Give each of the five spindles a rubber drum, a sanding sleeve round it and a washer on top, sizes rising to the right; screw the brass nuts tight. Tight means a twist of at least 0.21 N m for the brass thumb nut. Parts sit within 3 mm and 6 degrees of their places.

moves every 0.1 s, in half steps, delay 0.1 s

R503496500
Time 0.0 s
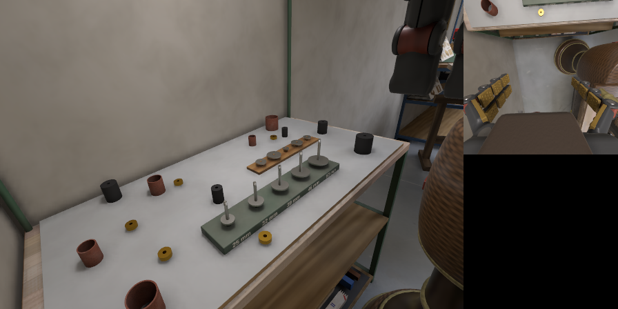C527 R541511294501600500579499561132e628402337

R510492504
R520486514499500501500
R539486529
R558492544
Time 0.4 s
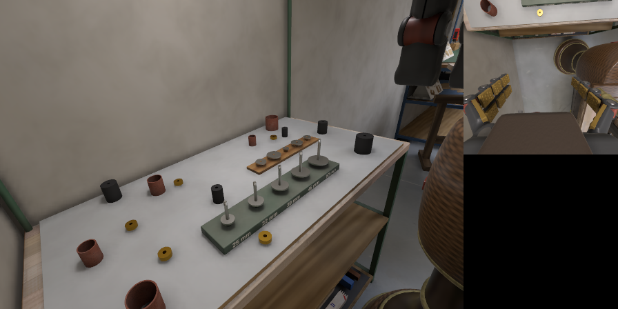C527 R543510295500600500579500561132e630401338

R562500548
R555504541
R542506529
R529506519
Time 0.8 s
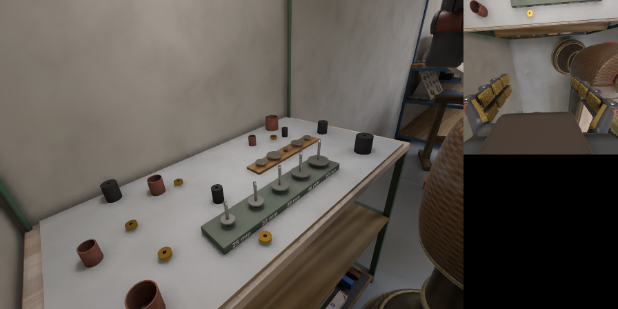C527 R555510305500600499579501561132e642399344

R516502512
R509498505
hold
hold
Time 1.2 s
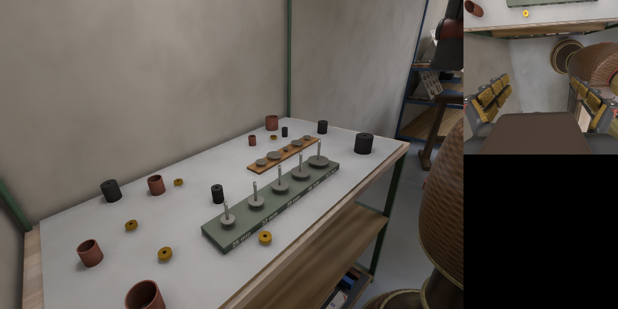C527 R557511307500600500579500561132e645399346

hold
hold
hold
R506494500
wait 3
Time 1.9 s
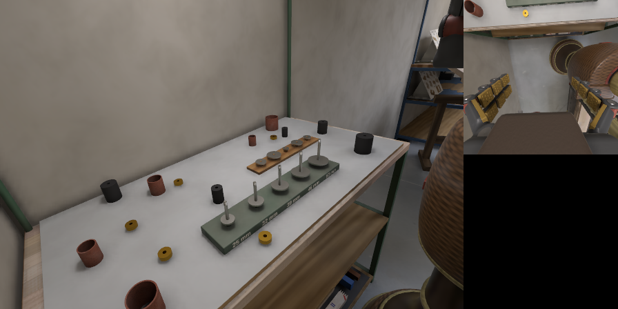C527 R557511307500600500579500561132e645399346

hold
B500501500
B500506500
B500512500
B499519500
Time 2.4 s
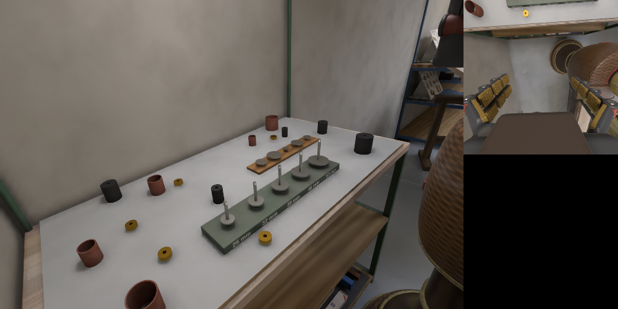C527 R557511306500600499579500561132e645399345

B499526500
R503498497 B499533499
B499538499
B498543499
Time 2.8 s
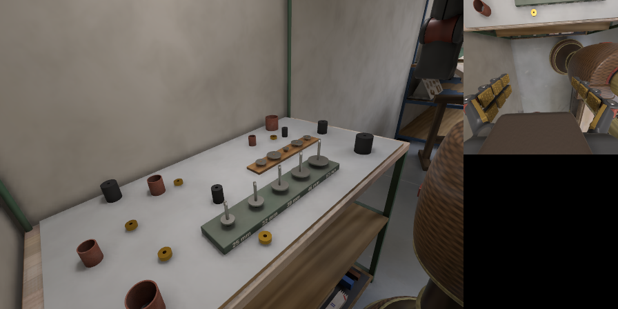C527 R545511297500600500579500561132e633399336

B498547500
B498551500
B499554499
B499556499
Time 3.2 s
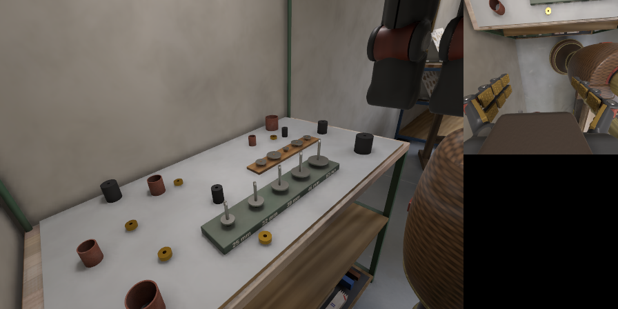C527 R532511286500600500579500561132e622399327

B498556499
B498556500
B498555500
B498553499
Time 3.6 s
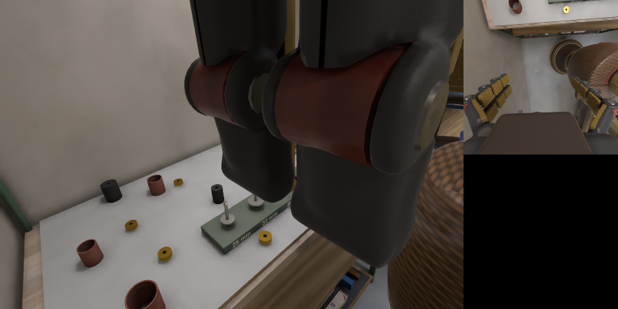C527 R514511271500600500579500561132e604399312

B498550499
B499546499
B499541500
B499536500
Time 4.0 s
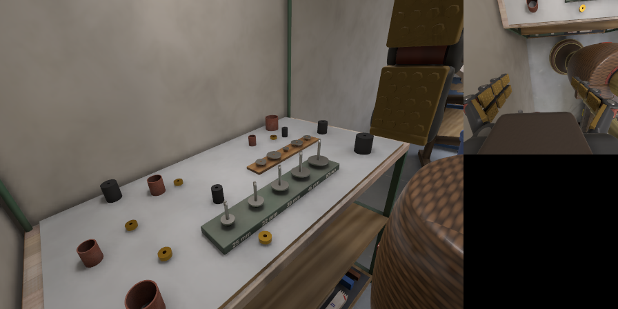C527 R498511258500600500579500561132e588399299

B499531500
B499524499
B499517499
B500510500
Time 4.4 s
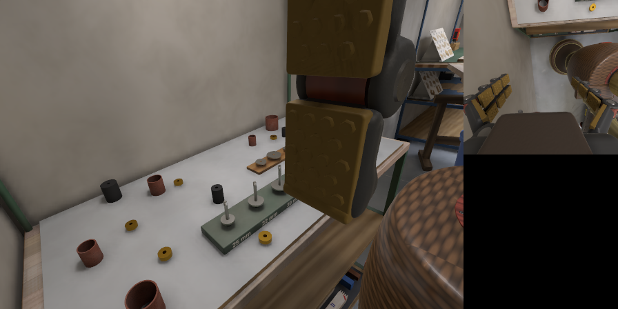C527 R489511251501600500580500561132e578399291

hold
hold
hold
hold
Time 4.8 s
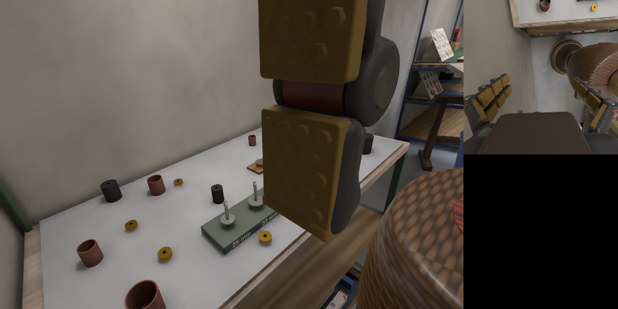C527 R488511250500600500580500561132e576399289

hold
R512500514500500500460
R525502535501500501460
R544504561501500501460
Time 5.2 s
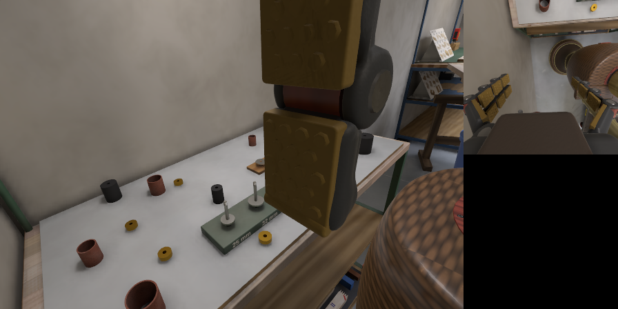C527 R489511252501600500579500561132e576399289

R556506578
R563510591
R564512595501500499460
R564514595501500499460
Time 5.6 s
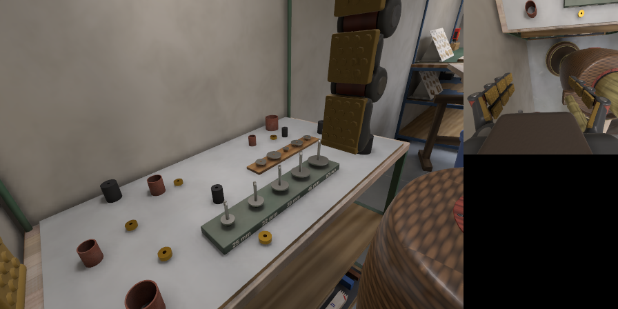C527 R500513269500600499579501561118e590400294

R564514595503500500463
R566514596
R566514599
R566514599
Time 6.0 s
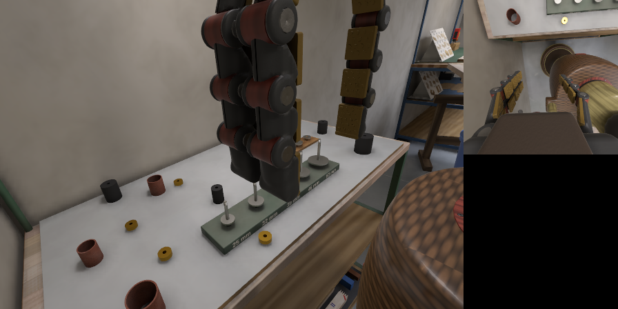C527 R513517289499600498579502561082e606402292

R564514598
R564514598
R564516598506500497500
R566518599
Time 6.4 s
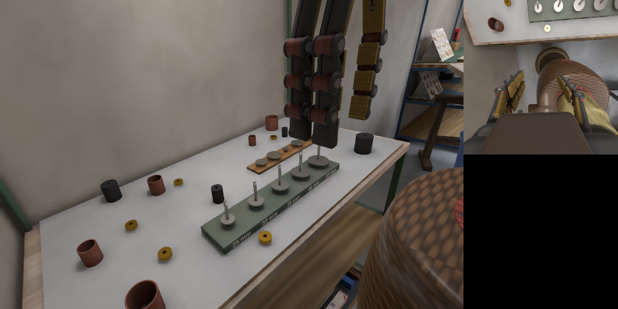C527 R526520309499600498579502561077e615405281

R566518599
R566518599
R566518599
R566518599
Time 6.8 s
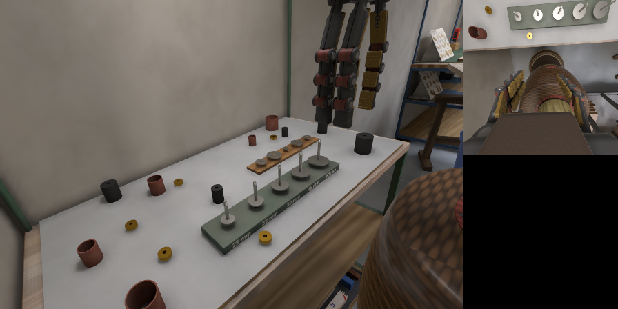C527 R539525329499600498579502561077e608406268

R566520599
R565520600
R566522599
R566522599
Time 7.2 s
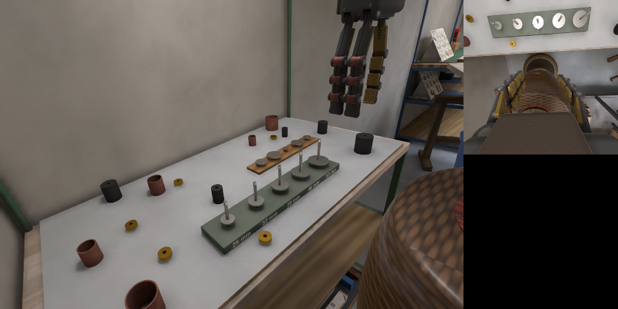C527 R552529349498600498579502561077e592403270

R567524598
R566524596504500496500
R566526596
R566528596
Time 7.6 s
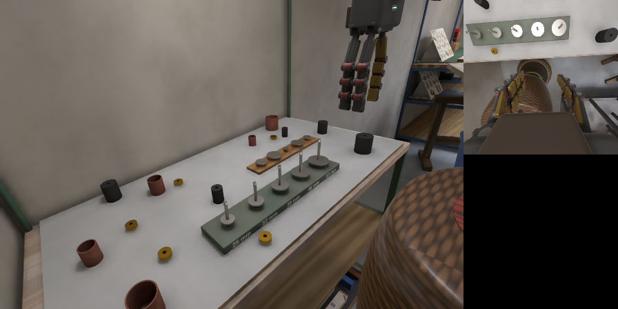C527 R565535369499600498579502561077e582401286

R566528596
R564530595
R563532593
R563534593
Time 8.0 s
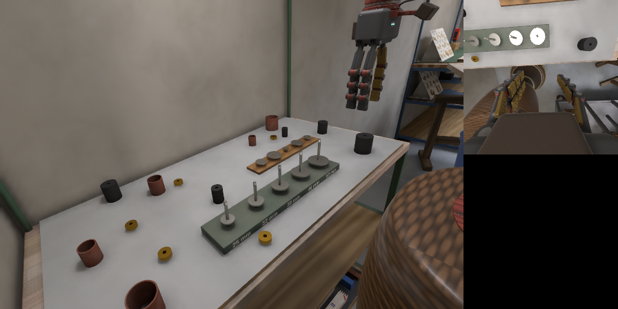C527 R580543391499600498579502561077e581404313

R563536593
R561540592
R559544589
R557550588
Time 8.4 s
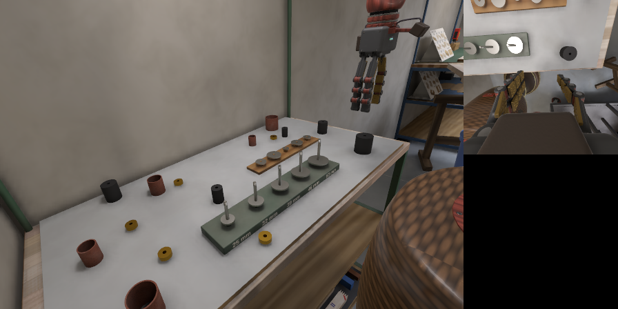C527 R591550407499600499579502561077e584409328

R556554584
R550560575
R542566566
R531566546
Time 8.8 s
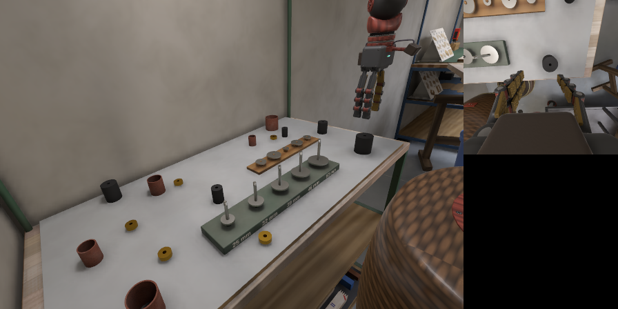C527 R602562424499600499579502561077e590419348

R519558529
R507544513
R500530503
R499514499
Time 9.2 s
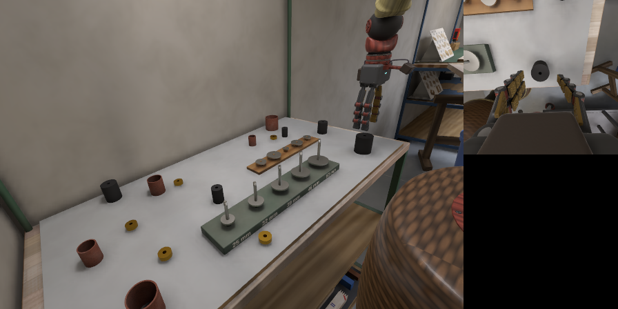C527 R605574430500600499579501561077e593428358

hold
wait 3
R499496499
R496496496
hold
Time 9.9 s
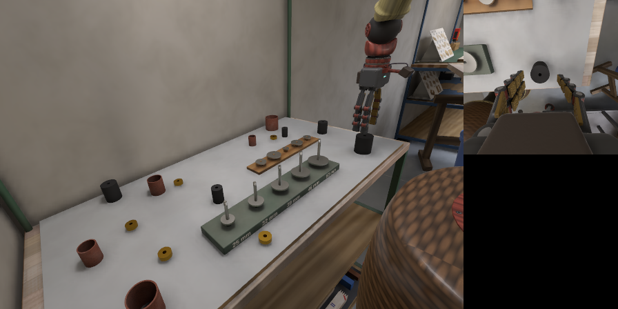C527 R605575430500600500579500561077e593429359

hold
hold
hold
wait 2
R500512497500500500488
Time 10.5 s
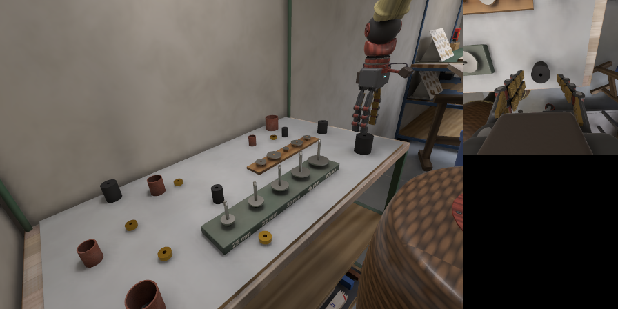C527 R605575430500600500579500561077e593429359

R500530497
R500546497
R500548497
R498538496
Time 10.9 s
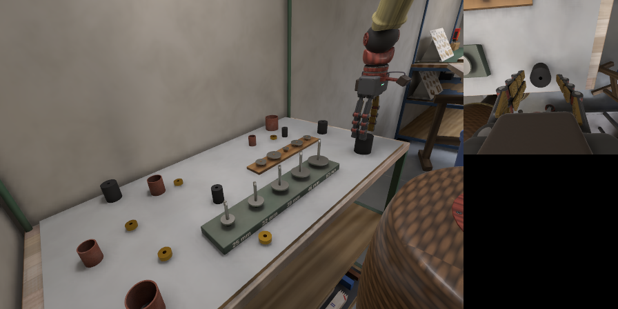C527 R605583430500600499579501561070e593432362

R498524496503500500478
R500508497
R500502497
hold
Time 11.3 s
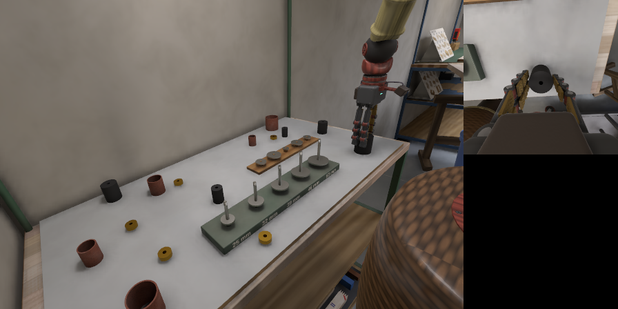C527 R605588430500600500579500561052e594436365

hold
hold
R498480496500500500492
R496458496
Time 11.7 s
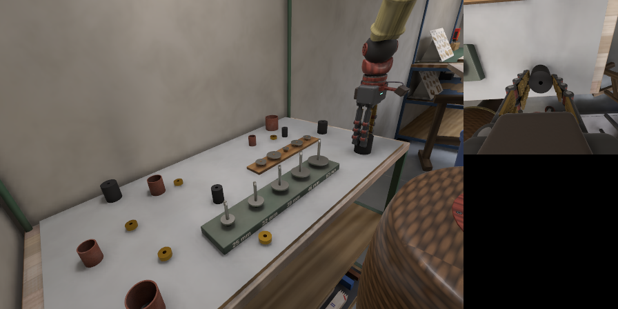C527 R605588430500600500579500561050e594436365

R484426490
R468408481
R450404471
R436412463
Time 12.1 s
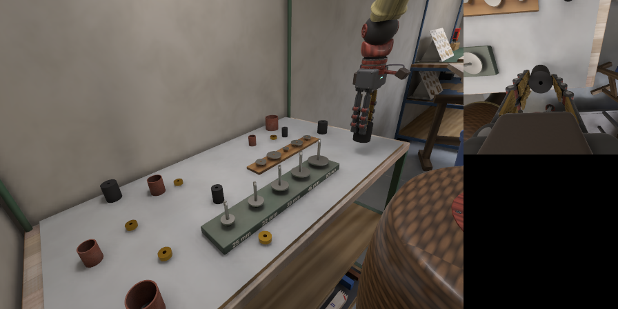C527 R600573428500600501579499561050e591427358

R421424458
R413432455
R408444451
R405452448
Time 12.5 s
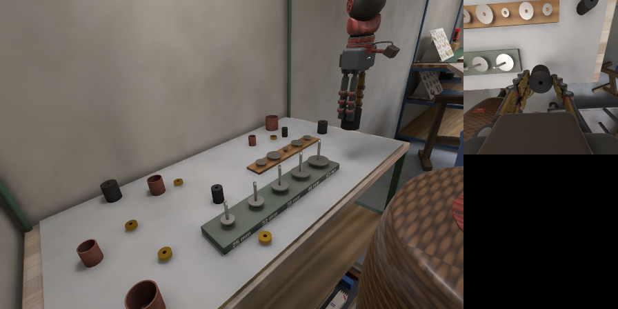C527 R584558419501600501579499561050e583417344

R405466448
R408478451
R421496458
R438508466
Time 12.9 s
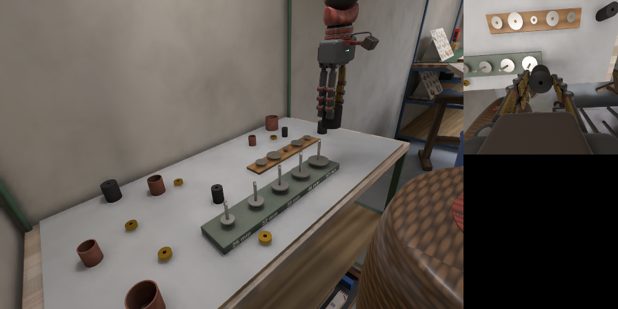C527 R563553409501600501580499561050e574411333

R466518478
R486518492
R497512497
hold
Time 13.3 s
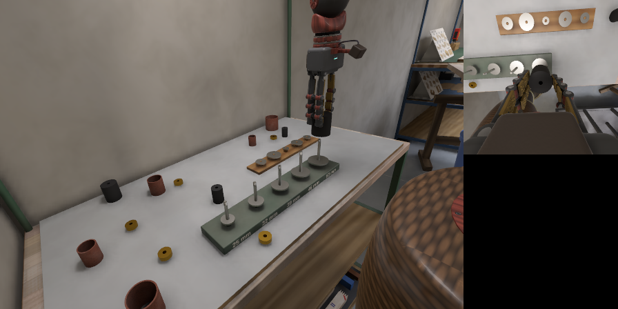C527 R558557406500600500579500561050e573412333

hold
hold
hold
hold
hold
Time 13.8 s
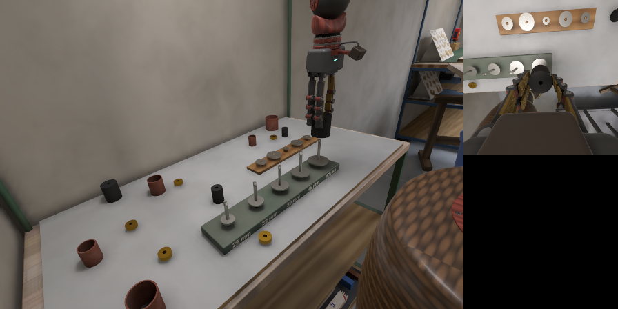C527 R558557406500600500579500561050e572412334

R498498496
R497502494
R497508494
R500512497
R501510499
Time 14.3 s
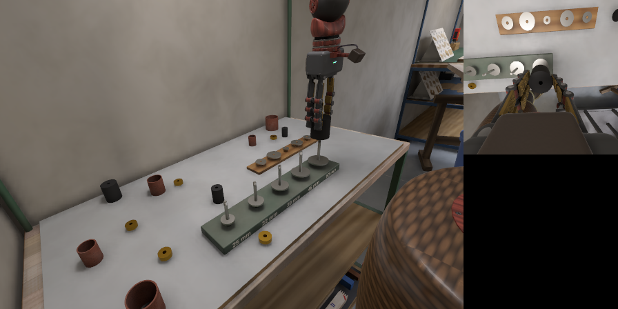C527 R558559406500600500579500561050e572413334

R501510499
R500518497503500500500
R500530497
R500542497
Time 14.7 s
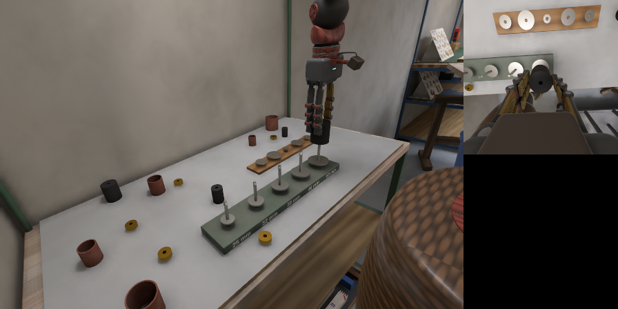C527 R558563406500600501579499561050e572414336

R500554497
R501550499
R500542497
R501530496
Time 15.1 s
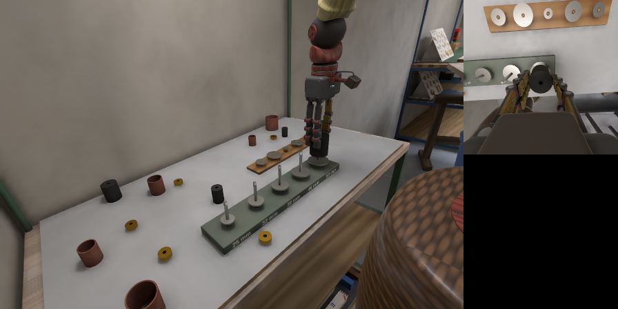C527 R558574406501600501579499561050e570419343

R501518496
R500506497
hold
hold
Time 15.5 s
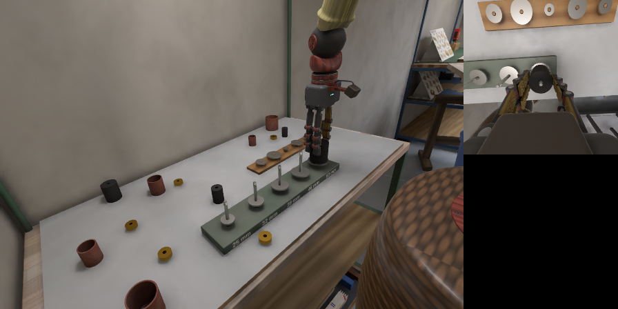C527 R558578406500600501579499561050e570422346

hold
R500496497500500500516
hold
hold
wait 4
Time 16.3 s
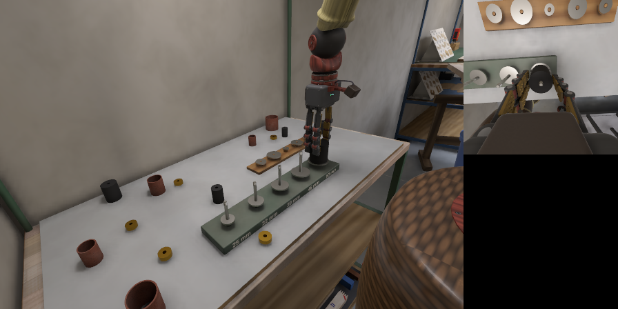C527 R558578405500600501579499561057e570422346

hold
hold
hold
R501480499
R501462499499500501483
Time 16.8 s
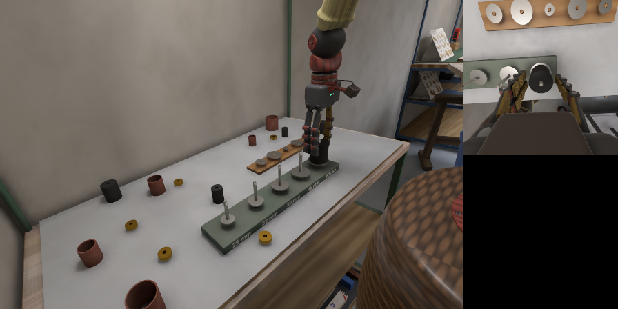C527 R558578405500600501579499561066e570422346

R499438504499498501500
R497426514500494500500
R495428543500484500500
R490442568499474499500
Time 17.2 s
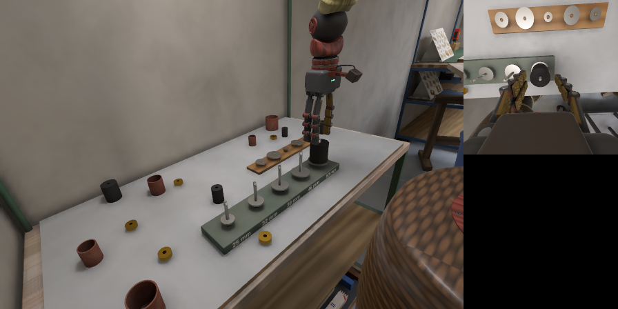C527 R558567407500600501578500562066e571417340

R488462591499468499500
R487480601500466500500
R488494605500466500500
R488504602500464500500
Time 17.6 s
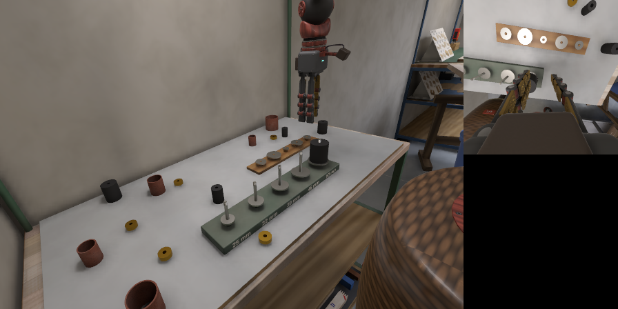C527 R555559427500600499561500579049e570421351

R487510601503464500500
R488516599503466500500
R487522598503466500500
R487528598503464500500
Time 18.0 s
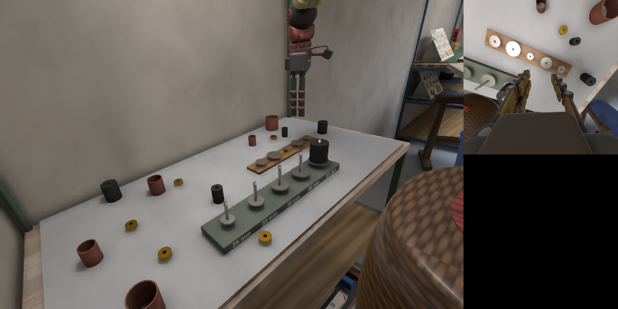C527 R553561447500600499542501591049e568429363

R487536595503464500500
R487540592504466501500
R488546582504468501500
R490548568503472500500
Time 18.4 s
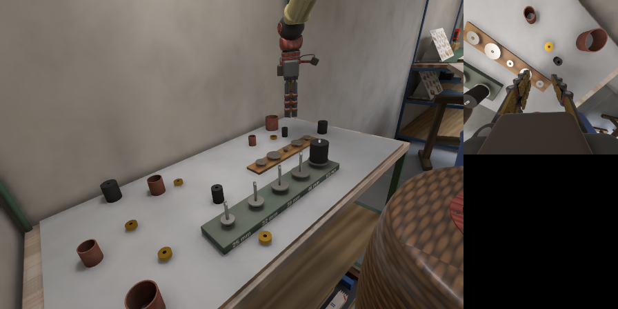C527 R550569467500600499517501599049e566445378

R493548551503482500500
R494544533503490500500
R497532514
R499522501
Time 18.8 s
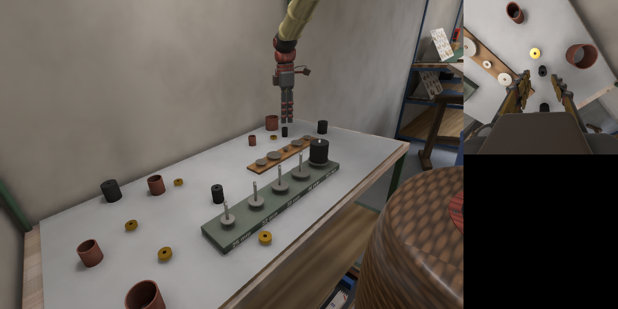C527 R549579479500600498502502600049e564460388

R500508497
hold
hold
hold
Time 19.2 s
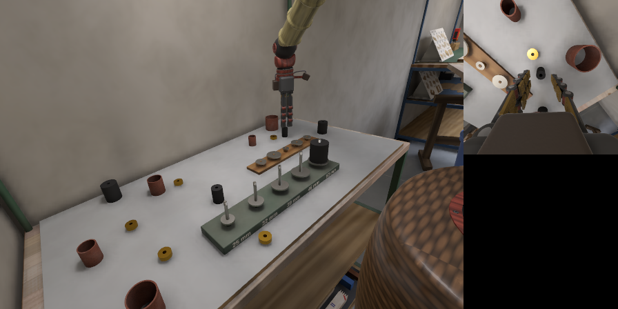C527 R549583480500600500502500600049e564462389

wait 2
R500496497
R500498497501500501488
R499510499
R499522499
R499534499
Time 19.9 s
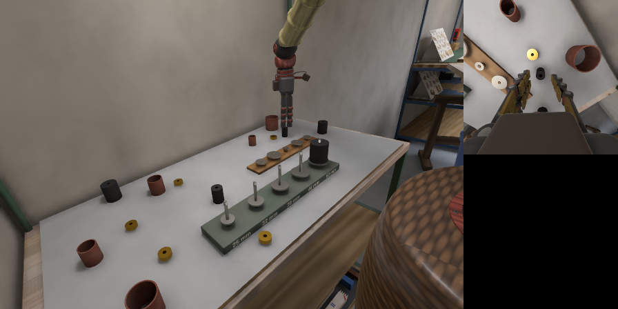C527 R549584480499600500502500600049e564462389

R500538497
R500532494
R500518497501500499479
R500506497
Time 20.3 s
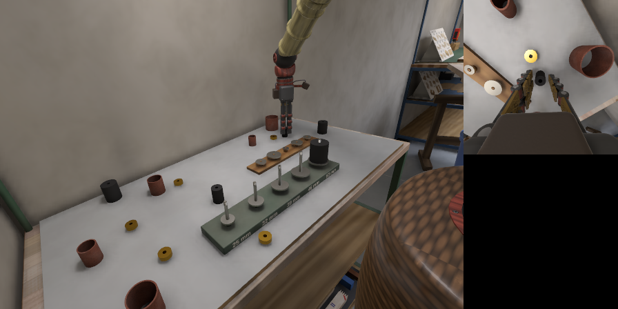C527 R548592480500600500502500600037e564467391

hold
hold
hold
hold
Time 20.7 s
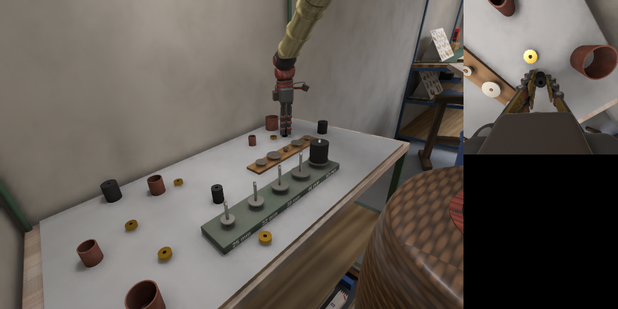C527 R548593480500600500502500600023e564468391

R497478494500500500492
R495458487
R485438466
R475432440
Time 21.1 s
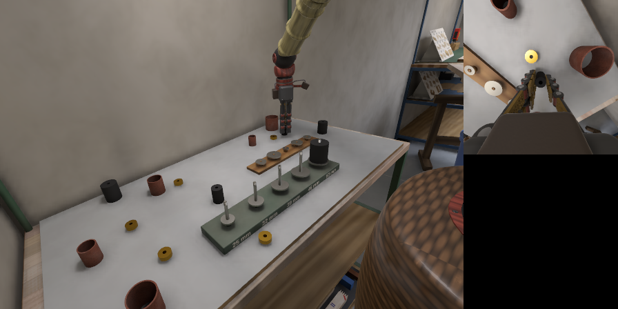C527 R548590480500600500502500600022e563465390

R464434419
R458444408499500501504
R454456401497500500500
R455462399
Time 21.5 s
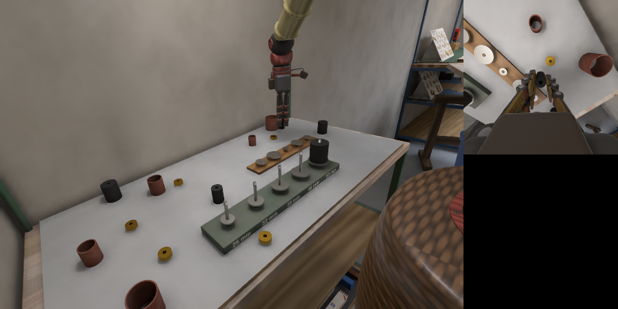C527 R541577465500600501502499600022e561448378

R454466398
R454470395
R452472394
R452476394
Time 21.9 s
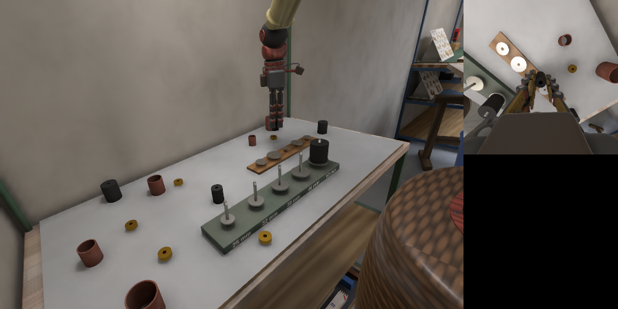C527 R532571444500600501502499600022e557435365

R451478395
R452482394
R452482394
R452484394
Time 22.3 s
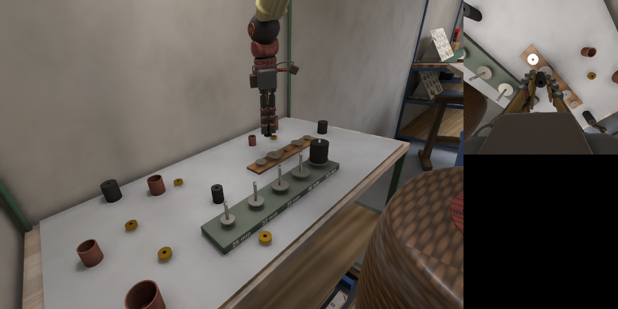C527 R521566422500600501502499600022e554425351

R452484396
R454486395
R452490394
R452492394
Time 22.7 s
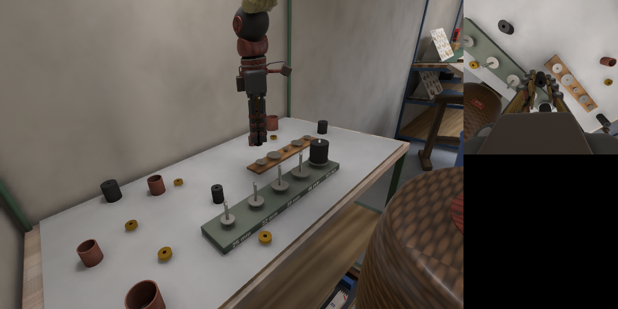C527 R511564401501600501502499600022e551419337

R451492395
R452494396
R454498395
R454500395496500502500
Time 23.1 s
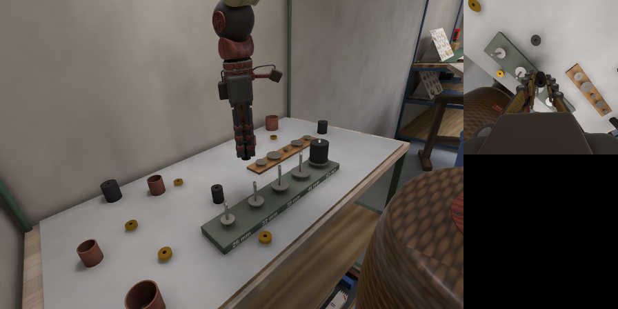C527 R501562379501600501502499600022e549415326

R455502399
R457506406
R464512422
R473518438
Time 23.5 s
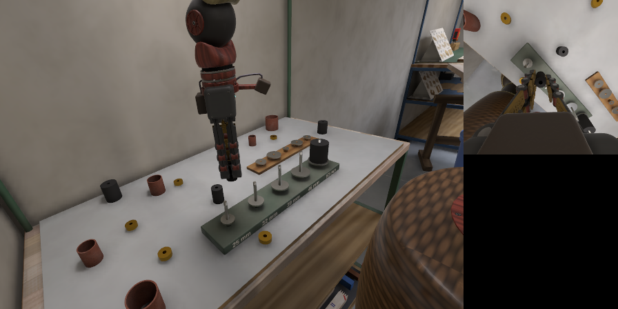C527 R492564358501600501502499600022e546414317

R486522462
R494520483
R500510497
hold
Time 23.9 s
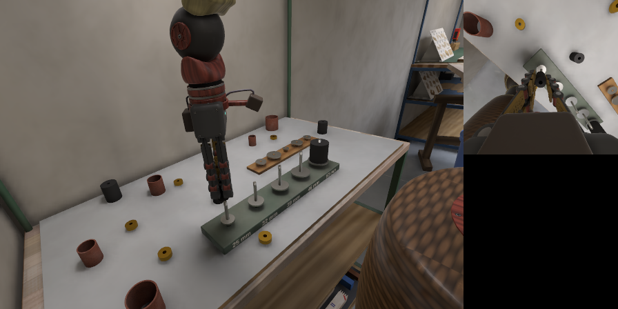C527 R487568349501600500502500600022e542415315

hold
Re506508497
hold
hold
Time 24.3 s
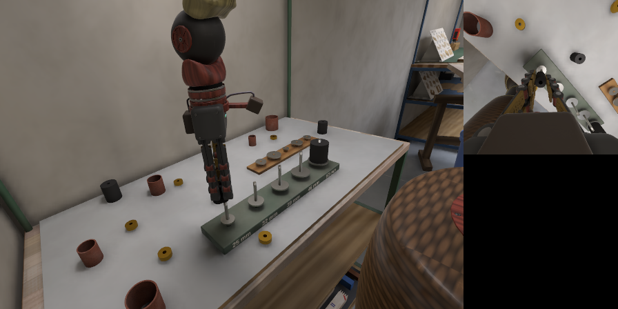C527 R487569349501600500502500600022e542416315

hold
hold
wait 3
R506498500
hold
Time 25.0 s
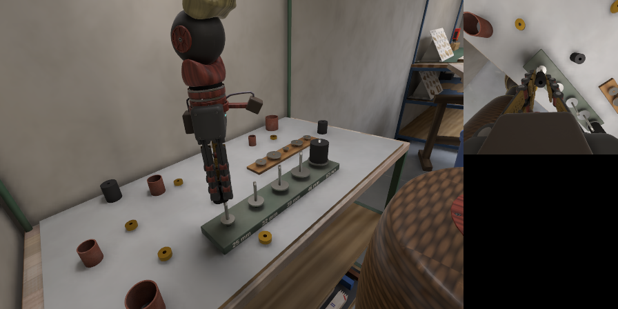C527 R487569349501600500502500600022e542416315

hold
R503496500
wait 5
R504498501501500501500
R504500504503500500500
R506502503
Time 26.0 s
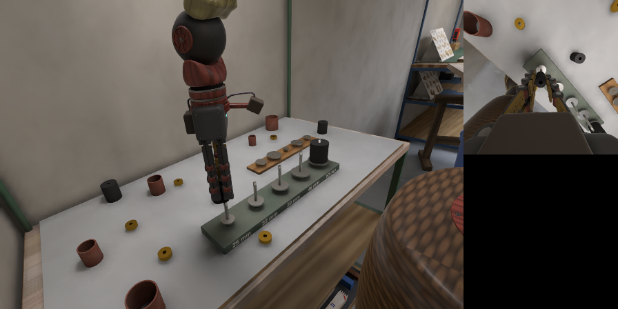C527 R488569349500600500502500600022e542416315

R504504501
R503506500
R503510500
R503520500
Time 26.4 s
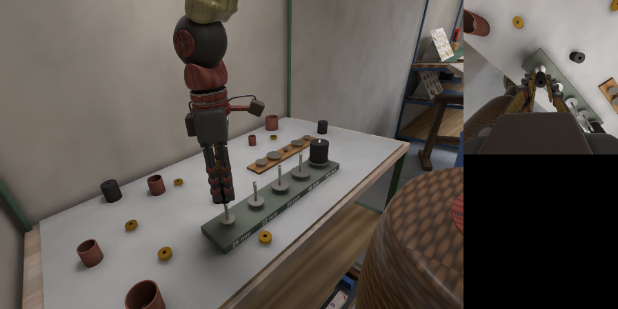C527 R488570350501600501502499600022e541417316

R503534500
R503544500
R503546500
R503534500
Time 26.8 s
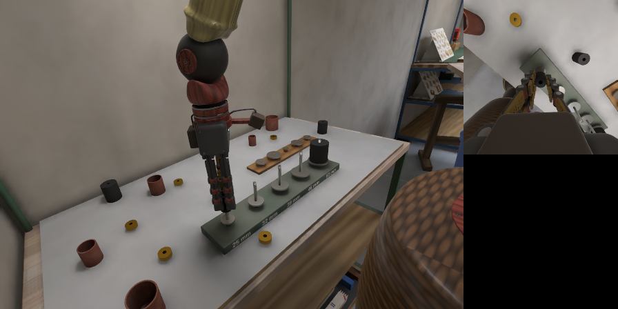C527 R488577350501600501502499600023e537421318

R503522500
hold
R503500500
hold
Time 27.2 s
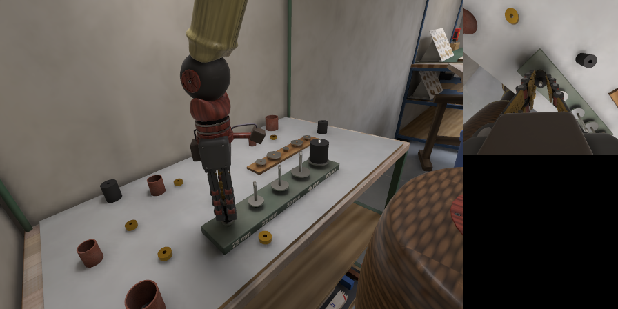C527 R488583350501600501502499600023e534424320

hold
R503498500500500500515
hold
hold
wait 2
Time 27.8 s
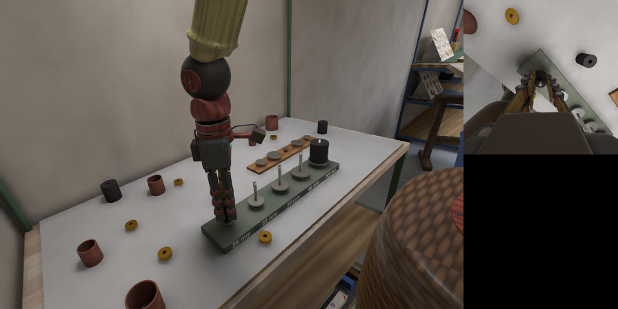C527 R488583350501600501502499600026e534424320

hold
hold
hold
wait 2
R503482500
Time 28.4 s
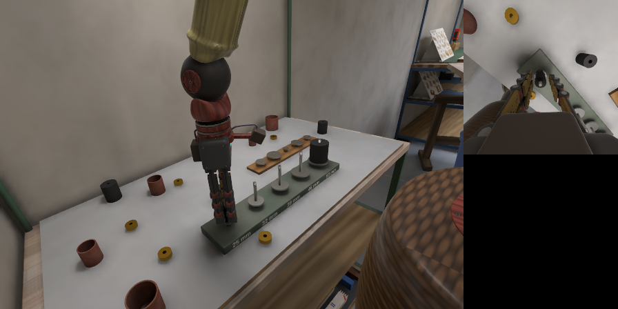C527 R488583350501600501502499600038e534424320

R503466500499500501518
R502446504
R500440511
R495448534
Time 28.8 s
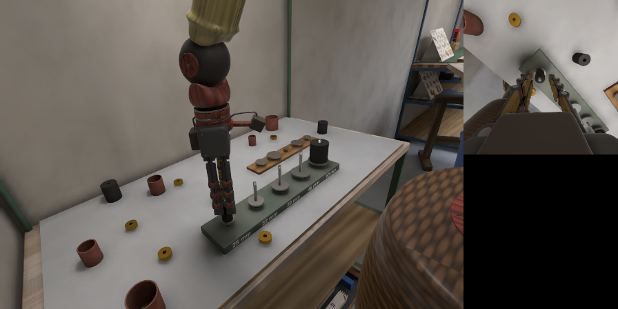C527 R488574351500600500502500600039e539419318

R487466560
R482492582
R479510591
R482524585
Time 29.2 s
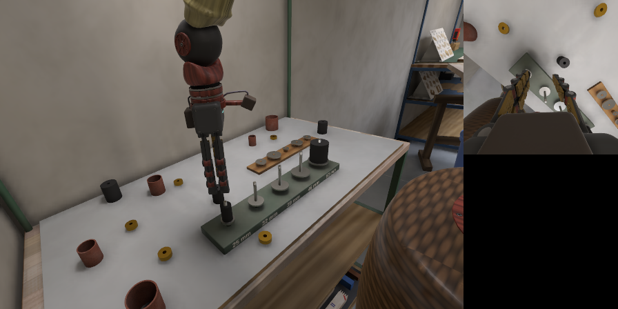C527 R484572366500600499502501600056e537421325

R486528572
R491532553
R495532537
R498528520
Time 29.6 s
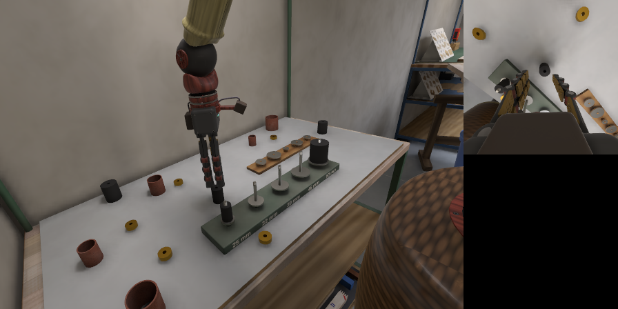C527 R482578378500600499502501600056e533427333

R500520508
R503510500
hold
hold
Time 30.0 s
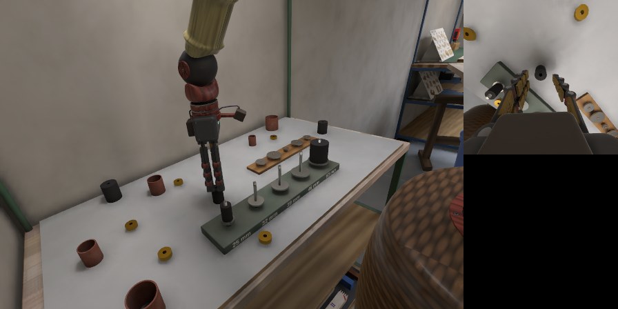C527 R481582380500600500502500600056e531430336

hold
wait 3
R499510501500500500488
R496522502
R497534500
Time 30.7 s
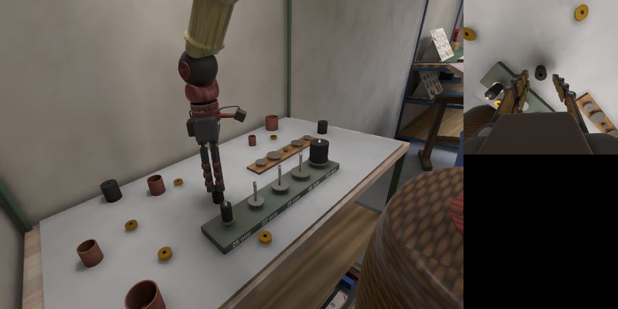C527 R481583380500600500502500600056e530431336

R500536500
R503528500
R503518500501500501471
R503506500
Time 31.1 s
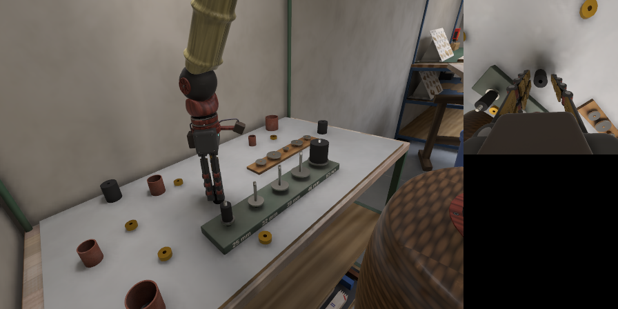C527 R480590380501600500502500600045e527435339

R503502500
hold
hold
hold
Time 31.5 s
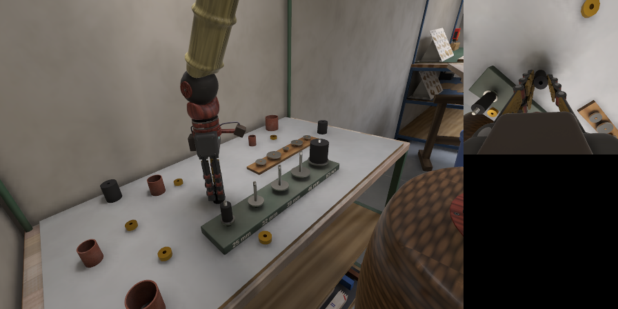C527 R480592380500600500502500600030e526436339

R504480498500500500492
R507458496
R517430491
R531412482
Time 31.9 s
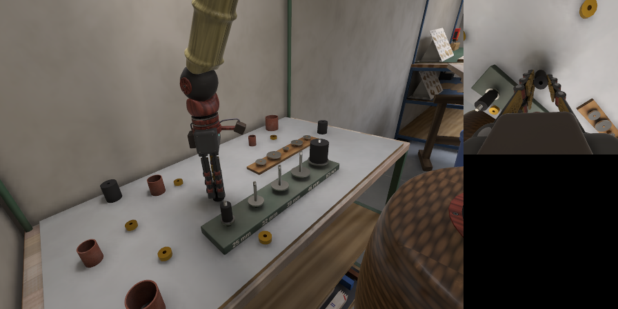C527 R481588380500600500502500600029e528434338

R549406469
R564414459499500499504
R573432453
R575448453
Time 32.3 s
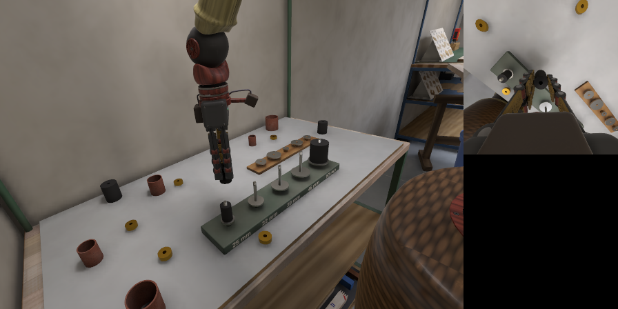C527 R489571374499600501502499600029e540420328

R570468456
R559486465
R538504478
R518514490
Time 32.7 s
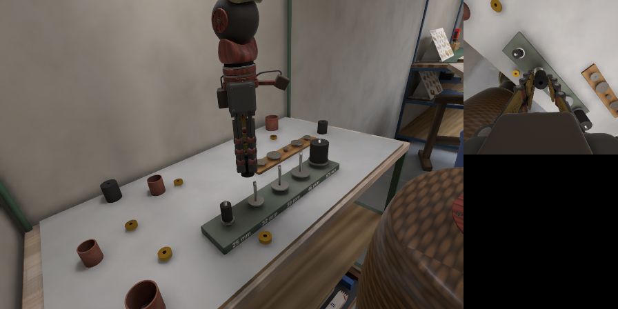C527 R504563364500600500502500600029e553413318

R507512496
hold
hold
hold
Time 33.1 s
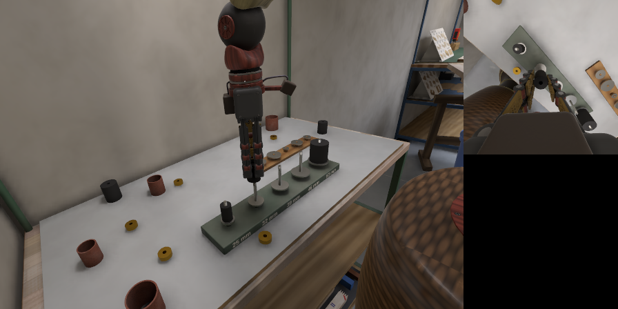C527 R505566364501600500502500600029e552414319

hold
hold
hold
hold
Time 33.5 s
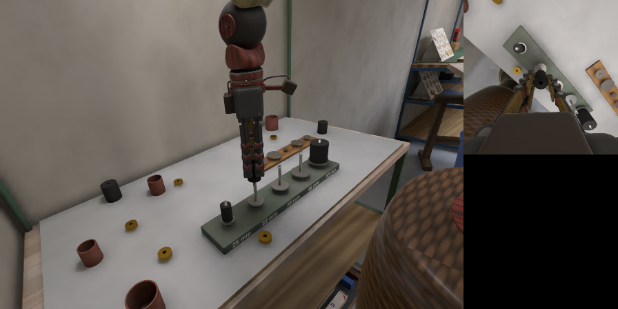C527 R505566364500600500502500600029e552414319

hold
R503502500
R503508500
R503510500
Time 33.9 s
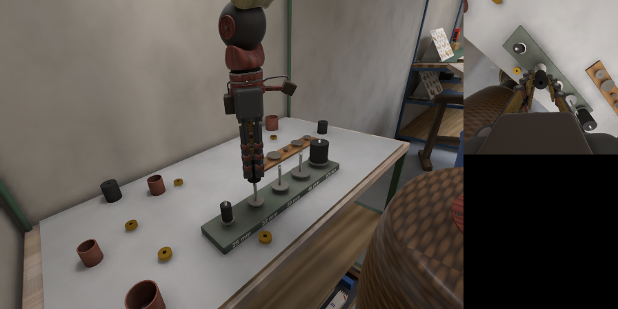C527 R505566364501600500502500600029e552414319

R503512500501500501500
R503524500
R504540498
R503554500
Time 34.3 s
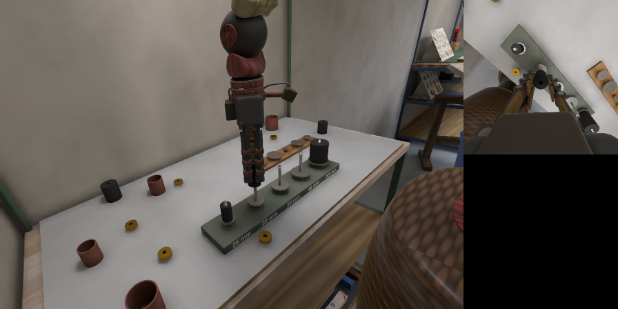C527 R505571364500600500502500600029e550415320

R501548501
R503538500
R503524500
R503510500
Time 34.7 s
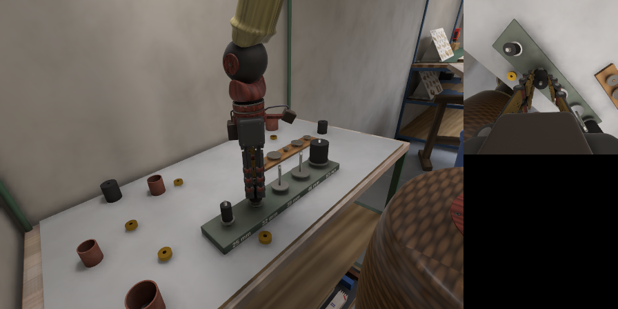C527 R505581364500600500502500600030e545421326

hold
R503498500500500500490
hold
hold
hold
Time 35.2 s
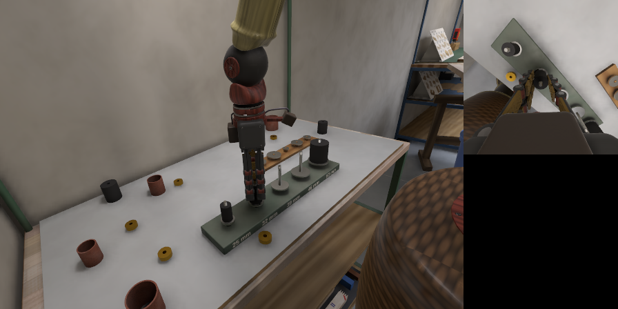C527 R505581364500600500502500600030e544421327

hold
hold
R503498500500500500515
hold
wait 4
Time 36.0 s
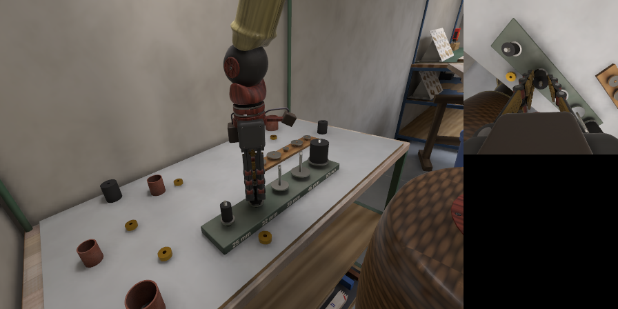C527 R505581364500600500502500600033e544421327

hold
hold
hold
hold
R501480499
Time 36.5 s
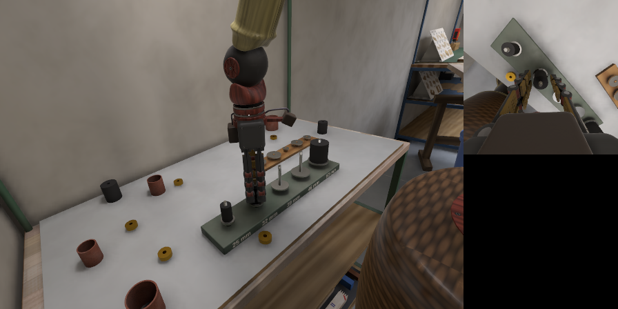C527 R505582364500600500502500600045e544422327

R500462500500500500525
R492448503
R476448508
R444456515
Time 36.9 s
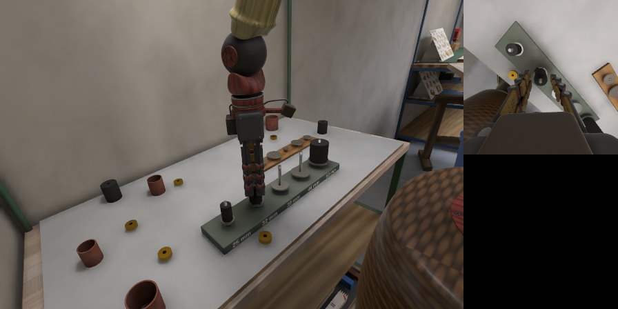C527 R505576364500600501502499600045e546418324

R417468523
R400478529
R399482531499500501500
R399486528
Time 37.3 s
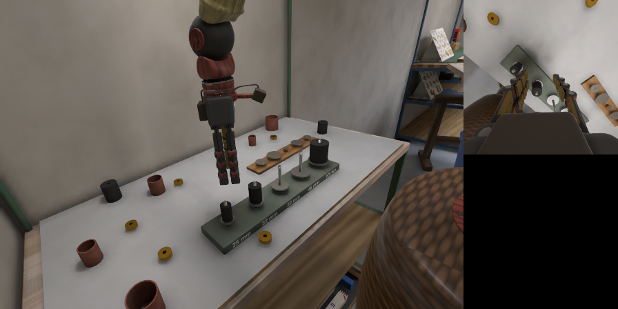C527 R486568369501600500502500600067e538421326

R397488529
R397492529
R397494529
R397498529
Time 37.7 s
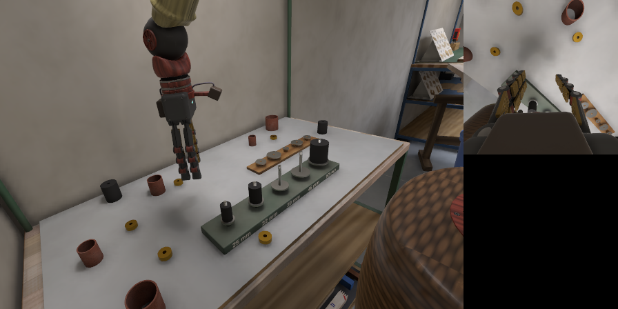C527 R464567376501600500502500600070e525428330

R397500529
R397500529
R397502529
R397504529
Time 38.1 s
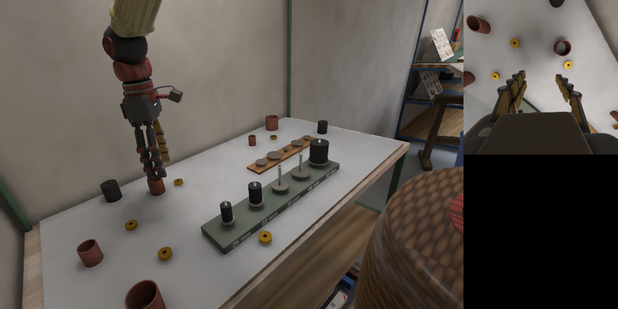C527 R442568382501600500502500600070e512439335

R397506529
R399508531
R399512531
R404518528
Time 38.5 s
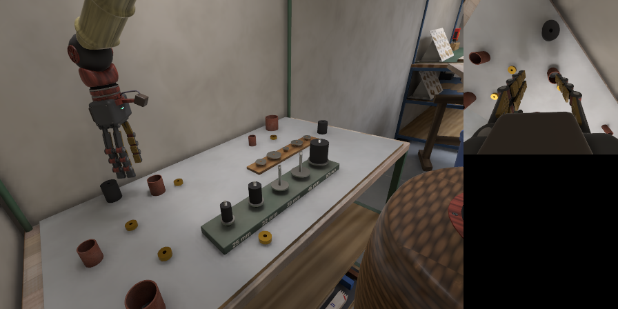C527 R422570388501600500502500600070e502451339

R413522525
R431526520
R452528515
R476526508
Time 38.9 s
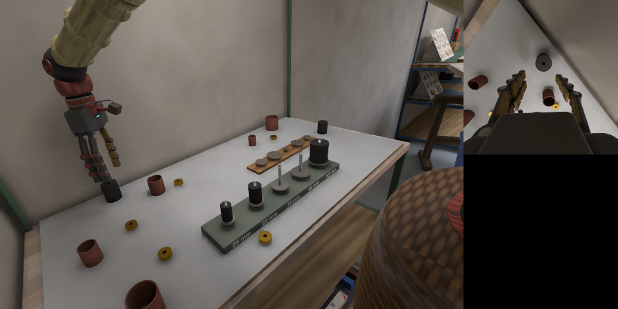C527 R403575393501600499502500600070e490472343

R492518503
R500508500
hold
hold
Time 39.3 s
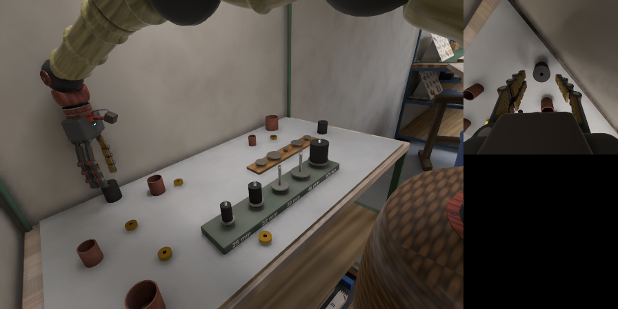C527 R399580395501600500502500600070e487480344

hold
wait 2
R507494498
hold
hold
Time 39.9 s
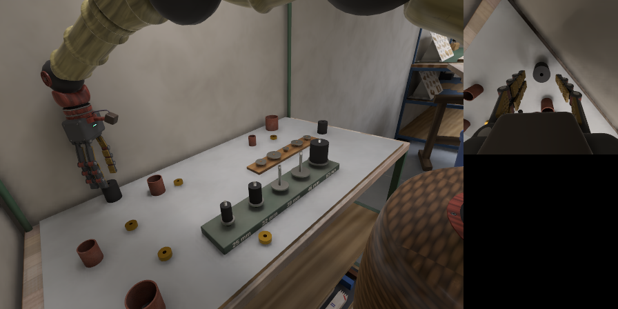C527 R399580395500600500502500600070e488479344

hold
hold
hold
hold
R499508501500500500488
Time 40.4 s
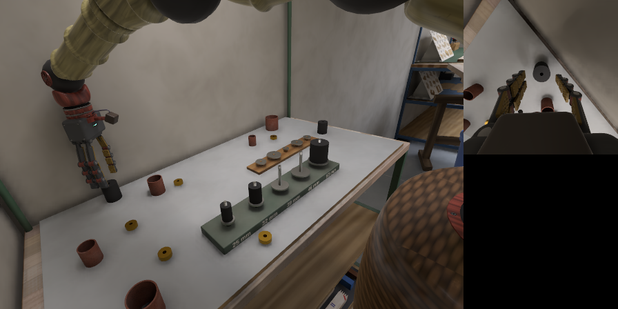C527 R399580395500600500502500600070e488479344

R496520504
R497534503
R501536501
R504530498
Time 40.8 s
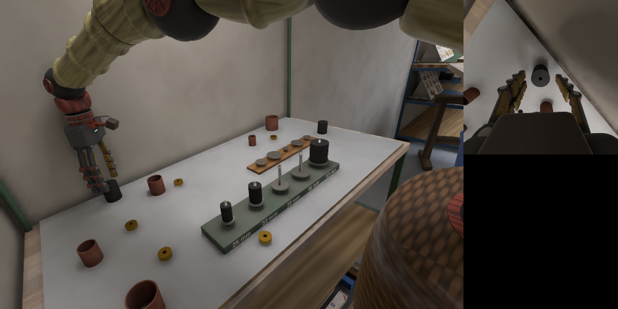C527 R398585395501600500502500600068e486485345

R506516497501500501472
R506506497
R506502497
hold
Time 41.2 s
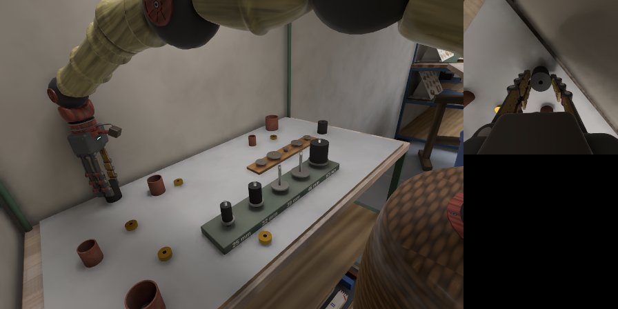C527 R398589395501600500502500600045e486487345

hold
hold
R507480498499500501492
R513460498
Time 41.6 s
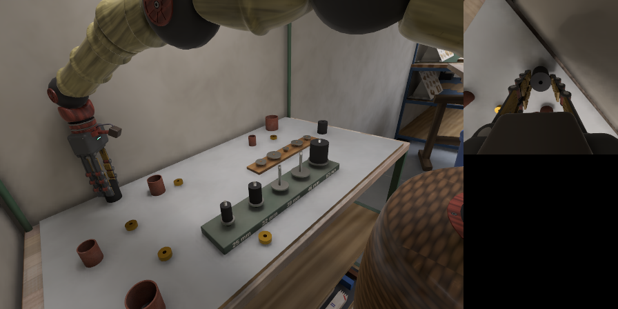C527 R398589395500600500502500600043e486487345

R534436499
R558424497
R583426497
R598434496
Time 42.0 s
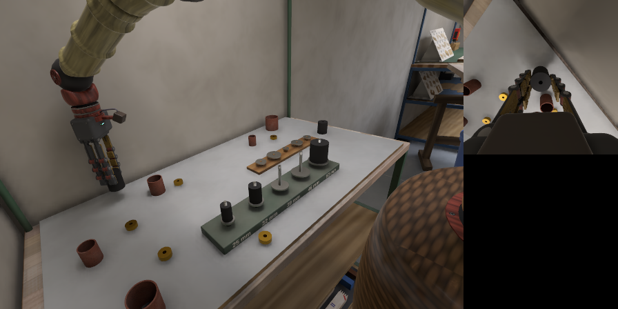C527 R406578395499600500502500600043e491472344

R606448499
R606454499500500497500
R610462498
R612464496
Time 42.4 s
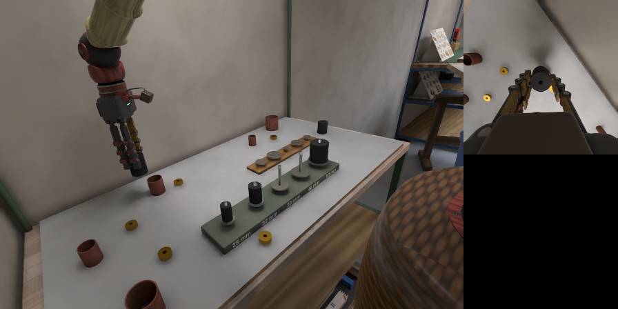C527 R427568394499600501502499600043e504450342

R616466497
R616468497
R616474497
R615476499
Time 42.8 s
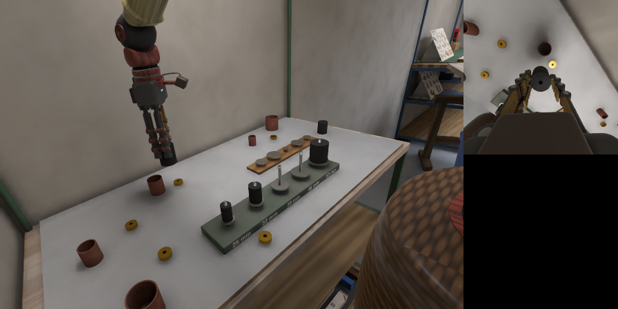C527 R451561394499600501502499600043e519435338

R615478499
R615480499
R616482497
R617484499500500497500
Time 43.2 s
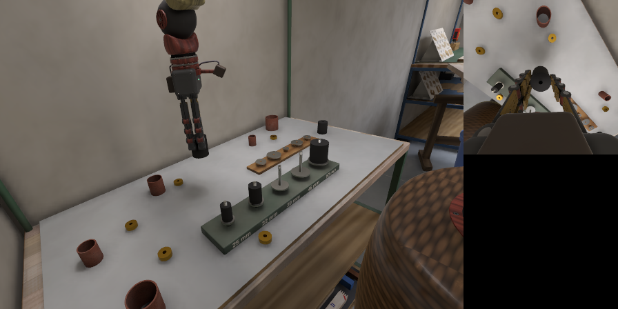C527 R474558393499600500502500600043e534424335

R617484499
R616486497
R616488497
R617492499
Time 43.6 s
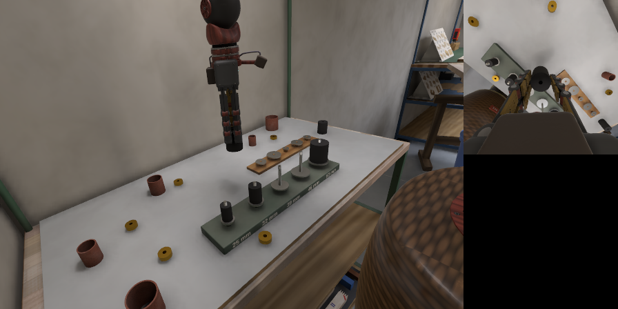C527 R498555392499600501502499600043e548417331

R617496499500500497500
R616496500
R612500499
R606504499
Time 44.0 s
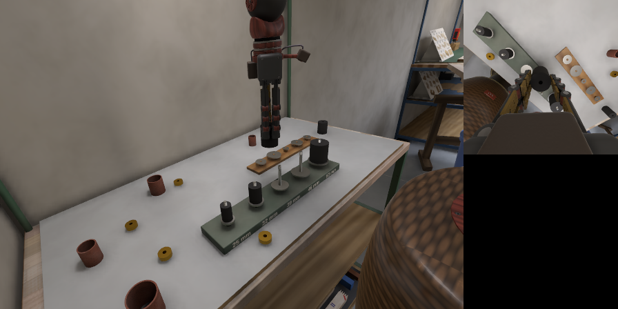C527 R522555392499600501502499600043e559413326

R590512498
R571514501
R544518500
R521518501500500497500
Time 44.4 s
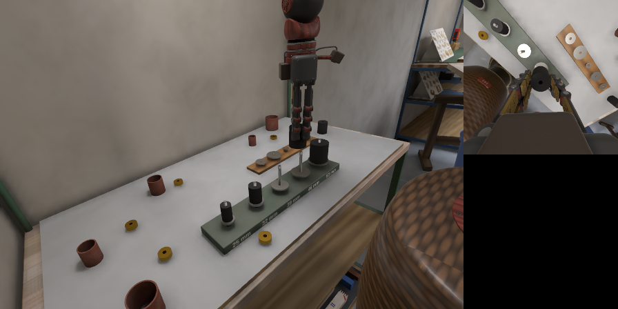C527 R540558391499600500502500600043e567412325

R507512498
hold
R501496499
hold
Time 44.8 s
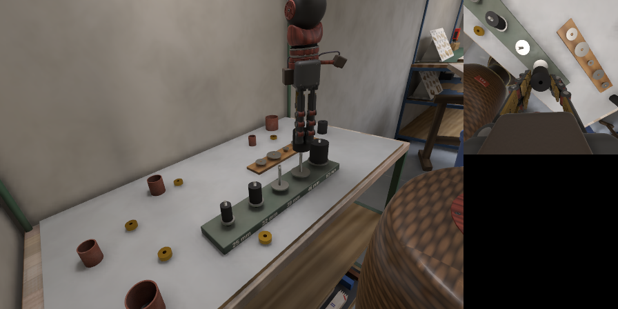C527 R540560391501600500502500600043e566413326

hold
hold
R500498500
hold
R499498499
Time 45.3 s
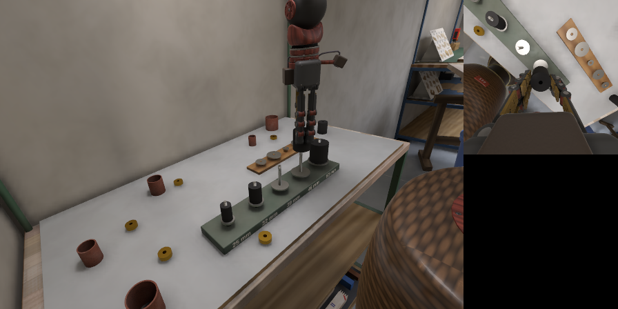C527 R540560391501600500502500600043e566413327

hold
hold
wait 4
R503502500
R504506501501500501500
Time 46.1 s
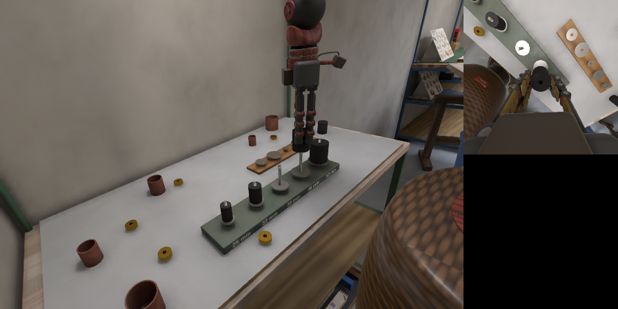C527 R540561391501600500502500600043e566413327

R504508501
R503510500
R503518497
R501530499
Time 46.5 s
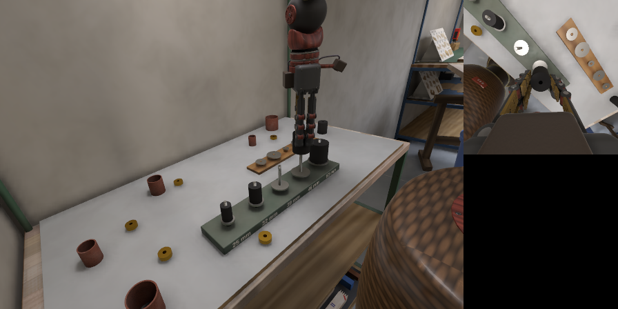C527 R540563392500600500502500600043e566414328

R501540499
R501548499
R501546499
R501538499
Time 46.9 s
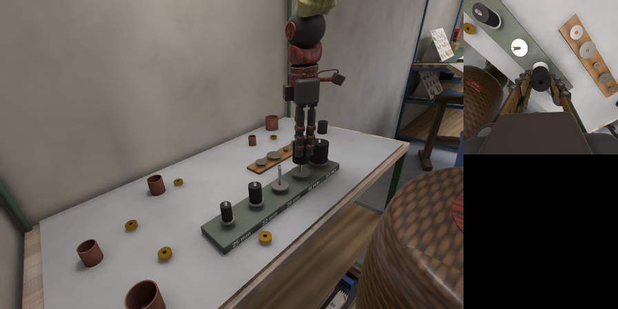C527 R540572392500600500502500600043e564417334

R501526499
R501516499
R501508499
hold
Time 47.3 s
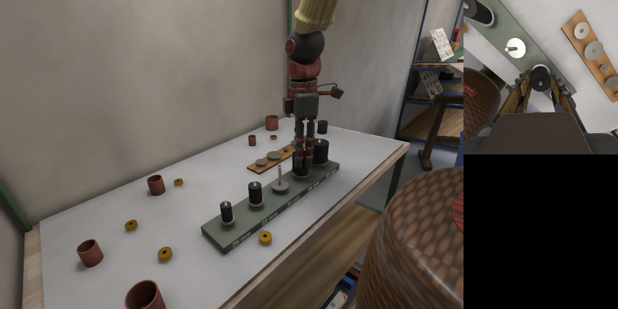C527 R540578392500600501502499600043e562421338

hold
R501498499500500500516
hold
hold
hold
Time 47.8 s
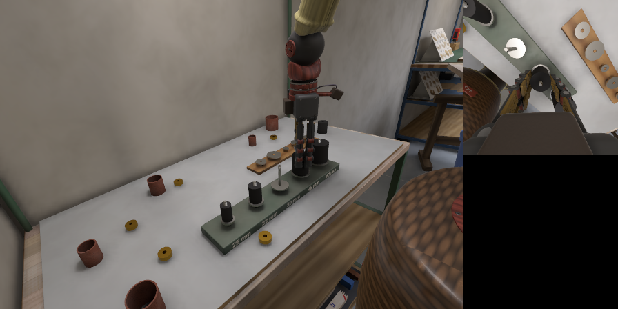C527 R540579392500600500502500600044e562421338

hold
hold
hold
R501498499
hold
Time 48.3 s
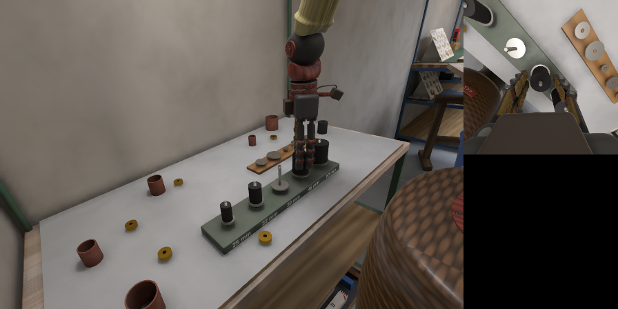C527 R540579392500600500502500600059e562421338

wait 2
R501478499
R503460500500500500504
R509446511
R518444525
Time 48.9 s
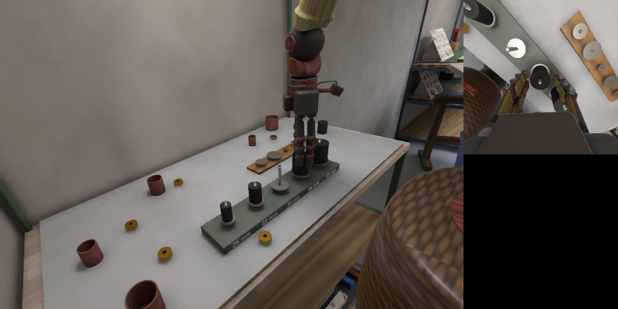C527 R540575392500600500502499600059e563419336

R531452554
R544464578
R553478595
R556484601
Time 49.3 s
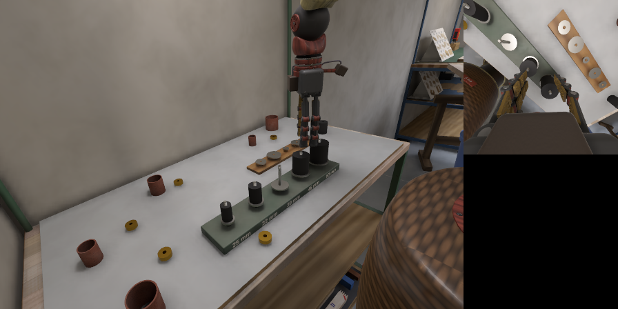C527 R546566402500600500502500600063e567417336

R556492598
R555494596
R555500596
R553502598
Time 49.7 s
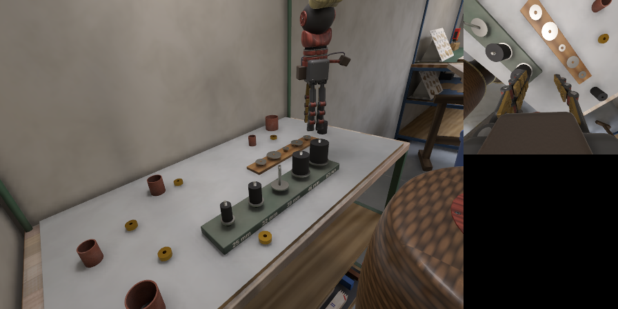C527 R557564423499600499502501600063e571422348

R555504596
R555506596
R553510595
R552514596
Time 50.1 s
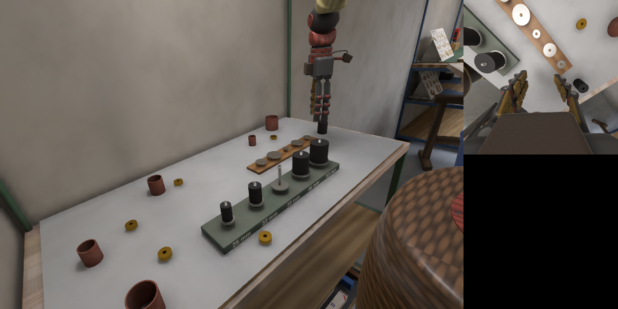C527 R569566444499600499502501600063e576430362

R550516595
R552520594
R549526588
R544530578
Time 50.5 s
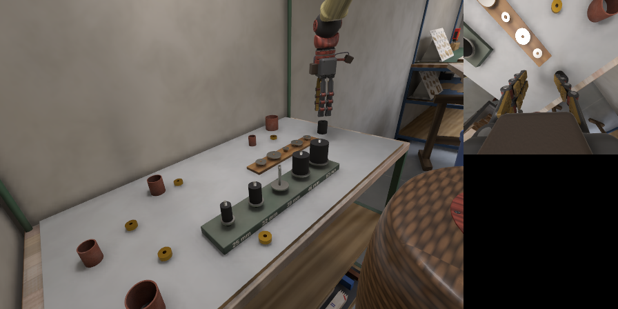C527 R581570467499600499502501600063e582446379

R533534562
R524534545
R512532522
R503522508
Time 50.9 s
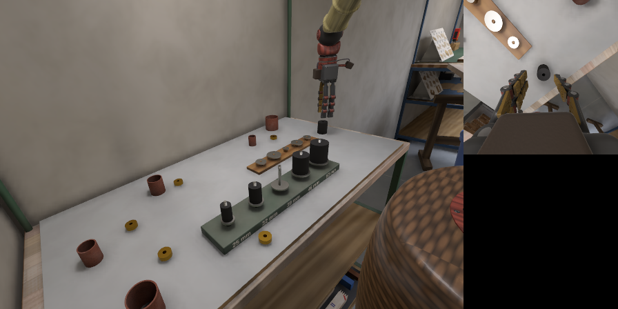C527 R588577478499600499502501600063e584456386

R499512499
hold
hold
hold
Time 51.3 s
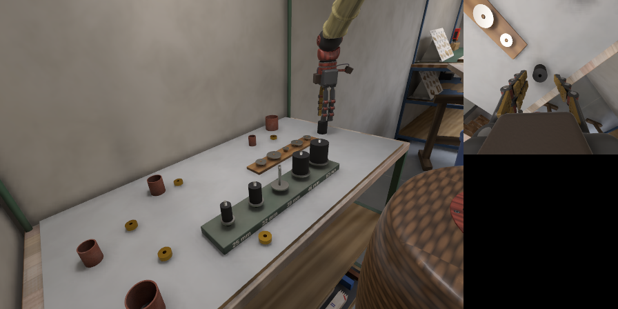C527 R588581480500600500502500600063e585459387

hold
R498496496
hold
R497494494
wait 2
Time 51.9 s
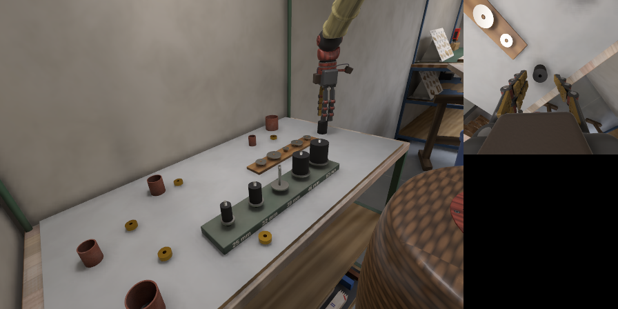C527 R588581479500600500502500600063e585459387

hold
hold
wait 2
R500510497500500500488
R501524496
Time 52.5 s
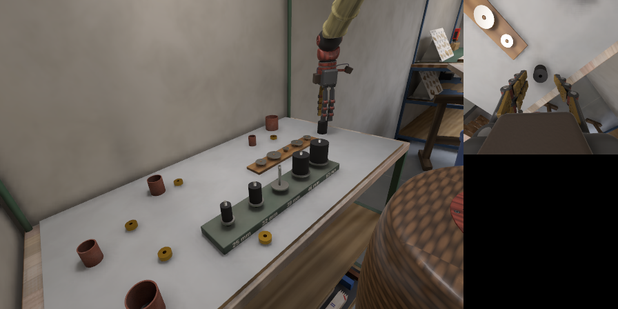C527 R588581479500600500502500600063e584458387

R501534496
R500532497
R500528497
R500518497501500499471
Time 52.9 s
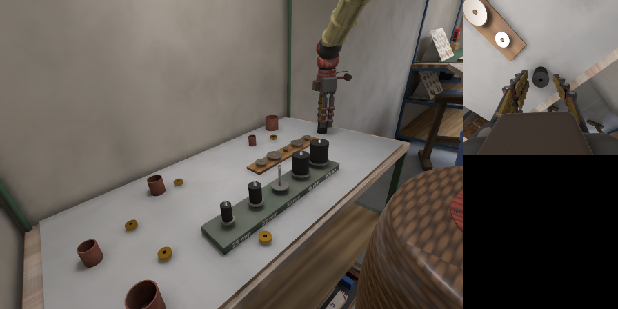C527 R588589479500600500502500600055e585462389

R499506499
hold
R500498497
hold
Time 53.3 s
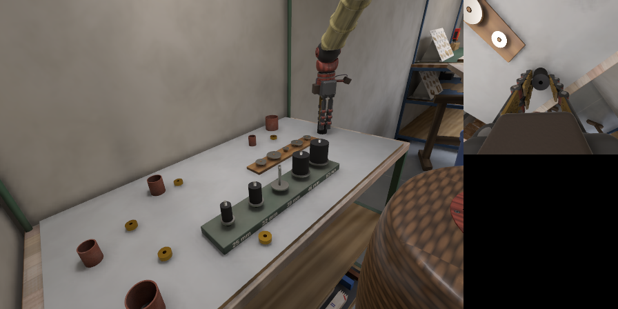C527 R588591479500600500502500600037e584464390

R500498497501500501492
hold
R500498497500500500500
hold
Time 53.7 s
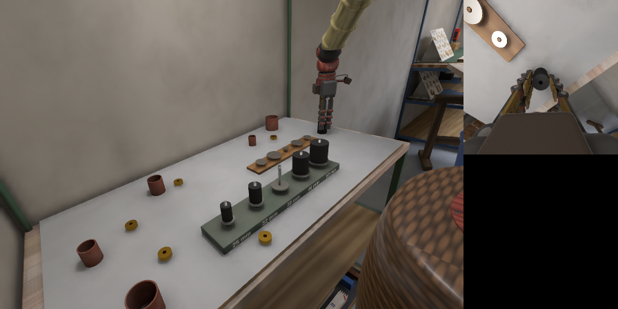C527 R588591479500600500502500600036e585464390

hold
R500480494
R494458489
R484432471
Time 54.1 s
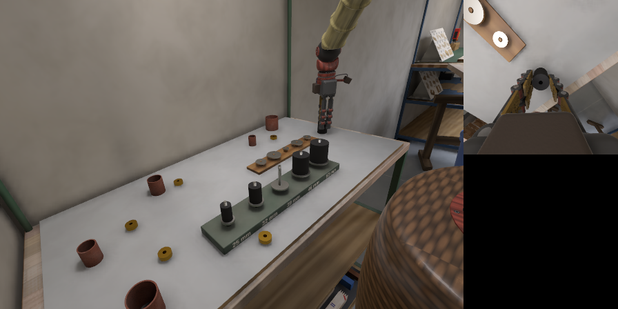C527 R588589479500600500502500600036e584464390

R469420448
R456424427
R447434416
R443448409
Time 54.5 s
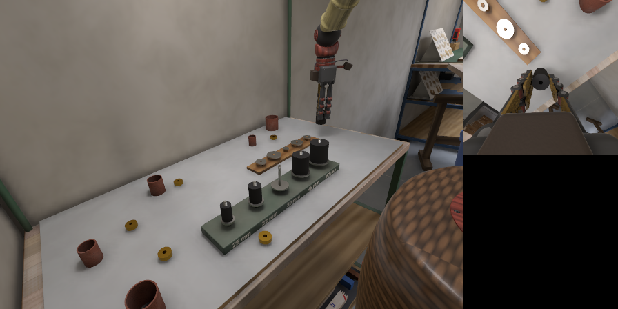C527 R581574468500600501502499600036e581449380

R441454408
R440460404
R440464401
R438468400
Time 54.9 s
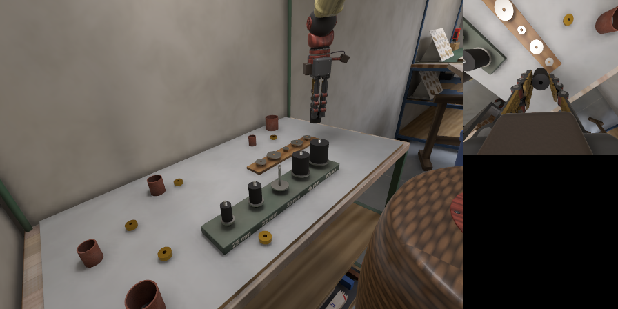C527 R569566449500600501502499600036e576434366

R437472401
R437474401
R438478400
R438480400
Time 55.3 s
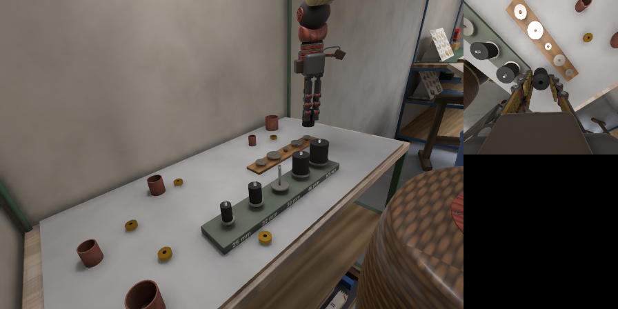C527 R554560426501600501502499600036e569421348

R437484398
R435486400
R435488400
R435492400
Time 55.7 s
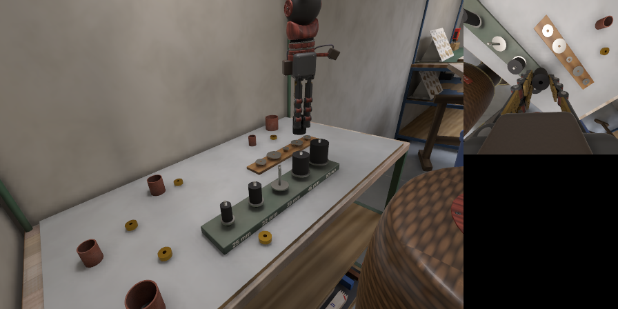C527 R543558408501600501502499600036e567416337

R437496398
R440500404
R444504411497500503500
R454510423
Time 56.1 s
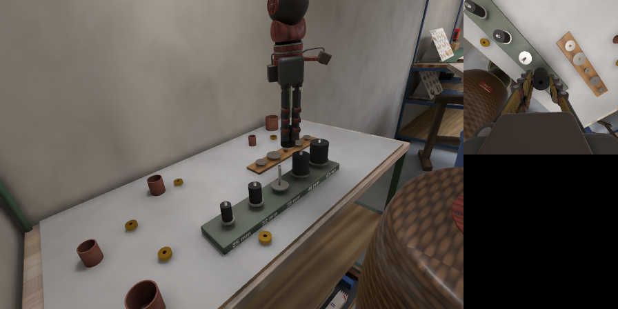C527 R530558388501600501502499600036e564412325

R463516440
R479522464
R490520485
R498512496
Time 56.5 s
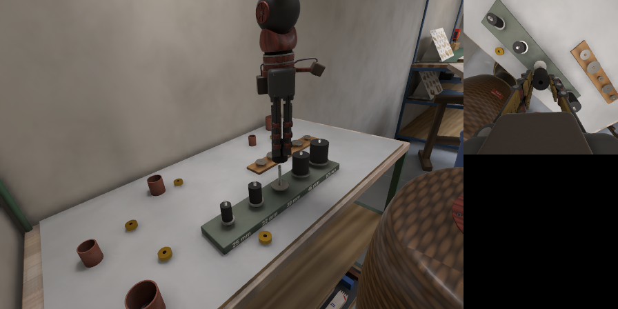C527 R523562378500600500502500600036e561412321

hold
hold
hold
hold
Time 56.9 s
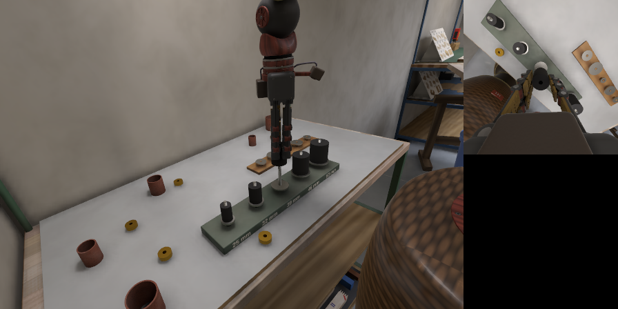C527 R523563377500600500502500600036e560413322

hold
R504498501
R506498503
R504498501
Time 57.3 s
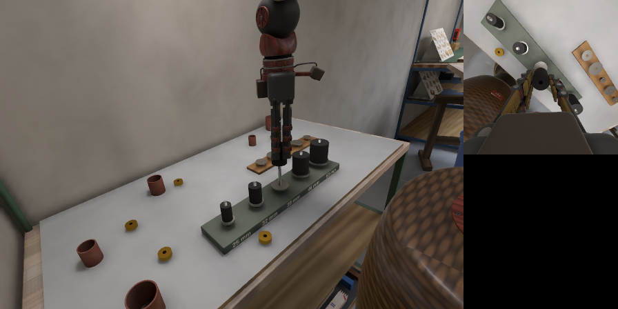C527 R523563378500600500502500600036e560413322

hold
hold
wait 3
R501502499
R501508499501500499500
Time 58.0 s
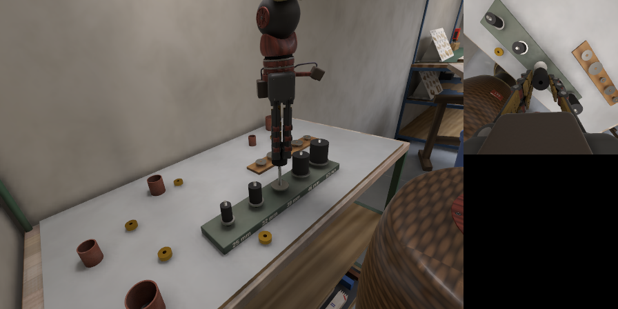C527 R523563378500600500502500600036e560413322

R501510499
R503510500
R504524498
R504540498
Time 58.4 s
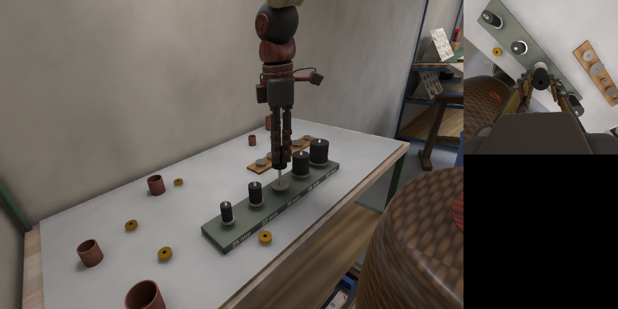C527 R523566378501600500502500600036e559414323

R503552500
R503554500
R503544500
R503528500
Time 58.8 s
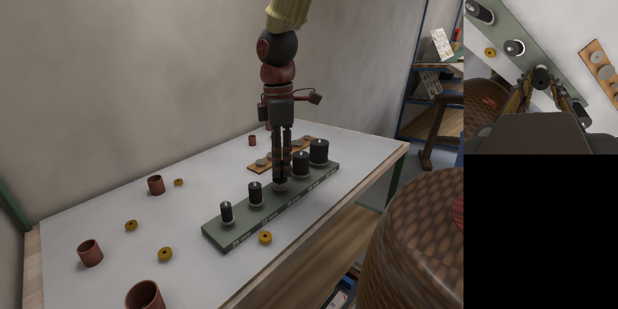C527 R523578378501600500502500600036e555419330

R503510497e496514507
R501500499
hold
hold
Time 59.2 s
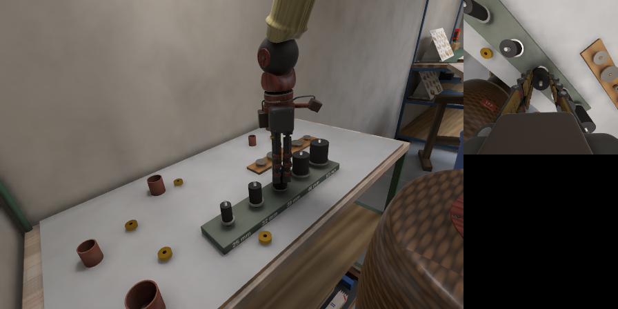C527 R523580378501600501502499600036e554421331

R503498500500500500516
hold
hold
hold
hold
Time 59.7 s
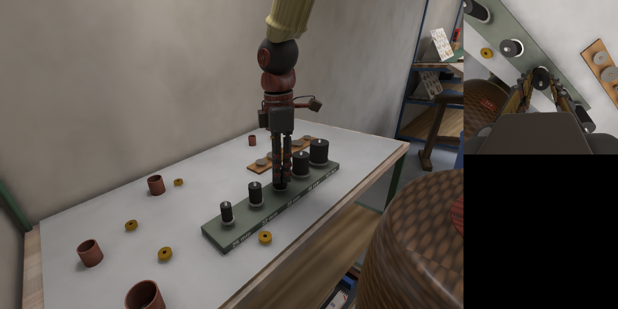C527 R523580378501600500502500600036e554421331

hold
R501498499
hold
hold
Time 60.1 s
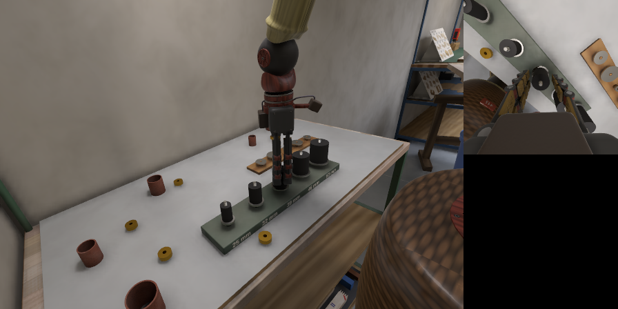C527 R523580378501600501502499600053e553421332

hold
R503478500499500501500
R503458503499500501503
R500442514
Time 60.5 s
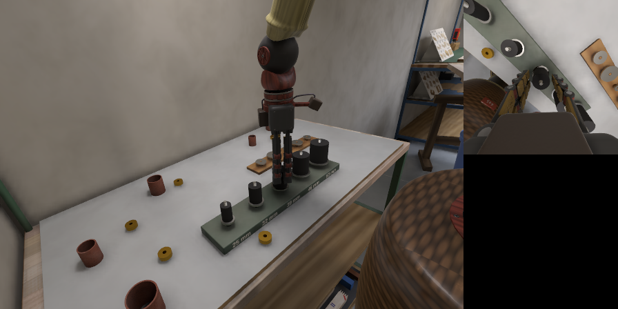C527 R523577378500600500502500600053e555419329

R499442527
R493450562
R492466592
R490480612
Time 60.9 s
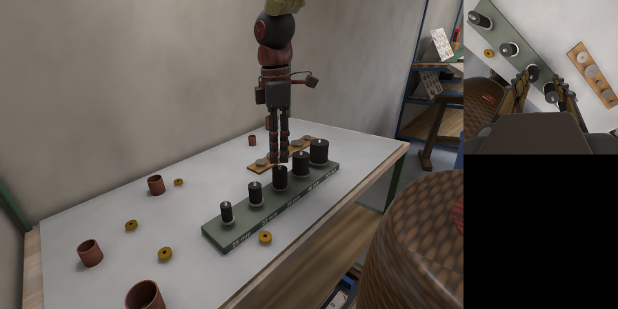C527 R522567390500600500502500600056e557418331

R488488613
R488494613
R490498612
R490502609
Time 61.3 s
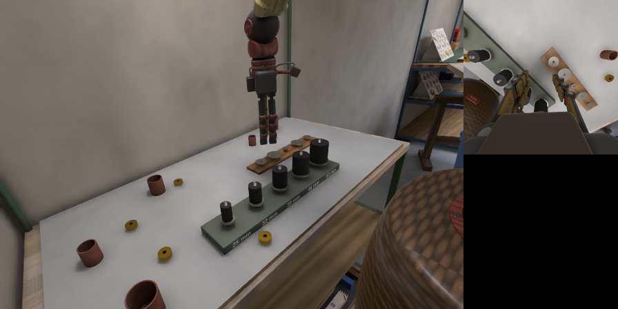C527 R519566411500600499502501600056e554422342

R488506611
R488512611
R488514613
R488518611
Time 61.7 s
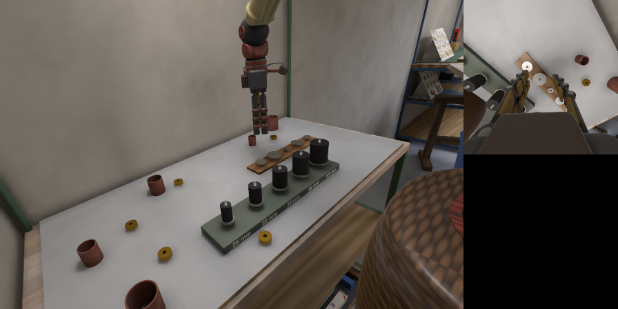C527 R517568434500600499502501600056e551432357

R488524608
R488530602
R489534592
R490538571
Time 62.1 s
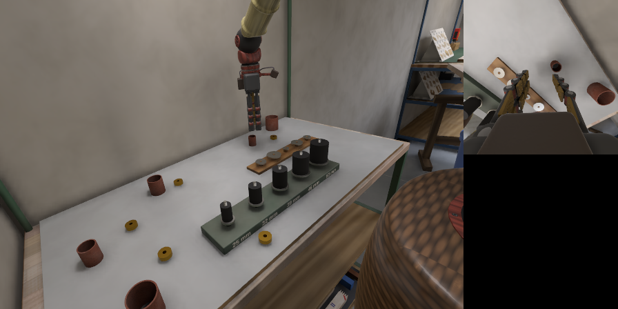C527 R514574457500600498502502600056e548447372

R494540550
R496534524
R499524507
R499510499
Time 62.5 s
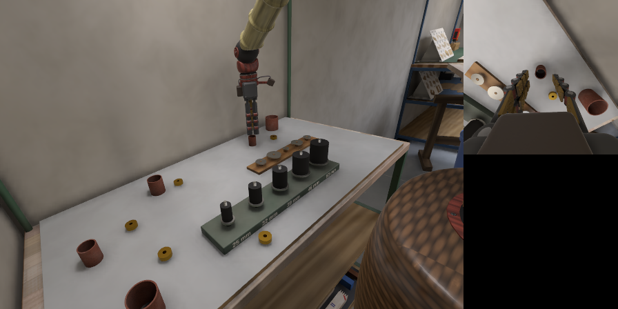C527 R513583467500600499502501600056e546460381

hold
hold
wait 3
R498496496
R498496493
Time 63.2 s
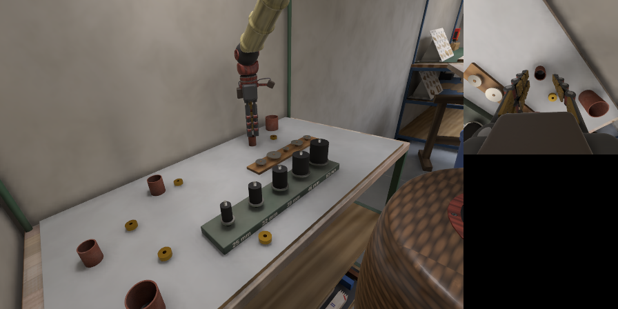C527 R513584467500600500502500600056e546461381

hold
hold
R500496497
hold
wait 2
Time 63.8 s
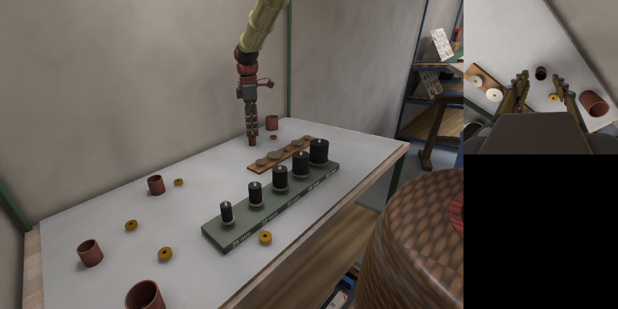C527 R513584466500600500502500600056e546460381

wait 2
R500508497500500500488
R499522499
R499534499
R500534500
R500528497
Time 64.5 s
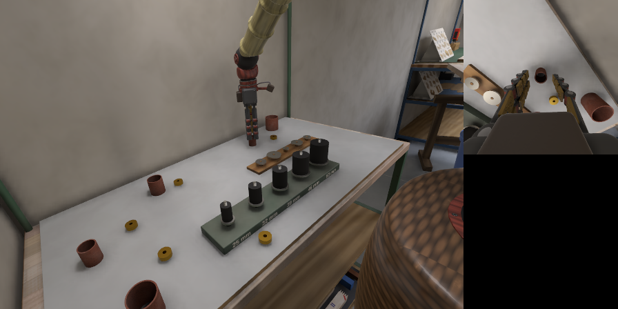C527 R512588467500600499502501600053e545463382

R500518497501500501475
R501508496
hold
R500498497
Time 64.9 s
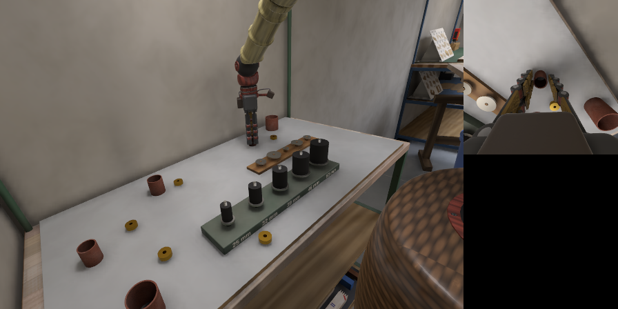C527 R512593467500600500502500600033e545466383

hold
hold
hold
R500478494
R498458487
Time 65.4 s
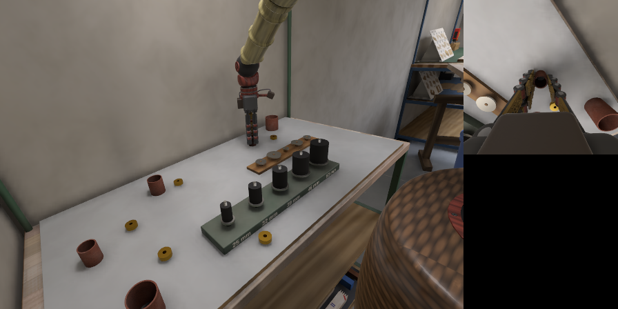C527 R512593467500600500502500600029e545466383

R495436465
R490426438
R484428415
R479438400
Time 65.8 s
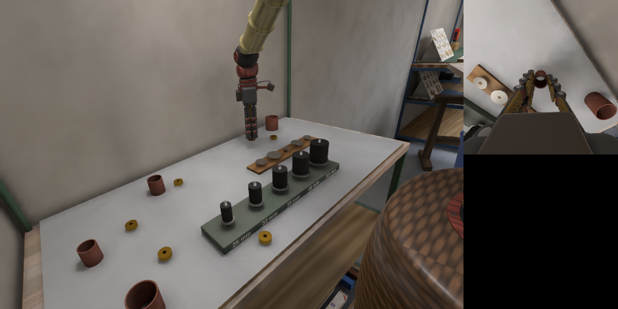C527 R511583460499600501502499600029e545455377

R476452392
R478458390
R479464389
R479468386
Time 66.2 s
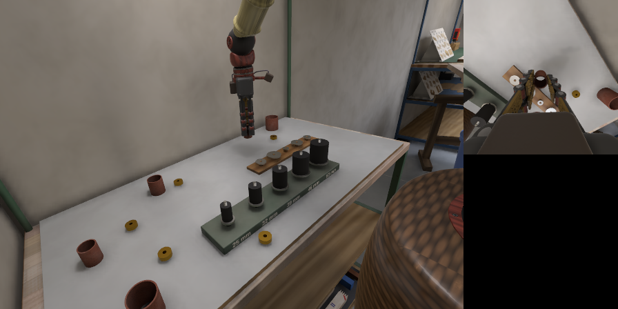C527 R507572439500600501502499600029e545439362

R479472386499500501500
R479474386500500503500
R479478383500500506500
R479480383503500508500
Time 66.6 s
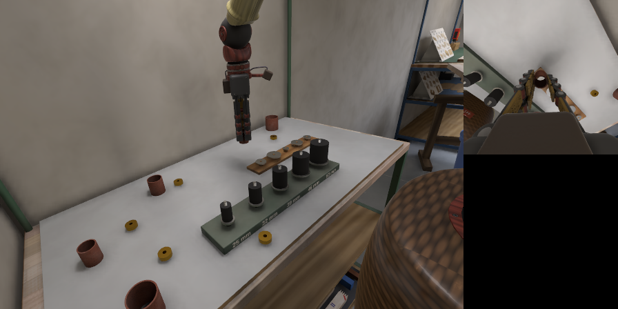C527 R502566413499600502502498600029e546425343

R482484383503500508500
R482486383503500508500
R482490383502500510500
R480492384502500510500
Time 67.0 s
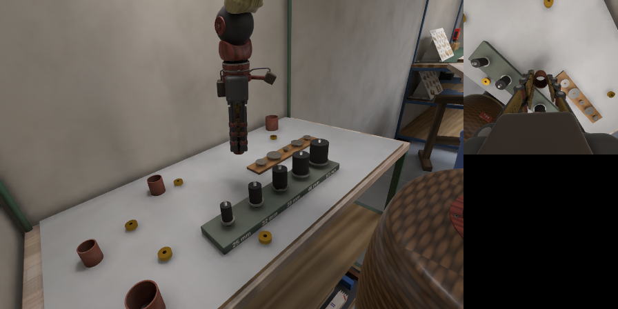C527 R498564391494600505502495600029e549419330

R480494384502500510500
R480498384503498508500
R483504387503498508500
R484510396500500508500
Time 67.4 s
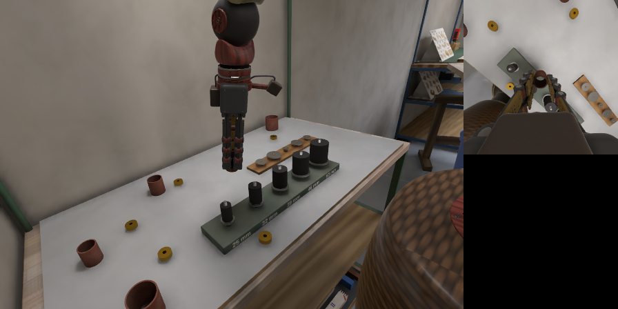C527 R493563367488599509503491600029e553414316

R487520418499500507500
R489530442
R495532470
R500526489
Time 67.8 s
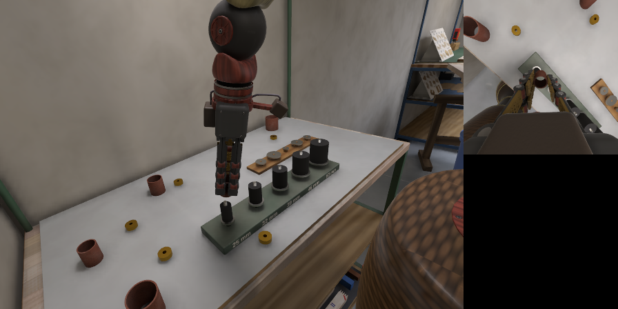C527 R490567350484598510503490599029e553414309

R501512499
hold
hold
hold
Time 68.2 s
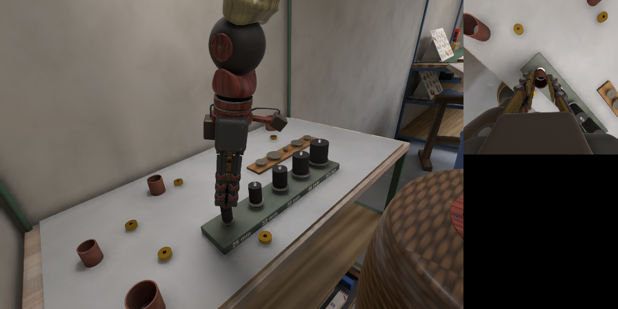C527 R490571348483598509503491600029e550416310

hold
R504498501
hold
R504498501
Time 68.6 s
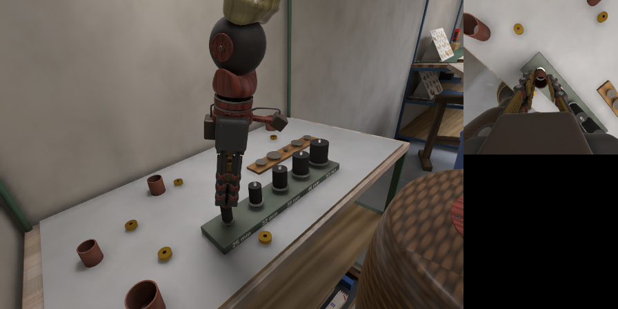C527 R490571349483598509503491600029e550416311

hold
hold
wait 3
R503502500503500500500
R501506501
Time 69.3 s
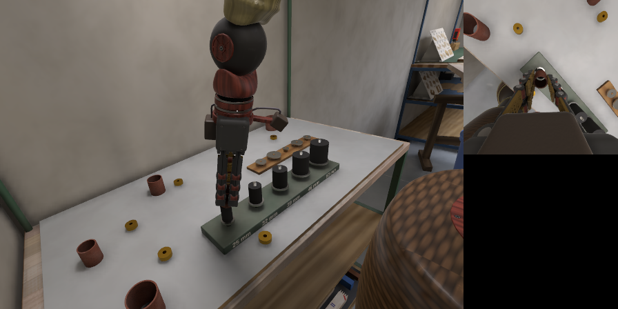C527 R490571349483598510503491600029e550416311

hold
R501502501501500501500
R500500503
R497498503500498500500
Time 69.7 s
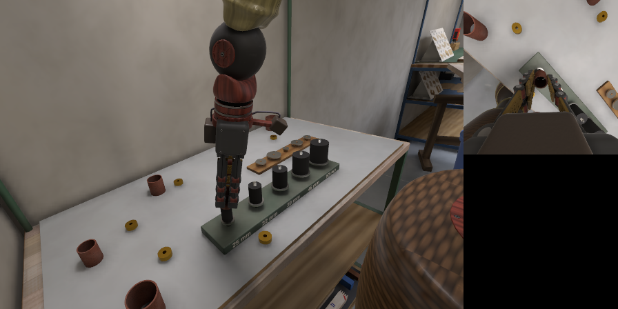C527 R490573349483598511503489599029e549416311

R496498504494498492500
R494500506490500482500
R493500507485502478500
R494502506487502479500
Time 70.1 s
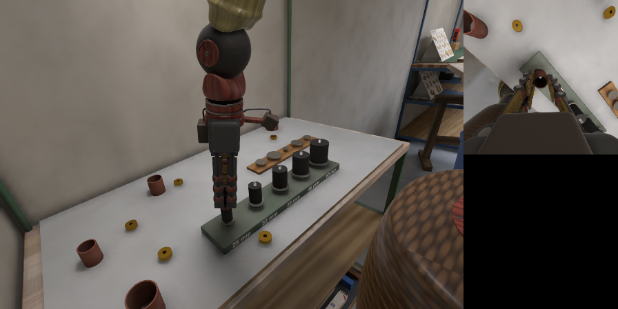C527 R489573350492600505501495600029e546418313

R497504503493500487500
R501508501
R503508500
R503508500
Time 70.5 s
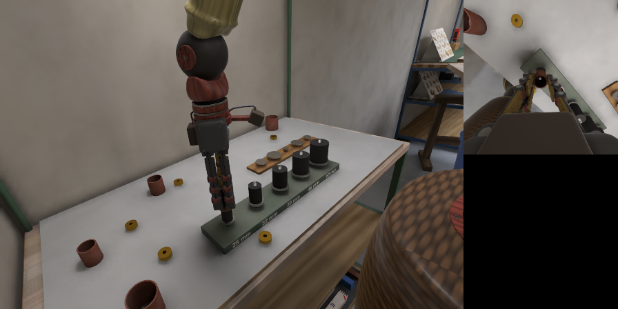C527 R488575350500600500501500600029e540420317

R503506500
hold
hold
hold
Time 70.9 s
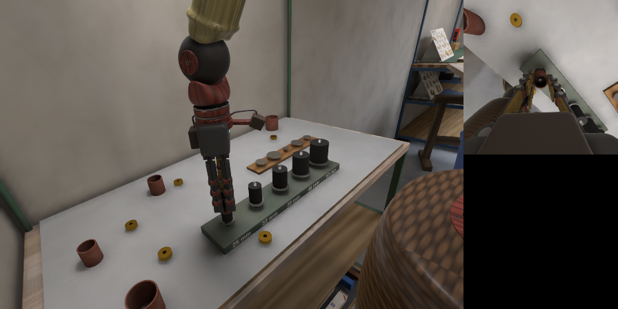C527 R488576350500600500501500600029e539421318

R503514500
R503530500
R503534500
R503522500
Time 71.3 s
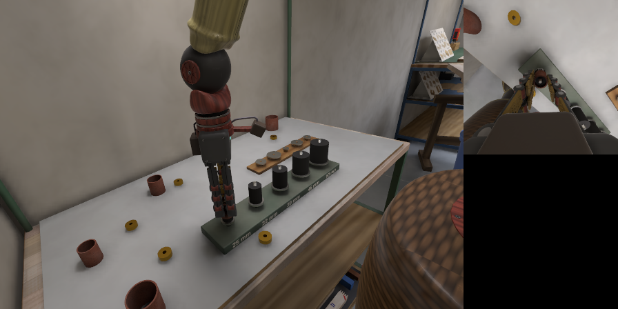C527 R488581350500600500501500600029e537423319

R503510500
R503502500
hold
hold
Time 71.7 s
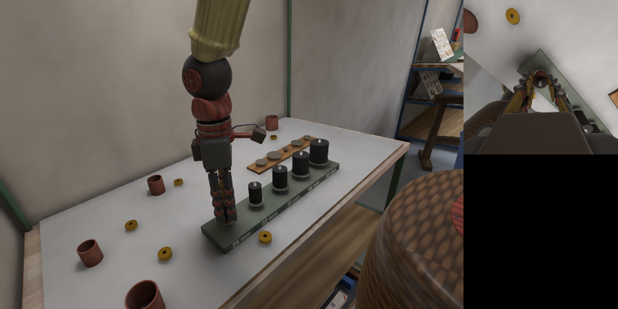C527 R488583350500600500501500600029e535424320

R503500500500500500515
hold
hold
hold
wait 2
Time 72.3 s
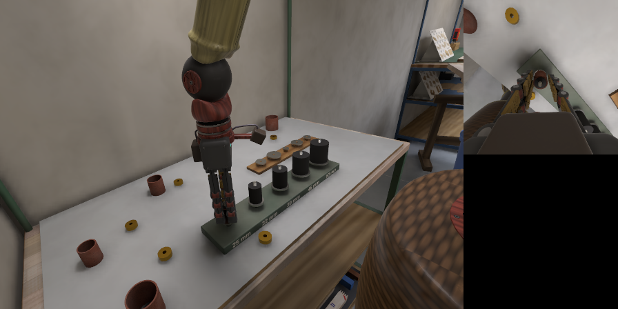C527 R488583350500600500501500600040e535425320

hold
hold
hold
R503478500
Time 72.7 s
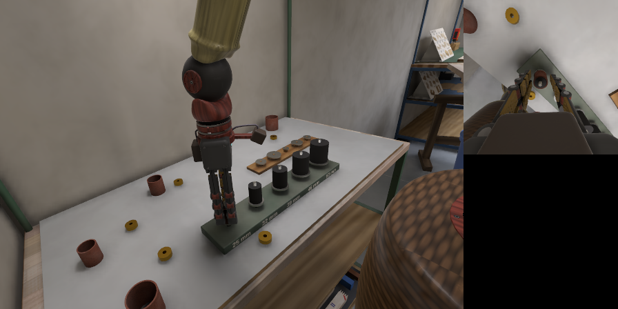C527 R488583350500600500501500600044e535424320

R501458499500500500518
R491444497
R476444493
R442450491
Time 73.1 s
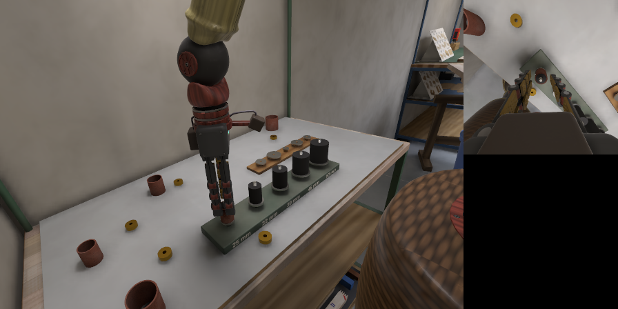C527 R486574350500600501501499600044e539420316

R413464486
R396478484
R391486481499500501500
R392492480
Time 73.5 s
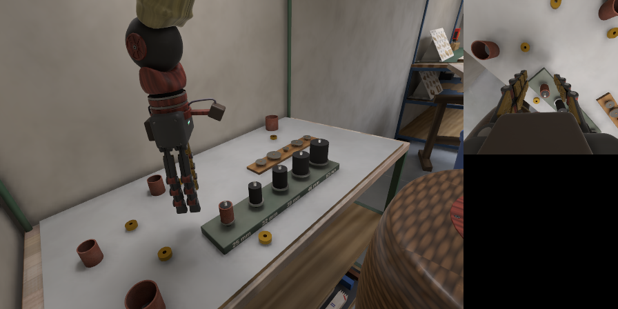C527 R468569347501600501501499600062e533421315

R393496481
R393500481
R391504481
R392510480
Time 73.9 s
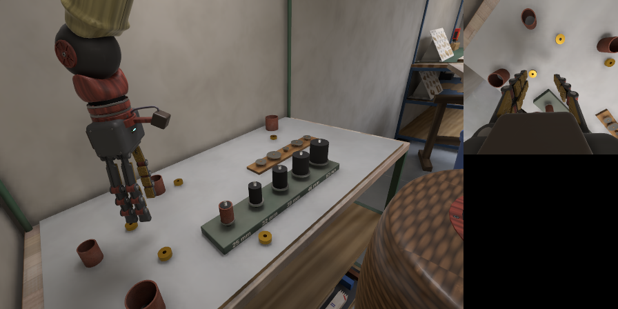C527 R445569343501600500501500600062e520428315

R393516481
R401522482
R409526485
R430532489
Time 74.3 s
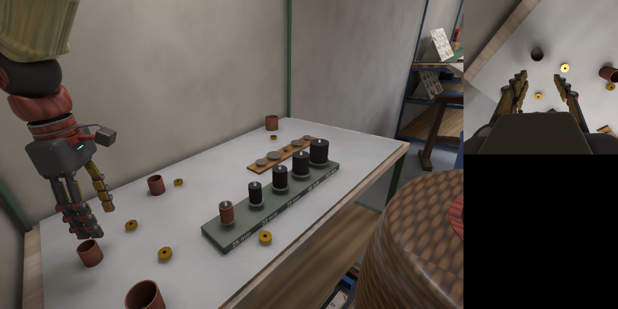C527 R423574339501600500501500600062e505439314

R450536491
R474532495
R493522499
R503510500
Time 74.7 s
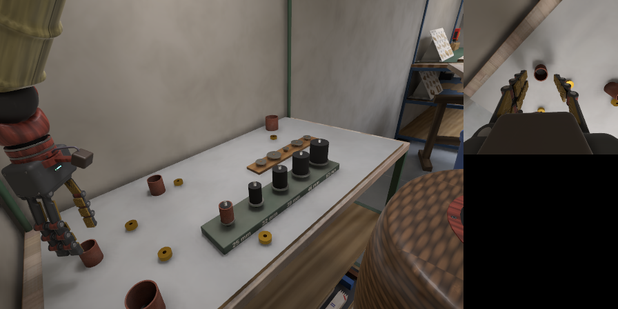C527 R413581338501600500501500600062e496449314

hold
hold
hold
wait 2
R501508501500500500488
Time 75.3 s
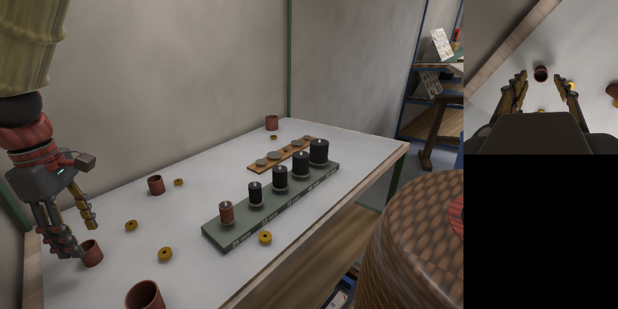C527 R413582338500600500501500600062e495450315

R501522501
R501534501
R501532501
R503526500
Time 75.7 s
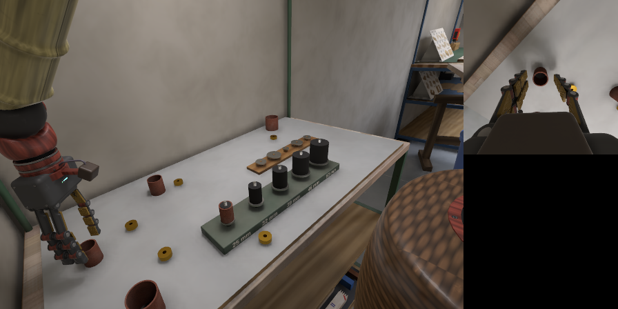C527 R412588338500600500501500600062e494453315

R504518498500500500469
R504506498
R504502498
hold
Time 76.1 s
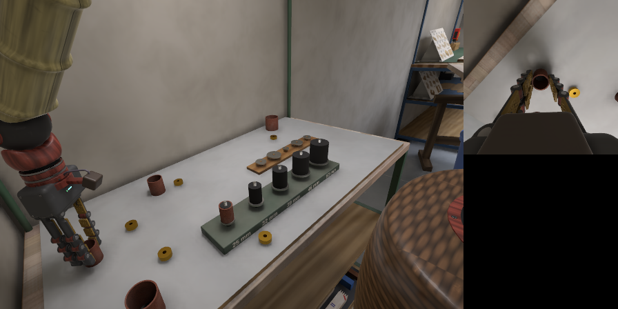C527 R413592338501600500501500600037e492456316

R503498500
hold
hold
R506480500
R510462501
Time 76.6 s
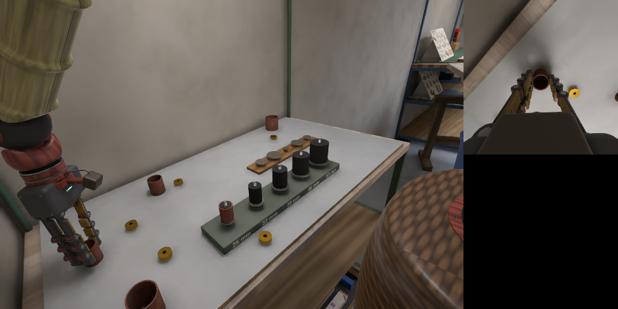C527 R413592338501600500501500600036e492456316

R526436505500502503500
R547426512499504501500
R570424520500506500500
R585434524500508497500
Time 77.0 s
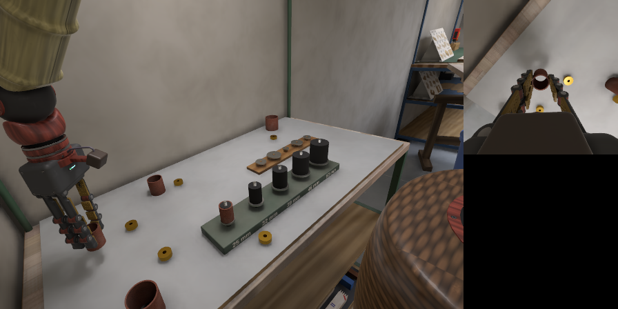C527 R419580340499600500503500600036e499446315

R594444523500508497500
R600454526500508497500
R602460526500508497500
R604464527501508499500
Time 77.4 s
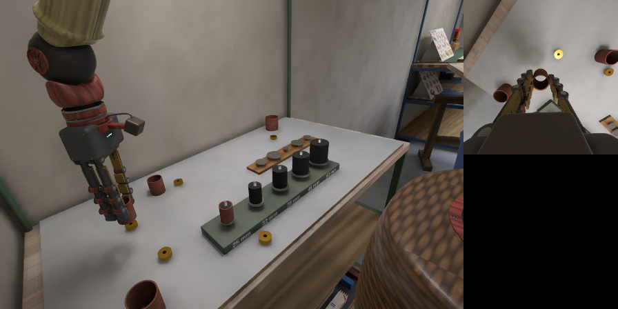C527 R438569345499600500509500600036e513433316

R607470527503508500500
R608474526504508504500
R611476526506508506500
R610478527507508504500
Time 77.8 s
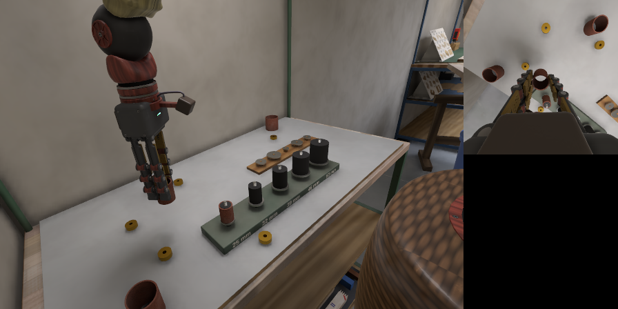C527 R463563351495600503515498599036e534420315

R610484527507508504500
R610488527507508504500
R611494526509508505500
R610496527509508505500
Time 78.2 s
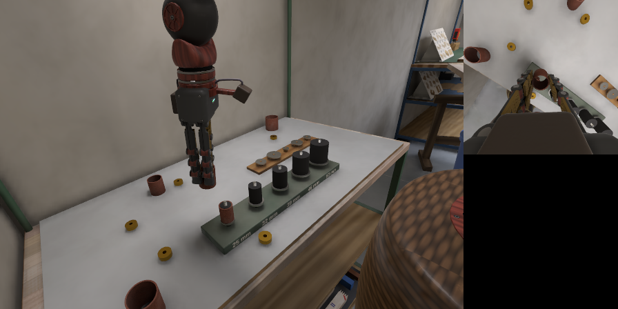C527 R483561356492599507521494598036e546415313

R604502525507508504500
R595510522506506503500
R573522517504504501500
R548532513
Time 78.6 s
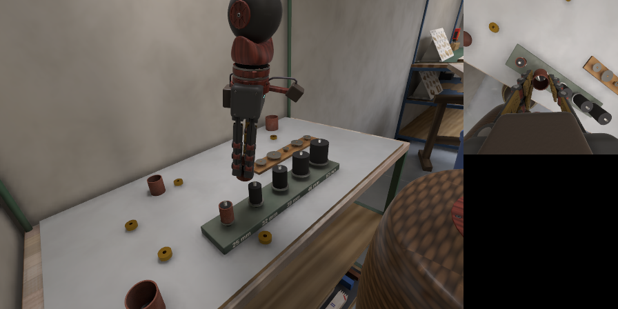C527 R503562361488599512525491596036e559412310

R523532508
R509524503
R504512498501500501500
hold
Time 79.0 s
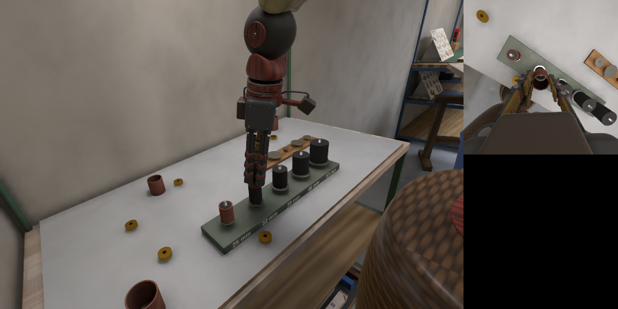C527 R507569362488598513526490596036e558414313

hold
hold
hold
hold
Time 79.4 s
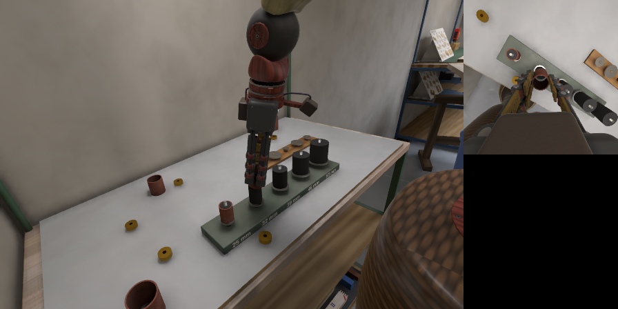C527 R507569362488598513526490596036e558414312

hold
R503496500
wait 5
R501500501
R500504503499498501500
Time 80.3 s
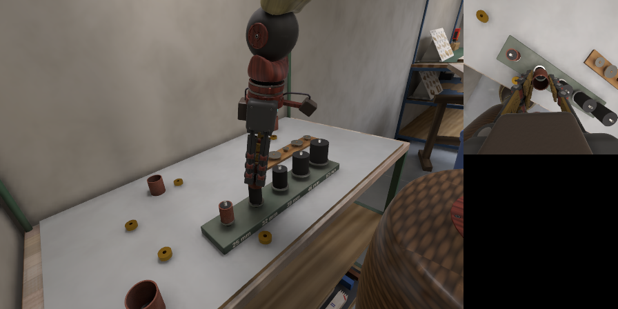C527 R507569362488598513526490596036e558414312

R500504503
R501502501
R500500503501500501500
R499498504500500500500
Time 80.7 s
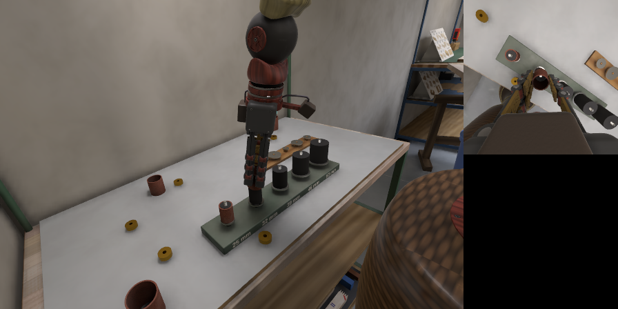C527 R507570363487598513525491596036e557414314

R496498504493500493500
R493498507488500486500
R495500509484500482500
R495502509484500485500
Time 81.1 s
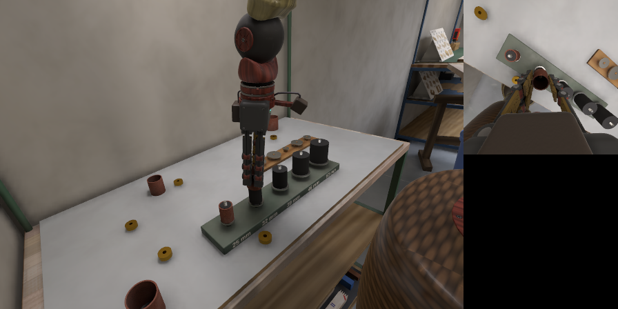C527 R506571363494600506524495597036e554415317

R499504504491500492500
R501508501
R503510500501500501500
R503510500
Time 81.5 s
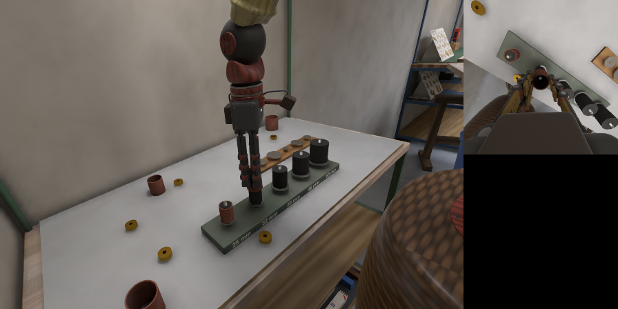C527 R505572364500600500524500597036e549417321

R503506500
hold
hold
hold
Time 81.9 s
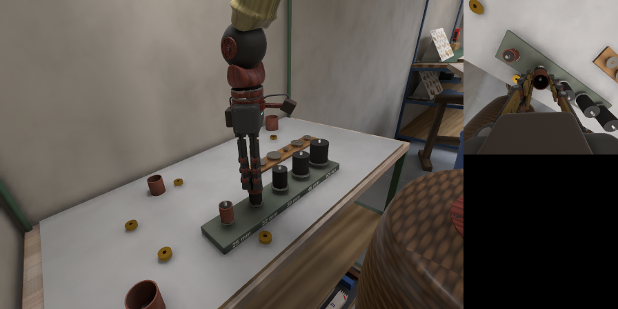C527 R505574364500600500524500597036e548418322

R503518500
R503536500
R503540500
R501528501
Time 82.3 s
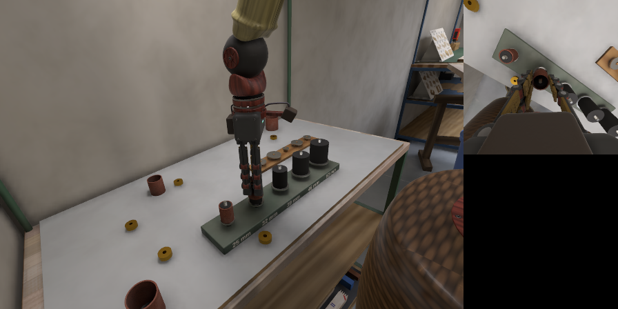C527 R505579364500600500524500597036e546420324

R501514501
R503502500501500501490
hold
hold
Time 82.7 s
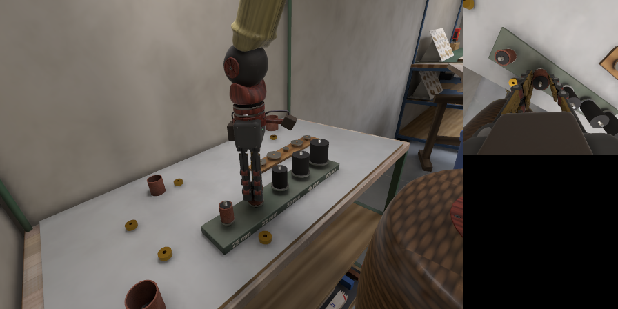C527 R505582364500600500524500597036e544422326

hold
hold
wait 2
R503498500500500500515
hold
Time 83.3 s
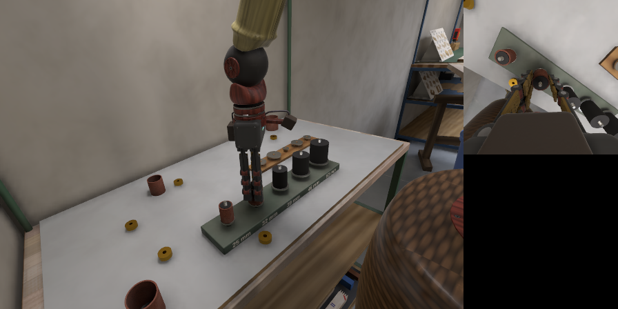C527 R505582364500600500524500597036e544422326

hold
hold
hold
hold
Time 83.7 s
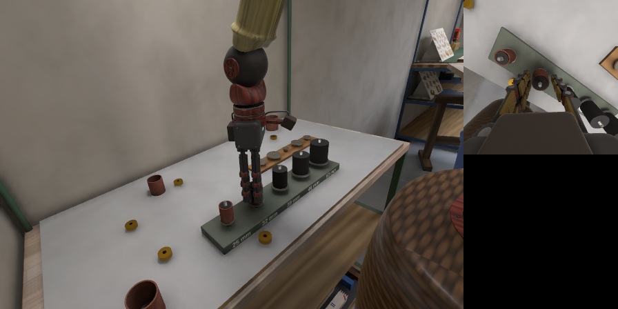C527 R505582364500600500524500597051e544422326

hold
hold
R503482500
R500464500500500500518
R493448504
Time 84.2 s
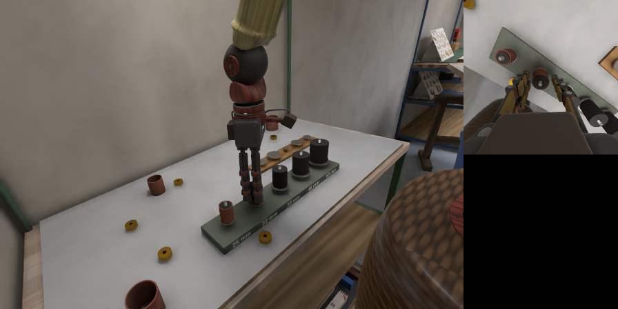C527 R505580364500600500524500597051e545422326

R483444509
R455452521
R429464534
R412478543
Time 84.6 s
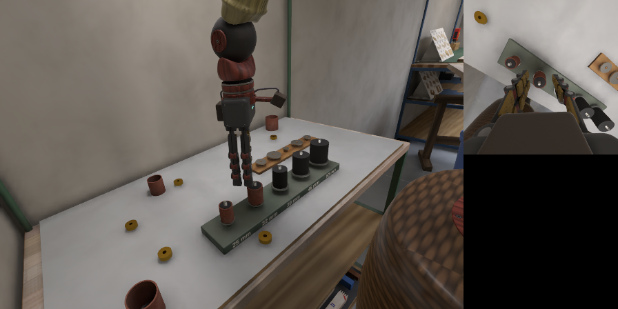C527 R499570367500600500524500597058e547418322

R408486545
R408490545
R408492545
R408496545
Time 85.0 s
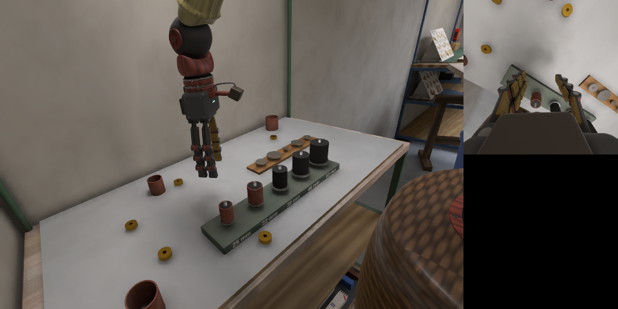C527 R476568378501600500524500597069e534425330

R408500545
R408506545
R406508543
R409512543
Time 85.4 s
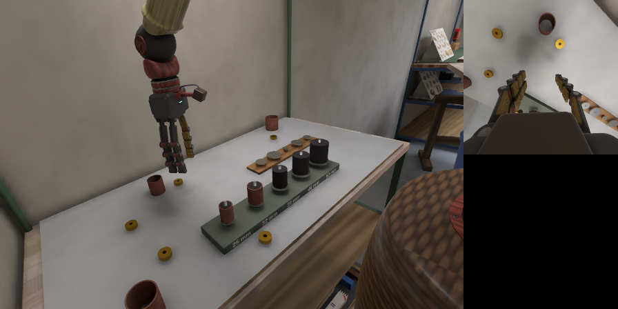C527 R459569386501600499524500597069e525432335

R410514544
R416522541
R424528536
R444532527
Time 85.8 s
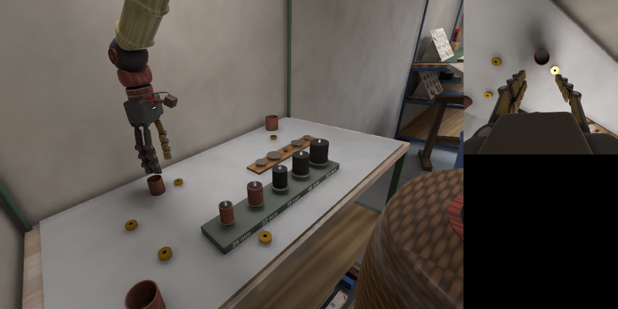C527 R440573395501600499524500597069e512445342

R462532519
R482526510
R494520503
R503510500
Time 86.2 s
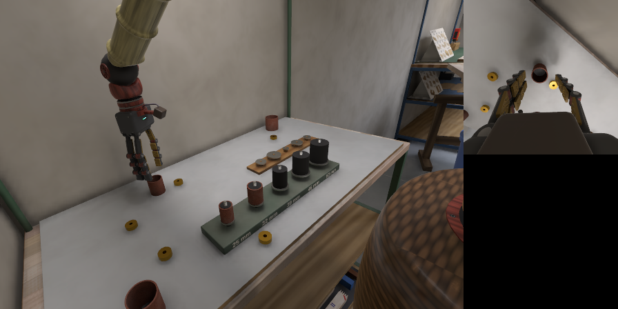C527 R432580399501600500524500597069e505455346

hold
hold
hold
hold
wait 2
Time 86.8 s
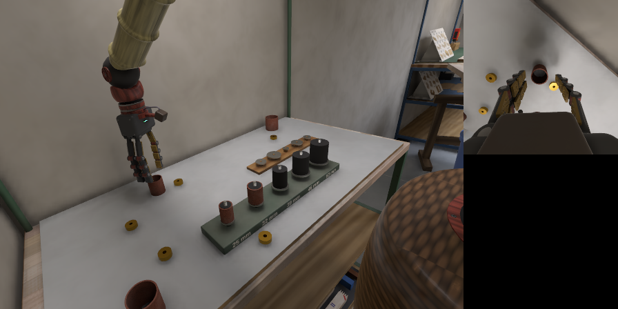C527 R432582399500600500524500597069e505456346

hold
hold
R504494498
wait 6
R504508496500500500488
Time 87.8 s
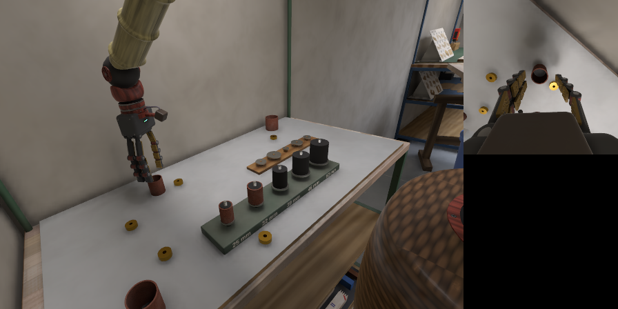C527 R432581399500600500524500597069e505456346

R503522494
R504534496
R501534499
R504528498500500503500
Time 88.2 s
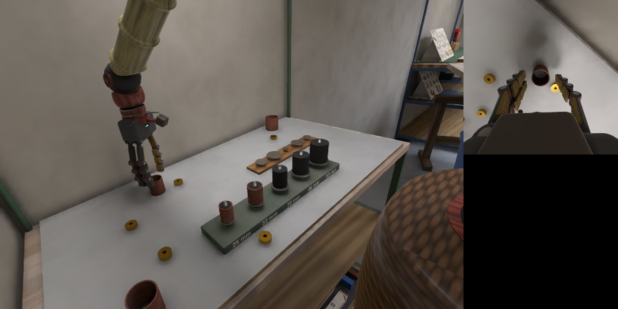C527 R432587398501600500524500597066e503459347

R503518500500500503473
R503506500
hold
hold
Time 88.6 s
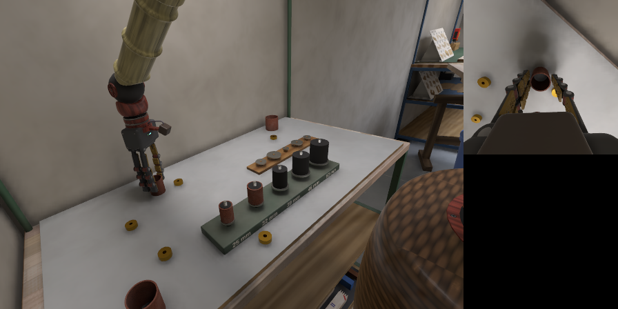C527 R432591398500600500524500597047e503461347

hold
hold
R506480500
R510462498
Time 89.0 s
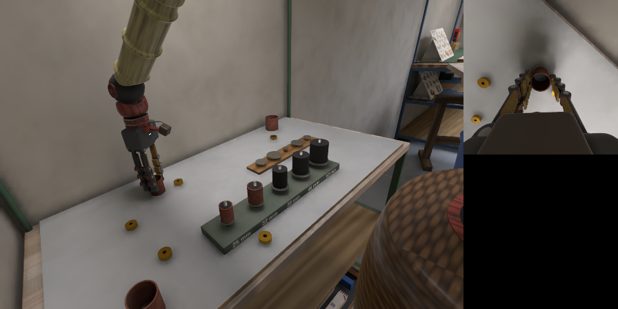C527 R432591398500600500524500597043e503461347

R525438494500502500500
R545426488500504500500
R565422484500506500500
R582430481499506499500
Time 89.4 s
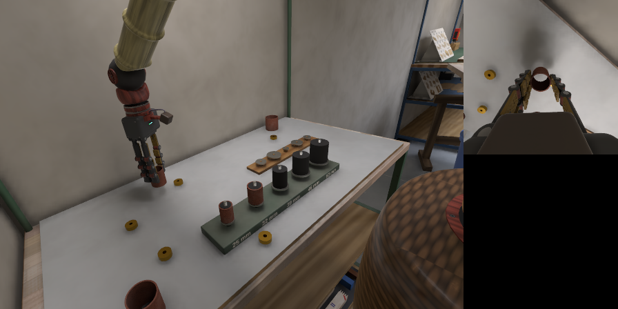C527 R438579397499600500526500596043e511447343

R593444478499506499500
R597452479500508497500
R601458478500508497500
R603462476499508499500
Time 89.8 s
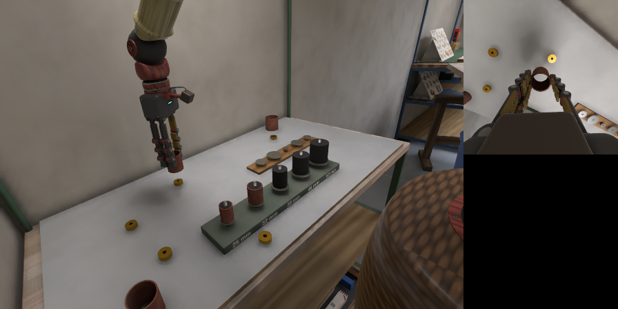C527 R454569393499600501531500595043e521436339

R607468475500508500500
R608472474504506501500
R608476474506506503500
R607478472506508503500
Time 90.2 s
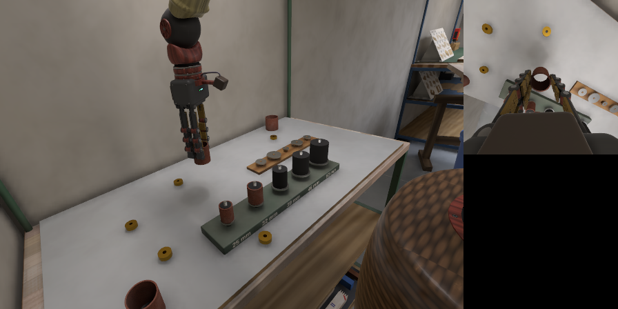C527 R476562388498600502536499593043e536424332

R610482472504508501500
R610486475506508503500
R610492475506508503500
R608496474506506503500
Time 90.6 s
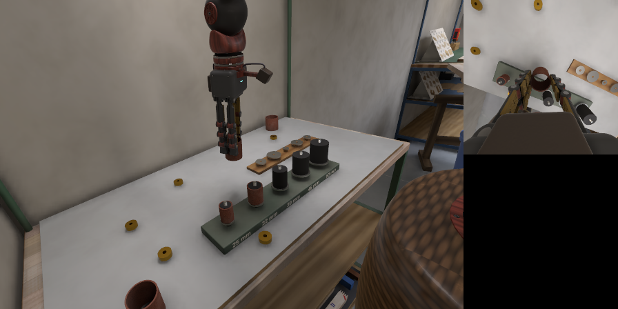C527 R498559382494600507541496591043e552415322

R603504474506506503500
R593510478506506503500
R572522483
R546530489
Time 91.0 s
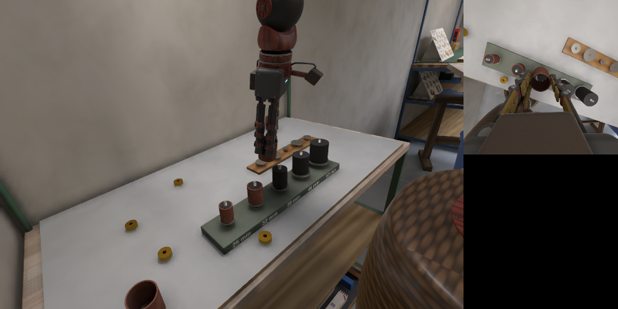C527 R519560377491599512545493589043e564411314

R521532495
R507524498
R503510500
hold
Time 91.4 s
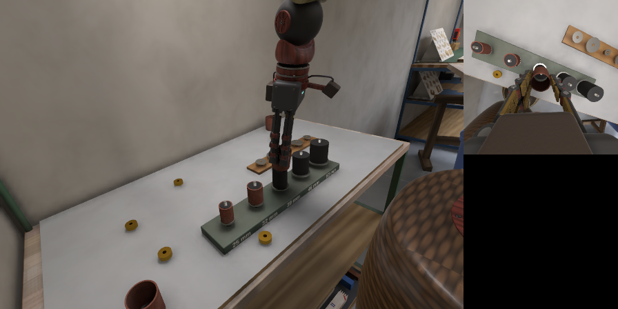C527 R524566376492599512545493589043e564413316

hold
hold
hold
hold
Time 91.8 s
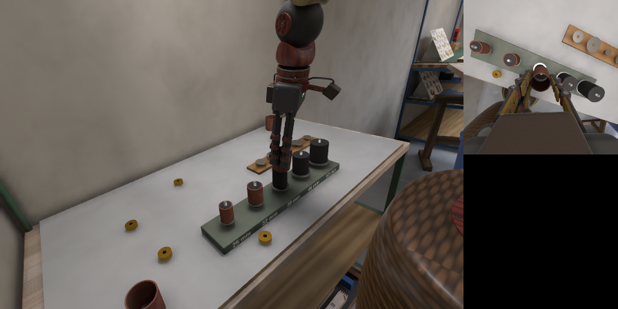C527 R525566375492599512545493589043e564413316

R500498500
R500498500
hold
hold
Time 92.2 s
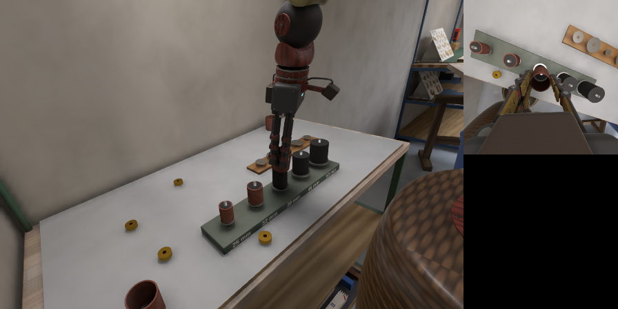C527 R524567376492599512545493589043e564413316

R503498500
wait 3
R503500500501500501500
R503504500
R503506500501498501500
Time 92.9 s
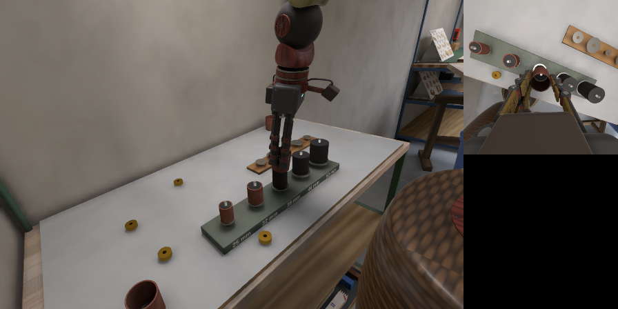C527 R524567376492599512545493589043e564413317

R501504501
R502500504
R499498507
R497498506493500496500
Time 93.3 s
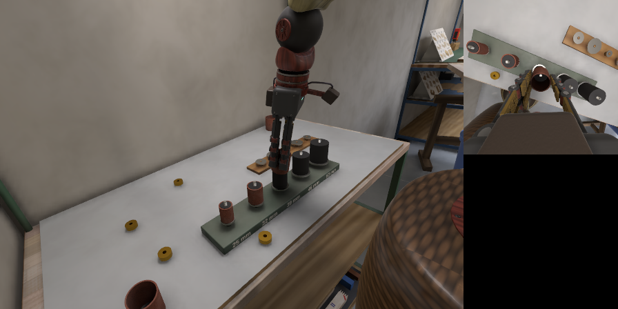C527 R524568376491599513545493589043e563414318

R497498509487500490500
R497500509483500489500
R497504509484500490500
R499506504
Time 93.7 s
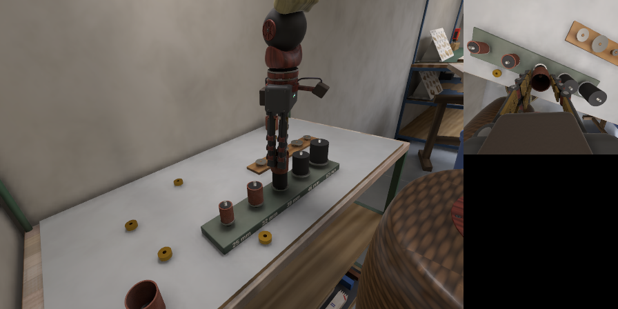C527 R523569378498600502544499590043e560415323

R503508500
R504508498503500500500
R504508498
hold
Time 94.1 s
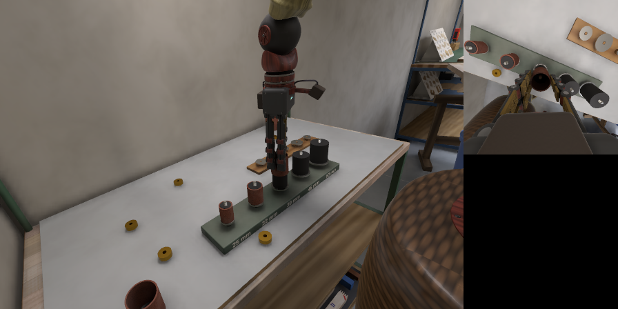C527 R523571378499600500544500590043e558416326

R503500500
hold
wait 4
R504496498
hold
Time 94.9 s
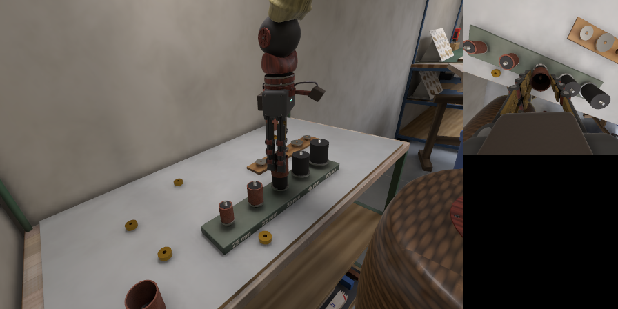C527 R523572378499600500544500590043e557417326

hold
hold
R503512500
R503526500
R503536500
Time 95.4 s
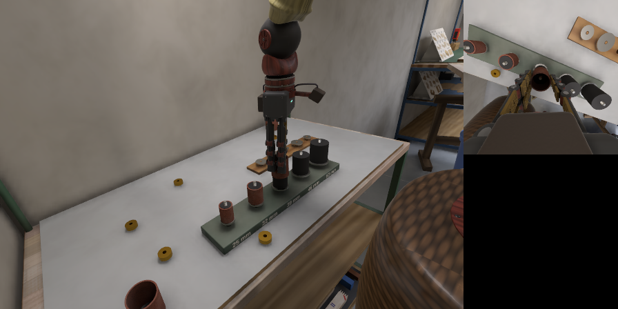C527 R523573378499600500544500590043e557417327

R503534500
R503526500
R503518500
hold
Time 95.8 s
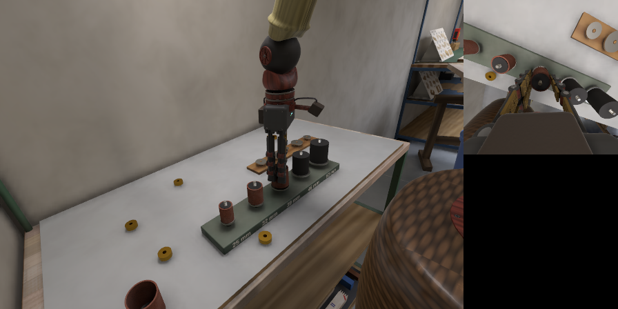C527 R523580378499600500544500590043e554421331

hold
hold
R503500500500500500515
hold
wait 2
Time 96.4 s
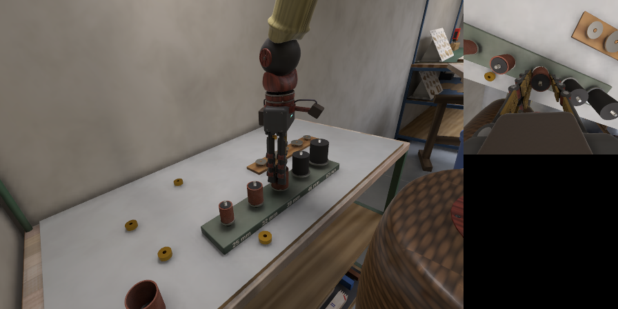C527 R523581378499600500544500590043e554422332

hold
hold
hold
hold
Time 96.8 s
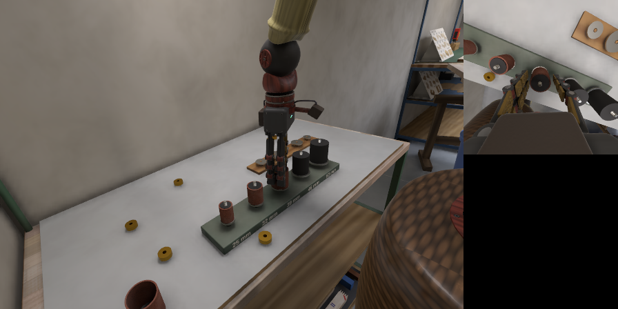C527 R523581378499600500544500590058e554422332

hold
R503480500
R503460497500500500518
R496444490
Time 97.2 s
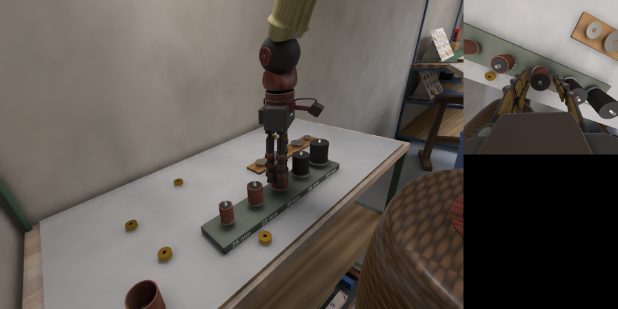C527 R523579378499600500544500590058e554421331

R483442478
R461448457
R441462438
R429476424
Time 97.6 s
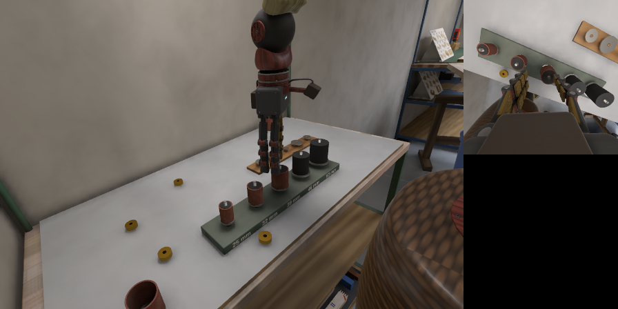C527 R518568372500600501544500590064e557415323

R425484420
R425490417
R425494417
R425496417
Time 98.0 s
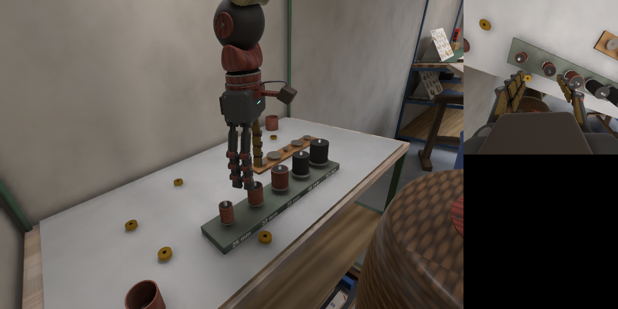C527 R501565355501600501544498590076e553414314

R425500417
R425504417
R425508417
R423510418
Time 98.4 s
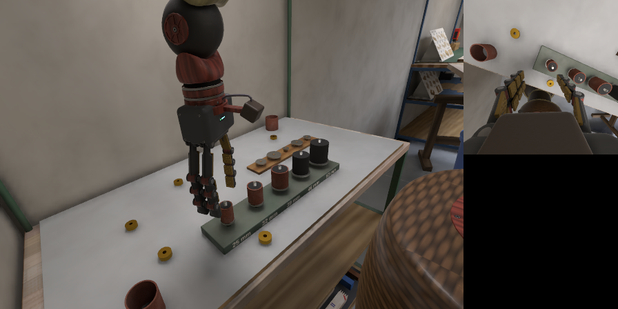C527 R485566338501600502544498590076e546415309

R425512420
R425516420
R427520420
R430524422
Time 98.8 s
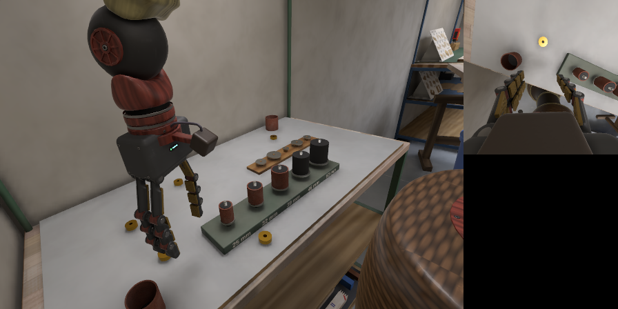C527 R469569322501600502544498590076e535418304

R436528431
R451532445
R465534461
R483532478
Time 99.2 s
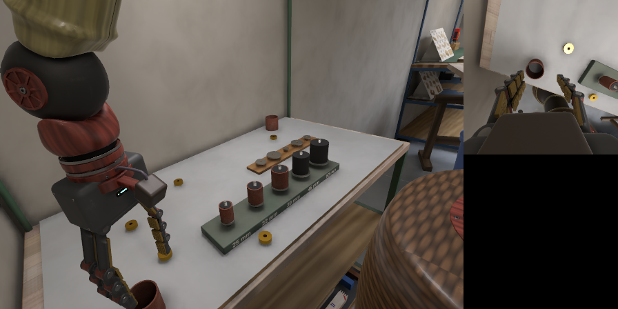C527 R457576309501600501544498590076e524424299

R493524490
R500512497
hold
R504498501499500501500
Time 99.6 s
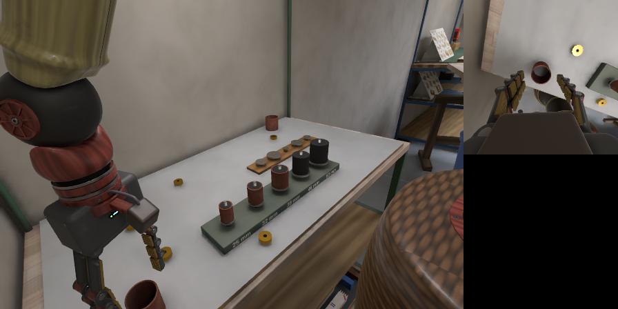C527 R455580307500600501544499590076e519428298

hold
R503498500
hold
hold
hold
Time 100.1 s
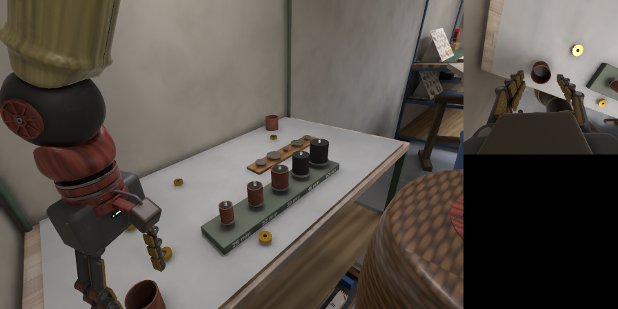C527 R455581307500600500544500590076e519428298

hold
R499508501500500500488
R496520504
R497530503
R499532501
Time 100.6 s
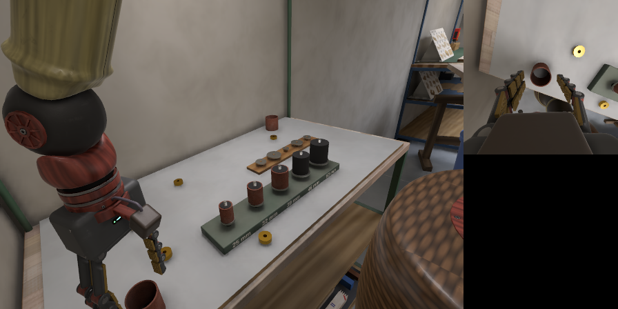C527 R454584307500600500544500590075e517429299

R503526500
R503516500500500500478
R503506500
R504502498
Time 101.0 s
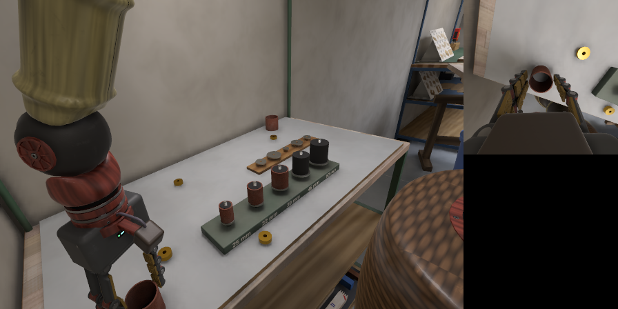C527 R454589307501600500544500590058e514433299

R503498500
hold
R503498500
R503498500499500501492
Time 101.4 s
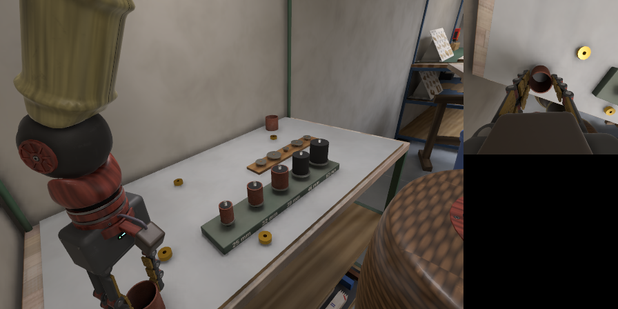C527 R454589307501600500544500590050e513433299

hold
hold
hold
hold
R503498500501500501500
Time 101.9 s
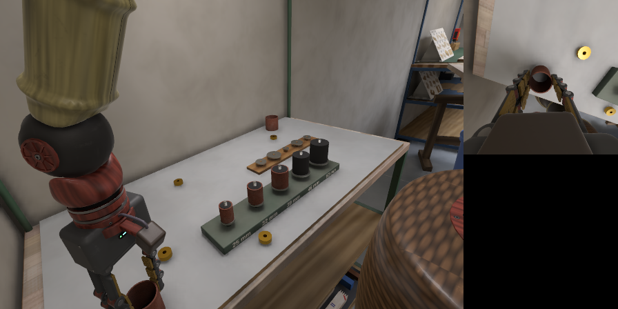C527 R454589307500600500545500590050e514433300

hold
hold
R504482501
R507462504
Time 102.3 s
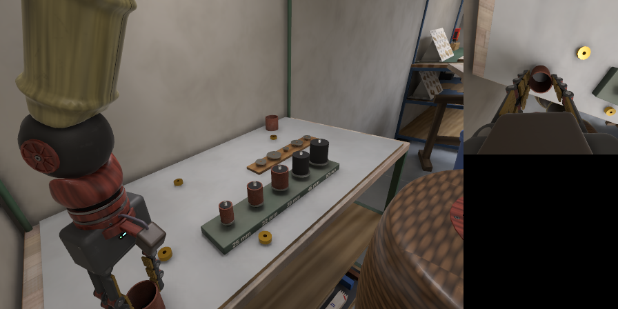C527 R454589307500600500545500590050e514433299

R522438518500502500500
R538428533500506500500
R555428550500508500500
R566436561500510497500
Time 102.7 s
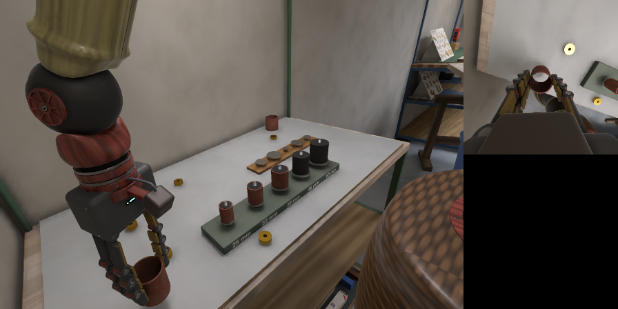C527 R459577312499600500547500588050e522426300

R571446568500510497500
R574454570501510499500
R577462573501510499500
R578464575501510499500
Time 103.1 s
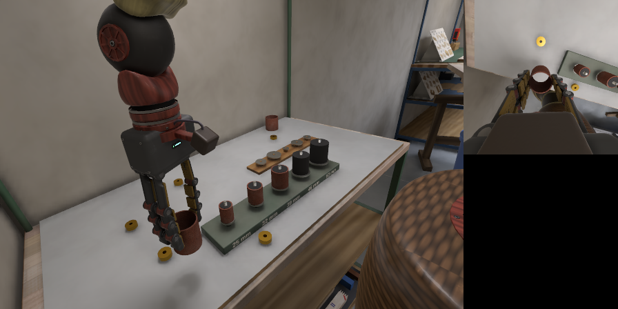C527 R474567326499600499553501585050e537418305

R578468575503512497500
R580472576504512498500
R581476575504510498500
R582476573506510500500
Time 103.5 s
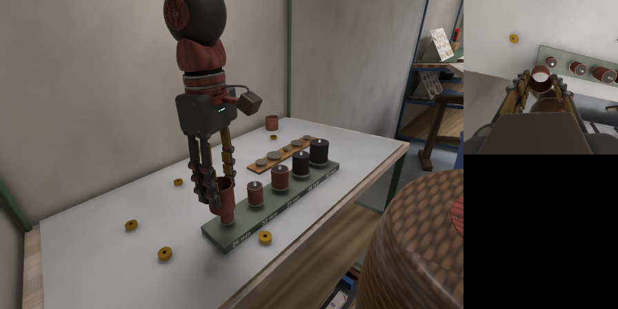C527 R489561342499600500560501580050e549413308

R581478575508510500500
R584480575508512500500
R582484576506512500500
R582486576507510501500
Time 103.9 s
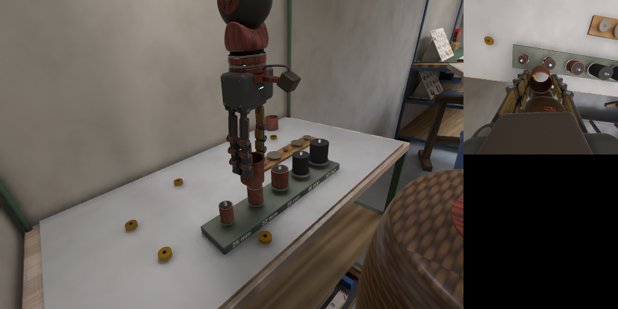C527 R506557357497600503566499575050e560410308

R582490576508510500500
R584492575508510500500
R584494577507512498500
R582498576507512501500
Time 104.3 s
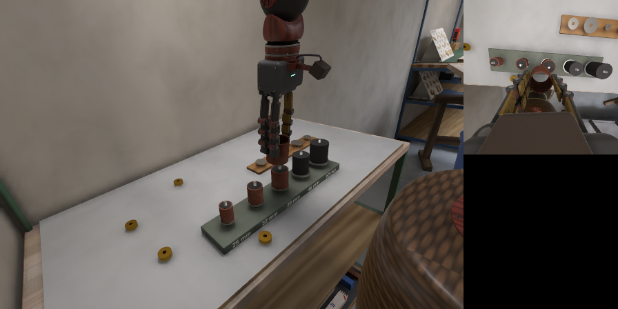C527 R525556374496600508572497569050e567409311

R578504572507508501500
R574510565506506500500
R556520551504504498500
R538528536504502498500
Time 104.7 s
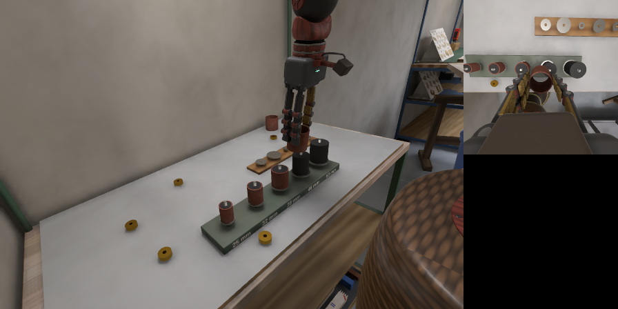C527 R539558387495599510575497566050e570410317

R519530518
R507524507
R501512499
R501502499
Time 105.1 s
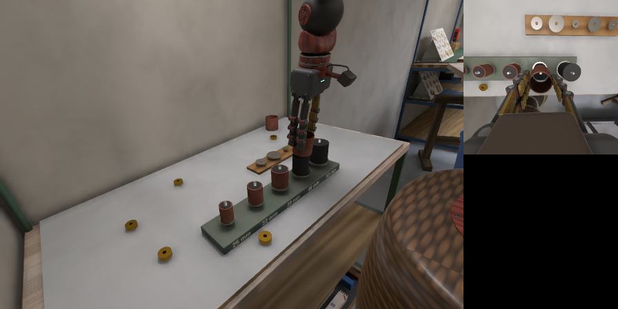C527 R541564390496599512575496566050e569412321

hold
hold
hold
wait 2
R500498497
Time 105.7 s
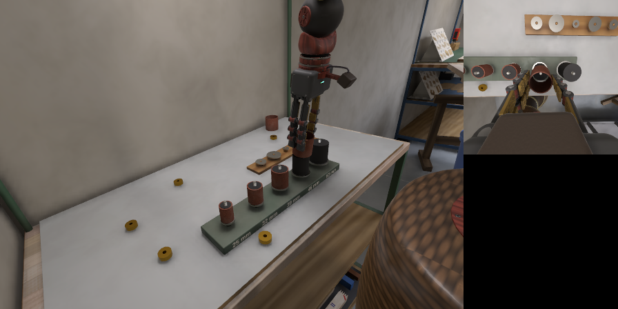C527 R541564390496599512575495566050e569412321

hold
hold
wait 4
R501500501
R500504503
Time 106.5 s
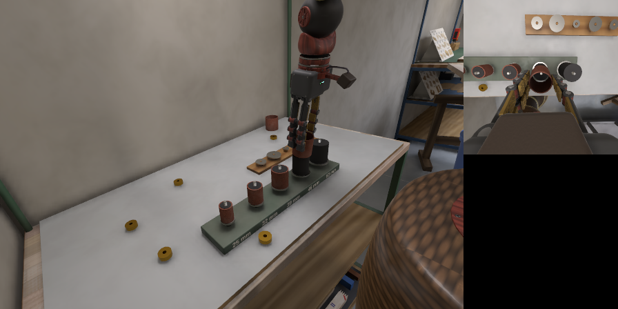C527 R541564390496599512575495566050e569413321

R501506501
R501504501
R501500501
R499498504
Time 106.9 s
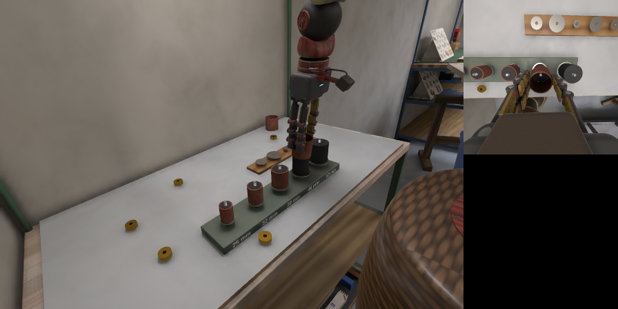C527 R541566390496599512575495566050e568413323

R499498507494500497500
R499500507489500495500
R497500509484500493500
R499502507486500495500
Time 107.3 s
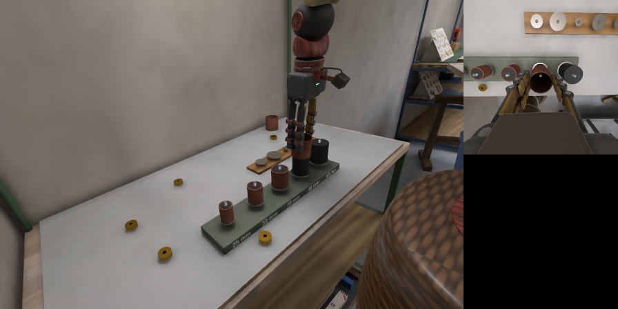C527 R540566391498600506575498566050e567414326

R500504503491500497500
R503508500
R503508497
R503508497
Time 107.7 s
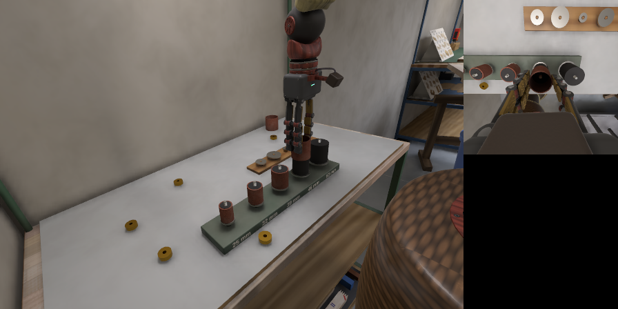C527 R540568392500600500575500566050e565416331

hold
hold
hold
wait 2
R501514499
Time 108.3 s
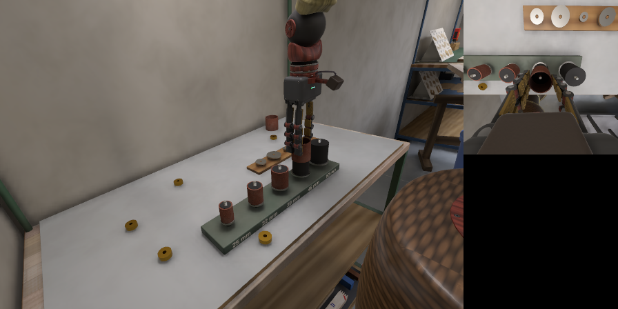C527 R540569392500600500575500566050e565417332

R501532499
R501542499
R501538499
R501528499
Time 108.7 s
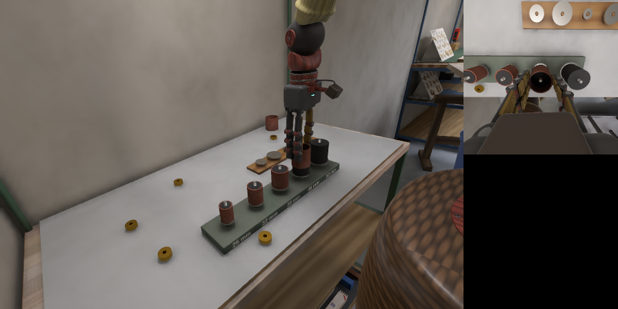C527 R540575392500600500575500566050e563419336

R501520499
hold
hold
R501498499
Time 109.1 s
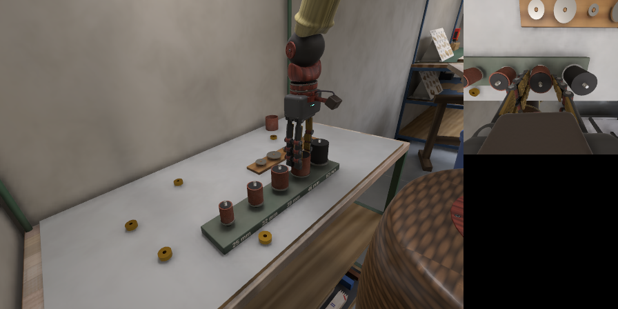C527 R540579392500600500575500566050e562422339

hold
R501498499500500500515
hold
hold
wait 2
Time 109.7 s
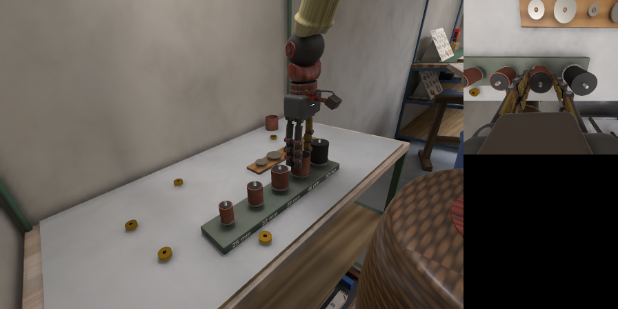C527 R540579392500600500575500566052e562422339

hold
hold
hold
R501494499
R501482499
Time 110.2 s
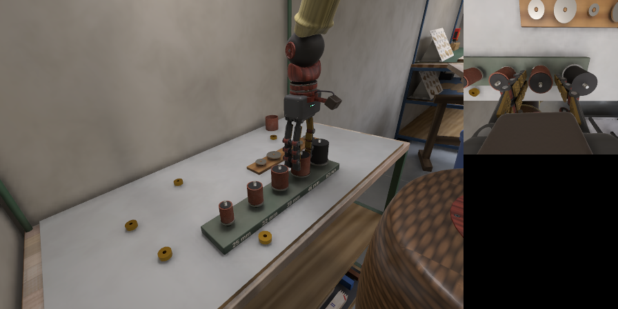C527 R540580392500600500575500566065e562422339

R501464499
R501446499
R503440497
R501444499
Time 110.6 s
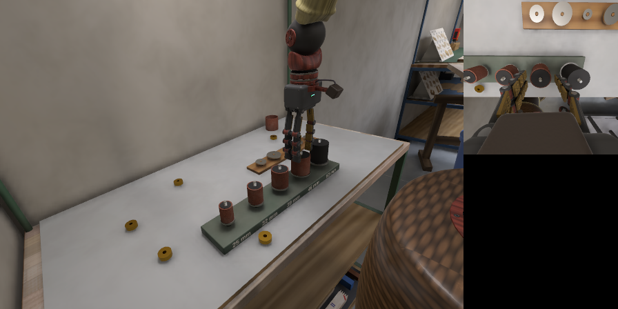C527 R540572392500600501575500566065e563419334

R501456499
R500474500
hold
hold
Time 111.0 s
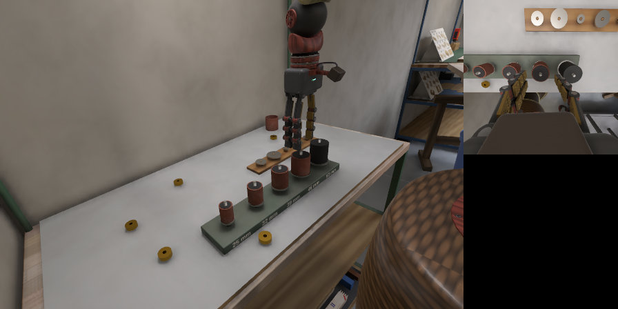C527 R540564392500600500575500566065e566415329

hold
hold
B500491500
B500476500
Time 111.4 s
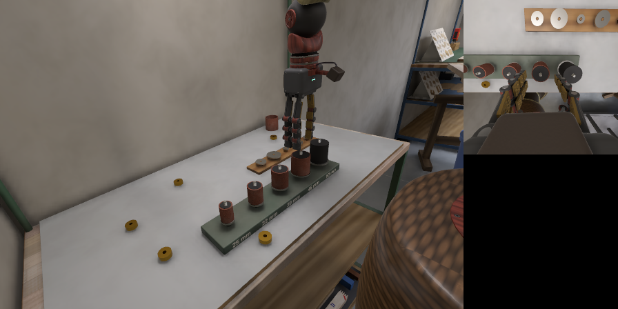C527 R541564392500600500575499566065e567415330

B499462500
B499453500
R507498501 B500452500
B500459499
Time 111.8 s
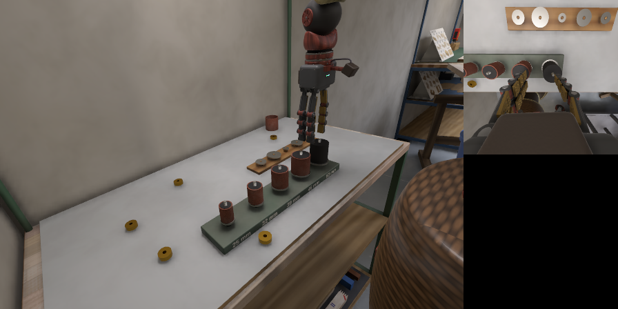C527 R554565402500600500575500566065e577415337

B500472499
hold
hold
hold
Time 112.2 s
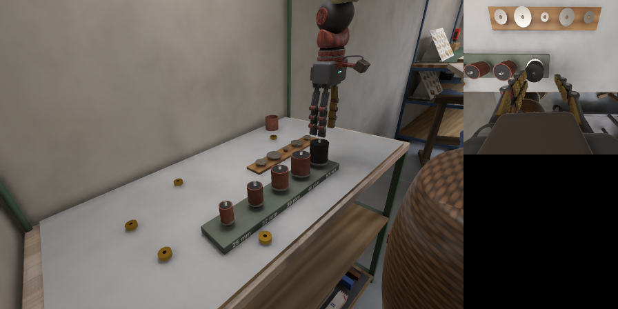C527 R562565408500600500575500566065e586415344

hold
hold
hold
hold
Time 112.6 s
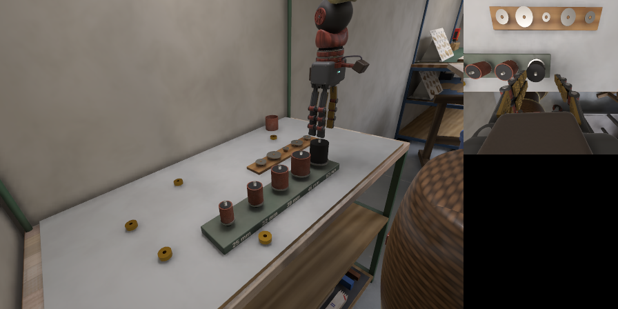C527 R561565408500600500575500566065e586415344

hold
R496496516500500500518
R492496537
R487496565
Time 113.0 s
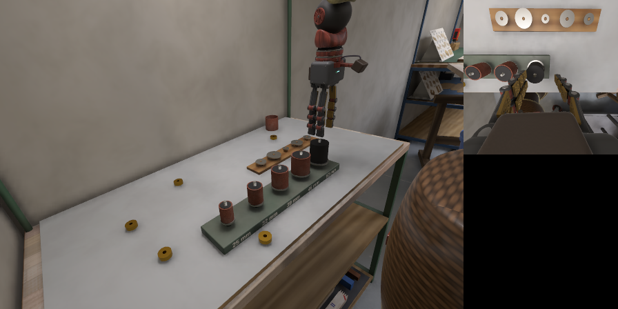C527 R561564410500600500575500566065e586415345

R482496585
R478494601
R476494607
R477496608
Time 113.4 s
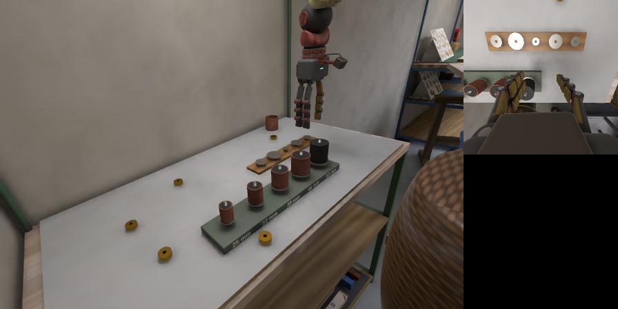C527 R556564428500600499575500566079e583420356

R477498608
R477498608
R476500607
R476500607
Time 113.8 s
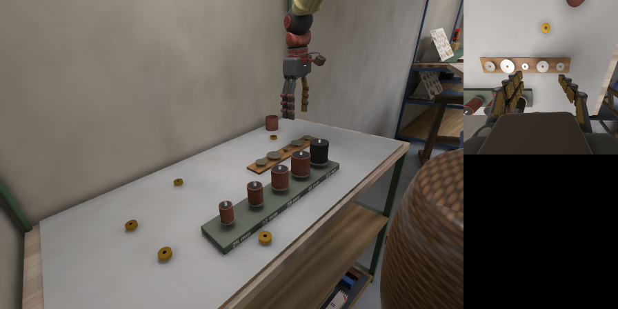C527 R551564454500600499575501566083e578431375

R476504607
R474504608
R476508607
R476512607
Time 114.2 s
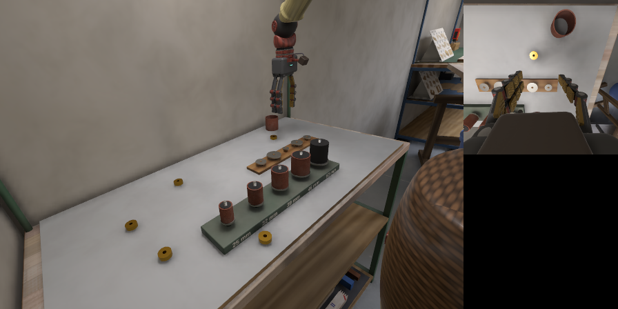C527 R546566475500600499575501566083e575442386

R475516604
R477522597
R479526588
R485534568
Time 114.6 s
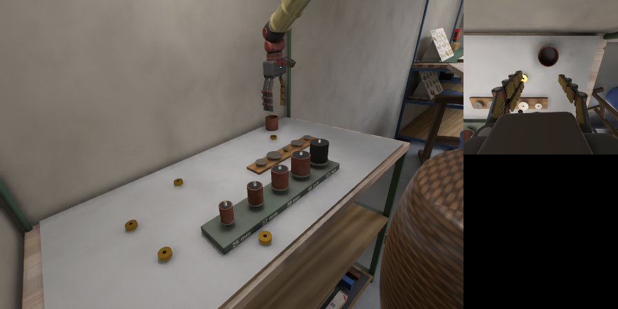C527 R541571496500600499575501566083e572461401

R488536547
R492532523
R496522507
hold
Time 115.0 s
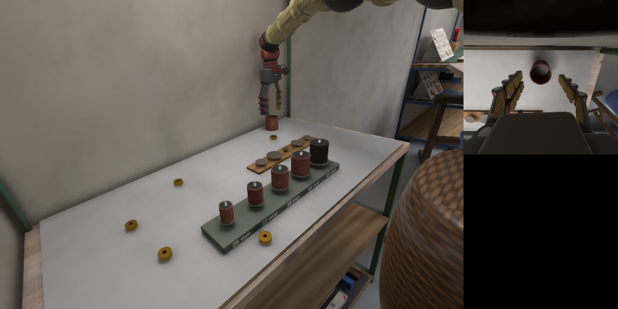C527 R539578506500600499575501566083e570479408

R500500494
hold
hold
hold
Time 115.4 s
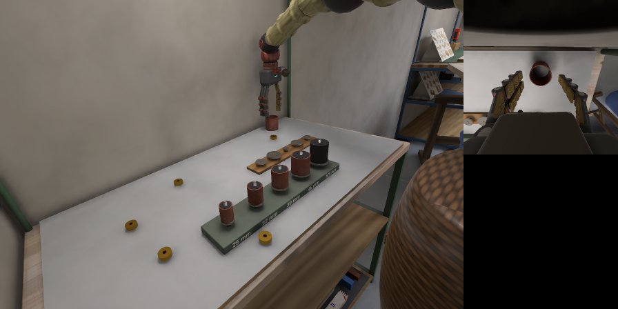C527 R539579506500600500575500566083e569479409

hold
hold
R501494493
hold
hold
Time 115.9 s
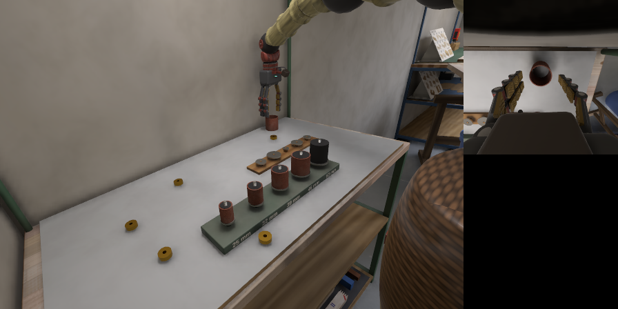C527 R539579506500600500575500566083e569479408

hold
hold
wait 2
R500508497500500500488
R499522499
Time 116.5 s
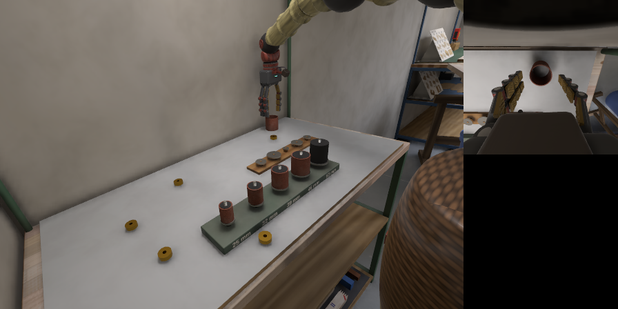C527 R539579506500600500575500566083e570479408

R499534499
R499534499
R500526494
R500516494501500499471
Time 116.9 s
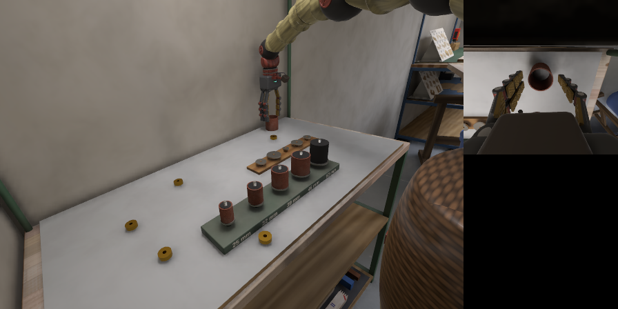C527 R539586506500600499575500566079e569484410

R501504496
R501502496
hold
hold
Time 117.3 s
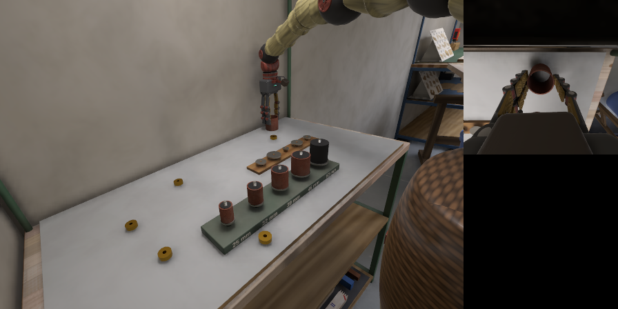C527 R539588506500600500575500566057e569486410

R500498494500500500491
hold
hold
R501480493
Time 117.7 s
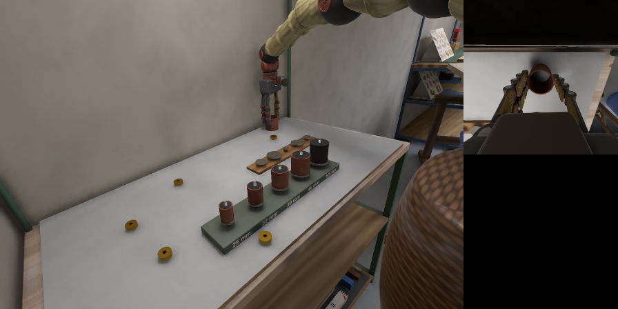C527 R539588506500600500575500566057e569486410

R501460487
R505430472
R510416446
R514414425
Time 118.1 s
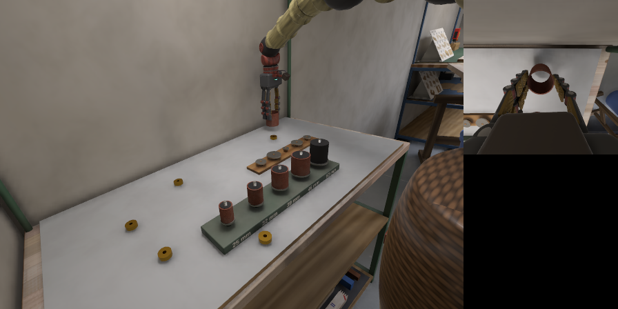C527 R539580503500600500575500566057e569478408

R518426409500502500500
R519440399
R520448395497502500500
R520456392
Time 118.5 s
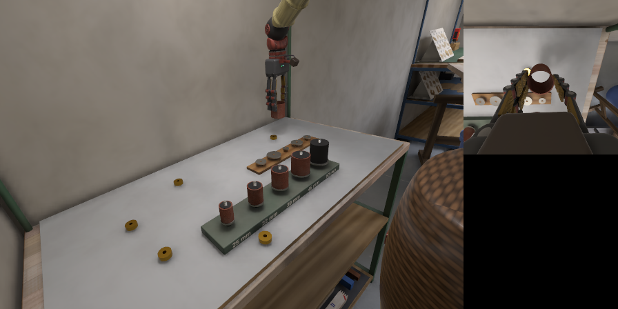C527 R543566484500600502576499565056e573452394

R522460391
R522464388500502500500
R521468385
R521472382501502501500
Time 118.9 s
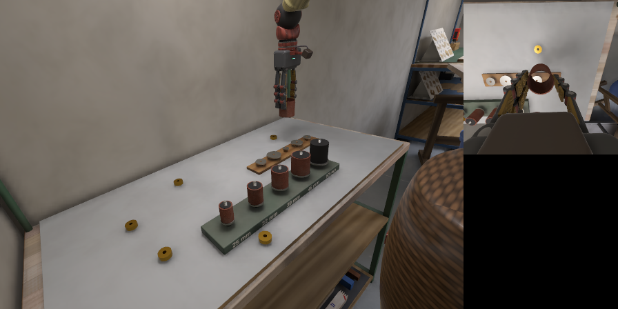C527 R547558461499600502577499564056e577433378

R523476383503502503500
R523480383504502501500
R524484382503502500500
R523490383501500501500
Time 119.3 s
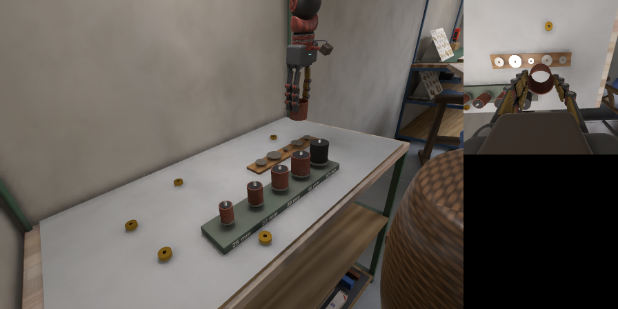C527 R552554437498600506578497563056e582420358

R523494383501500501500
R523500389503502503500
R522506396
R517518419501500501500
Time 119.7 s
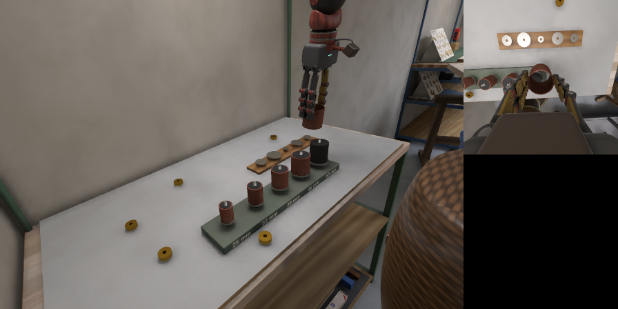C527 R557554413497599510578497562056e588412340

R511530445
R506532473
R503526491
R503512500
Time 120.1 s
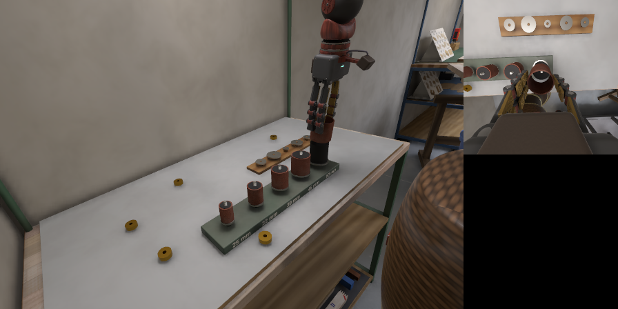C527 R558560403497599510578497562056e589411334

hold
hold
hold
hold
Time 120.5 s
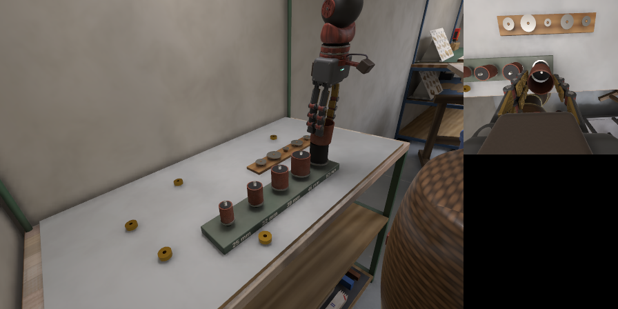C527 R559561403496599510578497562056e589412335

R500498500
R501498501
R502500504
hold
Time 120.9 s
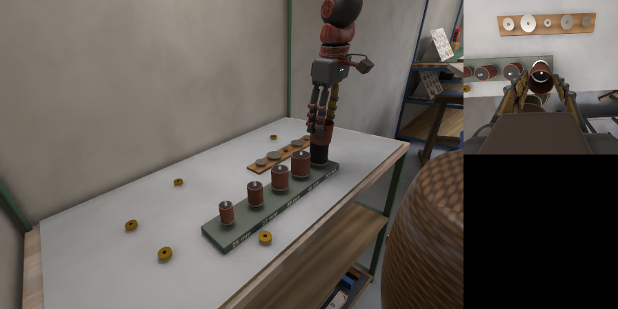C527 R558561404496599510578497562056e589412335

hold
hold
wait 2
R501496499
hold
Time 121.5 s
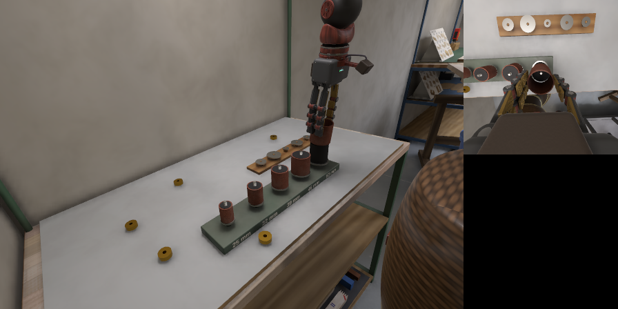C527 R558562404496599510578497562056e589412336

hold
hold
hold
R503496497
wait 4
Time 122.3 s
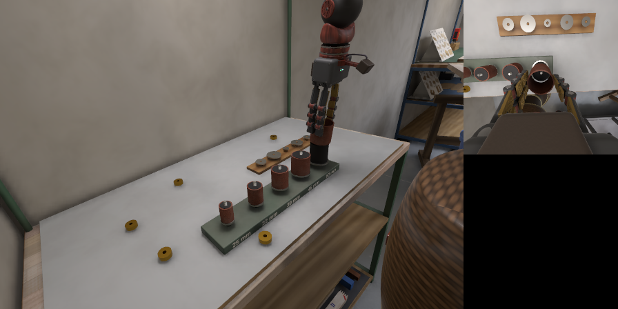C527 R558561404496599510578497562056e589412335

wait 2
R504500498
R504504498503500500500
R503506500
R501504501
R500500503
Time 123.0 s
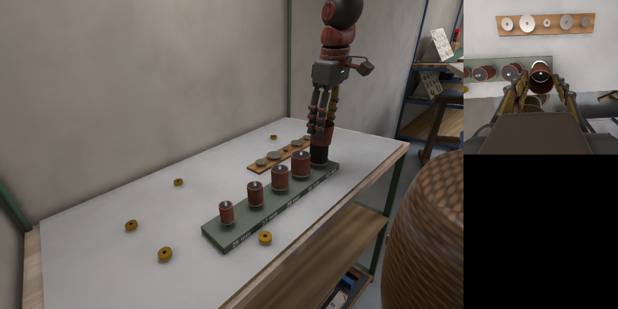C527 R559563404497599511578496562056e588412336

R499498504499500501500
R499498507494500497500
R499500507490500496500
R499502507487500493500
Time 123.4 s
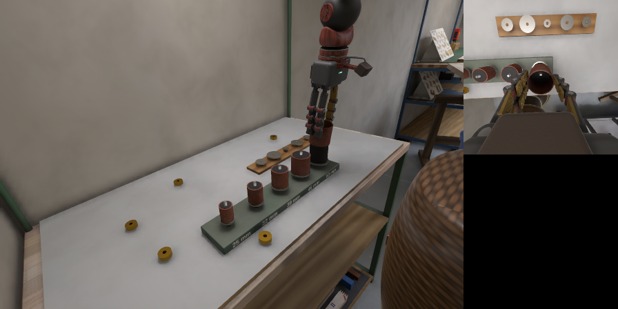C527 R558563405497600509578497562056e588413338

R500502506489500495500
R501506501493500496500
R503508497
R503508497
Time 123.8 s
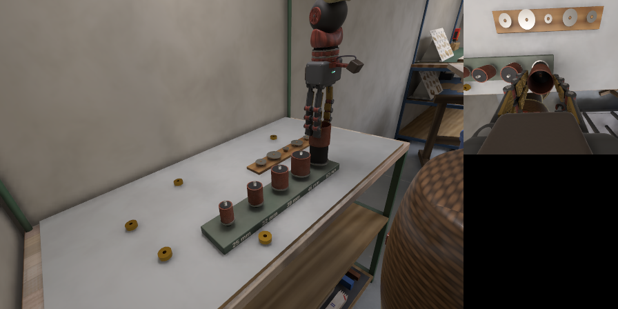C527 R558564406501600500578499563057e585415344

R503506497
R503504497
hold
hold
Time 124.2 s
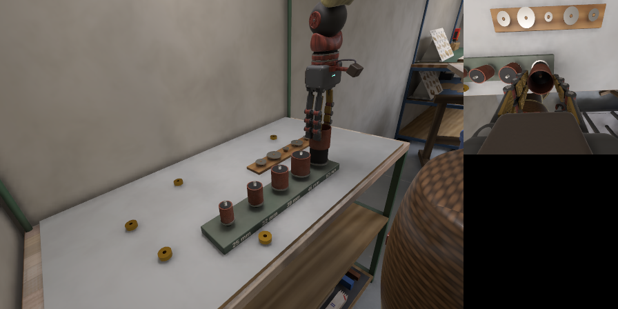C527 R558566406501600500578499563056e585416344

hold
R501516499
R501536499
R503546500
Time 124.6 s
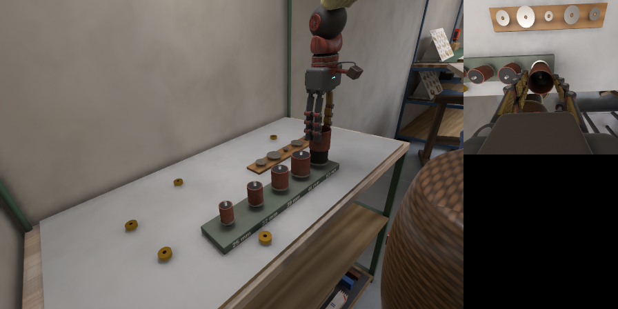C527 R558569406501600500578499563056e584416345

R503542500
R501532499
R501522499
R501508499
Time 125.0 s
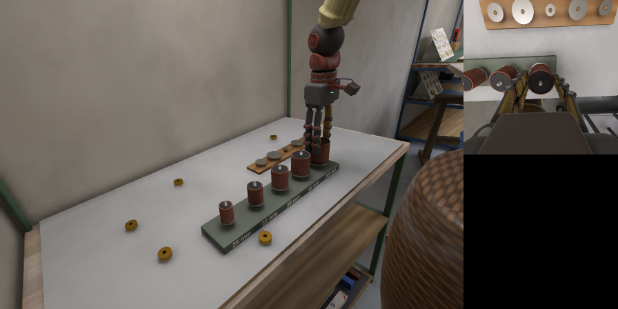C527 R558577406501600500578499563057e582421351

hold
hold
R501500499500500500515
hold
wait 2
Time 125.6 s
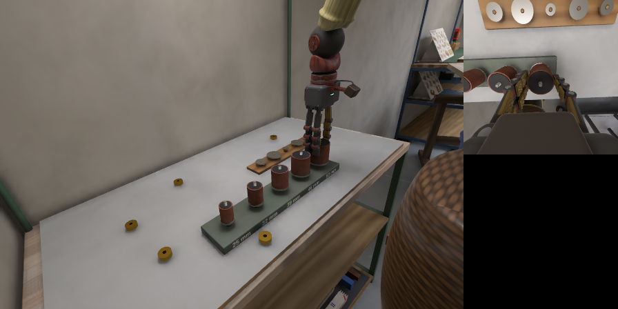C527 R558578406501600500578499563057e581421352

hold
R501498499
hold
hold
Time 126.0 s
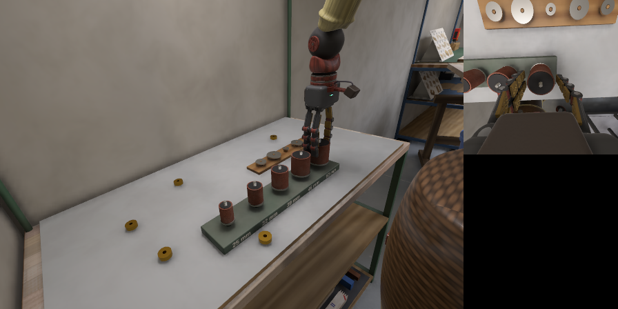C527 R558578406501600500578499563072e581421352

hold
hold
R501480499
R501460499500500503478
R503434503500494503500
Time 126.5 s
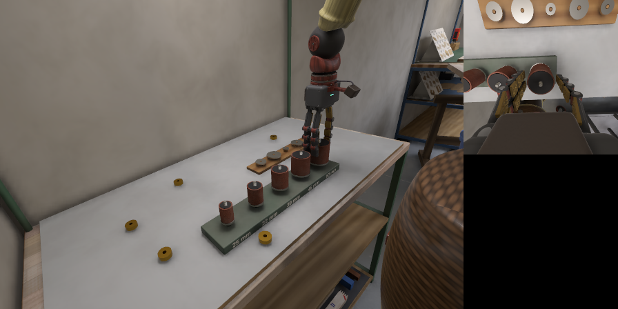C527 R558577406501600500578499563072e581421352

R504420507500488500500
R505422524499480499500
R507434539499470499500
R508454558499464499500
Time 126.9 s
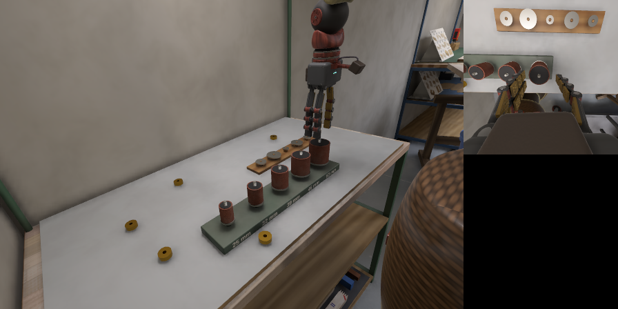C527 R559563408500600501573500569069e586415344

R510470568500464500500
R513486573500464500500
R514496572500464500500
R513508570501464499500
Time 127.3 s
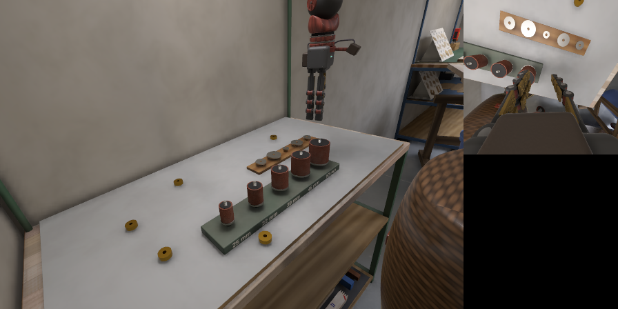C527 R560556422500600500552500585050e586415349

R511516569503464500500
R513522568503464500500
R511528566501464499500
R511532563501464499500
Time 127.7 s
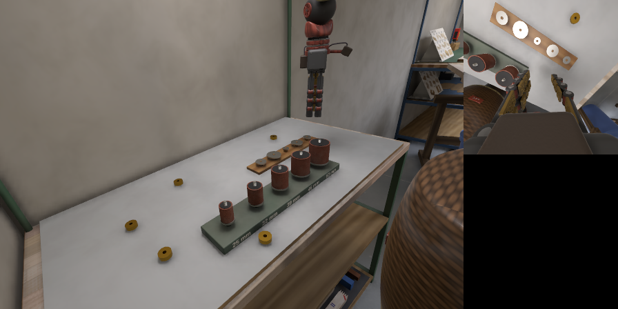C527 R563560437500600499528501596050e586421361

R508538561503464500500
R508542558503464500500
R508546552503464500500
R508552546503466500500
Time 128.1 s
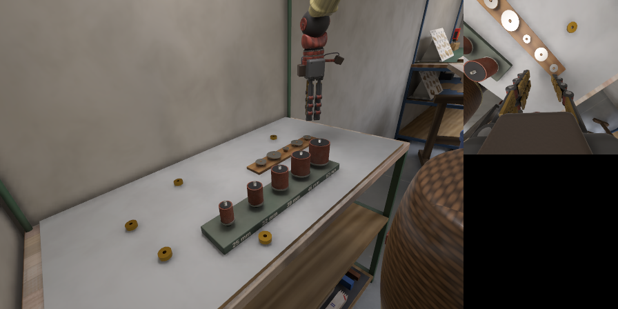C527 R565568450500600499502501600050e584430373

R507558539503468500500
R505558527503474500500
R502554516503484500500
R500540506
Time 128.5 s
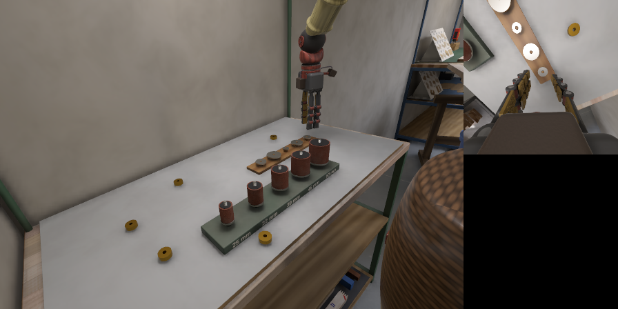C527 R566580459500600499479501598050e584440383

R500526500
hold
R500500497
R500496497500500500500
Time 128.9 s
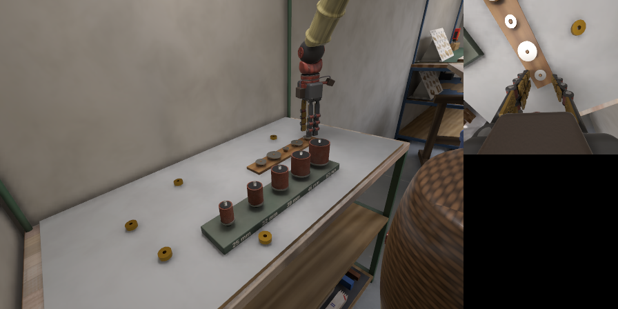C527 R566587460500600500476500597050e583444386

hold
hold
hold
hold
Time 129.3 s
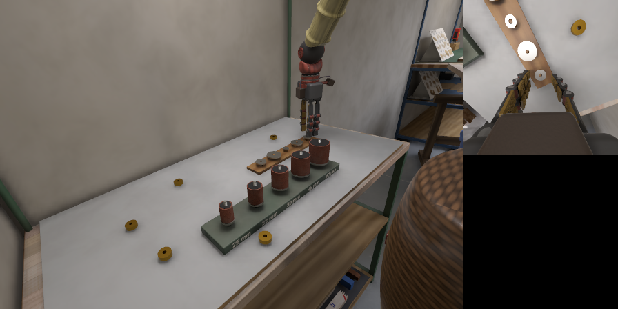C527 R566587460500600500476500597050e583444386

R498496496
Re495498509
R498496496
hold
hold
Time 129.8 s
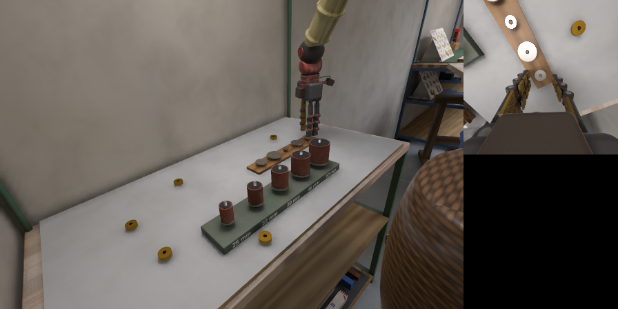C527 R566587460500600500476500597050e583443387

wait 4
R497506497500500500492
R497514497
R498518496
R500514497
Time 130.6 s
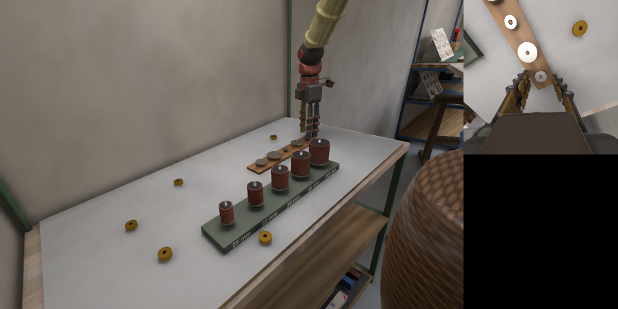C527 R566589460500600500476501597050e583445387

R500508497
R500502497501500501475
hold
hold
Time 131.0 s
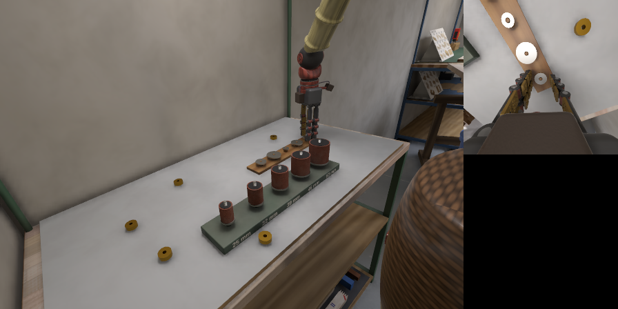C527 R566592460500600500476500597039e582446388

hold
hold
R500478497
R497460492
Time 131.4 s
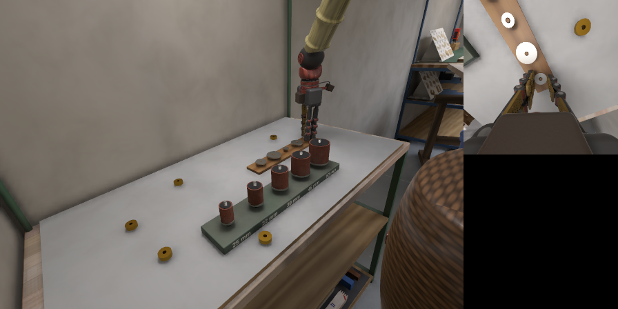C527 R566592460500600500476500597028e583445388

R485438475501500499490
R472432451
R457434432
R450444419
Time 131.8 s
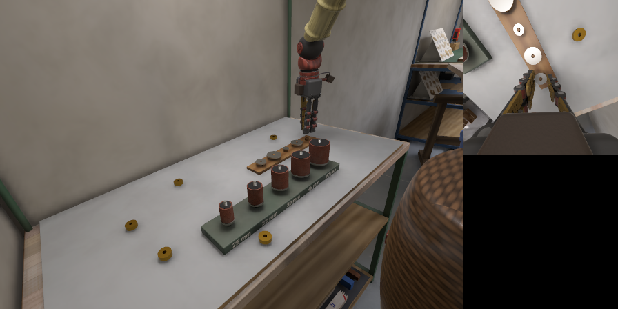C527 R563582455500600501476499597028e582438381

R446456412
R444462411
R443470407
R443472407
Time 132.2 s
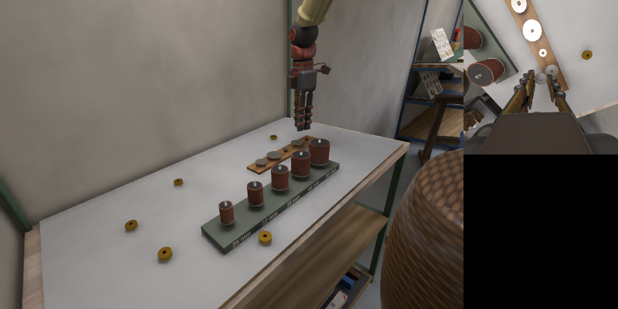C527 R552572438501600501476499597028e578427367

R441476405
R441478405497500503500
R441482405
R441484405
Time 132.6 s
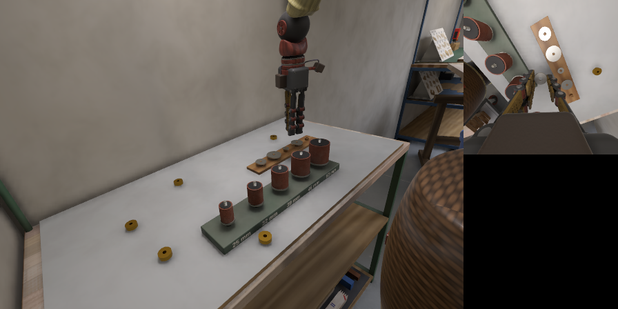C527 R540567419501600501476499597028e575421355

R443486404
R443490404
R441492405
R441494405
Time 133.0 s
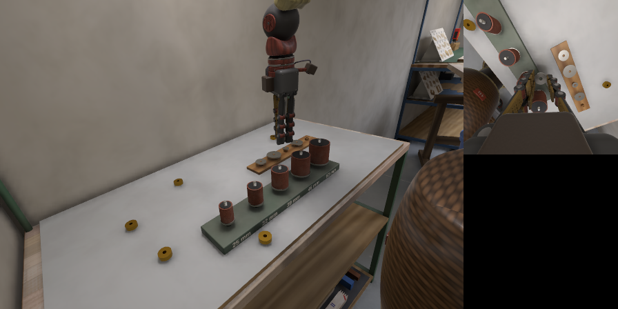C527 R528565399500600501476499597028e572417343

R441496405496500502500
R443500407
R446504412
R450508416
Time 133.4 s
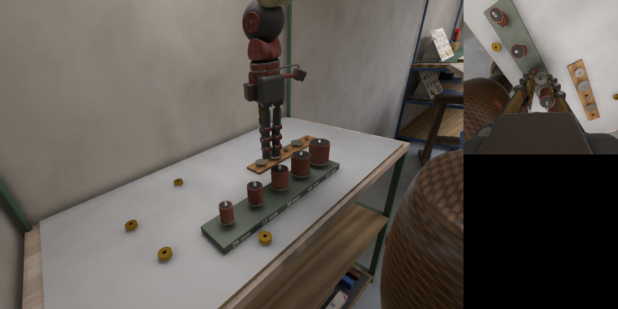C527 R515565379501600501476500597028e568416335

R459514430
R471520447
R484522471
R493520487
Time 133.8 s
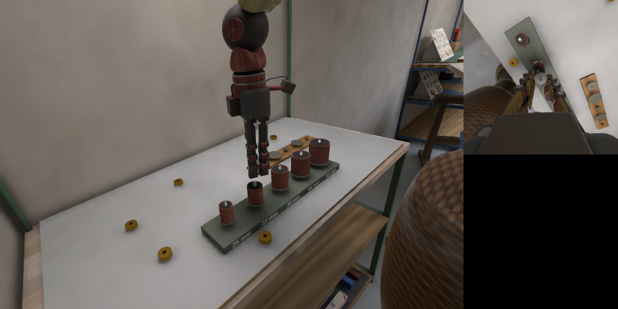C527 R506568365501600500476500597028e562417330

R500512497
hold
hold
hold
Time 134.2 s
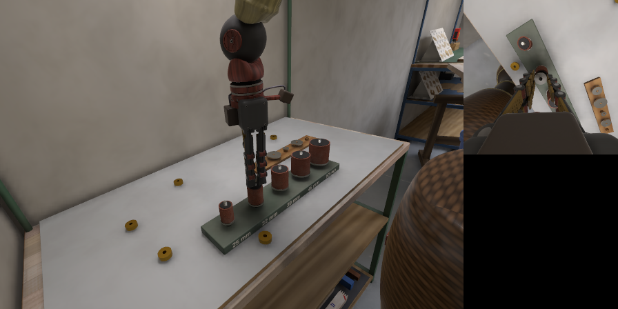C527 R505571363500600500476500597028e560418331

R501496499
hold
R503496503
hold
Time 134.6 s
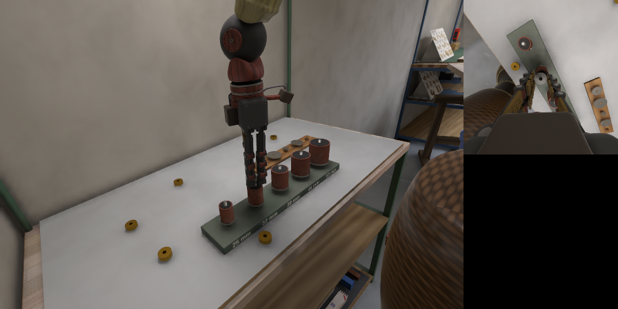C527 R505571363500600500476500597028e560418331

hold
hold
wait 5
R504498498
hold
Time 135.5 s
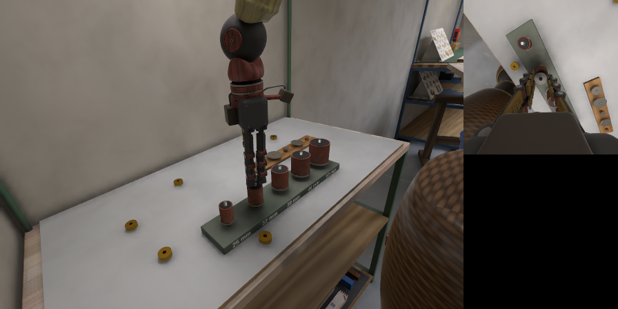C527 R505571364500600500476500597028e560418331

hold
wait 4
R504502501
R504506504
R504508504501498501500
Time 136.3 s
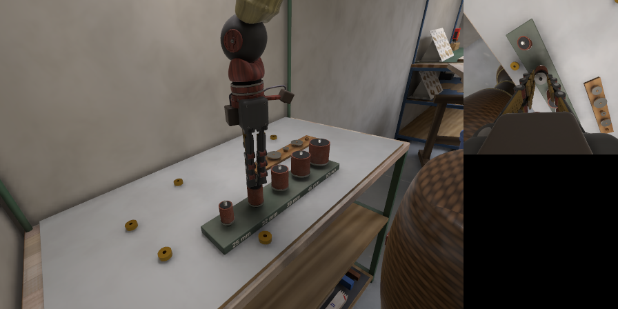C527 R505572364500600500476500597028e560419331

R504508501
R504510498
R504514498
R501510499
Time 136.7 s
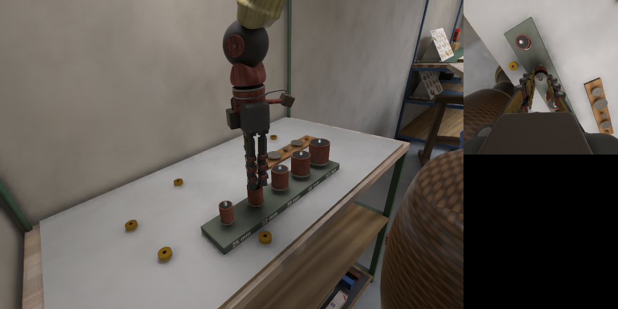C527 R506574364500600500476500597028e559419332

hold
hold
R503498500500500500515
hold
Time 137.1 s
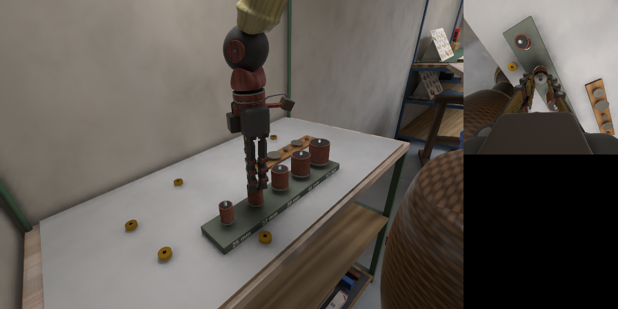C527 R506575364500600500476500597028e558420332

hold
hold
hold
hold
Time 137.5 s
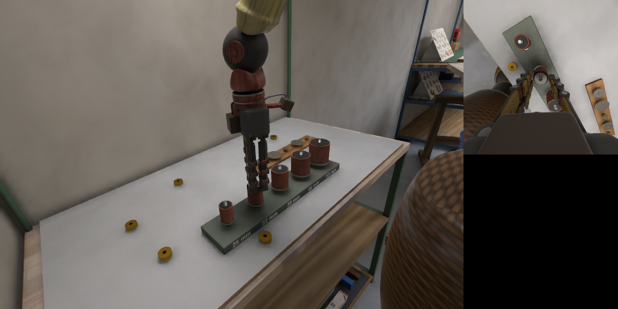C527 R505575364500600500476500597043e558420332

hold
hold
R504482504500500500514
R506466514
R509462542
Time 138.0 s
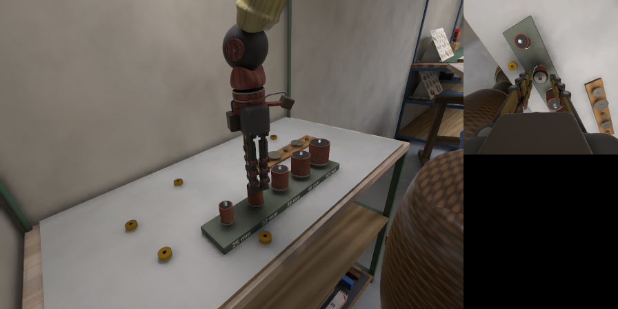C527 R506573365500600500476500597043e559420332

R516470570
R518484594
R521494606
R521506608
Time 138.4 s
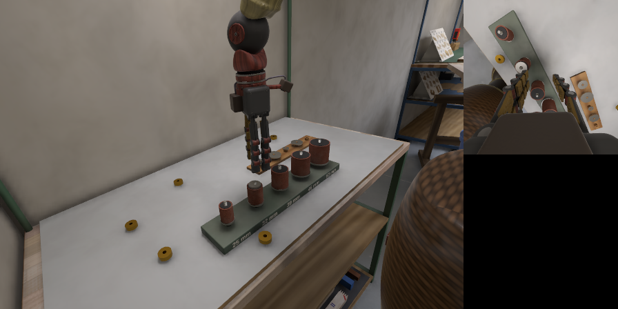C527 R508569380500600500476500597057e562419337

R522512607
R522522604
R521528603
R519538593
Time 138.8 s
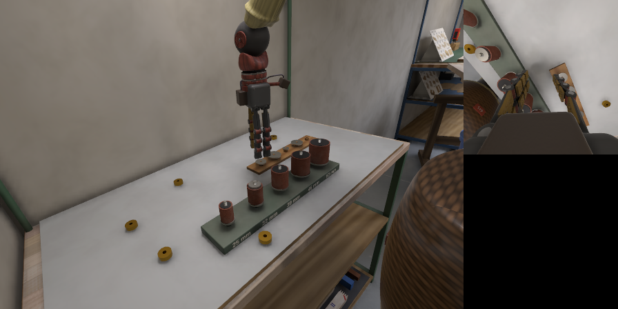C527 R512573402500600499476501597057e561424349

R516544582
R514548561
R509546539
R507536518
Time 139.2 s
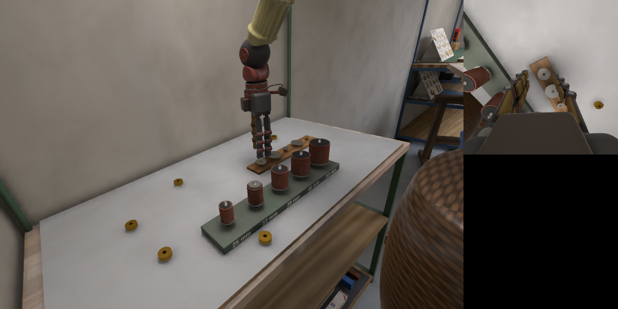C527 R515582418500600499476501597057e558432362

R503524506
R500512500
hold
hold
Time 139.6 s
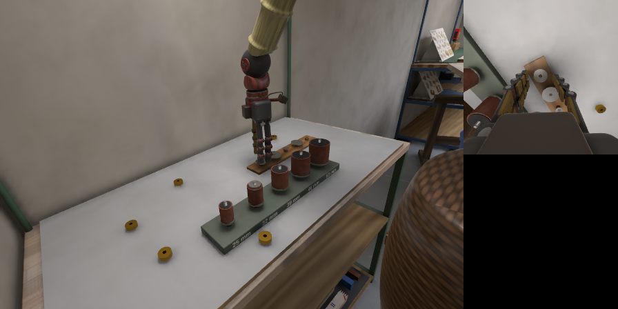C527 R515587420500600500476500597057e556437366

hold
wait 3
R504506498500502500492
R504516498
R504520498
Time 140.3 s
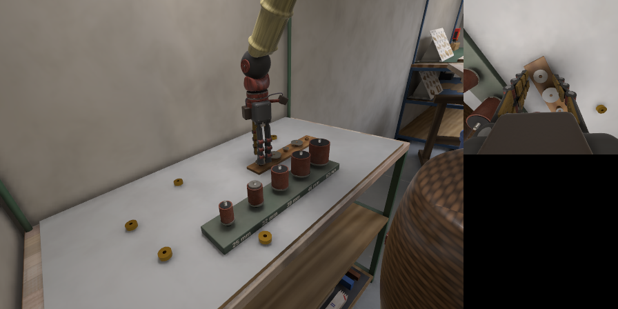C527 R515589419500600500476500597057e556437366

R501514501
R503506500500500500473
R503500500
hold
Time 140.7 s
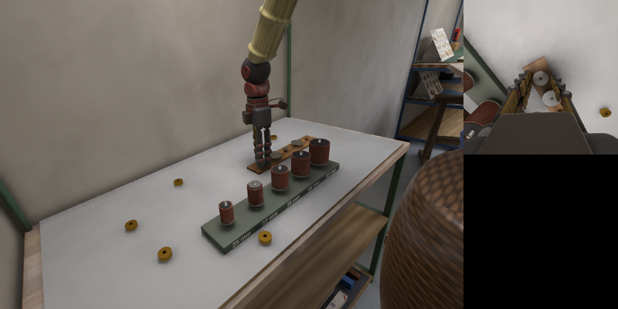C527 R515592419500600500477500597042e555439367

hold
hold
R501478499
R503458494500500500491
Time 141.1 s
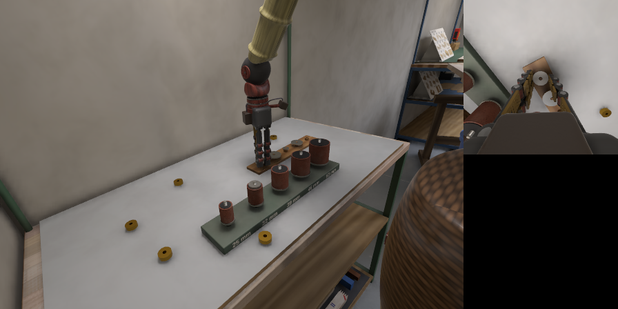C527 R516592419500600500477500597035e555439367

R507432481
R512420462
R514418439
R518428418
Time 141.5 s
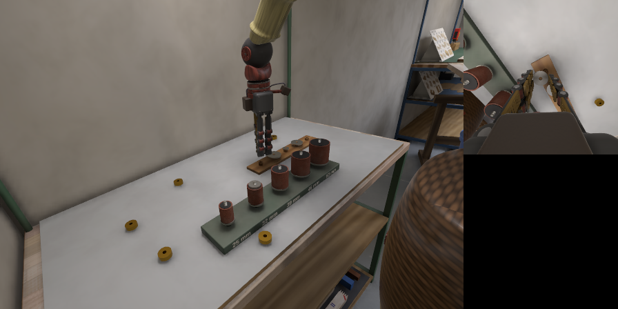C527 R517576412500600501477499597035e561428357

R519442405
R520454401
R522470399
R520482403
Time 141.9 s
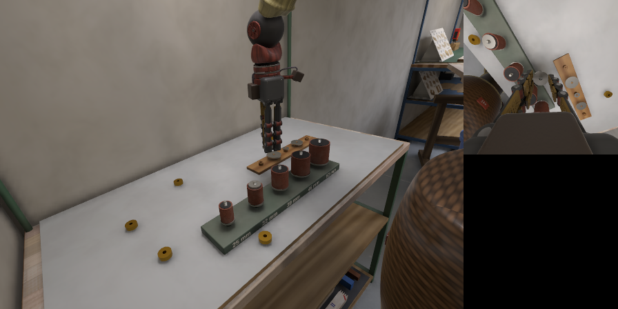C527 R521566392500600501477499597035e568417341

R518496418
R514508436
R509518462
R505520483
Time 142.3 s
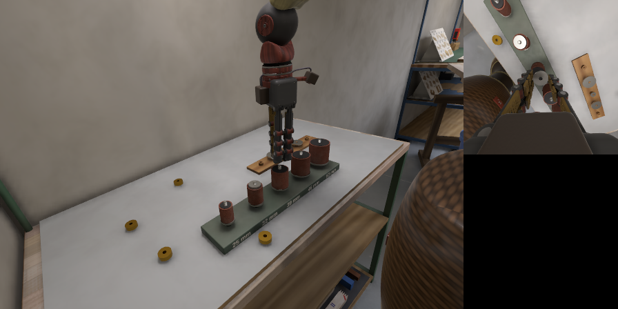C527 R523567379501600501477500597035e571415335

R503512497
R503502500
hold
hold
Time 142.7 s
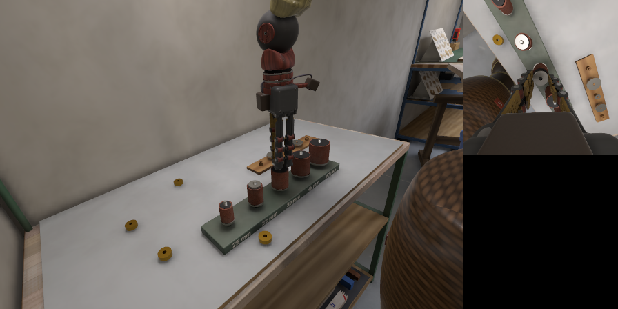C527 R523570378501600500477500597035e569416336

hold
hold
hold
hold
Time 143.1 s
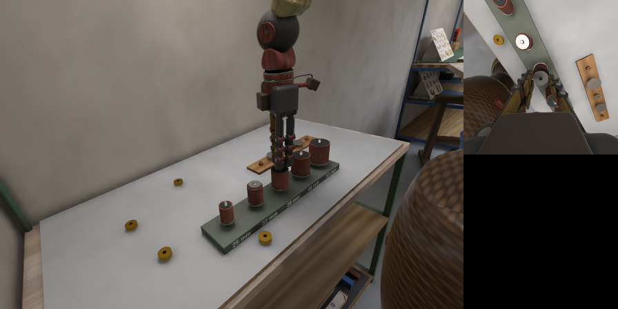C527 R523570378501600500477500597035e570416335

R503502500
R503508500
R503510500
R503510500
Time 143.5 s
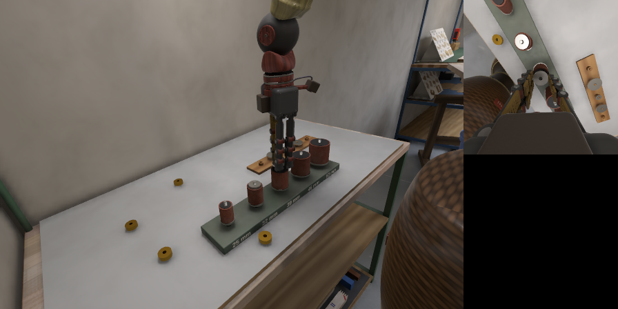C527 R523571378501600500477500597035e568417336

R503510500
R503512500
R503508500
hold
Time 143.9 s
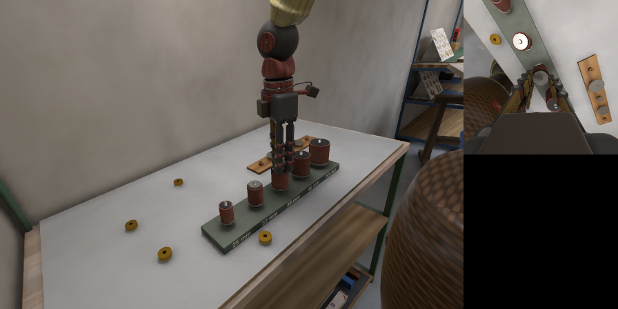C527 R523574378501600500476501597035e567418337

hold
hold
R503498500500498500515
hold
hold
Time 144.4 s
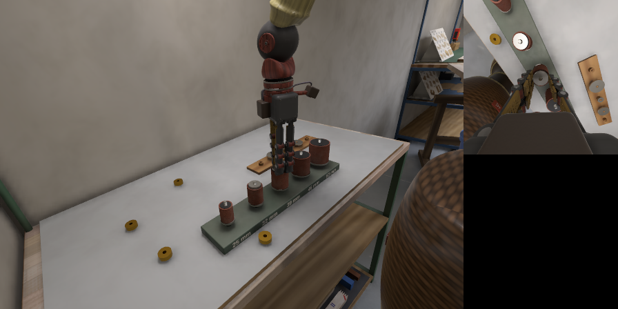C527 R523574378501600500476501597035e567418338

hold
hold
hold
hold
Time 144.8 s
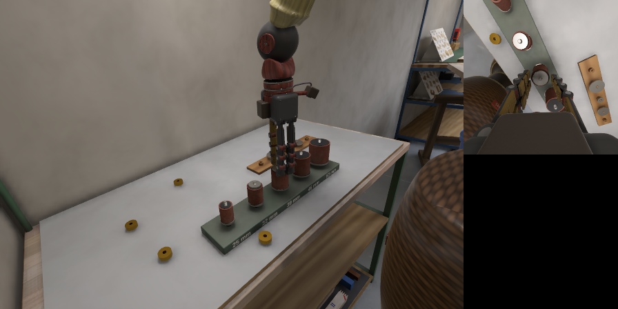C527 R523574378501600500476500597050e567418338

hold
hold
hold
R503482503500502500521
R505468513
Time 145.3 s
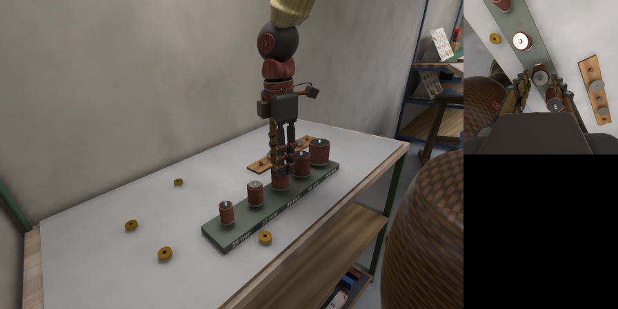C527 R523574378501600500476500597050e567418338

R507464539500500503500
R510472568
R511484593500500500500
R511494604
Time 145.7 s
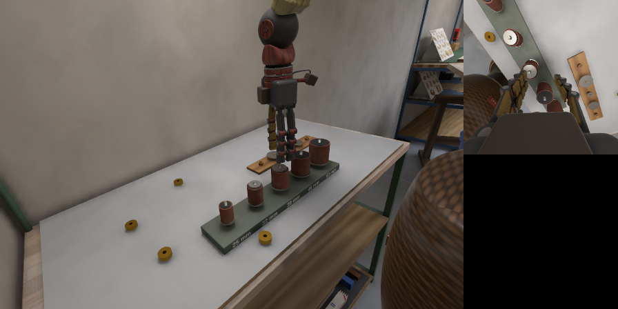C527 R524568388499600499476500597069e570417339

R512506606
R512514603
R514524599
R513532596
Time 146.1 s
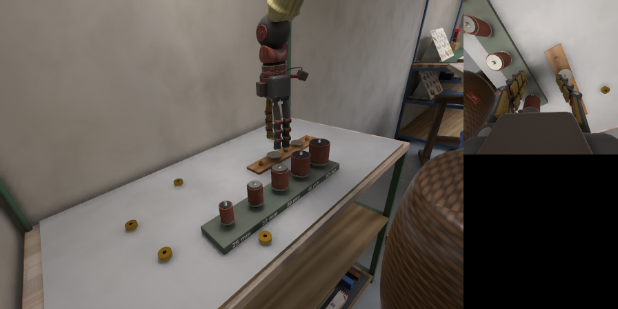C527 R526570410500600499476501597071e568422351

R512542586
R509550572
R505552549
R505548530
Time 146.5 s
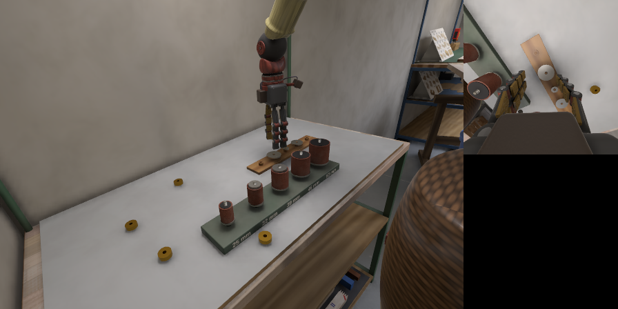C527 R528581428500600498476502597071e565434368

R502536513
R501524501
R501510499
hold
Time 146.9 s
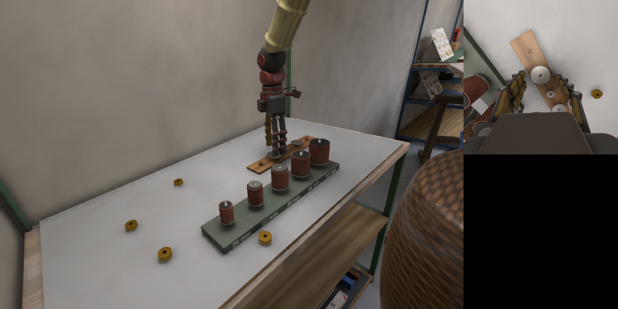C527 R528587430500600499476501597071e563437371

hold
R501498499
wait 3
R500498497
hold
hold
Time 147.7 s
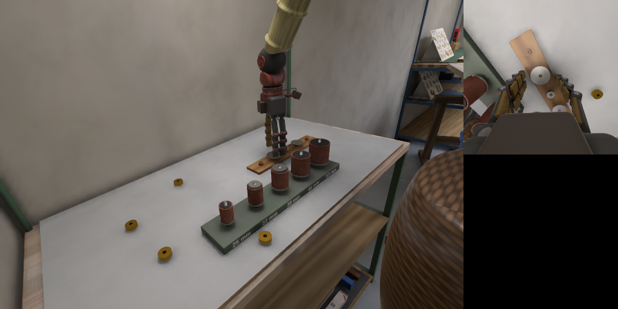C527 R528588430500600500476500597071e563438371

hold
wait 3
R501506499500500500492
R501514499
R501516499
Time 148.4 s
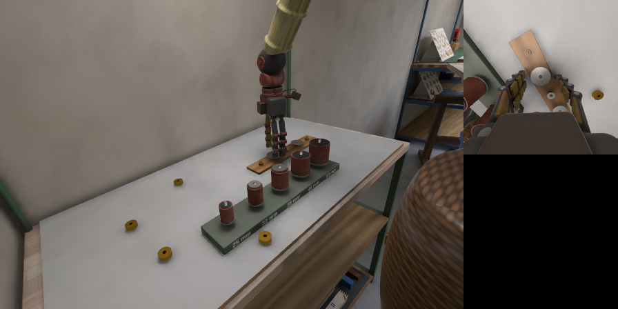C527 R528589429500600500476500597071e563438371

R503512500
R503506500501500501477
R503502497
hold
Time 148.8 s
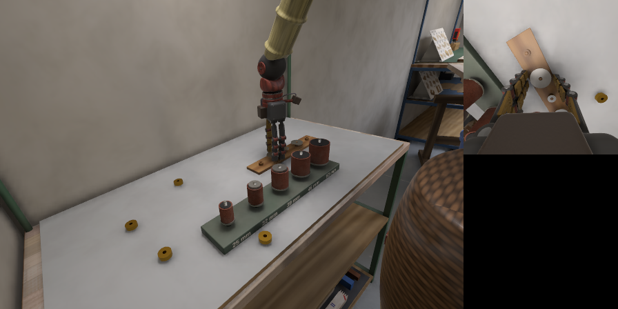C527 R528592430500600500476500597057e562440373

hold
hold
R503480500
R504460498
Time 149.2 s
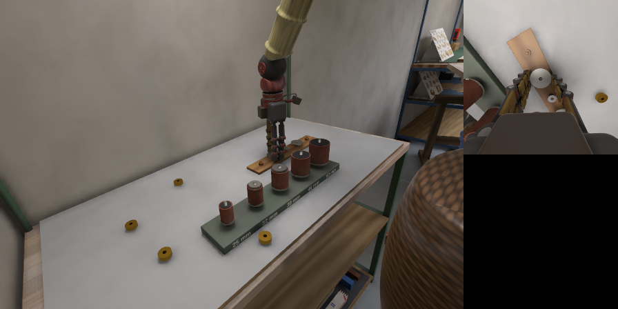C527 R528592429500600500476500597049e562440372

R511434491500500500490
R525418480
R544414465
R558422453
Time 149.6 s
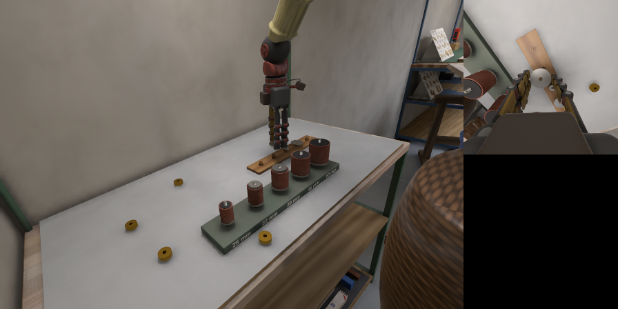C527 R531578427500600501476499597049e566432366

R569436445
R575446442
R576462440
R574476443
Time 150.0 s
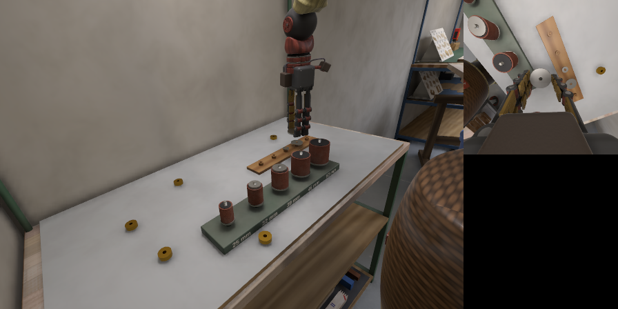C527 R545566416499600501476499597049e577420353

R564492450497500497500
R550504462
R531514477
R514518488
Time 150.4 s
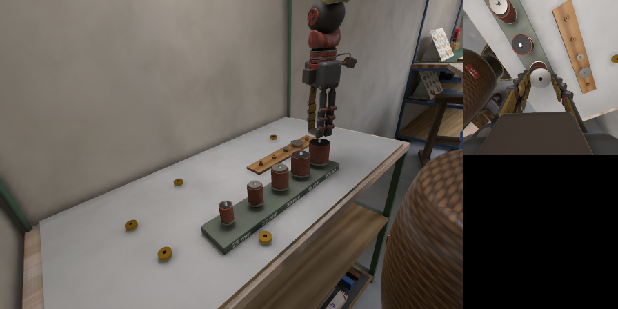C527 R557565406500600500476500597049e584415345

hold
R501502499
hold
R503496497
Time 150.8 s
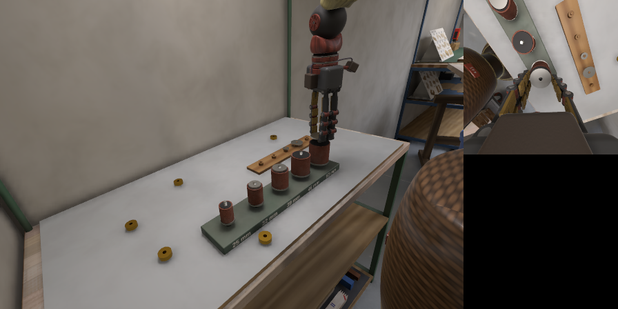C527 R558567406500600499476501597049e584416346

hold
hold
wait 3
R501502499
R503508500503500500500
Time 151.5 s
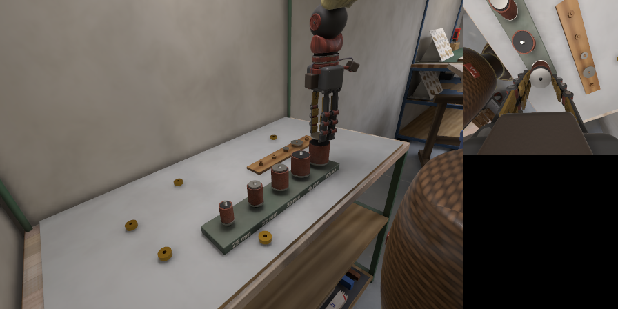C527 R558567406500600499476501597049e584416346

R503510500
R501510499501500501500
R501510499
R501512499
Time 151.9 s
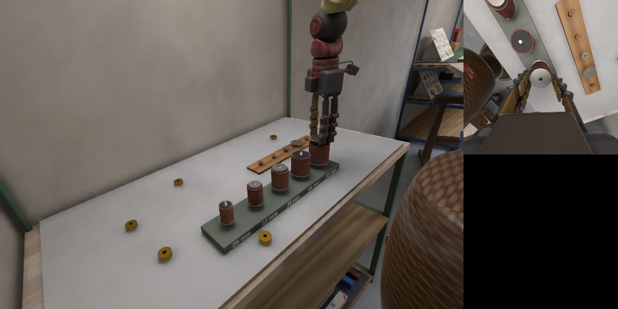C527 R558570406500600501476499597049e584417347

R503508497
hold
hold
hold
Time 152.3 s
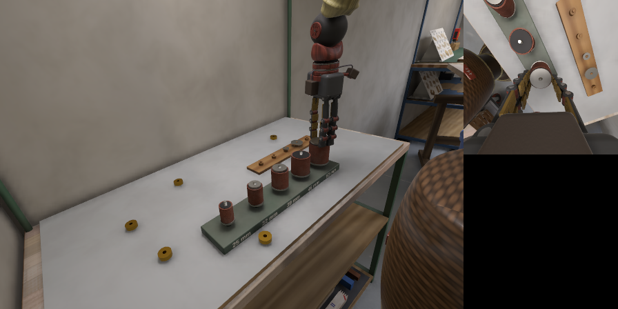C527 R558571406500600501476499597049e583417348

R501500499500500500515
hold
hold
hold
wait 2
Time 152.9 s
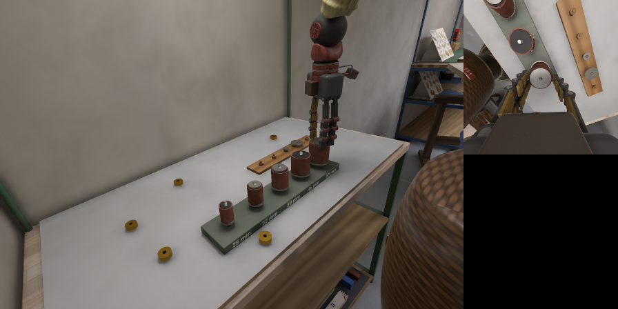C527 R558572406500600500476500597058e583418348

hold
hold
hold
hold
R502480504
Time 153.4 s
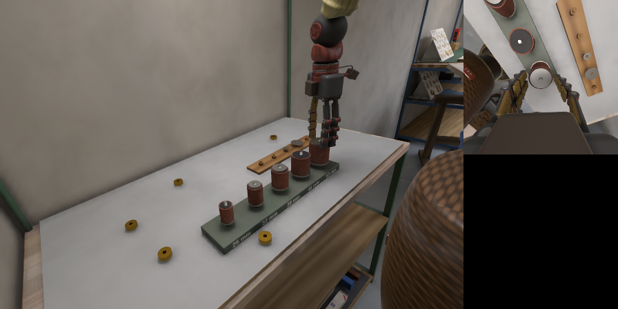C527 R558572406500600500476500597064e583418348

R500466514
R497464541
R493476571
R491494596
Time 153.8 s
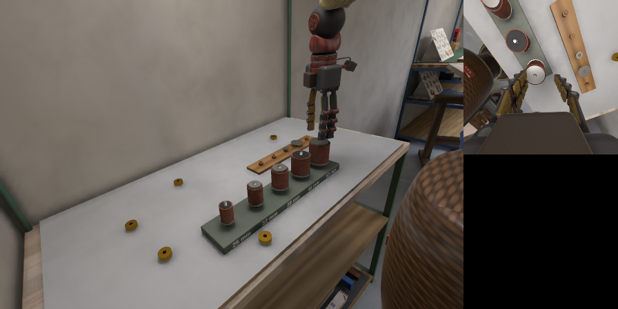C527 R557566411500600501476499597064e584416348

R490514606
R491528608500500500500
R491536602
R494546591
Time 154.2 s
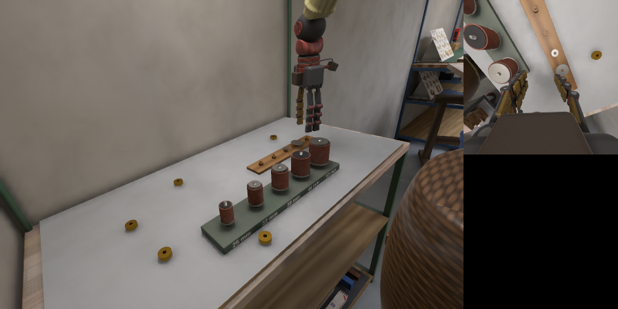C527 R555570434500600499476501597064e581424363

R493552577
R494556555
R495550537
R499540516
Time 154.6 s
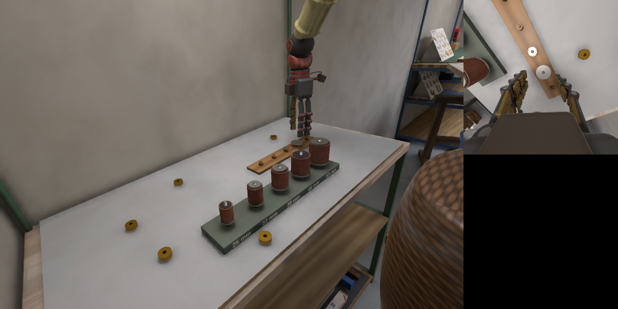C527 R554582449500600499476501597064e578436378

R500526503
R500512497
hold
hold
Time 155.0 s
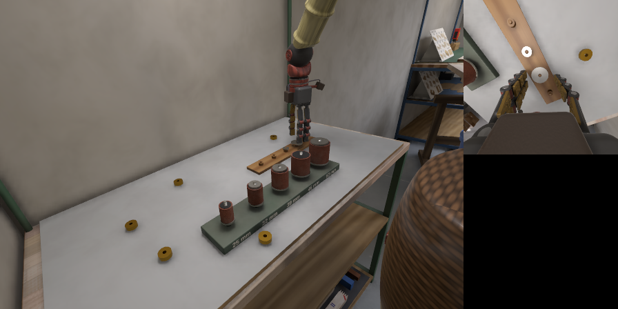C527 R554587450500600500476500597064e577441382

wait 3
R500496497
hold
hold
R500496497
hold
hold
R500506494500500500492
R498516493
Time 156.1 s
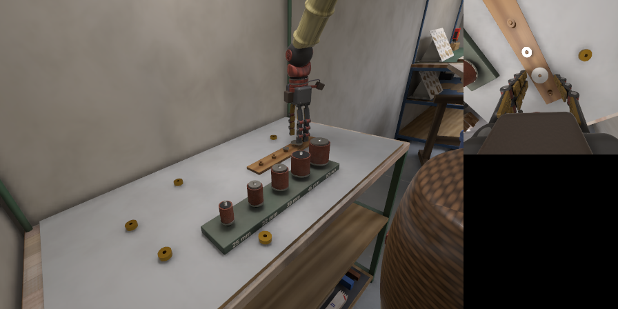C527 R553587450500600500476500597064e576441381

R498518493
R499512499
R501506499
R501502499500500500473
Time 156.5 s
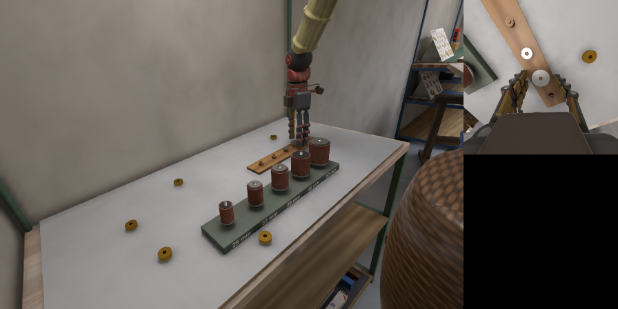C527 R553591450500600500476500597060e576443383

R500498497
hold
hold
hold
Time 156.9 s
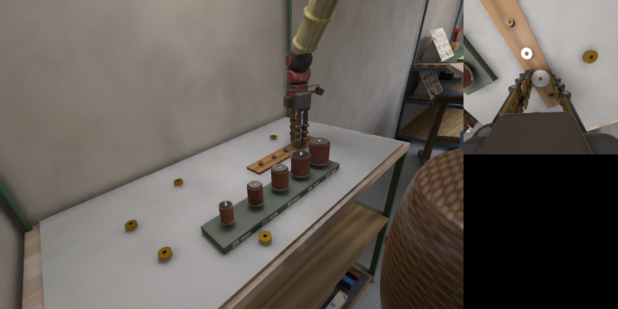C527 R553592450500600500476500597042e576443383

R500480497
R500462494
R497436483500500500492
R494422466
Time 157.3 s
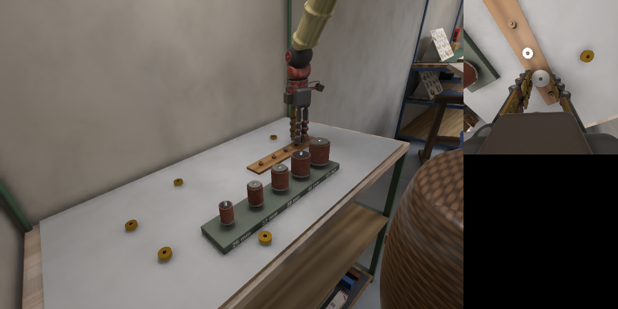C527 R553587449500600500476500597042e576441381

R489418445
R484426424
R481438413
R479448406
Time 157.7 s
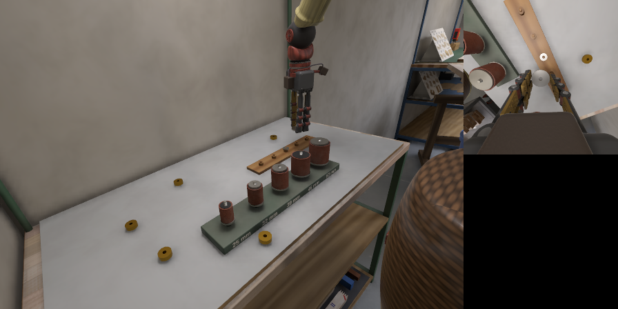C527 R550571437500600501476499597042e578429369

R478460401
R478466399
R478474396
R479482394
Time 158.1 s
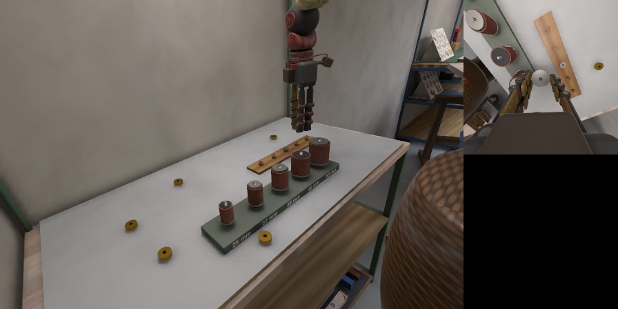C527 R546564417500600501476499597042e579419353

R481492401
R482502411497500500500
R486512428
R490522446
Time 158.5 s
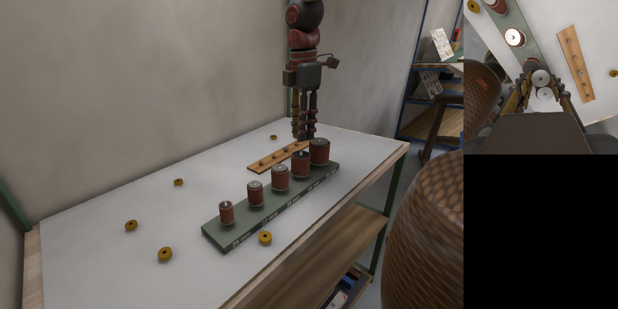C527 R542563397501600500476500597042e579414341

R496524469
R498520487
R501510496
hold
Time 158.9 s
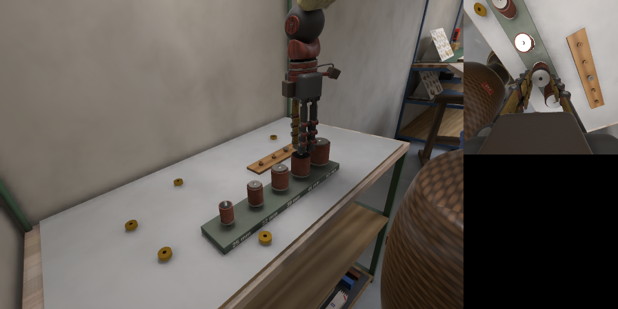C527 R540568392501600500476501597042e578415340

hold
hold
hold
hold
R503498503
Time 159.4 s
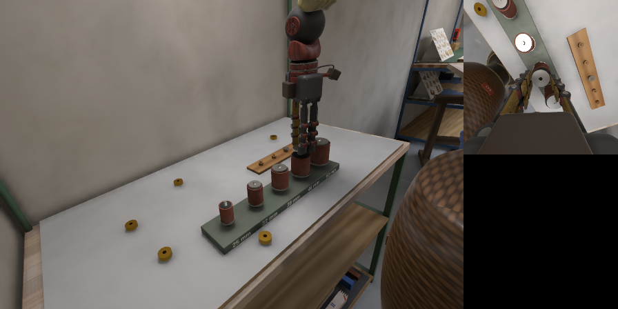C527 R540568391500600500476501597042e577415340

hold
R504498501
hold
hold
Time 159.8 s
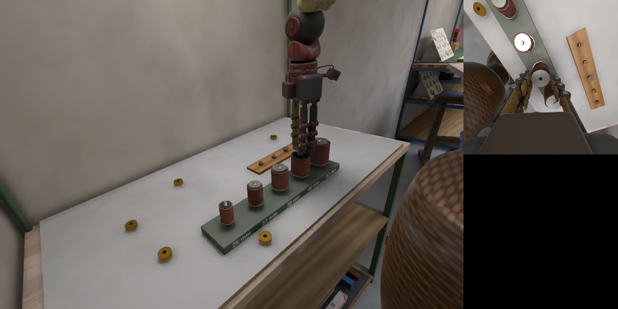C527 R540568392500600500476501597042e577415340

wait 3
R503502500
R504506498
R504508498501500501500
R503510500
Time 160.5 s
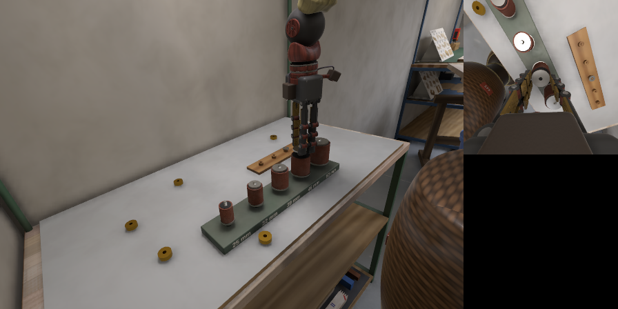C527 R541569392501600499476501597042e577416341

R501512499
R501512499
R503506500
R503500500
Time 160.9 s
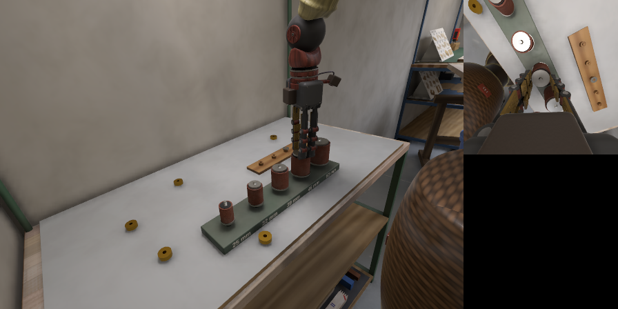C527 R540572392500600500476500597042e576417342

hold
hold
R503498500500500500515
hold
hold
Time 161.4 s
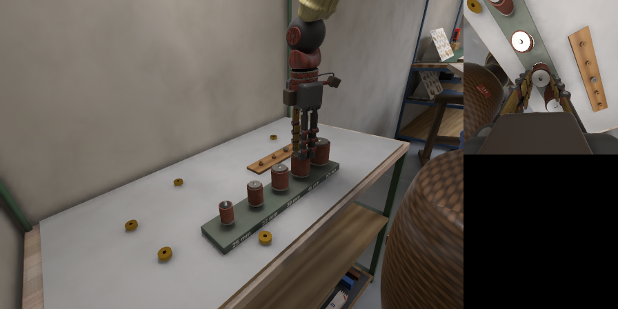C527 R541573392500600500476500597042e576417342

hold
hold
hold
hold
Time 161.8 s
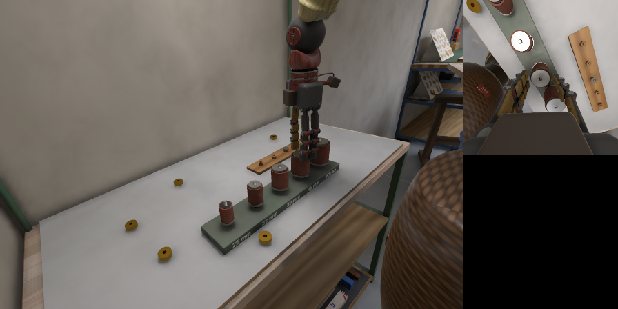C527 R541573392500600500476500597057e576417342

hold
R502482507500500500486
R502468518
R501468551
R503482581
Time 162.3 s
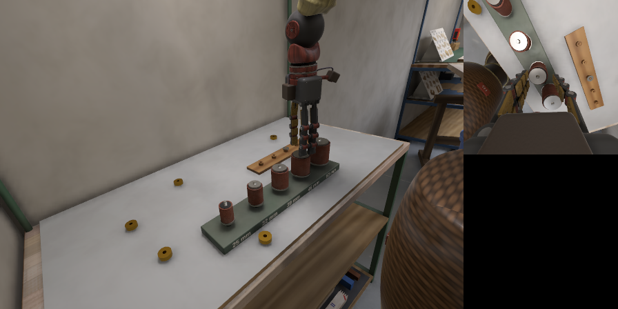C527 R540569395500600500476500597056e577416342

R504498603
R501510612
R502522610
R502528605
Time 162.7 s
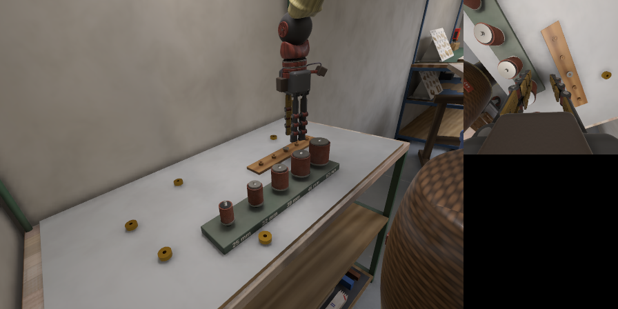C527 R540570416500600499476501597043e575421353

R502538596
R502546585
R503552564
R502550541
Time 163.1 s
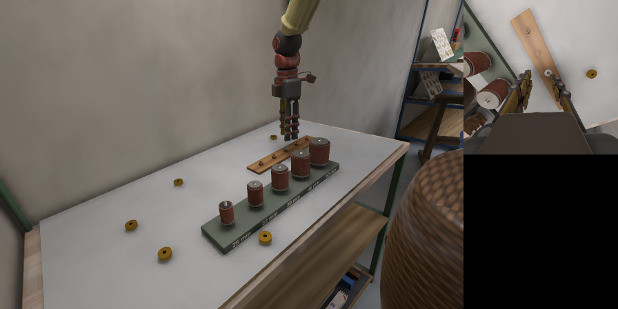C527 R541580437500600499476501597043e571434372

R502540518
R500526503
R499510499
R500502497
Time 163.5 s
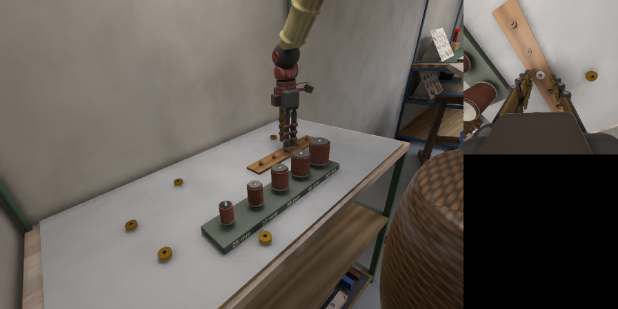C527 R541587440500600499476501597043e570438376

hold
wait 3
R500496497
hold
R500496497
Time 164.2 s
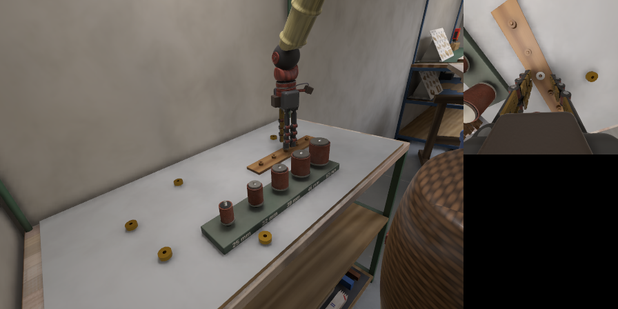C527 R541587440500600500476500597043e570438376

hold
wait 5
R501508499500500500492
R501518499
R501520499
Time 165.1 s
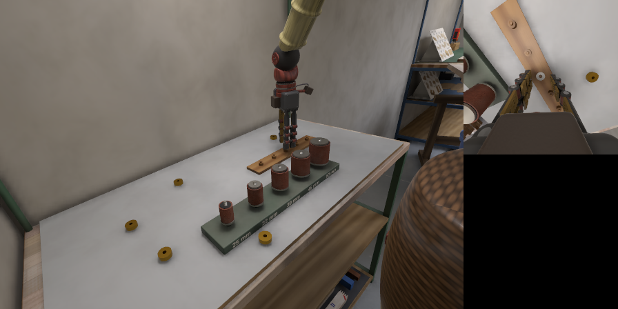C527 R541589439500600500476500597043e569440377

R501514499
R503508497501500501473
hold
R501498499500500500500
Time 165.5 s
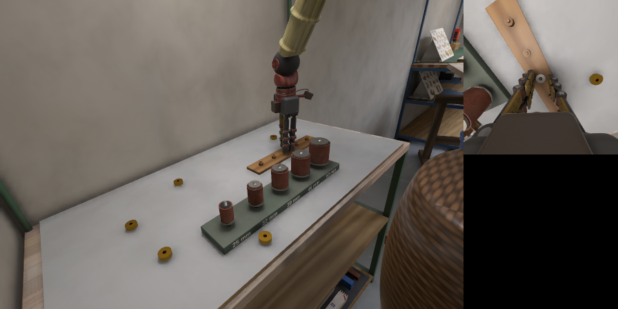C527 R541592439500600500476500597028e569441378

hold
hold
R500496497
hold
R500496497500500500490
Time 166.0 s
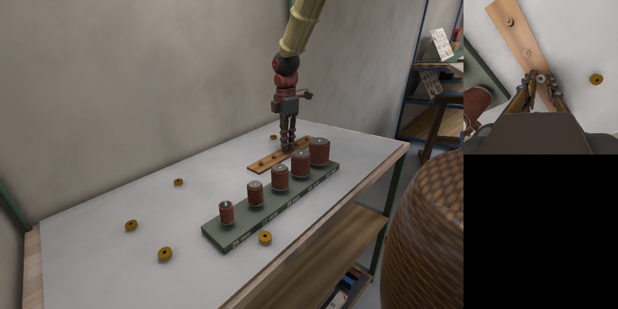C527 R541592440500600500476500597021e569441378

hold
R501498499
hold
hold
hold
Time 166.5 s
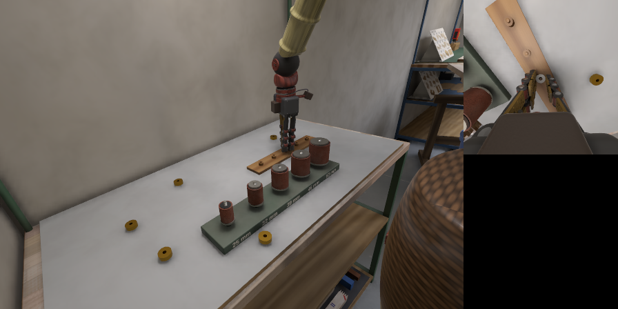C527 R541592440500600500476500597021e569441378

R501496499
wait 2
R500478497
R498460493
R487438473
R475432451
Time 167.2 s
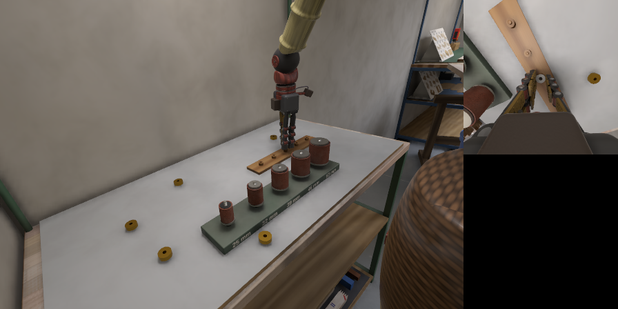C527 R540588439500600500476500597021e569439376

R462434430
R453446416
R447456408
R446464406
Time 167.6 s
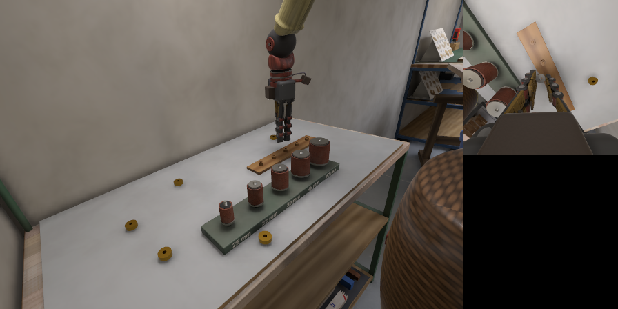C527 R533576426500600501476499597021e569429363

R447470405
R445474404
R445478404
R447482402
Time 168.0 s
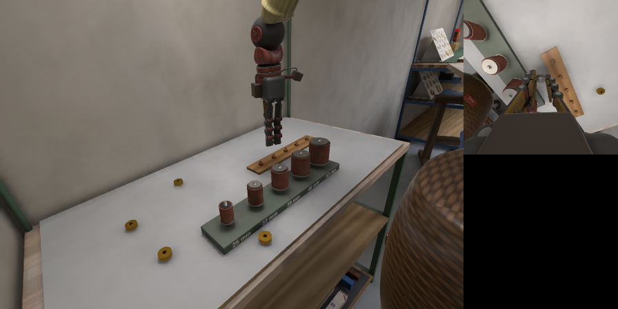C527 R521569407501600501476499597021e566422350

R447484402
R444486402
R444488402
R444490402
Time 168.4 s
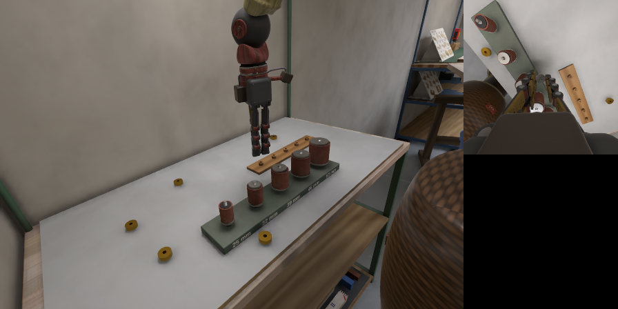C527 R510566387501600501476499597021e563419340

R444494402496500502500
R447500402
R447506408
R451510415
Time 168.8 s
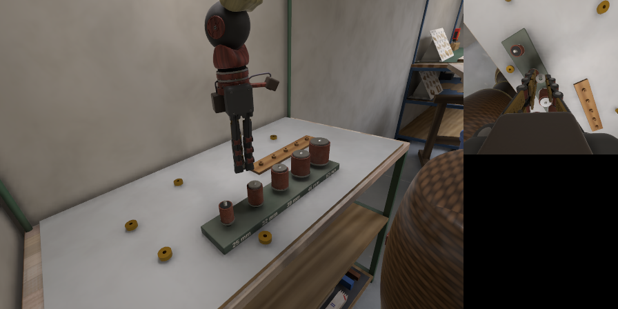C527 R498565367501600500476500597021e559418331

R460514429
R472520445
R484522468
R494520486
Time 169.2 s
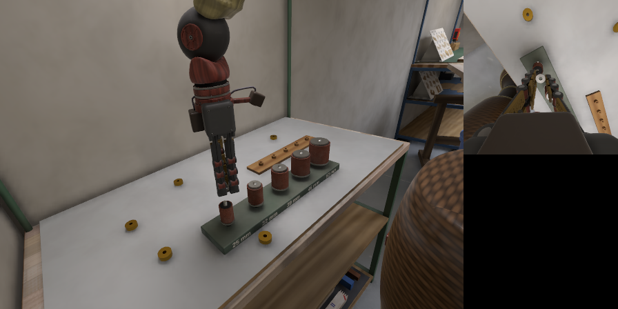C527 R489569352501600500476500597021e553420326

R500512497
hold
hold
hold
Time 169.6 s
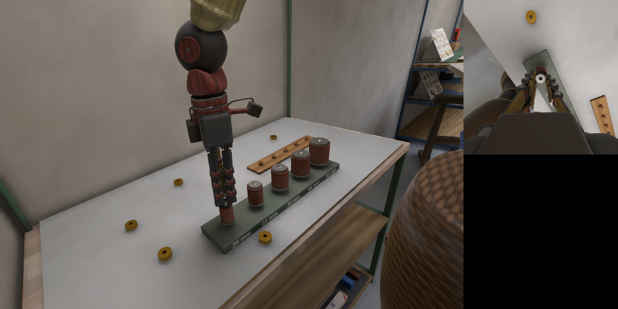C527 R488572350501600499476501597021e551422326

hold
hold
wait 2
R504496501
hold
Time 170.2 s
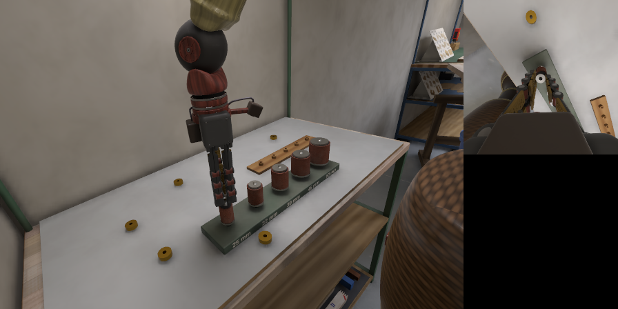C527 R488572350501600499476501597021e551422326

hold
hold
R503502500
R504508501
R504510501
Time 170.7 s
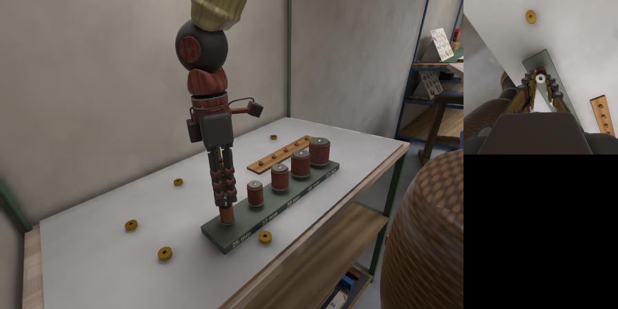C527 R488573350501600499476501597021e550422326

R503510503
R503510500
R503512500
R503508500
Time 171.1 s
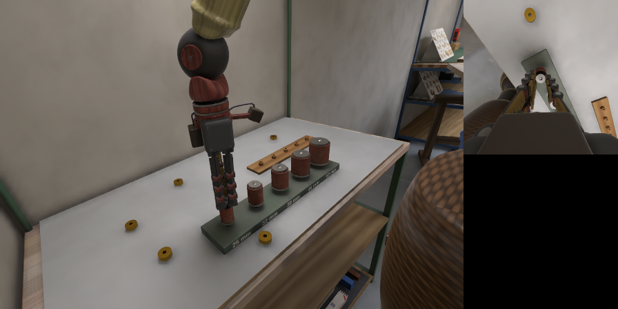C527 R488575350501600499476501597021e549423327

hold
hold
R503498500500500500515
hold
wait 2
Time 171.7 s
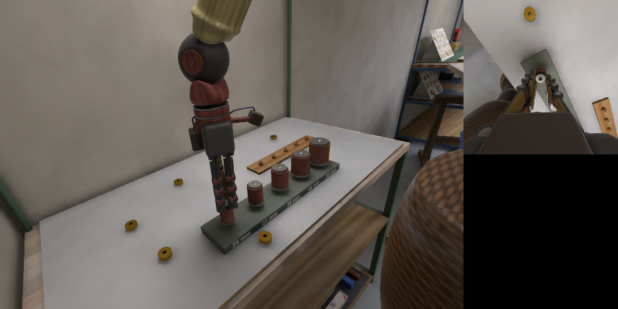C527 R488577350501600499476501597021e548424327

hold
hold
hold
hold
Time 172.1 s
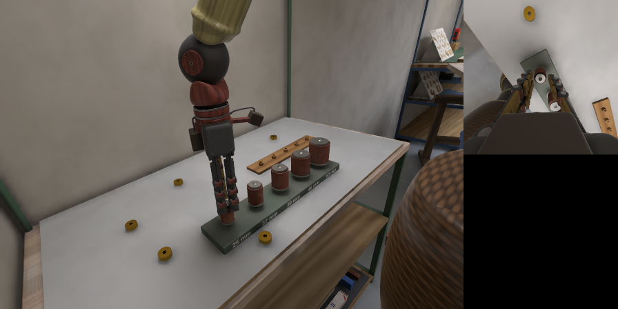C527 R488577350501600499476501597036e548424327

hold
hold
R499482499501500501514
R491470495501496501500
R469470484501488501500
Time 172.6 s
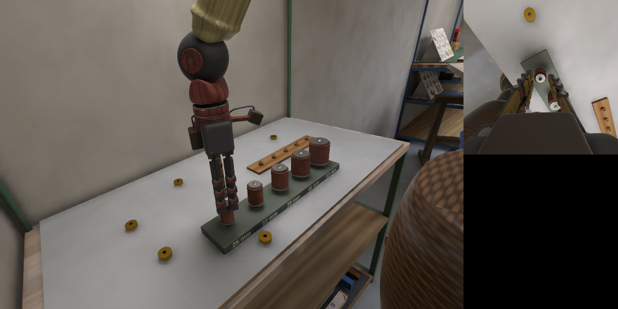C527 R488575350500600500476500597036e549424327

R446482476500478500500
R427498469500470500500
R421510466500468500500
R423518465500466500500
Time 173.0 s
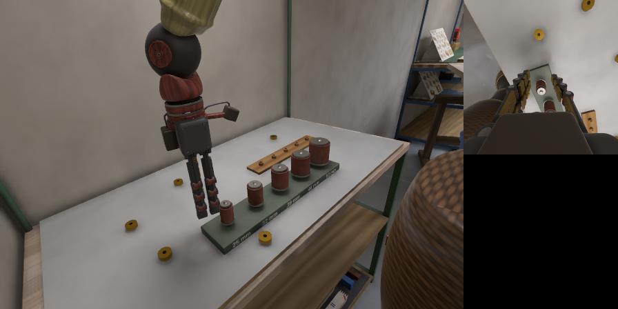C527 R475573345500600500460500592050e544425324

R426524468499464501500
R433534469500466503500
R440540473500468503500
R454544478500474503500
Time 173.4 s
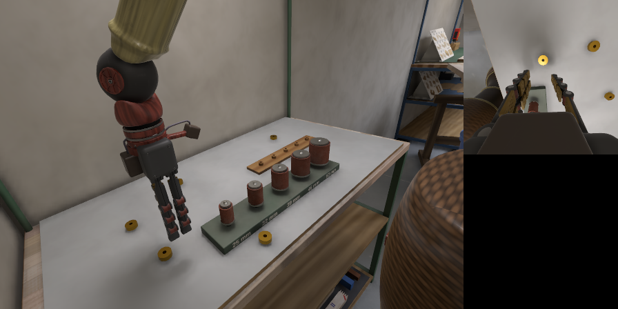C527 R458581338501600500436500577050e529435322

R470542488500484503500
R489534495499492501500
R499522499
R503510500
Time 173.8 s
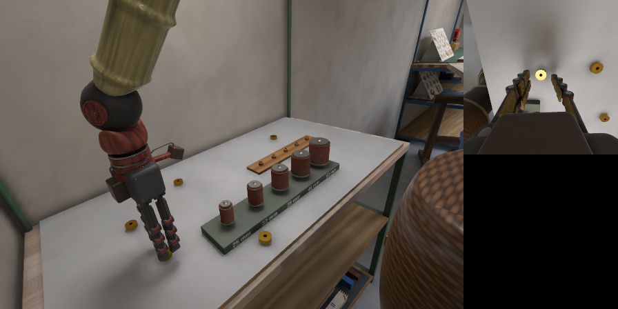C527 R454588336501600500430501572050e524441322

hold
hold
hold
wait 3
R503510500501488501492
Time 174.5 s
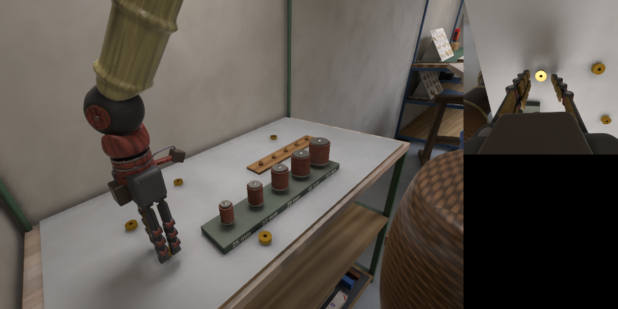C527 R454589336500600500431500572050e523442322

R503524500501476501500
R503530500500474500500
R501522501500478500500
R501512501499488501476
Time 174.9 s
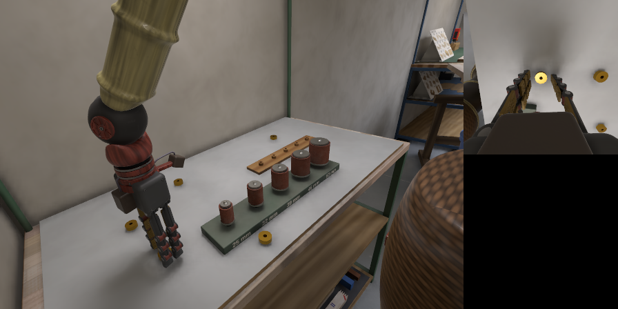C527 R454594336500600500422500562045e522444322

R503502500
hold
hold
hold
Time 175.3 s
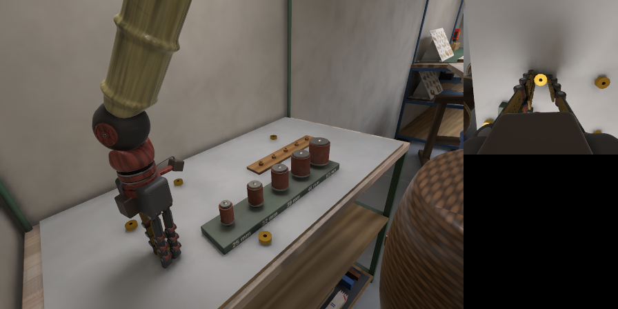C527 R454596336500600500419500558029e521446323

R503480500501498501500
R507460501501494501500
R516438504500484500490
R528430508500474497500
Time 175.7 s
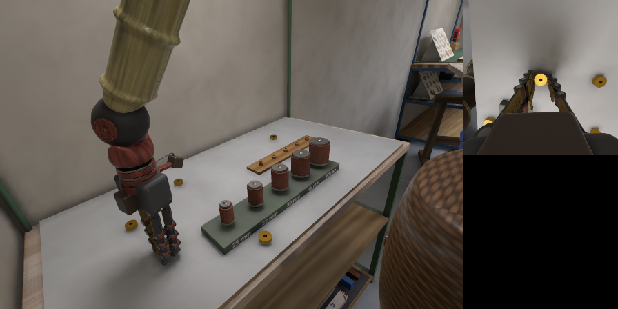C527 R454593336499600500418499557028e523443322

R536428515501466499500
R546434519500464500500
R554444521500464500500
R559450523500464497500
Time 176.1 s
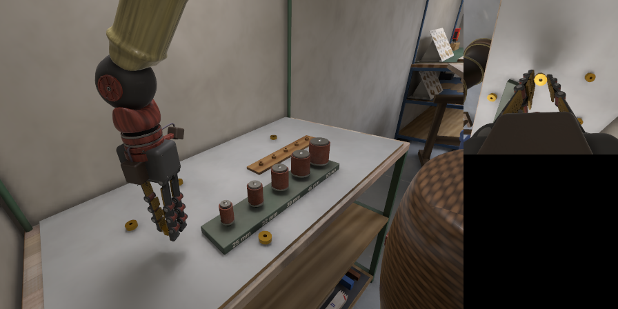C527 R461579339499600500407499537028e532433322

R563456524500462497500
R566462527500462497500
R573472528500464497500
R573478528501466499500
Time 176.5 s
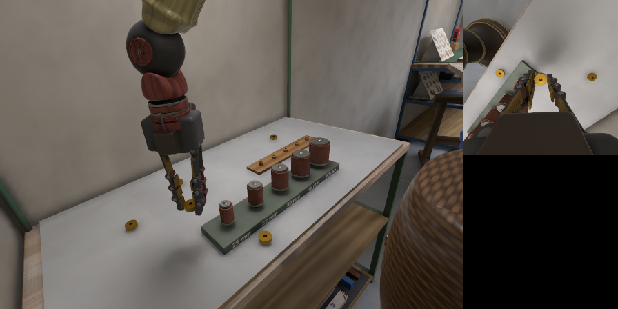C527 R473570344500600500401500511028e544425324

R567490525501472499500
R556502523500480497500
R536512515500490497500
R517516505500496500500
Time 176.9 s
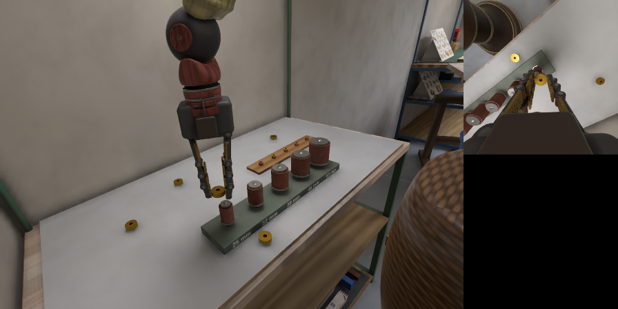C527 R486568349500600499400500490028e552420325

R506510500
hold
hold
hold
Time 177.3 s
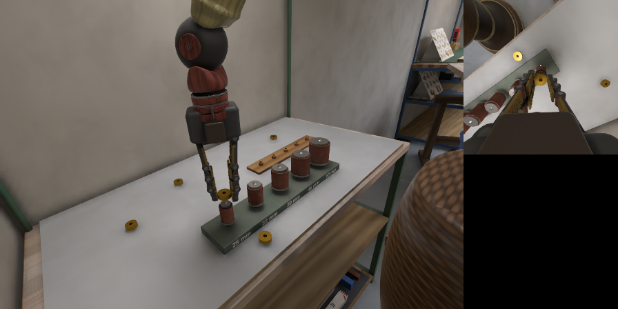C527 R488571350501600499401501488028e551421326

hold
hold
hold
R501502499
R501508499
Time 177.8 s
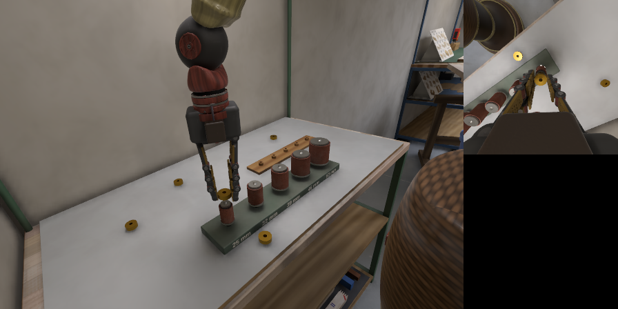C527 R488571350501600499401500489028e551421326

R501510499
R503506500
R503502500
R503500500
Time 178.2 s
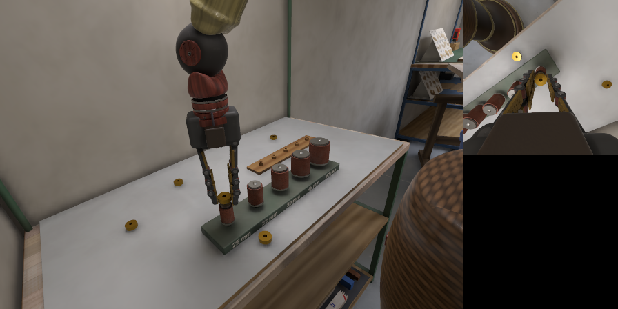C527 R488574350501600499401500489028e550422326

hold
hold
R503498500500546500500
R503498500500590500500
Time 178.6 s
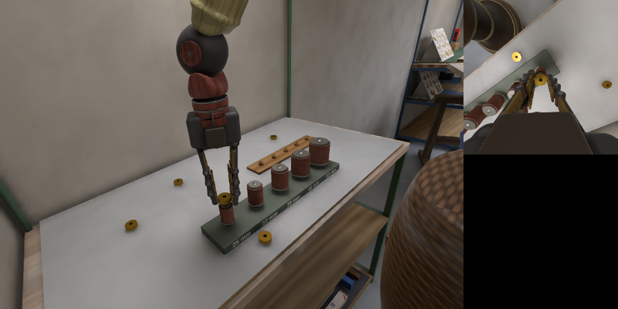C527 R488574350501600499400500491028e550422326

R503498500500612500500
R503498500500612500500
R503498500500614500500
R503498500500614500500
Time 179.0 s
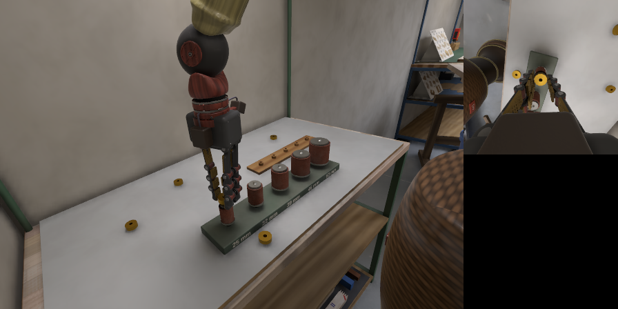C527 R488574350500600500424500565028e550422326

R503498500500612500500
R503498500500612500500
R503498500500614500500
R503498500500614500500
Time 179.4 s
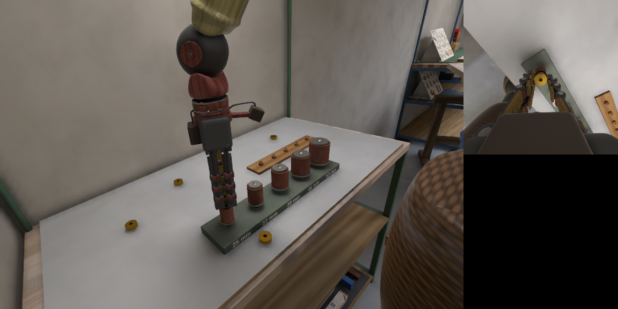C527 R488574350500600500495500600028e550422326

R503498500500612500500
R503498500500612500500
R503498500500614500500
R503498500500614500500
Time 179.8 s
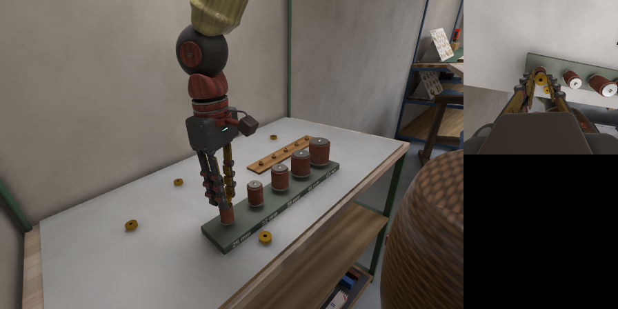C527 R488574350501600500570500572028e550422326

R503498500500614500500
R503498500500612500500
R503498500500612500500
R503498500500614500500
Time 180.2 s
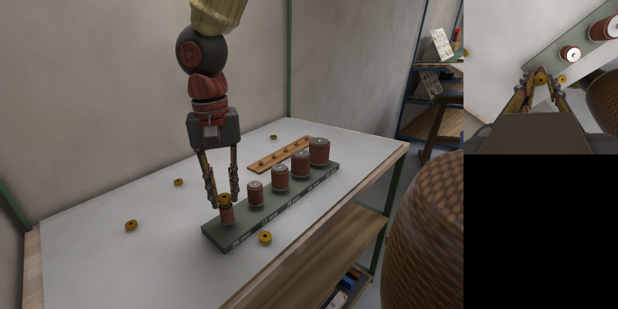C527 R488574350501600500600499499028e550422326

R503498500500614500500
R503498500500612500500
R503498500500612500500
R503498500500614500500
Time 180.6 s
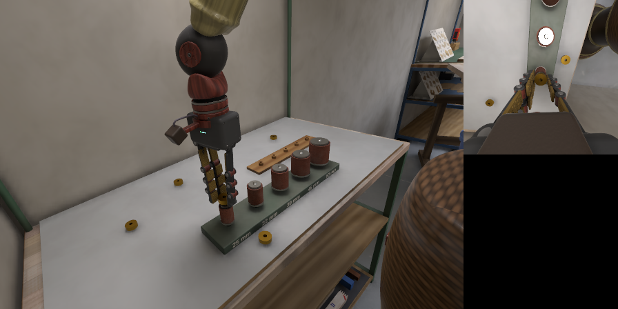C527 R488574350501600499559499420028e549423326

R503498500500614500500
R503498500500606500510
R503498500500572500500
R503498500500534500500
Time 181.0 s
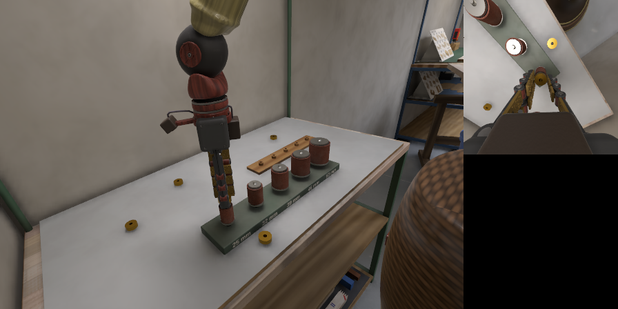C527 R488574350501600499497499400028e550423326

R503498500500510500500
hold
hold
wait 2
R503498500500456500500
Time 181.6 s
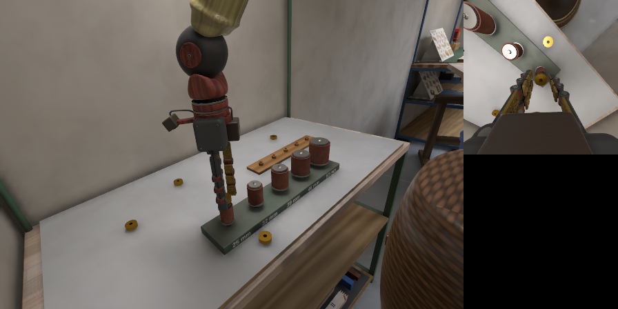C527 R488574350501600499488499401038e549423327

R503498500500410500500
R503496500500388500500
R503496500500386500500
R503496500499386501500
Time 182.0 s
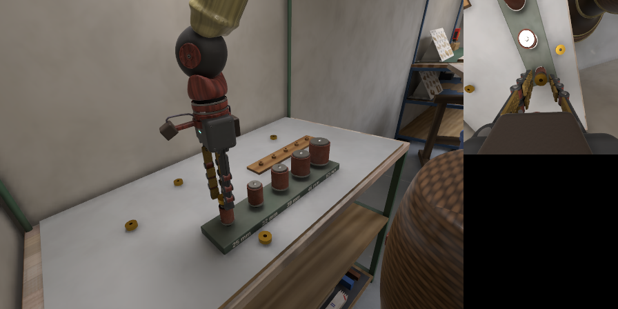C527 R488574350501600500548499412038e549423327

R503498500499388501500
R503496500500388500500
R503496500500388500500
R503496500500388500500
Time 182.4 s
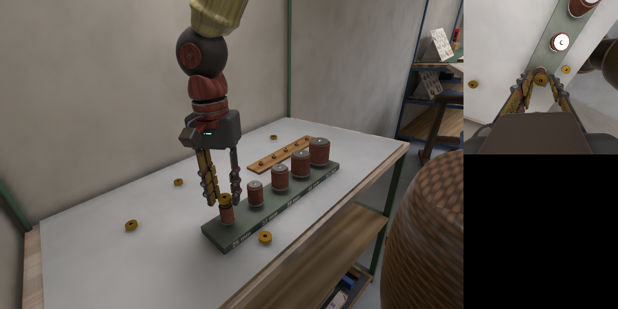C527 R488574350501600500597499475038e549423327

R503498500500386500500
R503496500500386500500
R503496500499388501500
R503496500499388501500
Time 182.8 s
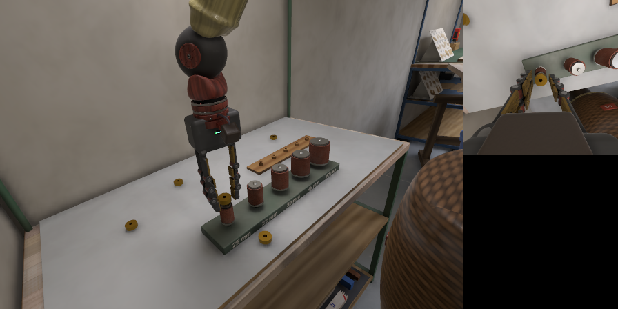C527 R488574350501600499579500562038e549423327

R503498500500388500500
R503496500500386500500
R503496500500386500500
R503496500500388500500
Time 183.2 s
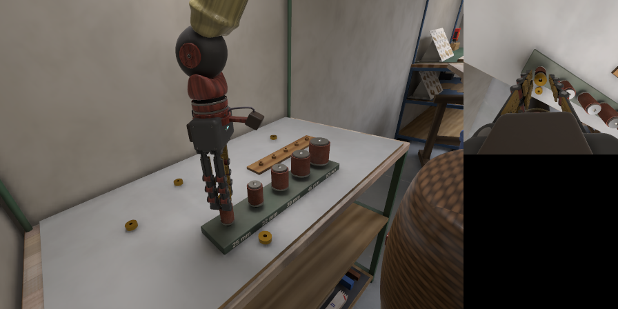C527 R488574350501600499519500598038e549423327

R504498498500388500500
R501498499499388501500
R503496500499386501500
R503496500501386501500
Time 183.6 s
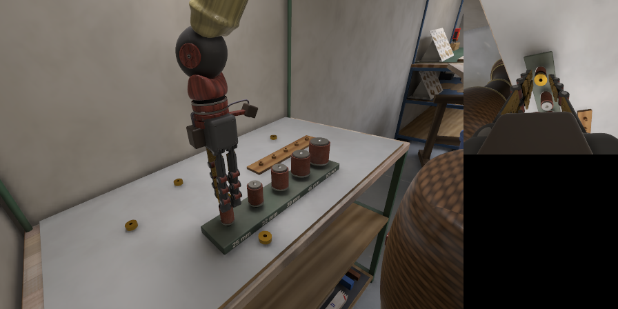C527 R488574350501600499433501575038e549423327

R503496500501388501500
R503498497500388500500
R503496500500388500500
R503496500500386500500
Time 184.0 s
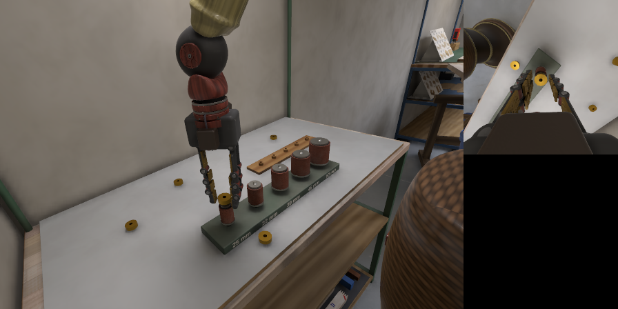C527 R488574350501600500401501513038e549423326

R503496500499386501500
R503496500499388501500
R503498500500394500483
R503496500500428500500
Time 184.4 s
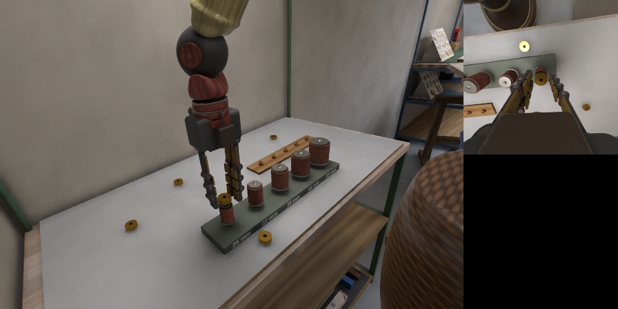C527 R488574350501600499429500430038e549423327

R501496499500466500500
R503496500
hold
hold
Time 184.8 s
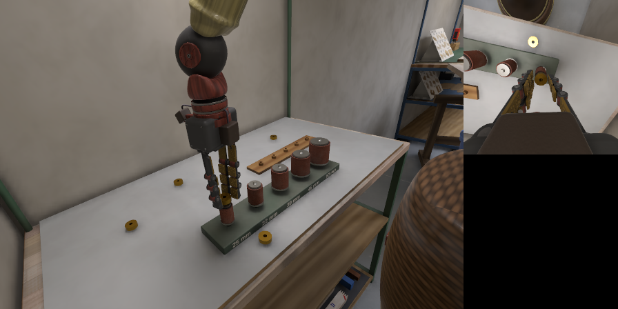C527 R488574350501600500440500420031e549423327

hold
hold
hold
R503496500500544500490
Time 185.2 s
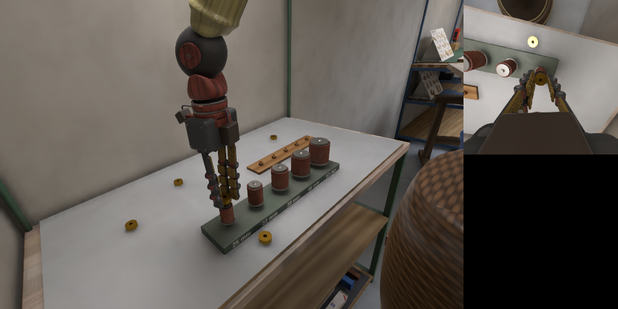C527 R488574350501600499440500420028e549423327

R503496500500590500500
R503496500500612500500
R503496500500612500500
R503496500500612500500
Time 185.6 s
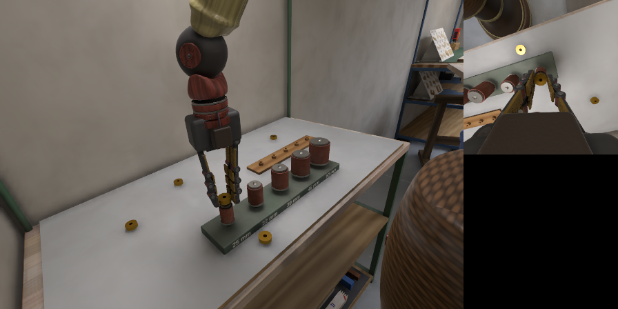C527 R488574350501600499405501469028e549423327

R503496500500614500500
R503496500500614500500
R503496500500612500500
R503496500501612499500
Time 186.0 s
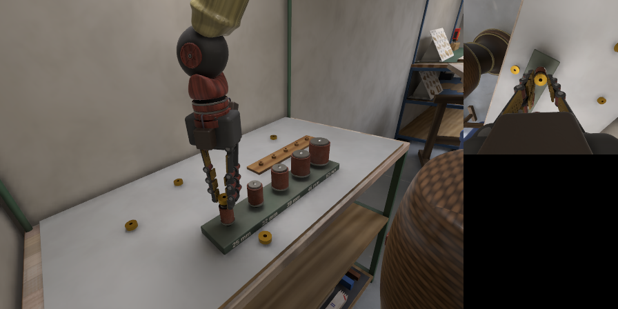C527 R488574350501600499412501548028e549423327

R503496500501614499500
R503496500500614500500
R503496500500612500500
R503496500500612500500
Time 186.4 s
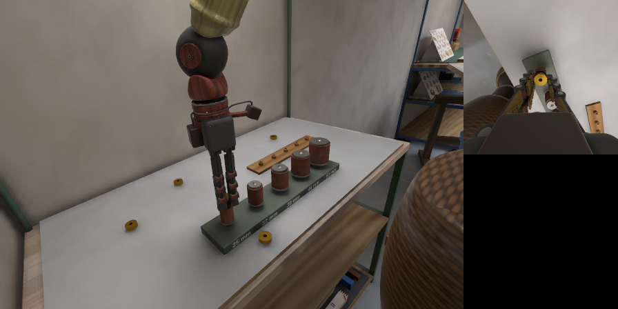C527 R488574350501600500475501597028e549423327

R503496500500612500500
R503496500500614500500
R503496500501614501500
R503496500501612501500
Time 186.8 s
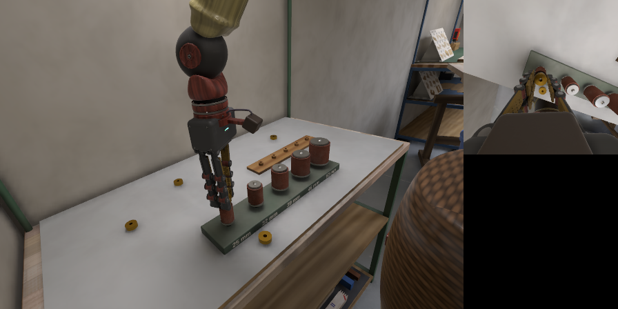C527 R488574350501600500562500579028e549423327

R503496500500612500500
R501496501500614500500
R501496501500614500500
R501496501500612500500
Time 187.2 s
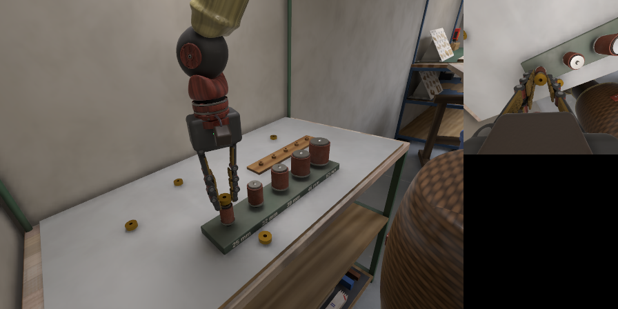C527 R488574350501600499598499519028e549423327

R501494501500612500500
R501494501501612499500
R501494501501612499500
R501494501500614500500
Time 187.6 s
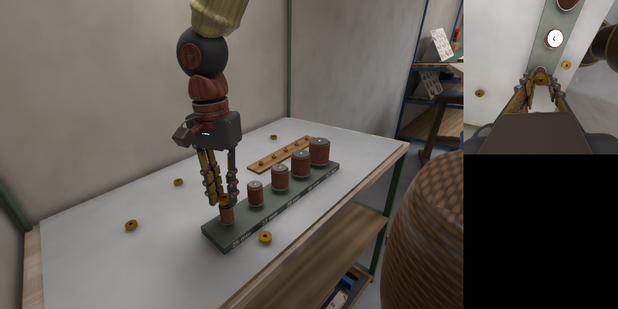C527 R488574350501600499581499442028e549423327

R501494501500614500500
R504494501500612500500
R504494501500606500510
R504496501500572500500
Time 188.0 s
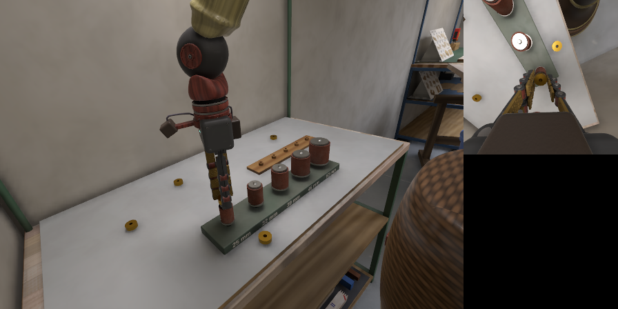C527 R488574350500600499514499401028e549423327

R504496501500534500500
hold
R503496500501502499500
hold
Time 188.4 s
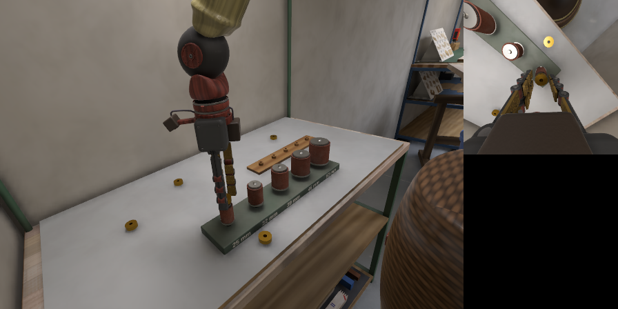C527 R488574350500600499489499401038e549422327

R501498499500500500500
hold
hold
R504496498500454500500
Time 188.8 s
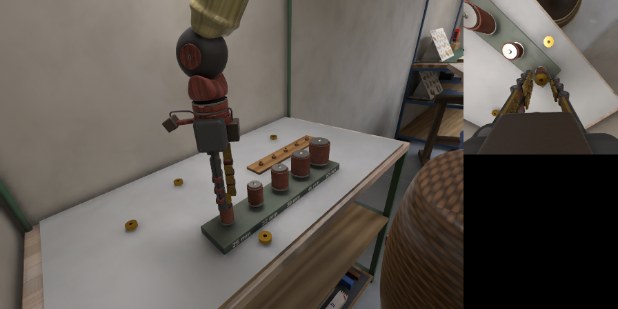C527 R488575350501600500489500401038e549423327

R504496498500408500500
R501496499500388500500
R501496499500388500500
R503496500500388500500
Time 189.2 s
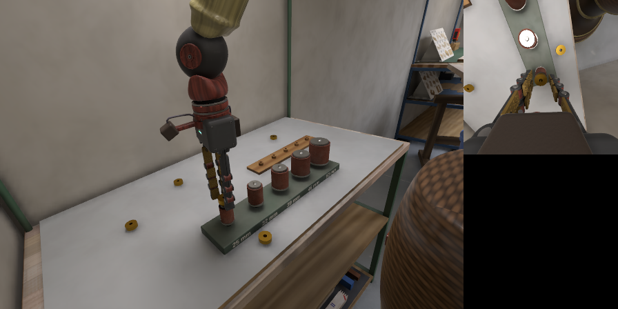C527 R488574350501600500549499413038e549423327

R503496500499388501500
R503496500499386501500
R503498500500386500500
R503498500500388500500
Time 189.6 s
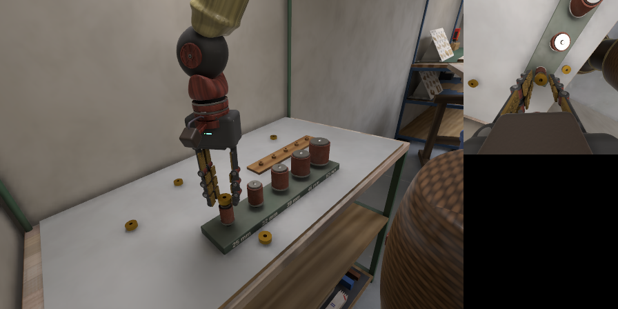C527 R488574350501600499597499476038e549423327

R503498500500388500500
R503496500500388500500
R503496500500386500500
R503496500500386500500
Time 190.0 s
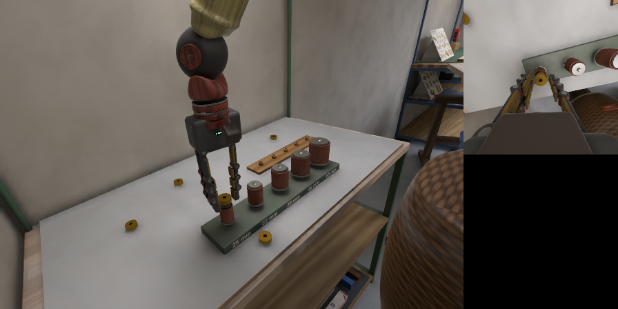C527 R488574350501600500584499554038e549423327

R503496500500388500500
R503496500500388500500
R503496500500388500500
R503496500500386500500
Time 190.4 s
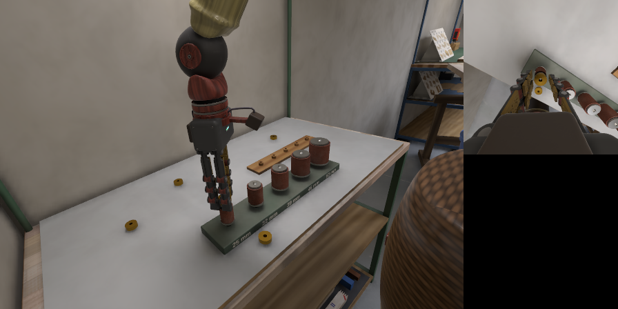C527 R488574350501600500518500598038e549423327

R503498500499386501500
R503498500499388501500
R503496500500388500500
R503496500501388501500
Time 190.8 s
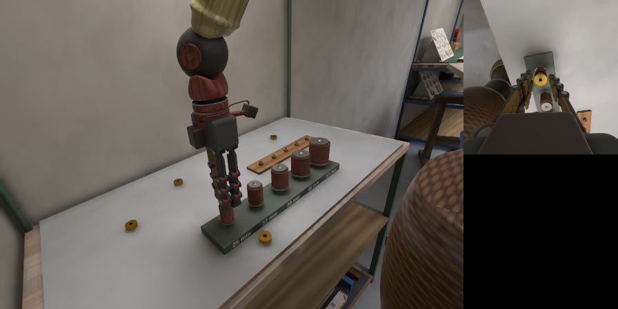C527 R488575350501600499441501581038e549423327

R501496499500386500500
R504496498500386500500
R503496500500388500500
R503498500499388501500
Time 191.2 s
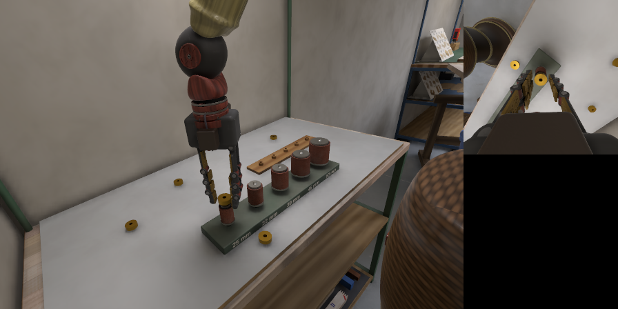C527 R488574350501600500401501511038e549423327

R501498499499388501500
R503496500500388500500
R503496500501394501483
R503496500500428500500
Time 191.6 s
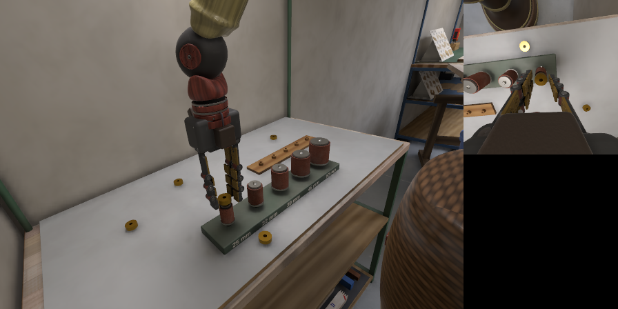C527 R488574350501600500423501436038e549423327

R504496498500466500500
hold
hold
R503498500500500500500
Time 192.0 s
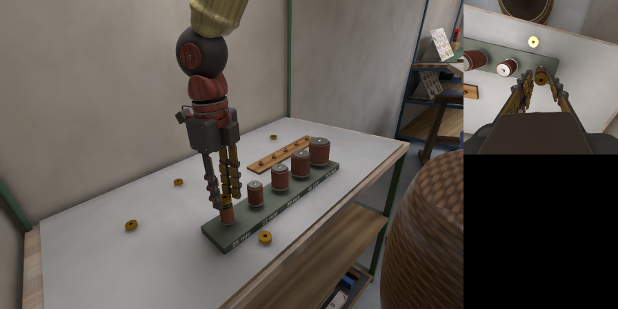C527 R488574350501600500441500419034e549423327

hold
hold
hold
R503496500500544500500
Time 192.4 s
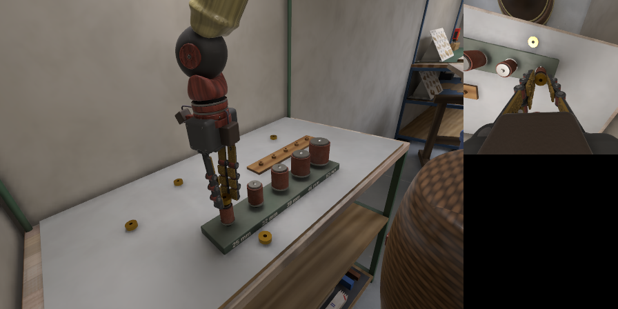C527 R488574350501600500441500419028e549423327

R503496500500590500490
R503496500500612500500
R503496500500612500500
R503496500500612500500
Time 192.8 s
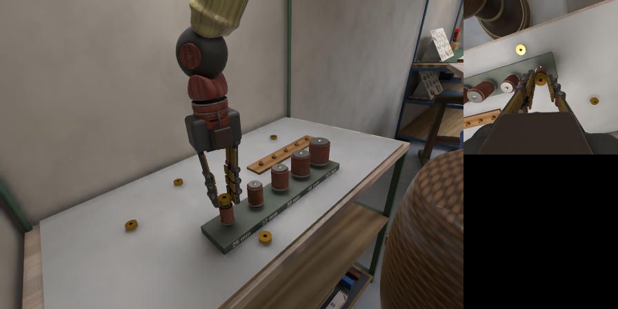C527 R488574350501600499405501468028e549423327

R503496500500614500500
R503496500500614500500
R503496500500612500500
R503496500500612500500
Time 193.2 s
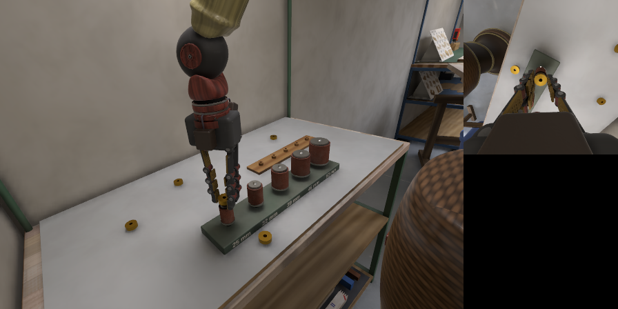C527 R488574350501600499412501547028e549423327

R503496500500614500500
R503496500500614500500
R503496500500612500500
R503496500500612500500
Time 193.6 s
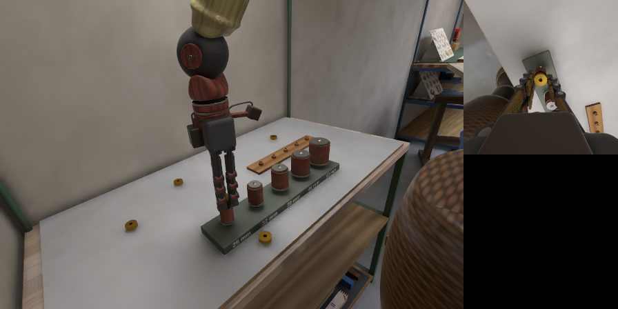C527 R488574350500600500474501597028e549423327

R503496500500614500500
R503496500500614500500
R503496500500612500500
R503496500500612500500
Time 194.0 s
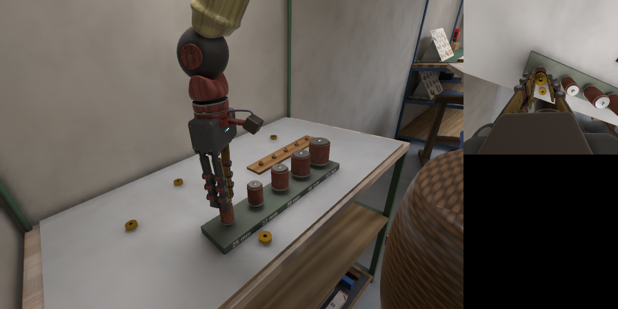C527 R488575350500600500553500585028e549423327

R503496500500614500500
R503496500500614500500
R503496500500612500500
R503496500500612500500
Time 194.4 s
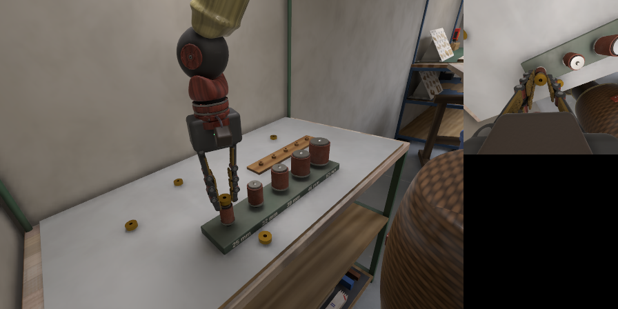C527 R488575350501600500598499520028e549423327

R503496500500614500500
R503496500500614500500
R503496500500612500500
R503496500500612500500
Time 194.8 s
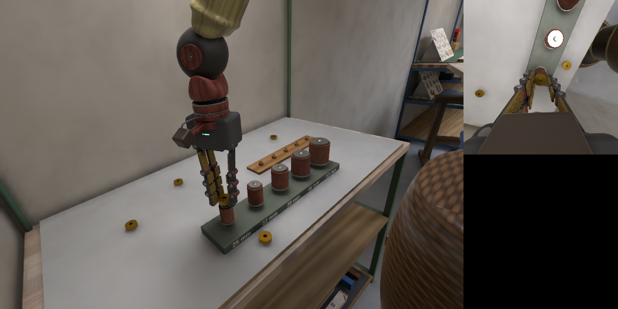C527 R488575350501600500581499442028e549423327

R503494500500614500500
R503494500500614500500
R503494500500606500510
R501496501500572500500
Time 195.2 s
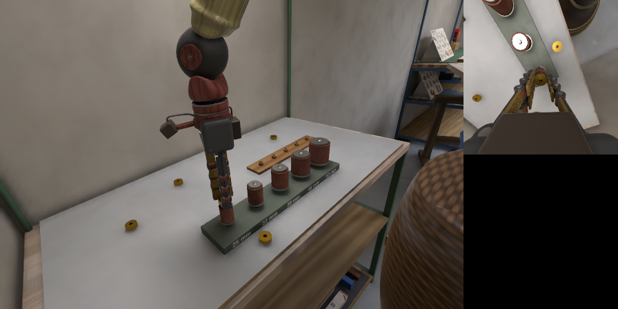C527 R488575350501600500514500401028e549423327

R501496501500534500500
R503496500500510500500
R503496500
hold
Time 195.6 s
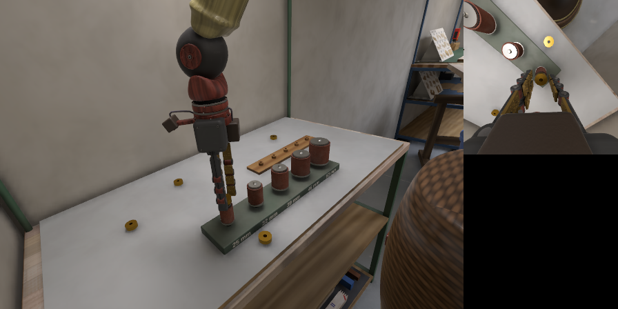C527 R488575350501600500489500401038e549423327

hold
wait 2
R503496500500454500500
R503496500500410500500
R503496500500388500500
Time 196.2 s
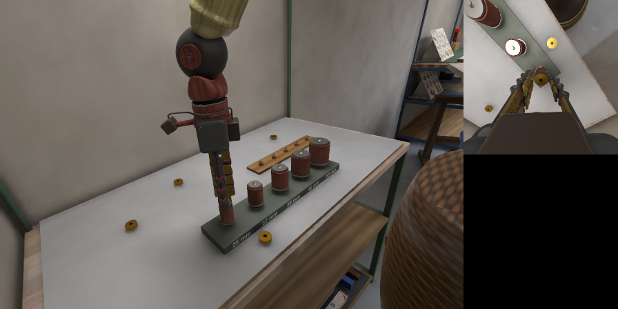C527 R488575350501600500511500401038e549423327

R503498500499388501500
R503498500499388501500
R504496498500388500500
R504496498500386500500
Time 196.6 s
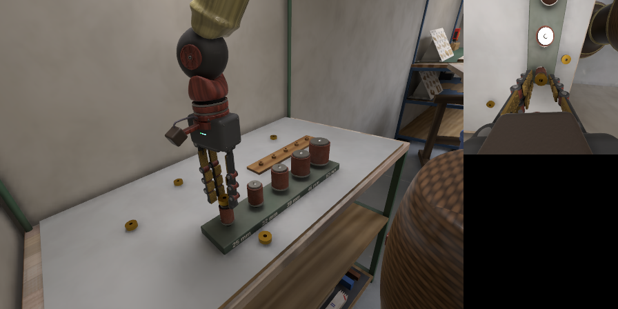C527 R488575350501600499579499439038e549423327

R503496500500386500500
R503498500500388500500
R503496500500388500500
R503496500500386500500
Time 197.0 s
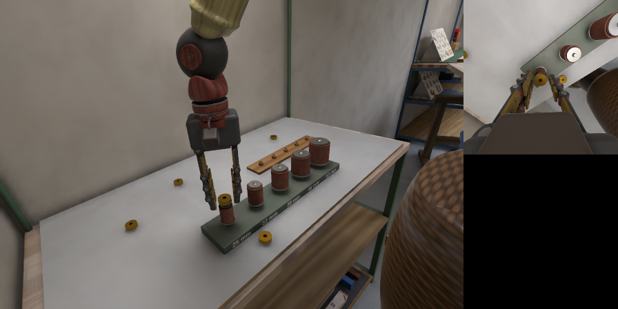C527 R488575350501600500599499517038e549423327

R503496500500386500500
R503498500500388500500
R503498500500388500500
R503496500500388500500
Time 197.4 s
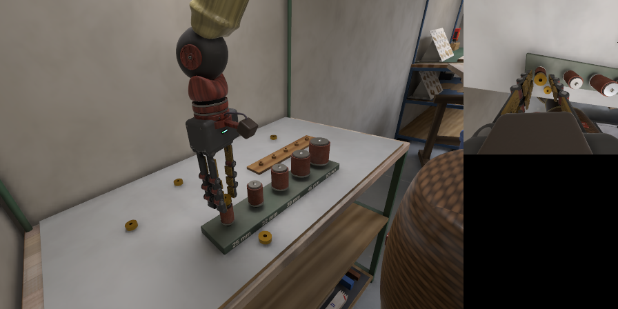C527 R488575350501600500555500583038e549423327

R503496500500386500500
R503496500499386501500
R503496500500388500500
R503496500500388500500
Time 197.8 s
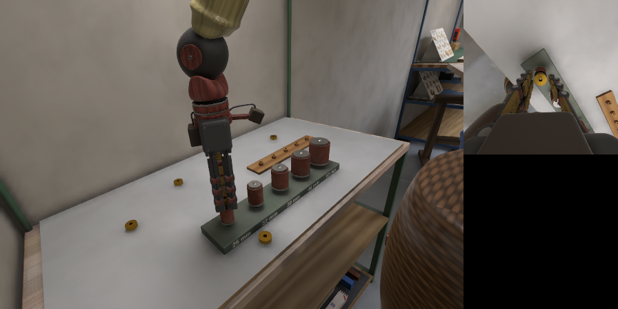C527 R488575350501600500467501594038e549423327

R501496499500388500500
R501498499500388500500
R503496500500386500500
R503496500500386500500
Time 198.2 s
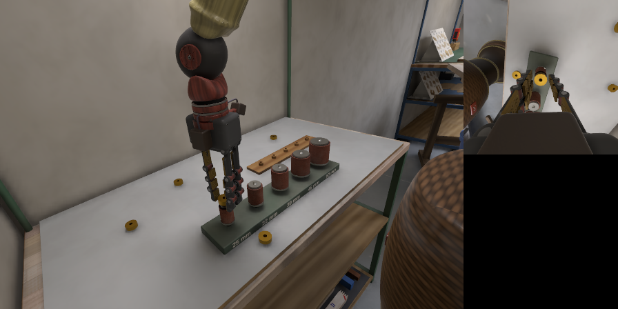C527 R488575350501600500413501550038e549423327

R503496500499388501500
R503498500499388501500
R503496500500388500500
R503496500500386500500
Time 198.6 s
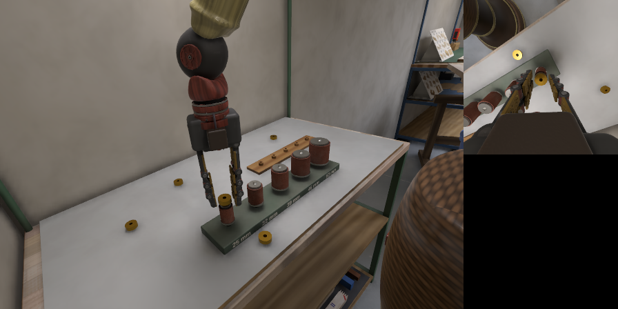C527 R488575350501600499404501471038e549423327

R501496499500394500483
R503498500499428501500
R503496500499466501500
hold
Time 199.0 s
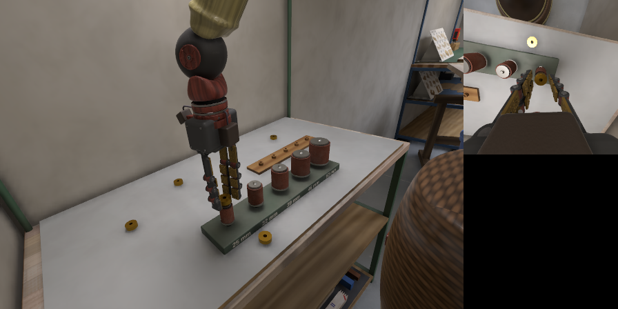C527 R488575350501600499440500420037e549423327

R503496500501498501500
hold
hold
hold
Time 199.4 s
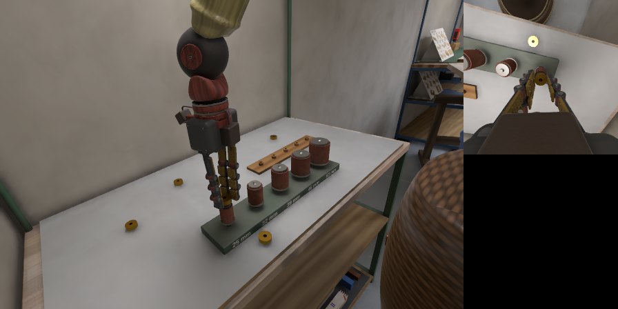C527 R488575350500600500441500419028e549423327

R503496500500500500490
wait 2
R503496500500546500500
R503496500500592500500
R503496500500612500500
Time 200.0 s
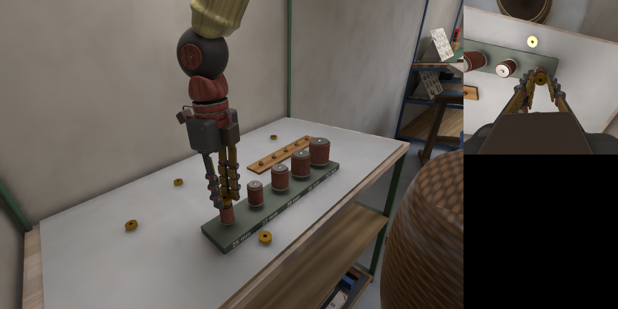C527 R488575350500600500433500426028e549423327

R503496500500612500500
R503496500500612500500
R503496500500614500500
R503496500500614500500
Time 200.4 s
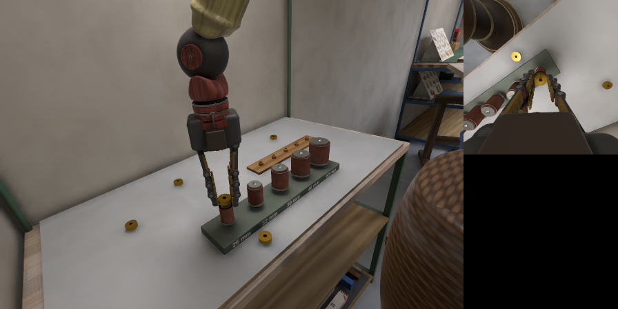C527 R488575350500600500400500498028e549423327

R503496500500614500500
R503496500500612500500
R503496500500612500500
R503496500500614500500
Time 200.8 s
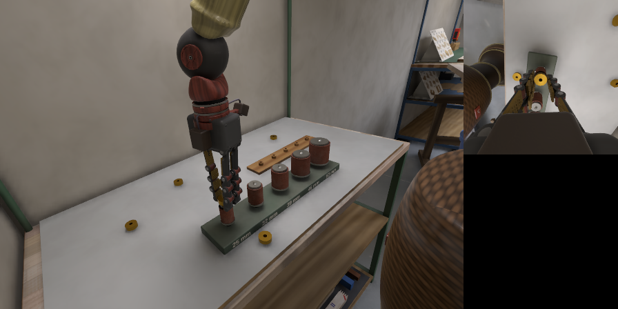C527 R488575350501600500430500572028e549423327

R503496500500614500500
R503496500500614500500
R503496500500612500500
R503496500500612500500
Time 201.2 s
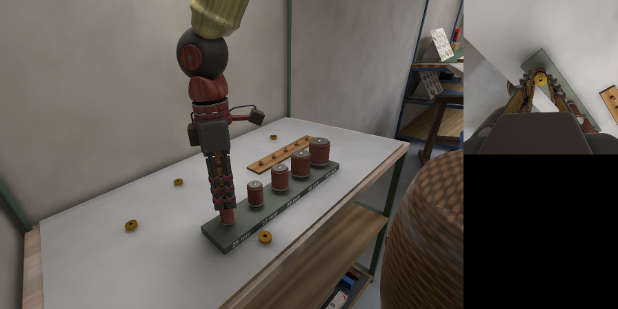C527 R488575350501600500505500600028e549423327

R503496500500614500500
R503496500500614500500
R501496501500614500500
R501496501500612500500
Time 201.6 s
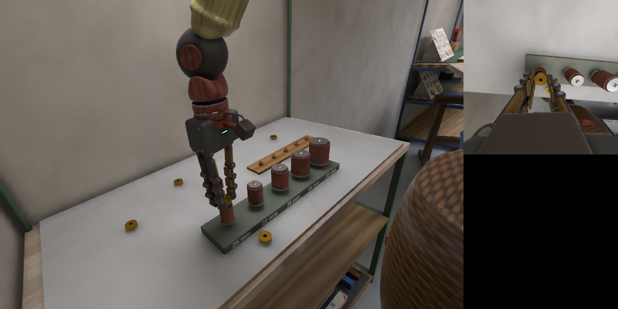C527 R488575350501600500576499565028e549423327

R501496501500612500500
R501496501500614500500
R501496501500614500500
R501494501500614500500
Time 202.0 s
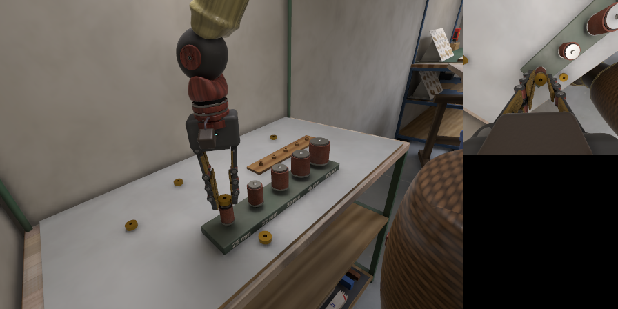C527 R488575350501600499599499489028e549423327

R501494501500614500500
R503494500501612499500
R503494500501612499500
R504494501500614500500
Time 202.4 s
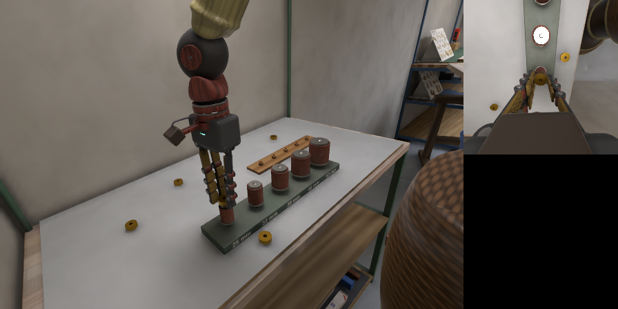C527 R488575350501600499560499420028e549423327

R504494501500608500510
R504496501500572500500
R504496501500534500500
hold
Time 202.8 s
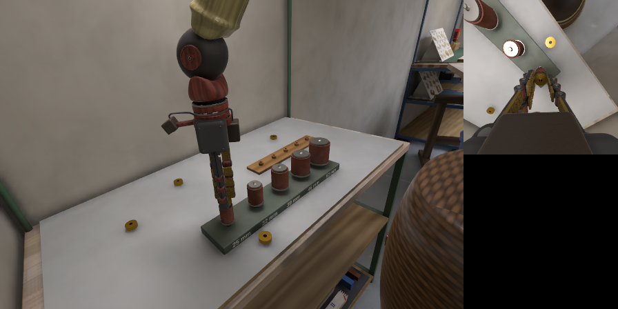C527 R488575350501600499493499400028e549423327

hold
hold
hold
hold
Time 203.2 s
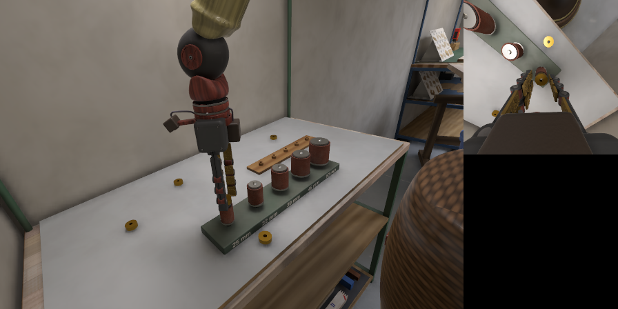C527 R488575350501600499489499401038e549423327

hold
R501498499500454500500
R503496500500410500500
R503496500500388500500
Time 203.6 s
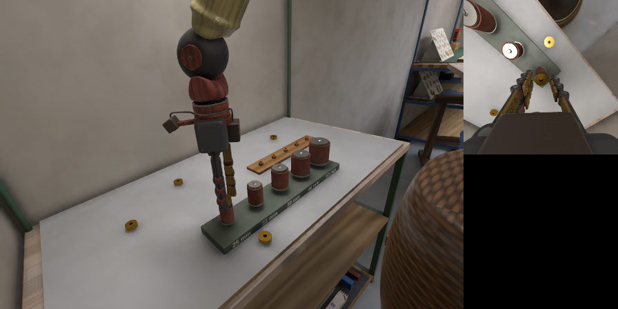C527 R488575350501600499500499400038e549423327

R503496500501388501500
R503496500500388500500
R503496500500388500500
R503498500500386500500
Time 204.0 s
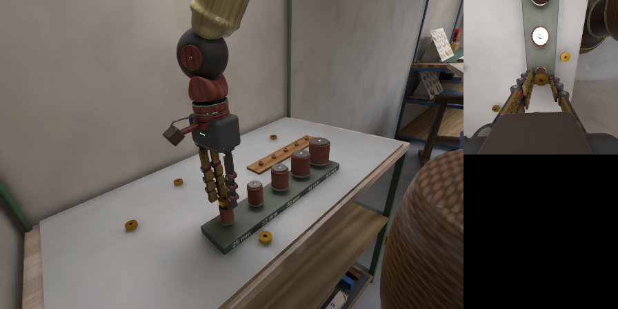C527 R488575350501600500572499431038e549423327

R503498500499386501500
R503496500500388500500
R503496500500388500500
R503496497500386500500
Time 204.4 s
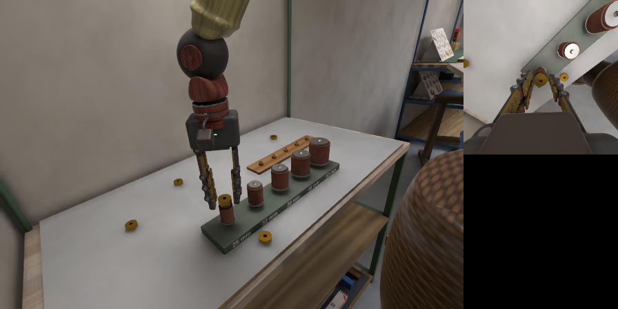C527 R488575350501600500600499506038e549423327

R501496499500386500500
R503496500500388500500
R503498500500388500500
R503498500500388500500
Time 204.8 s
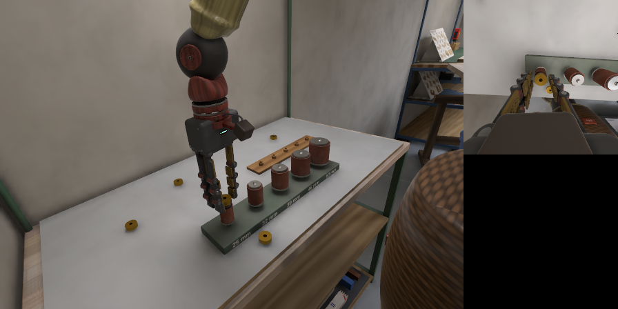C527 R488575350501600500564500577038e549423327

R503496500500388500500
R503496500500386500500
R503496500500386500500
R503496500500388500500
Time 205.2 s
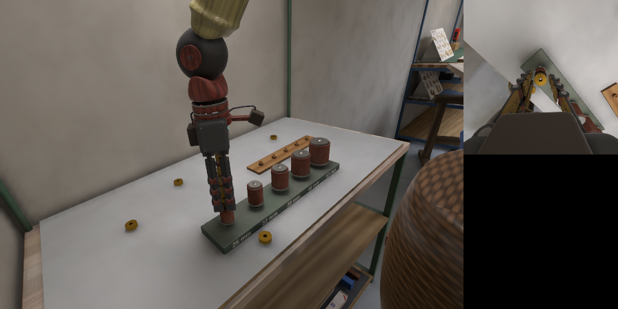C527 R488575350501600500488500599038e549423327

R503496500500388500500
R503496500500388500500
R503498500499386501500
R501498499499386501500
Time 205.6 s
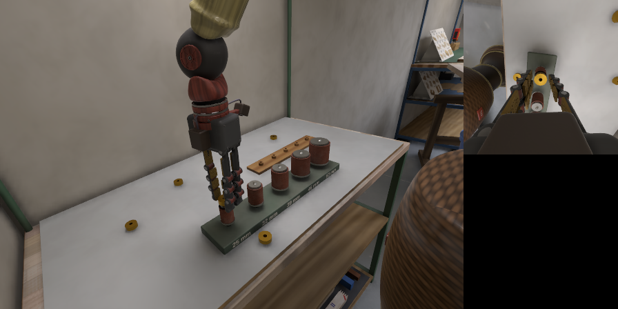C527 R488575350501600500420501559038e549423327

R503496500500388500500
R503496500500388500500
R503496500500388500500
R503496500500388500500
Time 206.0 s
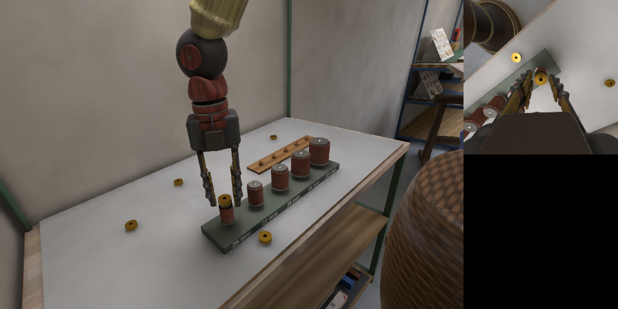C527 R488575350501600499402501482038e549423327

R501496499499394501483
R501496499499428501500
R503496500501466501500
R503496500501488501500
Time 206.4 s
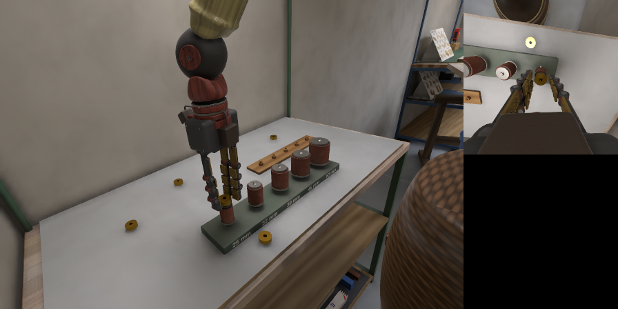C527 R488575350501600499437500423038e549423327

R504498498
hold
hold
hold
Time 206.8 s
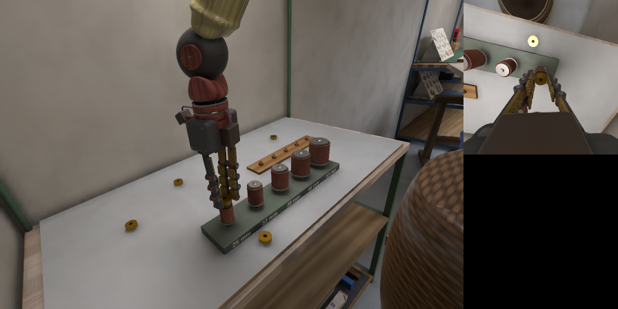C527 R488575350500600500441500419029e549423327

hold
R506498500500546500490
R506498500500592500500
R504498498500614500500
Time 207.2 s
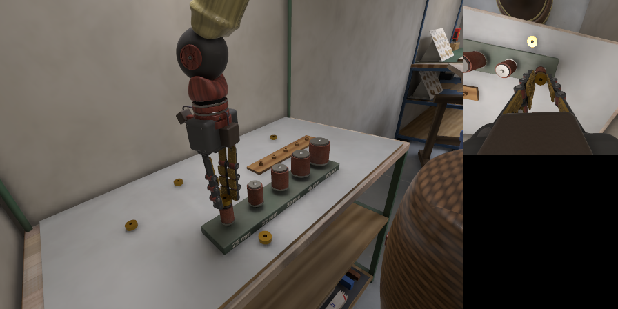C527 R488575350500600500432500426029e549423327

R504498498499614499500
R504498498499614499500
R504498498500614500500
R504498498500614500500
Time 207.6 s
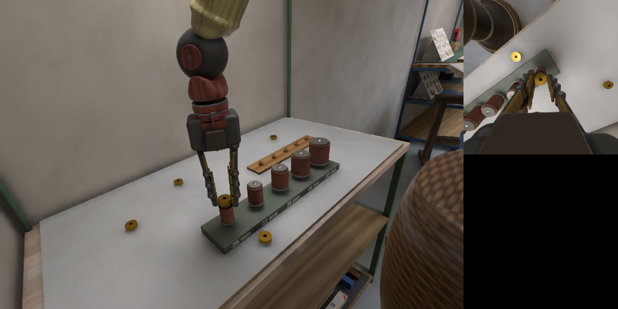C527 R488575350501600500400501499028e549423327

R503498500500614500500
R503496500500614500500
R501496499500614500500
R501496499500614500500
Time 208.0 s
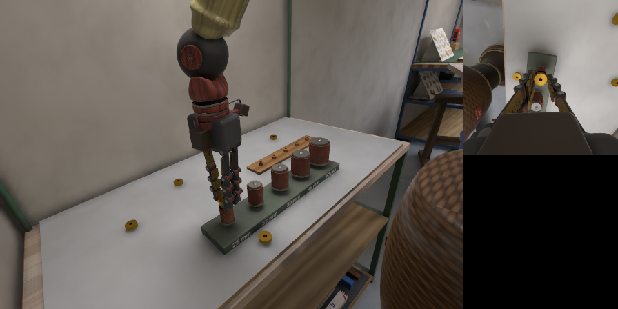C527 R488575350501600500431501573028e549423327

R501496499500614500500
R501496499500614500500
R501496499500614500500
R501496501501614501500
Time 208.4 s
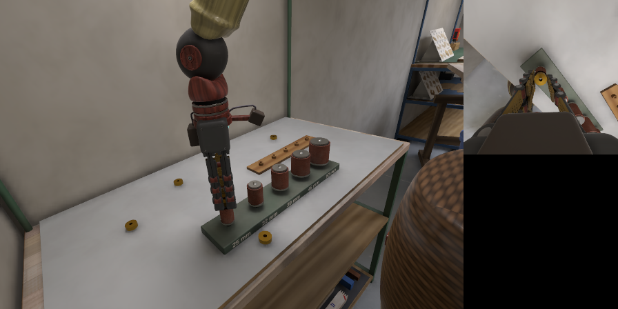C527 R488575350501600500507500600028e549423327

R501496501501614501500
R501496501501614501500
R503496500500614500500
R501496501500616500500
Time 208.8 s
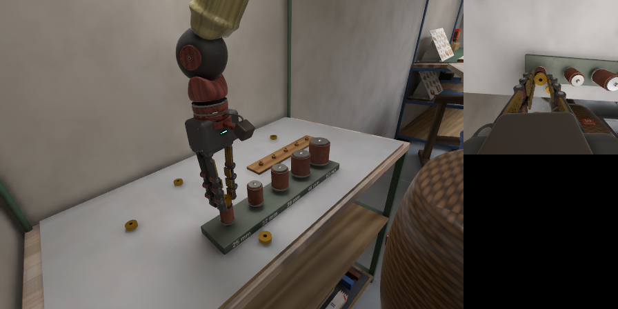C527 R488575350501600500577499564029e549423327

R503496500500616500500
R503496500501616501500
R503496500501608501500
R503496500501570501500
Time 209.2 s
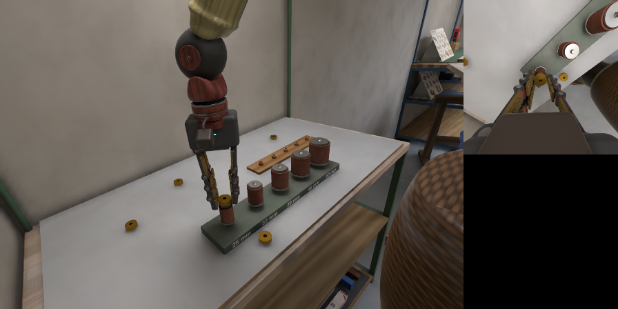C527 R488575350501600500599499487029e549423327

R503496500500528500500
hold
hold
R503496500500502500515
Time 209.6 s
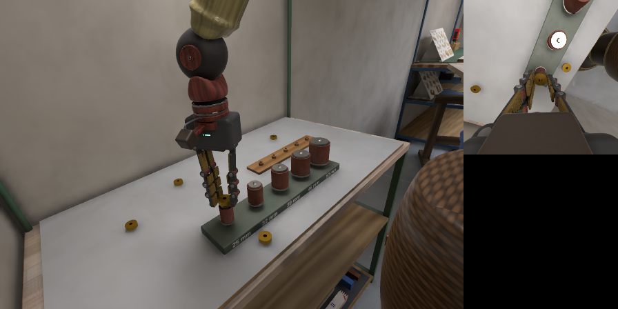C527 R488575350501600500591499458028e549423327

hold
hold
hold
hold
hold
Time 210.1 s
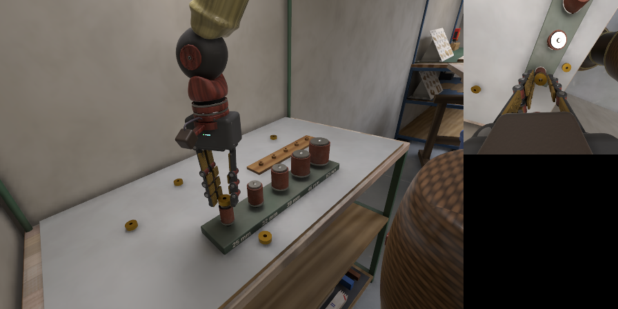C527 R488575350501600500590499457039e549423327

R503498500
hold
hold
hold
R503480500500500503507
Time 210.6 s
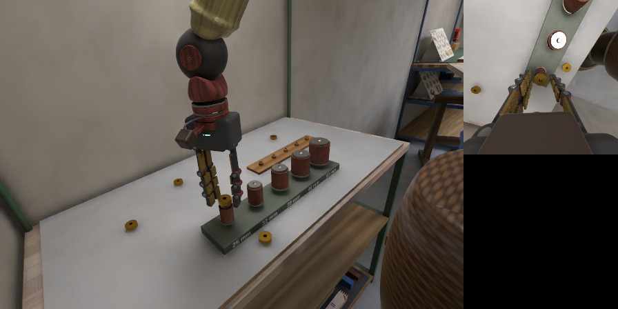C527 R488575350501600500590499457043e549423327

R497462500500498503500
R479456505501490501500
R461464507500480500500
R448476508500472500500
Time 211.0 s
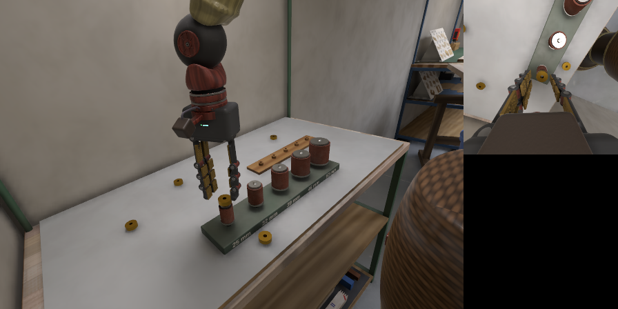C527 R486569350500600500592500460046e551421326

R448486508500468500500
R448492508500464500500
R451494508500464500500
R451498508501464501500
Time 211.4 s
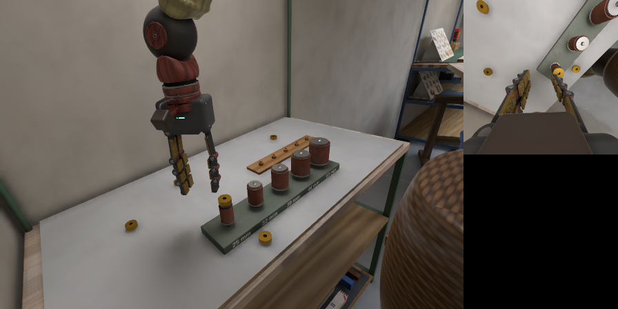C527 R475566352500600500598500481050e546423327

R449500510501464501500
R451502508501464501500
R451504508499464501500
R449504510500464503500
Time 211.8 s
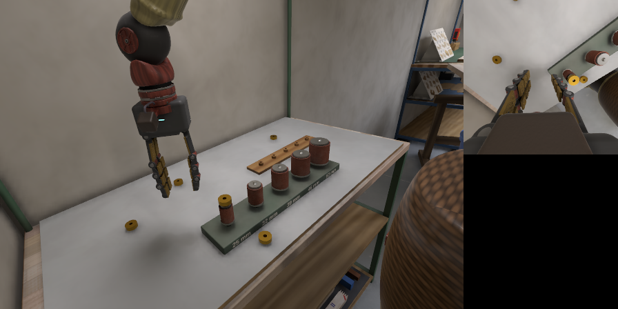C527 R464567354501600500600499508050e538428328

R449506510501464501500
R451510508501464501500
R449510507500464500500
R451512508500464503500
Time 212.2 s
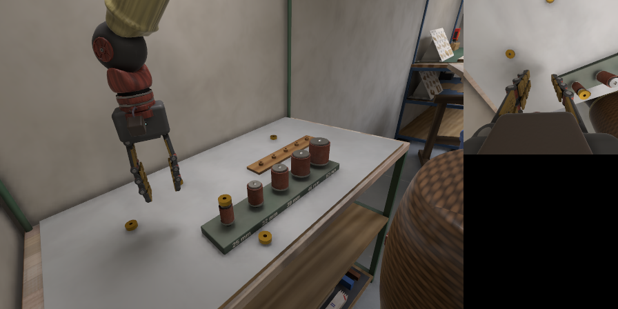C527 R453569356501600500594499533050e531433330

R454512508500464503500
R456516508501464501500
R454516508501464501500
R454522508501464501500
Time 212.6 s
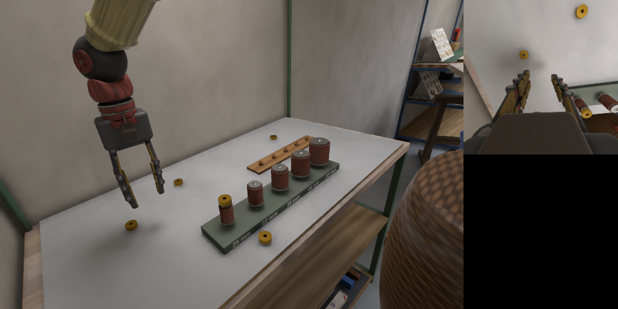C527 R442573358500600500582500557050e523441332

R455522507499464501500
R458526507499464501500
R462532508501464501500
R469540506501472501500
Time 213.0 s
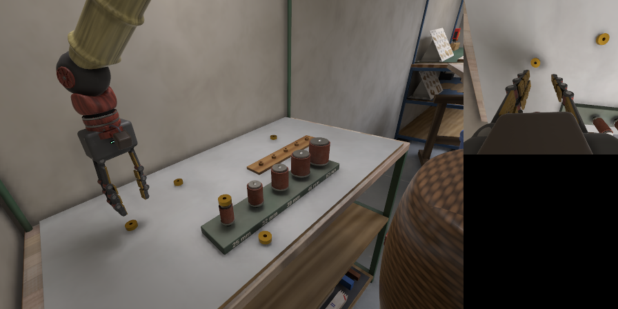C527 R432579360501600499564500577050e516450333

R475542503500482503500
R487536502500490503500
R497524500
R503510500
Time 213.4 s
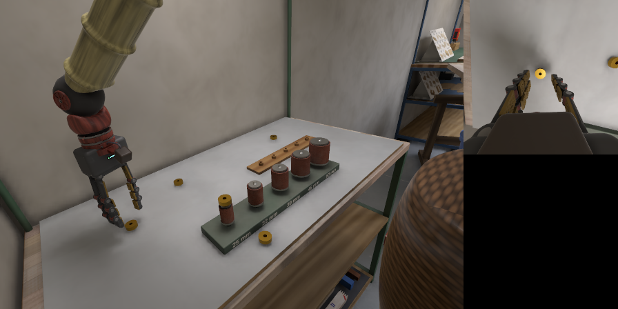C527 R426588361501600500552500586050e510459335

R504500498
hold
hold
hold
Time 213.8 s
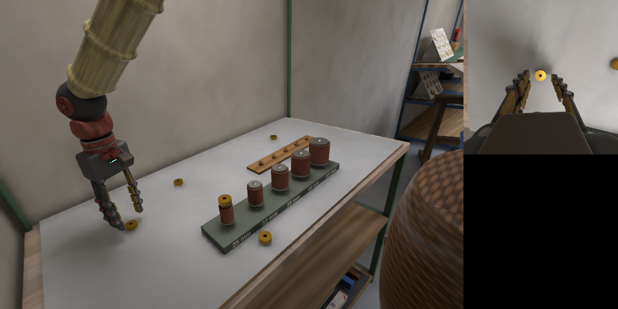C527 R426589361500600500552500586050e510460335

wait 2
R503504500500508500492
R501514499500516500500
R501522499500522500500
R501522499500524500500
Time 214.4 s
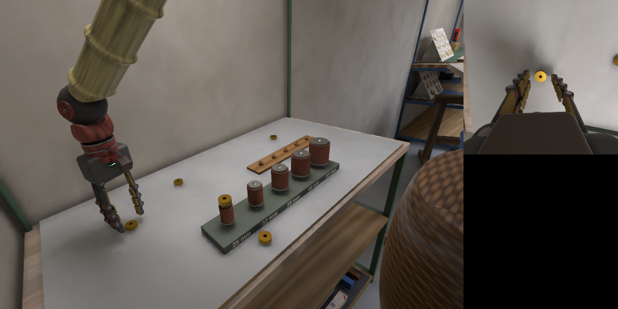C527 R426592361500600500558500582050e509461335

R503516500501520501500
R503510500501512501479
R504504498500506500500
R503500500
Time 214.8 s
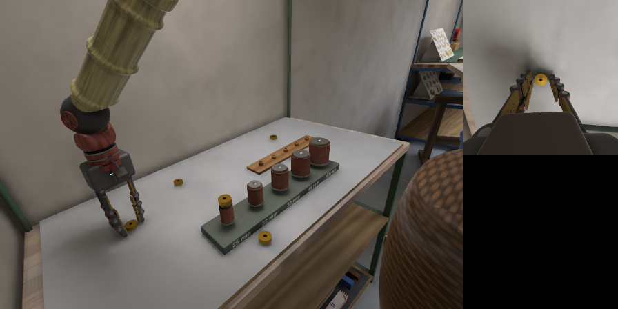C527 R426596361500600500568500574036e508464335

hold
hold
hold
R504480498
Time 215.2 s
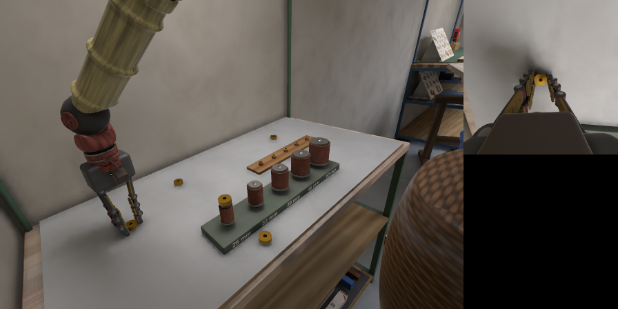C527 R426596361500600500568500573028e508464335

R508460500499496501490
R521436501499486501500
R540426502500476500500
R551430502501468499500
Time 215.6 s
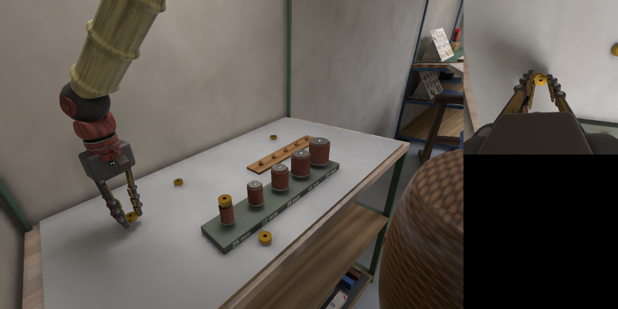C527 R428588361499600500563501578028e511459335

R559440501501464499500
R565452501500462497500
R568456504499462499500
R571462504499462499500
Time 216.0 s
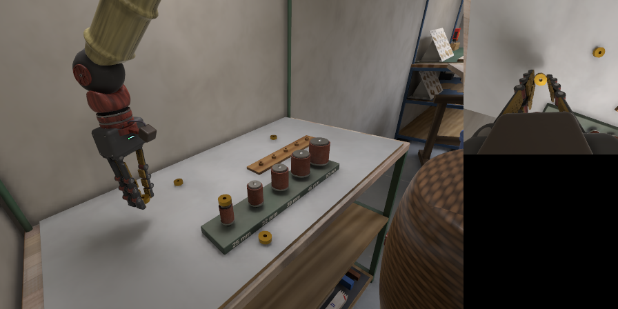C527 R440576361499600500541500591028e520445334

R575466503501462499500
R575468503501462499500
R575472503501462499500
R575474503500462497500
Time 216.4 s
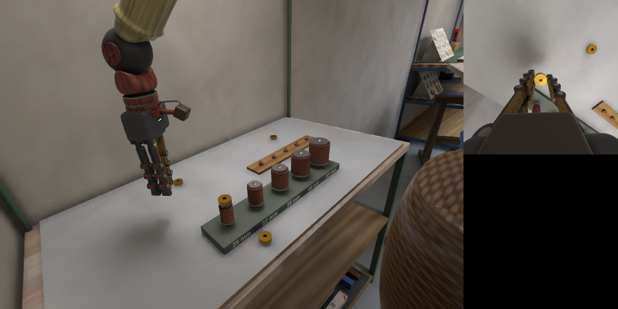C527 R455570362499600500514500599028e531434333

R578478502500462497500
R579480504500462497500
R578482502501462499500
R578484502501464499500
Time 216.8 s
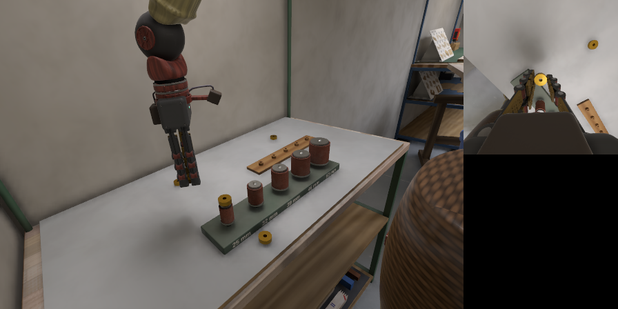C527 R471566363500600500486500599028e542426332

R579486504500464497500
R579488504499462499500
R579494504500462497500
R581498502501462499500
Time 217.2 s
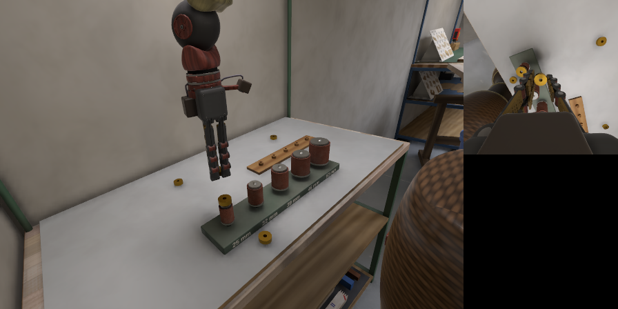C527 R487564363500600500460500592028e552420330

R579502504501466499500
R574510501500474500500
R562518501500484497500
R537522502501492499500
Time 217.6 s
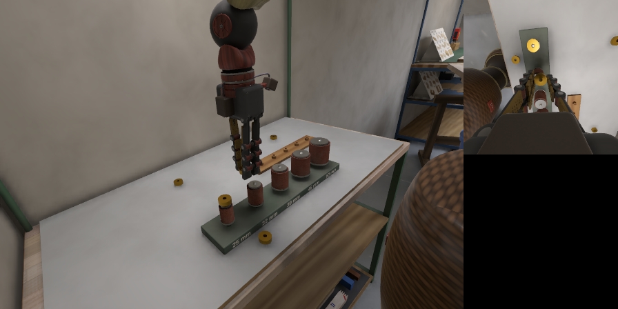C527 R504567364500600500440500580028e562417330

R517520502
R506512500
hold
R504496498
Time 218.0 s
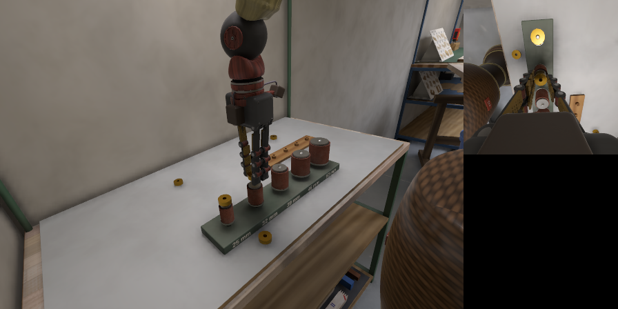C527 R505570364500600501439500579028e561418330

hold
hold
hold
hold
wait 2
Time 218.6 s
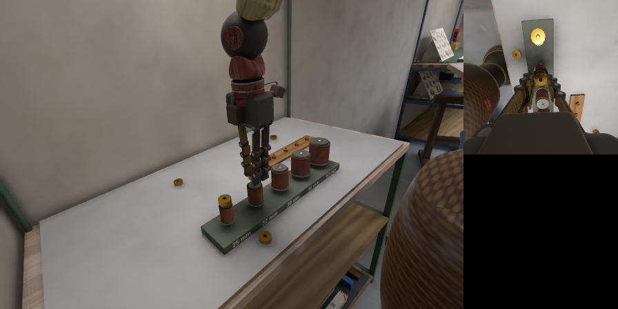C527 R506570364500600501439500579028e561418330

R503500500
R501506501
R501508501
R501506501
R503502500500500500500
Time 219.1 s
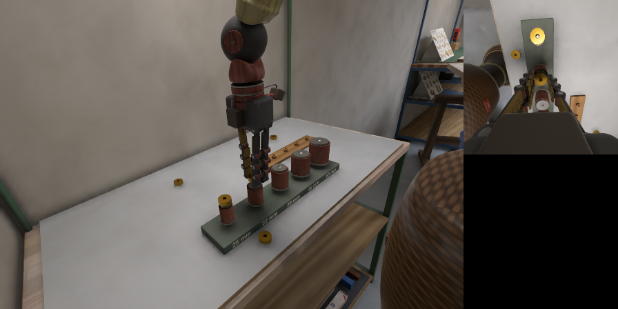C527 R505572364501600501439500579028e560418331

R501500501
hold
hold
R501498501500546500500
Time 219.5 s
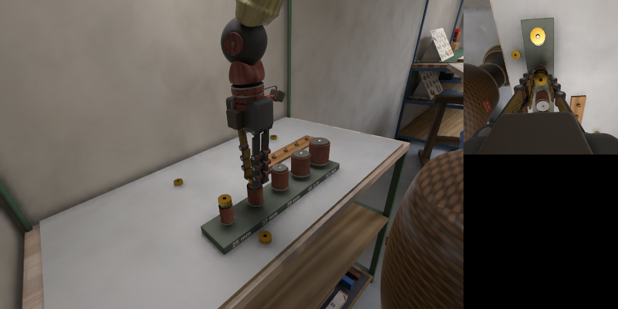C527 R505572364501600500439500579028e560419331

R501498501500590500500
R501498501500612500500
R501498501501612501500
R503498500500614503500
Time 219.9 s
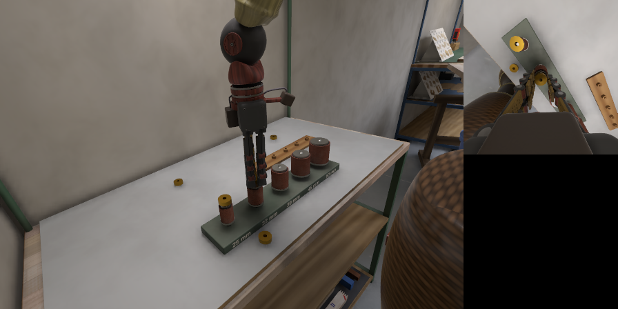C527 R505572364501600500496500600028e559419332

R501498501500614503500
R501498501501614501500
R501498501501612501500
R501498501501612501500
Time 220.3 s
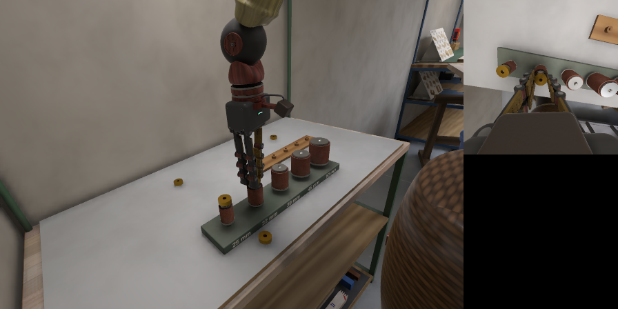C527 R506572364501600500570499572028e559419332

R501498501501614501500
R501498501501614501500
R501498501501614501500
R501498501501612501500
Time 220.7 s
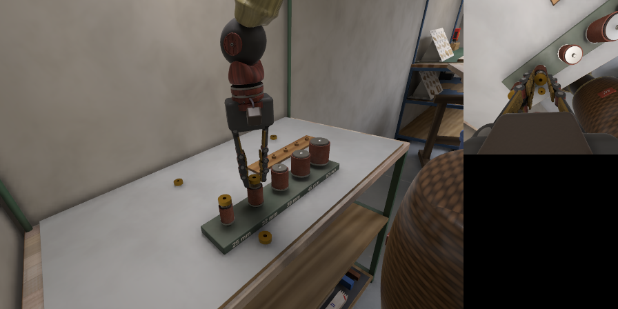C527 R506572364501600500600499499028e559419332

R501498501501612501500
R501498501501614501500
R501498501501614501500
R501498501501614501500
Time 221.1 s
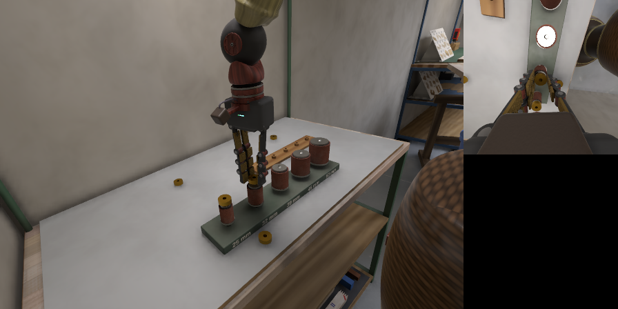C527 R506572364501600499568499427028e559419332

R501498501501614501500
R501498501503612500500
R501498501503604500500
R501498501503568500500
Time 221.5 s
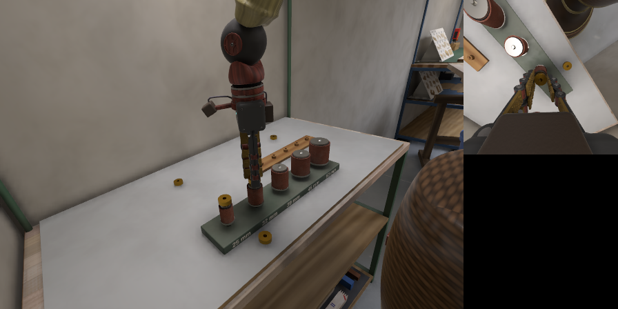C527 R506572364501600499494499400028e559419332

R501498501501528501500
hold
hold
hold
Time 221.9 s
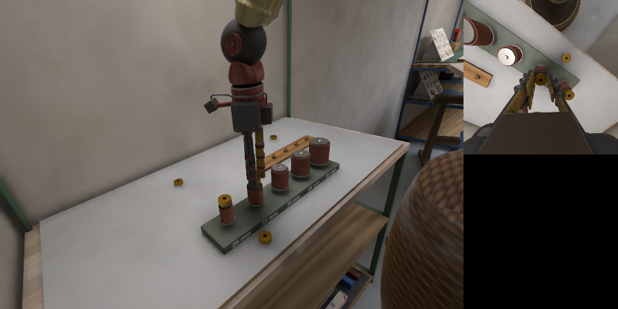C527 R506572364501600499473499404028e559419332

hold
hold
R501498501503502500510
R501498501503504500500
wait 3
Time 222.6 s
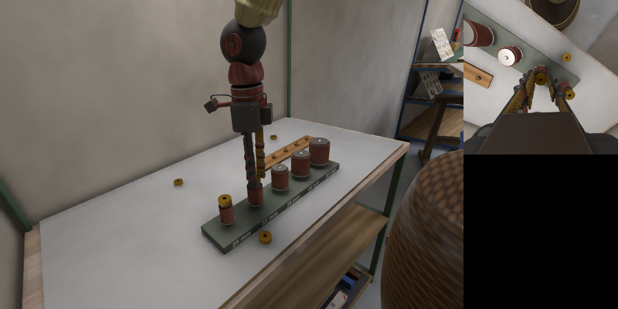C527 R505573364501600500472500404031e559419332

R504498498
hold
hold
hold
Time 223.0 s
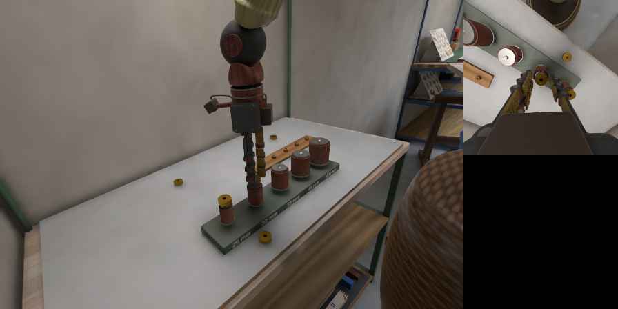C527 R505573364501600500472501404038e559419332

R503496500500454500500
R503496500500410500500
R503496500500388500500
R503498500500388500500
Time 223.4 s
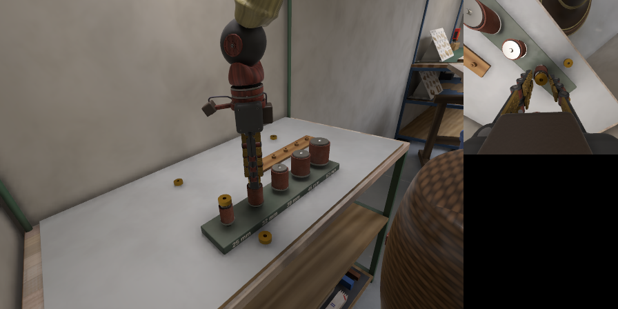C527 R505573364501600501503501400038e559419331

R503498500499388499500
R504498498499386499500
R503496500500386500500
R503496500500388500500
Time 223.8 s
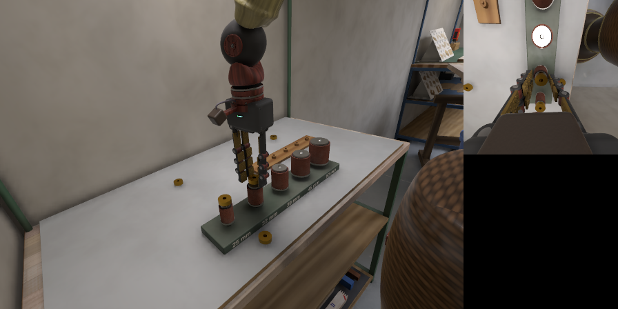C527 R505573364501600500581499442038e559419332

R503496500500388500500
R501496499499388499500
R503496500500386500500
R503498500500386500500
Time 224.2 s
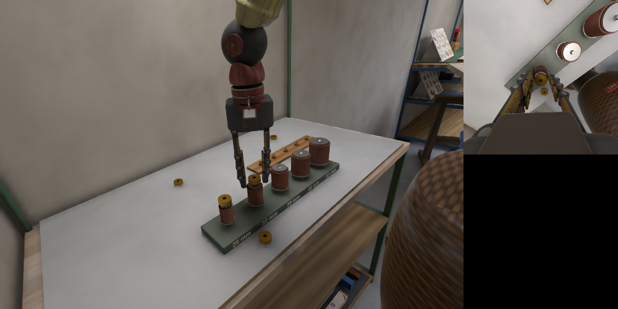C527 R505573364501600500600499509038e559419332

R503498500500388500500
R503496500500388500500
R503496500500388500500
R503496500501388499500
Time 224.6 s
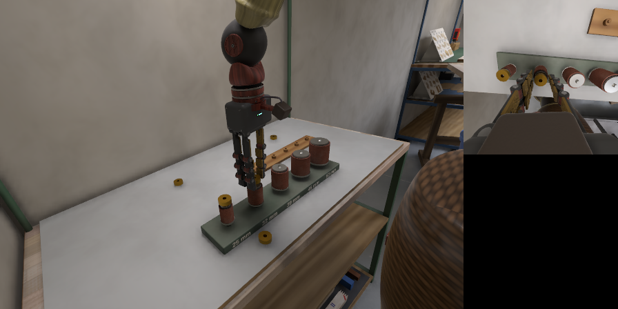C527 R505573364500600500562500579038e559419332

R501498499501386499500
R501496499500386500500
R503496500500388500500
R503496500500388500500
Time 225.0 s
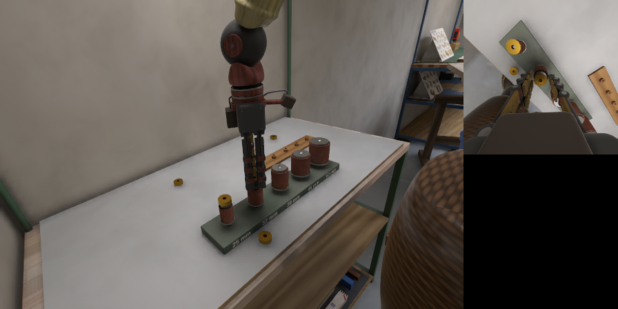C527 R505573364501600500485500599038e559419332

R503498500500386500500
R503498500500386500500
R503496500500388500500
R503496500501388499500
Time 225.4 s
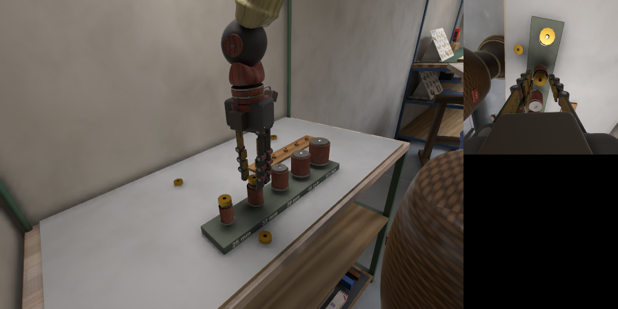C527 R505573364500600500417500556038e559419332

R503496500501388499500
R501496499500388500500
R503496500500386500500
R504498498500394500483
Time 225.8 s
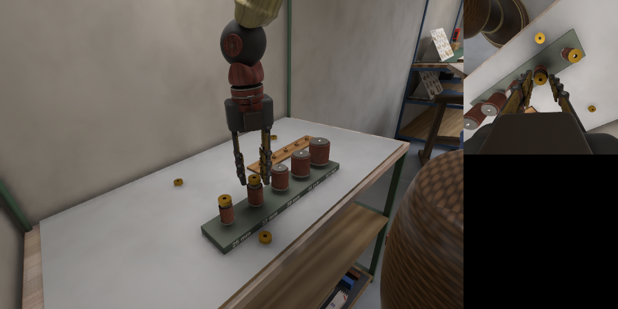C527 R505573364501600500405501469038e559419332

R504498498500428500500
R503496500500466500500
R503496500500490500500
hold
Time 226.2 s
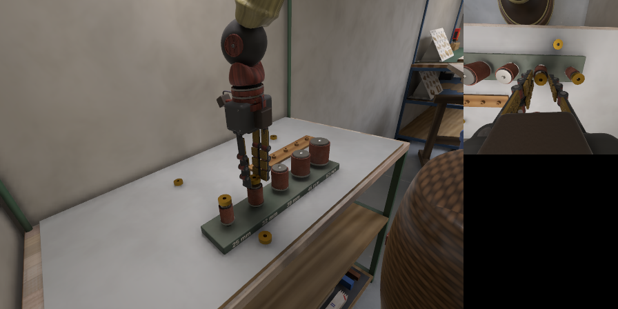C527 R505573364501600500427501432032e559419332

hold
hold
hold
R503496500500546500490
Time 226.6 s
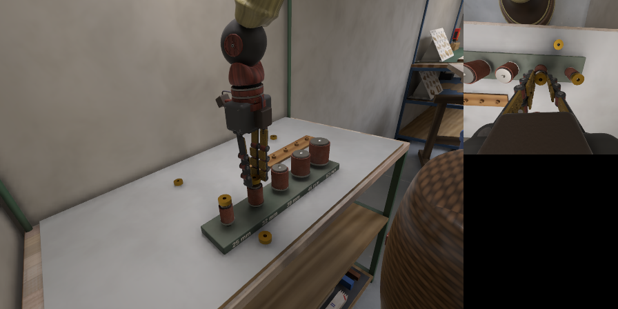C527 R505573364501600500428501431028e559419332

R503496500500590500500
R503496500500610500500
R503496500499612501500
R503496500500612503500
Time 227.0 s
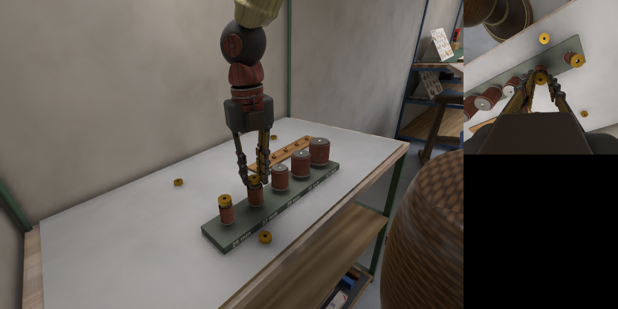C527 R505573364501600500401501485028e559419332

R501496499501612501500
R501496499501614501500
R501496499500614503500
R501496499500612503500
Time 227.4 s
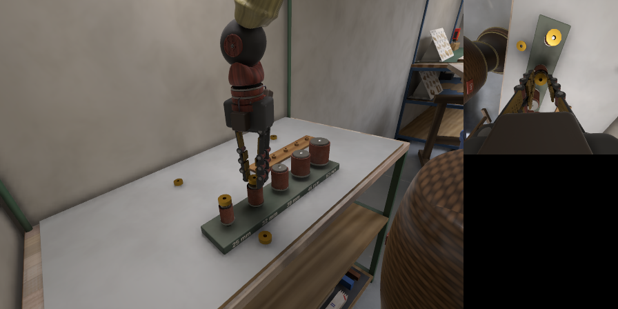C527 R506573364501600500428501570028e559419332

R500496500500612503500
R500496500500612503500
R500496500501614501500
R500496500501614501500
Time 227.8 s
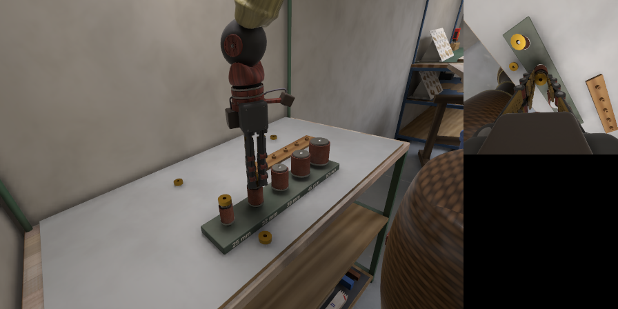C527 R506573364501600500491500600028e559419332

R500496500501612501500
R500496500503612503500
R499496501503612503500
R500496503501614501500
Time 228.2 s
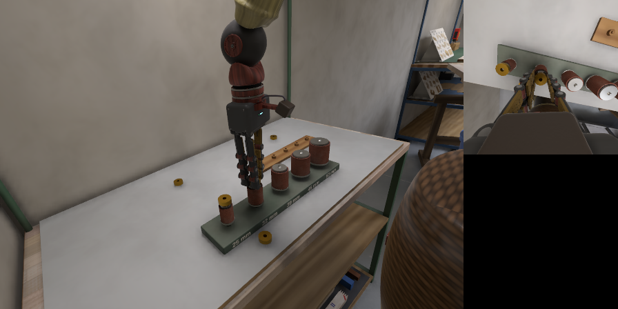C527 R506573364501600500566500575028e559419332

R500496503501614501500
R500496503501612501500
R500496503501612501500
R500496503501614501500
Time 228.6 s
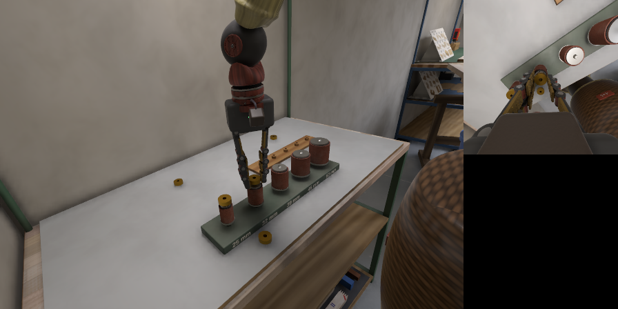C527 R506573364501600499600499503028e559419332

R501496501501614501500
R503494503503612500500
R503494503503612500500
R503494503501612501500
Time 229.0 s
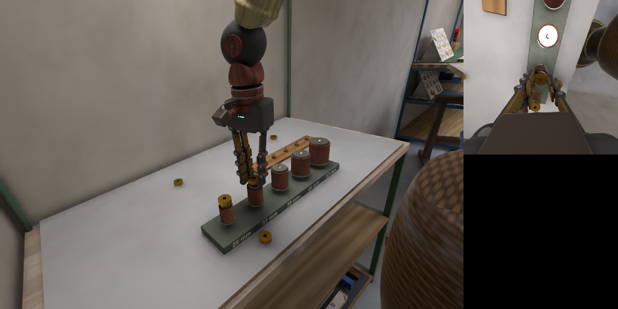C527 R505573364501600500563499423028e559419332

R503494503501612501500
R503494503503612500500
R504494501503606500510
R504496501501572501500
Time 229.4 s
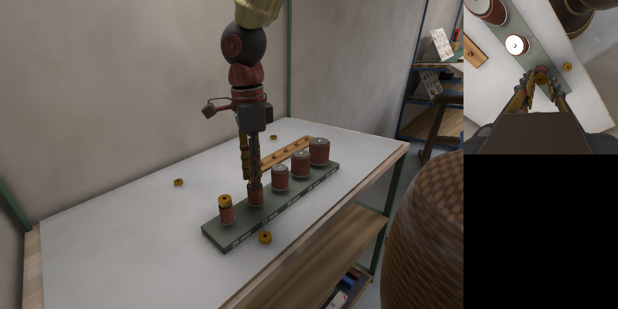C527 R505573364501600500498500400028e559419332

R504496501501534501500
R504496501501512499500
hold
hold
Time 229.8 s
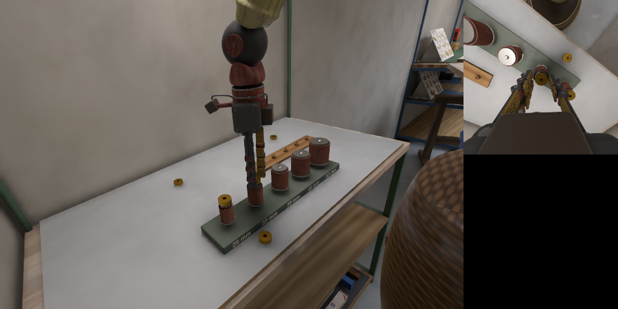C527 R506573364501600500473500404038e559419332

hold
hold
hold
R503496500500454500500
R503496500500408500500
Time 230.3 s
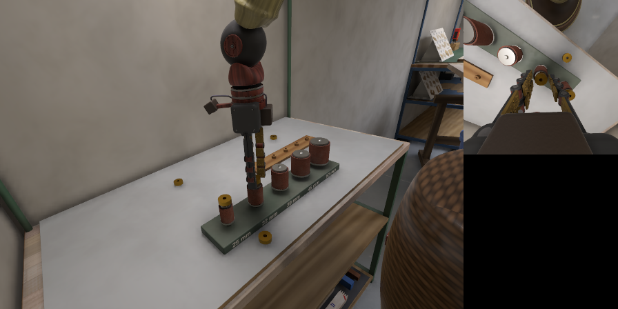C527 R505573364501600500473500404038e559419332

R501498499500388500500
R503498500500388500500
R503496500500388500500
R503496500500386500500
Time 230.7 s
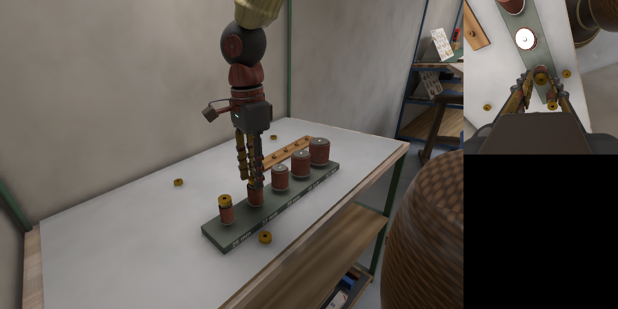C527 R505573364501600500544500410038e559419332

R503496500500386500500
R504498498499388499500
R503496500499388499500
R503496500500386500500
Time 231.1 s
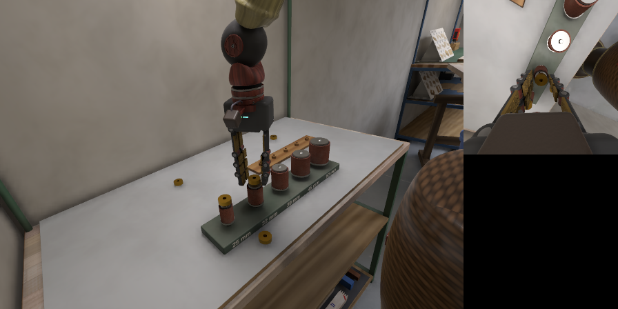C527 R505573364501600500596499470038e559419332

R503496500500386500500
R503498500500388500500
R503498500500388500500
R503496500500388500500
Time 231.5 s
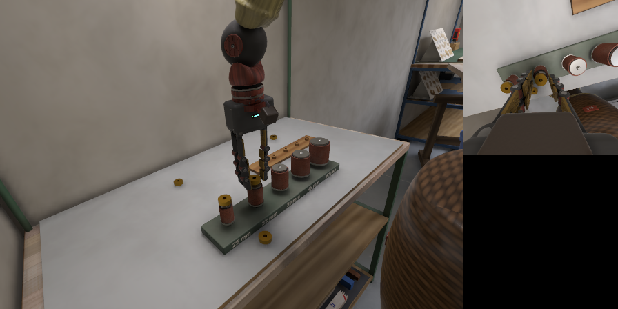C527 R505573364501600500587499550038e559419332

R503496500500388500500
R503496500500386500500
R503498500501386499500
R501496499501388499500
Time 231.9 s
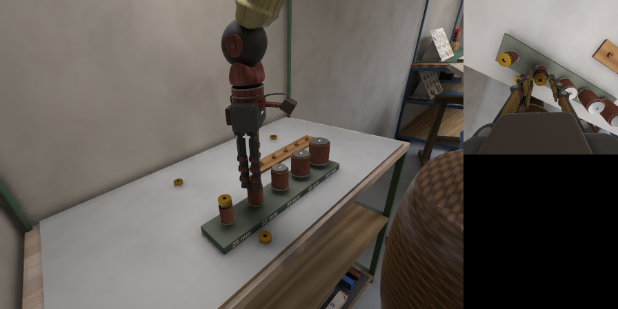C527 R505573364500600500523500597038e559419332

R501496499500388500500
R503496500500388500500
R504498501500388500500
R503498500500386500500
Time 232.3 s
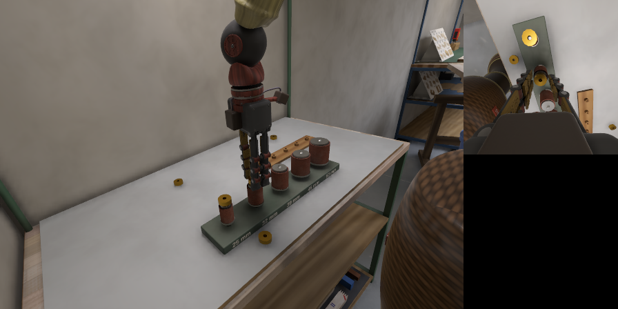C527 R505573364501600500445500584038e559419332

R503496500500386500500
R501496499500388500500
R503496497500388500500
R504498498500386500500
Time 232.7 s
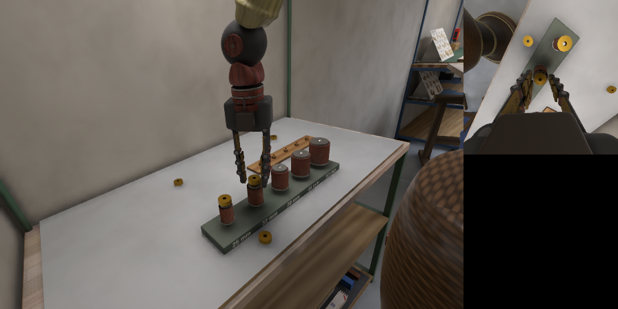C527 R505573364501600500402500517038e559419332

R503496500500386500500
R503496500500394500483
R503496500500428500500
R503498500500466500500
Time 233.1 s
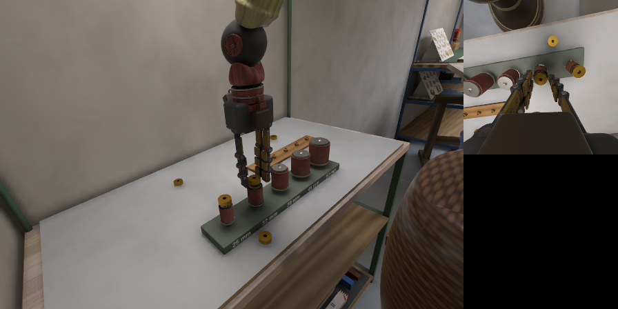C527 R505573364501600500424500435038e559419332

hold
hold
hold
hold
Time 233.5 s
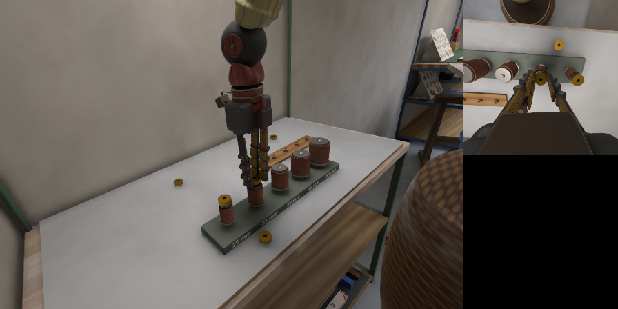C527 R505573364501600500429500430029e559419332

hold
hold
R504496498500546500490
R504496498500590500500
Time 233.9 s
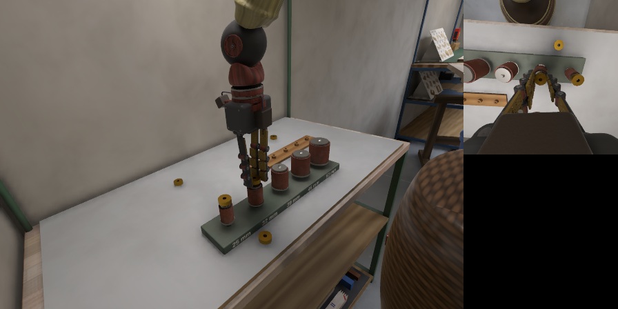C527 R505573364501600500429500430028e559419332

R504496498500612500500
R504496498500612500500
R503496500500614500500
R501496499500614500500
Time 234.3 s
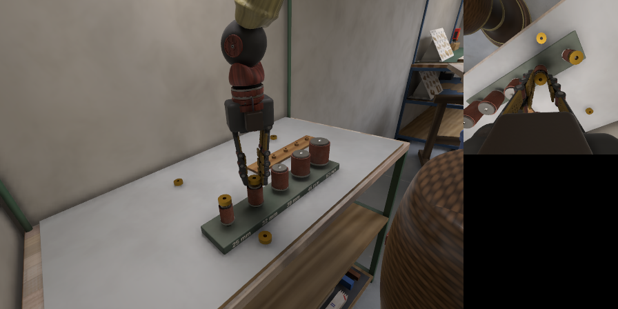C527 R505573364501600500400501494028e559419332

R501496499501614501500
R501496499501612501500
R501496499500612503500
R501496499500614503500
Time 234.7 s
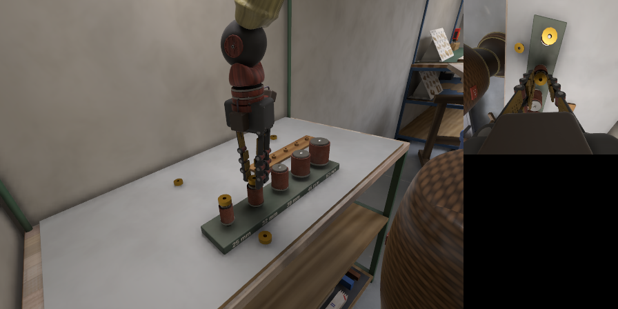C527 R506573364501600500427501569028e559419332

R500496500500614503500
R500496500501612501500
R500496500501612501500
R500496500501614501500
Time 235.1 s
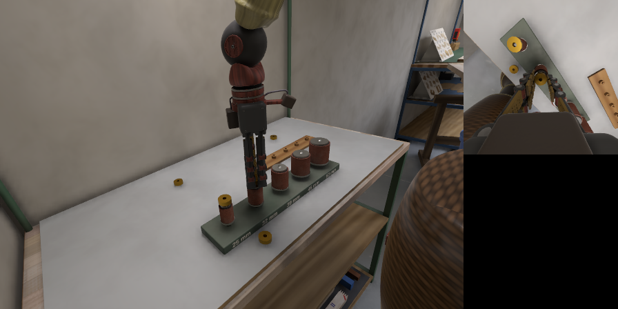C527 R506573364501600500500500600028e559419332

R499496501501614501500
R499496501501614501500
R499496501503614503500
R500494503503614503500
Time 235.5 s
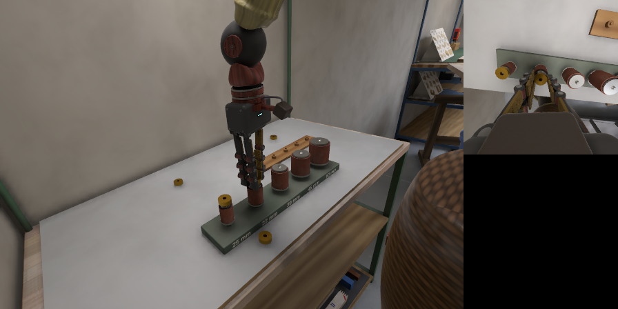C527 R506573364501600499573499568028e559419332

R500494503501612501500
R500494503501612501500
R500494503501614501500
R500494503501614501500
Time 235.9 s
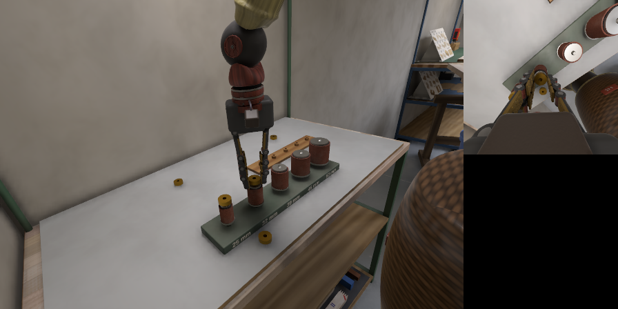C527 R506573364501600500600499493028e559419332

R502494504501614501500
R503494503501612501500
R503494503503612500500
R503494503503614500500
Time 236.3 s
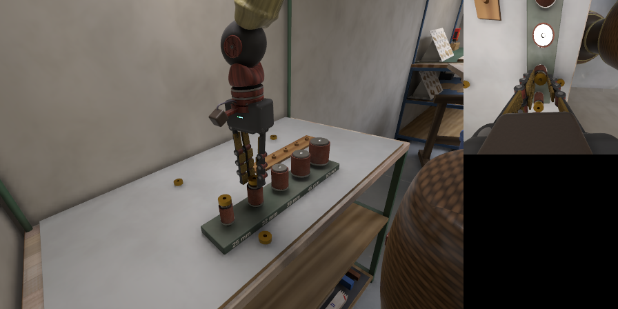C527 R505573364501600499563499422028e559419332

R503494503501614501500
R504494501501606501510
R504494501503572500500
R504496501501534499500
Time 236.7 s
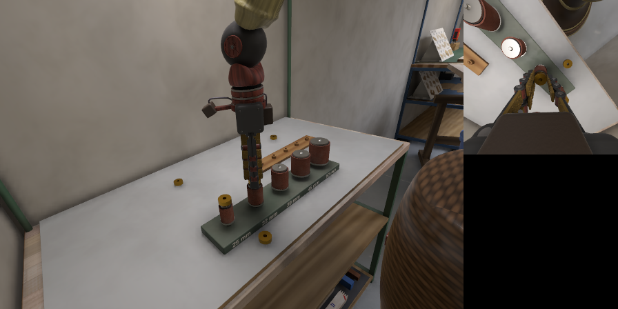C527 R505573364500600499488499401028e559419332

hold
R503494500501502501500
R501496499
hold
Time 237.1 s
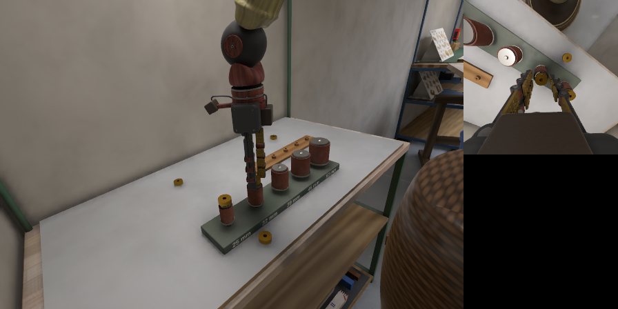C527 R506573364501600500473500404038e559419332

hold
hold
hold
R503496500500454500500
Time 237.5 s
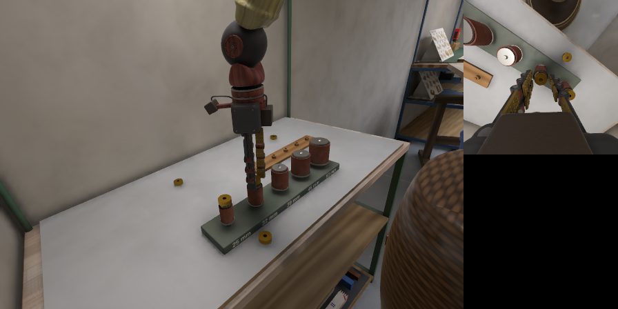C527 R505573364500600500473500404038e559419332

R503496500500410500500
R503496500500388500500
R503498500500388500500
R503498500501388499500
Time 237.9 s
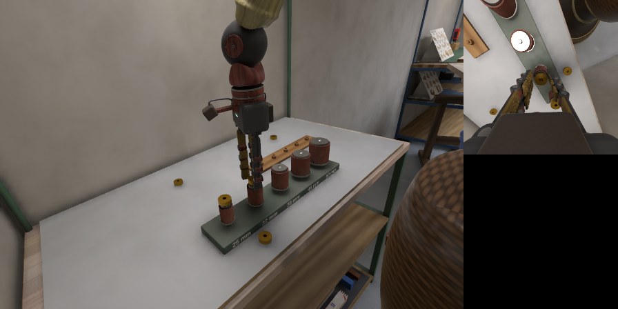C527 R505573364500600500534500406038e559419332

R503498500501388499500
R503496500499386499500
R503496500499386499500
R503496500500388500500
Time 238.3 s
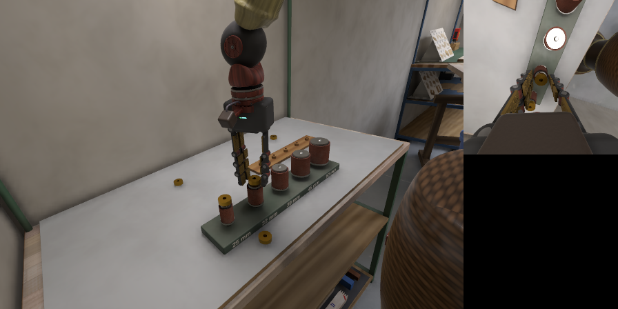C527 R505573364501600500592499460038e559419332

R503496500500388500500
R503496500500386500500
R503496500500386500500
R503498500500388500500
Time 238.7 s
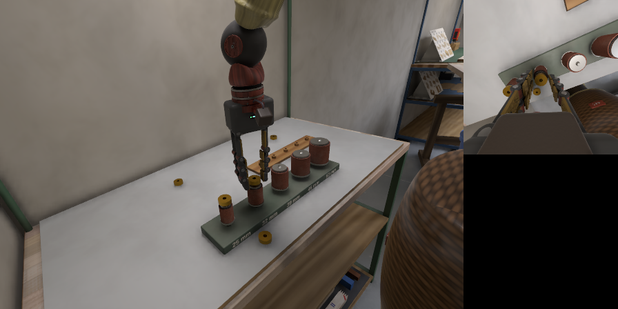C527 R505573364501600500592499540038e559419332

R503498500500388500500
R503496500500388500500
R503496500501388499500
R503496500501386499500
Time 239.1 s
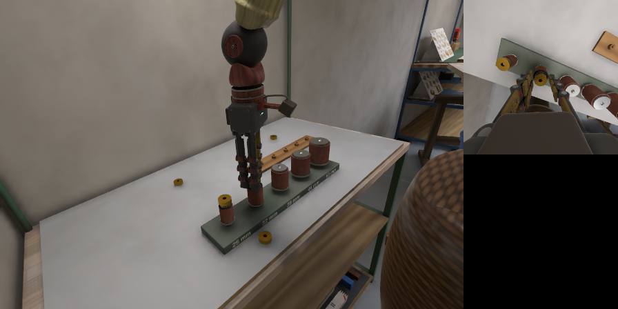C527 R505573364500600500535500594038e559419332

R503498497500386500500
R503496500500388500500
R503496500500388500500
R503496500500388500500
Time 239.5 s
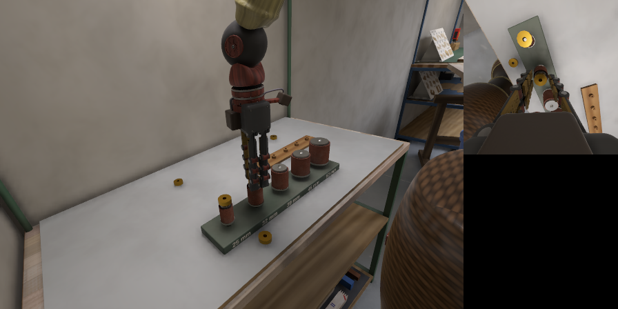C527 R505573364500600500455500589038e559419332

R503498500500386500500
R503498500501386499500
R503496500501388499500
R501496499500388500500
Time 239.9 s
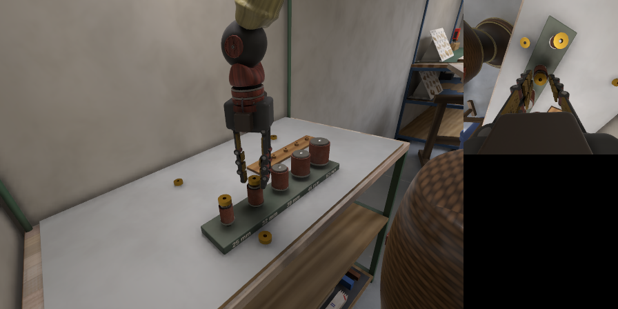C527 R505573364501600500404501528038e559419332

R503496500500388500500
R504498498500386500500
R504498498500394500483
R503498500500428500500
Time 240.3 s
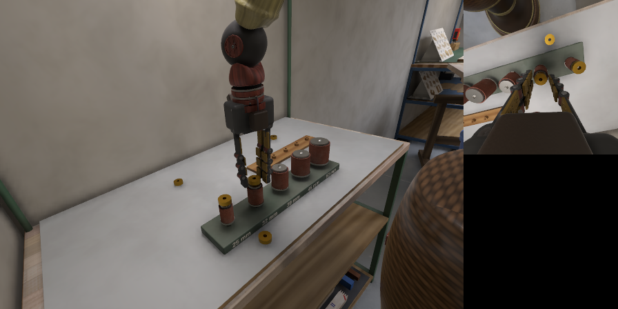C527 R505573364500600500414501450038e559419332

R503496500500466500500
hold
R503496500500498500500
hold
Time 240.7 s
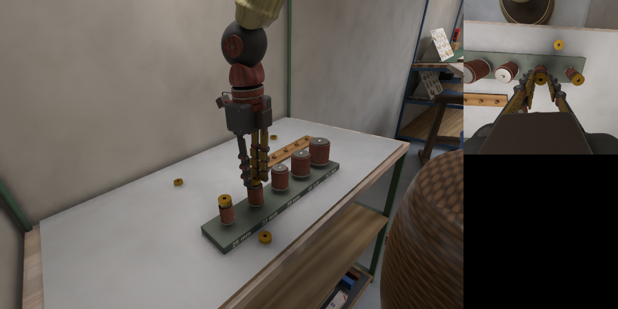C527 R505573364500600500428500430029e559419332

hold
hold
R503496500500500500490
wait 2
R503496500500546500500
R503496500500592500500
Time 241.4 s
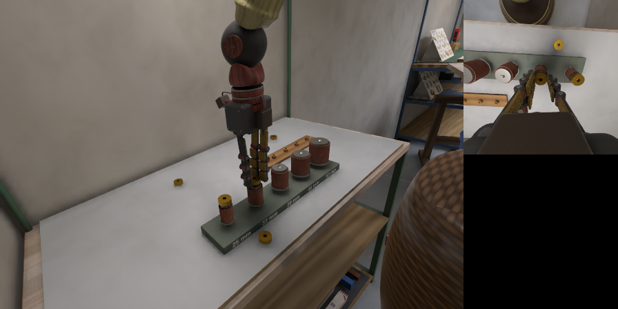C527 R505573364500600500427500432028e559419332

R503496500500612500500
R503496500500612500500
R503496500500612500500
R501496499501612501500
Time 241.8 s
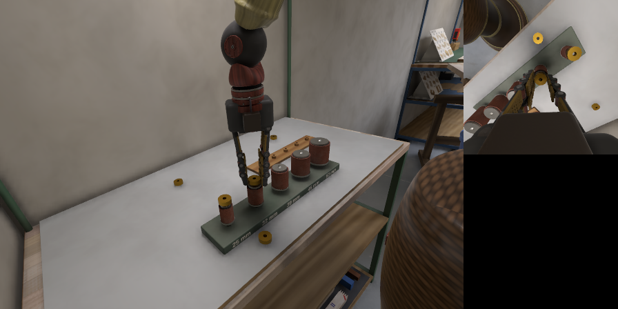C527 R505573364501600500400501505028e559419332

R501496499501614501500
R501496499500614503500
R501496499500612503500
R500496500500612503500
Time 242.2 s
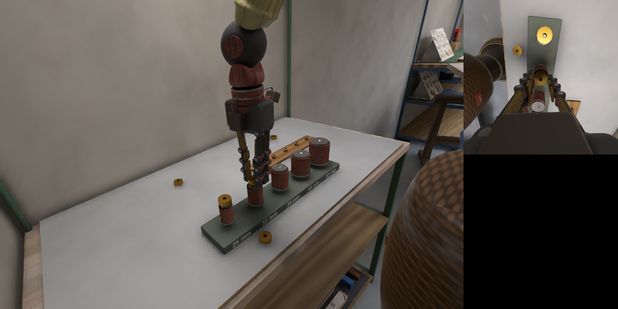C527 R506573364501600500436500576028e559419332

R500496500500614503500
R500496500500614503500
R500496500501612501500
R500496500501612501500
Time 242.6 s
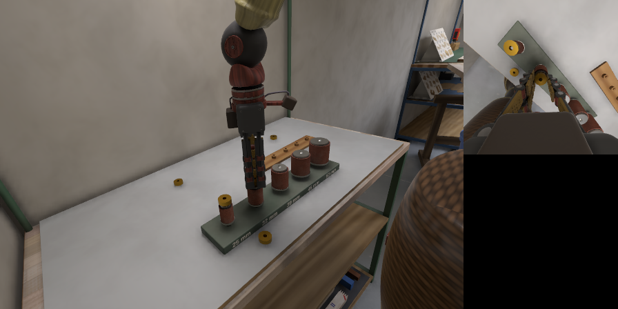C527 R506573364501600500521500598028e559419332

R500496500501614501500
R499496501501614501500
R500496503501612501500
R500496503501612501500
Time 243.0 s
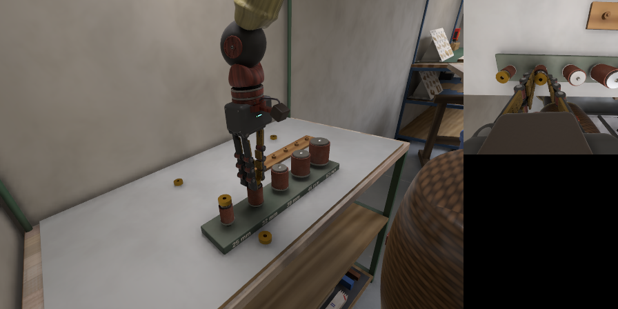C527 R506573364502600500580499560028e558419332

R500496503501614501500
R500496503503614503500
R500494503503614503500
R501494501501612501500
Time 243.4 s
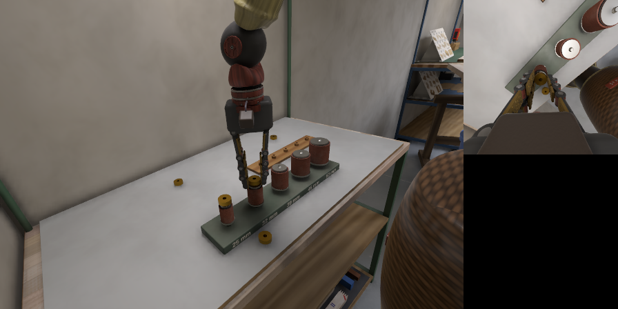C527 R506573364501600500598499482028e559419332

R503494503501612501500
R503494503501614501500
R503494503501614501500
R503494503501614501500
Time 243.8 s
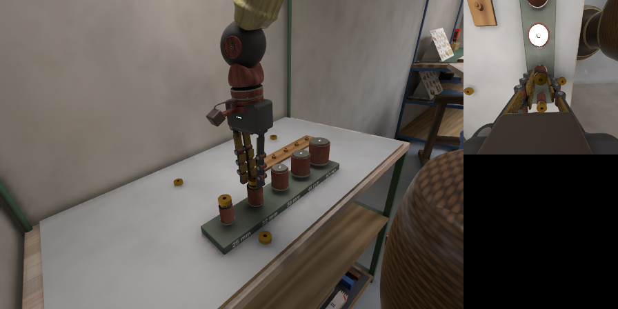C527 R505573364501600499554499416028e559419332

R503494503503612500500
R504494501503606500510
R504496501503572500500
R504496501503534500500
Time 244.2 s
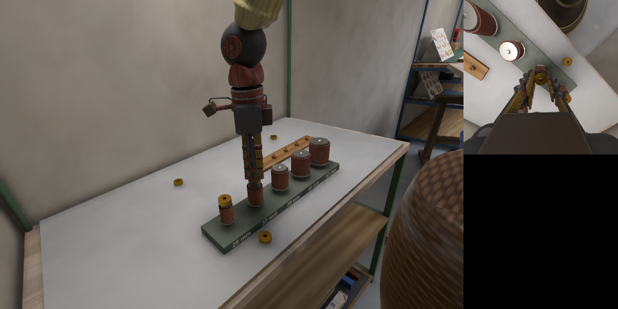C527 R505574364501600499481499402028e559419332

R504496501503510500500
hold
hold
hold
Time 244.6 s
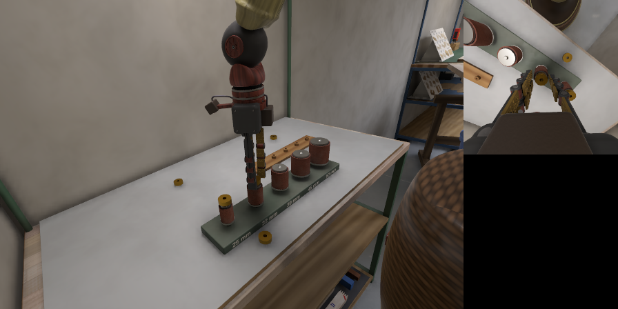C527 R506573364501600500473500404038e559419332

hold
hold
R503496500500454500500
R503496500500410500500
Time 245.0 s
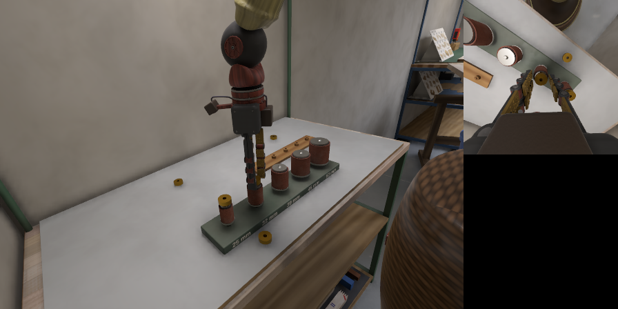C527 R505573364501600500475501403038e559419332

R503496500500388500500
R503498500500388500500
R503498500499388499500
R503496500499388499500
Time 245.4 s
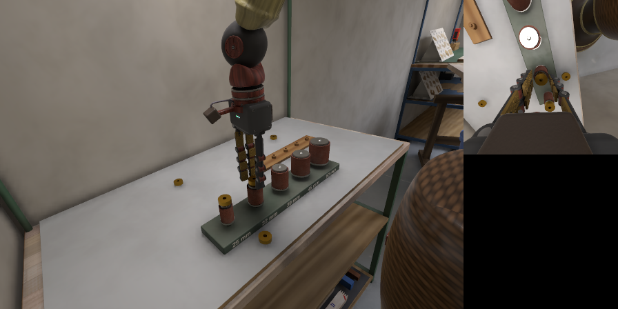C527 R505574364501600500560500420038e559419332

R501496499500386500500
R503496500500386500500
R504496498500388500500
R503496500500388500500
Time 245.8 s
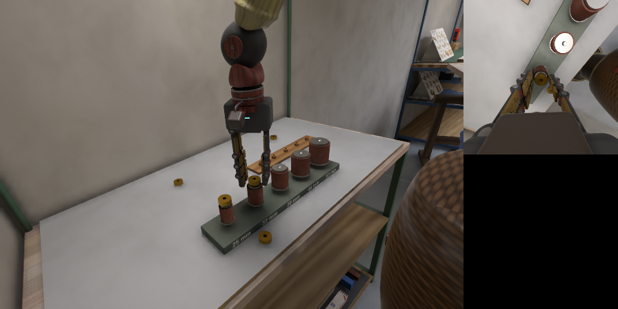C527 R505573364501600500598499480038e559419332

R503498500500388500500
R503498500500386500500
R503496500500386500500
R503496500500388500500
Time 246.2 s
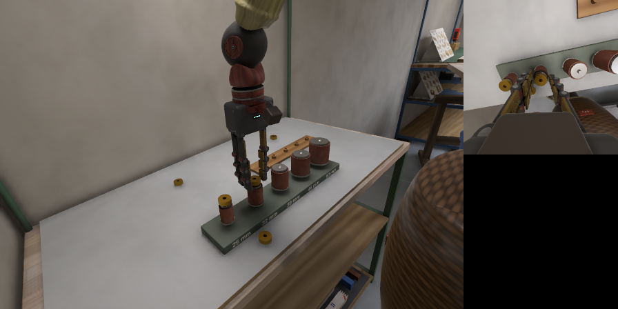C527 R505574364500600500582500558038e559419332

R503496500501388499500
R503498500501388499500
R501498499500386500500
R503496500500386500500
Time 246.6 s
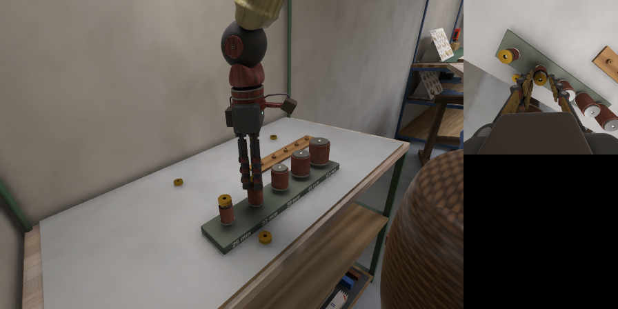C527 R505573364501600500515500599038e559419332

R503496500500388500500
R503496500500388500500
R503498500500388500500
R503498500501386499500
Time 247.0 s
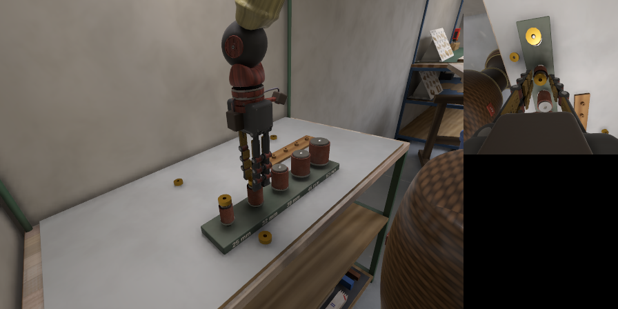C527 R505573364500600500438500578038e559419332

R501496499501386499500
R501496499500388500500
R503496500500388500500
R506498500500388500500
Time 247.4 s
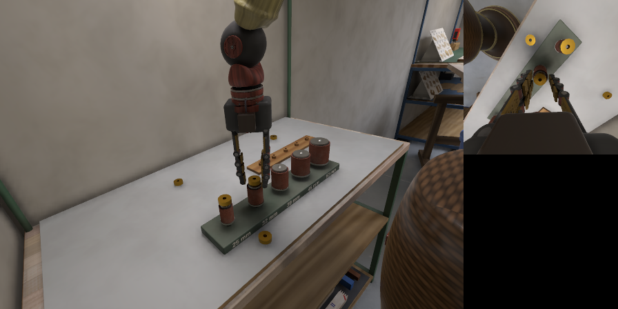C527 R505573364501600500400501508038e559419332

R504496498500386500500
R503496500500394500483
R501496499500428500500
R503498500500466500500
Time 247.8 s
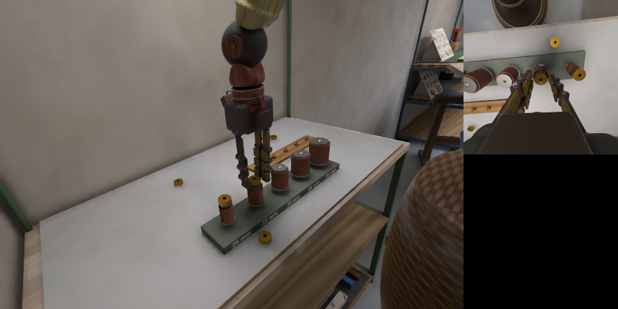C527 R505573364500600500423500436038e559419332

hold
R503498500500498500500
hold
hold
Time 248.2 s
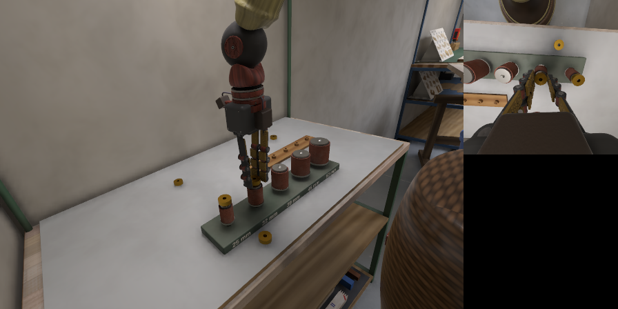C527 R505573364501600500429501430029e559419332

hold
hold
R503496500500546500490
R503496500500592500500
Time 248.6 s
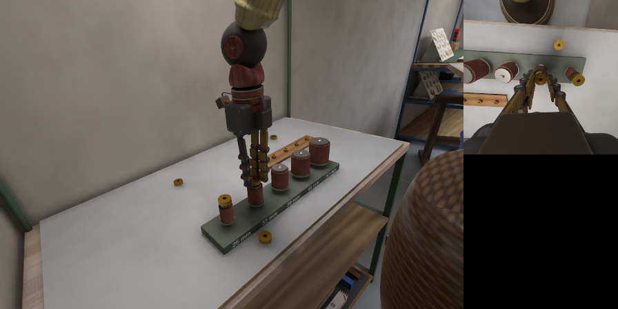C527 R505574364501600500427500432028e559419332

R503496500500612500500
R503496500500614500500
R503496500501614501500
R501496499501614501500
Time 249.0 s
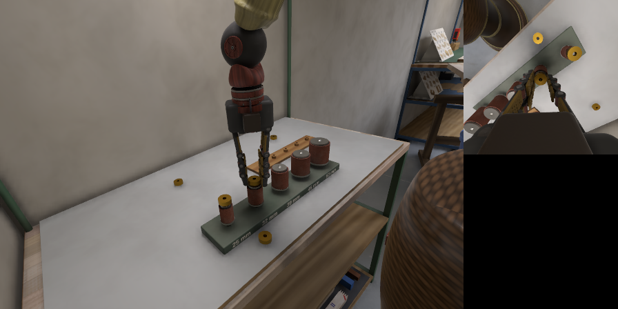C527 R505574364501600500400501506028e558419332

R501496499501614501500
R501496499500614503500
R501496499500614503500
R500496500500614503500
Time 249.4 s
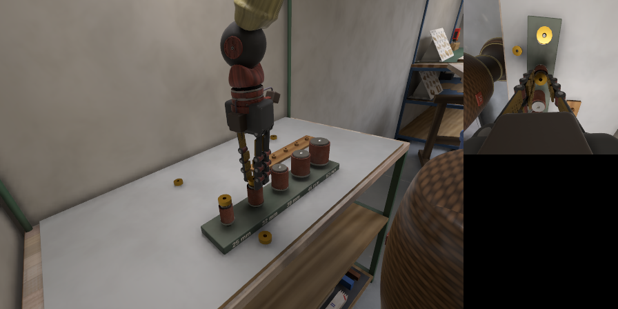C527 R506574364501600500436501577028e558419332

R500496500500614503500
R500496500501614501500
R500496500501614501500
R500496500503614503500
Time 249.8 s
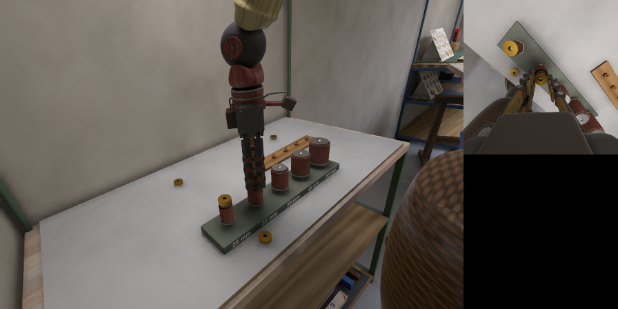C527 R506574364502600499513500599028e558419332

R500496500503614503500
R499496501503614503500
R500494503501614501500
R500494503501614501500
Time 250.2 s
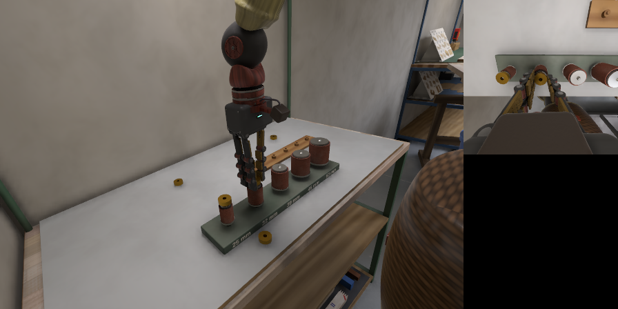C527 R506574364501600500582499558028e558419332

R500494503501614501500
R500494503501616501500
R500494503501616501500
R500494503501616501500
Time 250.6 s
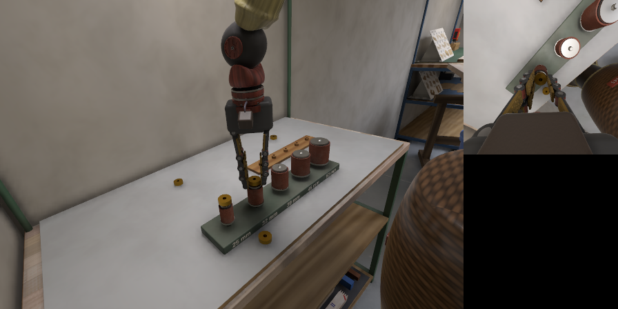C527 R506574364501600499598499479028e559419332

R503494503501616501500
R503494506503616500500
R507494507500618500500
R510492507500612500500
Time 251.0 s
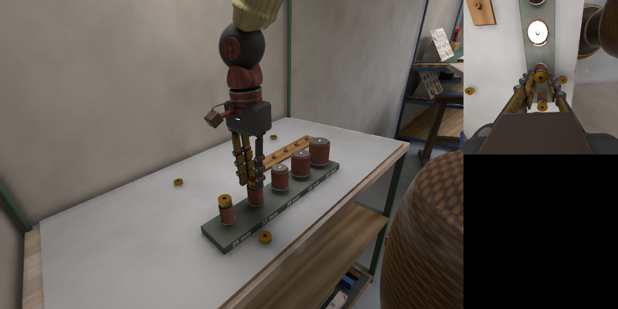C527 R504574363501600500553500415030e558420332

R511492505501572501500
hold
hold
hold
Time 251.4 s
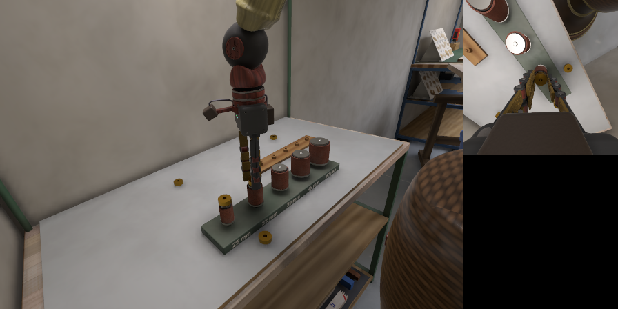C527 R505574364500600500513500401028e559419332

R504492501501500499515
hold
hold
hold
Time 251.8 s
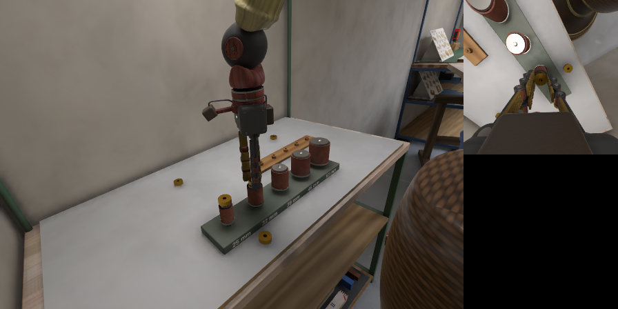C527 R505574364500600500512500401028e559419332

hold
hold
hold
hold
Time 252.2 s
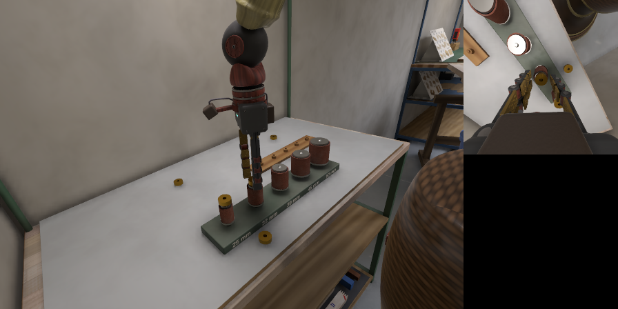C527 R506573364501600500512500401043e559419332

hold
hold
R503480500499498501507
R503466497499496501500
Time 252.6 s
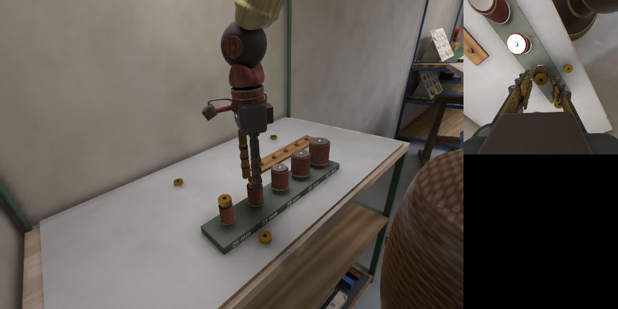C527 R505573364501600500513500401043e559419332

R504462490499484501500
R505470483500472500500
R504480482500466500500
R504486482500464500500
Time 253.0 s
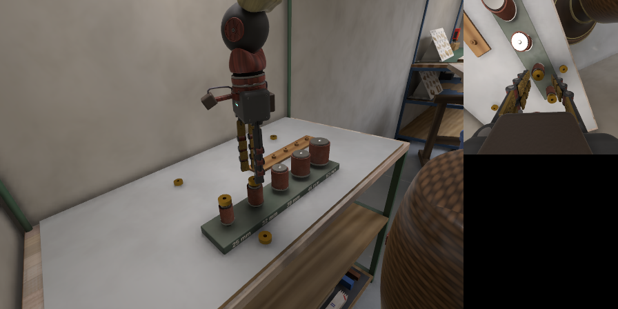C527 R506567362500600500527500404050e563416329

R507492481500462500500
R507492481500462500500
R507494481500462500500
R505496480500464500500
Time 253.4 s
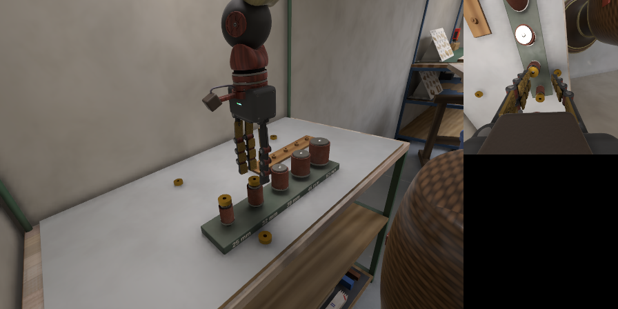C527 R506565358500600500552500414050e565415326

R505498480500464500500
R505500480500462500500
R505502480500462500500
R507504481500464500500
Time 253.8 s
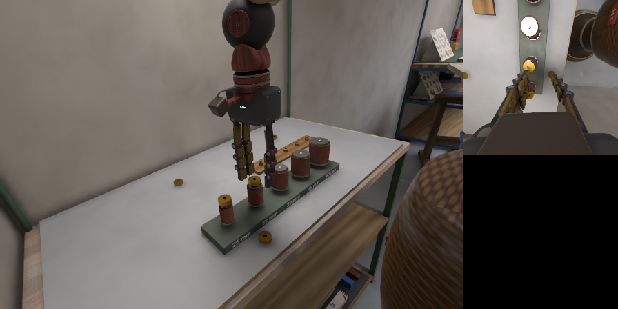C527 R507566354500600500573500432050e566414325

R505504483500464500500
R504504484500464500500
R504506484500462500500
R504508484499462501500
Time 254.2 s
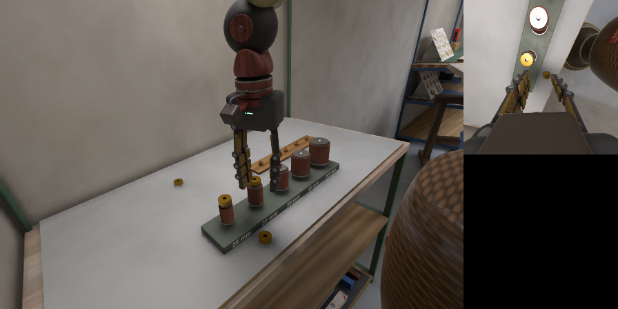C527 R507567350500600501588500453050e565414323

R504510484499464501500
R505510486500464500500
R505512486500464500500
R504512487500462500500
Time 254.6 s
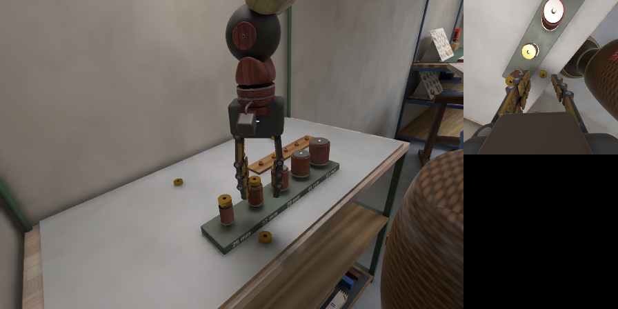C527 R508570347500600500598500479050e564415323

R505514489500462500500
R504514490500464500500
R504514490500464500500
R503514491500464500500
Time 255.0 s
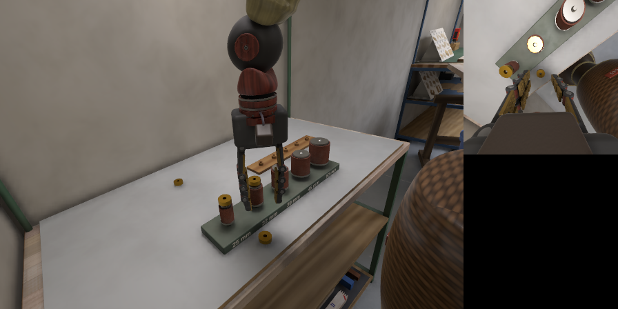C527 R508574345500600500600500505050e562417323

R504514490500462500500
R504514493500462500500
R504516493500464500500
R504516496499464501500
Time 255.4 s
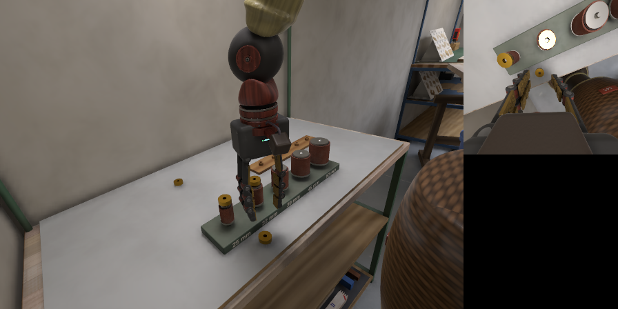C527 R508577343501600500595499533050e559418323

R504516496499464501500
R503514497501462501500
R501516496501462501500
R503518494500464500500
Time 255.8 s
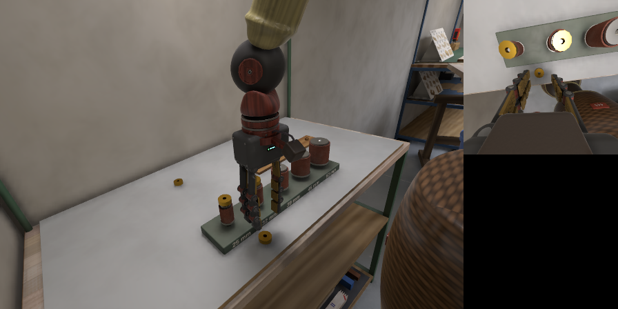C527 R508581343500600500582500557050e557420324

R504522496500466500500
R501526499501468501500
R501526499500480500500
R504522498500492500500
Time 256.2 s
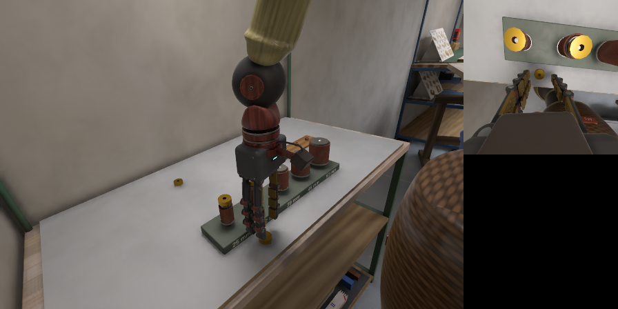C527 R508587342500600500567500575050e553423325

R504512498
hold
R503496500
hold
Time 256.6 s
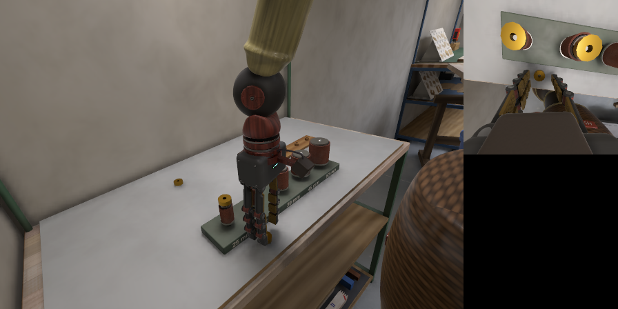C527 R509590342500600500565500576050e551425326

hold
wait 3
R500510497500496500492
R497522494500494500500
R498528496500494500500
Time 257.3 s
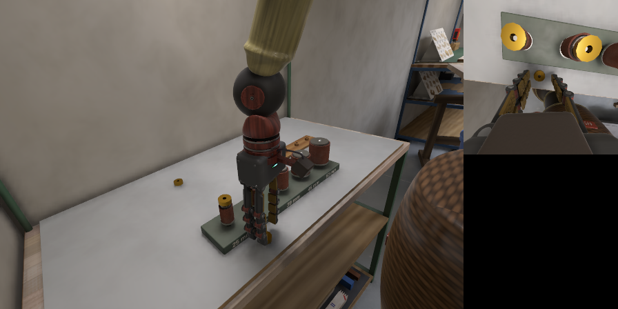C527 R508590342500600500565500576050e550426326

R499520499500494503500
R504512498
R503502500500500500475
R503498500500500500500
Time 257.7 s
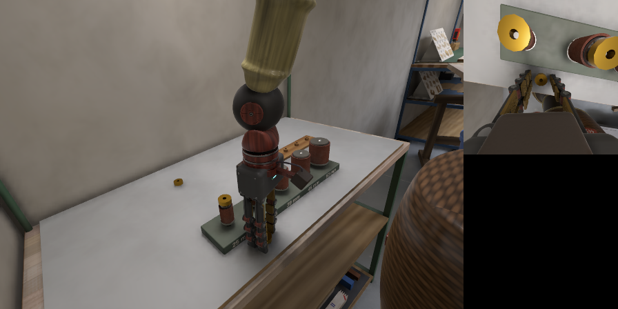C527 R508596341500600500562500579042e546429327

hold
hold
hold
R503480500
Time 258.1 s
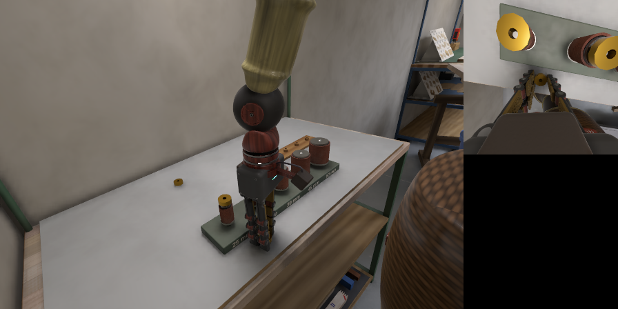C527 R508596341500600500562500579029e546430327

R504462501500496500500
R504444504500484500490
R509440508500472500500
R506438514500466500500
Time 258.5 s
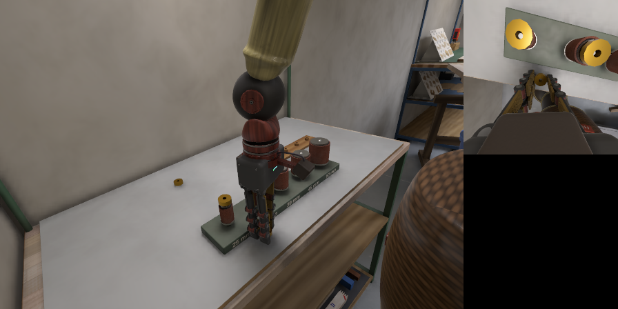C527 R508590342500600500558500582028e551425326

R510442518501464499500
R510444524501464499500
R515448528500464500500
R516452532500464500500
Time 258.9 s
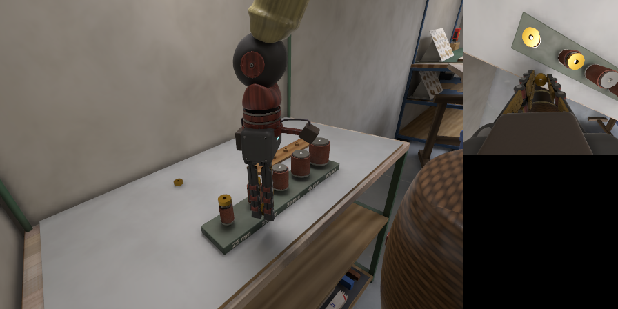C527 R509578345500600500535500594028e560418324

R518458536501464499500
R519462541501464499500
R519466543501464499500
R522470546501464499500
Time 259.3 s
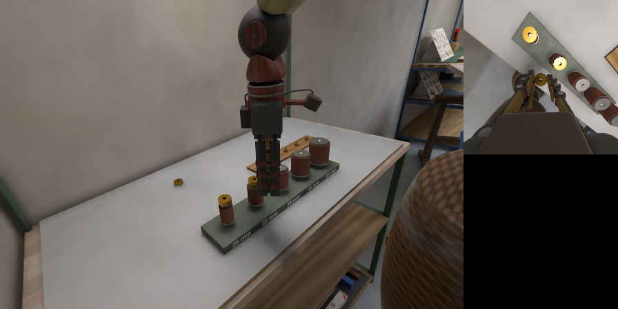C527 R513569353500600499510501600028e567414325

R522474549501464499500
R522480552501464499500
R524486553501466499500
R524492553501464499500
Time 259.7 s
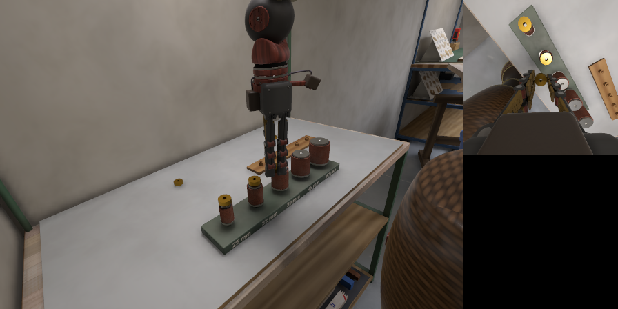C527 R517564363500600499483501599028e571413327

R525498552501466501500
R525508549501472501500
R522516543501480499500
R513520529501488499500
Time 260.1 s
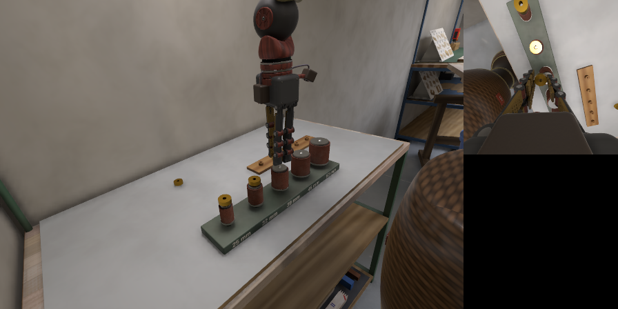C527 R521565374500600499461501592028e572413332

R506518514
R504510501
hold
hold
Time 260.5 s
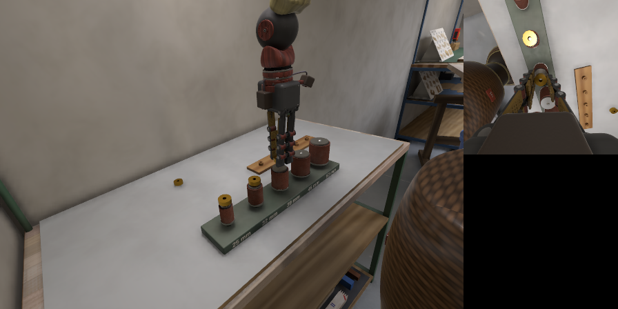C527 R523569378501600499456501590028e570416335

hold
hold
hold
hold
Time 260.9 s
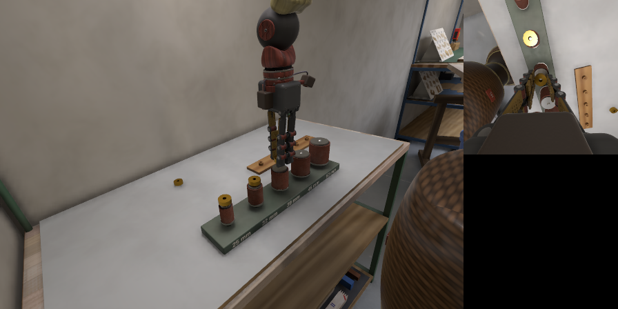C527 R523569378500600499456501590028e570415335

hold
R503504500
R500508500
R500508500
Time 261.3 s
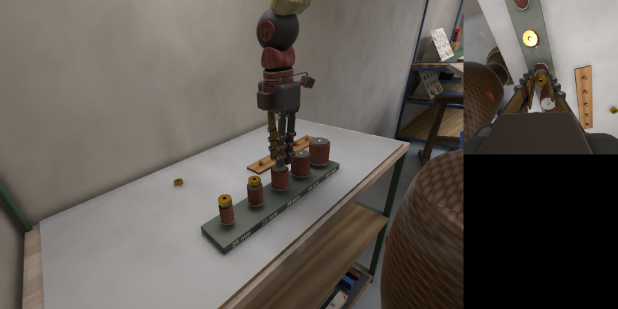C527 R523570378501600499456501590028e570416335

R501504501
R503504500
hold
R501500501
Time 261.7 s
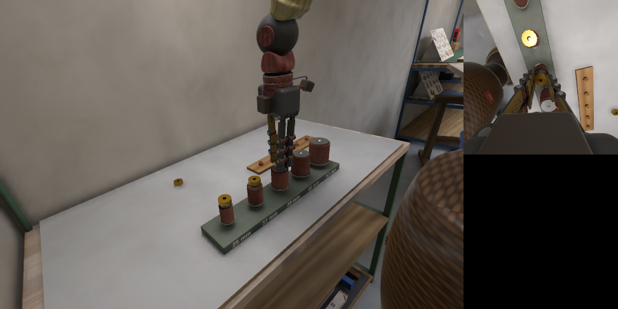C527 R523571378501600499456501590028e568417337

hold
hold
R501500501500544500500
R501500501500590500500
R501500501501612499500
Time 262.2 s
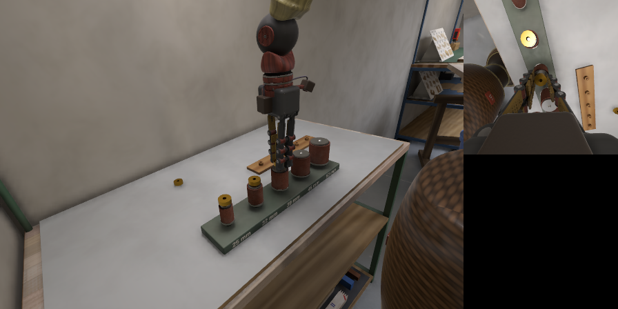C527 R523571378501600499466501594028e568417337

R503500500500612500500
R503500500500612500500
R501500499501614501500
R501500499501614501500
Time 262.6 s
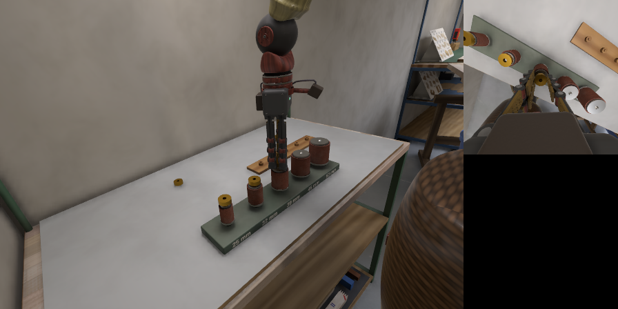C527 R523571378501600499543500590028e568417337

R501500499501614501500
R501500499500612500500
R501500499500612500500
R501498499500614500500
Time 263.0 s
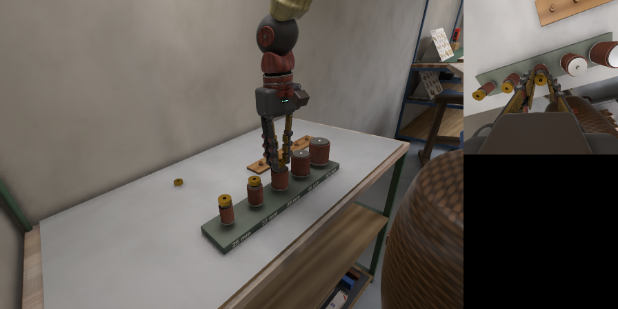C527 R523571378501600499595499531028e568417337

R499498499500614500500
R499498499500614500500
R499498499500614500500
R499498499501614501500
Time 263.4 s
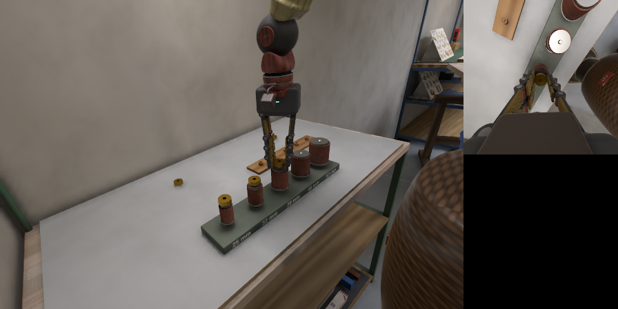C527 R523571378501600499588499452028e568417337

R499498499501612501500
R497498500500612500500
R497498500500614500500
R497498500501614501500
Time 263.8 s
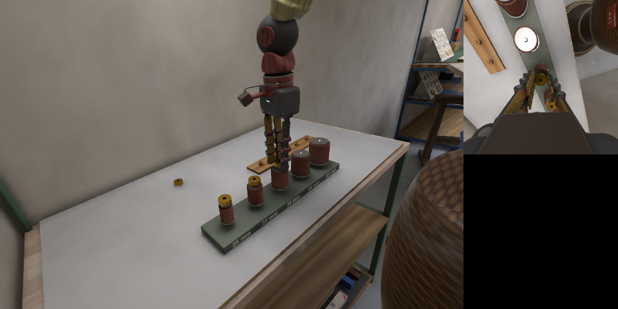C527 R523571378501600499526499404028e568417337

R497498500501606501510
R499500501501572501500
R499500501501536501500
hold
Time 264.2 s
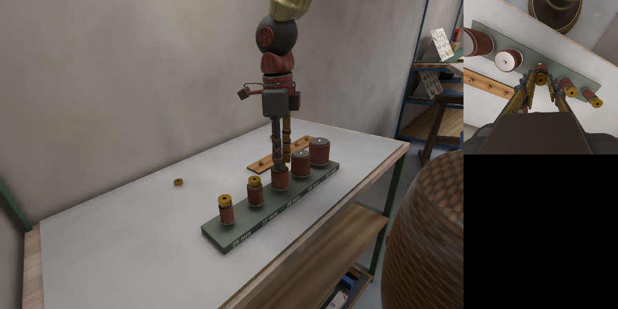C527 R523571378502600499458500409028e568417337

hold
hold
hold
hold
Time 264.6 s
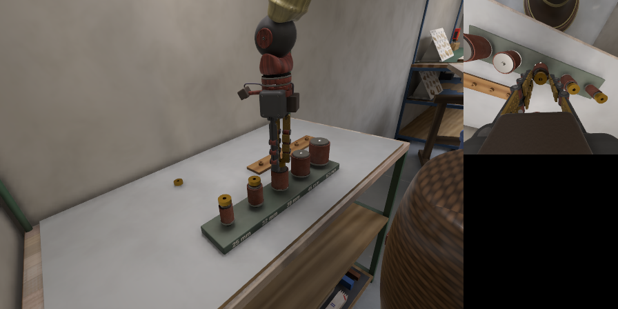C527 R522572378501600499453500412038e568417337

hold
hold
R503498500500454500500
R503498500500410500500
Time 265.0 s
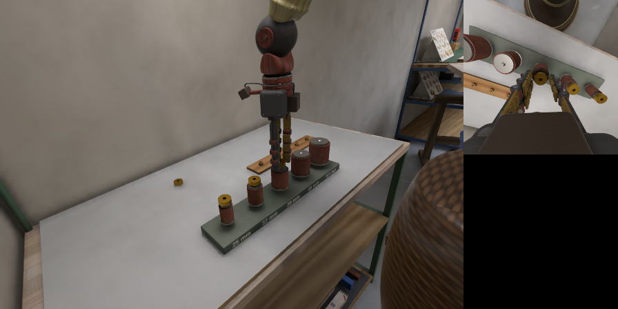C527 R523572378501600500456500410038e568417337

R503496500500390500500
R501496499499388501500
R501496499499386501500
R503498500500386500500
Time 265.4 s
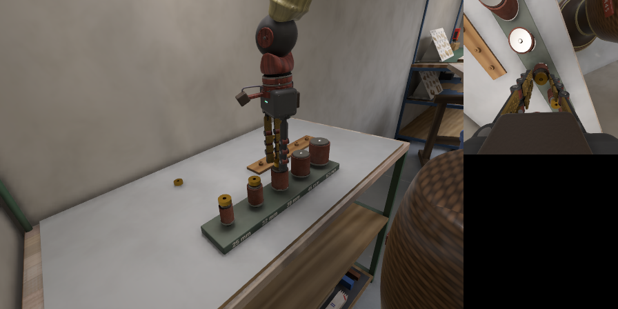C527 R523572378501600499533499406038e568417337

R503498500500386500500
R503496500500388500500
R503496500500388500500
R503496500500388500500
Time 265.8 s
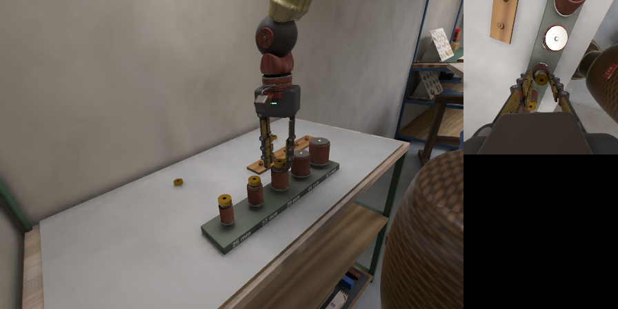C527 R523572378501600500591499459038e568417337

R504498498500386500500
R503498500500386500500
R503498500500388500500
R503496500499388499500
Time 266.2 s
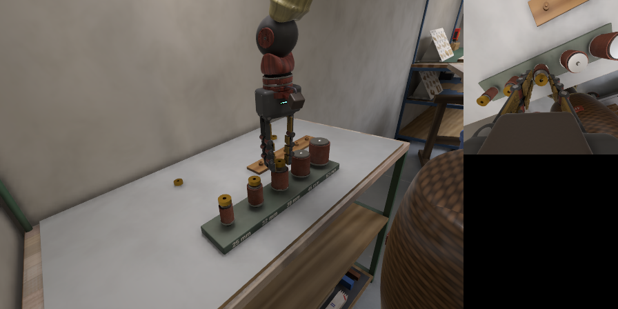C527 R523572378501600500592499539038e568417337

R503496500499388499500
R503496500500388500500
R503498500499386501500
R503496500499386501500
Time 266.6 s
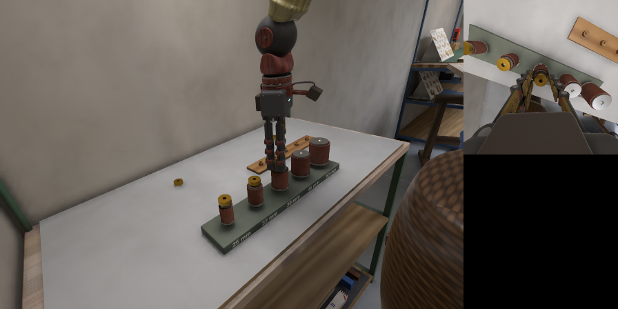C527 R523572378501600499525500597038e568417337

R503496500500388500500
R503496500500388500500
R501498499500388500500
R501498499500388500500
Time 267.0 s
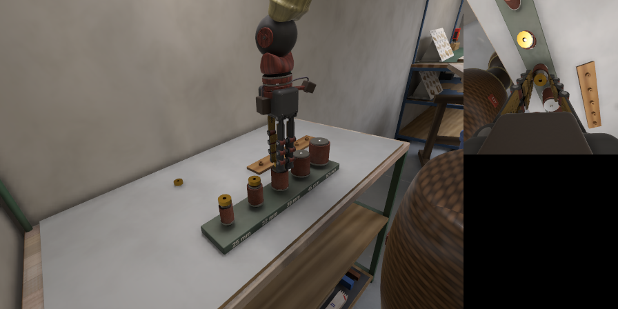C527 R523572378501600499455501589038e568417337

R503498500500386500500
R503496500499386501500
R503496500499388501500
R503496500500388500500
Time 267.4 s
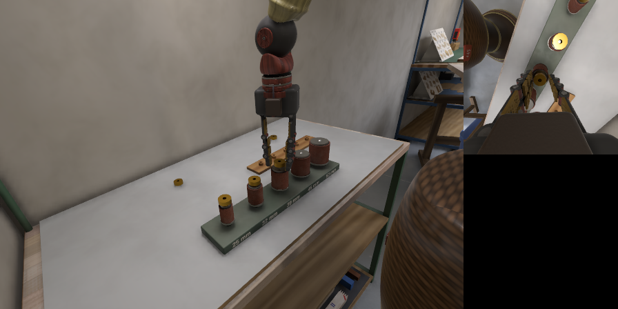C527 R523572378501600499404501528038e568417337

R504498498500386500500
R501498499499394501483
R503496500499428501500
R503496500501466501500
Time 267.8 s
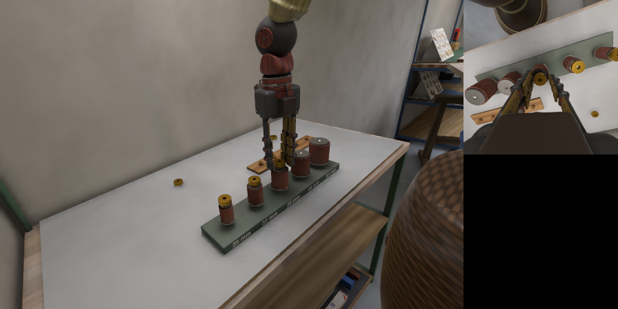C527 R523572378501600499413500451038e568417337

hold
R504498498500498500500
hold
hold
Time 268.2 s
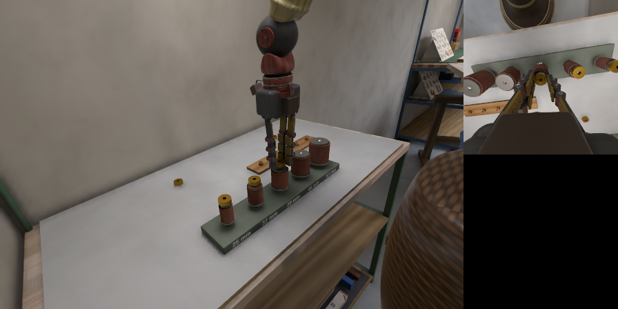C527 R523572378501600499416501446028e568417337

hold
R501496499500500500491
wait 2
R501496499500546500500
R501496499500592500500
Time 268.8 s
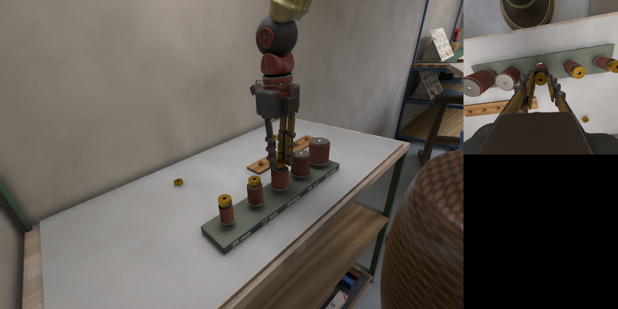C527 R523572378501600499416501446028e568417337

R501496499500612500500
R501496499500614500500
R501496499500614500500
R500496500500614500500
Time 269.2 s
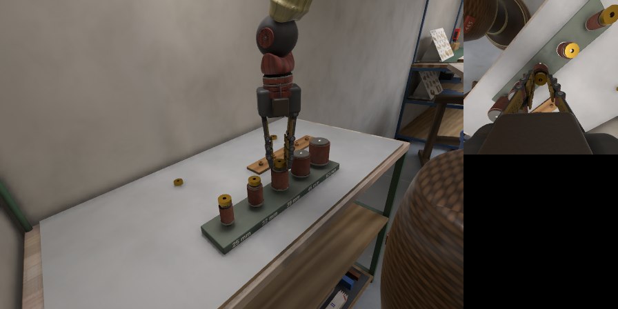C527 R523572378501600499401501515028e568417337

R499496499500614500500
R499496499500614500500
R499496499500614500500
R499496499501614501500
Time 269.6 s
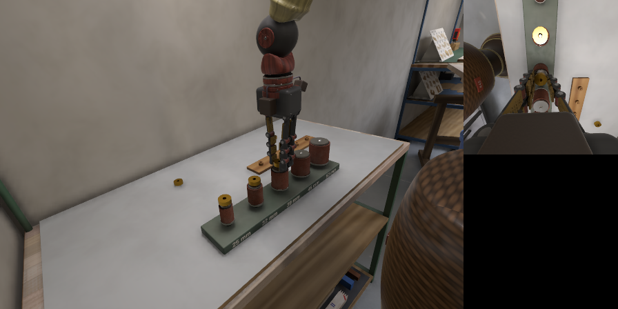C527 R523572378501600499443501582028e568417337

R499496499501614501500
R499496499501614501500
R497496500501614501500
R499496501501614501500
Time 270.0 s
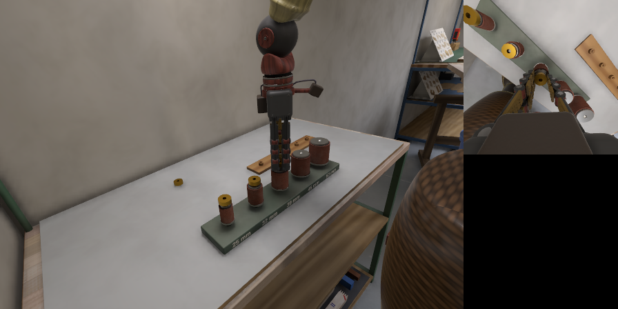C527 R523572378501600499521500598028e568417337

R499496501501614501500
R499496501501614501500
R499496501501614501500
R499496501501614501500
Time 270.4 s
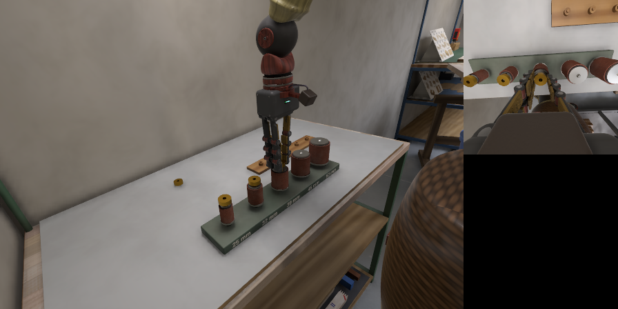C527 R523572378501600499585499552028e568417337

R499496501503616500500
R499496501503616500500
R499496501501614501500
R500496503501614501500
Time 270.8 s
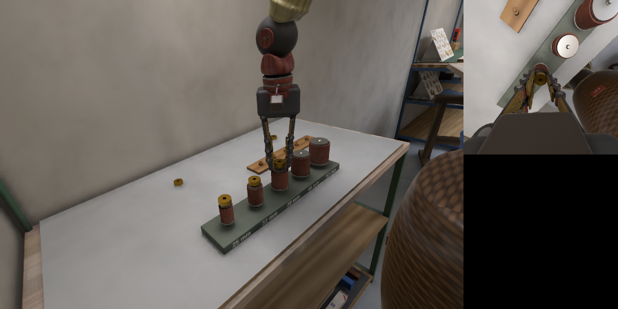C527 R523572378501600499596499473028e568417337

R500494503501614501500
R500494503501614501500
R501494501501614501500
R501494501501614501500
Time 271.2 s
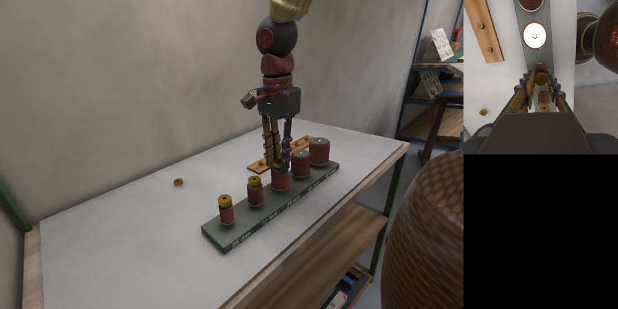C527 R523572378501600499547499412028e568417337

R501494501503614500500
R501494501501606499510
R501496501501572499500
R501496501501534501500
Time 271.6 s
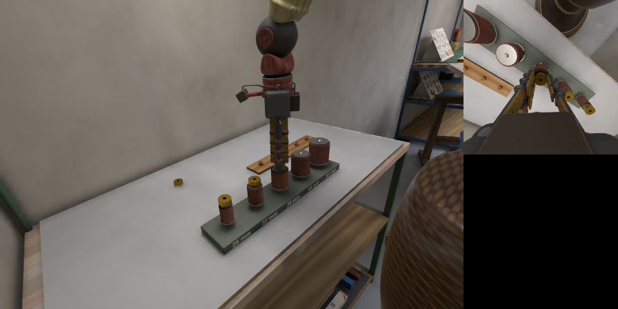C527 R523572378501600499469499405028e568417337

R501496501501510501500
hold
R503498497
hold
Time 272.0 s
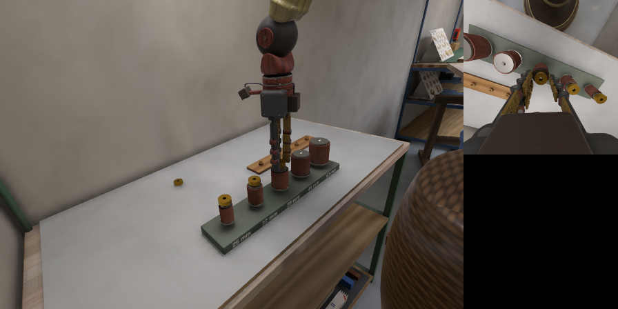C527 R523572378501600499454500411038e568417337

hold
hold
R503498500500456500500
R503498500500410500500
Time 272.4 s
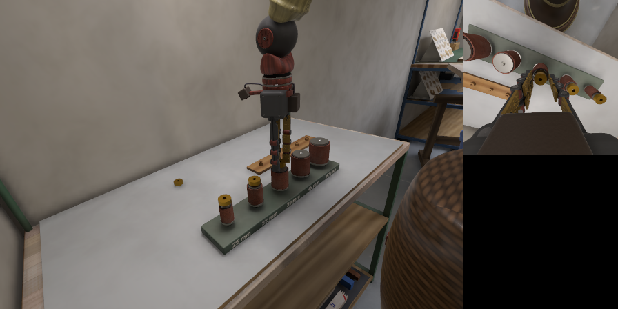C527 R523572378501600499455500411038e568417337

R503496500500388500500
R503496500500386500500
R503496500500386500500
R503498500500388500500
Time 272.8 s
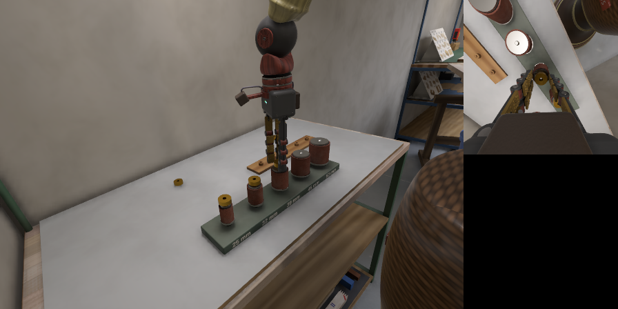C527 R523572378501600500525499403038e568417337

R503498500499388501500
R503496500499388501500
R503496500500388500500
R503496500500386500500
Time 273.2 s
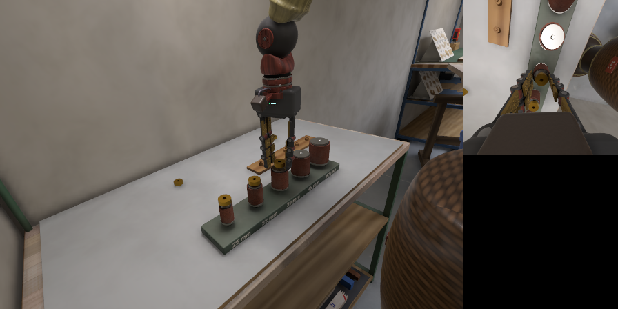C527 R523572378501600499587499451038e568417337

R504498498500386500500
R503498500500388500500
R503496500500388500500
R503496500500386500500
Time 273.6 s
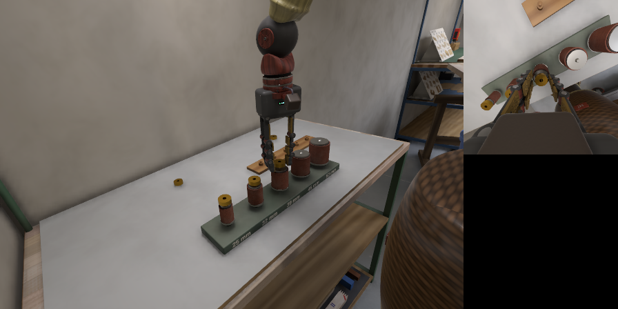C527 R523572378501600500595499530038e568417337

R503496500500386500500
R503498500500388500500
R501498499500388500500
R503498500500388500500
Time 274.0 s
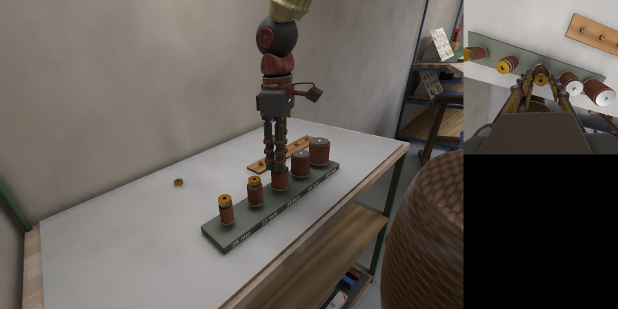C527 R523572378501600500543500590038e568417337

R503496500500388500500
R503496500500388500500
R503496500500386500500
R503498500500386500500
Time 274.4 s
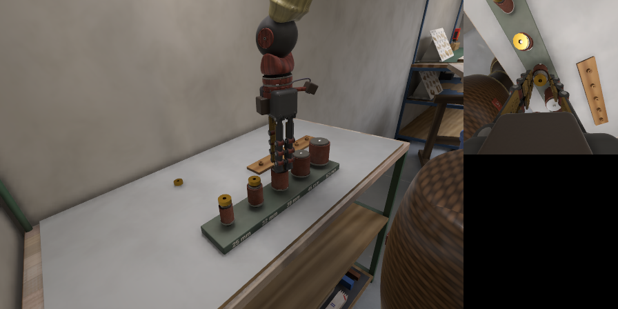C527 R523572378501600500464501593038e568417337

R503498500500388500500
R501496499500388500500
R501496499500386500500
R503496500500386500500
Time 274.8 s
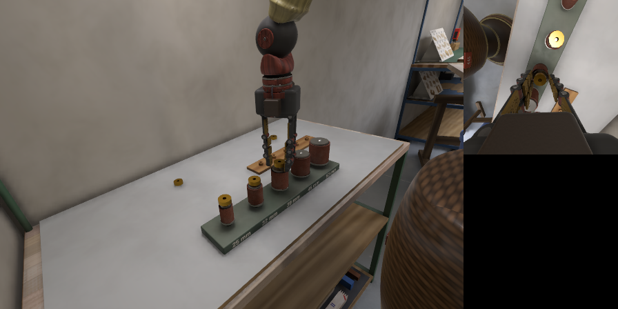C527 R523572378501600500404501527038e568417337

R504498498500388500500
R503498500499394501483
R503496500499428501500
R503496500500466500500
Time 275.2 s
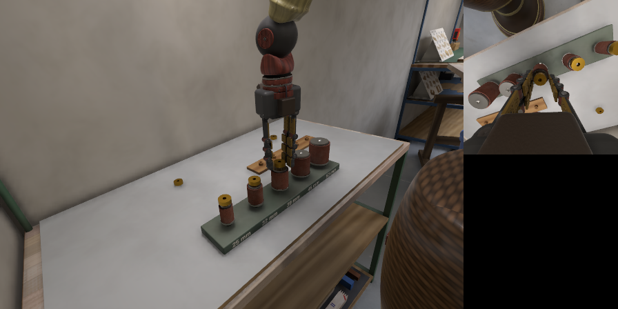C527 R523572378501600500409501459038e568417337

hold
R503498497500498500500
hold
hold
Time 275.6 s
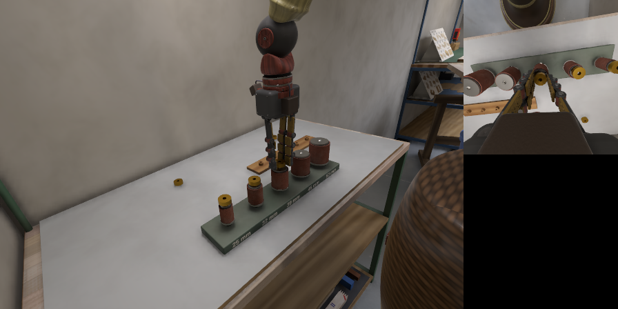C527 R523572378501600500416501446029e568417337

hold
hold
R501496499500546500490
R501496499500592500500
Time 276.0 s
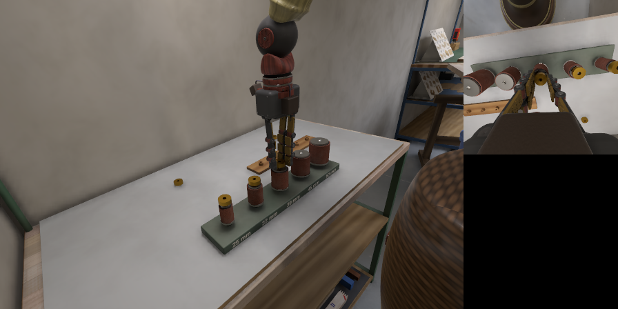C527 R523572378501600500415501448028e568417337

R501496499500612500500
R501496499500614500500
R501496499500614500500
R501496499501614501500
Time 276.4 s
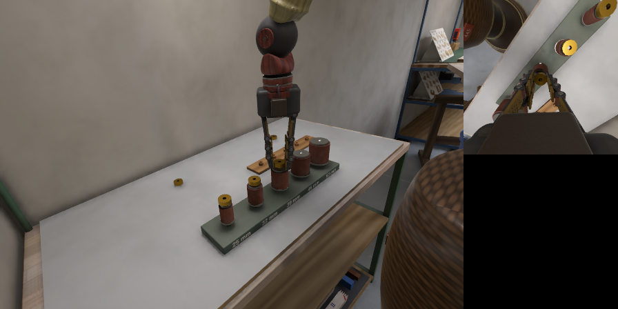C527 R523572378501600499403501524028e568417337

R500496497501616501500
R499496499500616500500
R499496499499614501500
R499496499500614503500
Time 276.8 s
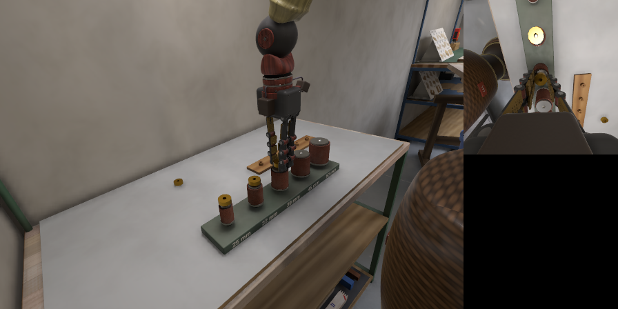C527 R523572378502600499451501587028e567417337

R499496499501614501500
R499496499501616501500
R497496500501616501500
R497496500501614501500
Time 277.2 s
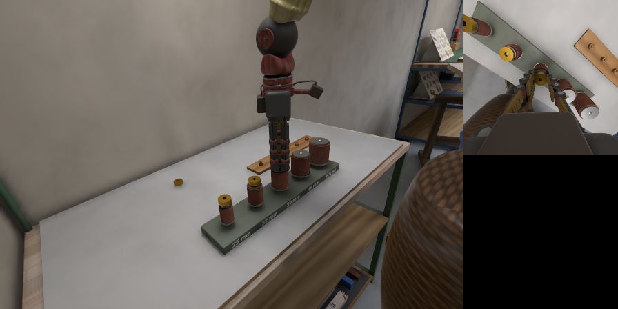C527 R523572378501600499530500595028e567417337

R497496500501614501500
R499496501501616501500
R499496501501616501500
R499496501503614500500
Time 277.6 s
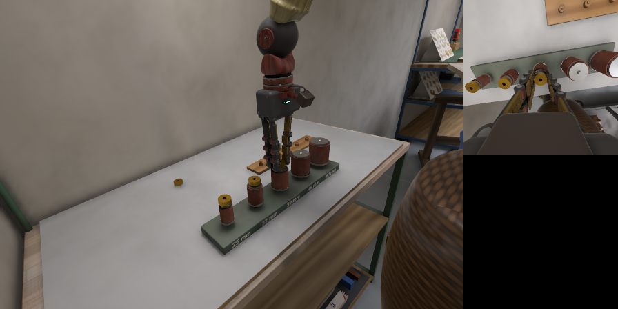C527 R523572378501600499590500544028e567417337

R499496501503614500500
R499496501503614500500
R499496501501616501500
R500494503501616501500
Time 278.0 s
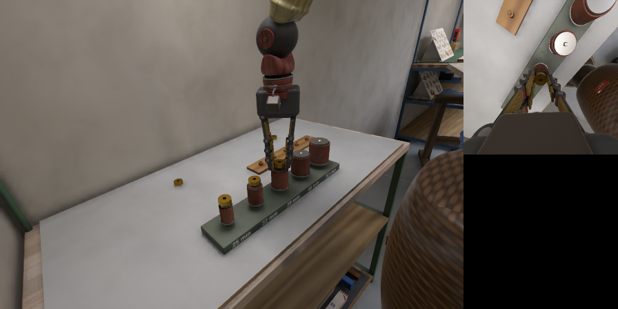C527 R523572378501600499594499465028e567417337

R500494503500614500500
R500494503501614501500
R501494501501614501500
R501494501500614500500
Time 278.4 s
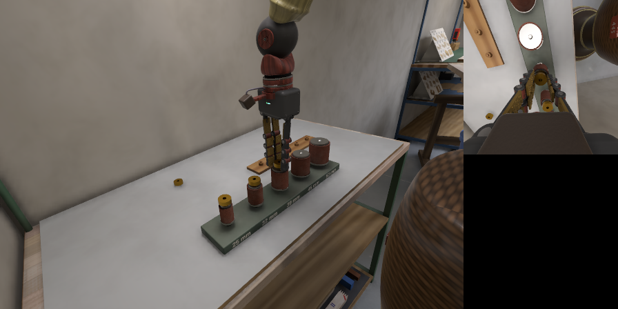C527 R523572378501600499538499407028e568417337

R501494501501614499500
R501494501501608499510
R501496501501572501500
R501496501501534501500
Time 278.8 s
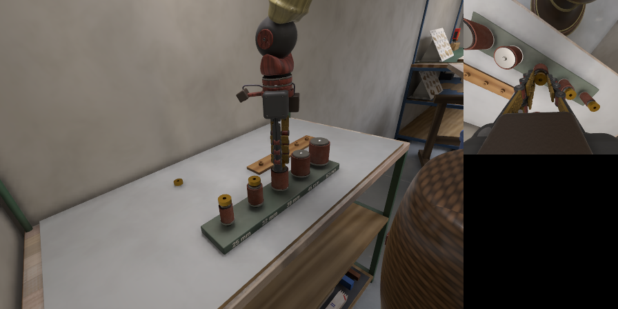C527 R523572378501600499459499409028e568417337

hold
hold
R504498498500500500500
hold
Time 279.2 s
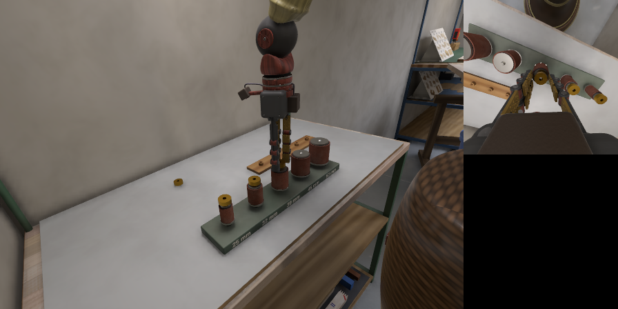C527 R523572378501600499455500411038e568417337

hold
hold
R501498499500454500500
R501498499500408500500
R503496500500388500500
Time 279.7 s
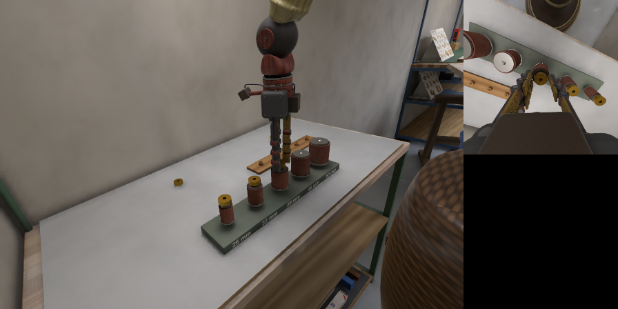C527 R523572378501600499465500406038e568417337

R503496500500388500500
R503496500500388500500
R504498498500388500500
R503496500500386500500
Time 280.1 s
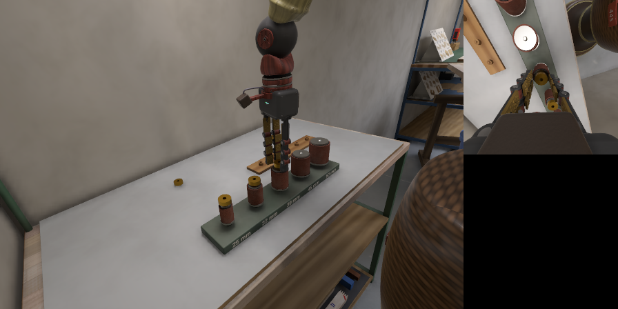C527 R523572378501600500544499410038e567417337

R503496500500386500500
R503496500500388500500
R503498500499388499500
R503498500499388499500
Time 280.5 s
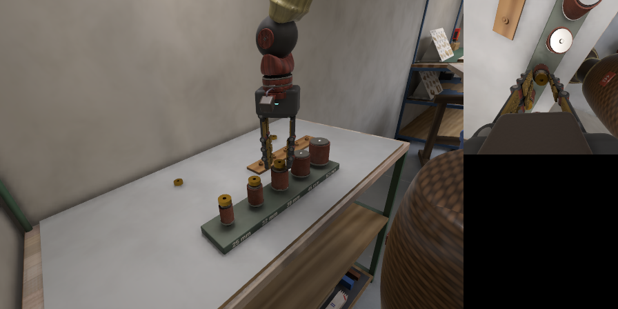C527 R523572378501600500596499470038e568417337

R503498500499386501500
R503496500499386501500
R503496500500388500500
R503496500500388500500
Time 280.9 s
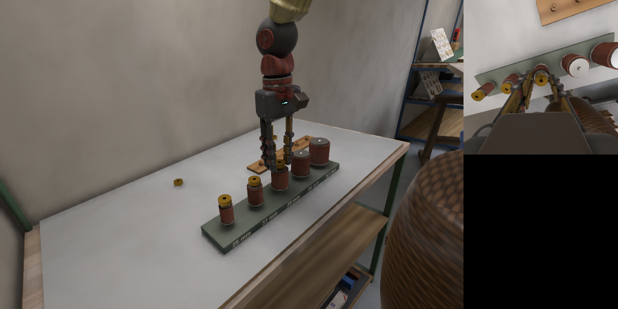C527 R523572378501600499587500550038e568417337

R501498499500388500500
R503498500500388500500
R503498500500386500500
R503496500500386500500
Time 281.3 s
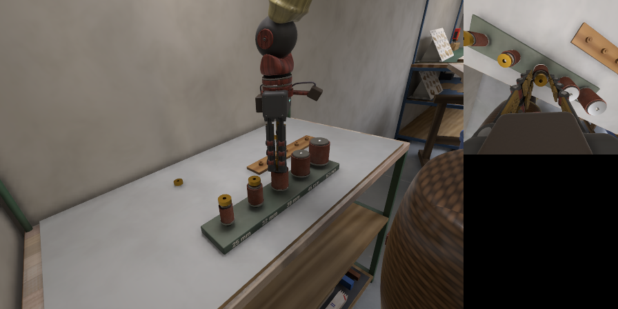C527 R523572378501600500524500597038e567417337

R503496500500388500500
R504496498500388500500
R504498498500386500500
R501498499499386501500
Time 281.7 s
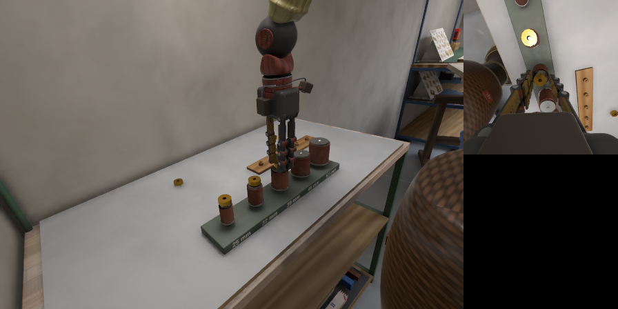C527 R523572378501600500445501584038e567417337

R501498499499388501500
R503496500500388500500
R503496500500388500500
R503496500500388500500
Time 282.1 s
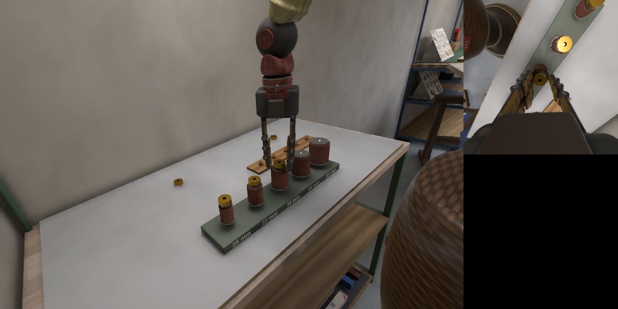C527 R523572378501600499401501517038e567417337

R503496500500394500483
R503496500500428500500
R503498500500466500500
hold
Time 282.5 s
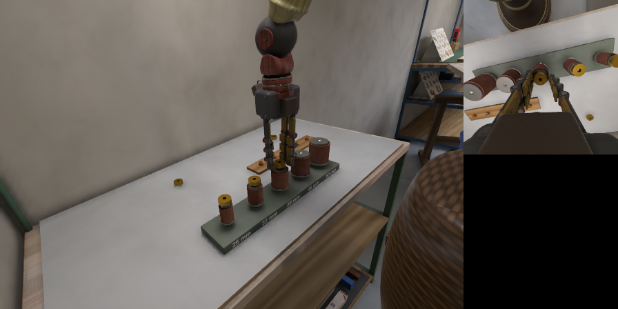C527 R523572378501600500414501449038e567417337

R503498500499498501500
hold
hold
R501496499
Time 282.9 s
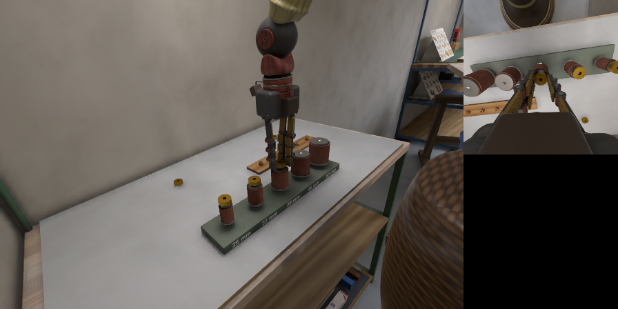C527 R523572378501600499416500446029e567417338

hold
hold
R501496499500544500490
R501496499500590500500
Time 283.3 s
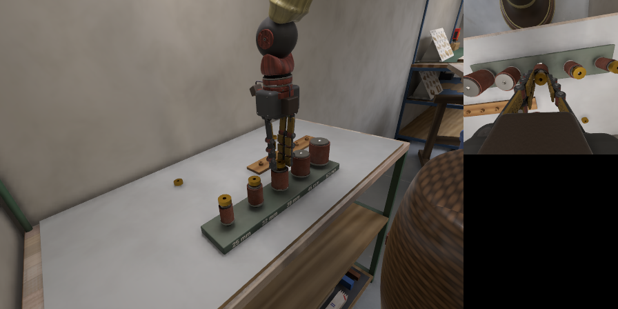C527 R523572378501600499415500448028e567417338

R501496499501612501500
R501496499501614499500
R500496497500616500500
R500496497500616500500
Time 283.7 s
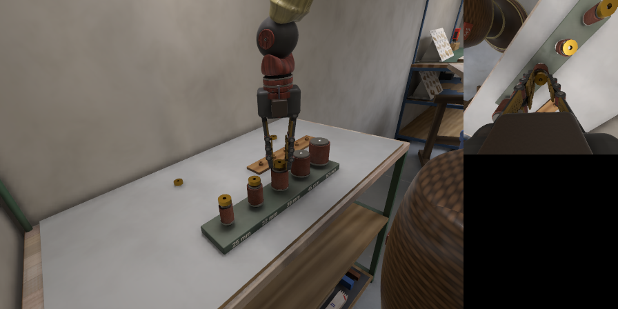C527 R523572378501600500403501523028e567417337

R499496499500614500500
R499496499500614500500
R499496499501616501500
R499496499501616501500
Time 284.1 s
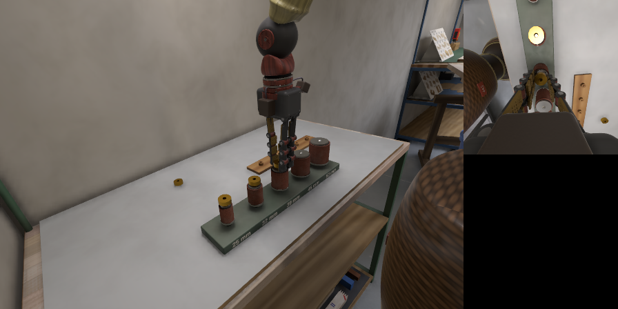C527 R523572378502600500451501587028e567417337

R497496500500614503500
R497496500500614503500
R497494500501614501500
R497494500501616501500
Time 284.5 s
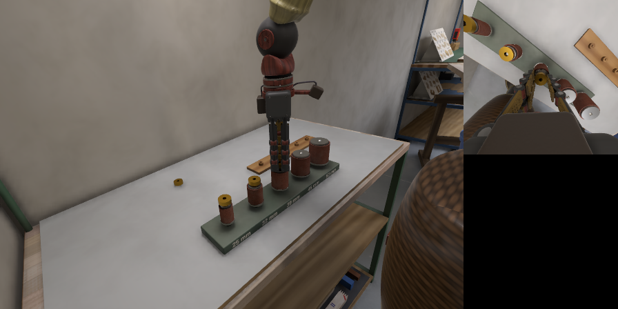C527 R523572378501600499539500592028e567417338

R499494501501616501500
R499494501501614501500
R499494501503614500500
R499494501503616500500
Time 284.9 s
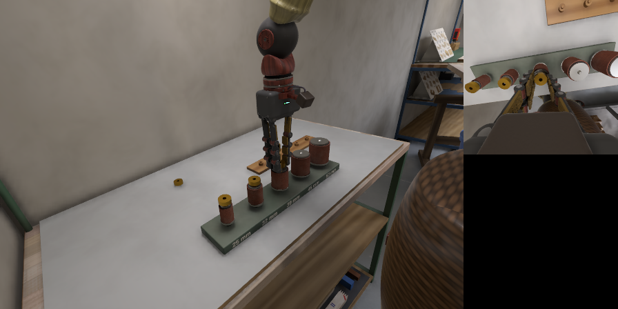C527 R523572378501600498590500544028e567417338

R499494501503616500500
R500494503503614500500
R500494503501614501500
R500494503501614501500
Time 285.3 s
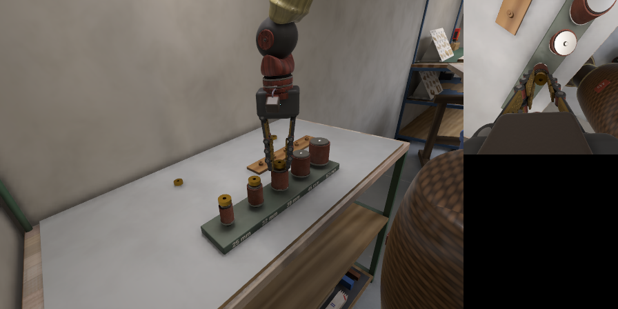C527 R523572378501600499593499464028e567417337

R500494503501616501500
R501494501501616501500
R501494501501614499500
R501494501501612499500
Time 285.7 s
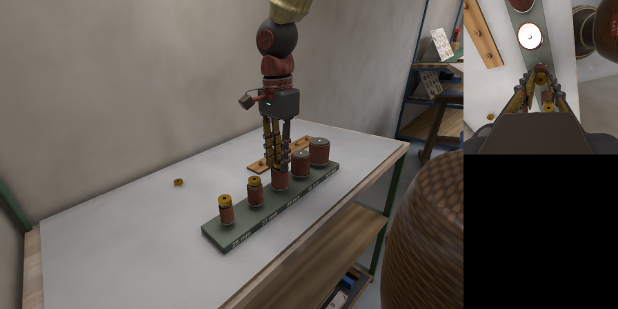C527 R523573378501600499536499407028e567417338

R501494501503612500500
R503494500501606501510
R503494500501572501500
R503494500500534500500
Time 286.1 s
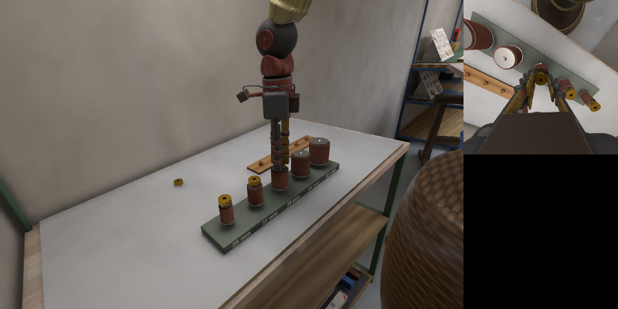C527 R523573378501600499462499408028e567417338

R503496500500512500500
hold
hold
hold
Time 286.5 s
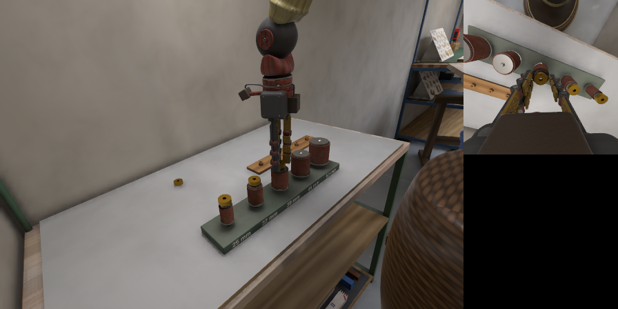C527 R523572378501600499453500411038e567417338

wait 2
R501496499500454500500
R501496499500408500500
R503496500500388500500
R503498500500388500500
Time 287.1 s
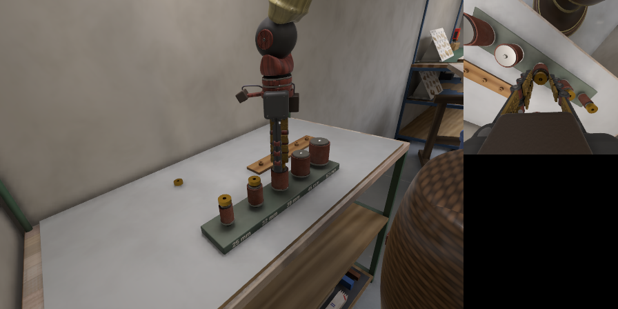C527 R523572378501600499493499400038e567417337

R503496500500388500500
R503496500499386501500
R503496500499386501500
R504498498500388500500
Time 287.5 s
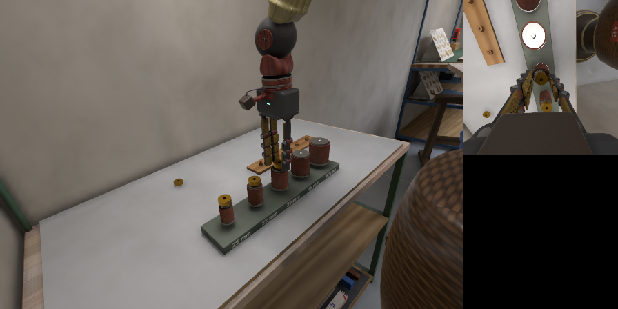C527 R522572378501600499560499420038e567417337

R504498498500388500500
R503496500500388500500
R503496500500388500500
R503498500500386500500
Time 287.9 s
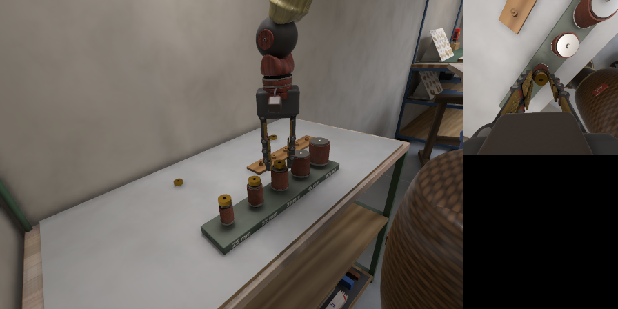C527 R523572378501600500599499489038e567417337

R503498500500386500500
R503498500500388500500
R503496500500388500500
R503496500499386499500
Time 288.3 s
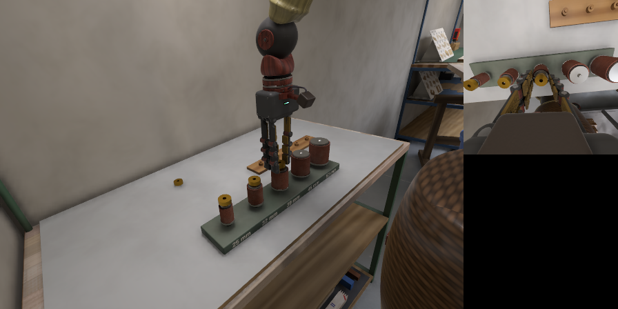C527 R523572378501600500576499565038e567417337

R503496500499386499500
R503498500499388501500
R503498500499388501500
R503496500500388500500
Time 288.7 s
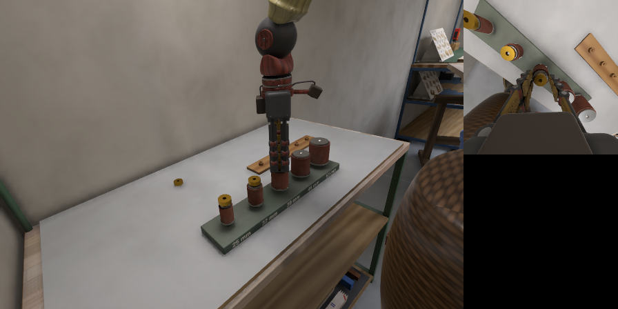C527 R523572378501600499494501600038e567417338

R501496499500386500500
R501496499500386500500
R503498500500388500500
R503498500499388501500
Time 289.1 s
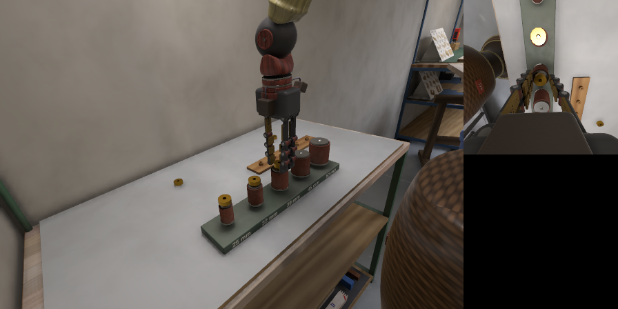C527 R523572378501600499430501571038e567417338

R503498500499388501500
R503496500500388500500
R504496498501386501500
R503496497500394500483
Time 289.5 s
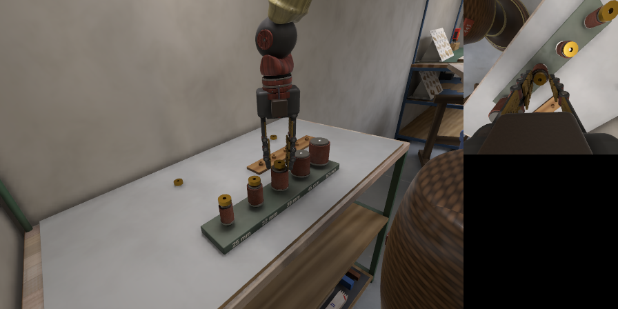C527 R523572378501600499400501498038e567417338

R503498500500428500500
R501498501500466500500
R503498500499490501500
hold
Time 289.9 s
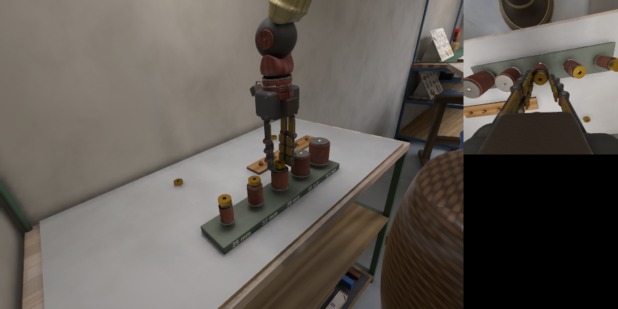C527 R523572378501600500415501447038e567417338

hold
hold
hold
hold
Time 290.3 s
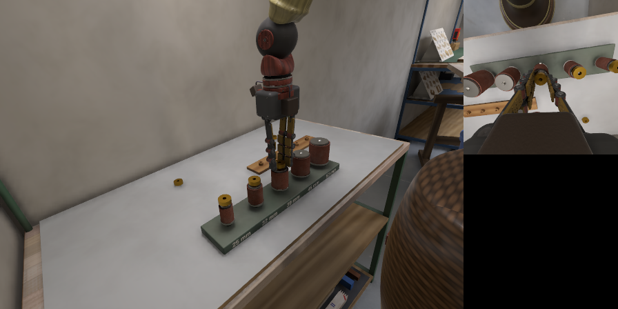C527 R523572378501600499416500446028e567417338

R501496499500546500490
R501496499500592500500
R501496499500614500500
R501496499500614500500
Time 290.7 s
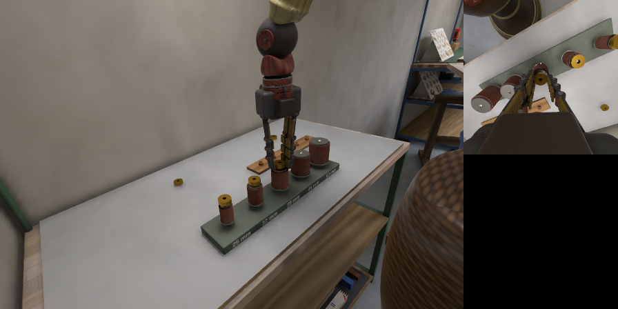C527 R523572378501600499401501484028e567417338

R500496497500614500500
R500496497500616500500
R500496497500616500500
R499496499500616500500
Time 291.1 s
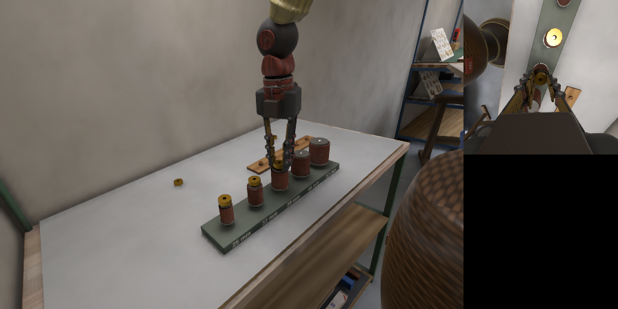C527 R523573378501600499421501561028e567417338

R499496499500616500500
R499496499501616501500
R499494499501616501500
R497494500501616501500
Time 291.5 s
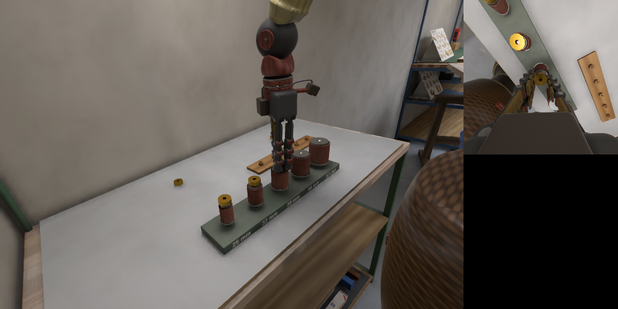C527 R523573378502600499492501600028e567417338

R497494500501614501500
R497494500501614501500
R497494500501616501500
R499494501501616501500
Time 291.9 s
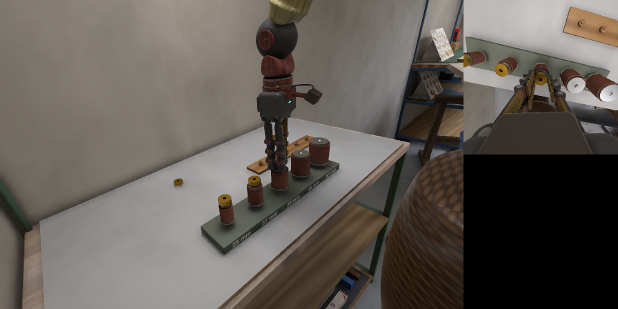C527 R523573378502600499567500574028e567417338

R499494501503616500500
R499494501503616500500
R499494501503616500500
R500494503503616500500
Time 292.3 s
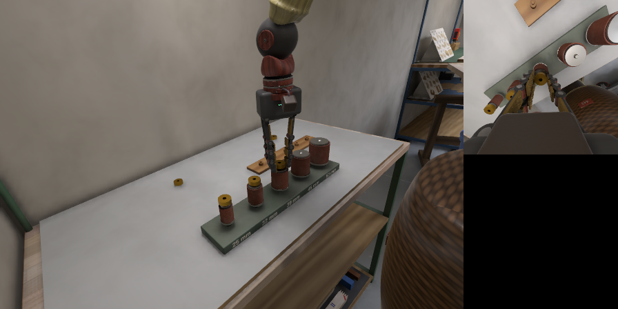C527 R523573378501600499600499501028e567417338

R500494503503616500500
R500494503501616501500
R500494503501616501500
R500494500501616501500
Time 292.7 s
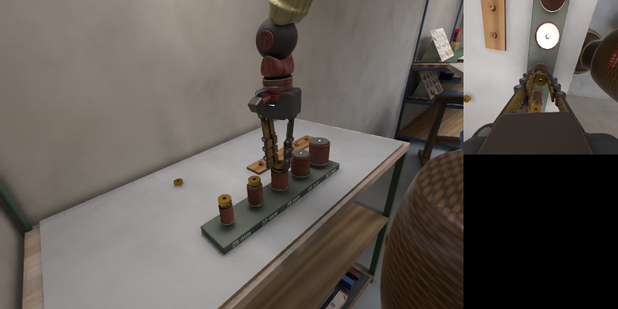C527 R523573378501600499569499428029e567417338

R501494501501618501500
R500494500501610501500
R501494501501570501500
R500494500500528500500
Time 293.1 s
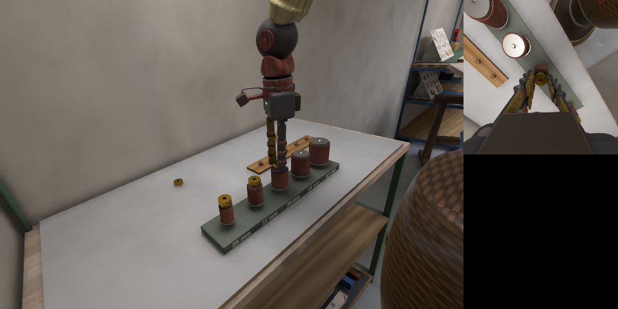C527 R523573378501600500499500400029e567417337

hold
hold
R501494501500502503515
hold
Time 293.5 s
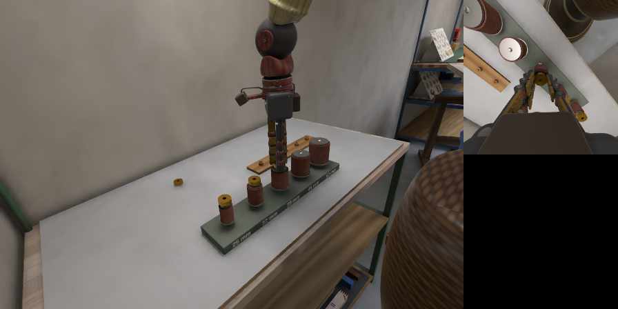C527 R523573378502600499494500400028e567417337

hold
hold
hold
hold
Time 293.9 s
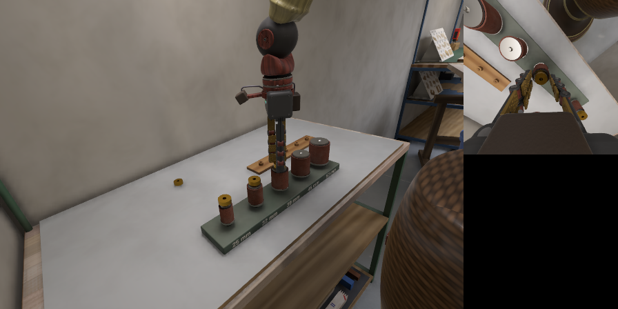C527 R523572378501600500494500400043e567417337

hold
hold
R501498499500472500495
R501498499500442500500
R503496500500430500500
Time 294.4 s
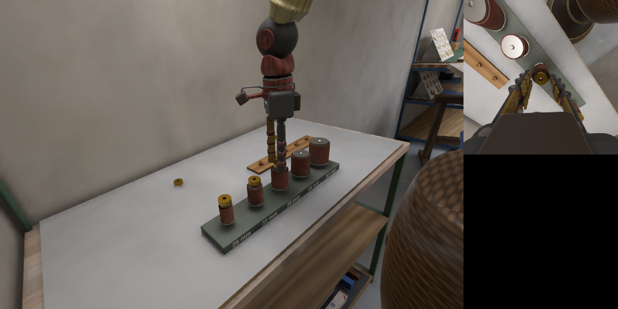C527 R523572378501600500507500400043e567417337

R503496500500434500500
R503496500500454500482
R503498500500476500500
R503498500500492500500
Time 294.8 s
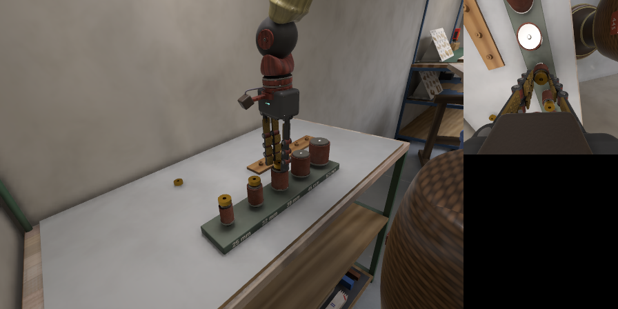C527 R523572378501600500545499411032e567417337

hold
hold
R501496501500544500500
R501496501500588500490
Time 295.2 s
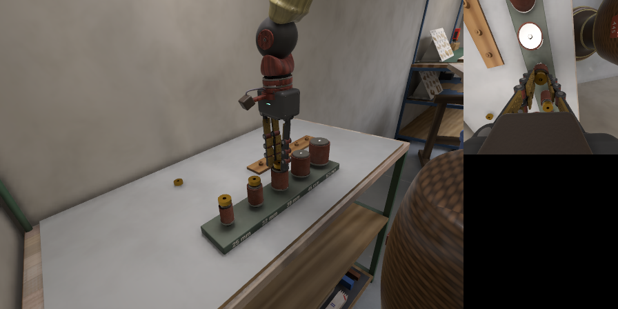C527 R523572378501600499545499411029e567417337

R501496501500608500500
R501496501501602501500
R501496501501568501500
R501496501500528500500
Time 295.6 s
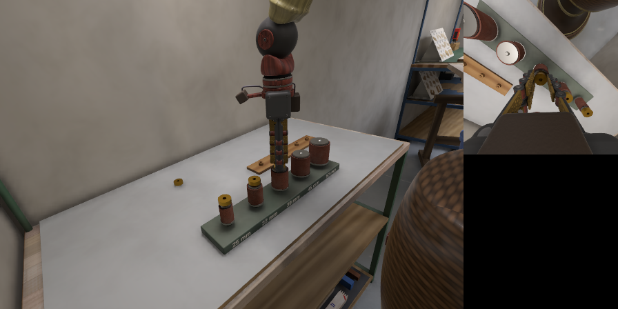C527 R523572378501600499476500403029e567417338

hold
hold
R501496501501502501515
hold
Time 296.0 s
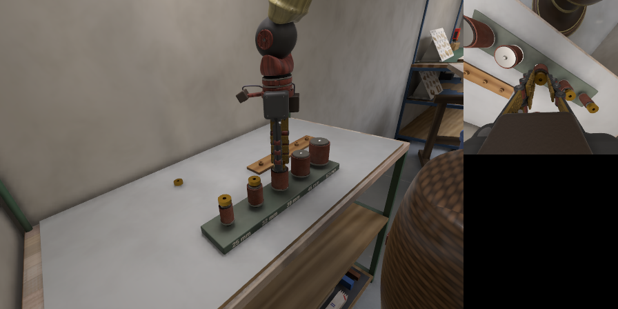C527 R523572378501600499472499404028e567417338

hold
hold
hold
hold
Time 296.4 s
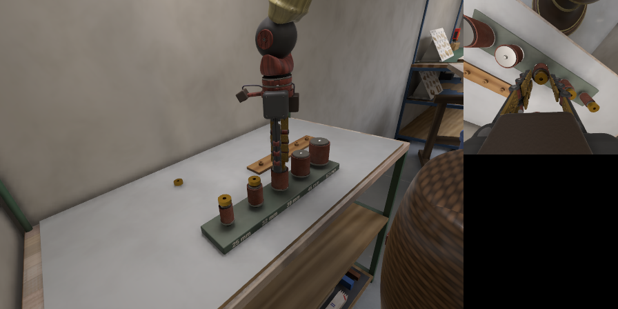C527 R523572378501600499471500404044e567417338

hold
hold
R503498500500462500495
R503498500500422500500
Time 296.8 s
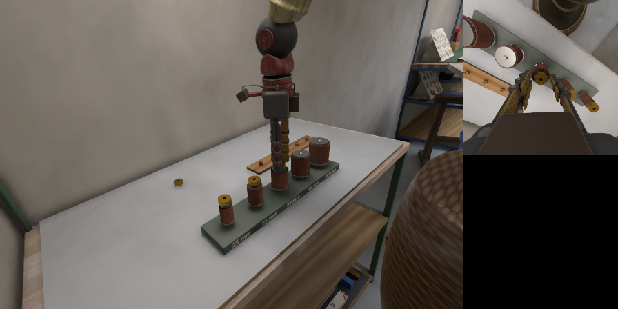C527 R523572378501600500473500404044e567417337

R501498499500406500500
R503496497500406500500
R504496498499404501500
R503496500499410501482
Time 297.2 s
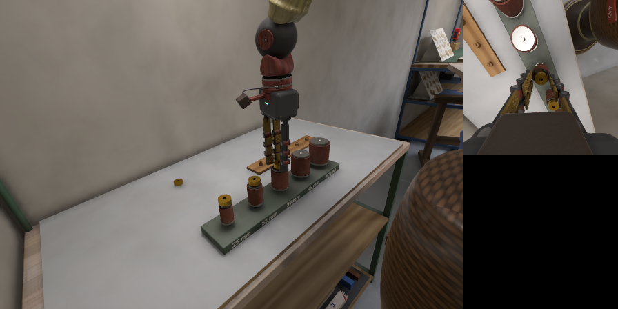C527 R523572378501600500539499408039e567417337

R503498500500438500500
R503498500500470500500
hold
hold
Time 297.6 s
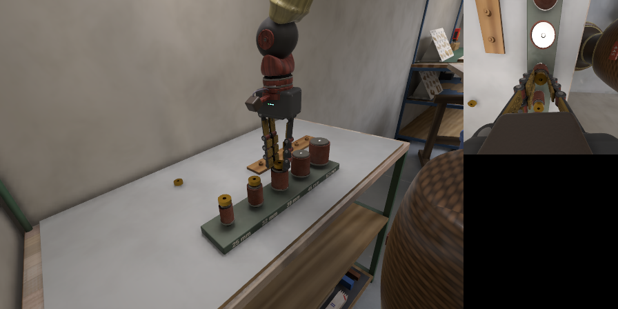C527 R523572378501600499571499429029e567417337

hold
R501496501500544500490
R501496501500588500500
R501496501500608500500
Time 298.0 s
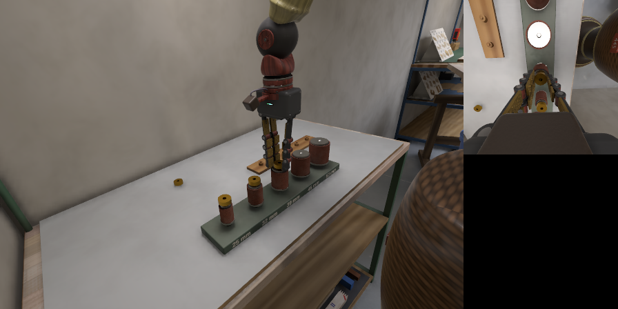C527 R523572378501600499555499417029e567417337

R501496501500604500500
R501496501501568501500
R501496501501528501500
hold
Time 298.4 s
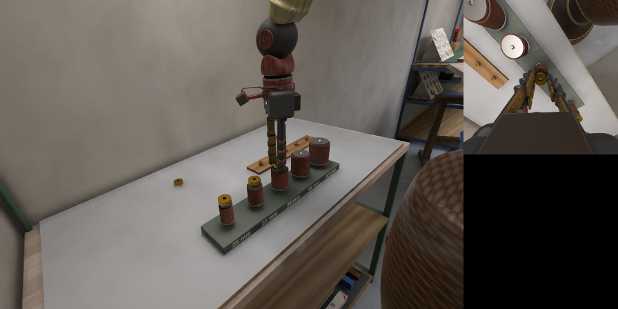C527 R523572378501600499501499400028e567417338

hold
R501496501500502500515
hold
hold
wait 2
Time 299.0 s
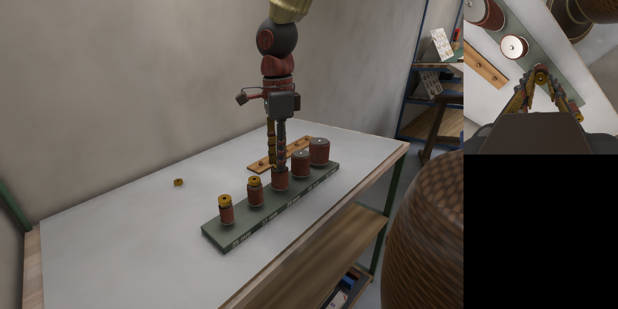C527 R523573378501600499500499400029e567417338

hold
hold
hold
hold
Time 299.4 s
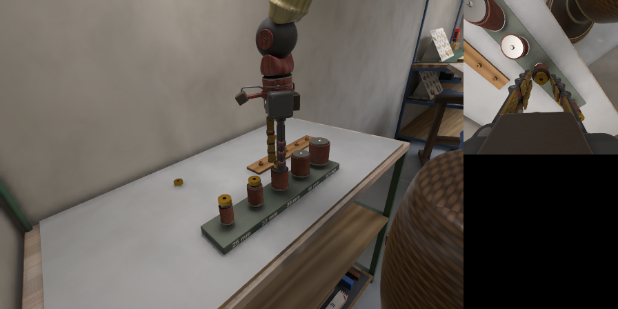C527 R523572378501600499500499400043e567417338

hold
R503480500501500501507
R497464500501498501500
R479456508501490501500
R459466514500482500500
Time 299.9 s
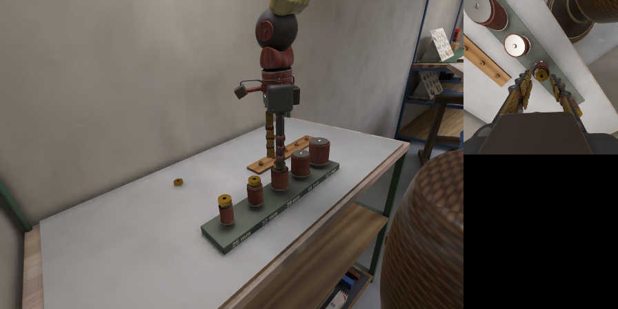C527 R522568378500600500501500400043e569415336

R447476521500472500500
R447488521500466500500
R449494518500464500500
R452494518500464500500
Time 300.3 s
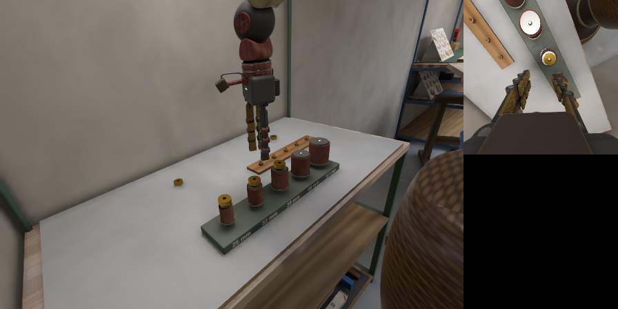C527 R511564382500600500522500402050e565416337

R454496517500462500500
R454498517500462503500
R454500517500462503500
R452502518501464501500
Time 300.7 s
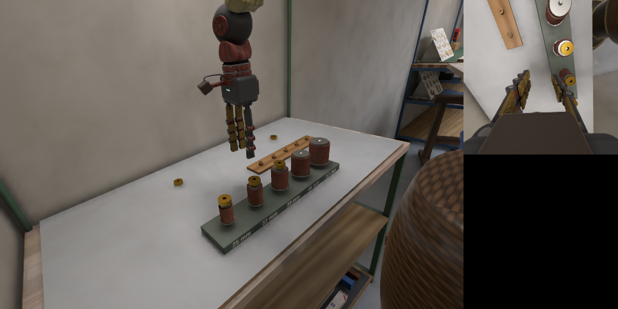C527 R500564386500600500547500412050e559419340

R452502518500464500500
R454504517500464500500
R452504518501462501500
R454504517501462501500
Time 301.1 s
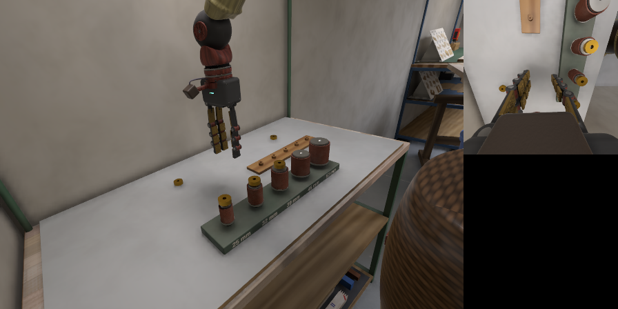C527 R490566390501600500569499428050e552424343

R454504517500464503500
R455508518500464503500
R455510518500464500500
R454510517500464500500
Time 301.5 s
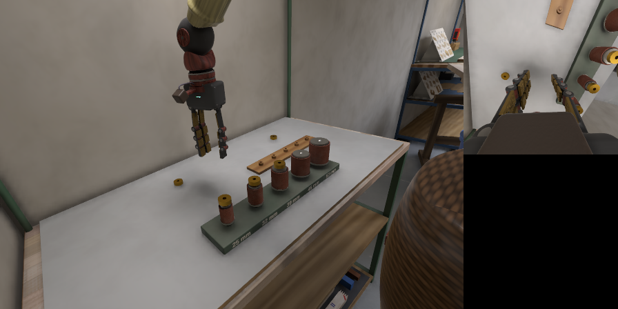C527 R479568394500600500586500449050e545429347

R454510517501462501500
R455510515501462501500
R457512517501464501500
R455512518500464503500
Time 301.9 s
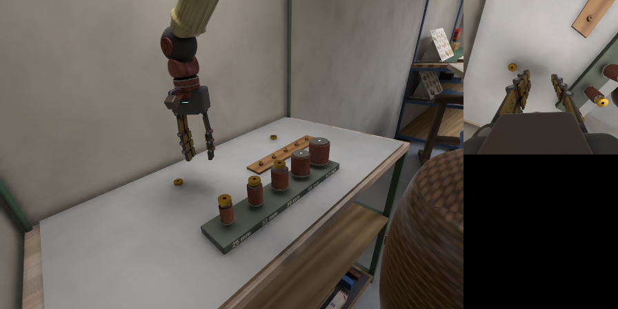C527 R469571397501600500597499474050e538435350

R457516517500462503500
R457518517501462501500
R458520515501464501500
R458520515501464501500
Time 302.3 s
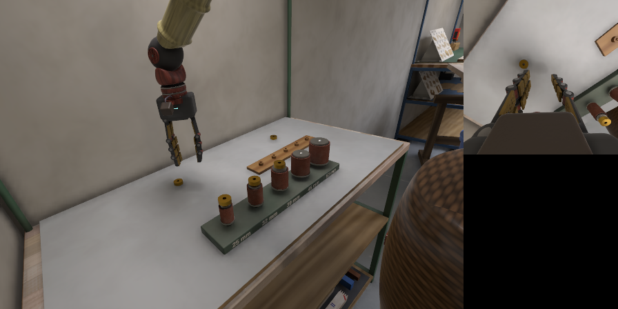C527 R459575401500600500600500501050e532442353

R459526514500464500500
R461532515500464500500
R465540514501472501500
R473544511500480503500
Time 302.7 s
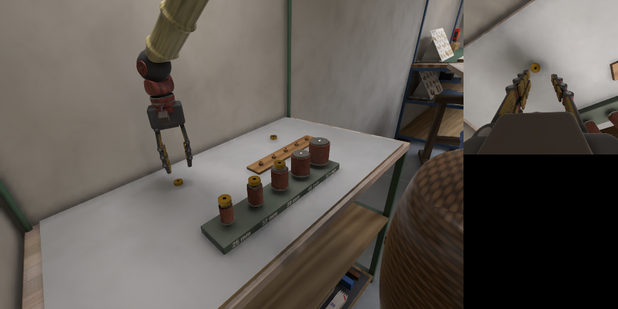C527 R450582404501600500596499527050e525452356

R485536505
R496524502
R503510500501500501500
hold
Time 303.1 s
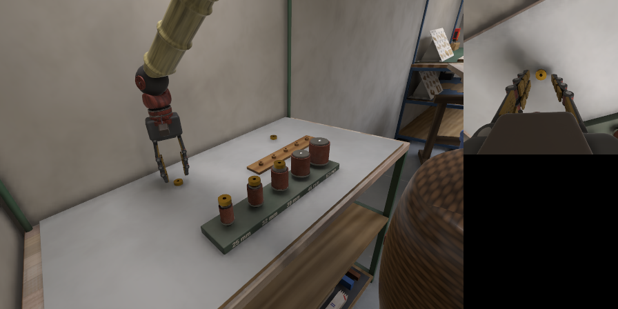C527 R447590405500600499595500533050e521459358

R503496500
hold
hold
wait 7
R503510500501490501492
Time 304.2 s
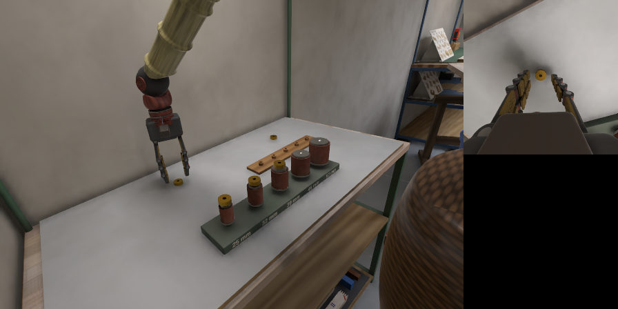C527 R447590405500600500595500533050e521460358

R501524501501480501500
R503528500500478500500
R503520500500482500500
R503510500500490500473
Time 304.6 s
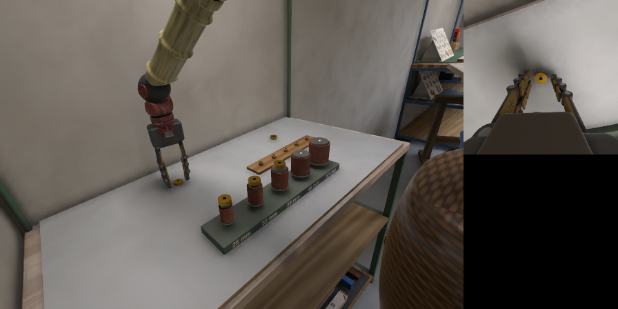C527 R447595406500600500590500544045e519462359

R504504498
hold
hold
hold
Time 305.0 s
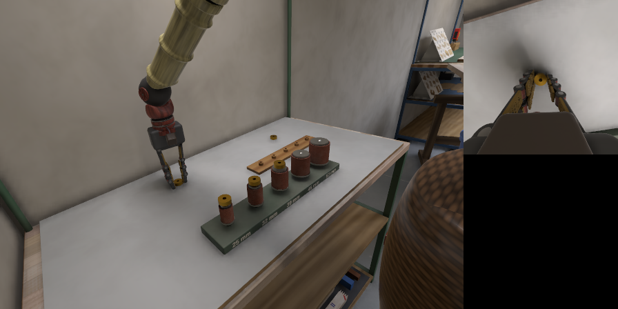C527 R447596406500600500588500547029e519464359

R504478498
R510458498500498500500
R525434497501488501490
R545424493500478500500
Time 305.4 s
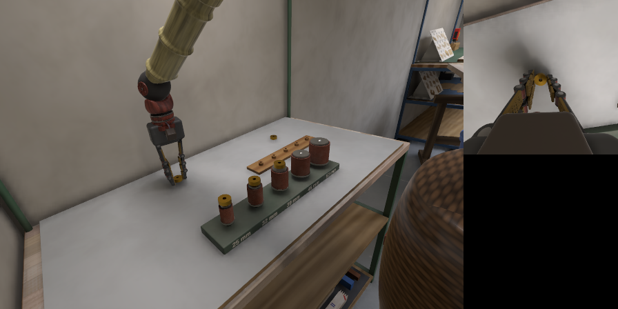C527 R448591406500600500588500548028e520461359

R561424492500470500500
R571434490499466499500
R578446488499464499500
R582454490500462497500
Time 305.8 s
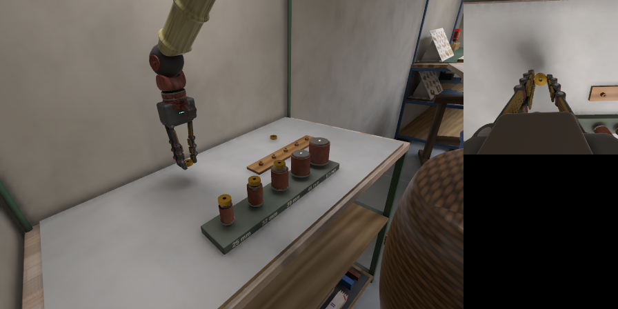C527 R461577404499600500575500566028e530446355

R586458488500462497500
R587464487500462497500
R589466488499462499500
R590470487499462499500
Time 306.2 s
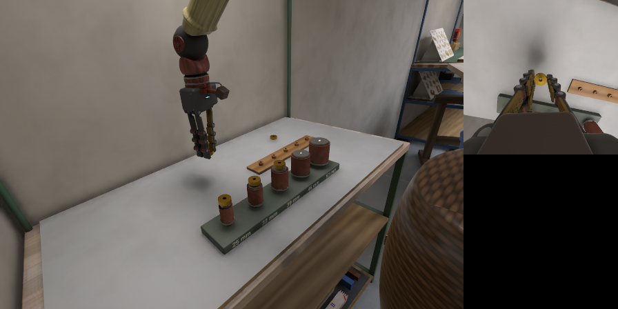C527 R478569401499600501554500584028e542433351

R592472488500462497500
R593476487500462497500
R592480488500462497500
R590482487500462497500
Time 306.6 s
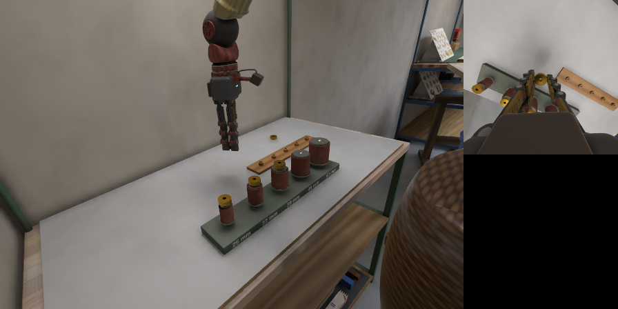C527 R499564398499600500526500596028e557422346

R593484487500462497500
R593486487500462497500
R593490487500462500500
R593492487500462500500
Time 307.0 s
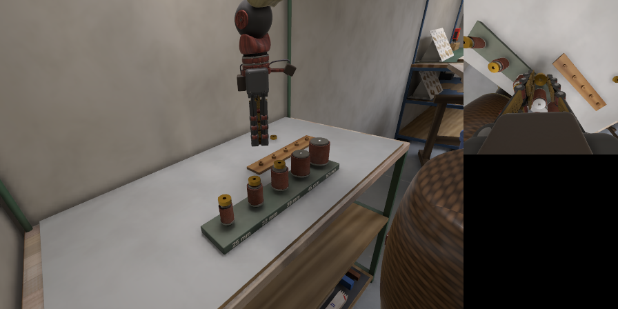C527 R515562395500600500502500600028e565418343

R596498487500464497500
R592502488500468497500
R579512490500478497500
R563518491500488497500
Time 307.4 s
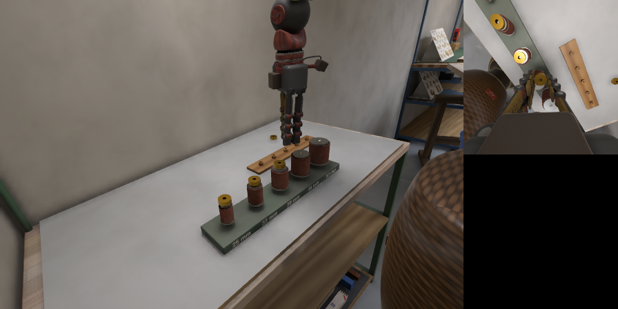C527 R534562393499600500478500597028e576414339

R539522493500494497500
R517518497
R506510500
hold
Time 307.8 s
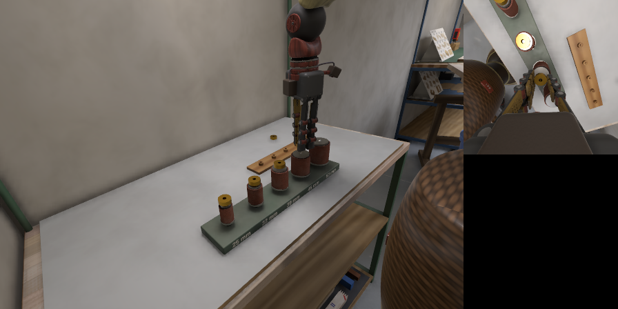C527 R541567392501600500474501597028e578414340

hold
hold
hold
hold
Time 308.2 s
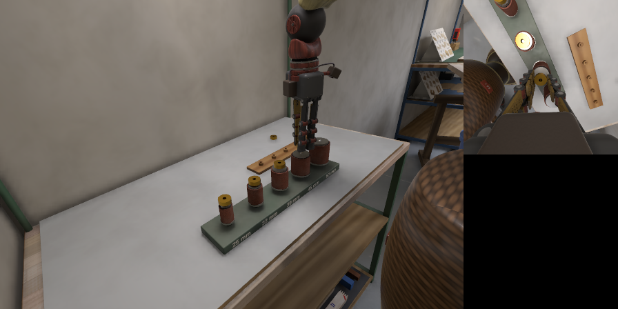C527 R541567392501600500474500597028e578414340

hold
R500502500
R500508500
R501508499
R503504500501500501500
R503502500
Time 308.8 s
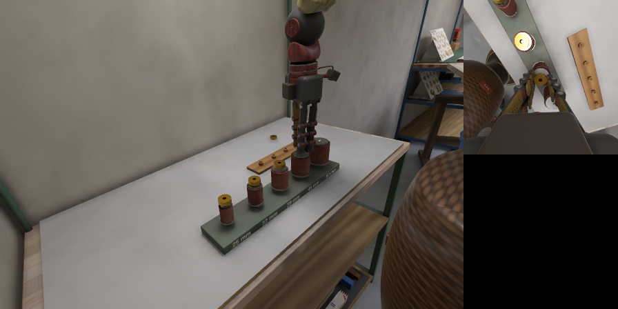C527 R540569392501600500474501597028e577415341

R503502500
hold
hold
R503500500500546500500
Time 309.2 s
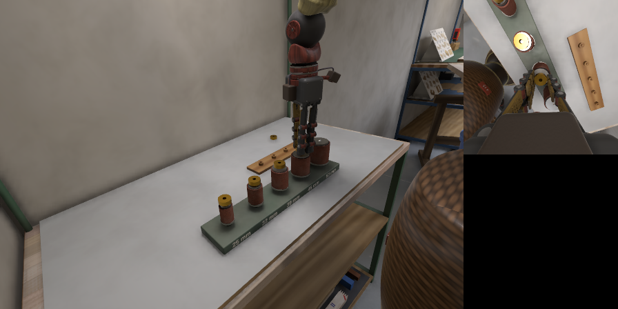C527 R540570392500600500474500597028e577416341

R503500500500590500500
R503500500500612500500
R501498499500614503500
R501498499500614503500
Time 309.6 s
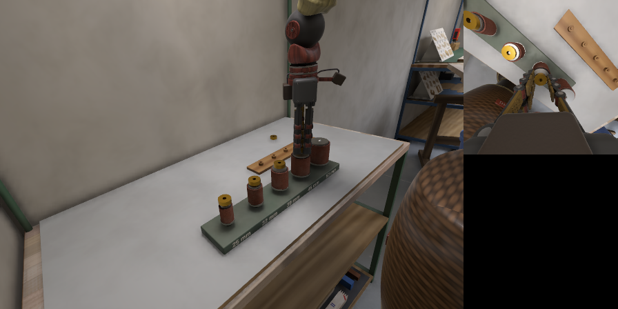C527 R540570392501600500534500594028e576416341

R501498499501614501500
R501498499500614500500
R501498499500614503500
R501498499500614503500
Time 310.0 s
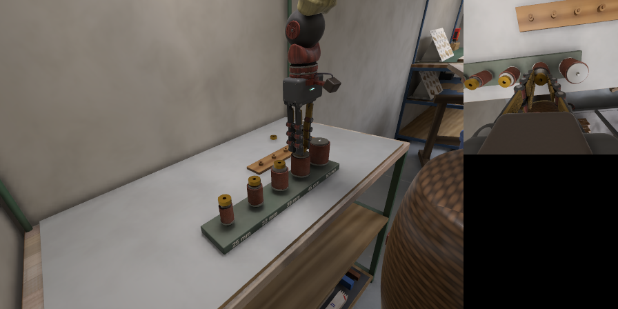C527 R541570392501600500588499548028e576416341

R501498499500612503500
R501498499500612503500
R501498499500614503500
R501498499500614503500
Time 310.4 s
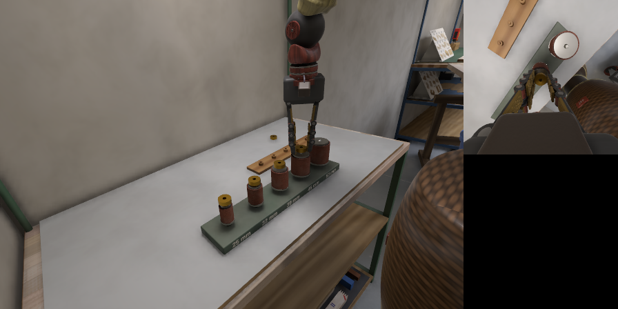C527 R541570392501600500591499460028e576416341

R500498500501612501500
R500498500501612501500
R500498500503614503500
R500498500503614503500
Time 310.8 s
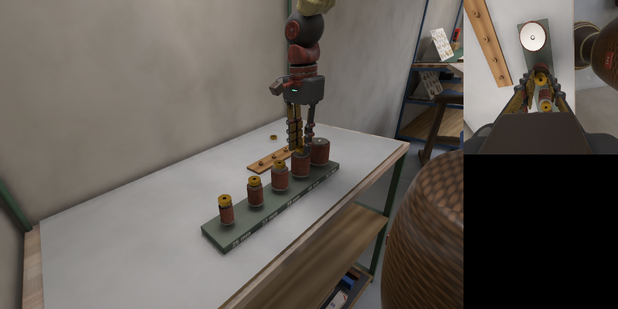C527 R541570392501600500543499410028e576416341

R500498500503612503500
R500498500501612501500
R500498500501606501500
R501498501501568501500
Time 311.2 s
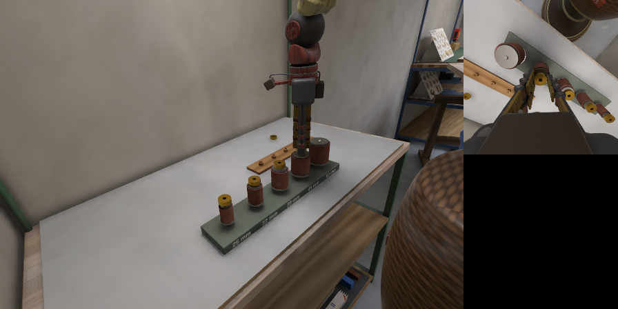C527 R541570392501600500463500407028e576416341

R501498501501526501500
hold
R501498501501500501500
hold
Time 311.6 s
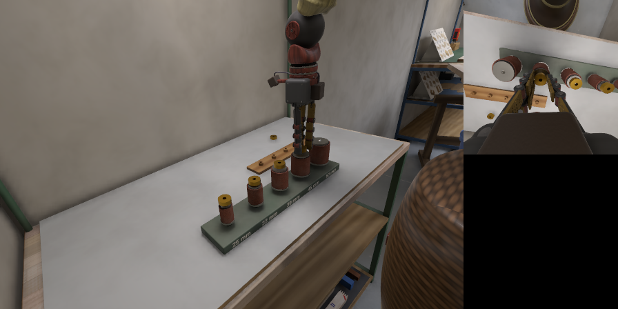C527 R541570392501600500437500422028e576416341

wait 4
R501498501501498501510
hold
R501500501
hold
hold
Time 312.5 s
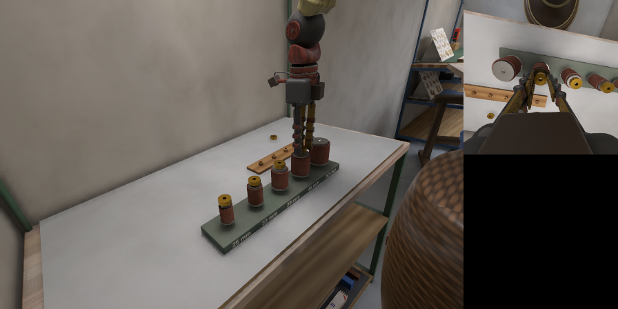C527 R540570392500600500437500422032e576416341

hold
hold
R503496497
hold
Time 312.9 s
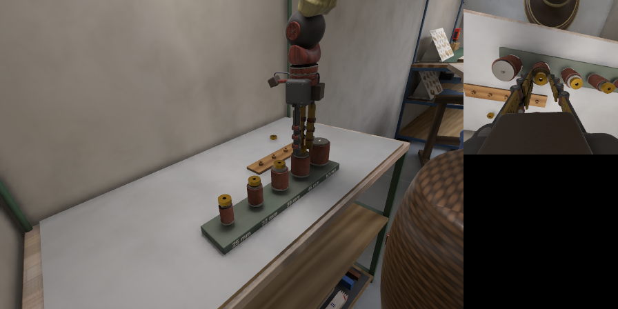C527 R540570392500600500437500422038e577416341

hold
hold
R503498500500456500500
R503498500500410500500
R503496500500388500500
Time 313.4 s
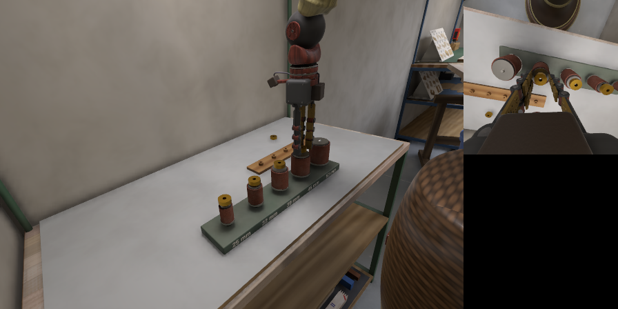C527 R540570392500600500446500416038e577416341

R503496500501386499500
R503496500501388499500
R501498499499388499500
R503498500499386499500
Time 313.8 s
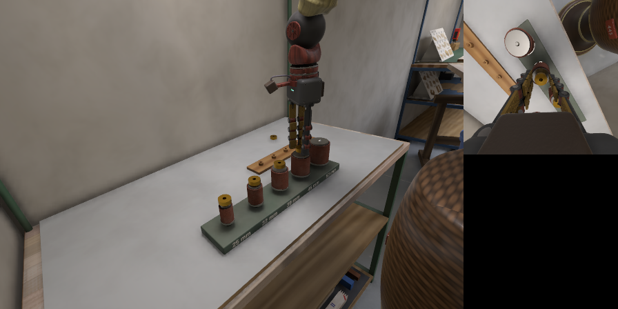C527 R540570392500600501524501403038e577416341

R503498500500386500500
R503496500500388500500
R504496498500388500500
R503496500500388500500
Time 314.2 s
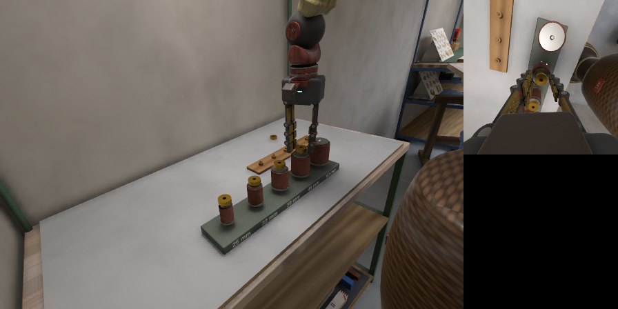C527 R540570392500600500587500451038e576416341

R501498499500388500500
R501498499501386499500
R503498500501386499500
R503496500500388500500
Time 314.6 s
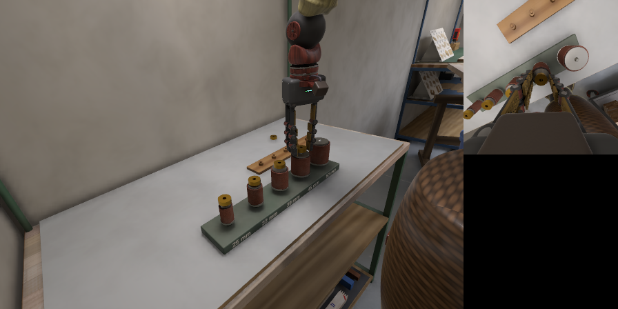C527 R540570392500600500592500540038e576416341

R503496500499388499500
R503498500501388499500
R503498500501386499500
R501496499500386500500
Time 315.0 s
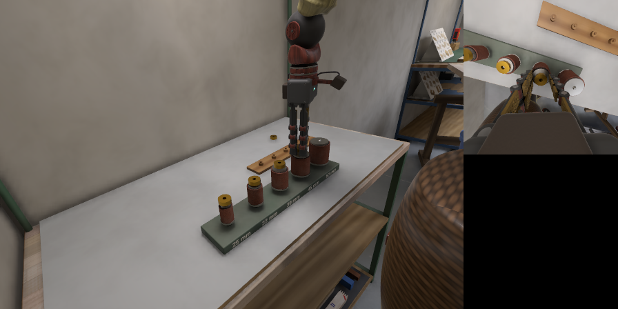C527 R540570392500600500543500590038e576416341

R501496499500388500500
R503498500500388500500
R503498500501388499500
R501496501501386499500
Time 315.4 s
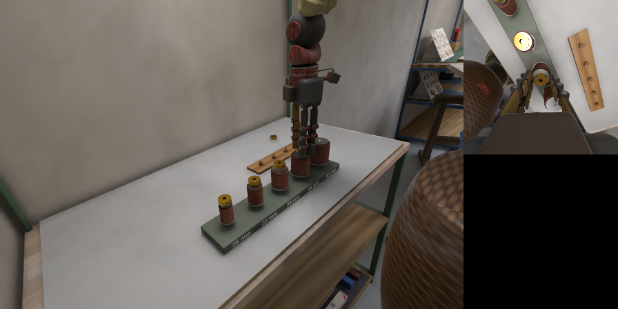C527 R540570392500600500464500593038e576416341

R501496499500386500500
R503496500499388499500
R503498500500388500500
R503498500500388500500
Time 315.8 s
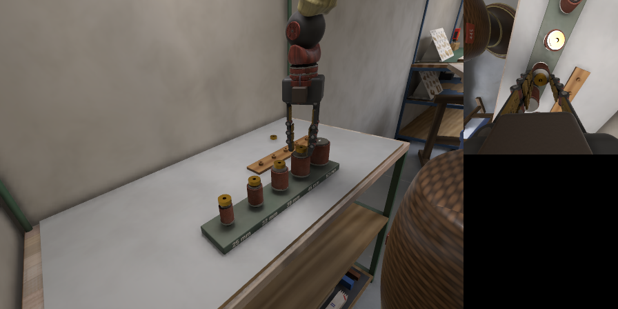C527 R540570392501600500407501537038e576416342

R504498498500394500483
R501496499500428500500
R501496499500466500500
R503496500500490500500
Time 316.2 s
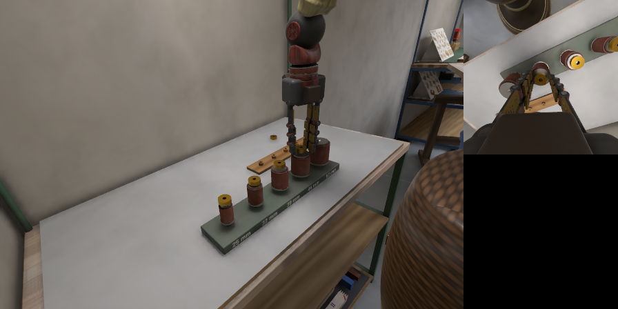C527 R540570392500600500406500466038e576416342

hold
hold
hold
hold
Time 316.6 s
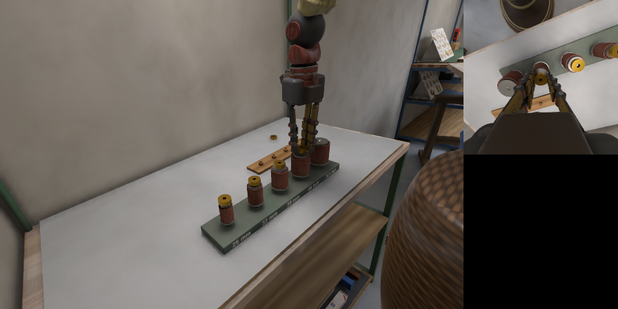C527 R540570392500600500407500464029e576416342

hold
R501498499500544500490
R501498499501590501500
R501498499501612501500
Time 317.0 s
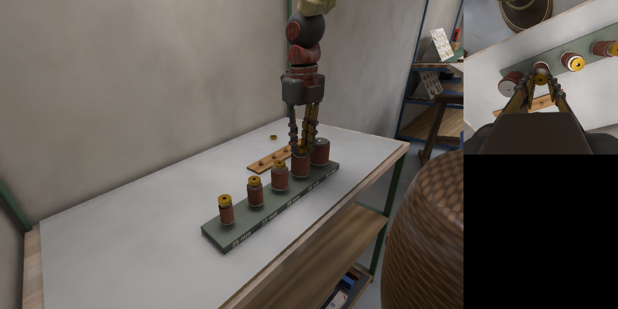C527 R540570392501600500401501484028e576416341

R501498499500614500500
R501498499499614501500
R501498499500614503500
R501498499500612503500
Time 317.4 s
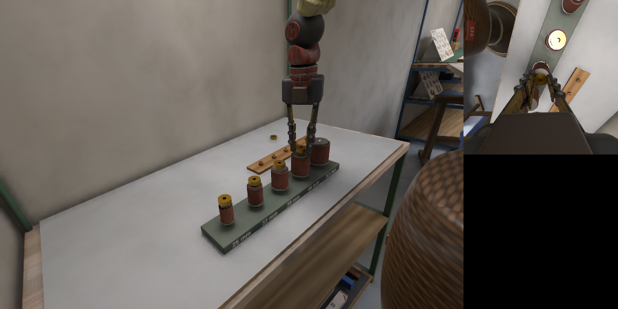C527 R540570392501600500415501553028e576416341

R501498499500612503500
R501498499500614503500
R501496499501614501500
R501496499501614501500
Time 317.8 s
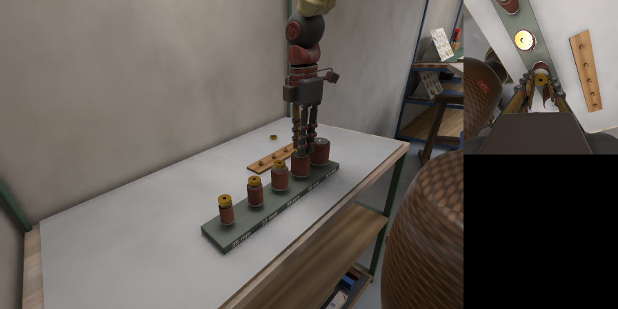C527 R541570392501600500480500598028e576416342

R501496499501612501500
R501496499501612501500
R500496500501614501500
R500496500501614501500
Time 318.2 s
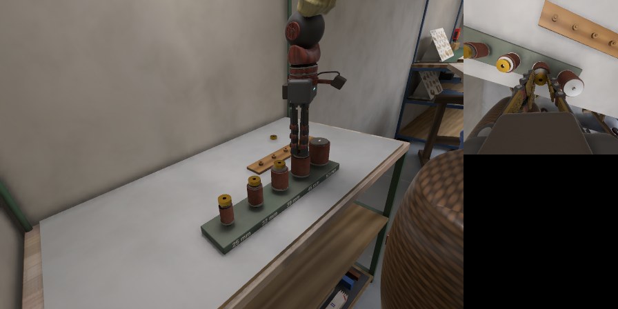C527 R541570392501600500558500582028e576416342

R500496500501614501500
R500496500501612501500
R500496500501612501500
R500496500501614501500
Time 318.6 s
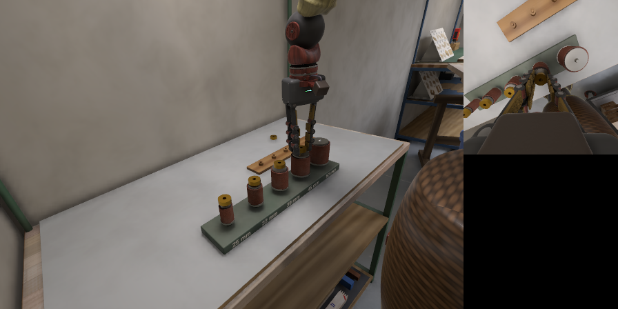C527 R541570392501600499599499513028e576416342

R500496500501614501500
R501496501501612501500
R501496501501612501500
R503496500501614501500
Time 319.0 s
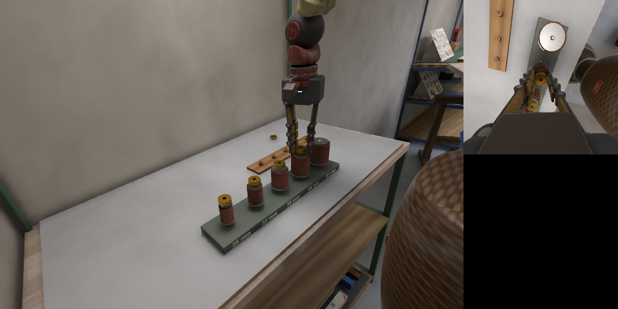C527 R540570392501600499571499429028e576416342

R503496500501614501500
R503496500501614501500
R503496500503612500500
R503496500503612500500
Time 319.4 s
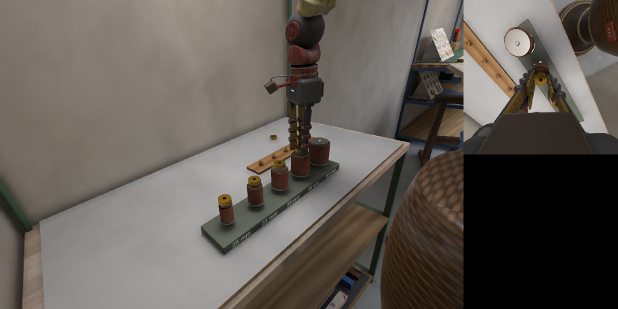C527 R540570392500600499507499400028e576416342

R503496500503606500510
R503496500501574501500
R503496500501534501500
R501498499501510499500
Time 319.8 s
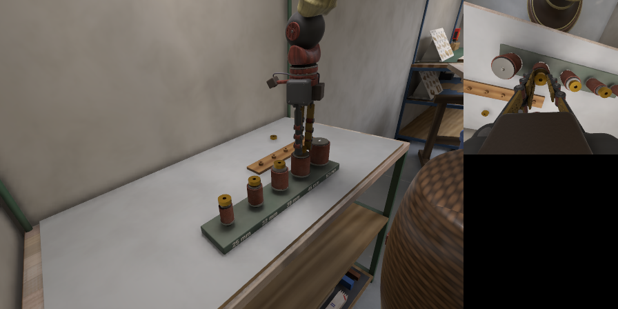C527 R540570392500600499440500420028e576416342

hold
R503498500500500500500
hold
hold
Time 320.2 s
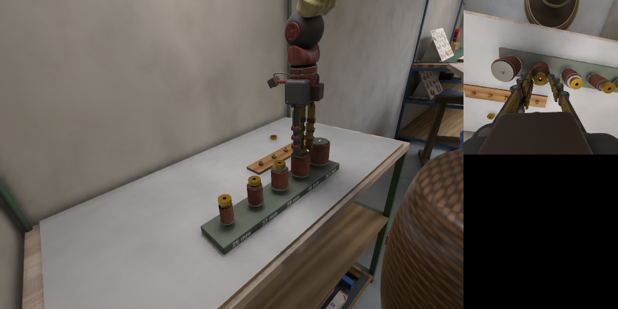C527 R540570392501600500437500423038e576416342

hold
R501498499500454500500
R501498499500410500500
R501498499500388500500
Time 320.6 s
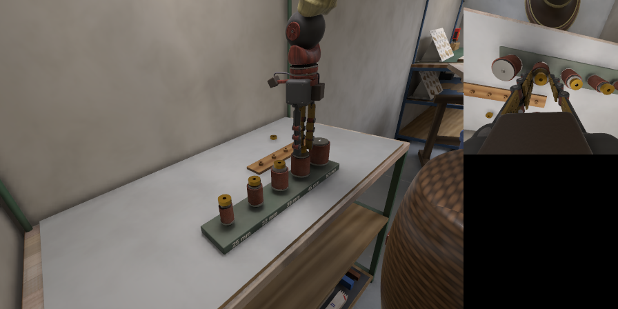C527 R540570392500600500446500416038e576416342

R503496500500388500500
R503496500500386500500
R503496500501386499500
R504498498501388499500
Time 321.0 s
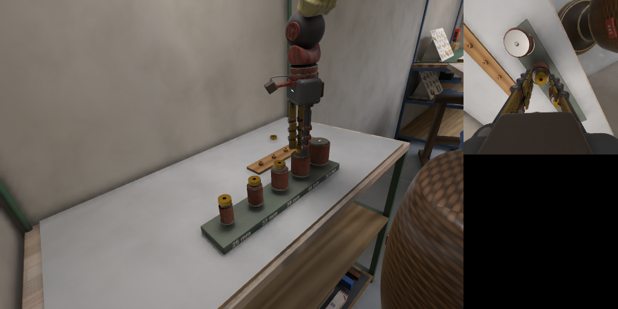C527 R540570392500600500534500406038e576416341

R503498500500388500500
R503498500499388499500
R503496500499386499500
R501496499500386500500
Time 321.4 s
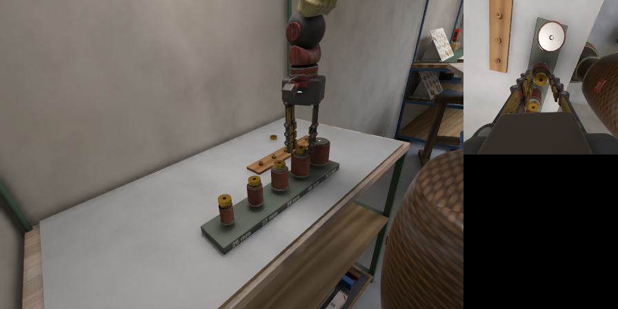C527 R540570392500600500587500451038e576416342

R503496500500388500500
R503498500500388500500
R503498500500388500500
R503498500500388500500
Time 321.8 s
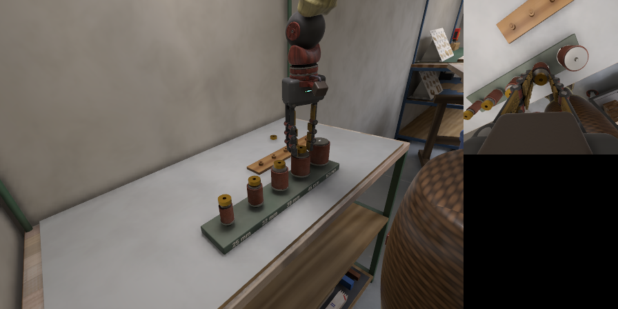C527 R540570392500600500595500530038e576416342

R503496500501386499500
R501496499501386499500
R501496499500388500500
R503498500500388500500
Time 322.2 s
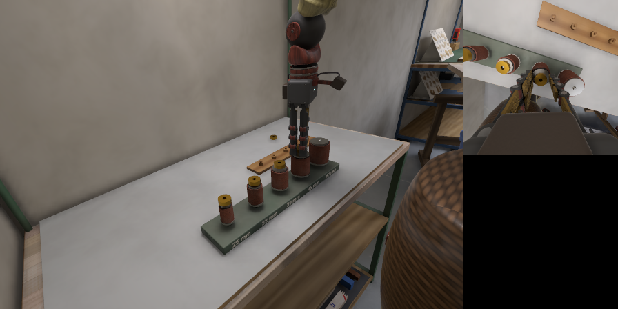C527 R540570392501600500543499590038e576416341

R503498500500388500500
R503498500501386499500
R503496500501386499500
R501496499500388500500
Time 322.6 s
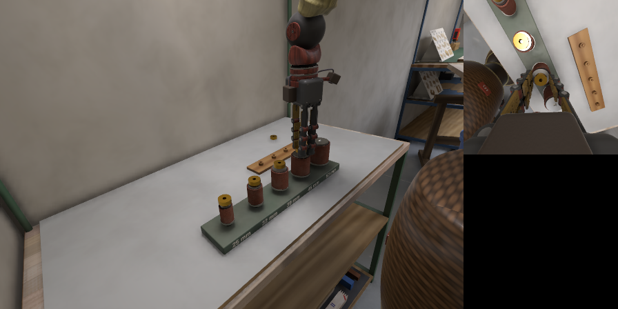C527 R540570392500600500464500593038e576416342

R501496499500388500500
R503498500500388500500
R503498500501386499500
R503496500501386499500
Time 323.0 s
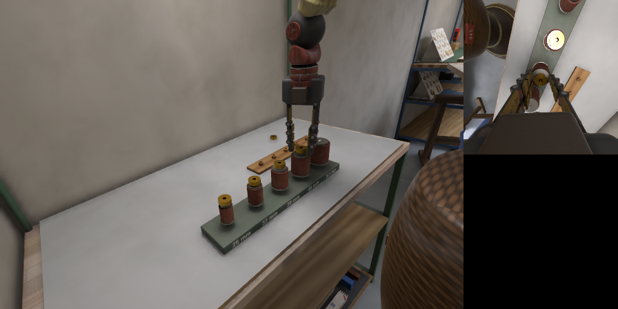C527 R540570392500600500407500538038e576416342

R501496499500394500483
R503496500500428500500
R503498500500466500500
hold
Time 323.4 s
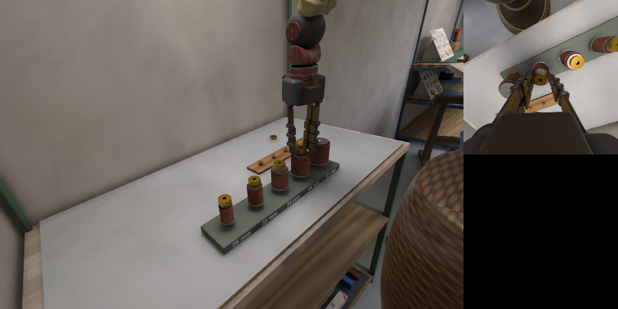C527 R540570392500600500406500466038e576416342

hold
hold
R501496499500500500500
hold
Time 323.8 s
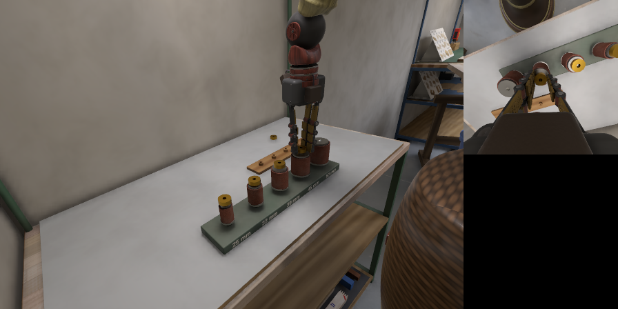C527 R540570392500600500407500464029e576416342

R501496499500500500490
hold
hold
R503496500500546500500
R503496500500592500500
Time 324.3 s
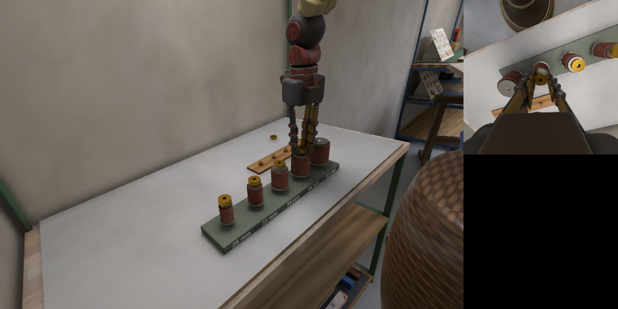C527 R540570392500600500407500464028e576416342

R501496499500612500500
R501496499499612501500
R501496499500612503500
R501496499501612501500
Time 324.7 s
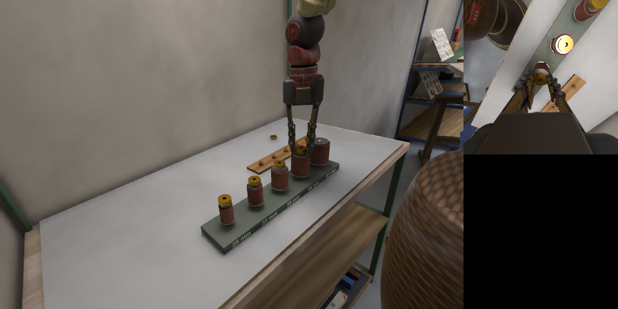C527 R540570392501600500406501535028e576416342

R501496499501612501500
R501496499500614503500
R501496499500614503500
R501496499500614503500
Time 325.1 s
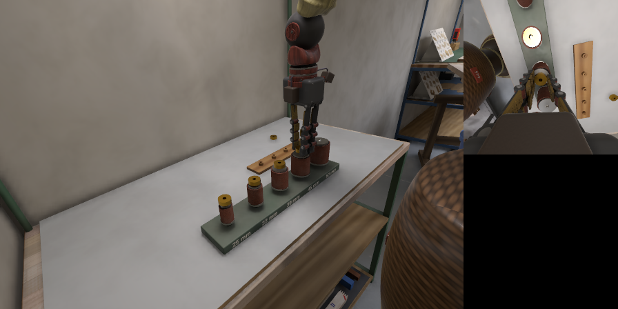C527 R541570392501600500461500592028e576416342

R501496499500612503500
R501496499501612501500
R500496500501612501500
R500496500501614501500
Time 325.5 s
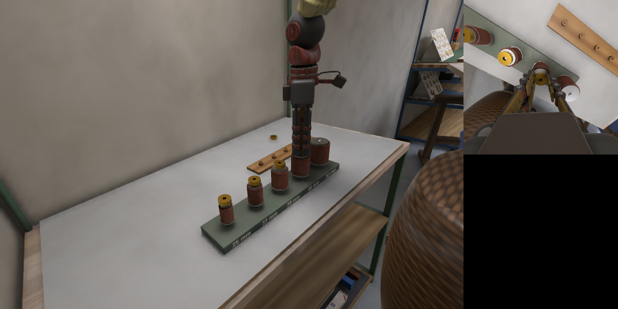C527 R541570392501600500540500592028e576416342

R500496500501614501500
R500496500501612501500
R500496500501612501500
R500496500501614501500
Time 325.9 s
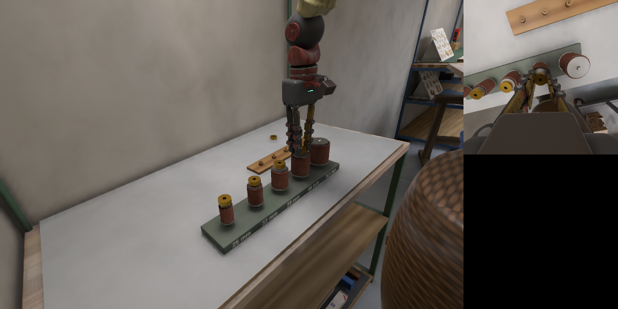C527 R541571392501600500594499533028e576416342

R500496500501614501500
R501496501503612503500
R501496501503612503500
R501496501501614501500
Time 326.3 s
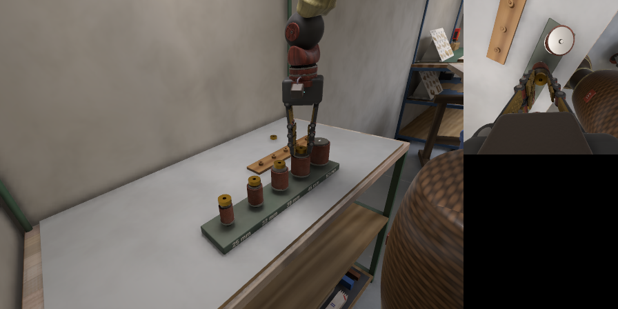C527 R541571392501600500589499454028e576416342

R501496501501614501500
R503496500501612501500
R503496500503612503500
R503494500503614503500
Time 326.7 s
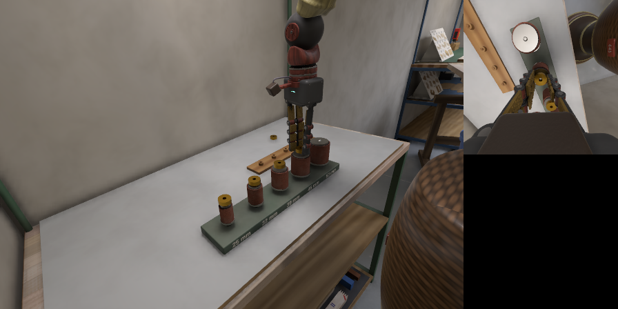C527 R540571392501600499527499404028e576416342

R503494500501614501500
R503494500501606501510
R503496500501572501500
R503496500500534500500
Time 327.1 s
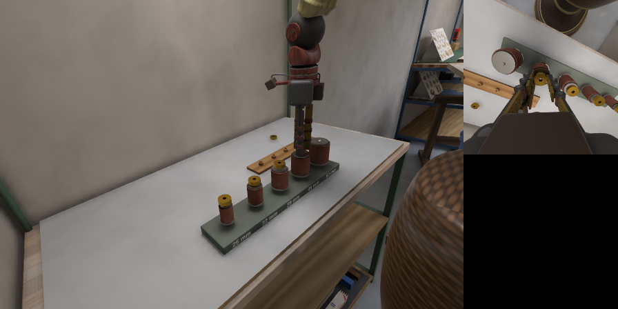C527 R540571392500600500450500414028e576416342

hold
hold
hold
hold
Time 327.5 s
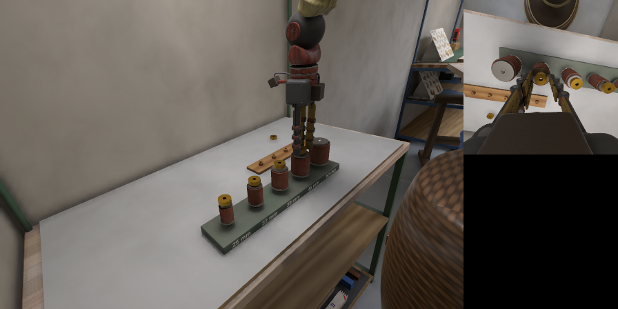C527 R540570392500600500437500422038e576416342

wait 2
R501498499501456499500
R501498499501410499500
R503498500500388500500
R503496500500388500500
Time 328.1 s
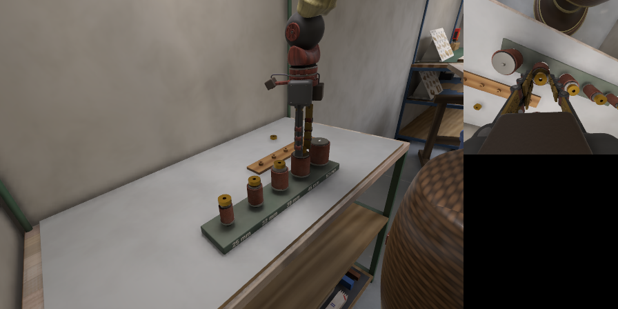C527 R540571392501600500464501407038e576416341

R503496500500388500500
R503496500500386500500
R503498500499386499500
R503498500499388499500
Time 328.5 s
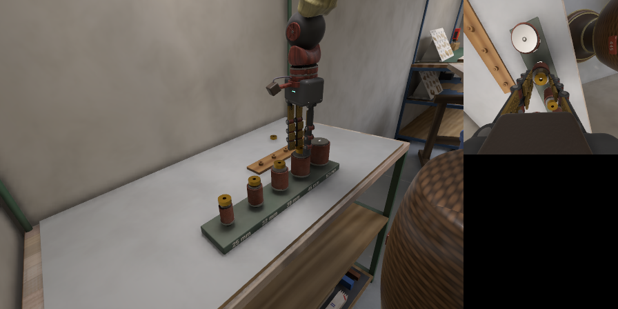C527 R540571392500600500553500415038e576416342

R503498500500388500500
R503496500500388500500
R503496497500388500500
R501496499500386500500
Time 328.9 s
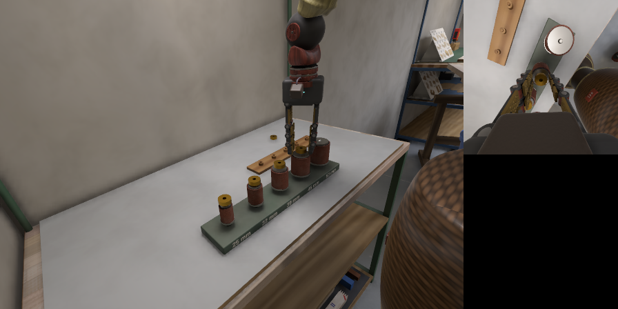C527 R540571392500600500595500470038e576416342

R503498500501386499500
R501498501501388499500
R503498500500388500500
R503496500500386500500
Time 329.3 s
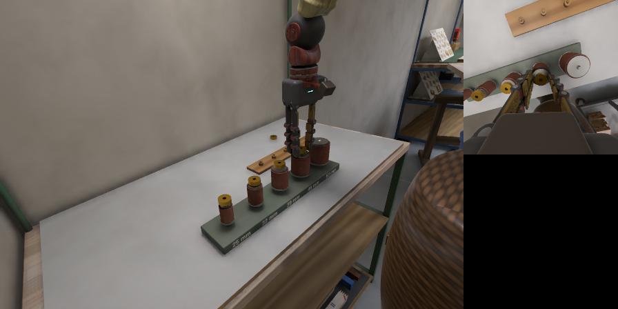C527 R540571392501600500582499558038e576416342

R503496500500386500500
R501496499501388499500
R503498500501388499500
R503498500500388500500
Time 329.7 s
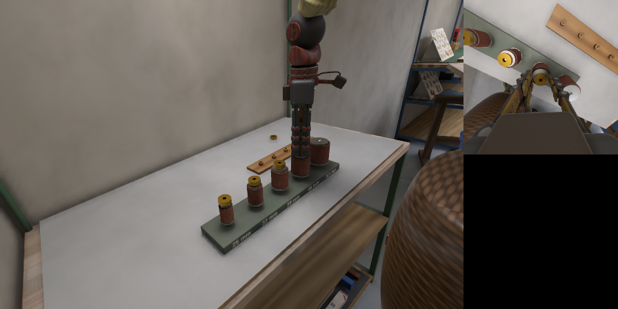C527 R540571392500600500524500597038e576416342

R503496500499388499500
R503496500500386500500
R501498499500386500500
R501498499501388499500
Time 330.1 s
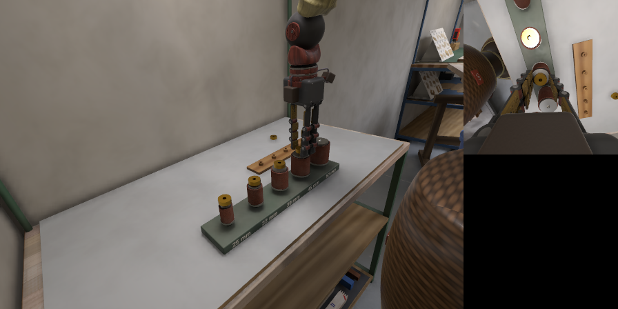C527 R540570392500600500445500584038e576416342

R501496499501388499500
R503496500500388500500
R503498500500388500500
R503498500500394500483
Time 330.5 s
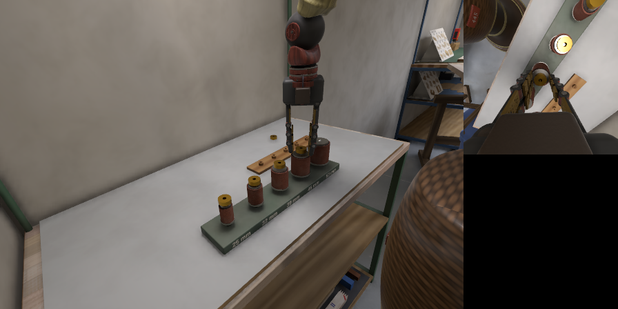C527 R540571392501600500402500518038e576416342

R503496500500428500500
R503496500500466500500
R503496500500490500500
hold
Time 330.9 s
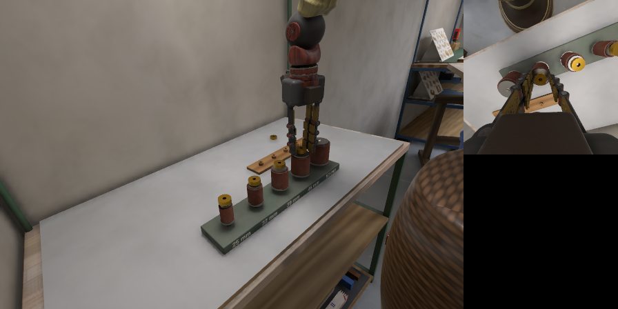C527 R540570392500600500406500465038e576416342

R501498499
hold
hold
hold
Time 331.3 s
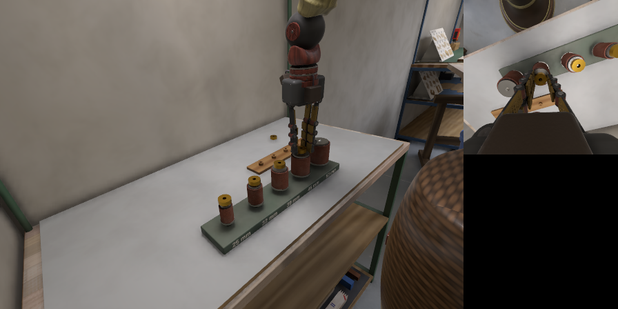C527 R540570392500600500407500464029e576416342

R503498500500544500490
R503498500500590500500
R501498499501612501500
R501498499501612501500
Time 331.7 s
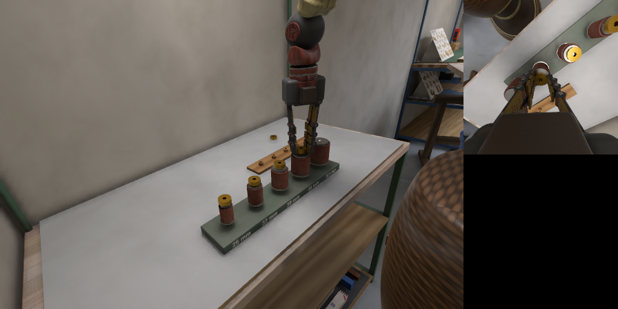C527 R540571392501600500400501505028e576416342

R501498499500612503500
R501498499500614503500
R501498499500614503500
R501498499500612503500
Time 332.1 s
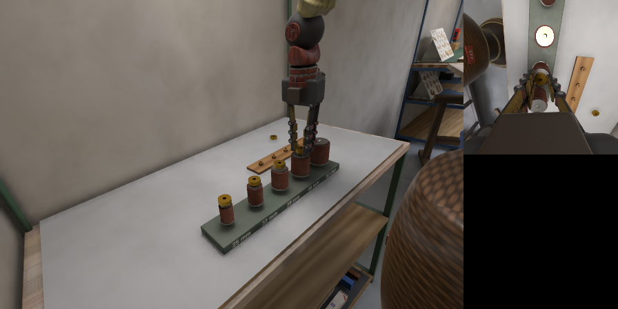C527 R541571392501600500435501576028e576416342

R501498499500612503500
R501498499501614501500
R501498499501614501500
R501496499501612501500
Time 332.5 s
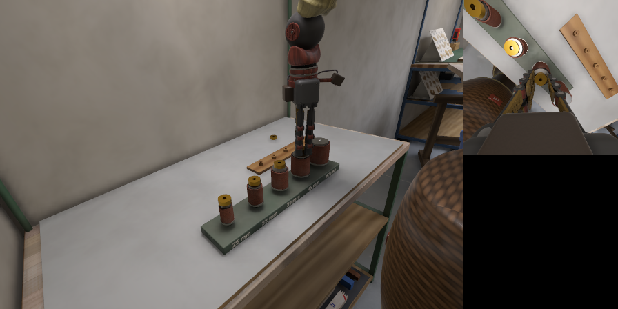C527 R541571392501600500511500599028e576416342

R500496500501612501500
R500496500501614501500
R500496500501614501500
R500496500501612501500
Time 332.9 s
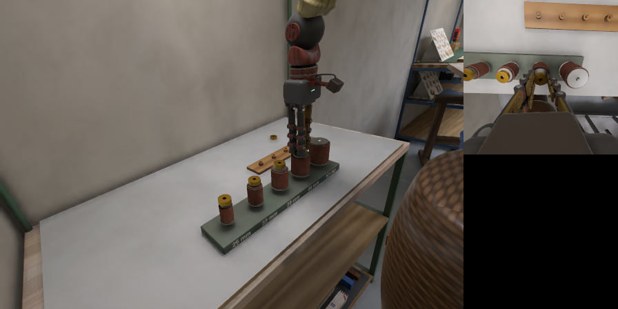C527 R541571392501600499580500560028e576416342

R500496500501612501500
R500496500501614501500
R500496500501614501500
R501496501501612501500
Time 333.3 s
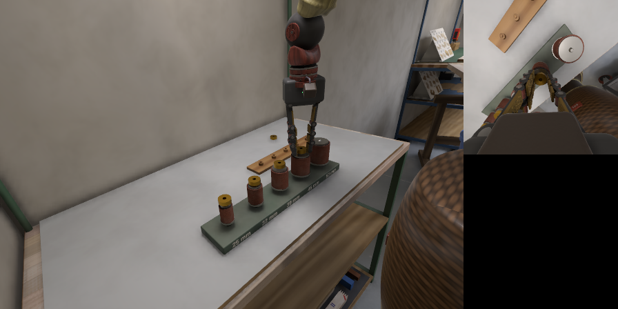C527 R541571392501600499599499483028e576416342

R501496501501612501500
R501496501501614501500
R501496501501614501500
R501496501501612501500
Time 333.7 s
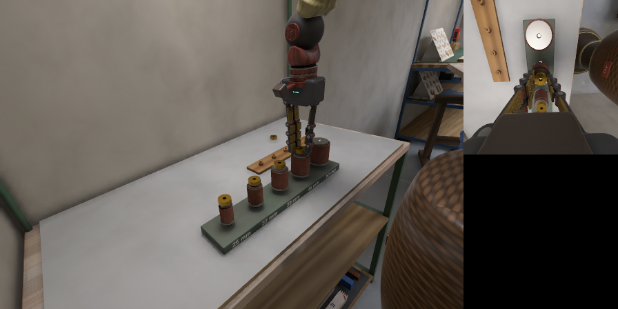C527 R540571392501600499555499416028e576416342

R503496500503612500500
R503496500503614500500
R503496500501614501500
R503496500501606501510
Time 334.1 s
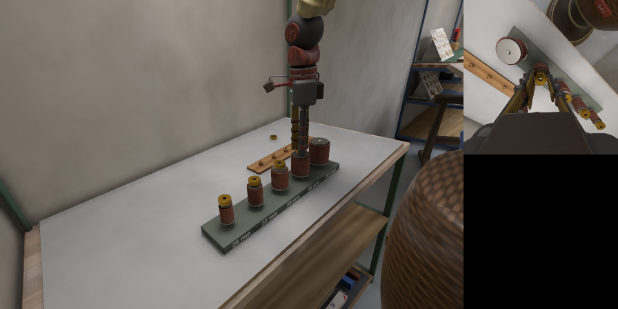C527 R540571392501600499477499403028e576416342

R503496500503572500500
R503498500503534500500
hold
R504498498500502500500
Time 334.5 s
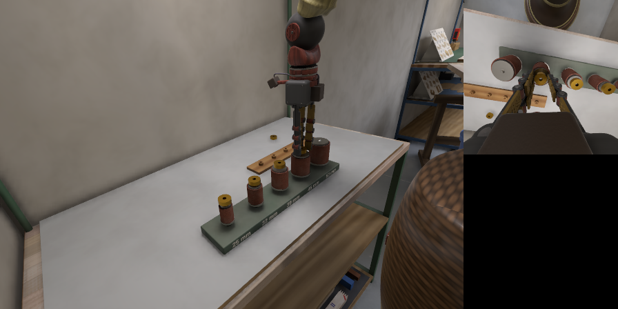C527 R540571392500600500437501422036e576416342

hold
hold
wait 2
R501498499500454500500
R501498499500408500500
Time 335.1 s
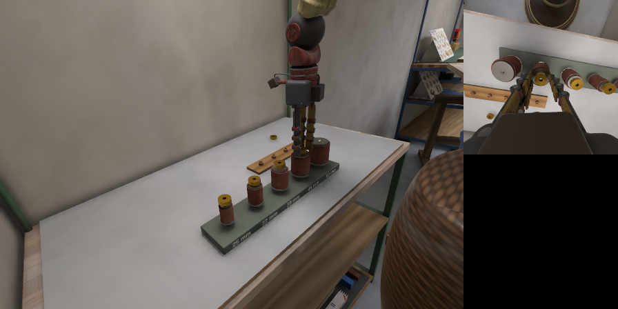C527 R540571392501600500437501422039e576416342

R503496500500388500500
R503496500500388500500
R503496500500388500500
R503498500500388500500
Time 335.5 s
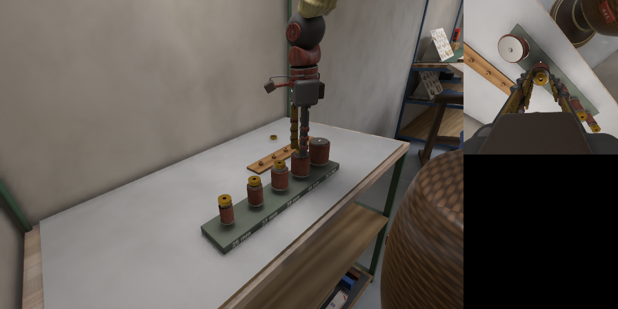C527 R540571392500600500504500400038e576416342

R503498500501386499500
R501498499501386499500
R501496499499388499500
R503496500499388499500
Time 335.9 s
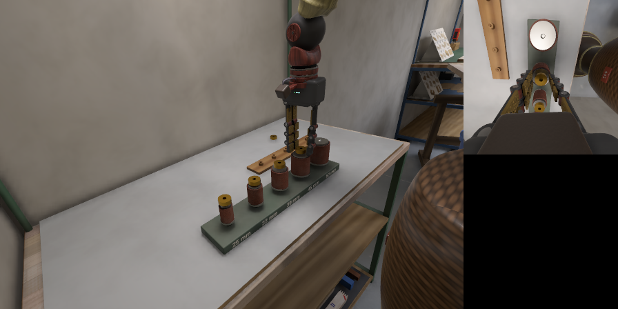C527 R540571392500600501576500435038e576416342

R503496500500388500500
R503498500500386500500
R503498500500386500500
R503498500501388499500
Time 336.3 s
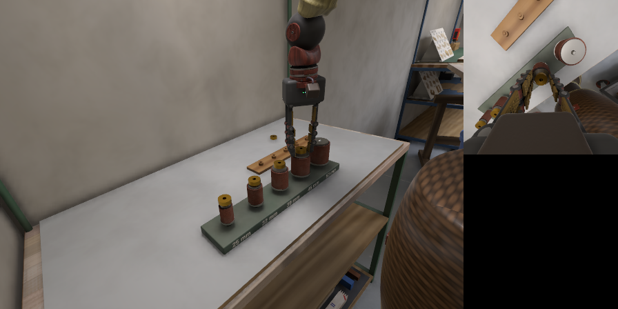C527 R540571392500600500599500511038e576416342

R503496500501388499500
R501496499500388500500
R503496500500386500500
R503498500500386500500
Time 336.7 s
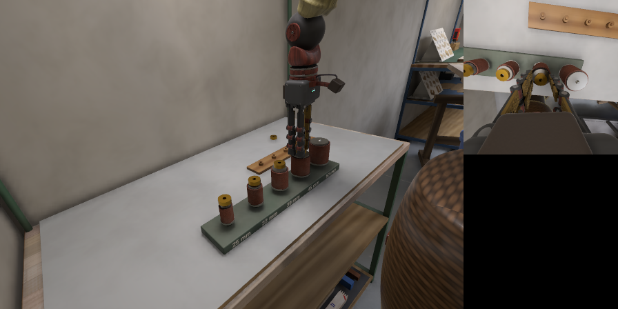C527 R540571392500600500560500580038e576416342

R503498500501388499500
R501496499501388499500
R501496499501388499500
R503496500499386499500
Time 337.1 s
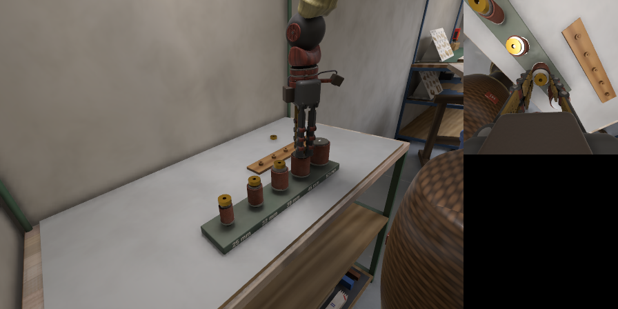C527 R540571392500600500483500599038e576416342

R503498500499386499500
R503498500500388500500
R503498500500388500500
R503496500500388500500
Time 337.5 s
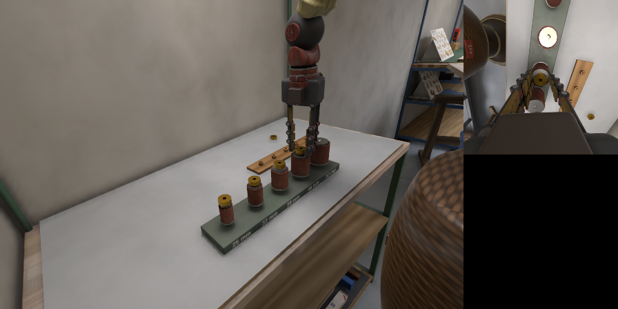C527 R540571392501600500417501555038e576416342

R501496499500388500500
R501498499500394500483
R503498500500428500500
R503498500500466500500
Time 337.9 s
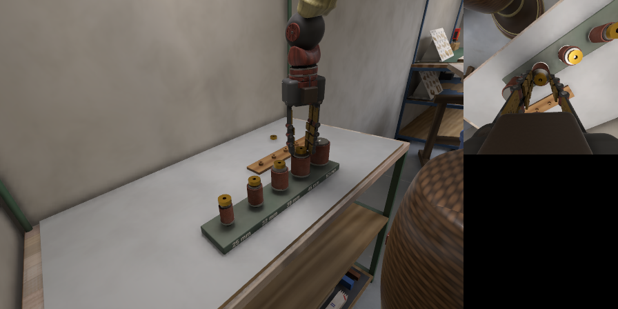C527 R540571392500600500402500479038e576416342

R503496500500490500500
hold
hold
hold
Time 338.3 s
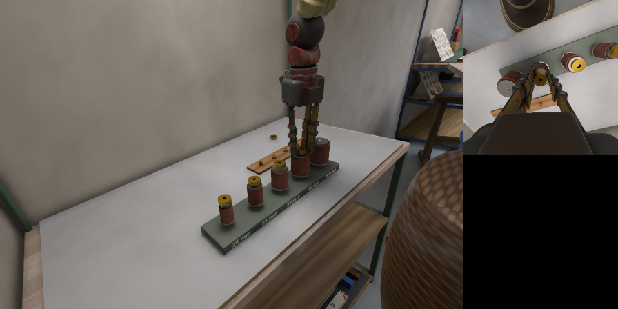C527 R540571392501600500407501464030e576416342

hold
hold
R501498499501546501490
R501498499501592501500
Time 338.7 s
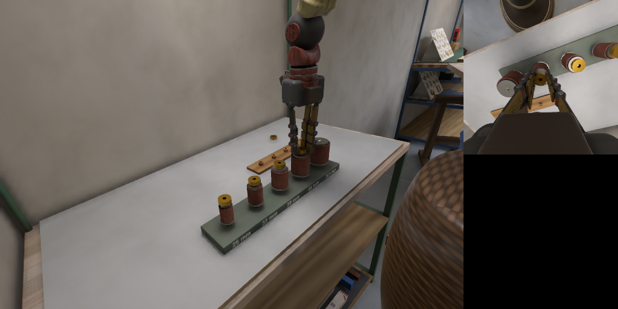C527 R540571392501600500407500464028e576416342

R501498499501612501500
R501498499499614501500
R501498499500616503500
R501498499500616503500
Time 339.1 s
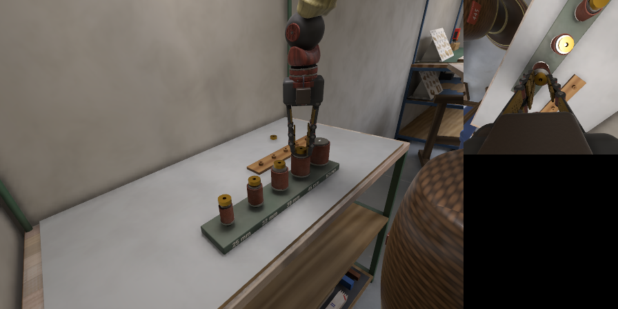C527 R540571392501600500406501534028e576416342

R501498499500614503500
R501498499500614503500
R501498499501616501500
R501496499501616501500
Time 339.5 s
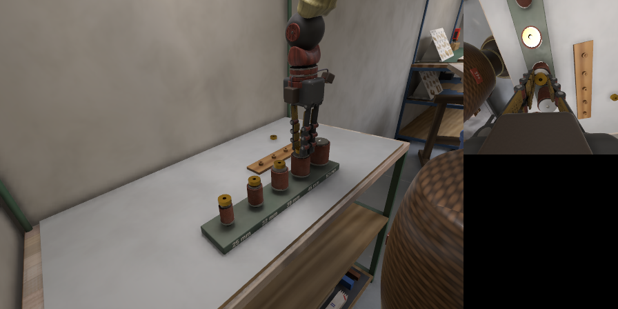C527 R541571392501600500462500592028e576416342

R501496499501614501500
R500496500501614501500
R500496500501614501500
R500496500501614501500
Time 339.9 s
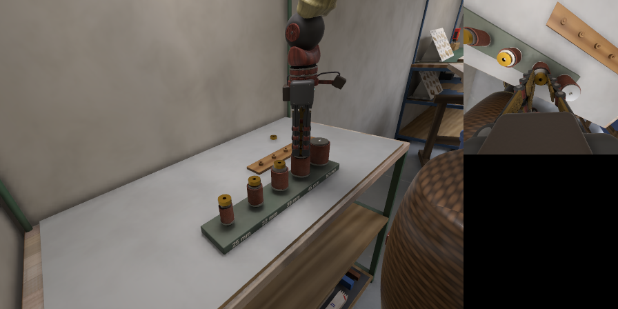C527 R541571392501600500543500590028e576416342

R500496500503614503500
R500496500503614503500
R500496500501614501500
R501496501500614503500
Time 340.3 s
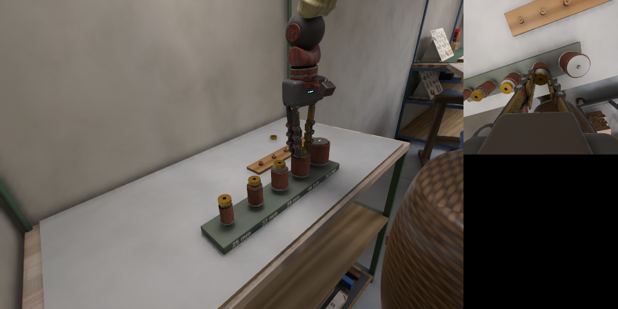C527 R541571392501600500598499520028e576416342

R501496501500616503500
R501496501501616501500
R501496501501614501500
R501496501501614501500
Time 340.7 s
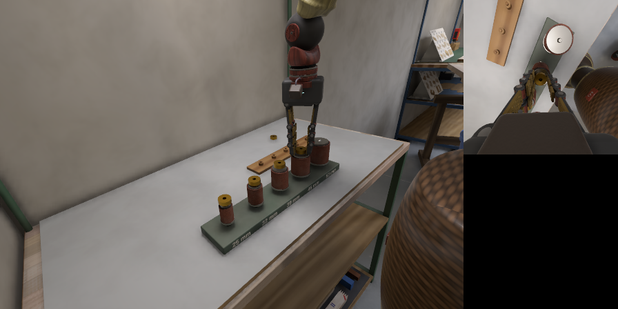C527 R540571392501600500581499442028e576416342

R501496501501616501500
R500496500501618501500
R501496499501616501500
R503496500501608501500
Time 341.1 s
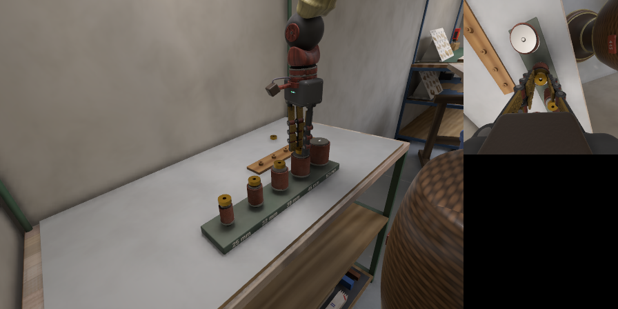C527 R540571392501600500523500403029e576416342

R503496500500570503500
R503496500500528500500
hold
hold
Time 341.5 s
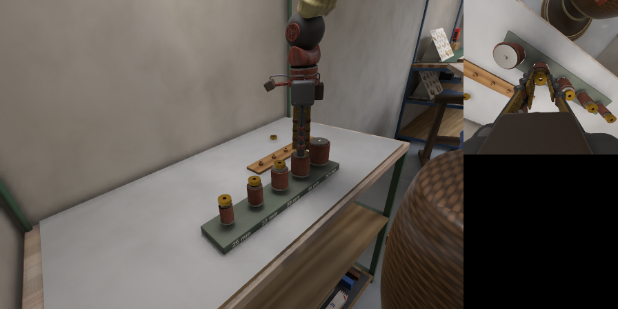C527 R540571392501600500472500404029e576416342

R503496500501502501500
hold
R503496500501502501515
hold
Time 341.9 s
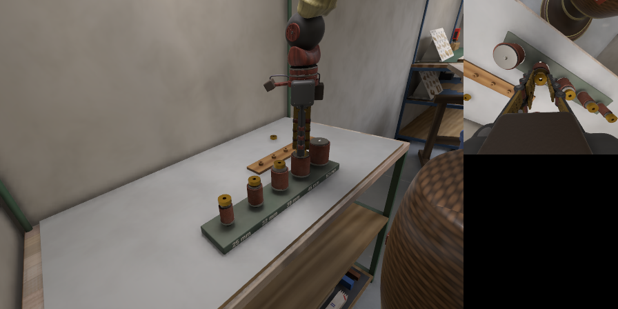C527 R540571392500600500471500404028e576416342

R503496500500500500500
hold
hold
hold
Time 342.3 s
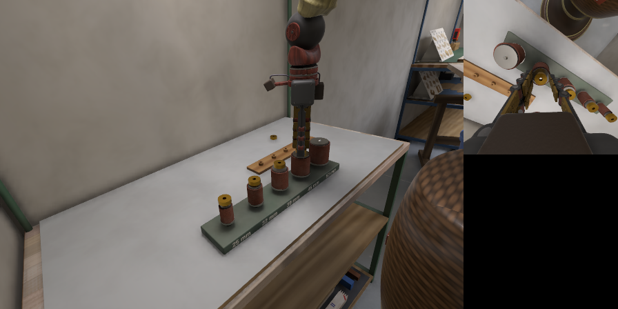C527 R540571392500600500471500404044e576416342

hold
hold
R503480500500500500507
R502464507501498501500
R502460530501490501500
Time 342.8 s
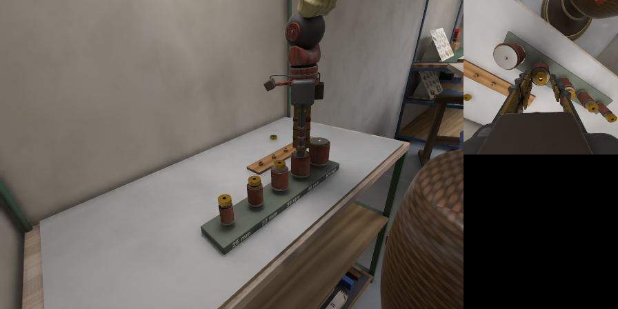C527 R540570392501600500471500404044e577416341

R501468551500480500500
R497480561499470499500
R497490558500464500500
R500494552500462500500
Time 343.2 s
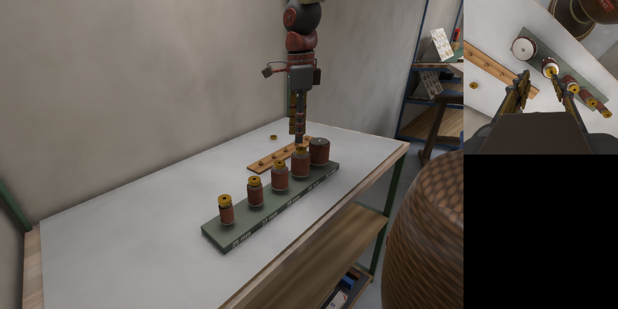C527 R540563401500600500484500401051e578415343

R501494548500462500500
R500498550500462500500
R498500551503462500500
R498500551503462500500
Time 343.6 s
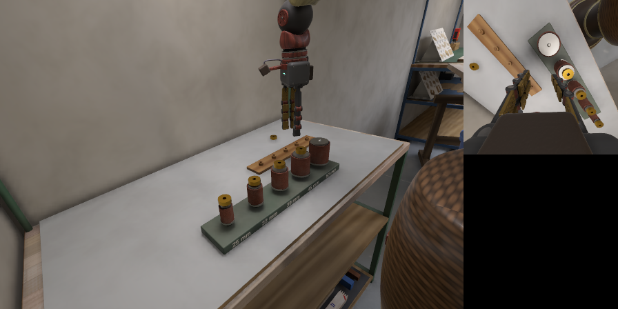C527 R539563412500600499512499401051e576417349

R500500550503462500500
R500502550500462500500
R500504550500462500500
R498504551501462501500
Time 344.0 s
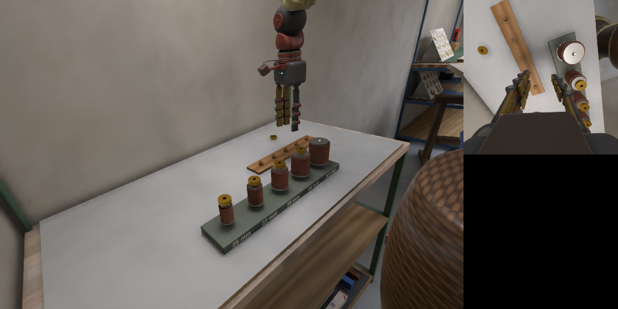C527 R539564424500600499542499409051e574422358

R500504550503462500500
R500504550501462499500
R498506548501462499500
R498508548501462501500
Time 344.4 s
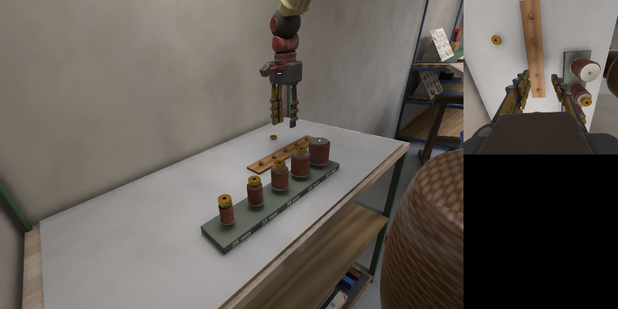C527 R538566433500600500563500422051e573425363

R498508548501464501500
R498508548501464501500
R500510547501462499500
R500512547501462499500
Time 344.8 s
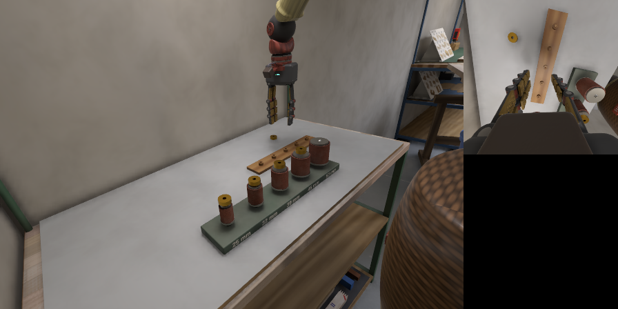C527 R537568444500600499582500442051e572430371

R498512548503462500500
R497512547501462501500
R498514545501462501500
R498516545503462500500
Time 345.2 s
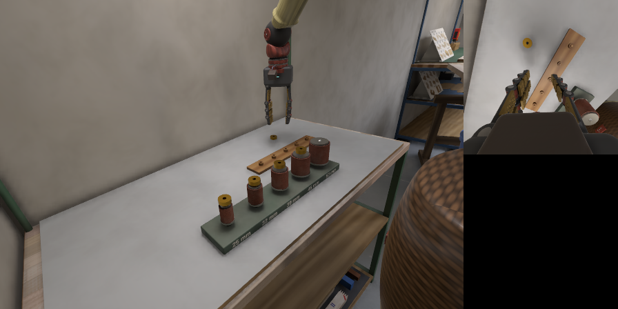C527 R537571454500600500594500467051e570436378

R498516545501462499500
R498518545501462499500
R498522542501462501500
R500526541501462501500
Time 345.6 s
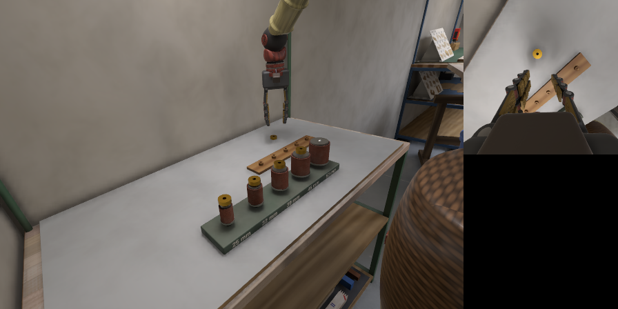C527 R536575464500600500600500494051e569444385

R498530542503464500500
R498540537503472500500
R499546530501480501500
R499538518501490501500
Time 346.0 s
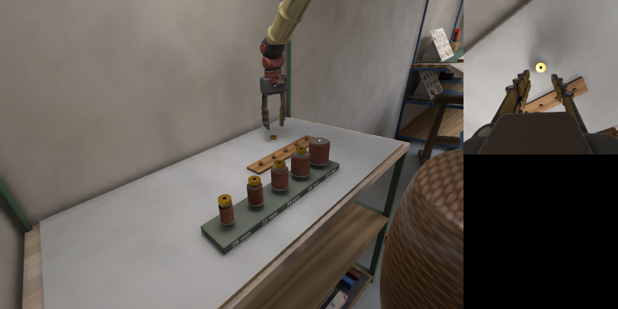C527 R536583473500600500598500520051e568453392

R500526506
R499510499
R500502494501500499500
R500496497
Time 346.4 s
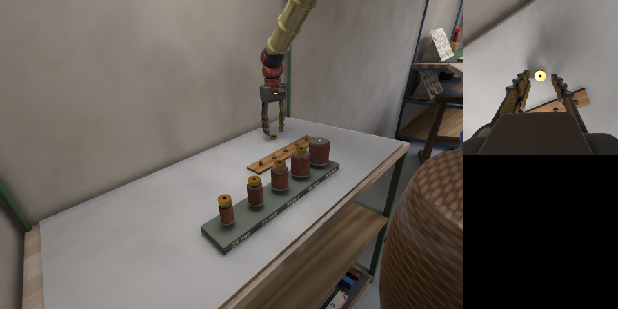C527 R536590476499600500597501524051e567458395

hold
hold
hold
R500496494
hold
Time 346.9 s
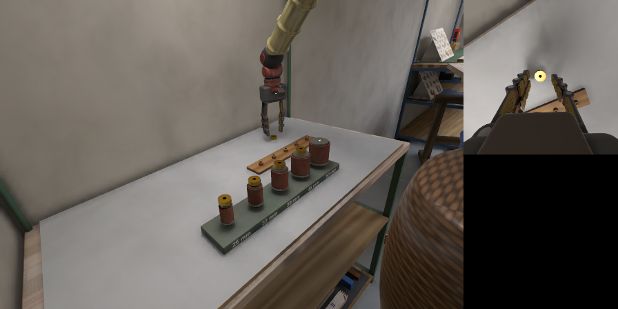C527 R536590476500600500597500524051e567458395

hold
hold
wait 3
R499510499500488500492
R499522499500476500500
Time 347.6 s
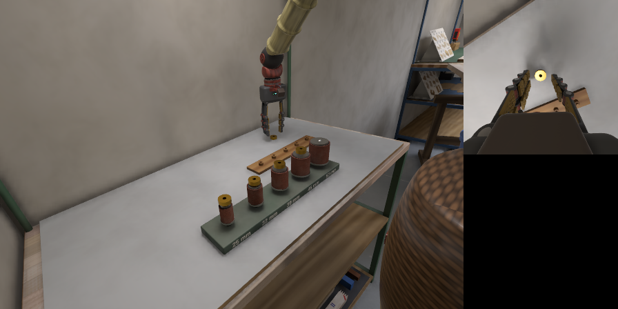C527 R536590475500600500597500525051e567459395

R499530499500474500500
R500522500501478501500
R501512499501486501473
hold
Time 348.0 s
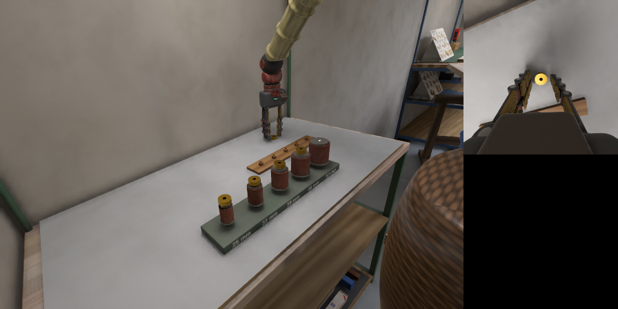C527 R535595476500600500592500540043e566462397

R500498497
hold
hold
R500480494
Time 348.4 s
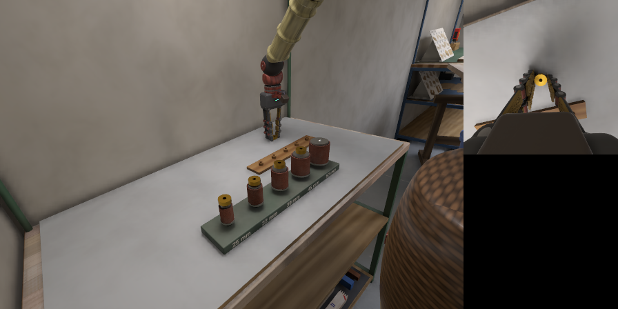C527 R536596476499600500591500542029e566462397

R501462493500498500500
R504436484500488500490
R511426469500478500500
R515422456500470500500
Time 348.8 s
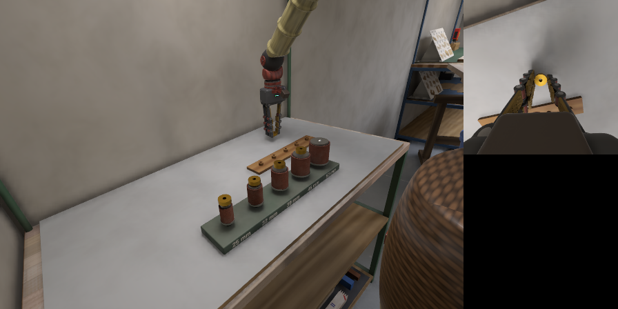C527 R536588474499600500588500547028e568453392

R519432446499466499500
R518440440499464499500
R520448436499464499500
R522454430499464499500
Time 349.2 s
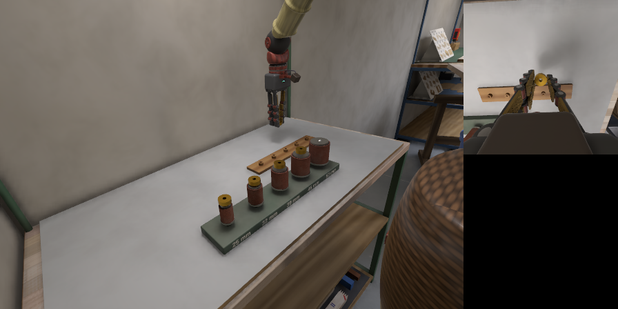C527 R540575463499600501574500567028e572440382

R524458429499464499500
R524462426499464499500
R525468424499464499500
R525470422499462499500
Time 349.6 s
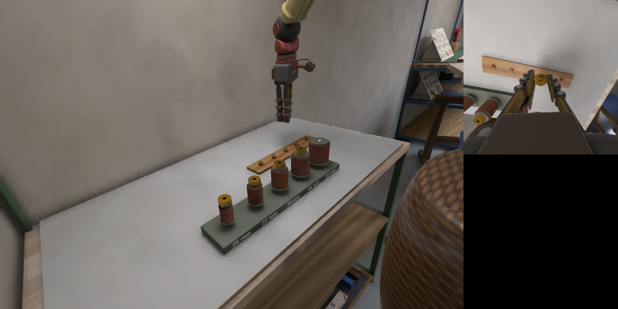C527 R544568450499600501557500582028e575431373

R526474420499462499500
R526476420499464499500
R526482420497464500500
R526486420497464500500
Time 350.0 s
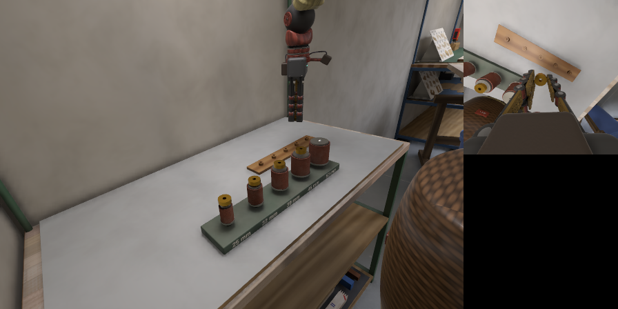C527 R549562434500600501533499594028e579422361

R525488422499464499500
R526494420499464499500
R526500420499468499500
R524510432497478500500
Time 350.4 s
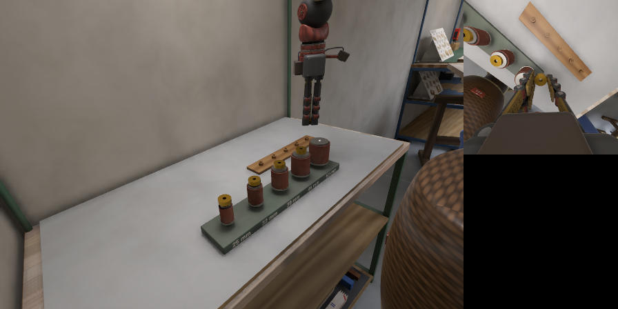C527 R555561415500600500504500600028e584415347

R517518447497486500500
R511522469
R505520489
R504512496500500500500
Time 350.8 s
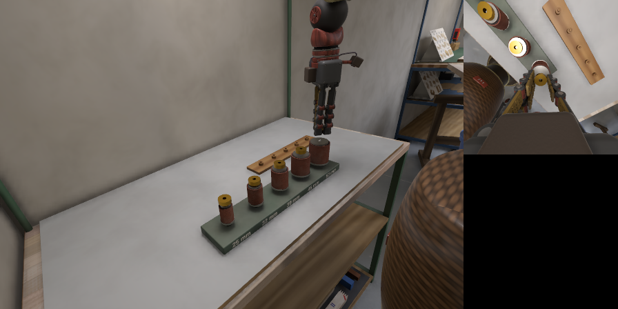C527 R558564406500600499496501600028e585414344

hold
hold
hold
hold
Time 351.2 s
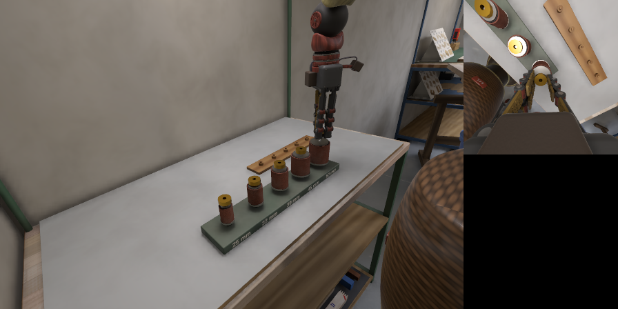C527 R558566406500600499496501600028e585415345

hold
R501498501
hold
hold
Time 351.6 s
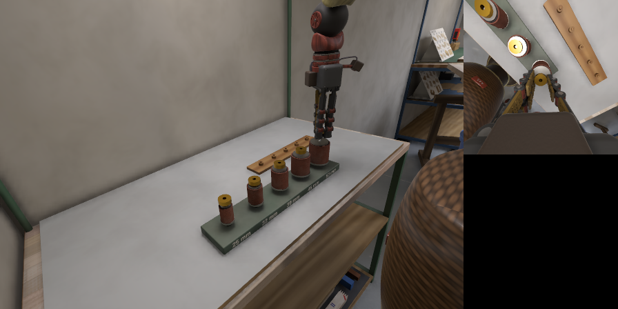C527 R558566406500600499496501600028e585415345

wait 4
R501500499
R500506497
R500508497
R500504500
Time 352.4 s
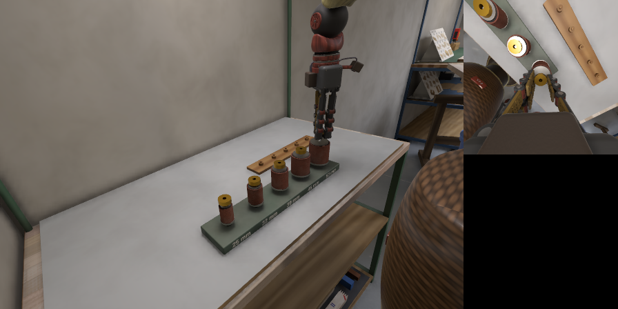C527 R558567406500600499496501600028e584416346

R501502499
R501502499
hold
hold
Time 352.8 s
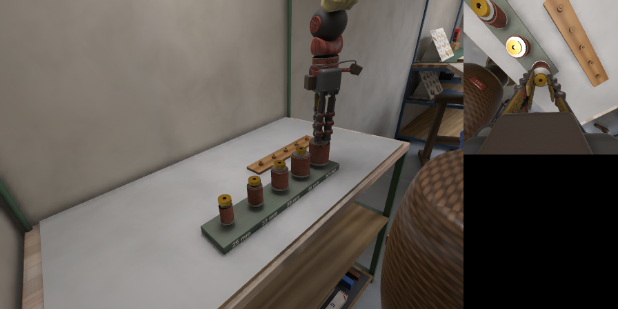C527 R558568406500600499496501600028e584416347

R501498499500546500500
R501498499499590499500
R501498499499612499500
R503498497500612500500
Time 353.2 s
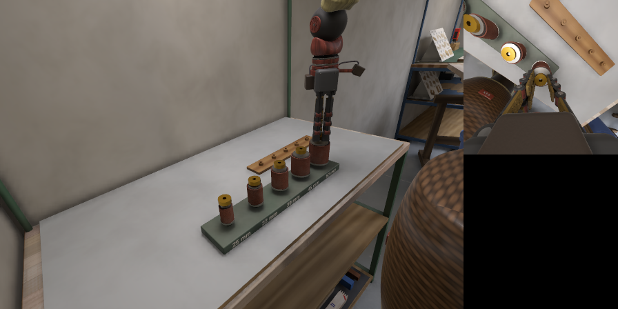C527 R558568406500600499527501596028e584416347

R503498497499614501500
R503498497499614501500
R501498496500614500500
R500498497500614500500
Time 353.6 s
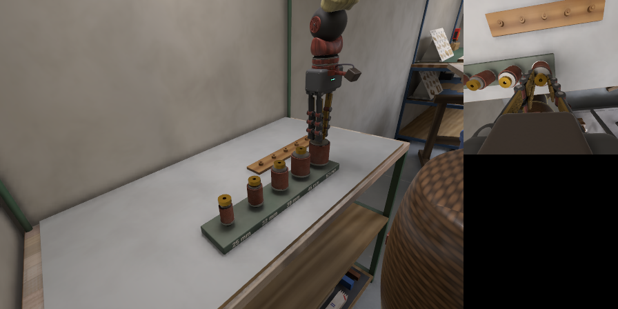C527 R558568406500600499589501546028e584416347

R500498497499614501500
R500498497499614501500
R500498497499614501500
R500498497499612501500
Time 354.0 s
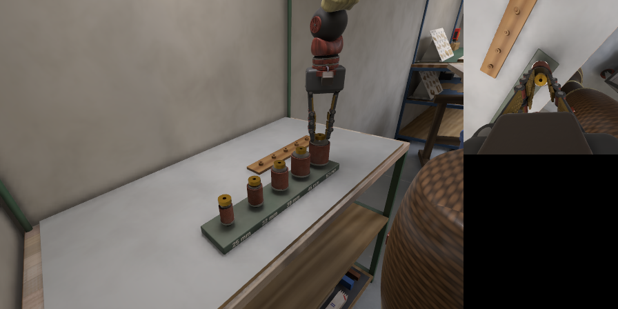C527 R558568406500600499590500457028e584416347

R500498497499614501500
R499498499500614500500
R499498499500614500500
R499498499499614501500
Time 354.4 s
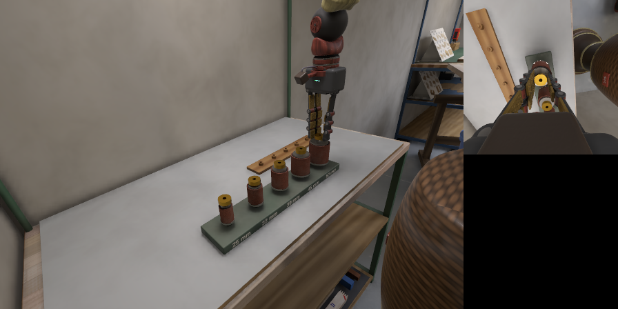C527 R558569406500600499540499408028e584416347

R499498499499614501500
R499498499500612500500
R499498499500612500500
R499498499499606501500
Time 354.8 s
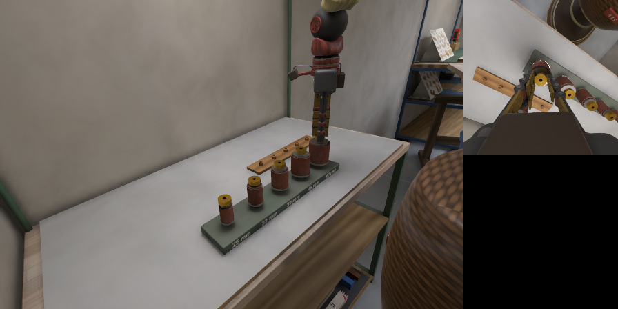C527 R558569406500600499461499408028e584416347

R500496500499570501500
hold
R500496500500504500500
hold
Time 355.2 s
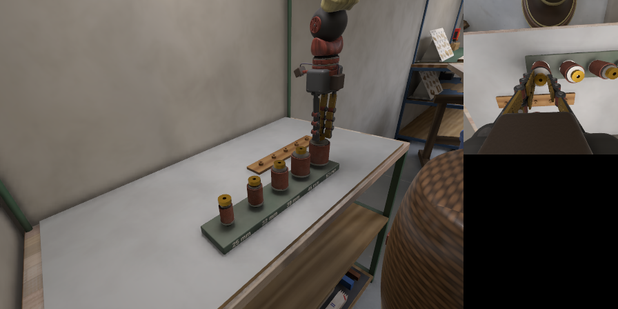C527 R558569406500600499421499439028e584416347

hold
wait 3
R500498500500498500510
hold
hold
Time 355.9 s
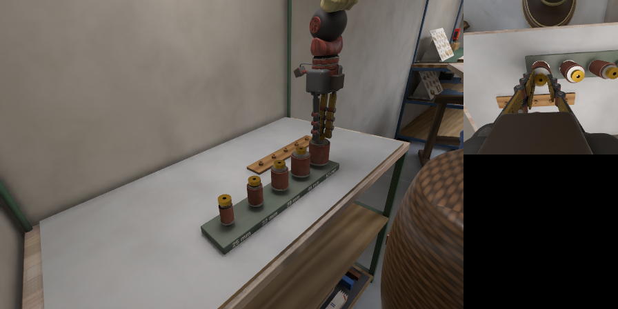C527 R558569406500600499421499439028e584416347

hold
R501498499
hold
hold
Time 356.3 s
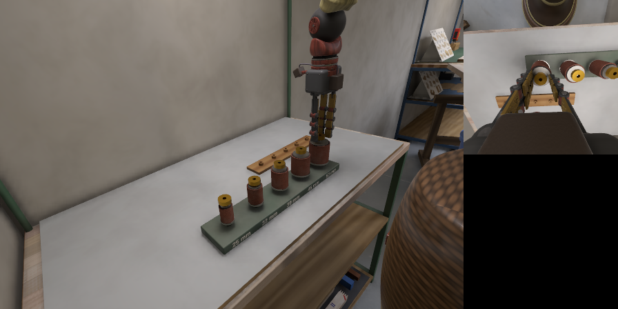C527 R558569406500600499421499438038e583416348

hold
R501498499501454501500
R501498499501408501500
R501498499500388500500
R501496499500388500500
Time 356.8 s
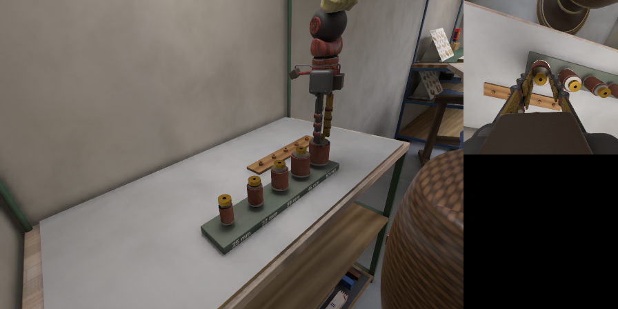C527 R558569406500600499453499412038e584416347

R501496499500388500500
R503496497500388500500
R501498499500386500500
R501498499499386501500
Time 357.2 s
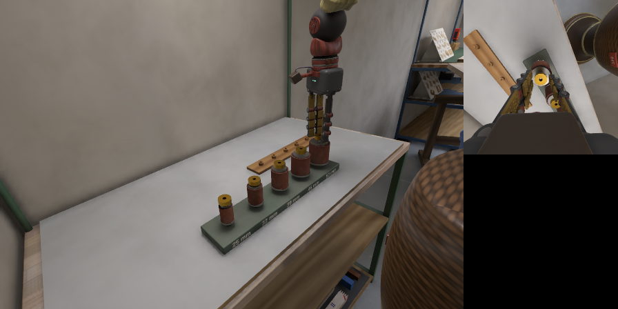C527 R558569406500600499532499405038e584416347

R501498499499388501500
R503498500501388501500
R503498500501388501500
R503496497500386500500
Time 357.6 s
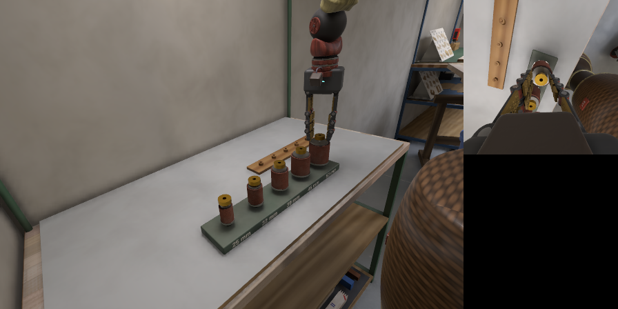C527 R558569406500600499591500458038e584416348

R501496499500386500500
R501496499501388501500
R501498499501388501500
R501498499500388500500
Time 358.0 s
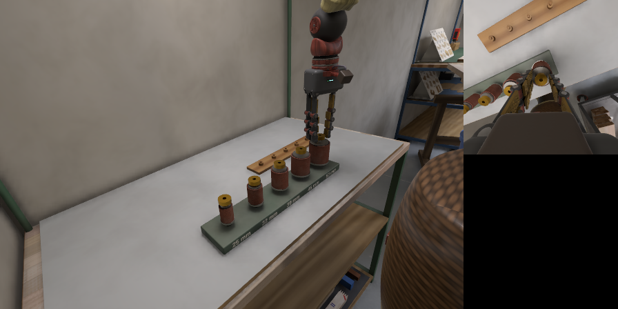C527 R558569406500600499593501538038e584416347

R501498499500386500500
R501496499500386500500
R501496499501388501500
R501496499501388501500
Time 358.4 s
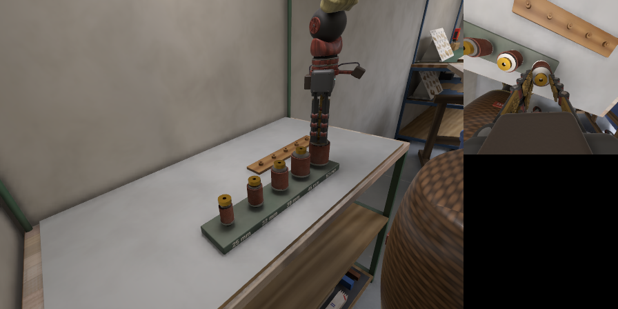C527 R558569406500600499526501597038e584416347

R501498499501388501500
R501498499500386500500
R503498500500386500500
R501498499501388501500
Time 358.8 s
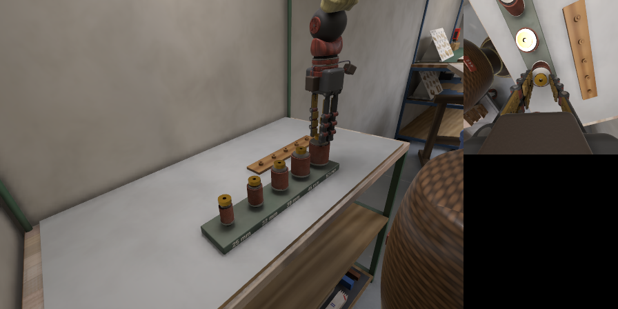C527 R558569406500600498456501590038e584416347

R501496499501388501500
R501496499501388501500
R501496499501386501500
R501498499500394500483
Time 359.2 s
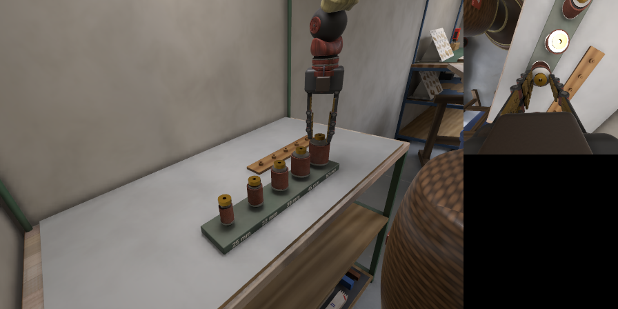C527 R558569406500600499405500530038e584416347

R501498499500428500500
R501498499500466500500
hold
R501496499
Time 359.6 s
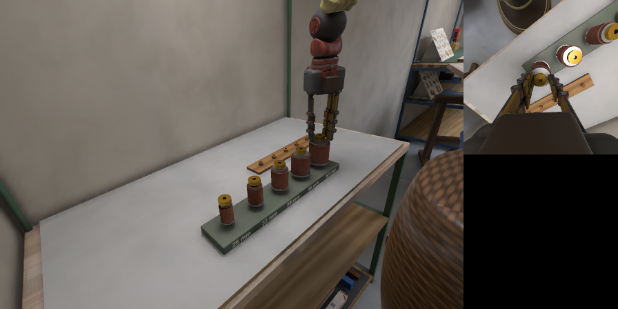C527 R558569406500600499401500486034e584416347

hold
hold
hold
hold
R501496499500544500490
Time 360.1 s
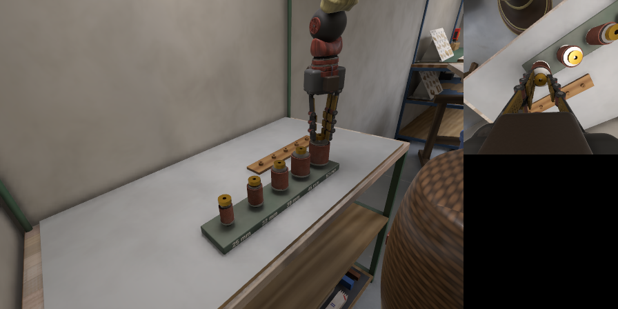C527 R558569406500600499401500486028e584416348

R501496499500590500500
R501496499500612500500
R501496499500612500500
R501496499500612500500
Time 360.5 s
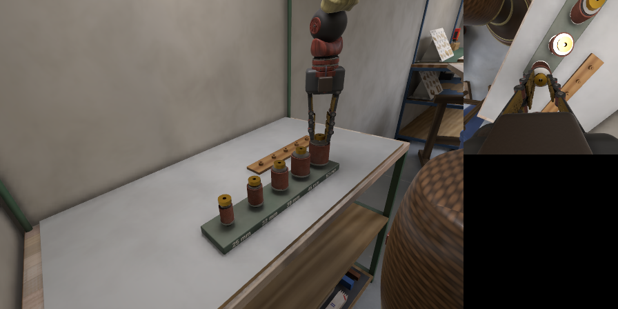C527 R558569406500600499407500536028e584416347

R501496499499614499500
R501496499499614499500
R501496499499614499500
R501496499499612499500
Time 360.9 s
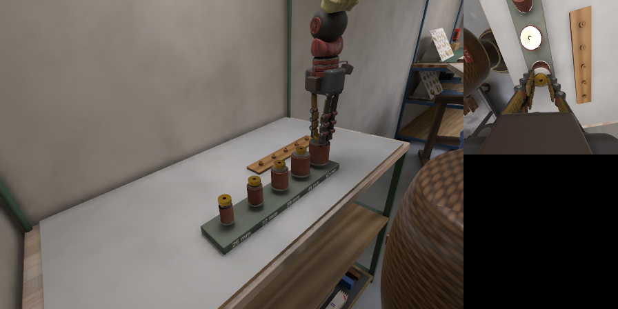C527 R558569406500600499463501593028e584416347

R501496499499612499500
R501496499497614500500
R501496499499614501500
R501496499499614501500
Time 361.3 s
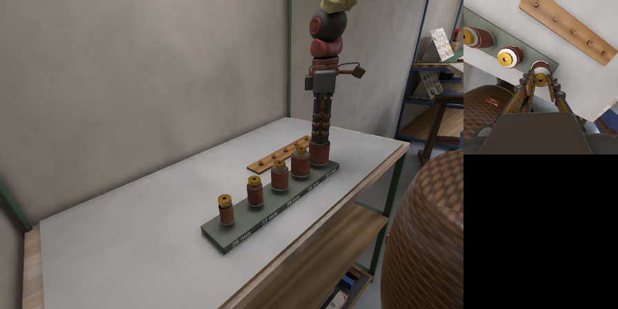C527 R558569406500600499542500591028e584416347

R501494499499612501500
R500494497499612501500
R500494497499614501500
R500494497499614501500
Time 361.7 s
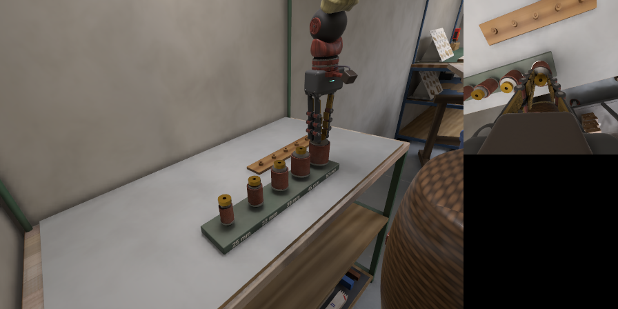C527 R558569406500600499595500532028e584416347

R500494497499614501500
R500494497499614501500
R499494499499614501500
R499494499499612501500
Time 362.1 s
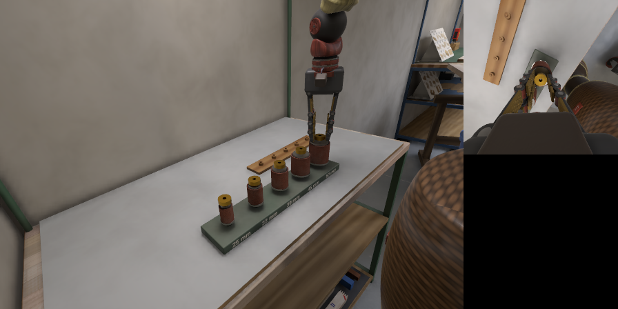C527 R558569406500600499588499452028e584416348

R499494499500612500500
R499494499500614500500
R500494500500614500500
R500494500500614500500
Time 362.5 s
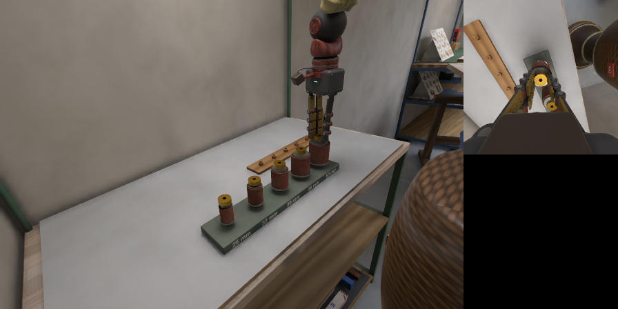C527 R558569406500600499525499403028e583416348

R500494500500612500500
R500494500500612500500
R500494500500606500510
R500494500500572500500
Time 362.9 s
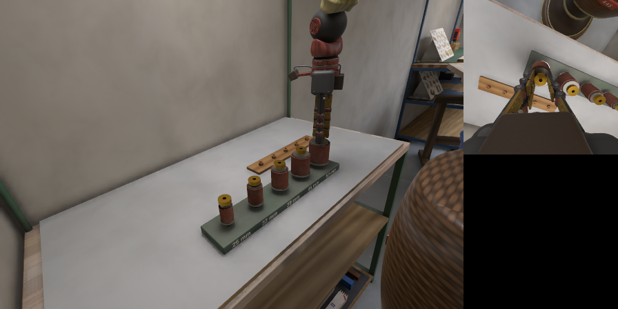C527 R558569406500600499439499421028e583416348

R500496500500534500500
R500496500500512500500
hold
R503496497
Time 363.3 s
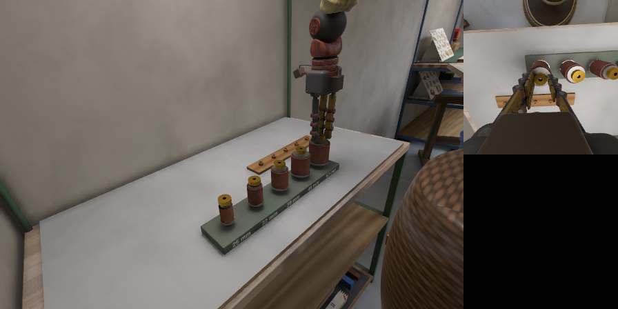C527 R558569406500600499421500439035e583416348

hold
hold
hold
R501498499500454500500
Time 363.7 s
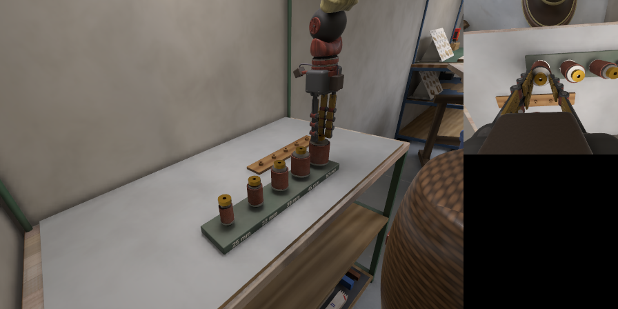C527 R558569406500600499421500439038e583416348

R501498499500408500500
R501498499501388501500
R501496499500388503500
R503496497500388500500
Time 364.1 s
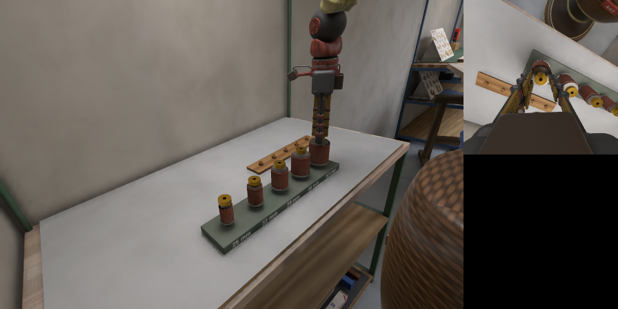C527 R558569406500600499471499404038e583416348

R501496499500386500500
R501498499500386500500
R501498499500388500500
R501498499500388500500
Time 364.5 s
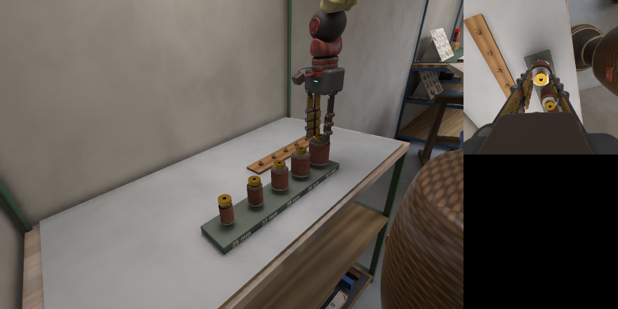C527 R558569406500600499559499419038e583416348

R501498499501386501500
R501496499501386501500
R503496497500388500500
R503496500500388500500
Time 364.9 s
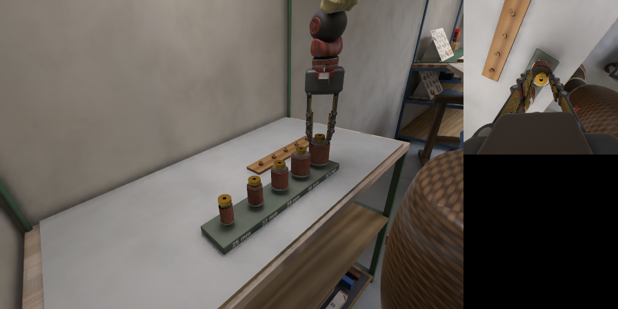C527 R558569406500600499597500478038e584416347

R503498500500388500500
R501498499500388500500
R501498499500386500500
R501498499501386501500
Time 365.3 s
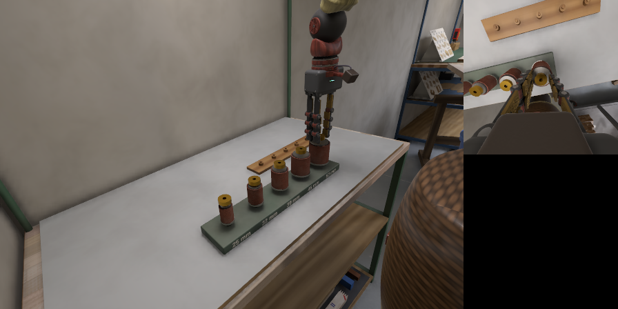C527 R558569406500600499577501564038e583416348

R501498499501388501500
R501496499500388500500
R501496499500386500500
R501498499500386500500
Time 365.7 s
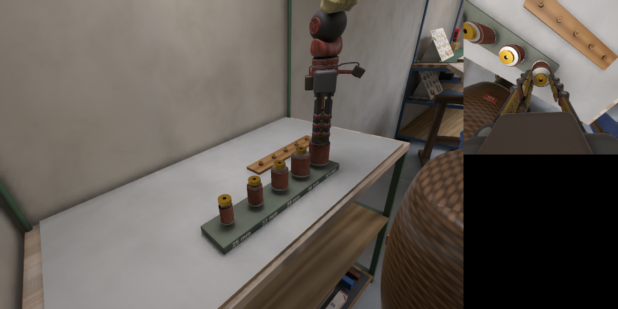C527 R558569406500600499516501599038e584416348

R501498499501388501500
R501496499501388501500
R501496499501388501500
R501498499500388500500
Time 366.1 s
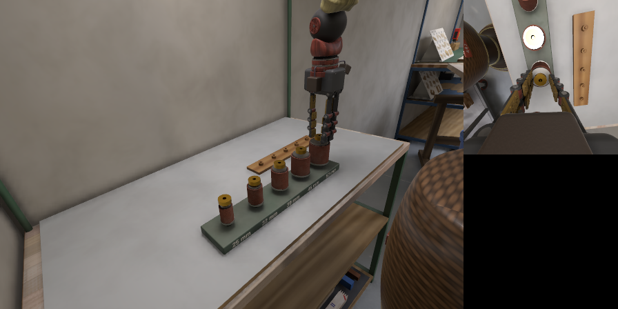C527 R558569406500600499439501579038e584416348

R501498499500386500500
R501498499500386500500
R501496499501394501483
R501496499501428501500
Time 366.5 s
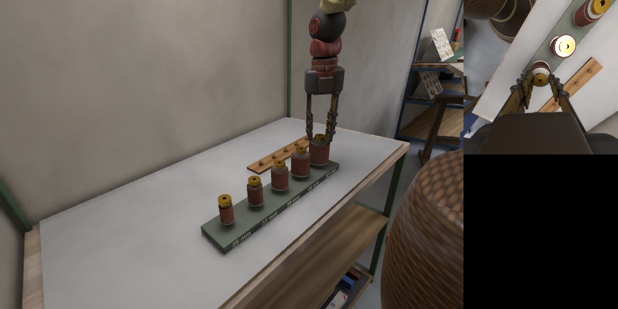C527 R558569406500600499401500510038e583416348

R503496497500466500500
R503498497500490500500
hold
hold
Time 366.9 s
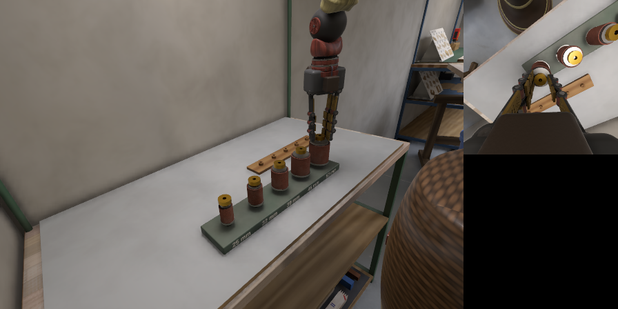C527 R558569406500600499401500486029e584416348

hold
hold
hold
R500496500500546500490
R500496500500592500500
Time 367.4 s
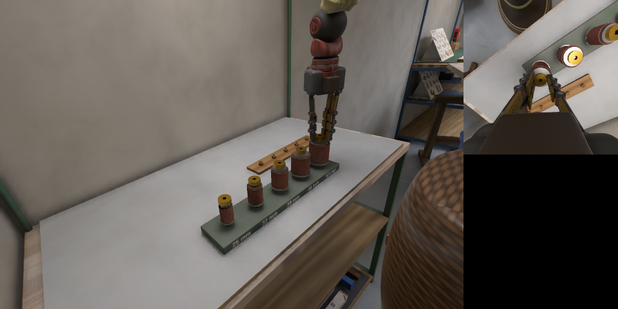C527 R558569406500600499401500486029e584416348

R500496500500612500500
R501496499500612500500
R501496499500612500500
R501496499500614500500
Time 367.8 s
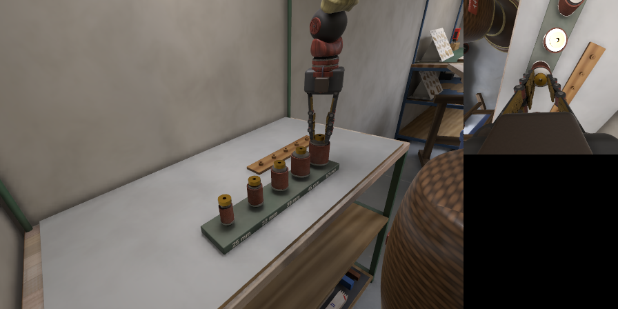C527 R558569406500600499416500555028e584416347

R501496499499614499500
R501496499497612500500
R501496499499612501500
R501496499500614500500
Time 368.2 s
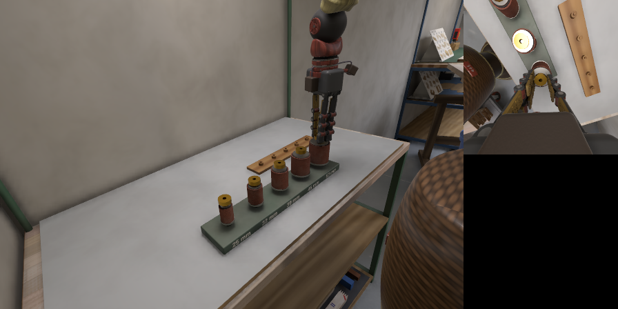C527 R558569406500600499483501598028e584416348

R501496499499614499500
R501496499497614500500
R501496499499612501500
R500496497499612501500
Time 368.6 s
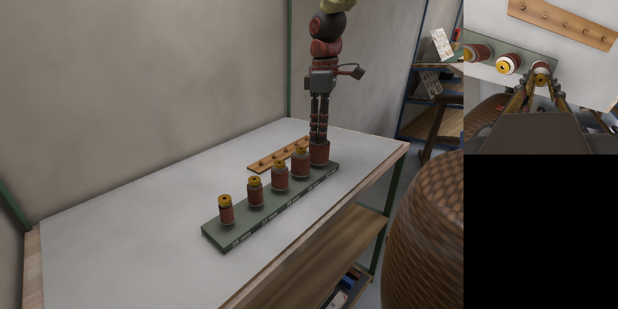C527 R558569406500600499560501580028e583416348

R500496497499614501500
R500496497499614501500
R500496497500614500500
R500496497500614500500
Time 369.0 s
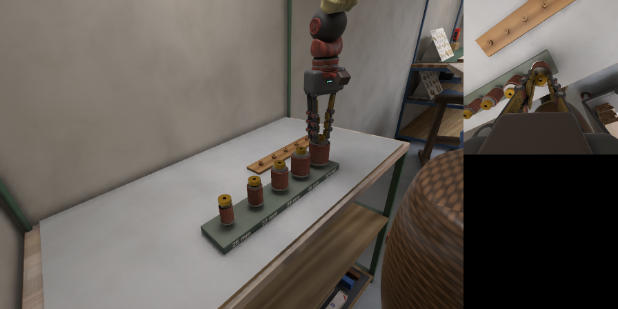C527 R558569406500600499599500511028e583416348

R500496497499612501500
R500496497499612501500
R499496499500614500500
R499496499500614500500
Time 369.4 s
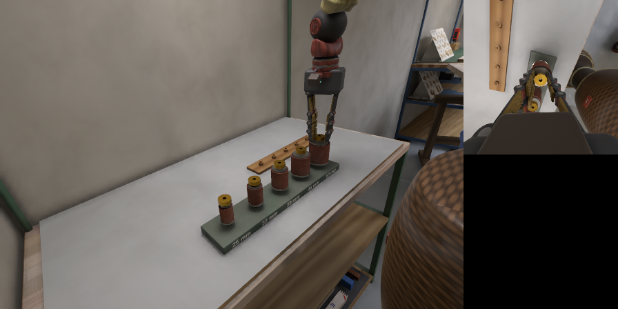C527 R558569406500600499576499435028e584416348

R499496499500614500500
R499496499500612500500
R499494499500612500500
R500494500500614500500
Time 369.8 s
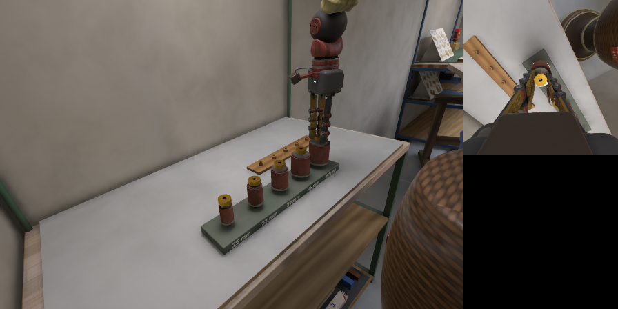C527 R558569406500600499495499400028e583416348

R500494500500614500500
R500494500500606500510
R500496500500572500500
R500496500500534500500
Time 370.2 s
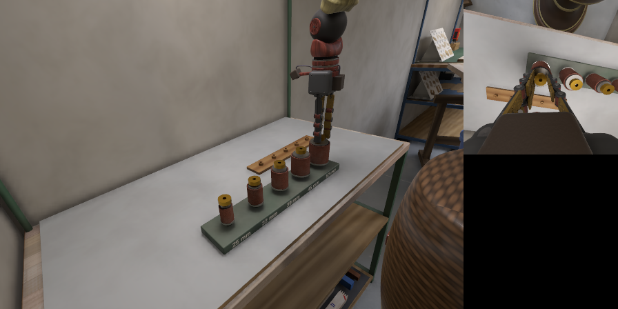C527 R558569406500600499431500427028e583416348

R500496500500510500500
hold
hold
hold
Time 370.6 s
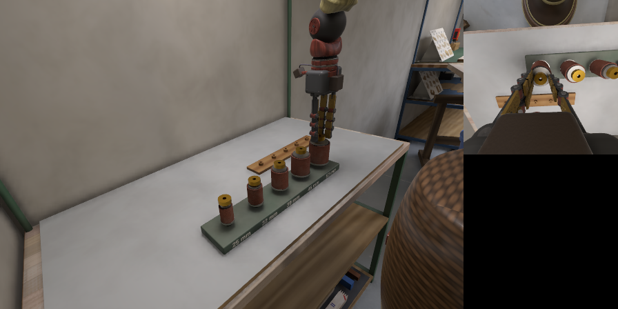C527 R558569406500600499421500439038e583416348

hold
hold
R501498499499456501500
R501498499499410501500
R501498499501388501500
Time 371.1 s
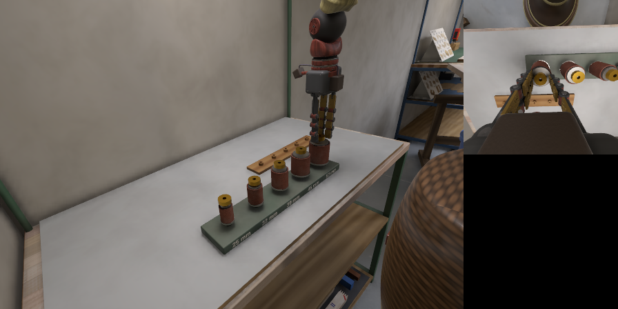C527 R558569406500600499428499430038e583416348

R503496497501386501500
R503496497501386501500
R501496499500388500500
R501498499500388500500
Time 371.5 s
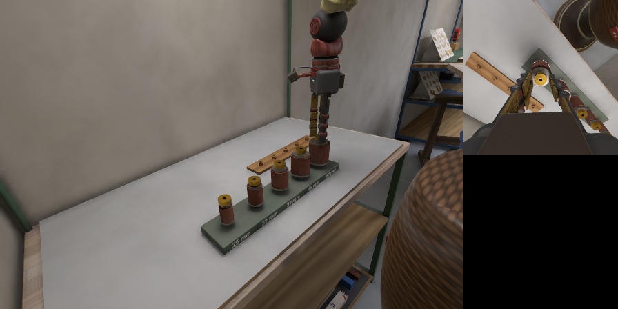C527 R558569406500600499502499400038e584416348

R501498501500388500500
R503498500501386501500
R501496499501386501500
R503496497500388500500
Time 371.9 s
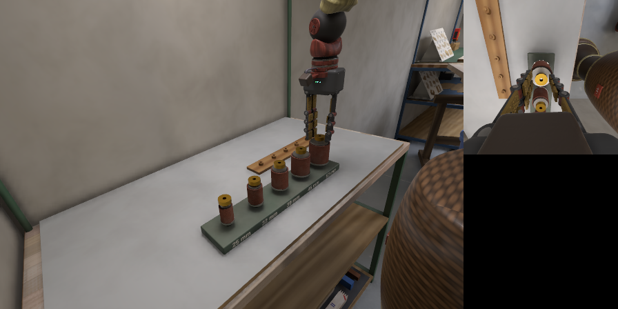C527 R558569406500600499581500441038e584416348

R501498499500388500500
R501498499500388500500
R501498499501386501500
R501496499501386501500
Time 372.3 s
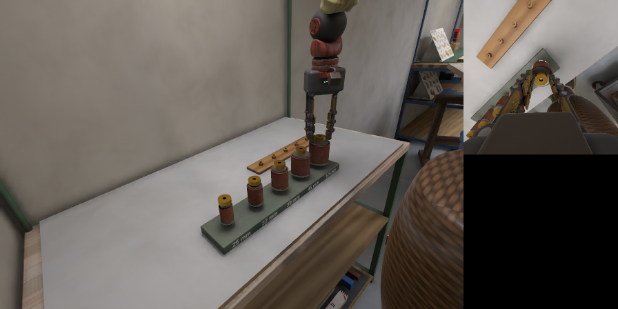C527 R558569406500600499600500507038e583416348

R503498497500388500500
R501498499500388500500
R501498499500388500500
R501496499501386501500
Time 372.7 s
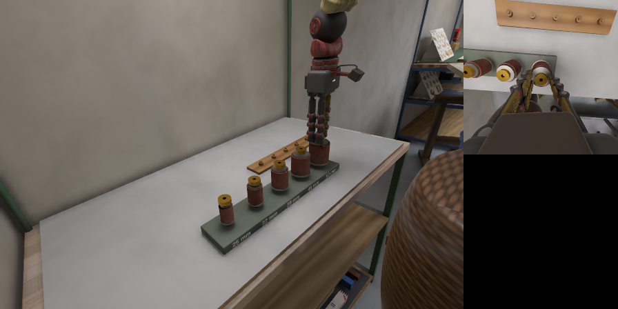C527 R558569406500600499563501578038e583416348

R501496499501386501500
R501496499501388501500
R501498499500388500500
R501498499500388500500
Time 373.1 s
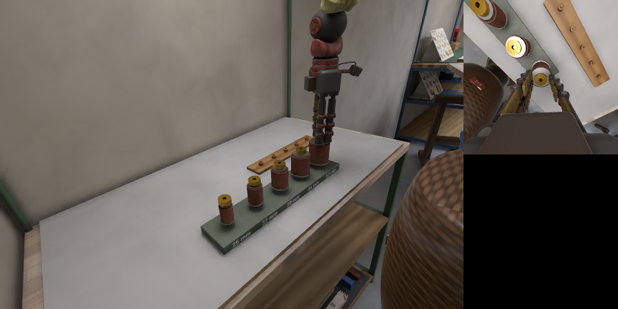C527 R558569406500600499486501599038e584416348

R501498499501386501500
R501496499501386501500
R501496499501388501500
R501496499501388501500
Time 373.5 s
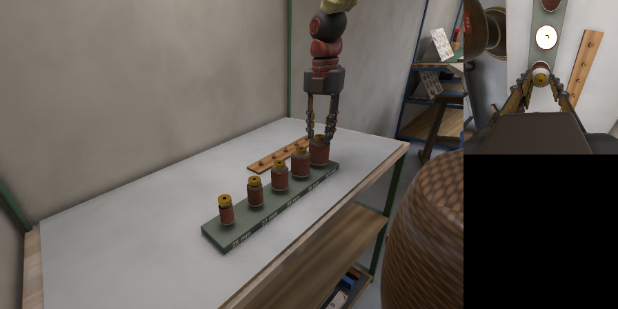C527 R558569406500600499418500557038e584416348

R503498500500394500483
R503498500500428500500
R501498499500466500500
hold
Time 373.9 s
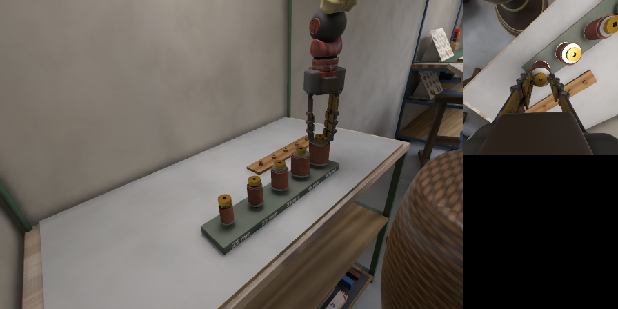C527 R558569406500600499400500491038e584417348

hold
hold
hold
hold
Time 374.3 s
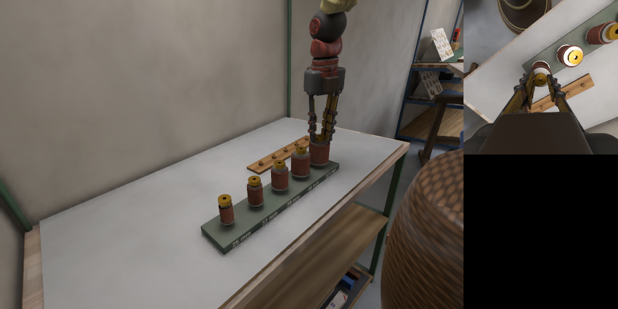C527 R558569406500600499401500487028e584417348

R501496499500544500490
R501496499500590500500
R501496499500612500500
R501496499500612500500
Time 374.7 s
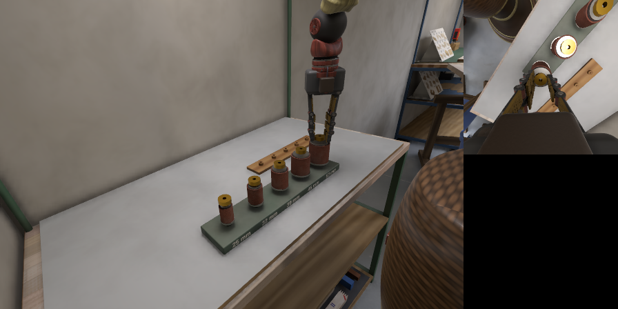C527 R558569406500600499404500527028e584417348

R501496499500612500500
R501496499500614500500
R501496499499614499500
R501496499499612499500
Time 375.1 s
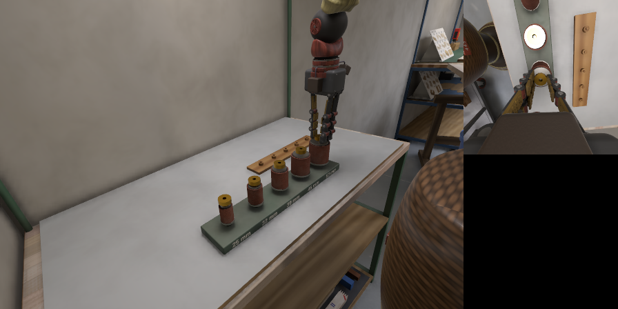C527 R558569406500600499464501593028e584416348

R501496499499612499500
R501496499499614501500
R501496499499614501500
R500496497499612501500
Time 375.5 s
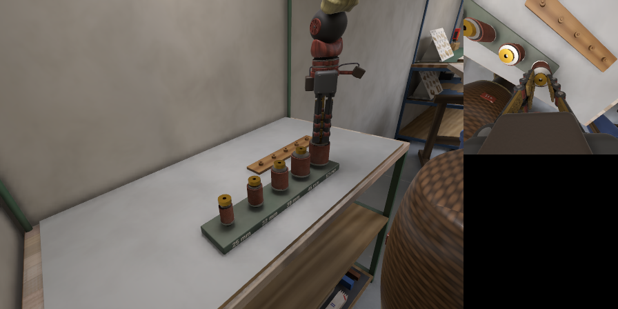C527 R558569406500600500533501594028e584416348

R500496497497612500500
R500496497497614500500
R500496497499614501500
R501496499500614500500
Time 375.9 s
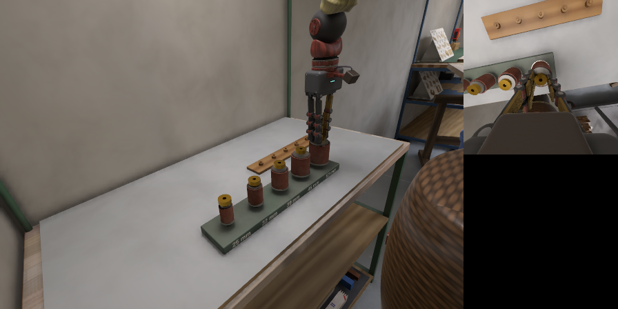C527 R558570406500600499591500540028e583416348

R501496499500614500500
R500496500500612500500
R499494499500612500500
R500494500500612500500
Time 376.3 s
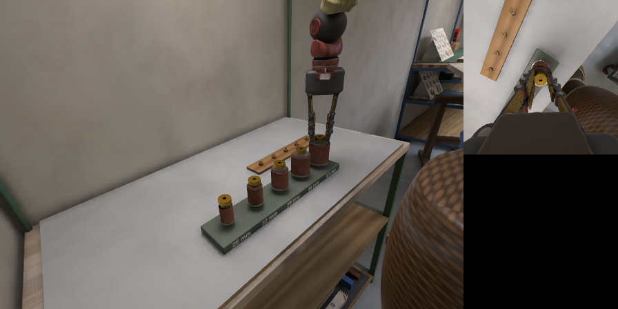C527 R558570406500600499592500461028e583416348

R500494500500614500500
R500494500500614500500
R500494500500612500500
R500494500500612500500
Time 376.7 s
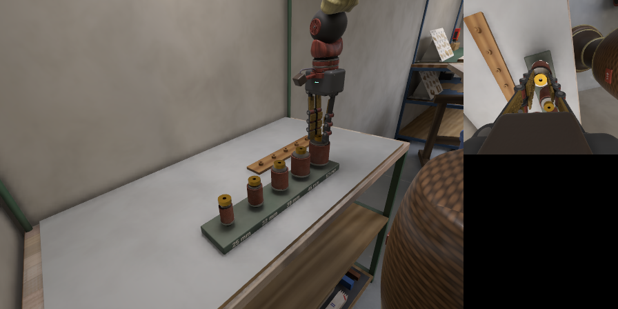C527 R558570406500600499534499406028e583416348

R500494500500614500500
R500494500500614500500
R500494500499612501500
R500494500499606501510
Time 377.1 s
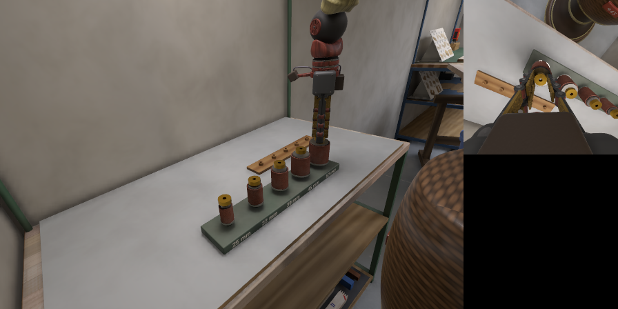C527 R558570406500600499455499411028e583416348

R500496500500572500500
R500496500500534500500
hold
R501496499500502500500
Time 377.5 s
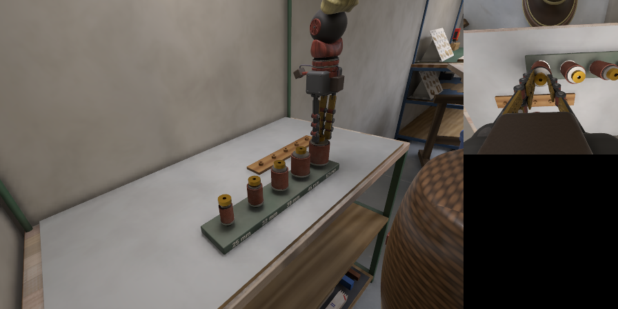C527 R558569406500600499421499438031e583416348

hold
hold
hold
hold
R501498499500454500500
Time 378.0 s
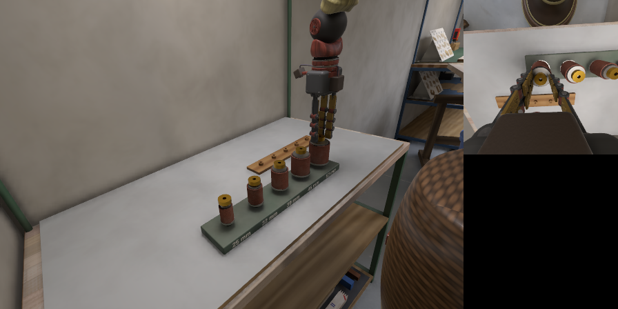C527 R558569406500600499421499439038e583416348

R501498499500410500500
R501498499500388500500
R501496499500386500500
R501496499500386500500
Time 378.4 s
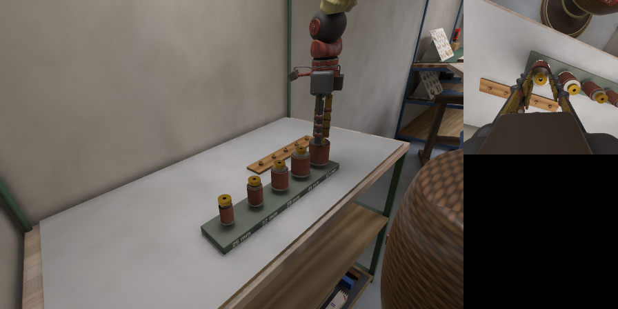C527 R558570406500600499462499408038e583416348

R501496499501388501500
R501498499500388503500
R501498499500388500500
R503498500500388500500
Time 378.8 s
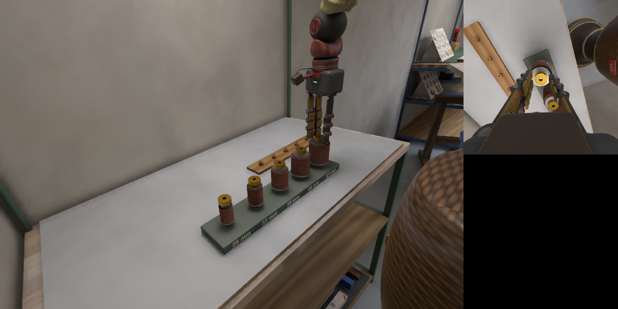C527 R558569406499600499550499414038e583416348

R501496499500386500500
R501496499500386500500
R501496499501388501500
R503498497501388501500
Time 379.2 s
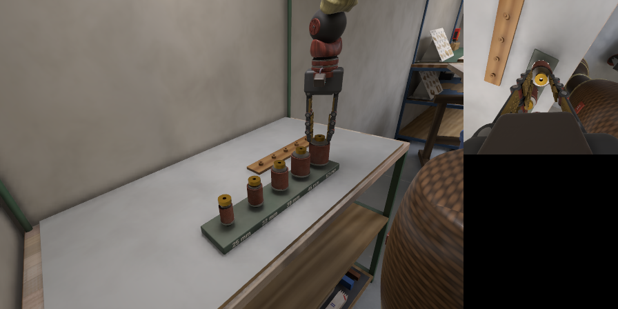C527 R558569406500600499597500478038e583416348

R503498497500388500500
R501498499500386500500
R501498501500386500500
R503498500501388501500
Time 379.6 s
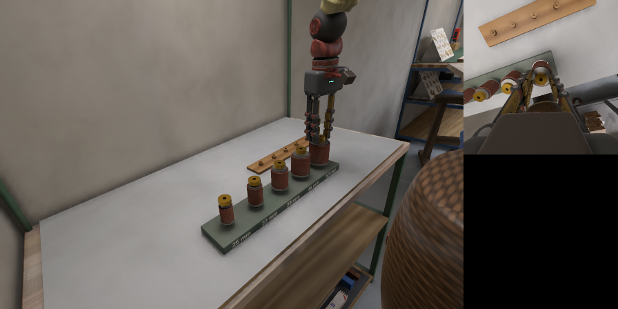C527 R558569406500600499588501547038e583416348

R501496499501388501500
R501496499501388501500
R501496499500386500500
R501498499500386500500
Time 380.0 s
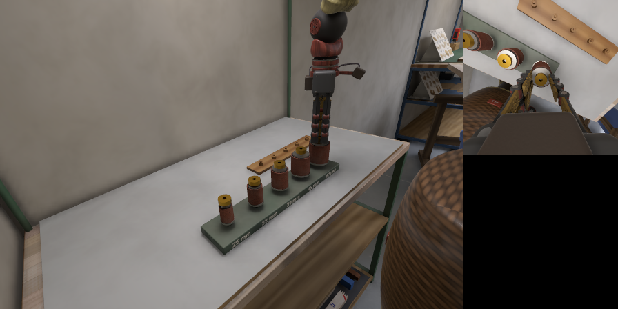C527 R558569406499600499526501596038e584416348

R501498499501388501500
R501498499501388501500
R501496499501388501500
R501496499501386501500
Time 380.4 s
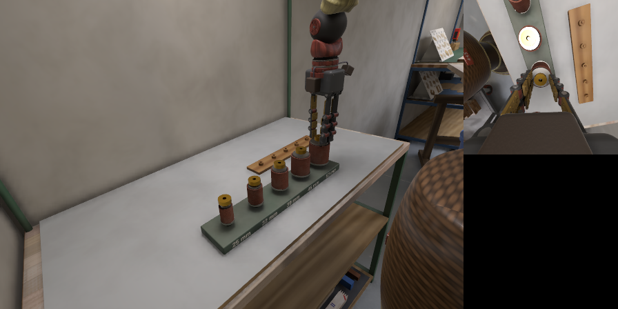C527 R558570406500600499448501585038e584417348

R501496499501386501500
R501498499501388499500
R501498499501394499483
R501498499500428500500
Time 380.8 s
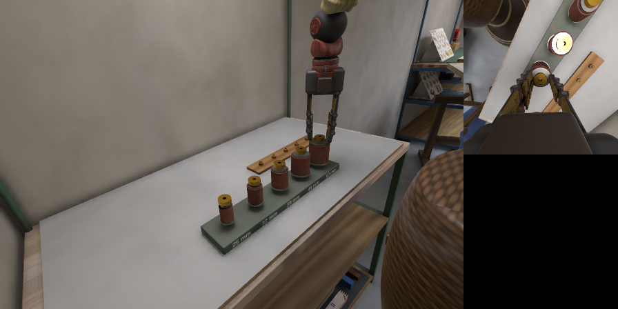C527 R558570406500600499401500510038e583417348

R501496499500466503500
hold
R503496497500498500500
R501498499
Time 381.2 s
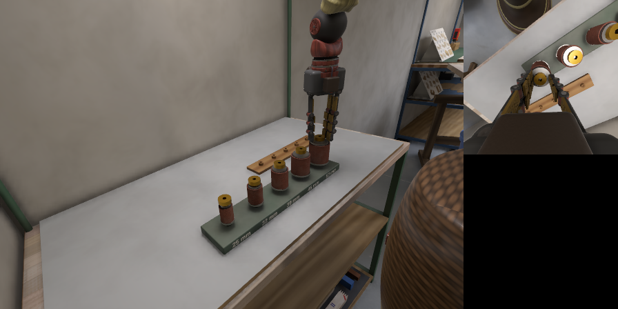C527 R558569406499600499401499486035e584417348

hold
hold
hold
R501498499500546500490
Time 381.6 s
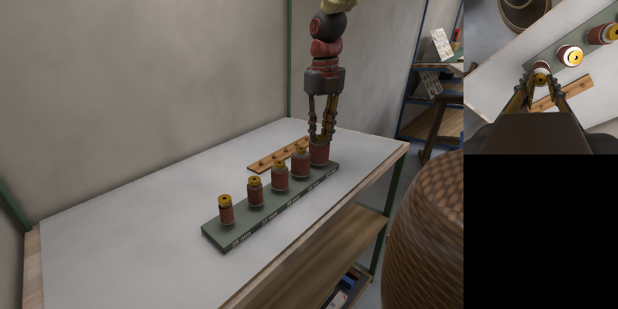C527 R558569406500600499401500486028e584417348

R501498499500592500500
R501498499500612500500
R501498499500612500500
R501498499499612499500
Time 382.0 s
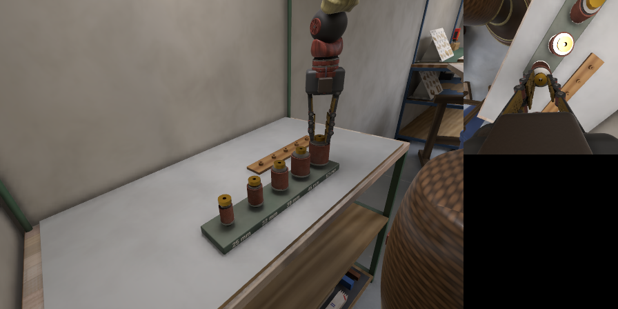C527 R558569406499600499407500537028e584417348

R501498499499614499500
R501498499499614499500
R501498499499612499500
R501498499499612499500
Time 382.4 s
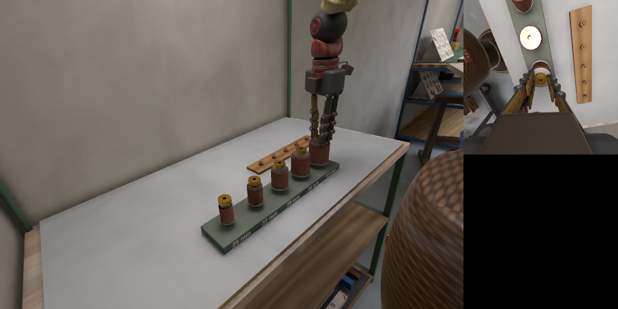C527 R558569406500600499473501596028e584416348

R501498499500614500500
R501496499499614501500
R501496499499614501500
R501496499499614501500
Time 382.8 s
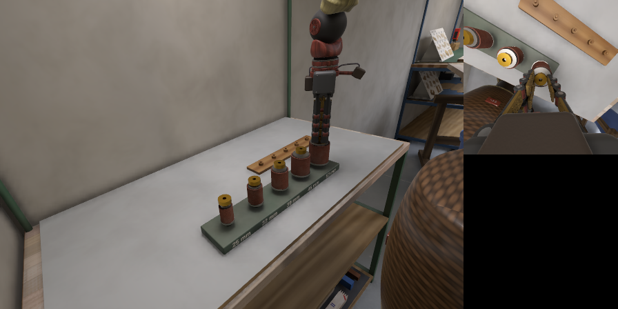C527 R558570406500600499552501586028e584416348

R500496497499614501500
R500496497499612501500
R501496499499612501500
R501496499499614501500
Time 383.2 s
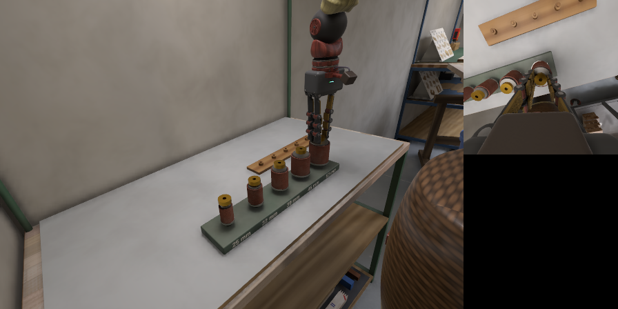C527 R558570406500600499595500531028e583416348

R500496500499614501500
R500496500500614500500
R500496500500612500500
R500496500500612500500
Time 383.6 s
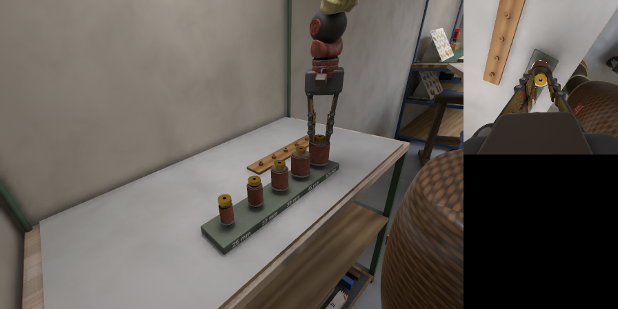C527 R558570406500600499587499451028e583416348

R500496500500614500500
R500496500500616500500
R501496499500616500500
R500496500500616500500
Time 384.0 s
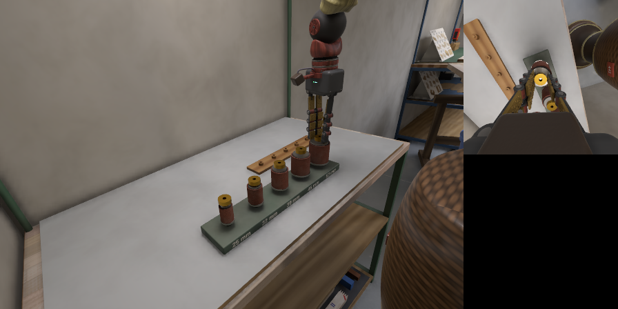C527 R558570406500600499525499403029e583416348

R500496500500606500500
R501498499503568500500
R501498499500528500500
hold
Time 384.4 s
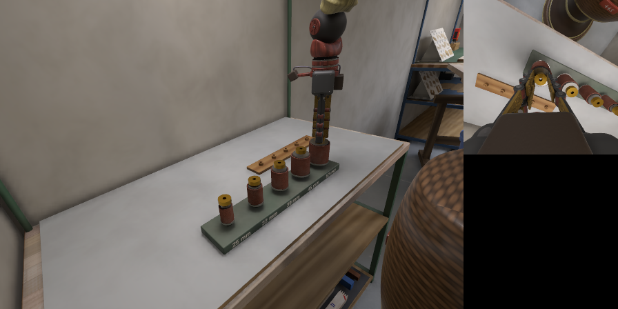C527 R558570406500600499458499409029e583416348

R501496499500502500500
hold
hold
R501496499501502501515
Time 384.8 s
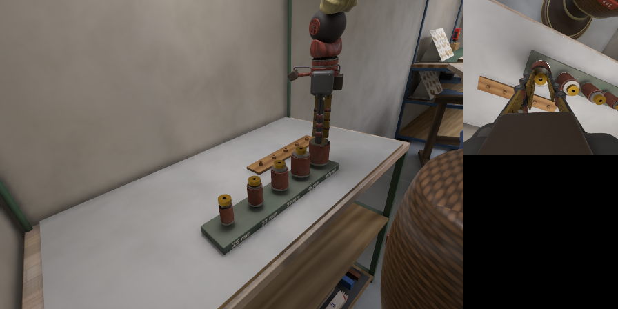C527 R558570406500600499455499410028e583416348

hold
hold
R501496499500500500500
hold
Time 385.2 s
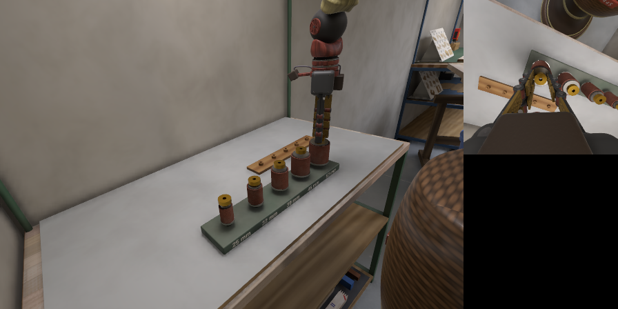C527 R558569406500600499455499411033e583416348

hold
hold
hold
R501482499
R503462497503500500500
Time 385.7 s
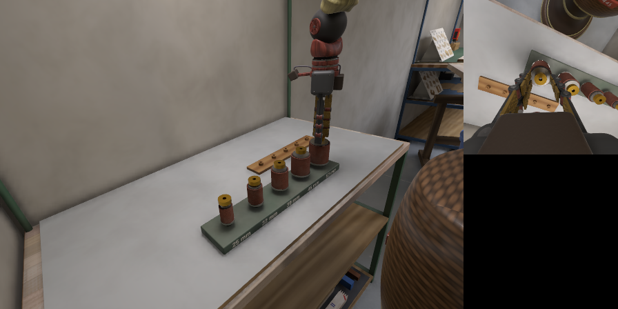C527 R558569406500600499455499411043e583416348

R506434494
R508418488
R514406483
R519406477
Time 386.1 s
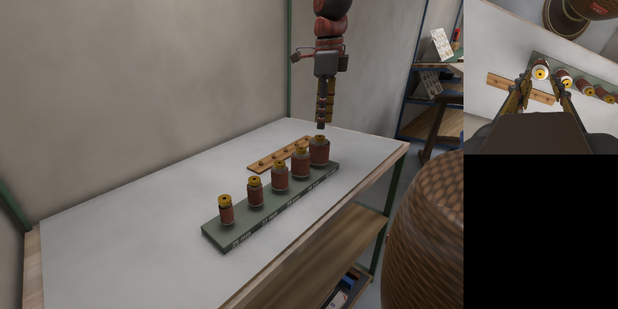C527 R559556404500600501455500411043e587411339

R523412473
R523422473
R522436474
R519450477
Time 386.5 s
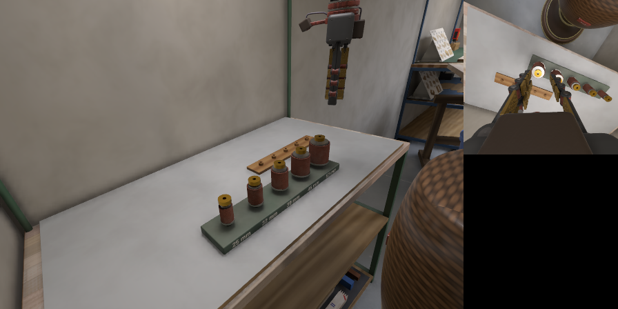C527 R563538399499600501455501411043e594405324

R514466483
R511478488
R507488493
hold
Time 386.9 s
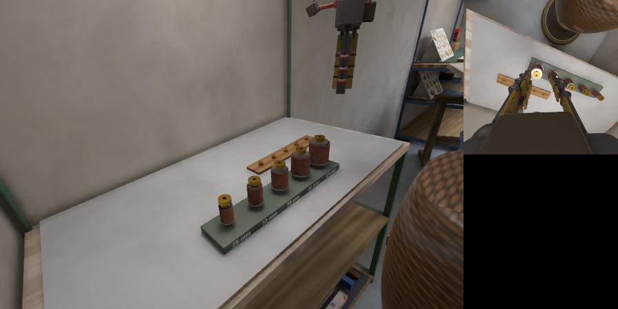C527 R566532396500600500455500411043e598403316

hold
hold
hold
hold
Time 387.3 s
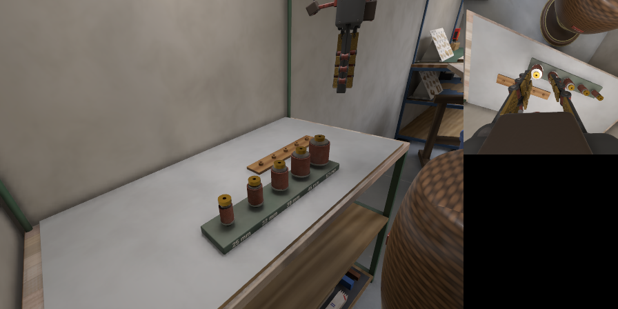C527 R566532396500600500455500411043e598403316

hold
hold
hold
hold
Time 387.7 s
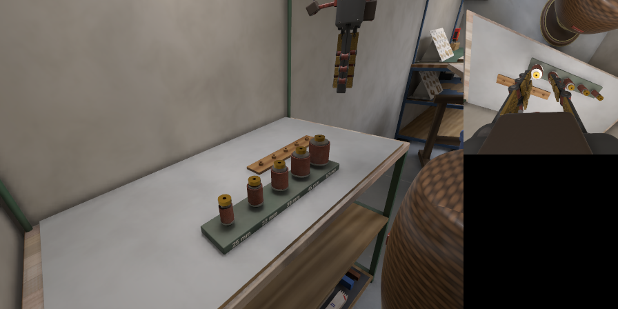C527 R566532396500600500455500411043e598403316

done
